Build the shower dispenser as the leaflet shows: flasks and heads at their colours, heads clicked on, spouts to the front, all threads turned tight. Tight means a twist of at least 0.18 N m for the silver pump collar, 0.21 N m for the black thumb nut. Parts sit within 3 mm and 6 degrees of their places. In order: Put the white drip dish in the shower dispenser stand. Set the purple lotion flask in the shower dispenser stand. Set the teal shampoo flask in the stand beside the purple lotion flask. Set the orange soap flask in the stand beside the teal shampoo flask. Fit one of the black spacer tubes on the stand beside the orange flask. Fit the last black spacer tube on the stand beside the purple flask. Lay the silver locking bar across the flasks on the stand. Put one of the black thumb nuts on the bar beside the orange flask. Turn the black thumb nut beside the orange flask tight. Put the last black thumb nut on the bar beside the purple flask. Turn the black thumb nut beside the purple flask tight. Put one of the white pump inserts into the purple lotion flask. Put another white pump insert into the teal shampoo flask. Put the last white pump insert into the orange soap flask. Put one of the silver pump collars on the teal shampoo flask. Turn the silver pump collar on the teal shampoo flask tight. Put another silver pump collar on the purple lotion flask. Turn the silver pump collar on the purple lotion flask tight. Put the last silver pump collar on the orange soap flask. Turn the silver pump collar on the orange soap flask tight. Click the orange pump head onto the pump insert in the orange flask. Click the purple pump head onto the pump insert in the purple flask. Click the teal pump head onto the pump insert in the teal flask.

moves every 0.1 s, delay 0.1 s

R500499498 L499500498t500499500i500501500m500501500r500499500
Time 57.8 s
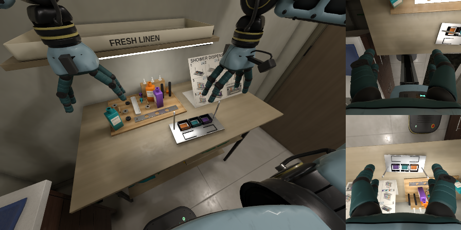C546 R543555329500600500407500465112t519434631i519566631m481566631r481434631e601511279 L448550313500600500593500536112t519566631i519434631m481434631r481566631e407511250 E479546

L494500491500498500500t500488500i500512500m500512500r500488500
L487499480500496500500t500488500r500488500
L475499464500492500500t500489500i500511500m500511500r500489500
L464499449500489500500t500489500i500511500m500511500r500489500
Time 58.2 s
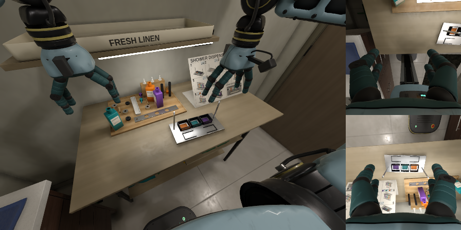C546 R544555328500600500407500465112t519434631i519566631m481566631r481434631e601511278 L446550310500600500592500538094t519555631i519444631m481444631r481556631e405511248 E479546

R498499498 L456500438500486500500t500489500i500511500m500511500r500489500
L452502432500484500500t500489500i500511500m500511500r500489500e458515437
L452506431499484500500t500489500i500511500m500511500r500489500e461522435
L454511433499484500500t500489500i500511500m500511500r500489500e466530436
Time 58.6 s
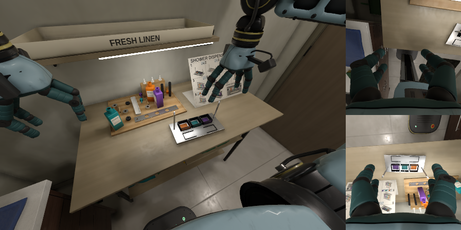C546 R543555329500600500407500465112t519434631i519566631m481566631r481434631e601511279 L432551292500600501585499552069t519542631i519456632m481456632r481544631e392513232 E479546

L458520438499486500500t500489500i500511500m500511500r500489500e470539441
L462529444499487500500t500488500i500511500m500511500r500488500e474546446
L469539454499490500500t500488500i500512500m500512500r500488500e480548455
L478549466498492500500t500487499i500513499m500513499r500487499
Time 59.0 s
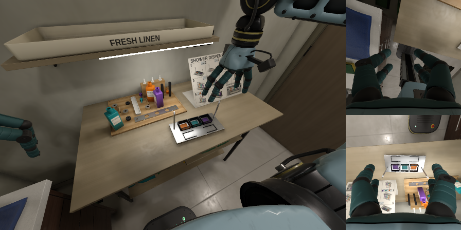C546 R543555329500600500407500464112t519434631i519566631m481566631r481434631e601511279 L419557273501600501576499565042t519527632i519469632m481469632r481530632e382525212 E479546

L487550479t500494499i500513499m500513499r500487499
L494546489499498501500t500494500i500506500m500506500r500494500
L499533495i500505500m500505500r500495500
L501519497t500495499i500508498m500508498r500492498
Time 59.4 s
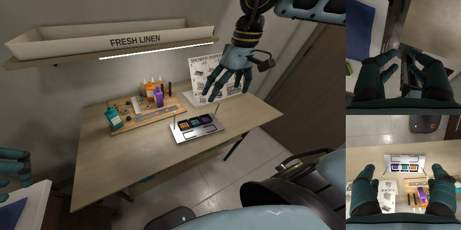C546 R543555329500600500407500465112t519434631i519566631m481566631r481434631e601511279 L414573266500600500573500569019t519517631i519481631m481481631r481519631e378538203 E479546

L501508498t500484492i500526488m500526488r500474488
Lt500494498i500509497m500509497r500491497
Lt500505503i500494503m500494503r500506503
Lt500508504m500491504r500509504
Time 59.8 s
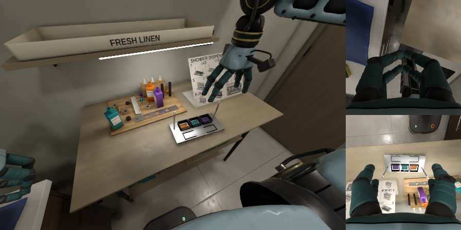C546 R543555329500600500407500465112t519434631i519566631m481566631r481434631e601511279 L414576266500600500573500569000t519508628i519494627m481493628r481507628e377541201 E479546

Lt500505502 B500500499
Li500497501 B502499493
B505498482
B508497470
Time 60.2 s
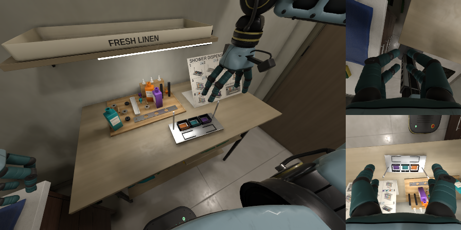C546 R543555329500600500407500465112t519434631i519566631m481566631r481434631e600511280 L414576266500600500573500569013t519515631i519485631m481485631r481514631e377541201 E479546

B511496459
B513495448
B515493440
B517492433
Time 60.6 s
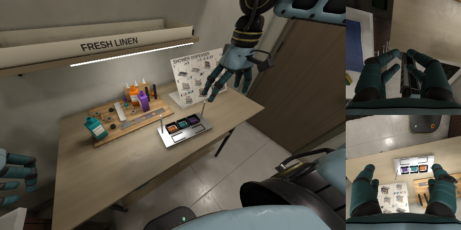C546 R543555329500600500407500465112t519434631i519566631m481566631r481434631e599511281 L414576266500600500573500569013t519515631i519485631m481485631r481515631e378541198 E479546

B518492428
B519492424
B520491423
B519491423
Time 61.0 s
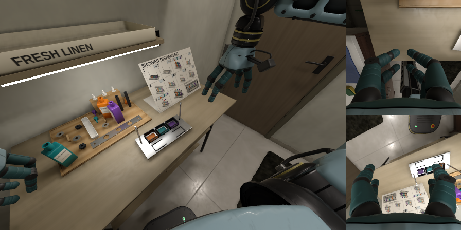C546 R543555329500600500407500465112t519434631i519566631m481566631r481434631e599511281 L414576266500600500573500569013t519515631i519485631m481485631r481515631e378541197 E479546

B518492426
B517492431
B516493437
B514494445
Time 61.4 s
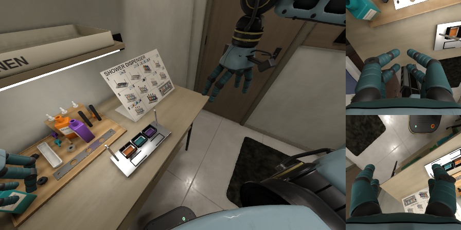C546 R543555329500600500407500465112t519434631i519566631m481566631r481434631e599511280 L414576265500600500573500569013t519515631i519485631m481485631r481515631e378541197 E479546

B512495455
B509496465
B506498477
B503499489
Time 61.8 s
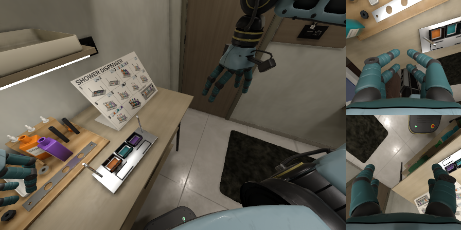C546 R543555329500600500407500465112t519434631i519566631m481566631r481434631e600511279 L414576265500600500573500569013t519515631i519485631m481485631r481515631e377540199 E479546

hold
hold
hold
hold
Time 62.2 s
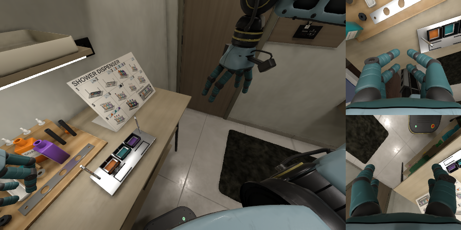C546 R543555329500600500407500465112t519434631i519566631m481566631r481434631e601511279 L414576266500600500573500569013t519515631i519485631m481485631r481515631e377541202 E479546

hold
hold
hold
hold
E511500
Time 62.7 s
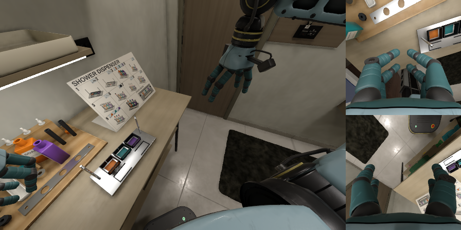C546 R543555329500600500407500465112t519434631i519566631m481566631r481434631e601511279 L414576266500600500573500569013t519515631i519485631m481485631r481515631e377541201 E479546

E535500
E568500
E600499
E625499
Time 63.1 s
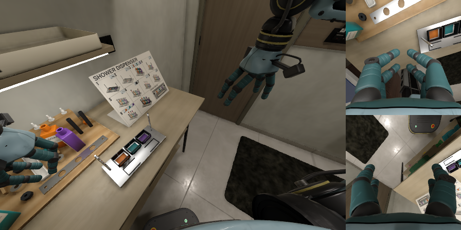C546 R560555320500600500402500481112t519434631i519566631m481566631r481434631e608511261 L422576280500600500583500555013t519515631i519485631m481485631r481515631e374541223 E489546

E638499
E637500
E622500
E594500
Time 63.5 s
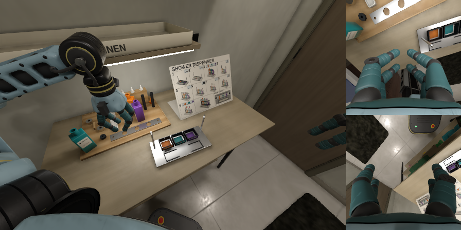C546 R600555272500600500408500538112t519434631i519566631m481566631r481434631e608511197 L463576315500600500600500500013t519515631i519485631m481485631r481515631e392541293 E522546

E558500
hold
hold
hold
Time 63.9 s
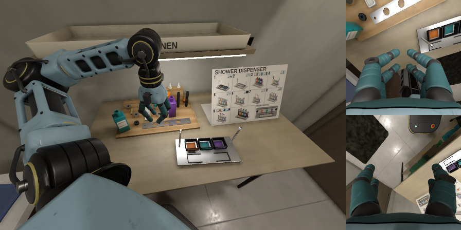C546 R608555245500600500420500561112t519434631i519566631m481566631r481434631e596511170 L486576322500600500597500475013t519515631i519485631m481485631r481515631e412541319 E537546

hold
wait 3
Le501504502
Le502508504
Le504512506
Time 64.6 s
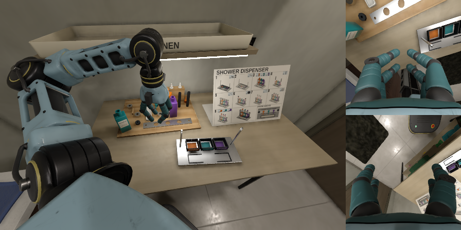C546 R608555244500600500421500561112t519434631i519566631m481566631r481434631e596511170 L487576322500600500597500474013t519515631i519485631m481485631r481515631e413541320 E537546

hold
Le505512506
hold
Le505513506
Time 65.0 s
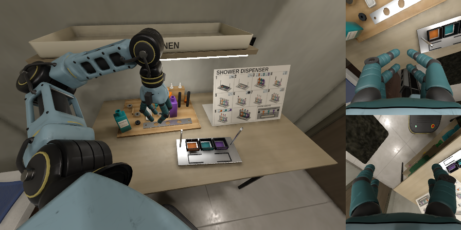C546 R608555244500600500421500561112t519434631i519566631m481566631r481434631e596511170 L487576322500600500597500474013t519515631i519485631m481485631r481515631e414544321 E537546

Le505513506
Le506516507
Le506514506
Le506516507
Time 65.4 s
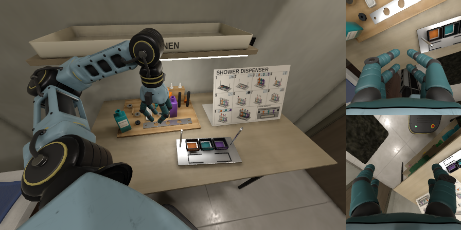C546 R608555244500600500421500561112t519434631i519566631m481566631r481434631e596511170 L486576322500600500597500474013t519515631i519485631m481485631r481515631e415548323 E537546

Le507516507
Le507515507
hold
hold
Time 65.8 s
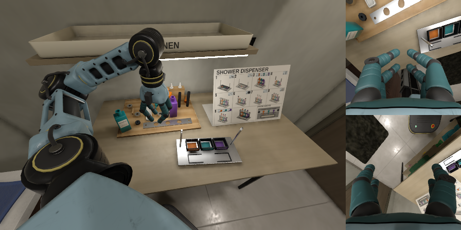C546 R608555244500600500421500561112t519434631i519566631m481566631r481434631e596511170 L487576322500600500597500474013t519515631i519485631m481485631r481515631e417553325 E537546

hold
hold
hold
L498504502
L496511506
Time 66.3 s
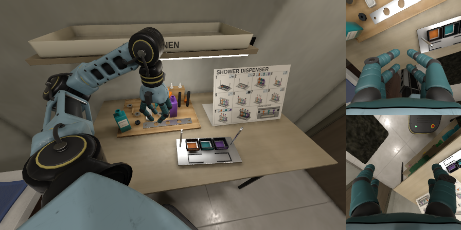C546 R608555244500600500421500561112t519434631i519566631m481566631r481434631e596511170 L486576322500600500597500474013t519515631i519485631m481485631r481515631e418554325 E537546

L492527514501499500500
L488543521502499500500
L483555530504497499500
L479560536506496499500
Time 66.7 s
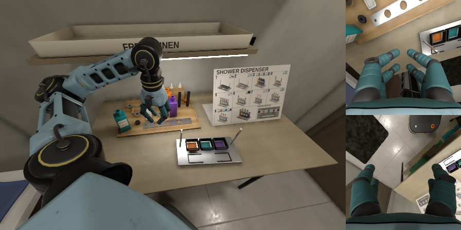C546 R608555244500600500421500561112t519434631i519566631m481566631r481434631e595511170 L485583326500600501597500475013t519515631i519485631m481485631r481515631e413554322 E537546

L476559544510493499500
L473554550513491499500
L470546556516488499500
L468538561517486499500
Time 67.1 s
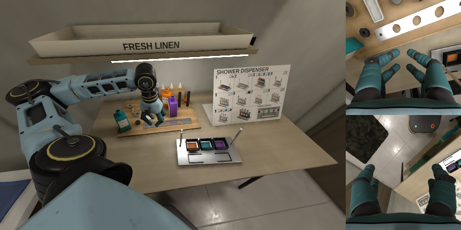C546 R608555244500600500421500561112t519434631i519566631m481566631r481434631e596511170 L479602339501600508598501482013t519515631i519485631m481485631r481515631e405553314 E537546

L467528566512484500500
L467519569505484500500
L469510571496484500500
L471503567488486498500
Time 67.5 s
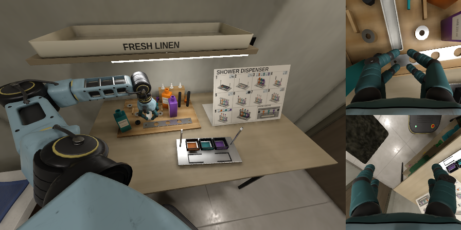C546 R608555244500600500421500561112t519434631i519566631m481566631r481434631e596511170 L469613360499598520600502498013t519515631i519485631m481485631r481515631e403552312 E537546

L477498555484489497500
L484498539485492497500
L491504522489495497500
L496511510
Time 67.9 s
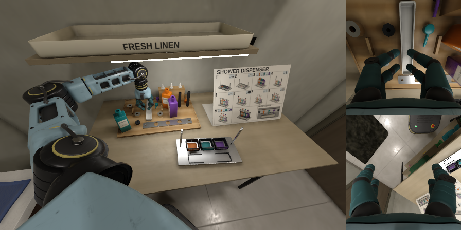C546 R608555244500600500421500561112t519434631i519566631m481566631r481434631e596511169 L460614379499600505599501511013t519515631i519485631m481485631r481515631e410558318 E537546

L499511503
hold
hold
hold
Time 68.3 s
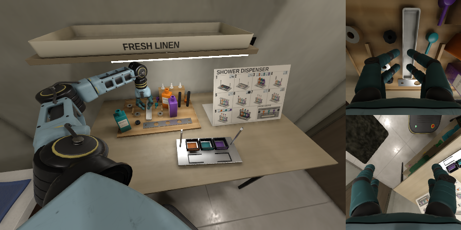C546 R608555244500600500421500561112t519434631i519566631m481566631r481434631e596511169 L459617381500600500599500514013t519515631i519485631m481485631r481515631e413560321 E537546

L500500499
hold
L500503500
L499509501
L499514501
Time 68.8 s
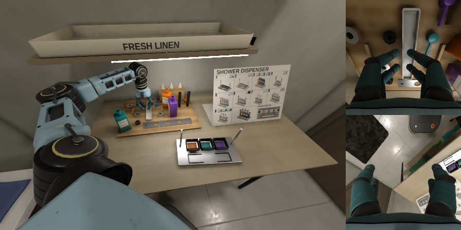C546 R608555244500600500421500561112t519434631i519566631m481566631r481434631e596511169 L460617382500600500599500514013t519515631i519485631m481485631r481515631e413560321 E537546

L499516500
L500513499
L500508499
hold
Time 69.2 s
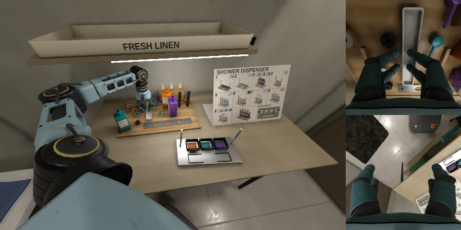C546 R608555244500600500421500561112t519434631i519566631m481566631r481434631e596511169 L459622382500600500599500513013t519515631i519485631m481485631r481515631e413561321 E537546

hold
hold
Lt500501500
Lt500495500i500505500m500505500r500496500
hold
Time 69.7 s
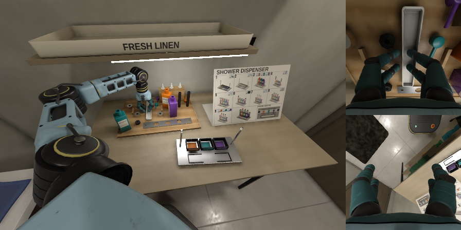C546 R608555244500600500421500561112t519434631i519566631m481566631r481434631e596511170 L459623382500600500599500513013t519514631i519485631m481485631r481514631e413561321 E537546

Li500505500m500505500r500495500
Lt500495500i500501500m500505500r500495500
Lt500495500m500499500
Lt500495500r500495500
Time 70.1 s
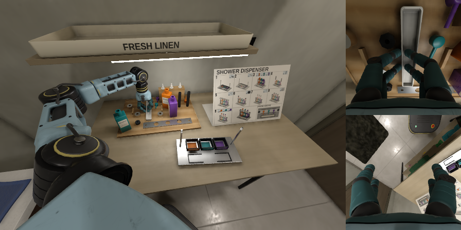C546 R608555244500600500421500561112t519434631i519566631m481566631r481434631e596511170 L459623382500600500599500513003t519508631i519489632m481490632r481509631e413561321 E537546

Lt500499500i500502499m500503499r500499500
Lt500494497i500514494m500515494r500489495
Lt500487492i500525487m500526487r500480488
Lt500482489i500531481m500531481r500473482
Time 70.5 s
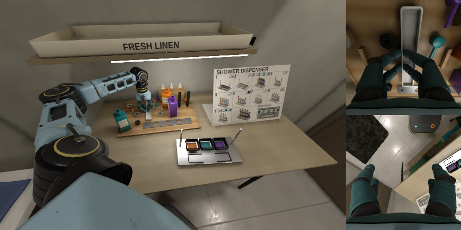C546 R608555244500600500421500561112t519434631i519566631m481566631r481434631e596511170 L459623382500600500599500513000t519505630i519490631m481491631r481506630e413561321 E537546

L500498498500499500500i500529482m500529482
L502488496501497499500
L505478492502492498500
L510475484504483495500
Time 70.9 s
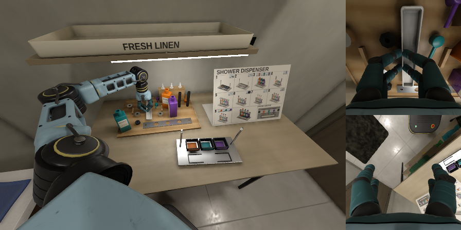C546 R608555244500600500421500561112t519434631i519566631m481566631r481434631e596511169 L460621381501600500599499515000t519504630i519492631m481492631r481505630e413561321 E537546

L516478475506473492500
L522486466509464489500
L527493461511459488500
L533497459513456488500
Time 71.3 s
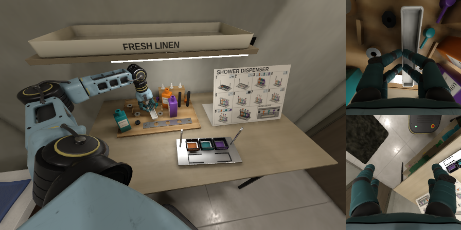C546 R608555244500600500421500561112t519434631i519566631m481566631r481434631e596511169 L465615374507599510589489543000t519504630i519492631m481492631r481505630e407556316 E537546

L539499458514456489500
L546501458515456490500
L554501458516457491500
L564501461517459492500e543540538
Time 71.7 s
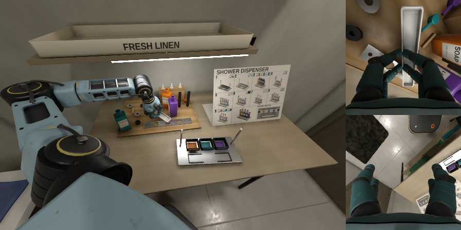C546 R608555244500600500421500561112t519434631i519566631m481566631r481434631e596511170 L478615362508595530557471577000t519504630i519492631m481492631r481505630e404553313 E537546

L571500465517463493500e567554546
L577498472517469495500e586557546
L580499476515475496500e597549538
L582499480512482496500e599527530
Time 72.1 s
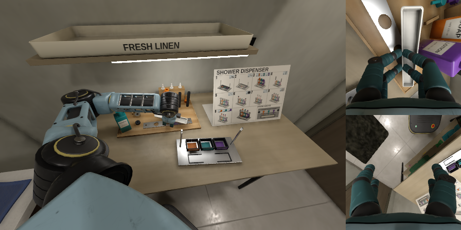C546 R608555244500600500421500561112t519434631i519566631m481566631r481434631e596511170 L500616352498588548523453586000t519504630i519492631m481492631r481505630e421568326 E537546

L582499481509488496500e597504522
L580497477504492497500e591483516
L575495470499494497500e585472508
L564492458492495496500e573463502
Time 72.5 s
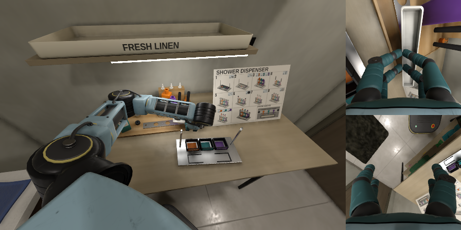C546 R608555244500600500421500561112t519434631i519566631m481566631r481434631e595511169 L526616346493583555508446584000t519504630i519492631m481492631r481505630e452573334 E537546

L551489446485495495500e559463497
L534487434478495495500e541464496
L518485427472496494500e522476497
L504485424468497494500
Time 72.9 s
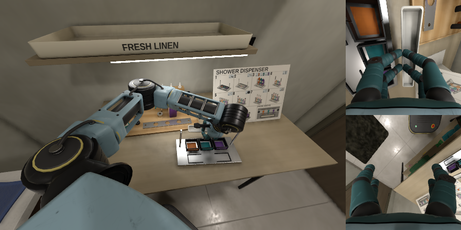C546 R608555244500600500421500561112t519434631i519566631m481566631r481434631e595511169 L542613328494591541501459591000t519504630i519492631m481492631r481505630e473562334 E537546

L494487426467497494500
L490497438471498495500
L489508452477499497500
L492520470484500498500
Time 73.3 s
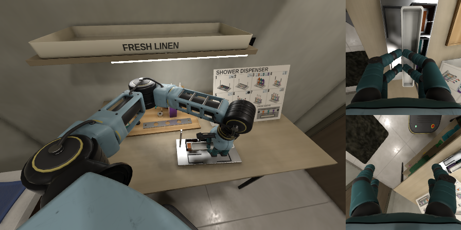C546 R608555244500600500421500561112t519434631i519566631m481566631r481434631e595511169 L542610306499599511496489599000t519504630i519492631m481492631r481505630e475561334 E537546

L495525484
L497521494
hold
hold
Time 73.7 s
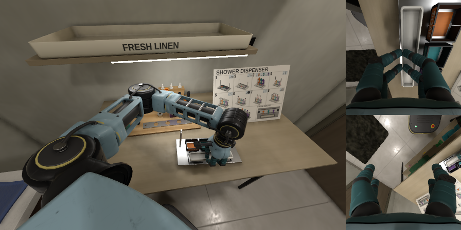C546 R608555244500600500421500561112t519434631i519566631m481566631r481434631e595511169 L540617300500600500496500600000t519504630i519492631m481492631r481505630e472566334 E537546

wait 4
L498499499
hold
hold
hold
L498501502500500499500
L498503504499501498500
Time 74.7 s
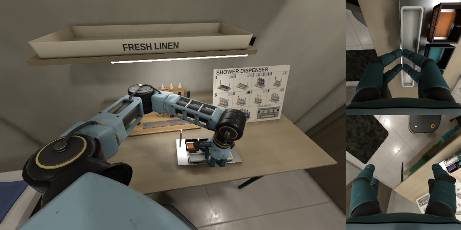C546 R608555244500600500421500561112t519434631i519566631m481566631r481434631e595511169 L540618300500600500496500600000t519504630i519492631m481492631r481505630e472567334 E537546

L498505504
L498506503
L498508501
L499508500
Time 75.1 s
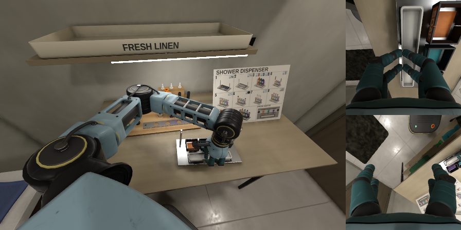C546 R608555244500600500421500561112t519434631i519566631m481566631r481434631e595511169 L540619301501600499497501600000t519504630i519492631m481492631r481505630e470567334 E537546

L499506499
Lt500484491m500529481
hold
hold
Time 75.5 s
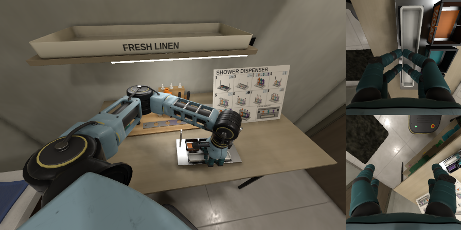C546 R608555244500600500421500561112t519434631i519566631m481566631r481434631e595511170 L540621301501600499497501600000t519504629i519491631m481492631r481505630e470568334 E537546

L499502501
L499499502
L498499501
L497499500
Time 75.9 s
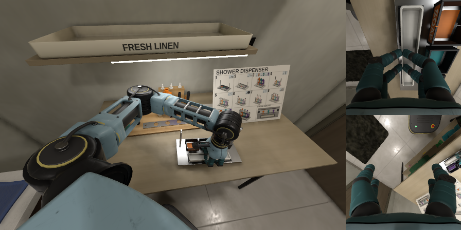C546 R608555244500600500421500561112t519434631i519566631m481566631r481434631e595511170 L540621301500600499497501600000t519504629i519491631m481492631r481505630e470568334 E537546

L497500499
L498500498
L499501497
L501501497
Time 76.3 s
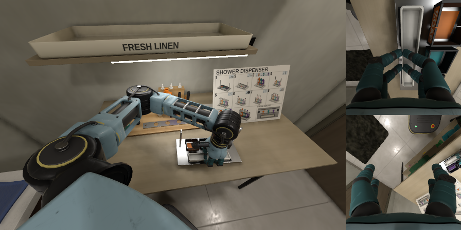C546 R608555244500600500421500561112t519434631i519566631m481566631r481434631e595511169 L540621301501600499497501600000t519504629i519492631m481492631r481505630e470568334 E537546

L501501498
L502501500
hold
L501500502
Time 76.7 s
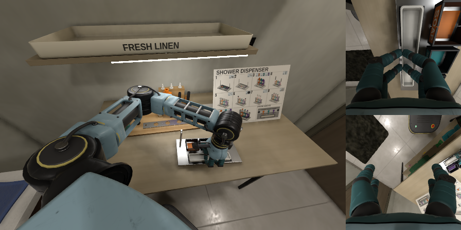C546 R608555244500600500421500561112t519434631i519566631m481566631r481434631e595511169 L540621301500600499497501600000t519504629i519492631m481492631r481505630e471568334 E537546

L499500502
L497499502
L497500500
L498501499
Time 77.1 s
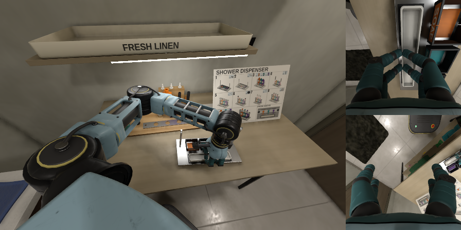C546 R608555244500600500421500561112t519434631i519566631m481566631r481434631e595511170 L540621301501600499497501600000t519504629i519491631m481492631r481505630e470568334 E537546

hold
hold
hold
hold
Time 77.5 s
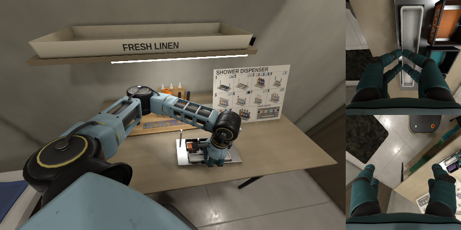C546 R608555244500600500421500561112t519434631i519566631m481566631r481434631e595511169 L540622301501600499497501600000t519504630i519492631m481492631r481505630e470568334 E537546

Lt500492496i500515492m500516492r500486492
Lt500499500i500499500m500501500r500501500
Lt500502500i500498500m500498500r500502500
Lt500504500i500496500m500496500r500504500
Lt500504500i500497500m500496500
Lt500503500m500497500
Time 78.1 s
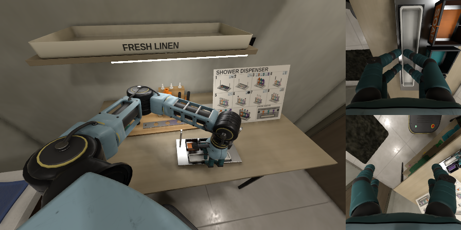C546 R608555244500600500421500561112t519434631i519566631m481566631r481434631e595511169 L540622301501600499497501600002t519507630i519489631m481489631r481508630e470568334 E537546

Lt500503500i500499500r500503500
Lt500503501
L498495499t500503501r500503501
L498487499
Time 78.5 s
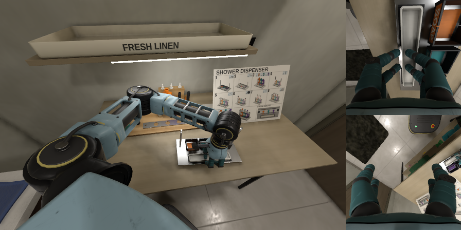C546 R608555244500600500421500561112t519434631i519566631m481566631r481434631e595511169 L540621301501600499497501600008t519511630i519487631m481487631r481512630e470568334 E537546

L499480500
L499477500t500501500r500501500
L499480499r500501500
Lt500501500
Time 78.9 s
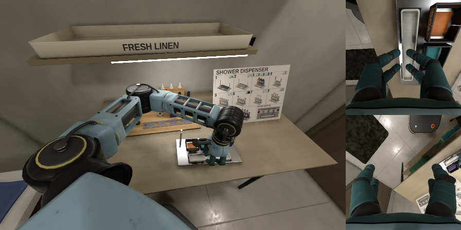C546 R608555244500600500421500561112t519434631i519566631m481566631r481434631e595511169 L540616301502600499497501600010t519513631i519487631m481487631r481513631e470566334 E537546

hold
L499498500
hold
Li500499500
L500499499t500506500i500493500m500493500r500506500
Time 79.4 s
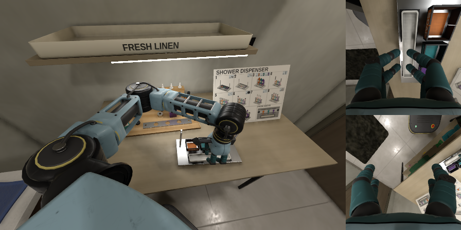C546 R608555244500600500421500561112t519434631i519566631m481566631r481434631e595511169 L540614301501600499497501600011t519514631i519487631m481487631r481514631e471565334 E537546

L509496495t500518500i500482500m500482500r500518500
L519493489t500524500i500476500m500476500r500524500
L533491483t500518500
L541492479
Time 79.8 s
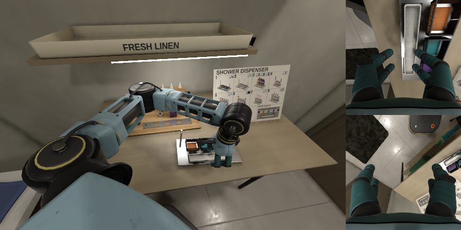C546 R608555244500600500421500561112t519434631i519566631m481566631r481434631e595511169 L544612299501600499497501600049t519534631i519468631m481469632r481532631e474565334 E537546

L537499480
L527507485
L514508491
L505506496
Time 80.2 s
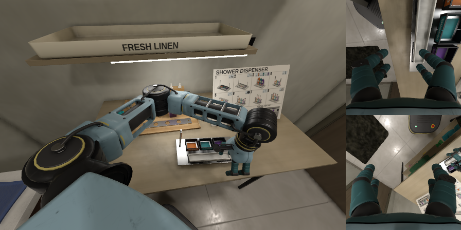C546 R608555244500600500421500561112t519434631i519566631m481566631r481434631e595511170 L555612294501600499497501600061t519539631i519461631m481462631r481538631e486564329 E537546

hold
hold
hold
hold
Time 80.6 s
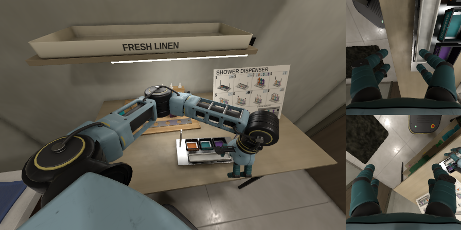C546 R608555244500600500421500561112t519434631i519566631m481566631r481434631e595511169 L556614293501600499497501600061t519539631i519461631m481462631r481538631e488565328 E537546

L499492500
L498486500
L498486500
hold
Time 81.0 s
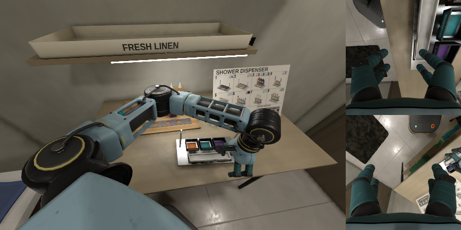C546 R608555244500600500421500561112t519434631i519566631m481566631r481434631e595511169 L556611293501600499497501600062t519539631i519461631m481462631r481538631e488564328 E537546

L499496500
hold
hold
hold
B499496496
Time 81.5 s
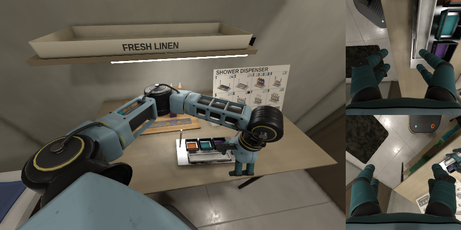C546 R608555244500600500421500561112t519434631i519566631m481566631r481434631e595511169 L556610293501600499497501600062t519539631i519461631m481462631r481538631e488563328 E537546

B496485483
B493472468
B491465460
B492466462
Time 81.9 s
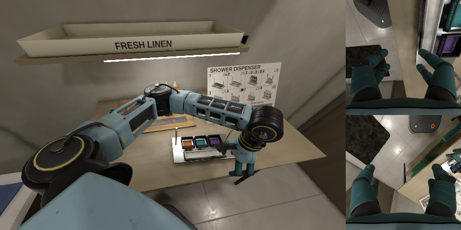C547 R608554244501600499421501561112t519434631i519566631m481566631r481434631e597511167 L557610292502600498497502600062t519539631i519461631m481462631r481539631e490563326 E537546

B494476473
hold
hold
hold
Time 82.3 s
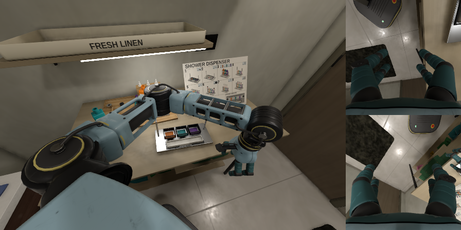C546 R607556245499600501421499561112t519434631i519566631m481566631r481434631e592511173 L555610294501600500497500600062t519539631i519461631m481462631r481539631e484563332 E537546

hold
hold
hold
hold
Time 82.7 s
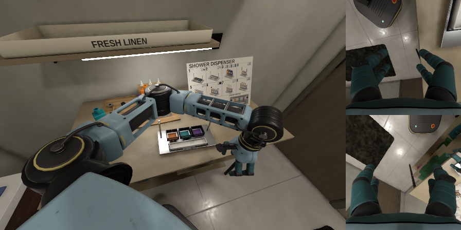C546 R608555244500600500421500561112t519434631i519566631m481566631r481434631e596511169 L557610293502600499497501600062t519539631i519461631m481462631r481539631e488563328 E537546

hold
hold
hold
hold
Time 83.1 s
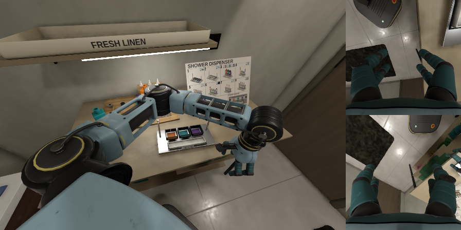C546 R608555244500600500421500561112t519434631i519566631m481566631r481434631e595511169 L556610293501600499497501600062t519539631i519461631m481462631r481539631e488563328 E537546

hold
hold
L484496516500507504500
L469492533501515509500
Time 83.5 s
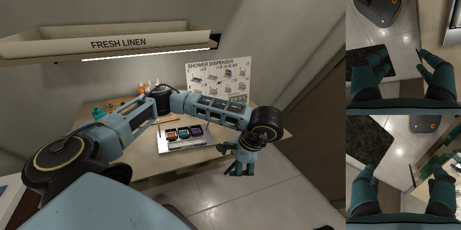C546 R608555244500600500421500561112t519434631i519566631m481566631r481434631e595511170 L556610293501600499497501600062t519539631i519461631m481462631r481539631e488563329 E537546

L454489548502521513500e468480516
L447487556502525516500e462469517
L442486560503525516500e460461514
L440485561504525516500e456459511
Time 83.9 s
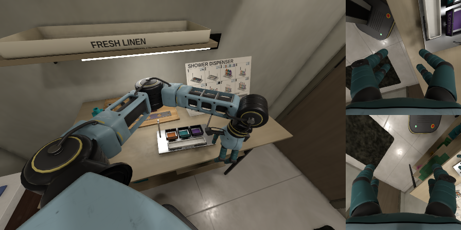C546 R608555244500600500421500561112t519434631i519566631m481566631r481434631e595511169 L545607306490600501516500599062t519539631i519461631m481462631r481539631e479558333 E537546

L439485562505523514500e454460507
L439485561505521513500e452469504
L438486562505517511500
L437487561504513509500
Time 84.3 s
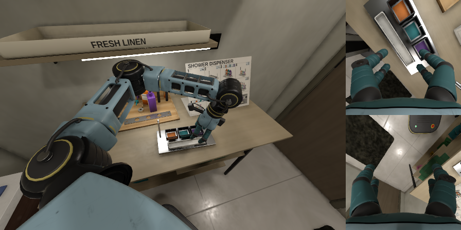C546 R608555244500600500421500561112t519434631i519566631m481566631r481434631e595511169 L526603326476597511541500591062t519539631i519461631m481462631r481539631e464546336 E537546

L437487561504511507500
L437486561504510506500
L437482560506514508500
L438478559508518510500
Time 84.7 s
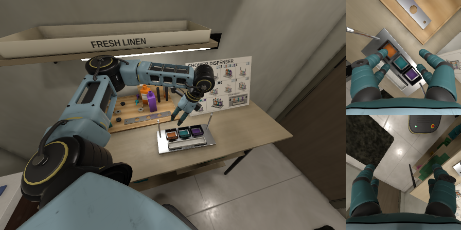C546 R608555244500600500421500561112t519434631i519566631m481566631r481434631e595511169 L507598346471594518554501584062t519539631i519461631m481462631r481539631e446544335 E537546

L440474557511524513500
L441470556514529514500e453498482
L443468554517533514500
L445468552519534513500
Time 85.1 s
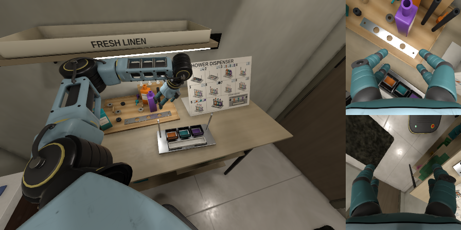C546 R608555244500600500421500561112t519434631i519566631m481566631r481434631e595511169 L488591365467588534572500569062t519539631i519461631m481462631r481539631e430544331 E537546

L453474544519531511500
L462484535517526509500
L475500522512518506500
L486513512507510504500
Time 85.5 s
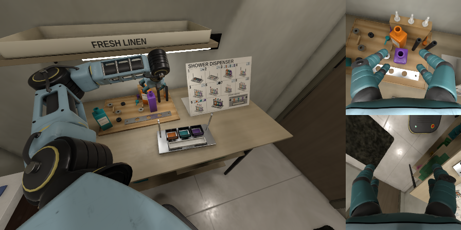C546 R608555244500600500421500561112t519434631i519566631m481566631r481434631e596511169 L473582381474576560591499540062t519539631i519461631m481462631r481539631e415548323 E537546

L494515504
hold
hold
hold
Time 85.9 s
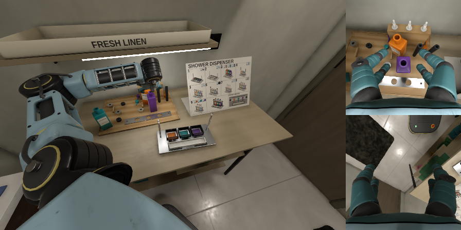C546 R608555244500600500421500561112t519434631i519566631m481566631r481434631e596511169 L469586384477571567595500532062t519539631i519461631m481462631r481539631e411551319 E537546

L500500499
hold
L500506499
L501518499500501500500
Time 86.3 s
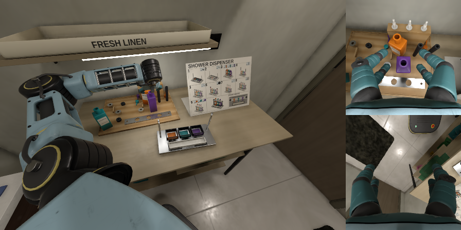C546 R608555244500600500421500561112t519434631i519566631m481566631r481434631e596511169 L469586384477571567595500532062t519539631i519461631m481462631r481539631e411551319 E537546

L501532499
L500544499
L500546499
L500540498
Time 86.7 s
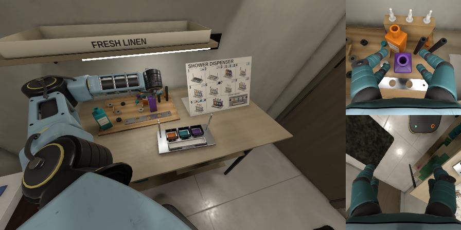C546 R608555244500600500421500561112t519434631i519566631m481566631r481434631e596511170 L469597384477571567595500532062t519539631i519461631m481462631r481539631e411553320 E537546

L500528498
hold
L499506498
hold
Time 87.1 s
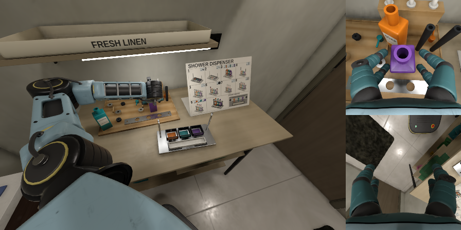C546 R608555244500600500421500561112t519434631i519566631m481566631r481434631e596511169 L469606384478571567595500531062t519539631i519461631m481462631r481539631e411554320 E537546

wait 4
L500499499
hold
hold
Lt500488500i500512500m500512500r500488500
hold
Lt500488500i500512500m500512500r500488500
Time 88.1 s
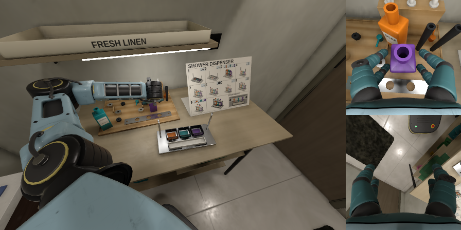C546 R608555244500600500421500561112t519434631i519566631m481566631r481434631e596511169 L469606384478571567595500531057t519536631i519463631m481464631r481536631e411554320 E537546

Lt500497499i500505499m500505499r500495499
Lt500489497i500518495m500518495r500482495
Lt500479493i500532488m500532487r500468488
L500499499t500473490i500539482m500539481r500461482
Lt500474490
L501492498501501500500t500475490
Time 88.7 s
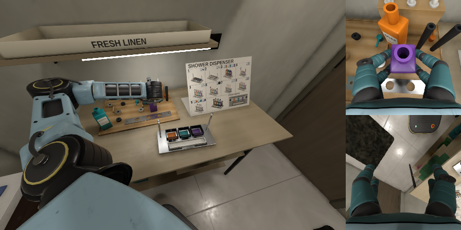C546 R608555244500600500421500561112t519434631i519566631m481566631r481434631e596511169 L470606384478571567595500531037t519526630i519473631m481473631r481527631e411554320 E537546

L503480498501502500500
L512468495500508500500
L526462491500518500500
L543466486500528500500
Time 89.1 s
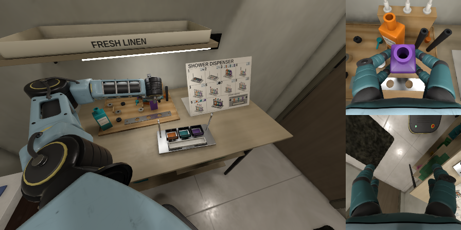C546 R608555244500600500421500561112t519434631i519566631m481566631r481434631e596511169 L472600383481571568596500527037t519526630i519473631m481473631r481526631e411554320 E537546

L556476481500537500500
L563485476500543500500
L565491471500547500500
L562494466500548500500
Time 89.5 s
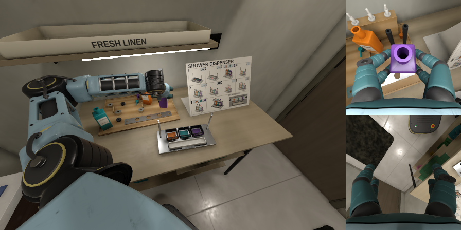C546 R608555244500600500421500561112t519434631i519566631m481566631r481434631e596511170 L490592378509571570599500487037t519526630i519473631m481473631r481526631e411553320 E537546

L559494461501549499500
L556494456500549499500
L553494451500549499500
L550494448500548499500e505495503
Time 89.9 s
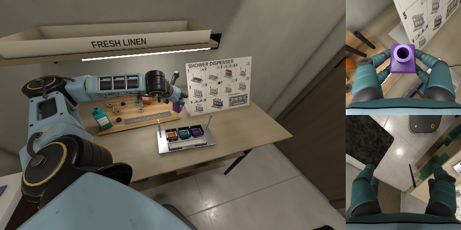C546 R608555244500600500421500561112t519434631i519566631m481566631r481434631e596511169 L510591365543571556579501438037t519526630i519473631m481473631r481526631e411552320 E537546

L547495444500548499500e506493505
L541498445500545499500
L535503450499539499500
L525511461499530499500
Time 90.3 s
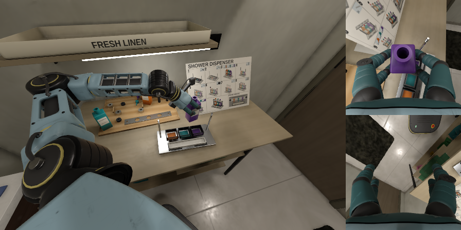C546 R608555244500600500421500561112t519434631i519566631m481566631r481434631e596511170 L525590348564571528538501408037t519526630i519473631m481473631r481526631e413551322 E537546

L515520475
L507522487500510499500
L502516495500504499500
hold
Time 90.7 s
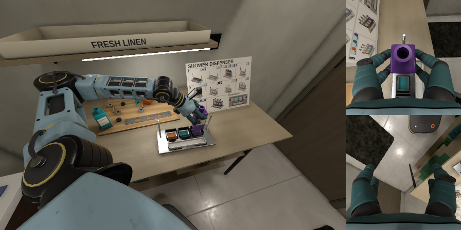C546 R608555244500600500421500561112t519434631i519566631m481566631r481434631e596511169 L530595340569571513518501402037t519526630i519473631m481473631r481526631e416551324 E537546

hold
L499500499
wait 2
L499501499
L499502500
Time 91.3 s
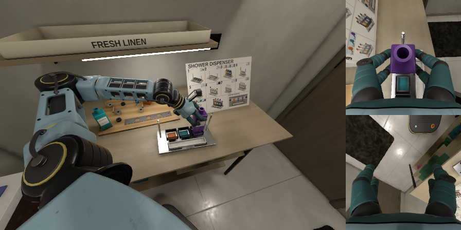C546 R608555244500600500421500561112t519434631i519566631m481566631r481434631e596511169 L530597339570571513518500402037t519526630i519473631m481473631r481526631e416551324 E537546

L499505500
L499507500
L499509499
L499509499
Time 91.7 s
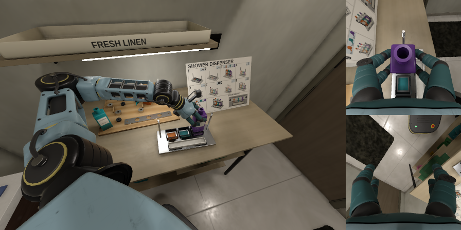C546 R608555244500600500421500561112t519434631i519566631m481566631r481434631e596511169 L530598340570571513518500402037t519526630i519473631m481473631r481526631e416552324 E537546

L499507499
hold
hold
hold
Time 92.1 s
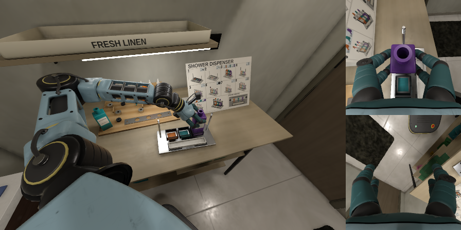C546 R608555244500600500421500561112t519434631i519566631m481566631r481434631e596511169 L530601340570571513518500402037t519526630i519473631m481473631r481526631e416552324 E537546

hold
L500505499
L500509500
L500512500t500476491i500539481
L500510500
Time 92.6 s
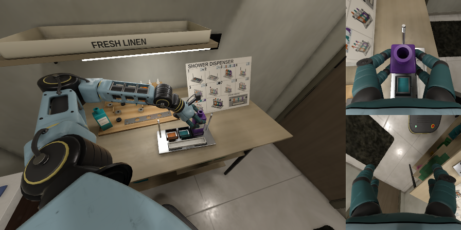C546 R608555244500600500421500561112t519434631i519566631m481566631r481434631e596511169 L530602340570571513518500402037t519526630i519473631m481473631r481526631e417552324 E537546

L500507499
hold
hold
hold
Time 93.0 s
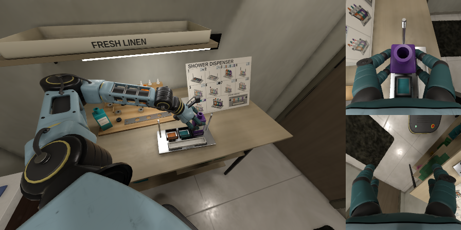C546 R608555244500600500421500561112t519434631i519566631m481566631r481434631e596511170 L531605340570571513518500402037t519526630i519473631m481473631r481526631e417553325 E537546

Lt500482494i500530488m500530488r500470488
Lt500494498i500511497m500511497r500489497
Lt500501500i500499500m500499500r500501500
Lt500503500i500497500m500497500r500503500
Lt500504500i500495500m500495500r500505500
Lt500511500i500489500m500489500r500512500
Lt500510501i500491500r500510500
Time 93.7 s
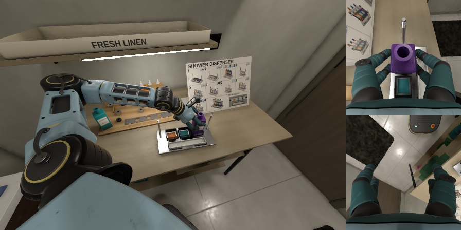C546 R608555244500600500421500561112t519434631i519566631m481566631r481434631e596511170 L531605340570571513518500402044t519530630i519469631m481470631r481530631e417553325 E537546

Lt500506501i500494500m500494500r500506500
Li500498500
hold
L499497500
L498485500
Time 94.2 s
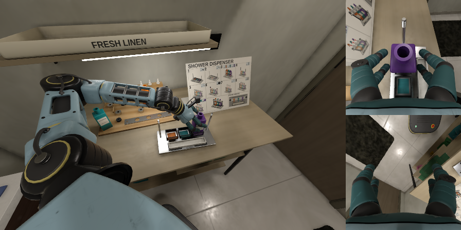C546 R608555244500600500421500561112t519434631i519566631m481566631r481434631e596511169 L531605340570571513518500402062t519539631i519461631m481461631r481539631e417553325 E537546

L495471500
L484456499500500501500
L470447499500499502500
L452447500500498502500
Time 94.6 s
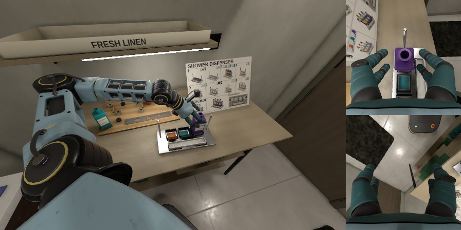C546 R608555244500600500421500561112t519434631i519566631m481566631r481434631e595511169 L528596340569571513518501402062t519539631i519461631m481461631r481539631e415552323 E537546

L438452500500497503500
L428458501500497503500e460523451
L423464501501497504500
L421468501501497504500
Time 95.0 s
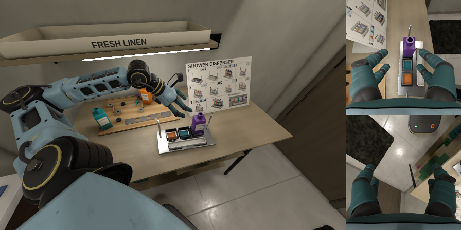C546 R608555244500600500421500561112t519434631i519566631m481566631r481434631e596511170 L509580341567573516522502402062t519539631i519461631m481461631r481539631e402555311 E537546

L420472501500497505500
L418476501500496505500
L416482501500496506500e489528459
L415493502500495507500
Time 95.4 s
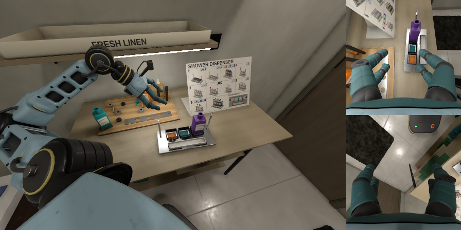C546 R608555244500600500421500561112t519434631i519566631m481566631r481434631e596511170 L483571342563575520525504403062t519539631i519461631m481461631r481539631e394565295 E537546

L415503502500494508500
L416511504500491511500e496518462
L416514506501487514500e498512467
L416515508501484517500e498506471
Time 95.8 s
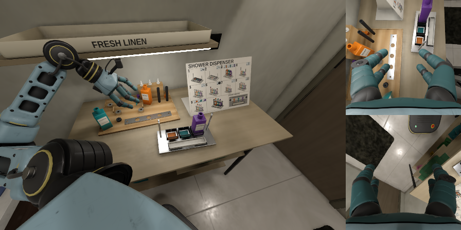C546 R608555245500600500421500561112t519434631i519566631m481566631r481434631e596511170 L456572344555580524532507405062t519539631i519461631m481461631r481539631e392573281 E537546

L416515509500483519500e497500474
L416514510499481521500e494487473
L418514510499480522500e494480476
L426519510498482521500e495483479
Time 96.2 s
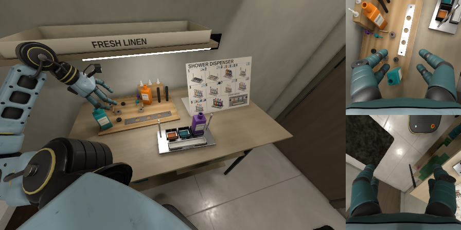C546 R608555245500600500421500561112t519434631i519566631m481566631r481434631e596511170 L429577347533588533547515413062t519539631i519461631m481461631r481539631e391574272 E537546

L437525508498484518500
L457530505499489513500
L476532502
L489524501
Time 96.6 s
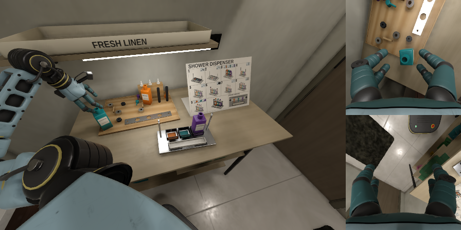C546 R608555245500600500421500561112t519434631i519566631m481566631r481434631e596511170 L410585350512593535556522421062t519539631i519461631m481461631r481539631e390570266 E537546

hold
L499505499
hold
hold
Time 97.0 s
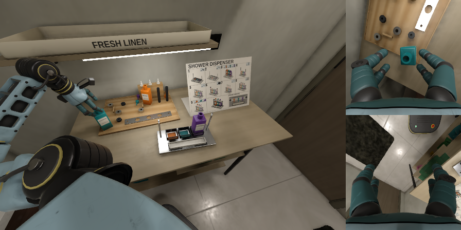C546 R608555245500600500421500561112t519434631i519566631m481566631r481434631e596511170 L408590350509593535557524422062t519539631i519461631m481461631r481539631e390570263 E537546

hold
L501509499500496500500
L502519498500493500500e502506493
L502530498500492500500e503508489
L502535498500494500500e504510489
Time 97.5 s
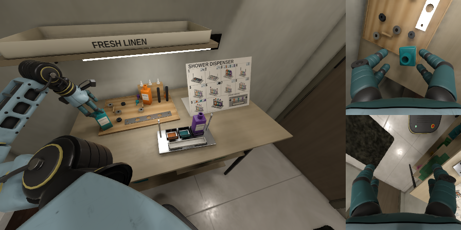C546 R608555245500600500421500561112t519434631i519566631m481566631r481434631e596511170 L409593350508593535560524423062t519539631i519461631m481461631r481539631e390571262 E537546

L502533498500496500500
L501526498
L501516498
hold
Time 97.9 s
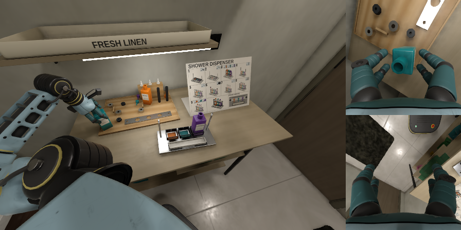C546 R608555245500600500421500561112t519434631i519566631m481566631r481434631e596511170 L409603350506593536564524427062t519539631i519461631m481461631r481539631e391573259 E537546

hold
hold
hold
Lt500494500i500506500m500506500r500494500
Lt500488500i500512500m500512500r500488500
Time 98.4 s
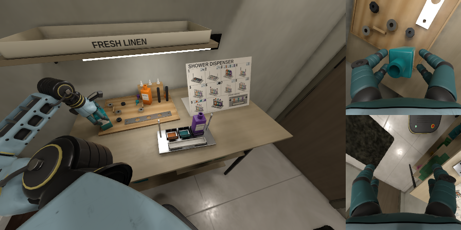C546 R608555245500600500421500561112t519434631i519566631m481566631r481434631e596511170 L409605350506593536564524427062t519539631i519461631m481461631r481539631e391574258 E537546

Lt500488500i500512500m500512500r500488500
hold
Lt500493498i500512498m500511498r500489498
Lt500483494i500527491m500526491r500474491
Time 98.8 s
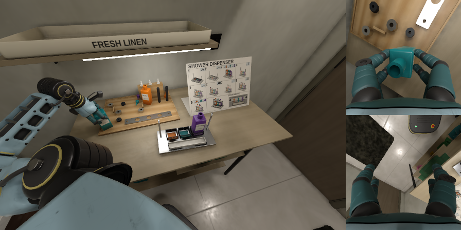C546 R608555245500600500421500561112t519434631i519566631m481566631r481434631e596511170 L409605350506593536564524427042t519528632i519470631m481470631r481529631e391573258 E537546

Lt500474489i500540482m500539482r500461482
hold
L500498500
L502487500t500476491
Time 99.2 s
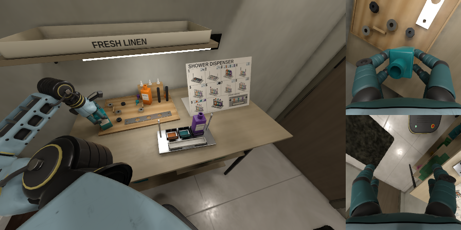C546 R608555245500600500421500561112t519434631i519566631m481566631r481434631e596511170 L409605350506593536564524427038t519526630i519472631m481472631r481527631e391573258 E537546

L507474501500501500500
L523464503500503500500e496494521
L540462505500506500500
L558469508500508500500
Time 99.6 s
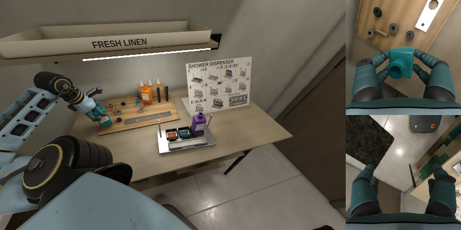C546 R608555245500600500421500561112t519434631i519566631m481566631r481434631e596511170 L412599350506593536563524426038t519526630i519472631m481472631r481527631e391572261 E537546

L570478509500510500500
L576485508500510500500e500486550
L579489505500511499500e504486553
L580490501500511499500e507484554
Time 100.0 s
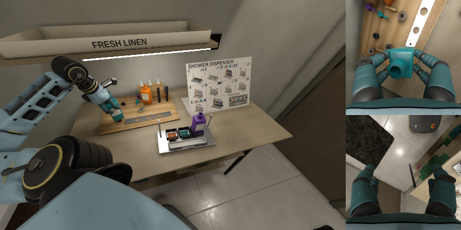C546 R608555245500600500421500561112t519434631i519566631m481566631r481434631e596511170 L432590353509593535556524421038t519526630i519472631m481472631r481527631e389568274 E537546

L581491498500511499500e512480557
L581491494501511499500e518480559
L581491490500512499500
L580491485500512499500
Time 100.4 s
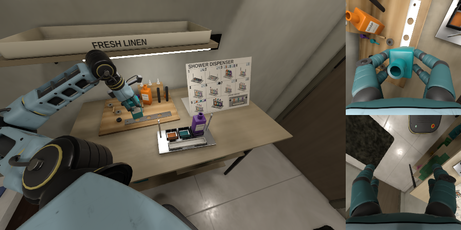C546 R608555244500600500421500561112t519434631i519566631m481566631r481434631e596511170 L458588353513593533546524415038t519526630i519472631m481472631r481527631e393562292 E537546

L579491482500512499500
L578491478500511499500
L577492474500511499500
L575494471500511499500
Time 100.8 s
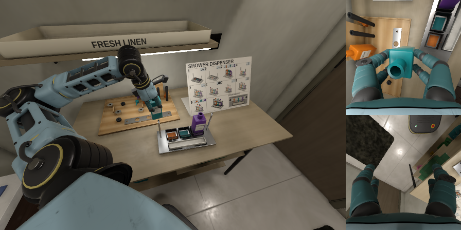C546 R608555244500600500421500561112t519434631i519566631m481566631r481434631e596511170 L483585349517593531535524410038t519526630i519472631m481472631r481527631e403554311 E537546

L572499470500511499500e556476542
L563512473500510499500
L550524478500508499500
L532532485
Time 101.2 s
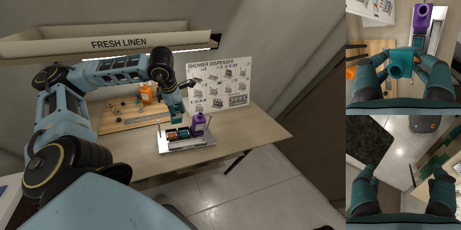C546 R608555244500600500421500561112t519434631i519566631m481566631r481434631e596511169 L506584340520593529524524406038t519526630i519472631m481472631r481527631e420546326 E537546

L516533491
L505524496
hold
hold
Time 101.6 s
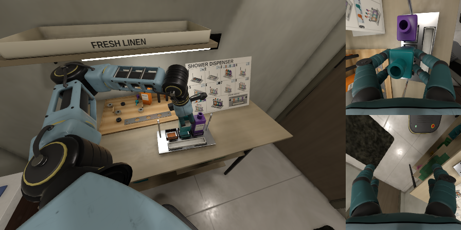C546 R608555244500600500421500561112t519434631i519566631m481566631r481434631e595511169 L514594336522593528521524405038t519526630i519472631m481472631r481527631e426547330 E537546

hold
L500500499
hold
L500500500499501500500
L500501500498501500500
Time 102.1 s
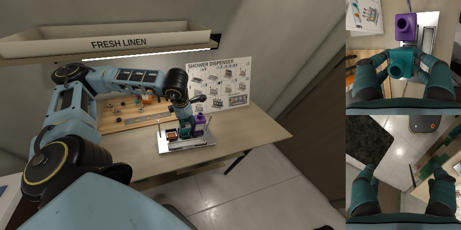C546 R608555244500600500421500561112t519434631i519566631m481566631r481434631e596511169 L515595336522593528520524405038t519526630i519472631m481472631r481527631e426548330 E537546

L500504500498501500500
L500506500
L500509500
L500510500
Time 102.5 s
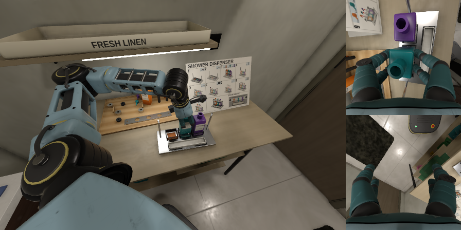C546 R608555244500600500421500561112t519434631i519566631m481566631r481434631e596511169 L515597336523594526519522404038t519526630i519472631m481472631r481527631e426548330 E537546

L500509499
hold
hold
hold
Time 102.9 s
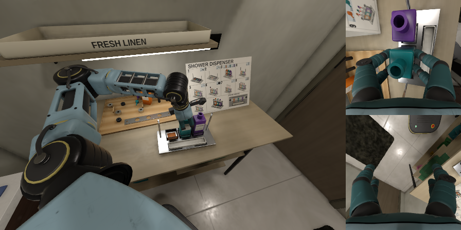C546 R608555244500600500421500561112t519434631i519566631m481566631r481434631e596511169 L515600336522594526519522404038t519526630i519472631m481473631r481527631e427549330 E537546

L499500499
hold
L499500500t499477492i500539482
L500505500
L500509500
L500511500
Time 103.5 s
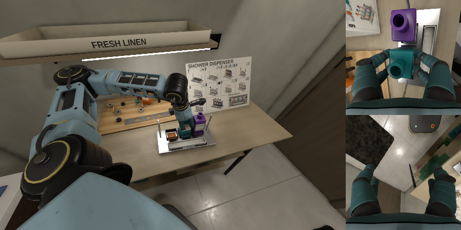C546 R608555244500600500421500561112t519434631i519566631m481566631r481434631e596511170 L515600337523594526519522404038t518526630i519472631m481473631r481527631e427549330 E537546

L500510500
L500507500
hold
hold
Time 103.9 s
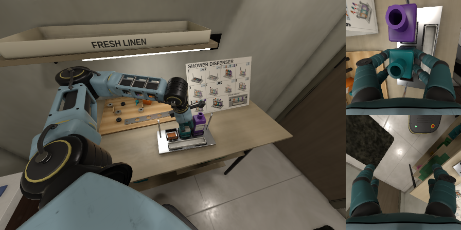C546 R608555244500600500421500561112t519434631i519566631m481566631r481434631e596511170 L515604337522594526520522404038t518527630i519472631m481473631r481527631e427550330 E537546

hold
Lt500488497i500521494m500520494r500480494
L500501500t500501500i500501500m500501500r500501500
Lt500502500i500498500m500498500r500502500
Lt500503500i500496500m500496500r500504500
Lt500510500i500490500m500490500r500510500
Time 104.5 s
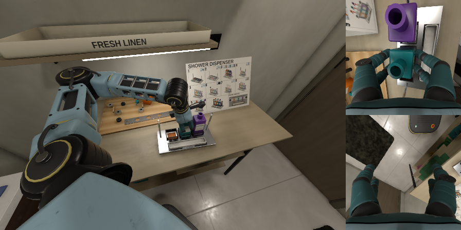C546 R608555244500600500421500561112t519434631i519566631m481566631r481434631e596511170 L515604337523594526520522404043t518529630i519470631m481470631r481530631e427550330 E537546

Lt500515500i500487500m500487500r500514500
Lt500510500i500491500m500490500r500510500
Lm500495500r500505500
hold
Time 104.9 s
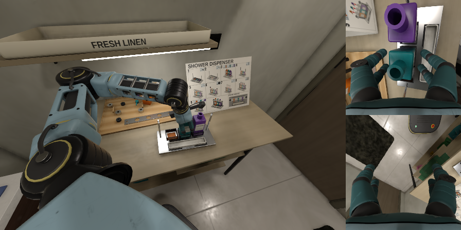C546 R608555244500600500421500561112t519434631i519566631m481566631r481434631e596511169 L515604337523594526519522404067t518542630i519459631m481459631r481542631e427550330 E537546

hold
L499492500
L499480500
L499463499
L499449499e503482499
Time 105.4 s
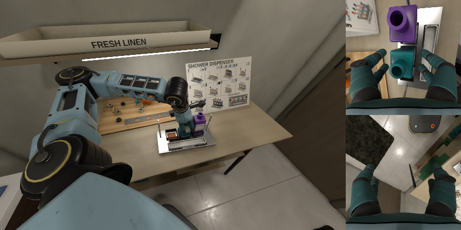C546 R608555244500600500421500561112t519434631i519566631m481566631r481434631e596511169 L515602337523594526519522404068t518542630i519458631m481458631r481542631e427550330 E537546

L499441501500499500500
L499440506499498501500
L497454517499494502500
L495476531499489503500
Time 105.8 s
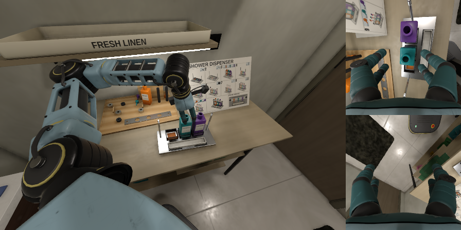C546 R608555244500600500421500561112t519434631i519566631m481566631r481434631e596511170 L515585338522594526520522405068t518542630i519458631m481458631r481542631e427544330 E537546

L493503544498484504500
L491527553498481505500
L487544556497476506500
L482555555496470507500
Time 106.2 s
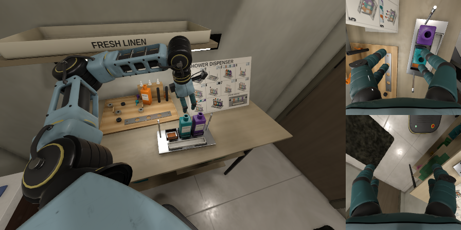C546 R608555244500600500421500561112t519434631i519566631m481566631r481434631e596511170 L513582350515595526533520408068t518542630i519458631m481458631r481542631e430543331 E537546

L476558546494463508500
L470555534492458509500e514511506
L466548520490454508500e510508504
L463541507489452507500e504508502
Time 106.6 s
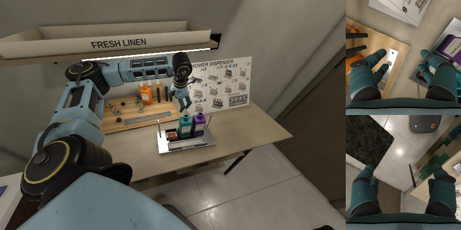C546 R608555244500600500421500561112t519434631i519566631m481566631r481434631e596511169 L507599365497598521563518425068t518542630i519458631m481458631r481542631e434548333 E537546

L461533497488451506500
L459527489488451504500
L459522482487451502500
L458519477487452500500
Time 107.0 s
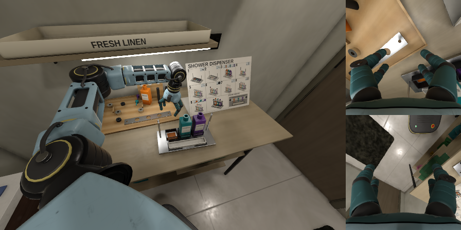C546 R608555244500600500421500561112t519434631i519566631m481566631r481434631e595511169 L494611366484599502592516465068t518542630i519458631m481458631r481542631e434550333 E537546

L457516473486452499500
L457513471486452497500
L459509471486451495500
L461506474487451493500
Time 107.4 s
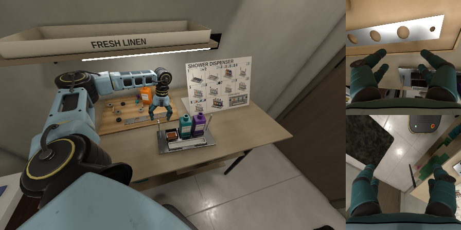C546 R608555244500600500421500561112t519434631i519566631m481566631r481434631e596511169 L481617358490598480598513516068t518542630i519458631m481458631r481542631e422554328 E537546

L464503478489451491500
L467500483490452490500
L471497489491452489500
L474494494493452488500e465504452
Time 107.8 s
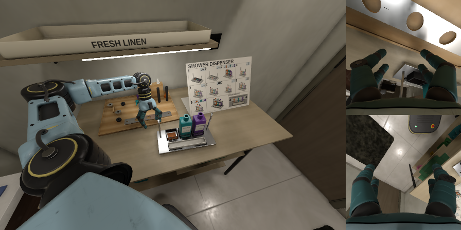C546 R608555244500600500421500561112t519434631i519566631m481566631r481434631e596511169 L470619350514594468576510564068t518542630i519458631m481458631r481542631e407556316 E537546

L477491499495452487500e467505451
L480488503496452486500e471506449
L483486508498452486500e475505449
L486483512500452485500e480507450
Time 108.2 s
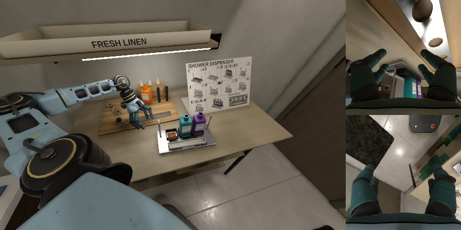C546 R608555244500600500421500561112t519434631i519566631m481566631r481434631e596511170 L463616350542588478534507594068t518542630i519458631m481458631r481542631e396557300 E537546

L490481517502451486500
L493478521504451486500
L496475526506452487500
L499472530508452488500e494496471
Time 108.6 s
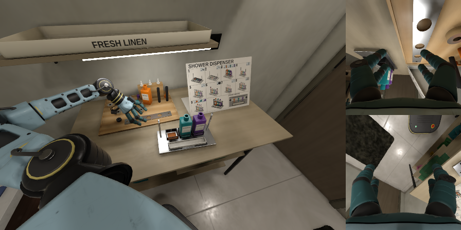C546 R608555245500600500421500561112t519434631i519566631m481566631r481434631e596511170 L460611356559580508481505598068t518542630i519458631m481458631r481542631e390558285 E537546

L502470534509452489500e497492483
L505468538511451490500e498487495
L509467540512453491500e501490511
L512466541513456492500
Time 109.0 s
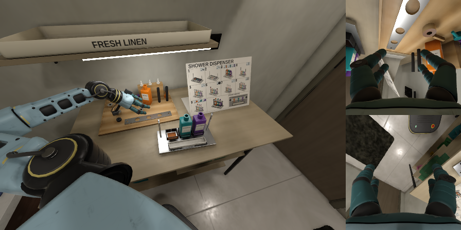C546 R608555245500600500421500561112t519434631i519566631m481566631r481434631e596511170 L459602368553571546433502574068t518542630i519458631m481458631r481542631e389556279 E537546

L512470538513462494500
L510480531511470496500
L506489521508479497500
hold
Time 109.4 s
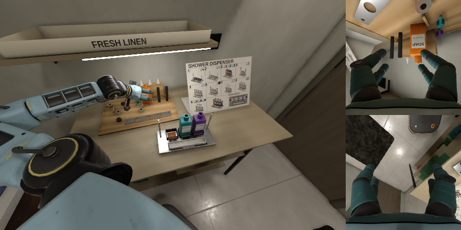C546 R608555245500600500421500561112t519434631i519566631m481566631r481434631e596511170 L462593381531561573408500539068t518542630i519458631m481458631r481542631e390555287 E537546

hold
L500499500502498500500
hold
hold
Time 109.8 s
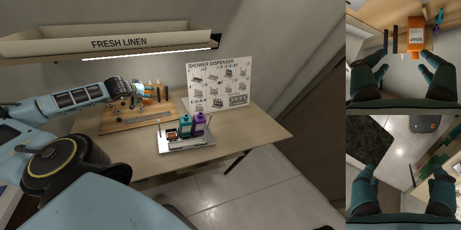C546 R608555244500600500421500561112t519434631i519566631m481566631r481434631e596511170 L463592384524558578404501529068t518542630i519458631m481458631r481542631e391556291 E537546

hold
hold
hold
R500499498e499503501 L499498499e500506500
Re498506502 Le500510500
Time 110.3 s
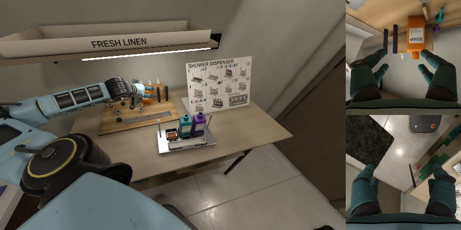C546 R608555244500600500421500561112t519434631i519566631m481566631r481434631e596511170 L463592384524557578404500529068t518542630i519458631m481458631r481542631e391556291 E537546

R500499499e496510503 Le500515501
Re495512503 Le500519501
R499499499e494514504 Le500522501
Re494516505 L500499499500500500500e501525502
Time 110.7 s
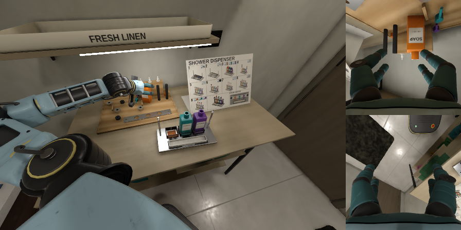C546 R608550245500600500421500561112t519434631i519566631m481566631r481434631e595508170 L463587384524557578404500529068t518542630i519458631m481458631r481542631e391555291 E537546

Re494518505 Le501526503
Re494518506 Le501527504
Re494518506 Le501526504
Re494517506 Le502525504
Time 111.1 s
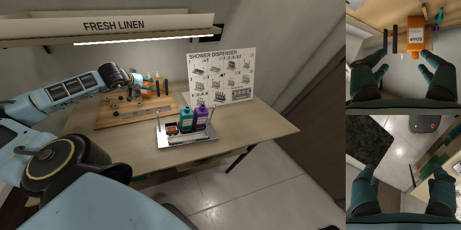C546 R608541245500600500421500561112t519434631i519566631m481566631r481434631e593506172 L463579384524557578404500529068t518542630i519458631m481458631r481542631e392555291 E537546

Re494515506 Le502523504
Re495513505 Le502519504
R500501498e496510504 Le501515503
Re497507503 L500500498
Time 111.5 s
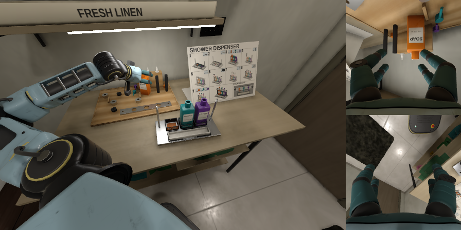C546 R608534244500600500421500561112t519434631i519566631m481566631r481434631e591504174 L463571384524557578404500529068t518542630i519458631m481458631r481542631e392556293 E537546

hold
hold
hold
L499499500
L497497508
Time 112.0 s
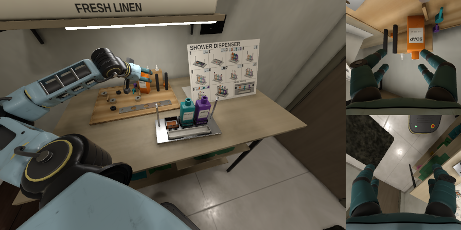C546 R608532244500600500421500561112t519434631i519566631m481566631r481434631e590503175 L463569384524557578404500529068t518542630i519458631m481458631r481542631e392556293 E537546

L494493519
L491489531
L489487539
L489490538
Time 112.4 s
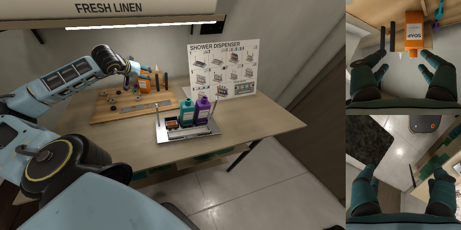C546 R608533244500600500421500561112t519434631i519566631m481566631r481434631e590503175 L461568389524558578404500529068t518542630i519458631m481458631r481542631e393556296 E537546

L491497530
L494506518
L497513508
L499512502
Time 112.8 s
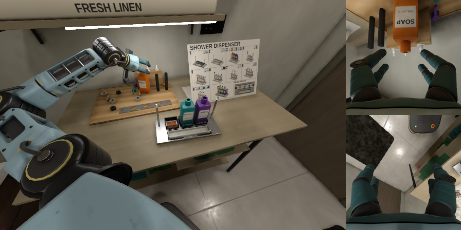C546 R608533244500600500421500561112t519434631i519566631m481566631r481434631e590503174 L458566400524558578404500529068t518542630i519458631m481458631r481542631e396555301 E537546

hold
hold
R500500499
hold
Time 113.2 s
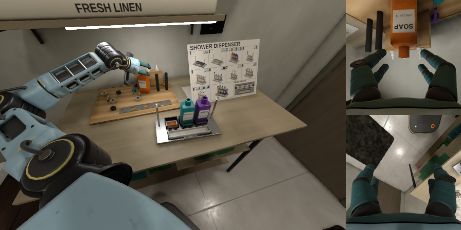C546 R608532244500600500421500561112t519434631i519566631m481566631r481434631e590503174 L458569401524557578404500529068t518542630i519458631m481458631r481542631e396555301 E537546

hold
L502496488
L505493477
L509491463
L512491455
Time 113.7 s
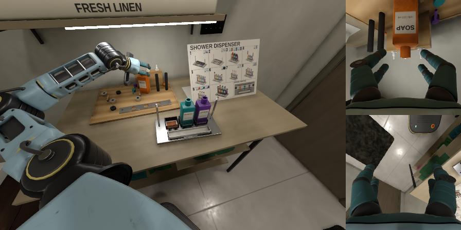C546 R608533244500600500421500561112t519434631i519566631m481566631r481434631e590503174 L459569398524557578404500529068t518542630i519458631m481458631r481542631e395555299 E537546

L511499459
L508507469e495505486
L505509482
hold
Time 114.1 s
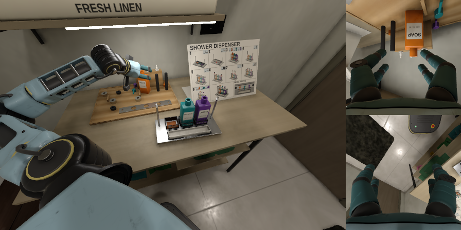C546 R608532244500600500421500561112t519434631i519566631m481566631r481434631e590503175 L462568386524557579404500529068t518542630i519458631m481458631r481542631e393555294 E537546

hold
hold
hold
hold
Re501498499 L499500499e500498500
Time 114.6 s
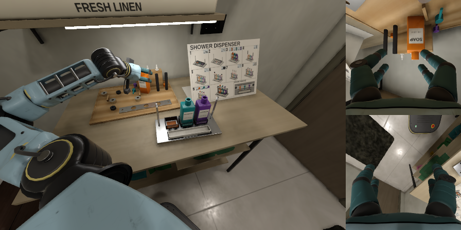C546 R608532244500600500421500561112t519434631i519566631m481566631r481434631e590503175 L463569384524557578404500529068t518542630i519458631m481458631r481542631e392556293 E537546

Re502496498 Le500495499
Re503493496 Le499490497
R499501498e504491495 Le499485497
Re505488494 L500500498e499481496
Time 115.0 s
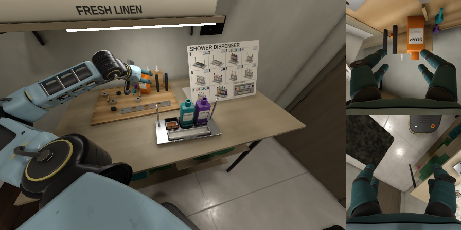C546 R608534244500600500421500561112t519434631i519566631m481566631r481434631e591504174 L463572384524557578404500529068t518542630i519458631m481458631r481542631e392557293 E537546

R500501499e506485494 Le499478496
Re507483494 Le499475497
R500500499e507482494 Le499473497
Re507482494 Le499473497
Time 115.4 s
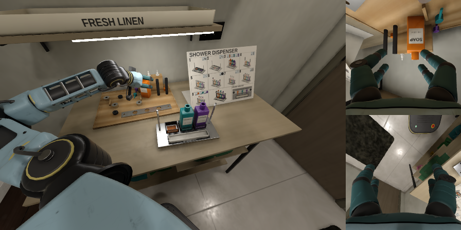C546 R608542245500600500421500561112t519434631i519566631m481566631r481434631e593507173 L463579384524557578404500529068t518542630i519458631m481458631r481542631e392558291 E537546

Re506483494 Le499474498
Re506484495 Le500476499
Re505485496 Le500478500
R500499499e504487497 L499499499e500481500
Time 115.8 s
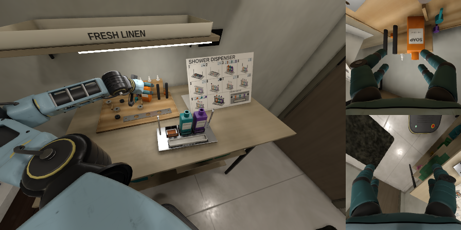C546 R608550244500600500421500561112t519434631i519566631m481566631r481434631e595510171 L463587384524557578404500529068t518542630i519458631m481458631r481542631e391557291 E537546

Re503490498 L499498499e500485500
Le501490501
hold
hold
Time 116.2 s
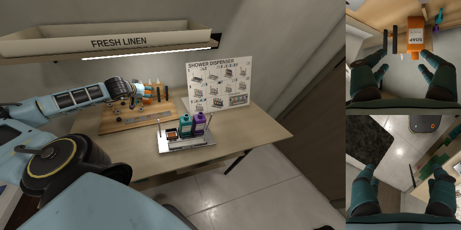C546 R608555245500600500421500561112t519434631i519566631m481566631r481434631e596511170 L462592384524557578404500529068t518542630i519458631m481458631r481542631e391557291 E537546

hold
hold
L497496509
L494493521500501500500
L490490535
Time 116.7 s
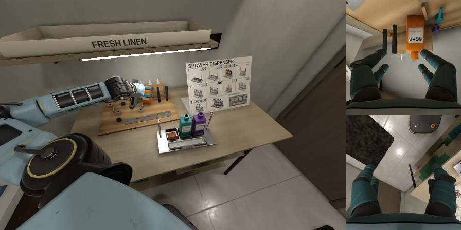C546 R608555245500600500421500561112t519434631i519566631m481566631r481434631e596511170 L462592385524557578404500529068t518542630i519458631m481458631r481542631e392556291 E537546

R499499499 L488491543500502500500
L488498539
L491505528
L494507515
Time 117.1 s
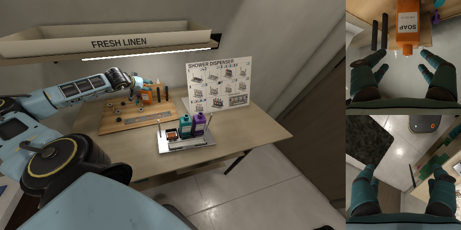C546 R608555244500600500421500561112t519434631i519566631m481566631r481434631e596511170 L459590398526558577405500531068t518542630i519458631m481458631r481542631e394555297 E537546

hold
hold
hold
hold
L501509499500498500500
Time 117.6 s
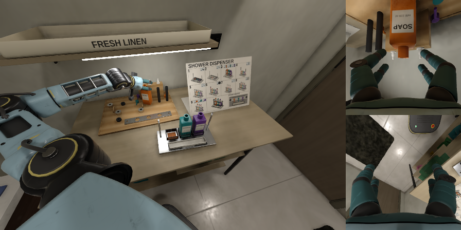C546 R608555244500600500421500561112t519434631i519566631m481566631r481434631e596511170 L458592401526558578405500531068t518542630i519458631m481458631r481542631e395555299 E537546

L501519498500496500500
L501530498500495500500
L501536498
L500533498
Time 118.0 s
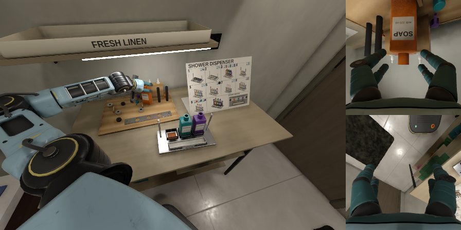C546 R608555244500600500421500561112t519434631i519566631m481566631r481434631e596511170 L458597401523558578404500528068t518542630i519458631m481458631r481542631e395555300 E537546

L500526498
L500516498
hold
hold
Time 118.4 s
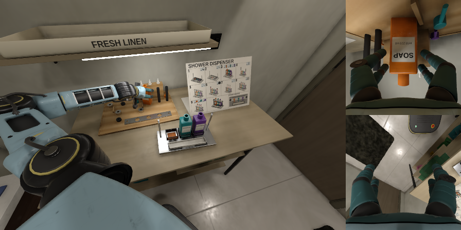C546 R608555244500600500421500561112t519434631i519566631m481566631r481434631e596511170 L458606400522557579404500527068t518542630i519458631m481458631r481542631e396556302 E537546

hold
hold
Lt500493501i500506500m500506500r500494500
Lt500487501i500512500m500512500r500487500
Lt500488500i500512500m500512500
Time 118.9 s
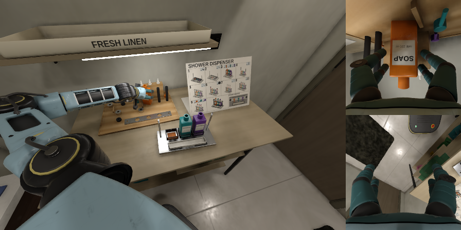C546 R608555244500600500421500561112t519434631i519566631m481566631r481434631e596511170 L458607400522558579404500527065t518540631i519459631m481459631r481541631e396556302 E537546

Lt500488500i500512500m500512500r500488500
Lt500496499i500507499m500506499r500494499
Lt500486496i500523494m500522494r500479494
Lt500476492i500537486m500536486r500465487
Lt500473490i500541483m500540483r500461484
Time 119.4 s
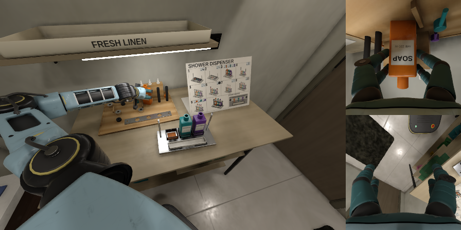C546 R608555244500600500421500561112t519434631i519566631m481566631r481434631e596511170 L458607400522558579404500527047t518530631i519467631m481468631r481531631e396556302 E537546

L500497498t500474491
L500486495501502500500
L500475490500507500500
L499469477500518500500e486497472
L498470463500530500500
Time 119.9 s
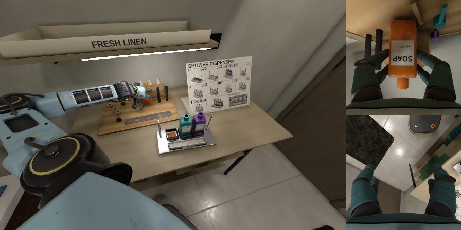C546 R608555244500600500421500561112t519434631i519566631m481566631r481434631e596511169 L458604399523558578404500529045t518529630i519468631m481469631r481530631e395555300 E537546

L498475454500538500500
L498481451501542499500
L499487450502544499500
L501492449502546498500e495527475
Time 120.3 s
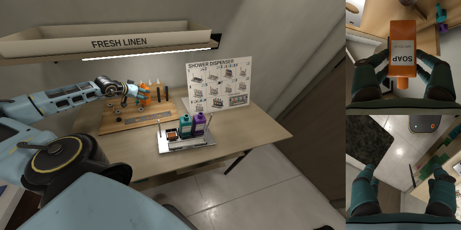C546 R608555244500600500421500561112t519434631i519566631m481566631r481434631e596511170 L458597386548560564420500560045t518529630i519468631m481469631r481530631e390553287 E537546

L503494446501549497500e498529485
L503496444501550497500e501526495
L503496443501551497500e502517503
L502497443501550498500e503510510
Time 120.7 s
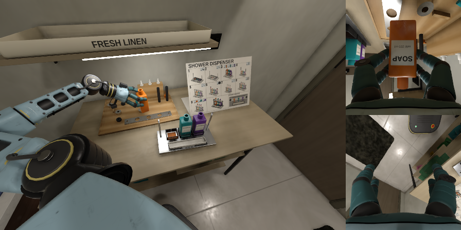C546 R608555245500600500421500561112t519434631i519566631m481566631r481434631e596511170 L458595369574559533459500591045t518529630i519468631m481469631r481530631e389560280 E537546

L502498444500550499500e504505516
L502500444500549499500
L502504448499546500500
L501510454499541500500
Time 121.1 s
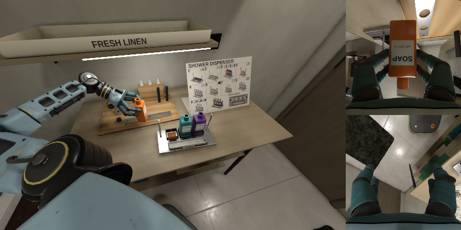C546 R608555245500600500421500561112t519434631i519566631m481566631r481434631e596511170 L460595351581558490512499599045t518529630i519468631m481469631r481530631e390563284 E537546

L501517466499530500500
L500524479499519500500
L500521489
hold
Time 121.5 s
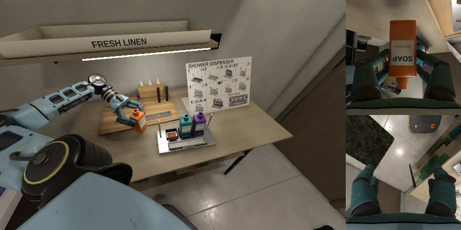C546 R608555244500600500421500561112t519434631i519566631m481566631r481434631e596511170 L460600338572557462547499588045t518529630i519468631m481469631r481530631e391562289 E537546

hold
hold
hold
L500507499e500504499
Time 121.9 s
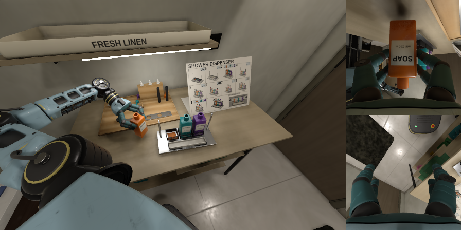C546 R608555245500600500421500561112t519434631i519566631m481566631r481434631e596511170 L460603337571557459550500587045t518529630i519468631m481469631r481530631e392561290 E537546

L500515499
L500518499
L500516499
L499511499
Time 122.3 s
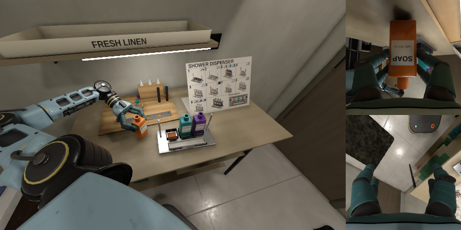C546 R608555245500600500421500561112t519434631i519566631m481566631r481434631e596511170 L460607337571557459550500586045t518529630i519468631m481469631r481530631e392562290 E537546

hold
hold
hold
hold
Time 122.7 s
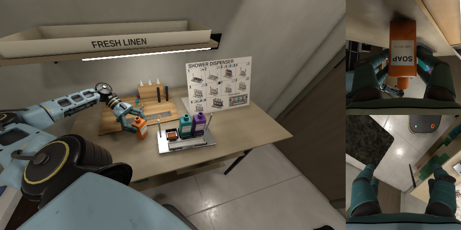C546 R608555245500600500421500561112t519434631i519566631m481566631r481434631e596511170 L460609337571557459550500587045t518529630i519468631m481469631r481530631e392562291 E537546

hold
Lt500487497i500522495m500521495r500480495
Lt500501500i500501500m500501500r500501500
Lt500502500i500498500m500498500r500502500
Lt500503500i500496500m500496500r500504500
Lt500510500i500490500m500490500r500509500
Lt500512500i500490500m500490500r500510500
Lt500507500i500495500m500494500r500507500
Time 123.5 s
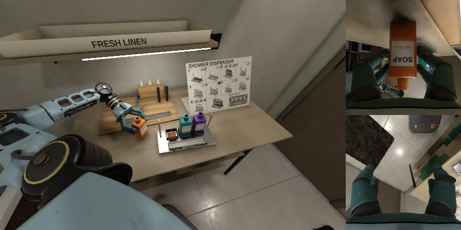C546 R608555244500600500421500561112t519434631i519566631m481566631r481434631e596511170 L460609337571557459550500587061t518538631i519461631m481462631r481538631e392562291 E537546

Lr500503500
L500492499
L500479499501499500500
L500468498502495503500
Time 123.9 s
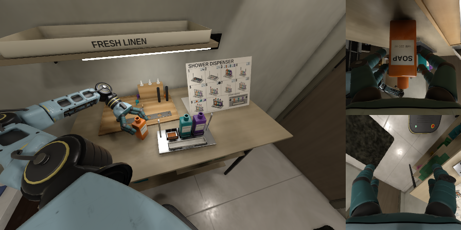C546 R608555245500600500421500561112t519434631i519566631m481566631r481434631e596511170 L460608337571557459550500587068t518542631i519458631m481458631r481542631e392562291 E537546

L500463497503489506500
L500466496504480511500e492501468
L500473495506471516500e492499460
L501478495505464520500e493495458
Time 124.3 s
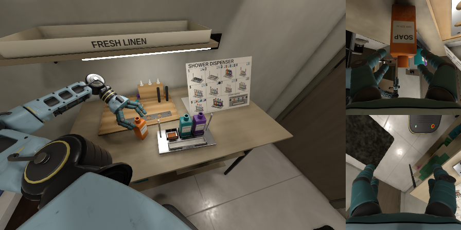C546 R608555244500600500421500561112t519434631i519566631m481566631r481434631e596511170 L460598337571565471537500593068t518542631i519458631m481458631r481542631e390562284 E537546

L502478496504460523500e494489462
L502472497502459524500e497484477
L503464498499458525500
L504456498496458524500
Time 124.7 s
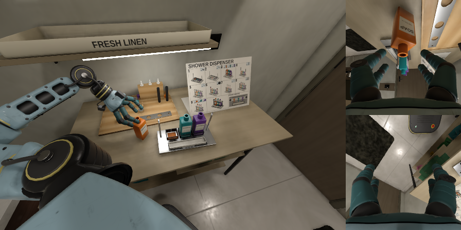C546 R608555245500600500421500561112t519434631i519566631m481566631r481434631e596510170 L460590337557582503495500600068t518542631i519458631m481458631r481542631e388559273 E537546

L504450499493458523500
L504456500490458522500e508476549
L504473500487458521500e514481558
L504498500485459519500
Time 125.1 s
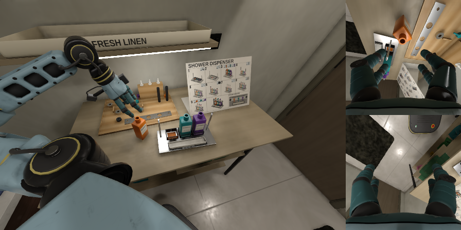C546 R608555245500600500421500561112t519434631i519566631m481566631r481434631e596511170 L460576337528595516450500587068t518542631i519458631m481458631r481542631e389550280 E537546

L503523500484460517500
L502537499485465514500
L500540498487473511500
L499532497491482507500
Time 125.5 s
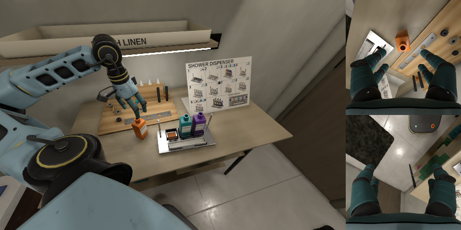C546 R608555244500600500421500561112t519434631i519566631m481566631r481434631e596511170 L460583337505600506419500558068t518542631i519458631m481458631r481542631e393546295 E537546

L499519497
hold
hold
hold
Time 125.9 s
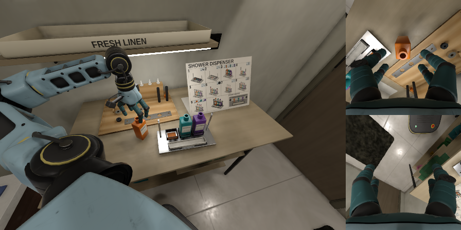C546 R608555244500600500421500561112t519434631i519566631m481566631r481434631e596511170 L460589336500600500412500548068t518542631i519458631m481458631r481542631e395546298 E537546

hold
L500509500500499499500t500496500i500505500m500505500r500495500
L501520499t500487499i500519498m500519498r500481498
L500530499500498500500t500494500i500508500m500509500r500491500
L500536499t500502500i500497500m500497500r500503500
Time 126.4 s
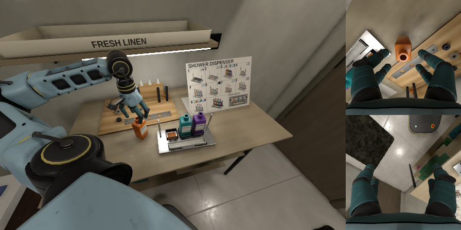C546 R608555244500600500421500561112t519434631i519566631m481566631r481434631e596511170 L461593337500600500412500547051t518534630i519467631m481468631r481532630e395546298 E537546

L500533499t500506501
L500526498i500494500
L499515498
L499507498
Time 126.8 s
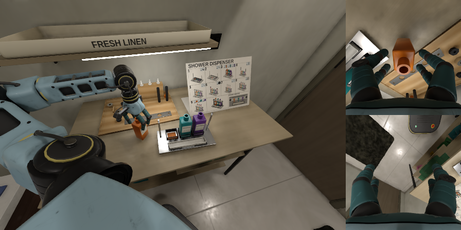C546 R608555244500600500421500561112t519434631i519566631m481566631r481434631e596511170 L461603337500600499411500546061t518539631i519462631m481462631r481538631e395545298 E537546

hold
hold
hold
Le498508500
Le499511501
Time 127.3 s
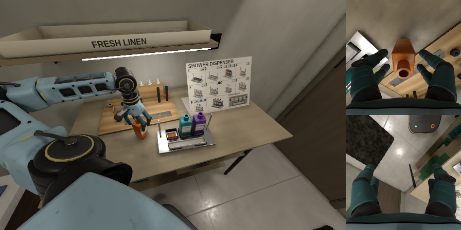C546 R608555245500600500421500561112t519434631i519566631m481566631r481434631e596511170 L461604337500600500411500546062t518539631i519461631m481461631r481539631e395545298 E537546

Le498517501
Le499518502
Le500519503
Re500500499 Le500517502
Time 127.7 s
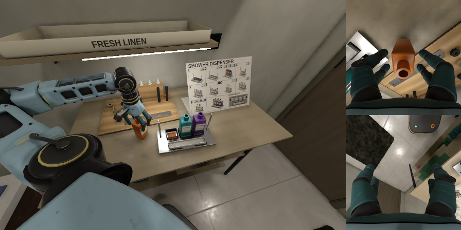C546 R608555244500600500421500561112t519434631i519566631m481566631r481434631e596511170 L460604337500600500411500546062t518539631i519461631m481461631r481539631e395549298 E537546

L500500500
hold
hold
hold
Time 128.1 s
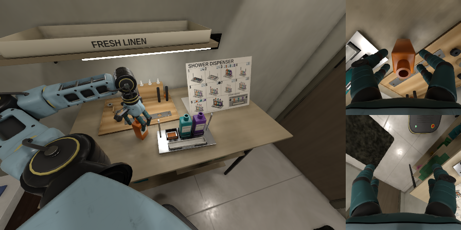C546 R608555244500600500421500561112t519434631i519566631m481566631r481434631e596511170 L461604337500600500411500546062t518539631i519461631m481461631r481539631e395553298 E537546

hold
Lt500494500i500506500m500506500r500494500
Lt500488500i500512500m500512500r500488500
Lt500488500i500512500m500512500r500488500
hold
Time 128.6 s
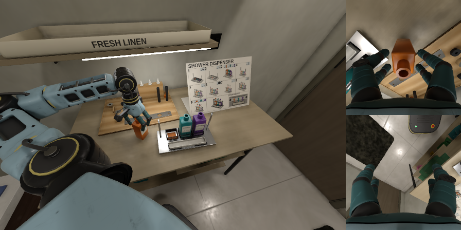C546 R608555245500600500421500561112t519434631i519566631m481566631r481434631e596511170 L461604337500600500411500546051t518534631i519466631m481466631r481534631e395554299 E537546

Lt500493498i500511498m500511498r500489498
Lt500484495i500525492m500525492r500475492
Lt500475490i500538483m500538483r500463483
Lt500475490i500539481m500539481r500462482
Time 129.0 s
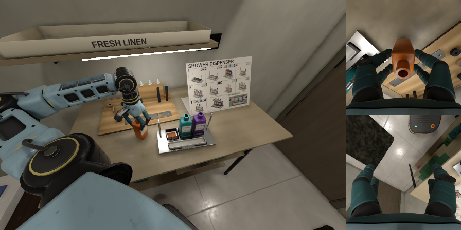C546 R608555244500600500421500561112t519434631i519566631m481566631r481434631e596511170 L461604337500600500411500546039t518527631i519472631m481472631r481527631e395554299 E537546

hold
Le499495498
Le499487498
Le501481498
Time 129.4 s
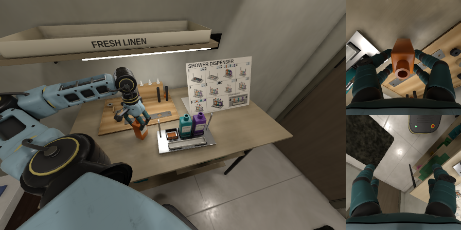C546 R608555244500600500421500561112t519434631i519566631m481566631r481434631e596511170 L461604337500600500411500546037t518526630i519473631m481473631r481526630e395553298 E537546

Le501473498
Le502469498
Le503470498
Le503471497
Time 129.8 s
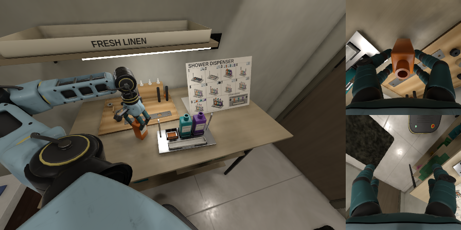C546 R608555244500600500421500561112t519434631i519566631m481566631r481434631e596511170 L461604337500600500411500546037t518526630i519473631m481473631r481526630e395547298 E537546

Le505470497
Le507468497
L500498499e509464496
L500489499e507470494
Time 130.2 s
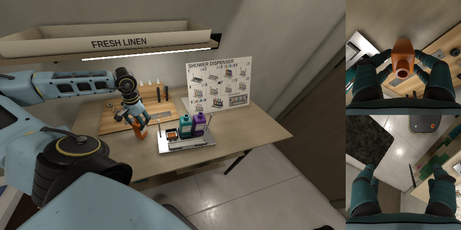C546 R608555244500600500421500561112t519434631i519566631m481566631r481434631e596511170 L461604337500600500411500546037t518526630i519473631m481473631r481526630e396537297 E537546

L500476499
L500461499
L500448498
L502439498500502500500
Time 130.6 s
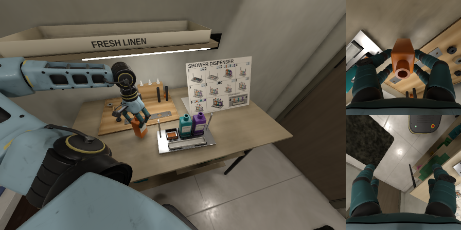C546 R608555244500600500421500561112t519434631i519566631m481566631r481434631e596511170 L461598337500600500411500546037t518526630i519473631m481473631r481526630e398529295 E537546

L507435498500506500500
L518435498500513500500
L530438497500521500500e516499531
L543446496500530500500e528482533
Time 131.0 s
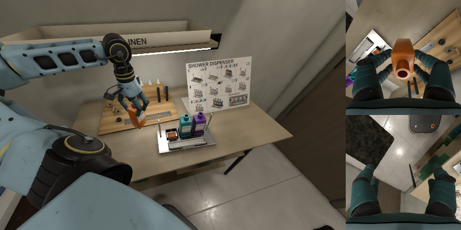C546 R608555245500600500421500561112t519434631i519566631m481566631r481434631e596511170 L463578337499600501414499551037t518526630i519473631m481473631r481526630e399529296 E537546

L555455495499538500500e540462527
L564469493499543499500e548454522
L569483492499546499500
L564505493499543499500
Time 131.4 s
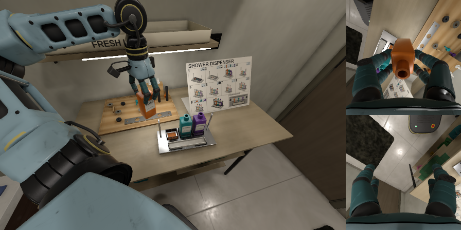C546 R608555244500600500421501561112t519434631i519566631m481566631r481434631e596510170 L478563336499600501438499579037t518526630i519473631m481473631r481526630e410519305 E537546

L554525495499536498500
L537541496500525498500
L521551498500515498500
L509555498500508498500t501477492i500539481
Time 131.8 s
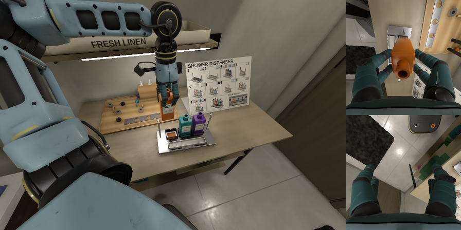C546 R608555244500600500421500561112t519434631i519566631m481566631r481434631e595511170 L496568334499600500475500597037t518526630i519473631m481473631r481526630e424511311 E537546

L503556499e505513515
L500551499e504513514
L499543499
L498529499
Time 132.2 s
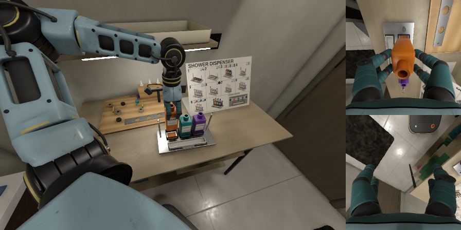C546 R608555244500600500421500561112t519434631i519566631m481566631r481434631e596511170 L499585334500600500482500598037t519526630i519473631m481473631r481526630e427514315 E537546

hold
hold
L499501499
hold
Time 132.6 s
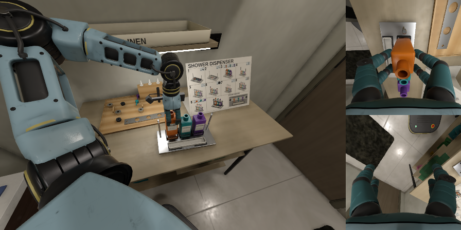C546 R608555244500600500421500561112t519434631i519566631m481566631r481434631e595511169 L499593334500600500482500598037t519526630i519473631m481473631r481526630e427516317 E537546

hold
L500501501
L500503501499501499500
L500506501
L499508500
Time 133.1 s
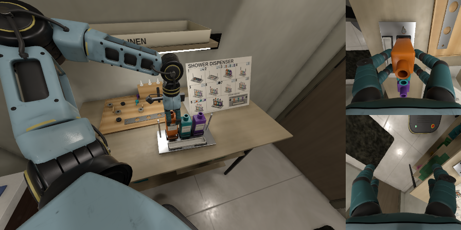C546 R608555244500600500421500561112t519434631i519566631m481566631r481434631e595511170 L499593334501600500483500598037t519526630i519473631m481473631r481526630e427516317 E537546

L499510500
L499510499
L499507499
hold
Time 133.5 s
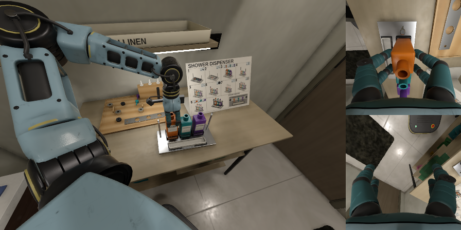C546 R608555244500600500421500561112t519434631i519566631m481566631r481434631e595511169 L499596334501600499483501599037t519526630i519473631m481473631r481526630e428517318 E537546

hold
hold
hold
L500505500
L501510500
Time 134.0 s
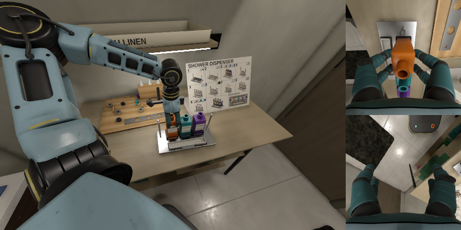C546 R608555244500600500421500561112t519434631i519566631m481566631r481434631e595511170 L499597334501600499483501599037t519526630i519473631m481473631r481526630e428517318 E537546

L500512500
L500510500
L500507500
hold
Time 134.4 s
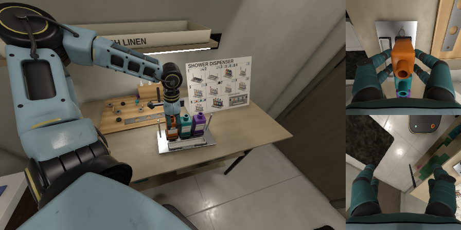C546 R608555244500600500421500561112t519434631i519566631m481566631r481434631e595511170 L499600334501600499483501599037t519526630i519473631m481473631r481526630e429517319 E537546

hold
hold
hold
Le498506503
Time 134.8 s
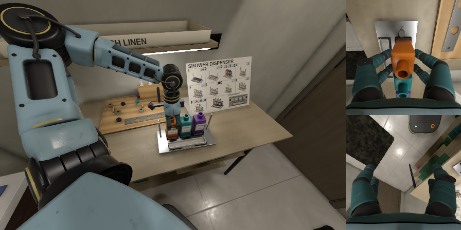C546 R608555244500600500421500561112t519434631i519566631m481566631r481434631e596511170 L500601335501600499483501599037t519526630i519473631m481473631r481526630e430517320 E537546

Le494516507
Le490524510
Le491524510
hold
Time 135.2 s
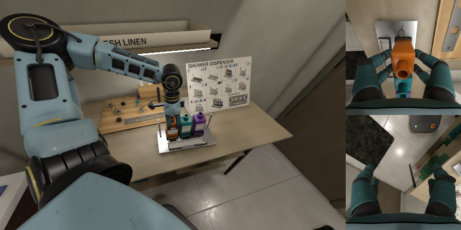C546 R608555244500600500421500561112t519434631i519566631m481566631r481434631e596511170 L500601335501600499483501599037t519526630i519473631m481473631r481526630e428521321 E537546

hold
hold
Lt499477493i501539481m501539481r501463483
hold
hold
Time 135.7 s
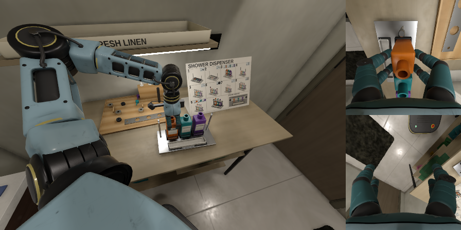C546 R608555244500600500421500561112t519434631i519566631m481566631r481434631e596511170 L500601335501600499483501599037t518526630i519473631m481473631r481526630e427525323 E537546

L500501500500500500500t500487497i501523492m501523492r501478493
Lt500499500i500502500m500502500r500498500
Lt500502500i500498500m500498500r500502500
Lt500504500i500496500m500496500r500504500
Lt500508500i500493500m500493500r500508500
L499500499t501508500i500492500m500492500r500508500
Li500495500m500495500r500505500
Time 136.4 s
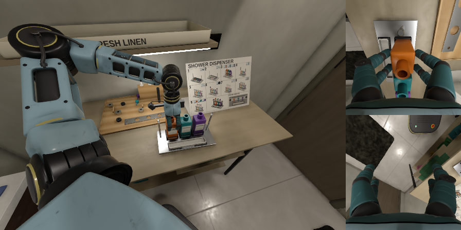C546 R608555244500600500421500561112t519434631i519566631m481566631r481434631e595511170 L500602335501600499483501599047t518531631i519468631m481468631r481531631e427525323 E537546

Li500498500
L499494499
L499482499
L497470502501499498500
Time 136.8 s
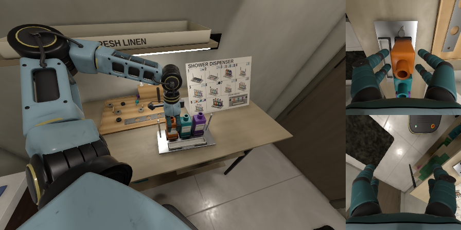C546 R608555244500600500421500561112t519434631i519566631m481566631r481434631e596511170 L499601335501600499483501599057t519537630i519463631m481463631r481536631e426525323 E537546

L493459507502497493500
L485458517503494485500e457532486
L475465530506491476500e441574483
L469479539510489469500e444620480
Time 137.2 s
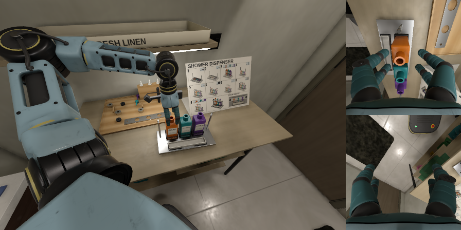C546 R608555244500600500421500561112t519434631i519566631m481566631r481434631e595511170 L498590337508600501480501598057t519537630i519463631m481463631r481536631e419527319 E537546

L468494546513487465500e461644471
L469508550516485464500e483644458
L469523553519484466500e498626443
L469533556520483469500
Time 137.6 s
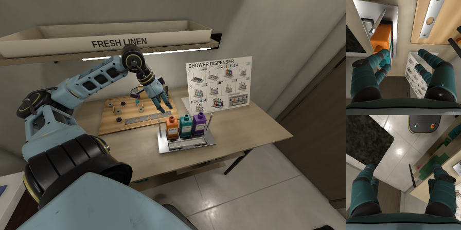C546 R608555244500600500421500561112t519434631i519566631m481566631r481434631e596511169 L490585351543589515469499595057t519537630i519463631m481463631r481536631e405567311 E537546

L470533562519485474500
L472525567515487479500
L475511572510491485500
L479499574505495489500
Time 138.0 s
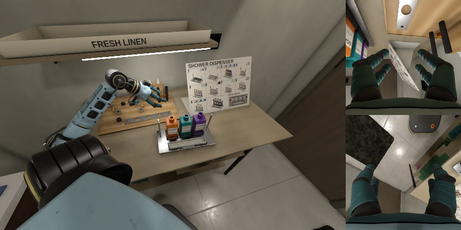C546 R608555244500600500421500561112t519434631i519566631m481566631r481434631e596511170 L482593371564566538453494588057t519537630i519463631m481463631r481536631e407594296 E537546

L483488570501498492500
L485484561499499494500
L487486547499499496500
L490495533499499498500
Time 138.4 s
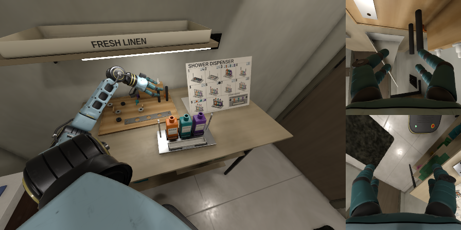C546 R608555244500600500421500561112t519434631i519566631m481566631r481434631e596511169 L477592393570558541451498587057t519537630i519463631m481463631r481536631e411590305 E537546

L494508519
L497516509
L498514503
hold
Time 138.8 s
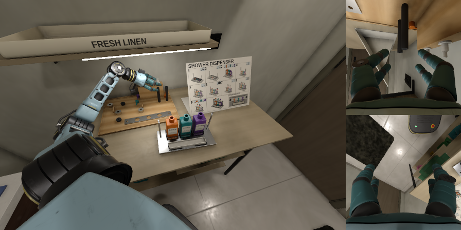C546 R608555244500600500421500561112t519434631i519566631m481566631r481434631e596511169 L474593402571557541450500587057t519537630i519463631m481463631r481536631e412586311 E537546

L500503499
hold
hold
L500502499t500497500i500502500m500502500r500498500
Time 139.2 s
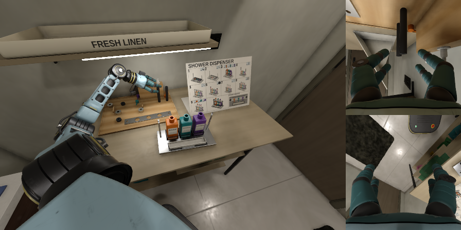C546 R608555244500600500421500561112t519434631i519566631m481566631r481434631e596511169 L474595403571557541450500587057t519537630i519463631m481463631r481536631e413587310 E537546

L499505499t500488500i500512500m500512500r500488500
L499508499
L499509498t500498500i500504500m500504500r500496500
L500513498t500493498i500512497m500512497r500488497
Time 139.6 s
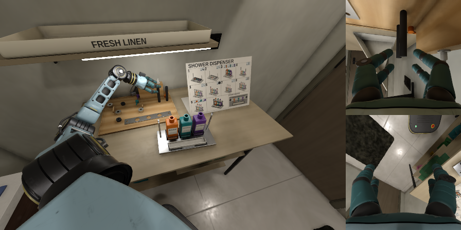C546 R608555244500600500421500561112t519434631i519566631m481566631r481434631e596511169 L474597403571557541450500586038t519527631i519472631m481473631r481527631e413587310 E537546

L500517498t500498500i500504499m500504499r500497499
L500519498t500492499i500512497m500512497r500489497
L500518498t500500501i500501501m500501501r500499501
L500513499t500494499i500510498m500510498r500490498
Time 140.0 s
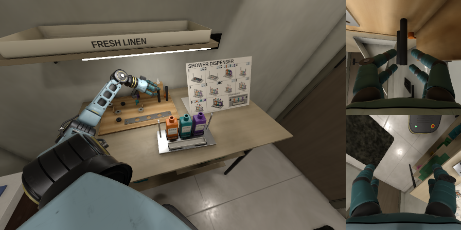C546 R608555244500600500421500561112t519434631i519566631m481566631r481434631e596511169 L474602402571557541450500587025t519522630i519481629m481481629r481519629e413589309 E537546

Lt500502501i500495502m500494502r500506502
hold
hold
Li500496501
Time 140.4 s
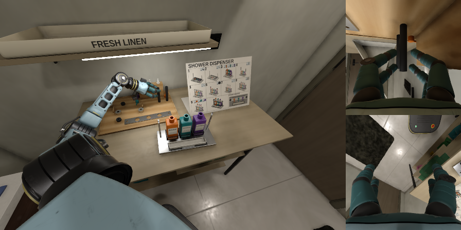C546 R608555244500600500421500561112t519434631i519566631m481566631r481434631e596511169 L474605402571557541450500586028t519523631i519479631m481478631r481522630e414590308 E537546

Lm500499500
Lt500489500i500511500m500512500r500489500
Li500512500
Lt500493500i500505500m500508500r500492500
Lt500496499i500508498m500507498r500493498
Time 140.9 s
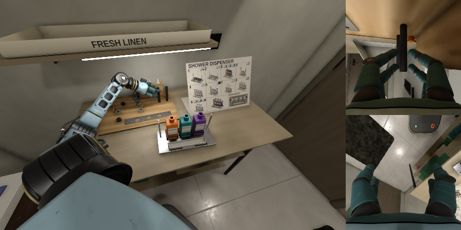C546 R608555244500600500421500561112t519434631i519566631m481566631r481434631e596511169 L474605402571557541450500586015t519515631i519484631m481484631r481517631e414590308 E537546

Lt500492496i500514493m500514493r500486494
Lt500487493i500522489m500522488r500478489
Lm500522489r500478489
Lt500495498i500509496m500518492r500481492
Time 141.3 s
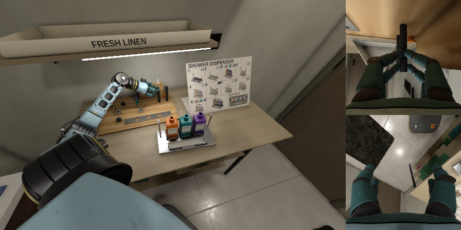C546 R608555244500600500421500561112t519434631i519566631m481566631r481434631e596511169 L474605402571557541450500586000t519507628i519496627m481487630r481514631e414590308 E537546

Lt500502501i500499501m500508497r500491497
Lt500506503i500493503m500502500r500497499
Li500493502m500503499
Lt500501500i500498500m500507497r500493497
Lt500493497i500510495m500516493r500484493
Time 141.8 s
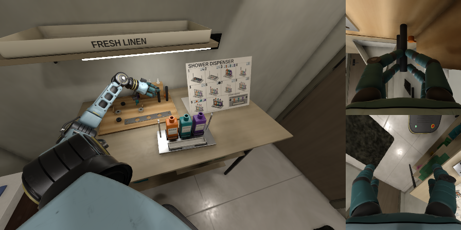C546 R608555244500600500421500561112t519434631i519566631m481566631r481434631e596511169 L474605402571557541450500586004t519512630i519491629m481486631r481515631e414590308 E537546

Lt500488494i500518491m500523489r500477489
Lm500522489
Lt500495498i500507497m500518492r500481492
Lt500502501i500498501m500508497r500491497
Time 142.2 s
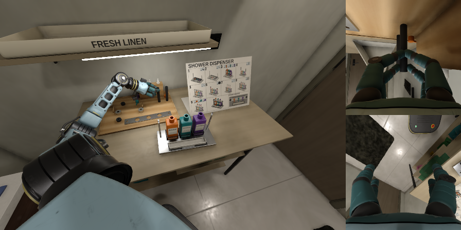C546 R608555244500600500421500561112t519434631i519566631m481566631r481434631e596511169 L474605402571557541450500586000t519508628i519496626m481487630r481514630e414590308 E537546

Lt500506502i500492503m500502499r500497499
hold
Lt500501500i500498500m500507497r500493497
Lt499493497i500510495m500516493r500484493
Lt499488495i500517491m500523489r500477489
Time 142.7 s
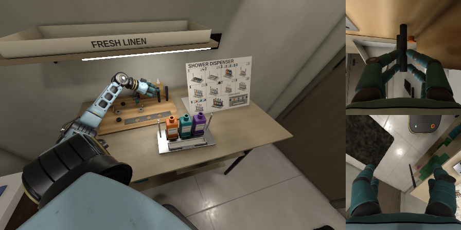C546 R608555244500600500421500561112t519434631i519566631m481566631r481434631e596511169 L474605402571557541450500586006t519513629i519490629m481486631r481515631e414590308 E537546

hold
Lt500495498i500507497m500518492r500482492
Lt500502501i500498501m500509497r500491497
Lt500506502i500492503m500503499r500497499
Lm500503499r500497499
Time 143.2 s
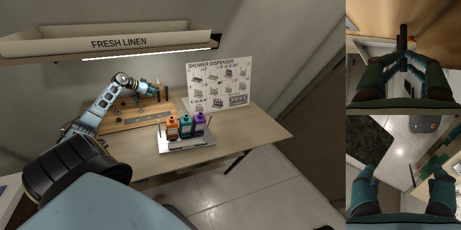C546 R608555244500600500421500561112t519434631i519566631m481566631r481434631e596511169 L474605402571557541450500586000t518509628i519495627m481486630r481515631e414590308 E537546

Lt500501501i500498501m500507498r500493498
Lt500493497i500510496m500516493r500484493
Lt500488495i500517491m500523489r500477489
Li500515492
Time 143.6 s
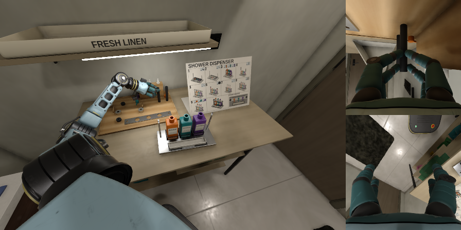C546 R608555244500600500421500561112t519434631i519566631m481566631r481434631e596511169 L474605402571557541450500586000t518509628i519495627m481487630r481514630e414590308 E537546

Lt500495498i500507496m500518491r500482491
Lt500502501i500498501m500508497r500491497
Lt500506502i500492503m500502499r500497499
Lt500506502r500497499
Lt500501501i500498501m500507498r500493498
Lt500493497i500510496m500516493r500484493
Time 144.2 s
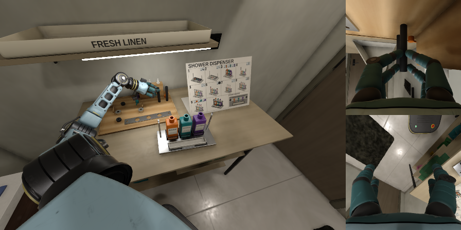C546 R608555244500600500421500561112t519434631i519566631m481566631r481434631e596511169 L474605402571557541450500586005t518512629i519491628m481486631r481515631e414590308 E537546

Lt500487494i500518491m500523489r500477489
Lt500490495i500515492r500478489
Lt500496498i500507496m500518491r500482491
Lt500502501i500497501m500509497r500492497
Lt500506503i500491503m500503499r500498499
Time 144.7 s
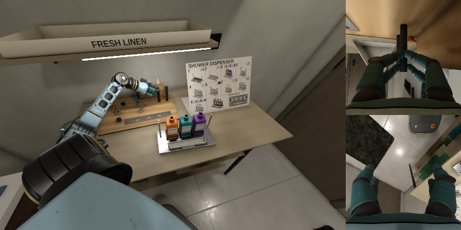C546 R608555244500600500421500561112t519434631i519566631m481566631r481434631e596511169 L474605402571557541450500586000t518508628i519496626m481487630r481514630e414590308 E537546

Li500492503
Lt500501501i500498501m500507498r500493498
Lt500493496i500510495m500516493r500483493
Lt500488494i500518491m500522489r500477489
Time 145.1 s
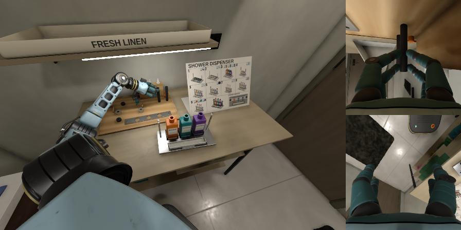C546 R608555244500600500421500561112t519434631i519566631m481566631r481434631e596511169 L474605402571557541450500586006t518512630i519490629m481486631r481515630e414590308 E537546

Lm500522489
Lt500496499i500507497m500518492r500482492
Lt500502502i500497502m500509497r500491497
Lt500506502i500492503m500502499r500497499
L500492499t500505502i500492503m500503499r500497499
L500481499t500501500i500498500m500507497r500493497
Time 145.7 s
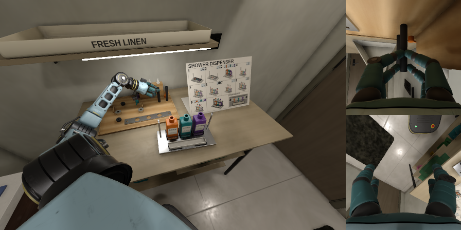C546 R608555244500600500421500561112t519434631i519566631m481566631r481434631e596511169 L474605402571557541450500586001t518510629i519494628m481486631r481515631e414590308 E537546

L500472495t500493497i500510495m500516493r500484493
L501469487500501500500t500488494i500518491m500523488r500477489
L504474472500503500500i500515493m500522489
L507483453500505500500t500495498i500507497m500518492r500482492e492513478
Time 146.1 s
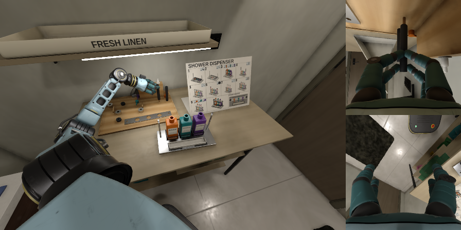C546 R608555244500600500421500561112t519434631i519566631m481566631r481434631e596511169 L474598401571557541450500586000t518508627i519496626m481487630r481514630e412588309 E537546

L509488438500506500500t500502502i500497502m500509497r500492497
L510489428500507500500t500506502i500491503m500503499r500498499
L510485424500507500500t500505502i500492503
L509479424500507500500t500501501i500498501m500507498r500493498
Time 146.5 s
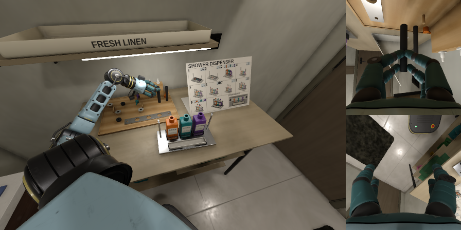C546 R608555244500600500421500561112t519434631i519566631m481566631r481434631e596511169 L477593385573557538455499589001t518510629i519494628m481486631r481515630e409593300 E537546

L507471427499507500500t500493497i500510495m500516493r500484493
L505461431499508500500t500488494i500518491m500523489r500477489
L504454435499513500500m500522489
L503450438500520500500t500496498i500507496m500518491r500482492
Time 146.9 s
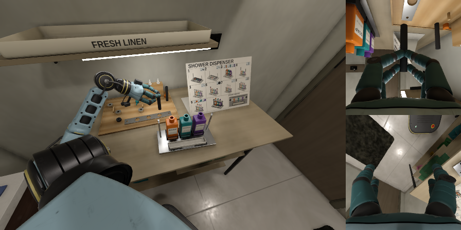C546 R608555244500600500421500561112t519434631i519566631m481566631r481434631e596511170 L479585361575557533461499592000t518508628i519496626m481487630r481514630e408598290 E537546

L503451441500526500500t500502501i500497501m500508496r500491497
L503453445499531500500t500506503i500491504m500502499r500497500
L503463453499530500500i500492503m500503499r500497499
L502477463499526499500t500501501i500498501m500507498r500493498
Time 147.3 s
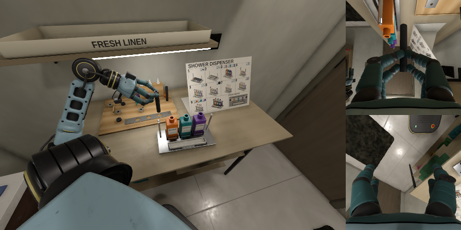C546 R608555245500600500421500561112t519434631i519566631m481566631r481434631e596511170 L481569342580558514483499599001t518510629i519493627m481486630r481515631e407595294 E537546

L501494475500519499500t500493497i500511495m500516493r500484493
L500510485t501488494i500518491m500523489r500477489
L500516492
Lt500495498i500507497m500518492r500482492
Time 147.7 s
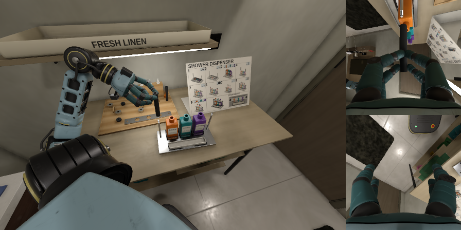C546 R608555244500600500421500561112t519434631i519566631m481566631r481434631e596511170 L481565332582558495506500600000t518508628i519496626m481487630r481514630e407593297 E537546

L500506498t500502501i500497501m500508497r500491497
Lt500506502i500492503m500502499r500497499
Lt500506502i500492503m500503499r500497499
Lt500501501i500498501m500507498r500493498
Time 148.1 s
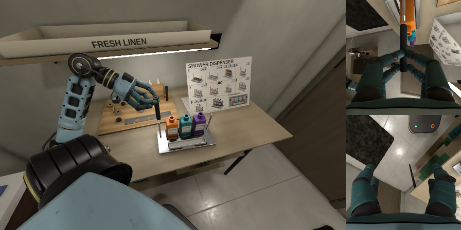C546 R608555245500600500421500561112t519434631i519566631m481566631r481434631e596511170 L482569332582557494508500600000t519510629i519493627m481486630r481515631e408595295 E537546

Lt500493497i500510495m500516493r500484493
Lt500487494i500518491m500523489r500477489
L499500499t500490495
L499501499500500501500t500496499i500507497m500518492r500482492
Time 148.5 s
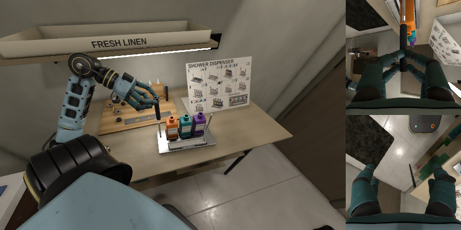C546 R608555244500600500421500561112t519434631i519566631m481566631r481434631e596511170 L482569332582557493508500600000t519508628i519496626m481487630r481514630e408595295 E537546

L499503500t500502502i500497502m500509497r500491497
L499505499501500501500t500506502i500492503m500503499r500498499
L499507499i500492503m500503499r500497499
L499509499t500501500i500498500m500507497r500493497
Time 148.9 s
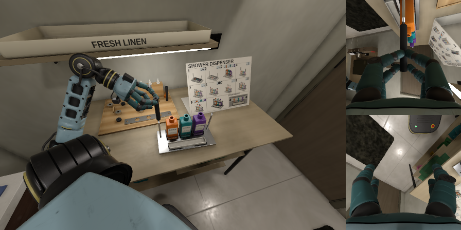C546 R608555245500600500421500561112t519434631i519566631m481566631r481434631e596511170 L481570332581558494508500600000t519510629i519494628m481486631r481515631e408595294 E537546

L499508499t500493497i500510495m500516493r500484493
Lt500488495i500518491m500523489r500477489
Lm500522489
Lt500495498i500507497m500518492r500481492
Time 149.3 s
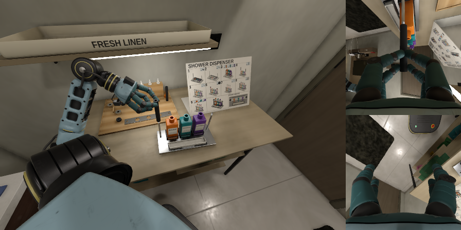C546 R608555245500600500421500561112t519434631i519566631m481566631r481434631e596511170 L481572332581558494508499600000t519508628i519496626m481487630r481514630e408597293 E537546

Lt500502501i500497502m500508497r500491497
Lt500506502i500491503m500502499r500497499
Li500492503
Lt500502501i500497501m500506498r500494498
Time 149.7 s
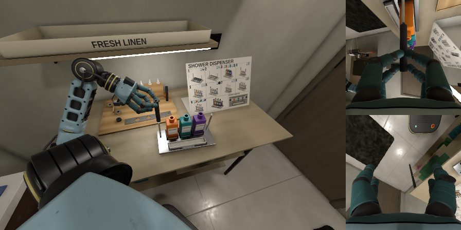C546 R608555245500600500421500561112t519434631i519566631m481566631r481434631e596511170 L481572332581558494508499600003t519512629i519492628m481486631r481515631e408597293 E537546

L500506499t500493498i500509496m500516494r500485494
L500516499t500487495i500518491m500523489r500477489
L499528499t500489495
L499537498t500496497i500508496m500518491r500481491
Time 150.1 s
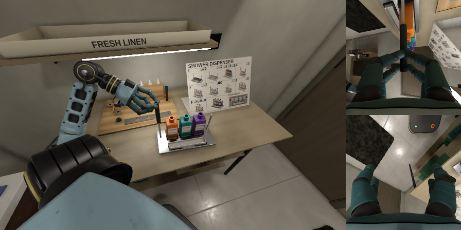C546 R608555245500600500421500561112t519434631i519566631m481566631r481434631e596511170 L481575332581558494508499600000t519507628i519496626m481487630r481514630e408598291 E537546

L499544499t500502501i500498502m500508497r500491497
L499546499t500506502i500492503m500502499r500497499
L499546499i500492503
L499545498500500501500t500501500i500498500m500507497r500493497
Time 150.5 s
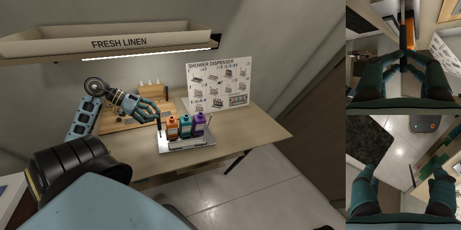C546 R608555245500600500421500561112t519434631i519566631m481566631r481434631e596511170 L481589332581558494508499600003t519511629i519492628m481486631r481515631e410604282 E537546

L499540498t500493497i500510495m500516493r500484493
L499532499t500488495i500518491m500523489r500477489
L500522499
L500512499t500495498i500507497m500518492r500482492
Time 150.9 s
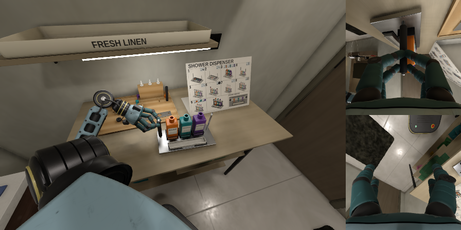C546 R608555245500600500421500561112t519434631i519566631m481566631r481434631e596511170 L481602332581558494508499600000t519508628i519497626m481487630r481514630e412607274 E537546

Lt500502501i500497501m500509497r500492497
Lt500506502i500491503m500503499r500498499
L499500499i500492503
Lt500501501i500498501m500507498r500493498
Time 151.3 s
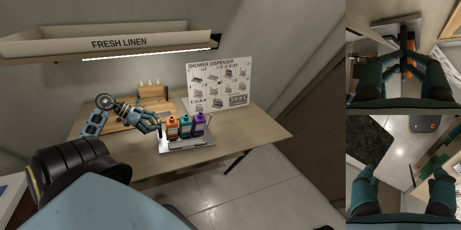C546 R608555245500600500421500561112t519434631i519566631m481566631r481434631e596511170 L481604332581558494508499600004t519512629i519492628m481486631r481515630e412607272 E537546

Lt500493497i500510495m500516493r500484493
Lt500488495i500518491m500523489r500477489
Lm500522489
Lt500495498i500508496m500519491r500481491
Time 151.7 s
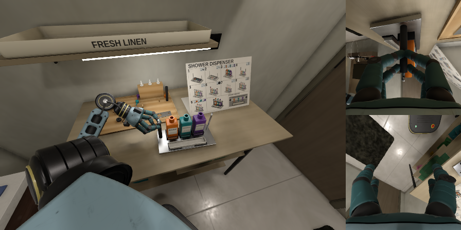C546 R608555245500600500421500561112t519434631i519566631m481566631r481434631e596511170 L481604332581559494508499600000t519508628i519497626m481487630r481514630e412607272 E537546

Lt500501500i500498501m500509496r500490496
Lt500506502i500491504m500502499r500497499
Lt500506502
Lt500502501i500497501m500506498r500494498
Lt500493498i500509496m500516494r500485494
Lt500487495i500518491m500523489r500477490
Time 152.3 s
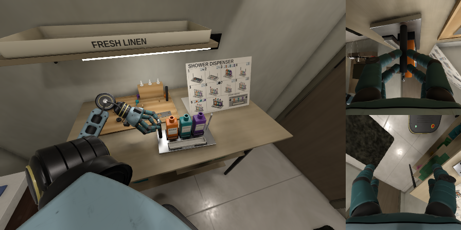C546 R608555245500600500421500561112t519434631i519566631m481566631r481434631e596511170 L481604332581559494508499600007t519513629i519489629m481486631r481515630e412607272 E537546

Lr500478489
Lt500495498i500508496m500519491r500481492
Lt500500499i500501499m500513495r500488495
Lt500503501i500497501m500509497r500491497
Lt500510502i500488503m500499499r500500499
Lt500515503i500481504m500491500r500508500
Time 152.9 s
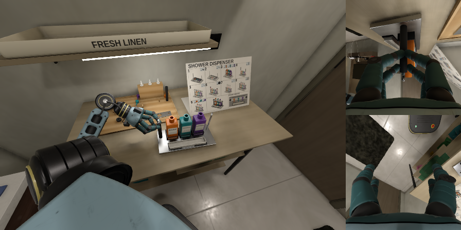C546 R608555245500600500421500561112t519434631i519566631m481566631r481434631e596511170 L481604332581559494508499600000t519509628i519495627m481486631r481514630e412607272 E537546

Lt500514502i500482503m500490500r500510500
Lt500508501i500489502m500491501r500509501
Lm500496501r500504501
hold
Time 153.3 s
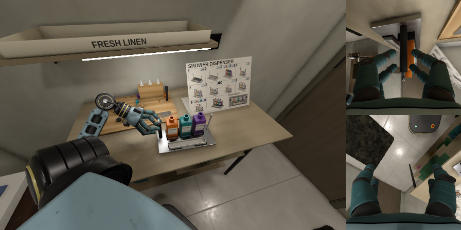C546 R608555245500600500421500561112t519434631i519566631m481566631r481434631e596511170 L481604332581559494508499600031t519524631i519477630m481477631r481523631e412607272 E537546

L500499499
L500488499500501501500t500499500i500500501
L501474499500504503500
L505460497502513509500i500501500
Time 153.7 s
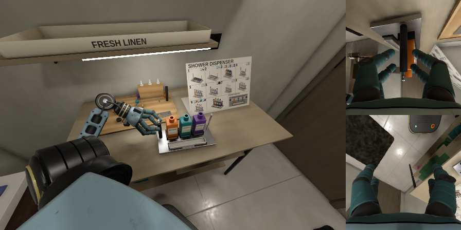C546 R608555245500600500421500561112t519434631i519566631m481566631r481434631e596511170 L481603332581559493509499600033t519525631i519475631m481476632r481524631e412607273 E537546

L511452496504523517500
L515450494507531524500
L518451493510536527500
L518455493513537527500
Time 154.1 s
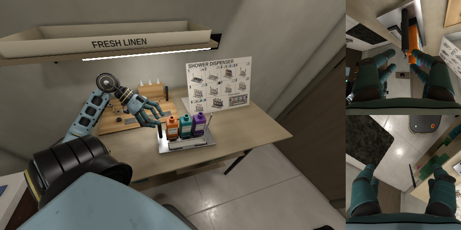C546 R608555245500600500421500561112t519434631i519566631m481566631r481434631e596511170 L484590331568571480529498596031t519524631i519476631m481476632r481524631e407595294 E537546

L518458494516536526500
L519461495519535524500e512344529
L522463497521536522500
L529466497523538519500
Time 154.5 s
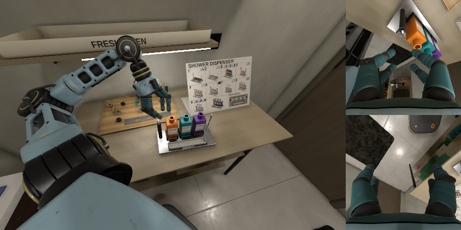C546 R608555244500600500421500561112t519434631i519566631m481566631r481434631e596511169 L489576329533590473566499575031t519524631i519476631m481476632r481524631e406553314 E537546

L535469498525539517500
L540475502528540514500
L544481507529541511500
L547490514530541507500
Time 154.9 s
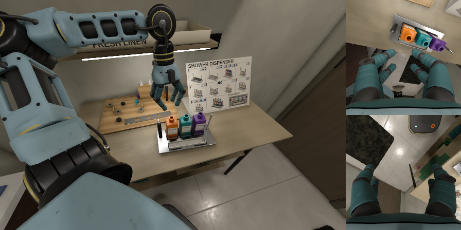C546 R608555244500600500421500561112t519434631i519566631m481566631r481434631e595511170 L498566330504600492591500542031t519524631i519476631m481476632r481524631e422517314 E537546

L549501522531541504500e542482505
L541511529532541500500e523500511
L528518535532541496500e500514514
L511522540532541492500e473528513
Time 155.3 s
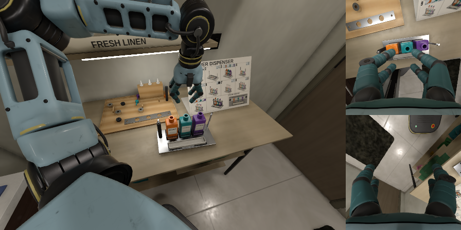C546 R608555244500600500421500561112t519434631i519566631m481566631r481434631e595511170 L513565337500597525600501498031t519524631i519476631m481476632r481524631e436508315 E537546

L496525542531541489500e450545511
L485527542529540486500e432569507
L478528540527538484500e423602501
L476529537524537483500
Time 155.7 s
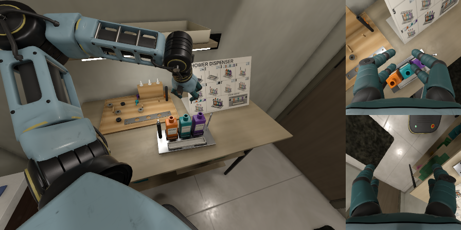C546 R608555244500600500421500561112t519434631i519566631m481566631r481434631e595511169 L515572351525583550589500455031t519524631i519476631m481476632r481524631e424519318 E537546

L474528535521534482500e443656471
L473528533519531482500e464647454
L473528530516525484500e483613450
L475526525512519486500
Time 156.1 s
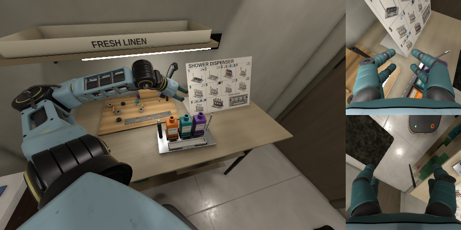C546 R608555244500600500421500561112t519434631i519566631m481566631r481434631e596511169 L508580363561562549564498423031t519524631i519476631m481476632r481524631e404563312 E537546

L482518516508511491500
L490509509505506495500
hold
hold
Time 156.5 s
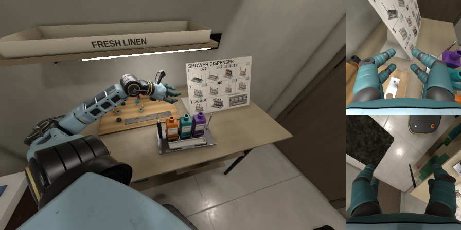C546 R608555244500600500421500561112t519434631i519566631m481566631r481434631e596511170 L502587369575549544550499414031t519524631i519476631m481476632r481524631e402582301 E537546

hold
hold
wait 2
R500499499e499502501 Le500501501
Re498505502 Le500504503
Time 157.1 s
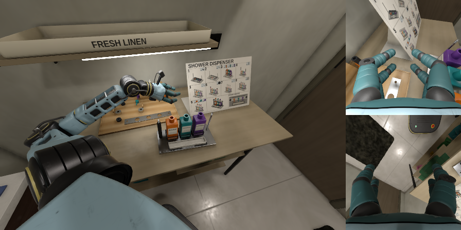C546 R608555244500600500421500561112t519434631i519566631m481566631r481434631e596511170 L502587370576548544550500413031t519524631i519476631m481476632r481524631e402582301 E537546

Re497508502 Le500508504
Re496511503 Le501511506
Re495513504 L499498499e501513507
Re494515505 Le501514508
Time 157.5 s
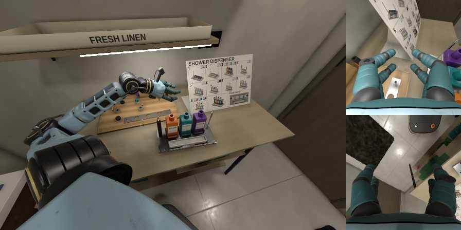C546 R608551244500600500421500561112t519434631i519566631m481566631r481434631e595509170 L502583370576548544550500413031t519524631i519476631m481476632r481524631e402580302 E537546

Re494517506 Le501515509
Re494518506 Le501515510
Re494518507 Le501514510
Re494517507 Le501513509
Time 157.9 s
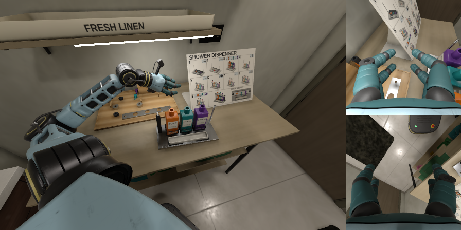C546 R608543244500600500421500561112t519434631i519566631m481566631r481434631e593506172 L502575370576549544550500413031t519524631i519476631m481476632r481524631e403577304 E537546

Re494516507 Le501512508
Re495514506 L500500498e501511507
Re496512505 Le501509506
hold
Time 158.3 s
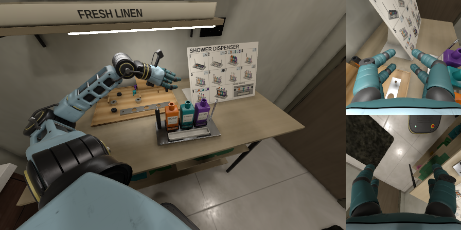C546 R608535244500600500421500561112t519434631i519566631m481566631r481434631e591504174 L502567370576549544550500413031t519524631i519476631m481476632r481524631e403573307 E537546

R499501498e498506503 Le501504503
hold
hold
R500500499
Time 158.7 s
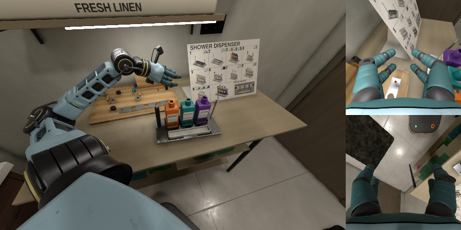C546 R608532244500600500421500561112t519434631i519566631m481566631r481434631e590503175 L502565370576549544550500413031t519524631i519476631m481476632r481524631e403572308 E537546

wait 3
L500500499
Re501498499 Le500498499
Re502495498 Le500496497
R500501499e503491496 Le499494496
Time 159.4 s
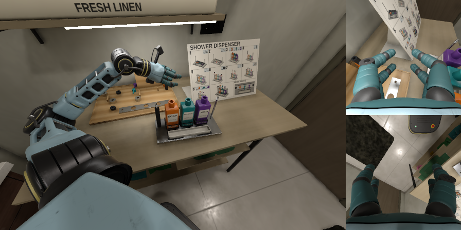C546 R608533244500600500421500561112t519434631i519566631m481566631r481434631e590504175 L502565370576548544550500413031t519524631i519476631m481476632r481524631e403573308 E537546

Re505489495 L499501499e499492494
Re506486494 Le499490493
Re506484494 Le499488492
Re506483493 Le499486491
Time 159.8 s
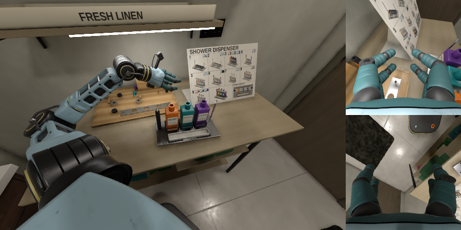C546 R608538244500600500421500561112t519434631i519566631m481566631r481434631e592506173 L502571370576548544550500413031t519524631i519476631m481476632r481524631e403576306 E537546

R499500498e507482494 Le499484491
Re507482494 Le499483491
Re507483495 L500499499e499483492
Re506484496 Le499484493
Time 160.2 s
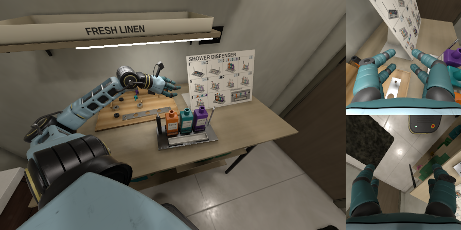C546 R608547244500600500421500561112t519434631i519566631m481566631r481434631e594509171 L502579370576548544550500413031t519524631i519476631m481476632r481524631e403580303 E537546

R500499499e505486497 Le499486494
Re504488498 Le499488495
hold
Re502494499 Le500494498
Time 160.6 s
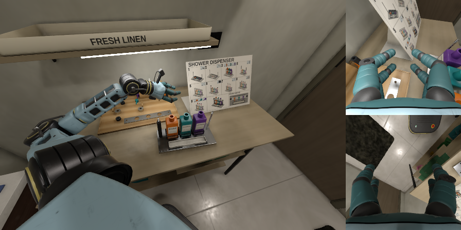C546 R608554244500600500421500561112t519434631i519566631m481566631r481434631e595511170 L502586370576548544550500413031t519524631i519476631m481476632r481524631e402582301 E537546

hold
hold
hold
hold
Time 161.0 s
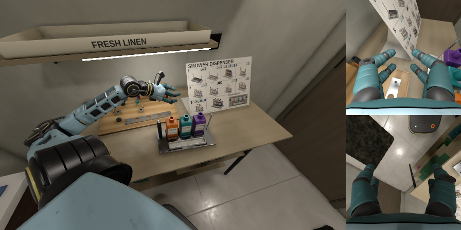C546 R608555244500600500421500561112t519434631i519566631m481566631r481434631e596511170 L502588370576548544550500413031t519524631i519476631m481476632r481524631e402582301 E537546

L496498512500494500500
L491496528500488500500
L486495549500480500500
L482494563500474500500
L482494564500474500500
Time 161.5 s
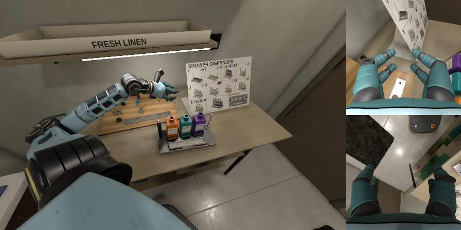C546 R608555244500600500421500561112t519434631i519566631m481566631r481434631e596511170 L500587378571549551558500419031t519524631i519476631m481476632r481524631e403580304 E537546

L484494558501476500500
L486494551501478500500e509454526
L485497545501480500500e510467521
L484502539501483500500e513493516
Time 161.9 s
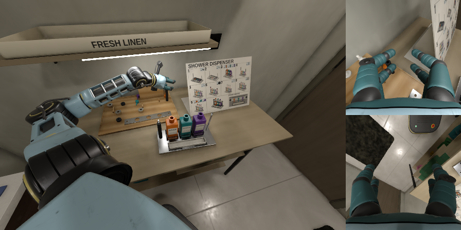C546 R608555244500600500421500561112t519434631i519566631m481566631r481434631e596511169 L495586397555549567578499437031t519524631i519476631m481476632r481524631e406568312 E537546

L488504528501488500500e512510510
L494504515501493500500e509513506
hold
hold
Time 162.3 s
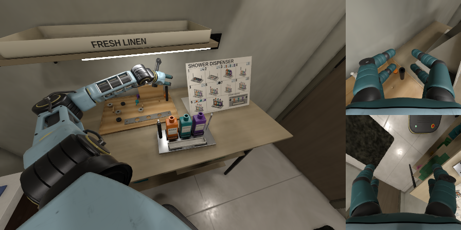C546 R608555244500600500421500561112t519434631i519566631m481566631r481434631e596511169 L491587408544549575586500449031t519524631i519476631m481476632r481524631e409566316 E537546

hold
hold
L500511499
L500522499
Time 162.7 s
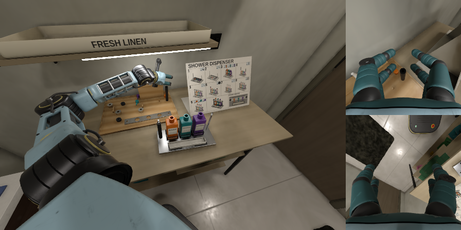C546 R608555244500600500421500561112t519434631i519566631m481566631r481434631e596511169 L491587409543548576587500450031t519524631i519476631m481476632r481524631e409567317 E537546

L500528499
L500526499
L500518499
hold
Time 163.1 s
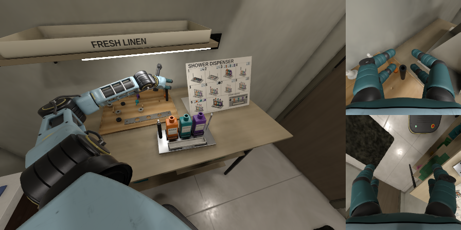C546 R608555244500600500421500561112t519434631i519566631m481566631r481434631e596511169 L491595409543548576587500450031t519524631i519476631m481476632r481524631e410570316 E537546

hold
hold
hold
hold
Lt500488500i500512500m500513500r500488500
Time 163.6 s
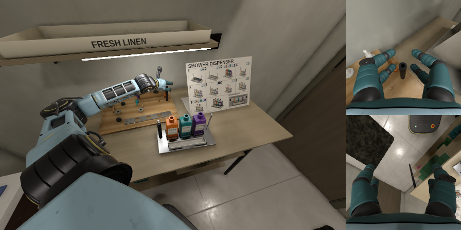C546 R608555244500600500421500561112t519434631i519566631m481566631r481434631e596511169 L491597409543548576587500450031t519524631i519476631m481476632r481524631e410572316 E537546

hold
Lt500498500i500503499m500504499r500496499
Lt500494498i500510496m500511496r500489496
Lt500489495i500517492m500519491r500481491
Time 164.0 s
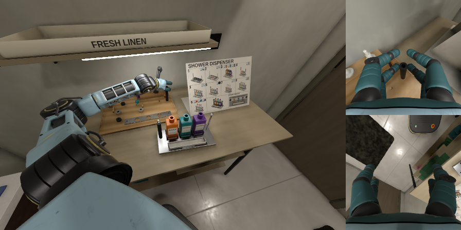C546 R608555244500600500421500561112t519434631i519566631m481566631r481434631e596511169 L491597409543548576587500450013t519515631i519485631m481484632r481516632e410572316 E537546

Lt500485493i500523489m500525488r500475488
Lt500490495i500516492r500477489
Lt500496498i500508496m500519491r500481491
Lt500503501i500498501m500510496r500491497
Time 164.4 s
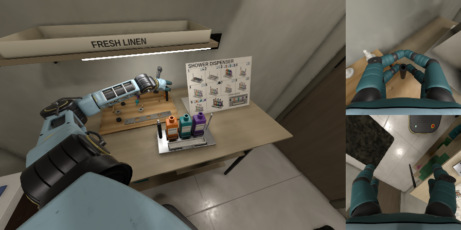C546 R608555244500600500421500561112t519434631i519566631m481566631r481434631e596511169 L491597409543548576587500450000t519507628i519496626m481487631r481513630e410572316 E537546

Lt500506502i500492503m500504499r500497499
Lm500504499
Lt500501500i500498501m500508497r500492497
Lt500493498i500510496m500517493r500483493
Lt500488495i500518491m500524488r500476489
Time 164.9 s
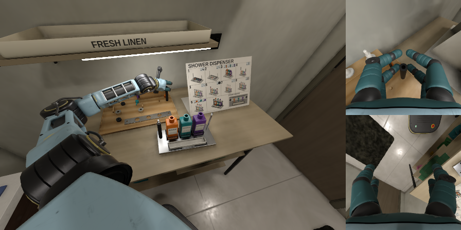C546 R608555244500600500421500561112t519434631i519566631m481566631r481434631e596511169 L491597409543548576587500450006t519513629i519490629m481486631r481515631e410572316 E537546

Lr500477489
Lt500496498i500507496m500519491r500481491
Lt500502501i500497501m500509496r500491497
Lt500506502i500491503m500503499r500497499
Lt500506502i500492503
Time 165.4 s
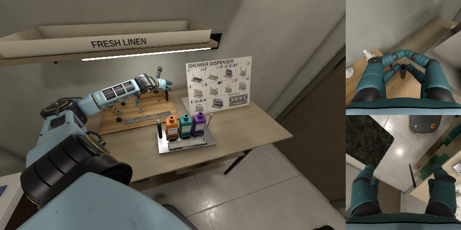C546 R608555244500600500421500561112t519434631i519566631m481566631r481434631e596511169 L491597409543548576587500450000t519509628i519496627m481487631r481513630e410572316 E537546

Lt500501500i500498500m500508497r500493497
Lt500493497i500510495m500517492r500483493
Lt500488494i500518491m500524488r500477488
Lt500490496r500477489
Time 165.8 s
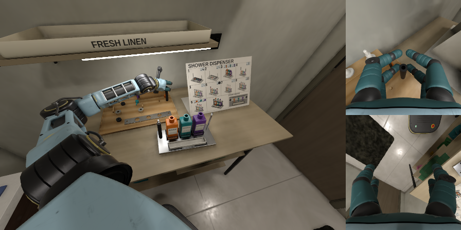C546 R608555244500600500421500561112t519434631i519566631m481566631r481434631e596511169 L491597409543548576587500450002t519511629i519492628m481487631r481514630e410572316 E537546

Lt500496499i500507497m500518492r500482492
Lt500502502i500497502m500509497r500491497
Lt500506502i500491503m500503499r500498499
Li500492503m500503499r500497499
Lt500501500i500498500m500507497r500493497
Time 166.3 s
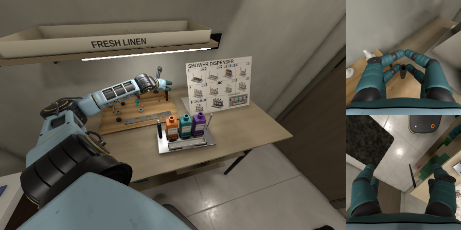C546 R608555244500600500421500561112t519434631i519566631m481566631r481434631e596511169 L491597409543548576587500450001t519510629i519494627m481487631r481514631e410572316 E537546

Lt500493497i500510496m500516493r500483493
Lt500488494i500518491m500523488r500477488
Lt500490496m500522489r500478489
Lt500496499i500507497m500518492r500482492
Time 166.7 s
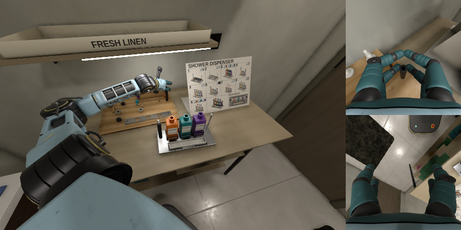C546 R608555244500600500421500561112t519434631i519566631m481566631r481434631e596511169 L491597409543548576587500450000t519508627i519496626m481488630r481512630e410572316 E537546

Lt500503501i500497501m500509496r500492497
Lt500506502i500491503m500503499r500498499
Lt500506502i500492503m500503499
Lt500501501i500498501m500507498r500493498
Lt500493497i500510496m500516493r500484493
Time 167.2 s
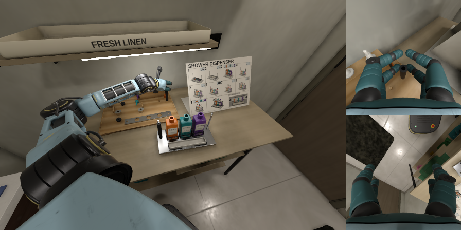C546 R608555244500600500421500561112t519434631i519566631m481566631r481434631e596511169 L491597409543548576587500450006t519513629i519490628m481487631r481514630e410572316 E537546

Lt500487495i500518491m500523489r500477489
hold
Lt500496498i500507496m500518491r500483492
Lt500503501i500497501m500509496r500492497
Lt500507502i500492503m500503499r500498499
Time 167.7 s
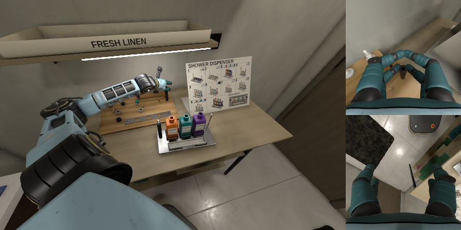C546 R608555244500600500421500561112t519434631i519566631m481566631r481434631e596511169 L491597409543548576587500450000t519508628i519496626m481488630r481512630e410572316 E537546

Lt500506502i500492503m500503499
Lt500501501i500498501m500507498r500494498
Lt500492498i500510496m500516493r500484494
Lt500487494i500518491m500523488r500478489
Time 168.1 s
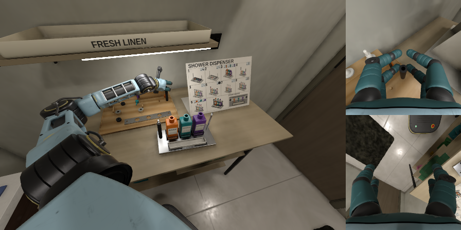C546 R608555244500600500421500561112t519434631i519566631m481566631r481434631e596511169 L491597409543548576587500450006t519513630i519490629m481487631r481513630e410572316 E537546

Lt500490495i500515492
Lt500496498i500507496m500519491r500483492
L499499497t500503501i500497501m500509496r500493497
Lt500507502i500491503m500503499r500499499
L499492497t500506502i500492503m500503499
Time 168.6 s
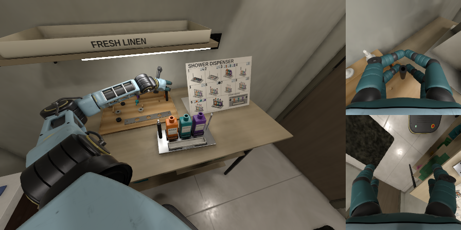C546 R608555244500600500421500561112t519434631i519566631m481566631r481434631e596511169 L491597409543548576587500450000t519510628i519495627m481487630r481512630e410572316 E537546

L499478498t500501501i500498501m500507498r500494498
L503467495500501500500t500492498i500510496m500516493r500484494
L509462488500502500500t500487494i500518491m500523488r500478489
L521469475500505500500t500489495i500516492m500519490r500482491
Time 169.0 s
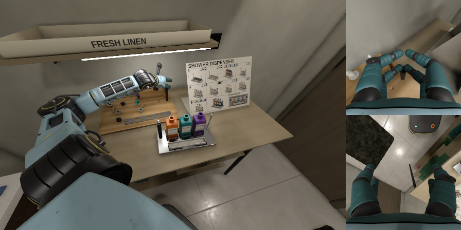C546 R608555244500600500421500561112t519434631i519566631m481566631r481434631e596511169 L492591408544548576587500450000t519509628i519495627m481494628r481506628e410569316 E537546

L535480461500508500500t500494497i500509496m500512494r500488494
L546489449500511500500t500507503i500491504m500494503r500506503
L553492441500513500500t500506502i500493503m500497501r500503501
L555488437500516500500t500504502m500498501r500502501
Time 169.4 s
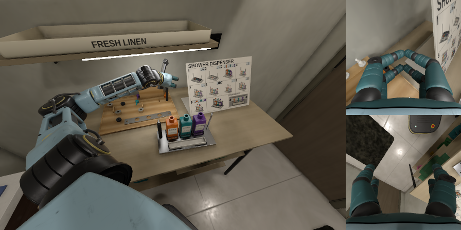C546 R608555244500600500421500561112t519434631i519566631m481566631r481434631e596511169 L503584396550549572582500443001t519510629i519493628m481493629r481508629e410569317 E537546

L554481436500518500500t500495498i500506497m500508496r500492496
L550469438500521500500t500488495i500516492m500516492r500484492
L543455443500524500500t500488495i500518491m500518491r500482491
L539447446499527500500t500494498i500510496m500512494r500487494
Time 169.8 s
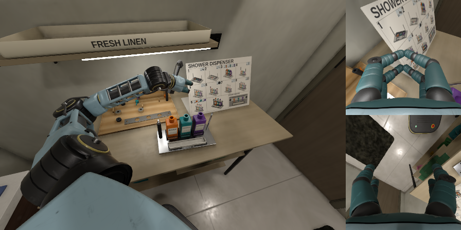C546 R608555244500600500421500561112t519434631i519566631m481566631r481434631e596511170 L520578376562549561570501428000t519508628i519496626m481495628r481506628e415574320 E537546

L539446446499530499500t500501501i500500501m500503499r500497499
L542453443500531499500t500506503i500492504m500494502r500506502
L546460441500532499500t500504501i500495502m500497501r500503501
L545471444500529500500
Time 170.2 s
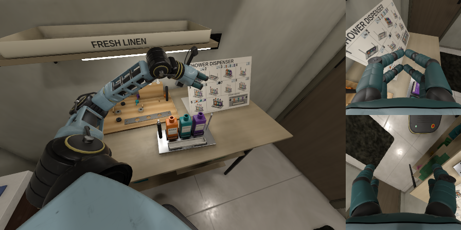C546 R608555244500600500421500561112t519434631i519566631m481566631r481434631e596511170 L533562359578549539544500410002t519511630i519493629m481492629r481508629e424574326 E537546

L540480452500524500500t500495498i500508497m500508497r500492497
L529494464500517499500t500489495i500516492m500516492r500484492
L517508478500511499500t500487494i500518490m500518490r500482490
L507515489t500493497i500511494m500513493r500487493
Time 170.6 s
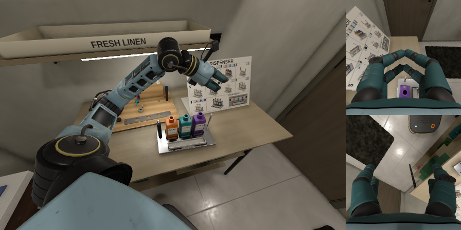C546 R608555244500600500421500561112t519434631i519566631m481566631r481434631e595511169 L545557344585549518521500402000t519508628i519497627m481494628r481506628e437575331 E537546

L502512495t500500501i500501499m500503498r500497498
Lt500504502i500495502m500497501r500503501
Li500495502m500497501r500503501
hold
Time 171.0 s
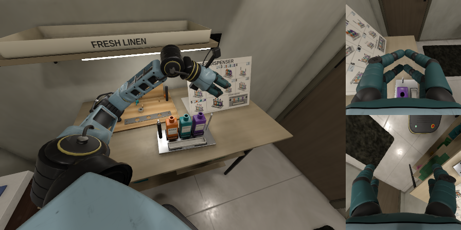C546 R608555244500600500421500561112t519434631i519566631m481566631r481434631e596511169 L547560342586549515518500402000t519510630i519494628m481493629r481507629e437577330 E537546

Lt500496498i500505498m500506497r500493497
Lt500491495i500513493m500514493r500486493
Lt500495498i500508496m500508496r500492496
Lt500508502i500491502m500493501r500507501
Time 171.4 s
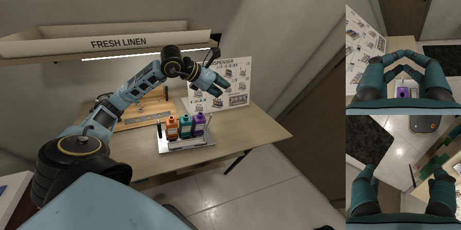C546 R608555244500600500421500561112t519434631i519566631m481566631r481434631e595511169 L547560342586549515518500402000t519508628i519496627m481494628r481506628e437578330 E537546

Lt500519503i500478504m500479503r500521503
Lt500519503i500476504m500477503r500523503
Lt500513501i500483502m500483502r500517502
Lt500505500
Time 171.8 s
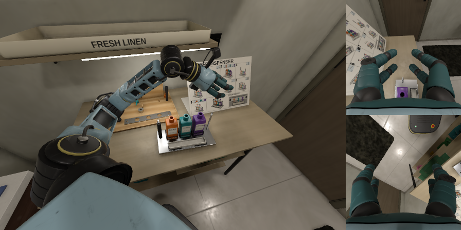C546 R608555244500600500421500561112t519434631i519566631m481566631r481434631e595511169 L547560342586549515518500402033t519526631i519477631m481476631r481524631e437578330 E537546

Lm500497500r500503500
hold
L499490499
L499477499t500499500m500501500r500499500
L499467499
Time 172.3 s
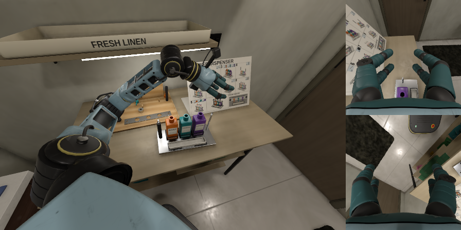C546 R608555244500600500421500561112t519434631i519566631m481566631r481434631e595511169 L547560342586549515518500402041t519529631i519472631m481471631r481529631e437577330 E537546

L499464499
L499471499
hold
hold
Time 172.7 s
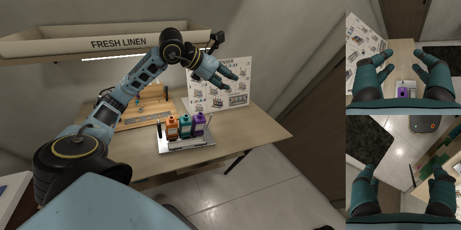C546 R608555244500600500421500561112t519434631i519566631m481566631r481434631e595511169 L547550342586549515518500402040t519528631i519472631m481472631r481528631e442573333 E537546

hold
hold
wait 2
L493503506t500499500i500501500m500501500r500499500
L484507514500499500500t500495498i500508498m500508498r500492498
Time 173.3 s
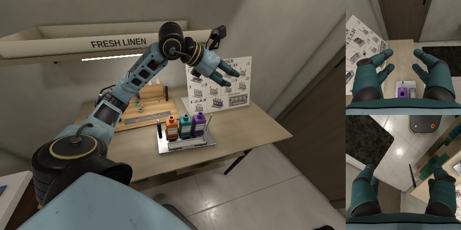C546 R608555244500600500421500561112t519434631i519566631m481566631r481434631e595511169 L547548342586549515518500402040t519528631i519472631m481472631r481528631e443572333 E537546

L472516526500498500500t500496500i500504500m500504500r500496500e470508489
L461525535500496500500t500495499i500508498m500508498r500492498e457509483
L453533541500493500500t500501501i500499501m500499501r500500501
L449537543500489501500t500501501i500499501m500499501
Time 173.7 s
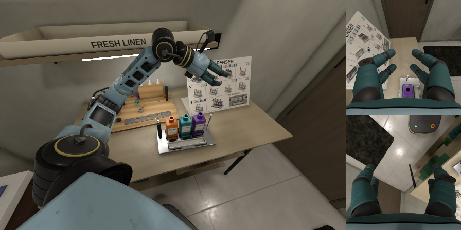C546 R608555244500600500421500561112t519434631i519566631m481566631r481434631e595511169 L540552349586548517519500402030t519523631i519477630m481477630r481523630e434574330 E537546

L447540542500483501500i500498501
L447542540500477502500e445482467
L449545536500471503500e456489468
L451546533500465503500e472506472
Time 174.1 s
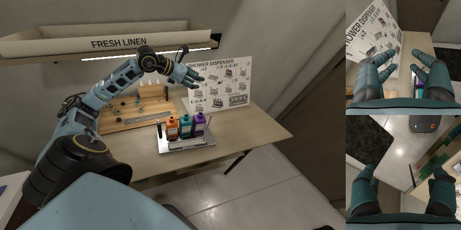C546 R608555244500600500421500561112t519434631i519566631m481566631r481434631e596511169 L523565364582549530535499406032t519524631i519476631m481476631r481524631e415572320 E537546

L452545536499462503500e486518478
L453541543499461502500e496520486
L455533552499465502500
L458525559499471501500
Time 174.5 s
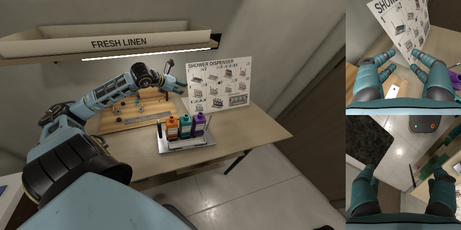C546 R608555244500600500421500561112t519434631i519566631m481566631r481434631e596511170 L508580377563552558568500426032t519524631i519476631m481476631r481524631e408576313 E537546

L463516564499478501500
L469508564500485501500
L476504556500491501500
L483502543
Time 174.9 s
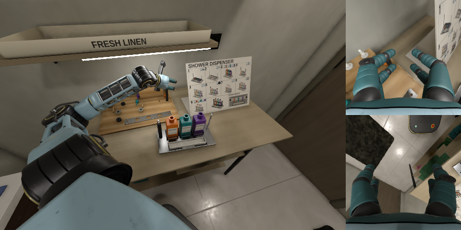C546 R608555244500600500421500561112t519434631i519566631m481566631r481434631e596511170 L496586397545553572585500447032t519524631i519476631m481476631r481524631e410576314 E537546

L490508527
L495514514
L498514505
hold
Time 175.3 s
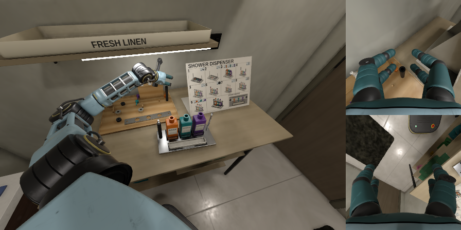C546 R608555244500600500421500561112t519434631i519566631m481566631r481434631e596511169 L491589408542553573586500450032t519524631i519476631m481476631r481524631e413576317 E537546

hold
hold
hold
hold
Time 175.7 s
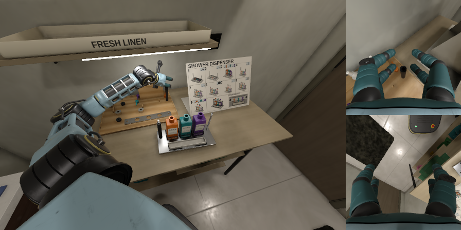C546 R608555244500600500421500561112t519434631i519566631m481566631r481434631e596511169 L491591409542553573587500450032t519524631i519476631m481476631r481524631e413577317 E537546

L500507499
L500516499
L500521498
L500520498
L499513498
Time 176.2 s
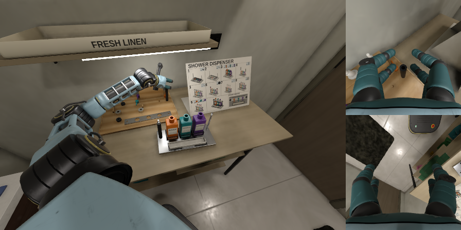C546 R608555244500600500421500561112t519434631i519566631m481566631r481434631e596511169 L491595409542553573587500450032t519524631i519476631m481476631r481524631e413578316 E537546

hold
hold
L500500499
hold
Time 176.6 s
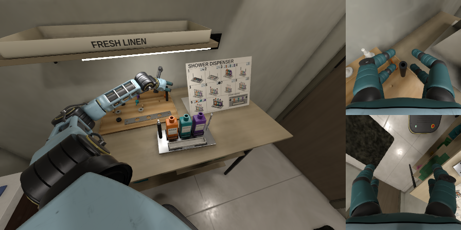C546 R608555244500600500421500561112t519434631i519566631m481566631r481434631e596511169 L491599409542553573587500450032t519524631i519476631m481476631r481524631e413579316 E537546

hold
L500499500t500497499i500504499m500504499r500496499
L500499501t500492498i500511497m500512497r500488497
Lt500496499i500504499m500505499r500495499
Lt500492497i500512496m500512496r500488496
L500499499t500501501i500497501m500497501r500503501
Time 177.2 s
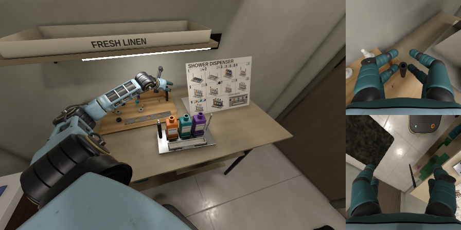C546 R608555244500600500421500561112t519434631i519566631m481566631r481434631e596511169 L491598409542553573587500450020t519519630i519483629m481483630r481517630e414580316 E537546

Li500496502m500496502r500505502
Lm500495502r500506502
Lr500503501
Lt500496500i500504500m500504500r500495500
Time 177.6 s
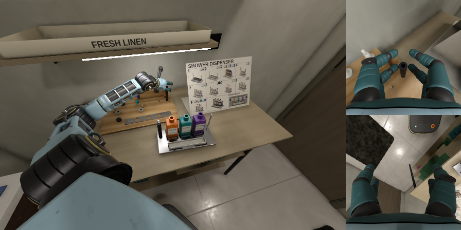C546 R608555244500600500421500561112t519434631i519566631m481566631r481434631e596511169 L491598409542553573587500450022t519519631i519481631m481481631r481520631e414580316 E537546

Lt500495500m500505500
Lt500495500m500505500
Lt500495500i500504500m500505500r500495500
Li500504501m500501500r500499500
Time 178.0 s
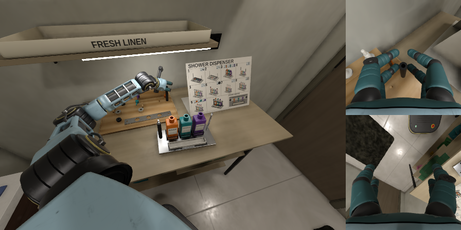C546 R608555244500600500421500561112t519434631i519566631m481566631r481434631e596511169 L491598409542553573587500450014t519515631i519484631m481484631r481516631e414580316 E537546

Lt500498499i500504499m500506498r500494498
Lt500494497i500510495m500514494r500486494
Lt500489494i500517490m500522489r500478489
Lt500489494i500517490m500524488r500477488
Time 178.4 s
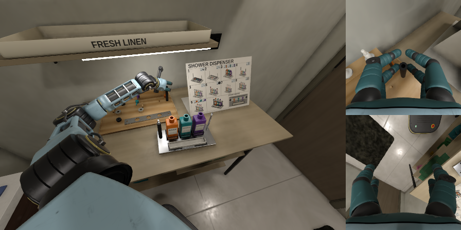C546 R608555244500600500421500561112t519434631i519566631m481566631r481434631e596511169 L491598409542553573587500450004t519510630i519490630m481485631r481514631e414580316 E537546

L500496499t500493496i500511494m500522489r500478489
L500493498t500499500i500502500m500512495r500488495
L500489498t500506502i500492503m500503499r500497499
L499488499t500506502
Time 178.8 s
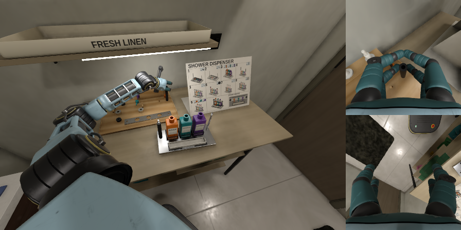C546 R608555244500600500421500561112t519434631i519566631m481566631r481434631e596511169 L492598409542553573587500450000t519507628i519495627m481486630r481513630e414580316 E537546

L499490499i500495502m500505499r500495499
Lt500495498i500507497m500514494r500486494
Lt500488495i500517492m500523489r500478489
Lt500488495i500517492r500477489
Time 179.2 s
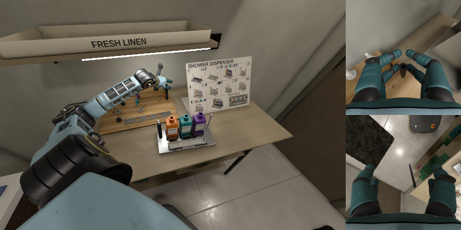C546 R608555244500600500421500561112t519434631i519566631m481566631r481434631e596511169 L491595409542553573587500450004t519511629i519490629m481486631r481514631e414578317 E537546

Lt500494497i500510494r500479490
Lt500501500i500501499m500512495r500488495
L500498499t500507502i500492503m500503499r500498499
L500496499t500506502i500492503m500503499
L500494499t500503502i500494502m500504499r500496499
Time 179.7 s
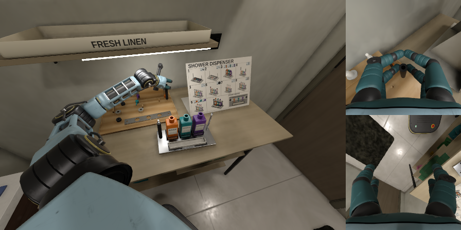C546 R608555244500600500421500561112t519434631i519566631m481566631r481434631e596511169 L491595409542553573587500450000t519509628i519494627m481486630r481514630e414578317 E537546

L500493498t500495498i500507497m500514495r500486495
Lt500488495i500517492m500522490r500478490
Lt500489495i500517492m500522489r500477489
Lt500493497i500510495r500479490
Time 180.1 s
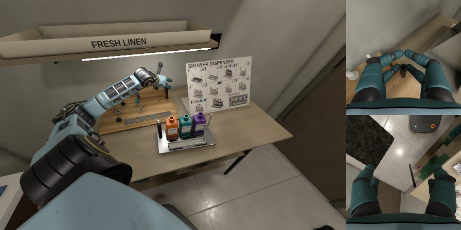C546 R608555244500600500421500561112t519434631i519566631m481566631r481434631e596511169 L491593409542553573587500450000t519507628i519495627m481487630r481513630e414578317 E537546

L499498499t500501500i500500499m500511495r500489495
Lt500506502i500491503m500502499r500498499
hold
Lt500504502
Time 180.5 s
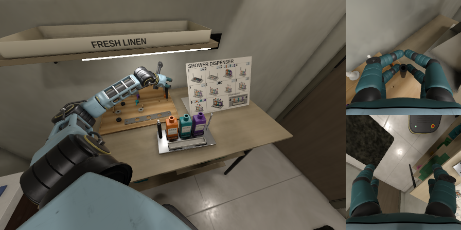C546 R608555244500600500421500561112t519434631i519566631m481566631r481434631e596511169 L491593409542553573587500450003t519511629i519492628m481486630r481514630e414578317 E537546

L500502499t500496499i500505498m500512496r500488496
L500507499t500491496i500514494m500518492r500482492
L501511500t500493497i500511495m500516493r500484493
L501513500i500506498m500514494r500486494
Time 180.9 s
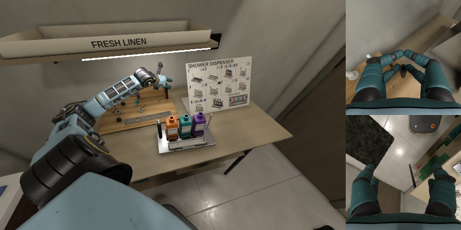C546 R608555244500600500421500561112t519434631i519566631m481566631r481434631e596511169 L492594409542553573587500450000t519507628i519495626m481488630r481513630e414578317 E537546

L500512500t500504502i500494503m500504499r500496499e504510498
L500509500t500505502i500493503m500502499r500498499e503508498
L499505499t500504502
Lt500498500i500502500m500508497r500491497
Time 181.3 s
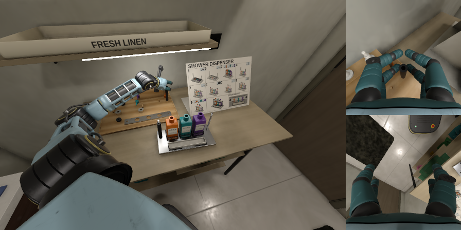C546 R608555244500600500421500561112t519434631i519566631m481566631r481434631e596511169 L492598410542553573587500450005t519511629i519490629m481486631r481514631e415580316 E537546

Lt500494498i500508497m500512495r500487495
Lt500495498r500488495
hold
Lt500502501i500498501m500506498r500494498
L500499499t500504501i500494502m500502499r500498499
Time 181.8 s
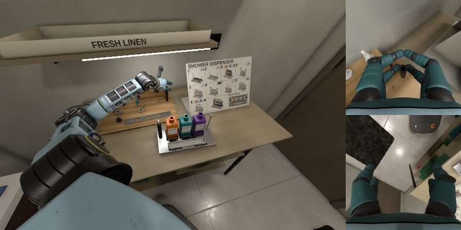C546 R608555244500600500421500561112t519434631i519566631m481566631r481434631e596511169 L492598410542553573587500450000t519508628i519494627m481487630r481512630e415581316 E537546

Lt500506502i500492503m500500499r500501500
Lt500509502i500489503m500496501r500505501
Lt500509502i500489502m500493501r500507501
Lt500507501r500507501
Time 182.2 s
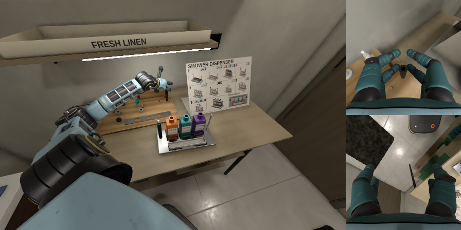C546 R608555244500600500421500561112t519434631i519566631m481566631r481434631e596511169 L492598410542553573587500450015t519516631i519485631m481484631r481516631e415581316 E537546

hold
Lr500502500
hold
hold
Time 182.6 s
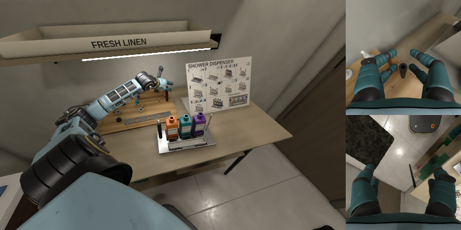C546 R608555244500600500421500561112t519434631i519566631m481566631r481434631e596511169 L492598410542553573587500450026t519521631i519479631m481479631r481521631e415581316 E537546

L498500496
L498500494
hold
hold
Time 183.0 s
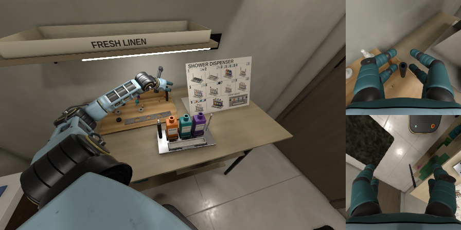C546 R608555244500600500421500561112t519434631i519566631m481566631r481434631e596511169 L491599409542553573587500450026t519521631i519479631m481479631r481521631e414580316 E537546

hold
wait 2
Lt500494500i500505500m500506500r500494500
hold
Lt500494500i500505500m500506500
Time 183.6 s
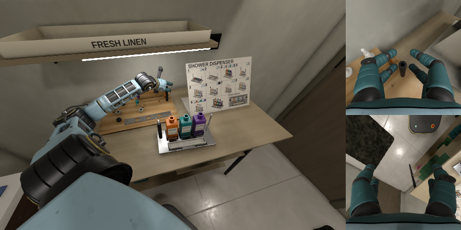C546 R608555244500600500421500561112t519434631i519566631m481566631r481434631e596511169 L491599409542553573587500450024t519520631i519480631m481480631r481520631e414580315 E537546

Lt500495500i500505500m500506500r500494500
Lt500499499i500501499m500502499r500498499
Lt500497498i500505498m500507497r500493497
Lt500494497i500509496m500511495r500489495
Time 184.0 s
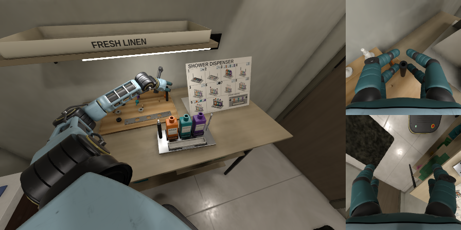C546 R608555244500600500421500561112t519434631i519566631m481566631r481434631e596511169 L491599409542553573587500450011t519513631i519485631m481484632r481516632e414580315 E537546

L499499499t500493497i500511495m500514494r500486494
Li500508497
Lm500513495r500487495
Lt500501501i500499501m500509497r500491497
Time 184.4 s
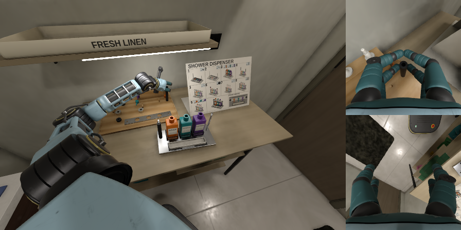C546 R608555244500600500421500561112t519434631i519566631m481566631r481434631e596511169 L491599409542553573587500450000t519507628i519494627m481486631r481515631e414580315 E537546

Lt500504502i500495502m500504499r500495499
Li500495502
Lt500499500i500501500m500509497r500490497
Lt500495498i500506497m500513494r500486494
hold
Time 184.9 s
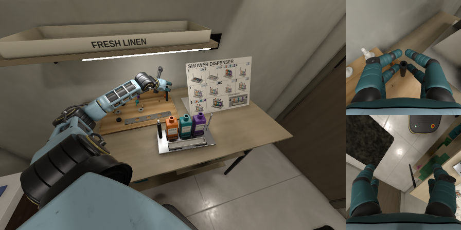C546 R608555244500600500421500561112t519434631i519566631m481566631r481434631e596511169 L491599409542553573587500450004t519510630i519490629m481485631r481515631e414580315 E537546

Lt500498499i500504498m500513495
Lt500501500i500499500m500509497r500491496
Lt500504501i500495502m500504498r500496498
Lm500504498
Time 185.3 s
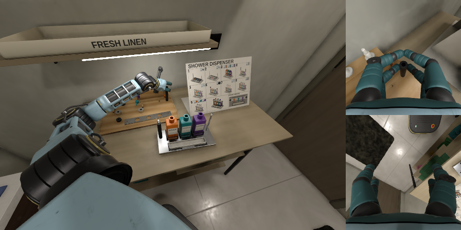C546 R608555244500600500421500561112t519434631i519566631m481566631r481434631e596511169 L491599409542553573587500450000t519508629i519494627m481486631r481515631e414580315 E537546

Lt500499500i500501500m500509497r500491497
Lt500496499i500506498m500513496r500486495
Lm500513495
Lr500487495
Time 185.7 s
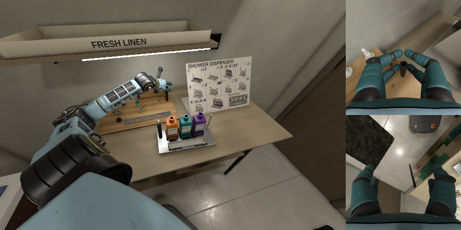C546 R608555244500600500421500561112t519434631i519566631m481566631r481434631e596511169 L491599409542553573587500450000t519508629i519492628m481486631r481515631e414580315 E537546

hold
Lt500504502i500495502m500504499r500496499
Lt500504501
Lt500502500i500497501m500506498r500493498
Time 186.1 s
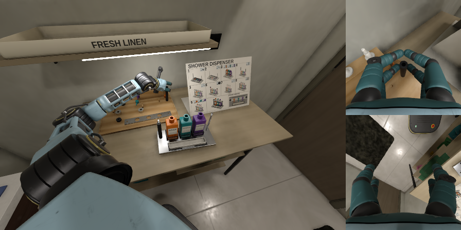C546 R608555244500600500421500561112t519434631i519566631m481566631r481434631e596511169 L491599409542553573587500450001t519509630i519492628m481486631r481515631e414580315 E537546

L500498499t500497498i500504498m500512495r500488495
L499496499t500495498i500507497m500513495r500486495
L499492499
L499488498
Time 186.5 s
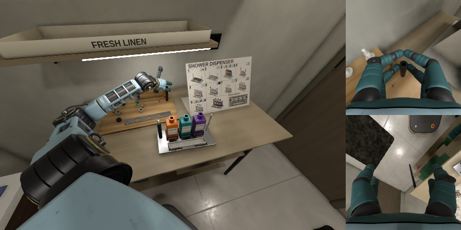C546 R608555244500600500421500561112t519434631i519566631m481566631r481434631e596511169 L491598409542553573587500450000t519508628i519494628m481486631r481514631e414580315 E537546

L500488498t500501501i500499501m500509497r500491497
Lt500504502i500494502m500504499r500496498
hold
Lt500499500i500500499m500509497r500491497
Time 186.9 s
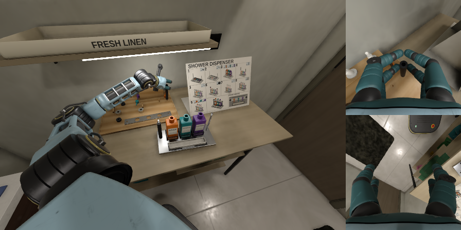C546 R608555244500600500421500561112t519434631i519566631m481566631r481434631e596511169 L491595409542553573587500450002t519510630i519491629m481485631r481515631e413579316 E537546

Lt500495498i500507497m500513495r500486495
hold
L499498499
L499490499t500500499i500501500m500511496r500489496
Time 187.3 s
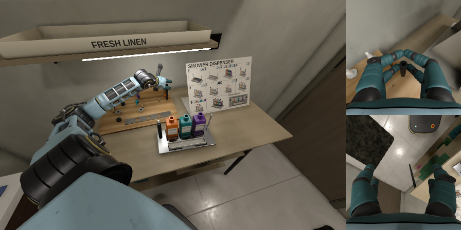C546 R608555244500600500421500561112t519434631i519566631m481566631r481434631e596511169 L491595409542553573587500450000t519507629i519494627m481486631r481514631e413579316 E537546

L500480498t500504501i500494502m500504498r500496498
L503477493
L507480485500502499500t500501500i500499500m500508497r500492497
L515490469500505500500t500496499i500506498m500513495r500487495
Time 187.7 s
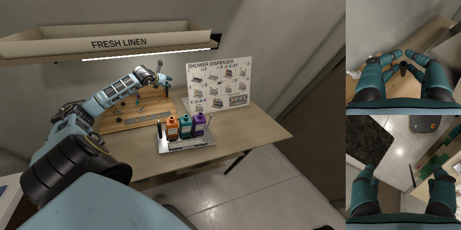C546 R608555244500600500421500561112t519434631i519566631m481566631r481434631e596511169 L492590408542553573587500450004t519511629i519490629m481485631r481515631e413577317 E537546

L523498453500508500500t500495498
L531503441500511500500i500505498m500513495r500487495e490502490
L536503434500513500500
L540500432500515500500t500503501i500496501m500506498r500494498
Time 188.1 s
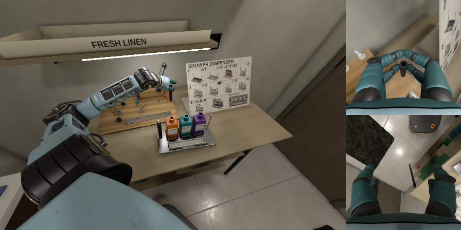C546 R608555244500600500421500561112t519434631i519566631m481566631r481434631e596511169 L499589394548553570582500443000t519507628i519494628m481486631r481514631e410575315 E537546

L542494433500517500500t500504502i500495502m500504499r500496499
L545484438500519499500t500503501m500505498r500494498
L546472445500522499500t500498499i500503499m500510496r500489496
L547462452500524500500t500495498i500507497m500513495r500486495e525501521
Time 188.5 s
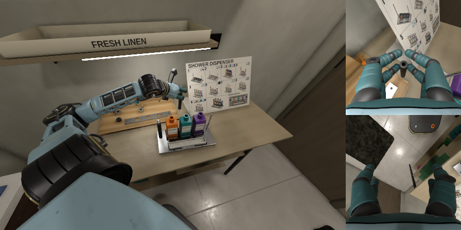C546 R608555244500600500421500561112t519434631i519566631m481566631r481434631e596511170 L513586373560553560570500429004t519511630i519490629m481486631r481515631e410576314 E537546

L548454457500526500500e535507525
L549451458500527500500e545510528
L549450457500527499500t500503501i500496502m500506498r500494498
L547452457500526499500t500504502i500495502m500504499r500496498
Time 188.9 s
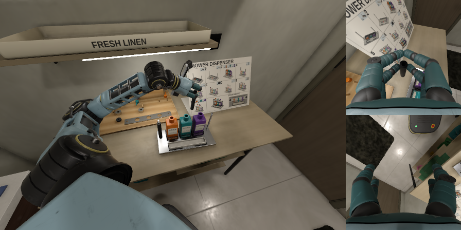C546 R608555244500600500421500561112t519434631i519566631m481566631r481434631e596511170 L529573359574553542549500413000t519507628i519494627m481486631r481514631e419578321 E537546

L545455457500525500500t500503501m500505498r500495498
L538464463500522500500t500498499i500503499m500510496r500489496
L529476469500517500500t500495498i500507497m500513495r500487495
L519493479500511499500
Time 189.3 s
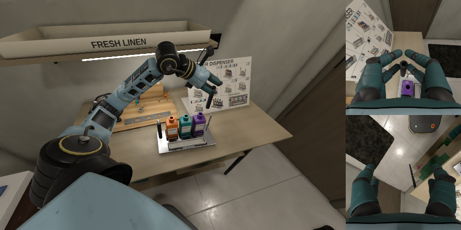C546 R608555244500600500421500561112t519434631i519566631m481566631r481434631e595511169 L542560346582553522525500403001t519509629i519492629m481486631r481515631e436578329 E537546

L509508488500506499500t500498499i500504498r500487495
R498499499 L503512495t500503501i500496501m500505498r500494497
L500509498t500504502i500495502m500504499r500496499
L499504499500501500500t500503501m500505498r500494498
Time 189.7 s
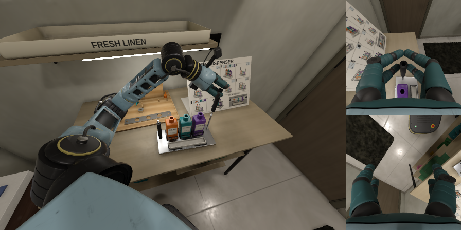C546 R608555244500600500421500561112t519434631i519566631m481566631r481434631e595511169 L546561342583553516518500402000t519509629i519493628m481486631r481515631e440579330 E537546

Lt500498499i500503499m500510496r500489496
Lt500495498i500507497m500513495r500486495
hold
hold
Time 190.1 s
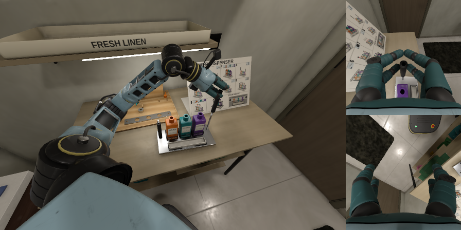C546 R608555244500600500421500561112t519434631i519566631m481566631r481434631e595511169 L546562342583553515518500402000t519508628i519494628m481486631r481514631e440579330 E537546

L498501500499500499500t500503501i500496502m500506498r500495498
L498503501499500498500t500504502i500494502m500504499r500496499
L498505501t500503501i500496501m500505498r500495498
L499506500t500498499i500503499m500510496r500489496
L499508499t500495498i500507497m500513495r500487494
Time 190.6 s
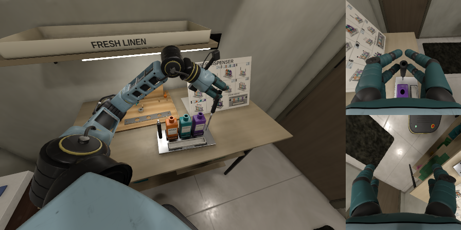C546 R608555244500600500421500561112t519434631i519566631m481566631r481434631e595511169 L546563343584552514518499402004t519511630i519490629m481486631r481515631e439580330 E537546

L499509499
Lr500487495
Lt500499500i500501500m500511496r500490496
Lt500504502i500495502m500504499r500496499
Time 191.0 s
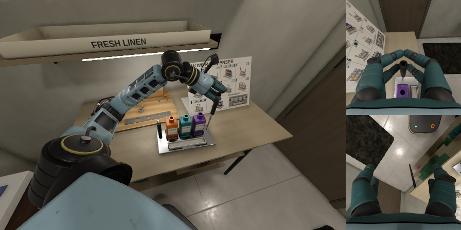C546 R608555244500600500421500561112t519434631i519566631m481566631r481434631e595511169 L546566343584552515518499402000t519507628i519494627m481486631r481514631e437581329 E537546

hold
Lt500501500i500499500m500508497r500492497
L499500499t500496498i500506498m500513495r500487495
L499509499
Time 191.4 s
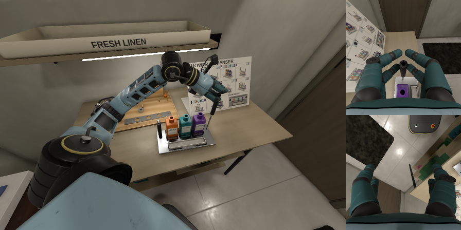C546 R608555244500600500421500561112t519434631i519566631m481566631r481434631e595511169 L546566343584552515518499402004t519510630i519490629m481485631r481515631e437581329 E537546

L499520499i500505498
L499532499t500499500i500501500m500511496r500489496
L499539499t500504502i500494502m500504499r500496499
L499543499e487516487
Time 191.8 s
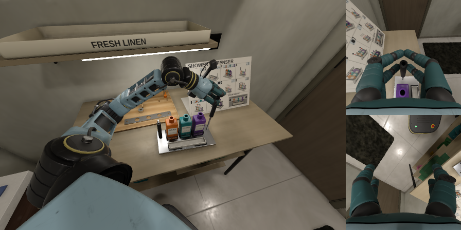C546 R608555244500600500421500561112t519434631i519566631m481566631r481434631e595511169 L546571343584552515518499402000t519508629i519494628m481486631r481514631e435583327 E537546

L499546499t500501500i500499500m500508497r500492497
L499546499t500495498i500506498m500513495r500487495
L499545499i500507497
L499539499r500487495
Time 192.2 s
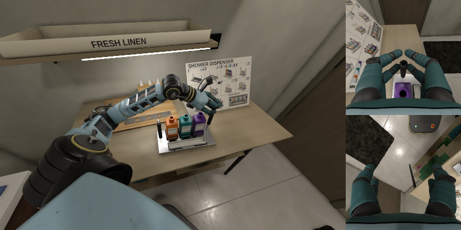C546 R608555244500600500421500561112t519434631i519566631m481566631r481434631e595511169 L546585343584552514518499402001t519509629i519492629m481486631r481514631e431587323 E537546

L499530499t500500499i500501499m500510496r500489496
L500519499t500504501i500495502m500504499r500496499
hold
Lt500501500i500499500m500508497r500492497
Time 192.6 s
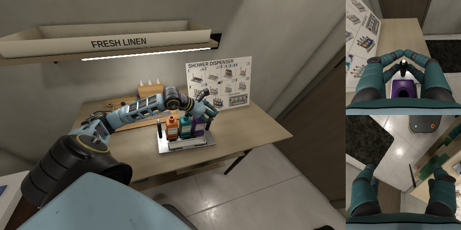C546 R608555244500600500421500561112t519434631i519566631m481566631r481434631e596511170 L546596343584552514518499402000t519509629i519493628m481486631r481514631e428590320 E537546

Lt500496498i500506497m500513494r500487494
hold
Lt500497499
Lm500512495r500488495
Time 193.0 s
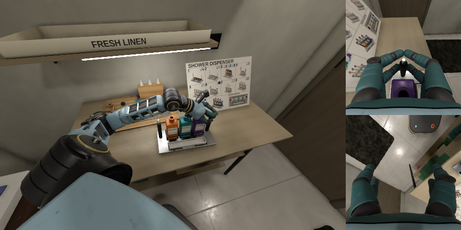C546 R608555244500600500421500561112t519434631i519566631m481566631r481434631e596511170 L546597343584552515518499402000t519508628i519494627m481486631r481514631e428590320 E537546

Lt500502501i500498501m500507498r500493498
Lt500504502i500495502m500504499r500496499
Lt500510502i500489503m500497500r500503500
Lt500513502i500485503m500492500r500508500
Lt500511501m500492500r500509500
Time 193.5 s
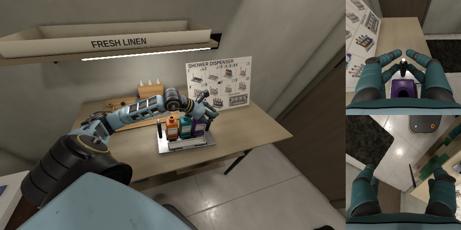C546 R608555244500600500421500561112t519434631i519566631m481566631r481434631e596511170 L546597343584552515518499402011t519515630i519487630m481484631r481516631e428590320 E537546

Li500492501
Lr500503500
hold
L499498500
L498487500
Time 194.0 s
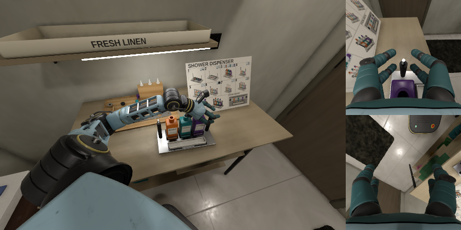C546 R608555244500600500421500561112t519434631i519566631m481566631r481434631e595511170 L546597343584552515518499402030t519523631i519477631m481477631r481523631e428590320 E537546

L496473500500500502500
L486460503499499508500
L473455507497499516500
L454465514495498526500
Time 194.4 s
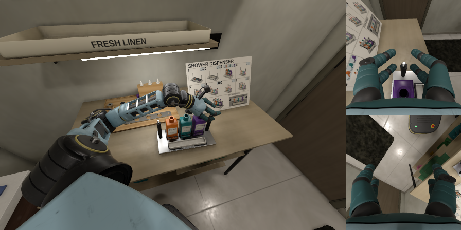C546 R608555244500600500421500561112t519434631i519566631m481566631r481434631e595511169 L545591343583554515518499402030t519523631i519477631m481477631r481523631e429588322 E537546

L438481519493497535500
L428498522493497540500
L423511523493497541500
L424522523495496538500
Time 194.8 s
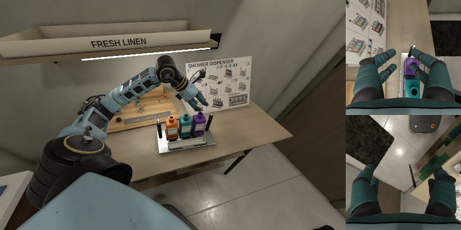C546 R608555244500600500421500561112t519434631i519566631m481566631r481434631e595511169 L528583349561578513521500402030t519523631i519477631m481477631r481523631e428576327 E537546

L426531522497496533500
L431542521500496526500
L435551519503497519500
L436554518504498514500
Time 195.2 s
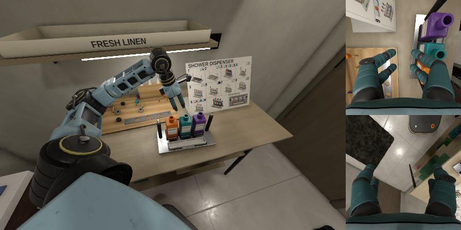C546 R608555244500600500421500561112t519434631i519566631m481566631r481434631e595511169 L504593356528595511524504403030t519523631i519477631m481477631r481523631e422569326 E537546

L434552517503498512500
L431539516498499512500
L431524516492499513500
L440510514489499512500
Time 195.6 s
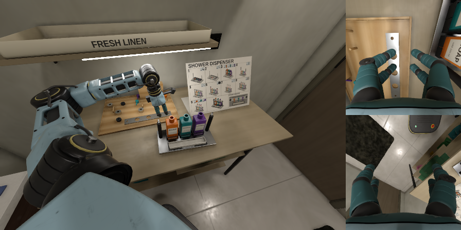C546 R608555244500600500421500561112t519434631i519566631m481566631r481434631e596511169 L483609362513598514525510404030t519523631i519477631m481477631r481523631e409559318 E537546

L453504510488499510500
L470508506491499507500
L483515502
L493515500
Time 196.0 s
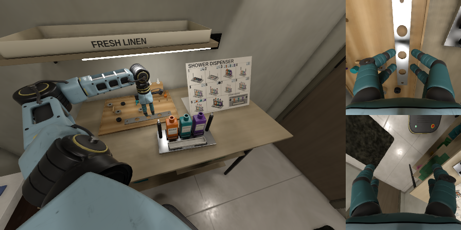C546 R608555244500600500421500561112t519434631i519566631m481566631r481434631e596511169 L466613366502600502526501403030t519523631i519477631m481477631r481523631e407555316 E537546

L498510499
hold
hold
hold
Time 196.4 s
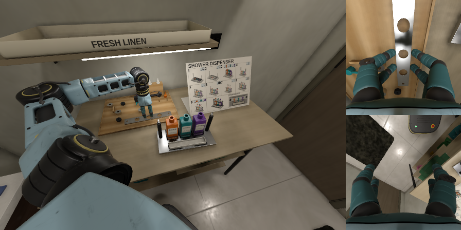C546 R608555244500600500421500561112t519434631i519566631m481566631r481434631e596511169 L464617366500600500526500403030t519523631i519477631m481477631r481523631e407556316 E537546

hold
L499507499
L499514498
L499519498
L500518499
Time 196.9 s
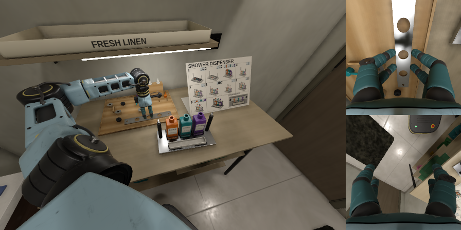C546 R608555244500600500421500561112t519434631i519566631m481566631r481434631e596511170 L464619366500600500526500403030t519523631i519477631m481477631r481523631e407557316 E537546

L500512499
hold
hold
hold
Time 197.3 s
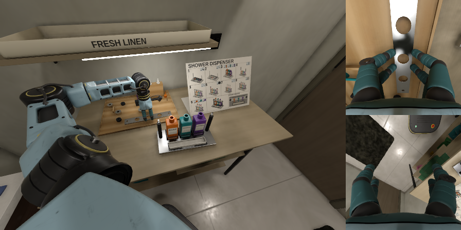C546 R608555244500600500421500561112t519434631i519566631m481566631r481434631e596511170 L464623366500600500526500403030t519523631i519477631m481477631r481523631e407558316 E537546

hold
Li500504500m500504500
hold
Li500504500m500504500
Li500505500m500505500
hold
Li500505500m500505500r500500501
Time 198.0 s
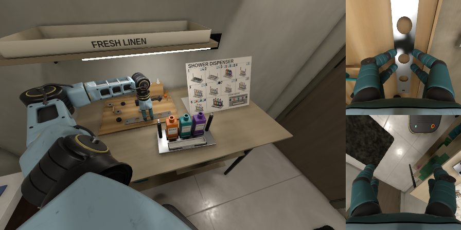C546 R608555244500600500421500561112t519434631i519566631m481566631r481434631e596511170 L464623367500600500526500403028t519524631i519480631m481479631r481524631e407558316 E537546

Li500505500m500505500
Li500506500m500506500r500499500
Lt500492498i500512496m500513496r500486496
Lt500483494i500523489m500524489r500474490
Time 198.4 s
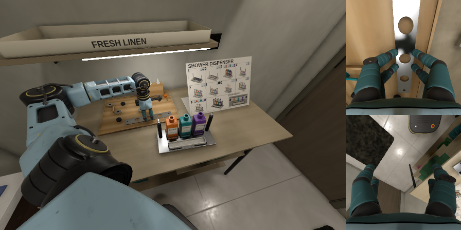C546 R608555244500600500421500561112t519434631i519566631m481566631r481434631e596511170 L464623367500600500526500403025t519524631i519483632m481482632r481526632e407558317 E537546

Lt500478492i500530483m500530483r500466485
L499500499r500468485
L499497499
L499491499
L499486499
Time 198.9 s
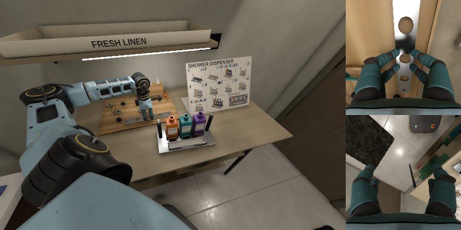C546 R608555244500600500421500561112t519434631i519566631m481566631r481434631e596511170 L464623366500600500526500403021t519522631i519485631m481485631r481522631e407558316 E537546

hold
L500491498
hold
hold
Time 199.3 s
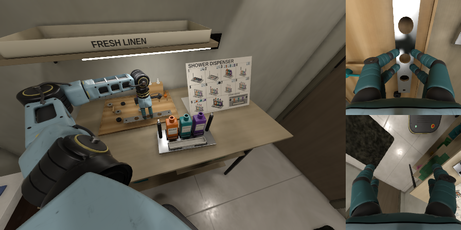C546 R608555244500600500421500561112t519434631i519566631m481566631r481434631e596511170 L464619366500600500526500403021t519522631i519485631m481485631r481522631e407557316 E537546

hold
hold
L514488492503500501500
L530476484507501502500
L546462477510502503500
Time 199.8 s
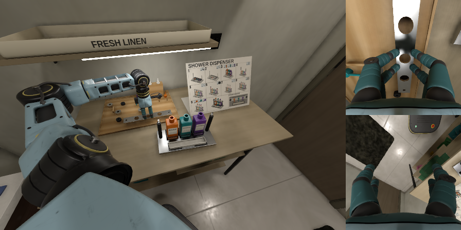C546 R608555244500600500421500561112t519434631i519566631m481566631r481434631e596511169 L465618366500600501526501403021t519522631i519485631m481485631r481522631e407557316 E537546

L554453473510502503500
L555445471
L552439471501501500500e549519531
L551438470495502498500e552499532
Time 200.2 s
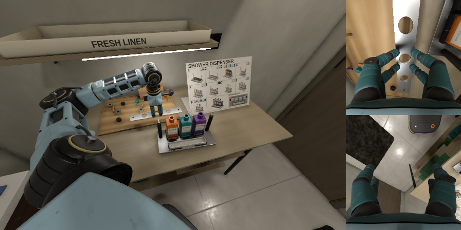C546 R608555244500600500421500561112t519434631i519566631m481566631r481434631e596511170 L481605358497599510524511404021t519522631i519485631m481485631r481522631e414566321 E537546

L552441467491503497500e549480530
L556451463491504498500e550473527
L559461462493504499500e551469523
L555474465495504499500e545471517
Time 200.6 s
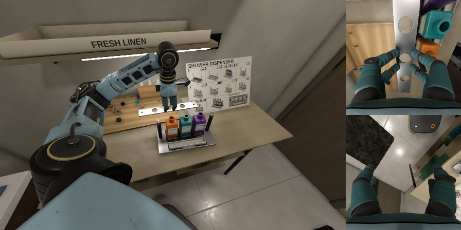C546 R608555244500600500421500561112t519434631i519566631m481566631r481434631e596511169 L498587348499600504522504403021t519522631i519485631m481485631r481522631e430564331 E537546

Re500500501 L546486471e536473511
L530502480499502499500e520482506
L516514489e507489502
L506515495e499495501
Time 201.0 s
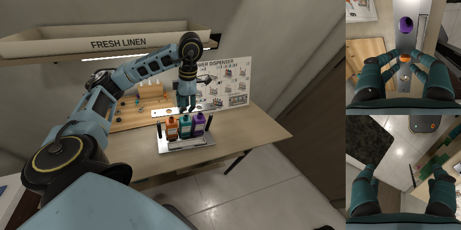C546 R608555244500600500421500561112t519434631i519566631m481566631r481434631e595511169 L513581339499600501518501402021t519522631i519485631m481485631r481522631e442555336 E537546

Le499498500
hold
hold
hold
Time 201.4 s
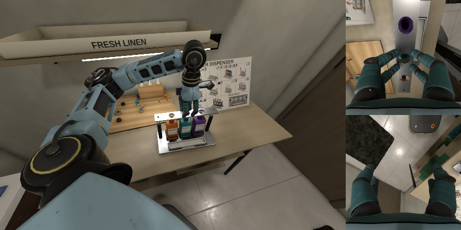C546 R608555244500600500421500561112t519434631i519566631m481566631r481434631e596511169 L515586338500600501518501402021t519522631i519485631m481485631r481522631e443554335 E537546

hold
Re499499501 L498501499e499497500
L497503500500501500500e497495499
L497505500e496495499
L498506500e496496499
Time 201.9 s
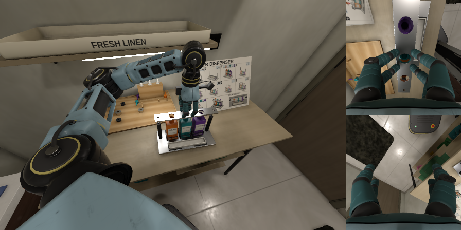C546 R608555244500600500421500561112t519434631i519566631m481566631r481434631e595511169 L515586338500600500518500402021t519522631i519485631m481485631r481522631e442554335 E537546

L499507499
L499508499
hold
L499503499
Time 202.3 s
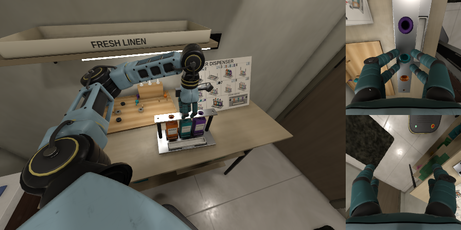C546 R608555244500600500421500561112t519434631i519566631m481566631r481434631e595510169 L515588338500600500517500401021t519522631i519485631m481485631r481522631e441553335 E537546

hold
hold
hold
L499505499
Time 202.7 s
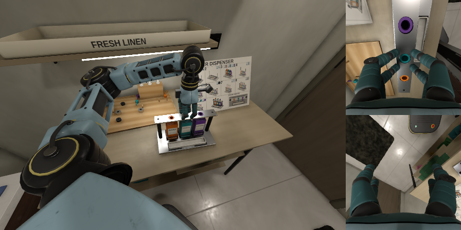C546 R608555244500600500421500561112t519434631i519566631m481566631r481434631e595510169 L515589338500600500517500401021t519522631i519485631m481485631r481522631e441553335 E537546

L499511499
L499513499
L499512499
hold
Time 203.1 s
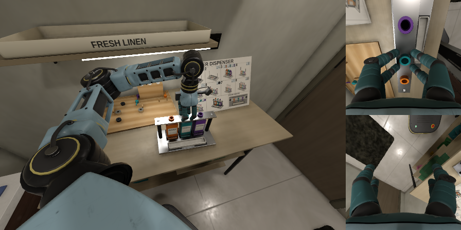C546 R608555244500600500421500561112t519434631i519566631m481566631r481434631e595510169 L515592338500600500517500401021t519522631i519485631m481485631r481522631e440554335 E537546

L499504499
hold
L499501500
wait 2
Lt500482493i500526486m500526486r500472488
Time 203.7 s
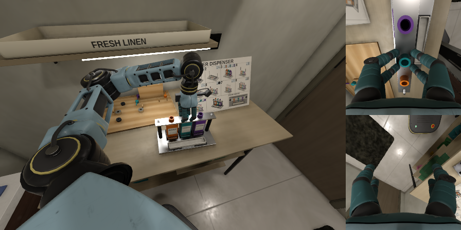C546 R608555244500600500421500561112t519434631i519566631m481566631r481434631e595510170 L515594338500600501517500401021t519522631i519485631m481485631r481522631e440555335 E537546

Lt500493497i500510494m500510494r500486495
Lt500506500i500490500m500490500r500504500
Lt500511500i500483500m500483500r500511500
L499501500t500513501i500480501m500480501r500513501
Li500488501m500488501r500513501
L499500499500500500500t500502500i500496500m500495500r500507500
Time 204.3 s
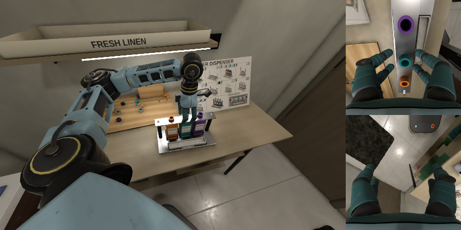C546 R608555244500600500421500561112t519434631i519566631m481566631r481434631e595510169 L515594338500600500517500401048t519533631i519469631m481469631r481531631e440555335 E537546

Lr500501500
L499493499t500499500r500498500
L498481499500499500500
L488471499500493500500m500501500
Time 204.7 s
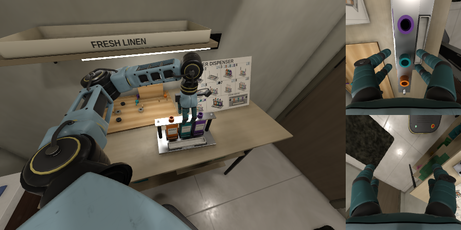C546 R608555244500600500421500561112t519434631i519566631m481566631r481434631e595510169 L515593338500600500517500401050t519533631i519467631m481466631r481534631e440555335 E537546

L472468499500484500500
L454476498500474500500
L438487498500465500500
L427500498500459500500
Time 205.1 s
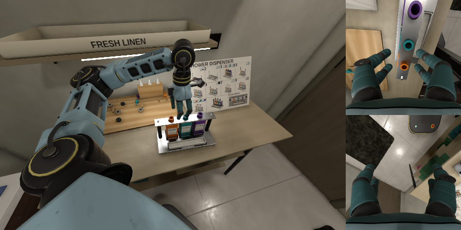C546 R608555244500600500421500561112t519434631i519566631m481566631r481434631e595510169 L505584338500600500535500406049t519533631i519467631m481467631r481533631e434552333 E537546

L421508498499455500500
L419513497499454501500
L419515497499453501500
L420516496499453501500
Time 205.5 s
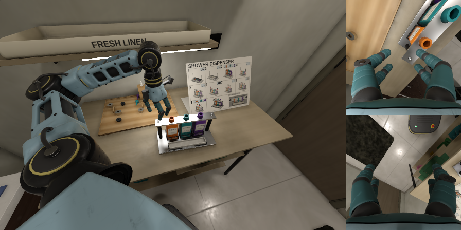C546 R608555244500600500421500561112t519434631i519566631m481566631r481434631e595510169 L481587338501600500575499434049t519533631i519467631m481467631r481533631e412552321 E537546

L420516496500453501500e449501428
L420516496500454501500
L420517497500454501500
L423521497499456501500
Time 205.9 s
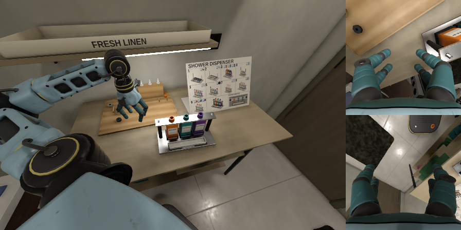C546 R608555244500600500421500561112t519434631i519566631m481566631r481434631e596510170 L456592337501600501598499479049t519533631i519467631m481467631r481533631e395552298 E537546

L428526497499459501500
L439534497500465501500e491499449
L454542497500473501500e495500463
L470546497500483501500e498500478
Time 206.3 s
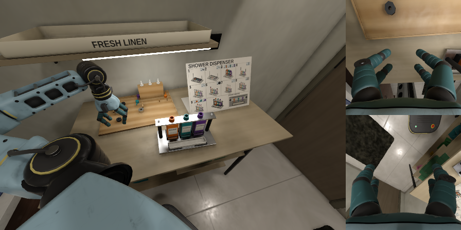C546 R608555245500600500421500561112t519434631i519566631m481566631r481434631e596510170 L434601337501600500597499523049t519533631i519467631m481467631r481533631e388552278 E537546

L484543498500491501500e499500490
L492532499
L497519499
hold
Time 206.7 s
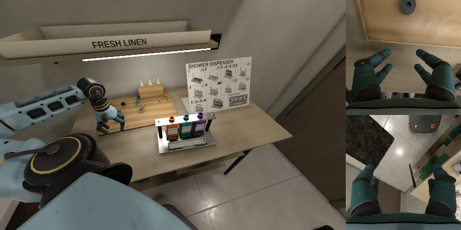C546 R608555244500600500421500561112t519434631i519566631m481566631r481434631e596511170 L429614337500600499594500534049t519533631i519467631m481467631r481533631e388552273 E537546

hold
hold
hold
L497498513t500488500i500512500m500512500r500488500
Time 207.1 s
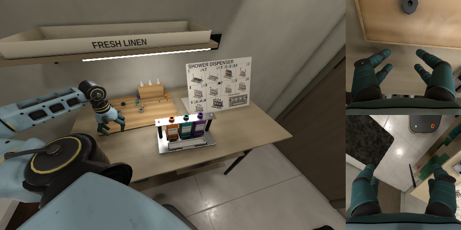C546 R608555244500600500421500561112t519434631i519566631m481566631r481434631e596510170 L428615337500600500594500534049t519533631i519467631m481467631r481533631e388552273 E537546

L493496528
L488494548t500488500i500512500m500512500r500488500
L484494560t500498499i500504499m500504499r500495499
L485498556t500491497i500514495m500514495r500485495e509505541
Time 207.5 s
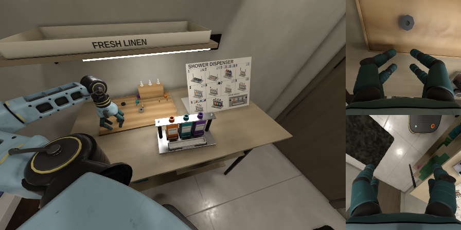C546 R608555245500600500421500561112t519434631i519566631m481566631r481434631e596511170 L426614347500600499594500534025t519520631i519479631m481479631r481522631e388552279 E537546

L489503544t500497500i500505499m500505499r500495499
L493505526t500491497i500514495m500514495r500486495
Lt500501501i500497502m500497502r500503502
L498501504t500496499i500506499m500506499r500493498
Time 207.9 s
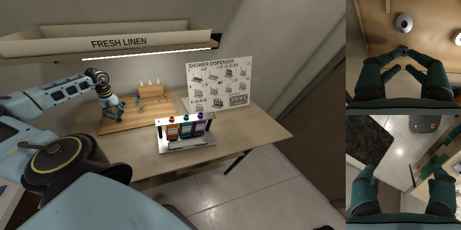C546 R608555244500600500421500561112t519434631i519566631m481566631r481434631e596510169 L423615360500600499594500534007t519513629i519490628m481489628r481511628e391553290 E537546

Lt500505502i500494503m500494503r500506503
Lt500503502i500495502m500495502r500506502
hold
L500504499501499500500
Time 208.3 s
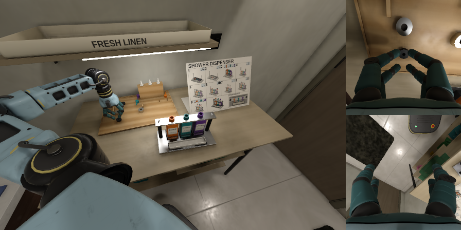C546 R608555244500600500421500561112t519434631i519566631m481566631r481434631e596510170 L422615361500600500594500534015t519517631i519485630m481485630r481515630e392553291 E537546

L501514499501498500500
L501521499
L501524499
L500519499500499500500
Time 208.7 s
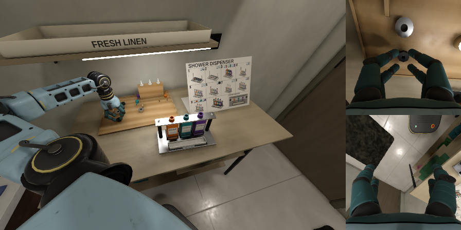C546 R608555244500600500421500561112t519434631i519566631m481566631r481434631e596510170 L422619361500600500594500535017t519517631i519484631m481484631r481517631e392553292 E537546

L500511499
hold
hold
hold
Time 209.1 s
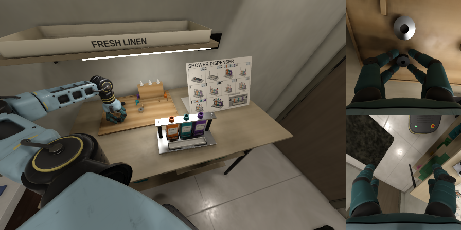C546 R608555244500600500421500561112t519434631i519566631m481566631r481434631e596510170 L423623361500600500593500536017t519517631i519484631m481484631r481517631e392553293 E537546

Lt500495500i500504501m500504501r500496501
hold
Lt500495500i500505500m500505500r500495500
Lt500495500i500506500m500506500r500494500
Lt500495500i500506500m500506500r500494500
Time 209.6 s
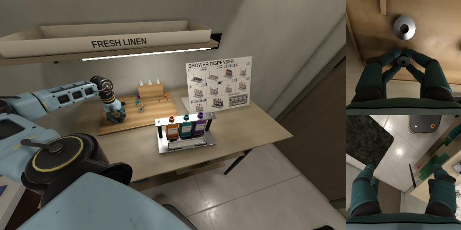C546 R608555244500600500421500561112t519434631i519566631m481566631r481434631e596510170 L423623361500600500593500536007t519512631i519488631m481488631r481513631e392553292 E537546

Lt500495500i500505500m500505500r500495500
Lt500495500i500505500m500506500r500494500
Lt500496498i500506497m500507497r500494497
Lt500491495i500514493m500514493r500486493
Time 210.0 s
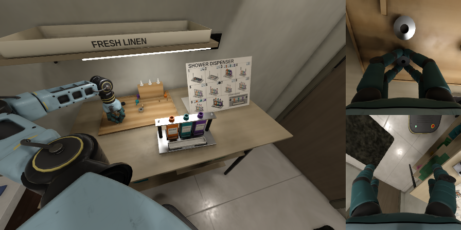C546 R608555244500600500421500561112t519434631i519566631m481566631r481434631e596510170 L422623361500600500593500536000t519507632i519492632m481492632r481508632e392553292 E537546

Lt500486493i500521489m500521489r500479489
L501498498i500520490
L506492495500496500500
L515485490500490500500
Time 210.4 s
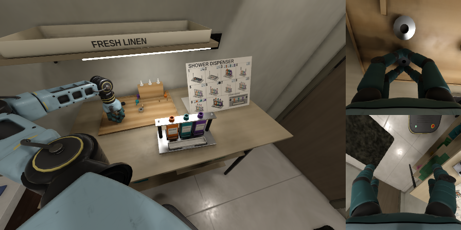C546 R608555244500600500421500561112t519434631i519566631m481566631r481434631e596510170 L423623361500600500593500536000t520503629i519496631m481499629r481504630e392553292 E537546

L533478480500477500500
L549474470500466500500t498492496i500516491m500512493r500484491e499501498
L561469463500457500500t498494497i500515492m500510494r500486492e501502502
L565464459500452500500t498493496i500516491m500512493r500484491e502502506
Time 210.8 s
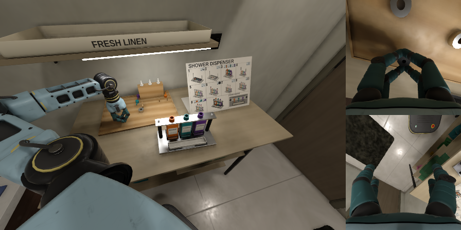C546 R608555244500600500421500561112t519434631i519566631m481566631r481434631e596510170 L434617355500600500581500559000t520502629i519495631m481499629r481505631e392552291 E537546

L562455459500449499500t498491496i500518490m500513492r500482490e506502513
L558448461499448499500t498491495i500519489m500514492r500481489e508502519
L557445465499448499500e515501531
L560446469499449499500e523500544
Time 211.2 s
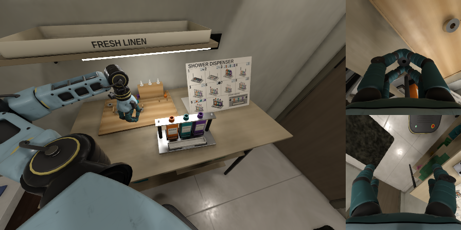C546 R608555244500600500421500561112t519434631i519566631m481566631r481434631e596510170 L453603343500600501537499593000t520502629i519495631m481500629r481506631e393553294 E537546

L565449474499449500500
L567454477499451500500
L561465481499457499500
L551477484499466499500
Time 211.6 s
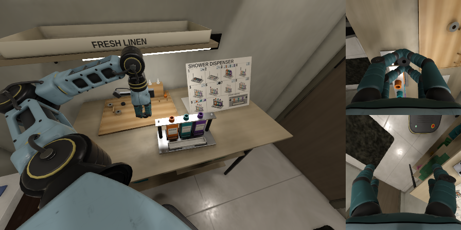C546 R608555244500600500421500561112t519434631i519566631m481566631r481434631e595510170 L474587335499600501483499599000t520502629i519495631m481500629r481506631e402553310 E537546

L534495489499477499500
L519510493499487499500
L508513496
hold
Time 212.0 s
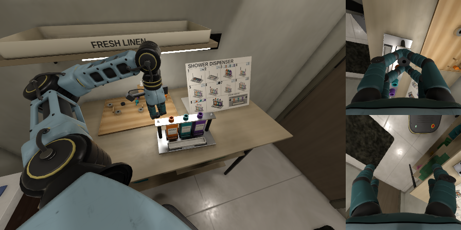C546 R608555244500600500421500561112t519434631i519566631m481566631r481434631e595510170 L484586331500600500459500591000t520502629i519495631m481500629r481506631e412551321 E537546

hold
L500501499
hold
hold
L500501499
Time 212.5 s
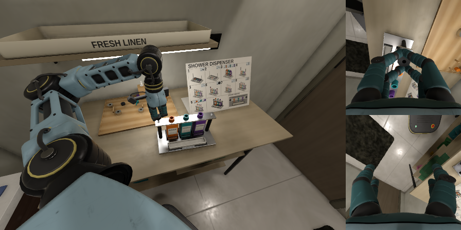C546 R608555244500600500421500561112t519434631i519566631m481566631r481434631e595510170 L485587331500600500458500591000t520502629i519495631m481499629r481506631e412552321 E537546

L500503499
L500505499
L500507499
L500509499
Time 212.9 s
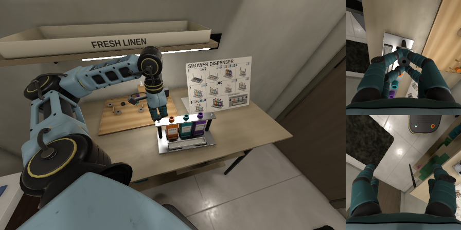C546 R608555244500600500421500561112t519434631i519566631m481566631r481434631e595510170 L485588331500600500458500591000t520502629i519495631m481499629r481506631e412552321 E537546

L499509499
L499507499
hold
hold
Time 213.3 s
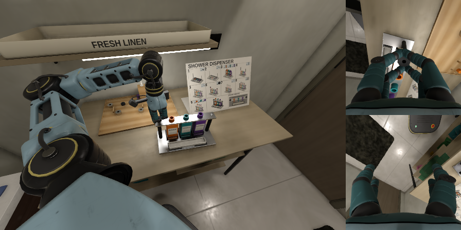C546 R608555244500600500421500561112t519434631i519566631m481566631r481434631e595510170 L485591331500600500458500591000t520502629i519495631m481499629r481506631e411552320 E537546

hold
hold
L500502499
L500503499501503500500
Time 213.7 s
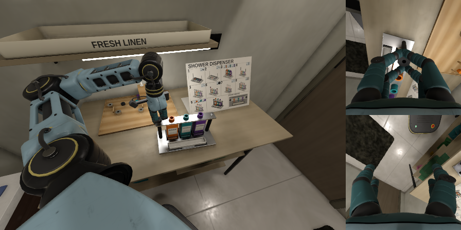C546 R608555244500600500421500561112t519434631i519566631m481566631r481434631e595510170 L485591331500600500458500591000t520502629i519495631m481499629r481506631e411552320 E537546

L500503499501522500500
L499502499500544500500
L499502499500561500500
L499502499500570500500
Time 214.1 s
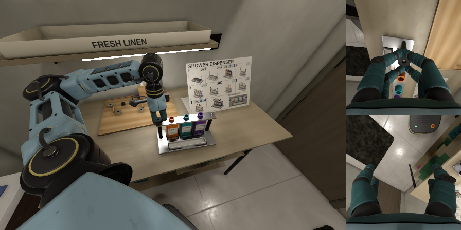C546 R608555244500600500421500561112t519434631i519566631m481566631r481434631e596510170 L485592331500600500476500597000t520502629i519495631m481500629r481507631e411553320 E537546

L499502499500573500500
L499502499500574501500
L499501500500574500500
L499502500500574500500
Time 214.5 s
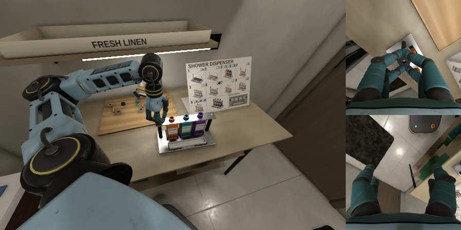C546 R608555245500600500421500561112t519434631i519566631m481566631r481434631e596510170 L485592331500600500551500586000t520501629i519495631m481500629r481507631e411553320 E537546

L499502500500574500500
L499501500501574500500
L499502500501574500500
L500502500500574500500
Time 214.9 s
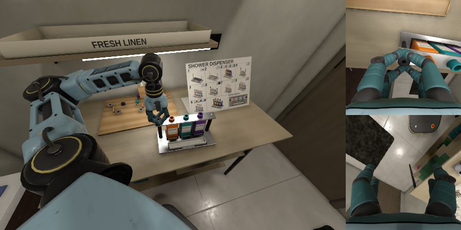C546 R608555245500600500421500561112t519434631i519566631m481566631r481434631e596510170 L485592332500600500598500522000t520501628i519495631m481500629r481507631e411553320 E537546

L500502500500574500500
L500502500500574500500
L500501500500574500500
Re500500501 L500501500500574500500e500497500
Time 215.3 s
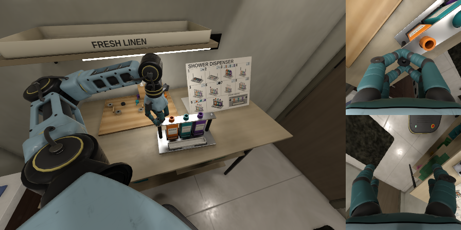C546 R608555244500600500421500561112t519434631i519566631m481566631r481434631e596510170 L485592332500600500583500444000t520501628i519495631m481500629r481507631e411553320 E537546

L501502500500574500500
L501502500500574500500
L501502500500574500500t499492496
L501502500500574500500
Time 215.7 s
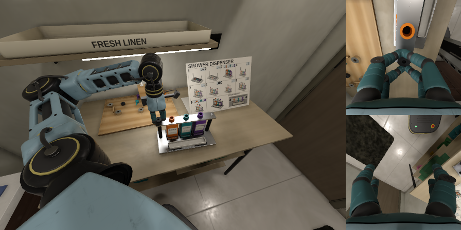C546 R608555244500600500421500561112t519434631i519566631m481566631r481434631e595510170 L485592332500600500517500401000t520501628i519495631m481500629r481507631e411553320 E537546

L501502500500574500500
L501502499500574500500
L501502499500574501500
L501502499500570501500
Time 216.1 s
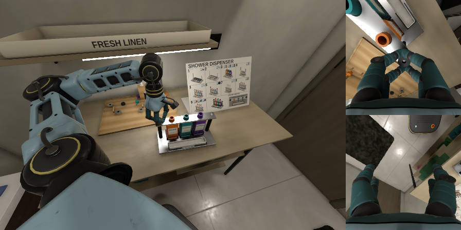C546 R608555245500600500421500561112t519434631i519566631m481566631r481434631e596510170 L485592332500600500440501420000t520501628i519495631m481500628r481507631e411553320 E537546

L500502499500551500500
L500501499500530500500
hold
hold
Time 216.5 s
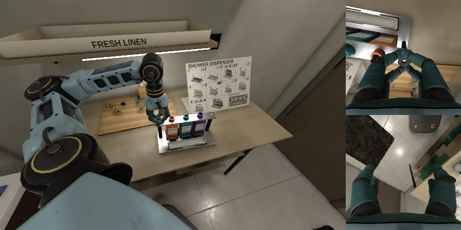C546 R608555245500600500421500561112t519434631i519566631m481566631r481434631e595510170 L485592332500600500405500470000t520501628i519495631m481501628r481508631e411553321 E537546

hold
hold
hold
L500502499500498500500t499494497i500517491m500510494r500481490
L499501499500494500500t499502500i500506496m500499499r500492495
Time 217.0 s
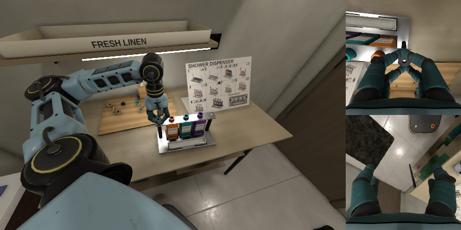C546 R608555244500600500421500561112t519434631i519566631m481566631r481434631e595510170 L485592332500600500403500474000t520501628i519495631m481501628r481508632e412553321 E537546

L499501499500475500500t499512502i500493499m500487502r500504499
L498500498500453500500t499515503i500488501m500483503r500509500
L498500498500437500500t499515503i500486501m500482503r500512501
L499499498500429500500t499510501i500489501m500488502r500511501
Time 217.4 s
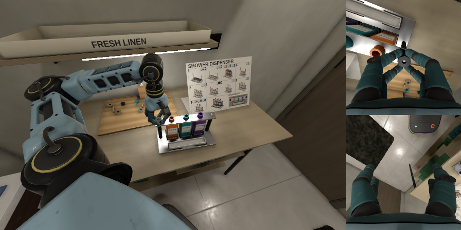C546 R608555244500600500421500561112t519434631i519566631m481566631r481434631e595510170 L485592332500600500416500446009t519513631i519488631m481489630r481512631e411553320 E537546

L499499498500426500500t499503500i500496500m500496500r500505500
L499499499500425500500t499499500i500501500r500501500
L499500499500425500500t500498500i500502500m500501500r500498500
L499500499501425500500m500501500
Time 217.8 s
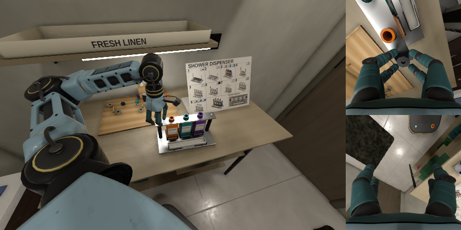C546 R608555244500600500421500561112t519434631i519566631m481566631r481434631e595510170 L485592331500600500482500402020t518518631i519482631m481482631r481519631e411553320 E537546

L500499499501425500500e499497499
L500499499501425499500
L500499499500425499500
L499500499500425500500
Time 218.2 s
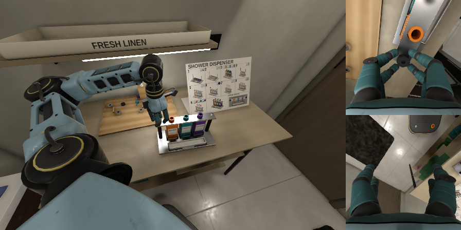C546 R608556244500600500421500561112t519434631i519566631m481566631r481434631e595511169 L485593331500600500561500421018t519517631i519483631m481483631r481517631e411554320 E537546

L499500499500425500500
L499500499500425500500
L500500499500425500500
L500499499500425500500
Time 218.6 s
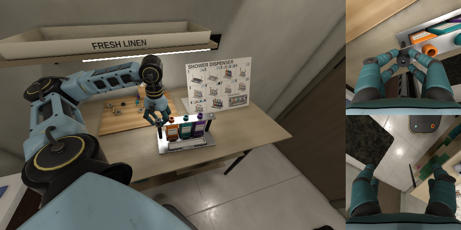C546 R608556244500600500421500561112t519434631i519566631m481566631r481434631e596511169 L485593331500600500600500492018t519517631i519483631m481483631r481517631e411554320 E537546

L500499499500425500500
L500499499500425500500
L499500499500425500500
L499500499500425500500
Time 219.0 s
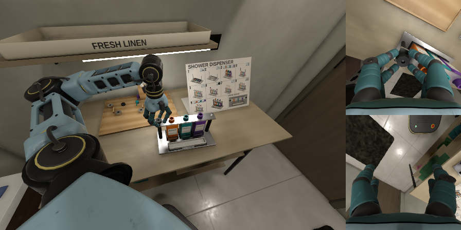C546 R608556244500600500421500561112t519434631i519566631m481566631r481434631e596511169 L485593331500600500573500568018t519517631i519483631m481483631r481517631e411554320 E537546

L499500499500425500500
L500499499500425500500
L500499499500425500500
L500500499500425500500
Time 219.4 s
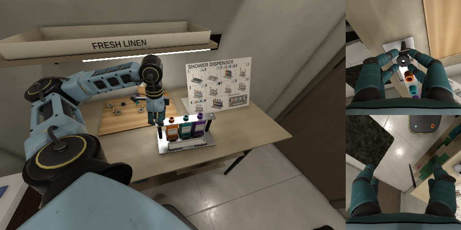C546 R608556244500600500421500561112t519434631i519566631m481566631r481434631e596511169 L485593331500600500499500600018t519517631i519483631m481483631r481517631e411554320 E537546

L499500499500425500500
Re499500501 L499500499500425500500e500497499
L499499499500425500500
L500499499500429500500
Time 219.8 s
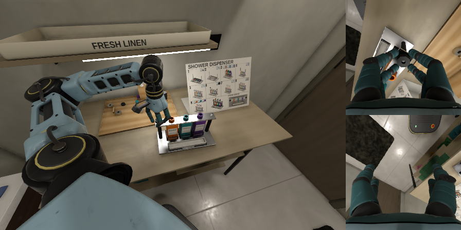C546 R608556244500600500421500561112t519434631i519566631m481566631r481434631e595510169 L485593331500600500425500566018t519517631i519483631m481483631r481517631e411554320 E537546

L500499499500448500500
hold
L499500499
L499500499500496499500
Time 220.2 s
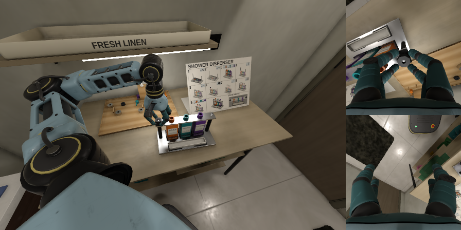C546 R608555244500600500421500561112t519434631i519566631m481566631r481434631e595510169 L485593331500600500402500518018t519517631i519483631m481483631r481517631e411553320 E537546

hold
hold
hold
L500499499500501500500t500495500i500505500m500504500r500495500
L500499499500502500500
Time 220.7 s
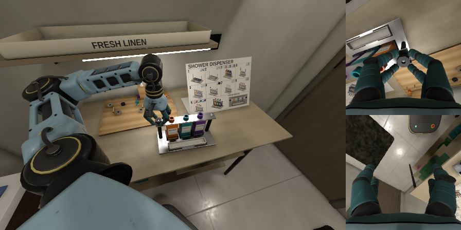C546 R608555244500600500421500561112t519434631i519566631m481566631r481434631e595510170 L485593331500600500401500516018t519517631i519483631m481483631r481517631e411553320 E537546

L499499499500503500500t500494500i500505500m500504500r500495500
L499499499500507500500t500494500i500505500m500504500r500495500
L499499499501526500500t500494500i500505500m500504500r500495500
L500500499501547500500t500494500i500505500m500504500r500494500
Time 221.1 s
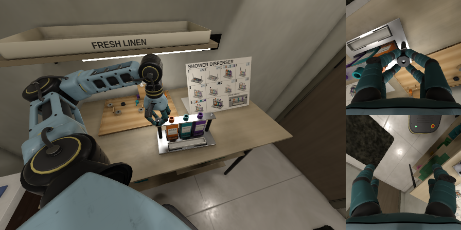C546 R608555244500600500421500561112t519434631i519566631m481566631r481434631e595510169 L485593331500600500402500519006t519510631i519489631m481487631r481512631e411553320 E537546

L500500499501563500500i500505500m500505500r500494500
L500500499500571501500i500505500r500495500
L500500499500574501500i500502499m500505500r500498499
L500500499500574501500t500496498i500505497m500503498r500494497
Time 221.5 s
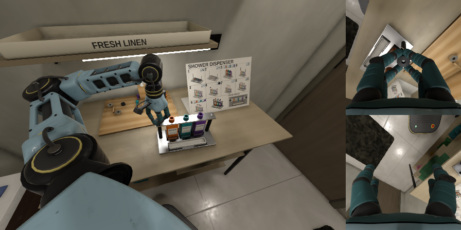C546 R608555244500600500421500561112t519434631i519566631m481566631r481434631e595510170 L485593331500600500429500571000t519506632i519492632m481491631r481508632e411553320 E537546

L500500499500574500500t500492496i500511494m500509495r500488494
L499500499500575500500t499489494i500517491m500514492r500482491
L499500499500575500500t499489494i500518491m500514493r500482491
L500499499500575500500
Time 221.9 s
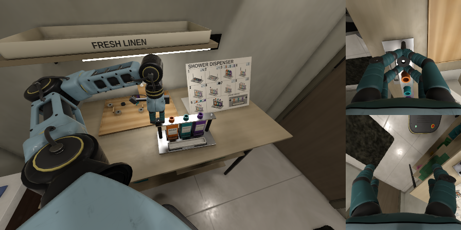C546 R608555244500600500421500561112t519434631i519566631m481566631r481434631e595510169 L485593331500600500504500600000t519504631i519493631m481494630r481506631e411554320 E537546

L500499499500575500500
L500499499500575500500
L500499499501575500500
Re499500501 L500499499501575500500t499493497e499497499
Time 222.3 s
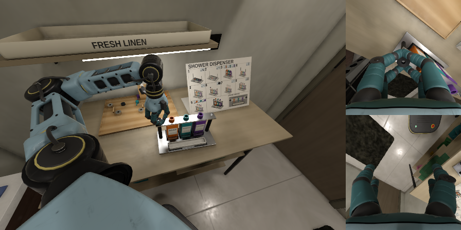C546 R608555244500600500421500561112t519434631i519566631m481566631r481434631e595510169 L485593331500600500576500564000t519501629i519495630m481494630r481506631e411554320 E537546

Re502503501 L500499498500575500500
L500499499500575500500
L500499499500575500500
L500499499500575500500
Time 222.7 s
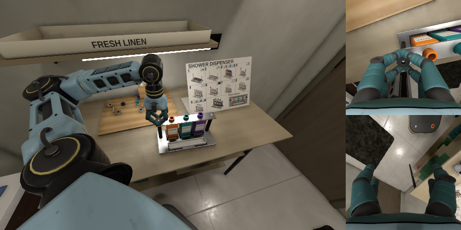C546 R608555244500600500421500561112t519434631i519566631m481566631r481434631e596511169 L485593331500600500599500487000t519501629i519495630m481494630r481506631e411553320 E537546

L500499499500575500500
L500499499500575500500
L499499499500574500500
L499499499500574500500
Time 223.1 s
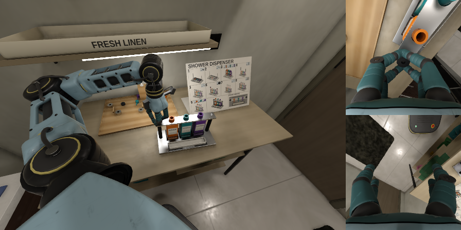C546 R608555244500600500421500561112t519434631i519566631m481566631r481434631e596511169 L485593331500600500557500418000t519501629i519495630m481494630r481506631e411553320 E537546

L500499499500575500500
L500499499500575500500
L499499499500575500500
L500499499500575500500
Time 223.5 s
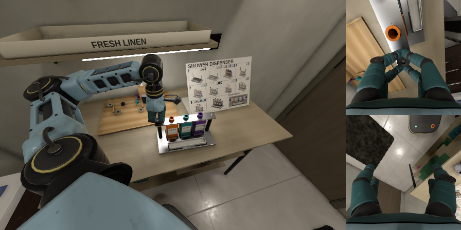C546 R608555244500600500421500561112t519434631i519566631m481566631r481434631e596511170 L485593331500600500478500402000t519501629i519495630m481494630r481506631e411553320 E537546

L500499499500575500500
L499499499500571500500
L499499499500552500500
hold
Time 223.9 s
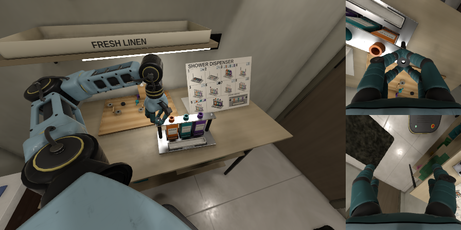C546 R608555244500600500421500561112t519434631i519566631m481566631r481434631e596511170 L485593331500600500413500450000t519501629i519495630m481494630r481506631e411554320 E537546

L500499499500512500500
hold
hold
hold
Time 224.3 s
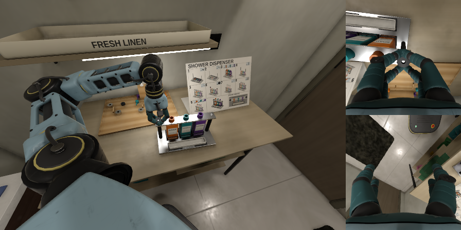C546 R608555244500600500421500561112t519434631i519566631m481566631r481434631e596511170 L485593331500600500404500473000t519501629i519495630m481494630r481506631e411554320 E537546

L500499499500499500500t499495497i500513493m500511494r500486492
L500499499500494500500t499503499i500503497m500502498r500496496
L499499499500475500500t499513501i500492500m500492500r500507499
L499499499500454500500t499515502i500488501m500489501r500510500
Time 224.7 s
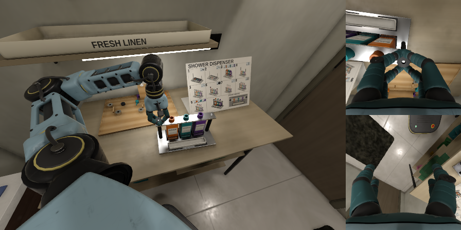C546 R608555244500600500421500561112t519434631i519566631m481566631r481434631e596511169 L485593331500600500405500470000t519503629i519495630m481493629r481507630e411554320 E537546

L499499499500437500500t499514502i500487502m500489502r500511501
L499499499500429500500i500490501r500510501
L500499499500426499500t500502500i500496500m500497500r500504500
L500499499500425499500t500499500i500499500r500500501
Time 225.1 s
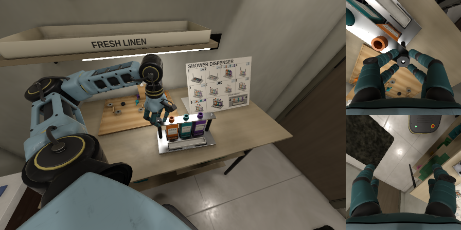C546 R608555244500600500421500561112t519434631i519566631m481566631r481434631e596511170 L485593331500600500444500417020t518519631i519482631m481483631r481518631e411554320 E537546

L500500499500425500500i500501500m500501500r500498500
L499500499500425500500
L499500499500425500500i500501500
L499499499501425500500
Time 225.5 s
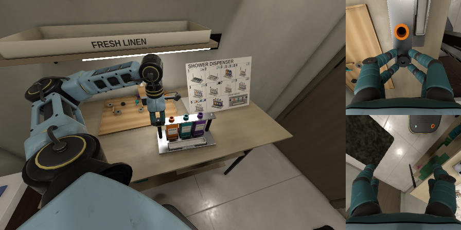C546 R608555244500600500421500561112t519434631i519566631m481566631r481434631e596511170 L485593331500600500524500403019t518517631i519482631m481483631r481517631e411554320 E537546

L499499499501425500500
L500499499500425500500
L500500499500425500500
L500500499500425500500
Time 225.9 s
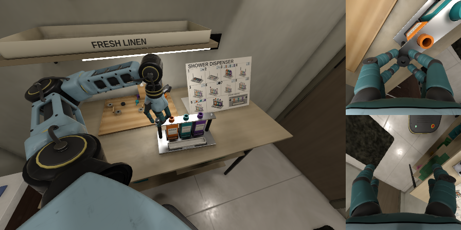C546 R608555244500600500421500561112t519434631i519566631m481566631r481434631e596511170 L485593331500600500588500452018t518517631i519483631m481483631r481517631e411554320 E537546

L499500499500426500500
L499499499500426500500
L499499499500425500500
Re500500500 L500499499500425500500e500497500
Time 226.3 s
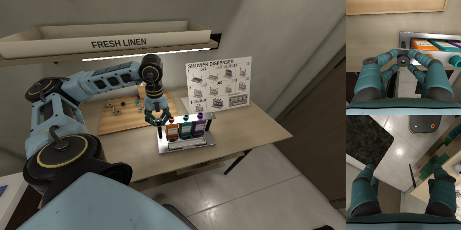C546 R608555244500600500421500561112t519434631i519566631m481566631r481434631e596511170 L485593331500600500595500532018t518517631i519483631m481483631r481517631e411554320 E537546

L500500499500425500500
L500499499501425500500
L499500499500425500500
L499500499500425500500
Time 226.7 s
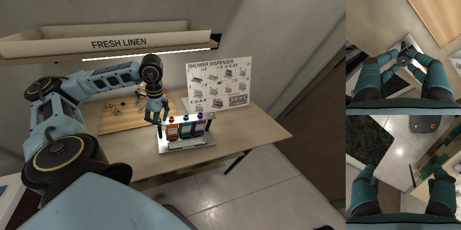C546 R608555244500600500421500561112t519434631i519566631m481566631r481434631e596511170 L485593331500600500540500592018t518517631i519483631m481483631r481517631e411554320 E537546

L499500499500425500500
L500499499500425500500
L500499499500425500500
L500499499500425500500
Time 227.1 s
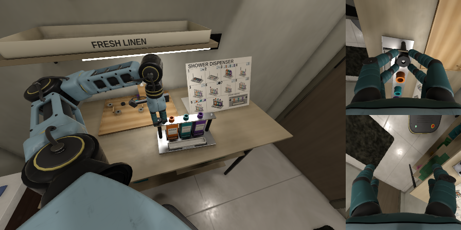C546 R608555244500600500421500561112t519434631i519566631m481566631r481434631e596511170 L485593331500600500459500591018t518517631i519483631m481483631r481517631e411554320 E537546

L499500499500425500500
L499500499500429500500
L499500499500448499500
hold
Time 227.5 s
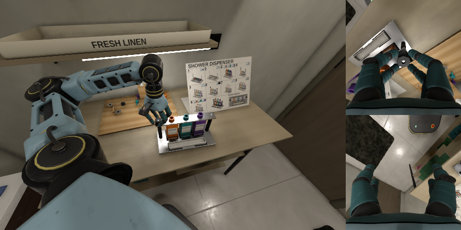C546 R608555244500600500421500561112t519434631i519566631m481566631r481434631e596511170 L485593331500600500406500533018t518517631i519483631m481483631r481517631e411554320 E537546

L500499499500488500500
hold
hold
hold
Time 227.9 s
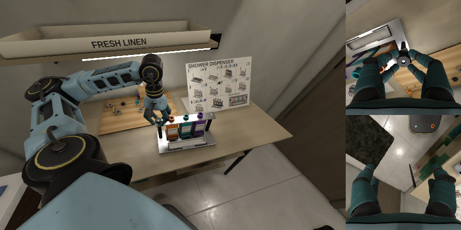C546 R608555244500600500421500561112t519434631i519566631m481566631r481434631e596511170 L485593331500600500401500516018t518517631i519483631m481483631r481517631e411554320 E537546

hold
L499500499500501500500t500495500i500505500m500505500r500495500
L499500499500502500500
L499500499500503500500t500495500i500505500m500505500r500495500
L499499499500507500500t500495500i500505500m500505500r500495500
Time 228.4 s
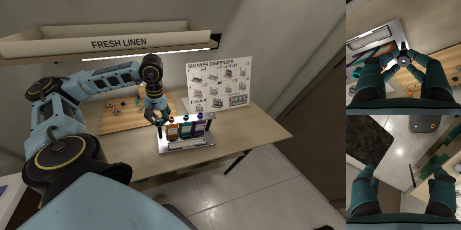C546 R608555244500600500421500561112t519434631i519566631m481566631r481434631e596511170 L485593331500600500401500517012t518514631i519486631m481486631r481514631e411554320 E537546

L499499499500526500500t500495500i500505500m500505500r500495500
L499500499500547500500t500495500i500505500m500505500r500499500
L500500499500563500500t501500500i500505500m500499500
L500500499500571500500t500499500m500501500r500498500
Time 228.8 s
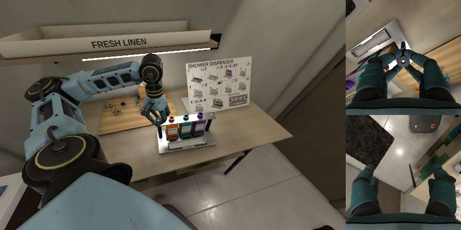C546 R608555244500600500421500561112t519434631i519566631m481566631r481434631e596511170 L485593331500600500408500540001t518508631i519491631m481492631r481510631e411554320 E537546

L500500499500573500500t500495498i500506497m500506497r500492497
L499500499500574500500t500491496i500512494m500513494r500486494
L499500499500575500500t500489494i500516491m500516492r500483491e499498499
L499499499500575500500t500490495r500484492
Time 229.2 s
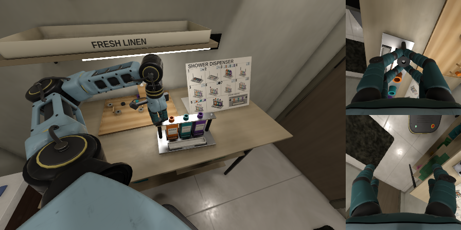C546 R608555244500600500421500561112t519434631i519566631m481566631r481434631e596511170 L485593331500600500464500593000t519506631i519493631m481494630r481508631e411554320 E537546

L499499499500575500500i500515492
L499499499500575500500
L499499499500575499500
L500499499500575499500
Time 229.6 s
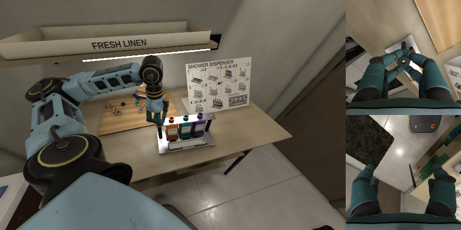C546 R608556244500600500421500561112t519434631i519566631m481566631r481434631e596511169 L485594331499600500544500590000t519505630i519493631m481495630r481507630e411555320 E537546

L500499499501575499500
L500499499501575500500t499495498
L500499499501575500500
L500499499500575500500
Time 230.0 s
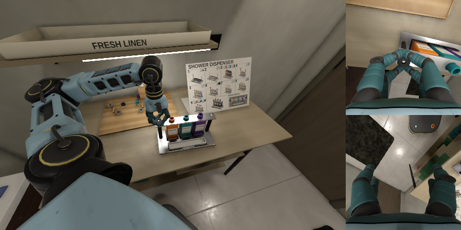C546 R608556244500600500421500561112t519434631i519566631m481566631r481434631e596511169 L485594331500600500596500527000t520501628i519495630m481495630r481507630e411555320 E537546

L500499499500575500500
L500499499500575500500
L500499498501575500500
Re499500501 L500498498501575500500e500497500
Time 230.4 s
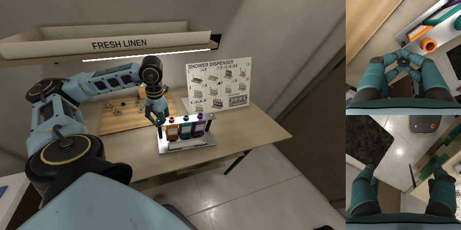C546 R608556244500600500421500561112t519434631i519566631m481566631r481434631e596511169 L485594331500600500585500447000t520501629i519495630m481495630r481507630e411555320 E537546

L500498498500575500500
L500498498500575500500
L500499498500575500500
L499498498500574500500
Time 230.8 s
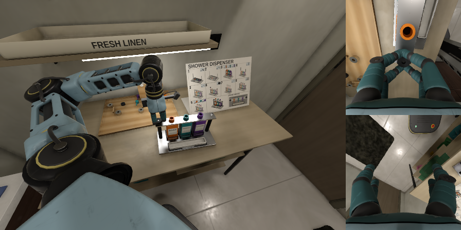C546 R608555244500600500421500561112t519434631i519566631m481566631r481434631e596511169 L485593331500600500518500402000t520501629i519495630m481495630r481507630e411554320 E537546

L499498498500574500500
L499499498500575500500
L499499498500575500500
L499498499500571500500
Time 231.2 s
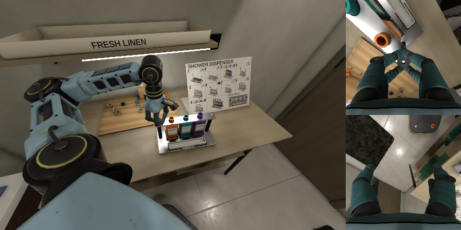C546 R608555244500600500421500561112t519434631i519566631m481566631r481434631e595511169 L485593331500600500440500420000t519501629i519495630m481495630r481507630e411554320 E537546

L499498499500552500500
hold
hold
L499498499500504500500t499496498i500511495m500511495r500487494
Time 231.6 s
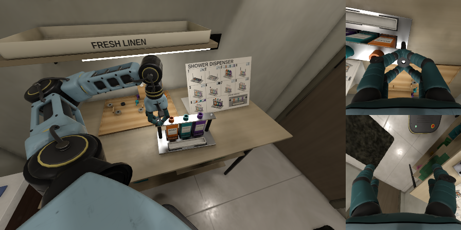C546 R608555244500600500421500561112t519434631i519566631m481566631r481434631e595511169 L485593331500600500404500471000t519501629i519495630m481495630r481507630e411554320 E537546

Lt499497498i500510495m500510495r500489495
Lt499496498i500511494m500512494r500487494
Lt499498499i500509496m500509496r500489496
Lt499499499i500507496m500507496r500491496
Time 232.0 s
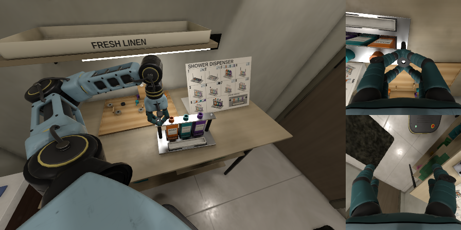C546 R608555244500600500421500561112t519434631i519566631m481566631r481434631e595511169 L485593331500600500403500474000t519501629i519495630m481495630r481507630e411554320 E537546

L499499499500498500500t499506501i500500499m500500499r500498498
L499499499500485500500t499512502i500491501m500491501r500507500
L499499499500464500500t499514502i500489501m500489501r500510500
L499499499500444500500t499512502i500488501m500489501r500510501
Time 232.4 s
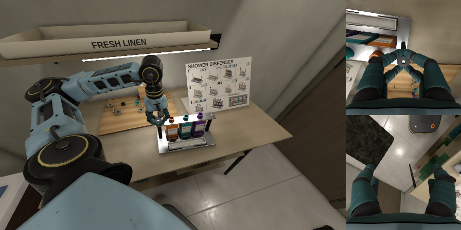C546 R608555244500600500421500561112t519434631i519566631m481566631r481434631e596511169 L485593331500600500406500466003t519510630i519491630m481491630r481510630e411554320 E537546

L500499499500432500500i500493501r500506501
L500499499500427500500t500501500i500497500m500497500r500502500
L500499499500426500500i500500499m500499500
L499500499500425500500i500501500m500501500
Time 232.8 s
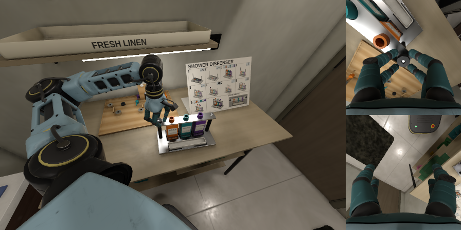C546 R608555244500600500421500561112t519434631i519566631m481566631r481434631e596511169 L485593331500600500452500412019t518518631i519482631m481482631r481517631e411555320 E537546

L499500499500425500500
L499500499501425500500
Re500501501 L499499499501425500500e499497499
L500499499501425500500
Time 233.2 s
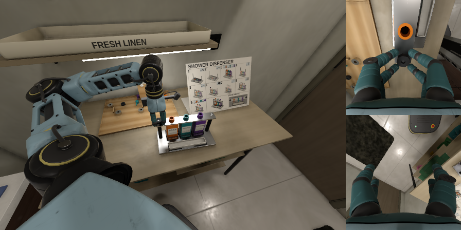C546 R608555244500600500421500561112t519434631i519566631m481566631r481434631e596511169 L485593331500600500533500406018t518517631i519483631m481483631r481517631e411555320 E537546

L500499499500425500500
L500500499500425499500
L499500499500425499500
L499500499500425500500
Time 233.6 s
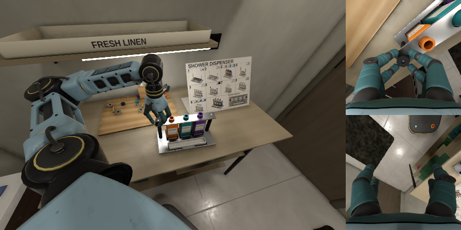C546 R608555244500600500421500561112t519434631i519566631m481566631r481434631e596511170 L485593331500600500592500461018t518517631i519483631m481483631r481517631e411554320 E537546

L499499499500425500500
L500499499500425500500
L500499499500425500500
L500500499500425500500
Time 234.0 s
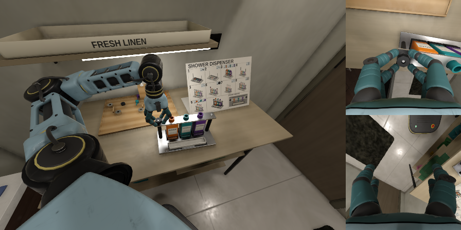C546 R608555244500600500421500561112t519434631i519566631m481566631r481434631e596511170 L485593331500600500591500542018t518517631i519483631m481483631r481517631e411554320 E537546

L499500499500425500500
L499500499500425500500
L499499499500425500500
L500499499500425500500
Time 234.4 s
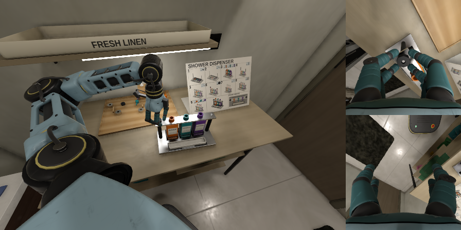C546 R608555244500600500421500561112t519434631i519566631m481566631r481434631e596511170 L485593331500600500530500595018t518517631i519483631m481483631r481517631e411554320 E537546

L500499499500425500500
L500500499500425500500
L499500499500424500500
L499500499500425500500e499498499
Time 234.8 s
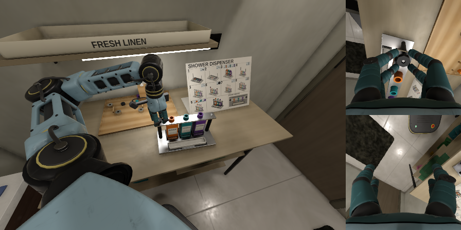C546 R608555244500600500421500561112t519434631i519566631m481566631r481434631e596511170 L485593331500600500449500586018t518517631i519483631m481483631r481517631e411554320 E537546

L499499499500425500500
L500499499500437499500
L500500499500459499500
hold
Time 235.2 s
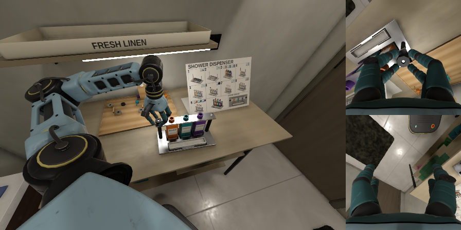C546 R608556244500600500421500561112t519434631i519566631m481566631r481434631e596511169 L485593331500600500404500526018t518517631i519483631m481483631r481517631e411554320 E537546

L499500499500493500500
hold
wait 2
L500499499500501500500t500495500i500505500m500505500r500496500
L500498499500502500500
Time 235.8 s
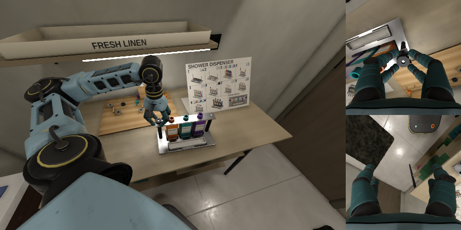C546 R608556244500600500421500561112t519434631i519566631m481566631r481434631e596511169 L485594331500600500401500516018t518517631i519483631m481483631r481517631e411554320 E537546

L500498499500503500500t500495500i500505500m500505500r500496500
L500499499500507500500t500495500i500505500m500505500r500496500
L500500499500526500500t500495500i500505500m500505500r500496500
L499500499500547500500t500495500i500506500m500505500r500496500
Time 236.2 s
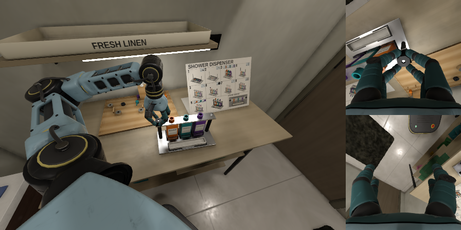C546 R608556244500600500421500561112t519434631i519566631m481566631r481434631e596511169 L485593331500600500402500519006t518511631i519489631m481489631r481513631e411554320 E537546

L499500499500563500500t501500500i500506500m500505500r500501500
L499500499500571500500t500498499i500503498m500502499r500498499
L499499499501574500500t500494497i500509495m500508496r500491496
L499499499501574500500t500489495i500515492m500513493r500485493
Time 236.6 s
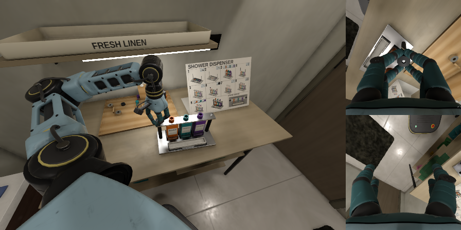C546 R608556244500600500421500561112t519434631i519566631m481566631r481434631e596511170 L485593331500600500429500570000t519508631i519493632m481494631r481511631e411555320 E537546

L499499499501575500500t500489495i500517492m500514493r500484493
L500499499500575500500i500516492r500486494
L500499499500575500500
L500499499500575500500
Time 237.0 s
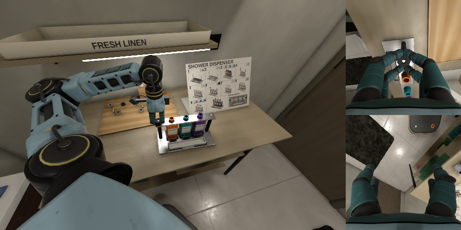C546 R608556244500600500421500561112t519434631i519566631m481566631r481434631e596511169 L485593331500600500504500600000t519505630i519494631m481496630r481507630e411555320 E537546

L500499499500575500500t499491496
L500499499501575500500
L500499499501575500500
L500499499501575500500
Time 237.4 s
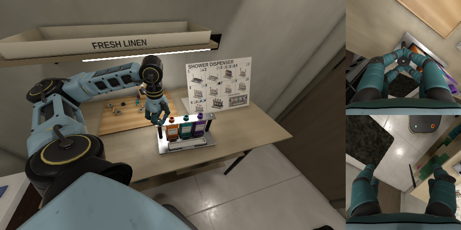C546 R608556244500600500421500561112t519434631i519566631m481566631r481434631e596511169 L485594331500600500577500564000t519505630i519493631m481495630r481507630e411555320 E537546

L500499499500575500500
L500499499500575500500
L500499499500575500500
L500499499500574500500e500498501
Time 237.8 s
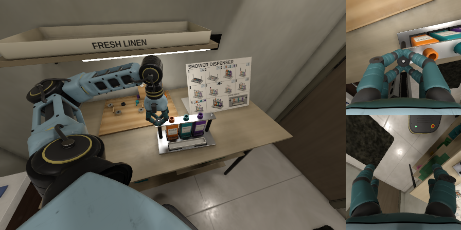C546 R608556244500600500421500561112t519434631i519566631m481566631r481434631e596511169 L485594331500600500599500487000t519505630i519493631m481495630r481507630e411555320 E537546

L500499499500574500500
L500498499500575500500
L500498498500575500500
L500499498500575500500
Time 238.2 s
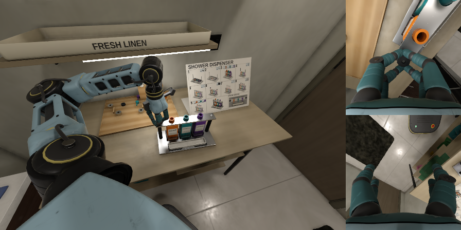C546 R608556244500600500421500561112t519434631i519566631m481566631r481434631e596511169 L485594331500600500557500418000t519505630i519493631m481495630r481507630e411555320 E537546

L500499498500575500500
L500498498500575500500
L500498498500575500500
L500498498500575500500
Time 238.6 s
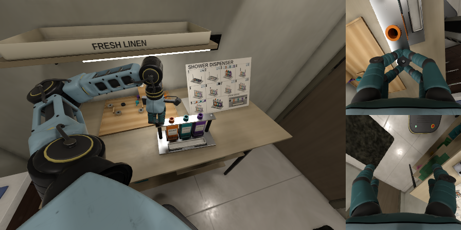C546 R608556244500600500421500561112t519434631i519566631m481566631r481434631e596511169 L485594331500600500478500402000t519505630i519493631m481495630r481507630e411556320 E537546

L500498498500575500500
L500498498500571500500
L500498498500552500500
hold
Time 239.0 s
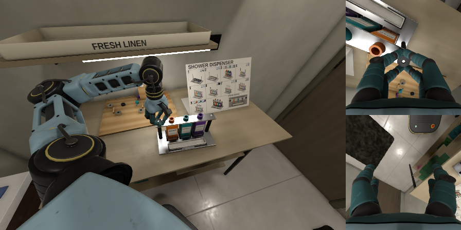C546 R608556244500600500421500561112t519434631i519566631m481566631r481434631e596511169 L485594331500600500413500450000t519505630i519493631m481495630r481507630e411556320 E537546

hold
Lt500494497i500511495m500509496r500491496
hold
hold
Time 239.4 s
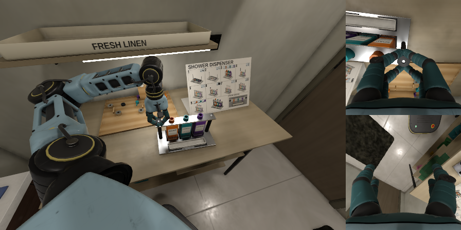C546 R608556244500600500421500561112t519434631i519566631m481566631r481434631e596511169 L485594331500600500404500473000t519505630i519493631m481495630r481507630e411556320 E537546

Lt499496498i500510495m500507496r500493497
L499499498500495500500t499502500i500502498m500499499r500499499
L499499498500475500500t499509501i500493500m500491501r500507501
L499498498500453500500t500511501i500490500m500489501r500509501
L500498499501437500500t500511500i500489500m500488501r500510501
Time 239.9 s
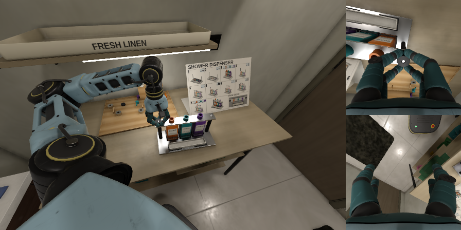C546 R608556244500600500421500561112t519434631i519566631m481566631r481434631e596511169 L485594331500600500408500460004t519511631i519490631m481491630r481511630e411556320 E537546

L500499499501429500500t500505500i500494500r500506500
L500500500500426500500t500501500m500497500r500502500
L500500499500425499500
L499500499500425499500m500501500
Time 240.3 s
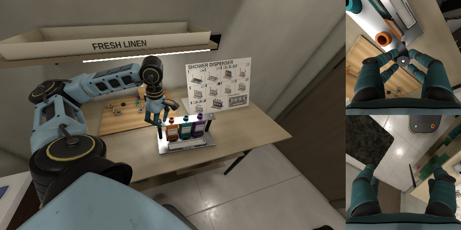C546 R608556244500600500421500561112t519434631i519566631m481566631r481434631e596511169 L485594331500600500462500407019t519518631i519483631m481482631r481518631e411556320 E537546

L499500499500425500500
L499499499500426500500
L499499499500426500500
L500499499500425500500
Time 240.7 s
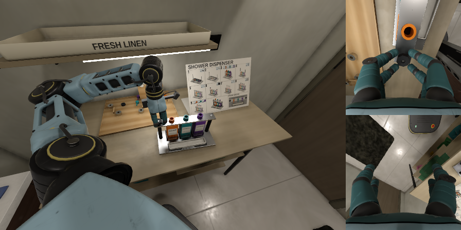C546 R608556244500600500421500561112t519434631i519566631m481566631r481434631e596511169 L485594331500600500543500410019t519517631i519483631m481482631r481517631e411556320 E537546

L500500499500425500500
L500500499500425500500
L499500499501425500500
L499499499501425500500
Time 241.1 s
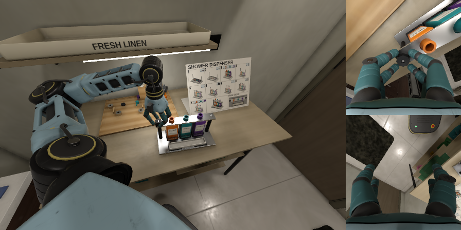C546 R608556244500600500421500561112t519434631i519566631m481566631r481434631e596511169 L485594331500600500596500471019t519517631i519483631m481483631r481517631e411557320 E537546

L499499499500425500500
L500499499500425500500
L500500499500425500500
L500500499500425500500
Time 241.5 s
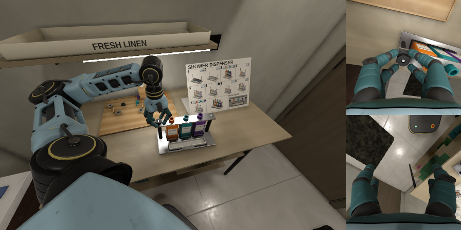C546 R608556244500600500421500561112t519434631i519566631m481566631r481434631e596511169 L485594331500600500586500551019t519517631i519483631m481483631r481517631e411557320 E537546

L499500499500425500500e499498500
L499500499500425500500
L499499499500425500500
L500499499500426500500
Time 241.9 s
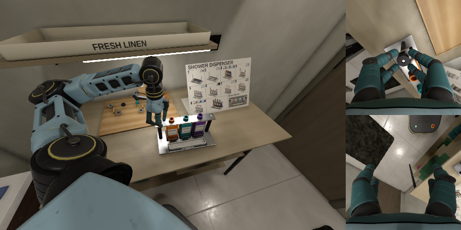C546 R608557244500600500421500561112t519434631i519566631m481566631r481434631e596511169 L485594331500600500520500598019t519517631i519483631m481483631r481517631e411557320 E537546

L500499499500426500500
L500500499500425500500
L499500499500425500500
L499500499500425500500
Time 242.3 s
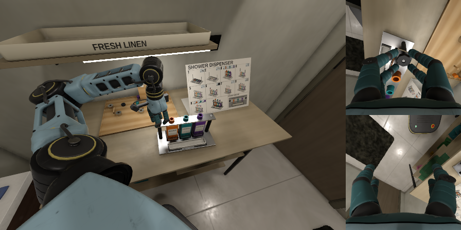C546 R608557244500600500421500561112t519434631i519566631m481566631r481434631e596511169 L485594331500600500441500581019t519517631i519483631m481483631r481517631e411557320 E537546

L499499499500429500500
L499499499500448500500
hold
hold
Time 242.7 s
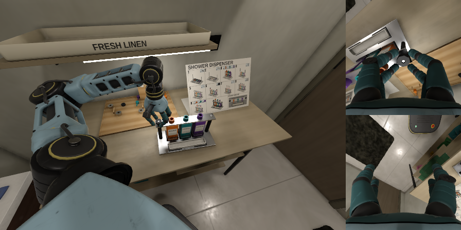C546 R608557244500600500421500561112t519434631i519566631m481566631r481434631e596511169 L485594331500600500403500523019t519517631i519483631m481483631r481517631e412557320 E537546

L500500499
hold
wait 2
Lt500495500i500504500m500505500r500495500
L499499499501502500500
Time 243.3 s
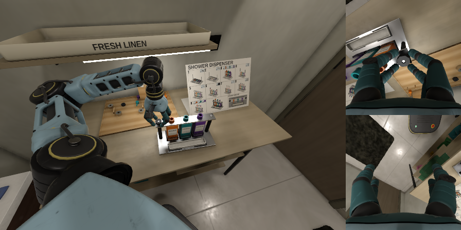C546 R608557244500600500421500561112t519434631i519566631m481566631r481434631e596511169 L485594331500600500401500517019t519517631i519483631m481483631r481517631e412557320 E537546

L499499499501503500500t500495500i500504500m500505500r500495500
L499499499500507500500t500495500i500504500m500505500r500495500
L500500499500525500500t500495500i500504500m500505500r500495500
L500500499500545500500t500495500i500504500m500505500r500498500
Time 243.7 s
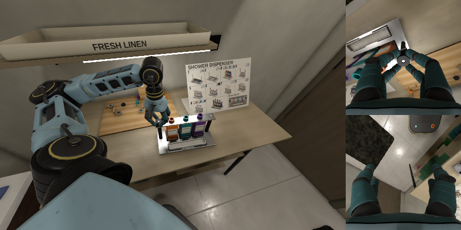C546 R608557244500600500421500561112t519434631i519566631m481566631r481434631e596511169 L485594331500600500402500520008t519511631i519487631m481488631r481512631e411557320 E537546

L500500499500561500500t500495500i500504500m500505500r500501500
L500499499500568500500i500504500m500505500
L499499499500570500500i500504500
Re499500501 L499500499500571500500i500501499m500502499r500498499e499497499
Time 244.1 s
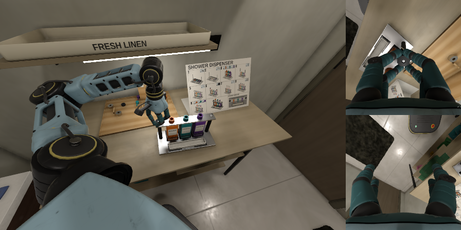C546 R608557244500600500421500561112t519434631i519566631m481566631r481434631e596511169 L485594331500600500428500570000t519506631i519491631m481494631r481511631e412557320 E537546

L499500499500572500500t499495498i500507497m500507497r500491497
L499500499500572500500t499491495i500513493m500513493r500486494
L499499499500572500500t499489494i500516492m500515491r500484492
L500499499500572500500r500485493
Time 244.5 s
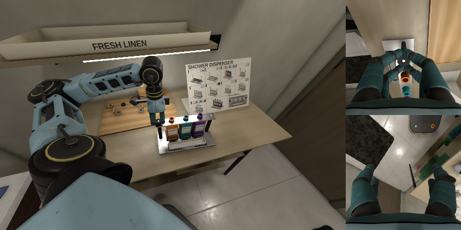C546 R608556244500600500421500561112t519434631i519566631m481566631r481434631e596511169 L485594331500600500500500600000t519504631i519492631m481496631r481509630e411556320 E537546

L500499499501572500500
L500499499501572500500
L500499499500572500500
L500499499500571500500
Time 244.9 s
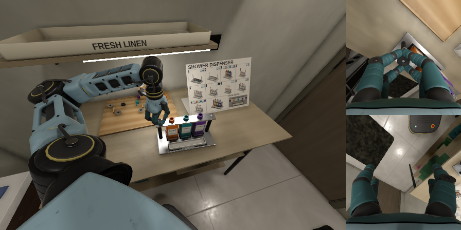C546 R608556244500600500421500561112t519434631i519566631m481566631r481434631e596511169 L485594331500600500571500570000t519504630i519492630m481496630r481508630e411556320 E537546

L500499499500571500500
L500499499500572500500
L500499499500572500500
L500499499500572500500
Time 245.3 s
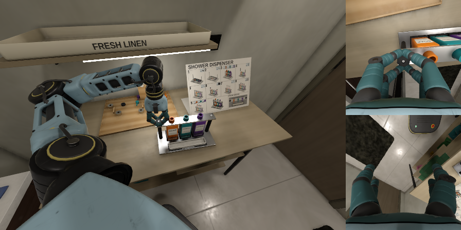C546 R608556244500600500421500561112t519434631i519566631m481566631r481434631e596511169 L485594331500600500600500498000t519504630i519492630m481496630r481508630e412556320 E537546

L500498499500572500500
L500498499500572500500
L500498499500572500500
L500499499500572500500
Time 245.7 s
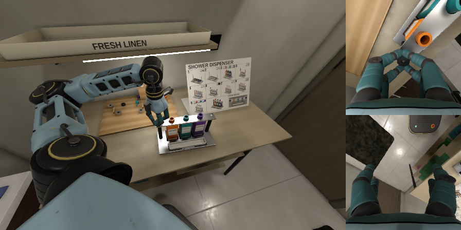C546 R608556244500600500421500561112t519434631i519566631m481566631r481434631e596511169 L485594331500600500568500427000t519504630i519492630m481496630r481508630e412557320 E537546

L500499499500572500500
L500498498500572500500
L500498498500572500500e500498501
L500498498500568500500
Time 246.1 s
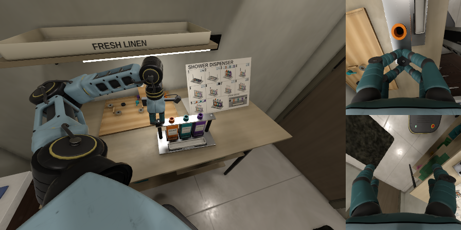C546 R608556244500600500421500561112t519434631i519566631m481566631r481434631e596511169 L485594331500600500496500400000t519504630i519492631m481496630r481508630e412557320 E537546

L500498498500550500500
hold
Lm500514493
hold
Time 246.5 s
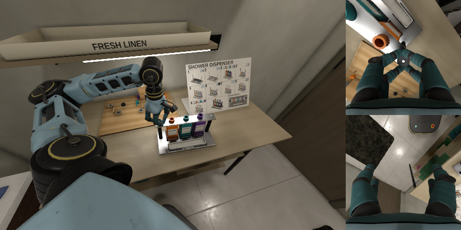C546 R608556244500600500421500561112t519434631i519566631m481566631r481434631e596511169 L485594331500600500440500420000t519503630i519492631m481497630r481508630e411556320 E537546

hold
hold
L500498498500499500500t499494497i500513494m500511494r500488494
L500498498500495500500t499505500i500501498m500497499r500500498
L500498498500477500500t499518501i500488500m500482501r500513500
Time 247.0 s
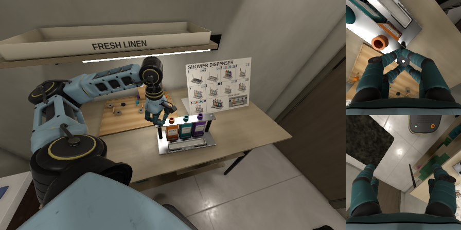C546 R608556244500600500421500561112t519434631i519566631m481566631r481434631e596511169 L485594331500600500438500422000t519503630i519491631m481497630r481509630e411556320 E537546

L500498498500458500500t499522501i500483501m500478501r500517501
L500499499500442500500t499521501i500483501m500476501r500515501
L500500499500435500500t500510500i500491500m500486500
L500500500500433500500t500502500m500495500
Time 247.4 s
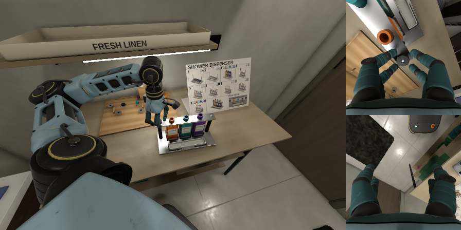C546 R608556244500600500421500561112t519434631i519566631m481566631r481434631e596511169 L485594331500600500470500405031t518524631i519477631m481478631r481523631e412557320 E537546

L499500499500432500500m500501500r500501500
L497500497501431500500
L495500494501431500500
L496499491501431500500
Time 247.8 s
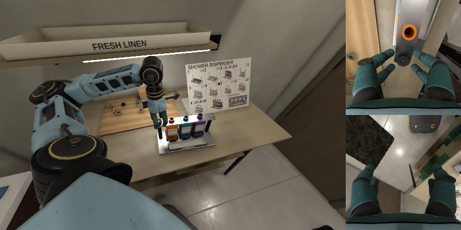C546 R608556244500600500421500561112t519434631i519566631m481566631r481434631e596511169 L485594331500600500543500410036t518526631i519474631m481473631r481526631e411557320 E537546

L498499489500431500500
L501499489500431499500
L504500489500435499500
L504500492500452500500
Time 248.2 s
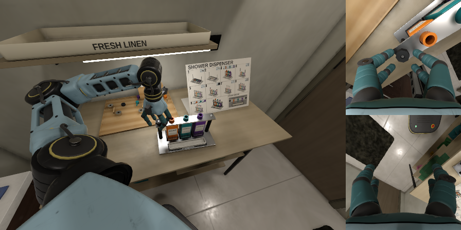C546 R608556244500600500421500561112t519434631i519566631m481566631r481434631e596511169 L484594328500600500594500465036t518526631i519474631m481474631r481526631e410556319 E537546

hold
hold
hold
hold
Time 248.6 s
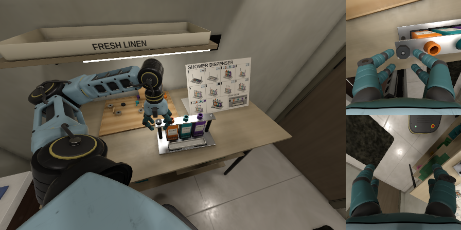C546 R608557244500600500421500561112t519434631i519566631m481566631r481434631e596511169 L485594327500600500600500506036t518526631i519474631m481474631r481526631e411557320 E537546

hold
Lt500489500i500510500m500510500r500490500
Lt500492498i500511497m500511497r500489497
Lt500496500i500503500m500503500r500497500
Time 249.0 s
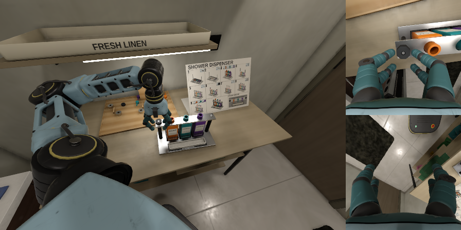C546 R608556244500600500421500561112t519434631i519566631m481566631r481434631e596511169 L485594327500600500600500507026t518521631i519478631m481478631r481522631e411557320 E537546

Lm500504501r500497501
Lt500501501i500499501
Lt500499500i500501500m500502500r500498500
Lt500485495i500521493m500518492r500482492
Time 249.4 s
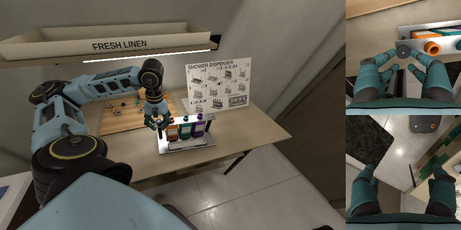C546 R608556244500600500421500561112t519434631i519566631m481566631r481434631e596511169 L485594327500600500600500507026t518521631i519478631m481484631r481517631e411557320 E537546

Lt500474488i500537481m500533480r500467480
Lt500469483i500543471m500537473r500463473
Lt500471484i500541473m500527480r500473480
L498499499500507500500t500473486i500540475m500525483r500475483
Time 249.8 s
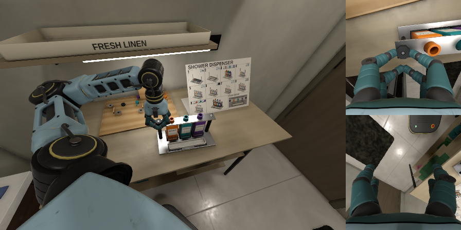C546 R608556244500600500421500561112t519434631i519566631m481566631r481434631e596511169 L485594327500600500600500507020t518517630i519481631m481496626r481505626e411557320 E537546

L495498499500522500500i500539475
L493498500500535500500m500524483
L492499500500543499500t500474487i500539476
L492499501500546499500r500476484
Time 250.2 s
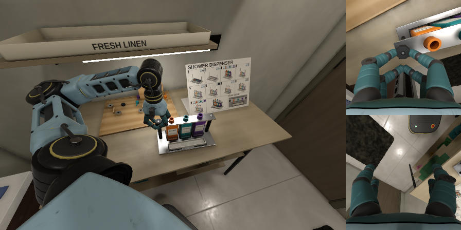C546 R608556244500600500421500561112t519434631i519566631m481566631r481434631e596511169 L484594327500600500598500483020t519517630i519481631m481495626r481505626e410556319 E537546

L492499503500548500500
L492498504501548500500t500475487i500538477m500523484r500477484
L493498505501548500500
L494499506500548500500
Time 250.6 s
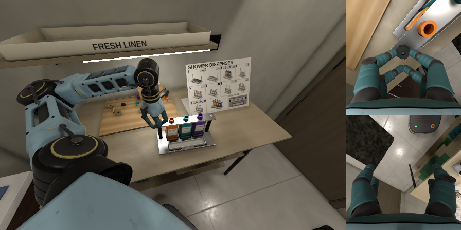C546 R608556244500600500421500561112t519434631i519566631m481566631r481434631e596511169 L482594328500600500577500436020t520517630i519481631m481495626r481505626e408554317 E537546

L495499506500549500500
L496499507500549500500t498474487i500539476m500524483r500476484
L497499507500549499500t498473486i501540475m500525482r500475483
L498499506500541500500
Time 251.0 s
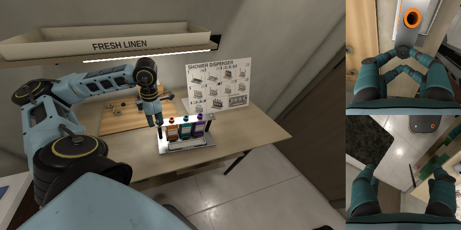C546 R608556244500600500421500561112t519434631i519566631m481566631r481434631e596511169 L481594330500600500534500406020t520518630i519481631m481495626r481505626e407554316 E537546

L498498503500527500500
hold
hold
hold
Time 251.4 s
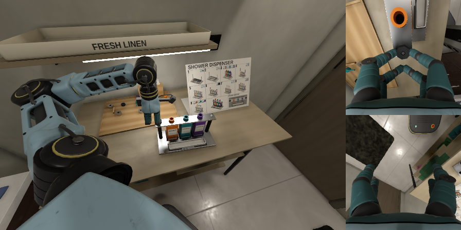C546 R608556244500600500421500561112t519434631i519566631m481566631r481434631e596511169 L480594331500600500505500400020t520518630i519481631m481495626r481505626e407553316 E537546

hold
L499499498i501540475
Lt499474487i501540475m500524483
Li501540475
Li502540475
Li502539475
Li502539475
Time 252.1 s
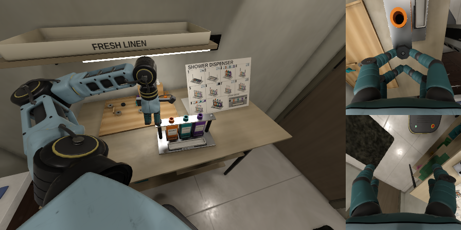C546 R608556244500600500421500561112t519434631i519566631m481566631r481434631e596511169 L480594331500600500505500400020t519518630i519481631m481495626r481505626e407553316 E537546

Li502539475
Li502540475
Li502540475
Li502540475
Li502539475
Li502539475
Li502540475
Li502540475
Li502540475
Li503540475
Li503540475
Li503540475
Li503540475
Li503540475
Li503540475
Li503540474
Li503540474
Lt499480491i502532483m500519488r500481488
Lt500493498i501512496m500507497r500493497
Lt500501500i500499500m500499500r500501500
Lt500503500i500497500m500497500r500503500
Lt500505500i500496500m500496500r500504500
Lt499508500i500493500m500486502r500513502
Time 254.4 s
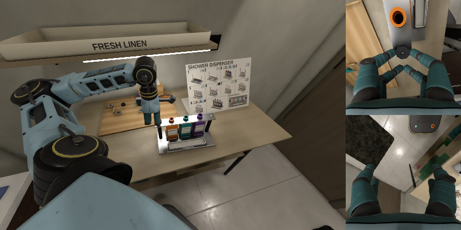C546 R608556244500600500421500561112t519434631i519566631m481566631r481434631e596511169 L480594331500600500504500400026t519520630i519478631m481493627r481508627e407553316 E537546

Lt499505501m500485504r500514504
Li500498500m500487503r500513503
L499497499i500501500m500492502r500508502
L498487499m500495501r500505501
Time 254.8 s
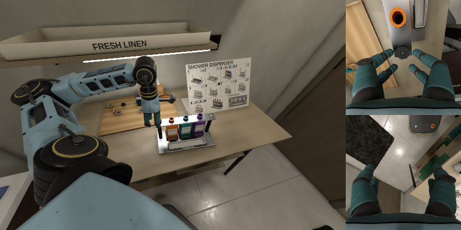C546 R608556244500600500421500561112t519434631i519566631m481566631r481434631e596511169 L480594331500600500504500400037t519526631i519473631m481478630r481522630e407553316 E537546

L496478500500498500500
L487479504500492500500
L475490508500485500500
L461511513500476500500m500499500r500501500
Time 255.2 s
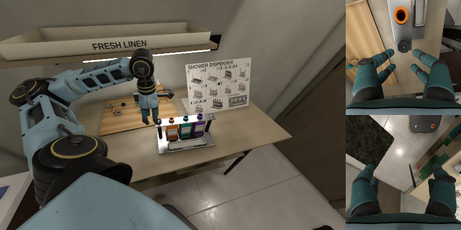C546 R608557244500600500421500561112t519434631i519566631m481566631r481434631e596511169 L478589332500600500509500400036t519526631i519474631m481475631r481525631e406553316 E537546

L450529516501470500500
L443542520501466500500
L440546523501466500500
L439547528502466500500e489478466
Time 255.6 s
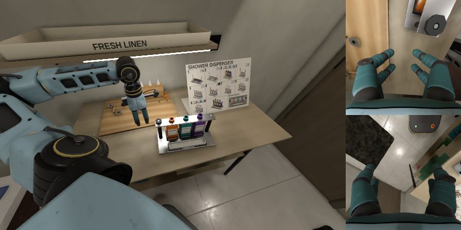C546 R608556244500600500421500561112t519434631i519566631m481566631r481434631e596511170 L463598338500600500540500408036t519526631i519474631m481474631r481526631e398542302 E537546

L439546532502467500500e494489479
L440541538503470500500
L442536545504473501500
L446527553505478501500
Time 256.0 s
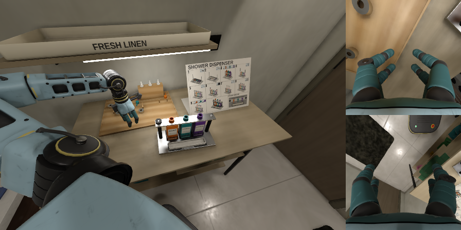C546 R608556244500600500421500561112t519434631i519566631m481566631r481434631e596511170 L444612349501600501570500428036t519526631i519474631m481474631r481526631e395537293 E537546

L451518561505484502500
L458507568505490502500
L463499572505495502500
L468495574503498501500
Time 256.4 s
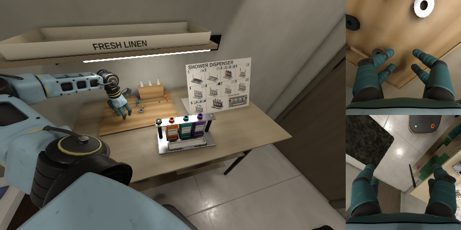C546 R608556244500600500421500561112t519434631i519566631m481566631r481434631e596511169 L428618369499600505581504442036t519526631i519474631m481474631r481526631e396540299 E537546

L472494571501500500500
L478496560497500499500
L485499545495501499500
L493506527495500499500
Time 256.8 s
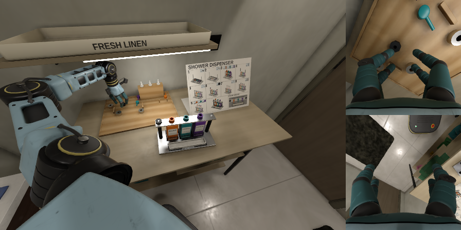C546 R608556244500600500421500561112t519434631i519566631m481566631r481434631e596511169 L419616391499600505582503443036t519526631i519474631m481474631r481526631e404552312 E537546

L498511513496500499500
L501510505
hold
hold
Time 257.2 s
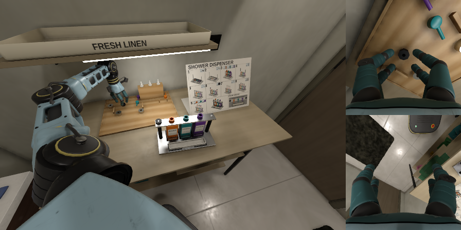C546 R608556244500600500421500561112t519434631i519566631m481566631r481434631e596511169 L417619396500600500582500443036t519526631i519474631m481474631r481526631e411559320 E537546

hold
hold
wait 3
L501499498
hold
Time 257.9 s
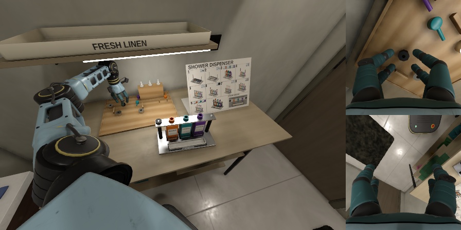C546 R608556244500600500421500561112t519434631i519566631m481566631r481434631e596511169 L418619397500600500582500443036t519526631i519474631m481474631r481526631e412560320 E537546

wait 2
L500501498t500494500i500505500m500505500r500496500
L500503498
L500507497t500494499i500505500r500496500
L500510497t500495499i500505500m500505500r500496500
L500513497t500497500i500505500m500505500r500496500
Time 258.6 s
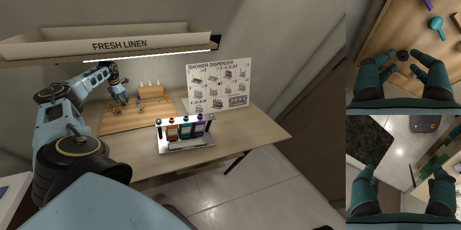C546 R608556244500600500421500561112t519434631i519566631m481566631r481434631e596511169 L418620396500600500582500443026t519520631i519478631m481478631r481522631e412560320 E537546

L500513498r500496500
L500509499t500497499i500505499m500504499r500496499
Lt500499500i500501500m500501500r500498500
hold
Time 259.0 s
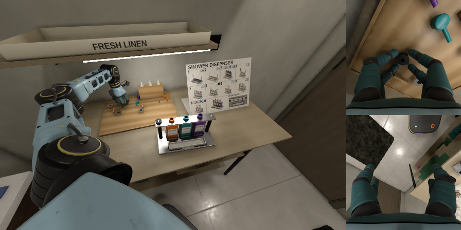C546 R608556244500600500421500561112t519434631i519566631m481566631r481434631e596511169 L418625396500600500582500443017t519517631i519483631m481483631r481518631e412561320 E537546

Lt500501501r500500501
hold
Li500499500
Lt500494500i500505500m500504500r500495500
Li500505500
Lt500494500i500505500m500504500r500495500
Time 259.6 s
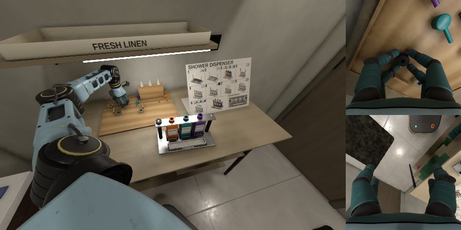C546 R608556244500600500421500561112t519434631i519566631m481566631r481434631e596511169 L418625396500600500582500443012t519514631i519485631m481485631r481515631e412561320 E537546

Lt500494500i500505500m500504500r500495500
Lt500494500i500505500m500504500r500495500
Lt500495499i500505500m500504500r500495500
Li500505500m500505500r500495500
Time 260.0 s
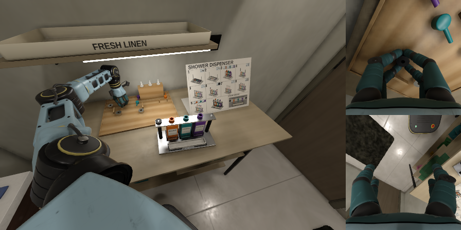C546 R608556244500600500421500561112t519434631i519566631m481566631r481434631e596511169 L418625396500600500582500443000t519507632i519491631m481489631r481510631e412561320 E537546

Li500505500m500505500r500495500
Lt500498500m500506500
Lt500496498i500506497m500505497r500494497
Lt500490496i500514493m500513494r500486493
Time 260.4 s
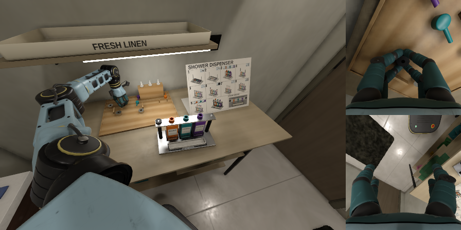C546 R608556244500600500421500561112t519434631i519566631m481566631r481434631e596511169 L418625396500600500582500443000t519507632i519493632m481492632r481507632e412561320 E537546

Lt500485493i500521489m500519490r500480489
L503496496501497500500i500520489m500519490r500480489
L507489490502494499500t499489494
L518484479504485498500t498490495i500517491m500513493r500485492
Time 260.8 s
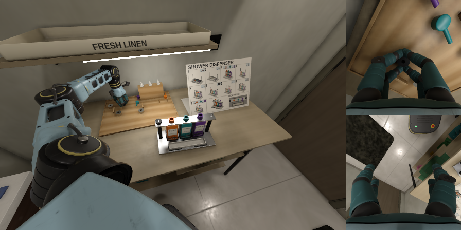C546 R608556244500600500421500561112t519434631i519566631m481566631r481434631e596511169 L418625396500600500583500444000t520502630i519496631m481497630r481502630e412561320 E537546

L532483463507474496500
L546485449509463495500e467456459
L556486439510456494500t498491495i500516491r500486492e473457460
L563485437510453495500e482468468
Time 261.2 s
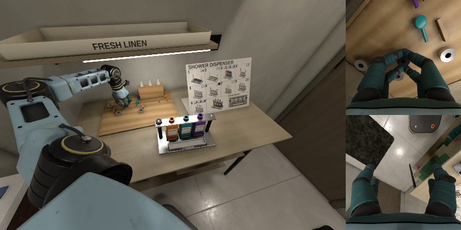C546 R608556244500600500421500561112t519434631i519566631m481566631r481434631e596511169 L428620386501599510595502470000t520502630i519496631m481497630r481502630e403551311 E537546

L567484439509451496500e491481481
L569481445507451497500i500517490m500514492r500485492
L571479452504450498500t499490495i500518490
L573475461501450498500r500484491
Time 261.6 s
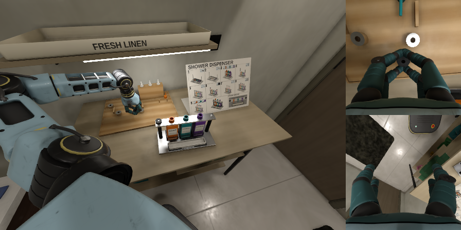C546 R608556245500600500421500561112t519434631i519566631m481566631r481434631e596511170 L449614368497598520597499523000t520502630i519496631m481497630r481502630e399543304 E537546

L575471470498451498500r500484491
L576468479495452496500r500485491
L577465486493453494500i500517491m500513493e562552554
L578465489492453492500e571539549
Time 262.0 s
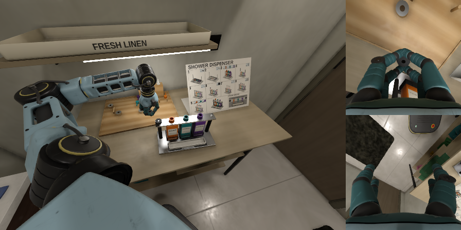C546 R608556244500600500421500561112t519434631i519566631m481566631r481434631e596511170 L473606358490599513572497570000t520502630i519496631m481497629r481503630e407555316 E537546

L580465489493454492500e572518542
L580466487495454493500e570499535
L580468485497454494500t498491495e565481528
L580470482499453495500e564470522
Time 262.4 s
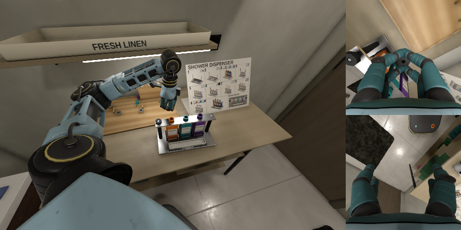C546 R608557244500600500421500561112t519434631i519566631m481566631r481434631e596511169 L499595354495600502528500596000t520502630i519496631m481497629r481503630e429564330 E537546

Re500500500 L579471480500453496500e563462515
L579473479501452497500e563459508
L577475478501452497500t498490495i500519490m500514492r500484491e565463502
L572480478501456498500i500519489m500515492
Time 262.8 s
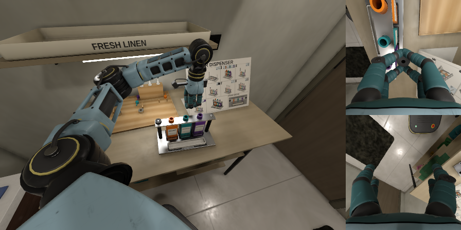C546 R608556244500600500421500561112t519434631i519566631m481566631r481434631e595510169 L524586348498600500476500597000t520502630i519495631m481497629r481503630e450553336 E537546

L562488480501461498500m500514492
L546500484501471498500i500518490
L528514490501482498500
L513518495
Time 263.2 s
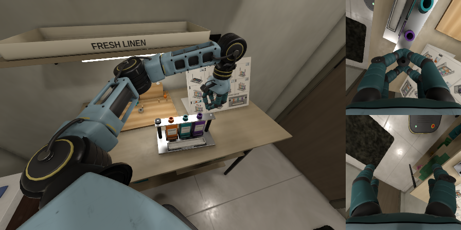C546 R608556244500600500421500561112t519434631i519566631m481566631r481434631e595511169 L543583343499600500439499579000t520502630i519495631m481497629r481503630e468546335 E537546

L503514498500497499500
hold
L499503500
hold
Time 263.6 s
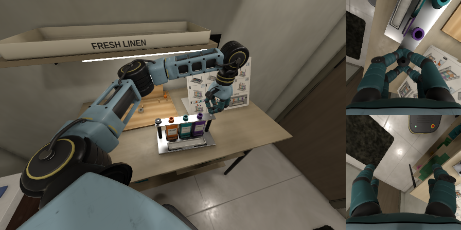C546 R608556244500600500421500561112t519434631i519566631m481566631r481434631e595511169 L545587342500600500435499576000t520502630i519495631m481497629r481503630e471548335 E537546

hold
L498501499
L497502500
L497505500
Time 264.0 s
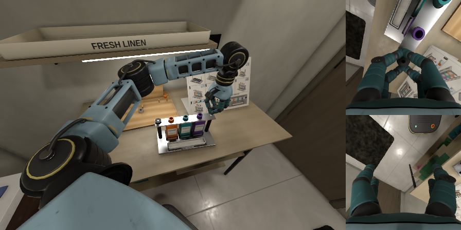C546 R608556244500600500421500561112t519434631i519566631m481566631r481434631e595511169 L545588342500600500436499576000t520502630i519495631m481497629r481503630e471548335 E537546

L498508500
L499510499
L499511499
hold
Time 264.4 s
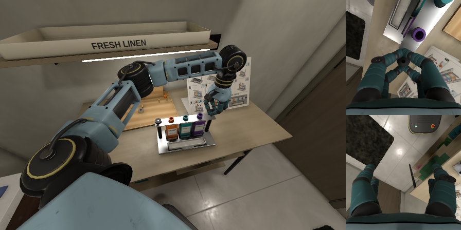C546 R608556244500600500421500561112t519434631i519566631m481566631r481434631e595511169 L545590342500600500436500577000t520502630i519495631m481497629r481503630e470549335 E537546

L498504500
hold
hold
Lm500513493
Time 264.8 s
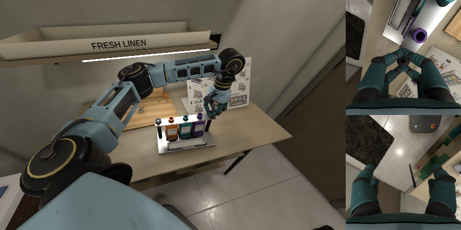C546 R608556244500600500421500561112t519434631i519566631m481566631r481434631e595511169 L545592342500600500436500577000t520502630i519495631m481497629r481503630e470550335 E537546

hold
L499501499
L499503499
L499503499500512500500
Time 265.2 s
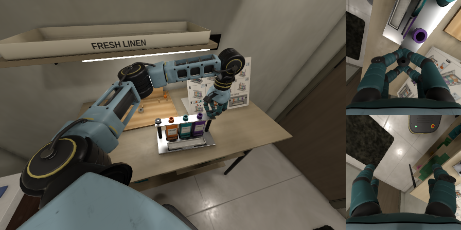C546 R608556244500600500421500561112t519434631i519566631m481566631r481434631e595511169 L545592342500600500436500576000t520502630i519495631m481497629r481503630e470550335 E537546

L499502499500533500500
L499501499500553500500t498491495i500517490r500485492
L499501499500565500500
L499501499500570500500i500518490
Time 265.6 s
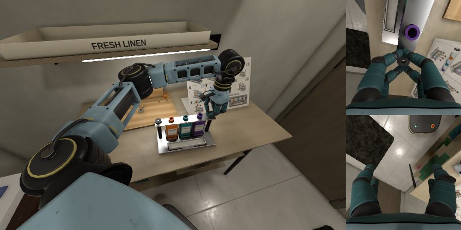C546 R608556244500600500421500561112t519434631i519566631m481566631r481434631e595511169 L545593342500600500468500595000t520502630i519495631m481497629r481503630e470551335 E537546

L499501499500572500500t499490495i500519489m500515492r500483490
L499501499500572500500
L499501499500572500500
L498501499500572500500t498490495
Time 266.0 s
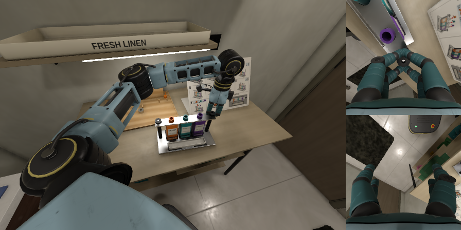C546 R608556244500600500421500561112t519434631i519566631m481566631r481434631e595511169 L545593342500600500545500590000t520502630i519495631m481497629r481503630e470551335 E537546

L498501499500572500500m500514492
L499501500500572500500
L499501500500572500500
L499500500500573500500
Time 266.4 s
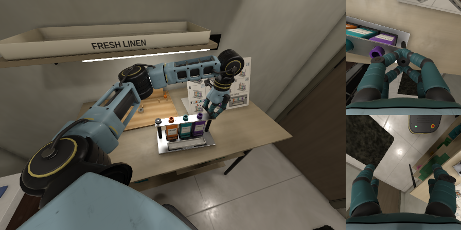C546 R608556244500600500421500561112t519434631i519566631m481566631r481434631e595511169 L545593342500600500595500531000t520501630i519495631m481497629r481503630e470551335 E537546

L499500500500573500500r500483491
L499501500500572500500
L499501500500572500500i500519490
L499501500500572500500t498491495r500484491
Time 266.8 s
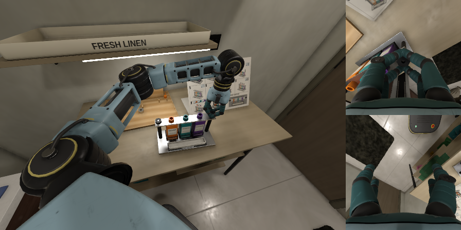C546 R608556244500600500421500561112t519434631i519566631m481566631r481434631e595511169 L545593342500600500588500453000t520501630i519495631m481497629r481503630e470552335 E537546

L499501500500572500500i500518490
L499501500500572500500m500513493
L499501500500572500500i500519489m500514492e499497500
L499501500500573500500r500483490
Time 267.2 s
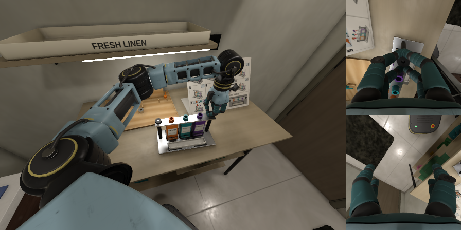C546 R608556244500600500421500561112t519434631i519566631m481566631r481434631e595511169 L545593342500600500527500404000t520501629i519495631m481497629r481503630e470552336 E537546

L499501500500573500500i500520489
L499501500500572500500t498490495
L500501500500572500500
L500501500500572501500
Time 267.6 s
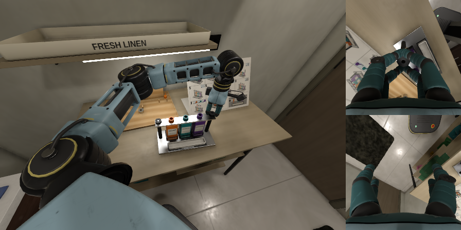C546 R608556244500600500421500561112t519434631i519566631m481566631r481434631e595511169 L545594342500600501450501414000t520501630i519495631m481497629r481503630e470551336 E537546

L500501499500572501500
L500501499500560500500
L499501499500539500500
hold
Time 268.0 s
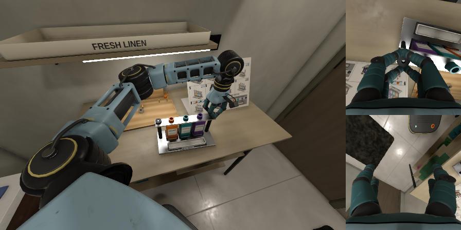C546 R608556244500600500421500561112t519434631i519566631m481566631r481434631e595511169 L545594342500600500405500470000t520502630i519495631m481497629r481503630e470552335 E537546

hold
Lt499491495i500519489
hold
L499502499i500519490r500484491
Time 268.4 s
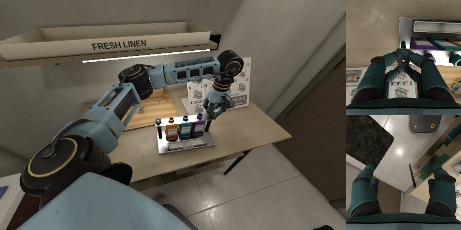C546 R608556244500600500421500561112t519434631i519566631m481566631r481434631e595511169 L545594342500600500402500480000t520501629i519495631m481497629r481503630e470552335 E537546

L499502499500499500500t499497497i500512493m500507495r500490494
L499502499500494500500t499507501i500499498m500495500r500503499
L499502499500475500500t499515502i500489500m500487502r500513501
L499501499500453500500t499515502i500487501m500486502r500514501
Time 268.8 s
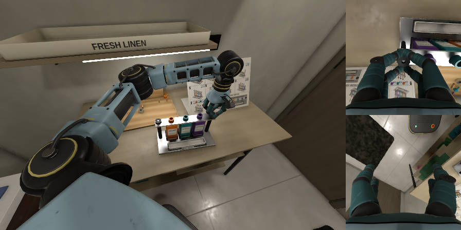C546 R608556244500600500421500561112t519434631i519566631m481566631r481434631e595511169 L545594342500600500403500477000t520505629i519495630m481495629r481505629e470552335 E537546

L499500498500436500500t498512501i500486502m500486502r500515502
L499499499500428500500t499504500i500492501m500493501
L499499499500426500500i500498500m500499500r500502500
L499499499500425499500t500498500i500501500r500499500
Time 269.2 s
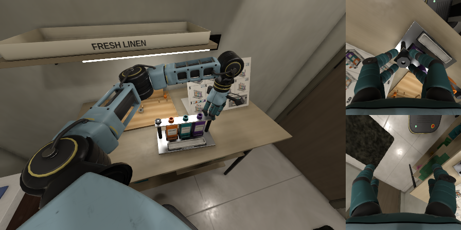C546 R608556244500600500421500561112t519434631i519566631m481566631r481434631e595511169 L545594342500600500439500421021t518519631i519481631m481481631r481519631e470552335 E537546

L499499499500425499500r500498500
L499499500500425499500t500499500r500498500
L499500500500425500500
L499500500500425500500
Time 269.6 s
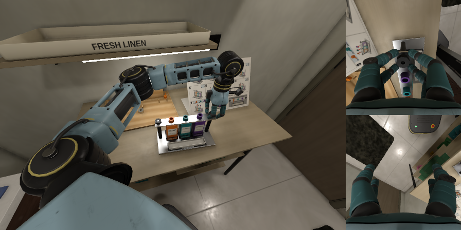C546 R608556244500600500421500561112t519434631i519566631m481566631r481434631e595511169 L545594342500600500517500401018t518517631i519482631m481483631r481517631e470552335 E537546

L499500499500425500500e501498500
L498499499500425500500
L498499499500425500500
L498500499500425500500
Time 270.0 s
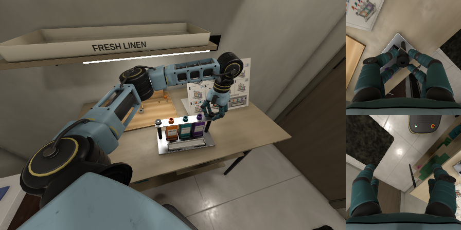C546 R608558244500600500421500561112t519434631i519566631m481566631r481434631e595511169 L545595342500600500584500446018t518517631i519483631m481483631r481517631e470553335 E537546

L499500500501425500500
L499500500501425500500
L499500499500425500500
L499499499500425500500
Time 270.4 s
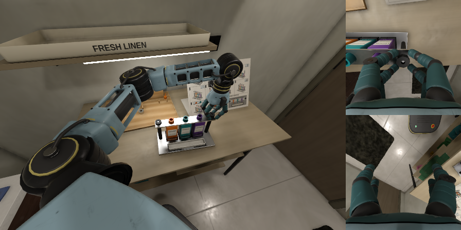C546 R608558244500600500421500561112t519434631i519566631m481566631r481434631e596511169 L545596342500600500596500526018t518517631i519483631m481483631r481517631e470553335 E537546

L499499499500425500500e500497499
L499499499500425500500
L499499500500425500500
L499499500500425499500
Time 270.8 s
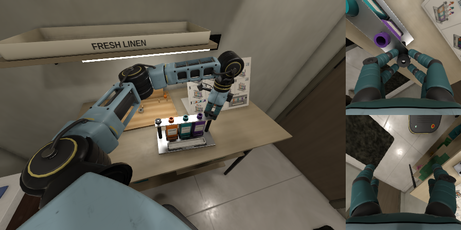C546 R608556244500600500421500561112t519434631i519566631m481566631r481434631e595511169 L545594342500600500545500589018t518517631i519483631m481483631r481517631e470551335 E537546

L499500500500425500500
L498500499500425500500
L498500499500425500500
L499499499500425500500
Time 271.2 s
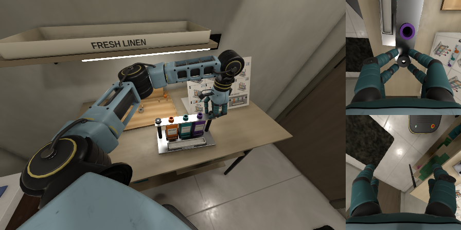C546 R608555244500600500421500561112t519434631i519566631m481566631r481434631e595511169 L545593342500600500464500593018t518517631i519483631m481483631r481517631e470551335 E537546

L499499500500425499500
L499499500500429499500
L499500500500448500500
hold
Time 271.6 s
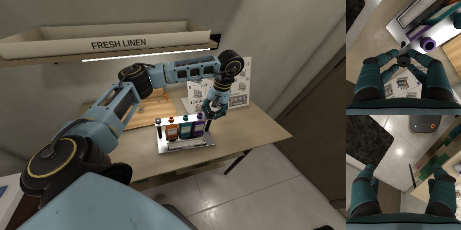C546 R608556244500600500421500561112t519434631i519566631m481566631r481434631e595511169 L545593342500600500408500539018t518517631i519483631m481483631r481517631e470551335 E537546

L499500499500488500500
hold
hold
hold
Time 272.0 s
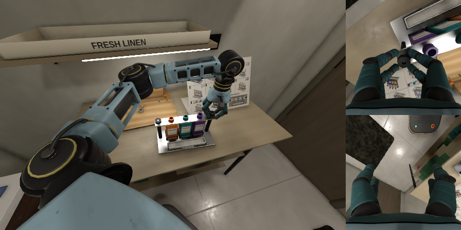C546 R608556244500600500421500561112t519434631i519566631m481566631r481434631e595511169 L545593342500600500403500522018t518517631i519483631m481483631r481517631e470551335 E537546

hold
hold
hold
L497500500
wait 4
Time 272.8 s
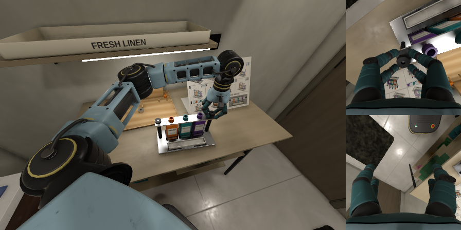C546 R608556244500600500421500561112t519434631i519566631m481566631r481434631e595511169 L545593342500600500403500523018t518517631i519483631m481483631r481517631e469551335 E537546

L499498500500501500500t500495500i500505500m500505500r500495500
L499497500500502500500
L499497499500503500500t500495500i500505500r500495500
L499498499500507500500t500495500i500505500m500505500r500495500
L499499499500526500500t500495500i500505500m500505500r500495500
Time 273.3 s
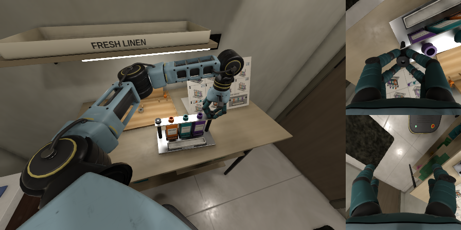C546 R608556244500600500421500561112t519434631i519566631m481566631r481434631e595511169 L545593342500600500403500524009t518512631i519487631m481487631r481513631e469551335 E537546

L499500500500547500500t500495500i500506500m500505500r500497500
L499500500500563500500t500495500i500506500m500505500r500500499
L499500499500570500500t500498499i500503498m500502499r500496498
L499500499500573500500t500495497i500510495m500508496r500489496
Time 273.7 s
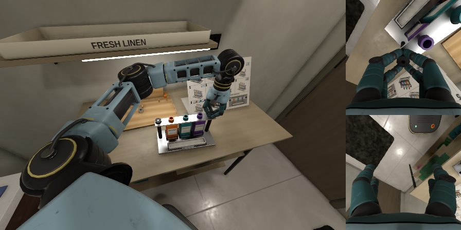C546 R608556244500600500421500561112t519434631i519566631m481566631r481434631e595511169 L545593342500600500421500561000t519506631i519492632m481492631r481510631e470551335 E537546

L498500499500574500500t500491495i500516492m500514493r500483493
L498499499500575500500t500490495i500517491m500515492r500483492
L498499499500575500500i500517492m500515493
L498499499500575500500
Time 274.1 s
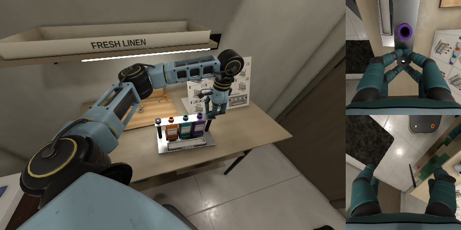C546 R608556244500600500421500561112t519434631i519566631m481566631r481434631e595511169 L545593342500600500490500599000t519504629i519494630m481494630r481506630e469551335 E537546

L499499500500575500500i500514493
L499499500500575500500
L499499500500575500500e502498500
L499499500500575500500
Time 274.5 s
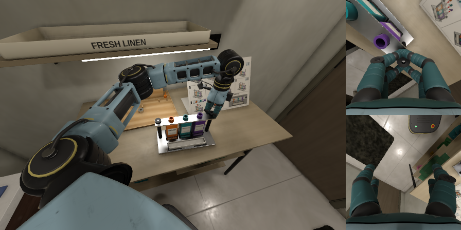C546 R608556244500600500421500561112t519434631i519566631m481566631r481434631e595511169 L545593342500600500567500574000t520502629i519496630m481494630r481506630e470551335 E537546

L499499499501575500500
L499499499501575499500
L499499499500575500500
L499499499500575500500
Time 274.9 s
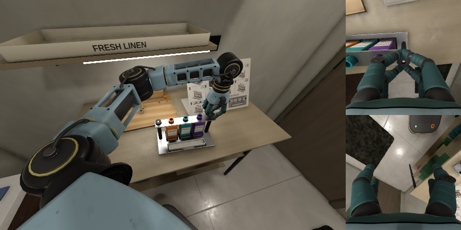C546 R608558244500600500421500561112t519434631i519566631m481566631r481434631e595511169 L545595342500600500600500501000t520502629i519496630m481495630r481506630e470553335 E537546

L499499499500575500500
L499499499500575500500
L499499499500575500500
L498499499500575500500
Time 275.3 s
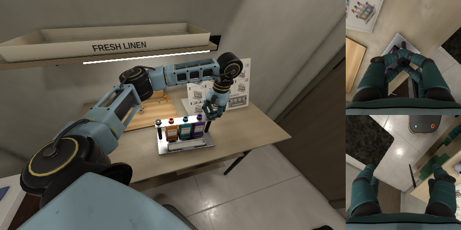C546 R608558244500600500421500561112t519434631i519566631m481566631r481434631e595511169 L545595342500600500568500427000t520502629i519496630m481495630r481506630e470553335 E537546

L498499499500575500500
L498499499500575500500
L498499499500575500500
L498499499500575500500
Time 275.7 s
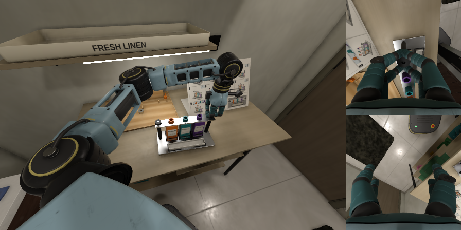C546 R608558244500600500421500561112t519434631i519566631m481566631r481434631e595511169 L545595342500600500491500400000t520502629i519496630m481495630r481506630e469553335 E537546

L498499499500574500500
L498499499500574500500
L498499499500571500500
L498499499500552500500
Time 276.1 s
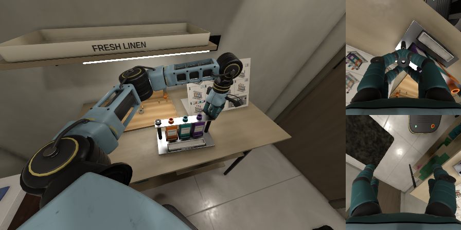C546 R608558244500600500421500561112t519434631i519566631m481566631r481434631e595511169 L545595342500600501421500439000t520502629i519496630m481496630r481505630e469553335 E537546

L498499499500530500500
hold
hold
hold
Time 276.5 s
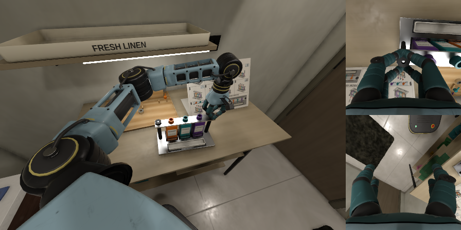C546 R608558244500600500421500561112t519434631i519566631m481566631r481434631e595511169 L545595342500600500402500480000t520502629i519495630m481496630r481505630e469553335 E537546

hold
hold
L498499499500498500500t499496498i500512493m500510494r500488494
L498499499500493500500t499504501i500502498m500501498r500497498
L498499500500474500500t499512502i500491500m500491500r500508500
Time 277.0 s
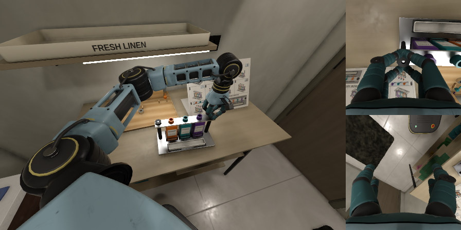C546 R608558244500600500421500561112t519434631i519566631m481566631r481434631e595511169 L545595342500600500402500480000t520502629i519496630m481496630r481505630e469553335 E537546

L498499500500453500500t499515502i500488501m500488501r500512501
L499499500500437500500t499513502i500487502m500488502r500513502
L499499500500429500500t500506501i500489501
L499500500500426500500t500501500i500495500m500497500r500503500
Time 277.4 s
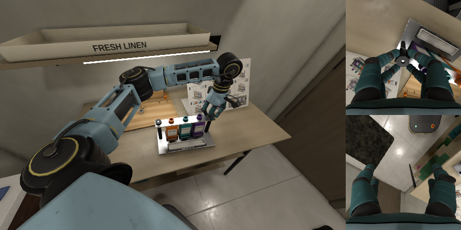C546 R608558244500600500421500561112t519434631i519566631m481566631r481434631e596511169 L545595342500600500424500435017t518517631i519484631m481484631r481516631e470553336 E537546

L499500499500425499500i500499500
L499500499500425499500i500502500m500501500r500499500
L498499499500425499500
L498499499500425500500
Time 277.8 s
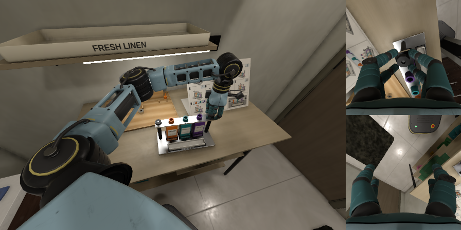C546 R608558244500600500421500561112t519434631i519566631m481566631r481434631e595511169 L545595342500600500496500400019t519517631i519482631m481482631r481518631e470554335 E537546

L499499499500425500500
L499500499500425500500
L499500500500425500500
L499500500500425500500
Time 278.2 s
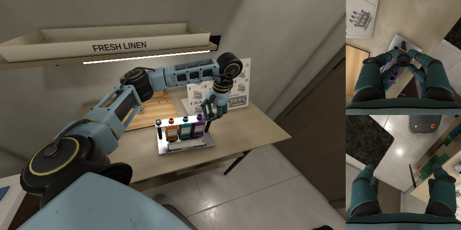C546 R608558244500600500421500561112t519434631i519566631m481566631r481434631e595511169 L545595342500600500571500430018t519517631i519483631m481483631r481517631e470554335 E537546

L499499500500425500500
L499499499500425500500
L499499499500425500500
L499500499501425500500
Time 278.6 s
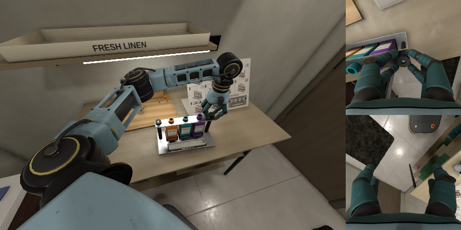C546 R608558244500600500421500561112t519434631i519566631m481566631r481434631e595511169 L545595342500600500600500506018t519517631i519483631m481483631r481517631e470555335 E537546

L499500499501425500500
L499500499500425500500
L499499499500425499500e500498501
L498499500500425499500
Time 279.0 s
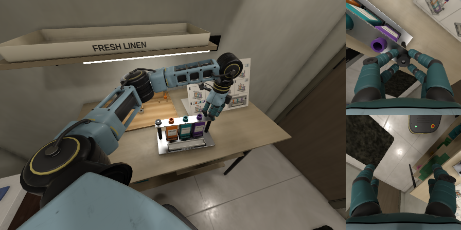C546 R608558244500600500421500561112t519434631i519566631m481566631r481434631e595511169 L545595342500600500563500578018t519517631i519483631m481483631r481517631e470555335 E537546

L498499500500425500500
L498500500500425500500
L499500500500425500500
L499500499500425500500
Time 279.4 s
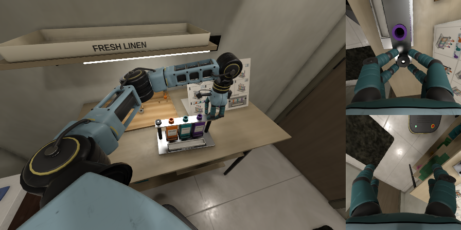C546 R608558244500600500421500561112t519434631i519566631m481566631r481434631e596511169 L545595342500600500484500599018t519517631i519483631m481483631r481517631e470555335 E537546

L499499499500425500500
L499499499500425499500
L499499499500429499500
L499499500500448499500
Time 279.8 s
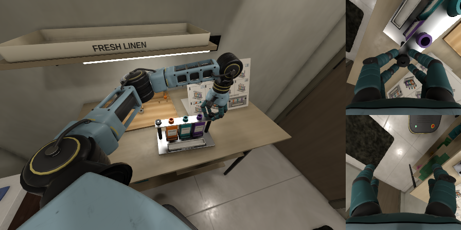C546 R608558244500600500421500561112t519434631i519566631m481566631r481434631e595511169 L545595342500600501417499555018t519517631i519483631m481483631r481517631e470555335 E537546

hold
L499500500500488500500
hold
hold
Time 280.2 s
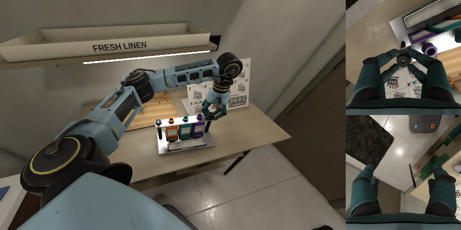C546 R608558244500600500421500561112t519434631i519566631m481566631r481434631e595511169 L545595342500600500403500523018t519517631i519483631m481483631r481517631e470555335 E537546

hold
L498499499
Lt500495500i500505500m500505500r500495500
L498498499500502500500
L499499499500503500500t500495500i500505500m500505500r500494500
L499499499500503500500t500495500i500505500m500505500r500494500
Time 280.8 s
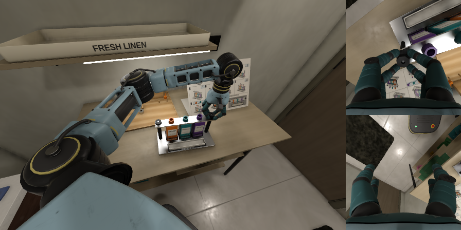C546 R608558244500600500421500561112t519434631i519566631m481566631r481434631e595511169 L545595342500600500403500523012t519514631i519486631m481486631r481514631e470555335 E537546

L499499499500515500500t500495500i500505500m500505500r500495500
L499499499500536500500t500495500i500505500m500506500r500499500
L499499499500556500500t500495500i500506499m500501499
L499500499500568500500t500499500i500502499m500503499r500496499
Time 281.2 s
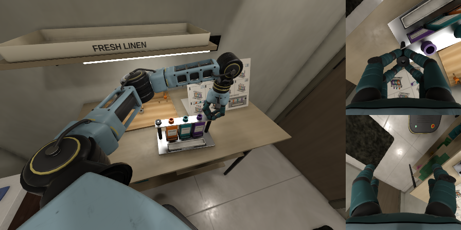C546 R608558244500600500421500561112t519434631i519566631m481566631r481434631e595511169 L545595342500600500407500538001t519508631i519491631m481491632r481511632e470555335 E537546

L499500499500573500500t500496498i500508497m500508497r500489496
L499500499500574500500t500492496i500514493m500514494r500483493
L498499499500574500500t500490495i500517492m500516492r500482492
L498499499500575500500
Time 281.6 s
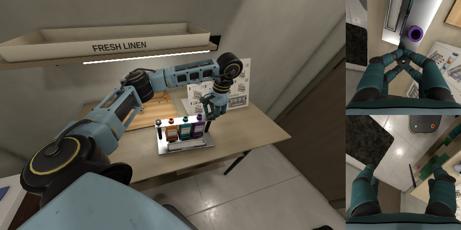C546 R608558244500600500421500561112t519434631i519566631m481566631r481434631e595511169 L545595342500600500460500592000t519505630i519493631m481494630r481507631e470555335 E537546

L498499500500575500500
L499499500500575500500
L499499500500575500500
L499499499501575500500m500514493r500484492
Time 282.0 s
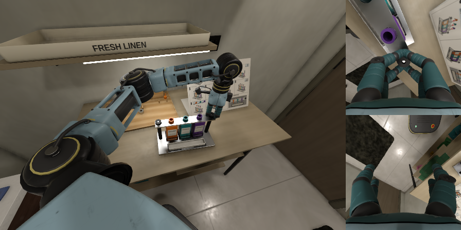C546 R608558244500600500421500561112t519434631i519566631m481566631r481434631e595511169 L545595342500600500541500591000t520502629i519496630m481496630r481506631e470555335 E537546

L499499499501575500500
L499499499500575500500
L499499499500575500500
L499499499500575500500
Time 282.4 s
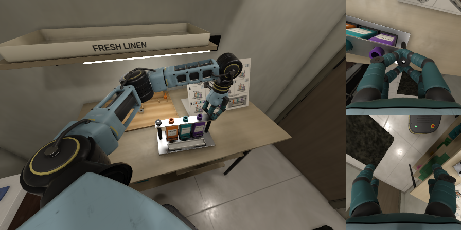C546 R608558244500600500421500561112t519434631i519566631m481566631r481434631e596511169 L545595342500600500595500531000t520502629i519496630m481497630r481506631e470555335 E537546

L499499499500575500500
L499498499500575500500
L499498499500575500500
L499498498500575500500
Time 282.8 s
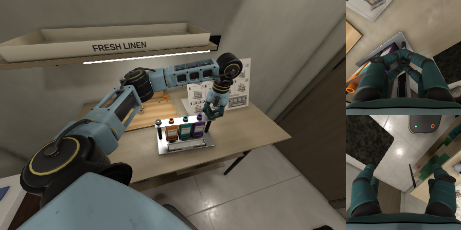C546 R608558244500600500421500561112t519434631i519566631m481566631r481434631e595511169 L545596342500600500587500451000t520502629i519496630m481497630r481506631e470554335 E537546

L499498498500575500500
L499498498500575500500
L499498498500574500500
L499498498500575499500
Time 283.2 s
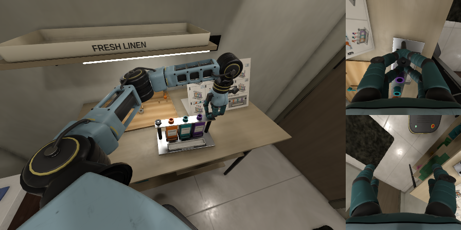C546 R608558244500600500421500561112t519434631i519566631m481566631r481434631e595511168 L545596342499600500522500403000t520502629i519496630m481497630r481505631e470554335 E537546

L498498498500575500500
L498498498500575500500
L498498499500575500500
L498498499500575500500
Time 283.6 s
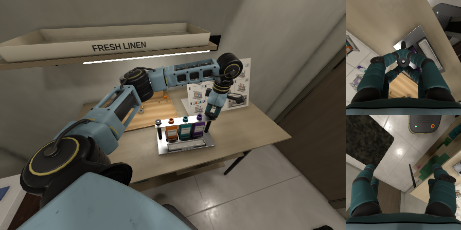C546 R608558244500600500421500561112t519434631i519566631m481566631r481434631e595511168 L545596342500600500443500418000t520502629i519496630m481496630r481505631e470554335 E537546

L498498499500562500500
L498498499500540500500
hold
hold
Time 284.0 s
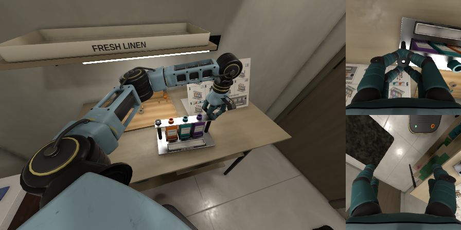C546 R608558244500600500421500561112t519434631i519566631m481566631r481434631e595511168 L545596342500600500403500474000t520502629i519496630m481497630r481505631e469554335 E537546

hold
hold
L498498499500499500500r500485492
L498498499500494500500t499499499i500508496m500507496r500491495
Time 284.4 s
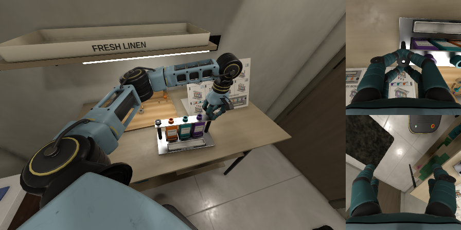C546 R608558244500600500421500561112t519434631i519566631m481566631r481434631e595511169 L545596342500600500402500480000t520502629i519496630m481497630r481505631e469554335 E537546

L498498499500475500500t499508501i500496499m500496499r500503498
L498498499500454500500t499514502i500488501m500488501r500511500
L498498499500437500500t499514502i500487501m500488501r500512501
L499499499500429500500t499510501i500487501m500489501r500512501
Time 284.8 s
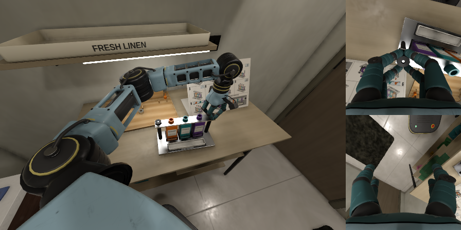C546 R608558244500600500421500561112t519434631i519566631m481566631r481434631e595511169 L545595342500600500413500451006t519512630i519490630m481489630r481511630e470554335 E537546

L499500499500426499500t500503501m500495501r500506501e500499500
L499500500500425499500i500498500m500499500r500501500
L499500500500425499500t500499500i500501500
L498500499500425500500i500502500
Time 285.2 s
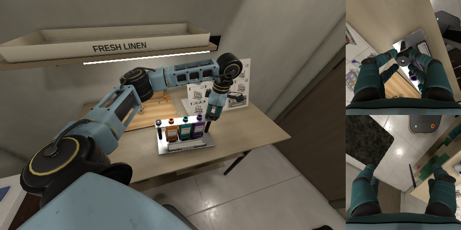C546 R608558244500600500421500561112t519434631i519566631m481566631r481434631e595511169 L545596342500600500476500403020t519518632i519481631m481482631r481518631e470554335 E537546

L498500499500425500500
L499499499500425500500
L499499500500425500500
L499499500500425500500
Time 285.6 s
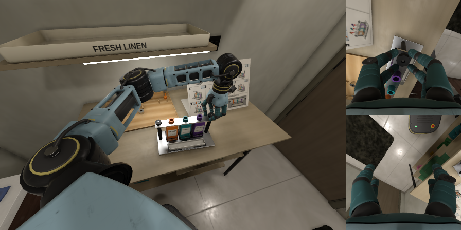C546 R608558244500600500421500561112t519434631i519566631m481566631r481434631e596511169 L545596342500600500555500417018t518517631i519482631m481483631r481518631e470555335 E537546

L499500499500425500500
L499500499500425500500
L499500499501425500500
L499499500501425500500
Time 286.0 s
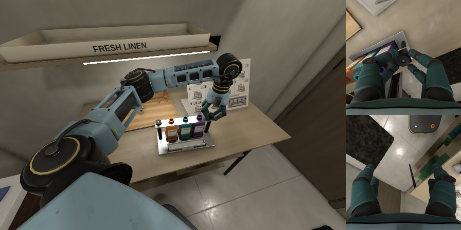C546 R608558244500600500421500561112t519434631i519566631m481566631r481434631e596511169 L545596342500600500599500485018t518517631i519482631m481483631r481518631e470555335 E537546

L499499499500425500500e501498500
L499499499500425500500
L499499499500425500500
L498500500500425500500
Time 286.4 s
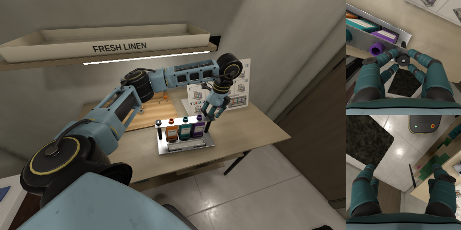C546 R608558244500600500421500561112t519434631i519566631m481566631r481434631e596512169 L545596342500600500578500563018t518517631i519482631m481483631r481518631e470555335 E537546

L499500500500425500500
L499500500500425499500
L499499499500426499500
L499499499500426500500
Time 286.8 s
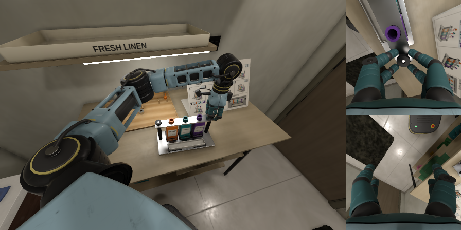C546 R608558244500600500421500561112t519434631i519566631m481566631r481434631e596512169 L545596342500600500505500600018t518517631i519482631m481483631r481518631e470555335 E537546

L498499499500425500500
L499500500500425500500
L499500500500425500500
L499500500500429500500
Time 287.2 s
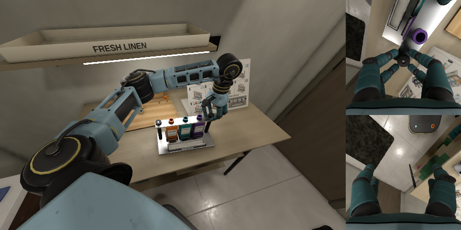C546 R608558244500600500421500561112t519434631i519566631m481566631r481434631e596512169 L545596342500600500430500571018t518517631i519482631m481483631r481518631e470556335 E537546

L498499499500448500500
hold
hold
L499500499500496499500
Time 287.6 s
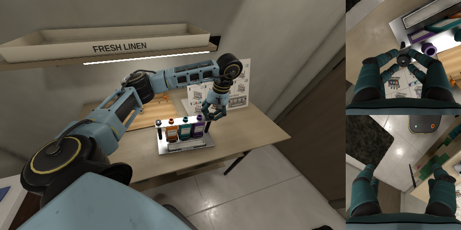C546 R608558244500600500421500561112t519434631i519566631m481566631r481434631e596512169 L545596342500600500403500525018t518517631i519482631m481483631r481518631e470556335 E537546

L499500500
hold
L499499500500500500500
hold
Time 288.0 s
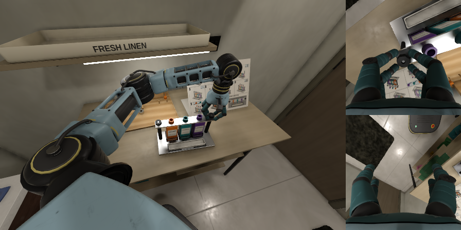C546 R608558244500600500421500561112t519434631i519566631m481566631r481434631e596512169 L545596342500600500403500523018t518517631i519482631m481483631r481518631e470557335 E537546

hold
L499499499500501500500t500495500i500504500m500505500r500495500
L499499499500502500500
L499500499500503500500t500495500i500504500m500505500r500495500
L499500499500507500500t500495500i500504500m500505500r500495500
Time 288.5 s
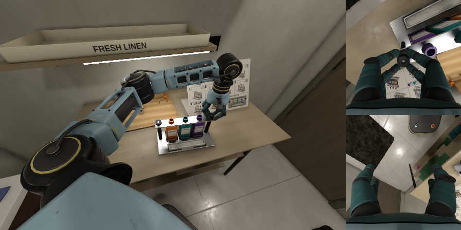C546 R608558244500600500421500561112t519434631i519566631m481566631r481434631e596512169 L545596342500600500403500524011t518513631i519485631m481486631r481514631e470556335 E537546

L499500499500526500500t500495500i500504500m500505500r500495500
L499499499500547500500t500495500i500504500m500505500r500501500
L499499499500563500500t500495500i500504500m500501500r500501500
L499499499500571500500i500504500m500499500
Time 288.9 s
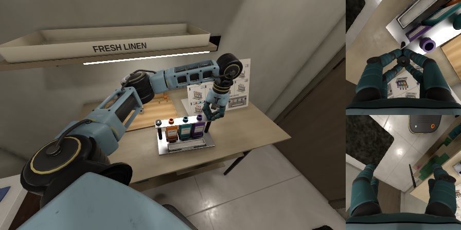C546 R608558244500600500421500561112t519434631i519566631m481566631r481434631e596511169 L545596342500600500415500553001t519507631i519490631m481492631r481512631e470556335 E537546

L499499499500574500500i500504500
L499500499500575500500i500505500
L499500499500575500500t500495497i500506497m500507497r500493497
L499500499500575500500t500491496i500511494m500513495r500487495
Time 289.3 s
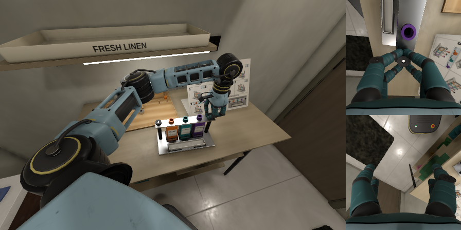C546 R608558244500600500421500561112t519434631i519566631m481566631r481434631e596512169 L545596342500600500481500598000t519506632i519492632m481491631r481512631e470556335 E537546

L499499499500574500500t500488494i500516491m500516492r500484492
L499499500500574500500m500514493
L499499499500575500500r500487494
L499499499500575499500
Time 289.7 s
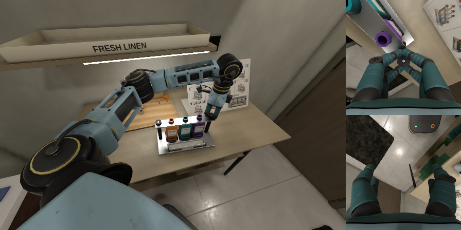C546 R608558244500600500421500561112t519434631i519566631m481566631r481434631e596512169 L545596342499600500559500581000t519504631i519492631m481496629r481508630e470556335 E537546

L499499499500575499500
L499499499500575500500
L499498499500575500500
L499498499500575500500
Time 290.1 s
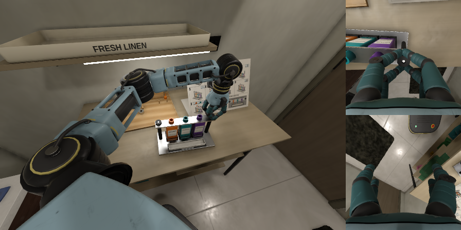C546 R608558244500600500421500561112t519434631i519566631m481566631r481434631e596511169 L545596342500600500599500511000t519504631i519492631m481496629r481508630e470555335 E537546

L499499499500575500500
L499499499500575499500
L499498499500575500500
L499498499500575500500
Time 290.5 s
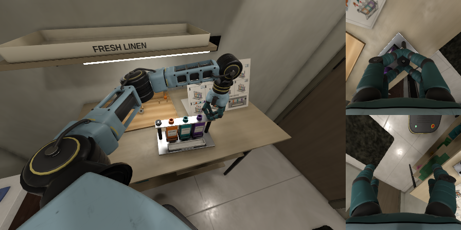C546 R608558244500600500421500561112t519434631i519566631m481566631r481434631e596512169 L545596342500600500575500434000t519504631i519492631m481496629r481508630e470555335 E537546

L499498499500575500500
L499498498500575500500
L499498498500575500500
L499498498500575500500
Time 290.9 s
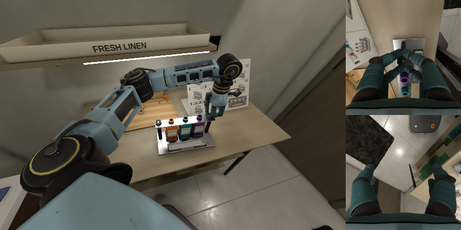C546 R608558244500600500421500561112t519434631i519566631m481566631r481434631e596512168 L545596342500600500501500400000t519504631i519492631m481496629r481508630e470555335 E537546

L499498498500575500500r500487494
L499498498500574500500
L499498498500574500500
L499498498500571500500
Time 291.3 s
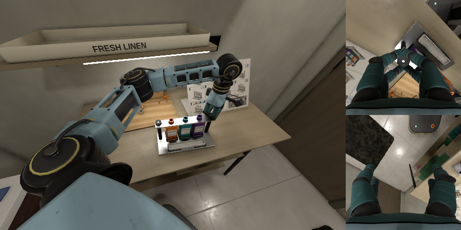C546 R608558244500600500421500561112t519434631i519566631m481566631r481434631e596512168 L545596342500600500427500431000t519504631i519492631m481496630r481508630e469554335 E537546

L499498498500552500500
L499498498500530500500
hold
hold
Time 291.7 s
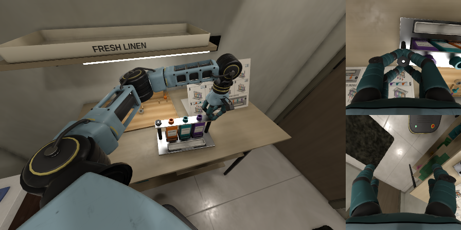C546 R608558244500600500421500561112t519434631i519566631m481566631r481434631e595512168 L545596342500600500402500479000t519504631i519492631m481496630r481508630e469554335 E537546

hold
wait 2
L499498498500498500500t499492496i500514493m500510495r500489495
L499498498500493500500t499500498i500505497m500501498r500497498
L499498498500474500500t499510500i500494500m500491501r500506501
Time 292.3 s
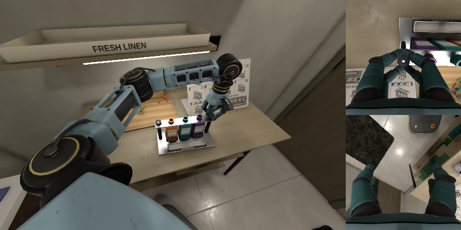C546 R608558244500600500421500561112t519434631i519566631m481566631r481434631e595512168 L545596342500600500402500481000t519504631i519492631m481496630r481508630e469554335 E537546

L498498498500453500500t499513500i500491500m500488501r500509501
L498498499500436500500t499512501i500490501m500487502r500510502
L499500499500429500500i500494501m500490502r500506501
L499500500500426500500t500502500i500498500m500496500r500502500
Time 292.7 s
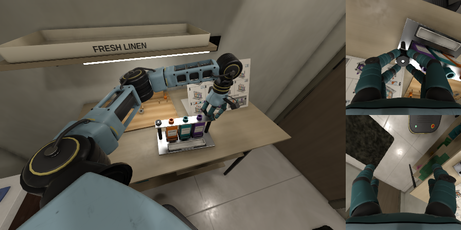C546 R608558244500600500421500561112t519434631i519566631m481566631r481434631e596512169 L545596342500600500417500444015t518516631i519485631m481485631r481515631e470554335 E537546

L499500500500425500500t500499500m500500499
L499500500500425500500m500502500
Re499499501 L499500500500425499500e500498500
L499499499500425499500
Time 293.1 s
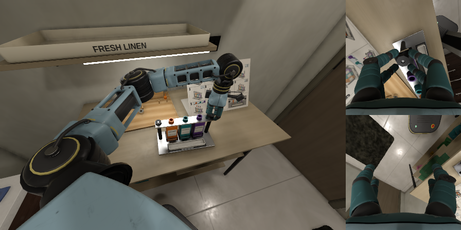C546 R608558244500600500421500561112t519434631i519566631m481566631r481434631e596512169 L545596342500600500485500401018t518517631i519483631m481482631r481517631e470555335 E537546

L498499499500425500500
L498499499500425500500
L499500500500425500500
L499500500500425500500
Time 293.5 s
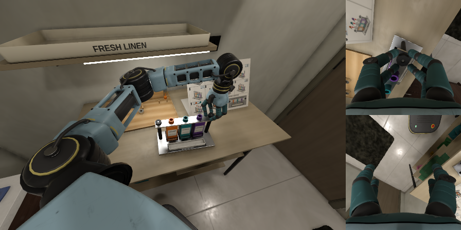C546 R608558244500600500421500561112t519434631i519566631m481566631r481434631e595511169 L545596342500600500563500423017t518517631i519483631m481483631r481517631e470554335 E537546

L499500499500425500500
L499499499500425500500
L499499499501425500500
L499499499501425500500
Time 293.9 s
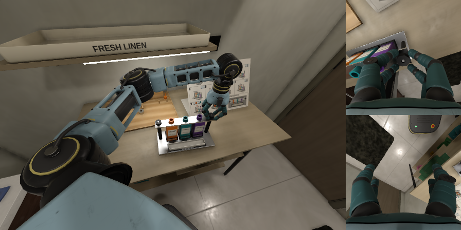C546 R608558244500600500421500561112t519434631i519566631m481566631r481434631e595511169 L545596342500600500600500495017t518517631i519483631m481483631r481517631e470555335 E537546

L499500499500425500500
L499500500500425500500
L498500500500425500500
L498499500500425500500
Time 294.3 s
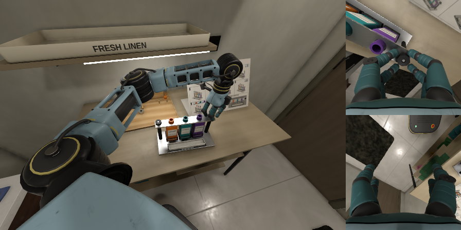C546 R608558244500600500421500561112t519434631i519566631m481566631r481434631e595511169 L545596342500600500571500571017t518517631i519483631m481483631r481517631e470555335 E537546

L499499499500425499500
L499499499500425499500
L499499499500425500500e500499500
L499500500500425500500
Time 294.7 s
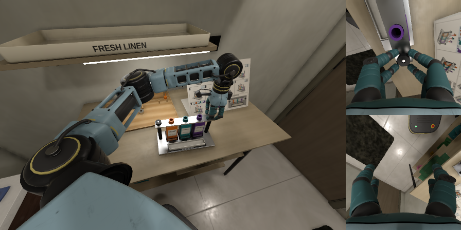C546 R608558244500600500421500561112t519434631i519566631m481566631r481434631e595511169 L545596342500600500495500600017t518517631i519483631m481483631r481517631e470556335 E537546

L499500500500425500500
L499499500500425500500
L499499499500428499500
L499499499500448499500
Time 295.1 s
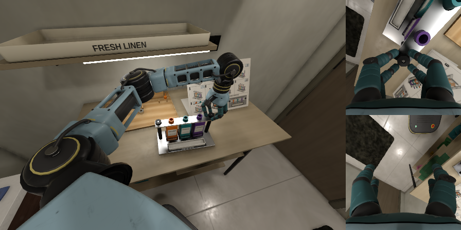C546 R608558244500600500421500561112t519434631i519566631m481566631r481434631e595511169 L545595342500600500423500564017t518517631i519483631m481483631r481517631e470555335 E537546

L498499499500470500500
hold
hold
hold
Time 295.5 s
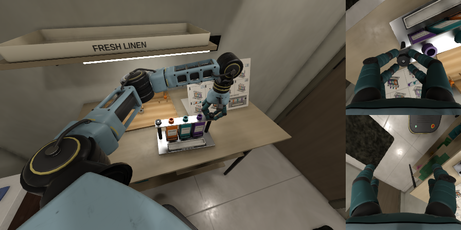C546 R608558244500600500421500561112t519434631i519566631m481566631r481434631e595511169 L545595342500600500403500523017t518517631i519483631m481483631r481517631e470555335 E537546

hold
hold
L499500499500501499500t500495500i500505500m500506500r500495500
L499500500500503499500
L499500500500503500500t500495500i500505500m500506500
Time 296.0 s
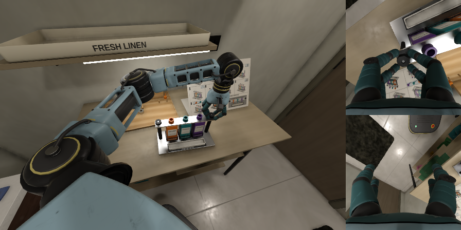C546 R608558244500600500421500561112t519434631i519566631m481566631r481434631e595511169 L545595342500600500403500523013t518514631i519485631m481486632r481515631e470555335 E537546

L499500500500507500500t500495500i500505500m500506500r500495500
L499500499500525500500t500495500i500505500m500506500r500495500
L499500499500546500500t500495500i500505500m500506499r500495500
L499499499500562500500t500495500i500505500r500495500
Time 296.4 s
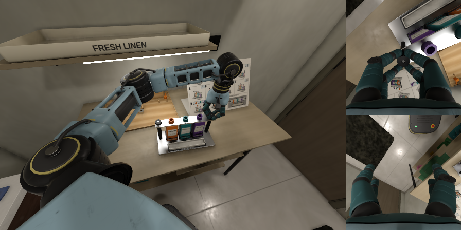C546 R608558244500600500421500561112t519434631i519566631m481566631r481434631e595511169 L545595342500600500407500538001t518508631i519491631m481492632r481510631e470555335 E537546

L499499499500569500500i500505500r500494500
L499499499500571500500t500496498i500506497m500507497r500494497
L499500499500572500500t500493496i500512494m500513494r500488494
L499500499500573500500t500489494i500517491m500518491r500484491
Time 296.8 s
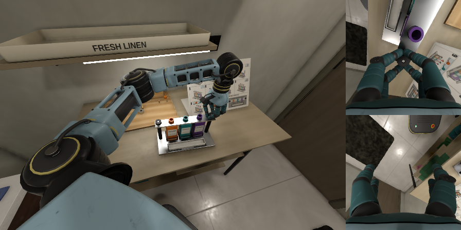C546 R608558244500600500421500561112t519434631i519566631m481566631r481434631e595511169 L545595342500600500458500591000t519506631i519493632m481494631r481508632e470555335 E537546

L499499499500573500500
L499499499500573500500
L499499499500573500500r500484492
L499499499500573500500
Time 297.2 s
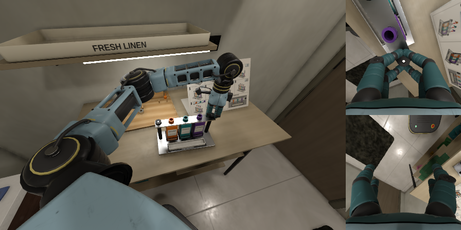C546 R608558244500600500421500561112t519434631i519566631m481566631r481434631e595511169 L545595342500600500537500593000t519505630i519493631m481496631r481507631e470555335 E537546

L499499499500573500500
L499499499500573499500
L499499499500573499500
L499499499500573499500
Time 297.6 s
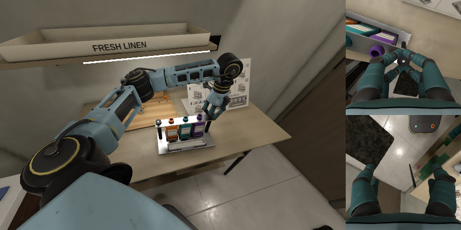C546 R608558244500600500421500561112t519434631i519566631m481566631r481434631e595511169 L545595342500600500593500538000t519505630i519493631m481496631r481507631e470555335 E537546

L499499499501573500500
L499499499501573500500
L500498499500573500500
L499498499500573500500
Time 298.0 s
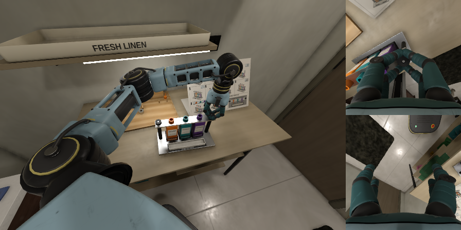C546 R608558244500600500421500561112t519434631i519566631m481566631r481434631e595511169 L545596342500600500591500459000t519505630i519493631m481496631r481507631e470554335 E537546

L499498499500573500500
L499499499500573500500
L499499499500573500500
L499498498500573500500
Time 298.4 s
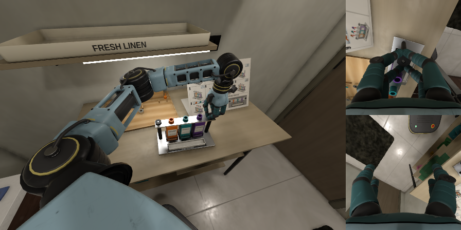C546 R608558244500600500421500561112t519434631i519566631m481566631r481434631e595511169 L545596342500600500533500406000t519505630i519493631m481496631r481507631e470554335 E537546

L499498498500569500500
L499498498500550500500
L499498499500529500500
hold
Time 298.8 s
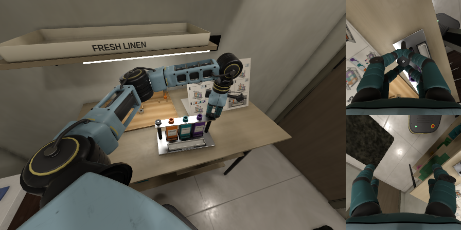C546 R608558244500600500421500561112t519434631i519566631m481566631r481434631e595511168 L545596342500600500466500406000t519504630i519493631m481496631r481507631e470554335 E537546

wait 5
L499498498
L499497498
hold
hold
L499497498500499500500t499494497i500514493m500512494r500486493
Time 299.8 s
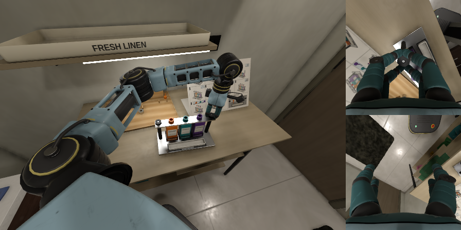C546 R608558244500600500421500561112t519434631i519566631m481566631r481434631e595511168 L545595342500600500460500408000t519504630i519493631m481496631r481508631e470554335 E537546

L499497498500495500500t499505499i500501497m500498498r500499497
L499497498500476500500t499517501i500487500m500483501r500513500
L499497498500454500500t500521501i500482500m500478500r500518500
L499498498500437500500t500519501i500482501m500478501r500517501
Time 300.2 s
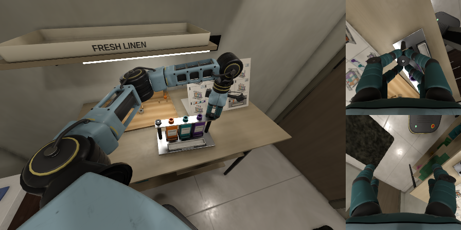C546 R608558244500600500421500561112t519434631i519566631m481566631r481434631e595511169 L545595342500600500473500404012t518515631i519487631m481488631r481514631e470554335 E537546

L499500499500430500500t500509500i500490500m500487500r500509500
L499501500500427500500t500502500i500496500m500496500e499498499
L499500500500426500500t500499500
L499500500500426500500
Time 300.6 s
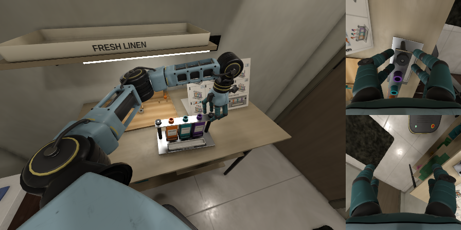C546 R608557244500600500421500561112t519434631i519566631m481566631r481434631e595511169 L545595342500600500548500412037t519527631i519474631m481473631r481526631e470554335 E537546

L499499499501426500500m500501500
L499500499501426500500
L499500499501426500500
L498500500500426499500
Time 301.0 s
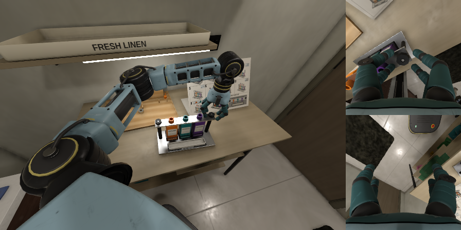C546 R608557244500600500421500561112t519434631i519566631m481566631r481434631e595511169 L545594342500600500597500475036t519526631i519474631m481473631r481526631e470553335 E537546

L498499500500426499500
L498499500500425500500
L499499499500425500500
L499499499500425500500
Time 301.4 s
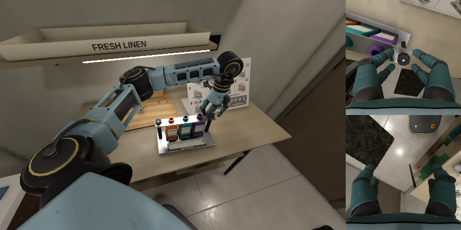C546 R608557244500600500421500561112t519434631i519566631m481566631r481434631e595511169 L545594342500600500584500555036t519526631i519474631m481473631r481526631e470553335 E537546

L500499499500426500500
L502499500500426500500
L505500501500426500500
L506500503500426499500
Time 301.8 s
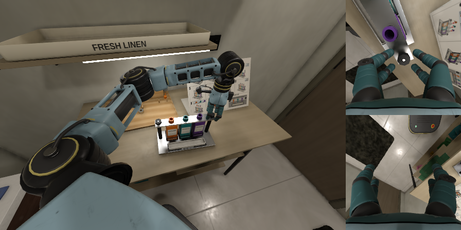C546 R608557244500600500421500561112t519434631i519566631m481566631r481434631e595511169 L545594342500600500517500599036t519526631i519474631m481474631r481526631e470554335 E537546

L506500506500426499500
L503499509500426499500
L501499511500429500500
L499499508500448500500
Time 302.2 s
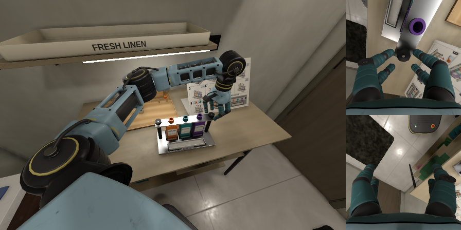C546 R608557244500600500421500561112t519434631i519566631m481566631r481434631e595511169 L547594344500600500439500579036t519526631i519474631m481474631r481526631e472554335 E537546

L499500505
hold
hold
hold
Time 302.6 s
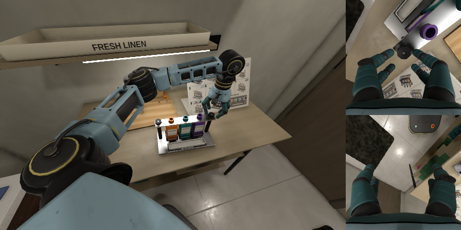C546 R608557244500600500421500561112t519434631i519566631m481566631r481434631e595511169 L548594346500600500415500553036t519526631i519474631m481474631r481526631e473554335 E537546

hold
Lt500489500i500511500m500511500r500489500
Lt500493498i500512497m500512497r500489497
Lt500497500i500504500m500504500r500497500
L499499499t500499500i500501500m500503500r500498500
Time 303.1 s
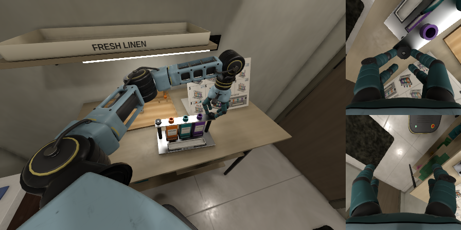C546 R608557244500600500421500561112t519434631i519566631m481566631r481434631e595511169 L548594346500600500415500553024t519521631i519481631m481482630r481518630e473554335 E537546

Lt500486496i500519493m500517494r500483494
Lt500475489i500535481m500533482r500467482
Lt500470484i500542472m500537474r500463474
Lm500527480r500473480
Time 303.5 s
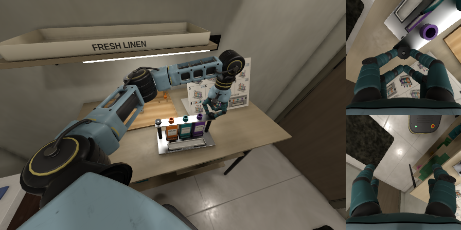C546 R608557244500600500421500561112t519434631i519566631m481566631r481434631e595511169 L548594346500600500415500553020t519519630i519482631m481495626r481505626e473554334 E537546

L500499498500508500500t500470484i500543470m500528479r500473480
L502499497500522500500i500543471
L503499495500535500500
L504499494500543500500
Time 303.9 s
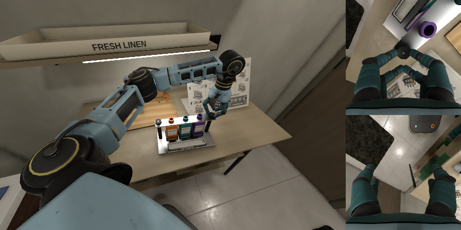C546 R608557244500600500421500561112t519434631i519566631m481566631r481434631e595511169 L548594346500600500423500564020t519518630i519482631m481495626r481505625e473554334 E537546

L503499493500546500500
L502499492500547500500
L502499491500548500500
L501499491501548500500
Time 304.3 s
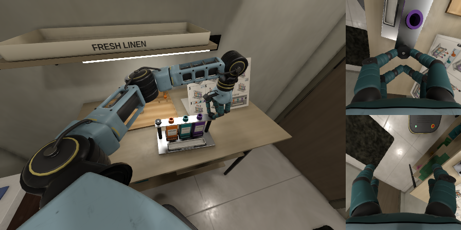C546 R608557244500600500421500561112t519434631i519566631m481566631r481434631e595511169 L549594344500600500463500593020t520518630i519482631m481495626r481505625e474554334 E537546

L500499491501548500500
L499499491500548500500
L497499491500549500500
L496499491500549500500
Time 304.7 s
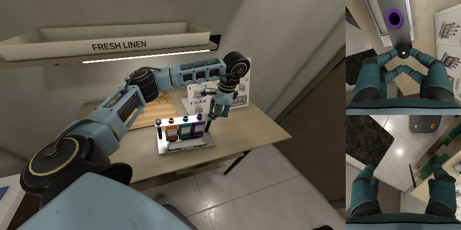C546 R608557244500600500421500561112t519434631i519566631m481566631r481434631e595511169 L550594341500600500514500599020t521518630i519482631m481495626r481505625e474554334 E537546

L496499493500541500500
L497499495500527500500
hold
hold
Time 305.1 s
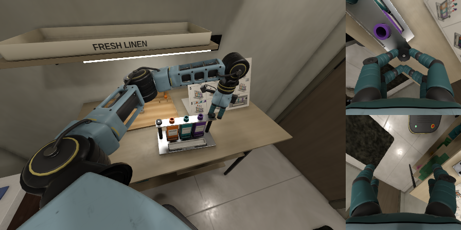C546 R608557244500600500421500561112t519434631i519566631m481566631r481434631e596511168 L549595340500600500552500585017t520517630i519484631m481495626r481505625e474554334 E537546

Lt498472485i501541471m500527480r500473481
Li501541471
Lt499478490i501533480m500521486r500479486
L504499496500500500500t500492497i501512495m500508496r500492496
L504499496501496500500t500501500i500499500m500499500r500501500
L505499498501483500500t500503500i500497500m500497500r500503500
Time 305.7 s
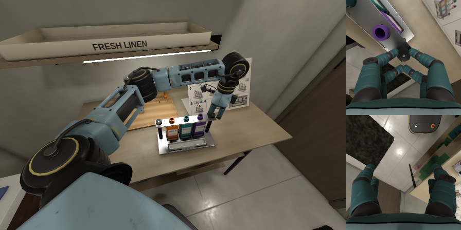C546 R608557244500600500421500561112t519434631i519566631m481566631r481434631e596511168 L549595340500600500554500584019t521518630i519483631m481495626r481505626e474554334 E537546

L505499501500469500500t499504500i500496500m500496500r500505500
L504499504500458499500t499507501i500493500m500487503r500512503
L502499506500456499500t498507501i500493500m500485504r500514504
L500500505500467500500i500496500m500487503r500513503
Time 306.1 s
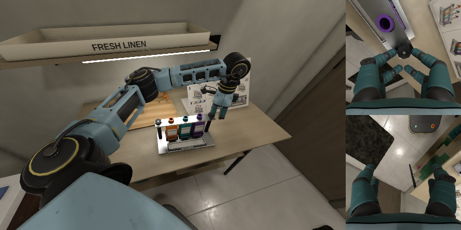C546 R608557244500600500421500561112t519434631i519566631m481566631r481434631e595511169 L549594340500600500531500595030t520524630i519478631m481489627r481511627e474554334 E537546

L498500503500481500500t499500500m500492502r500509502
Lm500495501
Lt500498500r500503501
L499499500
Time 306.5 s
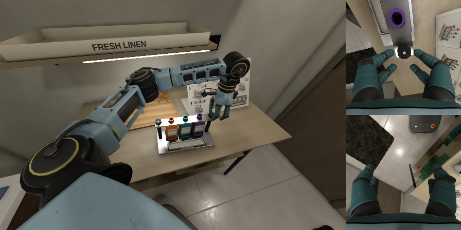C546 R608557244500600500421500561112t519434631i519566631m481566631r481434631e595511169 L550595342500600500502500600037t519527631i519474631m481476631r481524630e475554334 E537546

hold
Lt500489500i500511500m500509500r500490500
Lt500493498i500511497m500511497r500489497
Lt500497500i500503500m500503500r500497500
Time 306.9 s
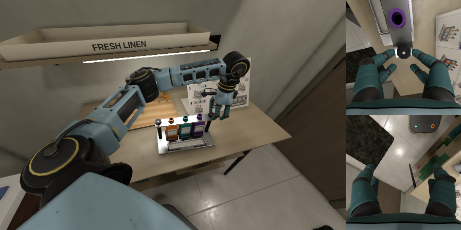C546 R608557244500600500421500561112t519434631i519566631m481566631r481434631e595511169 L550594342500600500502500600026t519521631i519479631m481479631r481521631e475554334 E537546

Li500499500m500503501r500497501
Lt500489497i500516495m500513496r500487496
Lt500477490i500532484m500530484r500470484
Lt500470483i500542472m500538473r500462473
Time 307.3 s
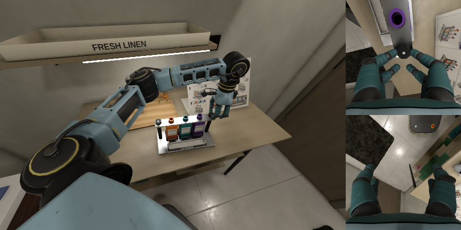C546 R608557244500600500421500561112t519434631i519566631m481566631r481434631e595511169 L550594342500600500502500600022t519520631i519482630m481489629r481511629e475554334 E537546

Lt500471485m500527480r500473480
L499499498500504500500t500471484i500542471m500527480r500473480
L499499497500512500500t500471485
L499499496500519500500
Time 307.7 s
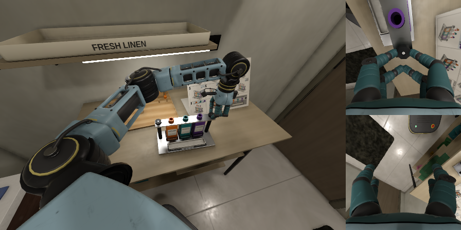C546 R608557244500600500421500561112t519434631i519566631m481566631r481434631e595511169 L550595342500600500504500600020t519518630i519482630m481495626r481505626e475554334 E537546

L498499495500524500500
L498499495501525500500
L497499495501526500500
L497499496500522500500
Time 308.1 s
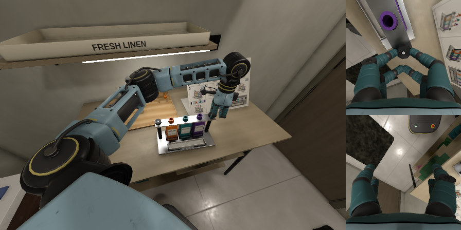C546 R608557244500600500421500561112t519434631i519566631m481566631r481434631e595511169 L550595341500600500528500596020t521518630i519482630m481495626r481505626e474554334 E537546

L498499497500515500500
hold
hold
hold
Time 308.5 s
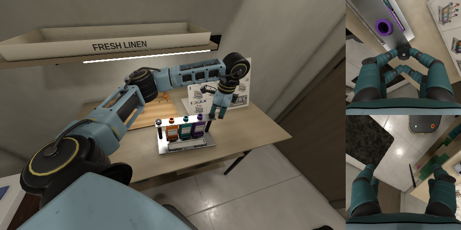C546 R608557244500600500421500561112t519434631i519566631m481566631r481434631e596511169 L549595340500600500542500591019t521518630i519483630m481495626r481505626e475554334 E537546

hold
Lt499478490i501534481m500521486r500479486
Lt499492497i500513495m500508496r500492496
Lt500501500i500499500m500499500r500501500
Lt500503500i500497500m500497500r500503500
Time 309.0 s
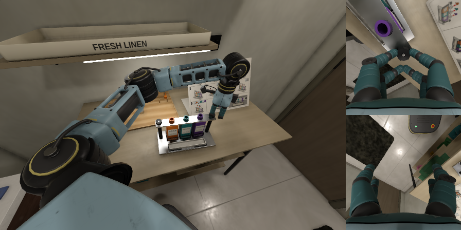C546 R608557244500600500421500561112t519434631i519566631m481566631r481434631e596511169 L549595340500600500543500590021t520519630i519482630m481494626r481506626e475554334 E537546

Lt500504500i500496500m500496500r500504500
Lt499507500i500494500m500488503r500513503
Lt499507501i500494500m500486504r500515504
Lt499503501i500497500m500487504r500513504
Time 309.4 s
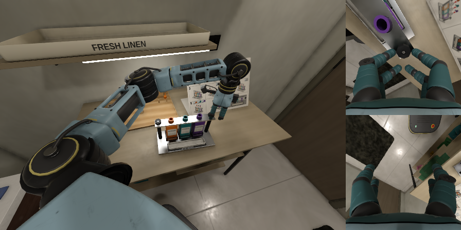C546 R608557244500600500421500561112t519434631i519566631m481566631r481434631e595511169 L549595340500600500544500590033t520525630i519476631m481486628r481514628e474554334 E537546

Lm500491502r500508502
L495500501t499498500r500505501
L493500502m500497501
L491499503
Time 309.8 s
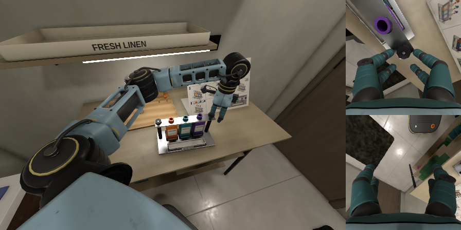C546 R608557244500600500421500561112t519434631i519566631m481566631r481434631e595511169 L549595340500600500544500590036t519526631i519474631m481476630r481524631e474554334 E537546

L490499504
L490499504m500499500
L490500504
hold
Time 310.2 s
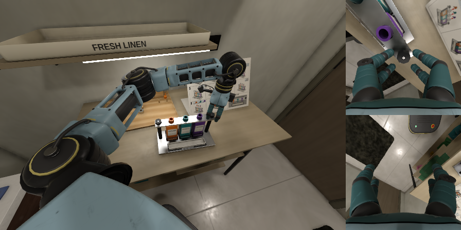C546 R608557244500600500421500561112t519434631i519566631m481566631r481434631e595511169 L546594341500600500543500590036t518526631i519474631m481474631r481525631e472554335 E537546

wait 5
L498500500
hold
hold
L499500500500502500500t500495500i500504500m500505500r500496500
L499500500500503500500
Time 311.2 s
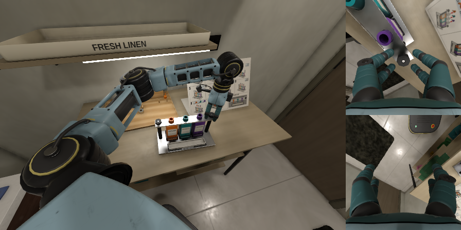C546 R608557244500600500421500561112t519434631i519566631m481566631r481434631e595511169 L545595342500600500543500590036t518526631i519474631m481474631r481525631e470554335 E537546

L499500499500503500500t500495500i500504500m500505500r500496500
L499500499500507500500t500495500i500504500m500505500r500496500
L499500499500523500500t500495500i500504500m500505500r500496500
L499499499500542500500t500495500i500504500m500505500r500496500
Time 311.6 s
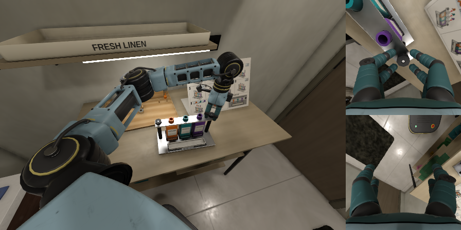C546 R608557244500600500421500561112t519434631i519566631m481566631r481434631e595511169 L545595342500600500547500588025t518520631i519478631m481480631r481521631e470554335 E537546

L499499500500556500500t500495500i500504500m500505500r500496500
L499499500500563500500t500495500i500504500m500505500r500496500
L498500500500565500500t500495500i500504500m500505500r500496500
L498500499500563500500t500495500i500504500m500505500r500496500
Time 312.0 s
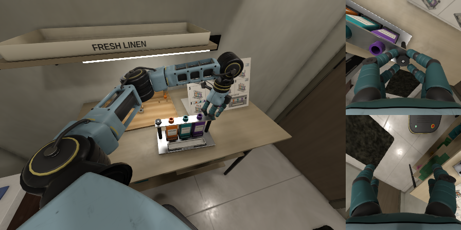C546 R608557244500600500421500561112t519434631i519566631m481566631r481434631e595511169 L545595342499600500585500553014t518513631i519483631m481485631r481516631e470554335 E537546

L498499499500546499500t500495500i500504500m500505500r500496500
L499499499t500495500i500504500m500505500r500496500
L499499499500511500500t500495500i500504500m500499500r500496500
Li500504501r500496501
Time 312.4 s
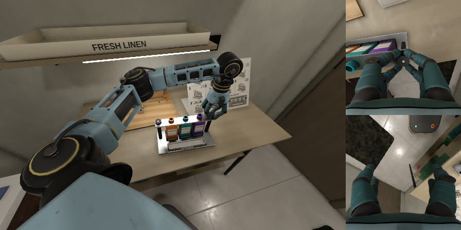C546 R608557244500600500421500561112t519434631i519566631m481566631r481434631e595511169 L545595342500600500600500500004t519508631i519487631m481490631r481512631e470554335 E537546

L499500499500501500500i500504500r500501500
Lt499497499i500502499m500505499r500497499
L498500499t499499499i500500499m500503499r500499499
L498499499500498500500t499508500i500494500m500496500r500506500
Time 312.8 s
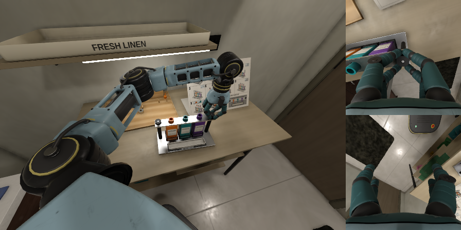C546 R608557244500600500421500561112t519434631i519566631m481566631r481434631e595511169 L545595342500600500600500496000t519505632i519490631m481489631r481510631e470554335 E537546

L498499499500486500500t500517500i500487500m500487500r500513500
L499499499500466500500t500519500i500486500m500485500r500515500
L499500499500447500500
L499500500500436500500e501499500
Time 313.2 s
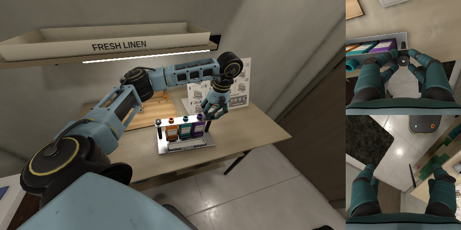C546 R608557244500600500421500561112t519434631i519566631m481566631r481434631e595511169 L545595342500600500600500510024t519520632i519480631m481480631r481520631e470554335 E537546

L499500500500432500500
L499500500500431500500
L500500499500430500500i500499500
L503499499500430500500
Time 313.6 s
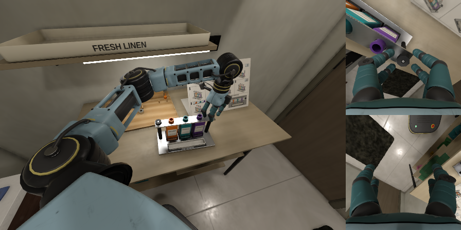C546 R608558244500600500421500561112t519434631i519566631m481566631r481434631e595511169 L545596342500600500568500573035t519526631i519475631m481474631r481526631e470554335 E537546

L506499500500430500500
L508499503500430500500
L507500506500430500500
L505500509501430500500
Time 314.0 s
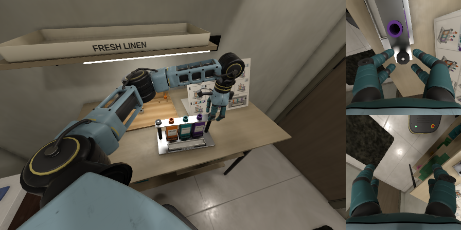C546 R608558244500600500421500561112t519434631i519566631m481566631r481434631e595511169 L547595342500600500497500600036t519526631i519474631m481474631r481526631e472555335 E537546

L502500509501441499500
L500499506501462499500
hold
L499499501500493500500
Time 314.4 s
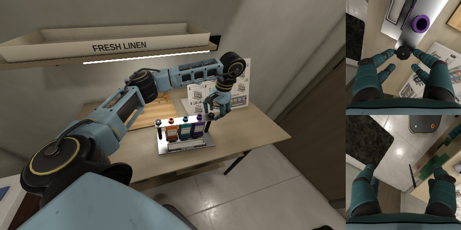C546 R608558244500600500421500561112t519434631i519566631m481566631r481434631e595511169 L548596345500600500436500577036t519526631i519474631m481474631r481526631e474555334 E537546

hold
hold
hold
Lt500494500i500506500m500506500r500494500
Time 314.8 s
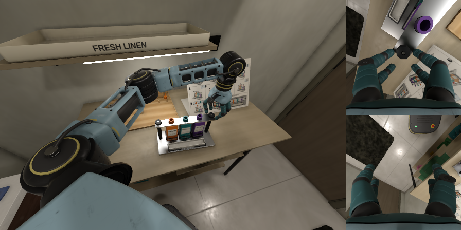C546 R608558244500600500421500561112t519434631i519566631m481566631r481434631e595511169 L548595346500600500431500572036t519526631i519474631m481474631r481526631e474555334 E537546

Li500510500r500489500
Lt500494500i500505500r500495500
Lt500494500i500505500m500506500r500495500
Lt500498500i500502500m500501500r500499500
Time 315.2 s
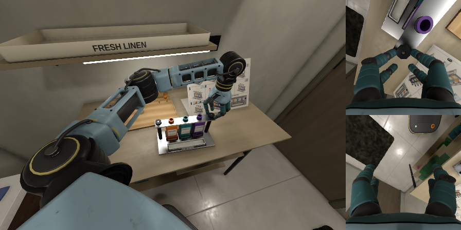C546 R608558244500600500421500561112t519434631i519566631m481566631r481434631e595511169 L548595346500600500431500572024t519520632i519480631m481480631r481519631e474555334 E537546

Lt500488495i500519493m500517493r500482493
Lt500477489i500535481m500532483r500467482
Lt500472485i500542473m500536476r500464476
L499499498500503500500t500474487i500540475m500524484r500476484
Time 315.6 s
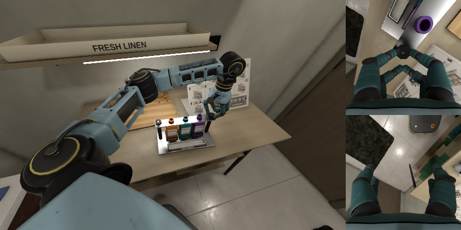C546 R608558244500600500421500561112t519434631i519566631m481566631r481434631e595511169 L548596346500600500431500572020t519518631i519481631m481494626r481504626e474555334 E537546

L500499497500514500500t500476488i500537478m500522486r500479486
L502498494500528500500t500477489m500520487r500480487
L502498493500538500500t499478489i500536479r500481487
L502498491500544500500i500535480m500519488r500481488
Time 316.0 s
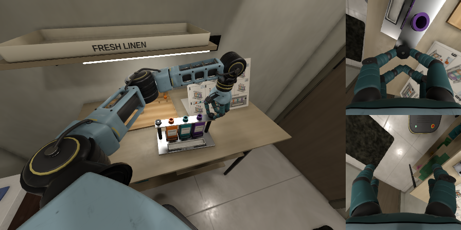C546 R608558244500600500421500561112t519434631i519566631m481566631r481434631e595511169 L549596345500600500445500583020t520518630i519481631m481494626r481504626e474555334 E537546

L501498491500546500500
L500499491500547500500t498475488i500538477m500522486r500479486
L502499492500547500500t498473486i500539474m500524483r500476483
L503499493500547500500
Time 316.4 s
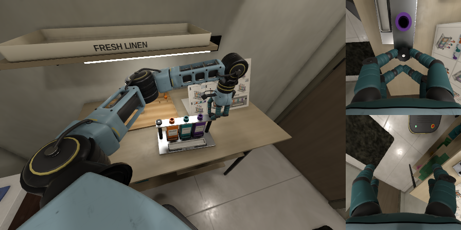C546 R608557244500600500421500561112t519434631i519566631m481566631r481434631e596511169 L549596342500600500491500600019t520518630i519483630m481494626r481504626e475555334 E537546

L504499492500547500500
L504498491500548499500i500538475
L504498490500547500500t499479489i500534478m500524484r500477484
L504497490500545500500t499483491i500530481m500521486r500479486
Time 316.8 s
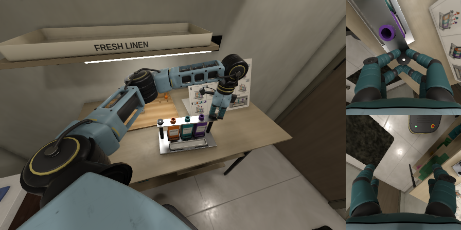C546 R608557244501600500421501561112t519434631i519566631m481566631r481434631e597511169 L549596341500600500541500591003t520509627i519490628m481494626r481504626e475555334 E537546

L504497491500533500500t499490496i500520489m500520488r500480488
Lt499499502i500513495m500513494r500485493
Lt499503504i500508498m500507498r500491497
Lt499506504i500504499m500503499r500496499
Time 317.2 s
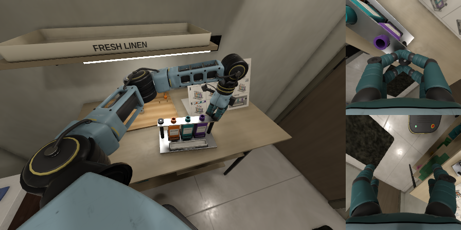C546 R608557244500600500421500561112t519434631i519566631m481566631r481434631e596511168 L548595339500600500569500572000t519501625i519495627m481494627r481505627e474554334 E537546

Lt499507504i500500499m500501500r500499500
L505501496t499508504i500498501m500499501r500501501
Lt499510504i500497501m500498501r500503501
L505501496500498500500t499515505i500491502m500492502r500509502
L507502496500488500500t499521505i500484502m500485502r500517502
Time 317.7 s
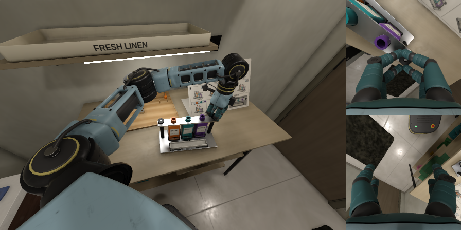C546 R608557244500600500421500561112t519434631i519566631m481566631r481434631e596511169 L548595339500600500570500571000t520503626i519492629m481491629r481507628e474554335 E537546

L511502497500469499500t499522505i500483502m500484502r500518502
L514503499500453499500t499523504r500514501
L516504502500443499500t499522505r500507501
L512504504499449500500t498515502
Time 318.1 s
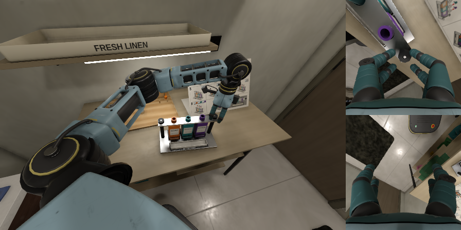C546 R608558244500600500421500561112t519434631i519566631m481566631r481434631e596511170 L551595339500600501543499590032t519525630i519476631m481476631r481525631e475554334 E537546

L505500503500467499500t499500500
L499498501500484499500t500495499
Lt500494499
Lt500497500r500499500
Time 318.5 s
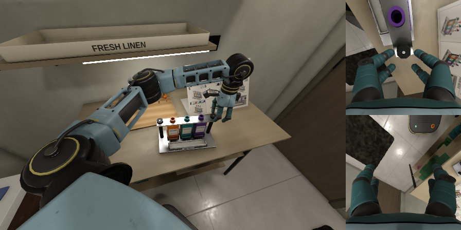C546 R608558244500600500421500561112t519434631i519566631m481566631r481434631e595511169 L552595340500600500507500600038t518528631i519474631m481474631r481527631e477554334 E537546

hold
Lt500495500i500506500m500506500r500494500
L499500499t500496500i500502500m500502500r500497500
Lt500491497i500513496m500514496r500486496
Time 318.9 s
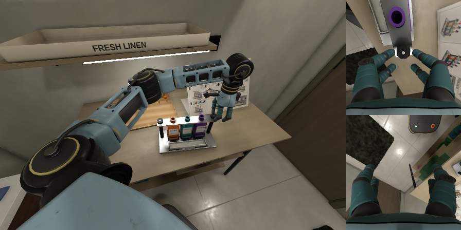C546 R608558244500600500421500561112t519434631i519566631m481566631r481434631e595511169 L552595340500600500506500600031t518524631i519477631m481477631r481524631e477554333 E537546

Lt500496500i500504500m500504500r500495500
Lt500499501i500503501m500503501r500496501
Li500501500m500500501r500500501
Lt500487495i500520492m500519492r500482492
Lt500476488i500535480m500534480r500467480
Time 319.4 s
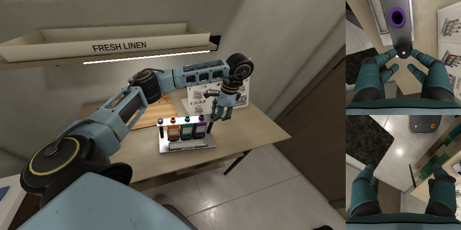C546 R608558244500600500421500561112t519434631i519566631m481566631r481434631e595511169 L552595340500600500507500600025t518521631i519480631m481483631r481517631e477554334 E537546

L498500500500501500500t500472484i500541473m500536474r500464474
L498499498500508500500m500526480r500473480
L498499497500516500500t500472486i500542472m500528480r500472480
L498499496500522500500
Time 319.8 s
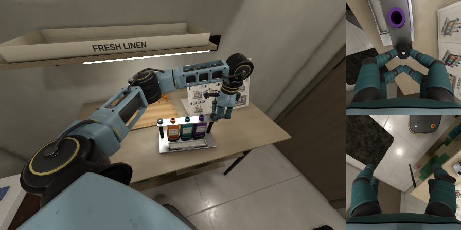C546 R608558244500600500421500561112t519434631i519566631m481566631r481434631e595511169 L552595340500600500509500600020t518518629i519482630m481495626r481505626e477554333 E537546

L498499495500525500500
L497499495500526500500
L497499495500525500500
L498499496501519500500
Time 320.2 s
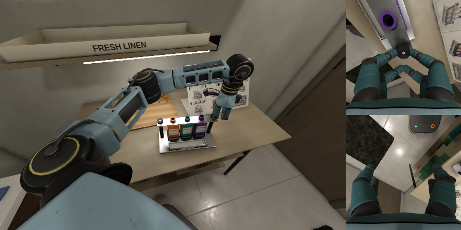C546 R608558244500600500421500561112t519434631i519566631m481566631r481434631e595511169 L552595339500600500533500595020t520519630i519482630m481495626r481505626e477554334 E537546

hold
hold
L499500499
hold
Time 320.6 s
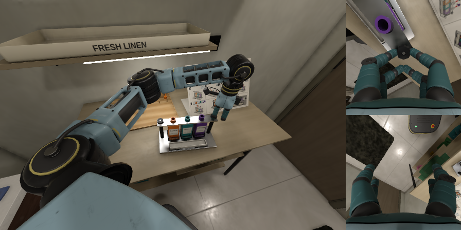C546 R608558244500600500421500561112t519434631i519566631m481566631r481434631e595511169 L552595338500600501546500589021t521519630i519482630m481495626r481505626e476554334 E537546

hold
Lt500485494i501524489m500515491r500484491
Lt501500500i500499500m500499500r500500499
Lt501502500i500498500m500498500r500502500
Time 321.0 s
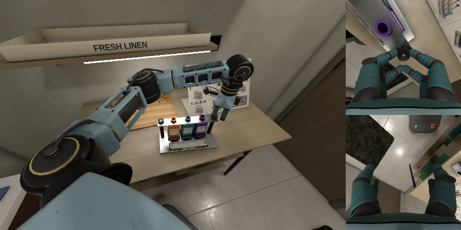C546 R608557244500600500421500561112t519434631i519566631m481566631r481434631e596511169 L551596339500600501548500588020t519518630i519482630m481495626r481505626e477554333 E537546

Lt500504500i500496500m500497500r500504500
Lt499507500i500494500m500488502r500512502
Lt499508501i500494500m500485503r500514503
Lt499504501i500497500m500486503r500513503
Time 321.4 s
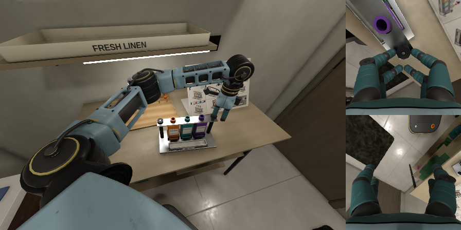C546 R608558244500600500421500561112t519434631i519566631m481566631r481434631e595511169 L552596338500600501548500588030t520523630i519477631m481490627r481511627e476554334 E537546

Lt499500500m500491502r500509502
L496499501t499498500m500494501
L494499502m500496501r500504501
L492499503
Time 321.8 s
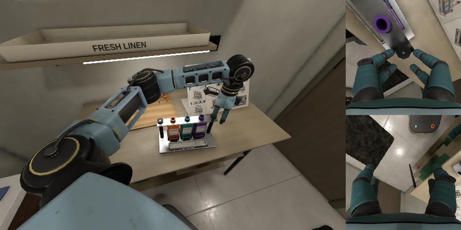C546 R608558244500600500421500561112t519434631i519566631m481566631r481434631e595511169 L552596338500600501548499588037t519527631i519474631m481476630r481524630e476554334 E537546

L491500504
L490500504
L490500504
L492499503
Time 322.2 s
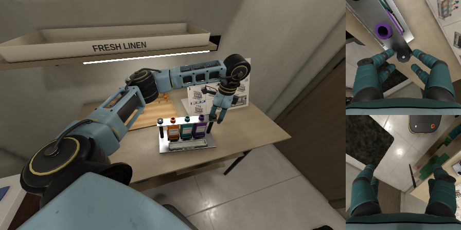C546 R608558244500600500421500561112t519434631i519566631m481566631r481434631e595511169 L549596340500600501548499588036t518526631i519474631m481474631r481526631e474555334 E537546

L494499502
hold
hold
hold
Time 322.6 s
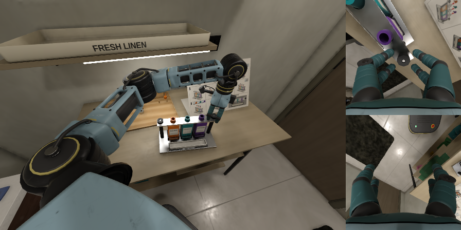C546 R608558244500600500421500561112t519434631i519566631m481566631r481434631e595511169 L547595341500600501548499588036t518526631i519474631m481474631r481526631e472555335 E537546

L499499500500501500500t500496500i500504500m500504500r500496500
L499499500500503500500
Lt500496500i500504500m500504500r500496500
L499499499500507500500t500496500i500504500m500504500r500496500
L499500499500523500500t500496500i500504500m500504500r500496500
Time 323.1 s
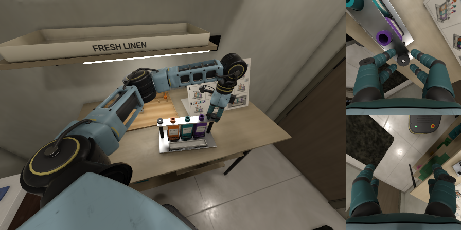C546 R608558244500600500421500561112t519434631i519566631m481566631r481434631e595511169 L547595341500600501550500587028t518522631i519478631m481478631r481522631e472555335 E537546

L499500499500542500500t500496500i500504500m500504500r500496500
L499500499500556500500t500496500i500504500m500504500r500496500
L498499500500563500500t500496500i500504500m500504500r500496500
L498499500500565500500t500496500i500504500m500504500r500496500
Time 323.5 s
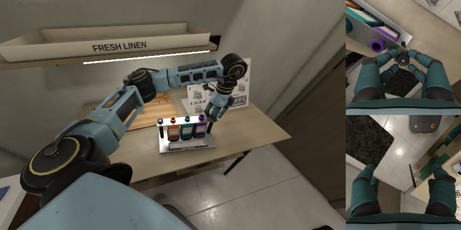C546 R608558244500600500421500561112t519434631i519566631m481566631r481434631e595511169 L548595341500600500583500556018t518516631i519482631m481483631r481517631e472555335 E537546

L498499500500563500500t500496500i500504500m500504500r500496500
L499500499500546500500t500496500i500504500m500504500r500496500
L499500499500526500500t500496500i500504500m500504500r500496500
L499499499500511500500t500496500i500504500m500504500r500496500
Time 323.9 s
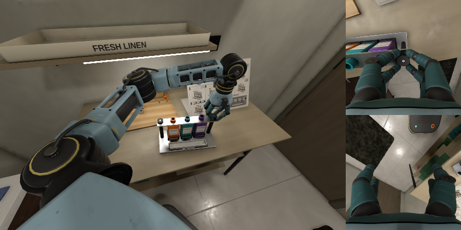C546 R608558244500600500421500561112t519434631i519566631m481566631r481434631e595511169 L547595341500600500600500497008t518512631i519487631m481487631r481513631e472554335 E537546

Lt500501500i500504500m500504500r500496500
Li500499500m500504500r500496500
Li500499500m500499500r500498500
Lt500495499i500506498m500505498r500495498
L499500500500499500500t500497499i500504499m500502499r500498499
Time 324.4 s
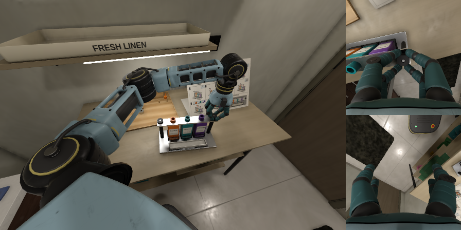C546 R608558244500600500421500561112t519434631i519566631m481566631r481434631e595511169 L547595340500600500600500492007t518512631i519488631m481490631r481509631e472554335 E537546

L499500500500498500500t500501500i500500501m500500501r500501500
L499500500500486500500t500504500i500497500m500497500r500503500
L499500500500466500500t500505500i500495500m500495500r500505500
L499500500500448500500t500510500i500489499m500487499r500513500
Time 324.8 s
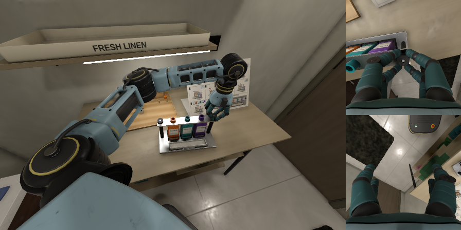C546 R608558244500600500421500561112t519434631i519566631m481566631r481434631e595511169 L548595341500600500600500500009t518513631i519488631m481489631r481510631e472554335 E537546

L499500499500437499500t500512500i500487500m500485500r500515500
L498499499500432499500m500489500e500499501
L498499499500430500500
L500499499500430500500
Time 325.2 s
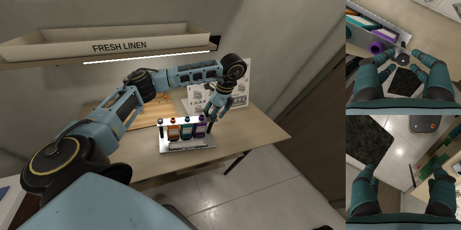C546 R608558244500600500421500561112t519434631i519566631m481566631r481434631e595511169 L547595341500600500578500563033t518525631i519475631m481475631r481524631e472555335 E537546

L503500499500430500500
L506500500500430500500
L508500502500430500500
L507499506500430500500
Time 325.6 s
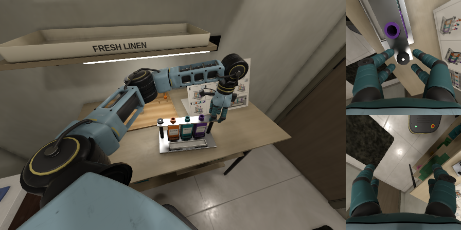C546 R608558244500600500421500561112t519434631i519566631m481566631r481434631e595511169 L549596341500600500511500599035t518526631i519474631m481474631r481526631e473555335 E537546

L505499509500430499500
L503499509500442499500
L501500506500462499500
hold
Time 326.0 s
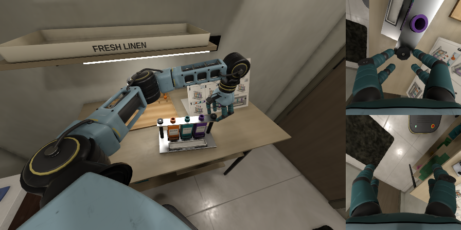C546 R608558244500600500421500561112t519434631i519566631m481566631r481434631e595511169 L551596343500600500443500582035t518526631i519474631m481474631r481526631e476555334 E537546

hold
hold
hold
Lt500495500i500506500m500506500r500494500
Lt500497500i500505499m500505499r500495499
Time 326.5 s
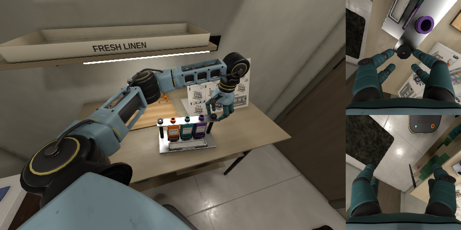C546 R608558244500600500421500561112t519434631i519566631m481566631r481434631e595511169 L551596344500600500435500576035t518526631i519474631m481474631r481526631e476555334 E537546

Lt500487497i500520494m500520494r500481494
Lt500496500i500505500m500505500r500496500
Lt500502501i500498501m500502502r500498502
Lt500496499i500506498m500501500r500499500
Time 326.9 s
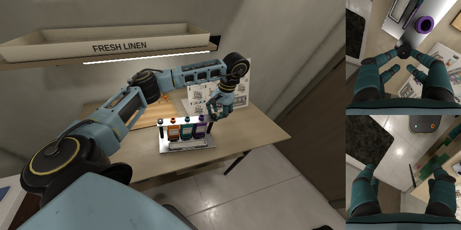C546 R608558244500600500421500561112t519434631i519566631m481566631r481434631e595511169 L551596344500600500435500576023t518520631i519481630m481487629r481514628e476555334 E537546

Lt500484493i500525489m500521490r500479490
Lt500473487i500538477m500535478r500465478
L499499499500502500500t500471485i500541473m500533476r500467477
L500498497500514500500t500471485i500542472m500528479r500472480
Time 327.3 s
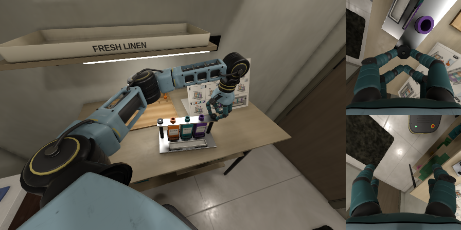C546 R608558244500600500421500561112t519434631i519566631m481566631r481434631e595511169 L551596344500600500435500576020t518519630i519482630m481495626r481505626e476555334 E537546

L501498495500528500500
L501498493500539500500
L501498492501544500500
L500498492501546500500
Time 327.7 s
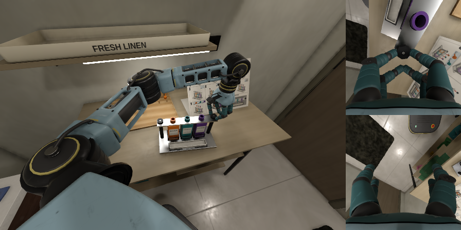C546 R608558244500600500421500561112t519434631i519566631m481566631r481434631e595511169 L552596343500600500454500589020t520518630i519482630m481495626r481505626e476555333 E537546

L500499492500547501500
L502499493500547500500
L503499492500547500500
L503498492500547500500
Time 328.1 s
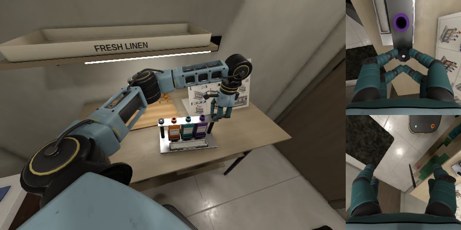C546 R608557244500600500421500561112t519434631i519566631m481566631r481434631e597511169 L552596341500600500503500600018t520517630i519483630m481495626r481505626e478555334 E537546

L504498491500547500500t498475487i500539474m500527480
L503498491500547500500t499484492i500529481m500526483r500475483
L502498490500545500500t499492498i500517491m500519490r500482490
L502499490500533499500t499498501i500510496m500509496r500489495
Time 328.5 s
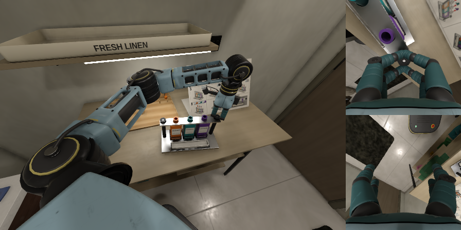C546 R608558244500600500421500561112t519434631i519566631m481566631r481434631e596511168 L551596339499600500551500586000t519503624i519497626m481497625r481504626e477554333 E537546

Lt499502503i500506498m500507498r500493498
Lt499504503i500501500m500501500r500498500
Lt498506503i500497501m500499500r500500501
Lt498507503i500495502m500498500r500501500
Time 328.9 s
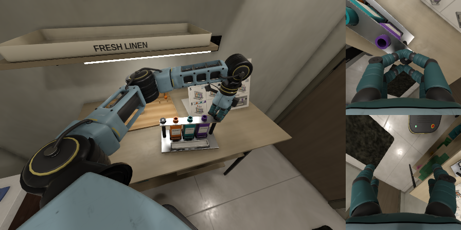C546 R608558244500600500421500561112t519434631i519566631m481566631r481434631e597511168 L550595338500600501573500568000t520504626i519497627m481494628r481506628e476554334 E537546

Lt498508504i500494503m500497501r500503501
Lt499509504i500493503m500496501r500504501
L505503494499499500500t499514504i500490502m500491502r500509502
L508503495499488500500t499519505i500485502m500485502r500515502
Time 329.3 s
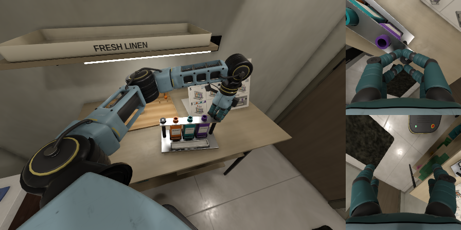C546 R608558244500600500421500561112t519434631i519566631m481566631r481434631e597511169 L550595338500600501574500568000t521504627i519491629m481491629r481509629e476554334 E537546

L512503497499469499500t499521504i500485501m500485501r500515501
L515503500500453499500t498523505
L517504504500443499500t498523504i500495500m500495500r500505500
L514504505499449499500t497520503
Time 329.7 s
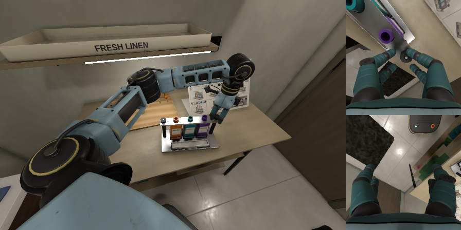C546 R608558244501600500421500561112t519434631i519566631m481566631r481434631e597511169 L552594338500600501554499584024t521516628i519476631m481476631r481524631e478554334 E537546

L506501504499466499500t498505501
L499499501500483499500t499496500
Lt500493500
hold
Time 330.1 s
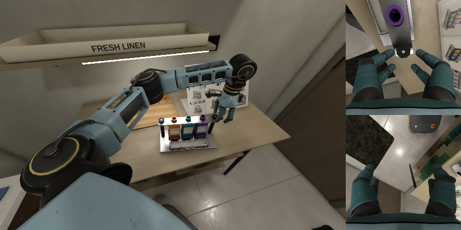C546 R608558244500600500421500561112t519434631i519566631m481566631r481434631e595511169 L554596339500600500512500599041t518531632i519474631m481475631r481525631e478554333 E537546

hold
L500500500
hold
hold
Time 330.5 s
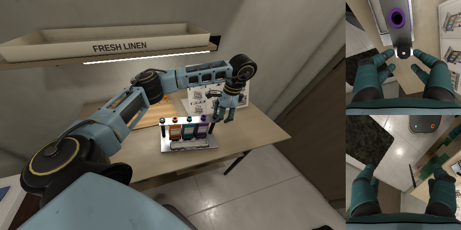C546 R608558244500600500421500561112t519434631i519566631m481566631r481434631e595511169 L554596339500600500511500599036t518527631i519474631m481475631r481525631e479554333 E537546

Lt500489500i500510500m500510500r500490500
Lt500491498i500512497m500511497r500489497
Lt500496500i500504500m500503500r500497500
Lm500503501r500497501
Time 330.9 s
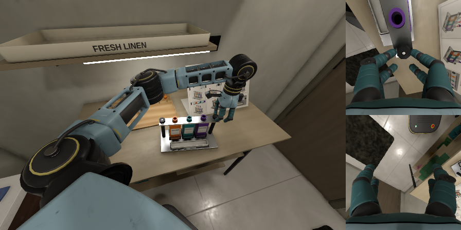C546 R608558244500600500421500561112t519434631i519566631m481566631r481434631e595511169 L554595339500600500511500599024t518520631i519480631m481481630r481519630e479554333 E537546

Lt500487496i500518494m500515495r500485495
Lt500476489i500534482m500532483r500468483
Lt500469482i500542471m500537473r500463473
Lt500471484i500541472m500526480r500474480
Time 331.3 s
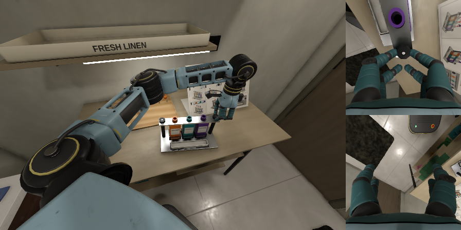C546 R608558244500600500421500561112t519434631i519566631m481566631r481434631e595511169 L554596339500600500511500599021t518519631i519482631m481494626r481506626e479554333 E537546

L499499498500504500500t500470485i500542472m500527481r500473481
L498498497500512500500i500543471
L498498496500519500500t500470484m500527480r500473480
L497498495500524500500
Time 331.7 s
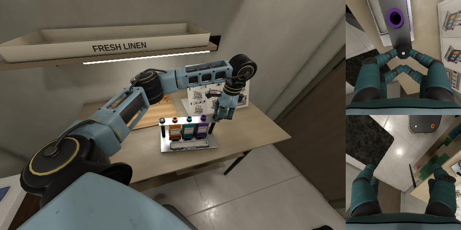C546 R608558244500600500421500561112t519434631i519566631m481566631r481434631e595511169 L554596339500600500515500599020t518518630i519482631m481495626r481505626e479554333 E537546

L497498495500526500500t500471485i500542472m500526481r500474481
L497499495500527500500
L497499496500522500500
L497499497500515500500i500541473m500525482r500475482
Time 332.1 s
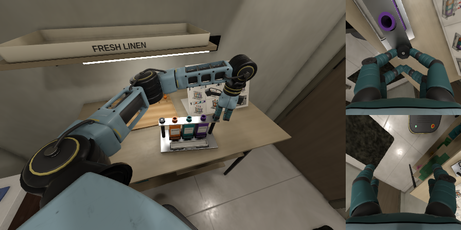C546 R608558244500600500421500561112t519434631i519566631m481566631r481434631e595511169 L554596338500600500540500592020t521518630i519482631m481495626r481505626e478554333 E537546

hold
hold
Lt498473486i501540474m500525483r500475483
Lt499474487i501539475m500524484r500476484
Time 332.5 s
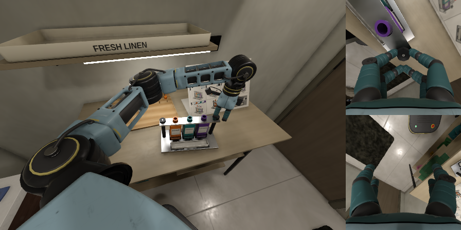C546 R608558244500600500421500561112t519434631i519566631m481566631r481434631e596511168 L553596338500600500551500586019t520517630i519482631m481495626r481505626e479554333 E537546

Lt499480491i501531484m500518489r500482489
Lt500493498i500511496m500506497r500493497
Lt500501500i500499500m500499500r500501500
Lt500503500i500497500m500497500r500503500
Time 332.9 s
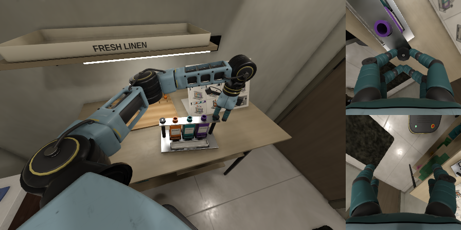C546 R608558244500600500421500561112t519434631i519566631m481566631r481434631e596511168 L553596338500600500552500586021t520518631i519481631m481494627r481506627e478554333 E537546

Lt500504500i500496500m500496500r500505500
L501499498t499507500i500493500m500487502r500513502
Lt499507500i500493500m500485504r500514504
Lt499503500i500497500m500487503r500513503
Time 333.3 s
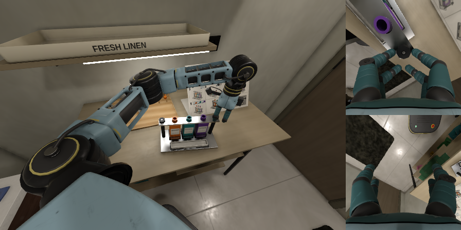C546 R608558244500600500421500561112t519434631i519566631m481566631r481434631e595511169 L554595337500600500552500586034t519525631i519475631m481486628r481514628e478554333 E537546

Lt499500500m500492502r500508502
L496500502m500495501r500505501
L493500503t500499500r500503501
L491499504
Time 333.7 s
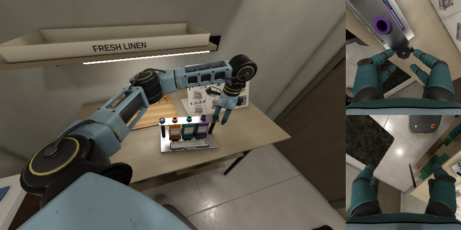C546 R608558244500600500421500561112t519434631i519566631m481566631r481434631e595511169 L553595338500600500552500586037t518527631i519473631m481476631r481524631e478554333 E537546

L490499504
L490499504
L491500504
L493500503
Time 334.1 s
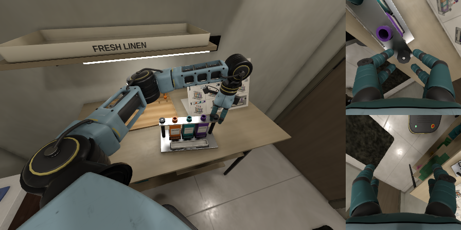C546 R608558244500600500421500561112t519434631i519566631m481566631r481434631e595511169 L551595339500600500552500586037t519526631i519473631m481475631r481525631e476554334 E537546

hold
hold
hold
L499499500501501500500t500496500i500505500m500504500r500495500
L499500500501502500500
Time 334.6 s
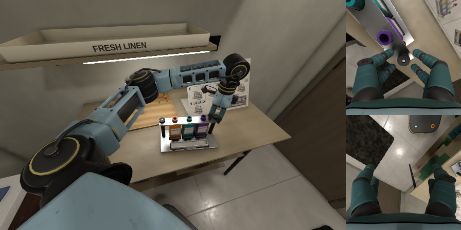C546 R608558244500600500421500561112t519434631i519566631m481566631r481434631e595511169 L550595340500600500552500586036t519526631i519473631m481475631r481525631e474555334 E537546

L499500500500503500500t500496500i500505500m500504500r500495500
L499500499500507500500t500496500i500505500m500504500r500495500
L499499499500523500500t500496500i500505500m500504500r500495500
L499499499500542500500t500496500i500505500m500504500r500495500
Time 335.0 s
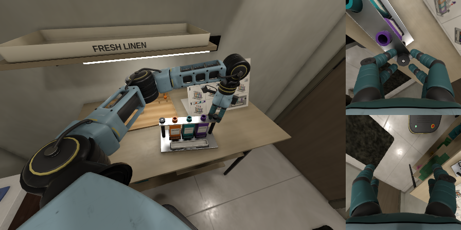C546 R608558244500600500421500561112t519434631i519566631m481566631r481434631e595511169 L550596340500600500556500583024t519521631i519480631m481480631r481519631e474555334 E537546

L499499500500556500500t500496500i500505500m500504500r500495500
L498500500500563500500t500496500i500505500m500504500r500495500
L498500500500566500500t500496500i500505500m500504500r500495500
L498499499500563500500t500496500i500505500m500504500r500495500
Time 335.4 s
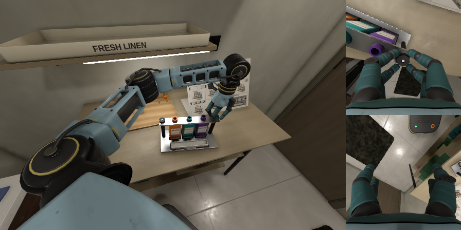C546 R608558244500600500421500561112t519434631i519566631m481566631r481434631e595511169 L550596340500600500593500537014t519516631i519486631m481484631r481513631e474554334 E537546

L499499499500546500500t500496500i500505500m500504500r500495500
L499499499500526500500t500496500i500505500m500504500r500495500
Lt500496500i500505500m500504500r500497500
Lt500496500i500500499m500504500r500500499
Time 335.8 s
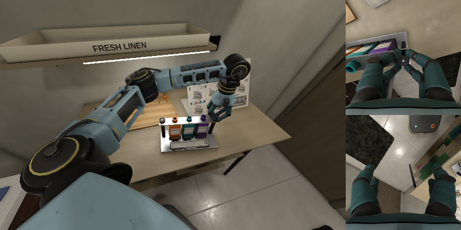C546 R608558244500600500421500561112t519434631i519566631m481566631r481434631e595511169 L550595340500600500599500489005t519511631i519490632m481489631r481509632e474554334 E537546

Lt500501500i500500499m500504500r500500499
Lt500498499i500506498m500502499r500494498
Lt500499499i500504499m500501499r500497499
L499500500500498500500t500500501i500500501m500499500r500500501
L499499500500486500500t500502500i500497500m500497500r500503500
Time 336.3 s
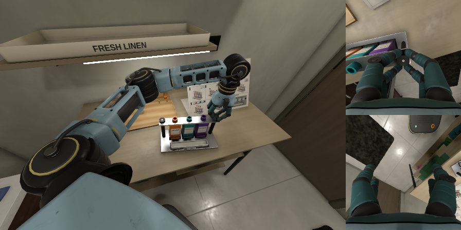C546 R608558244500600500421500561112t519434631i519566631m481566631r481434631e595511169 L550595340500600500599500488004t519510631i519490632m481490631r481509631e474554334 E537546

L499500500500466500500t500504500i500495500m500495500r500505500
L498500500500447499500t500510500i500489500m500489500r500512500
L498500499500436499500t500515500i500486500m500485500r500516500
L498499499500432500500t500511500m500489500r500512500
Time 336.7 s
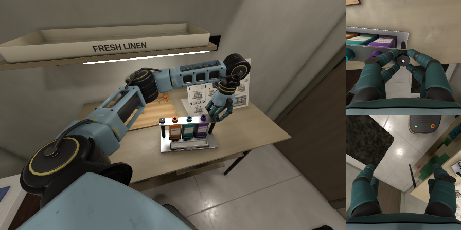C546 R608558244500600500421500561112t519434631i519566631m481566631r481434631e595511169 L550596340500600500597500526019t519518631i519482632m481483631r481517632e474554334 E537546

L498499499500430500500i500494499
L500499499500430500500
L504500499500429500500
L506500500500429500500
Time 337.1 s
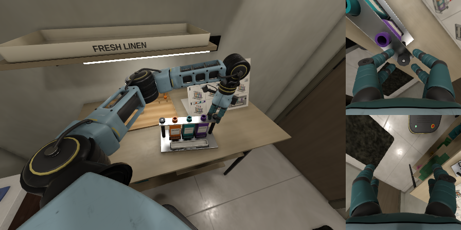C546 R608558244500600500421500561112t519434631i519566631m481566631r481434631e595511169 L550595340500600500551500586036t519526631i519474631m481474631r481526632e474555334 E537546

L508500502500430500500e510497497
L507499505500430500500
L506499508500430500500
L503500508500441500500
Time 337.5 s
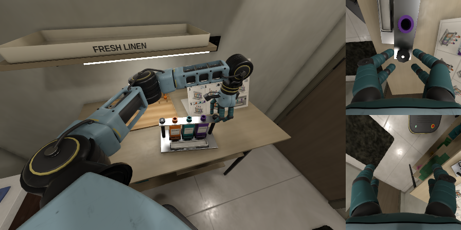C546 R608558244500600500421500561112t519434631i519566631m481566631r481434631e595511169 L552596341500600500476500597036t519526631i519474631m481474631r481526632e477555333 E537546

L501500506500462499500
hold
hold
hold
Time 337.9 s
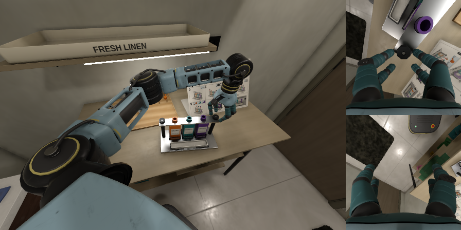C546 R608559244500600500421500561112t519434631i519566631m481566631r481434631e595511169 L553596343500600500438500578036t519526631i519474631m481474631r481526632e478555333 E537546

hold
Lt500494500i500506500m500506500r500494500
Li500511500m500510500
Lt500494500i500505500m500505500r500493500
Lt500494500i500505500m500505500r500493500
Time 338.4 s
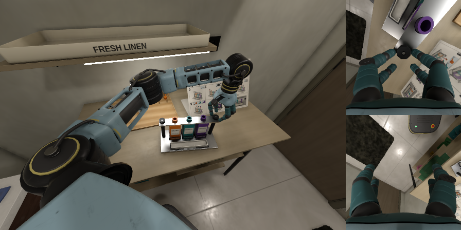C546 R608559244500600500421500561112t519434631i519566631m481566631r481434631e595511169 L553596343500600500437500578027t519522631i519479631m481479631r481523632e478555333 E537546

Lt500493498i500509497m500508497r500490497
Lt500482492i500527487m500525488r500475487
L499499499500502500500t500473485i500540475m500536477r500464476
L500499497500514500500i500540475m500529480r500472480
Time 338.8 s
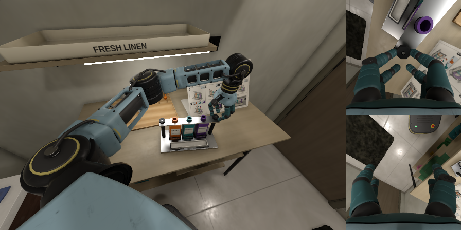C546 R608559244500600500421500561112t519434631i519566631m481566631r481434631e595511169 L553596343500600500438500578021t519519631i519481631m481490628r481509628e478555333 E537546

L501498495500528500500t500473486i500541474m500525483r500475483
L502498493501538500500t499471485i500543471m500527481r500473481
L501498492501544500500i500544470m500528480r500473480
L501498491501546500500
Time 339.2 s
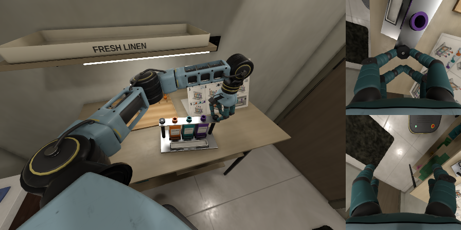C546 R608559244500600500421500561112t519434631i519566631m481566631r481434631e595511168 L554596342500600500457500590020t520518630i519481631m481495626r481505626e478555333 E537546

L500499491500547501500
L502499493500547500500t498472485i500542472m500526481r500474481
L504499493500547500500t499473486i500539475m500525483r500475483
L503499492500547500500t498475488i500537477m500523485r500477485
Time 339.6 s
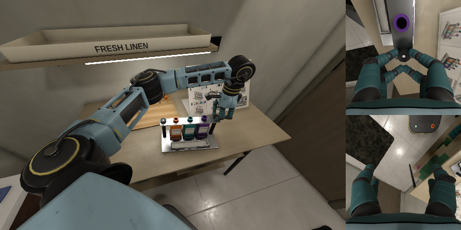C546 R608558244500600500421500561112t519434631i519566631m481566631r481434631e597511169 L554596340500600500506500600017t520517630i519483631m481495626r481505626e480555333 E537546

L504498491500547500500t499479489i500533479m500521486r500479486
L503498490500547500500t499488494i500525486m500517490r500483490
L503497489500545500500t499491497i500519491m500513494r500487494
L503497490500533500500t499498500i500508497m500506498r500493498
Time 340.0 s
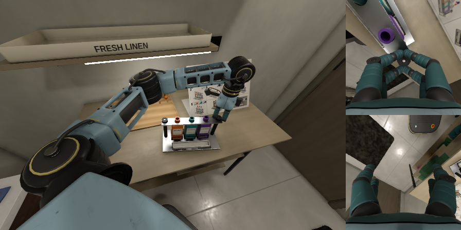C546 R608558244500600500421501561112t519434631i519566631m481566631r481434631e597511168 L553597338500600500554500584000t520506626i519495627m481497625r481504626e479554332 E537546

Lt499500502i500505499m500502500r500496500
Lt498503502i500501500m500500501r500499500
Lt498505502i500499500m500498501r500501500
Lt498504502i500500501m500500501r500499500
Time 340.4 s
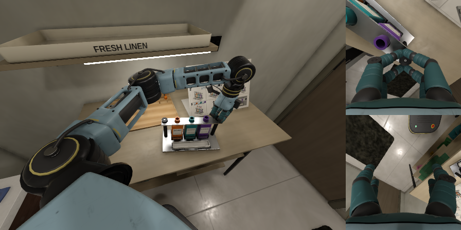C546 R608558244500600500421501561112t519434631i519566631m481566631r481434631e597511168 L552596337499600500575500566000t521505627i519494628m481494628r481507628e478554333 E537546

Li500499501m500499501r500500501
L505499494t499505503i500499501m500498501r500501501
L503500496t499508503i500495501m500495501r500504501
L502500498t499511503i500491502m500491502r500508502
L500501500t498512503i500491502m500491502r500509502
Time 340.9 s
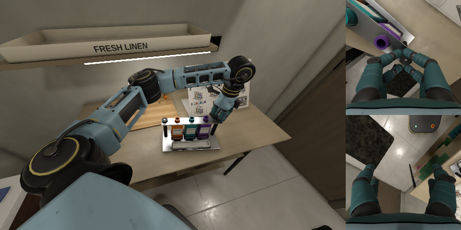C546 R608558244500600500421500561112t519434631i519566631m481566631r481434631e597511168 L552596337499600500576500566000t521506628i519490630m481490630r481510630e478554333 E537546

Lt498513503r500509501
L501501501t498515503r500507501
Lt498515504i500498500m500498500r500505501
Lt498511502r500501500
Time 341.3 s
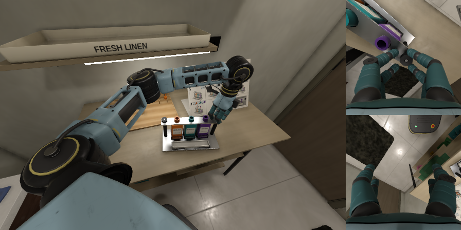C546 R608558244500600500421500561112t519434631i519566631m481566631r481434631e596511169 L551596338500600500576500565019t520518631i519483631m481483631r481519631e477554334 E537546

Lt499501500r500499500
Lt500496500
Lt500495499
Lr500499500
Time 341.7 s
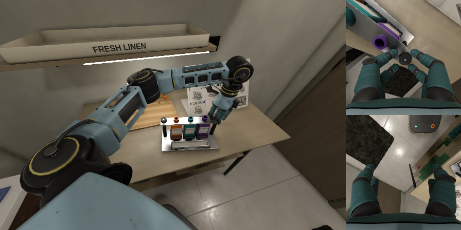C546 R608559244500600500421500561112t519434631i519566631m481566631r481434631e595511169 L551596338499600500576500565023t518521632i519482631m481482631r481519631e476554334 E537546

Lt500498500
L498500501t500499500
hold
hold
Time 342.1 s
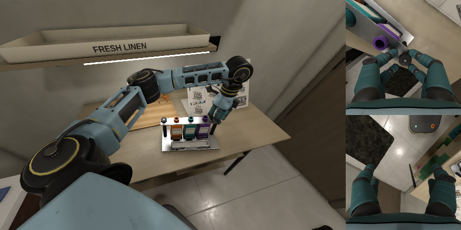C546 R608559244500600500421500561112t519434631i519566631m481566631r481434631e595511169 L551596338499600500576500565020t518518631i519482631m481482631r481518631e476554334 E537546

hold
hold
hold
L498487499500499499500t500502500i500498500m500498500r500502500
L495473498499498498500
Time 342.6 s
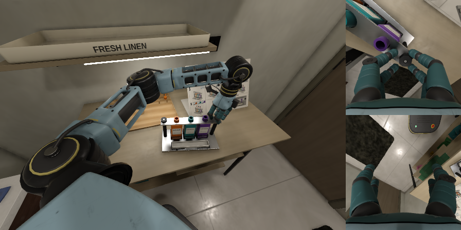C546 R608559244500600500421500561112t519434631i519566631m481566631r481434631e595511169 L551596338499600500576500565020t518518631i519482631m481482631r481518631e476554334 E537546

L483460497494491493500
L470454496489483488500
L456458500486475482500
L447466506484470477500
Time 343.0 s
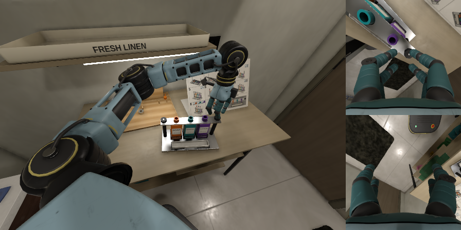C546 R608559244500600500421500561112t519434631i519566631m481566631r481434631e595511169 L546584337509599494568499574024t518520631i519480631m481480631r481520631e470552335 E537546

L442477513485467472500
L442485519487466470500
L442493523490465469500
L443499525493465468500
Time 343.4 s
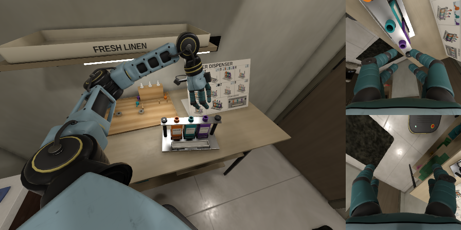C546 R608558244500600500421500561112t519434631i519566631m481566631r481434631e596511169 L530577342542590488536495593024t518520631i519480631m481480631r481520631e441556335 E537546

L445504528497465467500
L446507530501465467500e413480427
L447509536504465468500e430476424
L448510542507466468500
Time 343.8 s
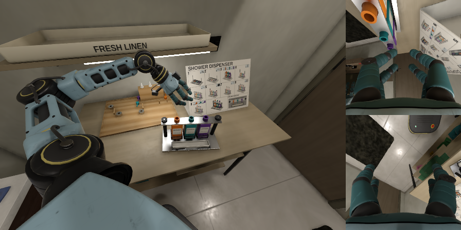C546 R608558244500600500421500561112t519434631i519566631m481566631r481434631e596511169 L513578352572568508496493600024t518520631i519480631m481480631r481520631e409554317 E537546

L450510552509467470500
L452510560510468472500
L457509567510471476500
L462509570510474479500
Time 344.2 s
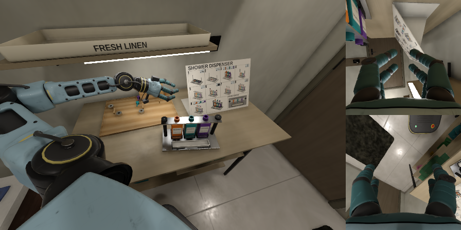C546 R608558245500600500421500561112t519434631i519566631m481566631r481434631e596511170 L498580369582540541459492591024t518520631i519480631m481480631r481520631e395548299 E537546

L470508568509479484500
L477507563507483488500
L483505555505488491500
L490503543504492494500
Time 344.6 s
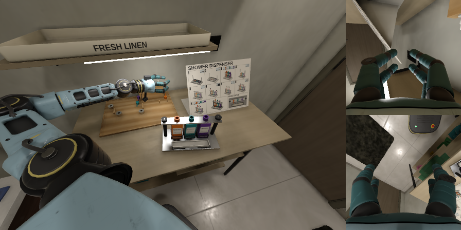C546 R608558244500600500421500561112t519434631i519566631m481566631r481434631e596511169 L489582391576521561438495578024t518520631i519480631m481480631r481520631e396556300 E537546

L495502531503495496500
L498501524502497498500
L498500520501498498500
L498499519501498499500e508501512
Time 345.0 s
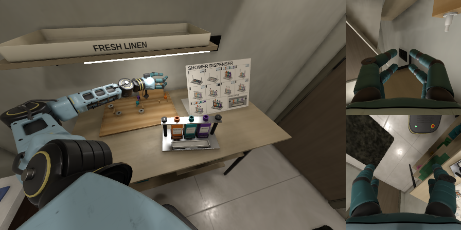C546 R608558244500600500421500561112t519434631i519566631m481566631r481434631e596511169 L486583402573515566433496574024t518520631i519480631m481480631r481520631e399565305 E537546

L498499518501498498500e508495513
L498500518e508488514
L497500519501498498500e509482516
L497500527501497498500
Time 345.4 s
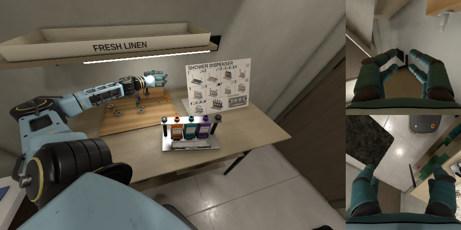C546 R608557244500600500421500561112t519434631i519566631m481566631r481434631e596511169 L486583408573513567432497573024t518520631i519480631m481480631r481520631e402564309 E537546

L495500537501496497500
L495499544501495497500
L495501543501496496500e533476532
L497503537501497497500e532488528
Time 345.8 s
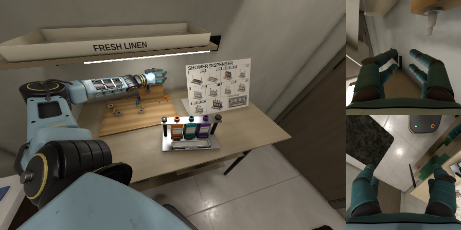C546 R608558244500600500421500561112t519434631i519566631m481566631r481434631e596511169 L485584420571511570430499571024t518520631i519480631m481480631r481520631e408554317 E537546

L498503524
hold
L499499503500499499500
hold
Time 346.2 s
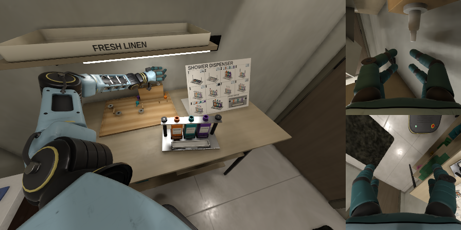C546 R608557244500600500421500561112t519434631i519566631m481566631r481434631e596511169 L484585428570509571429500570024t518520631i519480631m481480631r481520631e416551323 E537546

L500499499
hold
hold
B501499501
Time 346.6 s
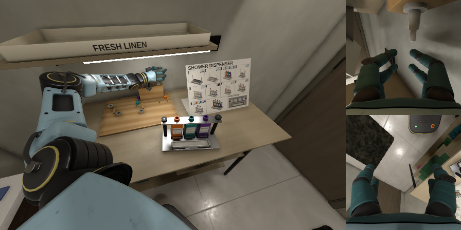C546 R608557244500600500421500561112t519434631i519566631m481566631r481434631e596511169 L484585428570509571429500570024t518520631i519480631m481480631r481520631e416551324 E537546

B504495506
B509488513
B514481521
B520475528
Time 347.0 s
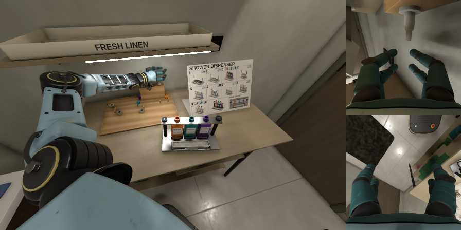C546 R609557244501600500421501561112t519434631i519566631m481566631r481434631e596511168 L485585428570509571429500570024t518520631i519480631m481480631r481520631e418551325 E537546

B525469534
B529464540
B532460545
B536456550
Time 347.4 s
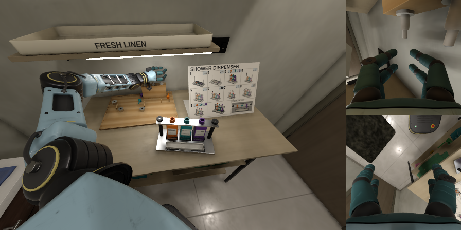C546 R608557244500600500421500561112t519434631i519566631m481566631r481434631e592511167 L484585428570509571429500570024t518520631i519480631m481480631r481520631e416551326 E537546

B539452554
B542450557
B544448559
B545446561
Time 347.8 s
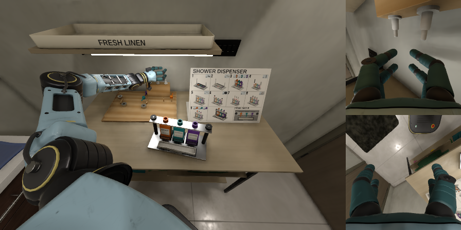C546 R608557244500600500421500561112t519434631i519566631m481566631r481434631e591511167 L484585428570509571429500570024t518520631i519480631m481480631r481520631e415551326 E537546

B545446562
B545447561
B544448560
B542449558
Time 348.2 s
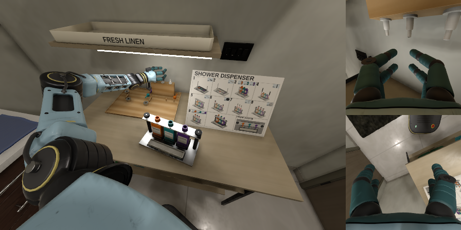C546 R608558244500600500421500561112t519434631i519566631m481566631r481434631e591511167 L484585428570509571429500570024t518520631i519480631m481480631r481520631e415551326 E537546

B540452555
B537455551
B533459546
B529463541
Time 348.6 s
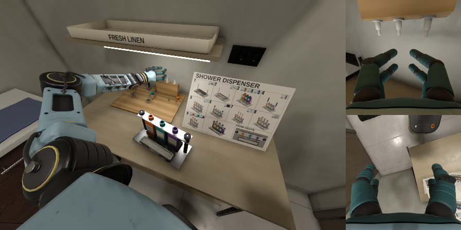C546 R608558244500600500421500561112t519434631i519566631m481566631r481434631e591511167 L484585428570509571429500570024t518520631i519480631m481480631r481520631e414551325 E537546

B525469535
B521474529
B516480522
B510487515
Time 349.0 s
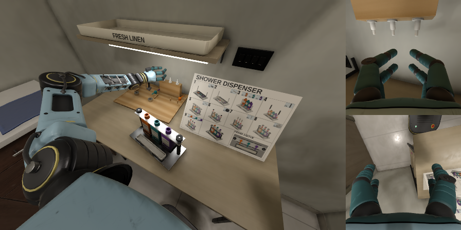C546 R608558244500600500421500561112t519434631i519566631m481566631r481434631e593511168 L484585428570509571429500570024t518520631i519480631m481480631r481520631e415551324 E537546

B505494507
hold
hold
hold
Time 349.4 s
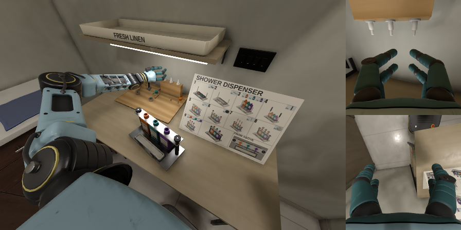C546 R608557244500600500421500561112t519434631i519566631m481566631r481434631e595511169 L484585428570509571429500570024t518520631i519480631m481480631r481520631e416551324 E537546

hold
hold
hold
hold
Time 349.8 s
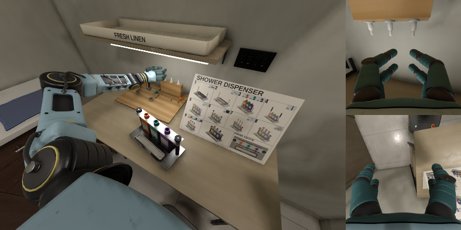C546 R608558244500600500421500561112t519434631i519566631m481566631r481434631e596511169 L484585428570509571429500570024t518520631i519480631m481480631r481520631e416551324 E537546

hold
Re498505502 L500497509e508505506
L502497519e518505512
L503501524e525506516
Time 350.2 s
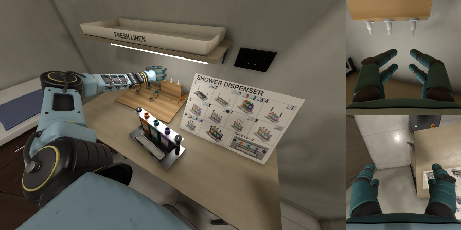C546 R608557244500600500421500561112t519434631i519566631m481566631r481434631e596510169 L484584429570509571429500570024t518520631i519480631m481480631r481520631e417551324 E537546

L504504522e525506515
L502505514
hold
L500500501
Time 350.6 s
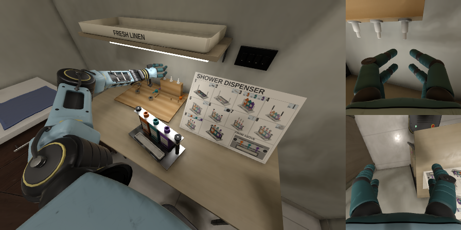C546 R608555244500600500421500561112t519434631i519566631m481566631r481434631e595510169 L485584436570509571429500570024t518520631i519480631m481480631r481520631e424551328 E537546

hold
hold
hold
hold
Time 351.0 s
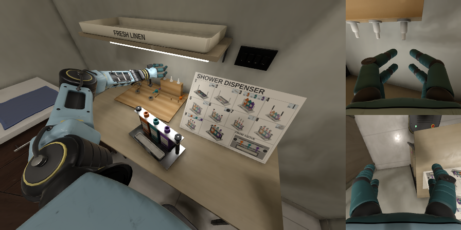C546 R608555244500600500421500561112t519434631i519566631m481566631r481434631e595510169 L485584437570509571429500570024t518520631i519480631m481480631r481520631e425552329 E537546

hold
L501499497
L502498497
L502498497
hold
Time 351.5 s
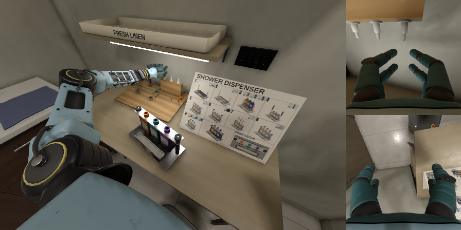C546 R608555244500600500421500561112t519434631i519566631m481566631r481434631e595510169 L485584436570509571428500570024t518520631i519480631m481480631r481520631e425552329 E537546

hold
hold
L499512499
Re501500501 L498524500e506515503
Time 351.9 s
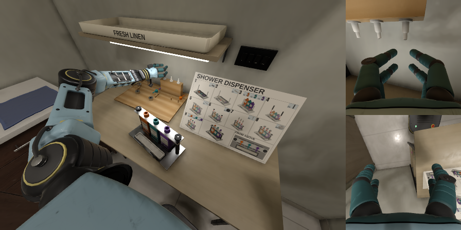C546 R608555244500600500421500561112t519434631i519566631m481566631r481434631e595510169 L486584436570509571429500570024t518520631i519480631m481480631r481520631e424552329 E537546

L498530500e508520503
L498528500500499500500e508518504
L499519499
hold
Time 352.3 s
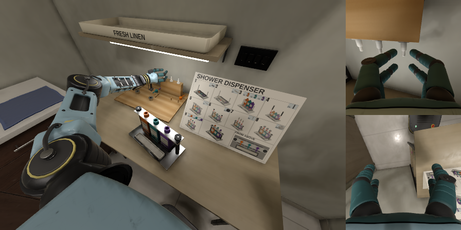C546 R608555244500600500421500561112t519434631i519566631m481566631r481434631e595510169 L485593437570509571428500570024t518520631i519480631m481480631r481520631e426557330 E537546

L500503498
hold
hold
hold
L500499499t500497499i500504499m500504499r500495499
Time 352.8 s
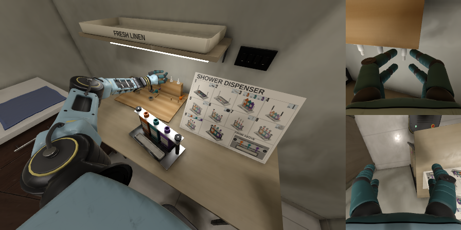C546 R608556244500600500421500561112t519434631i519566631m481566631r481434631e595511169 L485595437569509572428500569024t518520631i519480631m481480631r481520631e427558330 E537546

L501499500t500492497i500512496m500512496r500488496
Lt500497499i500506498m500505498r500494498
Lt500493498i500512496m500512496r500488496
Lt500503502i500495502m500495502r500505502
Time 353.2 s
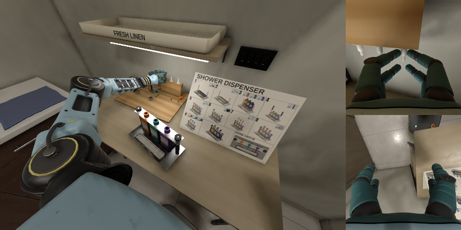C546 R608556244500600500421500561112t519434631i519566631m481566631r481434631e595510169 L485595437569509572428500569011t518515629i519488629m481487629r481512629e427558330 E537546

hold
Lt500504502i500492503
Li500496501
Lt500495500i500504501m500504501r500496501
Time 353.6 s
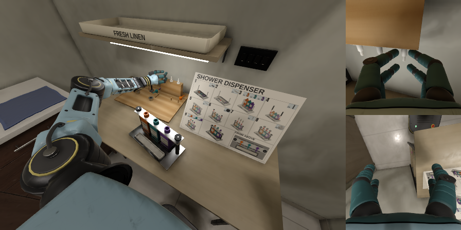C546 R608556244500600500421500561112t519434631i519566631m481566631r481434631e595510169 L485595437569509572428500569019t518518631i519483631m481483631r481516631e428558330 E537546

Li500505500
Lt500494500i500506500m500505500r500495500
Lt500494500i500506500m500506500r500494500
Lt500499500i500501500m500506500r500494500
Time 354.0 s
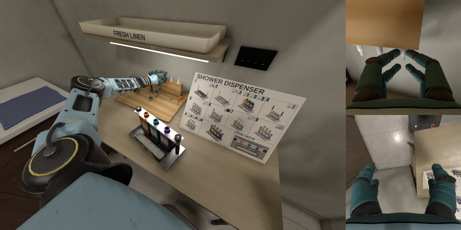C546 R608556244500600500421500561112t519434631i519566631m481566631r481434631e595510169 L485595437569509572428500569010t518513632i519487632m481488631r481512631e428558330 E537546

Lm500505500r500494500
Lt500498499i500503499
Lt500492497i500511496m500507496r500493496
Lt500487495i500518493m500513493r500487493
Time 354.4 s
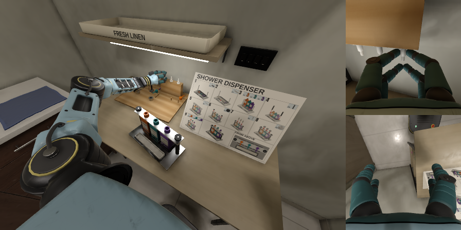C546 R608556244500600500421500561112t519434631i519566631m481566631r481434631e595510169 L485595437569509572428500569009t518512632i519487632m481492631r481507632e428558330 E537546

Lt500485493i500522489m500518490r500483490
L500497499
L500493498m500516491
L500488498
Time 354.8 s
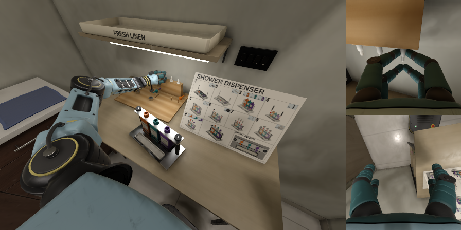C546 R608556244500600500421500561112t519434631i519566631m481566631r481434631e595510169 L485595437569509572428500569006t518510631i519488632m481494630r481505630e428558330 E537546

L500483498
L500483499
L500487499
hold
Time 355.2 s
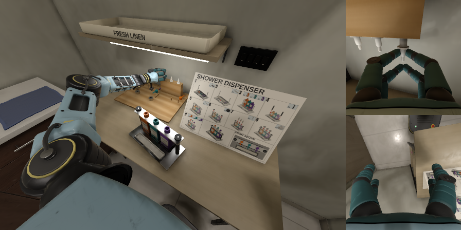C546 R608556244500600500421500561112t519434631i519566631m481566631r481434631e595511169 L485591437569509572428500569006t518510631i519488632m481494630r481505630e426557330 E537546

hold
hold
hold
L500486498
L500472498
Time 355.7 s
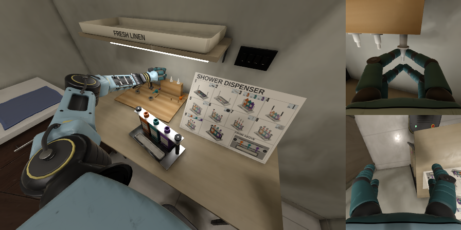C546 R608556244500600500421500561112t519434631i519566631m481566631r481434631e595510169 L485590437569509572428500569006t518510631i519488632m481494630r481505630e426556329 E537546

L500454498
L500444497e486485491
L500443490500502500500e483488490
L500448481501504500500
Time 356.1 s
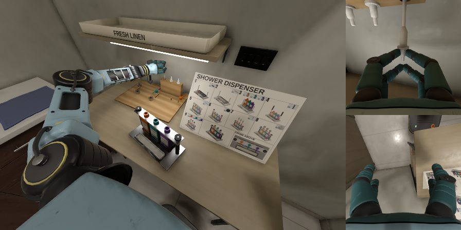C546 R608556244500600500421500561112t519434631i519566631m481566631r481434631e595510169 L486576437569509572428500570006t518510631i519488632m481494630r481505630e422552328 E537546

L501461462501508500500
L502474443501511500500
L503485428500514500500
L504491420500516499500e458532459
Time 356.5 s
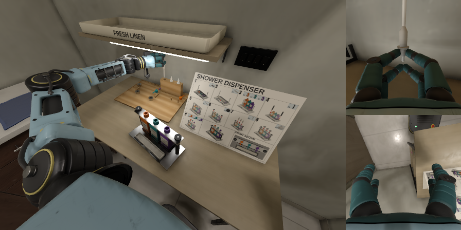C546 R608556244500600500421500561112t519434631i519566631m481566631r481434631e595510169 L486564424575509566434500575006t518510631i519488632m481494630r481505630e413550321 E537546

L506493417500517500500e464531458
L505493416500517500500
L505492416501517501500
L505489416501517501500
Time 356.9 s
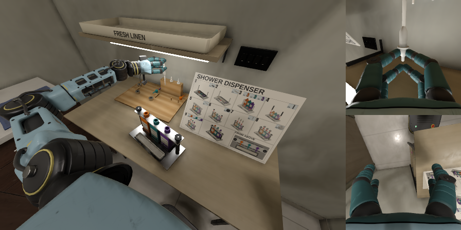C546 R608556244500600500421500561112t519434631i519566631m481566631r481434631e596510169 L488562399585508552448501585006t518510631i519488632m481494630r481505630e400560308 E537546

L507486417501517501500
L508484418500517500500
L508484418500520500500
L508487418500523500500e492514469
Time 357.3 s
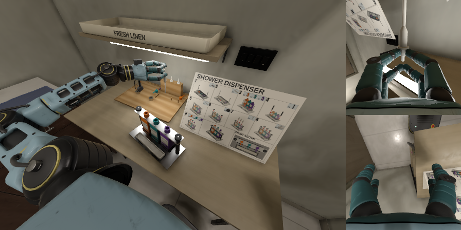C546 R608555244500600500421500561112t519434631i519566631m481566631r481434631e596510170 L490557373592508537463500593006t518510631i519488632m481494630r481505630e393564294 E537546

L507489418500526500500e494516472
L506491418500527500500e498518477
L504493418500529500500
L503494420500529500500
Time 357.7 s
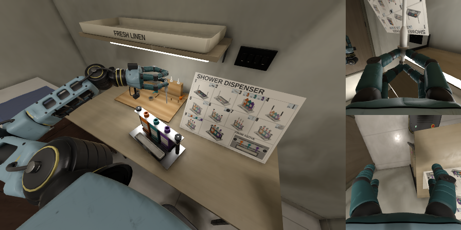C546 R608556244500600500421500561112t519434631i519566631m481566631r481434631e596510170 L493554347599508512488500599006t518510631i519488632m481494630r481505630e391569284 E537546

L503499429500526500500
L502505441500522500500
L501514460500516500500
L500520477e501506492
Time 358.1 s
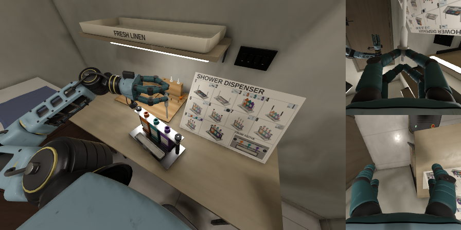C546 R608556245500600500421500561112t519434631i519566631m481566631r481434631e596510170 L494554325599509487513500599006t518510631i519488632m481494630r481505630e391572278 E537546

L500518489
hold
hold
hold
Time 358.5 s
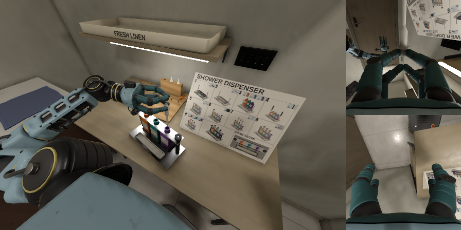C546 R608556244500600500421500561112t519434631i519566631m481566631r481434631e596510170 L494559321598508481519500598006t518510631i519488632m481494630r481505630e391574276 E537546

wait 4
L499500500
hold
hold
hold
L500501500499500499500t500487495i500522489
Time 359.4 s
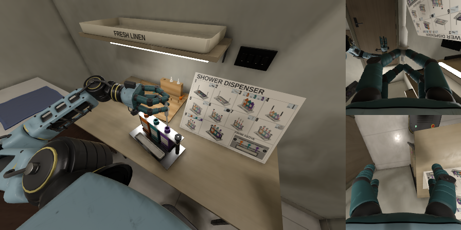C546 R608556244500600500421500561112t519434631i519566631m481566631r481434631e596510170 L494559321598509480520500598006t518510631i519488632m481494630r481505630e391574276 E537546

L500503501498500499500
L500507501498500499500
L500511500
L499519499
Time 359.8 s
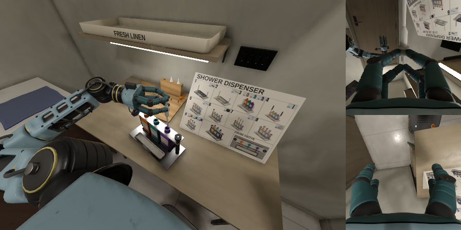C546 R608556244500600500421500561112t519434631i519566631m481566631r481434631e596510170 L494561321598507480520502598006t518510631i519488632m481494630r481505630e391574276 E537546

L499527499
L499534499e501505493
L500536499e501506495
L500532499
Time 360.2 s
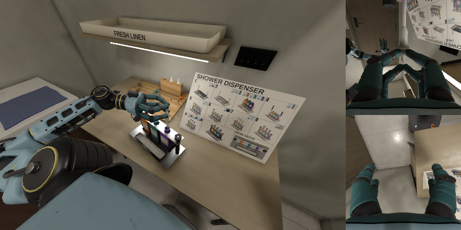C546 R608556244500600500421500561112t519434631i519566631m481566631r481434631e596510170 L494570321598507480520502598006t518510631i519488632m481494630r481505630e391575274 E537546

L500524499
L499515499
hold
hold
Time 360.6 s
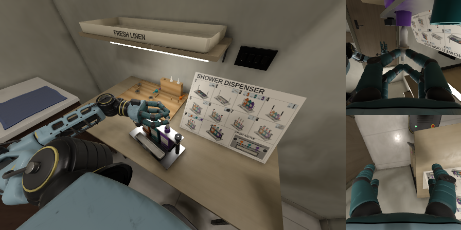C546 R608555244500600500421500561112t519434631i519566631m481566631r481434631e595510170 L494577321598507480520502598006t518510631i519488632m481494630r481505630e391576273 E537546

hold
hold
L501501499
L502502499
L501505499
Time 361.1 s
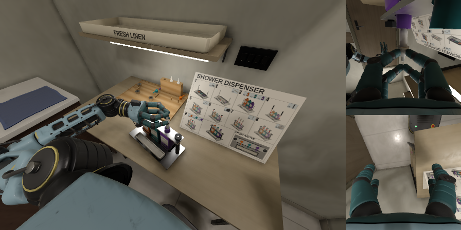C546 R608555244500600500421500561112t519434631i519566631m481566631r481434631e595510170 L494577321598507480520502598006t518510631i519488632m481494630r481505630e391575273 E537546

L501508499
L500512499
L500515499
L500516499
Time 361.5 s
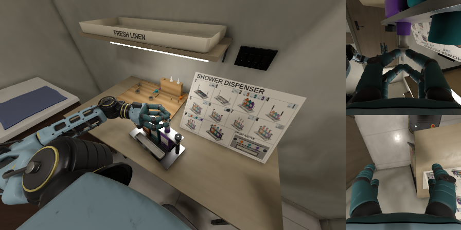C546 R608555244500600500421500561112t519434631i519566631m481566631r481434631e595510170 L494580321598507480520502598006t518510631i519488632m481494630r481505630e391576274 E537546

L500515499
L500510499
hold
L500502499
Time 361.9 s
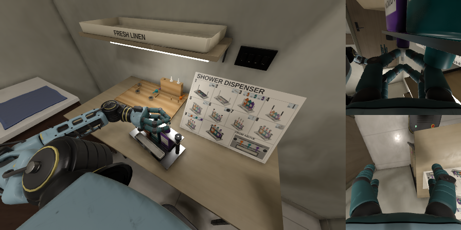C546 R608555244500600500421500561112t519434631i519566631m481566631r481434631e596510170 L494585321598507480520502598006t518510631i519488632m481494630r481505630e391576274 E537546

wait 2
Lt500490496i500517492m500512494r500488494
Lt500497499i500506498m500504498r500496498
Lt500501500i500499500m500499500r500501500
Lt500503500i500497500m500497500r500503500
Lt500505500i500495500m500495500r500505500
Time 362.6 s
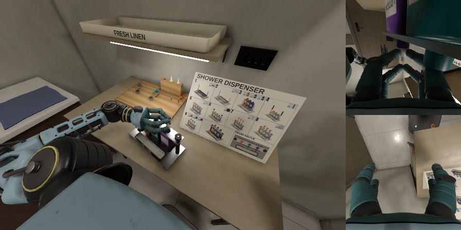C546 R608555244500600500421500561112t519434631i519566631m481566631r481434631e596510170 L494585321598507480520502598009t518512632i519486632m481493630r481507631e391576274 E537546

Lt500510499i500490499m500489500r500512500
Lt500507499i500494499
Lt500503500m500492501
Li500500499r500504500
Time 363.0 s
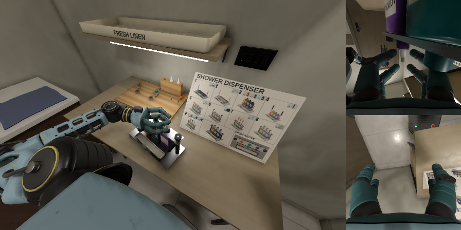C546 R608555244500600500421500561112t519434631i519566631m481566631r481434631e595510170 L494585321598507480520502598025t518521631i519479631m481483630r481517631e391576274 E537546

Li500501500
L499497499
L499485500
L500471503500499500500
L500458515500497500500
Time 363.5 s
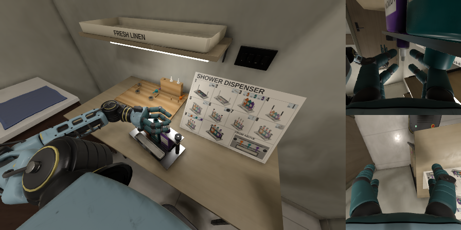C546 R608555244500600500421500561112t519434631i519566631m481566631r481434631e595510170 L494584321598507480520502598024t518520631i519480631m481481631r481520631e391575274 E537546

L501452530500494500500
L501456548500490499500
L501465562500488499500e505491537
L501476572501485499500e508490540
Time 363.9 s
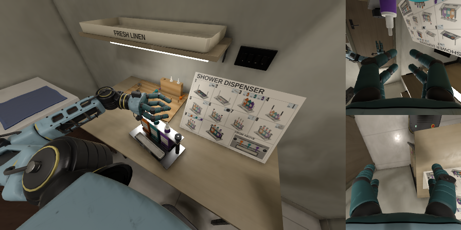C546 R608555245500600500421500561112t519434631i519566631m481566631r481434631e595510170 L495571329599508485515502599024t518520631i519480631m481480631r481520631e391572280 E537546

L501486578501484499500e510488542
L501494582501483500500e512486542
L501500583501482500500
L502503584500482500500
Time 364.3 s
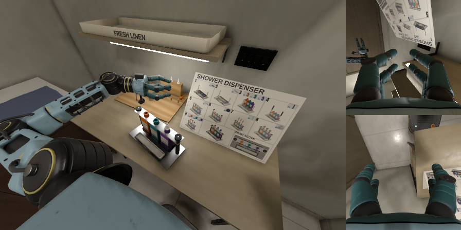C546 R608556244500600500421500561112t519434631i519566631m481566631r481434631e596510170 L495565354600508500499501600024t518520631i519480631m481480631r481520631e394569293 E537546

L501505584500481500500
L501505585501481501500
L501505585501481501500
L502505585501481501500
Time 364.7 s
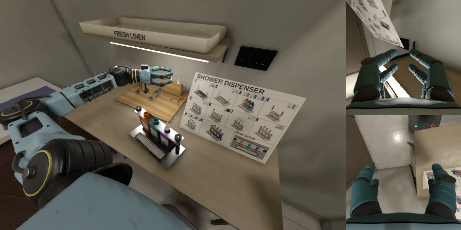C546 R608556244500600500421500561112t519434631i519566631m481566631r481434631e596510169 L496566381598507519481501598024t518520631i519480631m481480631r481520631e400562306 E537546

L502506584501482501500
L502510583501482501500e545478541
L502515579501482501500
L502526568500484501500
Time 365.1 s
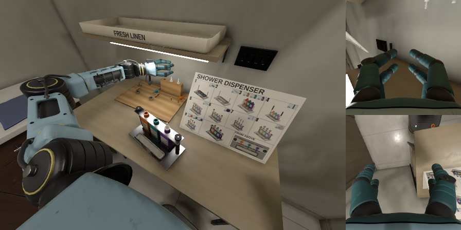C546 R608556244500600500421500561112t519434631i519566631m481566631r481434631e595510169 L496568408593508536464501593024t518520631i519480631m481480631r481520631e412552320 E537546

L502535555500487501500
L501540535500491501500
L500537519
L499527507
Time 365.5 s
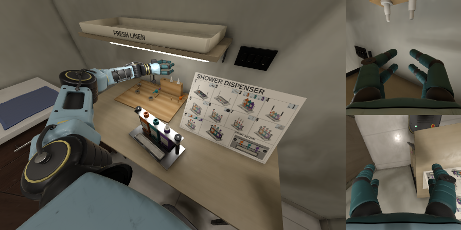C546 R608556244500600500421500561112t519434631i519566631m481566631r481434631e595510169 L497578428587509548451500587024t518520631i519480631m481480631r481520631e427553330 E537546

hold
hold
hold
hold
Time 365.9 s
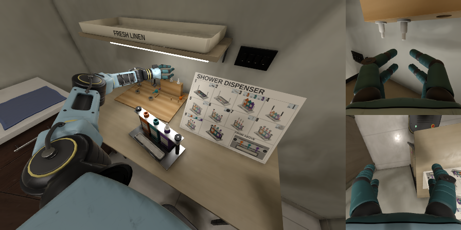C546 R608556244500600500421500561112t519434631i519566631m481566631r481434631e595511169 L497585430586509550449500586024t518520631i519480631m481480631r481520631e430557331 E537546

hold
hold
hold
L500498498
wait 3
L500511498
L500523498
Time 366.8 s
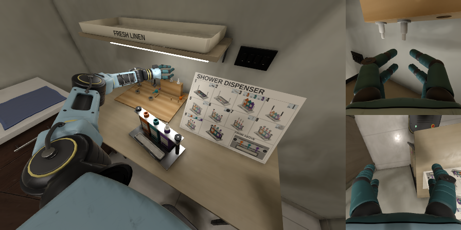C546 R608556244500600500421500561112t519434631i519566631m481566631r481434631e595510169 L497585430586509551449500586024t518520631i519480631m481480631r481520631e430557331 E537546

L500529499
L500527499
L500518499
L500509498
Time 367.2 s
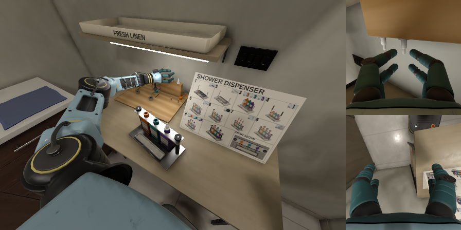C546 R608556244500600500421500561112t519434631i519566631m481566631r481434631e595510169 L497592430586509551449500586024t518520631i519480631m481480631r481520631e433561332 E537546

hold
hold
hold
hold
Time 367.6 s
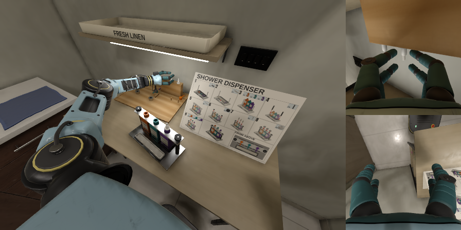C546 R608556244500600500421500561112t519434631i519566631m481566631r481434631e595510169 L497595430586509551449500586024t518520631i519480631m481480631r481520631e433562332 E537546

L501499499t500497499i500503499m500504499r500498500
Lt500493498i500509497m500510497r500492498
Lt500497499i500503499m500504499r500497499
Lt500494498i500509497m500509497r500491497
Lt500502501i500497502m500496502r500502502
Lm500495502r500503502
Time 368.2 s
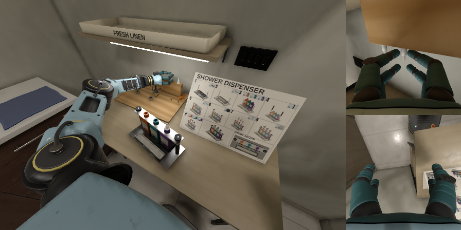C546 R608556244500600500421500561112t519434631i519566631m481566631r481434631e595510169 L497595430586509551449500586012t518515630i519486629m481487629r481514629e434562332 E537546

Lm500494502r500505502
hold
Lt500496500i500505500m500505500r500495500
Li500505500m500505500r500495500
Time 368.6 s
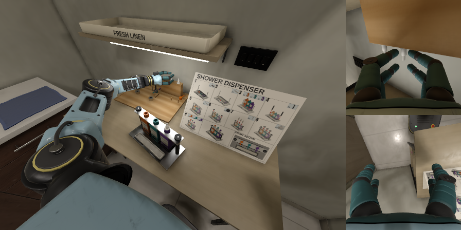C546 R608556244500600500421500561112t519434631i519566631m481566631r481434631e595510169 L497595430586509551449500586018t518517631i519483631m481483631r481517631e434562332 E537546

Lt500495500i500505500m500505500r500495500
Lt500495500i500505500m500505500r500495500
Lt500501500i500501500m500505500r500495500
Lt500501500m500505500r500495500
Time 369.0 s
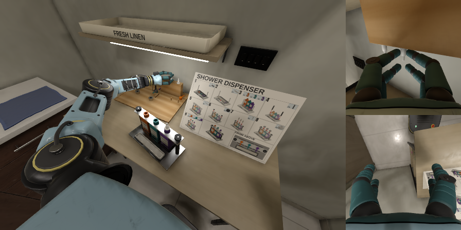C546 R608556244500600500421500561112t519434631i519566631m481566631r481434631e595510169 L497595430586509551449500586009t518512631i519487632m481489631r481511631e434562332 E537546

Li500500499m500505500r500495500
Lt500496499i500505498m500503499r500497499
Lt500492497i500513495m500509495r500491495
Lt500488495i500519492m500516491r500484491
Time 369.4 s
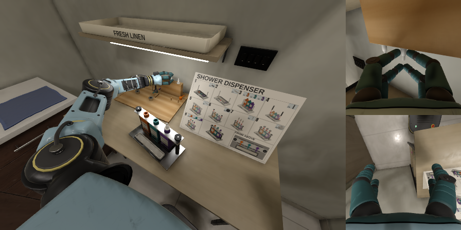C546 R608556244500600500421500561112t519434631i519566631m481566631r481434631e595510169 L497595430586509551449500586010t518513631i519487631m481493631r481507631e434562332 E537546

L500492499t500487494i500520490m500517490r500483490
L500479499
L500462499r500484491
L499447498
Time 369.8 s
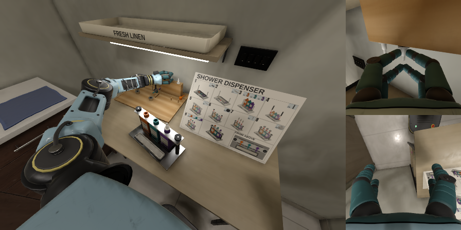C546 R608556244500600500421500561112t519434631i519566631m481566631r481434631e595510169 L497593430586509551449500586006t518511630i519489631m481495630r481505630e433561332 E537546

Re500499502 L499438497e486472495
L499436496e487470493
L498445486500502499500e481477490
L496460470500505499500e469490483
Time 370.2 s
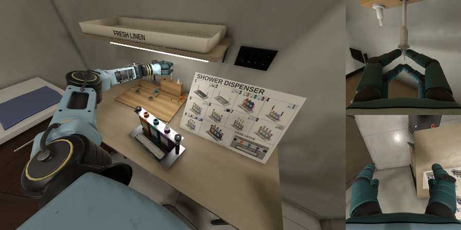C546 R608556244500600500421500561112t519434631i519566631m481566631r481434631e595510169 L497575430586509551449500586006t518511630i519489631m481495630r481505630e428553330 E537546

L491476452500508499500e457501474
L488486435501511500500
L486490423501515500500
L487491417501517500500
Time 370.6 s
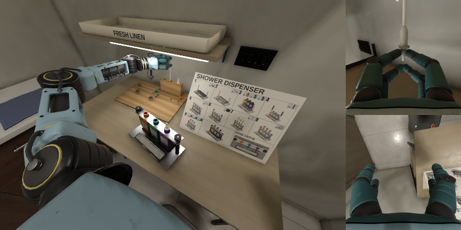C546 R608555244500600500421500561112t519434631i519566631m481566631r481434631e595510169 L495565418589509545454501589006t518511630i519489631m481495630r481505630e415551323 E537546

L488488416501521500500
L489484417500524500500
L488480418500525500500
L488480418500525500500e481521467
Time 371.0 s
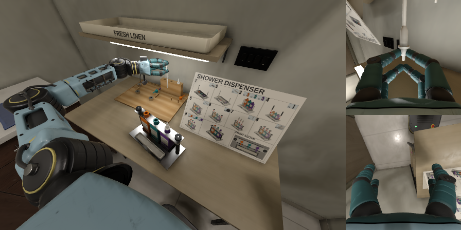C546 R608555244500600500421500561112t519434631i519566631m481566631r481434631e595510169 L491562392596508527473500596006t518511630i519489631m481495630r481505630e402558310 E537546

L487482417500523500500
L486484416500521500500
L486486416500519500500
L486487416501518500500e488518460
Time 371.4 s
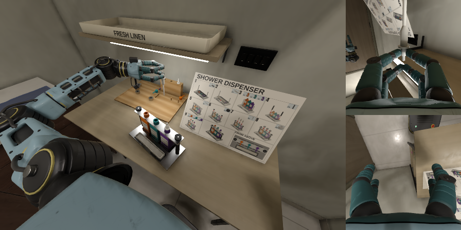C546 R608556244500600500421500561112t519434631i519566631m481566631r481434631e595510169 L487556365600508503497500600006t518511630i519489631m481495630r481505630e395565298 E537546

L487491420501517501500e491518461
L488497429500515501500e494517464
L491506446500512500500
L494517466
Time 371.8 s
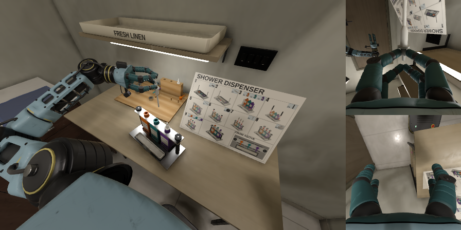C546 R608556244500600500421500561112t519434631i519566631m481566631r481434631e595510170 L483553340599509487513500599006t518511630i519489631m481495630r481505630e392571285 E537546

L497520482
hold
hold
L499502498
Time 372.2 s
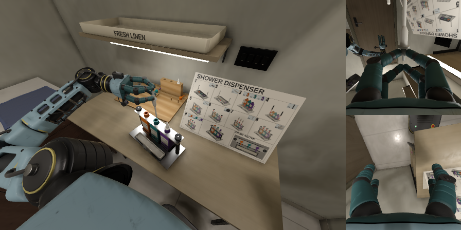C546 R608556244500600500421500561112t519434631i519566631m481566631r481434631e595510170 L482558332598508481519500598006t518511630i519489631m481495630r481505630e391574279 E537546

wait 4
L500500499
L499500500
hold
hold
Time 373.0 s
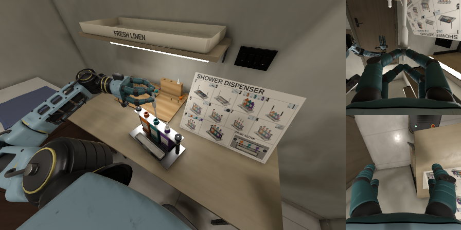C546 R608556244500600500421500561112t519434631i519566631m481566631r481434631e595510170 L482559331598508480520500598006t518511630i519489631m481495630r481505630e391574278 E537546

L500500499
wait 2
L500501499
L500503499
L500507499
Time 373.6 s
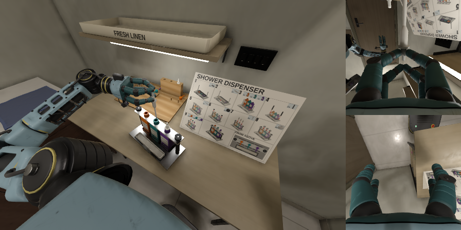C546 R608556244500600500421500561112t519434631i519566631m481566631r481434631e595510170 L482559332598508480520500598006t518511630i519489631m481495630r481505630e391574278 E537546

L500512499
L500520499
L499528499e501505494
L499534499e501506494
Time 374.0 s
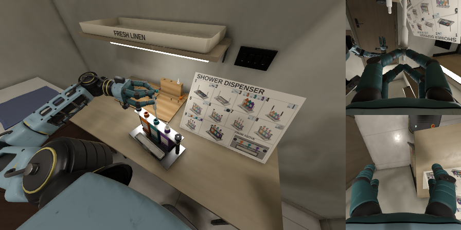C546 R608556244500600500421500561112t519434631i519566631m481566631r481434631e595510170 L482562332598508480520500598006t518511630i519489631m481495630r481505630e391574278 E537546

L499536498e501506494
L500532498t500489495i500520490e501504496
L500524498e501503497
L500515499
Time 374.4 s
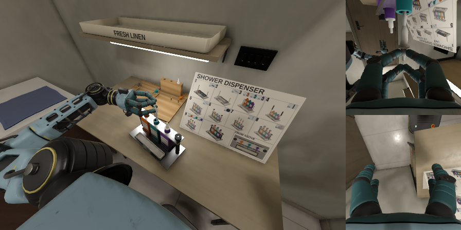C546 R608555244500600500421500561112t519434631i519566631m481566631r481434631e595510170 L482573332598508480520500598006t518511630i519489631m481495630r481505630e391576276 E537546

hold
hold
hold
hold
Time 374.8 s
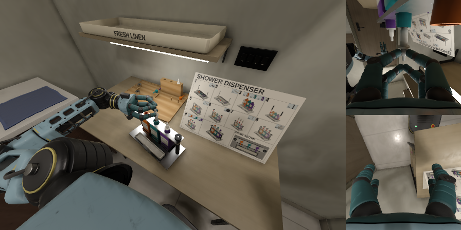C546 R608556244500600500421500561112t519434631i519566631m481566631r481434631e596510170 L482577332598508480520500598006t518511630i519489631m481495630r481505630e392576275 E537546

L499501499
L499502499
L499505499
L500508499
L500512499
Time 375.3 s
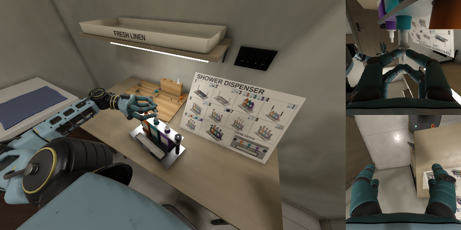C546 R608556244500600500421500561112t519434631i519566631m481566631r481434631e596510170 L481578332598508480520500598006t518511630i519489631m481495630r481505630e392576275 E537546

L500516499
L500516499
L500515499
L500510499
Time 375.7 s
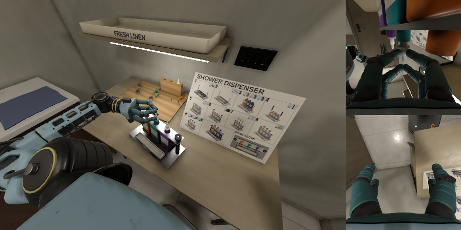C546 R608556244500600500421500561112t519434631i519566631m481566631r481434631e596510170 L482583332598508480520500598006t518511630i519489631m481495630r481505630e392577275 E537546

hold
hold
hold
Lt500491497i500516493m500512494r500488494
Lt500497499i500506498m500504498r500496498
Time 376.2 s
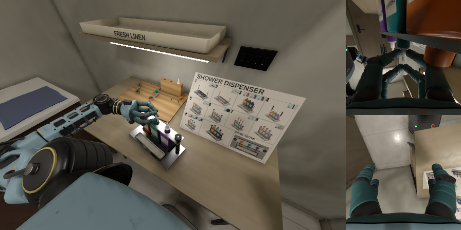C546 R608556245500600500421500561112t519434631i519566631m481566631r481434631e596510170 L482585332598508480520500598006t518512631i519489631m481494630r481505630e392577275 E537546

Lt500501500i500499500m500499500r500501500
Lt500503500i500497500m500497500r500503500
L500500499t500505500i500495500m500495500r500505500
Lt500509500i500491499m500489500r500511500
Lt500506500i500494500m500489501r500511501
Lt500502500
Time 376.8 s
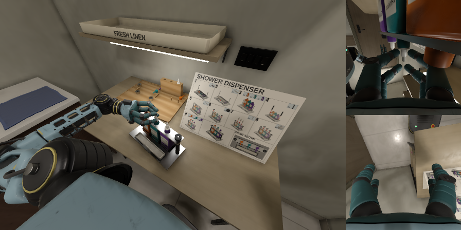C546 R608556244500600500421500561112t519434631i519566631m481566631r481434631e595510170 L482585332598508480520500598018t518518631i519484631m481488630r481511630e392577275 E537546

L499497499
L499486499r500502500e500501499
L500472501e500500502
L503460511500497500500m500499500e500496510
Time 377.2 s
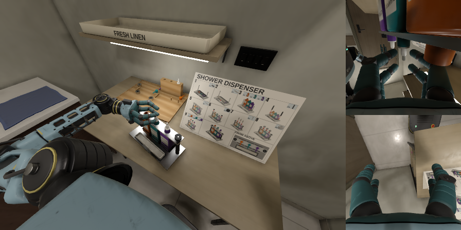C546 R608556244500600500421500561112t519434631i519566631m481566631r481434631e596510170 L482584332598508480520500598023t518520631i519480631m481481631r481519631e392577275 E537546

L508455524500494500500e500493519
L513461543500490500500e502489532
L518472559500486499500e506487542
L522485571500483499500e509486546
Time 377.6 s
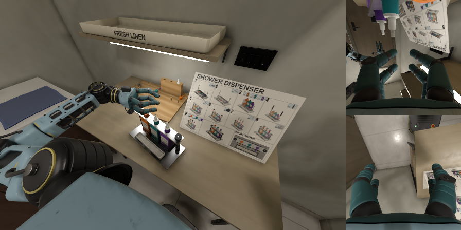C546 R608555245500600500421500561112t519434631i519566631m481566631r481434631e595510170 L484571338598509485515500599023t518520631i519480631m481480631r481520631e392574281 E537546

L524494577500481499500
L524499580500479500500
L524501581500479500500
L523501581501479501500
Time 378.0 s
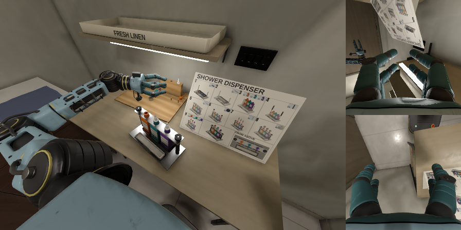C546 R608556244500600500421500561112t519434631i519566631m481566631r481434631e595510170 L491568362600508503497500600023t518520631i519480631m481480631r481520631e395569296 E537546

L523502581501479501500
L524503581500479501500
Re500500500 L524504581500478501500e540466546
L524508580500479501500
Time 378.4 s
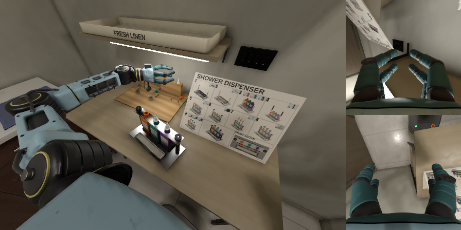C546 R608556244500600500421500561112t519434631i519566631m481566631r481434631e595510169 L499568389597508523477500597023t518520631i519480631m481480631r481520631e403558312 E537546

L524513576500480500500
L522524566500482500500
L517534554500485500500
L511540535500489500500
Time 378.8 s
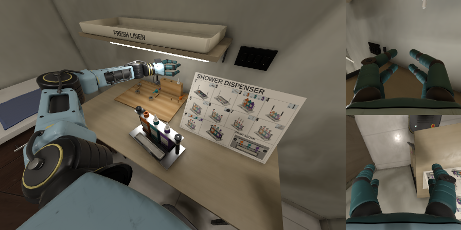C546 R608555244500600500421500561112t519434631i519566631m481566631r481434631e595510169 L506571414590508542458500591023t518520631i519480631m481480631r481520631e419551325 E537546

L505539518
L501528507
hold
hold
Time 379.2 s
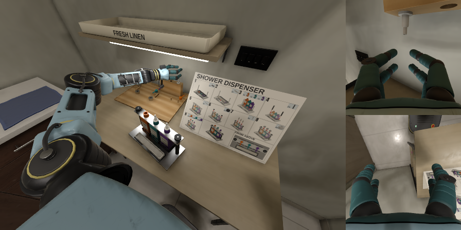C546 R608555244500600500421500561112t519434631i519566631m481566631r481434631e595510169 L509583423586508550450501587023t518520631i519480631m481480631r481520631e427556330 E537546

hold
hold
hold
L500512499
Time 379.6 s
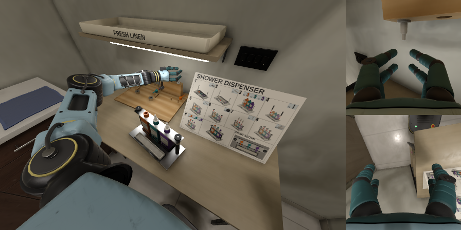C546 R608555244500600500421500561112t519434631i519566631m481566631r481434631e595510169 L509584424586508551449500586023t518520631i519480631m481480631r481520631e428556331 E537546

L500523498
L500530498
L500527498
L499519499
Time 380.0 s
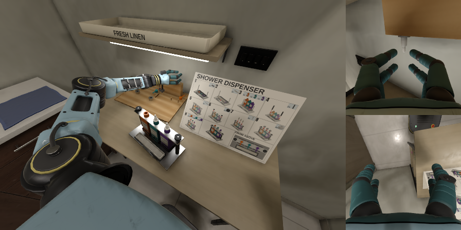C546 R608555244500600500421500561112t519434631i519566631m481566631r481434631e595510169 L509591423586508551449500586023t518520631i519480631m481480631r481520631e429559331 E537546

hold
hold
hold
hold
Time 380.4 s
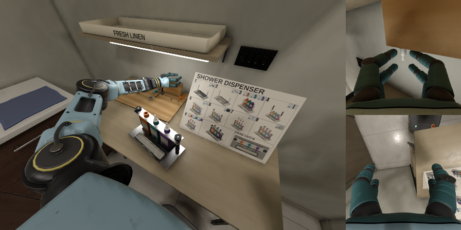C546 R608555244500600500421500561112t519434631i519566631m481566631r481434631e595510169 L508595423586508551449500586023t518520631i519480631m481480631r481520631e430561331 E537546

L501499499i500501500m500501500
L502499500t500497499i500506498m500506498r500494498
Lt500498500i500502500m500502500r500498500
Lt500496499i500506498m500507498r500494498
Lt500501501i500499501m500499501r500502501
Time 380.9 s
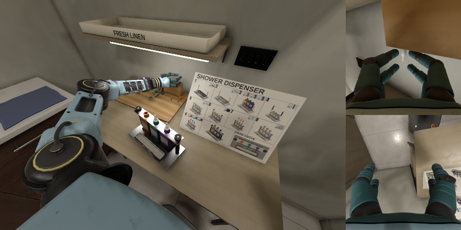C546 R608555244500600500421500561112t519434631i519566631m481566631r481434631e595510169 L509595424586509551449500586017t518517630i519484630m481484630r481516630e431561332 E537546

Lt500497499i500507498m500507498r500494498
Lt500501501i500498501m500498501r500502501
Lm500497501
Lt500497500i500502501m500502501r500499501
Lt500495500r500497501
hold
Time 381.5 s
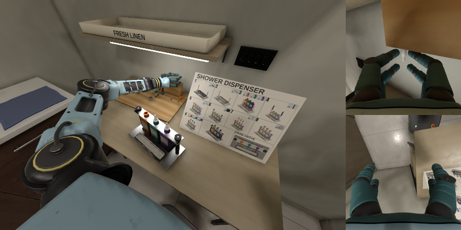C546 R608555244500600500421500561112t519434631i519566631m481566631r481434631e595510169 L509595424586509551449500586014t518516631i519486631m481486631r481515631e431561332 E537546

Lt500496500i500504500m500505500r500496500
Lt500501500i500499500m500505500r500495500
Lr500495500
Lm500505500r500495500
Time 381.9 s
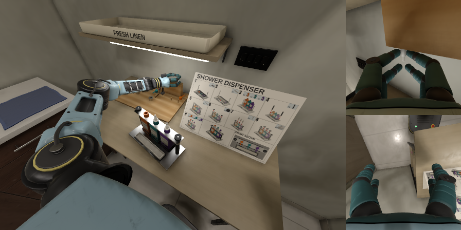C546 R608555244500600500421500561112t519434631i519566631m481566631r481434631e595510169 L509595424586509551449500586011t518514631i519487631m481491631r481510631e431561332 E537546

Lm500504500r500495500
Lt500498499i500503499m500502499r500498499
Lt500493497i500511496m500509495r500491495
Lt500496500i500505500m500502500r500497500
Lt500499500i500503499m500505498r500495498
Lt500494498i500510496m500512495r500488495
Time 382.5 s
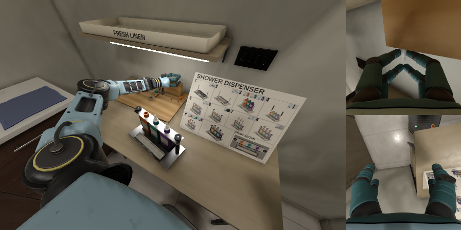C546 R608555244500600500421500561112t519434631i519566631m481566631r481434631e595510169 L509595424586509551449500586009t518513631i519488631m481494631r481507631e431561332 E537546

Lt500489495i500518491m500519490r500481490
L500492498m500519489
L500480498t500488495i500518492r500481490
L500464498
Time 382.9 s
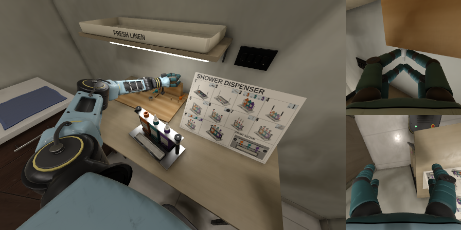C546 R608555244500600500421500561112t519434631i519566631m481566631r481434631e595510169 L509594424586509551449500586006t518512630i519489630m481495631r481506631e431561331 E537546

L500450498m500519490e489476497
L500440498i500518491
L500436498
L496443493500502500500
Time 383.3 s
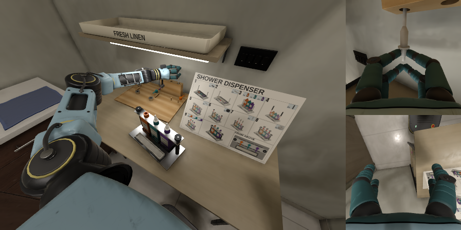C546 R608556244500600500421500561112t519434631i519566631m481566631r481434631e595511169 L509579424586509551449500586006t518512630i519489631m481495631r481506631e427555330 E537546

L492456484501505500500
L484472468500510500500
L476484451500515500500
L469491437500517500500
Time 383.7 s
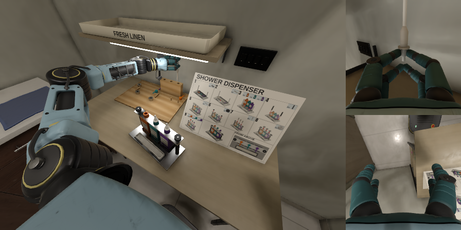C546 R608556244500600500421500561112t519434631i519566631m481566631r481434631e595510169 L506566418589509546454500589006t518512630i519489631m481495631r481506631e422549327 E537546

L466493429500517500500
L465492425500513500500
L466487424500506500500
L466482425501506500500
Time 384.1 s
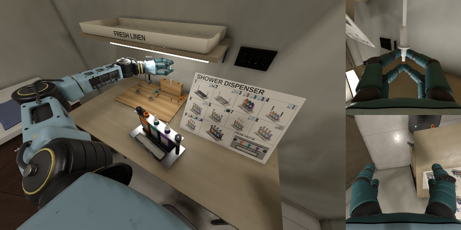C546 R608556244500600500421500561112t519434631i519566631m481566631r481434631e596511169 L496563396595509531468501595006t518512630i519489631m481495631r481506631e406555315 E537546

L466479426501512500500
L464480427501522501500
L464483428500532501500
L463485429500540500500
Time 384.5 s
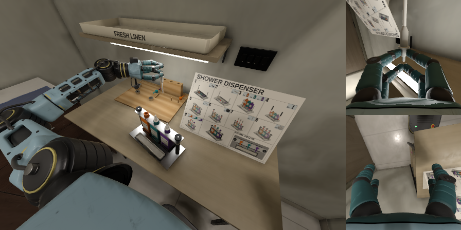C546 R608556244500600500421500561112t519434631i519566631m481566631r481434631e596510170 L485557373598509518482500598006t518512630i519489631m481495631r481506631e395564298 E537546

L464486431500544500500e500502500
L466490437501543499500e503500508
L471496446501538499500e503499508
L479506460501529499500e503498508
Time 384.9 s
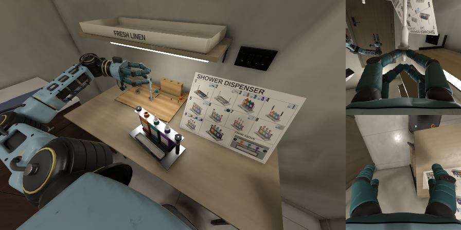C546 R608556244500600500421500561112t519434631i519566631m481566631r481434631e596510170 L474553351596509475525500597006t518512630i519489631m481495631r481506631e394566295 E537546

L487516476500519500500e502498505
L494519488500510500500
L497514494
hold
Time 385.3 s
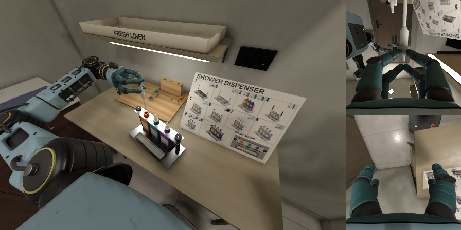C546 R608555244500600500421500561112t519434631i519566631m481566631r481434631e595510170 L470558343589509456544500590006t518512630i519489631m481495631r481506631e394565296 E537546

hold
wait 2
L500500499
L500502499
L500506499
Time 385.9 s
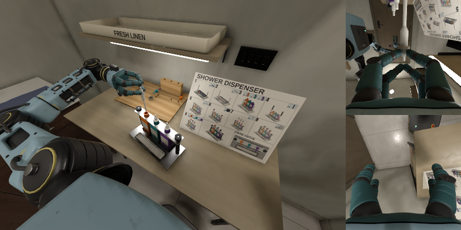C546 R608556244500600500421500561112t519434631i519566631m481566631r481434631e595510170 L470559342589509455545500589006t518512630i519489631m481495631r481506631e394565296 E537546

L500511499
L500520499
L500528499
L500534499
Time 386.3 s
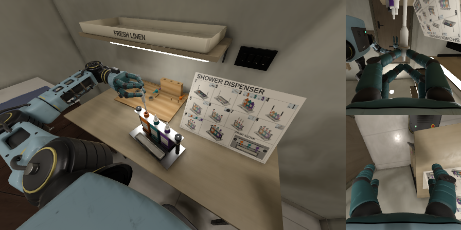C546 R608555244500600500421500561112t519434631i519566631m481566631r481434631e595510170 L470562343589509455545500589006t518512630i519489631m481495631r481506631e394565296 E537546

L500536498e500503499
L500531498e500502499
L499524498e501503501
L499514498
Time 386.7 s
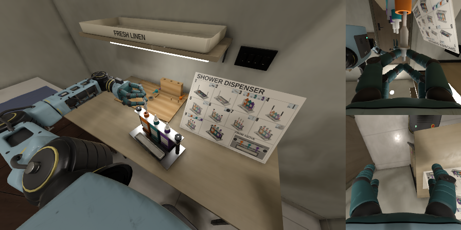C546 R608555244500600500421500561112t519434631i519566631m481566631r481434631e595510170 L470573343589508455545500589006t518512630i519489631m481495631r481506631e394566295 E537546

hold
hold
hold
L500500499
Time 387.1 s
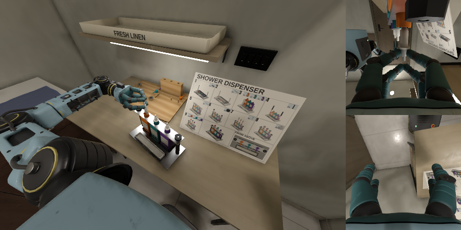C546 R608556244500600500421500561112t519434631i519566631m481566631r481434631e595510170 L470577342589509455545500589006t518512630i519489631m481495631r481506631e394566295 E537546

hold
L500500499
L501501499
L501504499
L501507499
L500510499
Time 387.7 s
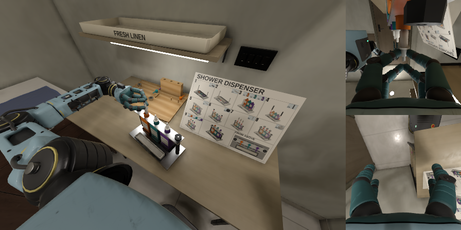C546 R608556244500600500421500561112t519434631i519566631m481566631r481434631e596510170 L470578343589509455545500589006t518512630i519489631m481495631r481506631e394566296 E537546

L499514498
L499516498
L500516498
L500512499
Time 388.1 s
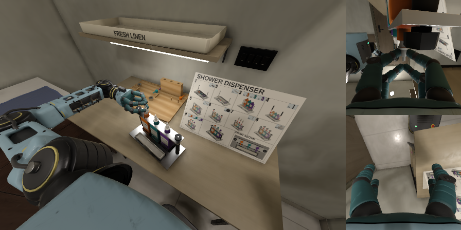C546 R608556244500600500421500561112t519434631i519566631m481566631r481434631e596510170 L470583343589509455545500589006t518512630i519489631m481495631r481506631e395566296 E537546

L500507499
hold
hold
hold
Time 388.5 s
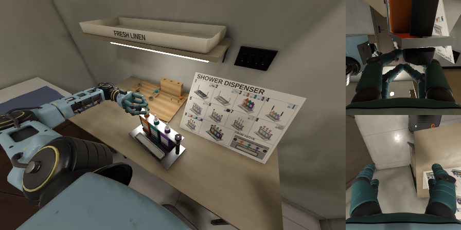C546 R608556244500600500421500561112t519434631i519566631m481566631r481434631e596510170 L470585343589509455545500589006t518512630i519489631m481495631r481506631e395566297 E537546

Lt500494498i500509496m500510495r500490495
Lt501500500i500500501m500501500r500501500
Lt500502500i500498500m500498500r500502500
Lt500504500i500496500m500496500r500504500
Lt500511500i500490499m500485500r500513500
Lt500512501i500489500m500484500r500514500
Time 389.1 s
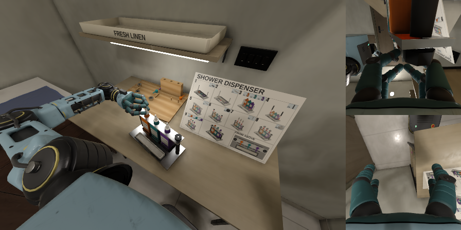C546 R608556244500600500421500561112t519434631i519566631m481566631r481434631e596510170 L470585343589509455545500589011t518514630i519487631m481493631r481509631e395566297 E537546

L500499498t500505500i500493500
hold
Lt500499500
hold
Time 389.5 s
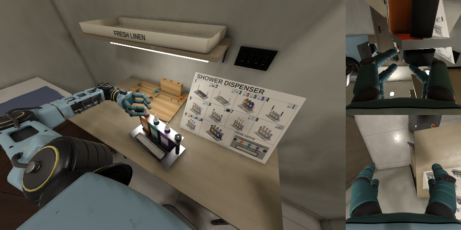C546 R608556244500600500421500561112t519434631i519566631m481566631r481434631e595510170 L470585343589509455545500589030t518523631i519477631m481478631r481522631e395566297 E537546

L500492498
L499477497501500501500
L496468491503498506500
L490467482506494513500e490507470
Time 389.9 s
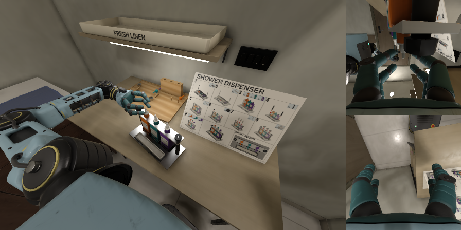C546 R608556244500600500421500561112t519434631i519566631m481566631r481434631e595510169 L470582342589510456545500589030t518523631i519477631m481477631r481523631e395566296 E537546

L483479470510490523500e486508452
L477497459513485533500e486506437
L474518454514483539500e488499428
L474537454513483540500e493494426
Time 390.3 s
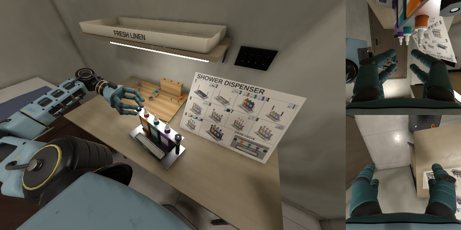C546 R608555244500600500421500561112t519434631i519566631m481566631r481434631e595510169 L465577333587537468534500594030t518523631i519477631m481477631r481523631e391568283 E537546

L478550461510486535500e498493434
L483557471506489527500e502494448
L489553481503493518500e503494466
L494543489e503497482
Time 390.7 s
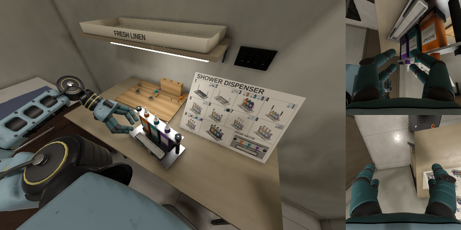C546 R608555245500600500421500561112t519434631i519566631m481566631r481434631e595510170 L457593322571569487518500598030t518523631i519477631m481477631r481523631e389566261 E537546

L497529495501499505500
hold
hold
L499502499
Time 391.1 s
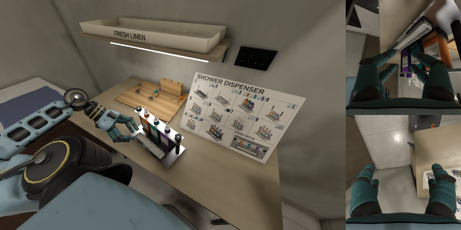C546 R608556244500600500421500561112t519434631i519566631m481566631r481434631e596510170 L456603320567573489516500599030t518523631i519477631m481477631r481523631e390566256 E537546

hold
L500500499
hold
B498503496
B494509489
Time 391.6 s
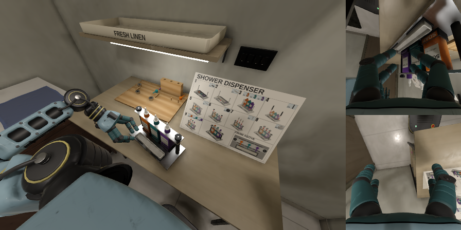C546 R608556245500600500421500561112t519434631i519566631m481566631r481434631e596510170 L456603320567574489516500599030t518523631i519477631m481477631r481523631e390566256 E537546

B489517481
B485524474
B482530467
B479535460
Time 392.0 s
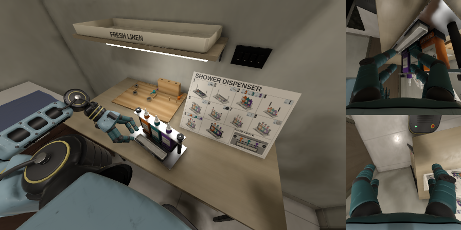C546 R608556244500600500421500561112t519434631i519566631m481566631r481434631e597510171 L456603320567574489516500599030t518523631i519477631m481477631r481523631e390566254 E537546

B475541454
B472546448
B470550444
B469554440
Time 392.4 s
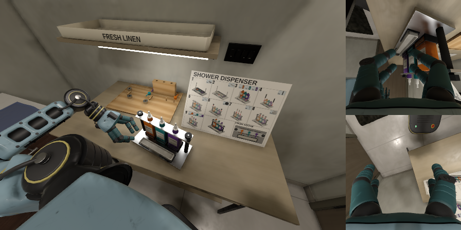C546 R608556245500600500421500561112t519434631i519566631m481566631r481434631e599510172 L456603320567574489516500599030t518523631i519477631m481477631r481523631e391566254 E537546

B467557436
B466559433
B465561432
B465562432
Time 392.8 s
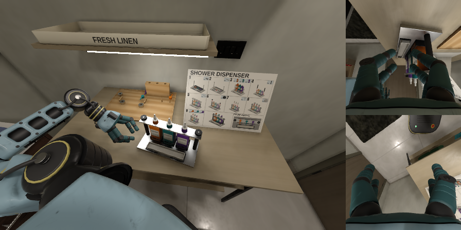C546 R608556245500600500421500561112t519434631i519566631m481566631r481434631e601510173 L456603320567574489516500599030t518523631i519477631m481477631r481523631e393566253 E537546

B465561432
B466560433
B467558435
B468555438
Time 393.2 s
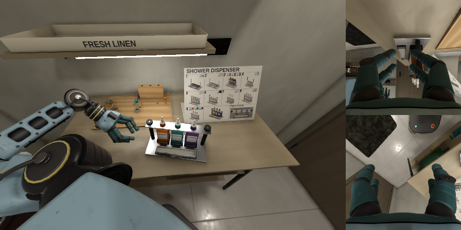C546 R608556245500600500421500561112t519434631i519566631m481566631r481434631e601510173 L456603320567574489516500599030t518523631i519477631m481477631r481523631e393566254 E537546

B469552441
B471548446
B474543451
B477538457
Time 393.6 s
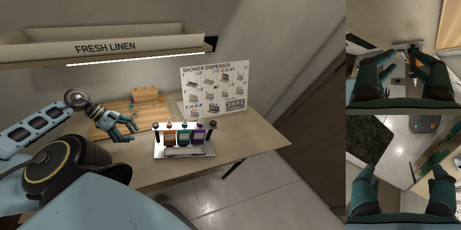C546 R608555245500600500421500561112t519434631i519566631m481566631r481434631e600510172 L456603320567574489516500599030t518523631i519477631m481477631r481523631e393566254 E537546

B481533463
B484526471
B488519478
B492513485
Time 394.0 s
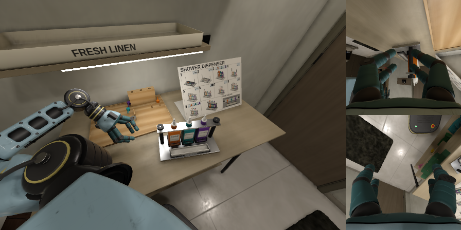C546 R608555244501600500421500561112t519434631i519566631m481566631r481434631e598510170 L457603320567573489516500599030t518523631i519477631m481477631r481523631e392566255 E537546

B496506493
hold
hold
hold
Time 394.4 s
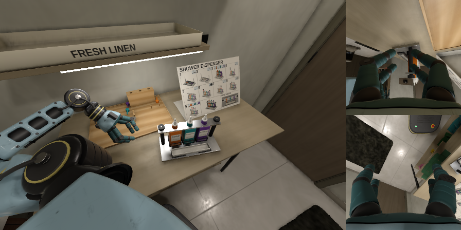C546 R608556244500600500421500561112t519434631i519566631m481566631r481434631e596510170 L456603320567574489516500599030t518523631i519477631m481477631r481523631e390566256 E537546

hold
hold
hold
Le502512499
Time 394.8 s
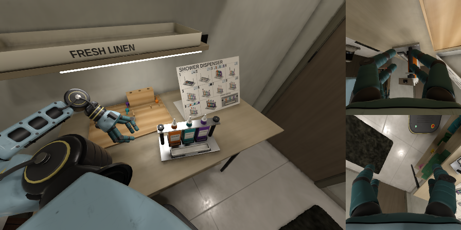C546 R608556245500600500421500561112t519434631i519566631m481566631r481434631e596510170 L456603320567574489516500599030t518523631i519477631m481477631r481523631e390566256 E537546

Le505522501
Le505524499
hold
hold
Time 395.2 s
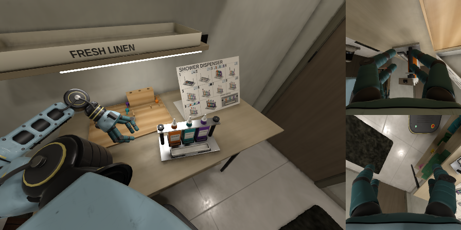C546 R608556245500600500421500561112t519434631i519566631m481566631r481434631e595510170 L456603320567574489516500599030t518523631i519477631m481477631r481523631e391571256 E537546

hold
hold
L499500501500500501500
L497504508501498504500
L493509519501496510500
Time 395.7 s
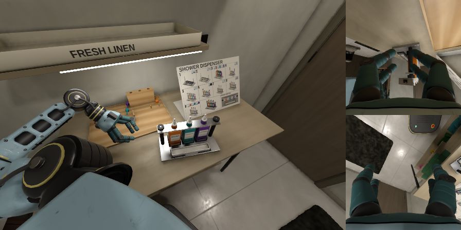C546 R608556245500600500421500561112t519434631i519566631m481566631r481434631e595510170 L456603320567574489516500599030t518523631i519477631m481477631r481523631e391572256 E537546

L487518536502492518500e493488532
L482525551502490525500e492482547
L478528563502487531500e496478563
L476525570502486534500e502474573
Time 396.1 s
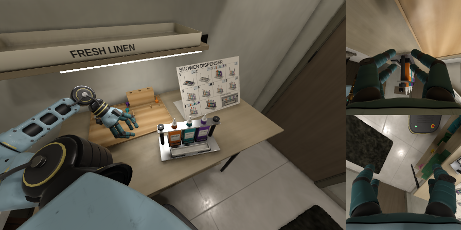C546 R608556245500600500421500561112t519434631i519566631m481566631r481434631e596510170 L453608330555584494510501600030t518523631i519477631m481477631r481523631e389569265 E537546

L476514570501485537500e509473577
L478501565500485536500e516478574
L484494551500487530500e519483562
L489495535501491522500
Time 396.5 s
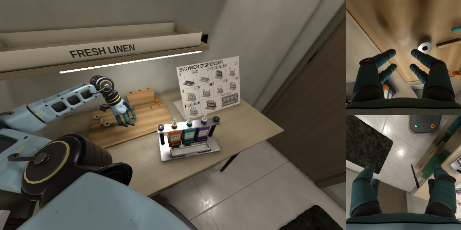C546 R608556244500600500421500561112t519434631i519566631m481566631r481434631e596510170 L444615351520598499494502600030t518523631i519477631m481477631r481523631e391561288 E537546

L494505519501494513500
L496515508501497507500
L498515502
hold
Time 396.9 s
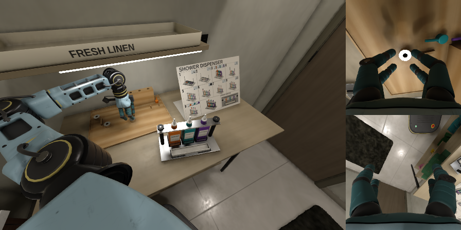C546 R608555244500600500421500561112t519434631i519566631m481566631r481434631e595510169 L441615361501600500486500599030t518523631i519477631m481477631r481523631e395558299 E537546

L500504499
hold
hold
hold
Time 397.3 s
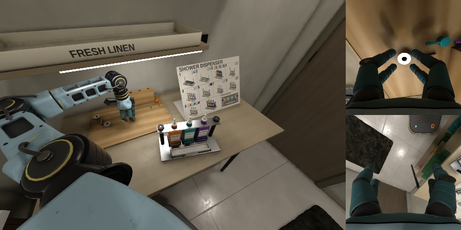C546 R608555244500600500421500561112t519434631i519566631m481566631r481434631e595510170 L440618361500600500485500599030t518523631i519477631m481477631r481523631e395558299 E537546

hold
L503499501
L506499502
L506499502
hold
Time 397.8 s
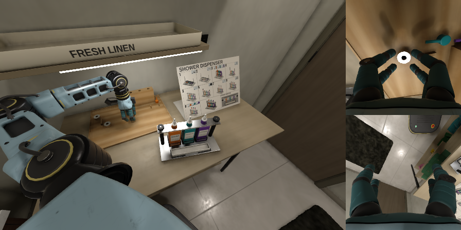C546 R608555244500600500421500561112t519434631i519566631m481566631r481434631e595510170 L442618362500600500485500599030t518523631i519477631m481477631r481523631e396557300 E537546

hold
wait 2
L500505499
L500512498
L500516498
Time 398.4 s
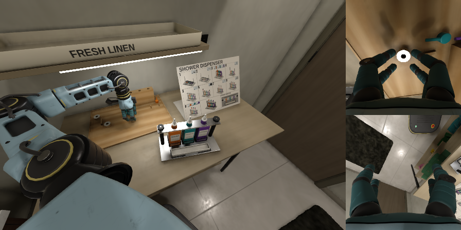C546 R608555244500600500421500561112t519434631i519566631m481566631r481434631e595510170 L442618362500600500485500599030t518523631i519477631m481477631r481523631e396557301 E537546

L500516498
L499511499
hold
hold
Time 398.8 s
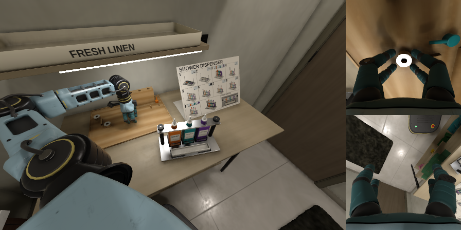C546 R608555244500600500421500561112t519434631i519566631m481566631r481434631e595510170 L442623361500600500485500599030t518523631i519477631m481477631r481523631e396557301 E537546

L500500499
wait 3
Lt500494500i500506500m500506500r500494500
Lt500497499i500502499m500503499r500497499
Lt500494498i500510497m500511497r500489497
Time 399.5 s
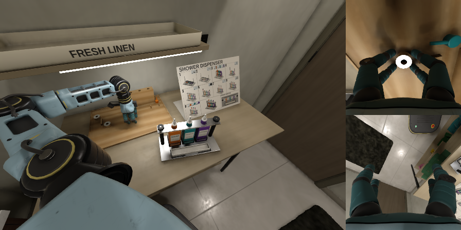C546 R608555244500600500421500561112t519434631i519566631m481566631r481434631e595510170 L442624362500600500485500599027t518522631i519478631m481478631r481522631e396557301 E537546

Lt500496500i500504500m500505500r500495500
hold
Lt500498501i500501501m500502501r500498501
Lt500496501i500503501m500503501r500497501
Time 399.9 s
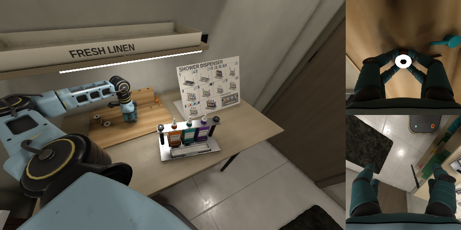C546 R608555244500600500421500561112t519434631i519566631m481566631r481434631e595510170 L442624362500600500485500599016t518516631i519484630m481485631r481515631e396557301 E537546

Lt501500500i500502500m500501500r500499500
Lt500495497i500509496m500509496r500491496
Lt500489495i500518492m500518491r500482491
L501498499t500485493i500522489m500523488r500477488
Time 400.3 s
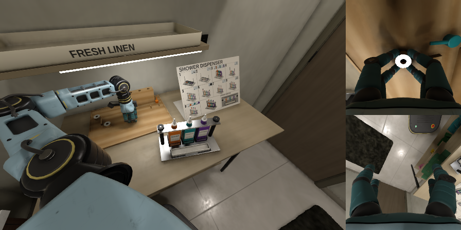C546 R608556244500600500421500561112t519434631i519566631m481566631r481434631e595510170 L442624362500600500485500599013t519515631i519485631m481486631r481513631e396557301 E537546

L503489496t500487494i500520490m500521489r500479489
L508480491500499500500m500519490r500480490
L520476480500497500500i500520490m500517492r500483492
L532477468500495500500i500521490
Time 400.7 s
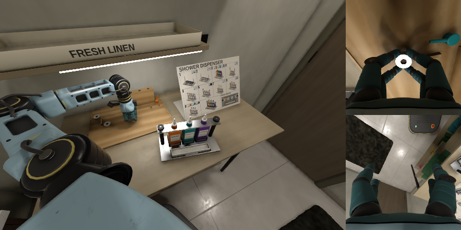C546 R608555244500600500421500561112t519434631i519566631m481566631r481434631e595510169 L443621361500600500485500599009t520512629i519487630m481491629r481509629e396557301 E537546

L541480460500494500500e501501501
L543485458499493500500e503502505
L536494464499494500500
L526501473499495500500
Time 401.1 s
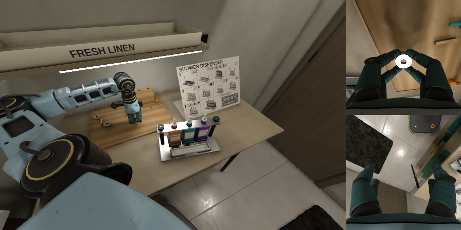C546 R608555244500600500421500561112t519434631i519566631m481566631r481434631e595510170 L454615350500600501479499598009t520512629i519487630m481490629r481509629e396557301 E537546

L515504484
hold
L502501496
hold
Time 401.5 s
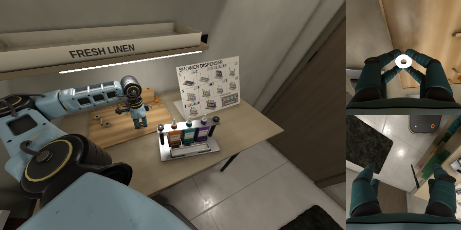C546 R608556244500600500421500561112t519434631i519566631m481566631r481434631e595510170 L461616344499600500475500597009t520512629i519487630m481490629r481509629e397557303 E537546

hold
hold
B501497505
Lt498488495i501521489m501517491r501483491 B503489519
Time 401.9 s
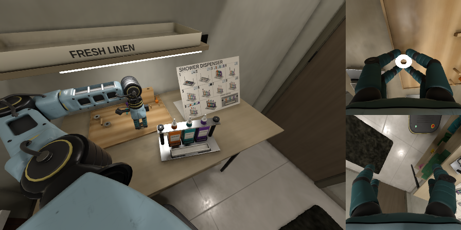C546 R608556244500600500421500561112t519434631i519566631m481566631r481434631e595510169 L461616343500600500475500597009t520512629i519487630m481491629r481509629e397557303 E537546

L501499499 B506479536
Li501521489m501517492r501483492 B508474544
Li501521489m501517492r501483492 B508477539
Li501521490m501517492r501484492 B505486523
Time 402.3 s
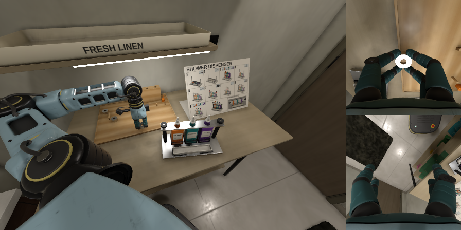C546 R609556244500600500421500561112t519434631i519566631m481566631r481434631e594511169 L462616343500600500475500597009t519513630i519487630m481490629r481509629e397557305 E537546

Li501521490m501517492r501484492
Li501521490m501517492r501484492
Li501521489m501517491r501484491
Li501521489m501517491r501484492
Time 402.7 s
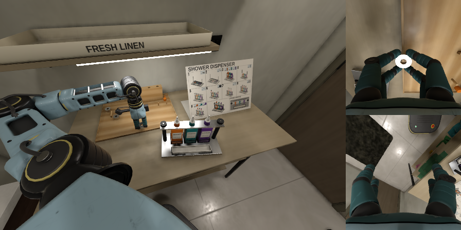C546 R608556244500600500421500561112t519434631i519566631m481566631r481434631e596510169 L461616343500600500475500597009t519513630i519487630m481490630r481509629e397557302 E537546

Li501521489m501517491r501484492
Li501521489m501517491r501484492
Li501521489m502516492r502484492
Li502521489m502516492r502484492
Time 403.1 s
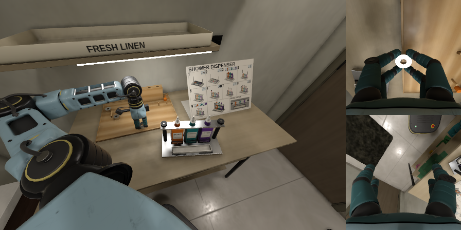C546 R608556245500600500421500561112t519434631i519566631m481566631r481434631e595510170 L461616344500600500475500597009t519513630i519487630m481491629r481509629e396557303 E537546

Li502521489m502516492r502484492
Li502521489m502516492r502484492
Li502521489m502516492r502484492
Li502521489m502516492r502484492
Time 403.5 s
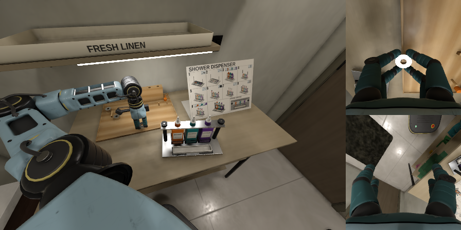C546 R608556244500600500421500561112t519434631i519566631m481566631r481434631e596510170 L461616344500600500475500597009t519513630i519487630m481491629r481509629e397557303 E537546

Li502521489m502516492r502484492
Li502521489m502516492r502484492
Li502521489m502516492r502484492e500505499
Li502521489m502516492r502484492e500510499
Li502521489m502516492r502484492e501516499
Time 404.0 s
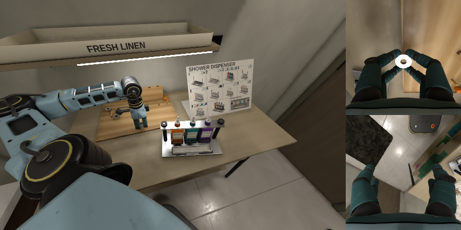C546 R608556244500600500421500561112t519434631i519566631m481566631r481434631e595510170 L461616344500600500475500597009t519513630i519487630m481491629r481509629e397558303 E537546

Li502521489m502516492r502484492e502520499
Li502521489m502516492r502484492e501521498
Li502521489m502516492r502484492e503522499
Li502521489m502516492r502484492e503524498
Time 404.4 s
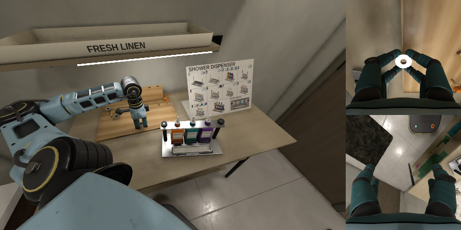C546 R608556244500600500421500561112t519434631i519566631m481566631r481434631e595510170 L461616344500600500475500597009t519513630i519487630m481491629r481509629e397563302 E537546

Li502521489m502516492r502484493e505527498
Li502521489m502516492r502484493e507529498
Li502521489m502516492r502484492
Li502521489m502516492r502484492
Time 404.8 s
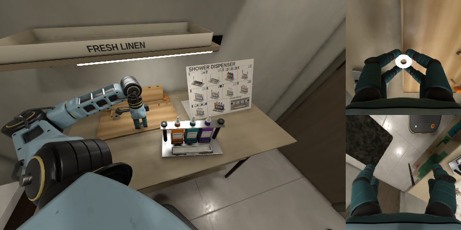C546 R608556244500600500421500561112t519434631i519566631m481566631r481434631e595510170 L461616344500600500475500597009t519513630i519487630m481491629r481509630e398571301 E537546

Li502521489m502516492r502484492
Li502521489m502516492r502484492
Li502521489m502516492r502484492
Li502521489m502516492r502484492
Li502521489m503516492r503484492
L500490499i502521489m503516492r503484492
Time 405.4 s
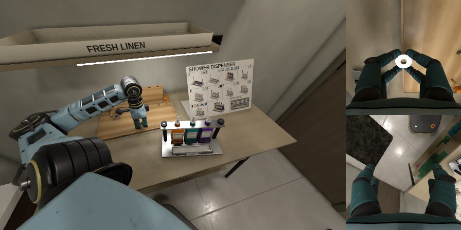C546 R608556244500600500421500561112t519434631i519566631m481566631r481434631e595510170 L461616344500600500475500597009t519513630i519487630m481491629r481509630e399574301 E537546

L500478498i503521489m503516492r503484492e499487505
L505462494500499500500i503521489m503516492r503484492e499476510
L512450489500498500500i503522489m503516492r503484492e500467515
L525445480500496500500i503522489m503516492r503484492e508461524
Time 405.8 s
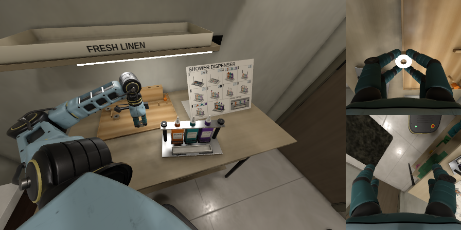C546 R608556244500600500421500561112t519434631i519566631m481566631r481434631e595510169 L461610343500600500475500597009t519513630i519487630m481491629r481509630e399571302 E537546

L537447470500494500500i503522489m503516492r503484492
L548450465500492500500i503522489m503516492r503484492
L554454464499491500500i503522488m503516492r503484491
L558455468499490500500i503522488m503516492r503484491
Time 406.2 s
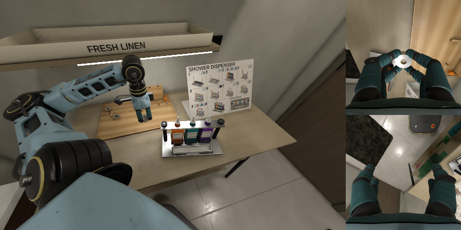C546 R608556244500600500421500561112t519434631i519566631m481566631r481434631e595510170 L472593336500600501469499595009t519513630i519487630m481491629r481509630e403558311 E537546

L561455473499490499500i503522488m503516492r503484492
L564455481499490499500i503522488m503516492r503484492
L566455488499490499500i503522488m503516492r503484492
L567457495499490499500i503522488m503516492r503484492e563445514
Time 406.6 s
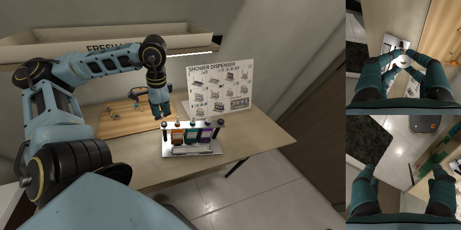C546 R608556244500600500421500561112t519434631i519566631m481566631r481434631e595510170 L490579327499600501459499591009t519513630i519487630m481491629r481509629e416539322 E537546

L567459502500490498500i503522488m503516492r503484492e564451507
L561470506500491498500i503522488m503516492r503485492
L552486508501492498500i503522488m503516492r503485492
L537509506i503522488m503516492r503485492
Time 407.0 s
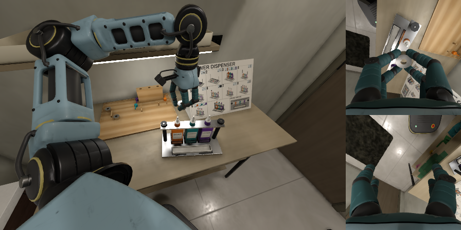C546 R608556244500600500421500561112t519434631i519566631m481566631r481434631e595510169 L511566327499600500449500586009t519513630i519487630m481491629r481509629e436523326 E537546

L523530505i503522488m503516492r503484492
L510540503500498499500i503522488m503516492r503484492
L503540501i503522488m503516492r503484492
L500529501i503522488m503516492r503484492
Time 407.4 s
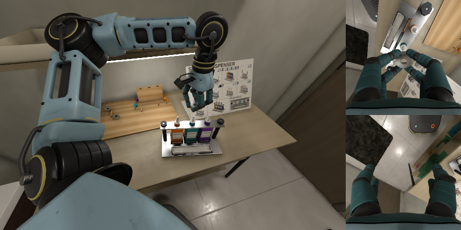C546 R608556244500600500421500561112t519434631i519566631m481566631r481434631e595510169 L521572329499600500446500584009t519513630i519488630m481491629r481509629e445522328 E537546

L499516500i503522488m503516492r503484492
Li503522488m504516492r504484492
Li503522488m504516492r504484492
L499500499i503522488m504516492r504484492
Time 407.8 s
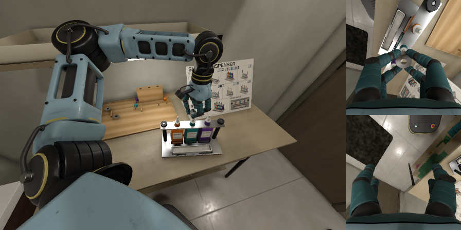C546 R608556244500600500421500561112t519434631i519566631m481566631r481434631e595510169 L522579329500600500445500583009t519513630i519488630m481491629r481509629e445524329 E537546

Li503522488m504516492r504484492
Li503522488m504516492r504484492
L499501500i504522488m504516492r504484492
L499504500i504522488m504516492r504484492
L499511500i504522488m504516492r504484492
L499516500i504522488m504516492r504484492
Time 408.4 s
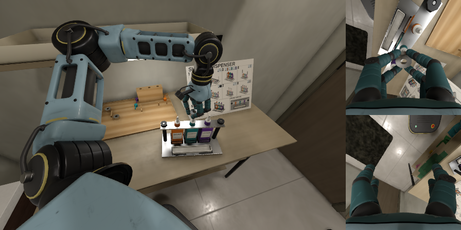C546 R608556244500600500421500561112t519434631i519566631m481566631r481434631e595510169 L522580329500600500445500583009t519513630i519488630m481491629r481509629e445524329 E537546

L499519500i504522488m504516492r504484492
L499518499i504522488m504515492r504484492
L499514499i504522488m504515492r504484492
L499509499500507500500i504522488m504516492r504485492
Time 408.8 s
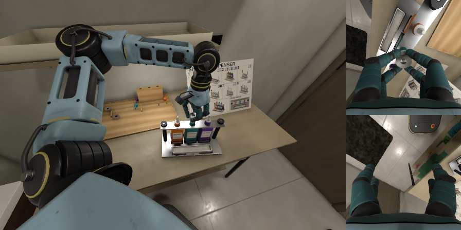C546 R608556244500600500421500561112t519434631i519566631m481566631r481434631e595510169 L522585330500600500445500583009t519513630i519488630m481491629r481509629e445526330 E537546

L499506499500527500500i504522488m504515492r504485492e501502501
L499503499500549500500t498488494i504522488m504515492r504484492
L499502499501564500500i504522488m504515492r504484492
L499502499500571500500i504522488m504515493r504485493
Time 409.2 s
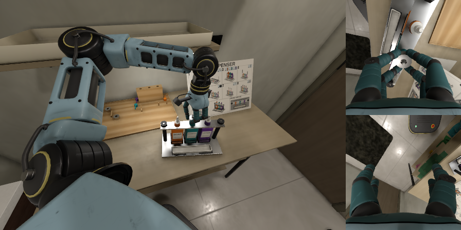C546 R608556244500600500421500561112t519434631i519566631m481566631r481434631e595510169 L522588329500600500466500594009t519513630i519488630m481491629r481509629e445527330 E537546

L499502499500574500500t498487495i504522488m504515493r504485492
L499502499500574500500i504522488m504515493r504485492e499507503
L498502499500574500500i504522488m504515492r504485492
L498502498500575500500i504521488m504515492r504485492
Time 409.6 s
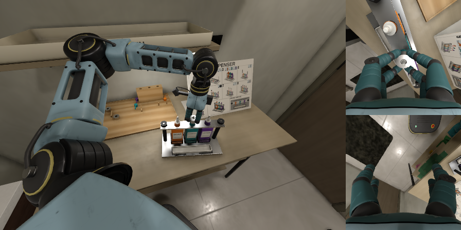C546 R608556244500600500421500561112t519434631i519566631m481566631r481434631e595510169 L522589329500600500544500590009t518513630i519488629m481491629r481509629e445530332 E537546

L498504499500575500500i504521488m504515492r504485492
L498504499500575499500i504521488m504515493r504485492e499507502
L498504500500573500500i504521488m504515493r504484492
L498502499500571500500i504521488m504514493r504484492
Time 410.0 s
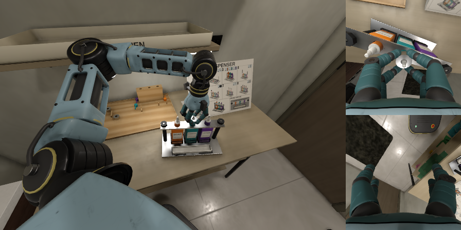C546 R608556244500600500421500561112t519434631i519566631m481566631r481434631e595510169 L521590329500600500596500528009t518514630i519488629m481491629r481509629e445533333 E537546

L498501499500570500500i504521488m504515493r504484492
L499501500500570500500i504521488m504515493r504484492
L499501500500570500500i504521488m504515493r504484492e500506502
L499501500500569500500i504521489m504515493r504484493
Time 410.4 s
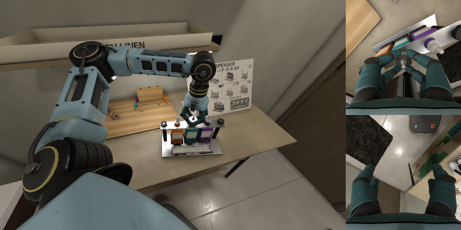C546 R608556244500600500421500561112t519434631i519566631m481566631r481434631e595510169 L521590329500600500588500452009t518513630i519488629m481491629r481509629e445535333 E537546

L499501500500569500500i504521489m504515493r504485493
L499501500500569500500i504521489m504515493r504484493
L499501501500570500500i504521489m504515493r504484492e501504501
L499501501500570500500i504521489m504515493r504484492
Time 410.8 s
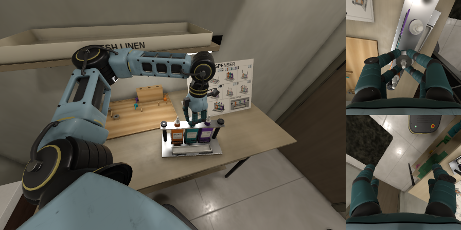C546 R608556244500600500421500561112t519434631i519566631m481566631r481434631e595510169 L521590329500600500530500404009t518513630i519488629m481491629r481509630e445538334 E537546

L499501500500570500500i504521489m504515493r504484492
L499501500500569500500i504521489m504515493r504484492
L500501500500569500500i504521489m504515493r504484492
L500501500501569500500i504521489m504515493r504485492e502503501
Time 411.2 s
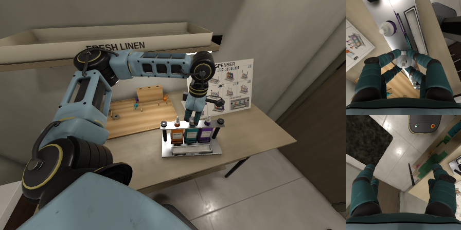C546 R608556244500600500421500561112t519434631i519566631m481566631r481434631e595510169 L521590330500600500454500411009t518513630i519488629m481491629r481509630e445539334 E537546

L500501500501570500500i504521489m504515493r504485492
L499501500501563500500t499486494i504521489m505515493r504485493
L499501500500544500500i504521489m505515493r504485493
Li504521489m505515493r505485493
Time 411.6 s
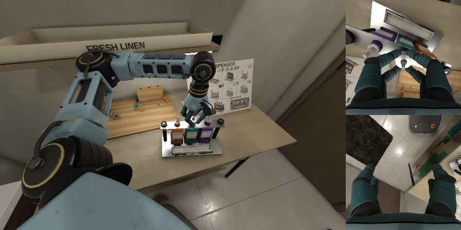C546 R608556244500600500421500561112t519434631i519566631m481566631r481434631e595510170 L521590330500600500406501467009t519513630i519488629m481491629r481509629e445540335 E537546

Li504521488m505515493r505485492
L499501500500503500500i504521488m505515493r505484492
Li504521488m505515493r505485492
Lt498487494i504521489m505515493r505485493
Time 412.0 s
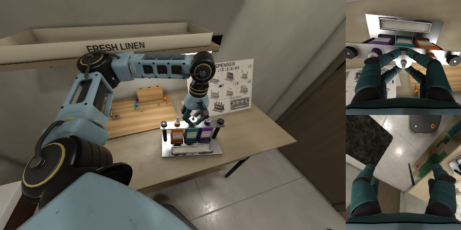C546 R608556244500600500421500561112t519434631i519566631m481566631r481434631e595510169 L521591330500600500401500487009t519513630i519488629m481491629r481509629e445541335 E537546

Lt499488495i503520490m503513494r503486493
L499501499500499500500t499495498i502509496m502506497r502494497
L499501499500497500500t500501500i500499500m500499500r500501500
L499500499500481500500t500503500i500498500m500498500r500502500
L498500498500459500500t500504500i500496500m500496500r500504500e500495499
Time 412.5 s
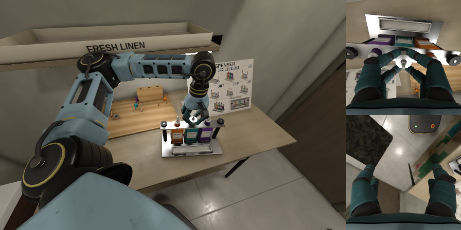C546 R608556244500600500421500561112t519434631i519566631m481566631r481434631e595510170 L522591330500600500401500487011t519514630i519486629m481489630r481510630e445541335 E537546

L498500498500441500500t500507501i500493501m500491501r500510501
L499499498500431500500t499507501i500492501m500489501r500512501
L499499498500427500500t499504501i500493501m500493501r500510501
L499499499500426500500i500498501r500504501e501495499
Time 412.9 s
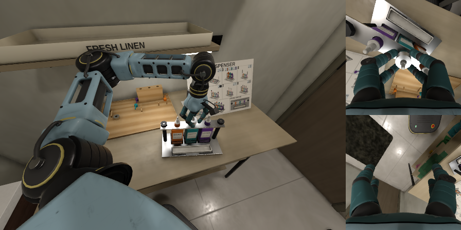C546 R608556244500600500421500561112t519434631i519566631m481566631r481434631e595510169 L521591329500600500421500438025t519521630i519480630m481482630r481518630e445540334 E537546

L499499499500426500500
L499499500500426500500
L499500499500426500500r500499500e500493498
L499500499500426500500
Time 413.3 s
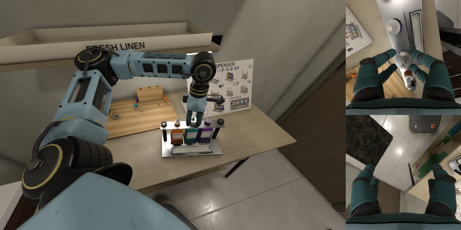C546 R608556244500600500421500561112t519434631i519566631m481566631r481434631e595510169 L521591329500600500492500400028t518522631i519478631m481479631r481523631e445538334 E537546

L499499499501426500500
L499499499501426500500
L499499499501426500500e500493498
L499500499500426499500
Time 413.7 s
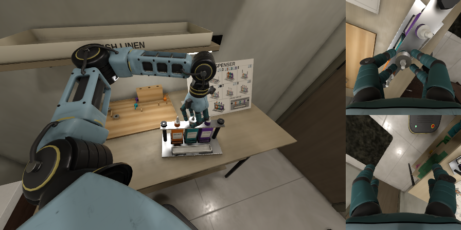C546 R608556244500600500421500561112t519434631i519566631m481566631r481434631e595510169 L521590329500600500567500426028t518522631i519478631m481478631r481522631e445536334 E537546

L499500499500426499500
L499500499500426500500e501492498
L499500500500426500500
L500499500500426500500
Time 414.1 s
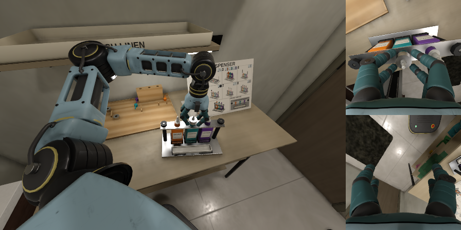C546 R608555244500600500421500561112t519434631i519566631m481566631r481434631e595510169 L521590329500600500600500499028t518522631i519478631m481478631r481522631e445534333 E537546

L500499499500426500500
L499499499500426500500e501491497
L499500499500426500500
L499500499500426500500
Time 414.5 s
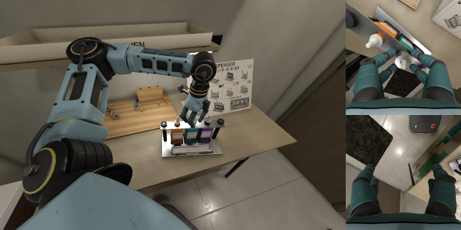C546 R608556244500600500421500561112t519434631i519566631m481566631r481434631e595510169 L521590329500600500569500573028t518522631i519478631m481478631r481522631e445532332 E537546

L499499500500426500500
L499499500500426500500e501491497
L499499500500426500500
L499500499500426500500
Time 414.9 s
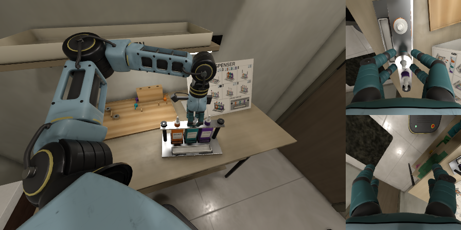C546 R608556244500600500421500561112t519434631i519566631m481566631r481434631e595510169 L521590329500600500493500600028t518522631i519478631m481478631r481522631e445530331 E537546

L499500499500426500500
L499500499500427500500e501490496
L499499499500443499500
L499499499500465499500
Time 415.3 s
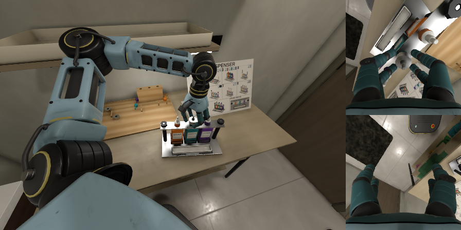C546 R608556244500600500421500561112t519434631i519566631m481566631r481434631e595510169 L521591329500600500422500563028t518522631i519478631m481478631r481522631e445527330 E537546

L499499499500484500500
hold
L499500500
hold
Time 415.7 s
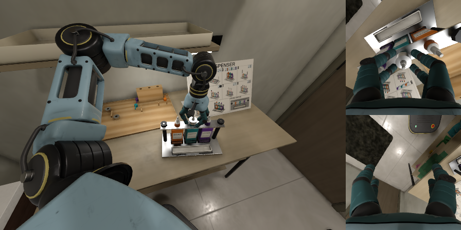C546 R608556244500600500421500561112t519434631i519566631m481566631r481434631e595510169 L521591329500600500407500537028t518522631i519478631m481478631r481522631e445525330 E537546

Lt500492500i500508500m500504500r500492500
L499500499500501500500t500490500i500510500r500490500
L499500499500503500500t500495500i500505500m500504500r500495500
Lt500496500i500505500m500504500r500495500
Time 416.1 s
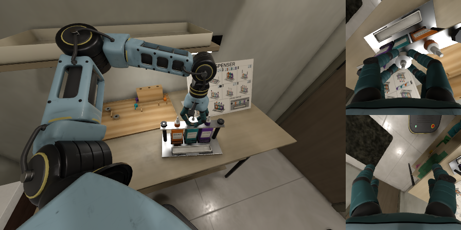C546 R608556244500600500421500561112t519434631i519566631m481566631r481434631e595510169 L521591329500600500407500537014t518515631i519484631m481481631r481516631e445525330 E537546

L499499499500510500500i500500499m500504500r500500499
L499499499500530500500m500504500
L499500499500551500500i500503499m500501500r500497499
L499500500500565500500t500496498i500509497m500505498r500491497
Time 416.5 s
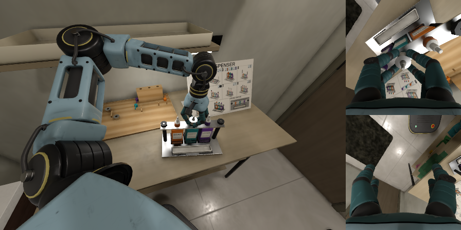C546 R608556244500600500421500561112t519434631i519566631m481566631r481434631e595510169 L521591329500600500416500554012t518513631i519484631m481485631r481516631e445526330 E537546

L499500500500571499500t500493497i500513496m500510496r500486495e499508503
L499500500500573500500t500492496i500513495m500512495r500486495
L499500499500574500500t500493497
L499499499501574500500
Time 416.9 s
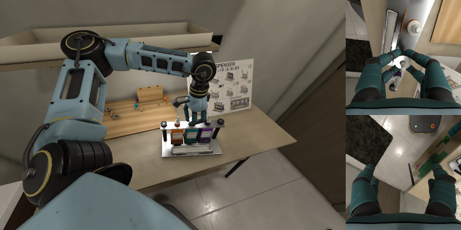C546 R608556244500600500421500561112t519434631i519566631m481566631r481434631e595510169 L521591329500600500477500597007t519511630i519488630m481486630r481512630e445529331 E537546

L499499499500574500500e500507503
L499499499500574500500i500512495
L499500499500574500500
L499499499500574500500
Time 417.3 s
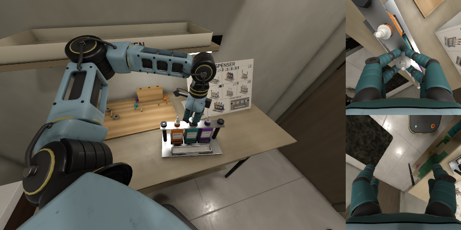C546 R608556244500600500421500561112t519434631i519566631m481566631r481434631e595510169 L521591329500600500556500583007t519511630i519488630m481487630r481512630e445532332 E537546

L499500499500574500500e500506502
L499499499500574500500
L499499499500574500500
L499499499500575499500e500505501
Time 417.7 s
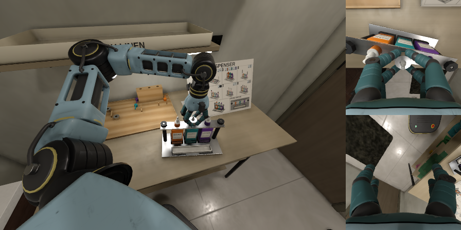C546 R608556244500600500421500561112t519434631i519566631m481566631r481434631e595510169 L521591329499600500599500515007t519511630i519488630m481487630r481512630e445534333 E537546

L499499499500575499500
L499499499500575500500
L499500499500574500500
L499500499500574500500e501505502
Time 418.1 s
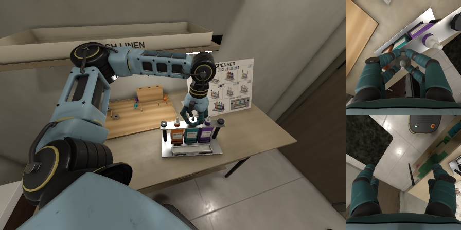C546 R608555244500600500421500561112t519434631i519566631m481566631r481434631e595510169 L521591329500600500578500437007t519511630i519488630m481487630r481512630e445535333 E537546

L499499499500574500500
L499499500500574500500
L499500500500574500500
L499500500500574500500e500505501
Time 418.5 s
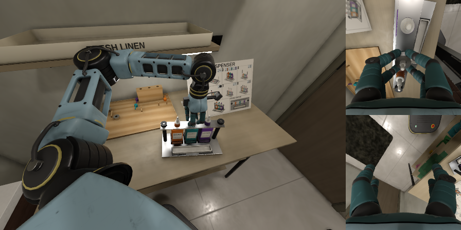C546 R608556244500600500421500561112t519434631i519566631m481566631r481434631e595510169 L521591329500600500507500400006t519511630i519488630m481487630r481512630e445538334 E537546

L499499499500575500500
L499499499500575500500
L499500499500574500500
L499500499500574500500e501503501
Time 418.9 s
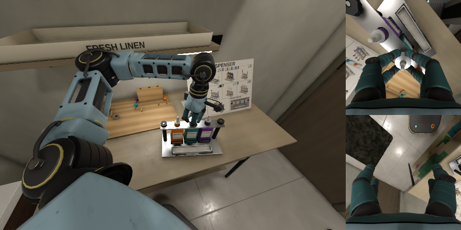C546 R608556244500600500421500561112t519434631i519566631m481566631r481434631e595510169 L521591329500600500431500427006t519511630i519488630m481487630r481512630e445539334 E537546

L499500499500567500500
L499499499500547500500
hold
L499499500500510500500
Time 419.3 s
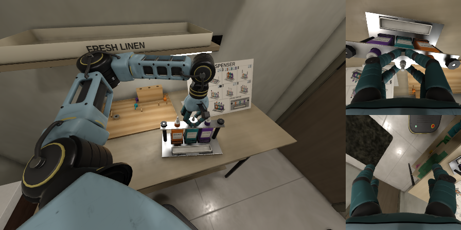C546 R608556244500600500421500561112t519434631i519566631m481566631r481434631e595510169 L521591329500600500401500485006t519511630i519488630m481487630r481512630e445541335 E537546

hold
hold
hold
L499499499500499500500
L499499499500494500500t500496499i500509497m500508497r500491497
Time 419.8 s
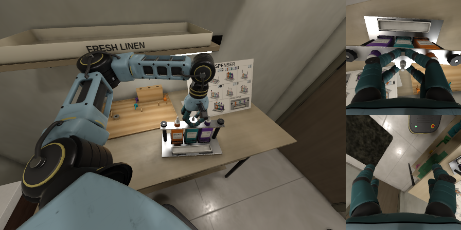C546 R608556244500600500421500561112t519434631i519566631m481566631r481434631e595510169 L521591329500600500400500490006t519511630i519488630m481487630r481512630e445541335 E537546

L499499499500475500500t500503500i500500499m500500499r500500499
L499499499500454500500t500509501i500492501m500493501r500508501
L499499499500438500500t500510501i500491501m500492501r500509501e500495499
L499499499500430500500t499509501i500490501m500492501r500509501
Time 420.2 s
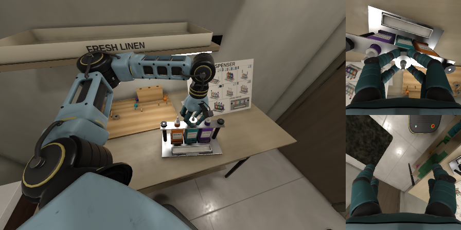C546 R608556244500600500421500561112t519434631i519566631m481566631r481434631e595510169 L521591329500600500408500461016t519517631i519484631m481483630r481516631e445541335 E537546

L499500499500427500500t500504500i500494500m500496500r500505500
L499500500500426500500t500501500i500498500r500502500
L499500500500426500500t500499500e500493498
L499499500501426500500i500501500
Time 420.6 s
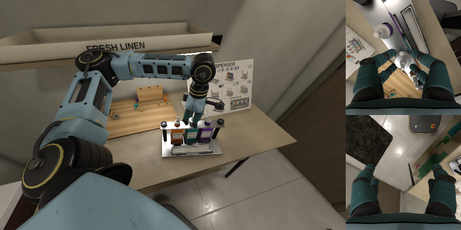C546 R608556244500600500421500561112t519434631i519566631m481566631r481434631e595510169 L521591329500600500464500407029t519522631i519477631m481478631r481522631e445539334 E537546

L499500499501425500500
L499499499500425500500
L499500499500426499500
L499499499500426499500e500493498
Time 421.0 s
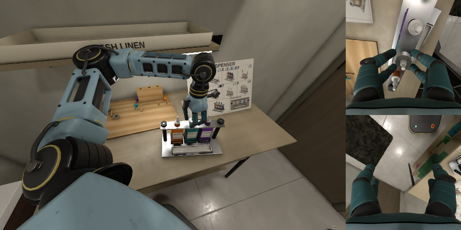C546 R608556244500600500421500561112t519434631i519566631m481566631r481434631e595510169 L521591329500600500545500411027t519522631i519478631m481478631r481522631e445537334 E537546

L499499499500426500500
L499499499500426500500
L499500499500426500500
L499500499500425500500e501493498
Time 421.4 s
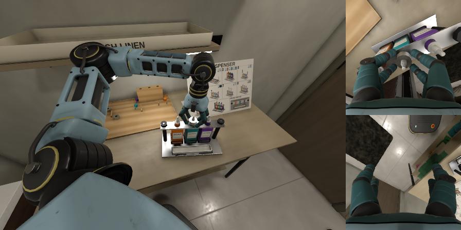C546 R608556244500600500421500561112t519434631i519566631m481566631r481434631e595510169 L521591329500600500596500472027t519521631i519478631m481478631r481522631e445535333 E537546

L499500499500425500500
L499499499500426500500
L499499499500426500500
L499500500500426500500e502491497
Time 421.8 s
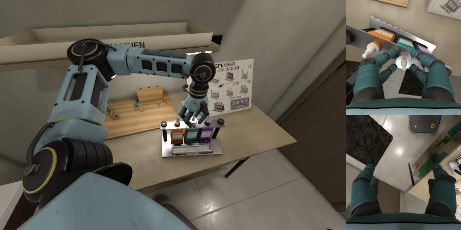C546 R608556244500600500421500561112t519434631i519566631m481566631r481434631e595510169 L521591329500600500585500552027t519521631i519478631m481478631r481522631e445533333 E537546

L499500500500426500500
L500499500500426500500
L499499499500425500500
L499499499500425500500
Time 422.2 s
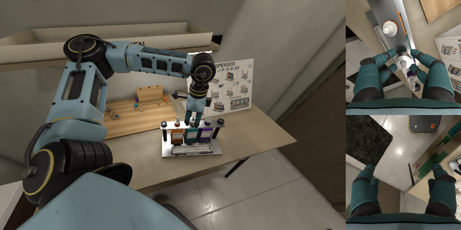C546 R608556244500600500421500561112t519434631i519566631m481566631r481434631e595510169 L521591329500600500520500598027t519521631i519478631m481478631r481522631e445531332 E537546

L499499499500426500500e502491497
L499500499500426500500
L499500499500426500500
L499500500500429500500e502490496
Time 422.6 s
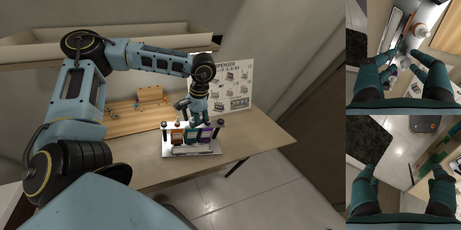C546 R608556244500600500421500561112t519434631i519566631m481566631r481434631e595510169 L521591329500600500441500581027t519521631i519478631m481478631r481522631e445529331 E537546

L499499500500448499500
hold
L499499499500488500500
hold
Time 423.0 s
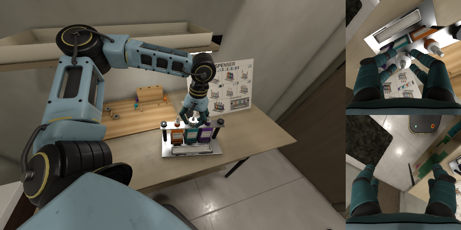C546 R608556244500600500421500561112t519434631i519566631m481566631r481434631e595510169 L521591329500600500408500539027t519521631i519478631m481478631r481522631e445526330 E537546

hold
hold
hold
L499500499500502500500t500495500i500505500m500510500r500494500
hold
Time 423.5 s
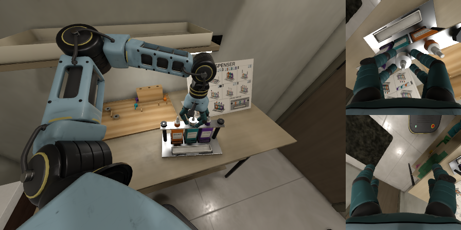C546 R608556244500600500421500561112t519434631i519566631m481566631r481434631e595510169 L521591329500600500407500537027t519521631i519478631m481478631r481522631e445526330 E537546

L499500499500503500500t500495500i500505500m500504500r500494500
L499500499500507500500t500495500i500505500m500504500r500494500
L499500499500526500500t500495500i500505500
L499499499500547500500t500499499i500502499m500502499r500497499
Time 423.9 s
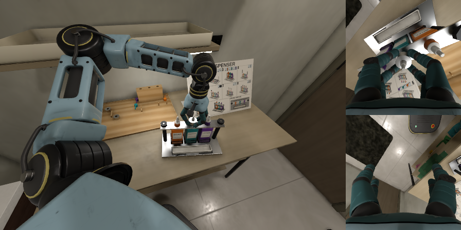C546 R608556244500600500421500561112t519434631i519566631m481566631r481434631e595510169 L521591329500600500409500543014t519515631i519485631m481485631r481515631e445526330 E537546

L499500500500563500500t500497498i500506498m500507497r500493497
L499500500500570500500t500495497i500510495m500511495r500489495e499508503
L499500500500572500500t500494498i500511496m500511496r500488495
L499499499500573500500t500494498i500511496m500511496
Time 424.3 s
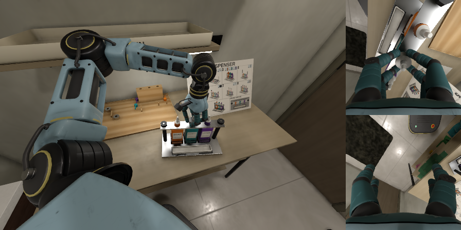C546 R608556244500600500421500561112t519434631i519566631m481566631r481434631e595510169 L521591329500600500455500589010t519513630i519487630m481488630r481513631e445528331 E537546

L499499499500574500500i500510496
L499499499500574500500e500507503
L499499499500575500500
L499499499500574500500
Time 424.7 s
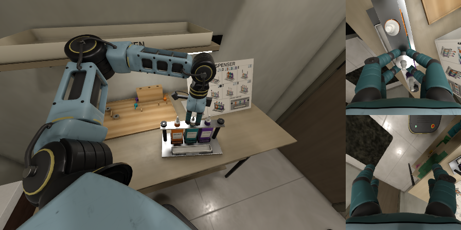C546 R608556244500600500421500561112t519434631i519566631m481566631r481434631e595510169 L521591329500600500535500594010t519512630i519487630m481489630r481513631e445531332 E537546

L499499499500574500500e500506502
L499499499500574500500
L499499499500574500500
L499499499500574500500e500505502
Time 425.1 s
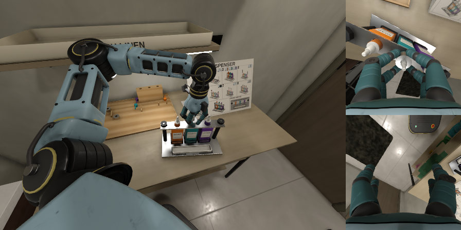C546 R608556244500600500421500561112t519434631i519566631m481566631r481434631e595510169 L521591329500600500592500538010t519512630i519487630m481489630r481512630e445533333 E537546

L499499499500575500500
L499499499500575499500
L499499499500574500500
L499499499500574500500e500504501
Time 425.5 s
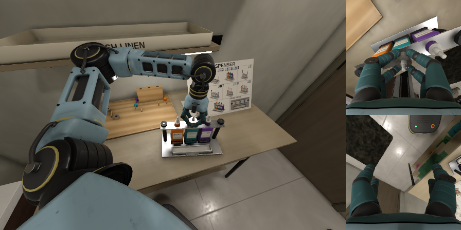C546 R608556244500600500421500561112t519434631i519566631m481566631r481434631e595510169 L521592329500600500591500458010t519512630i519487630m481489630r481512630e445536333 E537546

L499499499500574500500
L499499499500574500500
L499499499500574500500
L499499499500574500500e501506502
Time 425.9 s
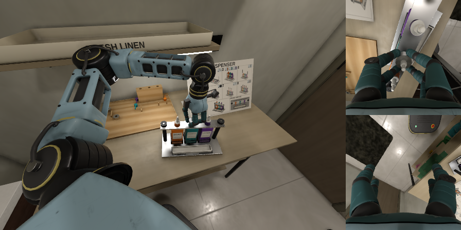C546 R608556244500600500421500561112t519434631i519566631m481566631r481434631e595510169 L521592329500600500531500405010t519512630i519487630m481489630r481512630e445537334 E537546

L499499499500575500500
L499499499500575500500
L499499499500574500500e501504501
L499499499500574500500
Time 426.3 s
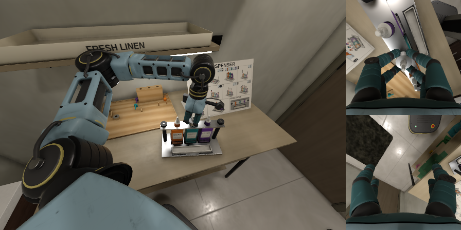C546 R608556244500600500421500561112t519434631i519566631m481566631r481434631e595511169 L521592329500600500451500413010t520512630i519487630m481489630r481512630e445540334 E537546

L499499499500574500500t499495498i501511495m501508496r501490495
L499499499500571500500e502504501
L499499499500551500500
L499499499500529500500
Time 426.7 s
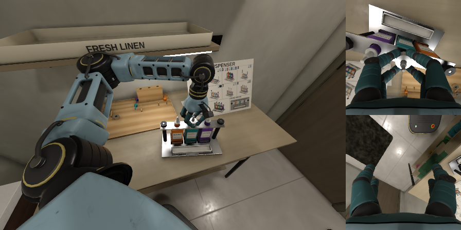C546 R608556244500600500421500561112t519434631i519566631m481566631r481434631e595510169 L521592329500600500403500475009t519512630i519487630m481489630r481512630e445541334 E537546

hold
Lt499498499i501507497m501505498r501494498
Li501507497m501505498r501494498
Li501507497m501505498r501494498
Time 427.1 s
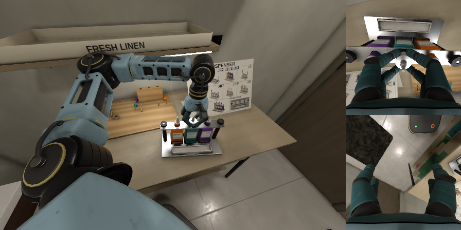C546 R608556244500600500421500561112t519434631i519566631m481566631r481434631e595510169 L521592329500600500400500491010t519513630i519486630m481489630r481512630e445541335 E537546

Lt499498500i501504499m501502499r501497499
L499499499500499500500t500499500i500501500m500501500r500499500
L499499499500486500500t500502500i500498500m500498500r500502500
L499499499500464500500t500504500i500496500m500496500r500504500
L499499499500444500500t500507500i500494500m500492500r500507500e501495499
L499499499500433500500t499507500i500493500m500491500r500508500
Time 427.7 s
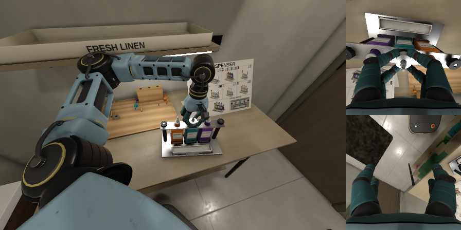C546 R608556244500600500421500561112t519434631i519566631m481566631r481434631e595510169 L521592329500600500403500477015t519515630i519484631m481486630r481515631e445541335 E537546

L499499499500428500500t499504500i500496500m500494500r500505500
L499500499500426500500
L499500500500426500500t500500501m500500501e500495499
L499500500500426500500
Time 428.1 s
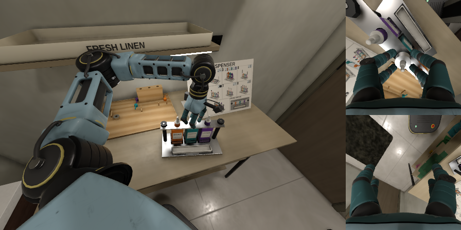C546 R608556244500600500421500561112t519434631i519566631m481566631r481434631e595510169 L521592329500600500446500416027t518521630i519478631m481478630r481521631e445540334 E537546

L499499500500426500500
L499499499500426500500e500493498
L499499499501426500500
L499499499501425500500
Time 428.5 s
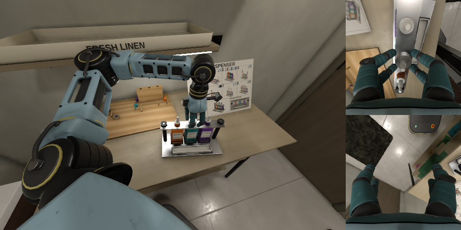C546 R608556244500600500421500561112t519434631i519566631m481566631r481434631e595510169 L521592329500600500525500403027t519521631i519478631m481479631r481521631e445538334 E537546

L499499499500425500500
L499500499500426500500e500492498
L499500499500426500500
L499500499500426500500
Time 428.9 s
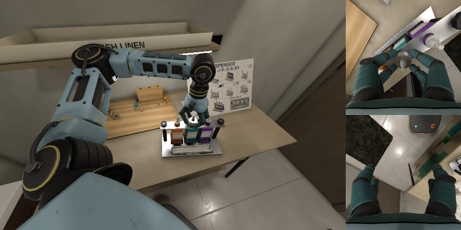C546 R608556244500600500421500561112t519434631i519566631m481566631r481434631e595510169 L521592329500600500588500453027t519521631i519478631m481479631r481521631e445536333 E537546

L499499499500426500500
L499499499500426500500
L499499500501426500500e501492498
L499499500501425500500
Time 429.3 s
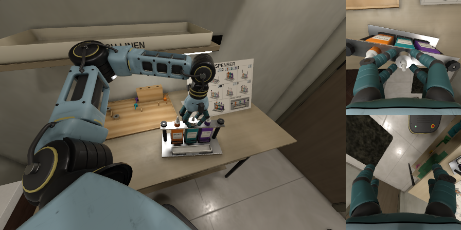C546 R608556244500600500421500561112t519434631i519566631m481566631r481434631e595510169 L521592329500600500595500533027t519521631i519478631m481479631r481521631e445534333 E537546

L499500499500425500500
L499500499500425500500e501492497
L499500499500426500500
L499499500500426500500
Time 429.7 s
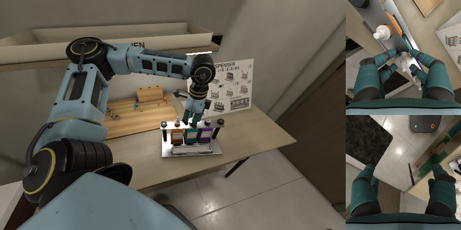C546 R608556244500600500421500561112t519434631i519566631m481566631r481434631e595510169 L521592329500600500540500592027t519521631i519478631m481479631r481521631e445532332 E537546

L499499500500426500500
L500499499500426499500e501491497
L499500499500426500500
L499500499500426500500
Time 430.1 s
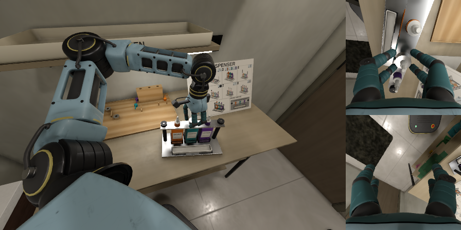C546 R608556244500600500421500561112t519434631i519566631m481566631r481434631e595510169 L521592329500600500460500591027t519521631i519478631m481479631r481521631e445529331 E537546

L499500499500438500500
L499499500500460500500
L499499500500480500500
hold
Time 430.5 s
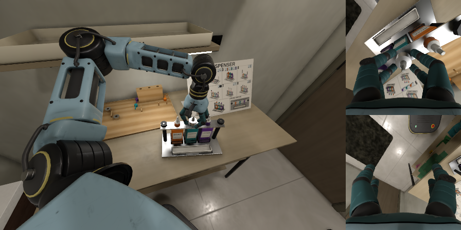C546 R608556244500600500421500561112t519434631i519566631m481566631r481434631e595510169 L521592329500600500410500544027t519521631i519478631m481479631r481521631e445527330 E537546

hold
hold
hold
L499500499500501499500t500494500i500505501m500506500r500495501
L499500499500503499500i500510501r500491501
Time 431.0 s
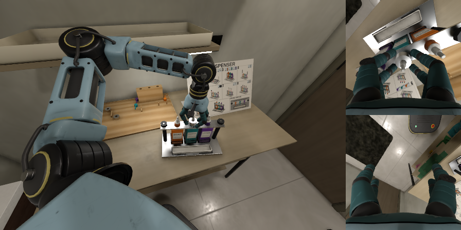C546 R608556244500600500421500561112t519434631i519566631m481566631r481434631e595510169 L521592329500600500407500538027t519521631i519478631m481479631r481521631e445527330 E537546

L499499499500504500500t500494500i500504500m500506500r500496500
L499499499500507500500t500495500i500506500m500505500r500494500
L499499499500525500500t500497499i500504498m500505498r500495498e501500500
L499500499500546500500t500495497i500509496m500509496r500490496
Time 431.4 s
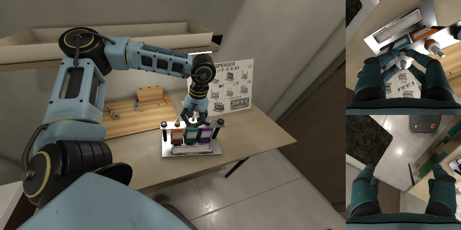C546 R608556244500600500421500561112t519434631i519566631m481566631r481434631e595510169 L521592329500600500409500541014t519514632i519484631m481485632r481516631e445527330 E537546

L499500499500563500500t500493496i500513494m500513494r500487494
L499500499500570500500m500511495
L499499499500573500500t500494498i500511496m500510496e500507503
L499499499501574500500r500489496
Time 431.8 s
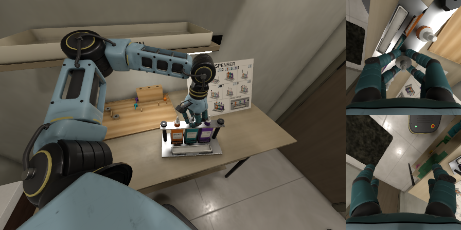C546 R608556244500600500421500561112t519434631i519566631m481566631r481434631e595510169 L521592329500600500447500585007t519512630i519488630m481488630r481513630e445529331 E537546

L499499499501574500500
L499499499500574500500
L499499499500574500500e500506502
L499499499500574500500
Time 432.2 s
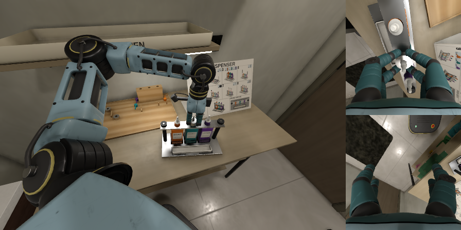C546 R608556244500600500421500561112t519434631i519566631m481566631r481434631e595510169 L521592329500600500526500597007t519511630i519488630m481489630r481512630e445532332 E537546

L499499499500574500500
L499499499500574500500
L499499499500574500500e500505502
L499499499500574500500
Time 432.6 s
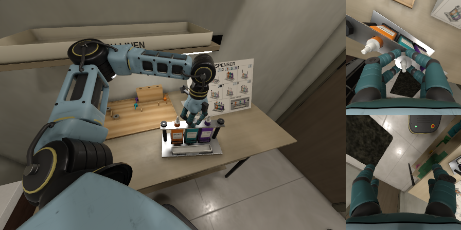C546 R608556244500600500421500561112t519434631i519566631m481566631r481434631e595510169 L521592329500600500588500547007t519511630i519488630m481489630r481512630e445534333 E537546

L499499499500575500500
L499499499500575500500
L499499499500575500500e500504501
L499499499500574500500
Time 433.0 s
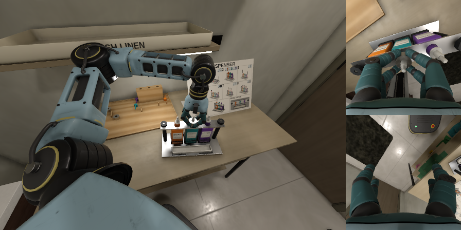C546 R608556244500600500421500561112t519434631i519566631m481566631r481434631e595510169 L521592329500600500594500467007t519511630i519488630m481489630r481512630e445536333 E537546

L499499499500574500500
L499499499500574500500
L499499499500574500500
L499499499500574500500e500503501
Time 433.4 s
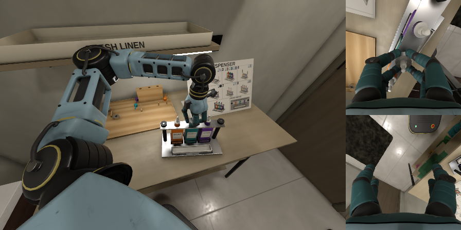C546 R608556244500600500421500561112t519434631i519566631m481566631r481434631e595510169 L521592329500600500540501408007t519511630i519488630m481489630r481512630e445537334 E537546

L499499499500574500500
L499499499500574500500
L499499499500574500500
L499499499500574500500
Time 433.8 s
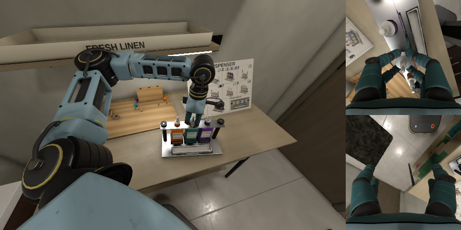C546 R608556244500600500421500561112t519434631i519566631m481566631r481434631e595510169 L521593329500600500460501408007t519511630i519488630m481489630r481512630e445539334 E537546

L499499499500575500500e501503501
L499499499500571501500
L499499499500552501500
L499499498500530500500
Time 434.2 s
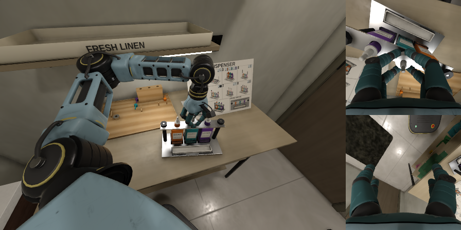C546 R608556244500600500421500561112t519434631i519566631m481566631r481434631e595510169 L521593329500600500406500466006t521509629i519487630m481491629r481512630e445541334 E537546

hold
hold
hold
L498498498
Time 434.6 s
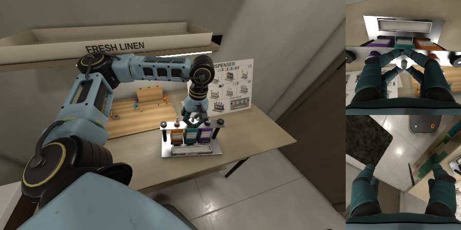C546 R608556244500600500421500561112t519434631i519566631m481566631r481434631e595511169 L521593329500600500400500491004t522507629i519487631m481494628r481511630e445542334 E537546

hold
Lt498500499i500510496m500504498r500492496
L498498498500499500500t498505501i500503498m500497500r500499499
L498498498500487500500t498511502i500494500m500489502r500507501
L498498498500468500500t498513502i500492500m500486502r500510501
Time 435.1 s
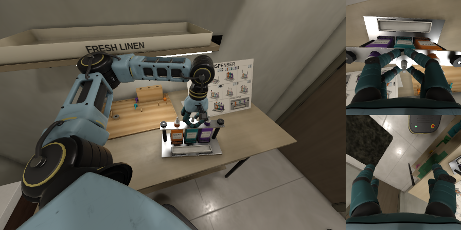C546 R608556244500600500421500561112t519434631i519566631m481566631r481434631e595511169 L521593329500600500400500490007t522509629i519486630m481491629r481512630e445542334 E537546

L498499499500450500500t498512502i500492501m500487502r500510501
L499500499500440500500t498506501m500493502e501495499
L499500500500436500500t499501500i500498500m500498500r500502500
L499500500500435500500t499499500
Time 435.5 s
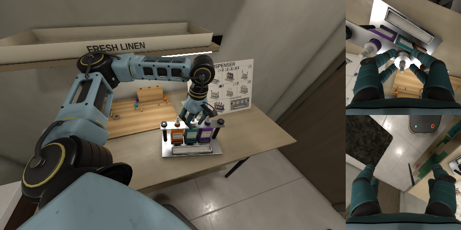C546 R608556244500600500421500561112t519434631i519566631m481566631r481434631e595510169 L521593329500600500419500442028t519523631i519478631m481478631r481522631e445541335 E537546

L499499499500434500500m500501500
L499499499500434500500e501495499
L499499499500434500500
L499499499500434500500
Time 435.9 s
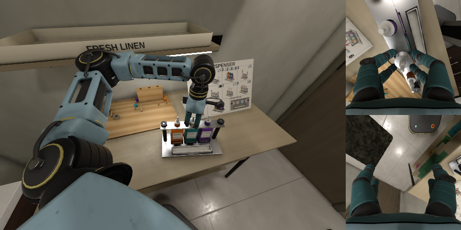C546 R608556244500600500421500561112t519434631i519566631m481566631r481434631e595510169 L521593329500600500479500402027t518522631i519478631m481478631r481522631e445540334 E537546

L499500499500433500500e500493498
L499500499500433500500
L499500499501434500500
L499499499501434500500
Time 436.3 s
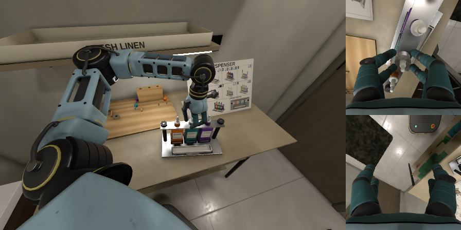C546 R608556244500600500421500561112t519434631i519566631m481566631r481434631e595510169 L521592329500600500550500413027t518522631i519478631m481479631r481522631e445537334 E537546

L499499499501434499500
L499499500500434499500e500493498
L499500500500445500500
L499500500500464500500
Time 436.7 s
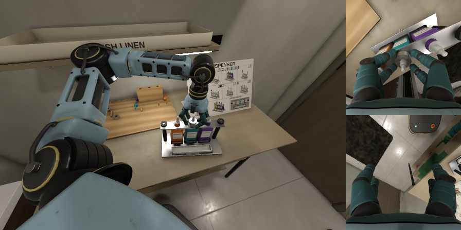C546 R608556244500600500421500561112t519434631i519566631m481566631r481434631e595510169 L521592329500600500595500469027t518522631i519478631m481479631r481522631e445536333 E537546

hold
hold
L499499499
hold
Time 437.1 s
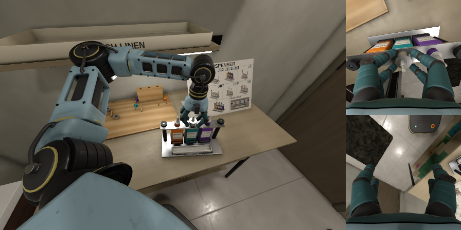C546 R608556244500600500421500561112t519434631i519566631m481566631r481434631e595510169 L521592329500600500600500491027t518522631i519478631m481479631r481522631e445535333 E537546

hold
L500499499500501500500t500495500i500505500m500505500r500494500
L500499499500502500500i500510500r500490500
L499499499500503500500t500495500i500504500m500505500r500495500
L499499499500507500500t500495500i500504500m500505500r500495500
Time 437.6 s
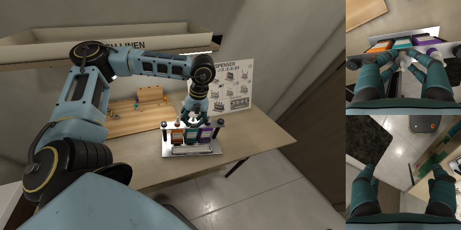C546 R608556244500600500421500561112t519434631i519566631m481566631r481434631e595510169 L521592329500600500600500490017t518517631i519484631m481482631r481516631e445535333 E537546

L499500499500522500500t500498499m500503499r500498499
L499500499500540500500t500496498i500507497m500507497r500493497
L499500500500554500500t500495497i500510496m500509496r500491496
L499499500500560500500t500495498i500511496m500508497r500490496
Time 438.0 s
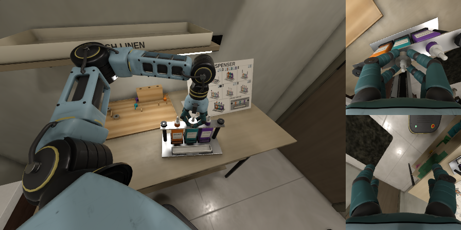C546 R608556244500600500421500561112t519434631i519566631m481566631r481434631e595510169 L521592329500600500593500463012t519514630i519485631m481487630r481513630e445535333 E537546

L499499500500562500500m500505498e500503501
L499499499500563500500t499497499i500510496m500506497r500490496
L499498498500564500500t498497499i500512495m500506497r500488495
L500498498500565500500t497497499i500514494m500505497r500488495
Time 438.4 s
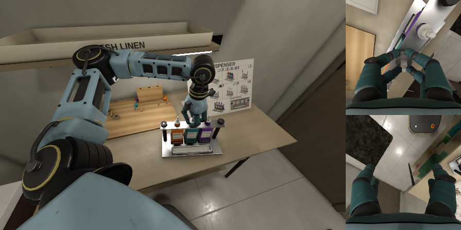C546 R608556244500600500421500561112t519434631i519566631m481566631r481434631e595510169 L521593329500600500550500413009t521510629i519485631m481495627r481510629e445537334 E537546

L500498499500565500500i500517493m500501499r500490496
L500497500500561500500m500501499e501503501
L500497499500545500500i500517493r500489495
L500497498500527500500
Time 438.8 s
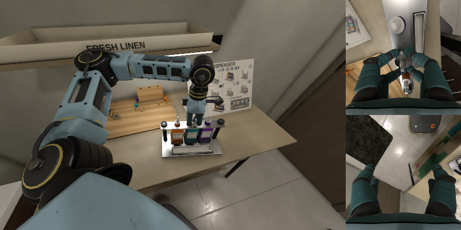C546 R608556244500600500421500561112t519434631i519566631m481566631r481434631e595510169 L521593329500600501485501401006t523506628i519484631m481503624r481512630e445539334 E537546

Lm500495502
L500498499
hold
hold
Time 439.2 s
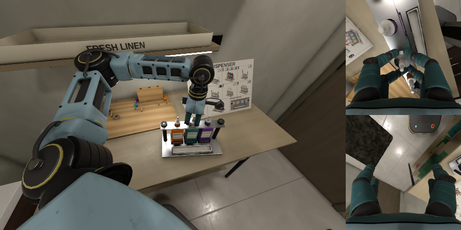C546 R608556244500600500421500561112t519434631i519566631m481566631r481434631e595510169 L521593329501600501470501405008t522507628i519483631m481504623r481512630e445539334 E537546

hold
Lt498500499i500515494m500493504r500489495
Lt498506501i500507497m500485506r500497498
Lt498513502i500497499m500476508r500507500
Lt498515503i500494500m500473509r500510501
Lt499513502i500495500m500470508
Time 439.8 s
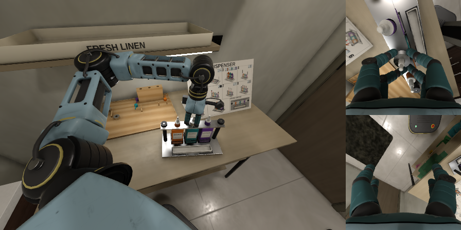C546 R608556244500600500421500561112t519434631i519566631m481566631r481434631e595510169 L521593329501600500469501405021t521516630i519479631m481500624r481516630e445539334 E537546

Lt498506501m500468508
Lt498501500m500466507
Lt499499500i500502499m500463507
L501494502m500478502
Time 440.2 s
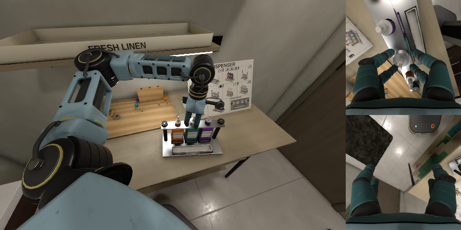C546 R608556245500600500421500561112t519434631i519566631m481566631r481434631e596510170 L522592329501600501469501405033t518524631i519475631m481475631r481522631e445539335 E537546

L498478499i500502500m500503500
L486463501500495500500m500512499
L470455506500487500500m500513499
L451460512500478500500
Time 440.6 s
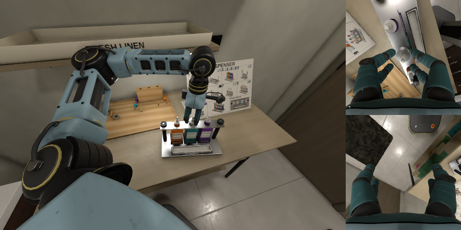C546 R608556244500600500421500561112t519434631i519566631m481566631r481434631e595511169 L519585330501600500471501404030t519523631i519477631m481471632r481522631e444538334 E537546

L434473517500471500500
L424493518500467501500
L420515516500465501500
L423534513500466501500
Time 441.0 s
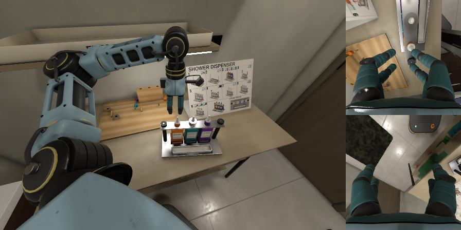C546 R608556244500600500421500561112t519434631i519566631m481566631r481434631e595510169 L500578335501600501502501400030t519523631i519477631m481476631r481522631e428539329 E537546

L429549510500469501500
L435558507500472501500
L440564506500474501500
L440565506500474501500e461532449
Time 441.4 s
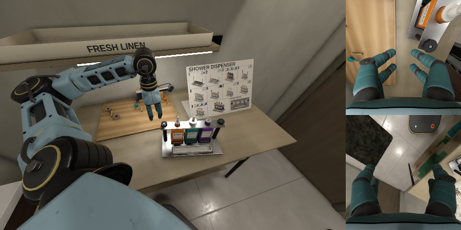C546 R608556244500600500421500561112t519434631i519566631m481566631r481434631e595510169 L478593339501600501535500406030t519523631i519477631m481477631r481522631e408552317 E537546

L438562509500473501500e467528449
L434555515500471501500e472523450
L430545521500469501500e478517454
L425531528501467501500e485512462
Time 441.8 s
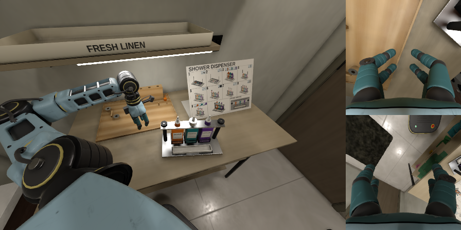C546 R608555244500600500421500561112t519434631i519566631m481566631r481434631e595510170 L458612343501600500562500421030t519523631i519477631m481477631r481522631e396561301 E537546

L423517534501466501500e490508472
L423503539500466501500e495504485
L426491541500467501500e499502496
L434486539500471501500e501499503
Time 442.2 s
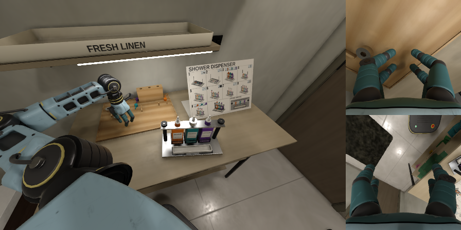C546 R608556244500600500421500561112t519434631i519566631m481566631r481434631e596510170 L434617355501600500586499449030t519523631i519477631m481477631r481522631e392564291 E537546

L446486534501476501500e503498509
L462495525501483501500
L478508514501490501500
L489514506
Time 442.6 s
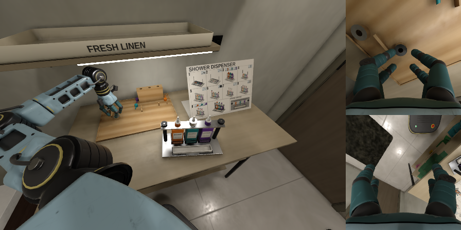C546 R608556244500600500421500561112t519434631i519566631m481566631r481434631e596510170 L417615365501600500596499472030t519523631i519477631m481477631r481522631e393564292 E537546

L496512502
hold
hold
L500499499500499500500
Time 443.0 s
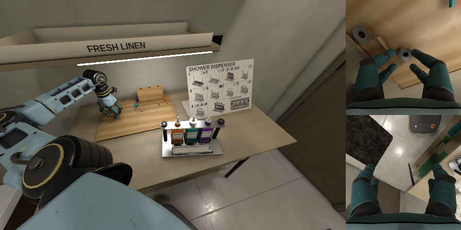C546 R608556244500600500421500561112t519434631i519566631m481566631r481434631e596510170 L416618366500600500597500475030t519523631i519477631m481477631r481522631e393563293 E537546

hold
hold
L501499499500496500500
L502499499500491500500
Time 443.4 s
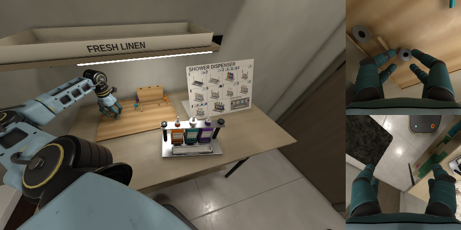C546 R608556244500600500421500561112t519434631i519566631m481566631r481434631e596510170 L416618366500600500597500476030t519523631i519477631m481477631r481522631e393563293 E537546

L503499500501485500500
L504499500501482500500
L504499500500483500500
L503499499500486500500
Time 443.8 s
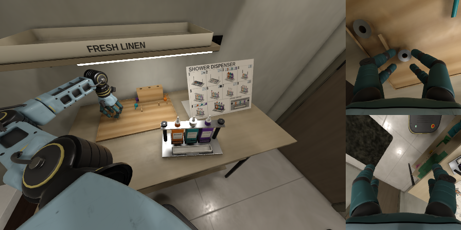C546 R608556244500600500421500561112t519434631i519566631m481566631r481434631e596510170 L417618367500600500600500491030t519523631i519477631m481477631r481522631e393563293 E537546

hold
hold
L500499499
hold
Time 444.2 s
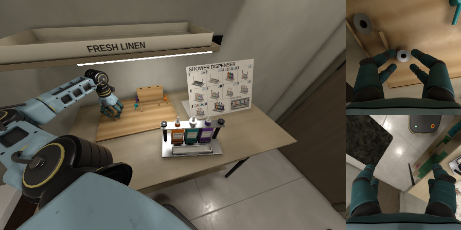C546 R608556244500600500421500561112t519434631i519566631m481566631r481434631e596510170 L417618367500600500600500501030t519523631i519477631m481477631r481522631e393563294 E537546

hold
L500506499e501505501
L501512499e501504501
L501516499
L500516499
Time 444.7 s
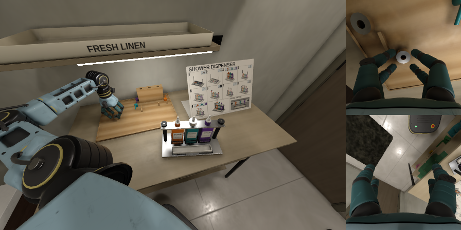C546 R608556244500600500421500561112t519434631i519566631m481566631r481434631e596510170 L417621367500600500600500501030t519523631i519477631m481477631r481522631e393563294 E537546

L500511499
L499506499
hold
hold
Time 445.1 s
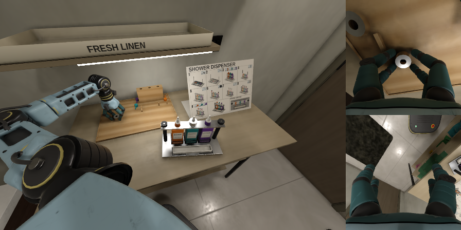C546 R608556244500600500421500561112t519434631i519566631m481566631r481434631e596510170 L417624367500600500600500501030t519523631i519477631m481477631r481522631e394564294 E537546

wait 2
Le499492500
Le499485502
Le499479503
Le499477503
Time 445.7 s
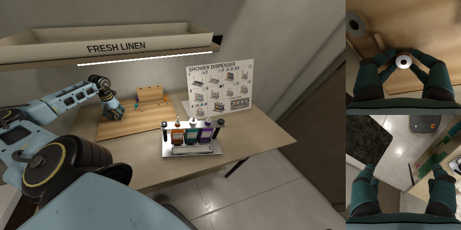C546 R608556244500600500421500561112t519434631i519566631m481566631r481434631e596510170 L417625367500600500600500501030t519523631i519477631m481477631r481522631e393562294 E537546

Re500500501 Le501476504
Re500500500 Le502476504
Le503477505
Le504477506
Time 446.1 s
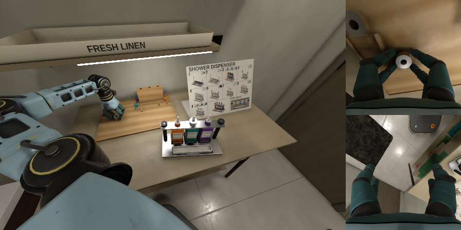C546 R608556244500600500421500561112t519434631i519566631m481566631r481434631e596510170 L417624367500600500600500501030t519523631i519477631m481477631r481522631e393554296 E537546

Le504476504
Le505478505
hold
hold
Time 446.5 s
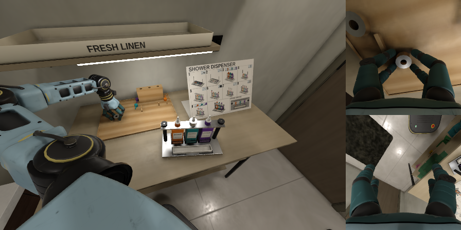C546 R608556244500600500421500561112t519434631i519566631m481566631r481434631e596510170 L417624367500600500600500501030t519523631i519477631m481477631r481523631e395547297 E537546

hold
hold
hold
Lt500495500i500505500m500505500r500495500
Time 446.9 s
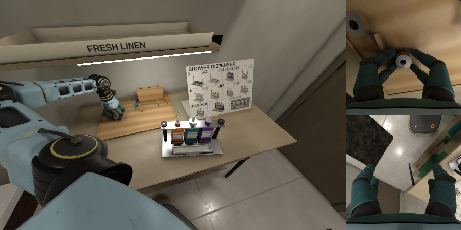C546 R608555244500600500421500561112t519434631i519566631m481566631r481434631e596510170 L417624367500600500600500501030t519523631i519477631m481477631r481522631e395545298 E537546

Lt500489500i500511500m500511500r500494500
Lt500493500i500505500r500494500
Lt500495500i500506500m500505500r500494500
Lt500499500i500502500r500498500
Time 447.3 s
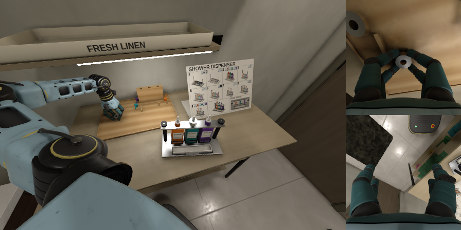C546 R608556244500600500421500561112t519434631i519566631m481566631r481434631e596510170 L417624367500600500600500501014t519515631i519484631m481485631r481517631e395545298 E537546

Lt500494497i500510496m500509496r500491496
Lt500488495i500518492m500518492r500483492
Lt500485493i500523489m500524488r500477489
L501498498m500522489r500479490
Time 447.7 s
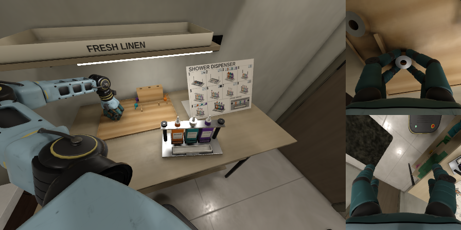C546 R608556244500600500421500561112t519434631i519566631m481566631r481434631e596510170 L417624367500600500600500501006t519511630i519489630m481488630r481513630e395545298 E537546

L505491497503499500500
L511483495507498501500t499492497i500513494m500512494r500487494
L528483489516495502500t498493498i500512495m500511495r500488495
L548488483525491504500
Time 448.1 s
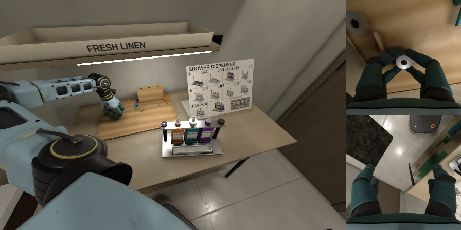C546 R608555244500600500421500561112t519434631i519566631m481566631r481434631e596510169 L419621366499600505600501502004t520510629i519490630m481491629r481511630e395544296 E537546

L567494478528486505500t498492497
L580497478527483505500
L586497481523479504500
L587498486518475503500i500514493m500512494r500486494
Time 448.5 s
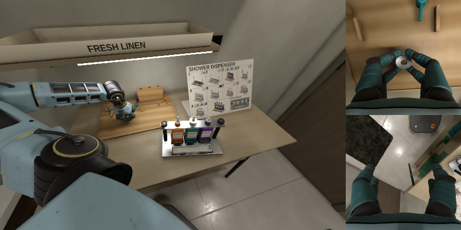C546 R608556245500600500421500561112t519434631i519566631m481566631r481434631e595510170 L439619361489594532598506518004t520510630i519490630m481491630r481512630e394540293 E537546

L586497491513471502500t498490495i501516492m501514493r501485493
L586496493508468501500t498489495i501517491m501516492r501483492
L586495495503466499500i501517491m501516492r501483492e577564571
L586494496499465498500t498488495i501519491m501517491r501481491e589554560
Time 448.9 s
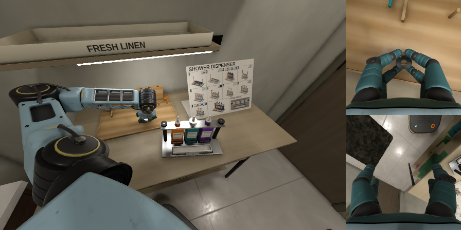C546 R608555244500600500421500561112t519434631i519566631m481566631r481434631e595510170 L467619358475589538588504548004t520510630i519490630m481491630r481511630e405555314 E537546

L586494496495464495500m501518491r501481491e593538547
L587494497494463493500i501519491m501518491r501481491e591515537
L586494498493462489500t498489495i501518491m501517492r501483492e584498527
L585492500494461487500t498490495i501517491m501515492r501484492e579481520
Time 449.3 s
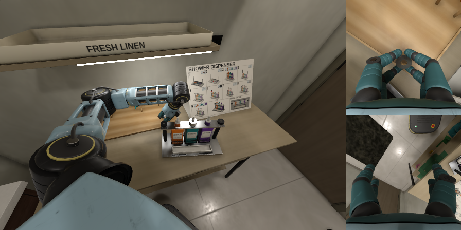C546 R608556244500600500421500561112t519434631i519566631m481566631r481434631e595510169 L494618357467592521561504579003t520510630i519490630m481491630r481511630e433569331 E537546

L583488500495459485500t498491496i501516492m501514493r501485493e572478512
L581484498497456484500i501515493m501514493r501486494
L576478494499454483500i501515493m501513493r501486494
L570473489501453483500t498492496i501515493m501513494r501486494
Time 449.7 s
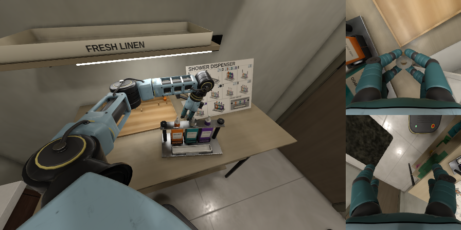C546 R608555244500600500421500561112t519434631i519566631m481566631r481434631e595510169 L521614357476597503520502598004t520510630i519490630m481491630r481511630e457564336 E537546

L559465484503453484500i501514493m501513494r501486494
L549457478504452486500i501515493m501513494r501486494
L534446472505452489500t498490496i501516492m501515493r501484493e515474499
Re501499501 L521438466504452491500t498489494i501518490m501517491r501482491e504462500
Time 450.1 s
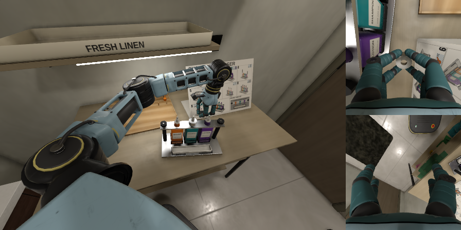C546 R608555244500600500421500561112t519434631i519566631m481566631r481434631e595510169 L540602352492600498467500595004t520510630i519490630m481491630r481511630e470561335 E537546

L506432462503455494500t498488495i501519490m501518491r501482491e494450500
L494430459502458496500i501518490m501517491r501482491e487443498
L484436460501464498500t498488495i501519490m501518491r501481491e483442495
L480447463500469499500i501519491m501518491r501482491e480443491
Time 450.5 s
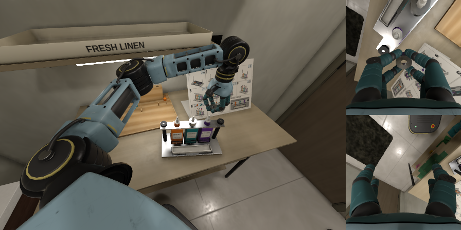C546 R608556244500600500421500561112t519434631i519566631m481566631r481434631e595511169 L543581340500600501427499568003t520510630i519490630m481491630r481511630e470547335 E537546

L481471471499476500500t498489495i502518491m502517492r502483492e481459492
L485495479499483500500i502517491m502516492r502483492e485477495
L490516488t498490495i502517491m502515492r502484492
L494527495t498492496i502514493m502512494r502487494
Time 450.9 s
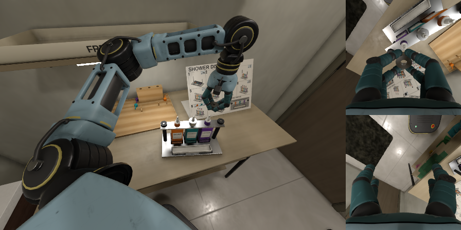C546 R608556244500600500421500561112t519434631i519566631m481566631r481434631e595511170 L539573331500600501412499547003t520510630i519490630m481491630r481511630e464533333 E537546

L497524498t498494498i502511495m502510496r502490496
L498514499i502511495m502510496r502490496
Lt498492497i502513494m502511495r502488495
Lt498492497i502512495m502511495r502489495
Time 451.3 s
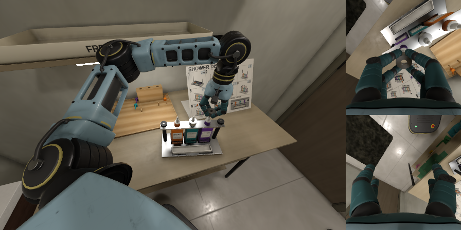C546 R608556244500600500421500561112t519434631i519566631m481566631r481434631e595510169 L538579330500600501411500545005t519511630i519490630m481490630r481512630e462534333 E537546

Lt498493497i502511495m502510495r502490495
Li502510496m502509496r502490496
Lt498494497i502510495m502509496r502491496
Li502510495m502509496r502491496
Li502510495m502509496r502491496
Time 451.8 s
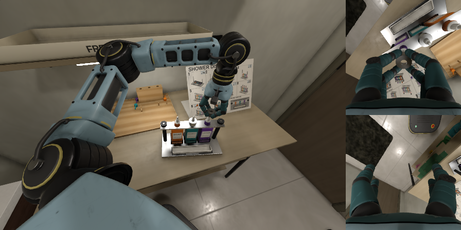C546 R608556244500600500421500561112t519434631i519566631m481566631r481434631e595510169 L538579330500600501411500545005t519510630i519489630m481490630r481512630e462534334 E537546

L498500500t498492497i502512495m502511495r502489496
Li502513495m502512495r502488495
Li502513494m502512494r502488494
Li502513494m502512494r502488495
Li502513494m502512494r502488495
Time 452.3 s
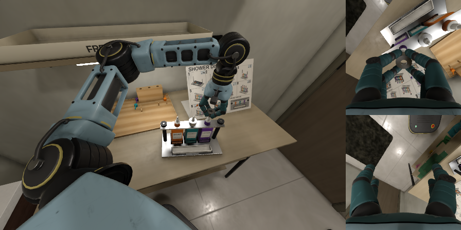C546 R608556244500600500421500561112t519434631i519566631m481566631r481434631e595510169 L538580330500600501411500545005t519510630i519490630m481490630r481511630e462534334 E537546

Li502513494m502512494r502488495
Li502513494m502511495r502488495
L500501499i502513494m502511495r502488495
L500505500i502513494m502511495r502488495
L500511500i502513494m502511495r503489495
L499516500i503513494m503511495r503489495
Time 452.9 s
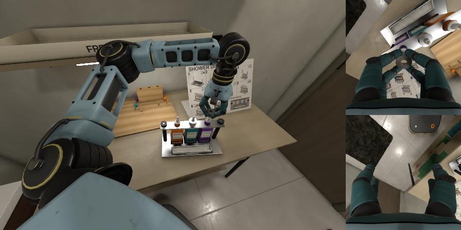C546 R608556244500600500421500561112t519434631i519566631m481566631r481434631e595510169 L538580330500600501411500545005t519511630i519490630m481490630r481512630e462535334 E537546

L499519499i503513494m503511495r503489495
L499517499t498492496i503513494m503511495r503488495
L499513499i503513494m503511495r503488495
L498509499500510500500i503513494m503511495r503488495
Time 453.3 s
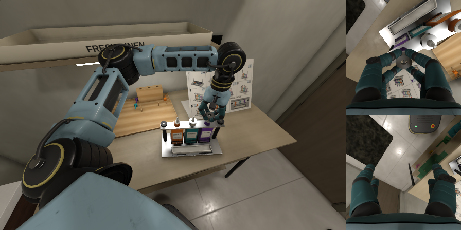C546 R608556244500600500421500561112t519434631i519566631m481566631r481434631e595510169 L538586330500600501411500545005t519510630i519490630m481490630r481512630e462537334 E537546

L498505499500532500500i503513494m503512495r503488495
L498503499500553500500i503513494m503512495r503488495
L499502499500566500500t498491496i503514493m503513494r503487494
L499502499500572500500t498489495i503517492m503516492r503485493
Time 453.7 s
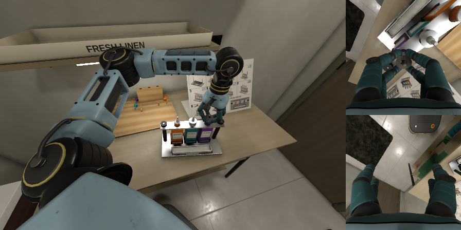C546 R608556244500600500421500561112t519434631i519566631m481566631r481434631e595510169 L538588330500600500426500567004t519510629i519490630m481490630r481511630e461539335 E537546

L499502499500573500500t498488495i503519491m503518491r503482492
L498502499500574500500t498487494i503520490m503519490r503481491
L498501500500574500500i503519490m503518490r503482491e501505501
L498502500500575500500i503519490m503519490r503482491
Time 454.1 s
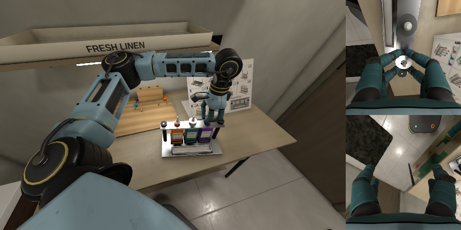C546 R608556244500600500421500561112t519434631i519566631m481566631r481434631e595510169 L538589330500600500497500600003t519510629i519490630m481491630r481511630e462541335 E537546

L498504500500575500500i503519490m503518490r503482491
L498505500501575500500t498488494i503519490m503518490r503482491
L498504500501574500500i503519490m503518490r503482491
L499502500501574500500i503519489m503518490r503482491e502502500
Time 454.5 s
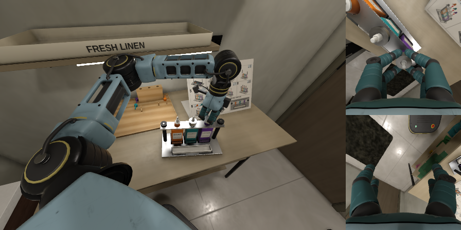C546 R608556244500600500421500561112t519434631i519566631m481566631r481434631e595511169 L538590330500600500572500570003t519510629i519490630m481491630r481511630e461543336 E537546

L499500500500573500500i503519489m503518490r503482491
L499500500500573500500i503519490m503518491r503482491
L499500500500573500500i503519490m503518491r503482491
L499500500500574500500i503519490m503518491r503482491
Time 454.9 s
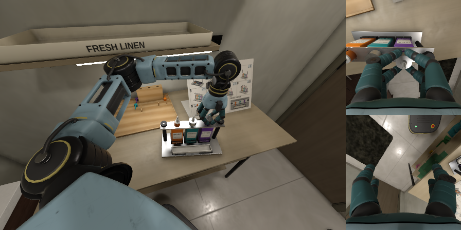C546 R608556244500600500421500561112t519434631i519566631m481566631r481434631e595510169 L538590330500600500600500495003t519510629i519490629m481491629r481511630e462544336 E537546

L499500500500574500500i503519490m503518490r503482491
L499500500500574500500i503519490m503518490r503482491
L499500500500574500500i503519490m503518490r503482491
L499500500500573500500i503519490m503518490r503482491e502501500
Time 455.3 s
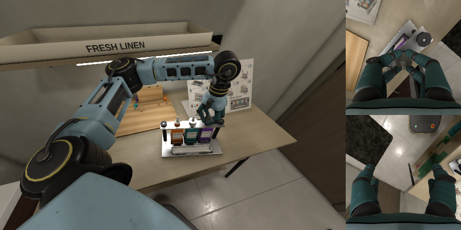C546 R608556244500600500421500561112t519434631i519566631m481566631r481434631e595510169 L538590330500600500565500424003t519510629i519490629m481491629r481511630e462546336 E537546

L499500500500573500500i503519490m503518490r503482491
L499500500500573500500i503519490m503518490r503482491
L499500499500574500500i503519490m503518490r503482491
L499500499500574500500i503519490m503518490r503482491
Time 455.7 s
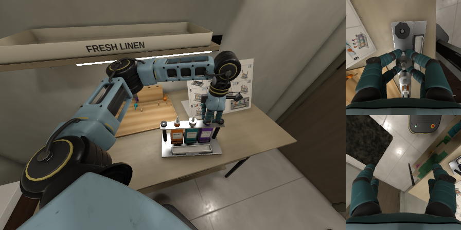C546 R608556244500600500421500561112t519434631i519566631m481566631r481434631e595510169 L538591331500600500489500401003t519510629i519490629m481491629r481511630e462547336 E537546

L499500499500574500500i503519490m503518490r503482491
L499500499500573500500i503519490m503518490r503482491
L499500499500573500500i503519490m503518490r503482491e501501500
L499500499500563500500i503519490m503518490r503482491
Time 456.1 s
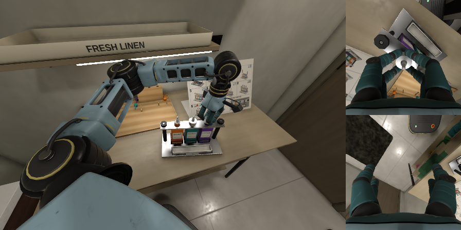C546 R608556244500600500421500561112t519434631i519566631m481566631r481434631e595510169 L538591330500600500420500440003t519510629i519490629m481491629r481511630e462548336 E537546

L499500499500542500500i503519490m503518490r503482491
Li503519490m503518490r504482491
L499500500t498490496i504516492m504515493r504484493
Lt498493497i504512495m504511495r504489495
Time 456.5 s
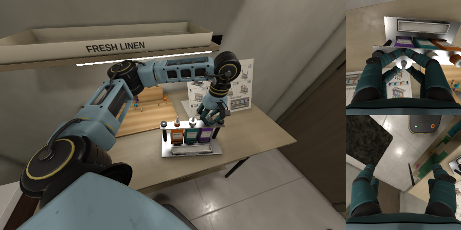C546 R608556244500600500421500561112t519434631i519566631m481566631r481434631e595510169 L538591330500600500400500491003t519510629i519490629m481491629r481511630e462548336 E537546

L499500500500501500500i504512495m504511495r504489495
Lt498492497i504513494m504512495r504488495
Li504513494m504512495r504488495
Lt499494497i503511495m503510495r503490496
L499500499500499500500t499498499i501504499m501504499r501496499
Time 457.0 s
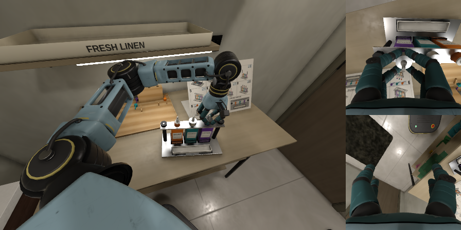C546 R608556244500600500421500561112t519434631i519566631m481566631r481434631e595511169 L538591330500600500400500493004t519510630i519490630m481490630r481511630e463548336 E537546

L499500499500496500500t500501500i500499500m500499500r500501500
L498499499500477500500t500503500i500497500m500497500r500503500
L498499499500456500500t500505500i500495500m500495500r500505500
L498498499500438500500t499509500i500490500m500489500r500509500
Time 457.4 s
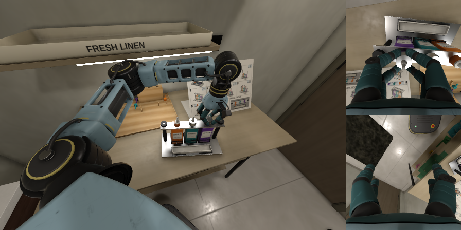C546 R608556244500600500421500561112t519434631i519566631m481566631r481434631e595510169 L538591330500600500402500480009t520513630i519488630m481488630r481513630e463548336 E537546

L499498499500430500500t499510501i500489501m500488501r500511501
L499499499500427499500t499506501i500491501m500490501r500507501
L499499499500426499500i500497501m500497501r500502501e498496500
L499500500500426500500
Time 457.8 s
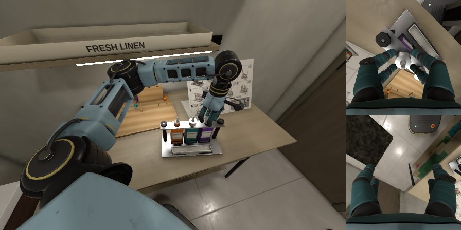C546 R608556244500600500421500561112t519434631i519566631m481566631r481434631e595511169 L538590330500600500443500418029t519522631i519477631m481477631r481523631e463548336 E537546

L499499500500426500500i500501500m500502500
L499500500500425500500m500501500r500499500
L499499499500425500500
L498499499500425500500e499494499
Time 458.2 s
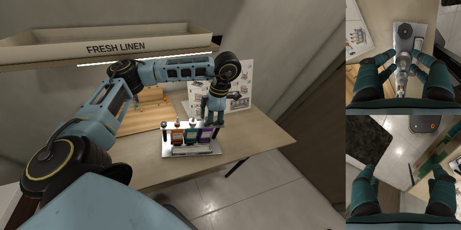C546 R608556244500600500421500561112t519434631i519566631m481566631r481434631e595511169 L538591330500600500521500402029t519523631i519477631m481478631r481522631e462547336 E537546

L499499499501426500500
L499499499501426500500
L499500499500426500500
L499500499500425500500
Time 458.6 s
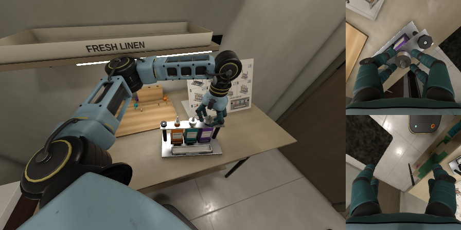C546 R608555244500600500421500561112t519434631i519566631m481566631r481434631e595510169 L538590330500600500586500450029t519523631i519477631m481478631r481522631e462545336 E537546

L499500500500425500500
L499500500500425500500
L499499499500426500500e500493499
L498499499500426500500
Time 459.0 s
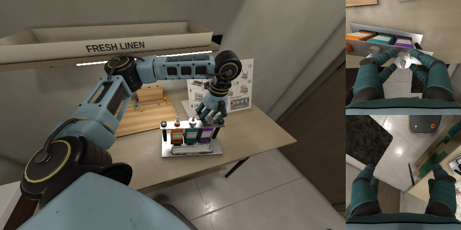C546 R608556244500600500421500561112t519434631i519566631m481566631r481434631e595510169 L538590330500600500595500530029t519523631i519477631m481478631r481522631e462544336 E537546

L498499499500426500500
L498500500500426500500
L499500500500425500500
L499499500500425500500
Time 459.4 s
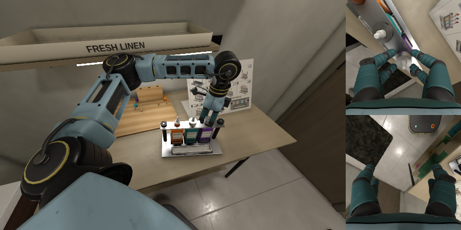C546 R608556244500600500421500561112t519434631i519566631m481566631r481434631e595511169 L538591330500600500543500590029t519523631i519477631m481478631r481522631e462542336 E537546

L499499499500425500500
L499499499500426500500
L499500499500426500500e502492498
L499500499500426500500
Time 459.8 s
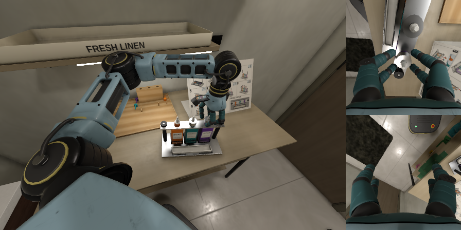C546 R608556244500600500421500561112t519434631i519566631m481566631r481434631e595511169 L538590330500600500462500593029t519523631i519477631m481478631r481522631e461541335 E537546

L499499500500428500500
L499499500500446500500
L499499500500468500500
hold
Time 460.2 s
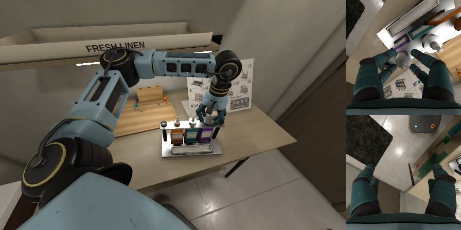C546 R608556244500600500421500561112t519434631i519566631m481566631r481434631e595510169 L538590330500600500411500545029t519523631i519477631m481478631r481522631e461539335 E537546

hold
hold
hold
hold
L498500499500502500500t500490500i500510500m500505500r500495500
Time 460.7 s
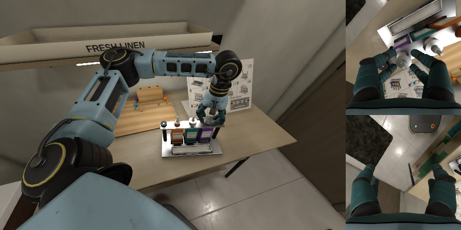C546 R608556244500600500421500561112t519434631i519566631m481566631r481434631e595510169 L538590330500600500408500538029t519523631i519477631m481478631r481522631e461538335 E537546

L498500499500503500500
L498500499500504500500t500496500i500505500m500505500r500495500
L499500499500507500500t500497500i500504500m500505500r500495500
L499500499500525500500m500505500r500495500
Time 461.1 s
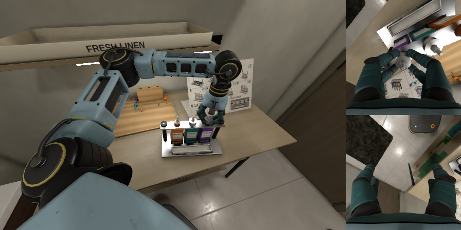C546 R608556244500600500421500561112t519434631i519566631m481566631r481434631e595510169 L538590330500600500409500541013t519515631i519485631m481483631r481517631e461539335 E537546

L499500500500546500500t500499500i500503499m500502499r500498499
L499500500500563500500t500497498i500507497m500506497r500493497
L499500500500571500500t500494497i500512495m500511495r500488495
L499500499500574500500t500493497i500512495m500511496r500488495
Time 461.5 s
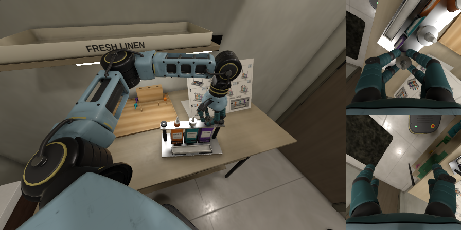C546 R608556244500600500421500561112t519434631i519566631m481566631r481434631e595510169 L538590330500600500439500579009t519513630i519487631m481486630r481515631e461540335 E537546

L499500499500574500500
L499499499500575500500e500504501
L499500499500575500500
L499499499500575500500
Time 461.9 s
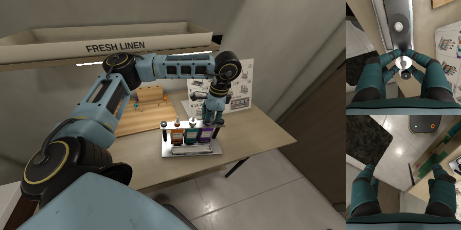C546 R608556244500600500421500561112t519434631i519566631m481566631r481434631e595511169 L538591330500600500517500598007t519512630i519488630m481487630r481514630e462542335 E537546

L499499499500575500500
L499500499500575500500
L499500499500575500500e500501500
L499499499500575500500
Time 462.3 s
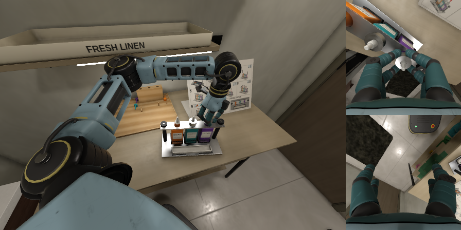C546 R608556244500600500421500561112t519434631i519566631m481566631r481434631e595511169 L538591330500600500584500553007t519511630i519489630m481487630r481514630e462544336 E537546

L499499499500575499500
L499499500500575500500
L499499500500574500500
L498500499500574500500
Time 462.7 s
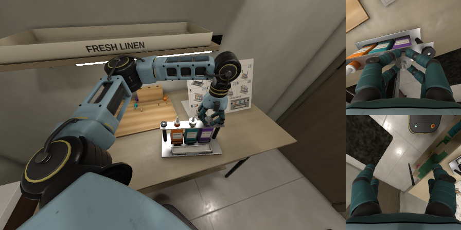C546 R608556244500600500421500561112t519434631i519566631m481566631r481434631e595510169 L538591330500600500596500473007t519511630i519489630m481487630r481514630e462544336 E537546

L498500499500575500500
L498499499500575500500
L498499499500575500500
L499499499500575500500e501501500
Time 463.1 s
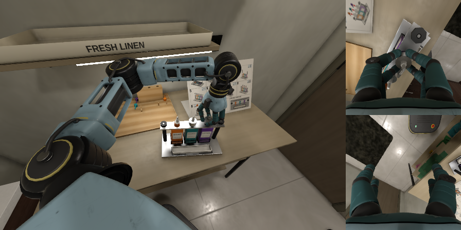C546 R608556244500600500421500561112t519434631i519566631m481566631r481434631e595510169 L538591330500600500546501411007t519511630i519489630m481487630r481514630e462546336 E537546

L499499499500575500500
L498499499500575500500
L498500500500575500500
L498500500500575500500
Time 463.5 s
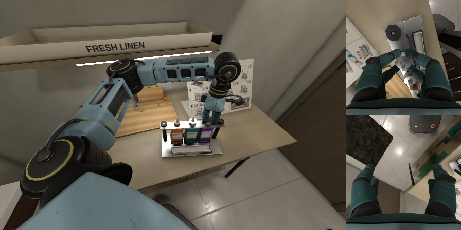C546 R608556244500600500421500561112t519434631i519566631m481566631r481434631e595511169 L538591330500600501465500406007t519511630i519488630m481487630r481514630e462547336 E537546

L499499500500575500500
L499499499500575500500
L499499499500571501500
L499499499500551501500
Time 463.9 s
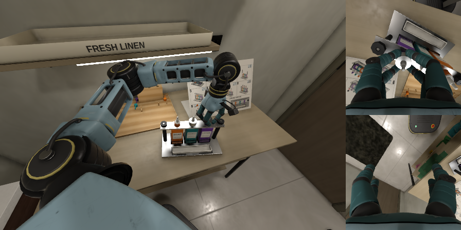C546 R608556244500600500421500561112t519434631i519566631m481566631r481434631e595511169 L538591330500600500407501463007t519511630i519489630m481487630r481514630e462549336 E537546

L499499500500529500500
hold
hold
hold
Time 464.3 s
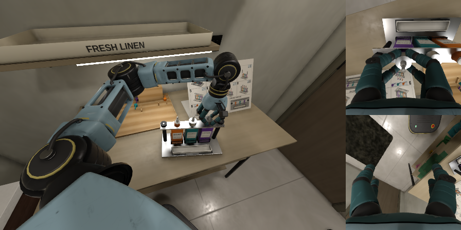C546 R608556244500600500421500561112t519434631i519566631m481566631r481434631e595511169 L538591330500600500400500497007t519511630i519489630m481487630r481514630e462549336 E537546

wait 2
L499499499500499500500t500498499i500505498m500505498r500494498
L499499499500494500500t500500501i500499500m500501500r500500501
L499499499500475500500t500502500i500498500m500498500r500502500e501497500
L498500499500454500500t500504500i500496500m500496500r500504500
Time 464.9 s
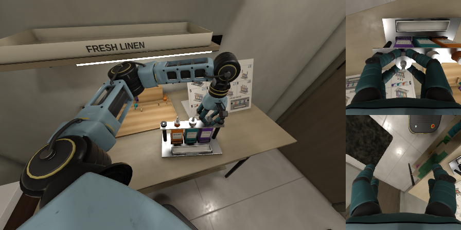C546 R608556244500600500421500561112t519434631i519566631m481566631r481434631e595511169 L538591330500600500400500495008t519512630i519488630m481486630r481515631e462549336 E537546

L498500499500437500500t500507500i500493500m500494500r500506499
L498500500500429500500t500507500i500492500m500493500r500507500
L499500500500426500500m500496500r500503500e501494499
L499499500500425500500
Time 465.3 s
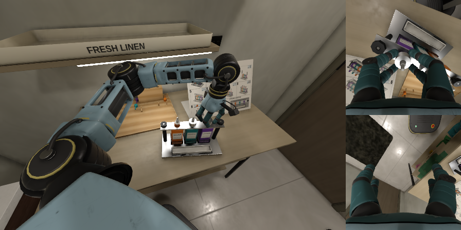C546 R608557244500600500421500561112t519434631i519566631m481566631r481434631e595511169 L538592330500600500419500441022t519519630i519481631m481480631r481521631e462549336 E537546

L499499499500425500500t499501500
L499499499500425499500t499500500
L499499499500425499500t500500501i500500501
L499499499500425500500t500500501
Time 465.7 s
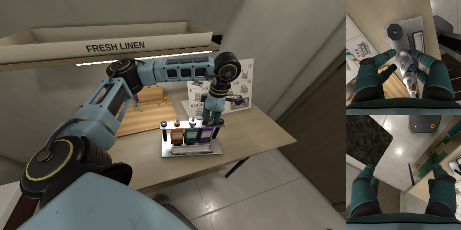C546 R608556244500600500421500561112t519434631i519566631m481566631r481434631e595510169 L538591330500600500490500401027t518521630i519478630m481478631r481521631e462547336 E537546

L499500499500425500500
L499500499500426500500
L499500499500425500500e501494499
L498499500500425500500
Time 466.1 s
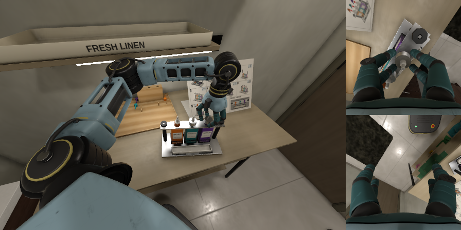C546 R608556244500600500421500561112t519434631i519566631m481566631r481434631e595510169 L538591330500600500567500425027t519521631i519478631m481478631r481521631e462546336 E537546

L498499500500425500500
L499499500500425500500
L499500499500425500500
L499500499500425500500
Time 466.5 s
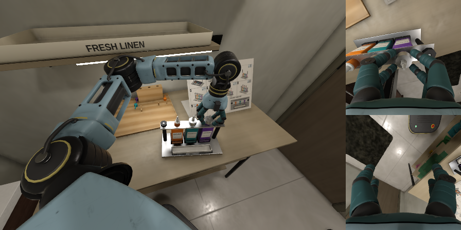C546 R608555244500600500421500561112t519434631i519566631m481566631r481434631e595510169 L538591330500600500600500499027t519521631i519478631m481478631r481521631e462544336 E537546

L499499499500425500500
L499499500500425500500
L499499500500425500500e501493499
L499500500500425500500
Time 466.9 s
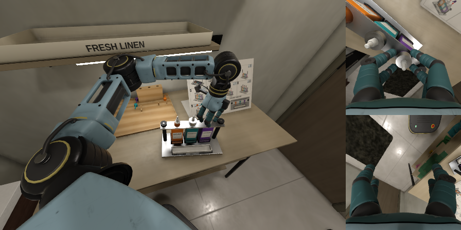C546 R608555244500600500421500561112t519434631i519566631m481566631r481434631e595510169 L538591330500600500568500574027t519521631i519478631m481478631r481521631e462543336 E537546

L499500499500425500500
L499500499500425500500
L499499499500425500500
L499499499500425500500
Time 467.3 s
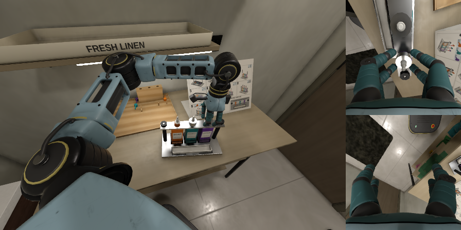C546 R608556244500600500421500561112t519434631i519566631m481566631r481434631e595510169 L538591330500600500491500600027t519521631i519478631m481478631r481521631e461542335 E537546

L499499499500425500500
L499500500500429500500e499494499
L499500500500449500500
L499499500500471500500
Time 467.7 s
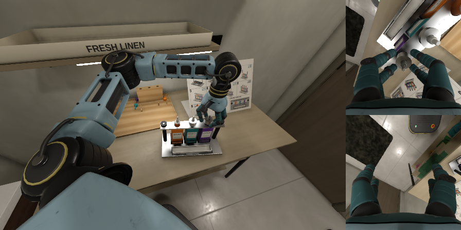C546 R608556244500600500421500561112t519434631i519566631m481566631r481434631e595511169 L538591330500600500421500561027t519521631i519478631m481478631r481521631e462540335 E537546

hold
hold
L498500499
hold
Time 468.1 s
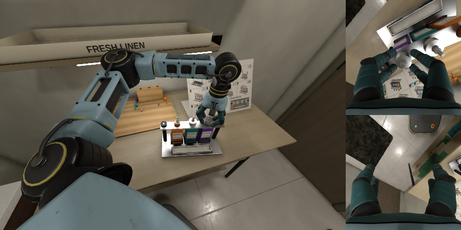C546 R608556244500600500421500561112t519434631i519566631m481566631r481434631e595511169 L538591330500600500408500539027t519521631i519478631m481478631r481521631e462540335 E537546

hold
L499500500500501499500t500495500i500506500m500510501r500491501
L499499500500502500500
L499499500500503500500t500495500i500506500m500505500r500495500
L499499499500507500500t500495500i500506500m500504500r500496500
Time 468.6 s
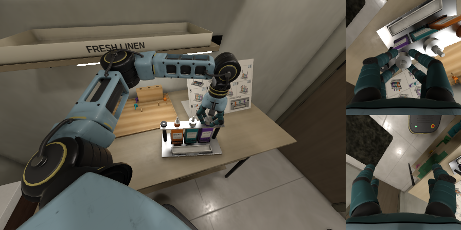C546 R608556244500600500421500561112t519434631i519566631m481566631r481434631e595511169 L538591330500600500408500540018t519517631i519483631m481485632r481515632e461540335 E537546

L499500499500526500500t500498499i500504498m500505498r500495498
L498500499500547500500t500496498i500508496m500510496r500490496
L498500500500563500500t500496498i500508496m500510496r500490496
L499499499500570500500t500496498i500509497r500490496
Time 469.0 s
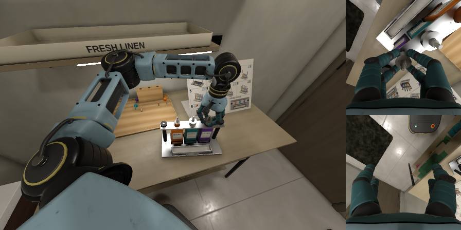C546 R608556244500600500421500561112t519434631i519566631m481566631r481434631e595511169 L538592330500600500426500567012t519514630i519486631m481488631r481513631e461540335 E537546

L499499499500573500500t500495498i500509497m500510496r500489496
L499499499500574500500t500494498i500511496m500510496r500489495e502502500
L499499499500575500500r500489495
L499499499500575500500
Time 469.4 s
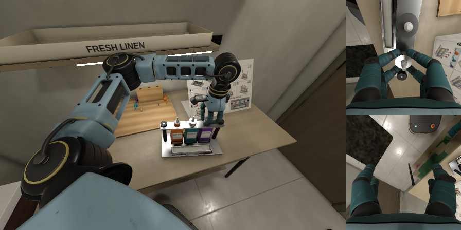C546 R608556244500600500421500561112t519434631i519566631m481566631r481434631e595511169 L538592330500600500497500600011t519513630i519486630m481490630r481511630e462542335 E537546

L499499500500575500500
L499499500500575500500i500511495
L499499500500575499500
L498499499500575499500
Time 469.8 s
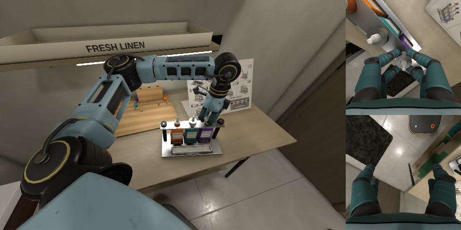C546 R608556244500600500421500561112t519434631i519566631m481566631r481434631e595510169 L538592330500600500572500570011t519513630i519486630m481490630r481511630e462543336 E537546

L498499499500575500500
L499499499500575500500e502501500
L499499499500575500500
L499499499500575500500
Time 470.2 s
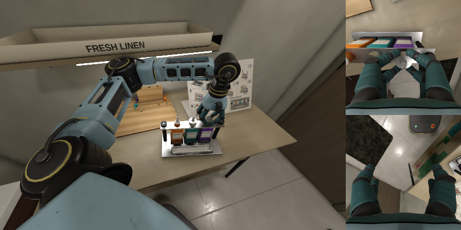C546 R608556244500600500421500561112t519434631i519566631m481566631r481434631e595510169 L538592330500600500600500494011t519513630i519486630m481490630r481511630e462545336 E537546

L499499499500575500500
L499499499500574500500
L499499499500574499500
L499499499500575500500
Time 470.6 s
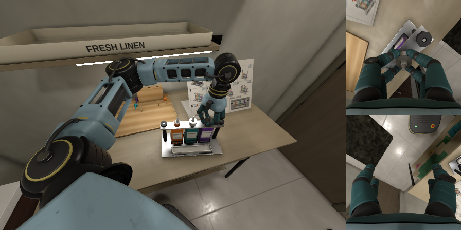C546 R608556244500600500421500561112t519434631i519566631m481566631r481434631e595510169 L538592330500600500563500422011t519513630i519486630m481490630r481511630e462546336 E537546

L499499499500575500500
L499499499500575500500e501501500
L499499499500575500500
L499499499500575500500
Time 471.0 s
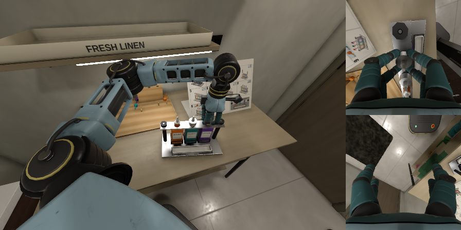C546 R608556244500600500421500561112t519434631i519566631m481566631r481434631e595511169 L538592330500600500485500401011t519513630i519486630m481490630r481511630e462548336 E537546

L499499499500575500500
L499499499500575500500
L499499499500575500500
L499499499500571500500
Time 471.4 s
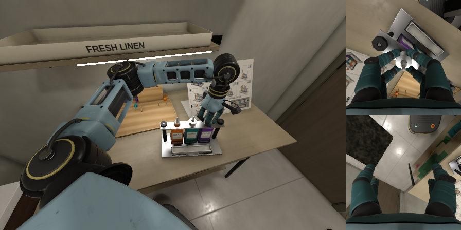C546 R608556244500600500421500561112t519434631i519566631m481566631r481434631e595511169 L538592330500600500417500444011t519513630i519486630m481490630r481511630e462549336 E537546

L498499499500551500500
L498499499500529500500
hold
hold
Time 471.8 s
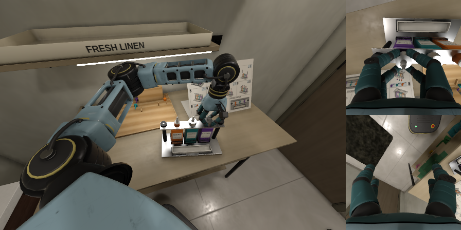C546 R608556244500600500421500561112t519434631i519566631m481566631r481434631e595511169 L538592330500600500400500495011t519513630i519486630m481490630r481511630e462550336 E537546

Lt499495498i501511496m501509496r501490496
Li501511496m501509496r501490496
Li501511496m501509496r501490496
Lt499497499i501506498m501505498r501495498
L498499499500499500500t501500500i500501500m500501500r500501500
L498499499500486500500t500502500i500498500m500498500r500502500
L498499499500464500500t500504500i500496500m500496500r500504500e502494499
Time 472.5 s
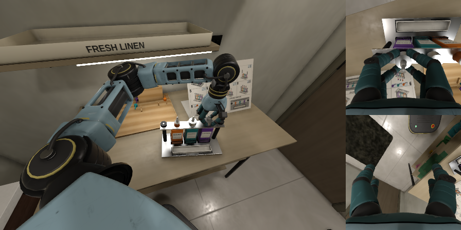C546 R608556244500600500421500561112t519434631i519566631m481566631r481434631e595511169 L538592330500600500400500497012t519513630i519485631m481489631r481512630e462550336 E537546

L499499499500444500500t499507500i500494500m500491500r500508500
L499499499500432500500t499508501i500493500m500490500r500510501
L499499499500427500500t499504501i500497500m500493500
L499500500500425500500m500497500r500503500
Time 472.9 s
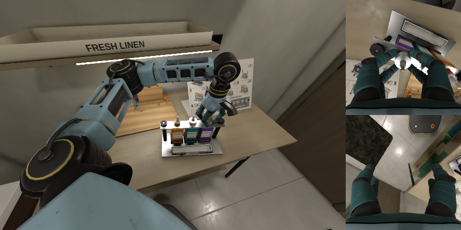C546 R608555244500600500421500561112t519434631i519566631m481566631r481434631e595510169 L538591330500600500414500449025t519520630i519480631m481481631r481519630e462547336 E537546

L499500500500425500500r500501500
L499499500500425500500
L499499499500425500500
L499499499500425500500
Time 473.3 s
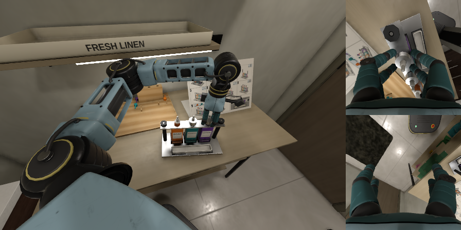C546 R608555244500600500421500561112t519434631i519566631m481566631r481434631e595510169 L538591330500600500479500402027t518522631i519478631m481478631r481522631e462547336 E537546

L499499499500425500500e499496500
L499499500501425500500
L499500500501425500500
L498500499501425500500
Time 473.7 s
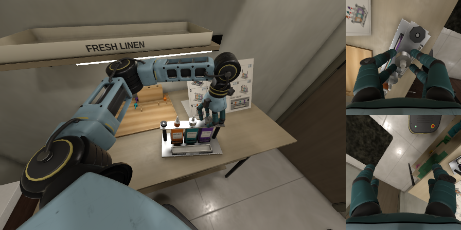C546 R608555244500600500421500561112t519434631i519566631m481566631r481434631e595510169 L538592330500600500559500419027t518522631i519478631m481478631r481522631e462546336 E537546

L498500499500425500500
L499499499500425499500e500493499
L499500499500425499500
L499499500500425500500
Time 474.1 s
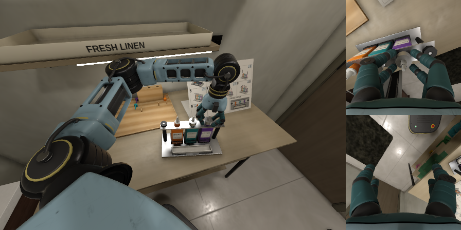C546 R608556244500600500421500561112t519434631i519566631m481566631r481434631e595511169 L538592330500600500599500489027t518522631i519478631m481478631r481522631e462546336 E537546

L499500500500425500500
L499499500500425500500
L499499499500425500500
L499499499500425500500
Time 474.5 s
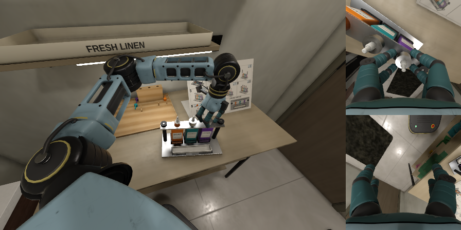C546 R608556244500600500421500561112t519434631i519566631m481566631r481434631e595510169 L538592330500600500575500566027t518522631i519478631m481478631r481522631e462544336 E537546

L499500499500425500500
L499500499500426500500e500494499
L499500500500425500500
L499499500500425500500
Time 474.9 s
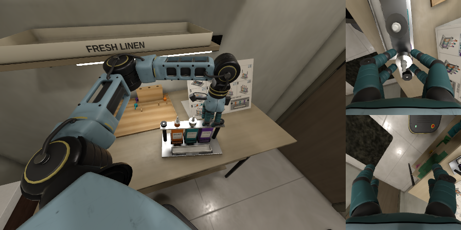C546 R608556244500600500421500561112t519434631i519566631m481566631r481434631e595510169 L538592330500600500501500600027t518522631i519478631m481478631r481522631e461543336 E537546

L499499500500425500500
L499499499500425500500
L499500499500438500500
L499500499500460499500
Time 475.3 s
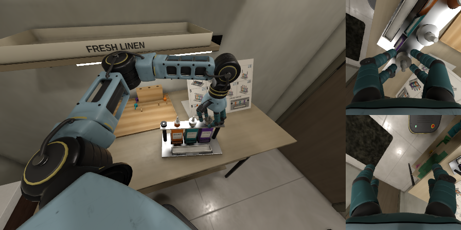C546 R608556244500600500421500561112t519434631i519566631m481566631r481434631e595511169 L538592330500600500427500568027t518522631i519478631m481478631r481522631e462541335 E537546

hold
L498499500
L498499500500498500500
hold
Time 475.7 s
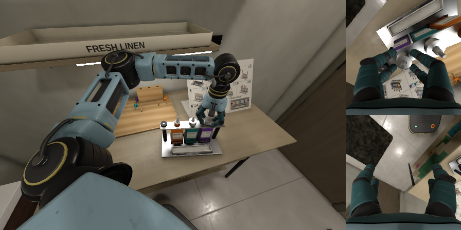C546 R608556244500600500421500561112t519434631i519566631m481566631r481434631e595511169 L538592330500600500408500539027t518522631i519478631m481478631r481522631e461541335 E537546

hold
L499499499500501500500t500495500i500505500m500506500r500495500
L499499499500502500500i500510500m500510500r500490500
L499499499500503500500t500495500i500504500m500505500r500496500
L499500500500507500500t500495500i500504500m500505500r500495500
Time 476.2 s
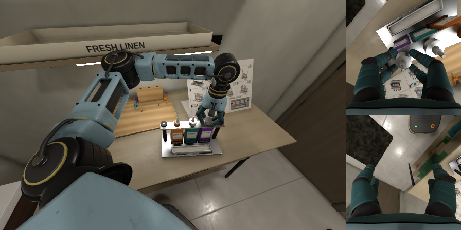C546 R608556244500600500421500561112t519434631i519566631m481566631r481434631e595511169 L538592330500600500408500540019t518518631i519483631m481483631r481518631e461541335 E537546

L499500500500526500500t500499499m500502499r500498499
L499500499500547500500t500497499i500507498m500507498r500493498e501501500
L499500499500563500500t500496498i500509497m500509497r500491497
L499500499500571500500t500495498i500509496r500491497
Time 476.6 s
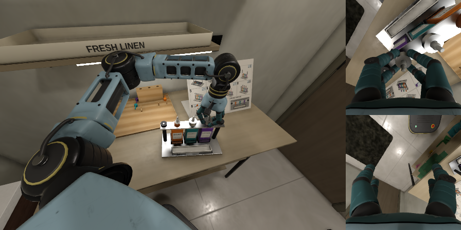C546 R608556244500600500421500561112t519434631i519566631m481566631r481434631e595511169 L538592330500600500420500560013t518515631i519486631m481487631r481515631e461541335 E537546

L499499499500573500500t500494498i500510496m500510496r500489496
L499499499500574500500t500493498i500511496m500511496r500488496
L499499499500575500500m500511495r500488495
L499500500500575500500
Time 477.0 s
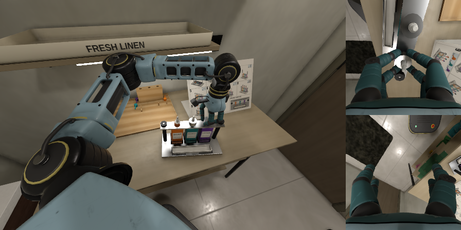C546 R608556244500600500421500561112t519434631i519566631m481566631r481434631e595510169 L538592330500600500486500599009t519513630i519488630m481489630r481512630e461542335 E537546

L499500500500575500500i500511495e502501500
L499500499500575500500
L499499499500575500500
L499499499500575499500
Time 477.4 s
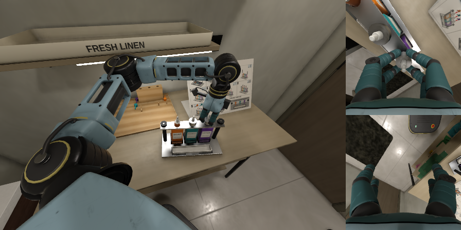C546 R608556244500600500421500561112t519434631i519566631m481566631r481434631e595510169 L538592330500600500564500577008t519512630i519488630m481489630r481512630e462543336 E537546

L499499499500575499500
L498499499500574500500
L499499499500574500500
L499500499500575500500
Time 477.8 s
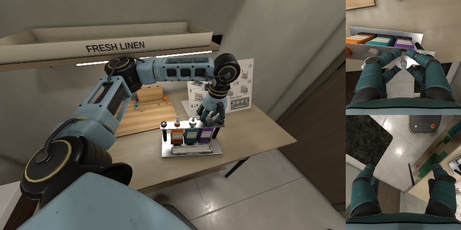C546 R608556244500600500421500561112t519434631i519566631m481566631r481434631e595510169 L538592330500600500600500504008t519513630i519488630m481489630r481512630e462545336 E537546

L499499499500575500500
L499499499500575500500e501500500
L499499499500575500500
L499499499500575500500
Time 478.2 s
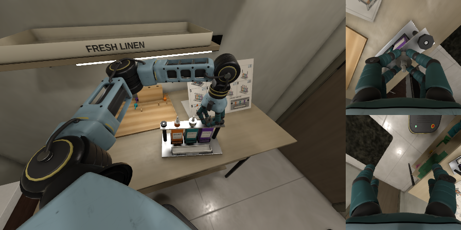C546 R608556244500600500421500561112t519434631i519566631m481566631r481434631e595510169 L538592330500600500571500429008t519512630i519488630m481489630r481512630e462547336 E537546

L499499499500575500500
L499499499500575500500
L499499499500575500500
L499499499500575500500
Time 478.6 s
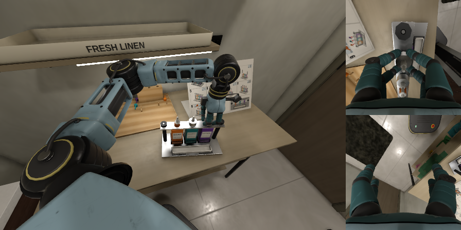C546 R608556244500600500421500561112t519434631i519566631m481566631r481434631e595511169 L538593330500600500495500400008t519512630i519488630m481489630r481512630e462547336 E537546

L498499499500575500500t499498499i500507497m500506498r500493497
L499499499500575500500t499498499i500509497m500506498r500492497
L499499499500575500500t498497499i500511496m500505498r500491497e500500500
L499499498500572500500t498496498i500514495m500505497r500491496
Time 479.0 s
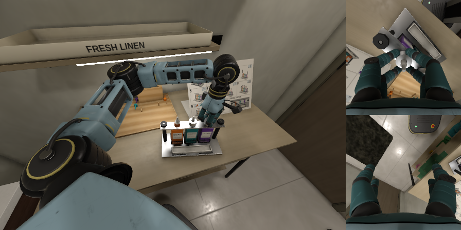C546 R608556244500600500421500561112t519434631i519566631m481566631r481434631e595511169 L538593330500600500424500436009t521511630i519486631m481494629r481510630e462549336 E537546

L499498498500553500500
L498498498500531500500i500513495m500501499
Li500513495m500498500r500493497
L498497498t495502500i500512495m500497501
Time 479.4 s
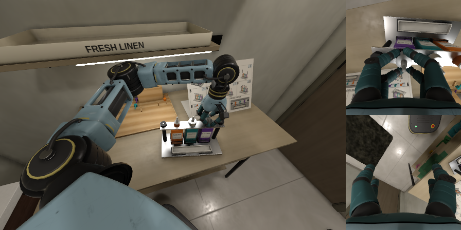C546 R608556244500600500421500561112t519434631i519566631m481566631r481434631e595511168 L538593330500600500400500492005t523506628i519485631m481500626r481509629e462549336 E537546

Lt496499500i500514495m500498501
Li500515494m500496501
Lt497497499m500496502
Le502492499
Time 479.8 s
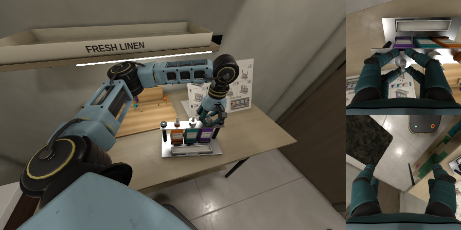C546 R608556244500600500421500561112t519434631i519566631m481566631r481434631e595511169 L538593330500600500400500496009t521510629i519484631m481502625r481509629e462549336 E537546

Lm500494503r500492496e499481498
Le498470496
Le499462493
Le500460491
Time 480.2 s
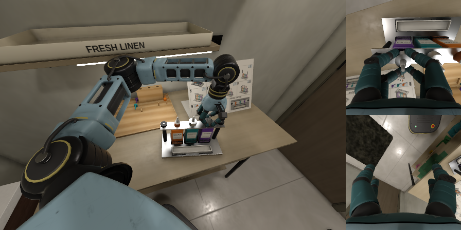C546 R608556244500600500421500561112t519434631i519566631m481566631r481434631e595511169 L538593330500600500400500496009t521510629i519484631m481502624r481510629e461545335 E537546

Lm500493504e502458488
hold
Lt497496498m500492505
hold
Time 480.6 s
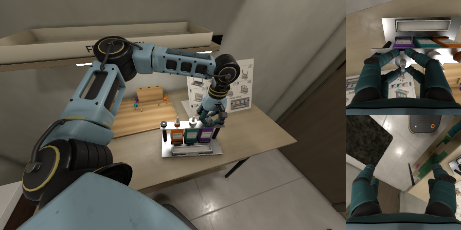C546 R608556244500600500421500561112t519434631i519566631m481566631r481434631e595511169 L538593330500600500400500496009t521510629i519484631m481502624r481509629e461532333 E537546

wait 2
Lt499497499i499512496m499494504r500494498
Lt499499499i500504498m500498501r500498499
Lt500501500i500499500m500499500r500501500
Lt499504500i500497499m500496500r500502499
Lt499506500i500496500m500494501r500505500
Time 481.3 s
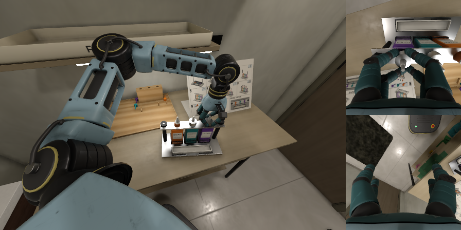C546 R608556244500600500421500561112t519434631i519566631m481566631r481434631e595511169 L538593330500600500400500497011t522510629i519483632m481502624r481510629e461531332 E537546

Lt498512501i500492499m500479505r500511501
Lt498513501i500492499m500472507
Lt498508501i500495499m500468507r500507501
Lt498502501i500501500m500467507
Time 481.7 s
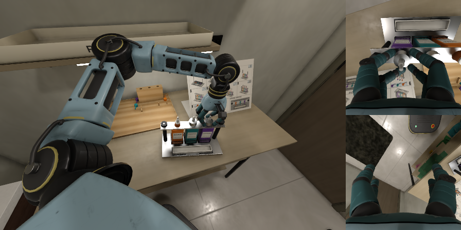C546 R608556244500600500421500561112t519434631i519566631m481566631r481434631e596511169 L538592330500600500400500497030t520521630i519475631m481495624r481519630e461531332 E537546

Lm500480504r500502501
Lm500500501
L498499500500500500500m500509500
Li500501500m500510499
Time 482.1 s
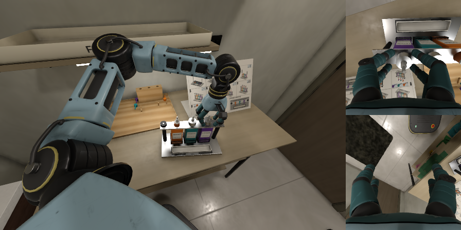C546 R608556244500600500421500561112t519434631i519566631m481566631r481434631e595511169 L538592330500600500400500497031t518524631i519476631m481466632r481523631e461531333 E537546

hold
L499497499
L498486499500498500500m500502500e500492497
L497472499500494500500e498487495
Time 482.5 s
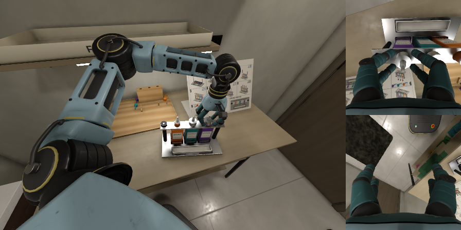C546 R608556244500600500421500561112t519434631i519566631m481566631r481434631e595511169 L538592330500600500400500497031t518523631i519477631m481476631r481523631e461531332 E537546

L493462498500482500500e494482493
L488459497500469500500e490481492
L485463496500459500500
L483469496500453500500
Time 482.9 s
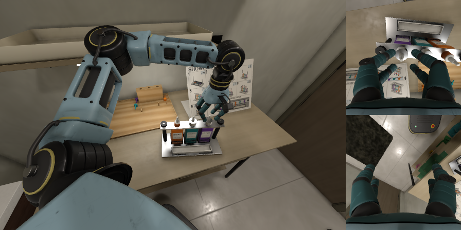C546 R608556244500600500421500561112t519434631i519566631m481566631r481434631e595511169 L536582330500600500402500481031t518523631i519477631m481477631r481523631e459526330 E537546

L482475496500450500500
L482479497500449500500e485487493
L481483497499449500500e484487492
L480485498499449500500
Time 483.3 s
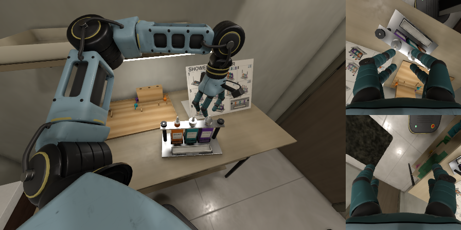C546 R608556244500600500421500561112t519434631i519566631m481566631r481434631e595511169 L531573329500600500425500434031t518523631i519477631m481477631r481523631e454521328 E537546

L479488499499449500500
L477490500499449500500
L476493502499449500500e478496494
L475496503498448499500e476497493
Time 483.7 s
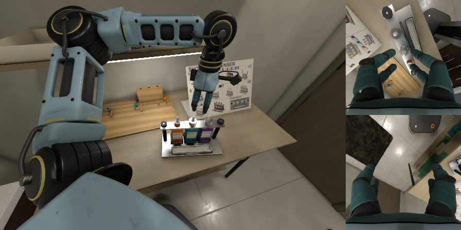C546 R608556244500600500421500561112t519434631i519566631m481566631r481434631e595511169 L525569329501600500473500404031t518523631i519477631m481477631r481523631e448518326 E537546

L473499504498448499500e473499493
L472502505498449498500
L470505507498449498500
L469509508499449498500e467517498
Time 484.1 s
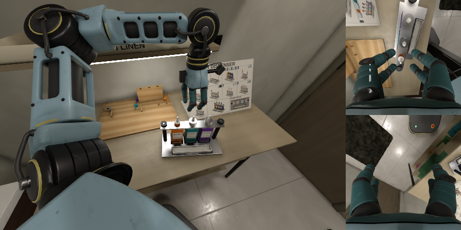C546 R608556244500600500421500561112t519434631i519566631m481566631r481434631e595511169 L517568330503600498530498405031t518523631i519477631m481477631r481523631e439518324 E537546

L467513510499449497500e464525499
L465517512499449496500e462535500
L462523515500449496500
L459528516501449495500
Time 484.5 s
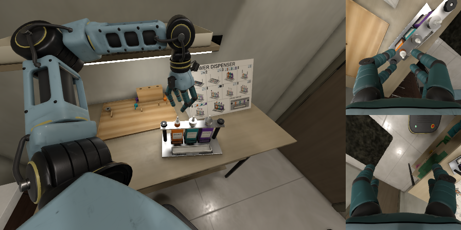C546 R608556244500600500421500561112t519434631i519566631m481566631r481434631e595511169 L507572333507600500576494436030t518523631i519477631m481477631r481523631e427525323 E537546

L456534519502449495500
L454540521503449495500
L452547524504450494500
L450552526505450495500
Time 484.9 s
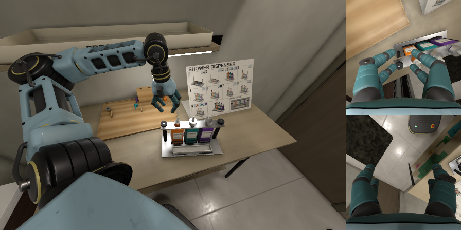C546 R608556244500600500421500561112t519434631i519566631m481566631r481434631e595511169 L493582340512599506599489487030t518523631i519477631m481477631r481523631e413541320 E537546

L448552527505449496500e468553468
L448549526505449497500e475540467
L449543525505449499500
L450537524505448500500
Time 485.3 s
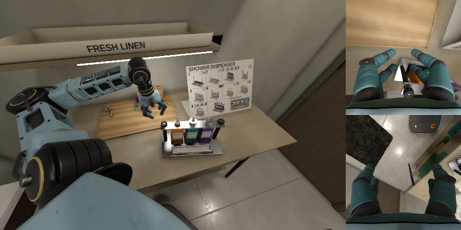C546 R608556244500600500421500561112t519434631i519566631m481566631r481434631e596510169 L478599349511598517590483541030t518523631i519477631m481477631r481523631e402559310 E537546

L452531524504448501500
L454527523502448501500
L455523522501449502500
L456519521500449501500
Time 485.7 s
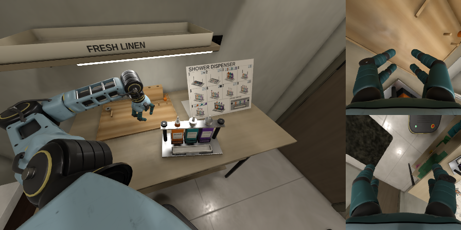C546 R608556244500600500421500561112t519434631i519566631m481566631r481434631e595510170 L462610357500597524553480582030t518523631i519477631m481477631r481523631e398564303 E537546

L457516520499449501500
L458513519499449500500
L459510519499449499500
L460507518499449499500
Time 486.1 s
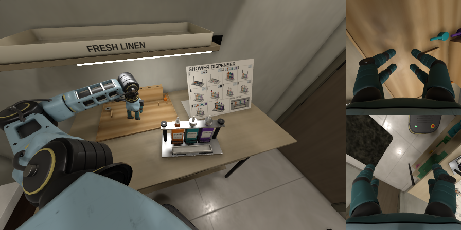C546 R608556244500600500421500561112t519434631i519566631m481566631r481434631e595510170 L448616364487597518500482598030t518523631i519477631m481477631r481523631e398563303 E537546

L460505517498449498500e504497507
L461503516499449497500e504500506
L461502516499449497500e504501506
L461500515500449497500
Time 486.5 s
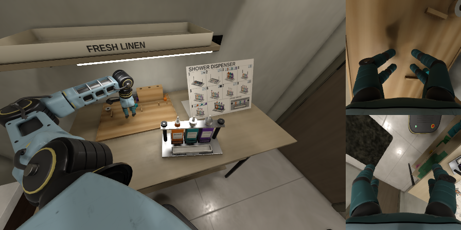C546 R608556244500600500421500561112t519434631i519566631m481566631r481434631e595510169 L435618369482598507446485583030t518523631i519477631m481477631r481523631e399562305 E537546

L462499514500449496500
L462497514501449495500
L463495514502449495500
L463494513503450495500
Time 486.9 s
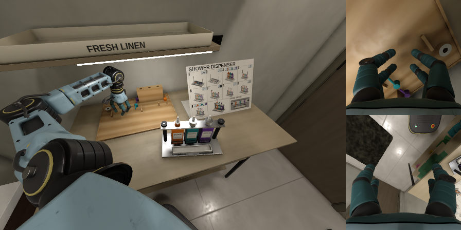C546 R608556244500600500421500561112t519434631i519566631m481566631r481434631e596510169 L423619374486599497409489540030t518523631i519477631m481477631r481523631e399562306 E537546

L463493513504450496500
L463492512504450496500
L464492511505450497500e501502501
L465492511505451497500e501502500
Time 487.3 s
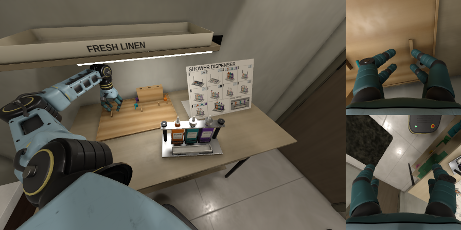C546 R608556244500600500421500561112t519434631i519566631m481566631r481434631e596510169 L411617379495600494401494485030t518523631i519477631m481477631r481523631e400561307 E537546

L469494509505456498500e501503500
L474497507505463499500
L483505505504475500500
L490511502502485500500
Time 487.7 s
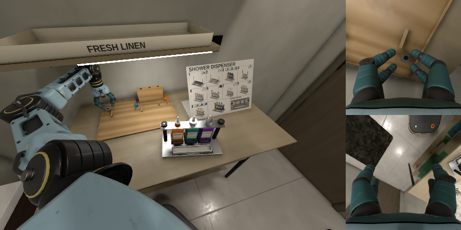C546 R608556244500600500421500561112t519434631i519566631m481566631r481434631e596510169 L401615383500600498421499439030t518523631i519477631m481477631r481523631e400562307 E537546

L496511500
hold
L500502499
hold
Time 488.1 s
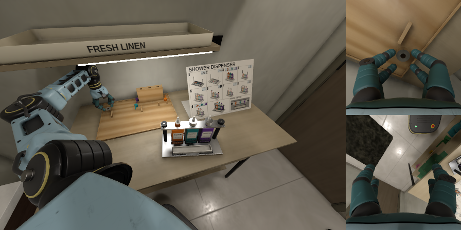C546 R608556244500600500421500561112t519434631i519566631m481566631r481434631e596511169 L398619383500600499430500429030t518523631i519477631m481477631r481523631e400562307 E537546

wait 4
L501498498
L502498498
hold
hold
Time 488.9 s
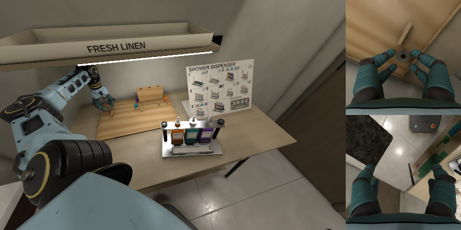C546 R608556244500600500421500561112t519434631i519566631m481566631r481434631e596511169 L398619383500600500430500429030t518523631i519477631m481477631r481523631e400562307 E537546

hold
L500506499
L500512499
L499516499
L499515498
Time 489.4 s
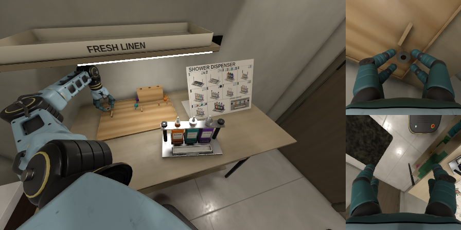C546 R608556244500600500421500561112t519434631i519566631m481566631r481434631e596511169 L399620383500600499430500429030t518523631i519477631m481477631r481523631e400562307 E537546

L500510498
L500505498
L500501499501500500500
hold
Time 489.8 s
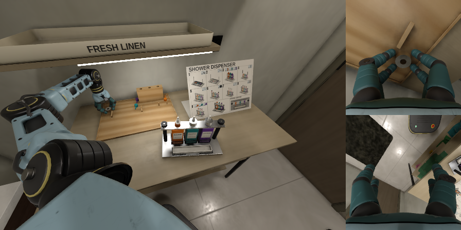C546 R608556244500600500421500561112t519434631i519566631m481566631r481434631e596511169 L398624383500600499430500429030t518523631i519477631m481477631r481523631e400562307 E537546

hold
Lt500494500i500505500m500506500r500494500
Lt500497500i500502500m500502500r500497500
Lt500493498i500510497m500510497r500489497
Lt500495500i500504500m500505500r500495500
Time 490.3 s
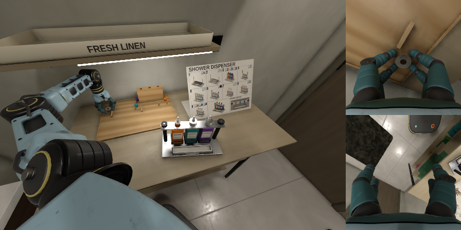C546 R608556244500600500421500561112t519434631i519566631m481566631r481434631e596511169 L398625383500600500430500429024t518520631i519479631m481480631r481520631e400562307 E537546

Li500503501r500496501
Lt500497501i500502501m500502501r500498501
Lt500502500i500504500m500498500r500497500
Lt500498499i500502499m500502499r500497499
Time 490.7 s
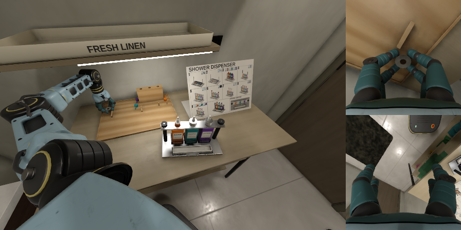C546 R608556244500600500421500561112t519434631i519566631m481566631r481434631e596510169 L398625383500600500430500429015t518515631i519484631m481485631r481514631e400562307 E537546

Lt500492497i500510496m500512496r500489495
Lt500486494i500519491m500520491r500480490
L500497498t500485494i500523489m500522490r500478489
L501488498t500487494i500520490m500520490
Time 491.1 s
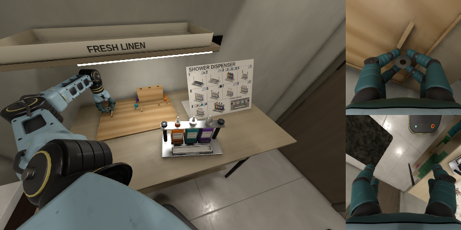C546 R608556244500600500421500561112t519434631i519566631m481566631r481434631e596511169 L398625383500600500430500429009t519512630i519487630m481488630r481511630e400562307 E537546

L504480495500502500500
L515479484500509500500
L527484471500518500500
L541490456500526500500
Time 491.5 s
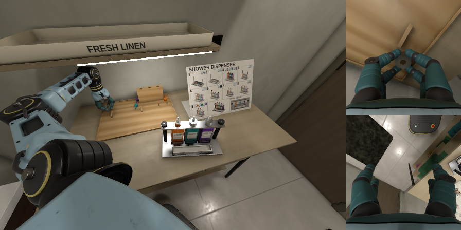C546 R608556244500600500421500561112t519434631i519566631m481566631r481434631e596511169 L400620382500600500428500431006t519510629i519488629m481489629r481510630e399563305 E537546

L552494447500530500500e485521461
L560496442500530500500e488520463
L565498442500528500500e492516470
L569498445500521500500e495511479
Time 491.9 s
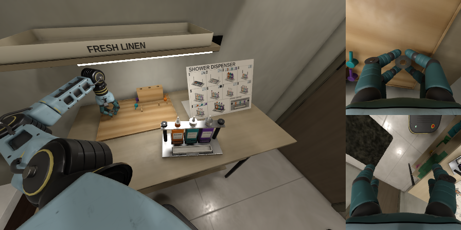C546 R608556244500600500421500561112t519434631i519566631m481566631r481434631e596510170 L415618368499600501411500455006t519510629i519488629m481489629r481510630e394569294 E537546

L572498449499514499500e497504490
L576497455499503499500e501500505
L578493461499497499500e506494521
L578482467500502499500
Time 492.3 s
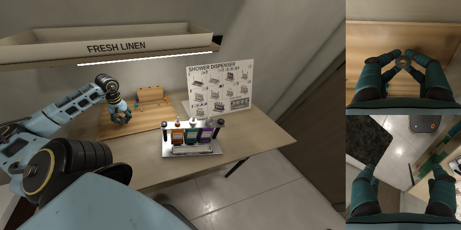C546 R608556244500600500421500561112t519434631i519566631m481566631r481434631e596510170 L437617352499600502404499472006t519510629i519488629m481489629r481510630e393571289 E537546

L575470471499512498500
L570457474499521498500
L563448477498527499500
L554445479498531499500
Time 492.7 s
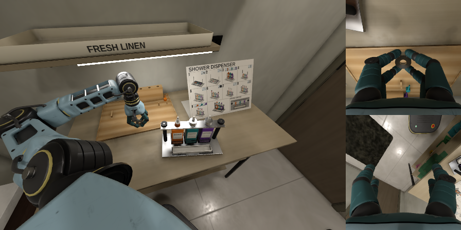C546 R608556244500600500421500561112t519434631i519566631m481566631r481434631e596510170 L461609343499600502402500480006t519510629i519488629m481489629r481510630e397565302 E537546

L545448482498533500500
L533460487498529500500
L522474490498522500500
L513487494499513499500
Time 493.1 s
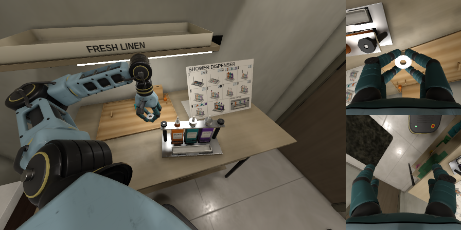C546 R608556244500600500421500561112t519434631i519566631m481566631r481434631e595510169 L476593337499600501401499513006t519510629i519488629m481489629r481510630e405554314 E537546

L506494497
hold
hold
hold
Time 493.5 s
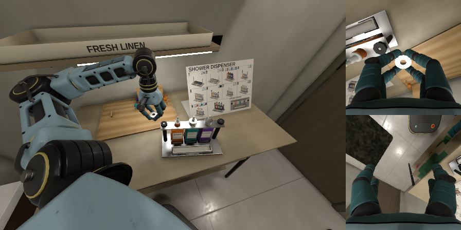C546 R608556244500600500421500561112t519434631i519566631m481566631r481434631e595510169 L480590336500600500403500524006t519510629i519488629m481489629r481510630e408551317 E537546

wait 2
L499500499t499490496i501519491r501479489
hold
L499500499500501500500
L499500499
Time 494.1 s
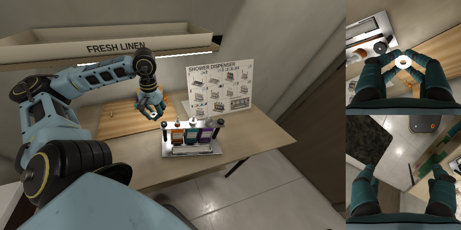C546 R608556244500600500421500561112t519434631i519566631m481566631r481434631e595510169 L480590336500600500403500525006t519511629i519488629m481489629r481510630e408551317 E537546

hold
hold
B500499501
B500494511
B501484528
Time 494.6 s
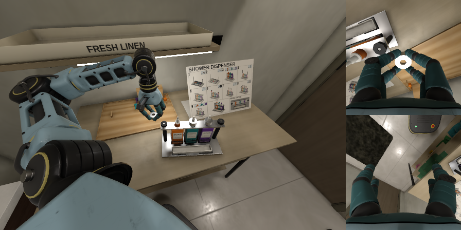C546 R608556244500600500421500561112t519434631i519566631m481566631r481434631e595510169 L480590336500600500403500525006t519511629i519488629m481489629r481510629e408551316 E537546

B502476542
B502474544
B502480534
B501490517
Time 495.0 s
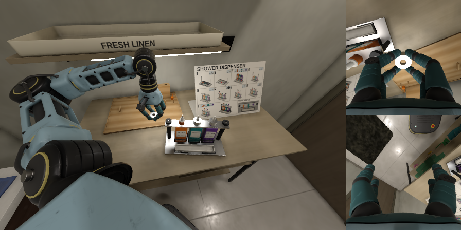C546 R608556244500600500421500561112t519434631i519566631m481566631r481434631e596511169 L480590336500600500403500525006t519511629i519488629m481489629r481510629e408551317 E537546

hold
hold
hold
hold
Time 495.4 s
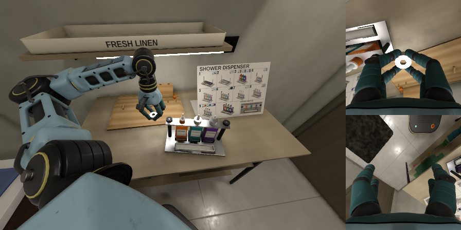C546 R608556244500600500421500561112t519434631i519566631m481566631r481434631e595510169 L480590336500600500403500525006t519511629i519488629m481489629r481510629e407551316 E537546

hold
hold
hold
hold
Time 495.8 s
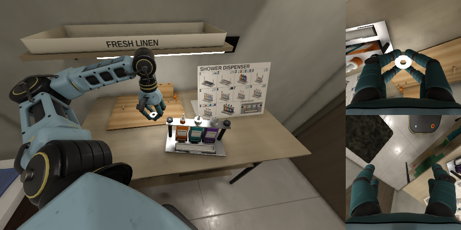C546 R608556244500600500421500561112t519434631i519566631m481566631r481434631e595511170 L480590336500600500403500525006t519511629i519488629m481489629r481510629e407551317 E537546

L508494498500503500500
L521487497500507500500
L538478495500512500500
L551471494500516500500
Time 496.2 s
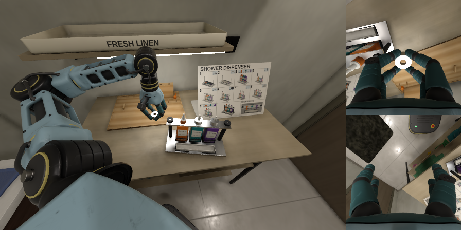C546 R608556244500600500421500561112t519434631i519566631m481566631r481434631e596510169 L482588336500600500404500528006t519511629i519488629m481489629r481510629e410549318 E537546

L559466493500518500500
L560466493500519499500
L554475493500517499500e550467515
L544487493500514499500
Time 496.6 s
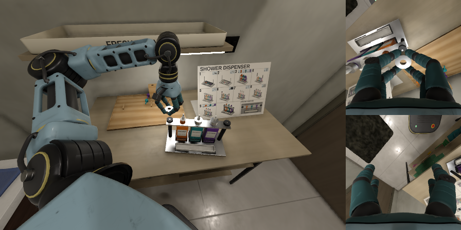C546 R608556244500600500421500561112t519434631i519566631m481566631r481434631e595510169 L499579334499600500411499545006t519511629i519488629m481489629r481510629e424537326 E537546

L528503495500510499500
L514513498
L505514499i501519491m501518491r501479489
Li501519491m501518491r501479489
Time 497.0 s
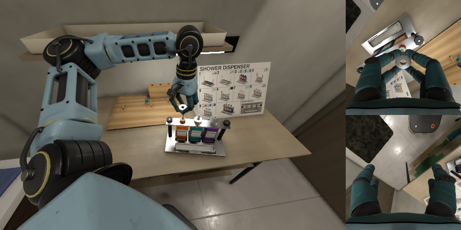C546 R608556244500600500421500561112t519434631i519566631m481566631r481434631e595511169 L510577333499600500417500556006t519511629i519488629m481489629r481510629e435531329 E537546

Li501519491m501518491r501479489
L499501499i501519491m501519491r501479489
Li501519491m501519491r501479489
Li501519491m501518491r501479489
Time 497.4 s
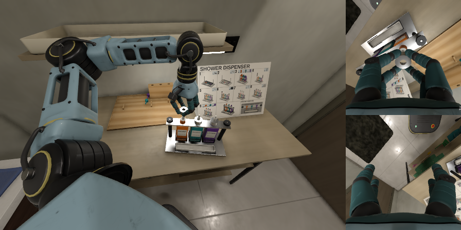C546 R608556244500600500421500561112t519434631i519566631m481566631r481434631e595511169 L511580333500600500418500557006t519511629i519488629m481489629r481510629e435532330 E537546

Li501519491m501518491r501479489
L499502500i501519491m501518491r501479489
L500506500i501519491m501518491r501479489
L500513499i501519491m501518491r501479489
L500517499i501519491m501518491r501479489
L499519499i501519491m501518491r501479489
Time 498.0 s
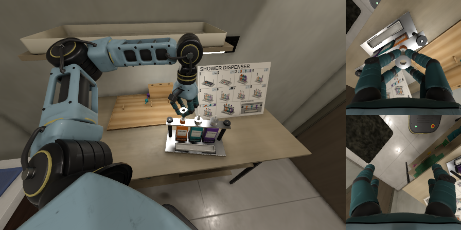C546 R608556244500600500421500561112t519434631i519566631m481566631r481434631e595511169 L511581333500600500418500557006t519511629i519488629m481489629r481510629e435533330 E537546

L499517499i502519491m502518491r501479489
L499513499i502519491m502519491r501479489
L499508499500512500500i502519491m502519491r502479489
L499505499500534500500i502519491m502519491r502479489
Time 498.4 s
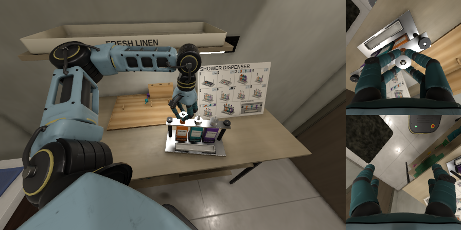C546 R608556244500600500421500561112t519434631i519566631m481566631r481434631e595510169 L511587333500600500418500557006t519511629i519488629m481489629r481510629e435535330 E537546

L499503499500555500500i502519491m502518490r502479489e500503501
L499502500500567500500i502519491m502519490r502479489
L500501500500572500500i502519491m502519490r502479489
L500502499500574500500i502519491m502518491r502479489
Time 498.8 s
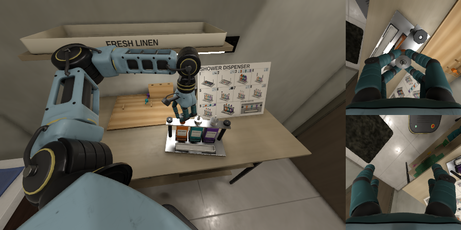C546 R608556244500600500421500561112t519434631i519566631m481566631r481434631e595511169 L511589333500600500453500588006t519511629i519488629m481490629r481510630e435536331 E537546

L500502499500574500500i502519491m502518491r502479489e501505502
L499502499500574500500i502519491m502518490r502479489
L499502499500575500500i502519491m502518490r502479489
L499504498500575500500i502519491m502518490r502479489e500503501
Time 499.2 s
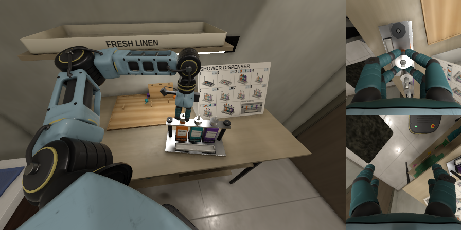C546 R608556244500600500421500561112t519434631i519566631m481566631r481434631e595510169 L511589333500600500533500594006t519511629i519488629m481490629r481510630e435538331 E537546

L499505498500574500500i502519491m502518491r502479489
L499503499500572499500i502519491m502518491r502479489
L499502499500570499500i502519491m502518491r502479489
L499501499500569500500i502519491m502518491r502479489
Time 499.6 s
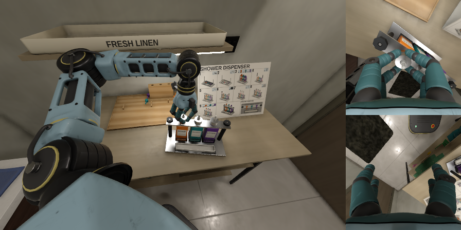C546 R608556244500600500421500561112t519434631i519566631m481566631r481434631e595511169 L511590333500600500592500540006t519510629i519488629m481490629r481510629e435539332 E537546

L499501499500569500500i502519491m502518491r502479489e501503501
L499501500500569500500i502519491m502518491r502479489
L499501500500569500500i502519491m502518491r502479489
L499501499500569500500i502519491m502518491r502479489
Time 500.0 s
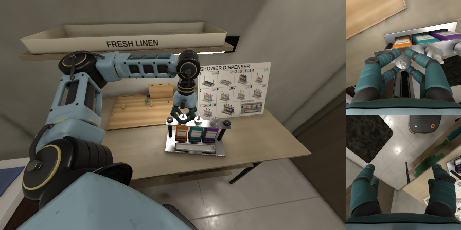C546 R608556244500600500421500561112t519434631i519566631m481566631r481434631e595511169 L511591333500600500594500465006t519510629i519488629m481490629r481510629e435540332 E537546

L499501500500569500500i502519491m502518491r502479489e499501500
L499502500500569500500i502519491m502518491r502479489
L499501500500569500500i502519491m502518491r502480489
L499501500500569500500i502519491m502518491r502480489
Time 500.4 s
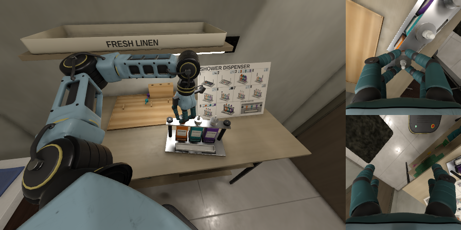C546 R608556244500600500421500561112t519434631i519566631m481566631r481434631e595510170 L511591333500600500543500410006t519510629i519488629m481490629r481510629e435541332 E537546

L499501500500569500500i502519491m502518490r502479489
L499501500500568500500i502519491m502518490r502479489e501504501
L499501500500568500500i502519491m502518491r502479489
L499501500500569500500i502519491m502518491r502479489
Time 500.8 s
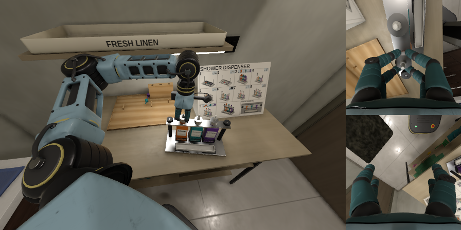C546 R608556244500600500421500561112t519434631i519566631m481566631r481434631e595510170 L511591333500600501469500405006t519510629i519488629m481490629r481510629e435543333 E537546

L499501500500569500500i502519491m502518491r502479489e501500500
L499501500500569500500t498490496i502519491m502518491r502479489
L500501500500557500500i502519491m502518491r502479489
L500501500500537500500i502519491m502518491r502479489
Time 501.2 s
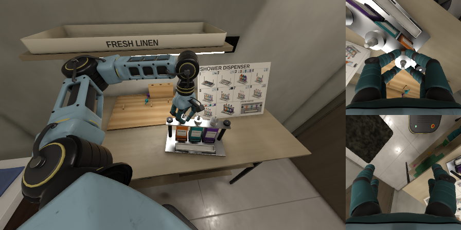C546 R608556244500600500421500561112t519434631i519566631m481566631r481434631e595511170 L511591333500600500412500453006t519510629i519488629m481490629r481510629e435543333 E537546

Lt499489495i502519491m502518490r502479489
Li502518491m502518490r502479489
Li502518491m502518490r502479489
Li502518491m502518490r502479489
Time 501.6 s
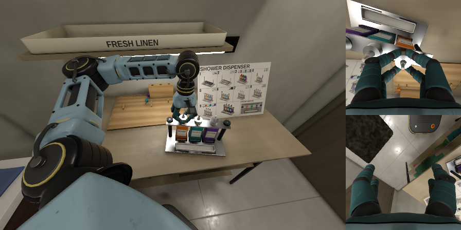C546 R608556244500600500421500561112t519434631i519566631m481566631r481434631e595511170 L511591333500600500401500483006t519511629i519488629m481490629r481510629e435544333 E537546

L499501500500500500500t499492497i502514494m502514493r502484492
L499501500500499500500t500497499i501505498m501505498r501494498
L499501500500494500500t500501500i500499500m500499500r500501500
L500500499500474500500t500503500i500497500m500497500r500503500
L500500499500453500500t500505500i500496500m500496500r500505500
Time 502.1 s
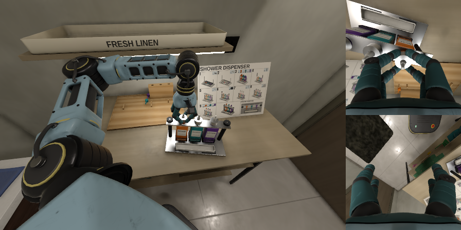C546 R608556244500600500421500561112t519434631i519566631m481566631r481434631e595511170 L511591333500600500401500483009t519512630i519487630m481488630r481511630e435544333 E537546

L500499499500436500500t499508501i500491501m500492501r500510501
L499499499500429500500t499510501i500490501m500490501r500511501e501494499
L499499499500426500500i500494501m500493501r500509501
L499499499500426500500t500502501i500498501m500497501r500503501
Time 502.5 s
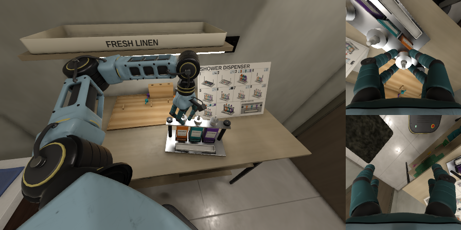C546 R608556244500600500421500561112t519434631i519566631m481566631r481434631e595510169 L511591333500600500428500431024t519520630i519479630m481481630r481520631e435543333 E537546

L499499499500426500500
L499500499500426500500i500501500r500499500
L499500499500426500500i500501500e500495499
L499500499501425500500
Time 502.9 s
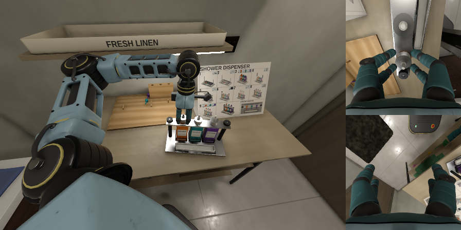C546 R608556244500600500421500561112t519434631i519566631m481566631r481434631e595511169 L511591333500600500502500400029t518522631i519477631m481478631r481523631e435542332 E537546

L499499499501425500500
L499499499501426500500
L500499499500426500500
L500500499500426500500e500495499
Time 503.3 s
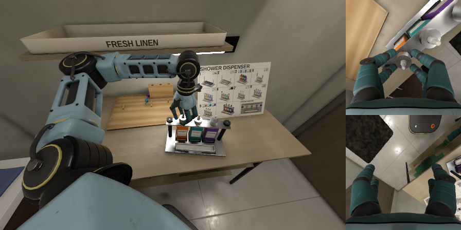C546 R608556244500600500421500561112t519434631i519566631m481566631r481434631e595511169 L511591333500600500575500434028t519522631i519478631m481478631r481522631e435541332 E537546

L500500499500425500500
L499500499501425500500
L499499499501426500500
L499499499500426500500
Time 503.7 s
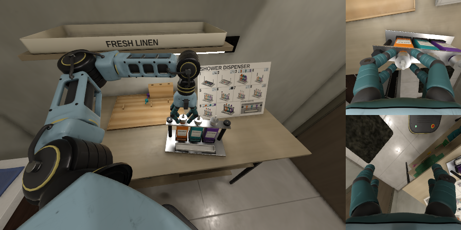C546 R608556244500600500421500561112t519434631i519566631m481566631r481434631e595510169 L511591333500600500599500510028t519522631i519478631m481478631r481522631e435539332 E537546

L499499500500426500500e500495499
L499500500500426500500
L499500499500426500500
L499500499500425500500
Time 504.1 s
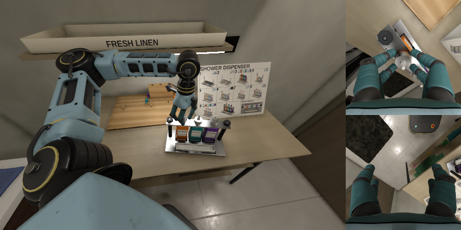C546 R608556244500600500421500561112t519434631i519566631m481566631r481434631e595510169 L511591333500600500560500580028t519522631i519478631m481478631r481522631e435538331 E537546

L500499499500425500500e501494499
L500499499500425500500
L500499499500426500500
L499500499500426500500
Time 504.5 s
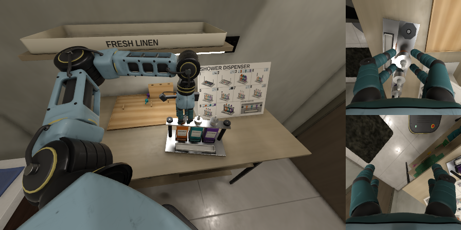C546 R608556244500600500421500561112t519434631i519566631m481566631r481434631e595511169 L511591333500600500481500598028t519522631i519478631m481478631r481522631e435537331 E537546

L499500500500426500500e500493498
L499500500500429500500
L499499499500448500500
L499499499
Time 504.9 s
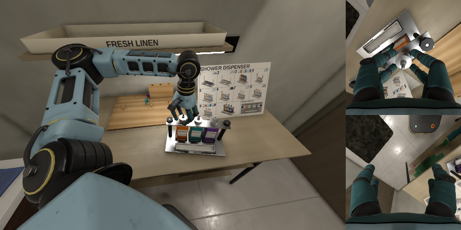C546 R608556244500600500421500561112t519434631i519566631m481566631r481434631e595511169 L511591333500600500416500554028t519522631i519478631m481478631r481522631e435535331 E537546

hold
hold
hold
hold
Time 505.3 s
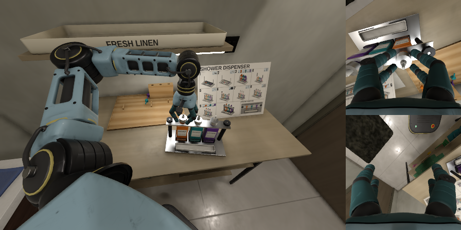C546 R608556244500600500421500561112t519434631i519566631m481566631r481434631e595511169 L511591333500600500405500531028t519522631i519478631m481478631r481522631e435535331 E537546

L499500499500501500500t500494500i500510500m500505500r500490500
L499499499500502500500
L499499499500503500500t500494500i500505500m500505500r500495500
L499499499500507500500t500494500i500504500m500505500r500496500
L499500499500526500500i500500499m500505500r500499500
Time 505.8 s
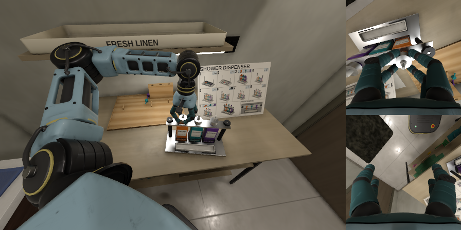C546 R608556244500600500421500561112t519434631i519566631m481566631r481434631e595511169 L511591333500600500405500532015t519516631i519485631m481482631r481515631e435535331 E537546

L499500499500547500500t500498499i500504499m500503499r500496499
L499500499500563500500t500496498i500510496m500507497r500491496
L499500499500570500500t500493497i500515494m500511495r500486494e499503501
L499500499500573499500t500493497
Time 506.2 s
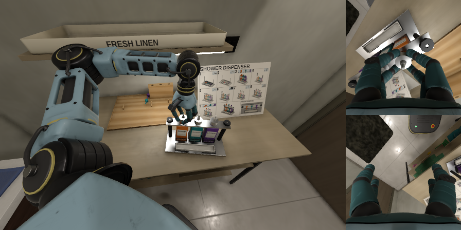C546 R608556244500600500421500561112t519434631i519566631m481566631r481434631e595511169 L511591333500600500426500567011t519513631i519486631m481486631r481514631e435536331 E537546

L499500499500574500500
L500500499500575500500
L500499499500575500500
L500499499500575500500e501502501
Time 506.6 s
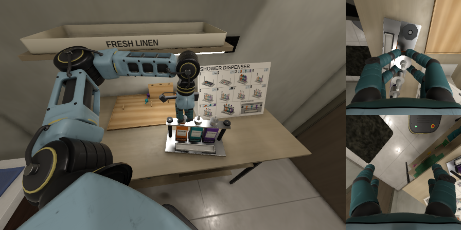C546 R608556244500600500421500561112t519434631i519566631m481566631r481434631e595511169 L511591333500600500498500600008t519512630i519488630m481487630r481513631e435538331 E537546

L499499499500574499500
L499500499500574499500
L499500499500575500500
L499499499500575500500e501503501
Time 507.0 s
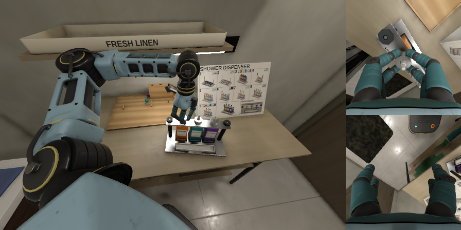C546 R608556244500600500421500561112t519434631i519566631m481566631r481434631e595511169 L511591333500600500572500569008t519512630i519488630m481487630r481513631e435539331 E537546

L499499499500575500500
L499499499500575500500
L499500499500575500500
L499499499500574499500e501503501
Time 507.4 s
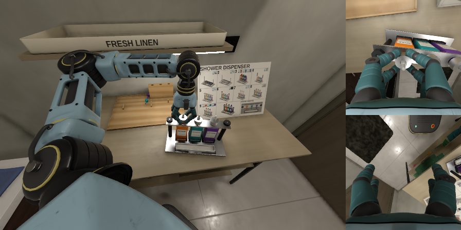C546 R608556244500600500421500561112t519434631i519566631m481566631r481434631e595510169 L511591333499600500600501493008t519512630i519488630m481487630r481513631e435540332 E537546

L499500499500574499500
L499499499500574499500
L499500499500575500500e501503501
L499500499500575500500
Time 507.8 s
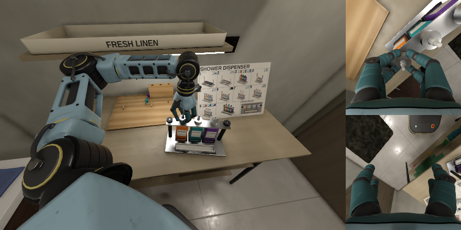C546 R608556244500600500421500561112t519434631i519566631m481566631r481434631e595511169 L511591333500600500563500422008t519512630i519488630m481487630r481513631e435542332 E537546

L499499499500575500500
L499499499500575500500e501500500
L499500500500575500500
L500499500500574500500
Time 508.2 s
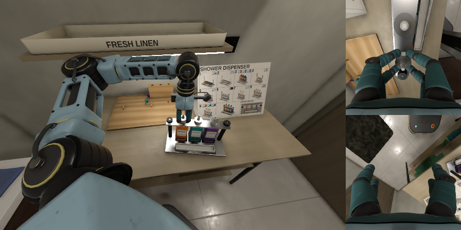C546 R608556244500600500421500561112t519434631i519566631m481566631r481434631e595511169 L511592332500600500484500401008t519512630i519488630m481487630r481513631e435543332 E537546

L499499499500574500500
L499500499500574500500
L499500499500571500500e502503501
L500499499500552500500
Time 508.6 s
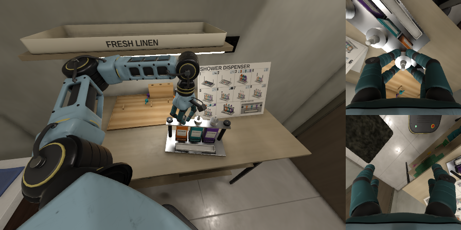C546 R608556244500600500421500561112t519434631i519566631m481566631r481434631e595511169 L511591333500600500417500444008t519512630i519488630m481487630r481513631e435544333 E537546

L500499499500530500500
hold
Lt499498499i501509497m501505498r501491496
Li501509497m501505498r501491496
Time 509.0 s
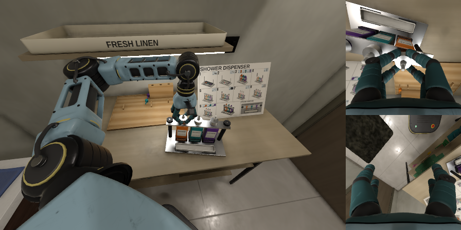C546 R608556244500600500421500561112t519434631i519566631m481566631r481434631e595511169 L511592333500600500401500486008t519512630i519488630m481487630r481513631e435544333 E537546

Li501508497m501505498r501491496
Lt500496499i501508497m501505498r501491497
L499499499500499500500t500498499i500504498m500503499r500495498
L499499499500498500500t500499500i500501500m500501500r500499500
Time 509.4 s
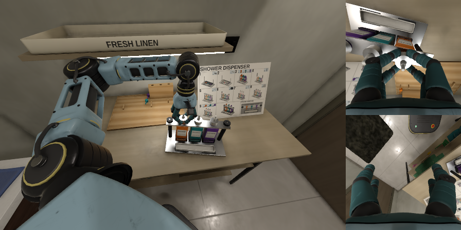C546 R608556244500600500421500561112t519434631i519566631m481566631r481434631e595511169 L511592332500600500401500487009t519513631i519487631m481486630r481513631e435544333 E537546

L499499499500485500500t500502500i500498500m500498500r500502500
L499499499500464500500t500504500i500496500m500496500r500504500
L499500500500444500500t500507500i500493500m500493500r500507500e500496499
L499500500500433500500t500507500i500492500m500493500r500508500
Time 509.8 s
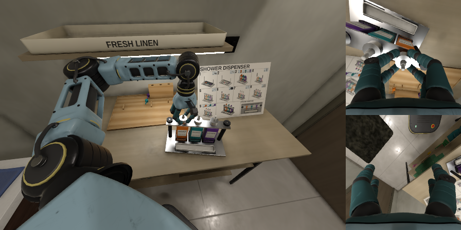C546 R608556244500600500421500561112t519434631i519566631m481566631r481434631e595511169 L511592332500600500406500466016t519516631i519484631m481483631r481516631e435544333 E537546

L499500499501428500500t500504500i500495500m500496500r500505500
L499499499500426500500m500499500r500502500
L499499499500425500500
L499499499500425500500e500494499
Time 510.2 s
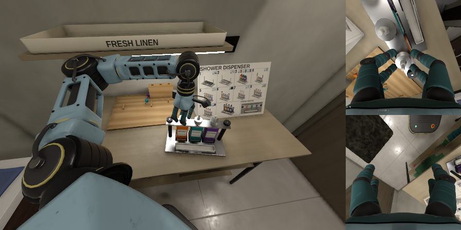C546 R608556244500600500421500561112t519434631i519566631m481566631r481434631e595510169 L511591333500600500459500409027t519522631i519478631m481478631r481522631e435543333 E537546

L499500499500425500500
L499500499500425500500
L499499499501425500500
L499499499501425500500
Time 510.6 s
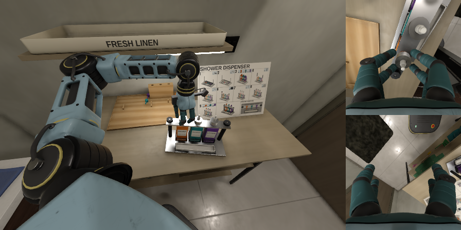C546 R608556244500600500421500561112t519434631i519566631m481566631r481434631e595511169 L511591333500600500540500408027t519522631i519478631m481478631r481522631e435542332 E537546

L500500499500426500500e500495499
L500500499500426500500
L500499499500425500500
L499499499500425500500
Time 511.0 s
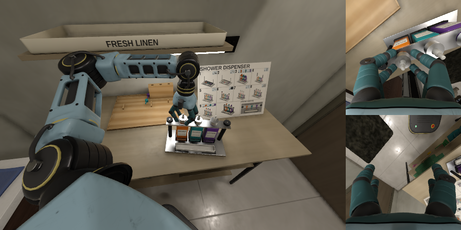C546 R608556244500600500421500561112t519434631i519566631m481566631r481434631e595510169 L511591333500600500594500467027t519522631i519478631m481478631r481522631e435540332 E537546

L499499500500425500500
L499500500500425500500e500495499
L499500499500425500500
L499500499500425500500
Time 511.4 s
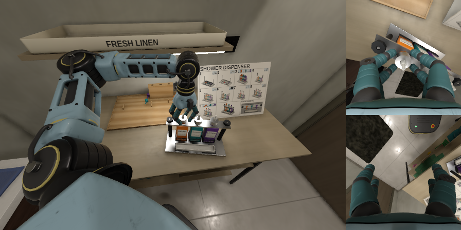C546 R608556244500600500421500561112t519434631i519566631m481566631r481434631e595511169 L511591333500600500588500548027t519522631i519478631m481478631r481522631e435540332 E537546

L499499499500426500500
L499499499500426500500
L499500499500425500500e502494499
L500500499500425500500
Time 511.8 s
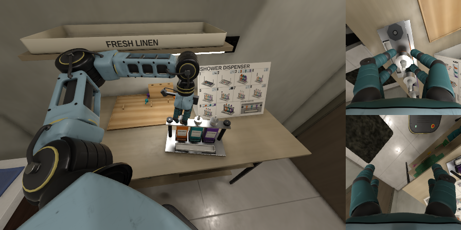C546 R608556244500600500421500561112t519434631i519566631m481566631r481434631e595511169 L511591333500600500524500597027t519522631i519478631m481478631r481522631e434539331 E537546

L500499499500425500500
L499499499500425500500
L499499499500425500500e501493498
L499500500500425500500
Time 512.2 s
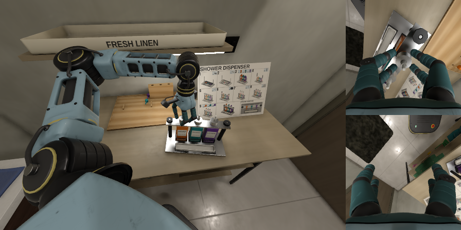C546 R608556244500600500421500561112t519434631i519566631m481566631r481434631e595511169 L511592333500600500444500583027t519522631i519478631m481478631r481522631e435537331 E537546

L499500500500438500500
L499500499500460500500
L499499499
hold
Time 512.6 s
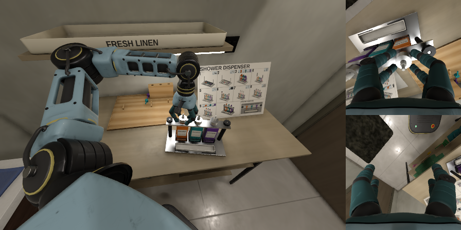C546 R608556244500600500421500561112t519434631i519566631m481566631r481434631e595511169 L511591333500600500406500534027t519522631i519478631m481478631r481522631e435535331 E537546

hold
hold
L499500499500501500500t500495500i500506500m500505500r500494500
L500500499500502500500t500499500i500502500m500502500r500498500
L500500499500503500500t500496499i500507498m500507498r500493498
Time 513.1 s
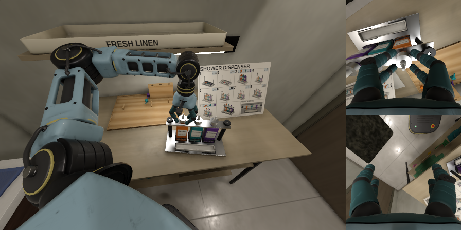C546 R608556244500600500421500561112t519434631i519566631m481566631r481434631e595511169 L511591333500600500405500531025t519520631i519479631m481479631r481521631e435535331 E537546

L500499499500507500500t500496500i500505500m500504500r500495500
L499499499500526500500
L499499499500547500500t500497501i500503501m500502501r500497501
L499500499500563500500t500496501i500499501m500503501r500501501
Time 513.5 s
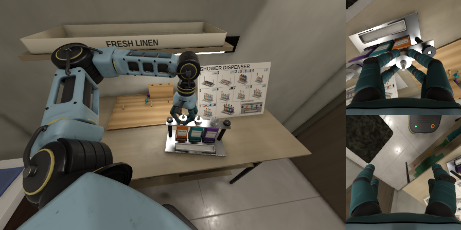C546 R608556244500600500421500561112t519434631i519566631m481566631r481434631e595511169 L511591333500600500408500540015t519516631i519485631m481484630r481515631e435535331 E537546

L499500500500570500500t500499499i500503498m500502499r500496498e500503501
L499500500500573500500t500497497i500508496m500506497r500491496
L499500500500574500500t500494496i500513494m500511495r500487494
L499500499500575500500t500494498i500511496m500510496
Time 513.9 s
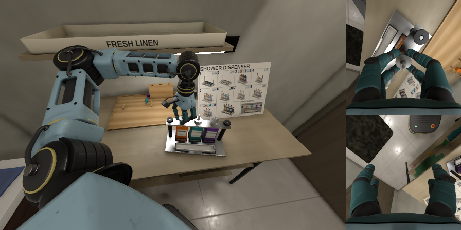C546 R608556244500600500421500561112t519434631i519566631m481566631r481434631e595511169 L511591333500600500458500591011t519514630i519486630m481487630r481514630e435537331 E537546

L499499499500575500500r500489496e501503501
L499499499500575500500
L500499499500575500500
L500499499500575500500i500510496
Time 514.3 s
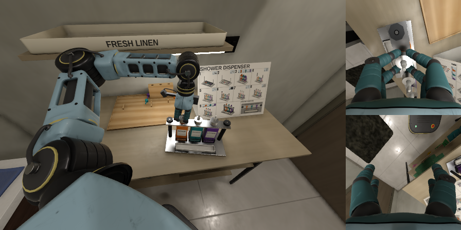C546 R608556244500600500421500561112t519434631i519566631m481566631r481434631e595511169 L511592333500600500539500592008t519512630i519488630m481488630r481512630e435538331 E537546

L500500499500575500500e501502501
L499499499500574500500
L499499499500574500500
L499499499500575500500
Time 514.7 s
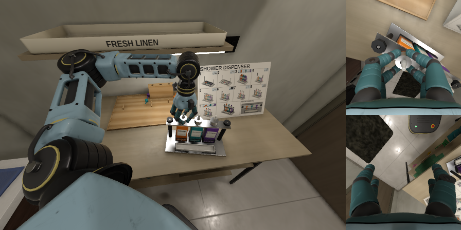C546 R608556244500600500421500561112t519434631i519566631m481566631r481434631e595510169 L511592333500600500594500533008t519512630i519488630m481488630r481512630e435539332 E537546

L499500499500575499500e501504501
L499500499500575499500
L499499499500575500500
L499499499500575500500e502503501
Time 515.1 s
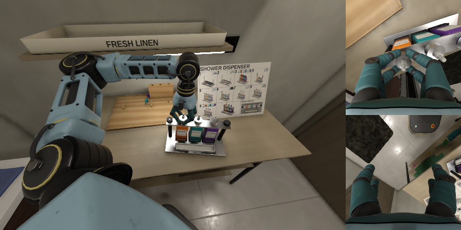C546 R608556244500600500421500561112t519434631i519566631m481566631r481434631e595511169 L511592333500600500588500453008t519512630i519488630m481488630r481512630e435541332 E537546

L500500499500575500500
L500500499500574500500
L499499499500574500500e500501500
L499499499500574500500
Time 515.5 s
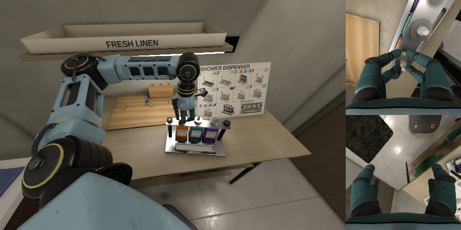C546 R608556244500600500421500561112t519434631i519566631m481566631r481434631e595511169 L511592332500600500525500403008t519512630i519488630m481488630r481512630e435542332 E537546

L499499499500575500500
L499499499500575500500
L499500499500575500500e502503501
L499499499500575500500
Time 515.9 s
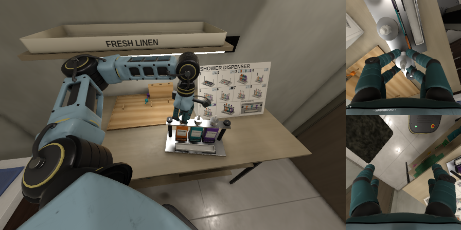C546 R608556244500600500421500561112t519434631i519566631m481566631r481434631e595510169 L511592332500600500446500416008t519512630i519488630m481488630r481512630e435543332 E537546

L499500499500571500500
L499499499500552500500
hold
hold
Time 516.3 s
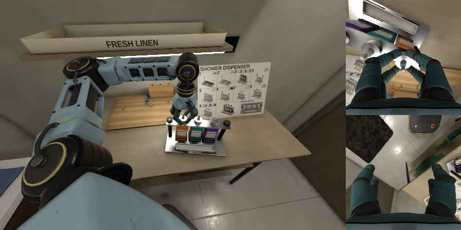C546 R608556244500600500421500561112t519434631i519566631m481566631r481434631e595511169 L511592333500600500403500477008t519512630i519488630m481488630r481512630e435544333 E537546

hold
hold
hold
L500499499500499500500t499497499i500508497m500507498r500492497
L500499499500494500500t499502500i500501499m500500499r500499499
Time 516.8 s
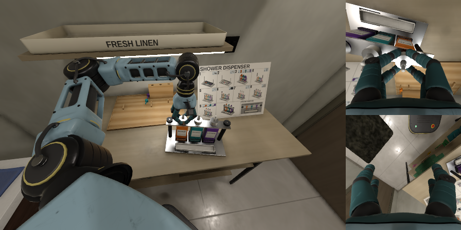C546 R608556244500600500421500561112t519434631i519566631m481566631r481434631e595511169 L511592332500600500401500488008t519512630i519488630m481488630r481512630e435545333 E537546

L499499499500475500500t499507501i500494501m500493501r500507501e502497500
L499499499500454500500t500508501i500491501m500491501r500509501
L499500499500437500500t500508501i500491501m500491501r500509501
L499500499500429500500t500504501m500495501e500495499
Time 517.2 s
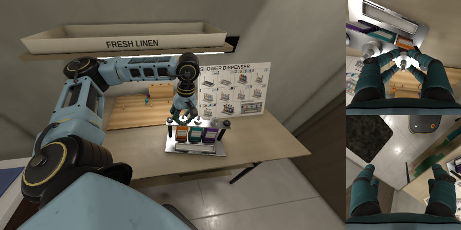C546 R608556244500600500421500561112t519434631i519566631m481566631r481434631e595511169 L511592333500600500406500466019t519518631i519483630m481483630r481517631e435544333 E537546

L499500500500427500500t500501500i500498500r500502500
L499499500500426500500
L499499500500426500500
L499499499500425500500e500496499
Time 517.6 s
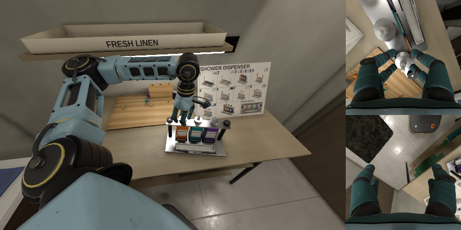C546 R608556244500600500421500561112t519434631i519566631m481566631r481434631e595511169 L511592333500600500458500409027t519522631i519478631m481478631r481522631e435543333 E537546

L499500499501425500500
L499500499501425500500
L500499499501425500500
L500499499500425500500e499494499
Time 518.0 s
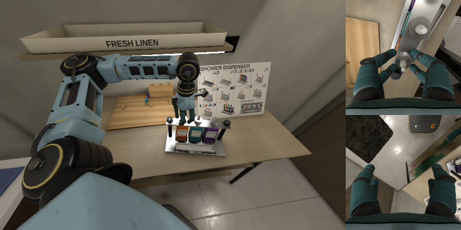C546 R608556244500600500421500561112t519434631i519566631m481566631r481434631e595510169 L511592333500600500539500408027t519522631i519478631m481478631r481522631e435542332 E537546

L500499499500425500500
L499500499500425500500
L499500499500426500500
L499500499501426500500
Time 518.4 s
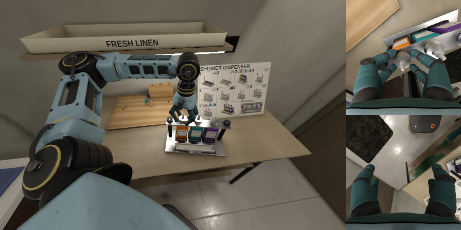C546 R608556244500600500421500561112t519434631i519566631m481566631r481434631e595510169 L511592333500600500594500467027t519522631i519478631m481478631r481522631e435540332 E537546

L499499499501425500500e499495499
L499499499500425500500
L499499499500425500500
L500500499500425500500
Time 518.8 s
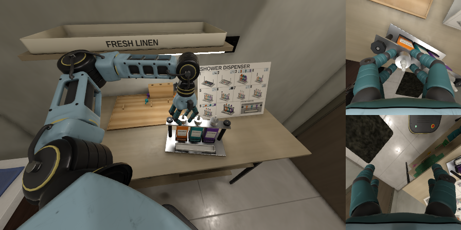C546 R608556244500600500421500561112t519434631i519566631m481566631r481434631e595511169 L511592333500600500588500547027t519522631i519478631m481478631r481522631e435539332 E537546

L500500500500425500500
L500500500500425500500e501494499
L499499499500426500500
L499499499500426500500
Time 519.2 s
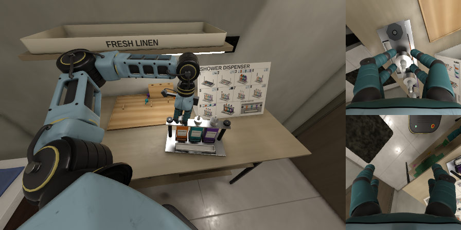C546 R608556244500600500421500561112t519434631i519566631m481566631r481434631e595511169 L511592333500600500524500597027t519522631i519478631m481478631r481522631e435539332 E537546

L499499499500425500500
L499500499500425500500e501495499
L499500499500425500500
L499500499500429500500
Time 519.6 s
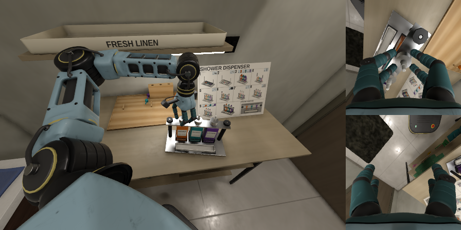C546 R608556244500600500421500561112t519434631i519566631m481566631r481434631e595511169 L511592333500600500445500583027t519522631i519478631m481478631r481522631e435537331 E537546

L499499499500448500500
hold
hold
hold
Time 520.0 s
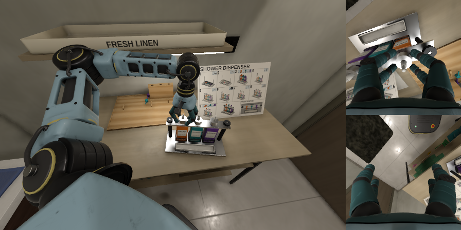C546 R608556244500600500421500561112t519434631i519566631m481566631r481434631e595511169 L511592332500600500406500535027t519522631i519478631m481478631r481522631e435536331 E537546

hold
hold
L499500500500501500500t500495500i500510500m500505500r500490500
L499500500500502500500
L499499500500503500500t500495500i500505500m500505500r500495500
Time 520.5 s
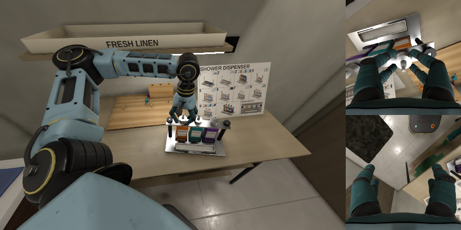C546 R608556244500600500421500561112t519434631i519566631m481566631r481434631e595511169 L511592333500600500405500532024t519520631i519480631m481479631r481520631e435536331 E537546

L500499499500507500500t500495500i500503500m500505500r500496500
L500499499500526500500t500495500i500499500m500505500r500500499
L500500499500547500500t500499499i500505498m500504498r500495498e501502501
L499500499500563500500t500497498i500510496m500508497r500490496
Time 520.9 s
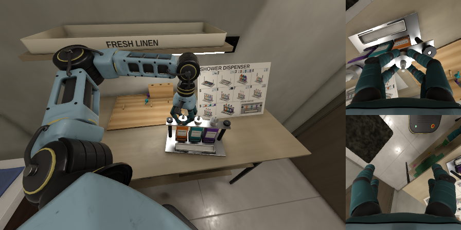C546 R608556244500600500421500561112t519434631i519566631m481566631r481434631e595511169 L511592333500600500409500541013t519514631i519485631m481485631r481515631e435537331 E537546

L499500499500570499500t500494497i500515494m500511495r500486495
L499499499500573499500i500512495e500502500
L499499499500574500500
L499499499501575500500
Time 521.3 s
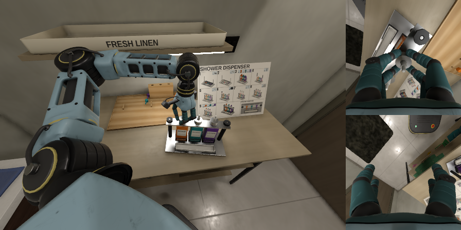C546 R608556244500600500421500561112t519434631i519566631m481566631r481434631e595511169 L511592333500600500459500591008t519513630i519488630m481487630r481512630e435538331 E537546

L500499499501575500500
L499499499500575500500
L499499499500575500500e501502501
L499500499500574500500
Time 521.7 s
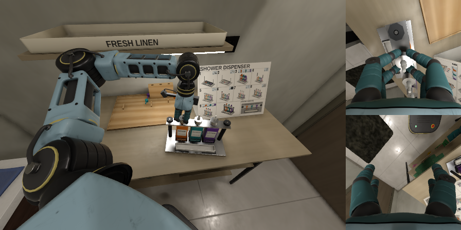C546 R608556244500600500421500561112t519434631i519566631m481566631r481434631e595510169 L511592333500600500540500592008t519512630i519488630m481487630r481512630e435539332 E537546

L500499499500574500500
L500499499500575500500
L500499499500575500500e501502501
L499499499500575500500
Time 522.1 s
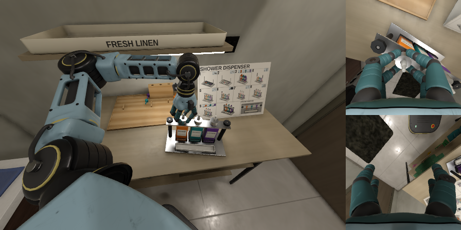C546 R608556244500600500421500561112t519434631i519566631m481566631r481434631e595511169 L511592333500600500594500533008t519512630i519488630m481487630r481512630e435540332 E537546

L499499499500575500500
L499499499500574500500
L499499499500574500500e499501500
L499499499500574500500
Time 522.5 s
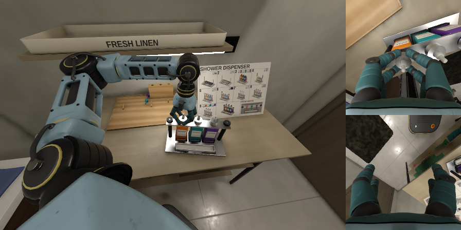C546 R608556244500600500421500561112t519434631i519566631m481566631r481434631e595511169 L511593333499600500588500452008t519512630i519488630m481487630r481512630e435541332 E537546

L499499499500575500500
L499499499500575500500
L499500499500575500500
L499499499500575500500e502503501
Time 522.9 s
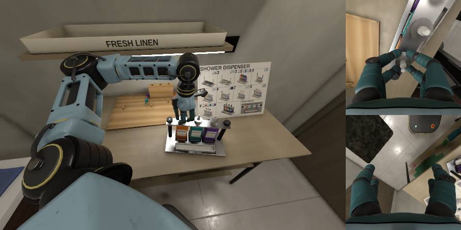C546 R608556244500600500421500561112t519434631i519566631m481566631r481434631e595510169 L511592332500600500525500403008t519512630i519488630m481487630r481512630e435542332 E537546

L500499499500575500500
L500499499499575500500
L500499499499575500500e502502501
L499499499500575500500
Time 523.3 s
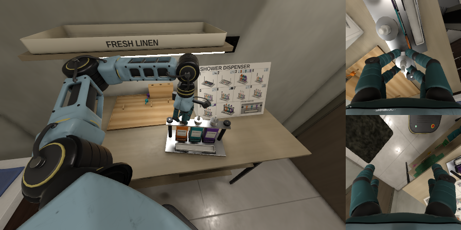C546 R608556244500600500421500561112t519434631i519566631m481566631r481434631e595511169 L511593333500600500445500416007t520511629i519487630m481489629r481512631e435544333 E537546

L499499499500571500500
L499499498500553500500
hold
hold
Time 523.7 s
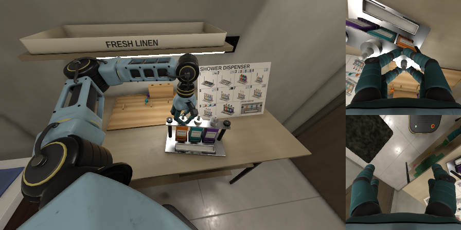C546 R608556244500600500421500561112t519434631i519566631m481566631r481434631e595511169 L511593333500600500403500476003t522506627i519487630m481497627r481510630e435545332 E537546

hold
hold
hold
hold
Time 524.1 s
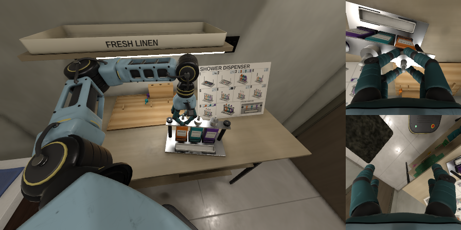C546 R608556244500600500421500561112t519434631i519566631m481566631r481434631e595511169 L511593333500600500401500487007t523508629i519485631m481498626r481510630e435545332 E537546

Le503509502
Le504516503
Le506522504
Lm500498501r500491496e505521503
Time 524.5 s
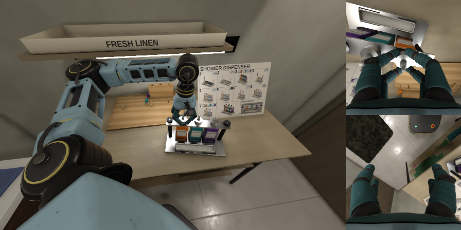C546 R608556244500600500421500561112t519434631i519566631m481566631r481434631e595511169 L511593332500600499401500487009t522510629i519485631m481497626r481510630e435547333 E537546

hold
hold
hold
hold
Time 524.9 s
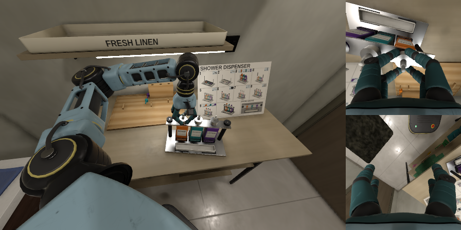C546 R608555244500600500421500561112t519434631i519566631m481566631r481434631e595510169 L511592333500600500401500487009t522510629i519485631m481498627r481510630e436551333 E537546

hold
Lt499499499i500507498m500499500r500495498
Lt501500500i500501500m500500499r500501500
Lt500502500i500498500m500498500r500502500
Lt499505501i500496500m500495501r500504500
Lt499509501i500493499m500486502r500509500
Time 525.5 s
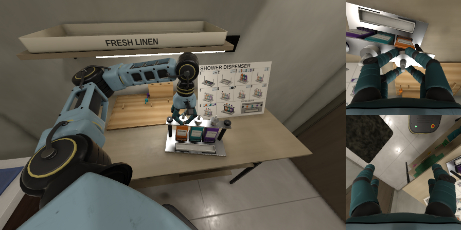C546 R608555244500600500421500561112t519434631i519566631m481566631r481434631e595510169 L511592333500600499401500488013t523511629i519482631m481497626r481512630e436551333 E537546

Lt498511501i500493499m500481503
Lt497509501m500478504r500507500
Lt497503501i500501500m500481503r500504501
L500492499m500494502
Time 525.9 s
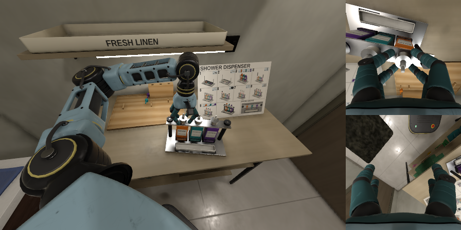C546 R608555244500600500421500561112t519434631i519566631m481566631r481434631e595510169 L511592333500600500401500488032t520523631i519475631m481478630r481520630e436551334 E537546

L498478500500499500500m500502501
L491466499500493500500
L481460497499482499500
L469466495498470499500
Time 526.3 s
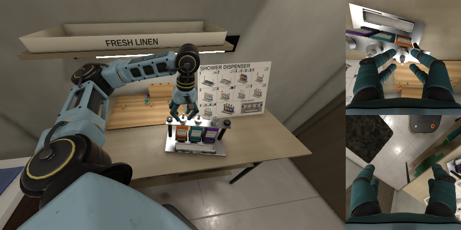C546 R608555244500600500421500561112t519434631i519566631m481566631r481434631e595510169 L510585332500600500401500484028t518522631i519478631m481477631r481522631e436550334 E537546

L458478495497460499500
L452492498497454498500
L450503502497450497500
L451512508497449496500
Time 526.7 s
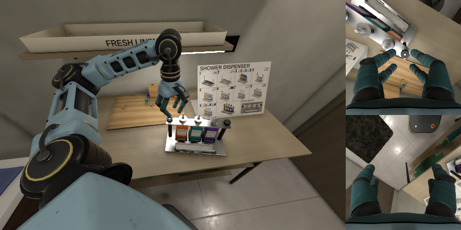C546 R608555244500600500421500561112t519434631i519566631m481566631r481434631e595510169 L498578332503600498417501444028t518522631i519478631m481478631r481522631e426548330 E537546

L453518514497449496500
L456525521498449495500
L458532527499449494500
L460540534502449493500
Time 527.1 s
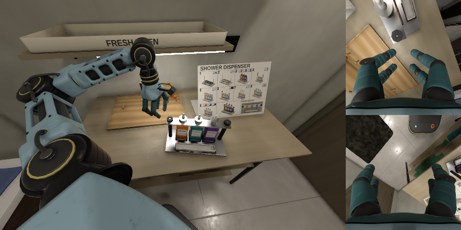C546 R608555244500600500421500561112t519434631i519566631m481566631r481434631e595510170 L483585337510599498460502408028t518522631i519478631m481478631r481522631e409552318 E537546

L461547540503449493500
L463551546505450493500
L465553551506450494500
L467550555506450495500
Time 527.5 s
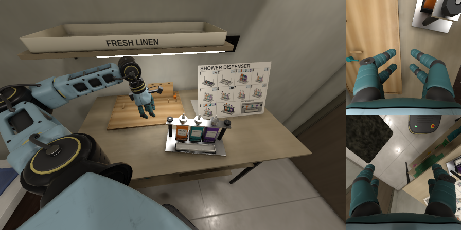C546 R608555244500600500421500561112t519434631i519566631m481566631r481434631e595510170 L471600351516598508517505402028t518522631i519478631m481478631r481522631e399553306 E537546

L470544559506450496500
L472535563504449497500
L475524567503449498500
L478510571501450498500
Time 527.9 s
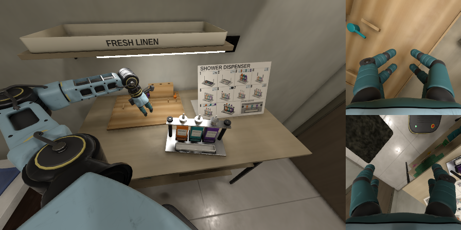C546 R608555244500600500421500561112t519434631i519566631m481566631r481434631e595510170 L462613370512597520567507426028t518522631i519478631m481478631r481522631e399553306 E537546

L482496573499451497500
L487487568497457496500e535505538
L492484557497465496500e535502534
L496491541498475497500e530501527
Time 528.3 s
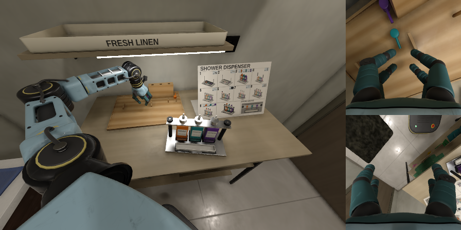C546 R608555244500600500421500561112t519434631i519566631m481566631r481434631e595511169 L455614393504598522595503470028t518522631i519478631m481478631r481522631e408556317 E537546

L498504524499485498500e519501516
L500511511
L501510504
hold
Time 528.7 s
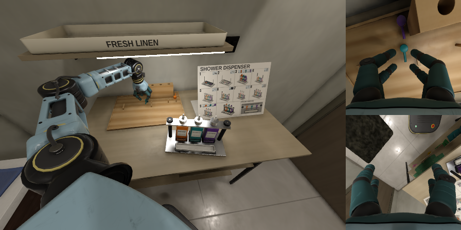C546 R608556244500600500421500561112t519434631i519566631m481566631r481434631e595511169 L454615401503598520599500487028t518522631i519478631m481478631r481522631e415556323 E537546

hold
hold
hold
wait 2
L501498498
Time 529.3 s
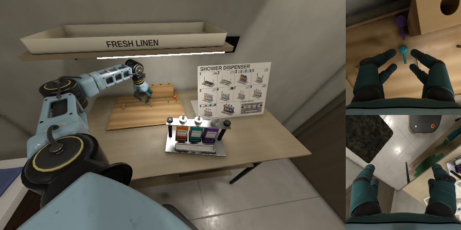C546 R608556244500600500421500561112t519434631i519566631m481566631r481434631e595511169 L454616401503598521599500487028t518522631i519478631m481478631r481522631e415556323 E537546

hold
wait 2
L500499499t500495500i500504500m500505500r500494500
hold
Lt500495500i500504500m500505500r500494500
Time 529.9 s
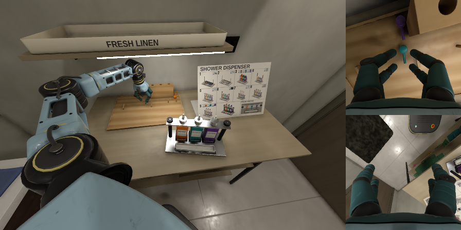C546 R608556244500600500421500561112t519434631i519566631m481566631r481434631e595511169 L455616401503598521599500487024t518519631i519479631m481480631r481519631e415556323 E537546

Lt500495500i500504500m500505500r500494500
Lt500495500i500504500m500505500r500494500
Lt500495500i500504500m500505500r500494500
Lt500495500i500504500m500505500r500494500
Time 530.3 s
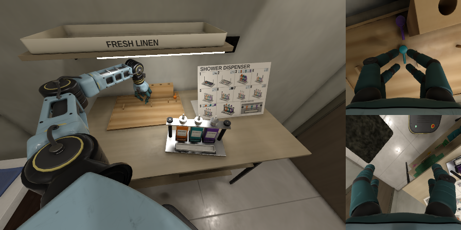C546 R608556244500600500421500561112t519434631i519566631m481566631r481434631e595511169 L455616401503598521599500487013t518513631i519484631m481486631r481512631e415556323 E537546

Lt500495500i500504500m500505500r500494500
Lt500495500i500504500m500505500r500494500
Lt500495500i500504500m500505500
L500500499i500504500m500505500
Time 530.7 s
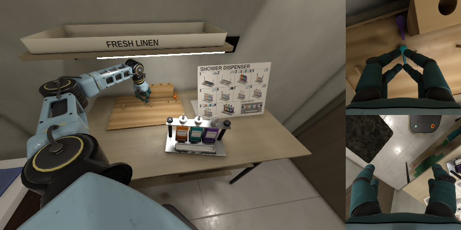C546 R608556244500600500421500561112t519434631i519566631m481566631r481434631e595511169 L455616401503598521599500487002t518507631i519489631m481491631r481506632e415556323 E537546

L500505499i500504501
L500510499i500505500
L500513499i500503500
L501513499t500494498i500507497m500510496r500491496
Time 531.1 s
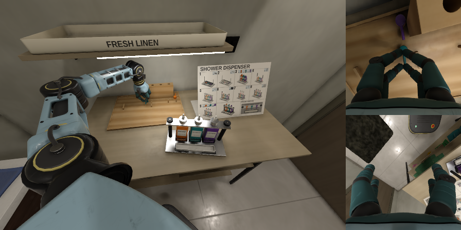C546 R608556244500600500421500561112t519434631i519566631m481566631r481434631e595511169 L455618401503598521599500487000t518505632i519492632m481493632r481506632e416557323 E537546

L500511498t500496498i500504497m500507497r500494497
L500508498i500503498
L500504499i500504498
L499503498t500490495i500516492m500518491r500482491
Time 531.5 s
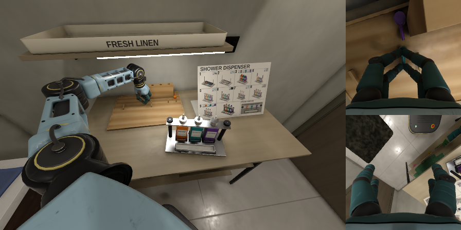C546 R608556244500600500421500561112t519434631i519566631m481566631r481434631e595511169 L455621402503598521599500487000t519504631i519491631m481494632r481506632e416557324 E537546

L495503495t500483490i500527484m500528482r500472482
L491503492t500480488i500530480m500532478r500468478
L487503489i500530481
L485502487i500529481
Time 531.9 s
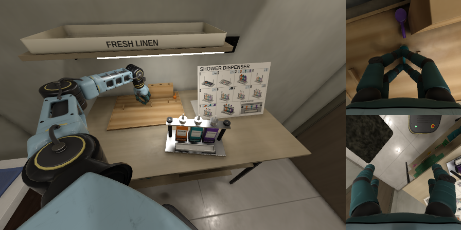C546 R608556244500600500421500561112t519434631i519566631m481566631r481434631e595511170 L453621400503598521599500487000t519502630i519493630m481495631r481505631e415557323 E537546

L485502487
L486501487t500482489
L490499490
hold
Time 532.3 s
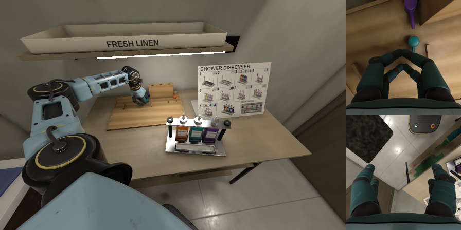C546 R608556244500600500421500561112t519434631i519566631m481566631r481434631e596511169 L449622396503598521599500487000t519503630i519493630m481495631r481505631e411557319 E537546

L498493497
L499488498
L500481499m500530478r500470478
L500477499t500488493i500521488m500522486r500478486
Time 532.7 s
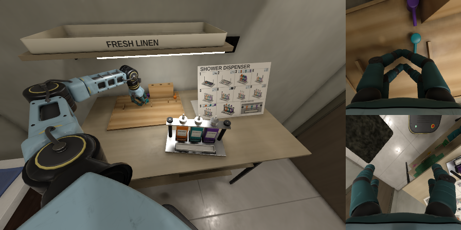C546 R608556244500600500421500561112t519434631i519566631m481566631r481434631e595510169 L448620395503598521599500487000t519503630i519493630m481495631r481505631e409556318 E537546

L500481499t500494497i500511494m500513492r500487492
L500488499t500501500i500502499m500503498r500497498
L500494499i500501499
Lm500503498r500497498
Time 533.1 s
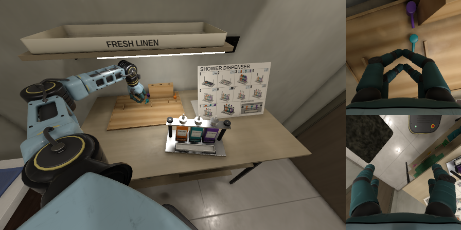C546 R608556244500600500421500561112t519434631i519566631m481566631r481434631e595511169 L448615396503598521599500487000t519505630i519492631m481494631r481506631e409555318 E537546

Lt500499499
hold
L502499499500494499500t500500499m500503498r500497498
L505498499499483497500t500503500i500499499m500499499r500501499
L509498499499472495500t500506501i500497501m500494500r500506500
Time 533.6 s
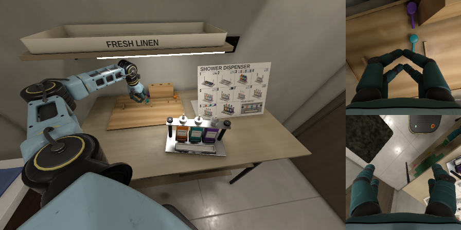C546 R608556244500600500421500561112t519434631i519566631m481566631r481434631e596511169 L448614396503598521599499490000t519506630i519491630m481493631r481507631e409555318 E537546

L512498498499462493500t500507501i500496501m500493501r500507501
L514500494499457492500t500504501i500497501m500495501r500505501
L513502489499454492500i500499500m500499500r500502500
L510507480497453491500t500499500r500499500
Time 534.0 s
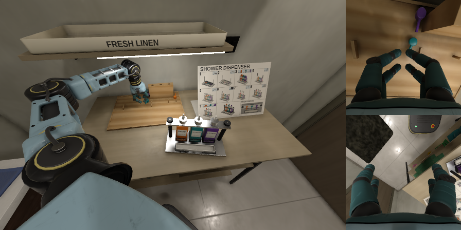C546 R608556244500600500421500561112t519434631i519566631m481566631r481434631e595511169 L452614395502598520595492530008t519512631i519488631m481487631r481512631e410556319 E537546

L506513469495453490500i500501500m500501500
L502516462494453489500m500501500
L501514458495453488500m500501500
L500509460496453487500m500501500r500499500
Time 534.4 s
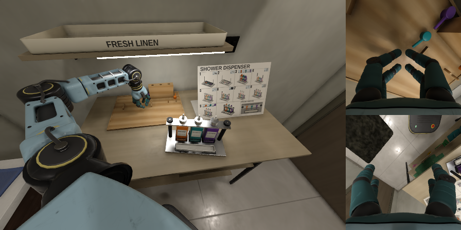C546 R608556244500600500421500561112t519434631i519566631m481566631r481434631e595511169 L454618386503599517566486574006t519511631i519489631m481488631r481511631e407556316 E537546

L500503464498454487500t500499500
L501497469500454487500i500501500m500501500r500499500e481496477
L502493473502453488500e483498478
L502490476504453489500
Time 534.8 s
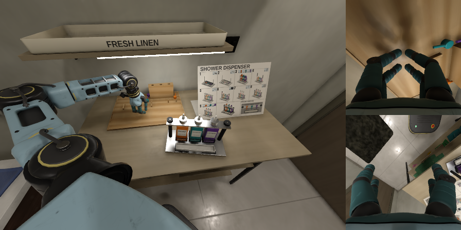C546 R608556244500600500421500561112t519434631i519566631m481566631r481434631e596510169 L454619375508598519518480596005t519510631i519489631m481489631r481511631e401553309 E537546

L503488478505453490500
L503486480506454492500
L503486483506457493500
L503490486506464495500
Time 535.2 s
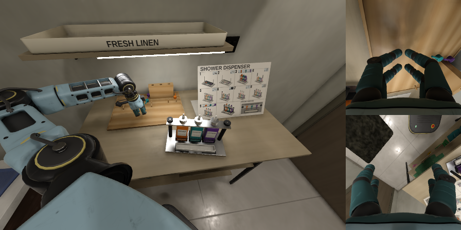C546 R608556244500600500421500561112t519434631i519566631m481566631r481434631e596510170 L455616368506596528466475591004t519510631i519490631m481489631r481510631e397552302 E537546

L502498490505473497500
L502502493503483498500
L501503496
hold
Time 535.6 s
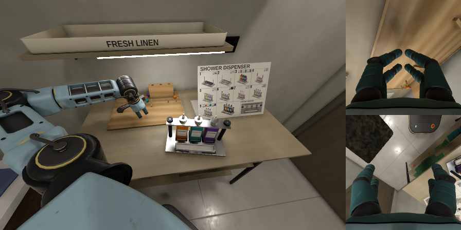C546 R608556244500600500421500561112t519434631i519566631m481566631r481434631e595510170 L456615366500594534441473576004t519510631i519490631m481489631r481510631e396552301 E537546

hold
L499500499500499500500
hold
hold
L500499499
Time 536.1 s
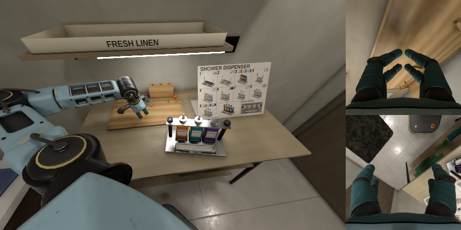C546 R608556244500600500421500561112t519434631i519566631m481566631r481434631e596510170 L456615365499594534439473574004t519510631i519490631m481489631r481510631e396552301 E537546

hold
Le499504500
R500499499e499503501 L500498499e499508499
Re498506502 Le499512498
Re496510503 Le499515498
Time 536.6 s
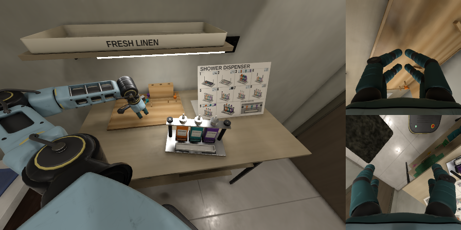C546 R608555244500600500421500561112t519434631i519566631m481566631r481434631e595510170 L456615365499594534439473574004t519510631i519490631m481489631r481510631e396552301 E537546

Re495513503 Le499519498
Re494515504 Le499522499
Re494516505 Le499525499
Re494517505 Le500526500
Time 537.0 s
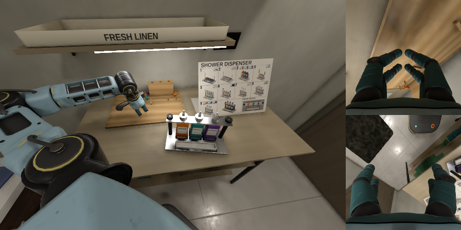C546 R608550245500600500421500561112t519434631i519566631m481566631r481434631e594508171 L456609365499594534439473574004t519510631i519490631m481489631r481510631e396552300 E537546

Re494518506 Le500527500
Re494518506 Le501527501
Re494517506 Le501526502
Re494515506 L500500499e501523502
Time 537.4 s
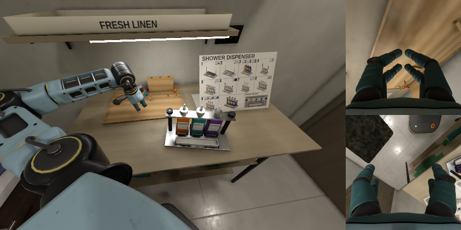C546 R608541245500600500421500561112t519434631i519566631m481566631r481434631e592506172 L456601365499594534439473574004t519510631i519490631m481489631r481510631e396553300 E537546

Re495513505 Le501519502
Re496511504 Le501515502
R499501498
R499501498
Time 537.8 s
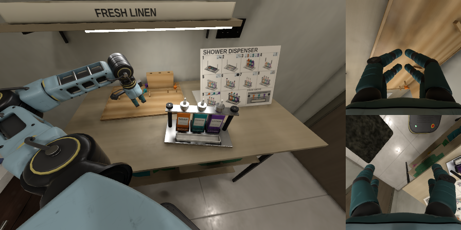C546 R608535245500600500421500561112t519434631i519566631m481566631r481434631e591504174 L456594365499594534439473574004t519510631i519490631m481489631r481510631e396553301 E537546

hold
hold
L498499513
R500500499 L496498529
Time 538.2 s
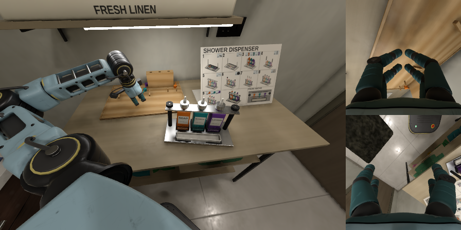C546 R608534244500600500421500561112t519434631i519566631m481566631r481434631e590503174 L456593365499594534439473574004t519510631i519490631m481489631r481510631e396552301 E537546

L493497551
L491496567
L490496577
L490496578
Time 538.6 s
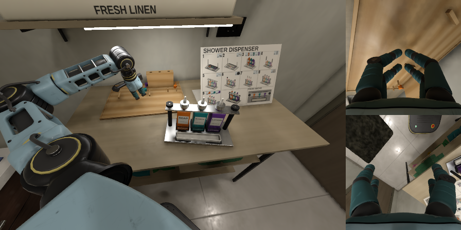C546 R608534245500600500421500561112t519434631i519566631m481566631r481434631e590503174 L454592379500594533439473574004t519510631i519490631m481490631r481510631e400553308 E537546

L491501566
L493505549
L496505528
L498503513
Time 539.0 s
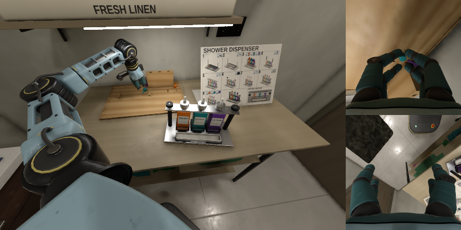C546 R608534244500600500421500561112t519434631i519566631m481566631r481434631e590503174 L451592401500595532439474575004t519510631i519490631m481490631r481510631e411554319 E537546

hold
hold
hold
hold
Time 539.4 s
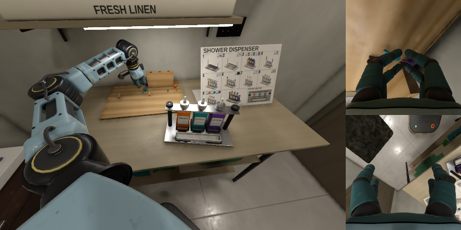C546 R608534244500600500421500561112t519434631i519566631m481566631r481434631e590503174 L451593405499594534439473574004t519510631i519490631m481490631r481510631e413554321 E537546

L500506499
L499512500
L499515500
L499514499
L500511499
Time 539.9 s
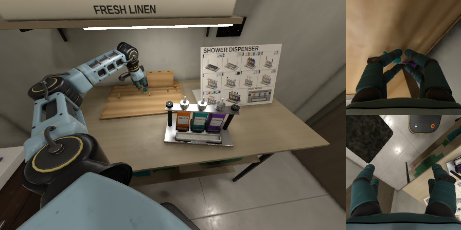C546 R608534244500600500421500561112t519434631i519566631m481566631r481434631e590503174 L451596405499594534439473574004t519510631i519490631m481490631r481510631e412554321 E537546

L500508498
hold
L499503498
L495503496m500497502
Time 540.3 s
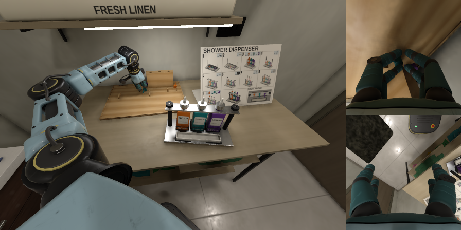C546 R608534244500600500421500561112t519434631i519566631m481566631r481434631e590503174 L451599405500594534439473574004t519510631i519490631m481493629r481510631e412555321 E537546

L491502492m500495503
L487502489
L485502487m500492504
L484502487
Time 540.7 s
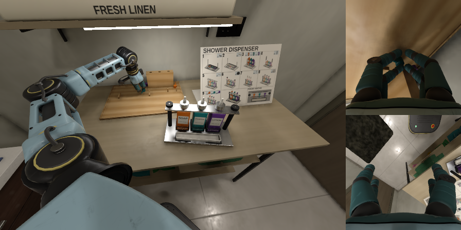C546 R608534244500600500421500561112t519434631i519566631m481566631r481434631e590503174 L449599403500594535439473574004t519510631i519490631m481495629r481510631e410554319 E537546

L485502487m500491504
Lm500490504
L493501494m500489504
L497498497m500488504
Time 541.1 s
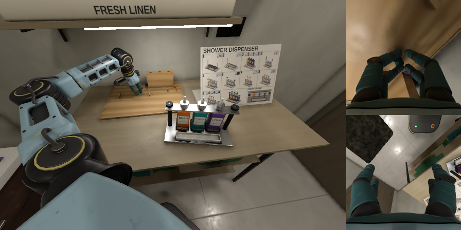C546 R608534244500600500421500561112t519434631i519566631m481566631r481434631e590503174 L445599400500594535439472574004t519510631i519490631m481494629r481510631e406554315 E537546

L498492499
L499485499m500488504
L499479499
L500481499m500500501
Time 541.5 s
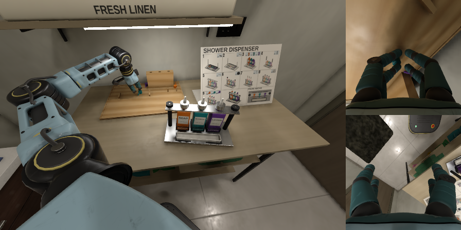C546 R608534244500600500421500561112t519434631i519566631m481566631r481434631e590503174 L444597399500594534439473574004t519510631i519490631m481485633r481510631e406554315 E537546

Lm500506498
Lm500507497
hold
L500499499m500503499
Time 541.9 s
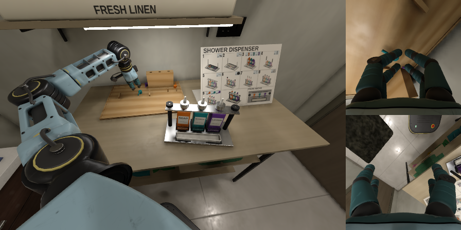C546 R608534244500600500421500561112t519434631i519566631m481566631r481434631e590503174 L444593399499594534439473574004t519510631i519490631m481487632r481510631e406553315 E537546

hold
L502497505502504501500
L505495516504511502500
L509491532508521504500
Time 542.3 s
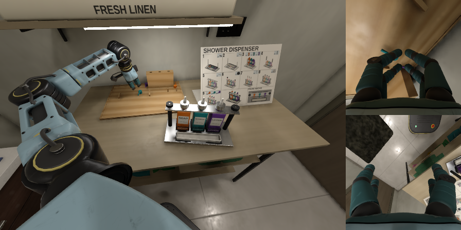C546 R608534244500600500421500561112t519434631i519566631m481566631r481434631e590503174 L444593400500594535440472575004t519510631i519490631m481490631r481510631e406553315 E537546

L513487548512530506500
L515487554514534506500
L514490551514532505500
L511498539511524503500
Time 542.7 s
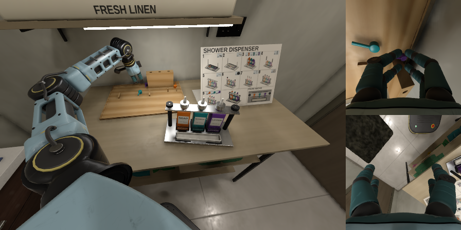C546 R608534244500600500421500561112t519434631i519566631m481566631r481434631e590503174 L449589415507590544468461586004t519510631i519490631m481490631r481510631e413554321 E537546

L506509523507515502500
L503514510504507501500
hold
hold
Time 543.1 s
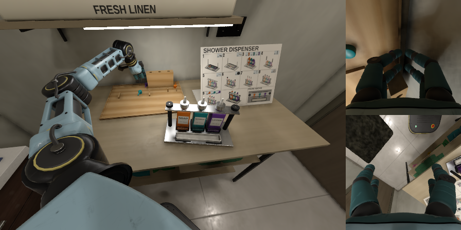C546 R608534244500600500421500561112t519434631i519566631m481566631r481434631e590503174 L451592423514586548483454587004t519510631i519490631m481490631r481510631e418555325 E537546

hold
L500500499
hold
L499500499
L499505498
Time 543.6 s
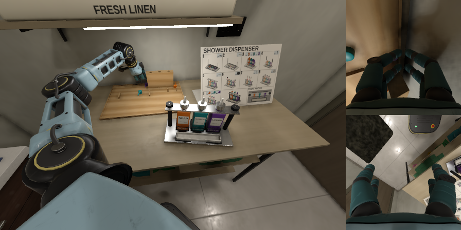C546 R608534244500600500421500561112t519434631i519566631m481566631r481434631e590503174 L451593423514586549484453587004t519510631i519490631m481490631r481510631e418556325 E537546

L499511498
L499515498
L499515498
L500511498
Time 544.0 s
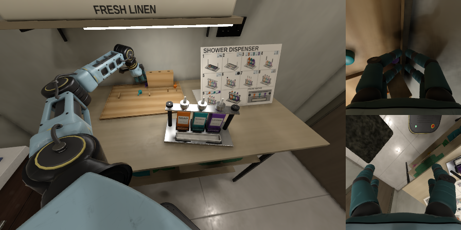C546 R608534244500600500421500561112t519434631i519566631m481566631r481434631e590503174 L451596423513586549484453587004t519510631i519490631m481490631r481510631e417556324 E537546

L500508499
hold
L499502498
L495501496m500497501
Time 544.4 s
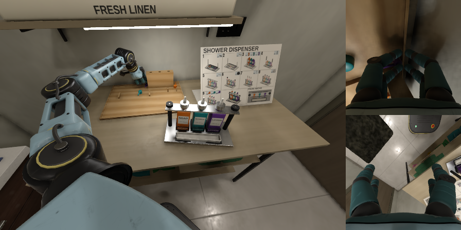C546 R608534244500600500421500561112t519434631i519566631m481566631r481434631e590503174 L451599423514586549484453587004t519510631i519490631m481493630r481510631e417557324 E537546

L490501494m500496502
L485500491m500495502
L483500490m500494502
L482500490m500493503
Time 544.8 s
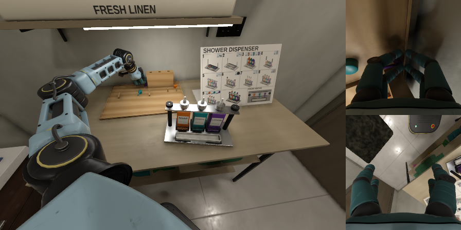C546 R608534244500600500421500561112t519434631i519566631m481566631r481434631e590503174 L448599422514586549484453587004t519510631i519490631m481494629r481510631e414556323 E537546

L483500490m500492503
L483501490m500492503
L483501490m500491503
L483501490
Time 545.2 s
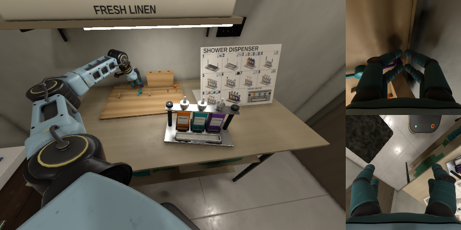C546 R608534244500600500421500561112t519434631i519566631m481566631r481434631e590503174 L443599419514586549483453587004t519510631i519490631m481493630r481510631e410555319 E537546

L483501490m500490503
L484501488m500490504
L485501486m500490504
L486502485m500489504
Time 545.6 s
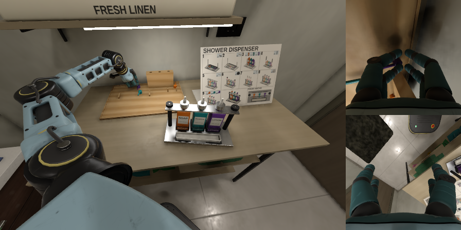C546 R608534244500600500421500561112t519434631i519566631m481566631r481434631e590503174 L438599416514586549483453587004t519510631i519490631m481492630r481510631e407554316 E537546

L487502484e487498486
L487502484m500488504e487499486
L486502484e488499485
L487502484e488499485
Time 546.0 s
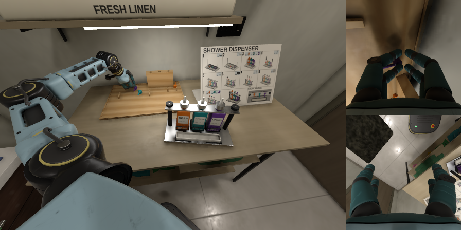C546 R608533244500600500421500561112t519434631i519566631m481566631r481434631e590503175 L434598411514586550483453586004t519510631i519490631m481492630r481510631e403553311 E537546

L487502484m500487504
L487502484
L487503485
L491503488m500486504
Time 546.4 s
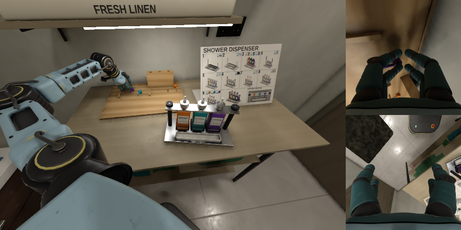C546 R608533244500600500421500561112t519434631i519566631m481566631r481434631e590503175 L430598407514586550483453586004t519510631i519490631m481492631r481510631e399552307 E537546

L494502493
L497498497
L498492499m500486504
L499485499
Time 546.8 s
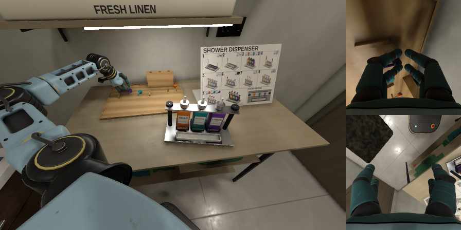C546 R608533245500600500421500561112t519434631i519566631m481566631r481434631e590503175 L428598404514586549483453587004t519510631i519490631m481490631r481510631e397552304 E537546

L500480499
L500482499m500496501
Lm500507498
Lm500510497
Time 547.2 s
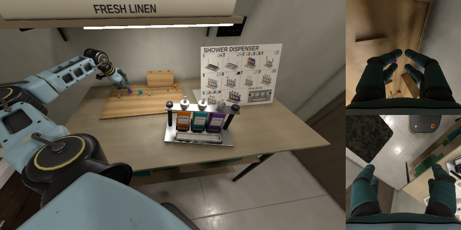C546 R608533244500600500421500561112t519434631i519566631m481566631r481434631e590503174 L428593404514586549484453587004t519510631i519490631m481479634r481510631e398552304 E537546

Lm500509497
Lm500506498
hold
L510498498500501501500
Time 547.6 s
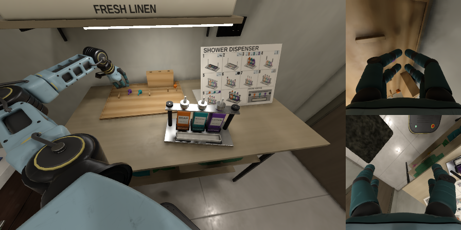C546 R608533244500600500421500561112t519434631i519566631m481566631r481434631e590503174 L428592404514586549484453587004t519510631i519490631m481488631r481510631e398552304 E537546

L529497498500503503500
L549495498500506506500
L566494499500508508500
L575494498500509509500
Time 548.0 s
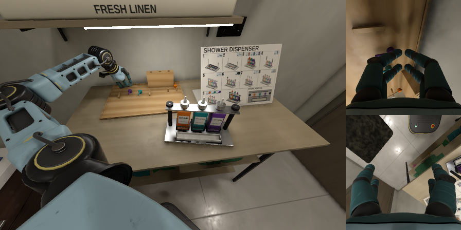C546 R608533244500600500421500561112t519434631i519566631m481566631r481434631e591503174 L435592404513587548487453587004t519510631i519490631m481490631r481510631e400552307 E537546

L579493498500510509500
L579493497501510510500
L580492497502511510500
L580492497503511511500
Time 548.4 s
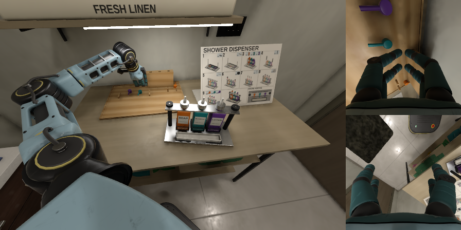C546 R608533244500600500421500561112t519434631i519566631m481566631r481434631e590503174 L459590404508588547502453588004t519510631i519490631m481490631r481510631e409554317 E537546

L580491497504511511500e551502535
L580490499505512511500e557499533
L579490503505513512500e563497530
L573493511504512511500e567497526
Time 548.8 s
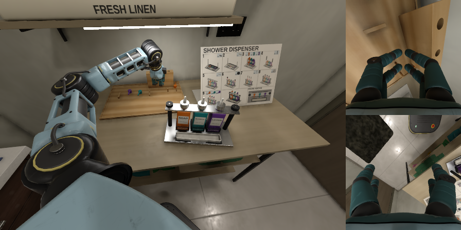C546 R608534244500600500421500561112t519434631i519566631m481566631r481434631e590503174 L484588403503587549519451585004t519510631i519490631m481490631r481510631e424555329 E537546

L563497523503511510500e569497519
L547501528501509507500e562497513
L530504528500506505500e548497507
L515510521
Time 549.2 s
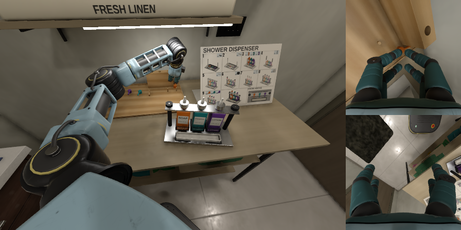C546 R608534244500600500421500561112t519434631i519566631m481566631r481434631e590503174 L506586409500586551535452581004t519510631i519490631m481490631r481510631e446554336 E537546

L505517512500502501500
L500518505
L499513502
hold
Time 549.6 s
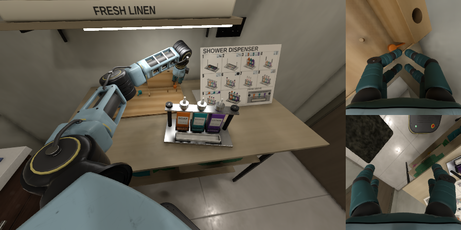C546 R608534244500600500421500561112t519434631i519566631m481566631r481434631e590504173 L510591415499586551538454580004t519510631i519490631m481490631r481510631e453555337 E537546

hold
L499500499
hold
hold
hold
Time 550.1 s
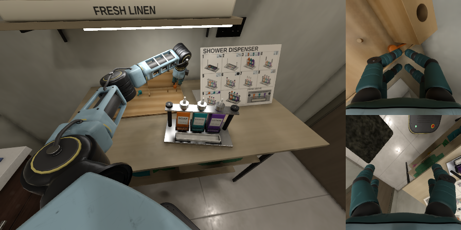C546 R608534244500600500421500561112t519434631i519566631m481566631r481434631e590504174 L510593415499586551539453580004t519510631i519490631m481490631r481510631e453556337 E537546

hold
L498499499
hold
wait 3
L500506499
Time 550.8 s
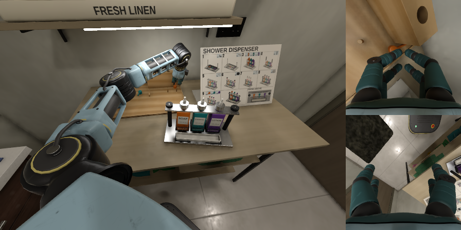C546 R608534244500600500421500561112t519434631i519566631m481566631r481434631e590504174 L509593415499586551539453580004t519510631i519490631m481490631r481510631e453556337 E537546

L501512500
L501515500
L500515500
L500512499
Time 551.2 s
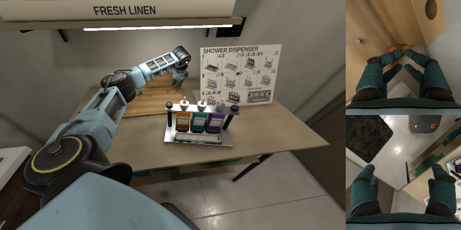C546 R608534244500600500421500561112t519434631i519566631m481566631r481434631e590504174 L510597415499586551539453580004t519510631i519490631m481490631r481510631e453557337 E537546

L499508499
L500504499
L499503498
L498502495
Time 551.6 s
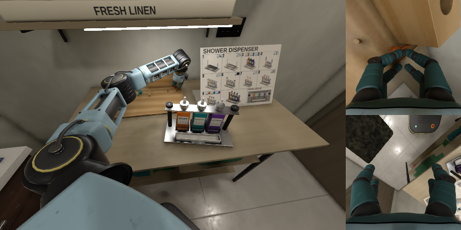C546 R608534244500600500421500561112t519434631i519566631m481566631r481434631e590504174 L510599415499586551539453580002t519510631i519492630m481490631r481510631e453559337 E537546

L496501490i500497502
L495501486i500495502
L494500484i500494503
L494500483i500493503
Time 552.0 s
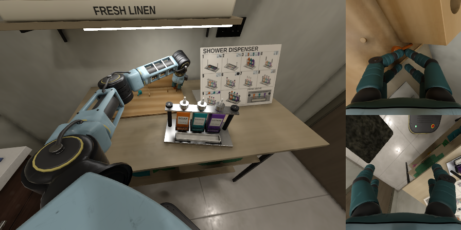C546 R608534244500600500421500561112t519434631i519566631m481566631r481434631e590504174 L509599412499586551539453579000t519510631i519494629m481490631r481510631e450559336 E537546

L495500483i500492503
L494501484i500492503
L495501484i500491503
L495501483
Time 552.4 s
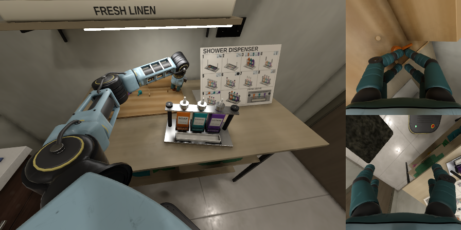C546 R608534244500600500421500561112t519434631i519566631m481566631r481434631e590504174 L507599408499586551539453579001t519510631i519493630m481490631r481510631e445559336 E537546

L497501481i500490504
L498501480i500489504
L498501479
L498502480i500489504
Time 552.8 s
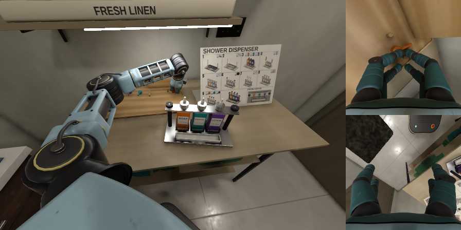C546 R608534244500600500421500561112t519434631i519566631m481566631r481434631e590504174 L507599402499586551539453579001t519510631i519492630m481490631r481510631e442559335 E537546

L499502480i500488504
L499502480
L499502480i500487504
L499502480
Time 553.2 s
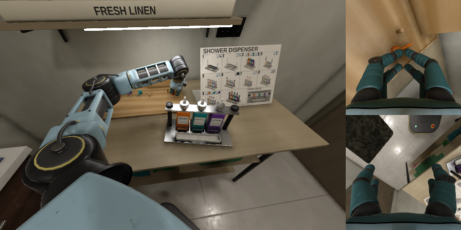C546 R608534244500600500421500561112t519434631i519566631m481566631r481434631e590504174 L506599396499586552539453579002t519510631i519492630m481490631r481510631e438559334 E537546

L498502480
L498502485i500486504
hold
L499498496i500485504
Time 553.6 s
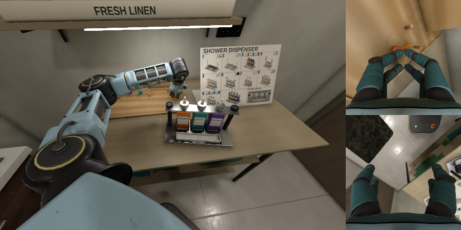C546 R608534244500600500421500561112t519434631i519566631m481566631r481434631e590504174 L506599391499586552539453579002t519510631i519492631m481490631r481510631e436560334 E537546

L499493499
L500485499
L499480499
L499482499i500496501
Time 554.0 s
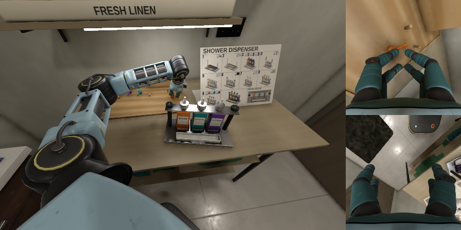C546 R608534244500600500421500561112t519434631i519566631m481566631r481434631e590503174 L506596390499586551539453580013t519510631i519481634m481490631r481510631e436559334 E537546

Li500508498
Li500511497
hold
hold
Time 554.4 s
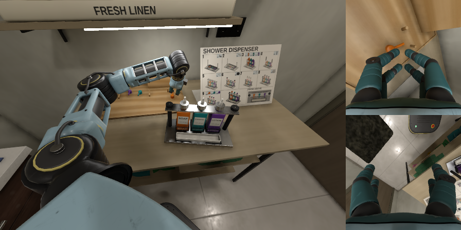C546 R608534244500600500421500561112t519434631i519566631m481566631r481434631e590504174 L506593390499586551539453580008t519510631i519486632m481490631r481510631e436558334 E537546

L501499488
L503499478
L503499471
L503499472
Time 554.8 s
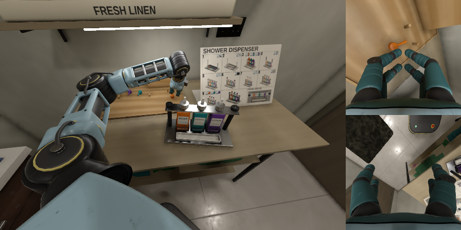C546 R608534244500600500421500561112t519434631i519566631m481566631r481434631e590503174 L507593386499586551539453579005t519510631i519489631m481490631r481510631e436558333 E537546

L502500480
L501500489
L500500495
hold
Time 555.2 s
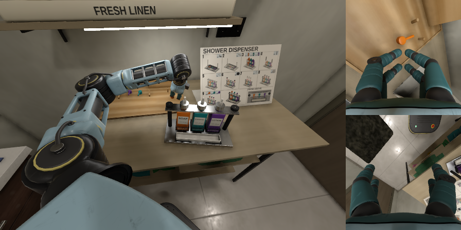C546 R608534244500600500421500561112t519434631i519566631m481566631r481434631e590504174 L507593380499586551539453579005t519510631i519489631m481490631r481510631e434558333 E537546

hold
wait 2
L500500499e499496500
R500501499e501497499 Le500492500
Re503493498 Le499489500
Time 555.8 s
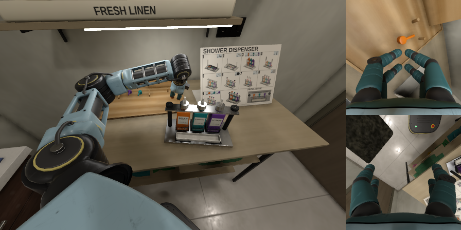C546 R608534244500600500421500561112t519434631i519566631m481566631r481434631e590504174 L507593380499586551539453580005t519510631i519489631m481490631r481510631e434558333 E537546

Re504489496 L499500499e499487499
Re506486495 Le499485499
Re506484495 Le499483499
Re507483495 Le499482499
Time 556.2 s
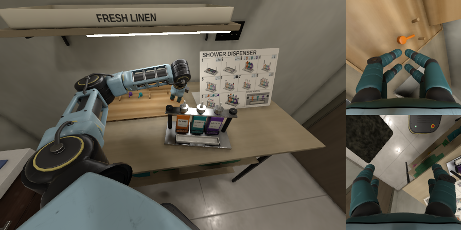C546 R608540244500600500421500561112t519434631i519566631m481566631r481434631e591506173 L507598380499586551539453580005t519510631i519489631m481490631r481510631e434559333 E537546

R499500499e507482495 Le500481499
Re507482495 Le500481499
Re506482496 Le500482499
R499499499e505484497 L499499499e501483500
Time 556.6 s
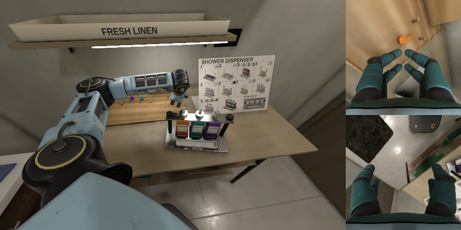C546 R608548244500600500421500561112t519434631i519566631m481566631r481434631e593509171 L507607380499586551539454580005t519510631i519489631m481490631r481510631e434561333 E537546

Re505486498 Le501485500
Re504489498 Le501488500
hold
hold
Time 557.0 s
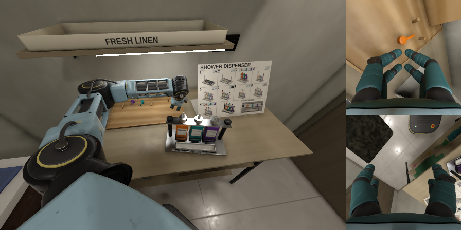C546 R608554244500600500421500561112t519434631i519566631m481566631r481434631e595510170 L507613380499586551539453580005t519510631i519489631m481490631r481510631e434563333 E537546

hold
hold
L497497501495509500500t500505500i500495500m500495500r500505500
L494497504489520501500t500515500i500486500m500485500r500515500
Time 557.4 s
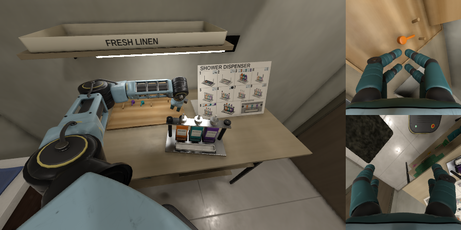C546 R608555244500600500421500561112t519434631i519566631m481566631r481434631e595510169 L507614380499586551539454580005t519510631i519489631m481490631r481511631e434562333 E537546

L491497506483529502500
L490497507479535504500
R499499499 L490498508478538506500r500504500
L491499508479539508500
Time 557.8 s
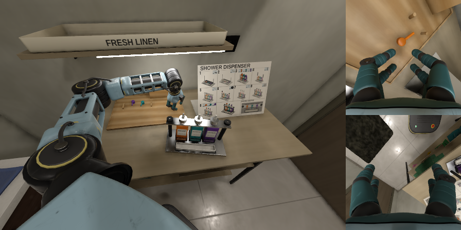C546 R608555244500600500421500561112t519434631i519566631m481566631r481434631e595510169 L505613382509594532564470571032t519525631i519476631m481476631r481524631e430561332 E537546

L492501507481538510500
L492503506483536512500
L494507505487530511500
L495509503490522509500
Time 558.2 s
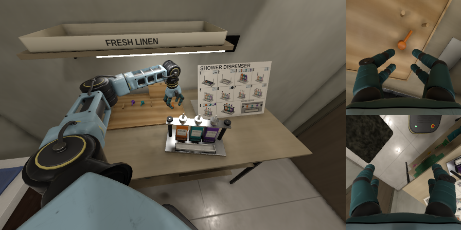C546 R608555244500600500421500561112t519434631i519566631m481566631r481434631e595510169 L502614384506600507590492543034t519525631i519475631m481475631r481525631e436561333 E537546

L497508501495513505500
hold
hold
L499500499500501501500
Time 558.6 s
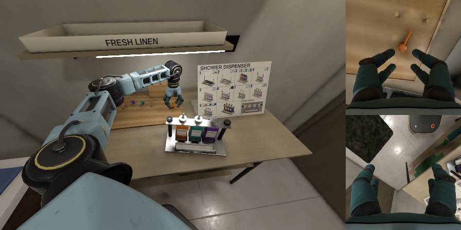C546 R608555244500600500421500561112t519434631i519566631m481566631r481434631e595510169 L501617384501600500596499529034t519525631i519475631m481475631r481525631e442561335 E537546

hold
hold
hold
L499507499
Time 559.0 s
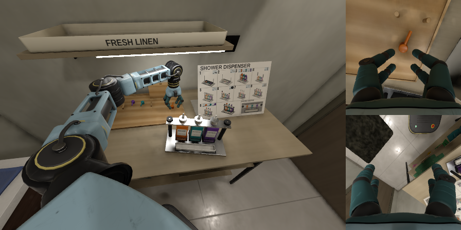C546 R608555244500600500421500561112t519434631i519566631m481566631r481434631e595510169 L501617384500600500596500528034t519525631i519475631m481475631r481525631e442561335 E537546

L499514500
L499518500
L499517499500501499500
L500511499
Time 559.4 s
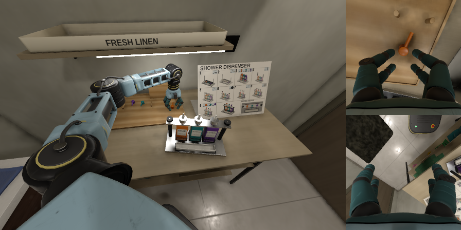C546 R608555244500600500421500561112t519434631i519566631m481566631r481434631e595510169 L501621385500600500596500528034t519525631i519475631m481475631r481525631e442562335 E537546

hold
hold
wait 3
Lt500495500i500507500m500506500r500494500
Lt500488500i500512500m500512500r500488500
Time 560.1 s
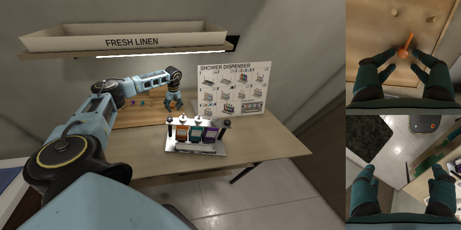C546 R608555244500600500421500561112t519434631i519566631m481566631r481434631e595510169 L501623384501600500596499527034t519525631i519475631m481475631r481525631e442563335 E537546

Li500508500
Lt500495499i500509497m500509498r500491498
Lt500489495i500521490m500517492r500483492
L499500499t500482491i500531483m500525485r500475485
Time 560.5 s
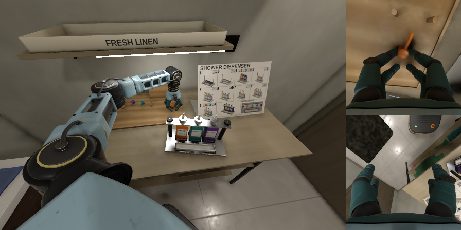C546 R608555244500600500421500561112t519434631i519566631m481566631r481434631e595510169 L501623384501600500596499527018t519517631i519482632m481486631r481514631e442563335 E537546

L499499498t500481490i500530483m500522486r500478486
L496493495501504501500t500480491i500532483m500519489r500481489
L492487489501510503500
L485483478503522505500
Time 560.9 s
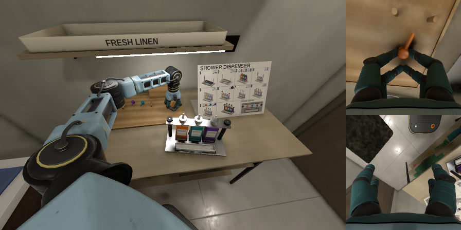C546 R608555244500600500421500561112t519434631i519566631m481566631r481434631e595510169 L501623384500600500596500527015t519516630i519484631m481495626r481505626e442563335 E537546

L478482468505534507500
L474480460506542508500e461485488
L473477457507547508500e458486484
L474473456506549506500
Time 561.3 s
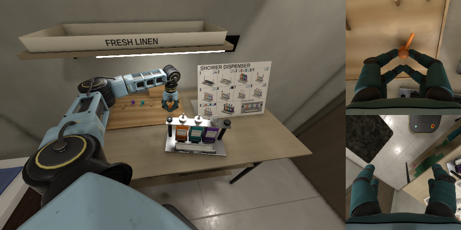C546 R608555244500600500421500561112t519434631i519566631m481566631r481434631e595510169 L495618376495600506600505496015t519516630i519484631m481495627r481505627e432560332 E537546

L476470456506550505500
L479465458505550503500
L481461460504551502500
L485455462502551501500
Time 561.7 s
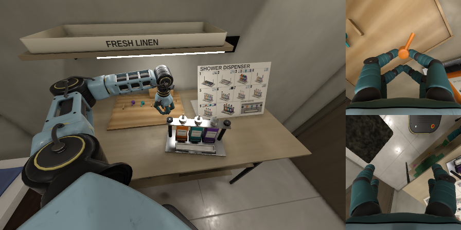C546 R608556244500600500421500561112t519434631i519566631m481566631r481434631e595510169 L488609363496598517583513446015t519516630i519484631m481495627r481505627e418557326 E537546

L489450464500551501500
L494444466497551502500
L499439469495551503500
L504435472494550504500
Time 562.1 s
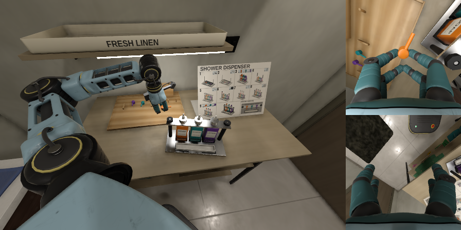C546 R608556244500600500421500561112t519434631i519566631m481566631r481434631e596510170 L484594352505598519541515410015t519516630i519484631m481495627r481505627e410553319 E537546

L509434475493550505500
L513439477493550506500e532485523
L518447479494551507500
L523459481495551507500e539480523
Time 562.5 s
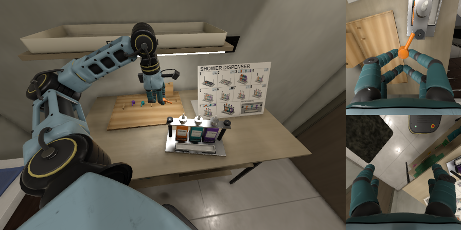C546 R608556244500600500421500561112t519434631i519566631m481566631r481434631e595510170 L486573343508599509487510401015t519516630i519484631m481495627r481505627e414550322 E537546

L528471484497551507500e537478519
L534488487498551506500e538482517
L539504490499550505500e537487515
L543522494500547503500e535497514
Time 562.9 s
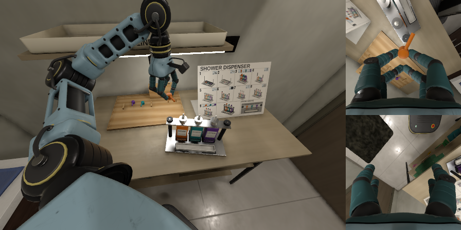C546 R608555244500600500421500561112t519434631i519566631m481566631r481434631e595510169 L495563338503600501435503424015t519516630i519484631m481495627r481505627e426544329 E537546

L542535498500542501500e533507513
L532540499500531500500e521512509
L519538499
L507527499500508499500
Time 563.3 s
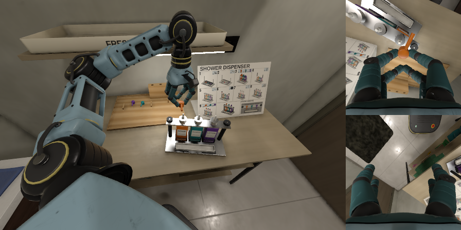C546 R608556244500600500421500561112t519434631i519566631m481566631r481434631e595510169 L507572337500600500407500462015t519516630i519484631m481495627r481505627e436544333 E537546

hold
hold
hold
hold
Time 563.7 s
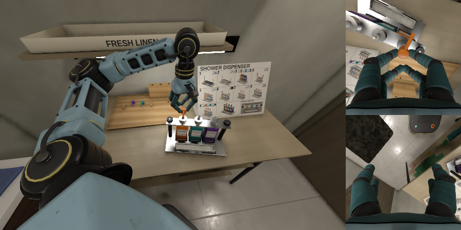C546 R608555244500600500421500561112t519434631i519566631m481566631r481434631e595510169 L510578337500600500405500469015t519516630i519484631m481495627r481505627e437547334 E537546

hold
hold
L500501500500498500500
L500503501500497500500
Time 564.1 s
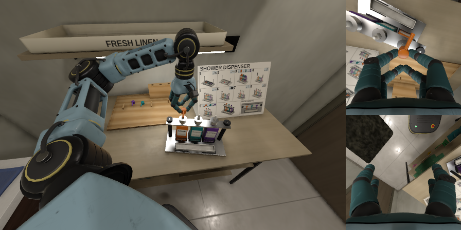C546 R608555244500600500421500561112t519434631i519566631m481566631r481434631e595510169 L510579337500600500405500469015t519516630i519484631m481495627r481505627e436547334 E537546

L500505501
L500506500
L499508500
L499509499
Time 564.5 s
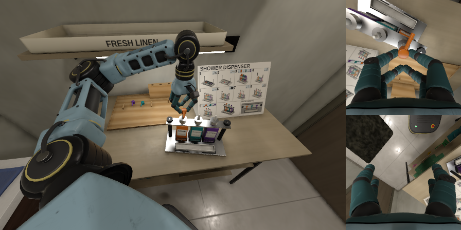C546 R608555244500600500421500561112t519434631i519566631m481566631r481434631e595510169 L510580337500600500406500467015t519516630i519484631m481495627r481505627e437547334 E537546

L499507499
hold
hold
hold
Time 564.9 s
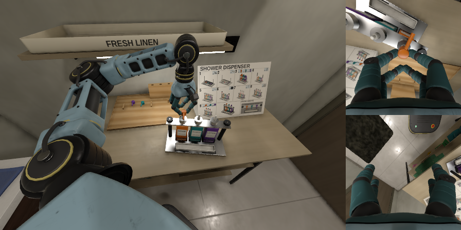C546 R608555244500600500421500561112t519434631i519566631m481566631r481434631e595510169 L510582337500600500406500467015t519516630i519484631m481495627r481505627e436548334 E537546

Lt500477489i500538476m500524484r500476484
Lt500465478i500550455m500537466r500463466
Lt500462473i500552447m500540458r500460458
L499503499i500552446r500460457
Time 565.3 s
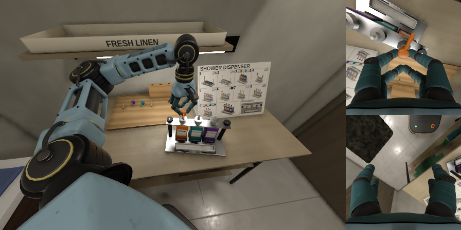C546 R608555244500600500421500561112t519434631i519566631m481566631r481434631e595510170 L510582337500600500406500467014t519515630i519485631m481495627r481505627e436548334 E537546

L499504499t500462473m500540458
L499507499i500552445
L499510499
L499513500
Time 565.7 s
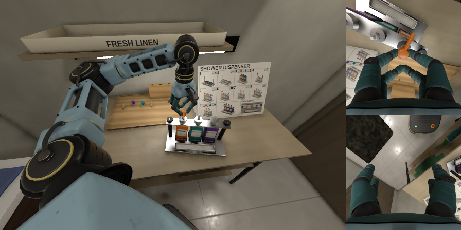C546 R608555244500600500421500561112t519434631i519566631m481566631r481434631e595510170 L510582337501600500406500467014t519515629i519485631m481496626r481504627e436548334 E537546

L500515500
hold
L500510500i500552447
hold
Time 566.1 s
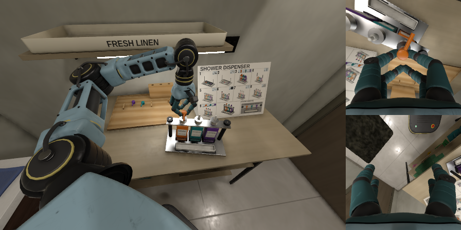C546 R608556245500600500421500561112t519434631i519566631m481566631r481434631e595510170 L510585338501600499406500467012t518514628i519485631m481496626r481504627e436549334 E537546

hold
L500503500
L500499500
L500498500
L499497499
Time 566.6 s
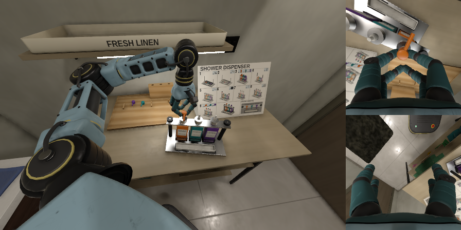C546 R608556245500600500421500561112t519434631i519566631m481566631r481434631e595510170 L510585337501600499406500467012t518514628i519485631m481496626r481504627e436549334 E537546

hold
hold
hold
L499498499498499495500
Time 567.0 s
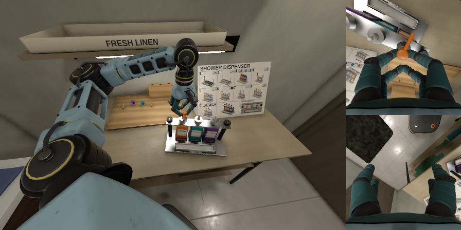C546 R608555244500600500421500561112t519434631i519566631m481566631r481434631e595510169 L510584337500600500406500467012t519514628i519485631m481496626r481504627e436549333 E537546

L498499500495499490500
L498499500495499490500
hold
hold
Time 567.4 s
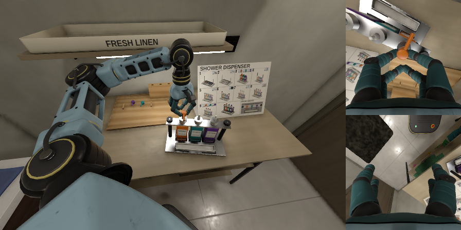C546 R608555244500600500421500561112t519434631i519566631m481566631r481434631e595510169 L510585337507600496406506466012t519513628i519485631m481496626r481504627e432550332 E537546

hold
hold
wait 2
Le504508502
Le505514503
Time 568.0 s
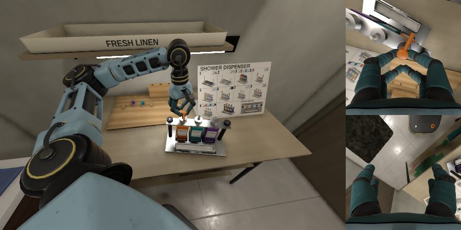C546 R608555244500600500421500561112t519434631i519566631m481566631r481434631e595510169 L510585337510599495406507465012t519514628i519485631m481496626r481504627e431550332 E537546

Re500499501 Le508520503
Le509521503
hold
hold
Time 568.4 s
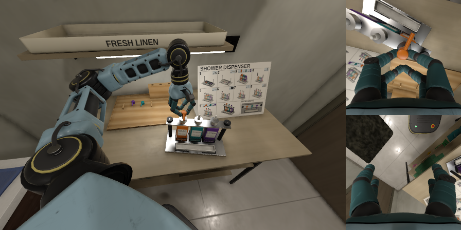C546 R608555244500600500421500561112t519434631i519566631m481566631r481434631e595510169 L510585337510599495406507466012t519514628i519485631m481496626r481504627e433555333 E537546

hold
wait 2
Lt500472484i500544467m500532473r500468473
Lt500491497i500515494m500511494r500489494
Lt500501500i500499500m500499500r500501500
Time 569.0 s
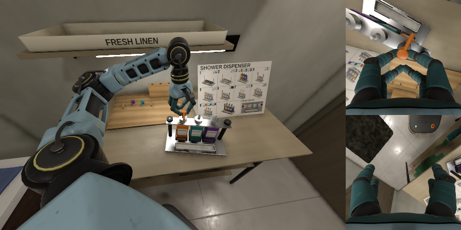C546 R608554244500600500421500561112t519434631i519566631m481566631r481434631e595510169 L510584337510599495406507465013t519514629i519484631m481495627r481505627e433557333 E537546

Lt500503500i500497500m500497500r500503500
Lt500505500i500495499m500494500r500506500
L499500499t500510501i500493499m500487502r500513502
Lt500510501m500486503r500514503
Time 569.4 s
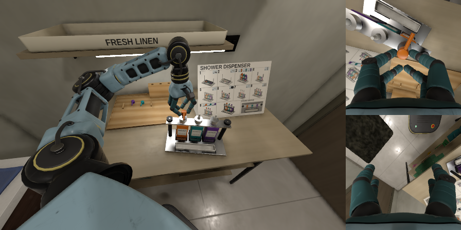C546 R608554244500600500421500561112t519434631i519566631m481566631r481434631e595510169 L510583337510599495406507465023t519519629i519479631m481490627r481510627e433556333 E537546

Lt500505501m500488503r500512503
L499497499t500500501i500499500
L498487499500497500500m500496501r500504501
L497477498500493500500r500503501
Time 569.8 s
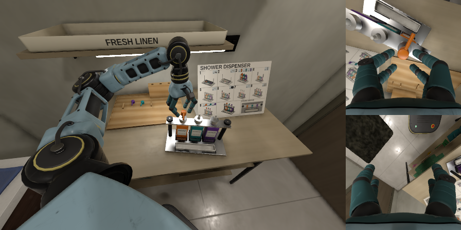C546 R608554244500600500421500561112t519434631i519566631m481566631r481434631e595510169 L510583337510599495407507465034t519525631i519475631m481477630r481523630e433556333 E537546

L493473496500482501500
L490476495501471501500
L486482494501461502500m500499500e490486496
L484488493501455502500e488486495
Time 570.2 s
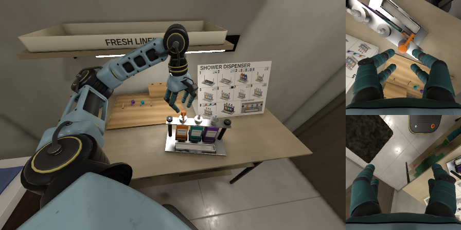C546 R608554244500600500421500561112t519434631i519566631m481566631r481434631e595510169 L508575336510599498416507446034t519525631i519475631m481476631r481525631e434554333 E537546

L482492493501452502500e487488494
L482494493500451502500
L482495494500450501500
L482496494500450502500
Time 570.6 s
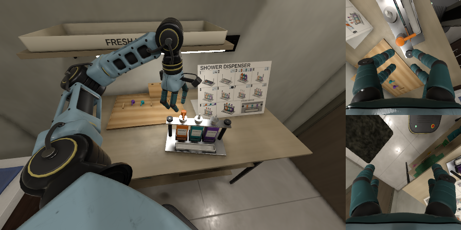C546 R608554244500600500421500561112t519434631i519566631m481566631r481434631e595510170 L502573335507600503454506411034t519525631i519475631m481475631r481525631e429550331 E537546

L481498495500450502500
L480499495499450502500
L479501496499450502500
L478502496499450502500
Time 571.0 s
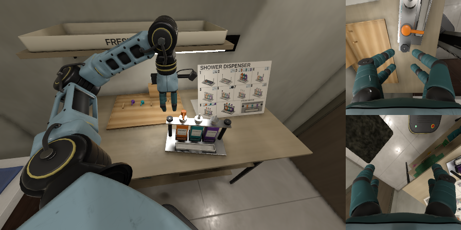C546 R608554244500600500421500561112t519434631i519566631m481566631r481434631e595510170 L496572333503600506509505401034t519525631i519475631m481475631r481525631e426549330 E537546

L477503497498450502500
L476504498498450501500
L475506499498450501500
L474508500498450501500
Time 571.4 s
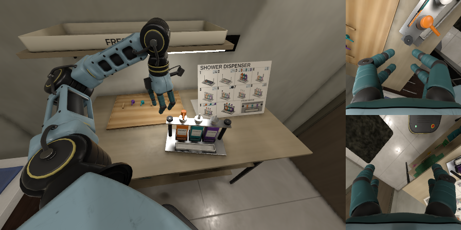C546 R608554244500600500421500561112t519434631i519566631m481566631r481434631e595510170 L489573333498600504560504420034t519525631i519475631m481475631r481525631e421550327 E537546

L473510500498450500500
L471512501498450500500
L470515502498450500500
L468518504497450500500
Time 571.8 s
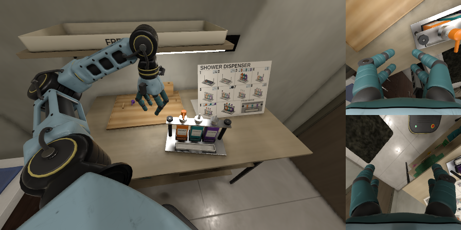C546 R608554244500600500421500561112t519434631i519566631m481566631r481434631e595510170 L480577333497600500593503464034t519525631i519475631m481475631r481525631e413551322 E537546

L466521505498450499500
L463525507498450499500
L460529509499451498500
L457534510499451498500
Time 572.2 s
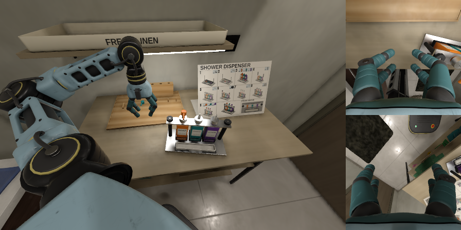C546 R608554244500600500421500561112t519434631i519566631m481566631r481434631e595510170 L469584335500600496598501519034t519525631i519475631m481475631r481525631e403552312 E537546

L453540513499451498500e472499452
L450545516499450498500e477500454
L449547521500450498500
L450546525501451498500
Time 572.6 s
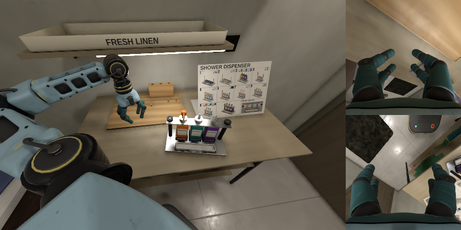C546 R608554244500600500421500561112t519434631i519566631m481566631r481434631e595510170 L455597340505600495573500568034t519525631i519475631m481475631r481525631e394551297 E537546

L454542531501451498500
L459537535501451498500
L465531541501450499500
L471525546501450499500
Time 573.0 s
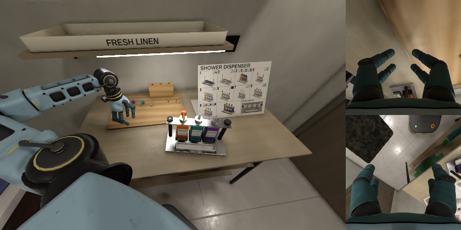C546 R608555245500600500421500561112t519434631i519566631m481566631r481434631e595510170 L441611350509600499526499596034t519525631i519475631m481475631r481525631e391550289 E537546

L477519551501450499500e509507525
L482513555501451499500
L488507561502451499500
L494501565502451499500
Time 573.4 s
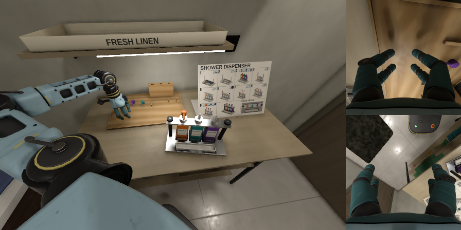C546 R608554244500600500421500561112t519434631i519566631m481566631r481434631e595510170 L433617367510599504471499596034t519525631i519475631m481475631r481525631e393551295 E537546

L500495570502450498500
L505489573502451498500
L509486572502454498500
L511486566502459498500
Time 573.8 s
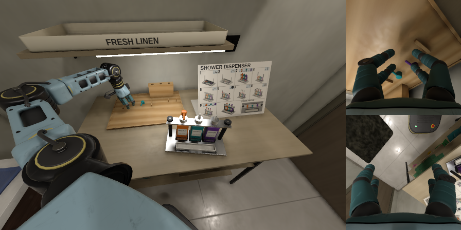C546 R608554244500600500421500561112t519434631i519566631m481566631r481434631e595510170 L432616390508599509425499566034t519525631i519475631m481475631r481525631e402554310 E537546

L511494550502469499500
L509502533502479499500
L507505517
L505503508501495500500
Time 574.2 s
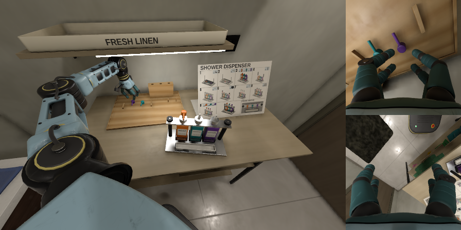C546 R608554244500600500421500561112t519434631i519566631m481566631r481434631e595510169 L434615405505599512407500538034t519525631i519475631m481475631r481525631e415557322 E537546

L503500502
hold
hold
hold
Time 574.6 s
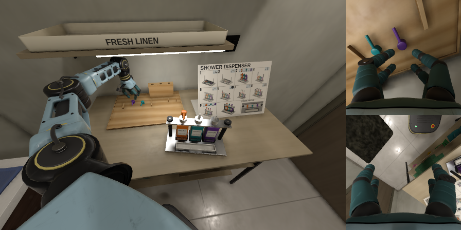C546 R608554244500600500421500561112t519434631i519566631m481566631r481434631e595510169 L435616407505599513406500535034t519525631i519475631m481475631r481525631e417557324 E537546

hold
hold
L501499499
L502499499
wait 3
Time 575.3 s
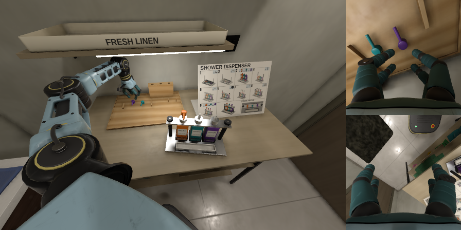C546 R608554244500600500421500561112t519434631i519566631m481566631r481434631e595510169 L435616407505599513406500535034t519525631i519475631m481475631r481525631e417557325 E537546

L500500498
L499505495500498500500
L499512493500496500500
L499516494500496500500
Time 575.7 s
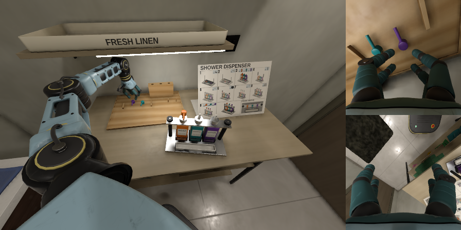C546 R608554244500600500421500561112t519434631i519566631m481566631r481434631e595510169 L435617406505599513406500534034t519525631i519475631m481475631r481525631e417557324 E537546

L499517496
L499512497
hold
hold
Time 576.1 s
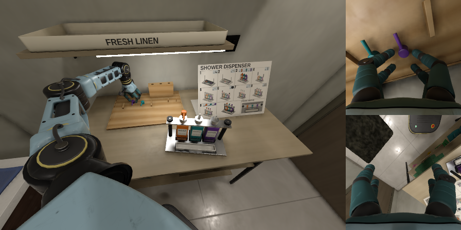C546 R608554244500600500421500561112t519434631i519566631m481566631r481434631e595510169 L435622405504599513405500532034t519525631i519475631m481475631r481525631e416558324 E537546

hold
L500499499
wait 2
Lt500498500i500503500m500503500r500496499
L501499500t500491498i500513497m500513497r500486496
Lt500497499i500504499m500504499r500495498
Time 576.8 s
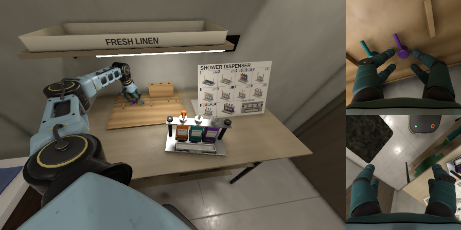C546 R608554244500600500421500561112t519434631i519566631m481566631r481434631e595510169 L435622405504599513405500532033t519524631i519475631m481476631r481524631e416558324 E537546

Lt500490497i500515495m500515495r500485495
Lt500502501i500497502m500496502r500504502
Lt500503502
Li500494502
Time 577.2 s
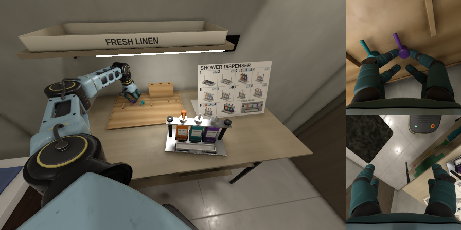C546 R608554244500600500421500561112t519434631i519566631m481566631r481434631e595510169 L435622406504599513405500532019t519518630i519483629m481487628r481513628e417558324 E537546

Li500497501
Lt500495500i500505500m500504500r500496500
Li500505500
Lt500494500i500506500m500505500
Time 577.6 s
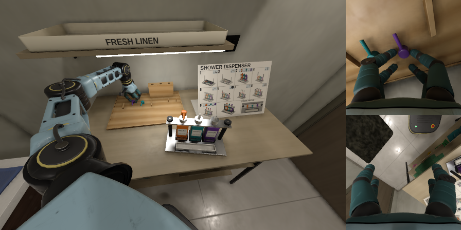C546 R608554244500600500421500561112t519434631i519566631m481566631r481434631e595510169 L435622406504599513405500532024t519520631i519480631m481480631r481519631e417558324 E537546

Lt500499500i500501500m500505500r500496500
Lt500496499i500507498m500505499r500496499
Lt500488495i500519492m500515493r500485494
Lt500481491i500529485m500524487r500475487
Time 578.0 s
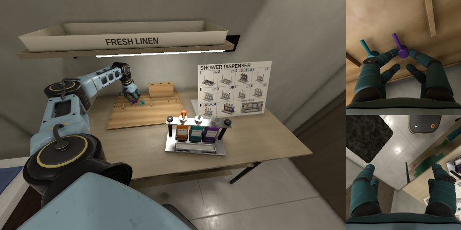C546 R608554244500600500421500561112t519434631i519566631m481566631r481434631e595510169 L435622406504599513405500532019t519517632i519482632m481486631r481514630e417558324 E537546

Lt500479490i500532483m500524486r500476486
L502494495502500500500t500479490i500532482
L506487490506500501500
L514479478512500502500
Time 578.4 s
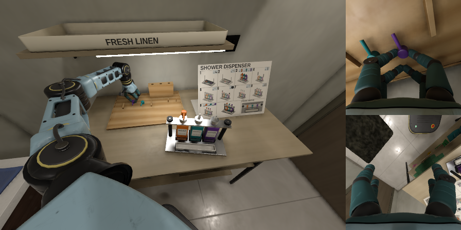C546 R608554244500600500421500561112t519434631i519566631m481566631r481434631e595510169 L435622406504599513405500532015t519515630i519484631m481495627r481505627e416558324 E537546

L527473463520500503500
L539469450525501503500
L549467443526502502500
L556466444522502501500e477494471
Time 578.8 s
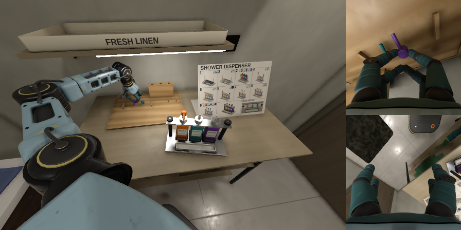C546 R608554244500600500421500561112t519434631i519566631m481566631r481434631e595510169 L442615397500595531405490530015t519515630i519484631m481495627r481505627e405554313 E537546

L560467447516503501500
L563467453
L564467459501503499500
L566466464493503499500
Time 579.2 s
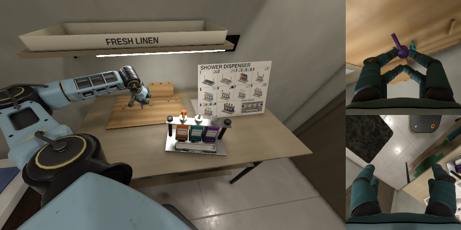C546 R608554245500600500421500561112t519434631i519566631m481566631r481434631e595510170 L460604381500586550406482530015t519515630i519484631m481495627r481505627e400553307 E537546

L569467469486504498500
Re501500500 L571467471482504498500e550499549
L572468472481504498500
L572468470482504499500
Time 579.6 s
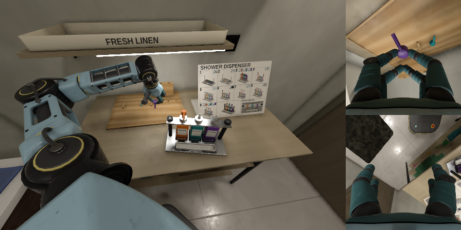C546 R608554244500600500421500561112t519434631i519566631m481566631r481434631e595510170 L482594370503591541407487535015t519515630i519484631m481495627r481505627e410554319 E537546

L571470467484504499500
L570472464487504499500
L569473462489504499500
L568474461492503499500
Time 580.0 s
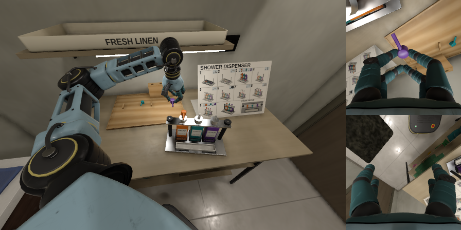C546 R608554244500600500421500561112t519434631i519566631m481566631r481434631e595510169 L505584360505597523408495540015t519515630i519484631m481495627r481505627e430552331 E537546

L567475459493503500500e565481511
L566476458495503500500e563472504
L565477457e560465497
L559481459498502499500e555470493
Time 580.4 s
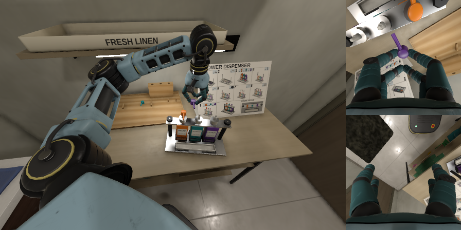C546 R608554244500600500421500561112t519434631i519566631m481566631r481434631e595510169 L527577347505599514410499543015t519515630i519484631m481495627r481505627e451546336 E537546

L550488464
L536500473
L521513484500501499500
L509517493
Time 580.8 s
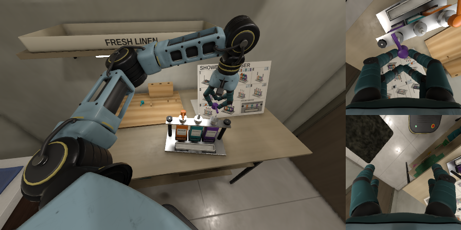C546 R608554244500600500421500561112t519434631i519566631m481566631r481434631e594510170 L544572336505599512411499545015t519515630i519484631m481495627r481505627e467538334 E537546

hold
L499506499
hold
Lt500480491i500533481
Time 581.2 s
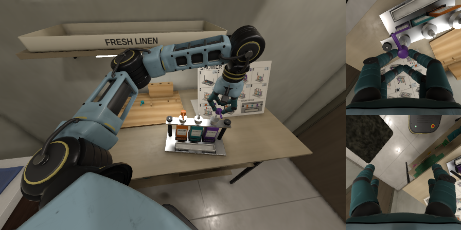C546 R608554244500600500421500561112t519434631i519566631m481566631r481434631e595510169 L547576334506599513411500545015t519515630i519484631m481495627r481505627e469540334 E537546

hold
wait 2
L497500501
hold
L497500501
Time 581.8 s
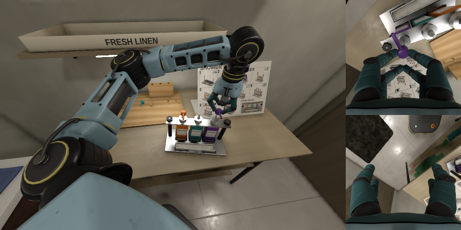C546 R608554244500600500421500561112t519434631i519566631m481566631r481434631e595510169 L546577334506599512411500545015t519515630i519484631m481495627r481505627e469540334 E537546

hold
L498500500
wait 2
L498501499500502500500
L498503498500504500500
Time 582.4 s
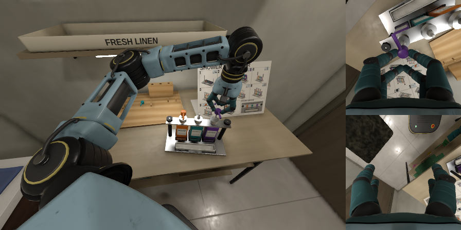C546 R608554244500600500421500561112t519434631i519566631m481566631r481434631e595510169 L546577334506599512411500545015t519515630i519484631m481495627r481505627e468540334 E537546

L498505498
L498506499
L499508499
L499509500
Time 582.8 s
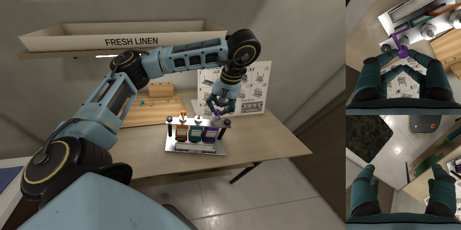C546 R608554244500600500421500561112t519434631i519566631m481566631r481434631e595510169 L546578334506599512412500548015t519515630i519484631m481495627r481505627e468541334 E537546

hold
hold
hold
hold
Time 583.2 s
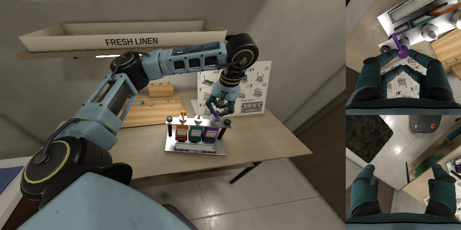C546 R608554244500600500421500561112t519434631i519566631m481566631r481434631e595510170 L546580334507599512413500549015t519515630i519484631m481495627r481505627e468542335 E537546

Lt500476488i500539475m500525483r500475483
Lt500465477i500550454m500537465r500463465
Lt500461472i500552446m500540458r500460457
L499503499i500552445m500540457r500460456
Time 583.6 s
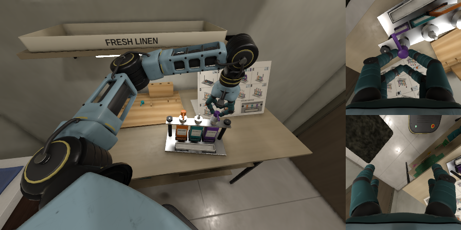C546 R608554244500600500421500561112t519434631i519566631m481566631r481434631e595510170 L546580334507599512413500549014t519515630i519484631m481495627r481505627e468542335 E537546

L499505499
L499508500
L499511500
L499513500
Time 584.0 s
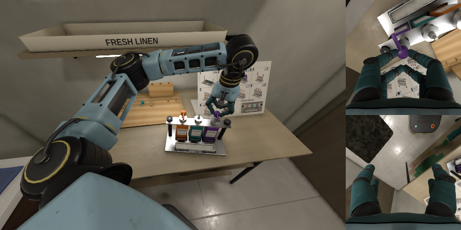C546 R608554244500600500421500561112t519434631i519566631m481566631r481434631e595510170 L546581334507599512413500549014t518514630i519484631m481496627r481505627e468542335 E537546

L499515500
Lt500462471i500552447
L499512501
hold
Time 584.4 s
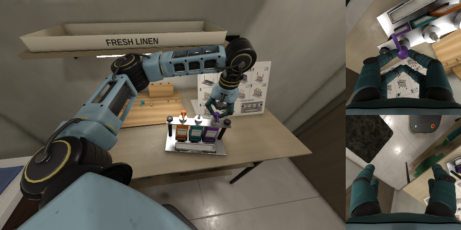C546 R608555244500600500421500561112t519434631i519566631m481566631r481434631e595510170 L546582334507599512413500549014t518514629i519484631m481496627r481505627e468543335 E537546

L499510500
hold
hold
L499503499
L499499500
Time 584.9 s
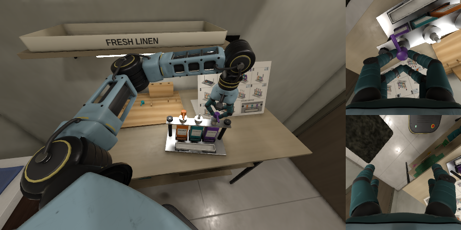C546 R608554244500600500421500561112t519434631i519566631m481566631r481434631e595510170 L546583334507599512413500548012t518512628i519484631m481496627r481505627e468543335 E537546

L499498500
L499497500
hold
hold
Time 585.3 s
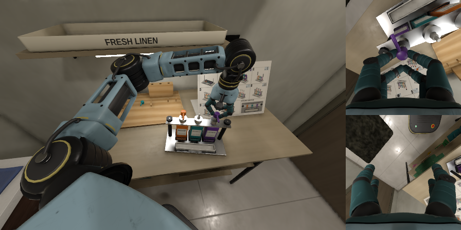C546 R608554244500600500421500561112t519434631i519566631m481566631r481434631e595510169 L546583334506599512413500549012t518512628i519484631m481496627r481505627e467543335 E537546

hold
L498498499497501495500
L498498500494502492500
L498498500494502492500
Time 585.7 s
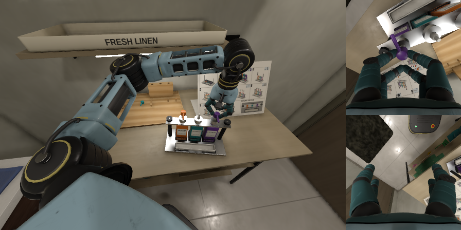C546 R608554244500600500421500561112t519434631i519566631m481566631r481434631e594510169 L546583334509599511413503549012t518512628i519484631m481496627r481505627e467543335 E537546

Lt501464474
hold
hold
hold
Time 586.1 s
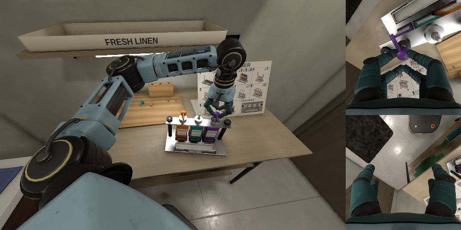C546 R608554244500600500421500561112t519434631i519566631m481566631r481434631e595510169 L546583334514599506414509550012t519512628i519484631m481496627r481505627e463545336 E537546

hold
Le502507501
L499499498499500500500e507517501
Le510528501
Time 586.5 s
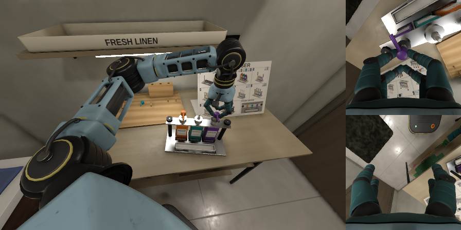C546 R608555244500600500421500561112t519434631i519566631m481566631r481434631e595510169 L546583334515599506414509550012t519512628i519484631m481496627r481505627e463546336 E537546

Re500501501 Le512536500
L499498499e514538498
Le515536496
hold
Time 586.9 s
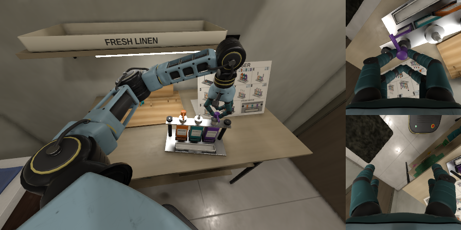C546 R608554244500600500421500561112t519434631i519566631m481566631r481434631e595510169 L546583334515599506414510550012t519512628i519484631m481496627r481505627e466555336 E537546

hold
hold
hold
hold
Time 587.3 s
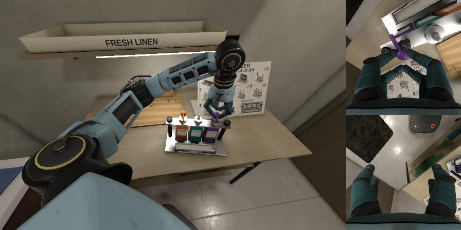C546 R608555244500600500421500561112t519434631i519566631m481566631r481434631e595510169 L546583334515599506414510550012t519512628i519484631m481496627r481505627e469562335 E537546

Lt499471482i501546463m500534470r500466469
Lt500489495i500519492m500514492r500486492
Lt500501500i500499500m500499500r500501500
Lt500503500i500497500m500497500r500503500
Lt500504500i500496499m500496500r500504500
Lt500510501i500494499m500487502r500513502
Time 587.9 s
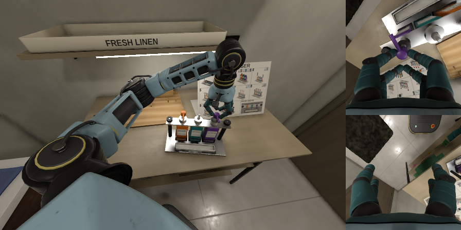C546 R608555244500600500421500561112t519434631i519566631m481566631r481434631e595510169 L546583334515599506414510550019t519515629i519480632m481493627r481507628e469562335 E537546

Lt500511502m500485503r500514503
Lt500507502i500497500m500487503r500513503
L498498500t500501501m500492502
L498488500e500489501
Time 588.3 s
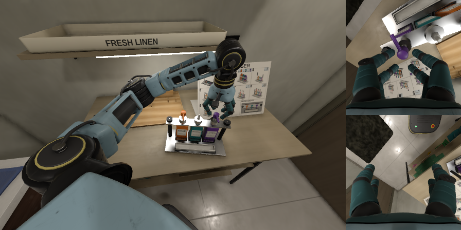C546 R608555244500600500421500561112t519434631i519566631m481566631r481434631e595510169 L546583334514599506414510550034t519526630i519475631m481480630r481520630e469562335 E537546

L496477501r500503500e496475503
L488473506m500498500e487469503
L476478514r500501500e472469504
L460492524500500501500e455475503
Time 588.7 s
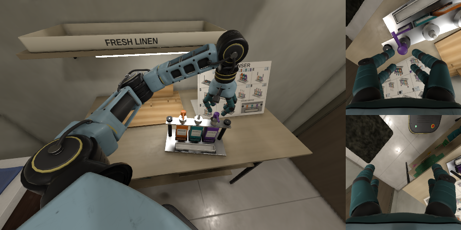C546 R608554244500600500421500561112t519434631i519566631m481566631r481434631e595510169 L545577335514599506414510550033t519525631i519475631m481476631r481525631e468555336 E537546

L447508533e445490502
L439521537501500502500e438502498
L436529538502499502500e441511495
L437537536503499503500e442515491
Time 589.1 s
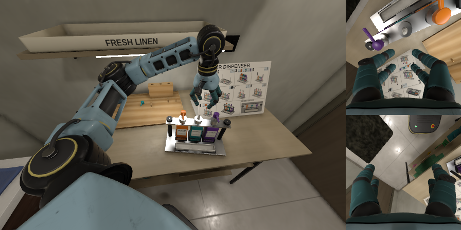C546 R608555244500600500421500561112t519434631i519566631m481566631r481434631e595510169 L531578344514599506414509550033t519525631i519475631m481475631r481525631e452551337 E537546

L440542533505499504500e446514487
L443549529507499505500
L446554527508499505500
L448556526508499505500
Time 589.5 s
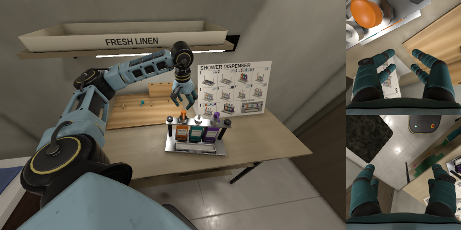C546 R608554244500600500421500561112t519434631i519566631m481566631r481434631e595510169 L512591355511599511413504550033t519525631i519475631m481475631r481525631e433555333 E537546

L449555527508499505500
L447547533505499504500
L443537539502499504500
L440525546499499504500
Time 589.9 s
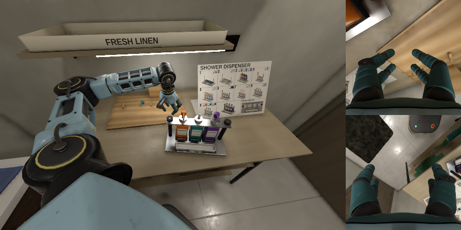C546 R608554244500600500421500561112t519434631i519566631m481566631r481434631e595510169 L495608365506598519413496549033t519525631i519475631m481475631r481525631e421558327 E537546

L439515550496500503500
L440506553494500502500
L440500555492500502500
L442495555491499502500
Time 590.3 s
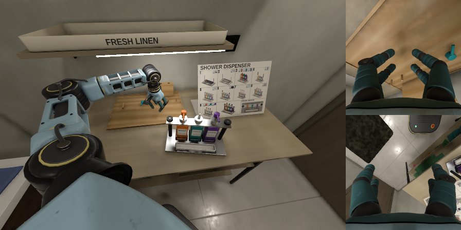C546 R608554244500600500421500561112t519434631i519566631m481566631r481434631e595510170 L476615381502599515413495549033t519525631i519475631m481475631r481525631e416558324 E537546

L446492553491499502500
L455491545492500501500
L465494535493500501500
L477502522
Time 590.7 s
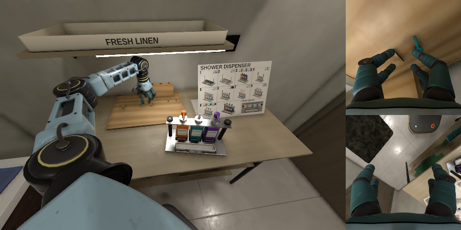C546 R608554244500600500421500561112t519434631i519566631m481566631r481434631e595510169 L458614398500600504413498549033t519525631i519475631m481475631r481525631e422559327 E537546

L488509511
L496510504
L500506500500500500500
hold
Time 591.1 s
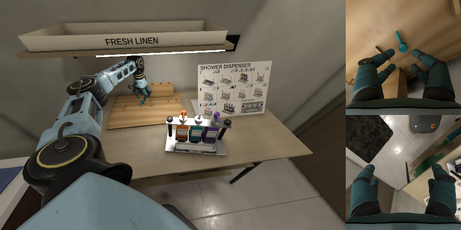C546 R608554244500600500421500561112t519434631i519566631m481566631r481434631e595510169 L452616404500600500413500549033t519525631i519475631m481475631r481525631e428560330 E537546

hold
hold
hold
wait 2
L501498498
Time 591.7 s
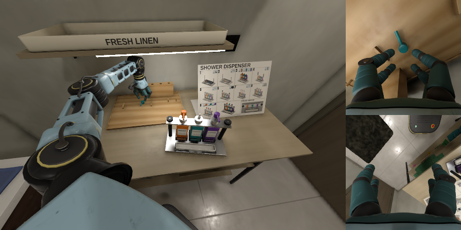C546 R608554244500600500421500561112t519434631i519566631m481566631r481434631e595510169 L452617404500600500413500549033t519525631i519475631m481475631r481525631e429560331 E537546

hold
L501498498
L501499498
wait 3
L499506499500499500500
L498512499
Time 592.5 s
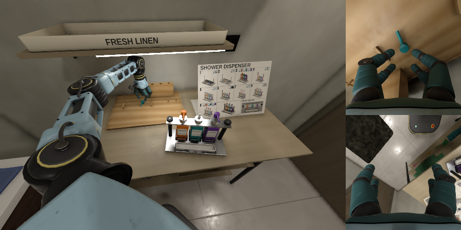C546 R608554244500600500421500561112t519434631i519566631m481566631r481434631e595510169 L452616404500600500413500549033t519525631i519475631m481475631r481525631e429560331 E537546

L498517499
L499516499
L500511498
L500506498
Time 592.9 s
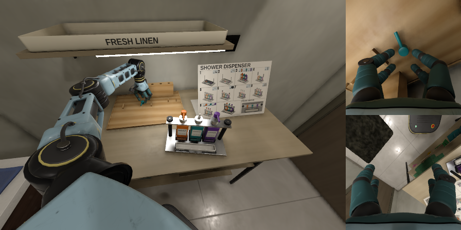C546 R608554244500600500421500561112t519434631i519566631m481566631r481434631e595510169 L452621404500600500412500548033t519525631i519475631m481475631r481525631e429562331 E537546

hold
hold
hold
Lt500495500i500506500m500505500r500495500
Lt500489500i500512500m500511500r500489500
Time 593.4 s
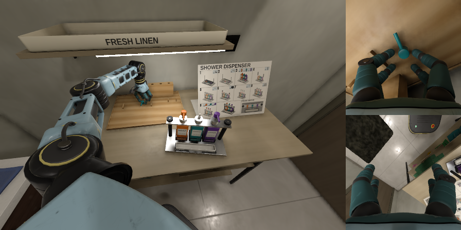C546 R608554244500600500421500561112t519434631i519566631m481566631r481434631e595510169 L452623404500600500412500548033t519525631i519475631m481475631r481525631e429562331 E537546

Lt500489500m500511500r500489500
Lt500498500i500505499m500505499r500495499
Lt500493497i500514494m500512495r500488495
Lt500485493i500526487m500522489r500478489
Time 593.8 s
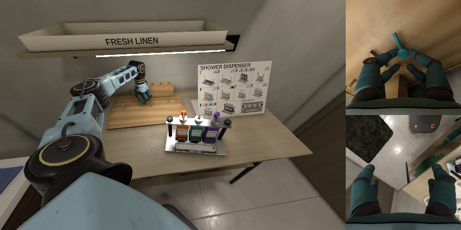C546 R608554244500600500421500561112t519434631i519566631m481566631r481434631e595510169 L452623404500600500412500548018t519517631i519482632m481485631r481515631e429562331 E537546

L500498498501500500500t500480490i500529484m500525486r500475486
L502490495503500500500t500481491m500517490r500483490
L504481490507500501500t500480491i500531484m500518490r500482490
L512476477514500502500
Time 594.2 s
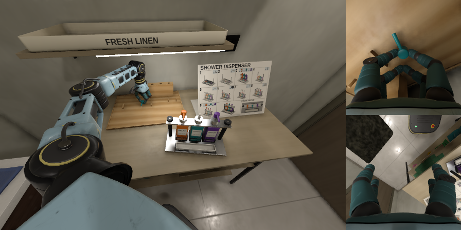C546 R608554244500600500421500561112t519434631i519566631m481566631r481434631e595510169 L452622403500600501412500548015t519515630i519484630m481495626r481505626e428562330 E537546

L520477463521500503500
L530478450526500503500
L542476441526500502500
L553473439523500501500
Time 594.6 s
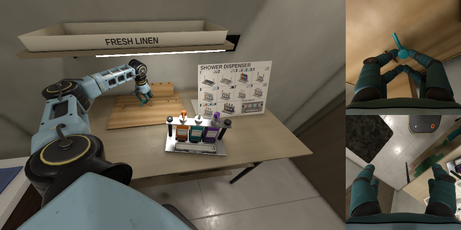C546 R608554244500600500421500561112t519434631i519566631m481566631r481434631e595510169 L457615395496598521412486546015t519515630i519484631m481495627r481505627e414558322 E537546

L561470441516500501500
L565468448507500500500
L569467455499500499500e536504529
L571466461491500498500e549503535
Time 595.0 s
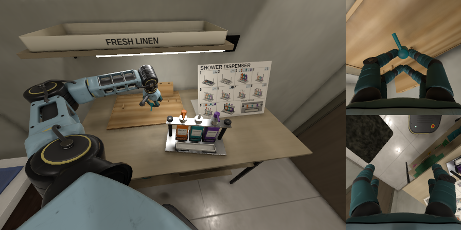C546 R608554244500600500421500561112t519434631i519566631m481566631r481434631e595510170 L475606378494591541413476542015t519515630i519484631m481495627r481505627e411556320 E537546

L573465465485500498500e560500537
L574464466481499497500
L573462465479499497500
Re500500501 L570461461479500497500e569484522
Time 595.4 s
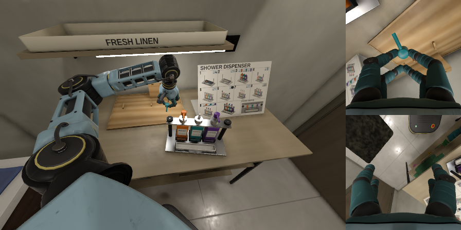C546 R608554244500600500421500561112t519434631i519566631m481566631r481434631e595510170 L498596366496596529412483544015t519515630i519484631m481495627r481505627e428557330 E537546

L565459456481500497500e561470513
L557458451484500498500e551459506
L547458447488499498500e541455500
L535463448492499498500e530457496
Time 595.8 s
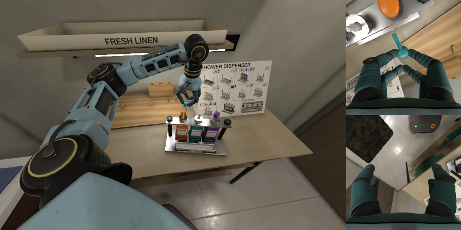C546 R608554244500600500421500561112t519434631i519566631m481566631r481434631e595510169 L520583352499600508411495546015t519515630i519484631m481495627r481505627e448549336 E537546

L522473456e517464494
L512488468e508476495
L505505481
L501515491
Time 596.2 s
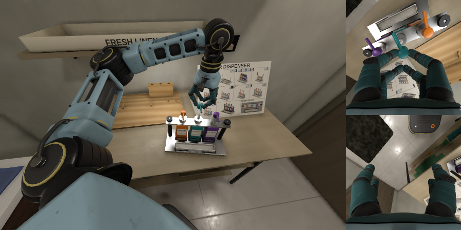C546 R608555244500600500421500561112t519434631i519566631m481566631r481434631e595510170 L529574337500600501411499545015t519515630i519484631m481495627r481505627e455538335 E537546

hold
hold
L498502499499500500500
hold
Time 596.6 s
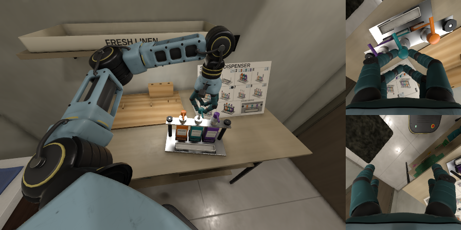C546 R608555244500600500421500561112t519434631i519566631m481566631r481434631e595510169 L530577335500600501411500545015t519515630i519484631m481495627r481505627e455538335 E537546

L499500499
hold
L499501500500502500500i500531482r500482489
L498503501500504500500
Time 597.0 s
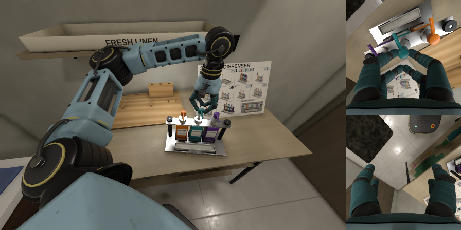C546 R608555244500600500421500561112t519434631i519566631m481566631r481434631e595510169 L530578335500600500411500545015t519515630i519484631m481495627r481505627e455538335 E537546

L498505501
L498508500
L499509500
L499509500
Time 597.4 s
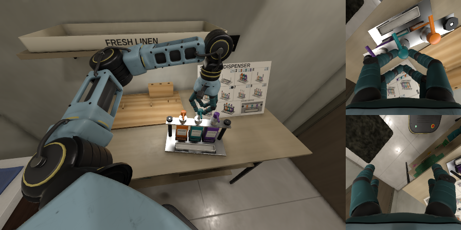C546 R608555244500600500421500561112t519434631i519566631m481566631r481434631e595510169 L530580335500600500412500548015t519515630i519484631m481495627r481505627e455539335 E537546

L499507500
hold
hold
hold
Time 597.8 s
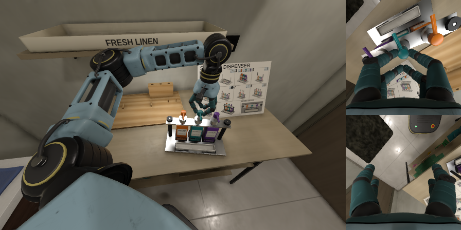C546 R608555244500600500421500561112t519434631i519566631m481566631r481434631e595510170 L530581336500600500412500548015t519515630i519484631m481495627r481505627e454540336 E537546

Lt499478489i500535478m500522485r500478485
Lt499466479i500548459m500535468r500465468
Lt500462472i500551448m500540458r500460458
L499503500i500551447
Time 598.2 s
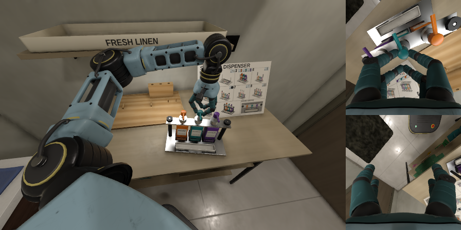C546 R608555244500600500421500561112t519434631i519566631m481566631r481434631e595510170 L530581336500600500412500548014t518515630i519484630m481495626r481504626e454540336 E537546

L499504500
L499507500t500463474r500461458
L499510499
L499513500
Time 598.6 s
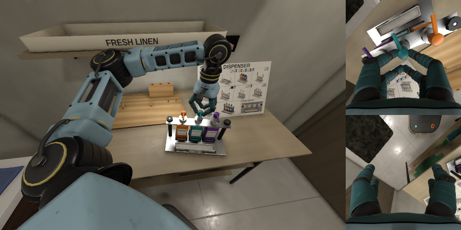C546 R608555244500600500421500561112t519434631i519566631m481566631r481434631e595510170 L530582336500600500412500548014t519514629i519484630m481496626r481504626e455540336 E537546

L499516500
L499515500t499463473i500552448
hold
hold
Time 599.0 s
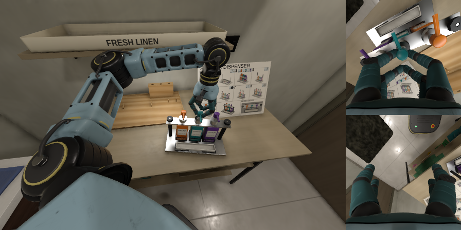C546 R608555245500600500421500561112t519434631i519566631m481566631r481434631e595510170 L530584336500600499413500548012t518513628i519484630m481496626r481504626e455541336 E537546

hold
hold
L500503500
L500500500
L500498500
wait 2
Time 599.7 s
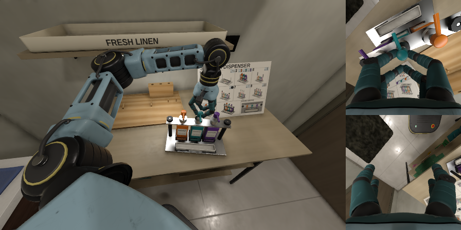C546 R608555244500600500421500561112t519434631i519566631m481566631r481434631e595510170 L530584336500600499412500548012t518513628i519484631m481496626r481504626e455541336 E537546

L499498499
hold
hold
L499499500497499499500
L498499501494498499500
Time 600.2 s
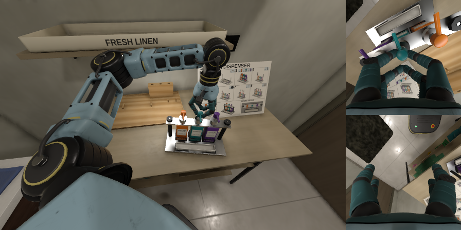C546 R608555244500600500421500561112t519434631i519566631m481566631r481434631e595510169 L530584335500600500412500548012t518513628i519484631m481496626r481504626e454541335 E537546

L498500501491496499500
L498500501490496499500
L499500500492497499500
hold
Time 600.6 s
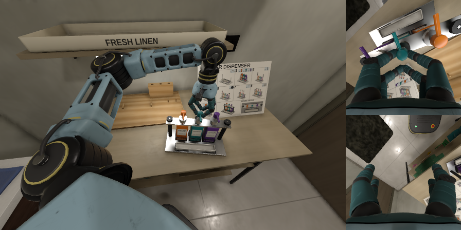C546 R608555244500600500421500561112t519434631i519566631m481566631r481434631e595510169 L529584336501600491411505545012t517512628i519484631m481496626r481504626e453542336 E537546

L499499499
hold
hold
L499500500495500498500
L499500500491500497500
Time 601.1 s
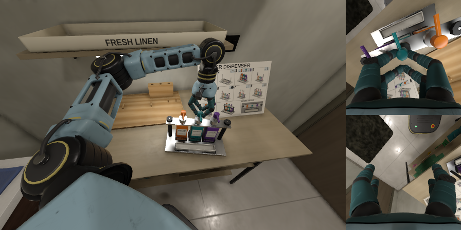C546 R608555244500600500421500561112t519434631i519566631m481566631r481434631e595510169 L529584336502599488410507544012t517512628i519484631m481496626r481504626e453543336 E537546

L499500500491500497500
hold
hold
hold
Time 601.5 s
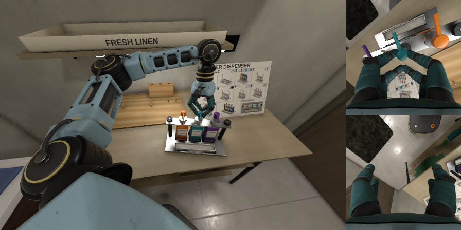C546 R608555244500600500421500561112t519434631i519566631m481566631r481434631e595510169 L530585336504598480411513543012t517512628i519484631m481496626r481504626e452544336 E537546

hold
Lt501480490i500535480m500524483r500475483
Lt501500500i500499500m500499500r500499500
Lt500502500i500498500m500498500r500502500
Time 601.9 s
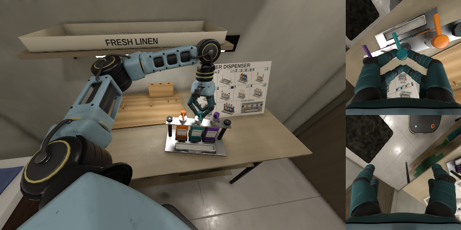C546 R608555244500600500421500561112t519434631i519566631m481566631r481434631e595510169 L530584336505598479411513543014t518513628i519483631m481495627r481505627e452544336 E537546

Lt499504500i500497499m500497500r500504500
Lt500511501i500491499m500487502r500515502
Lt500520502i500484499m500479503r500522503
Lt501516502i500488500m500480503r500520503
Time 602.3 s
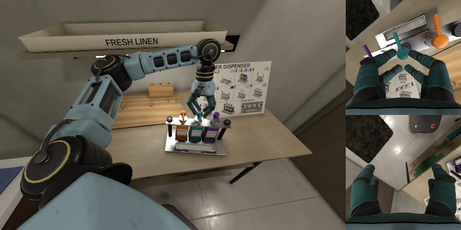C546 R608555244500600500421500561112t519434631i519566631m481566631r481434631e595510169 L530584336505598479411513543029t518522629i519476631m481486628r481514628e452544336 E537546

Lt501507501m500485502r500514502
Li500498500r500508501
hold
L499492500
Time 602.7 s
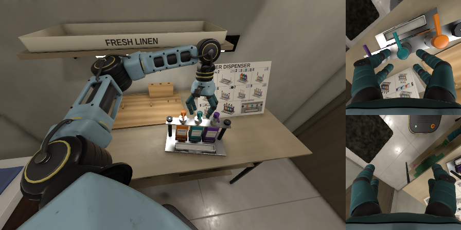C546 R608555244500600500421500561112t519434631i519566631m481566631r481434631e595510169 L530584336505598479411513543050t519533631i519467631m481469631r481531631e452544336 E537546

L499479500501500500500m500498500
L498462502505500501500m500499500r500501500
L497447506510500502500e509468493
L497444509515500503500e509459489
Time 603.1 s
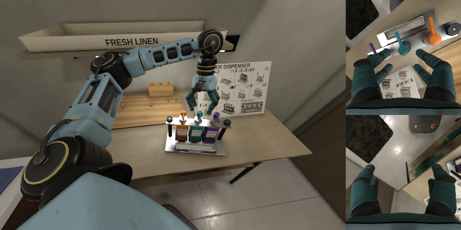C546 R608555244500600500421500561112t519434631i519566631m481566631r481434631e595510169 L529577336504598482411512543050t519533631i519467631m481467631r481532631e453542336 E537546

L497451511516500504500e508458487
L497466509514500503500e506468489
L498481506509500502500
hold
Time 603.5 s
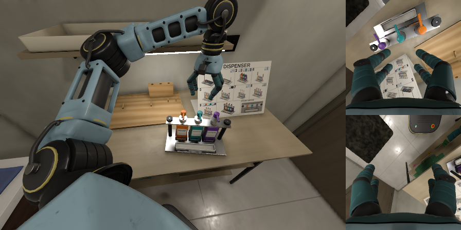C546 R608554244500600500421500561112t519434631i519566631m481566631r481434631e595510170 L529562340501600498410502545050t519533631i519467631m481467631r481533631e455530332 E537546

hold
hold
hold
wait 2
L498500500
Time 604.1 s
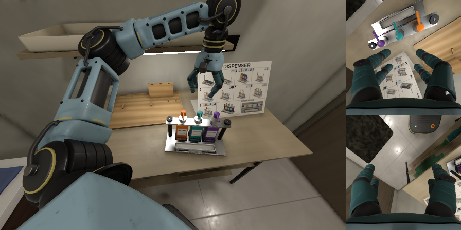C546 R608554244500600500421500561112t519434631i519566631m481566631r481434631e595510169 L529561341500600500410500545050t519533631i519467631m481467631r481533631e456528331 E537546

L497501500
hold
hold
hold
hold
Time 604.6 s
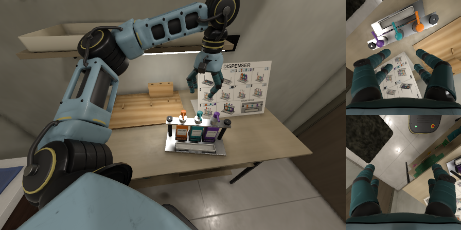C546 R608554244500600500421500561112t519434631i519566631m481566631r481434631e595510169 L528561341500600500411500545050t519533631i519467631m481467631r481533631e455528331 E537546

hold
hold
hold
hold
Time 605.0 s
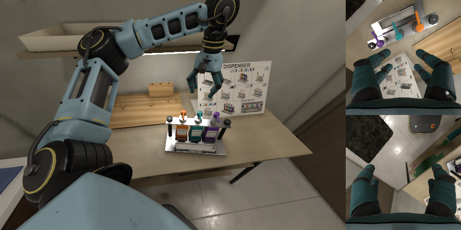C546 R608554244500600500421500561112t519434631i519566631m481566631r481434631e595510169 L528562341500600500411500545050t519533631i519467631m481467631r481533631e455528332 E537546

hold
hold
hold
hold
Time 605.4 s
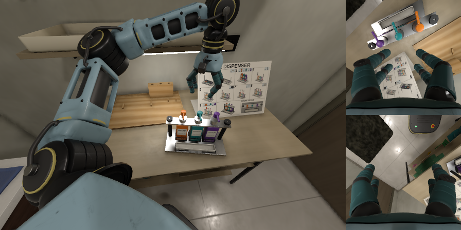C546 R608554244500600500421500561112t519434631i519566631m481566631r481434631e595510169 L528562341500600500411500545050t519533631i519467631m481467631r481533631e455528332 E537546

done
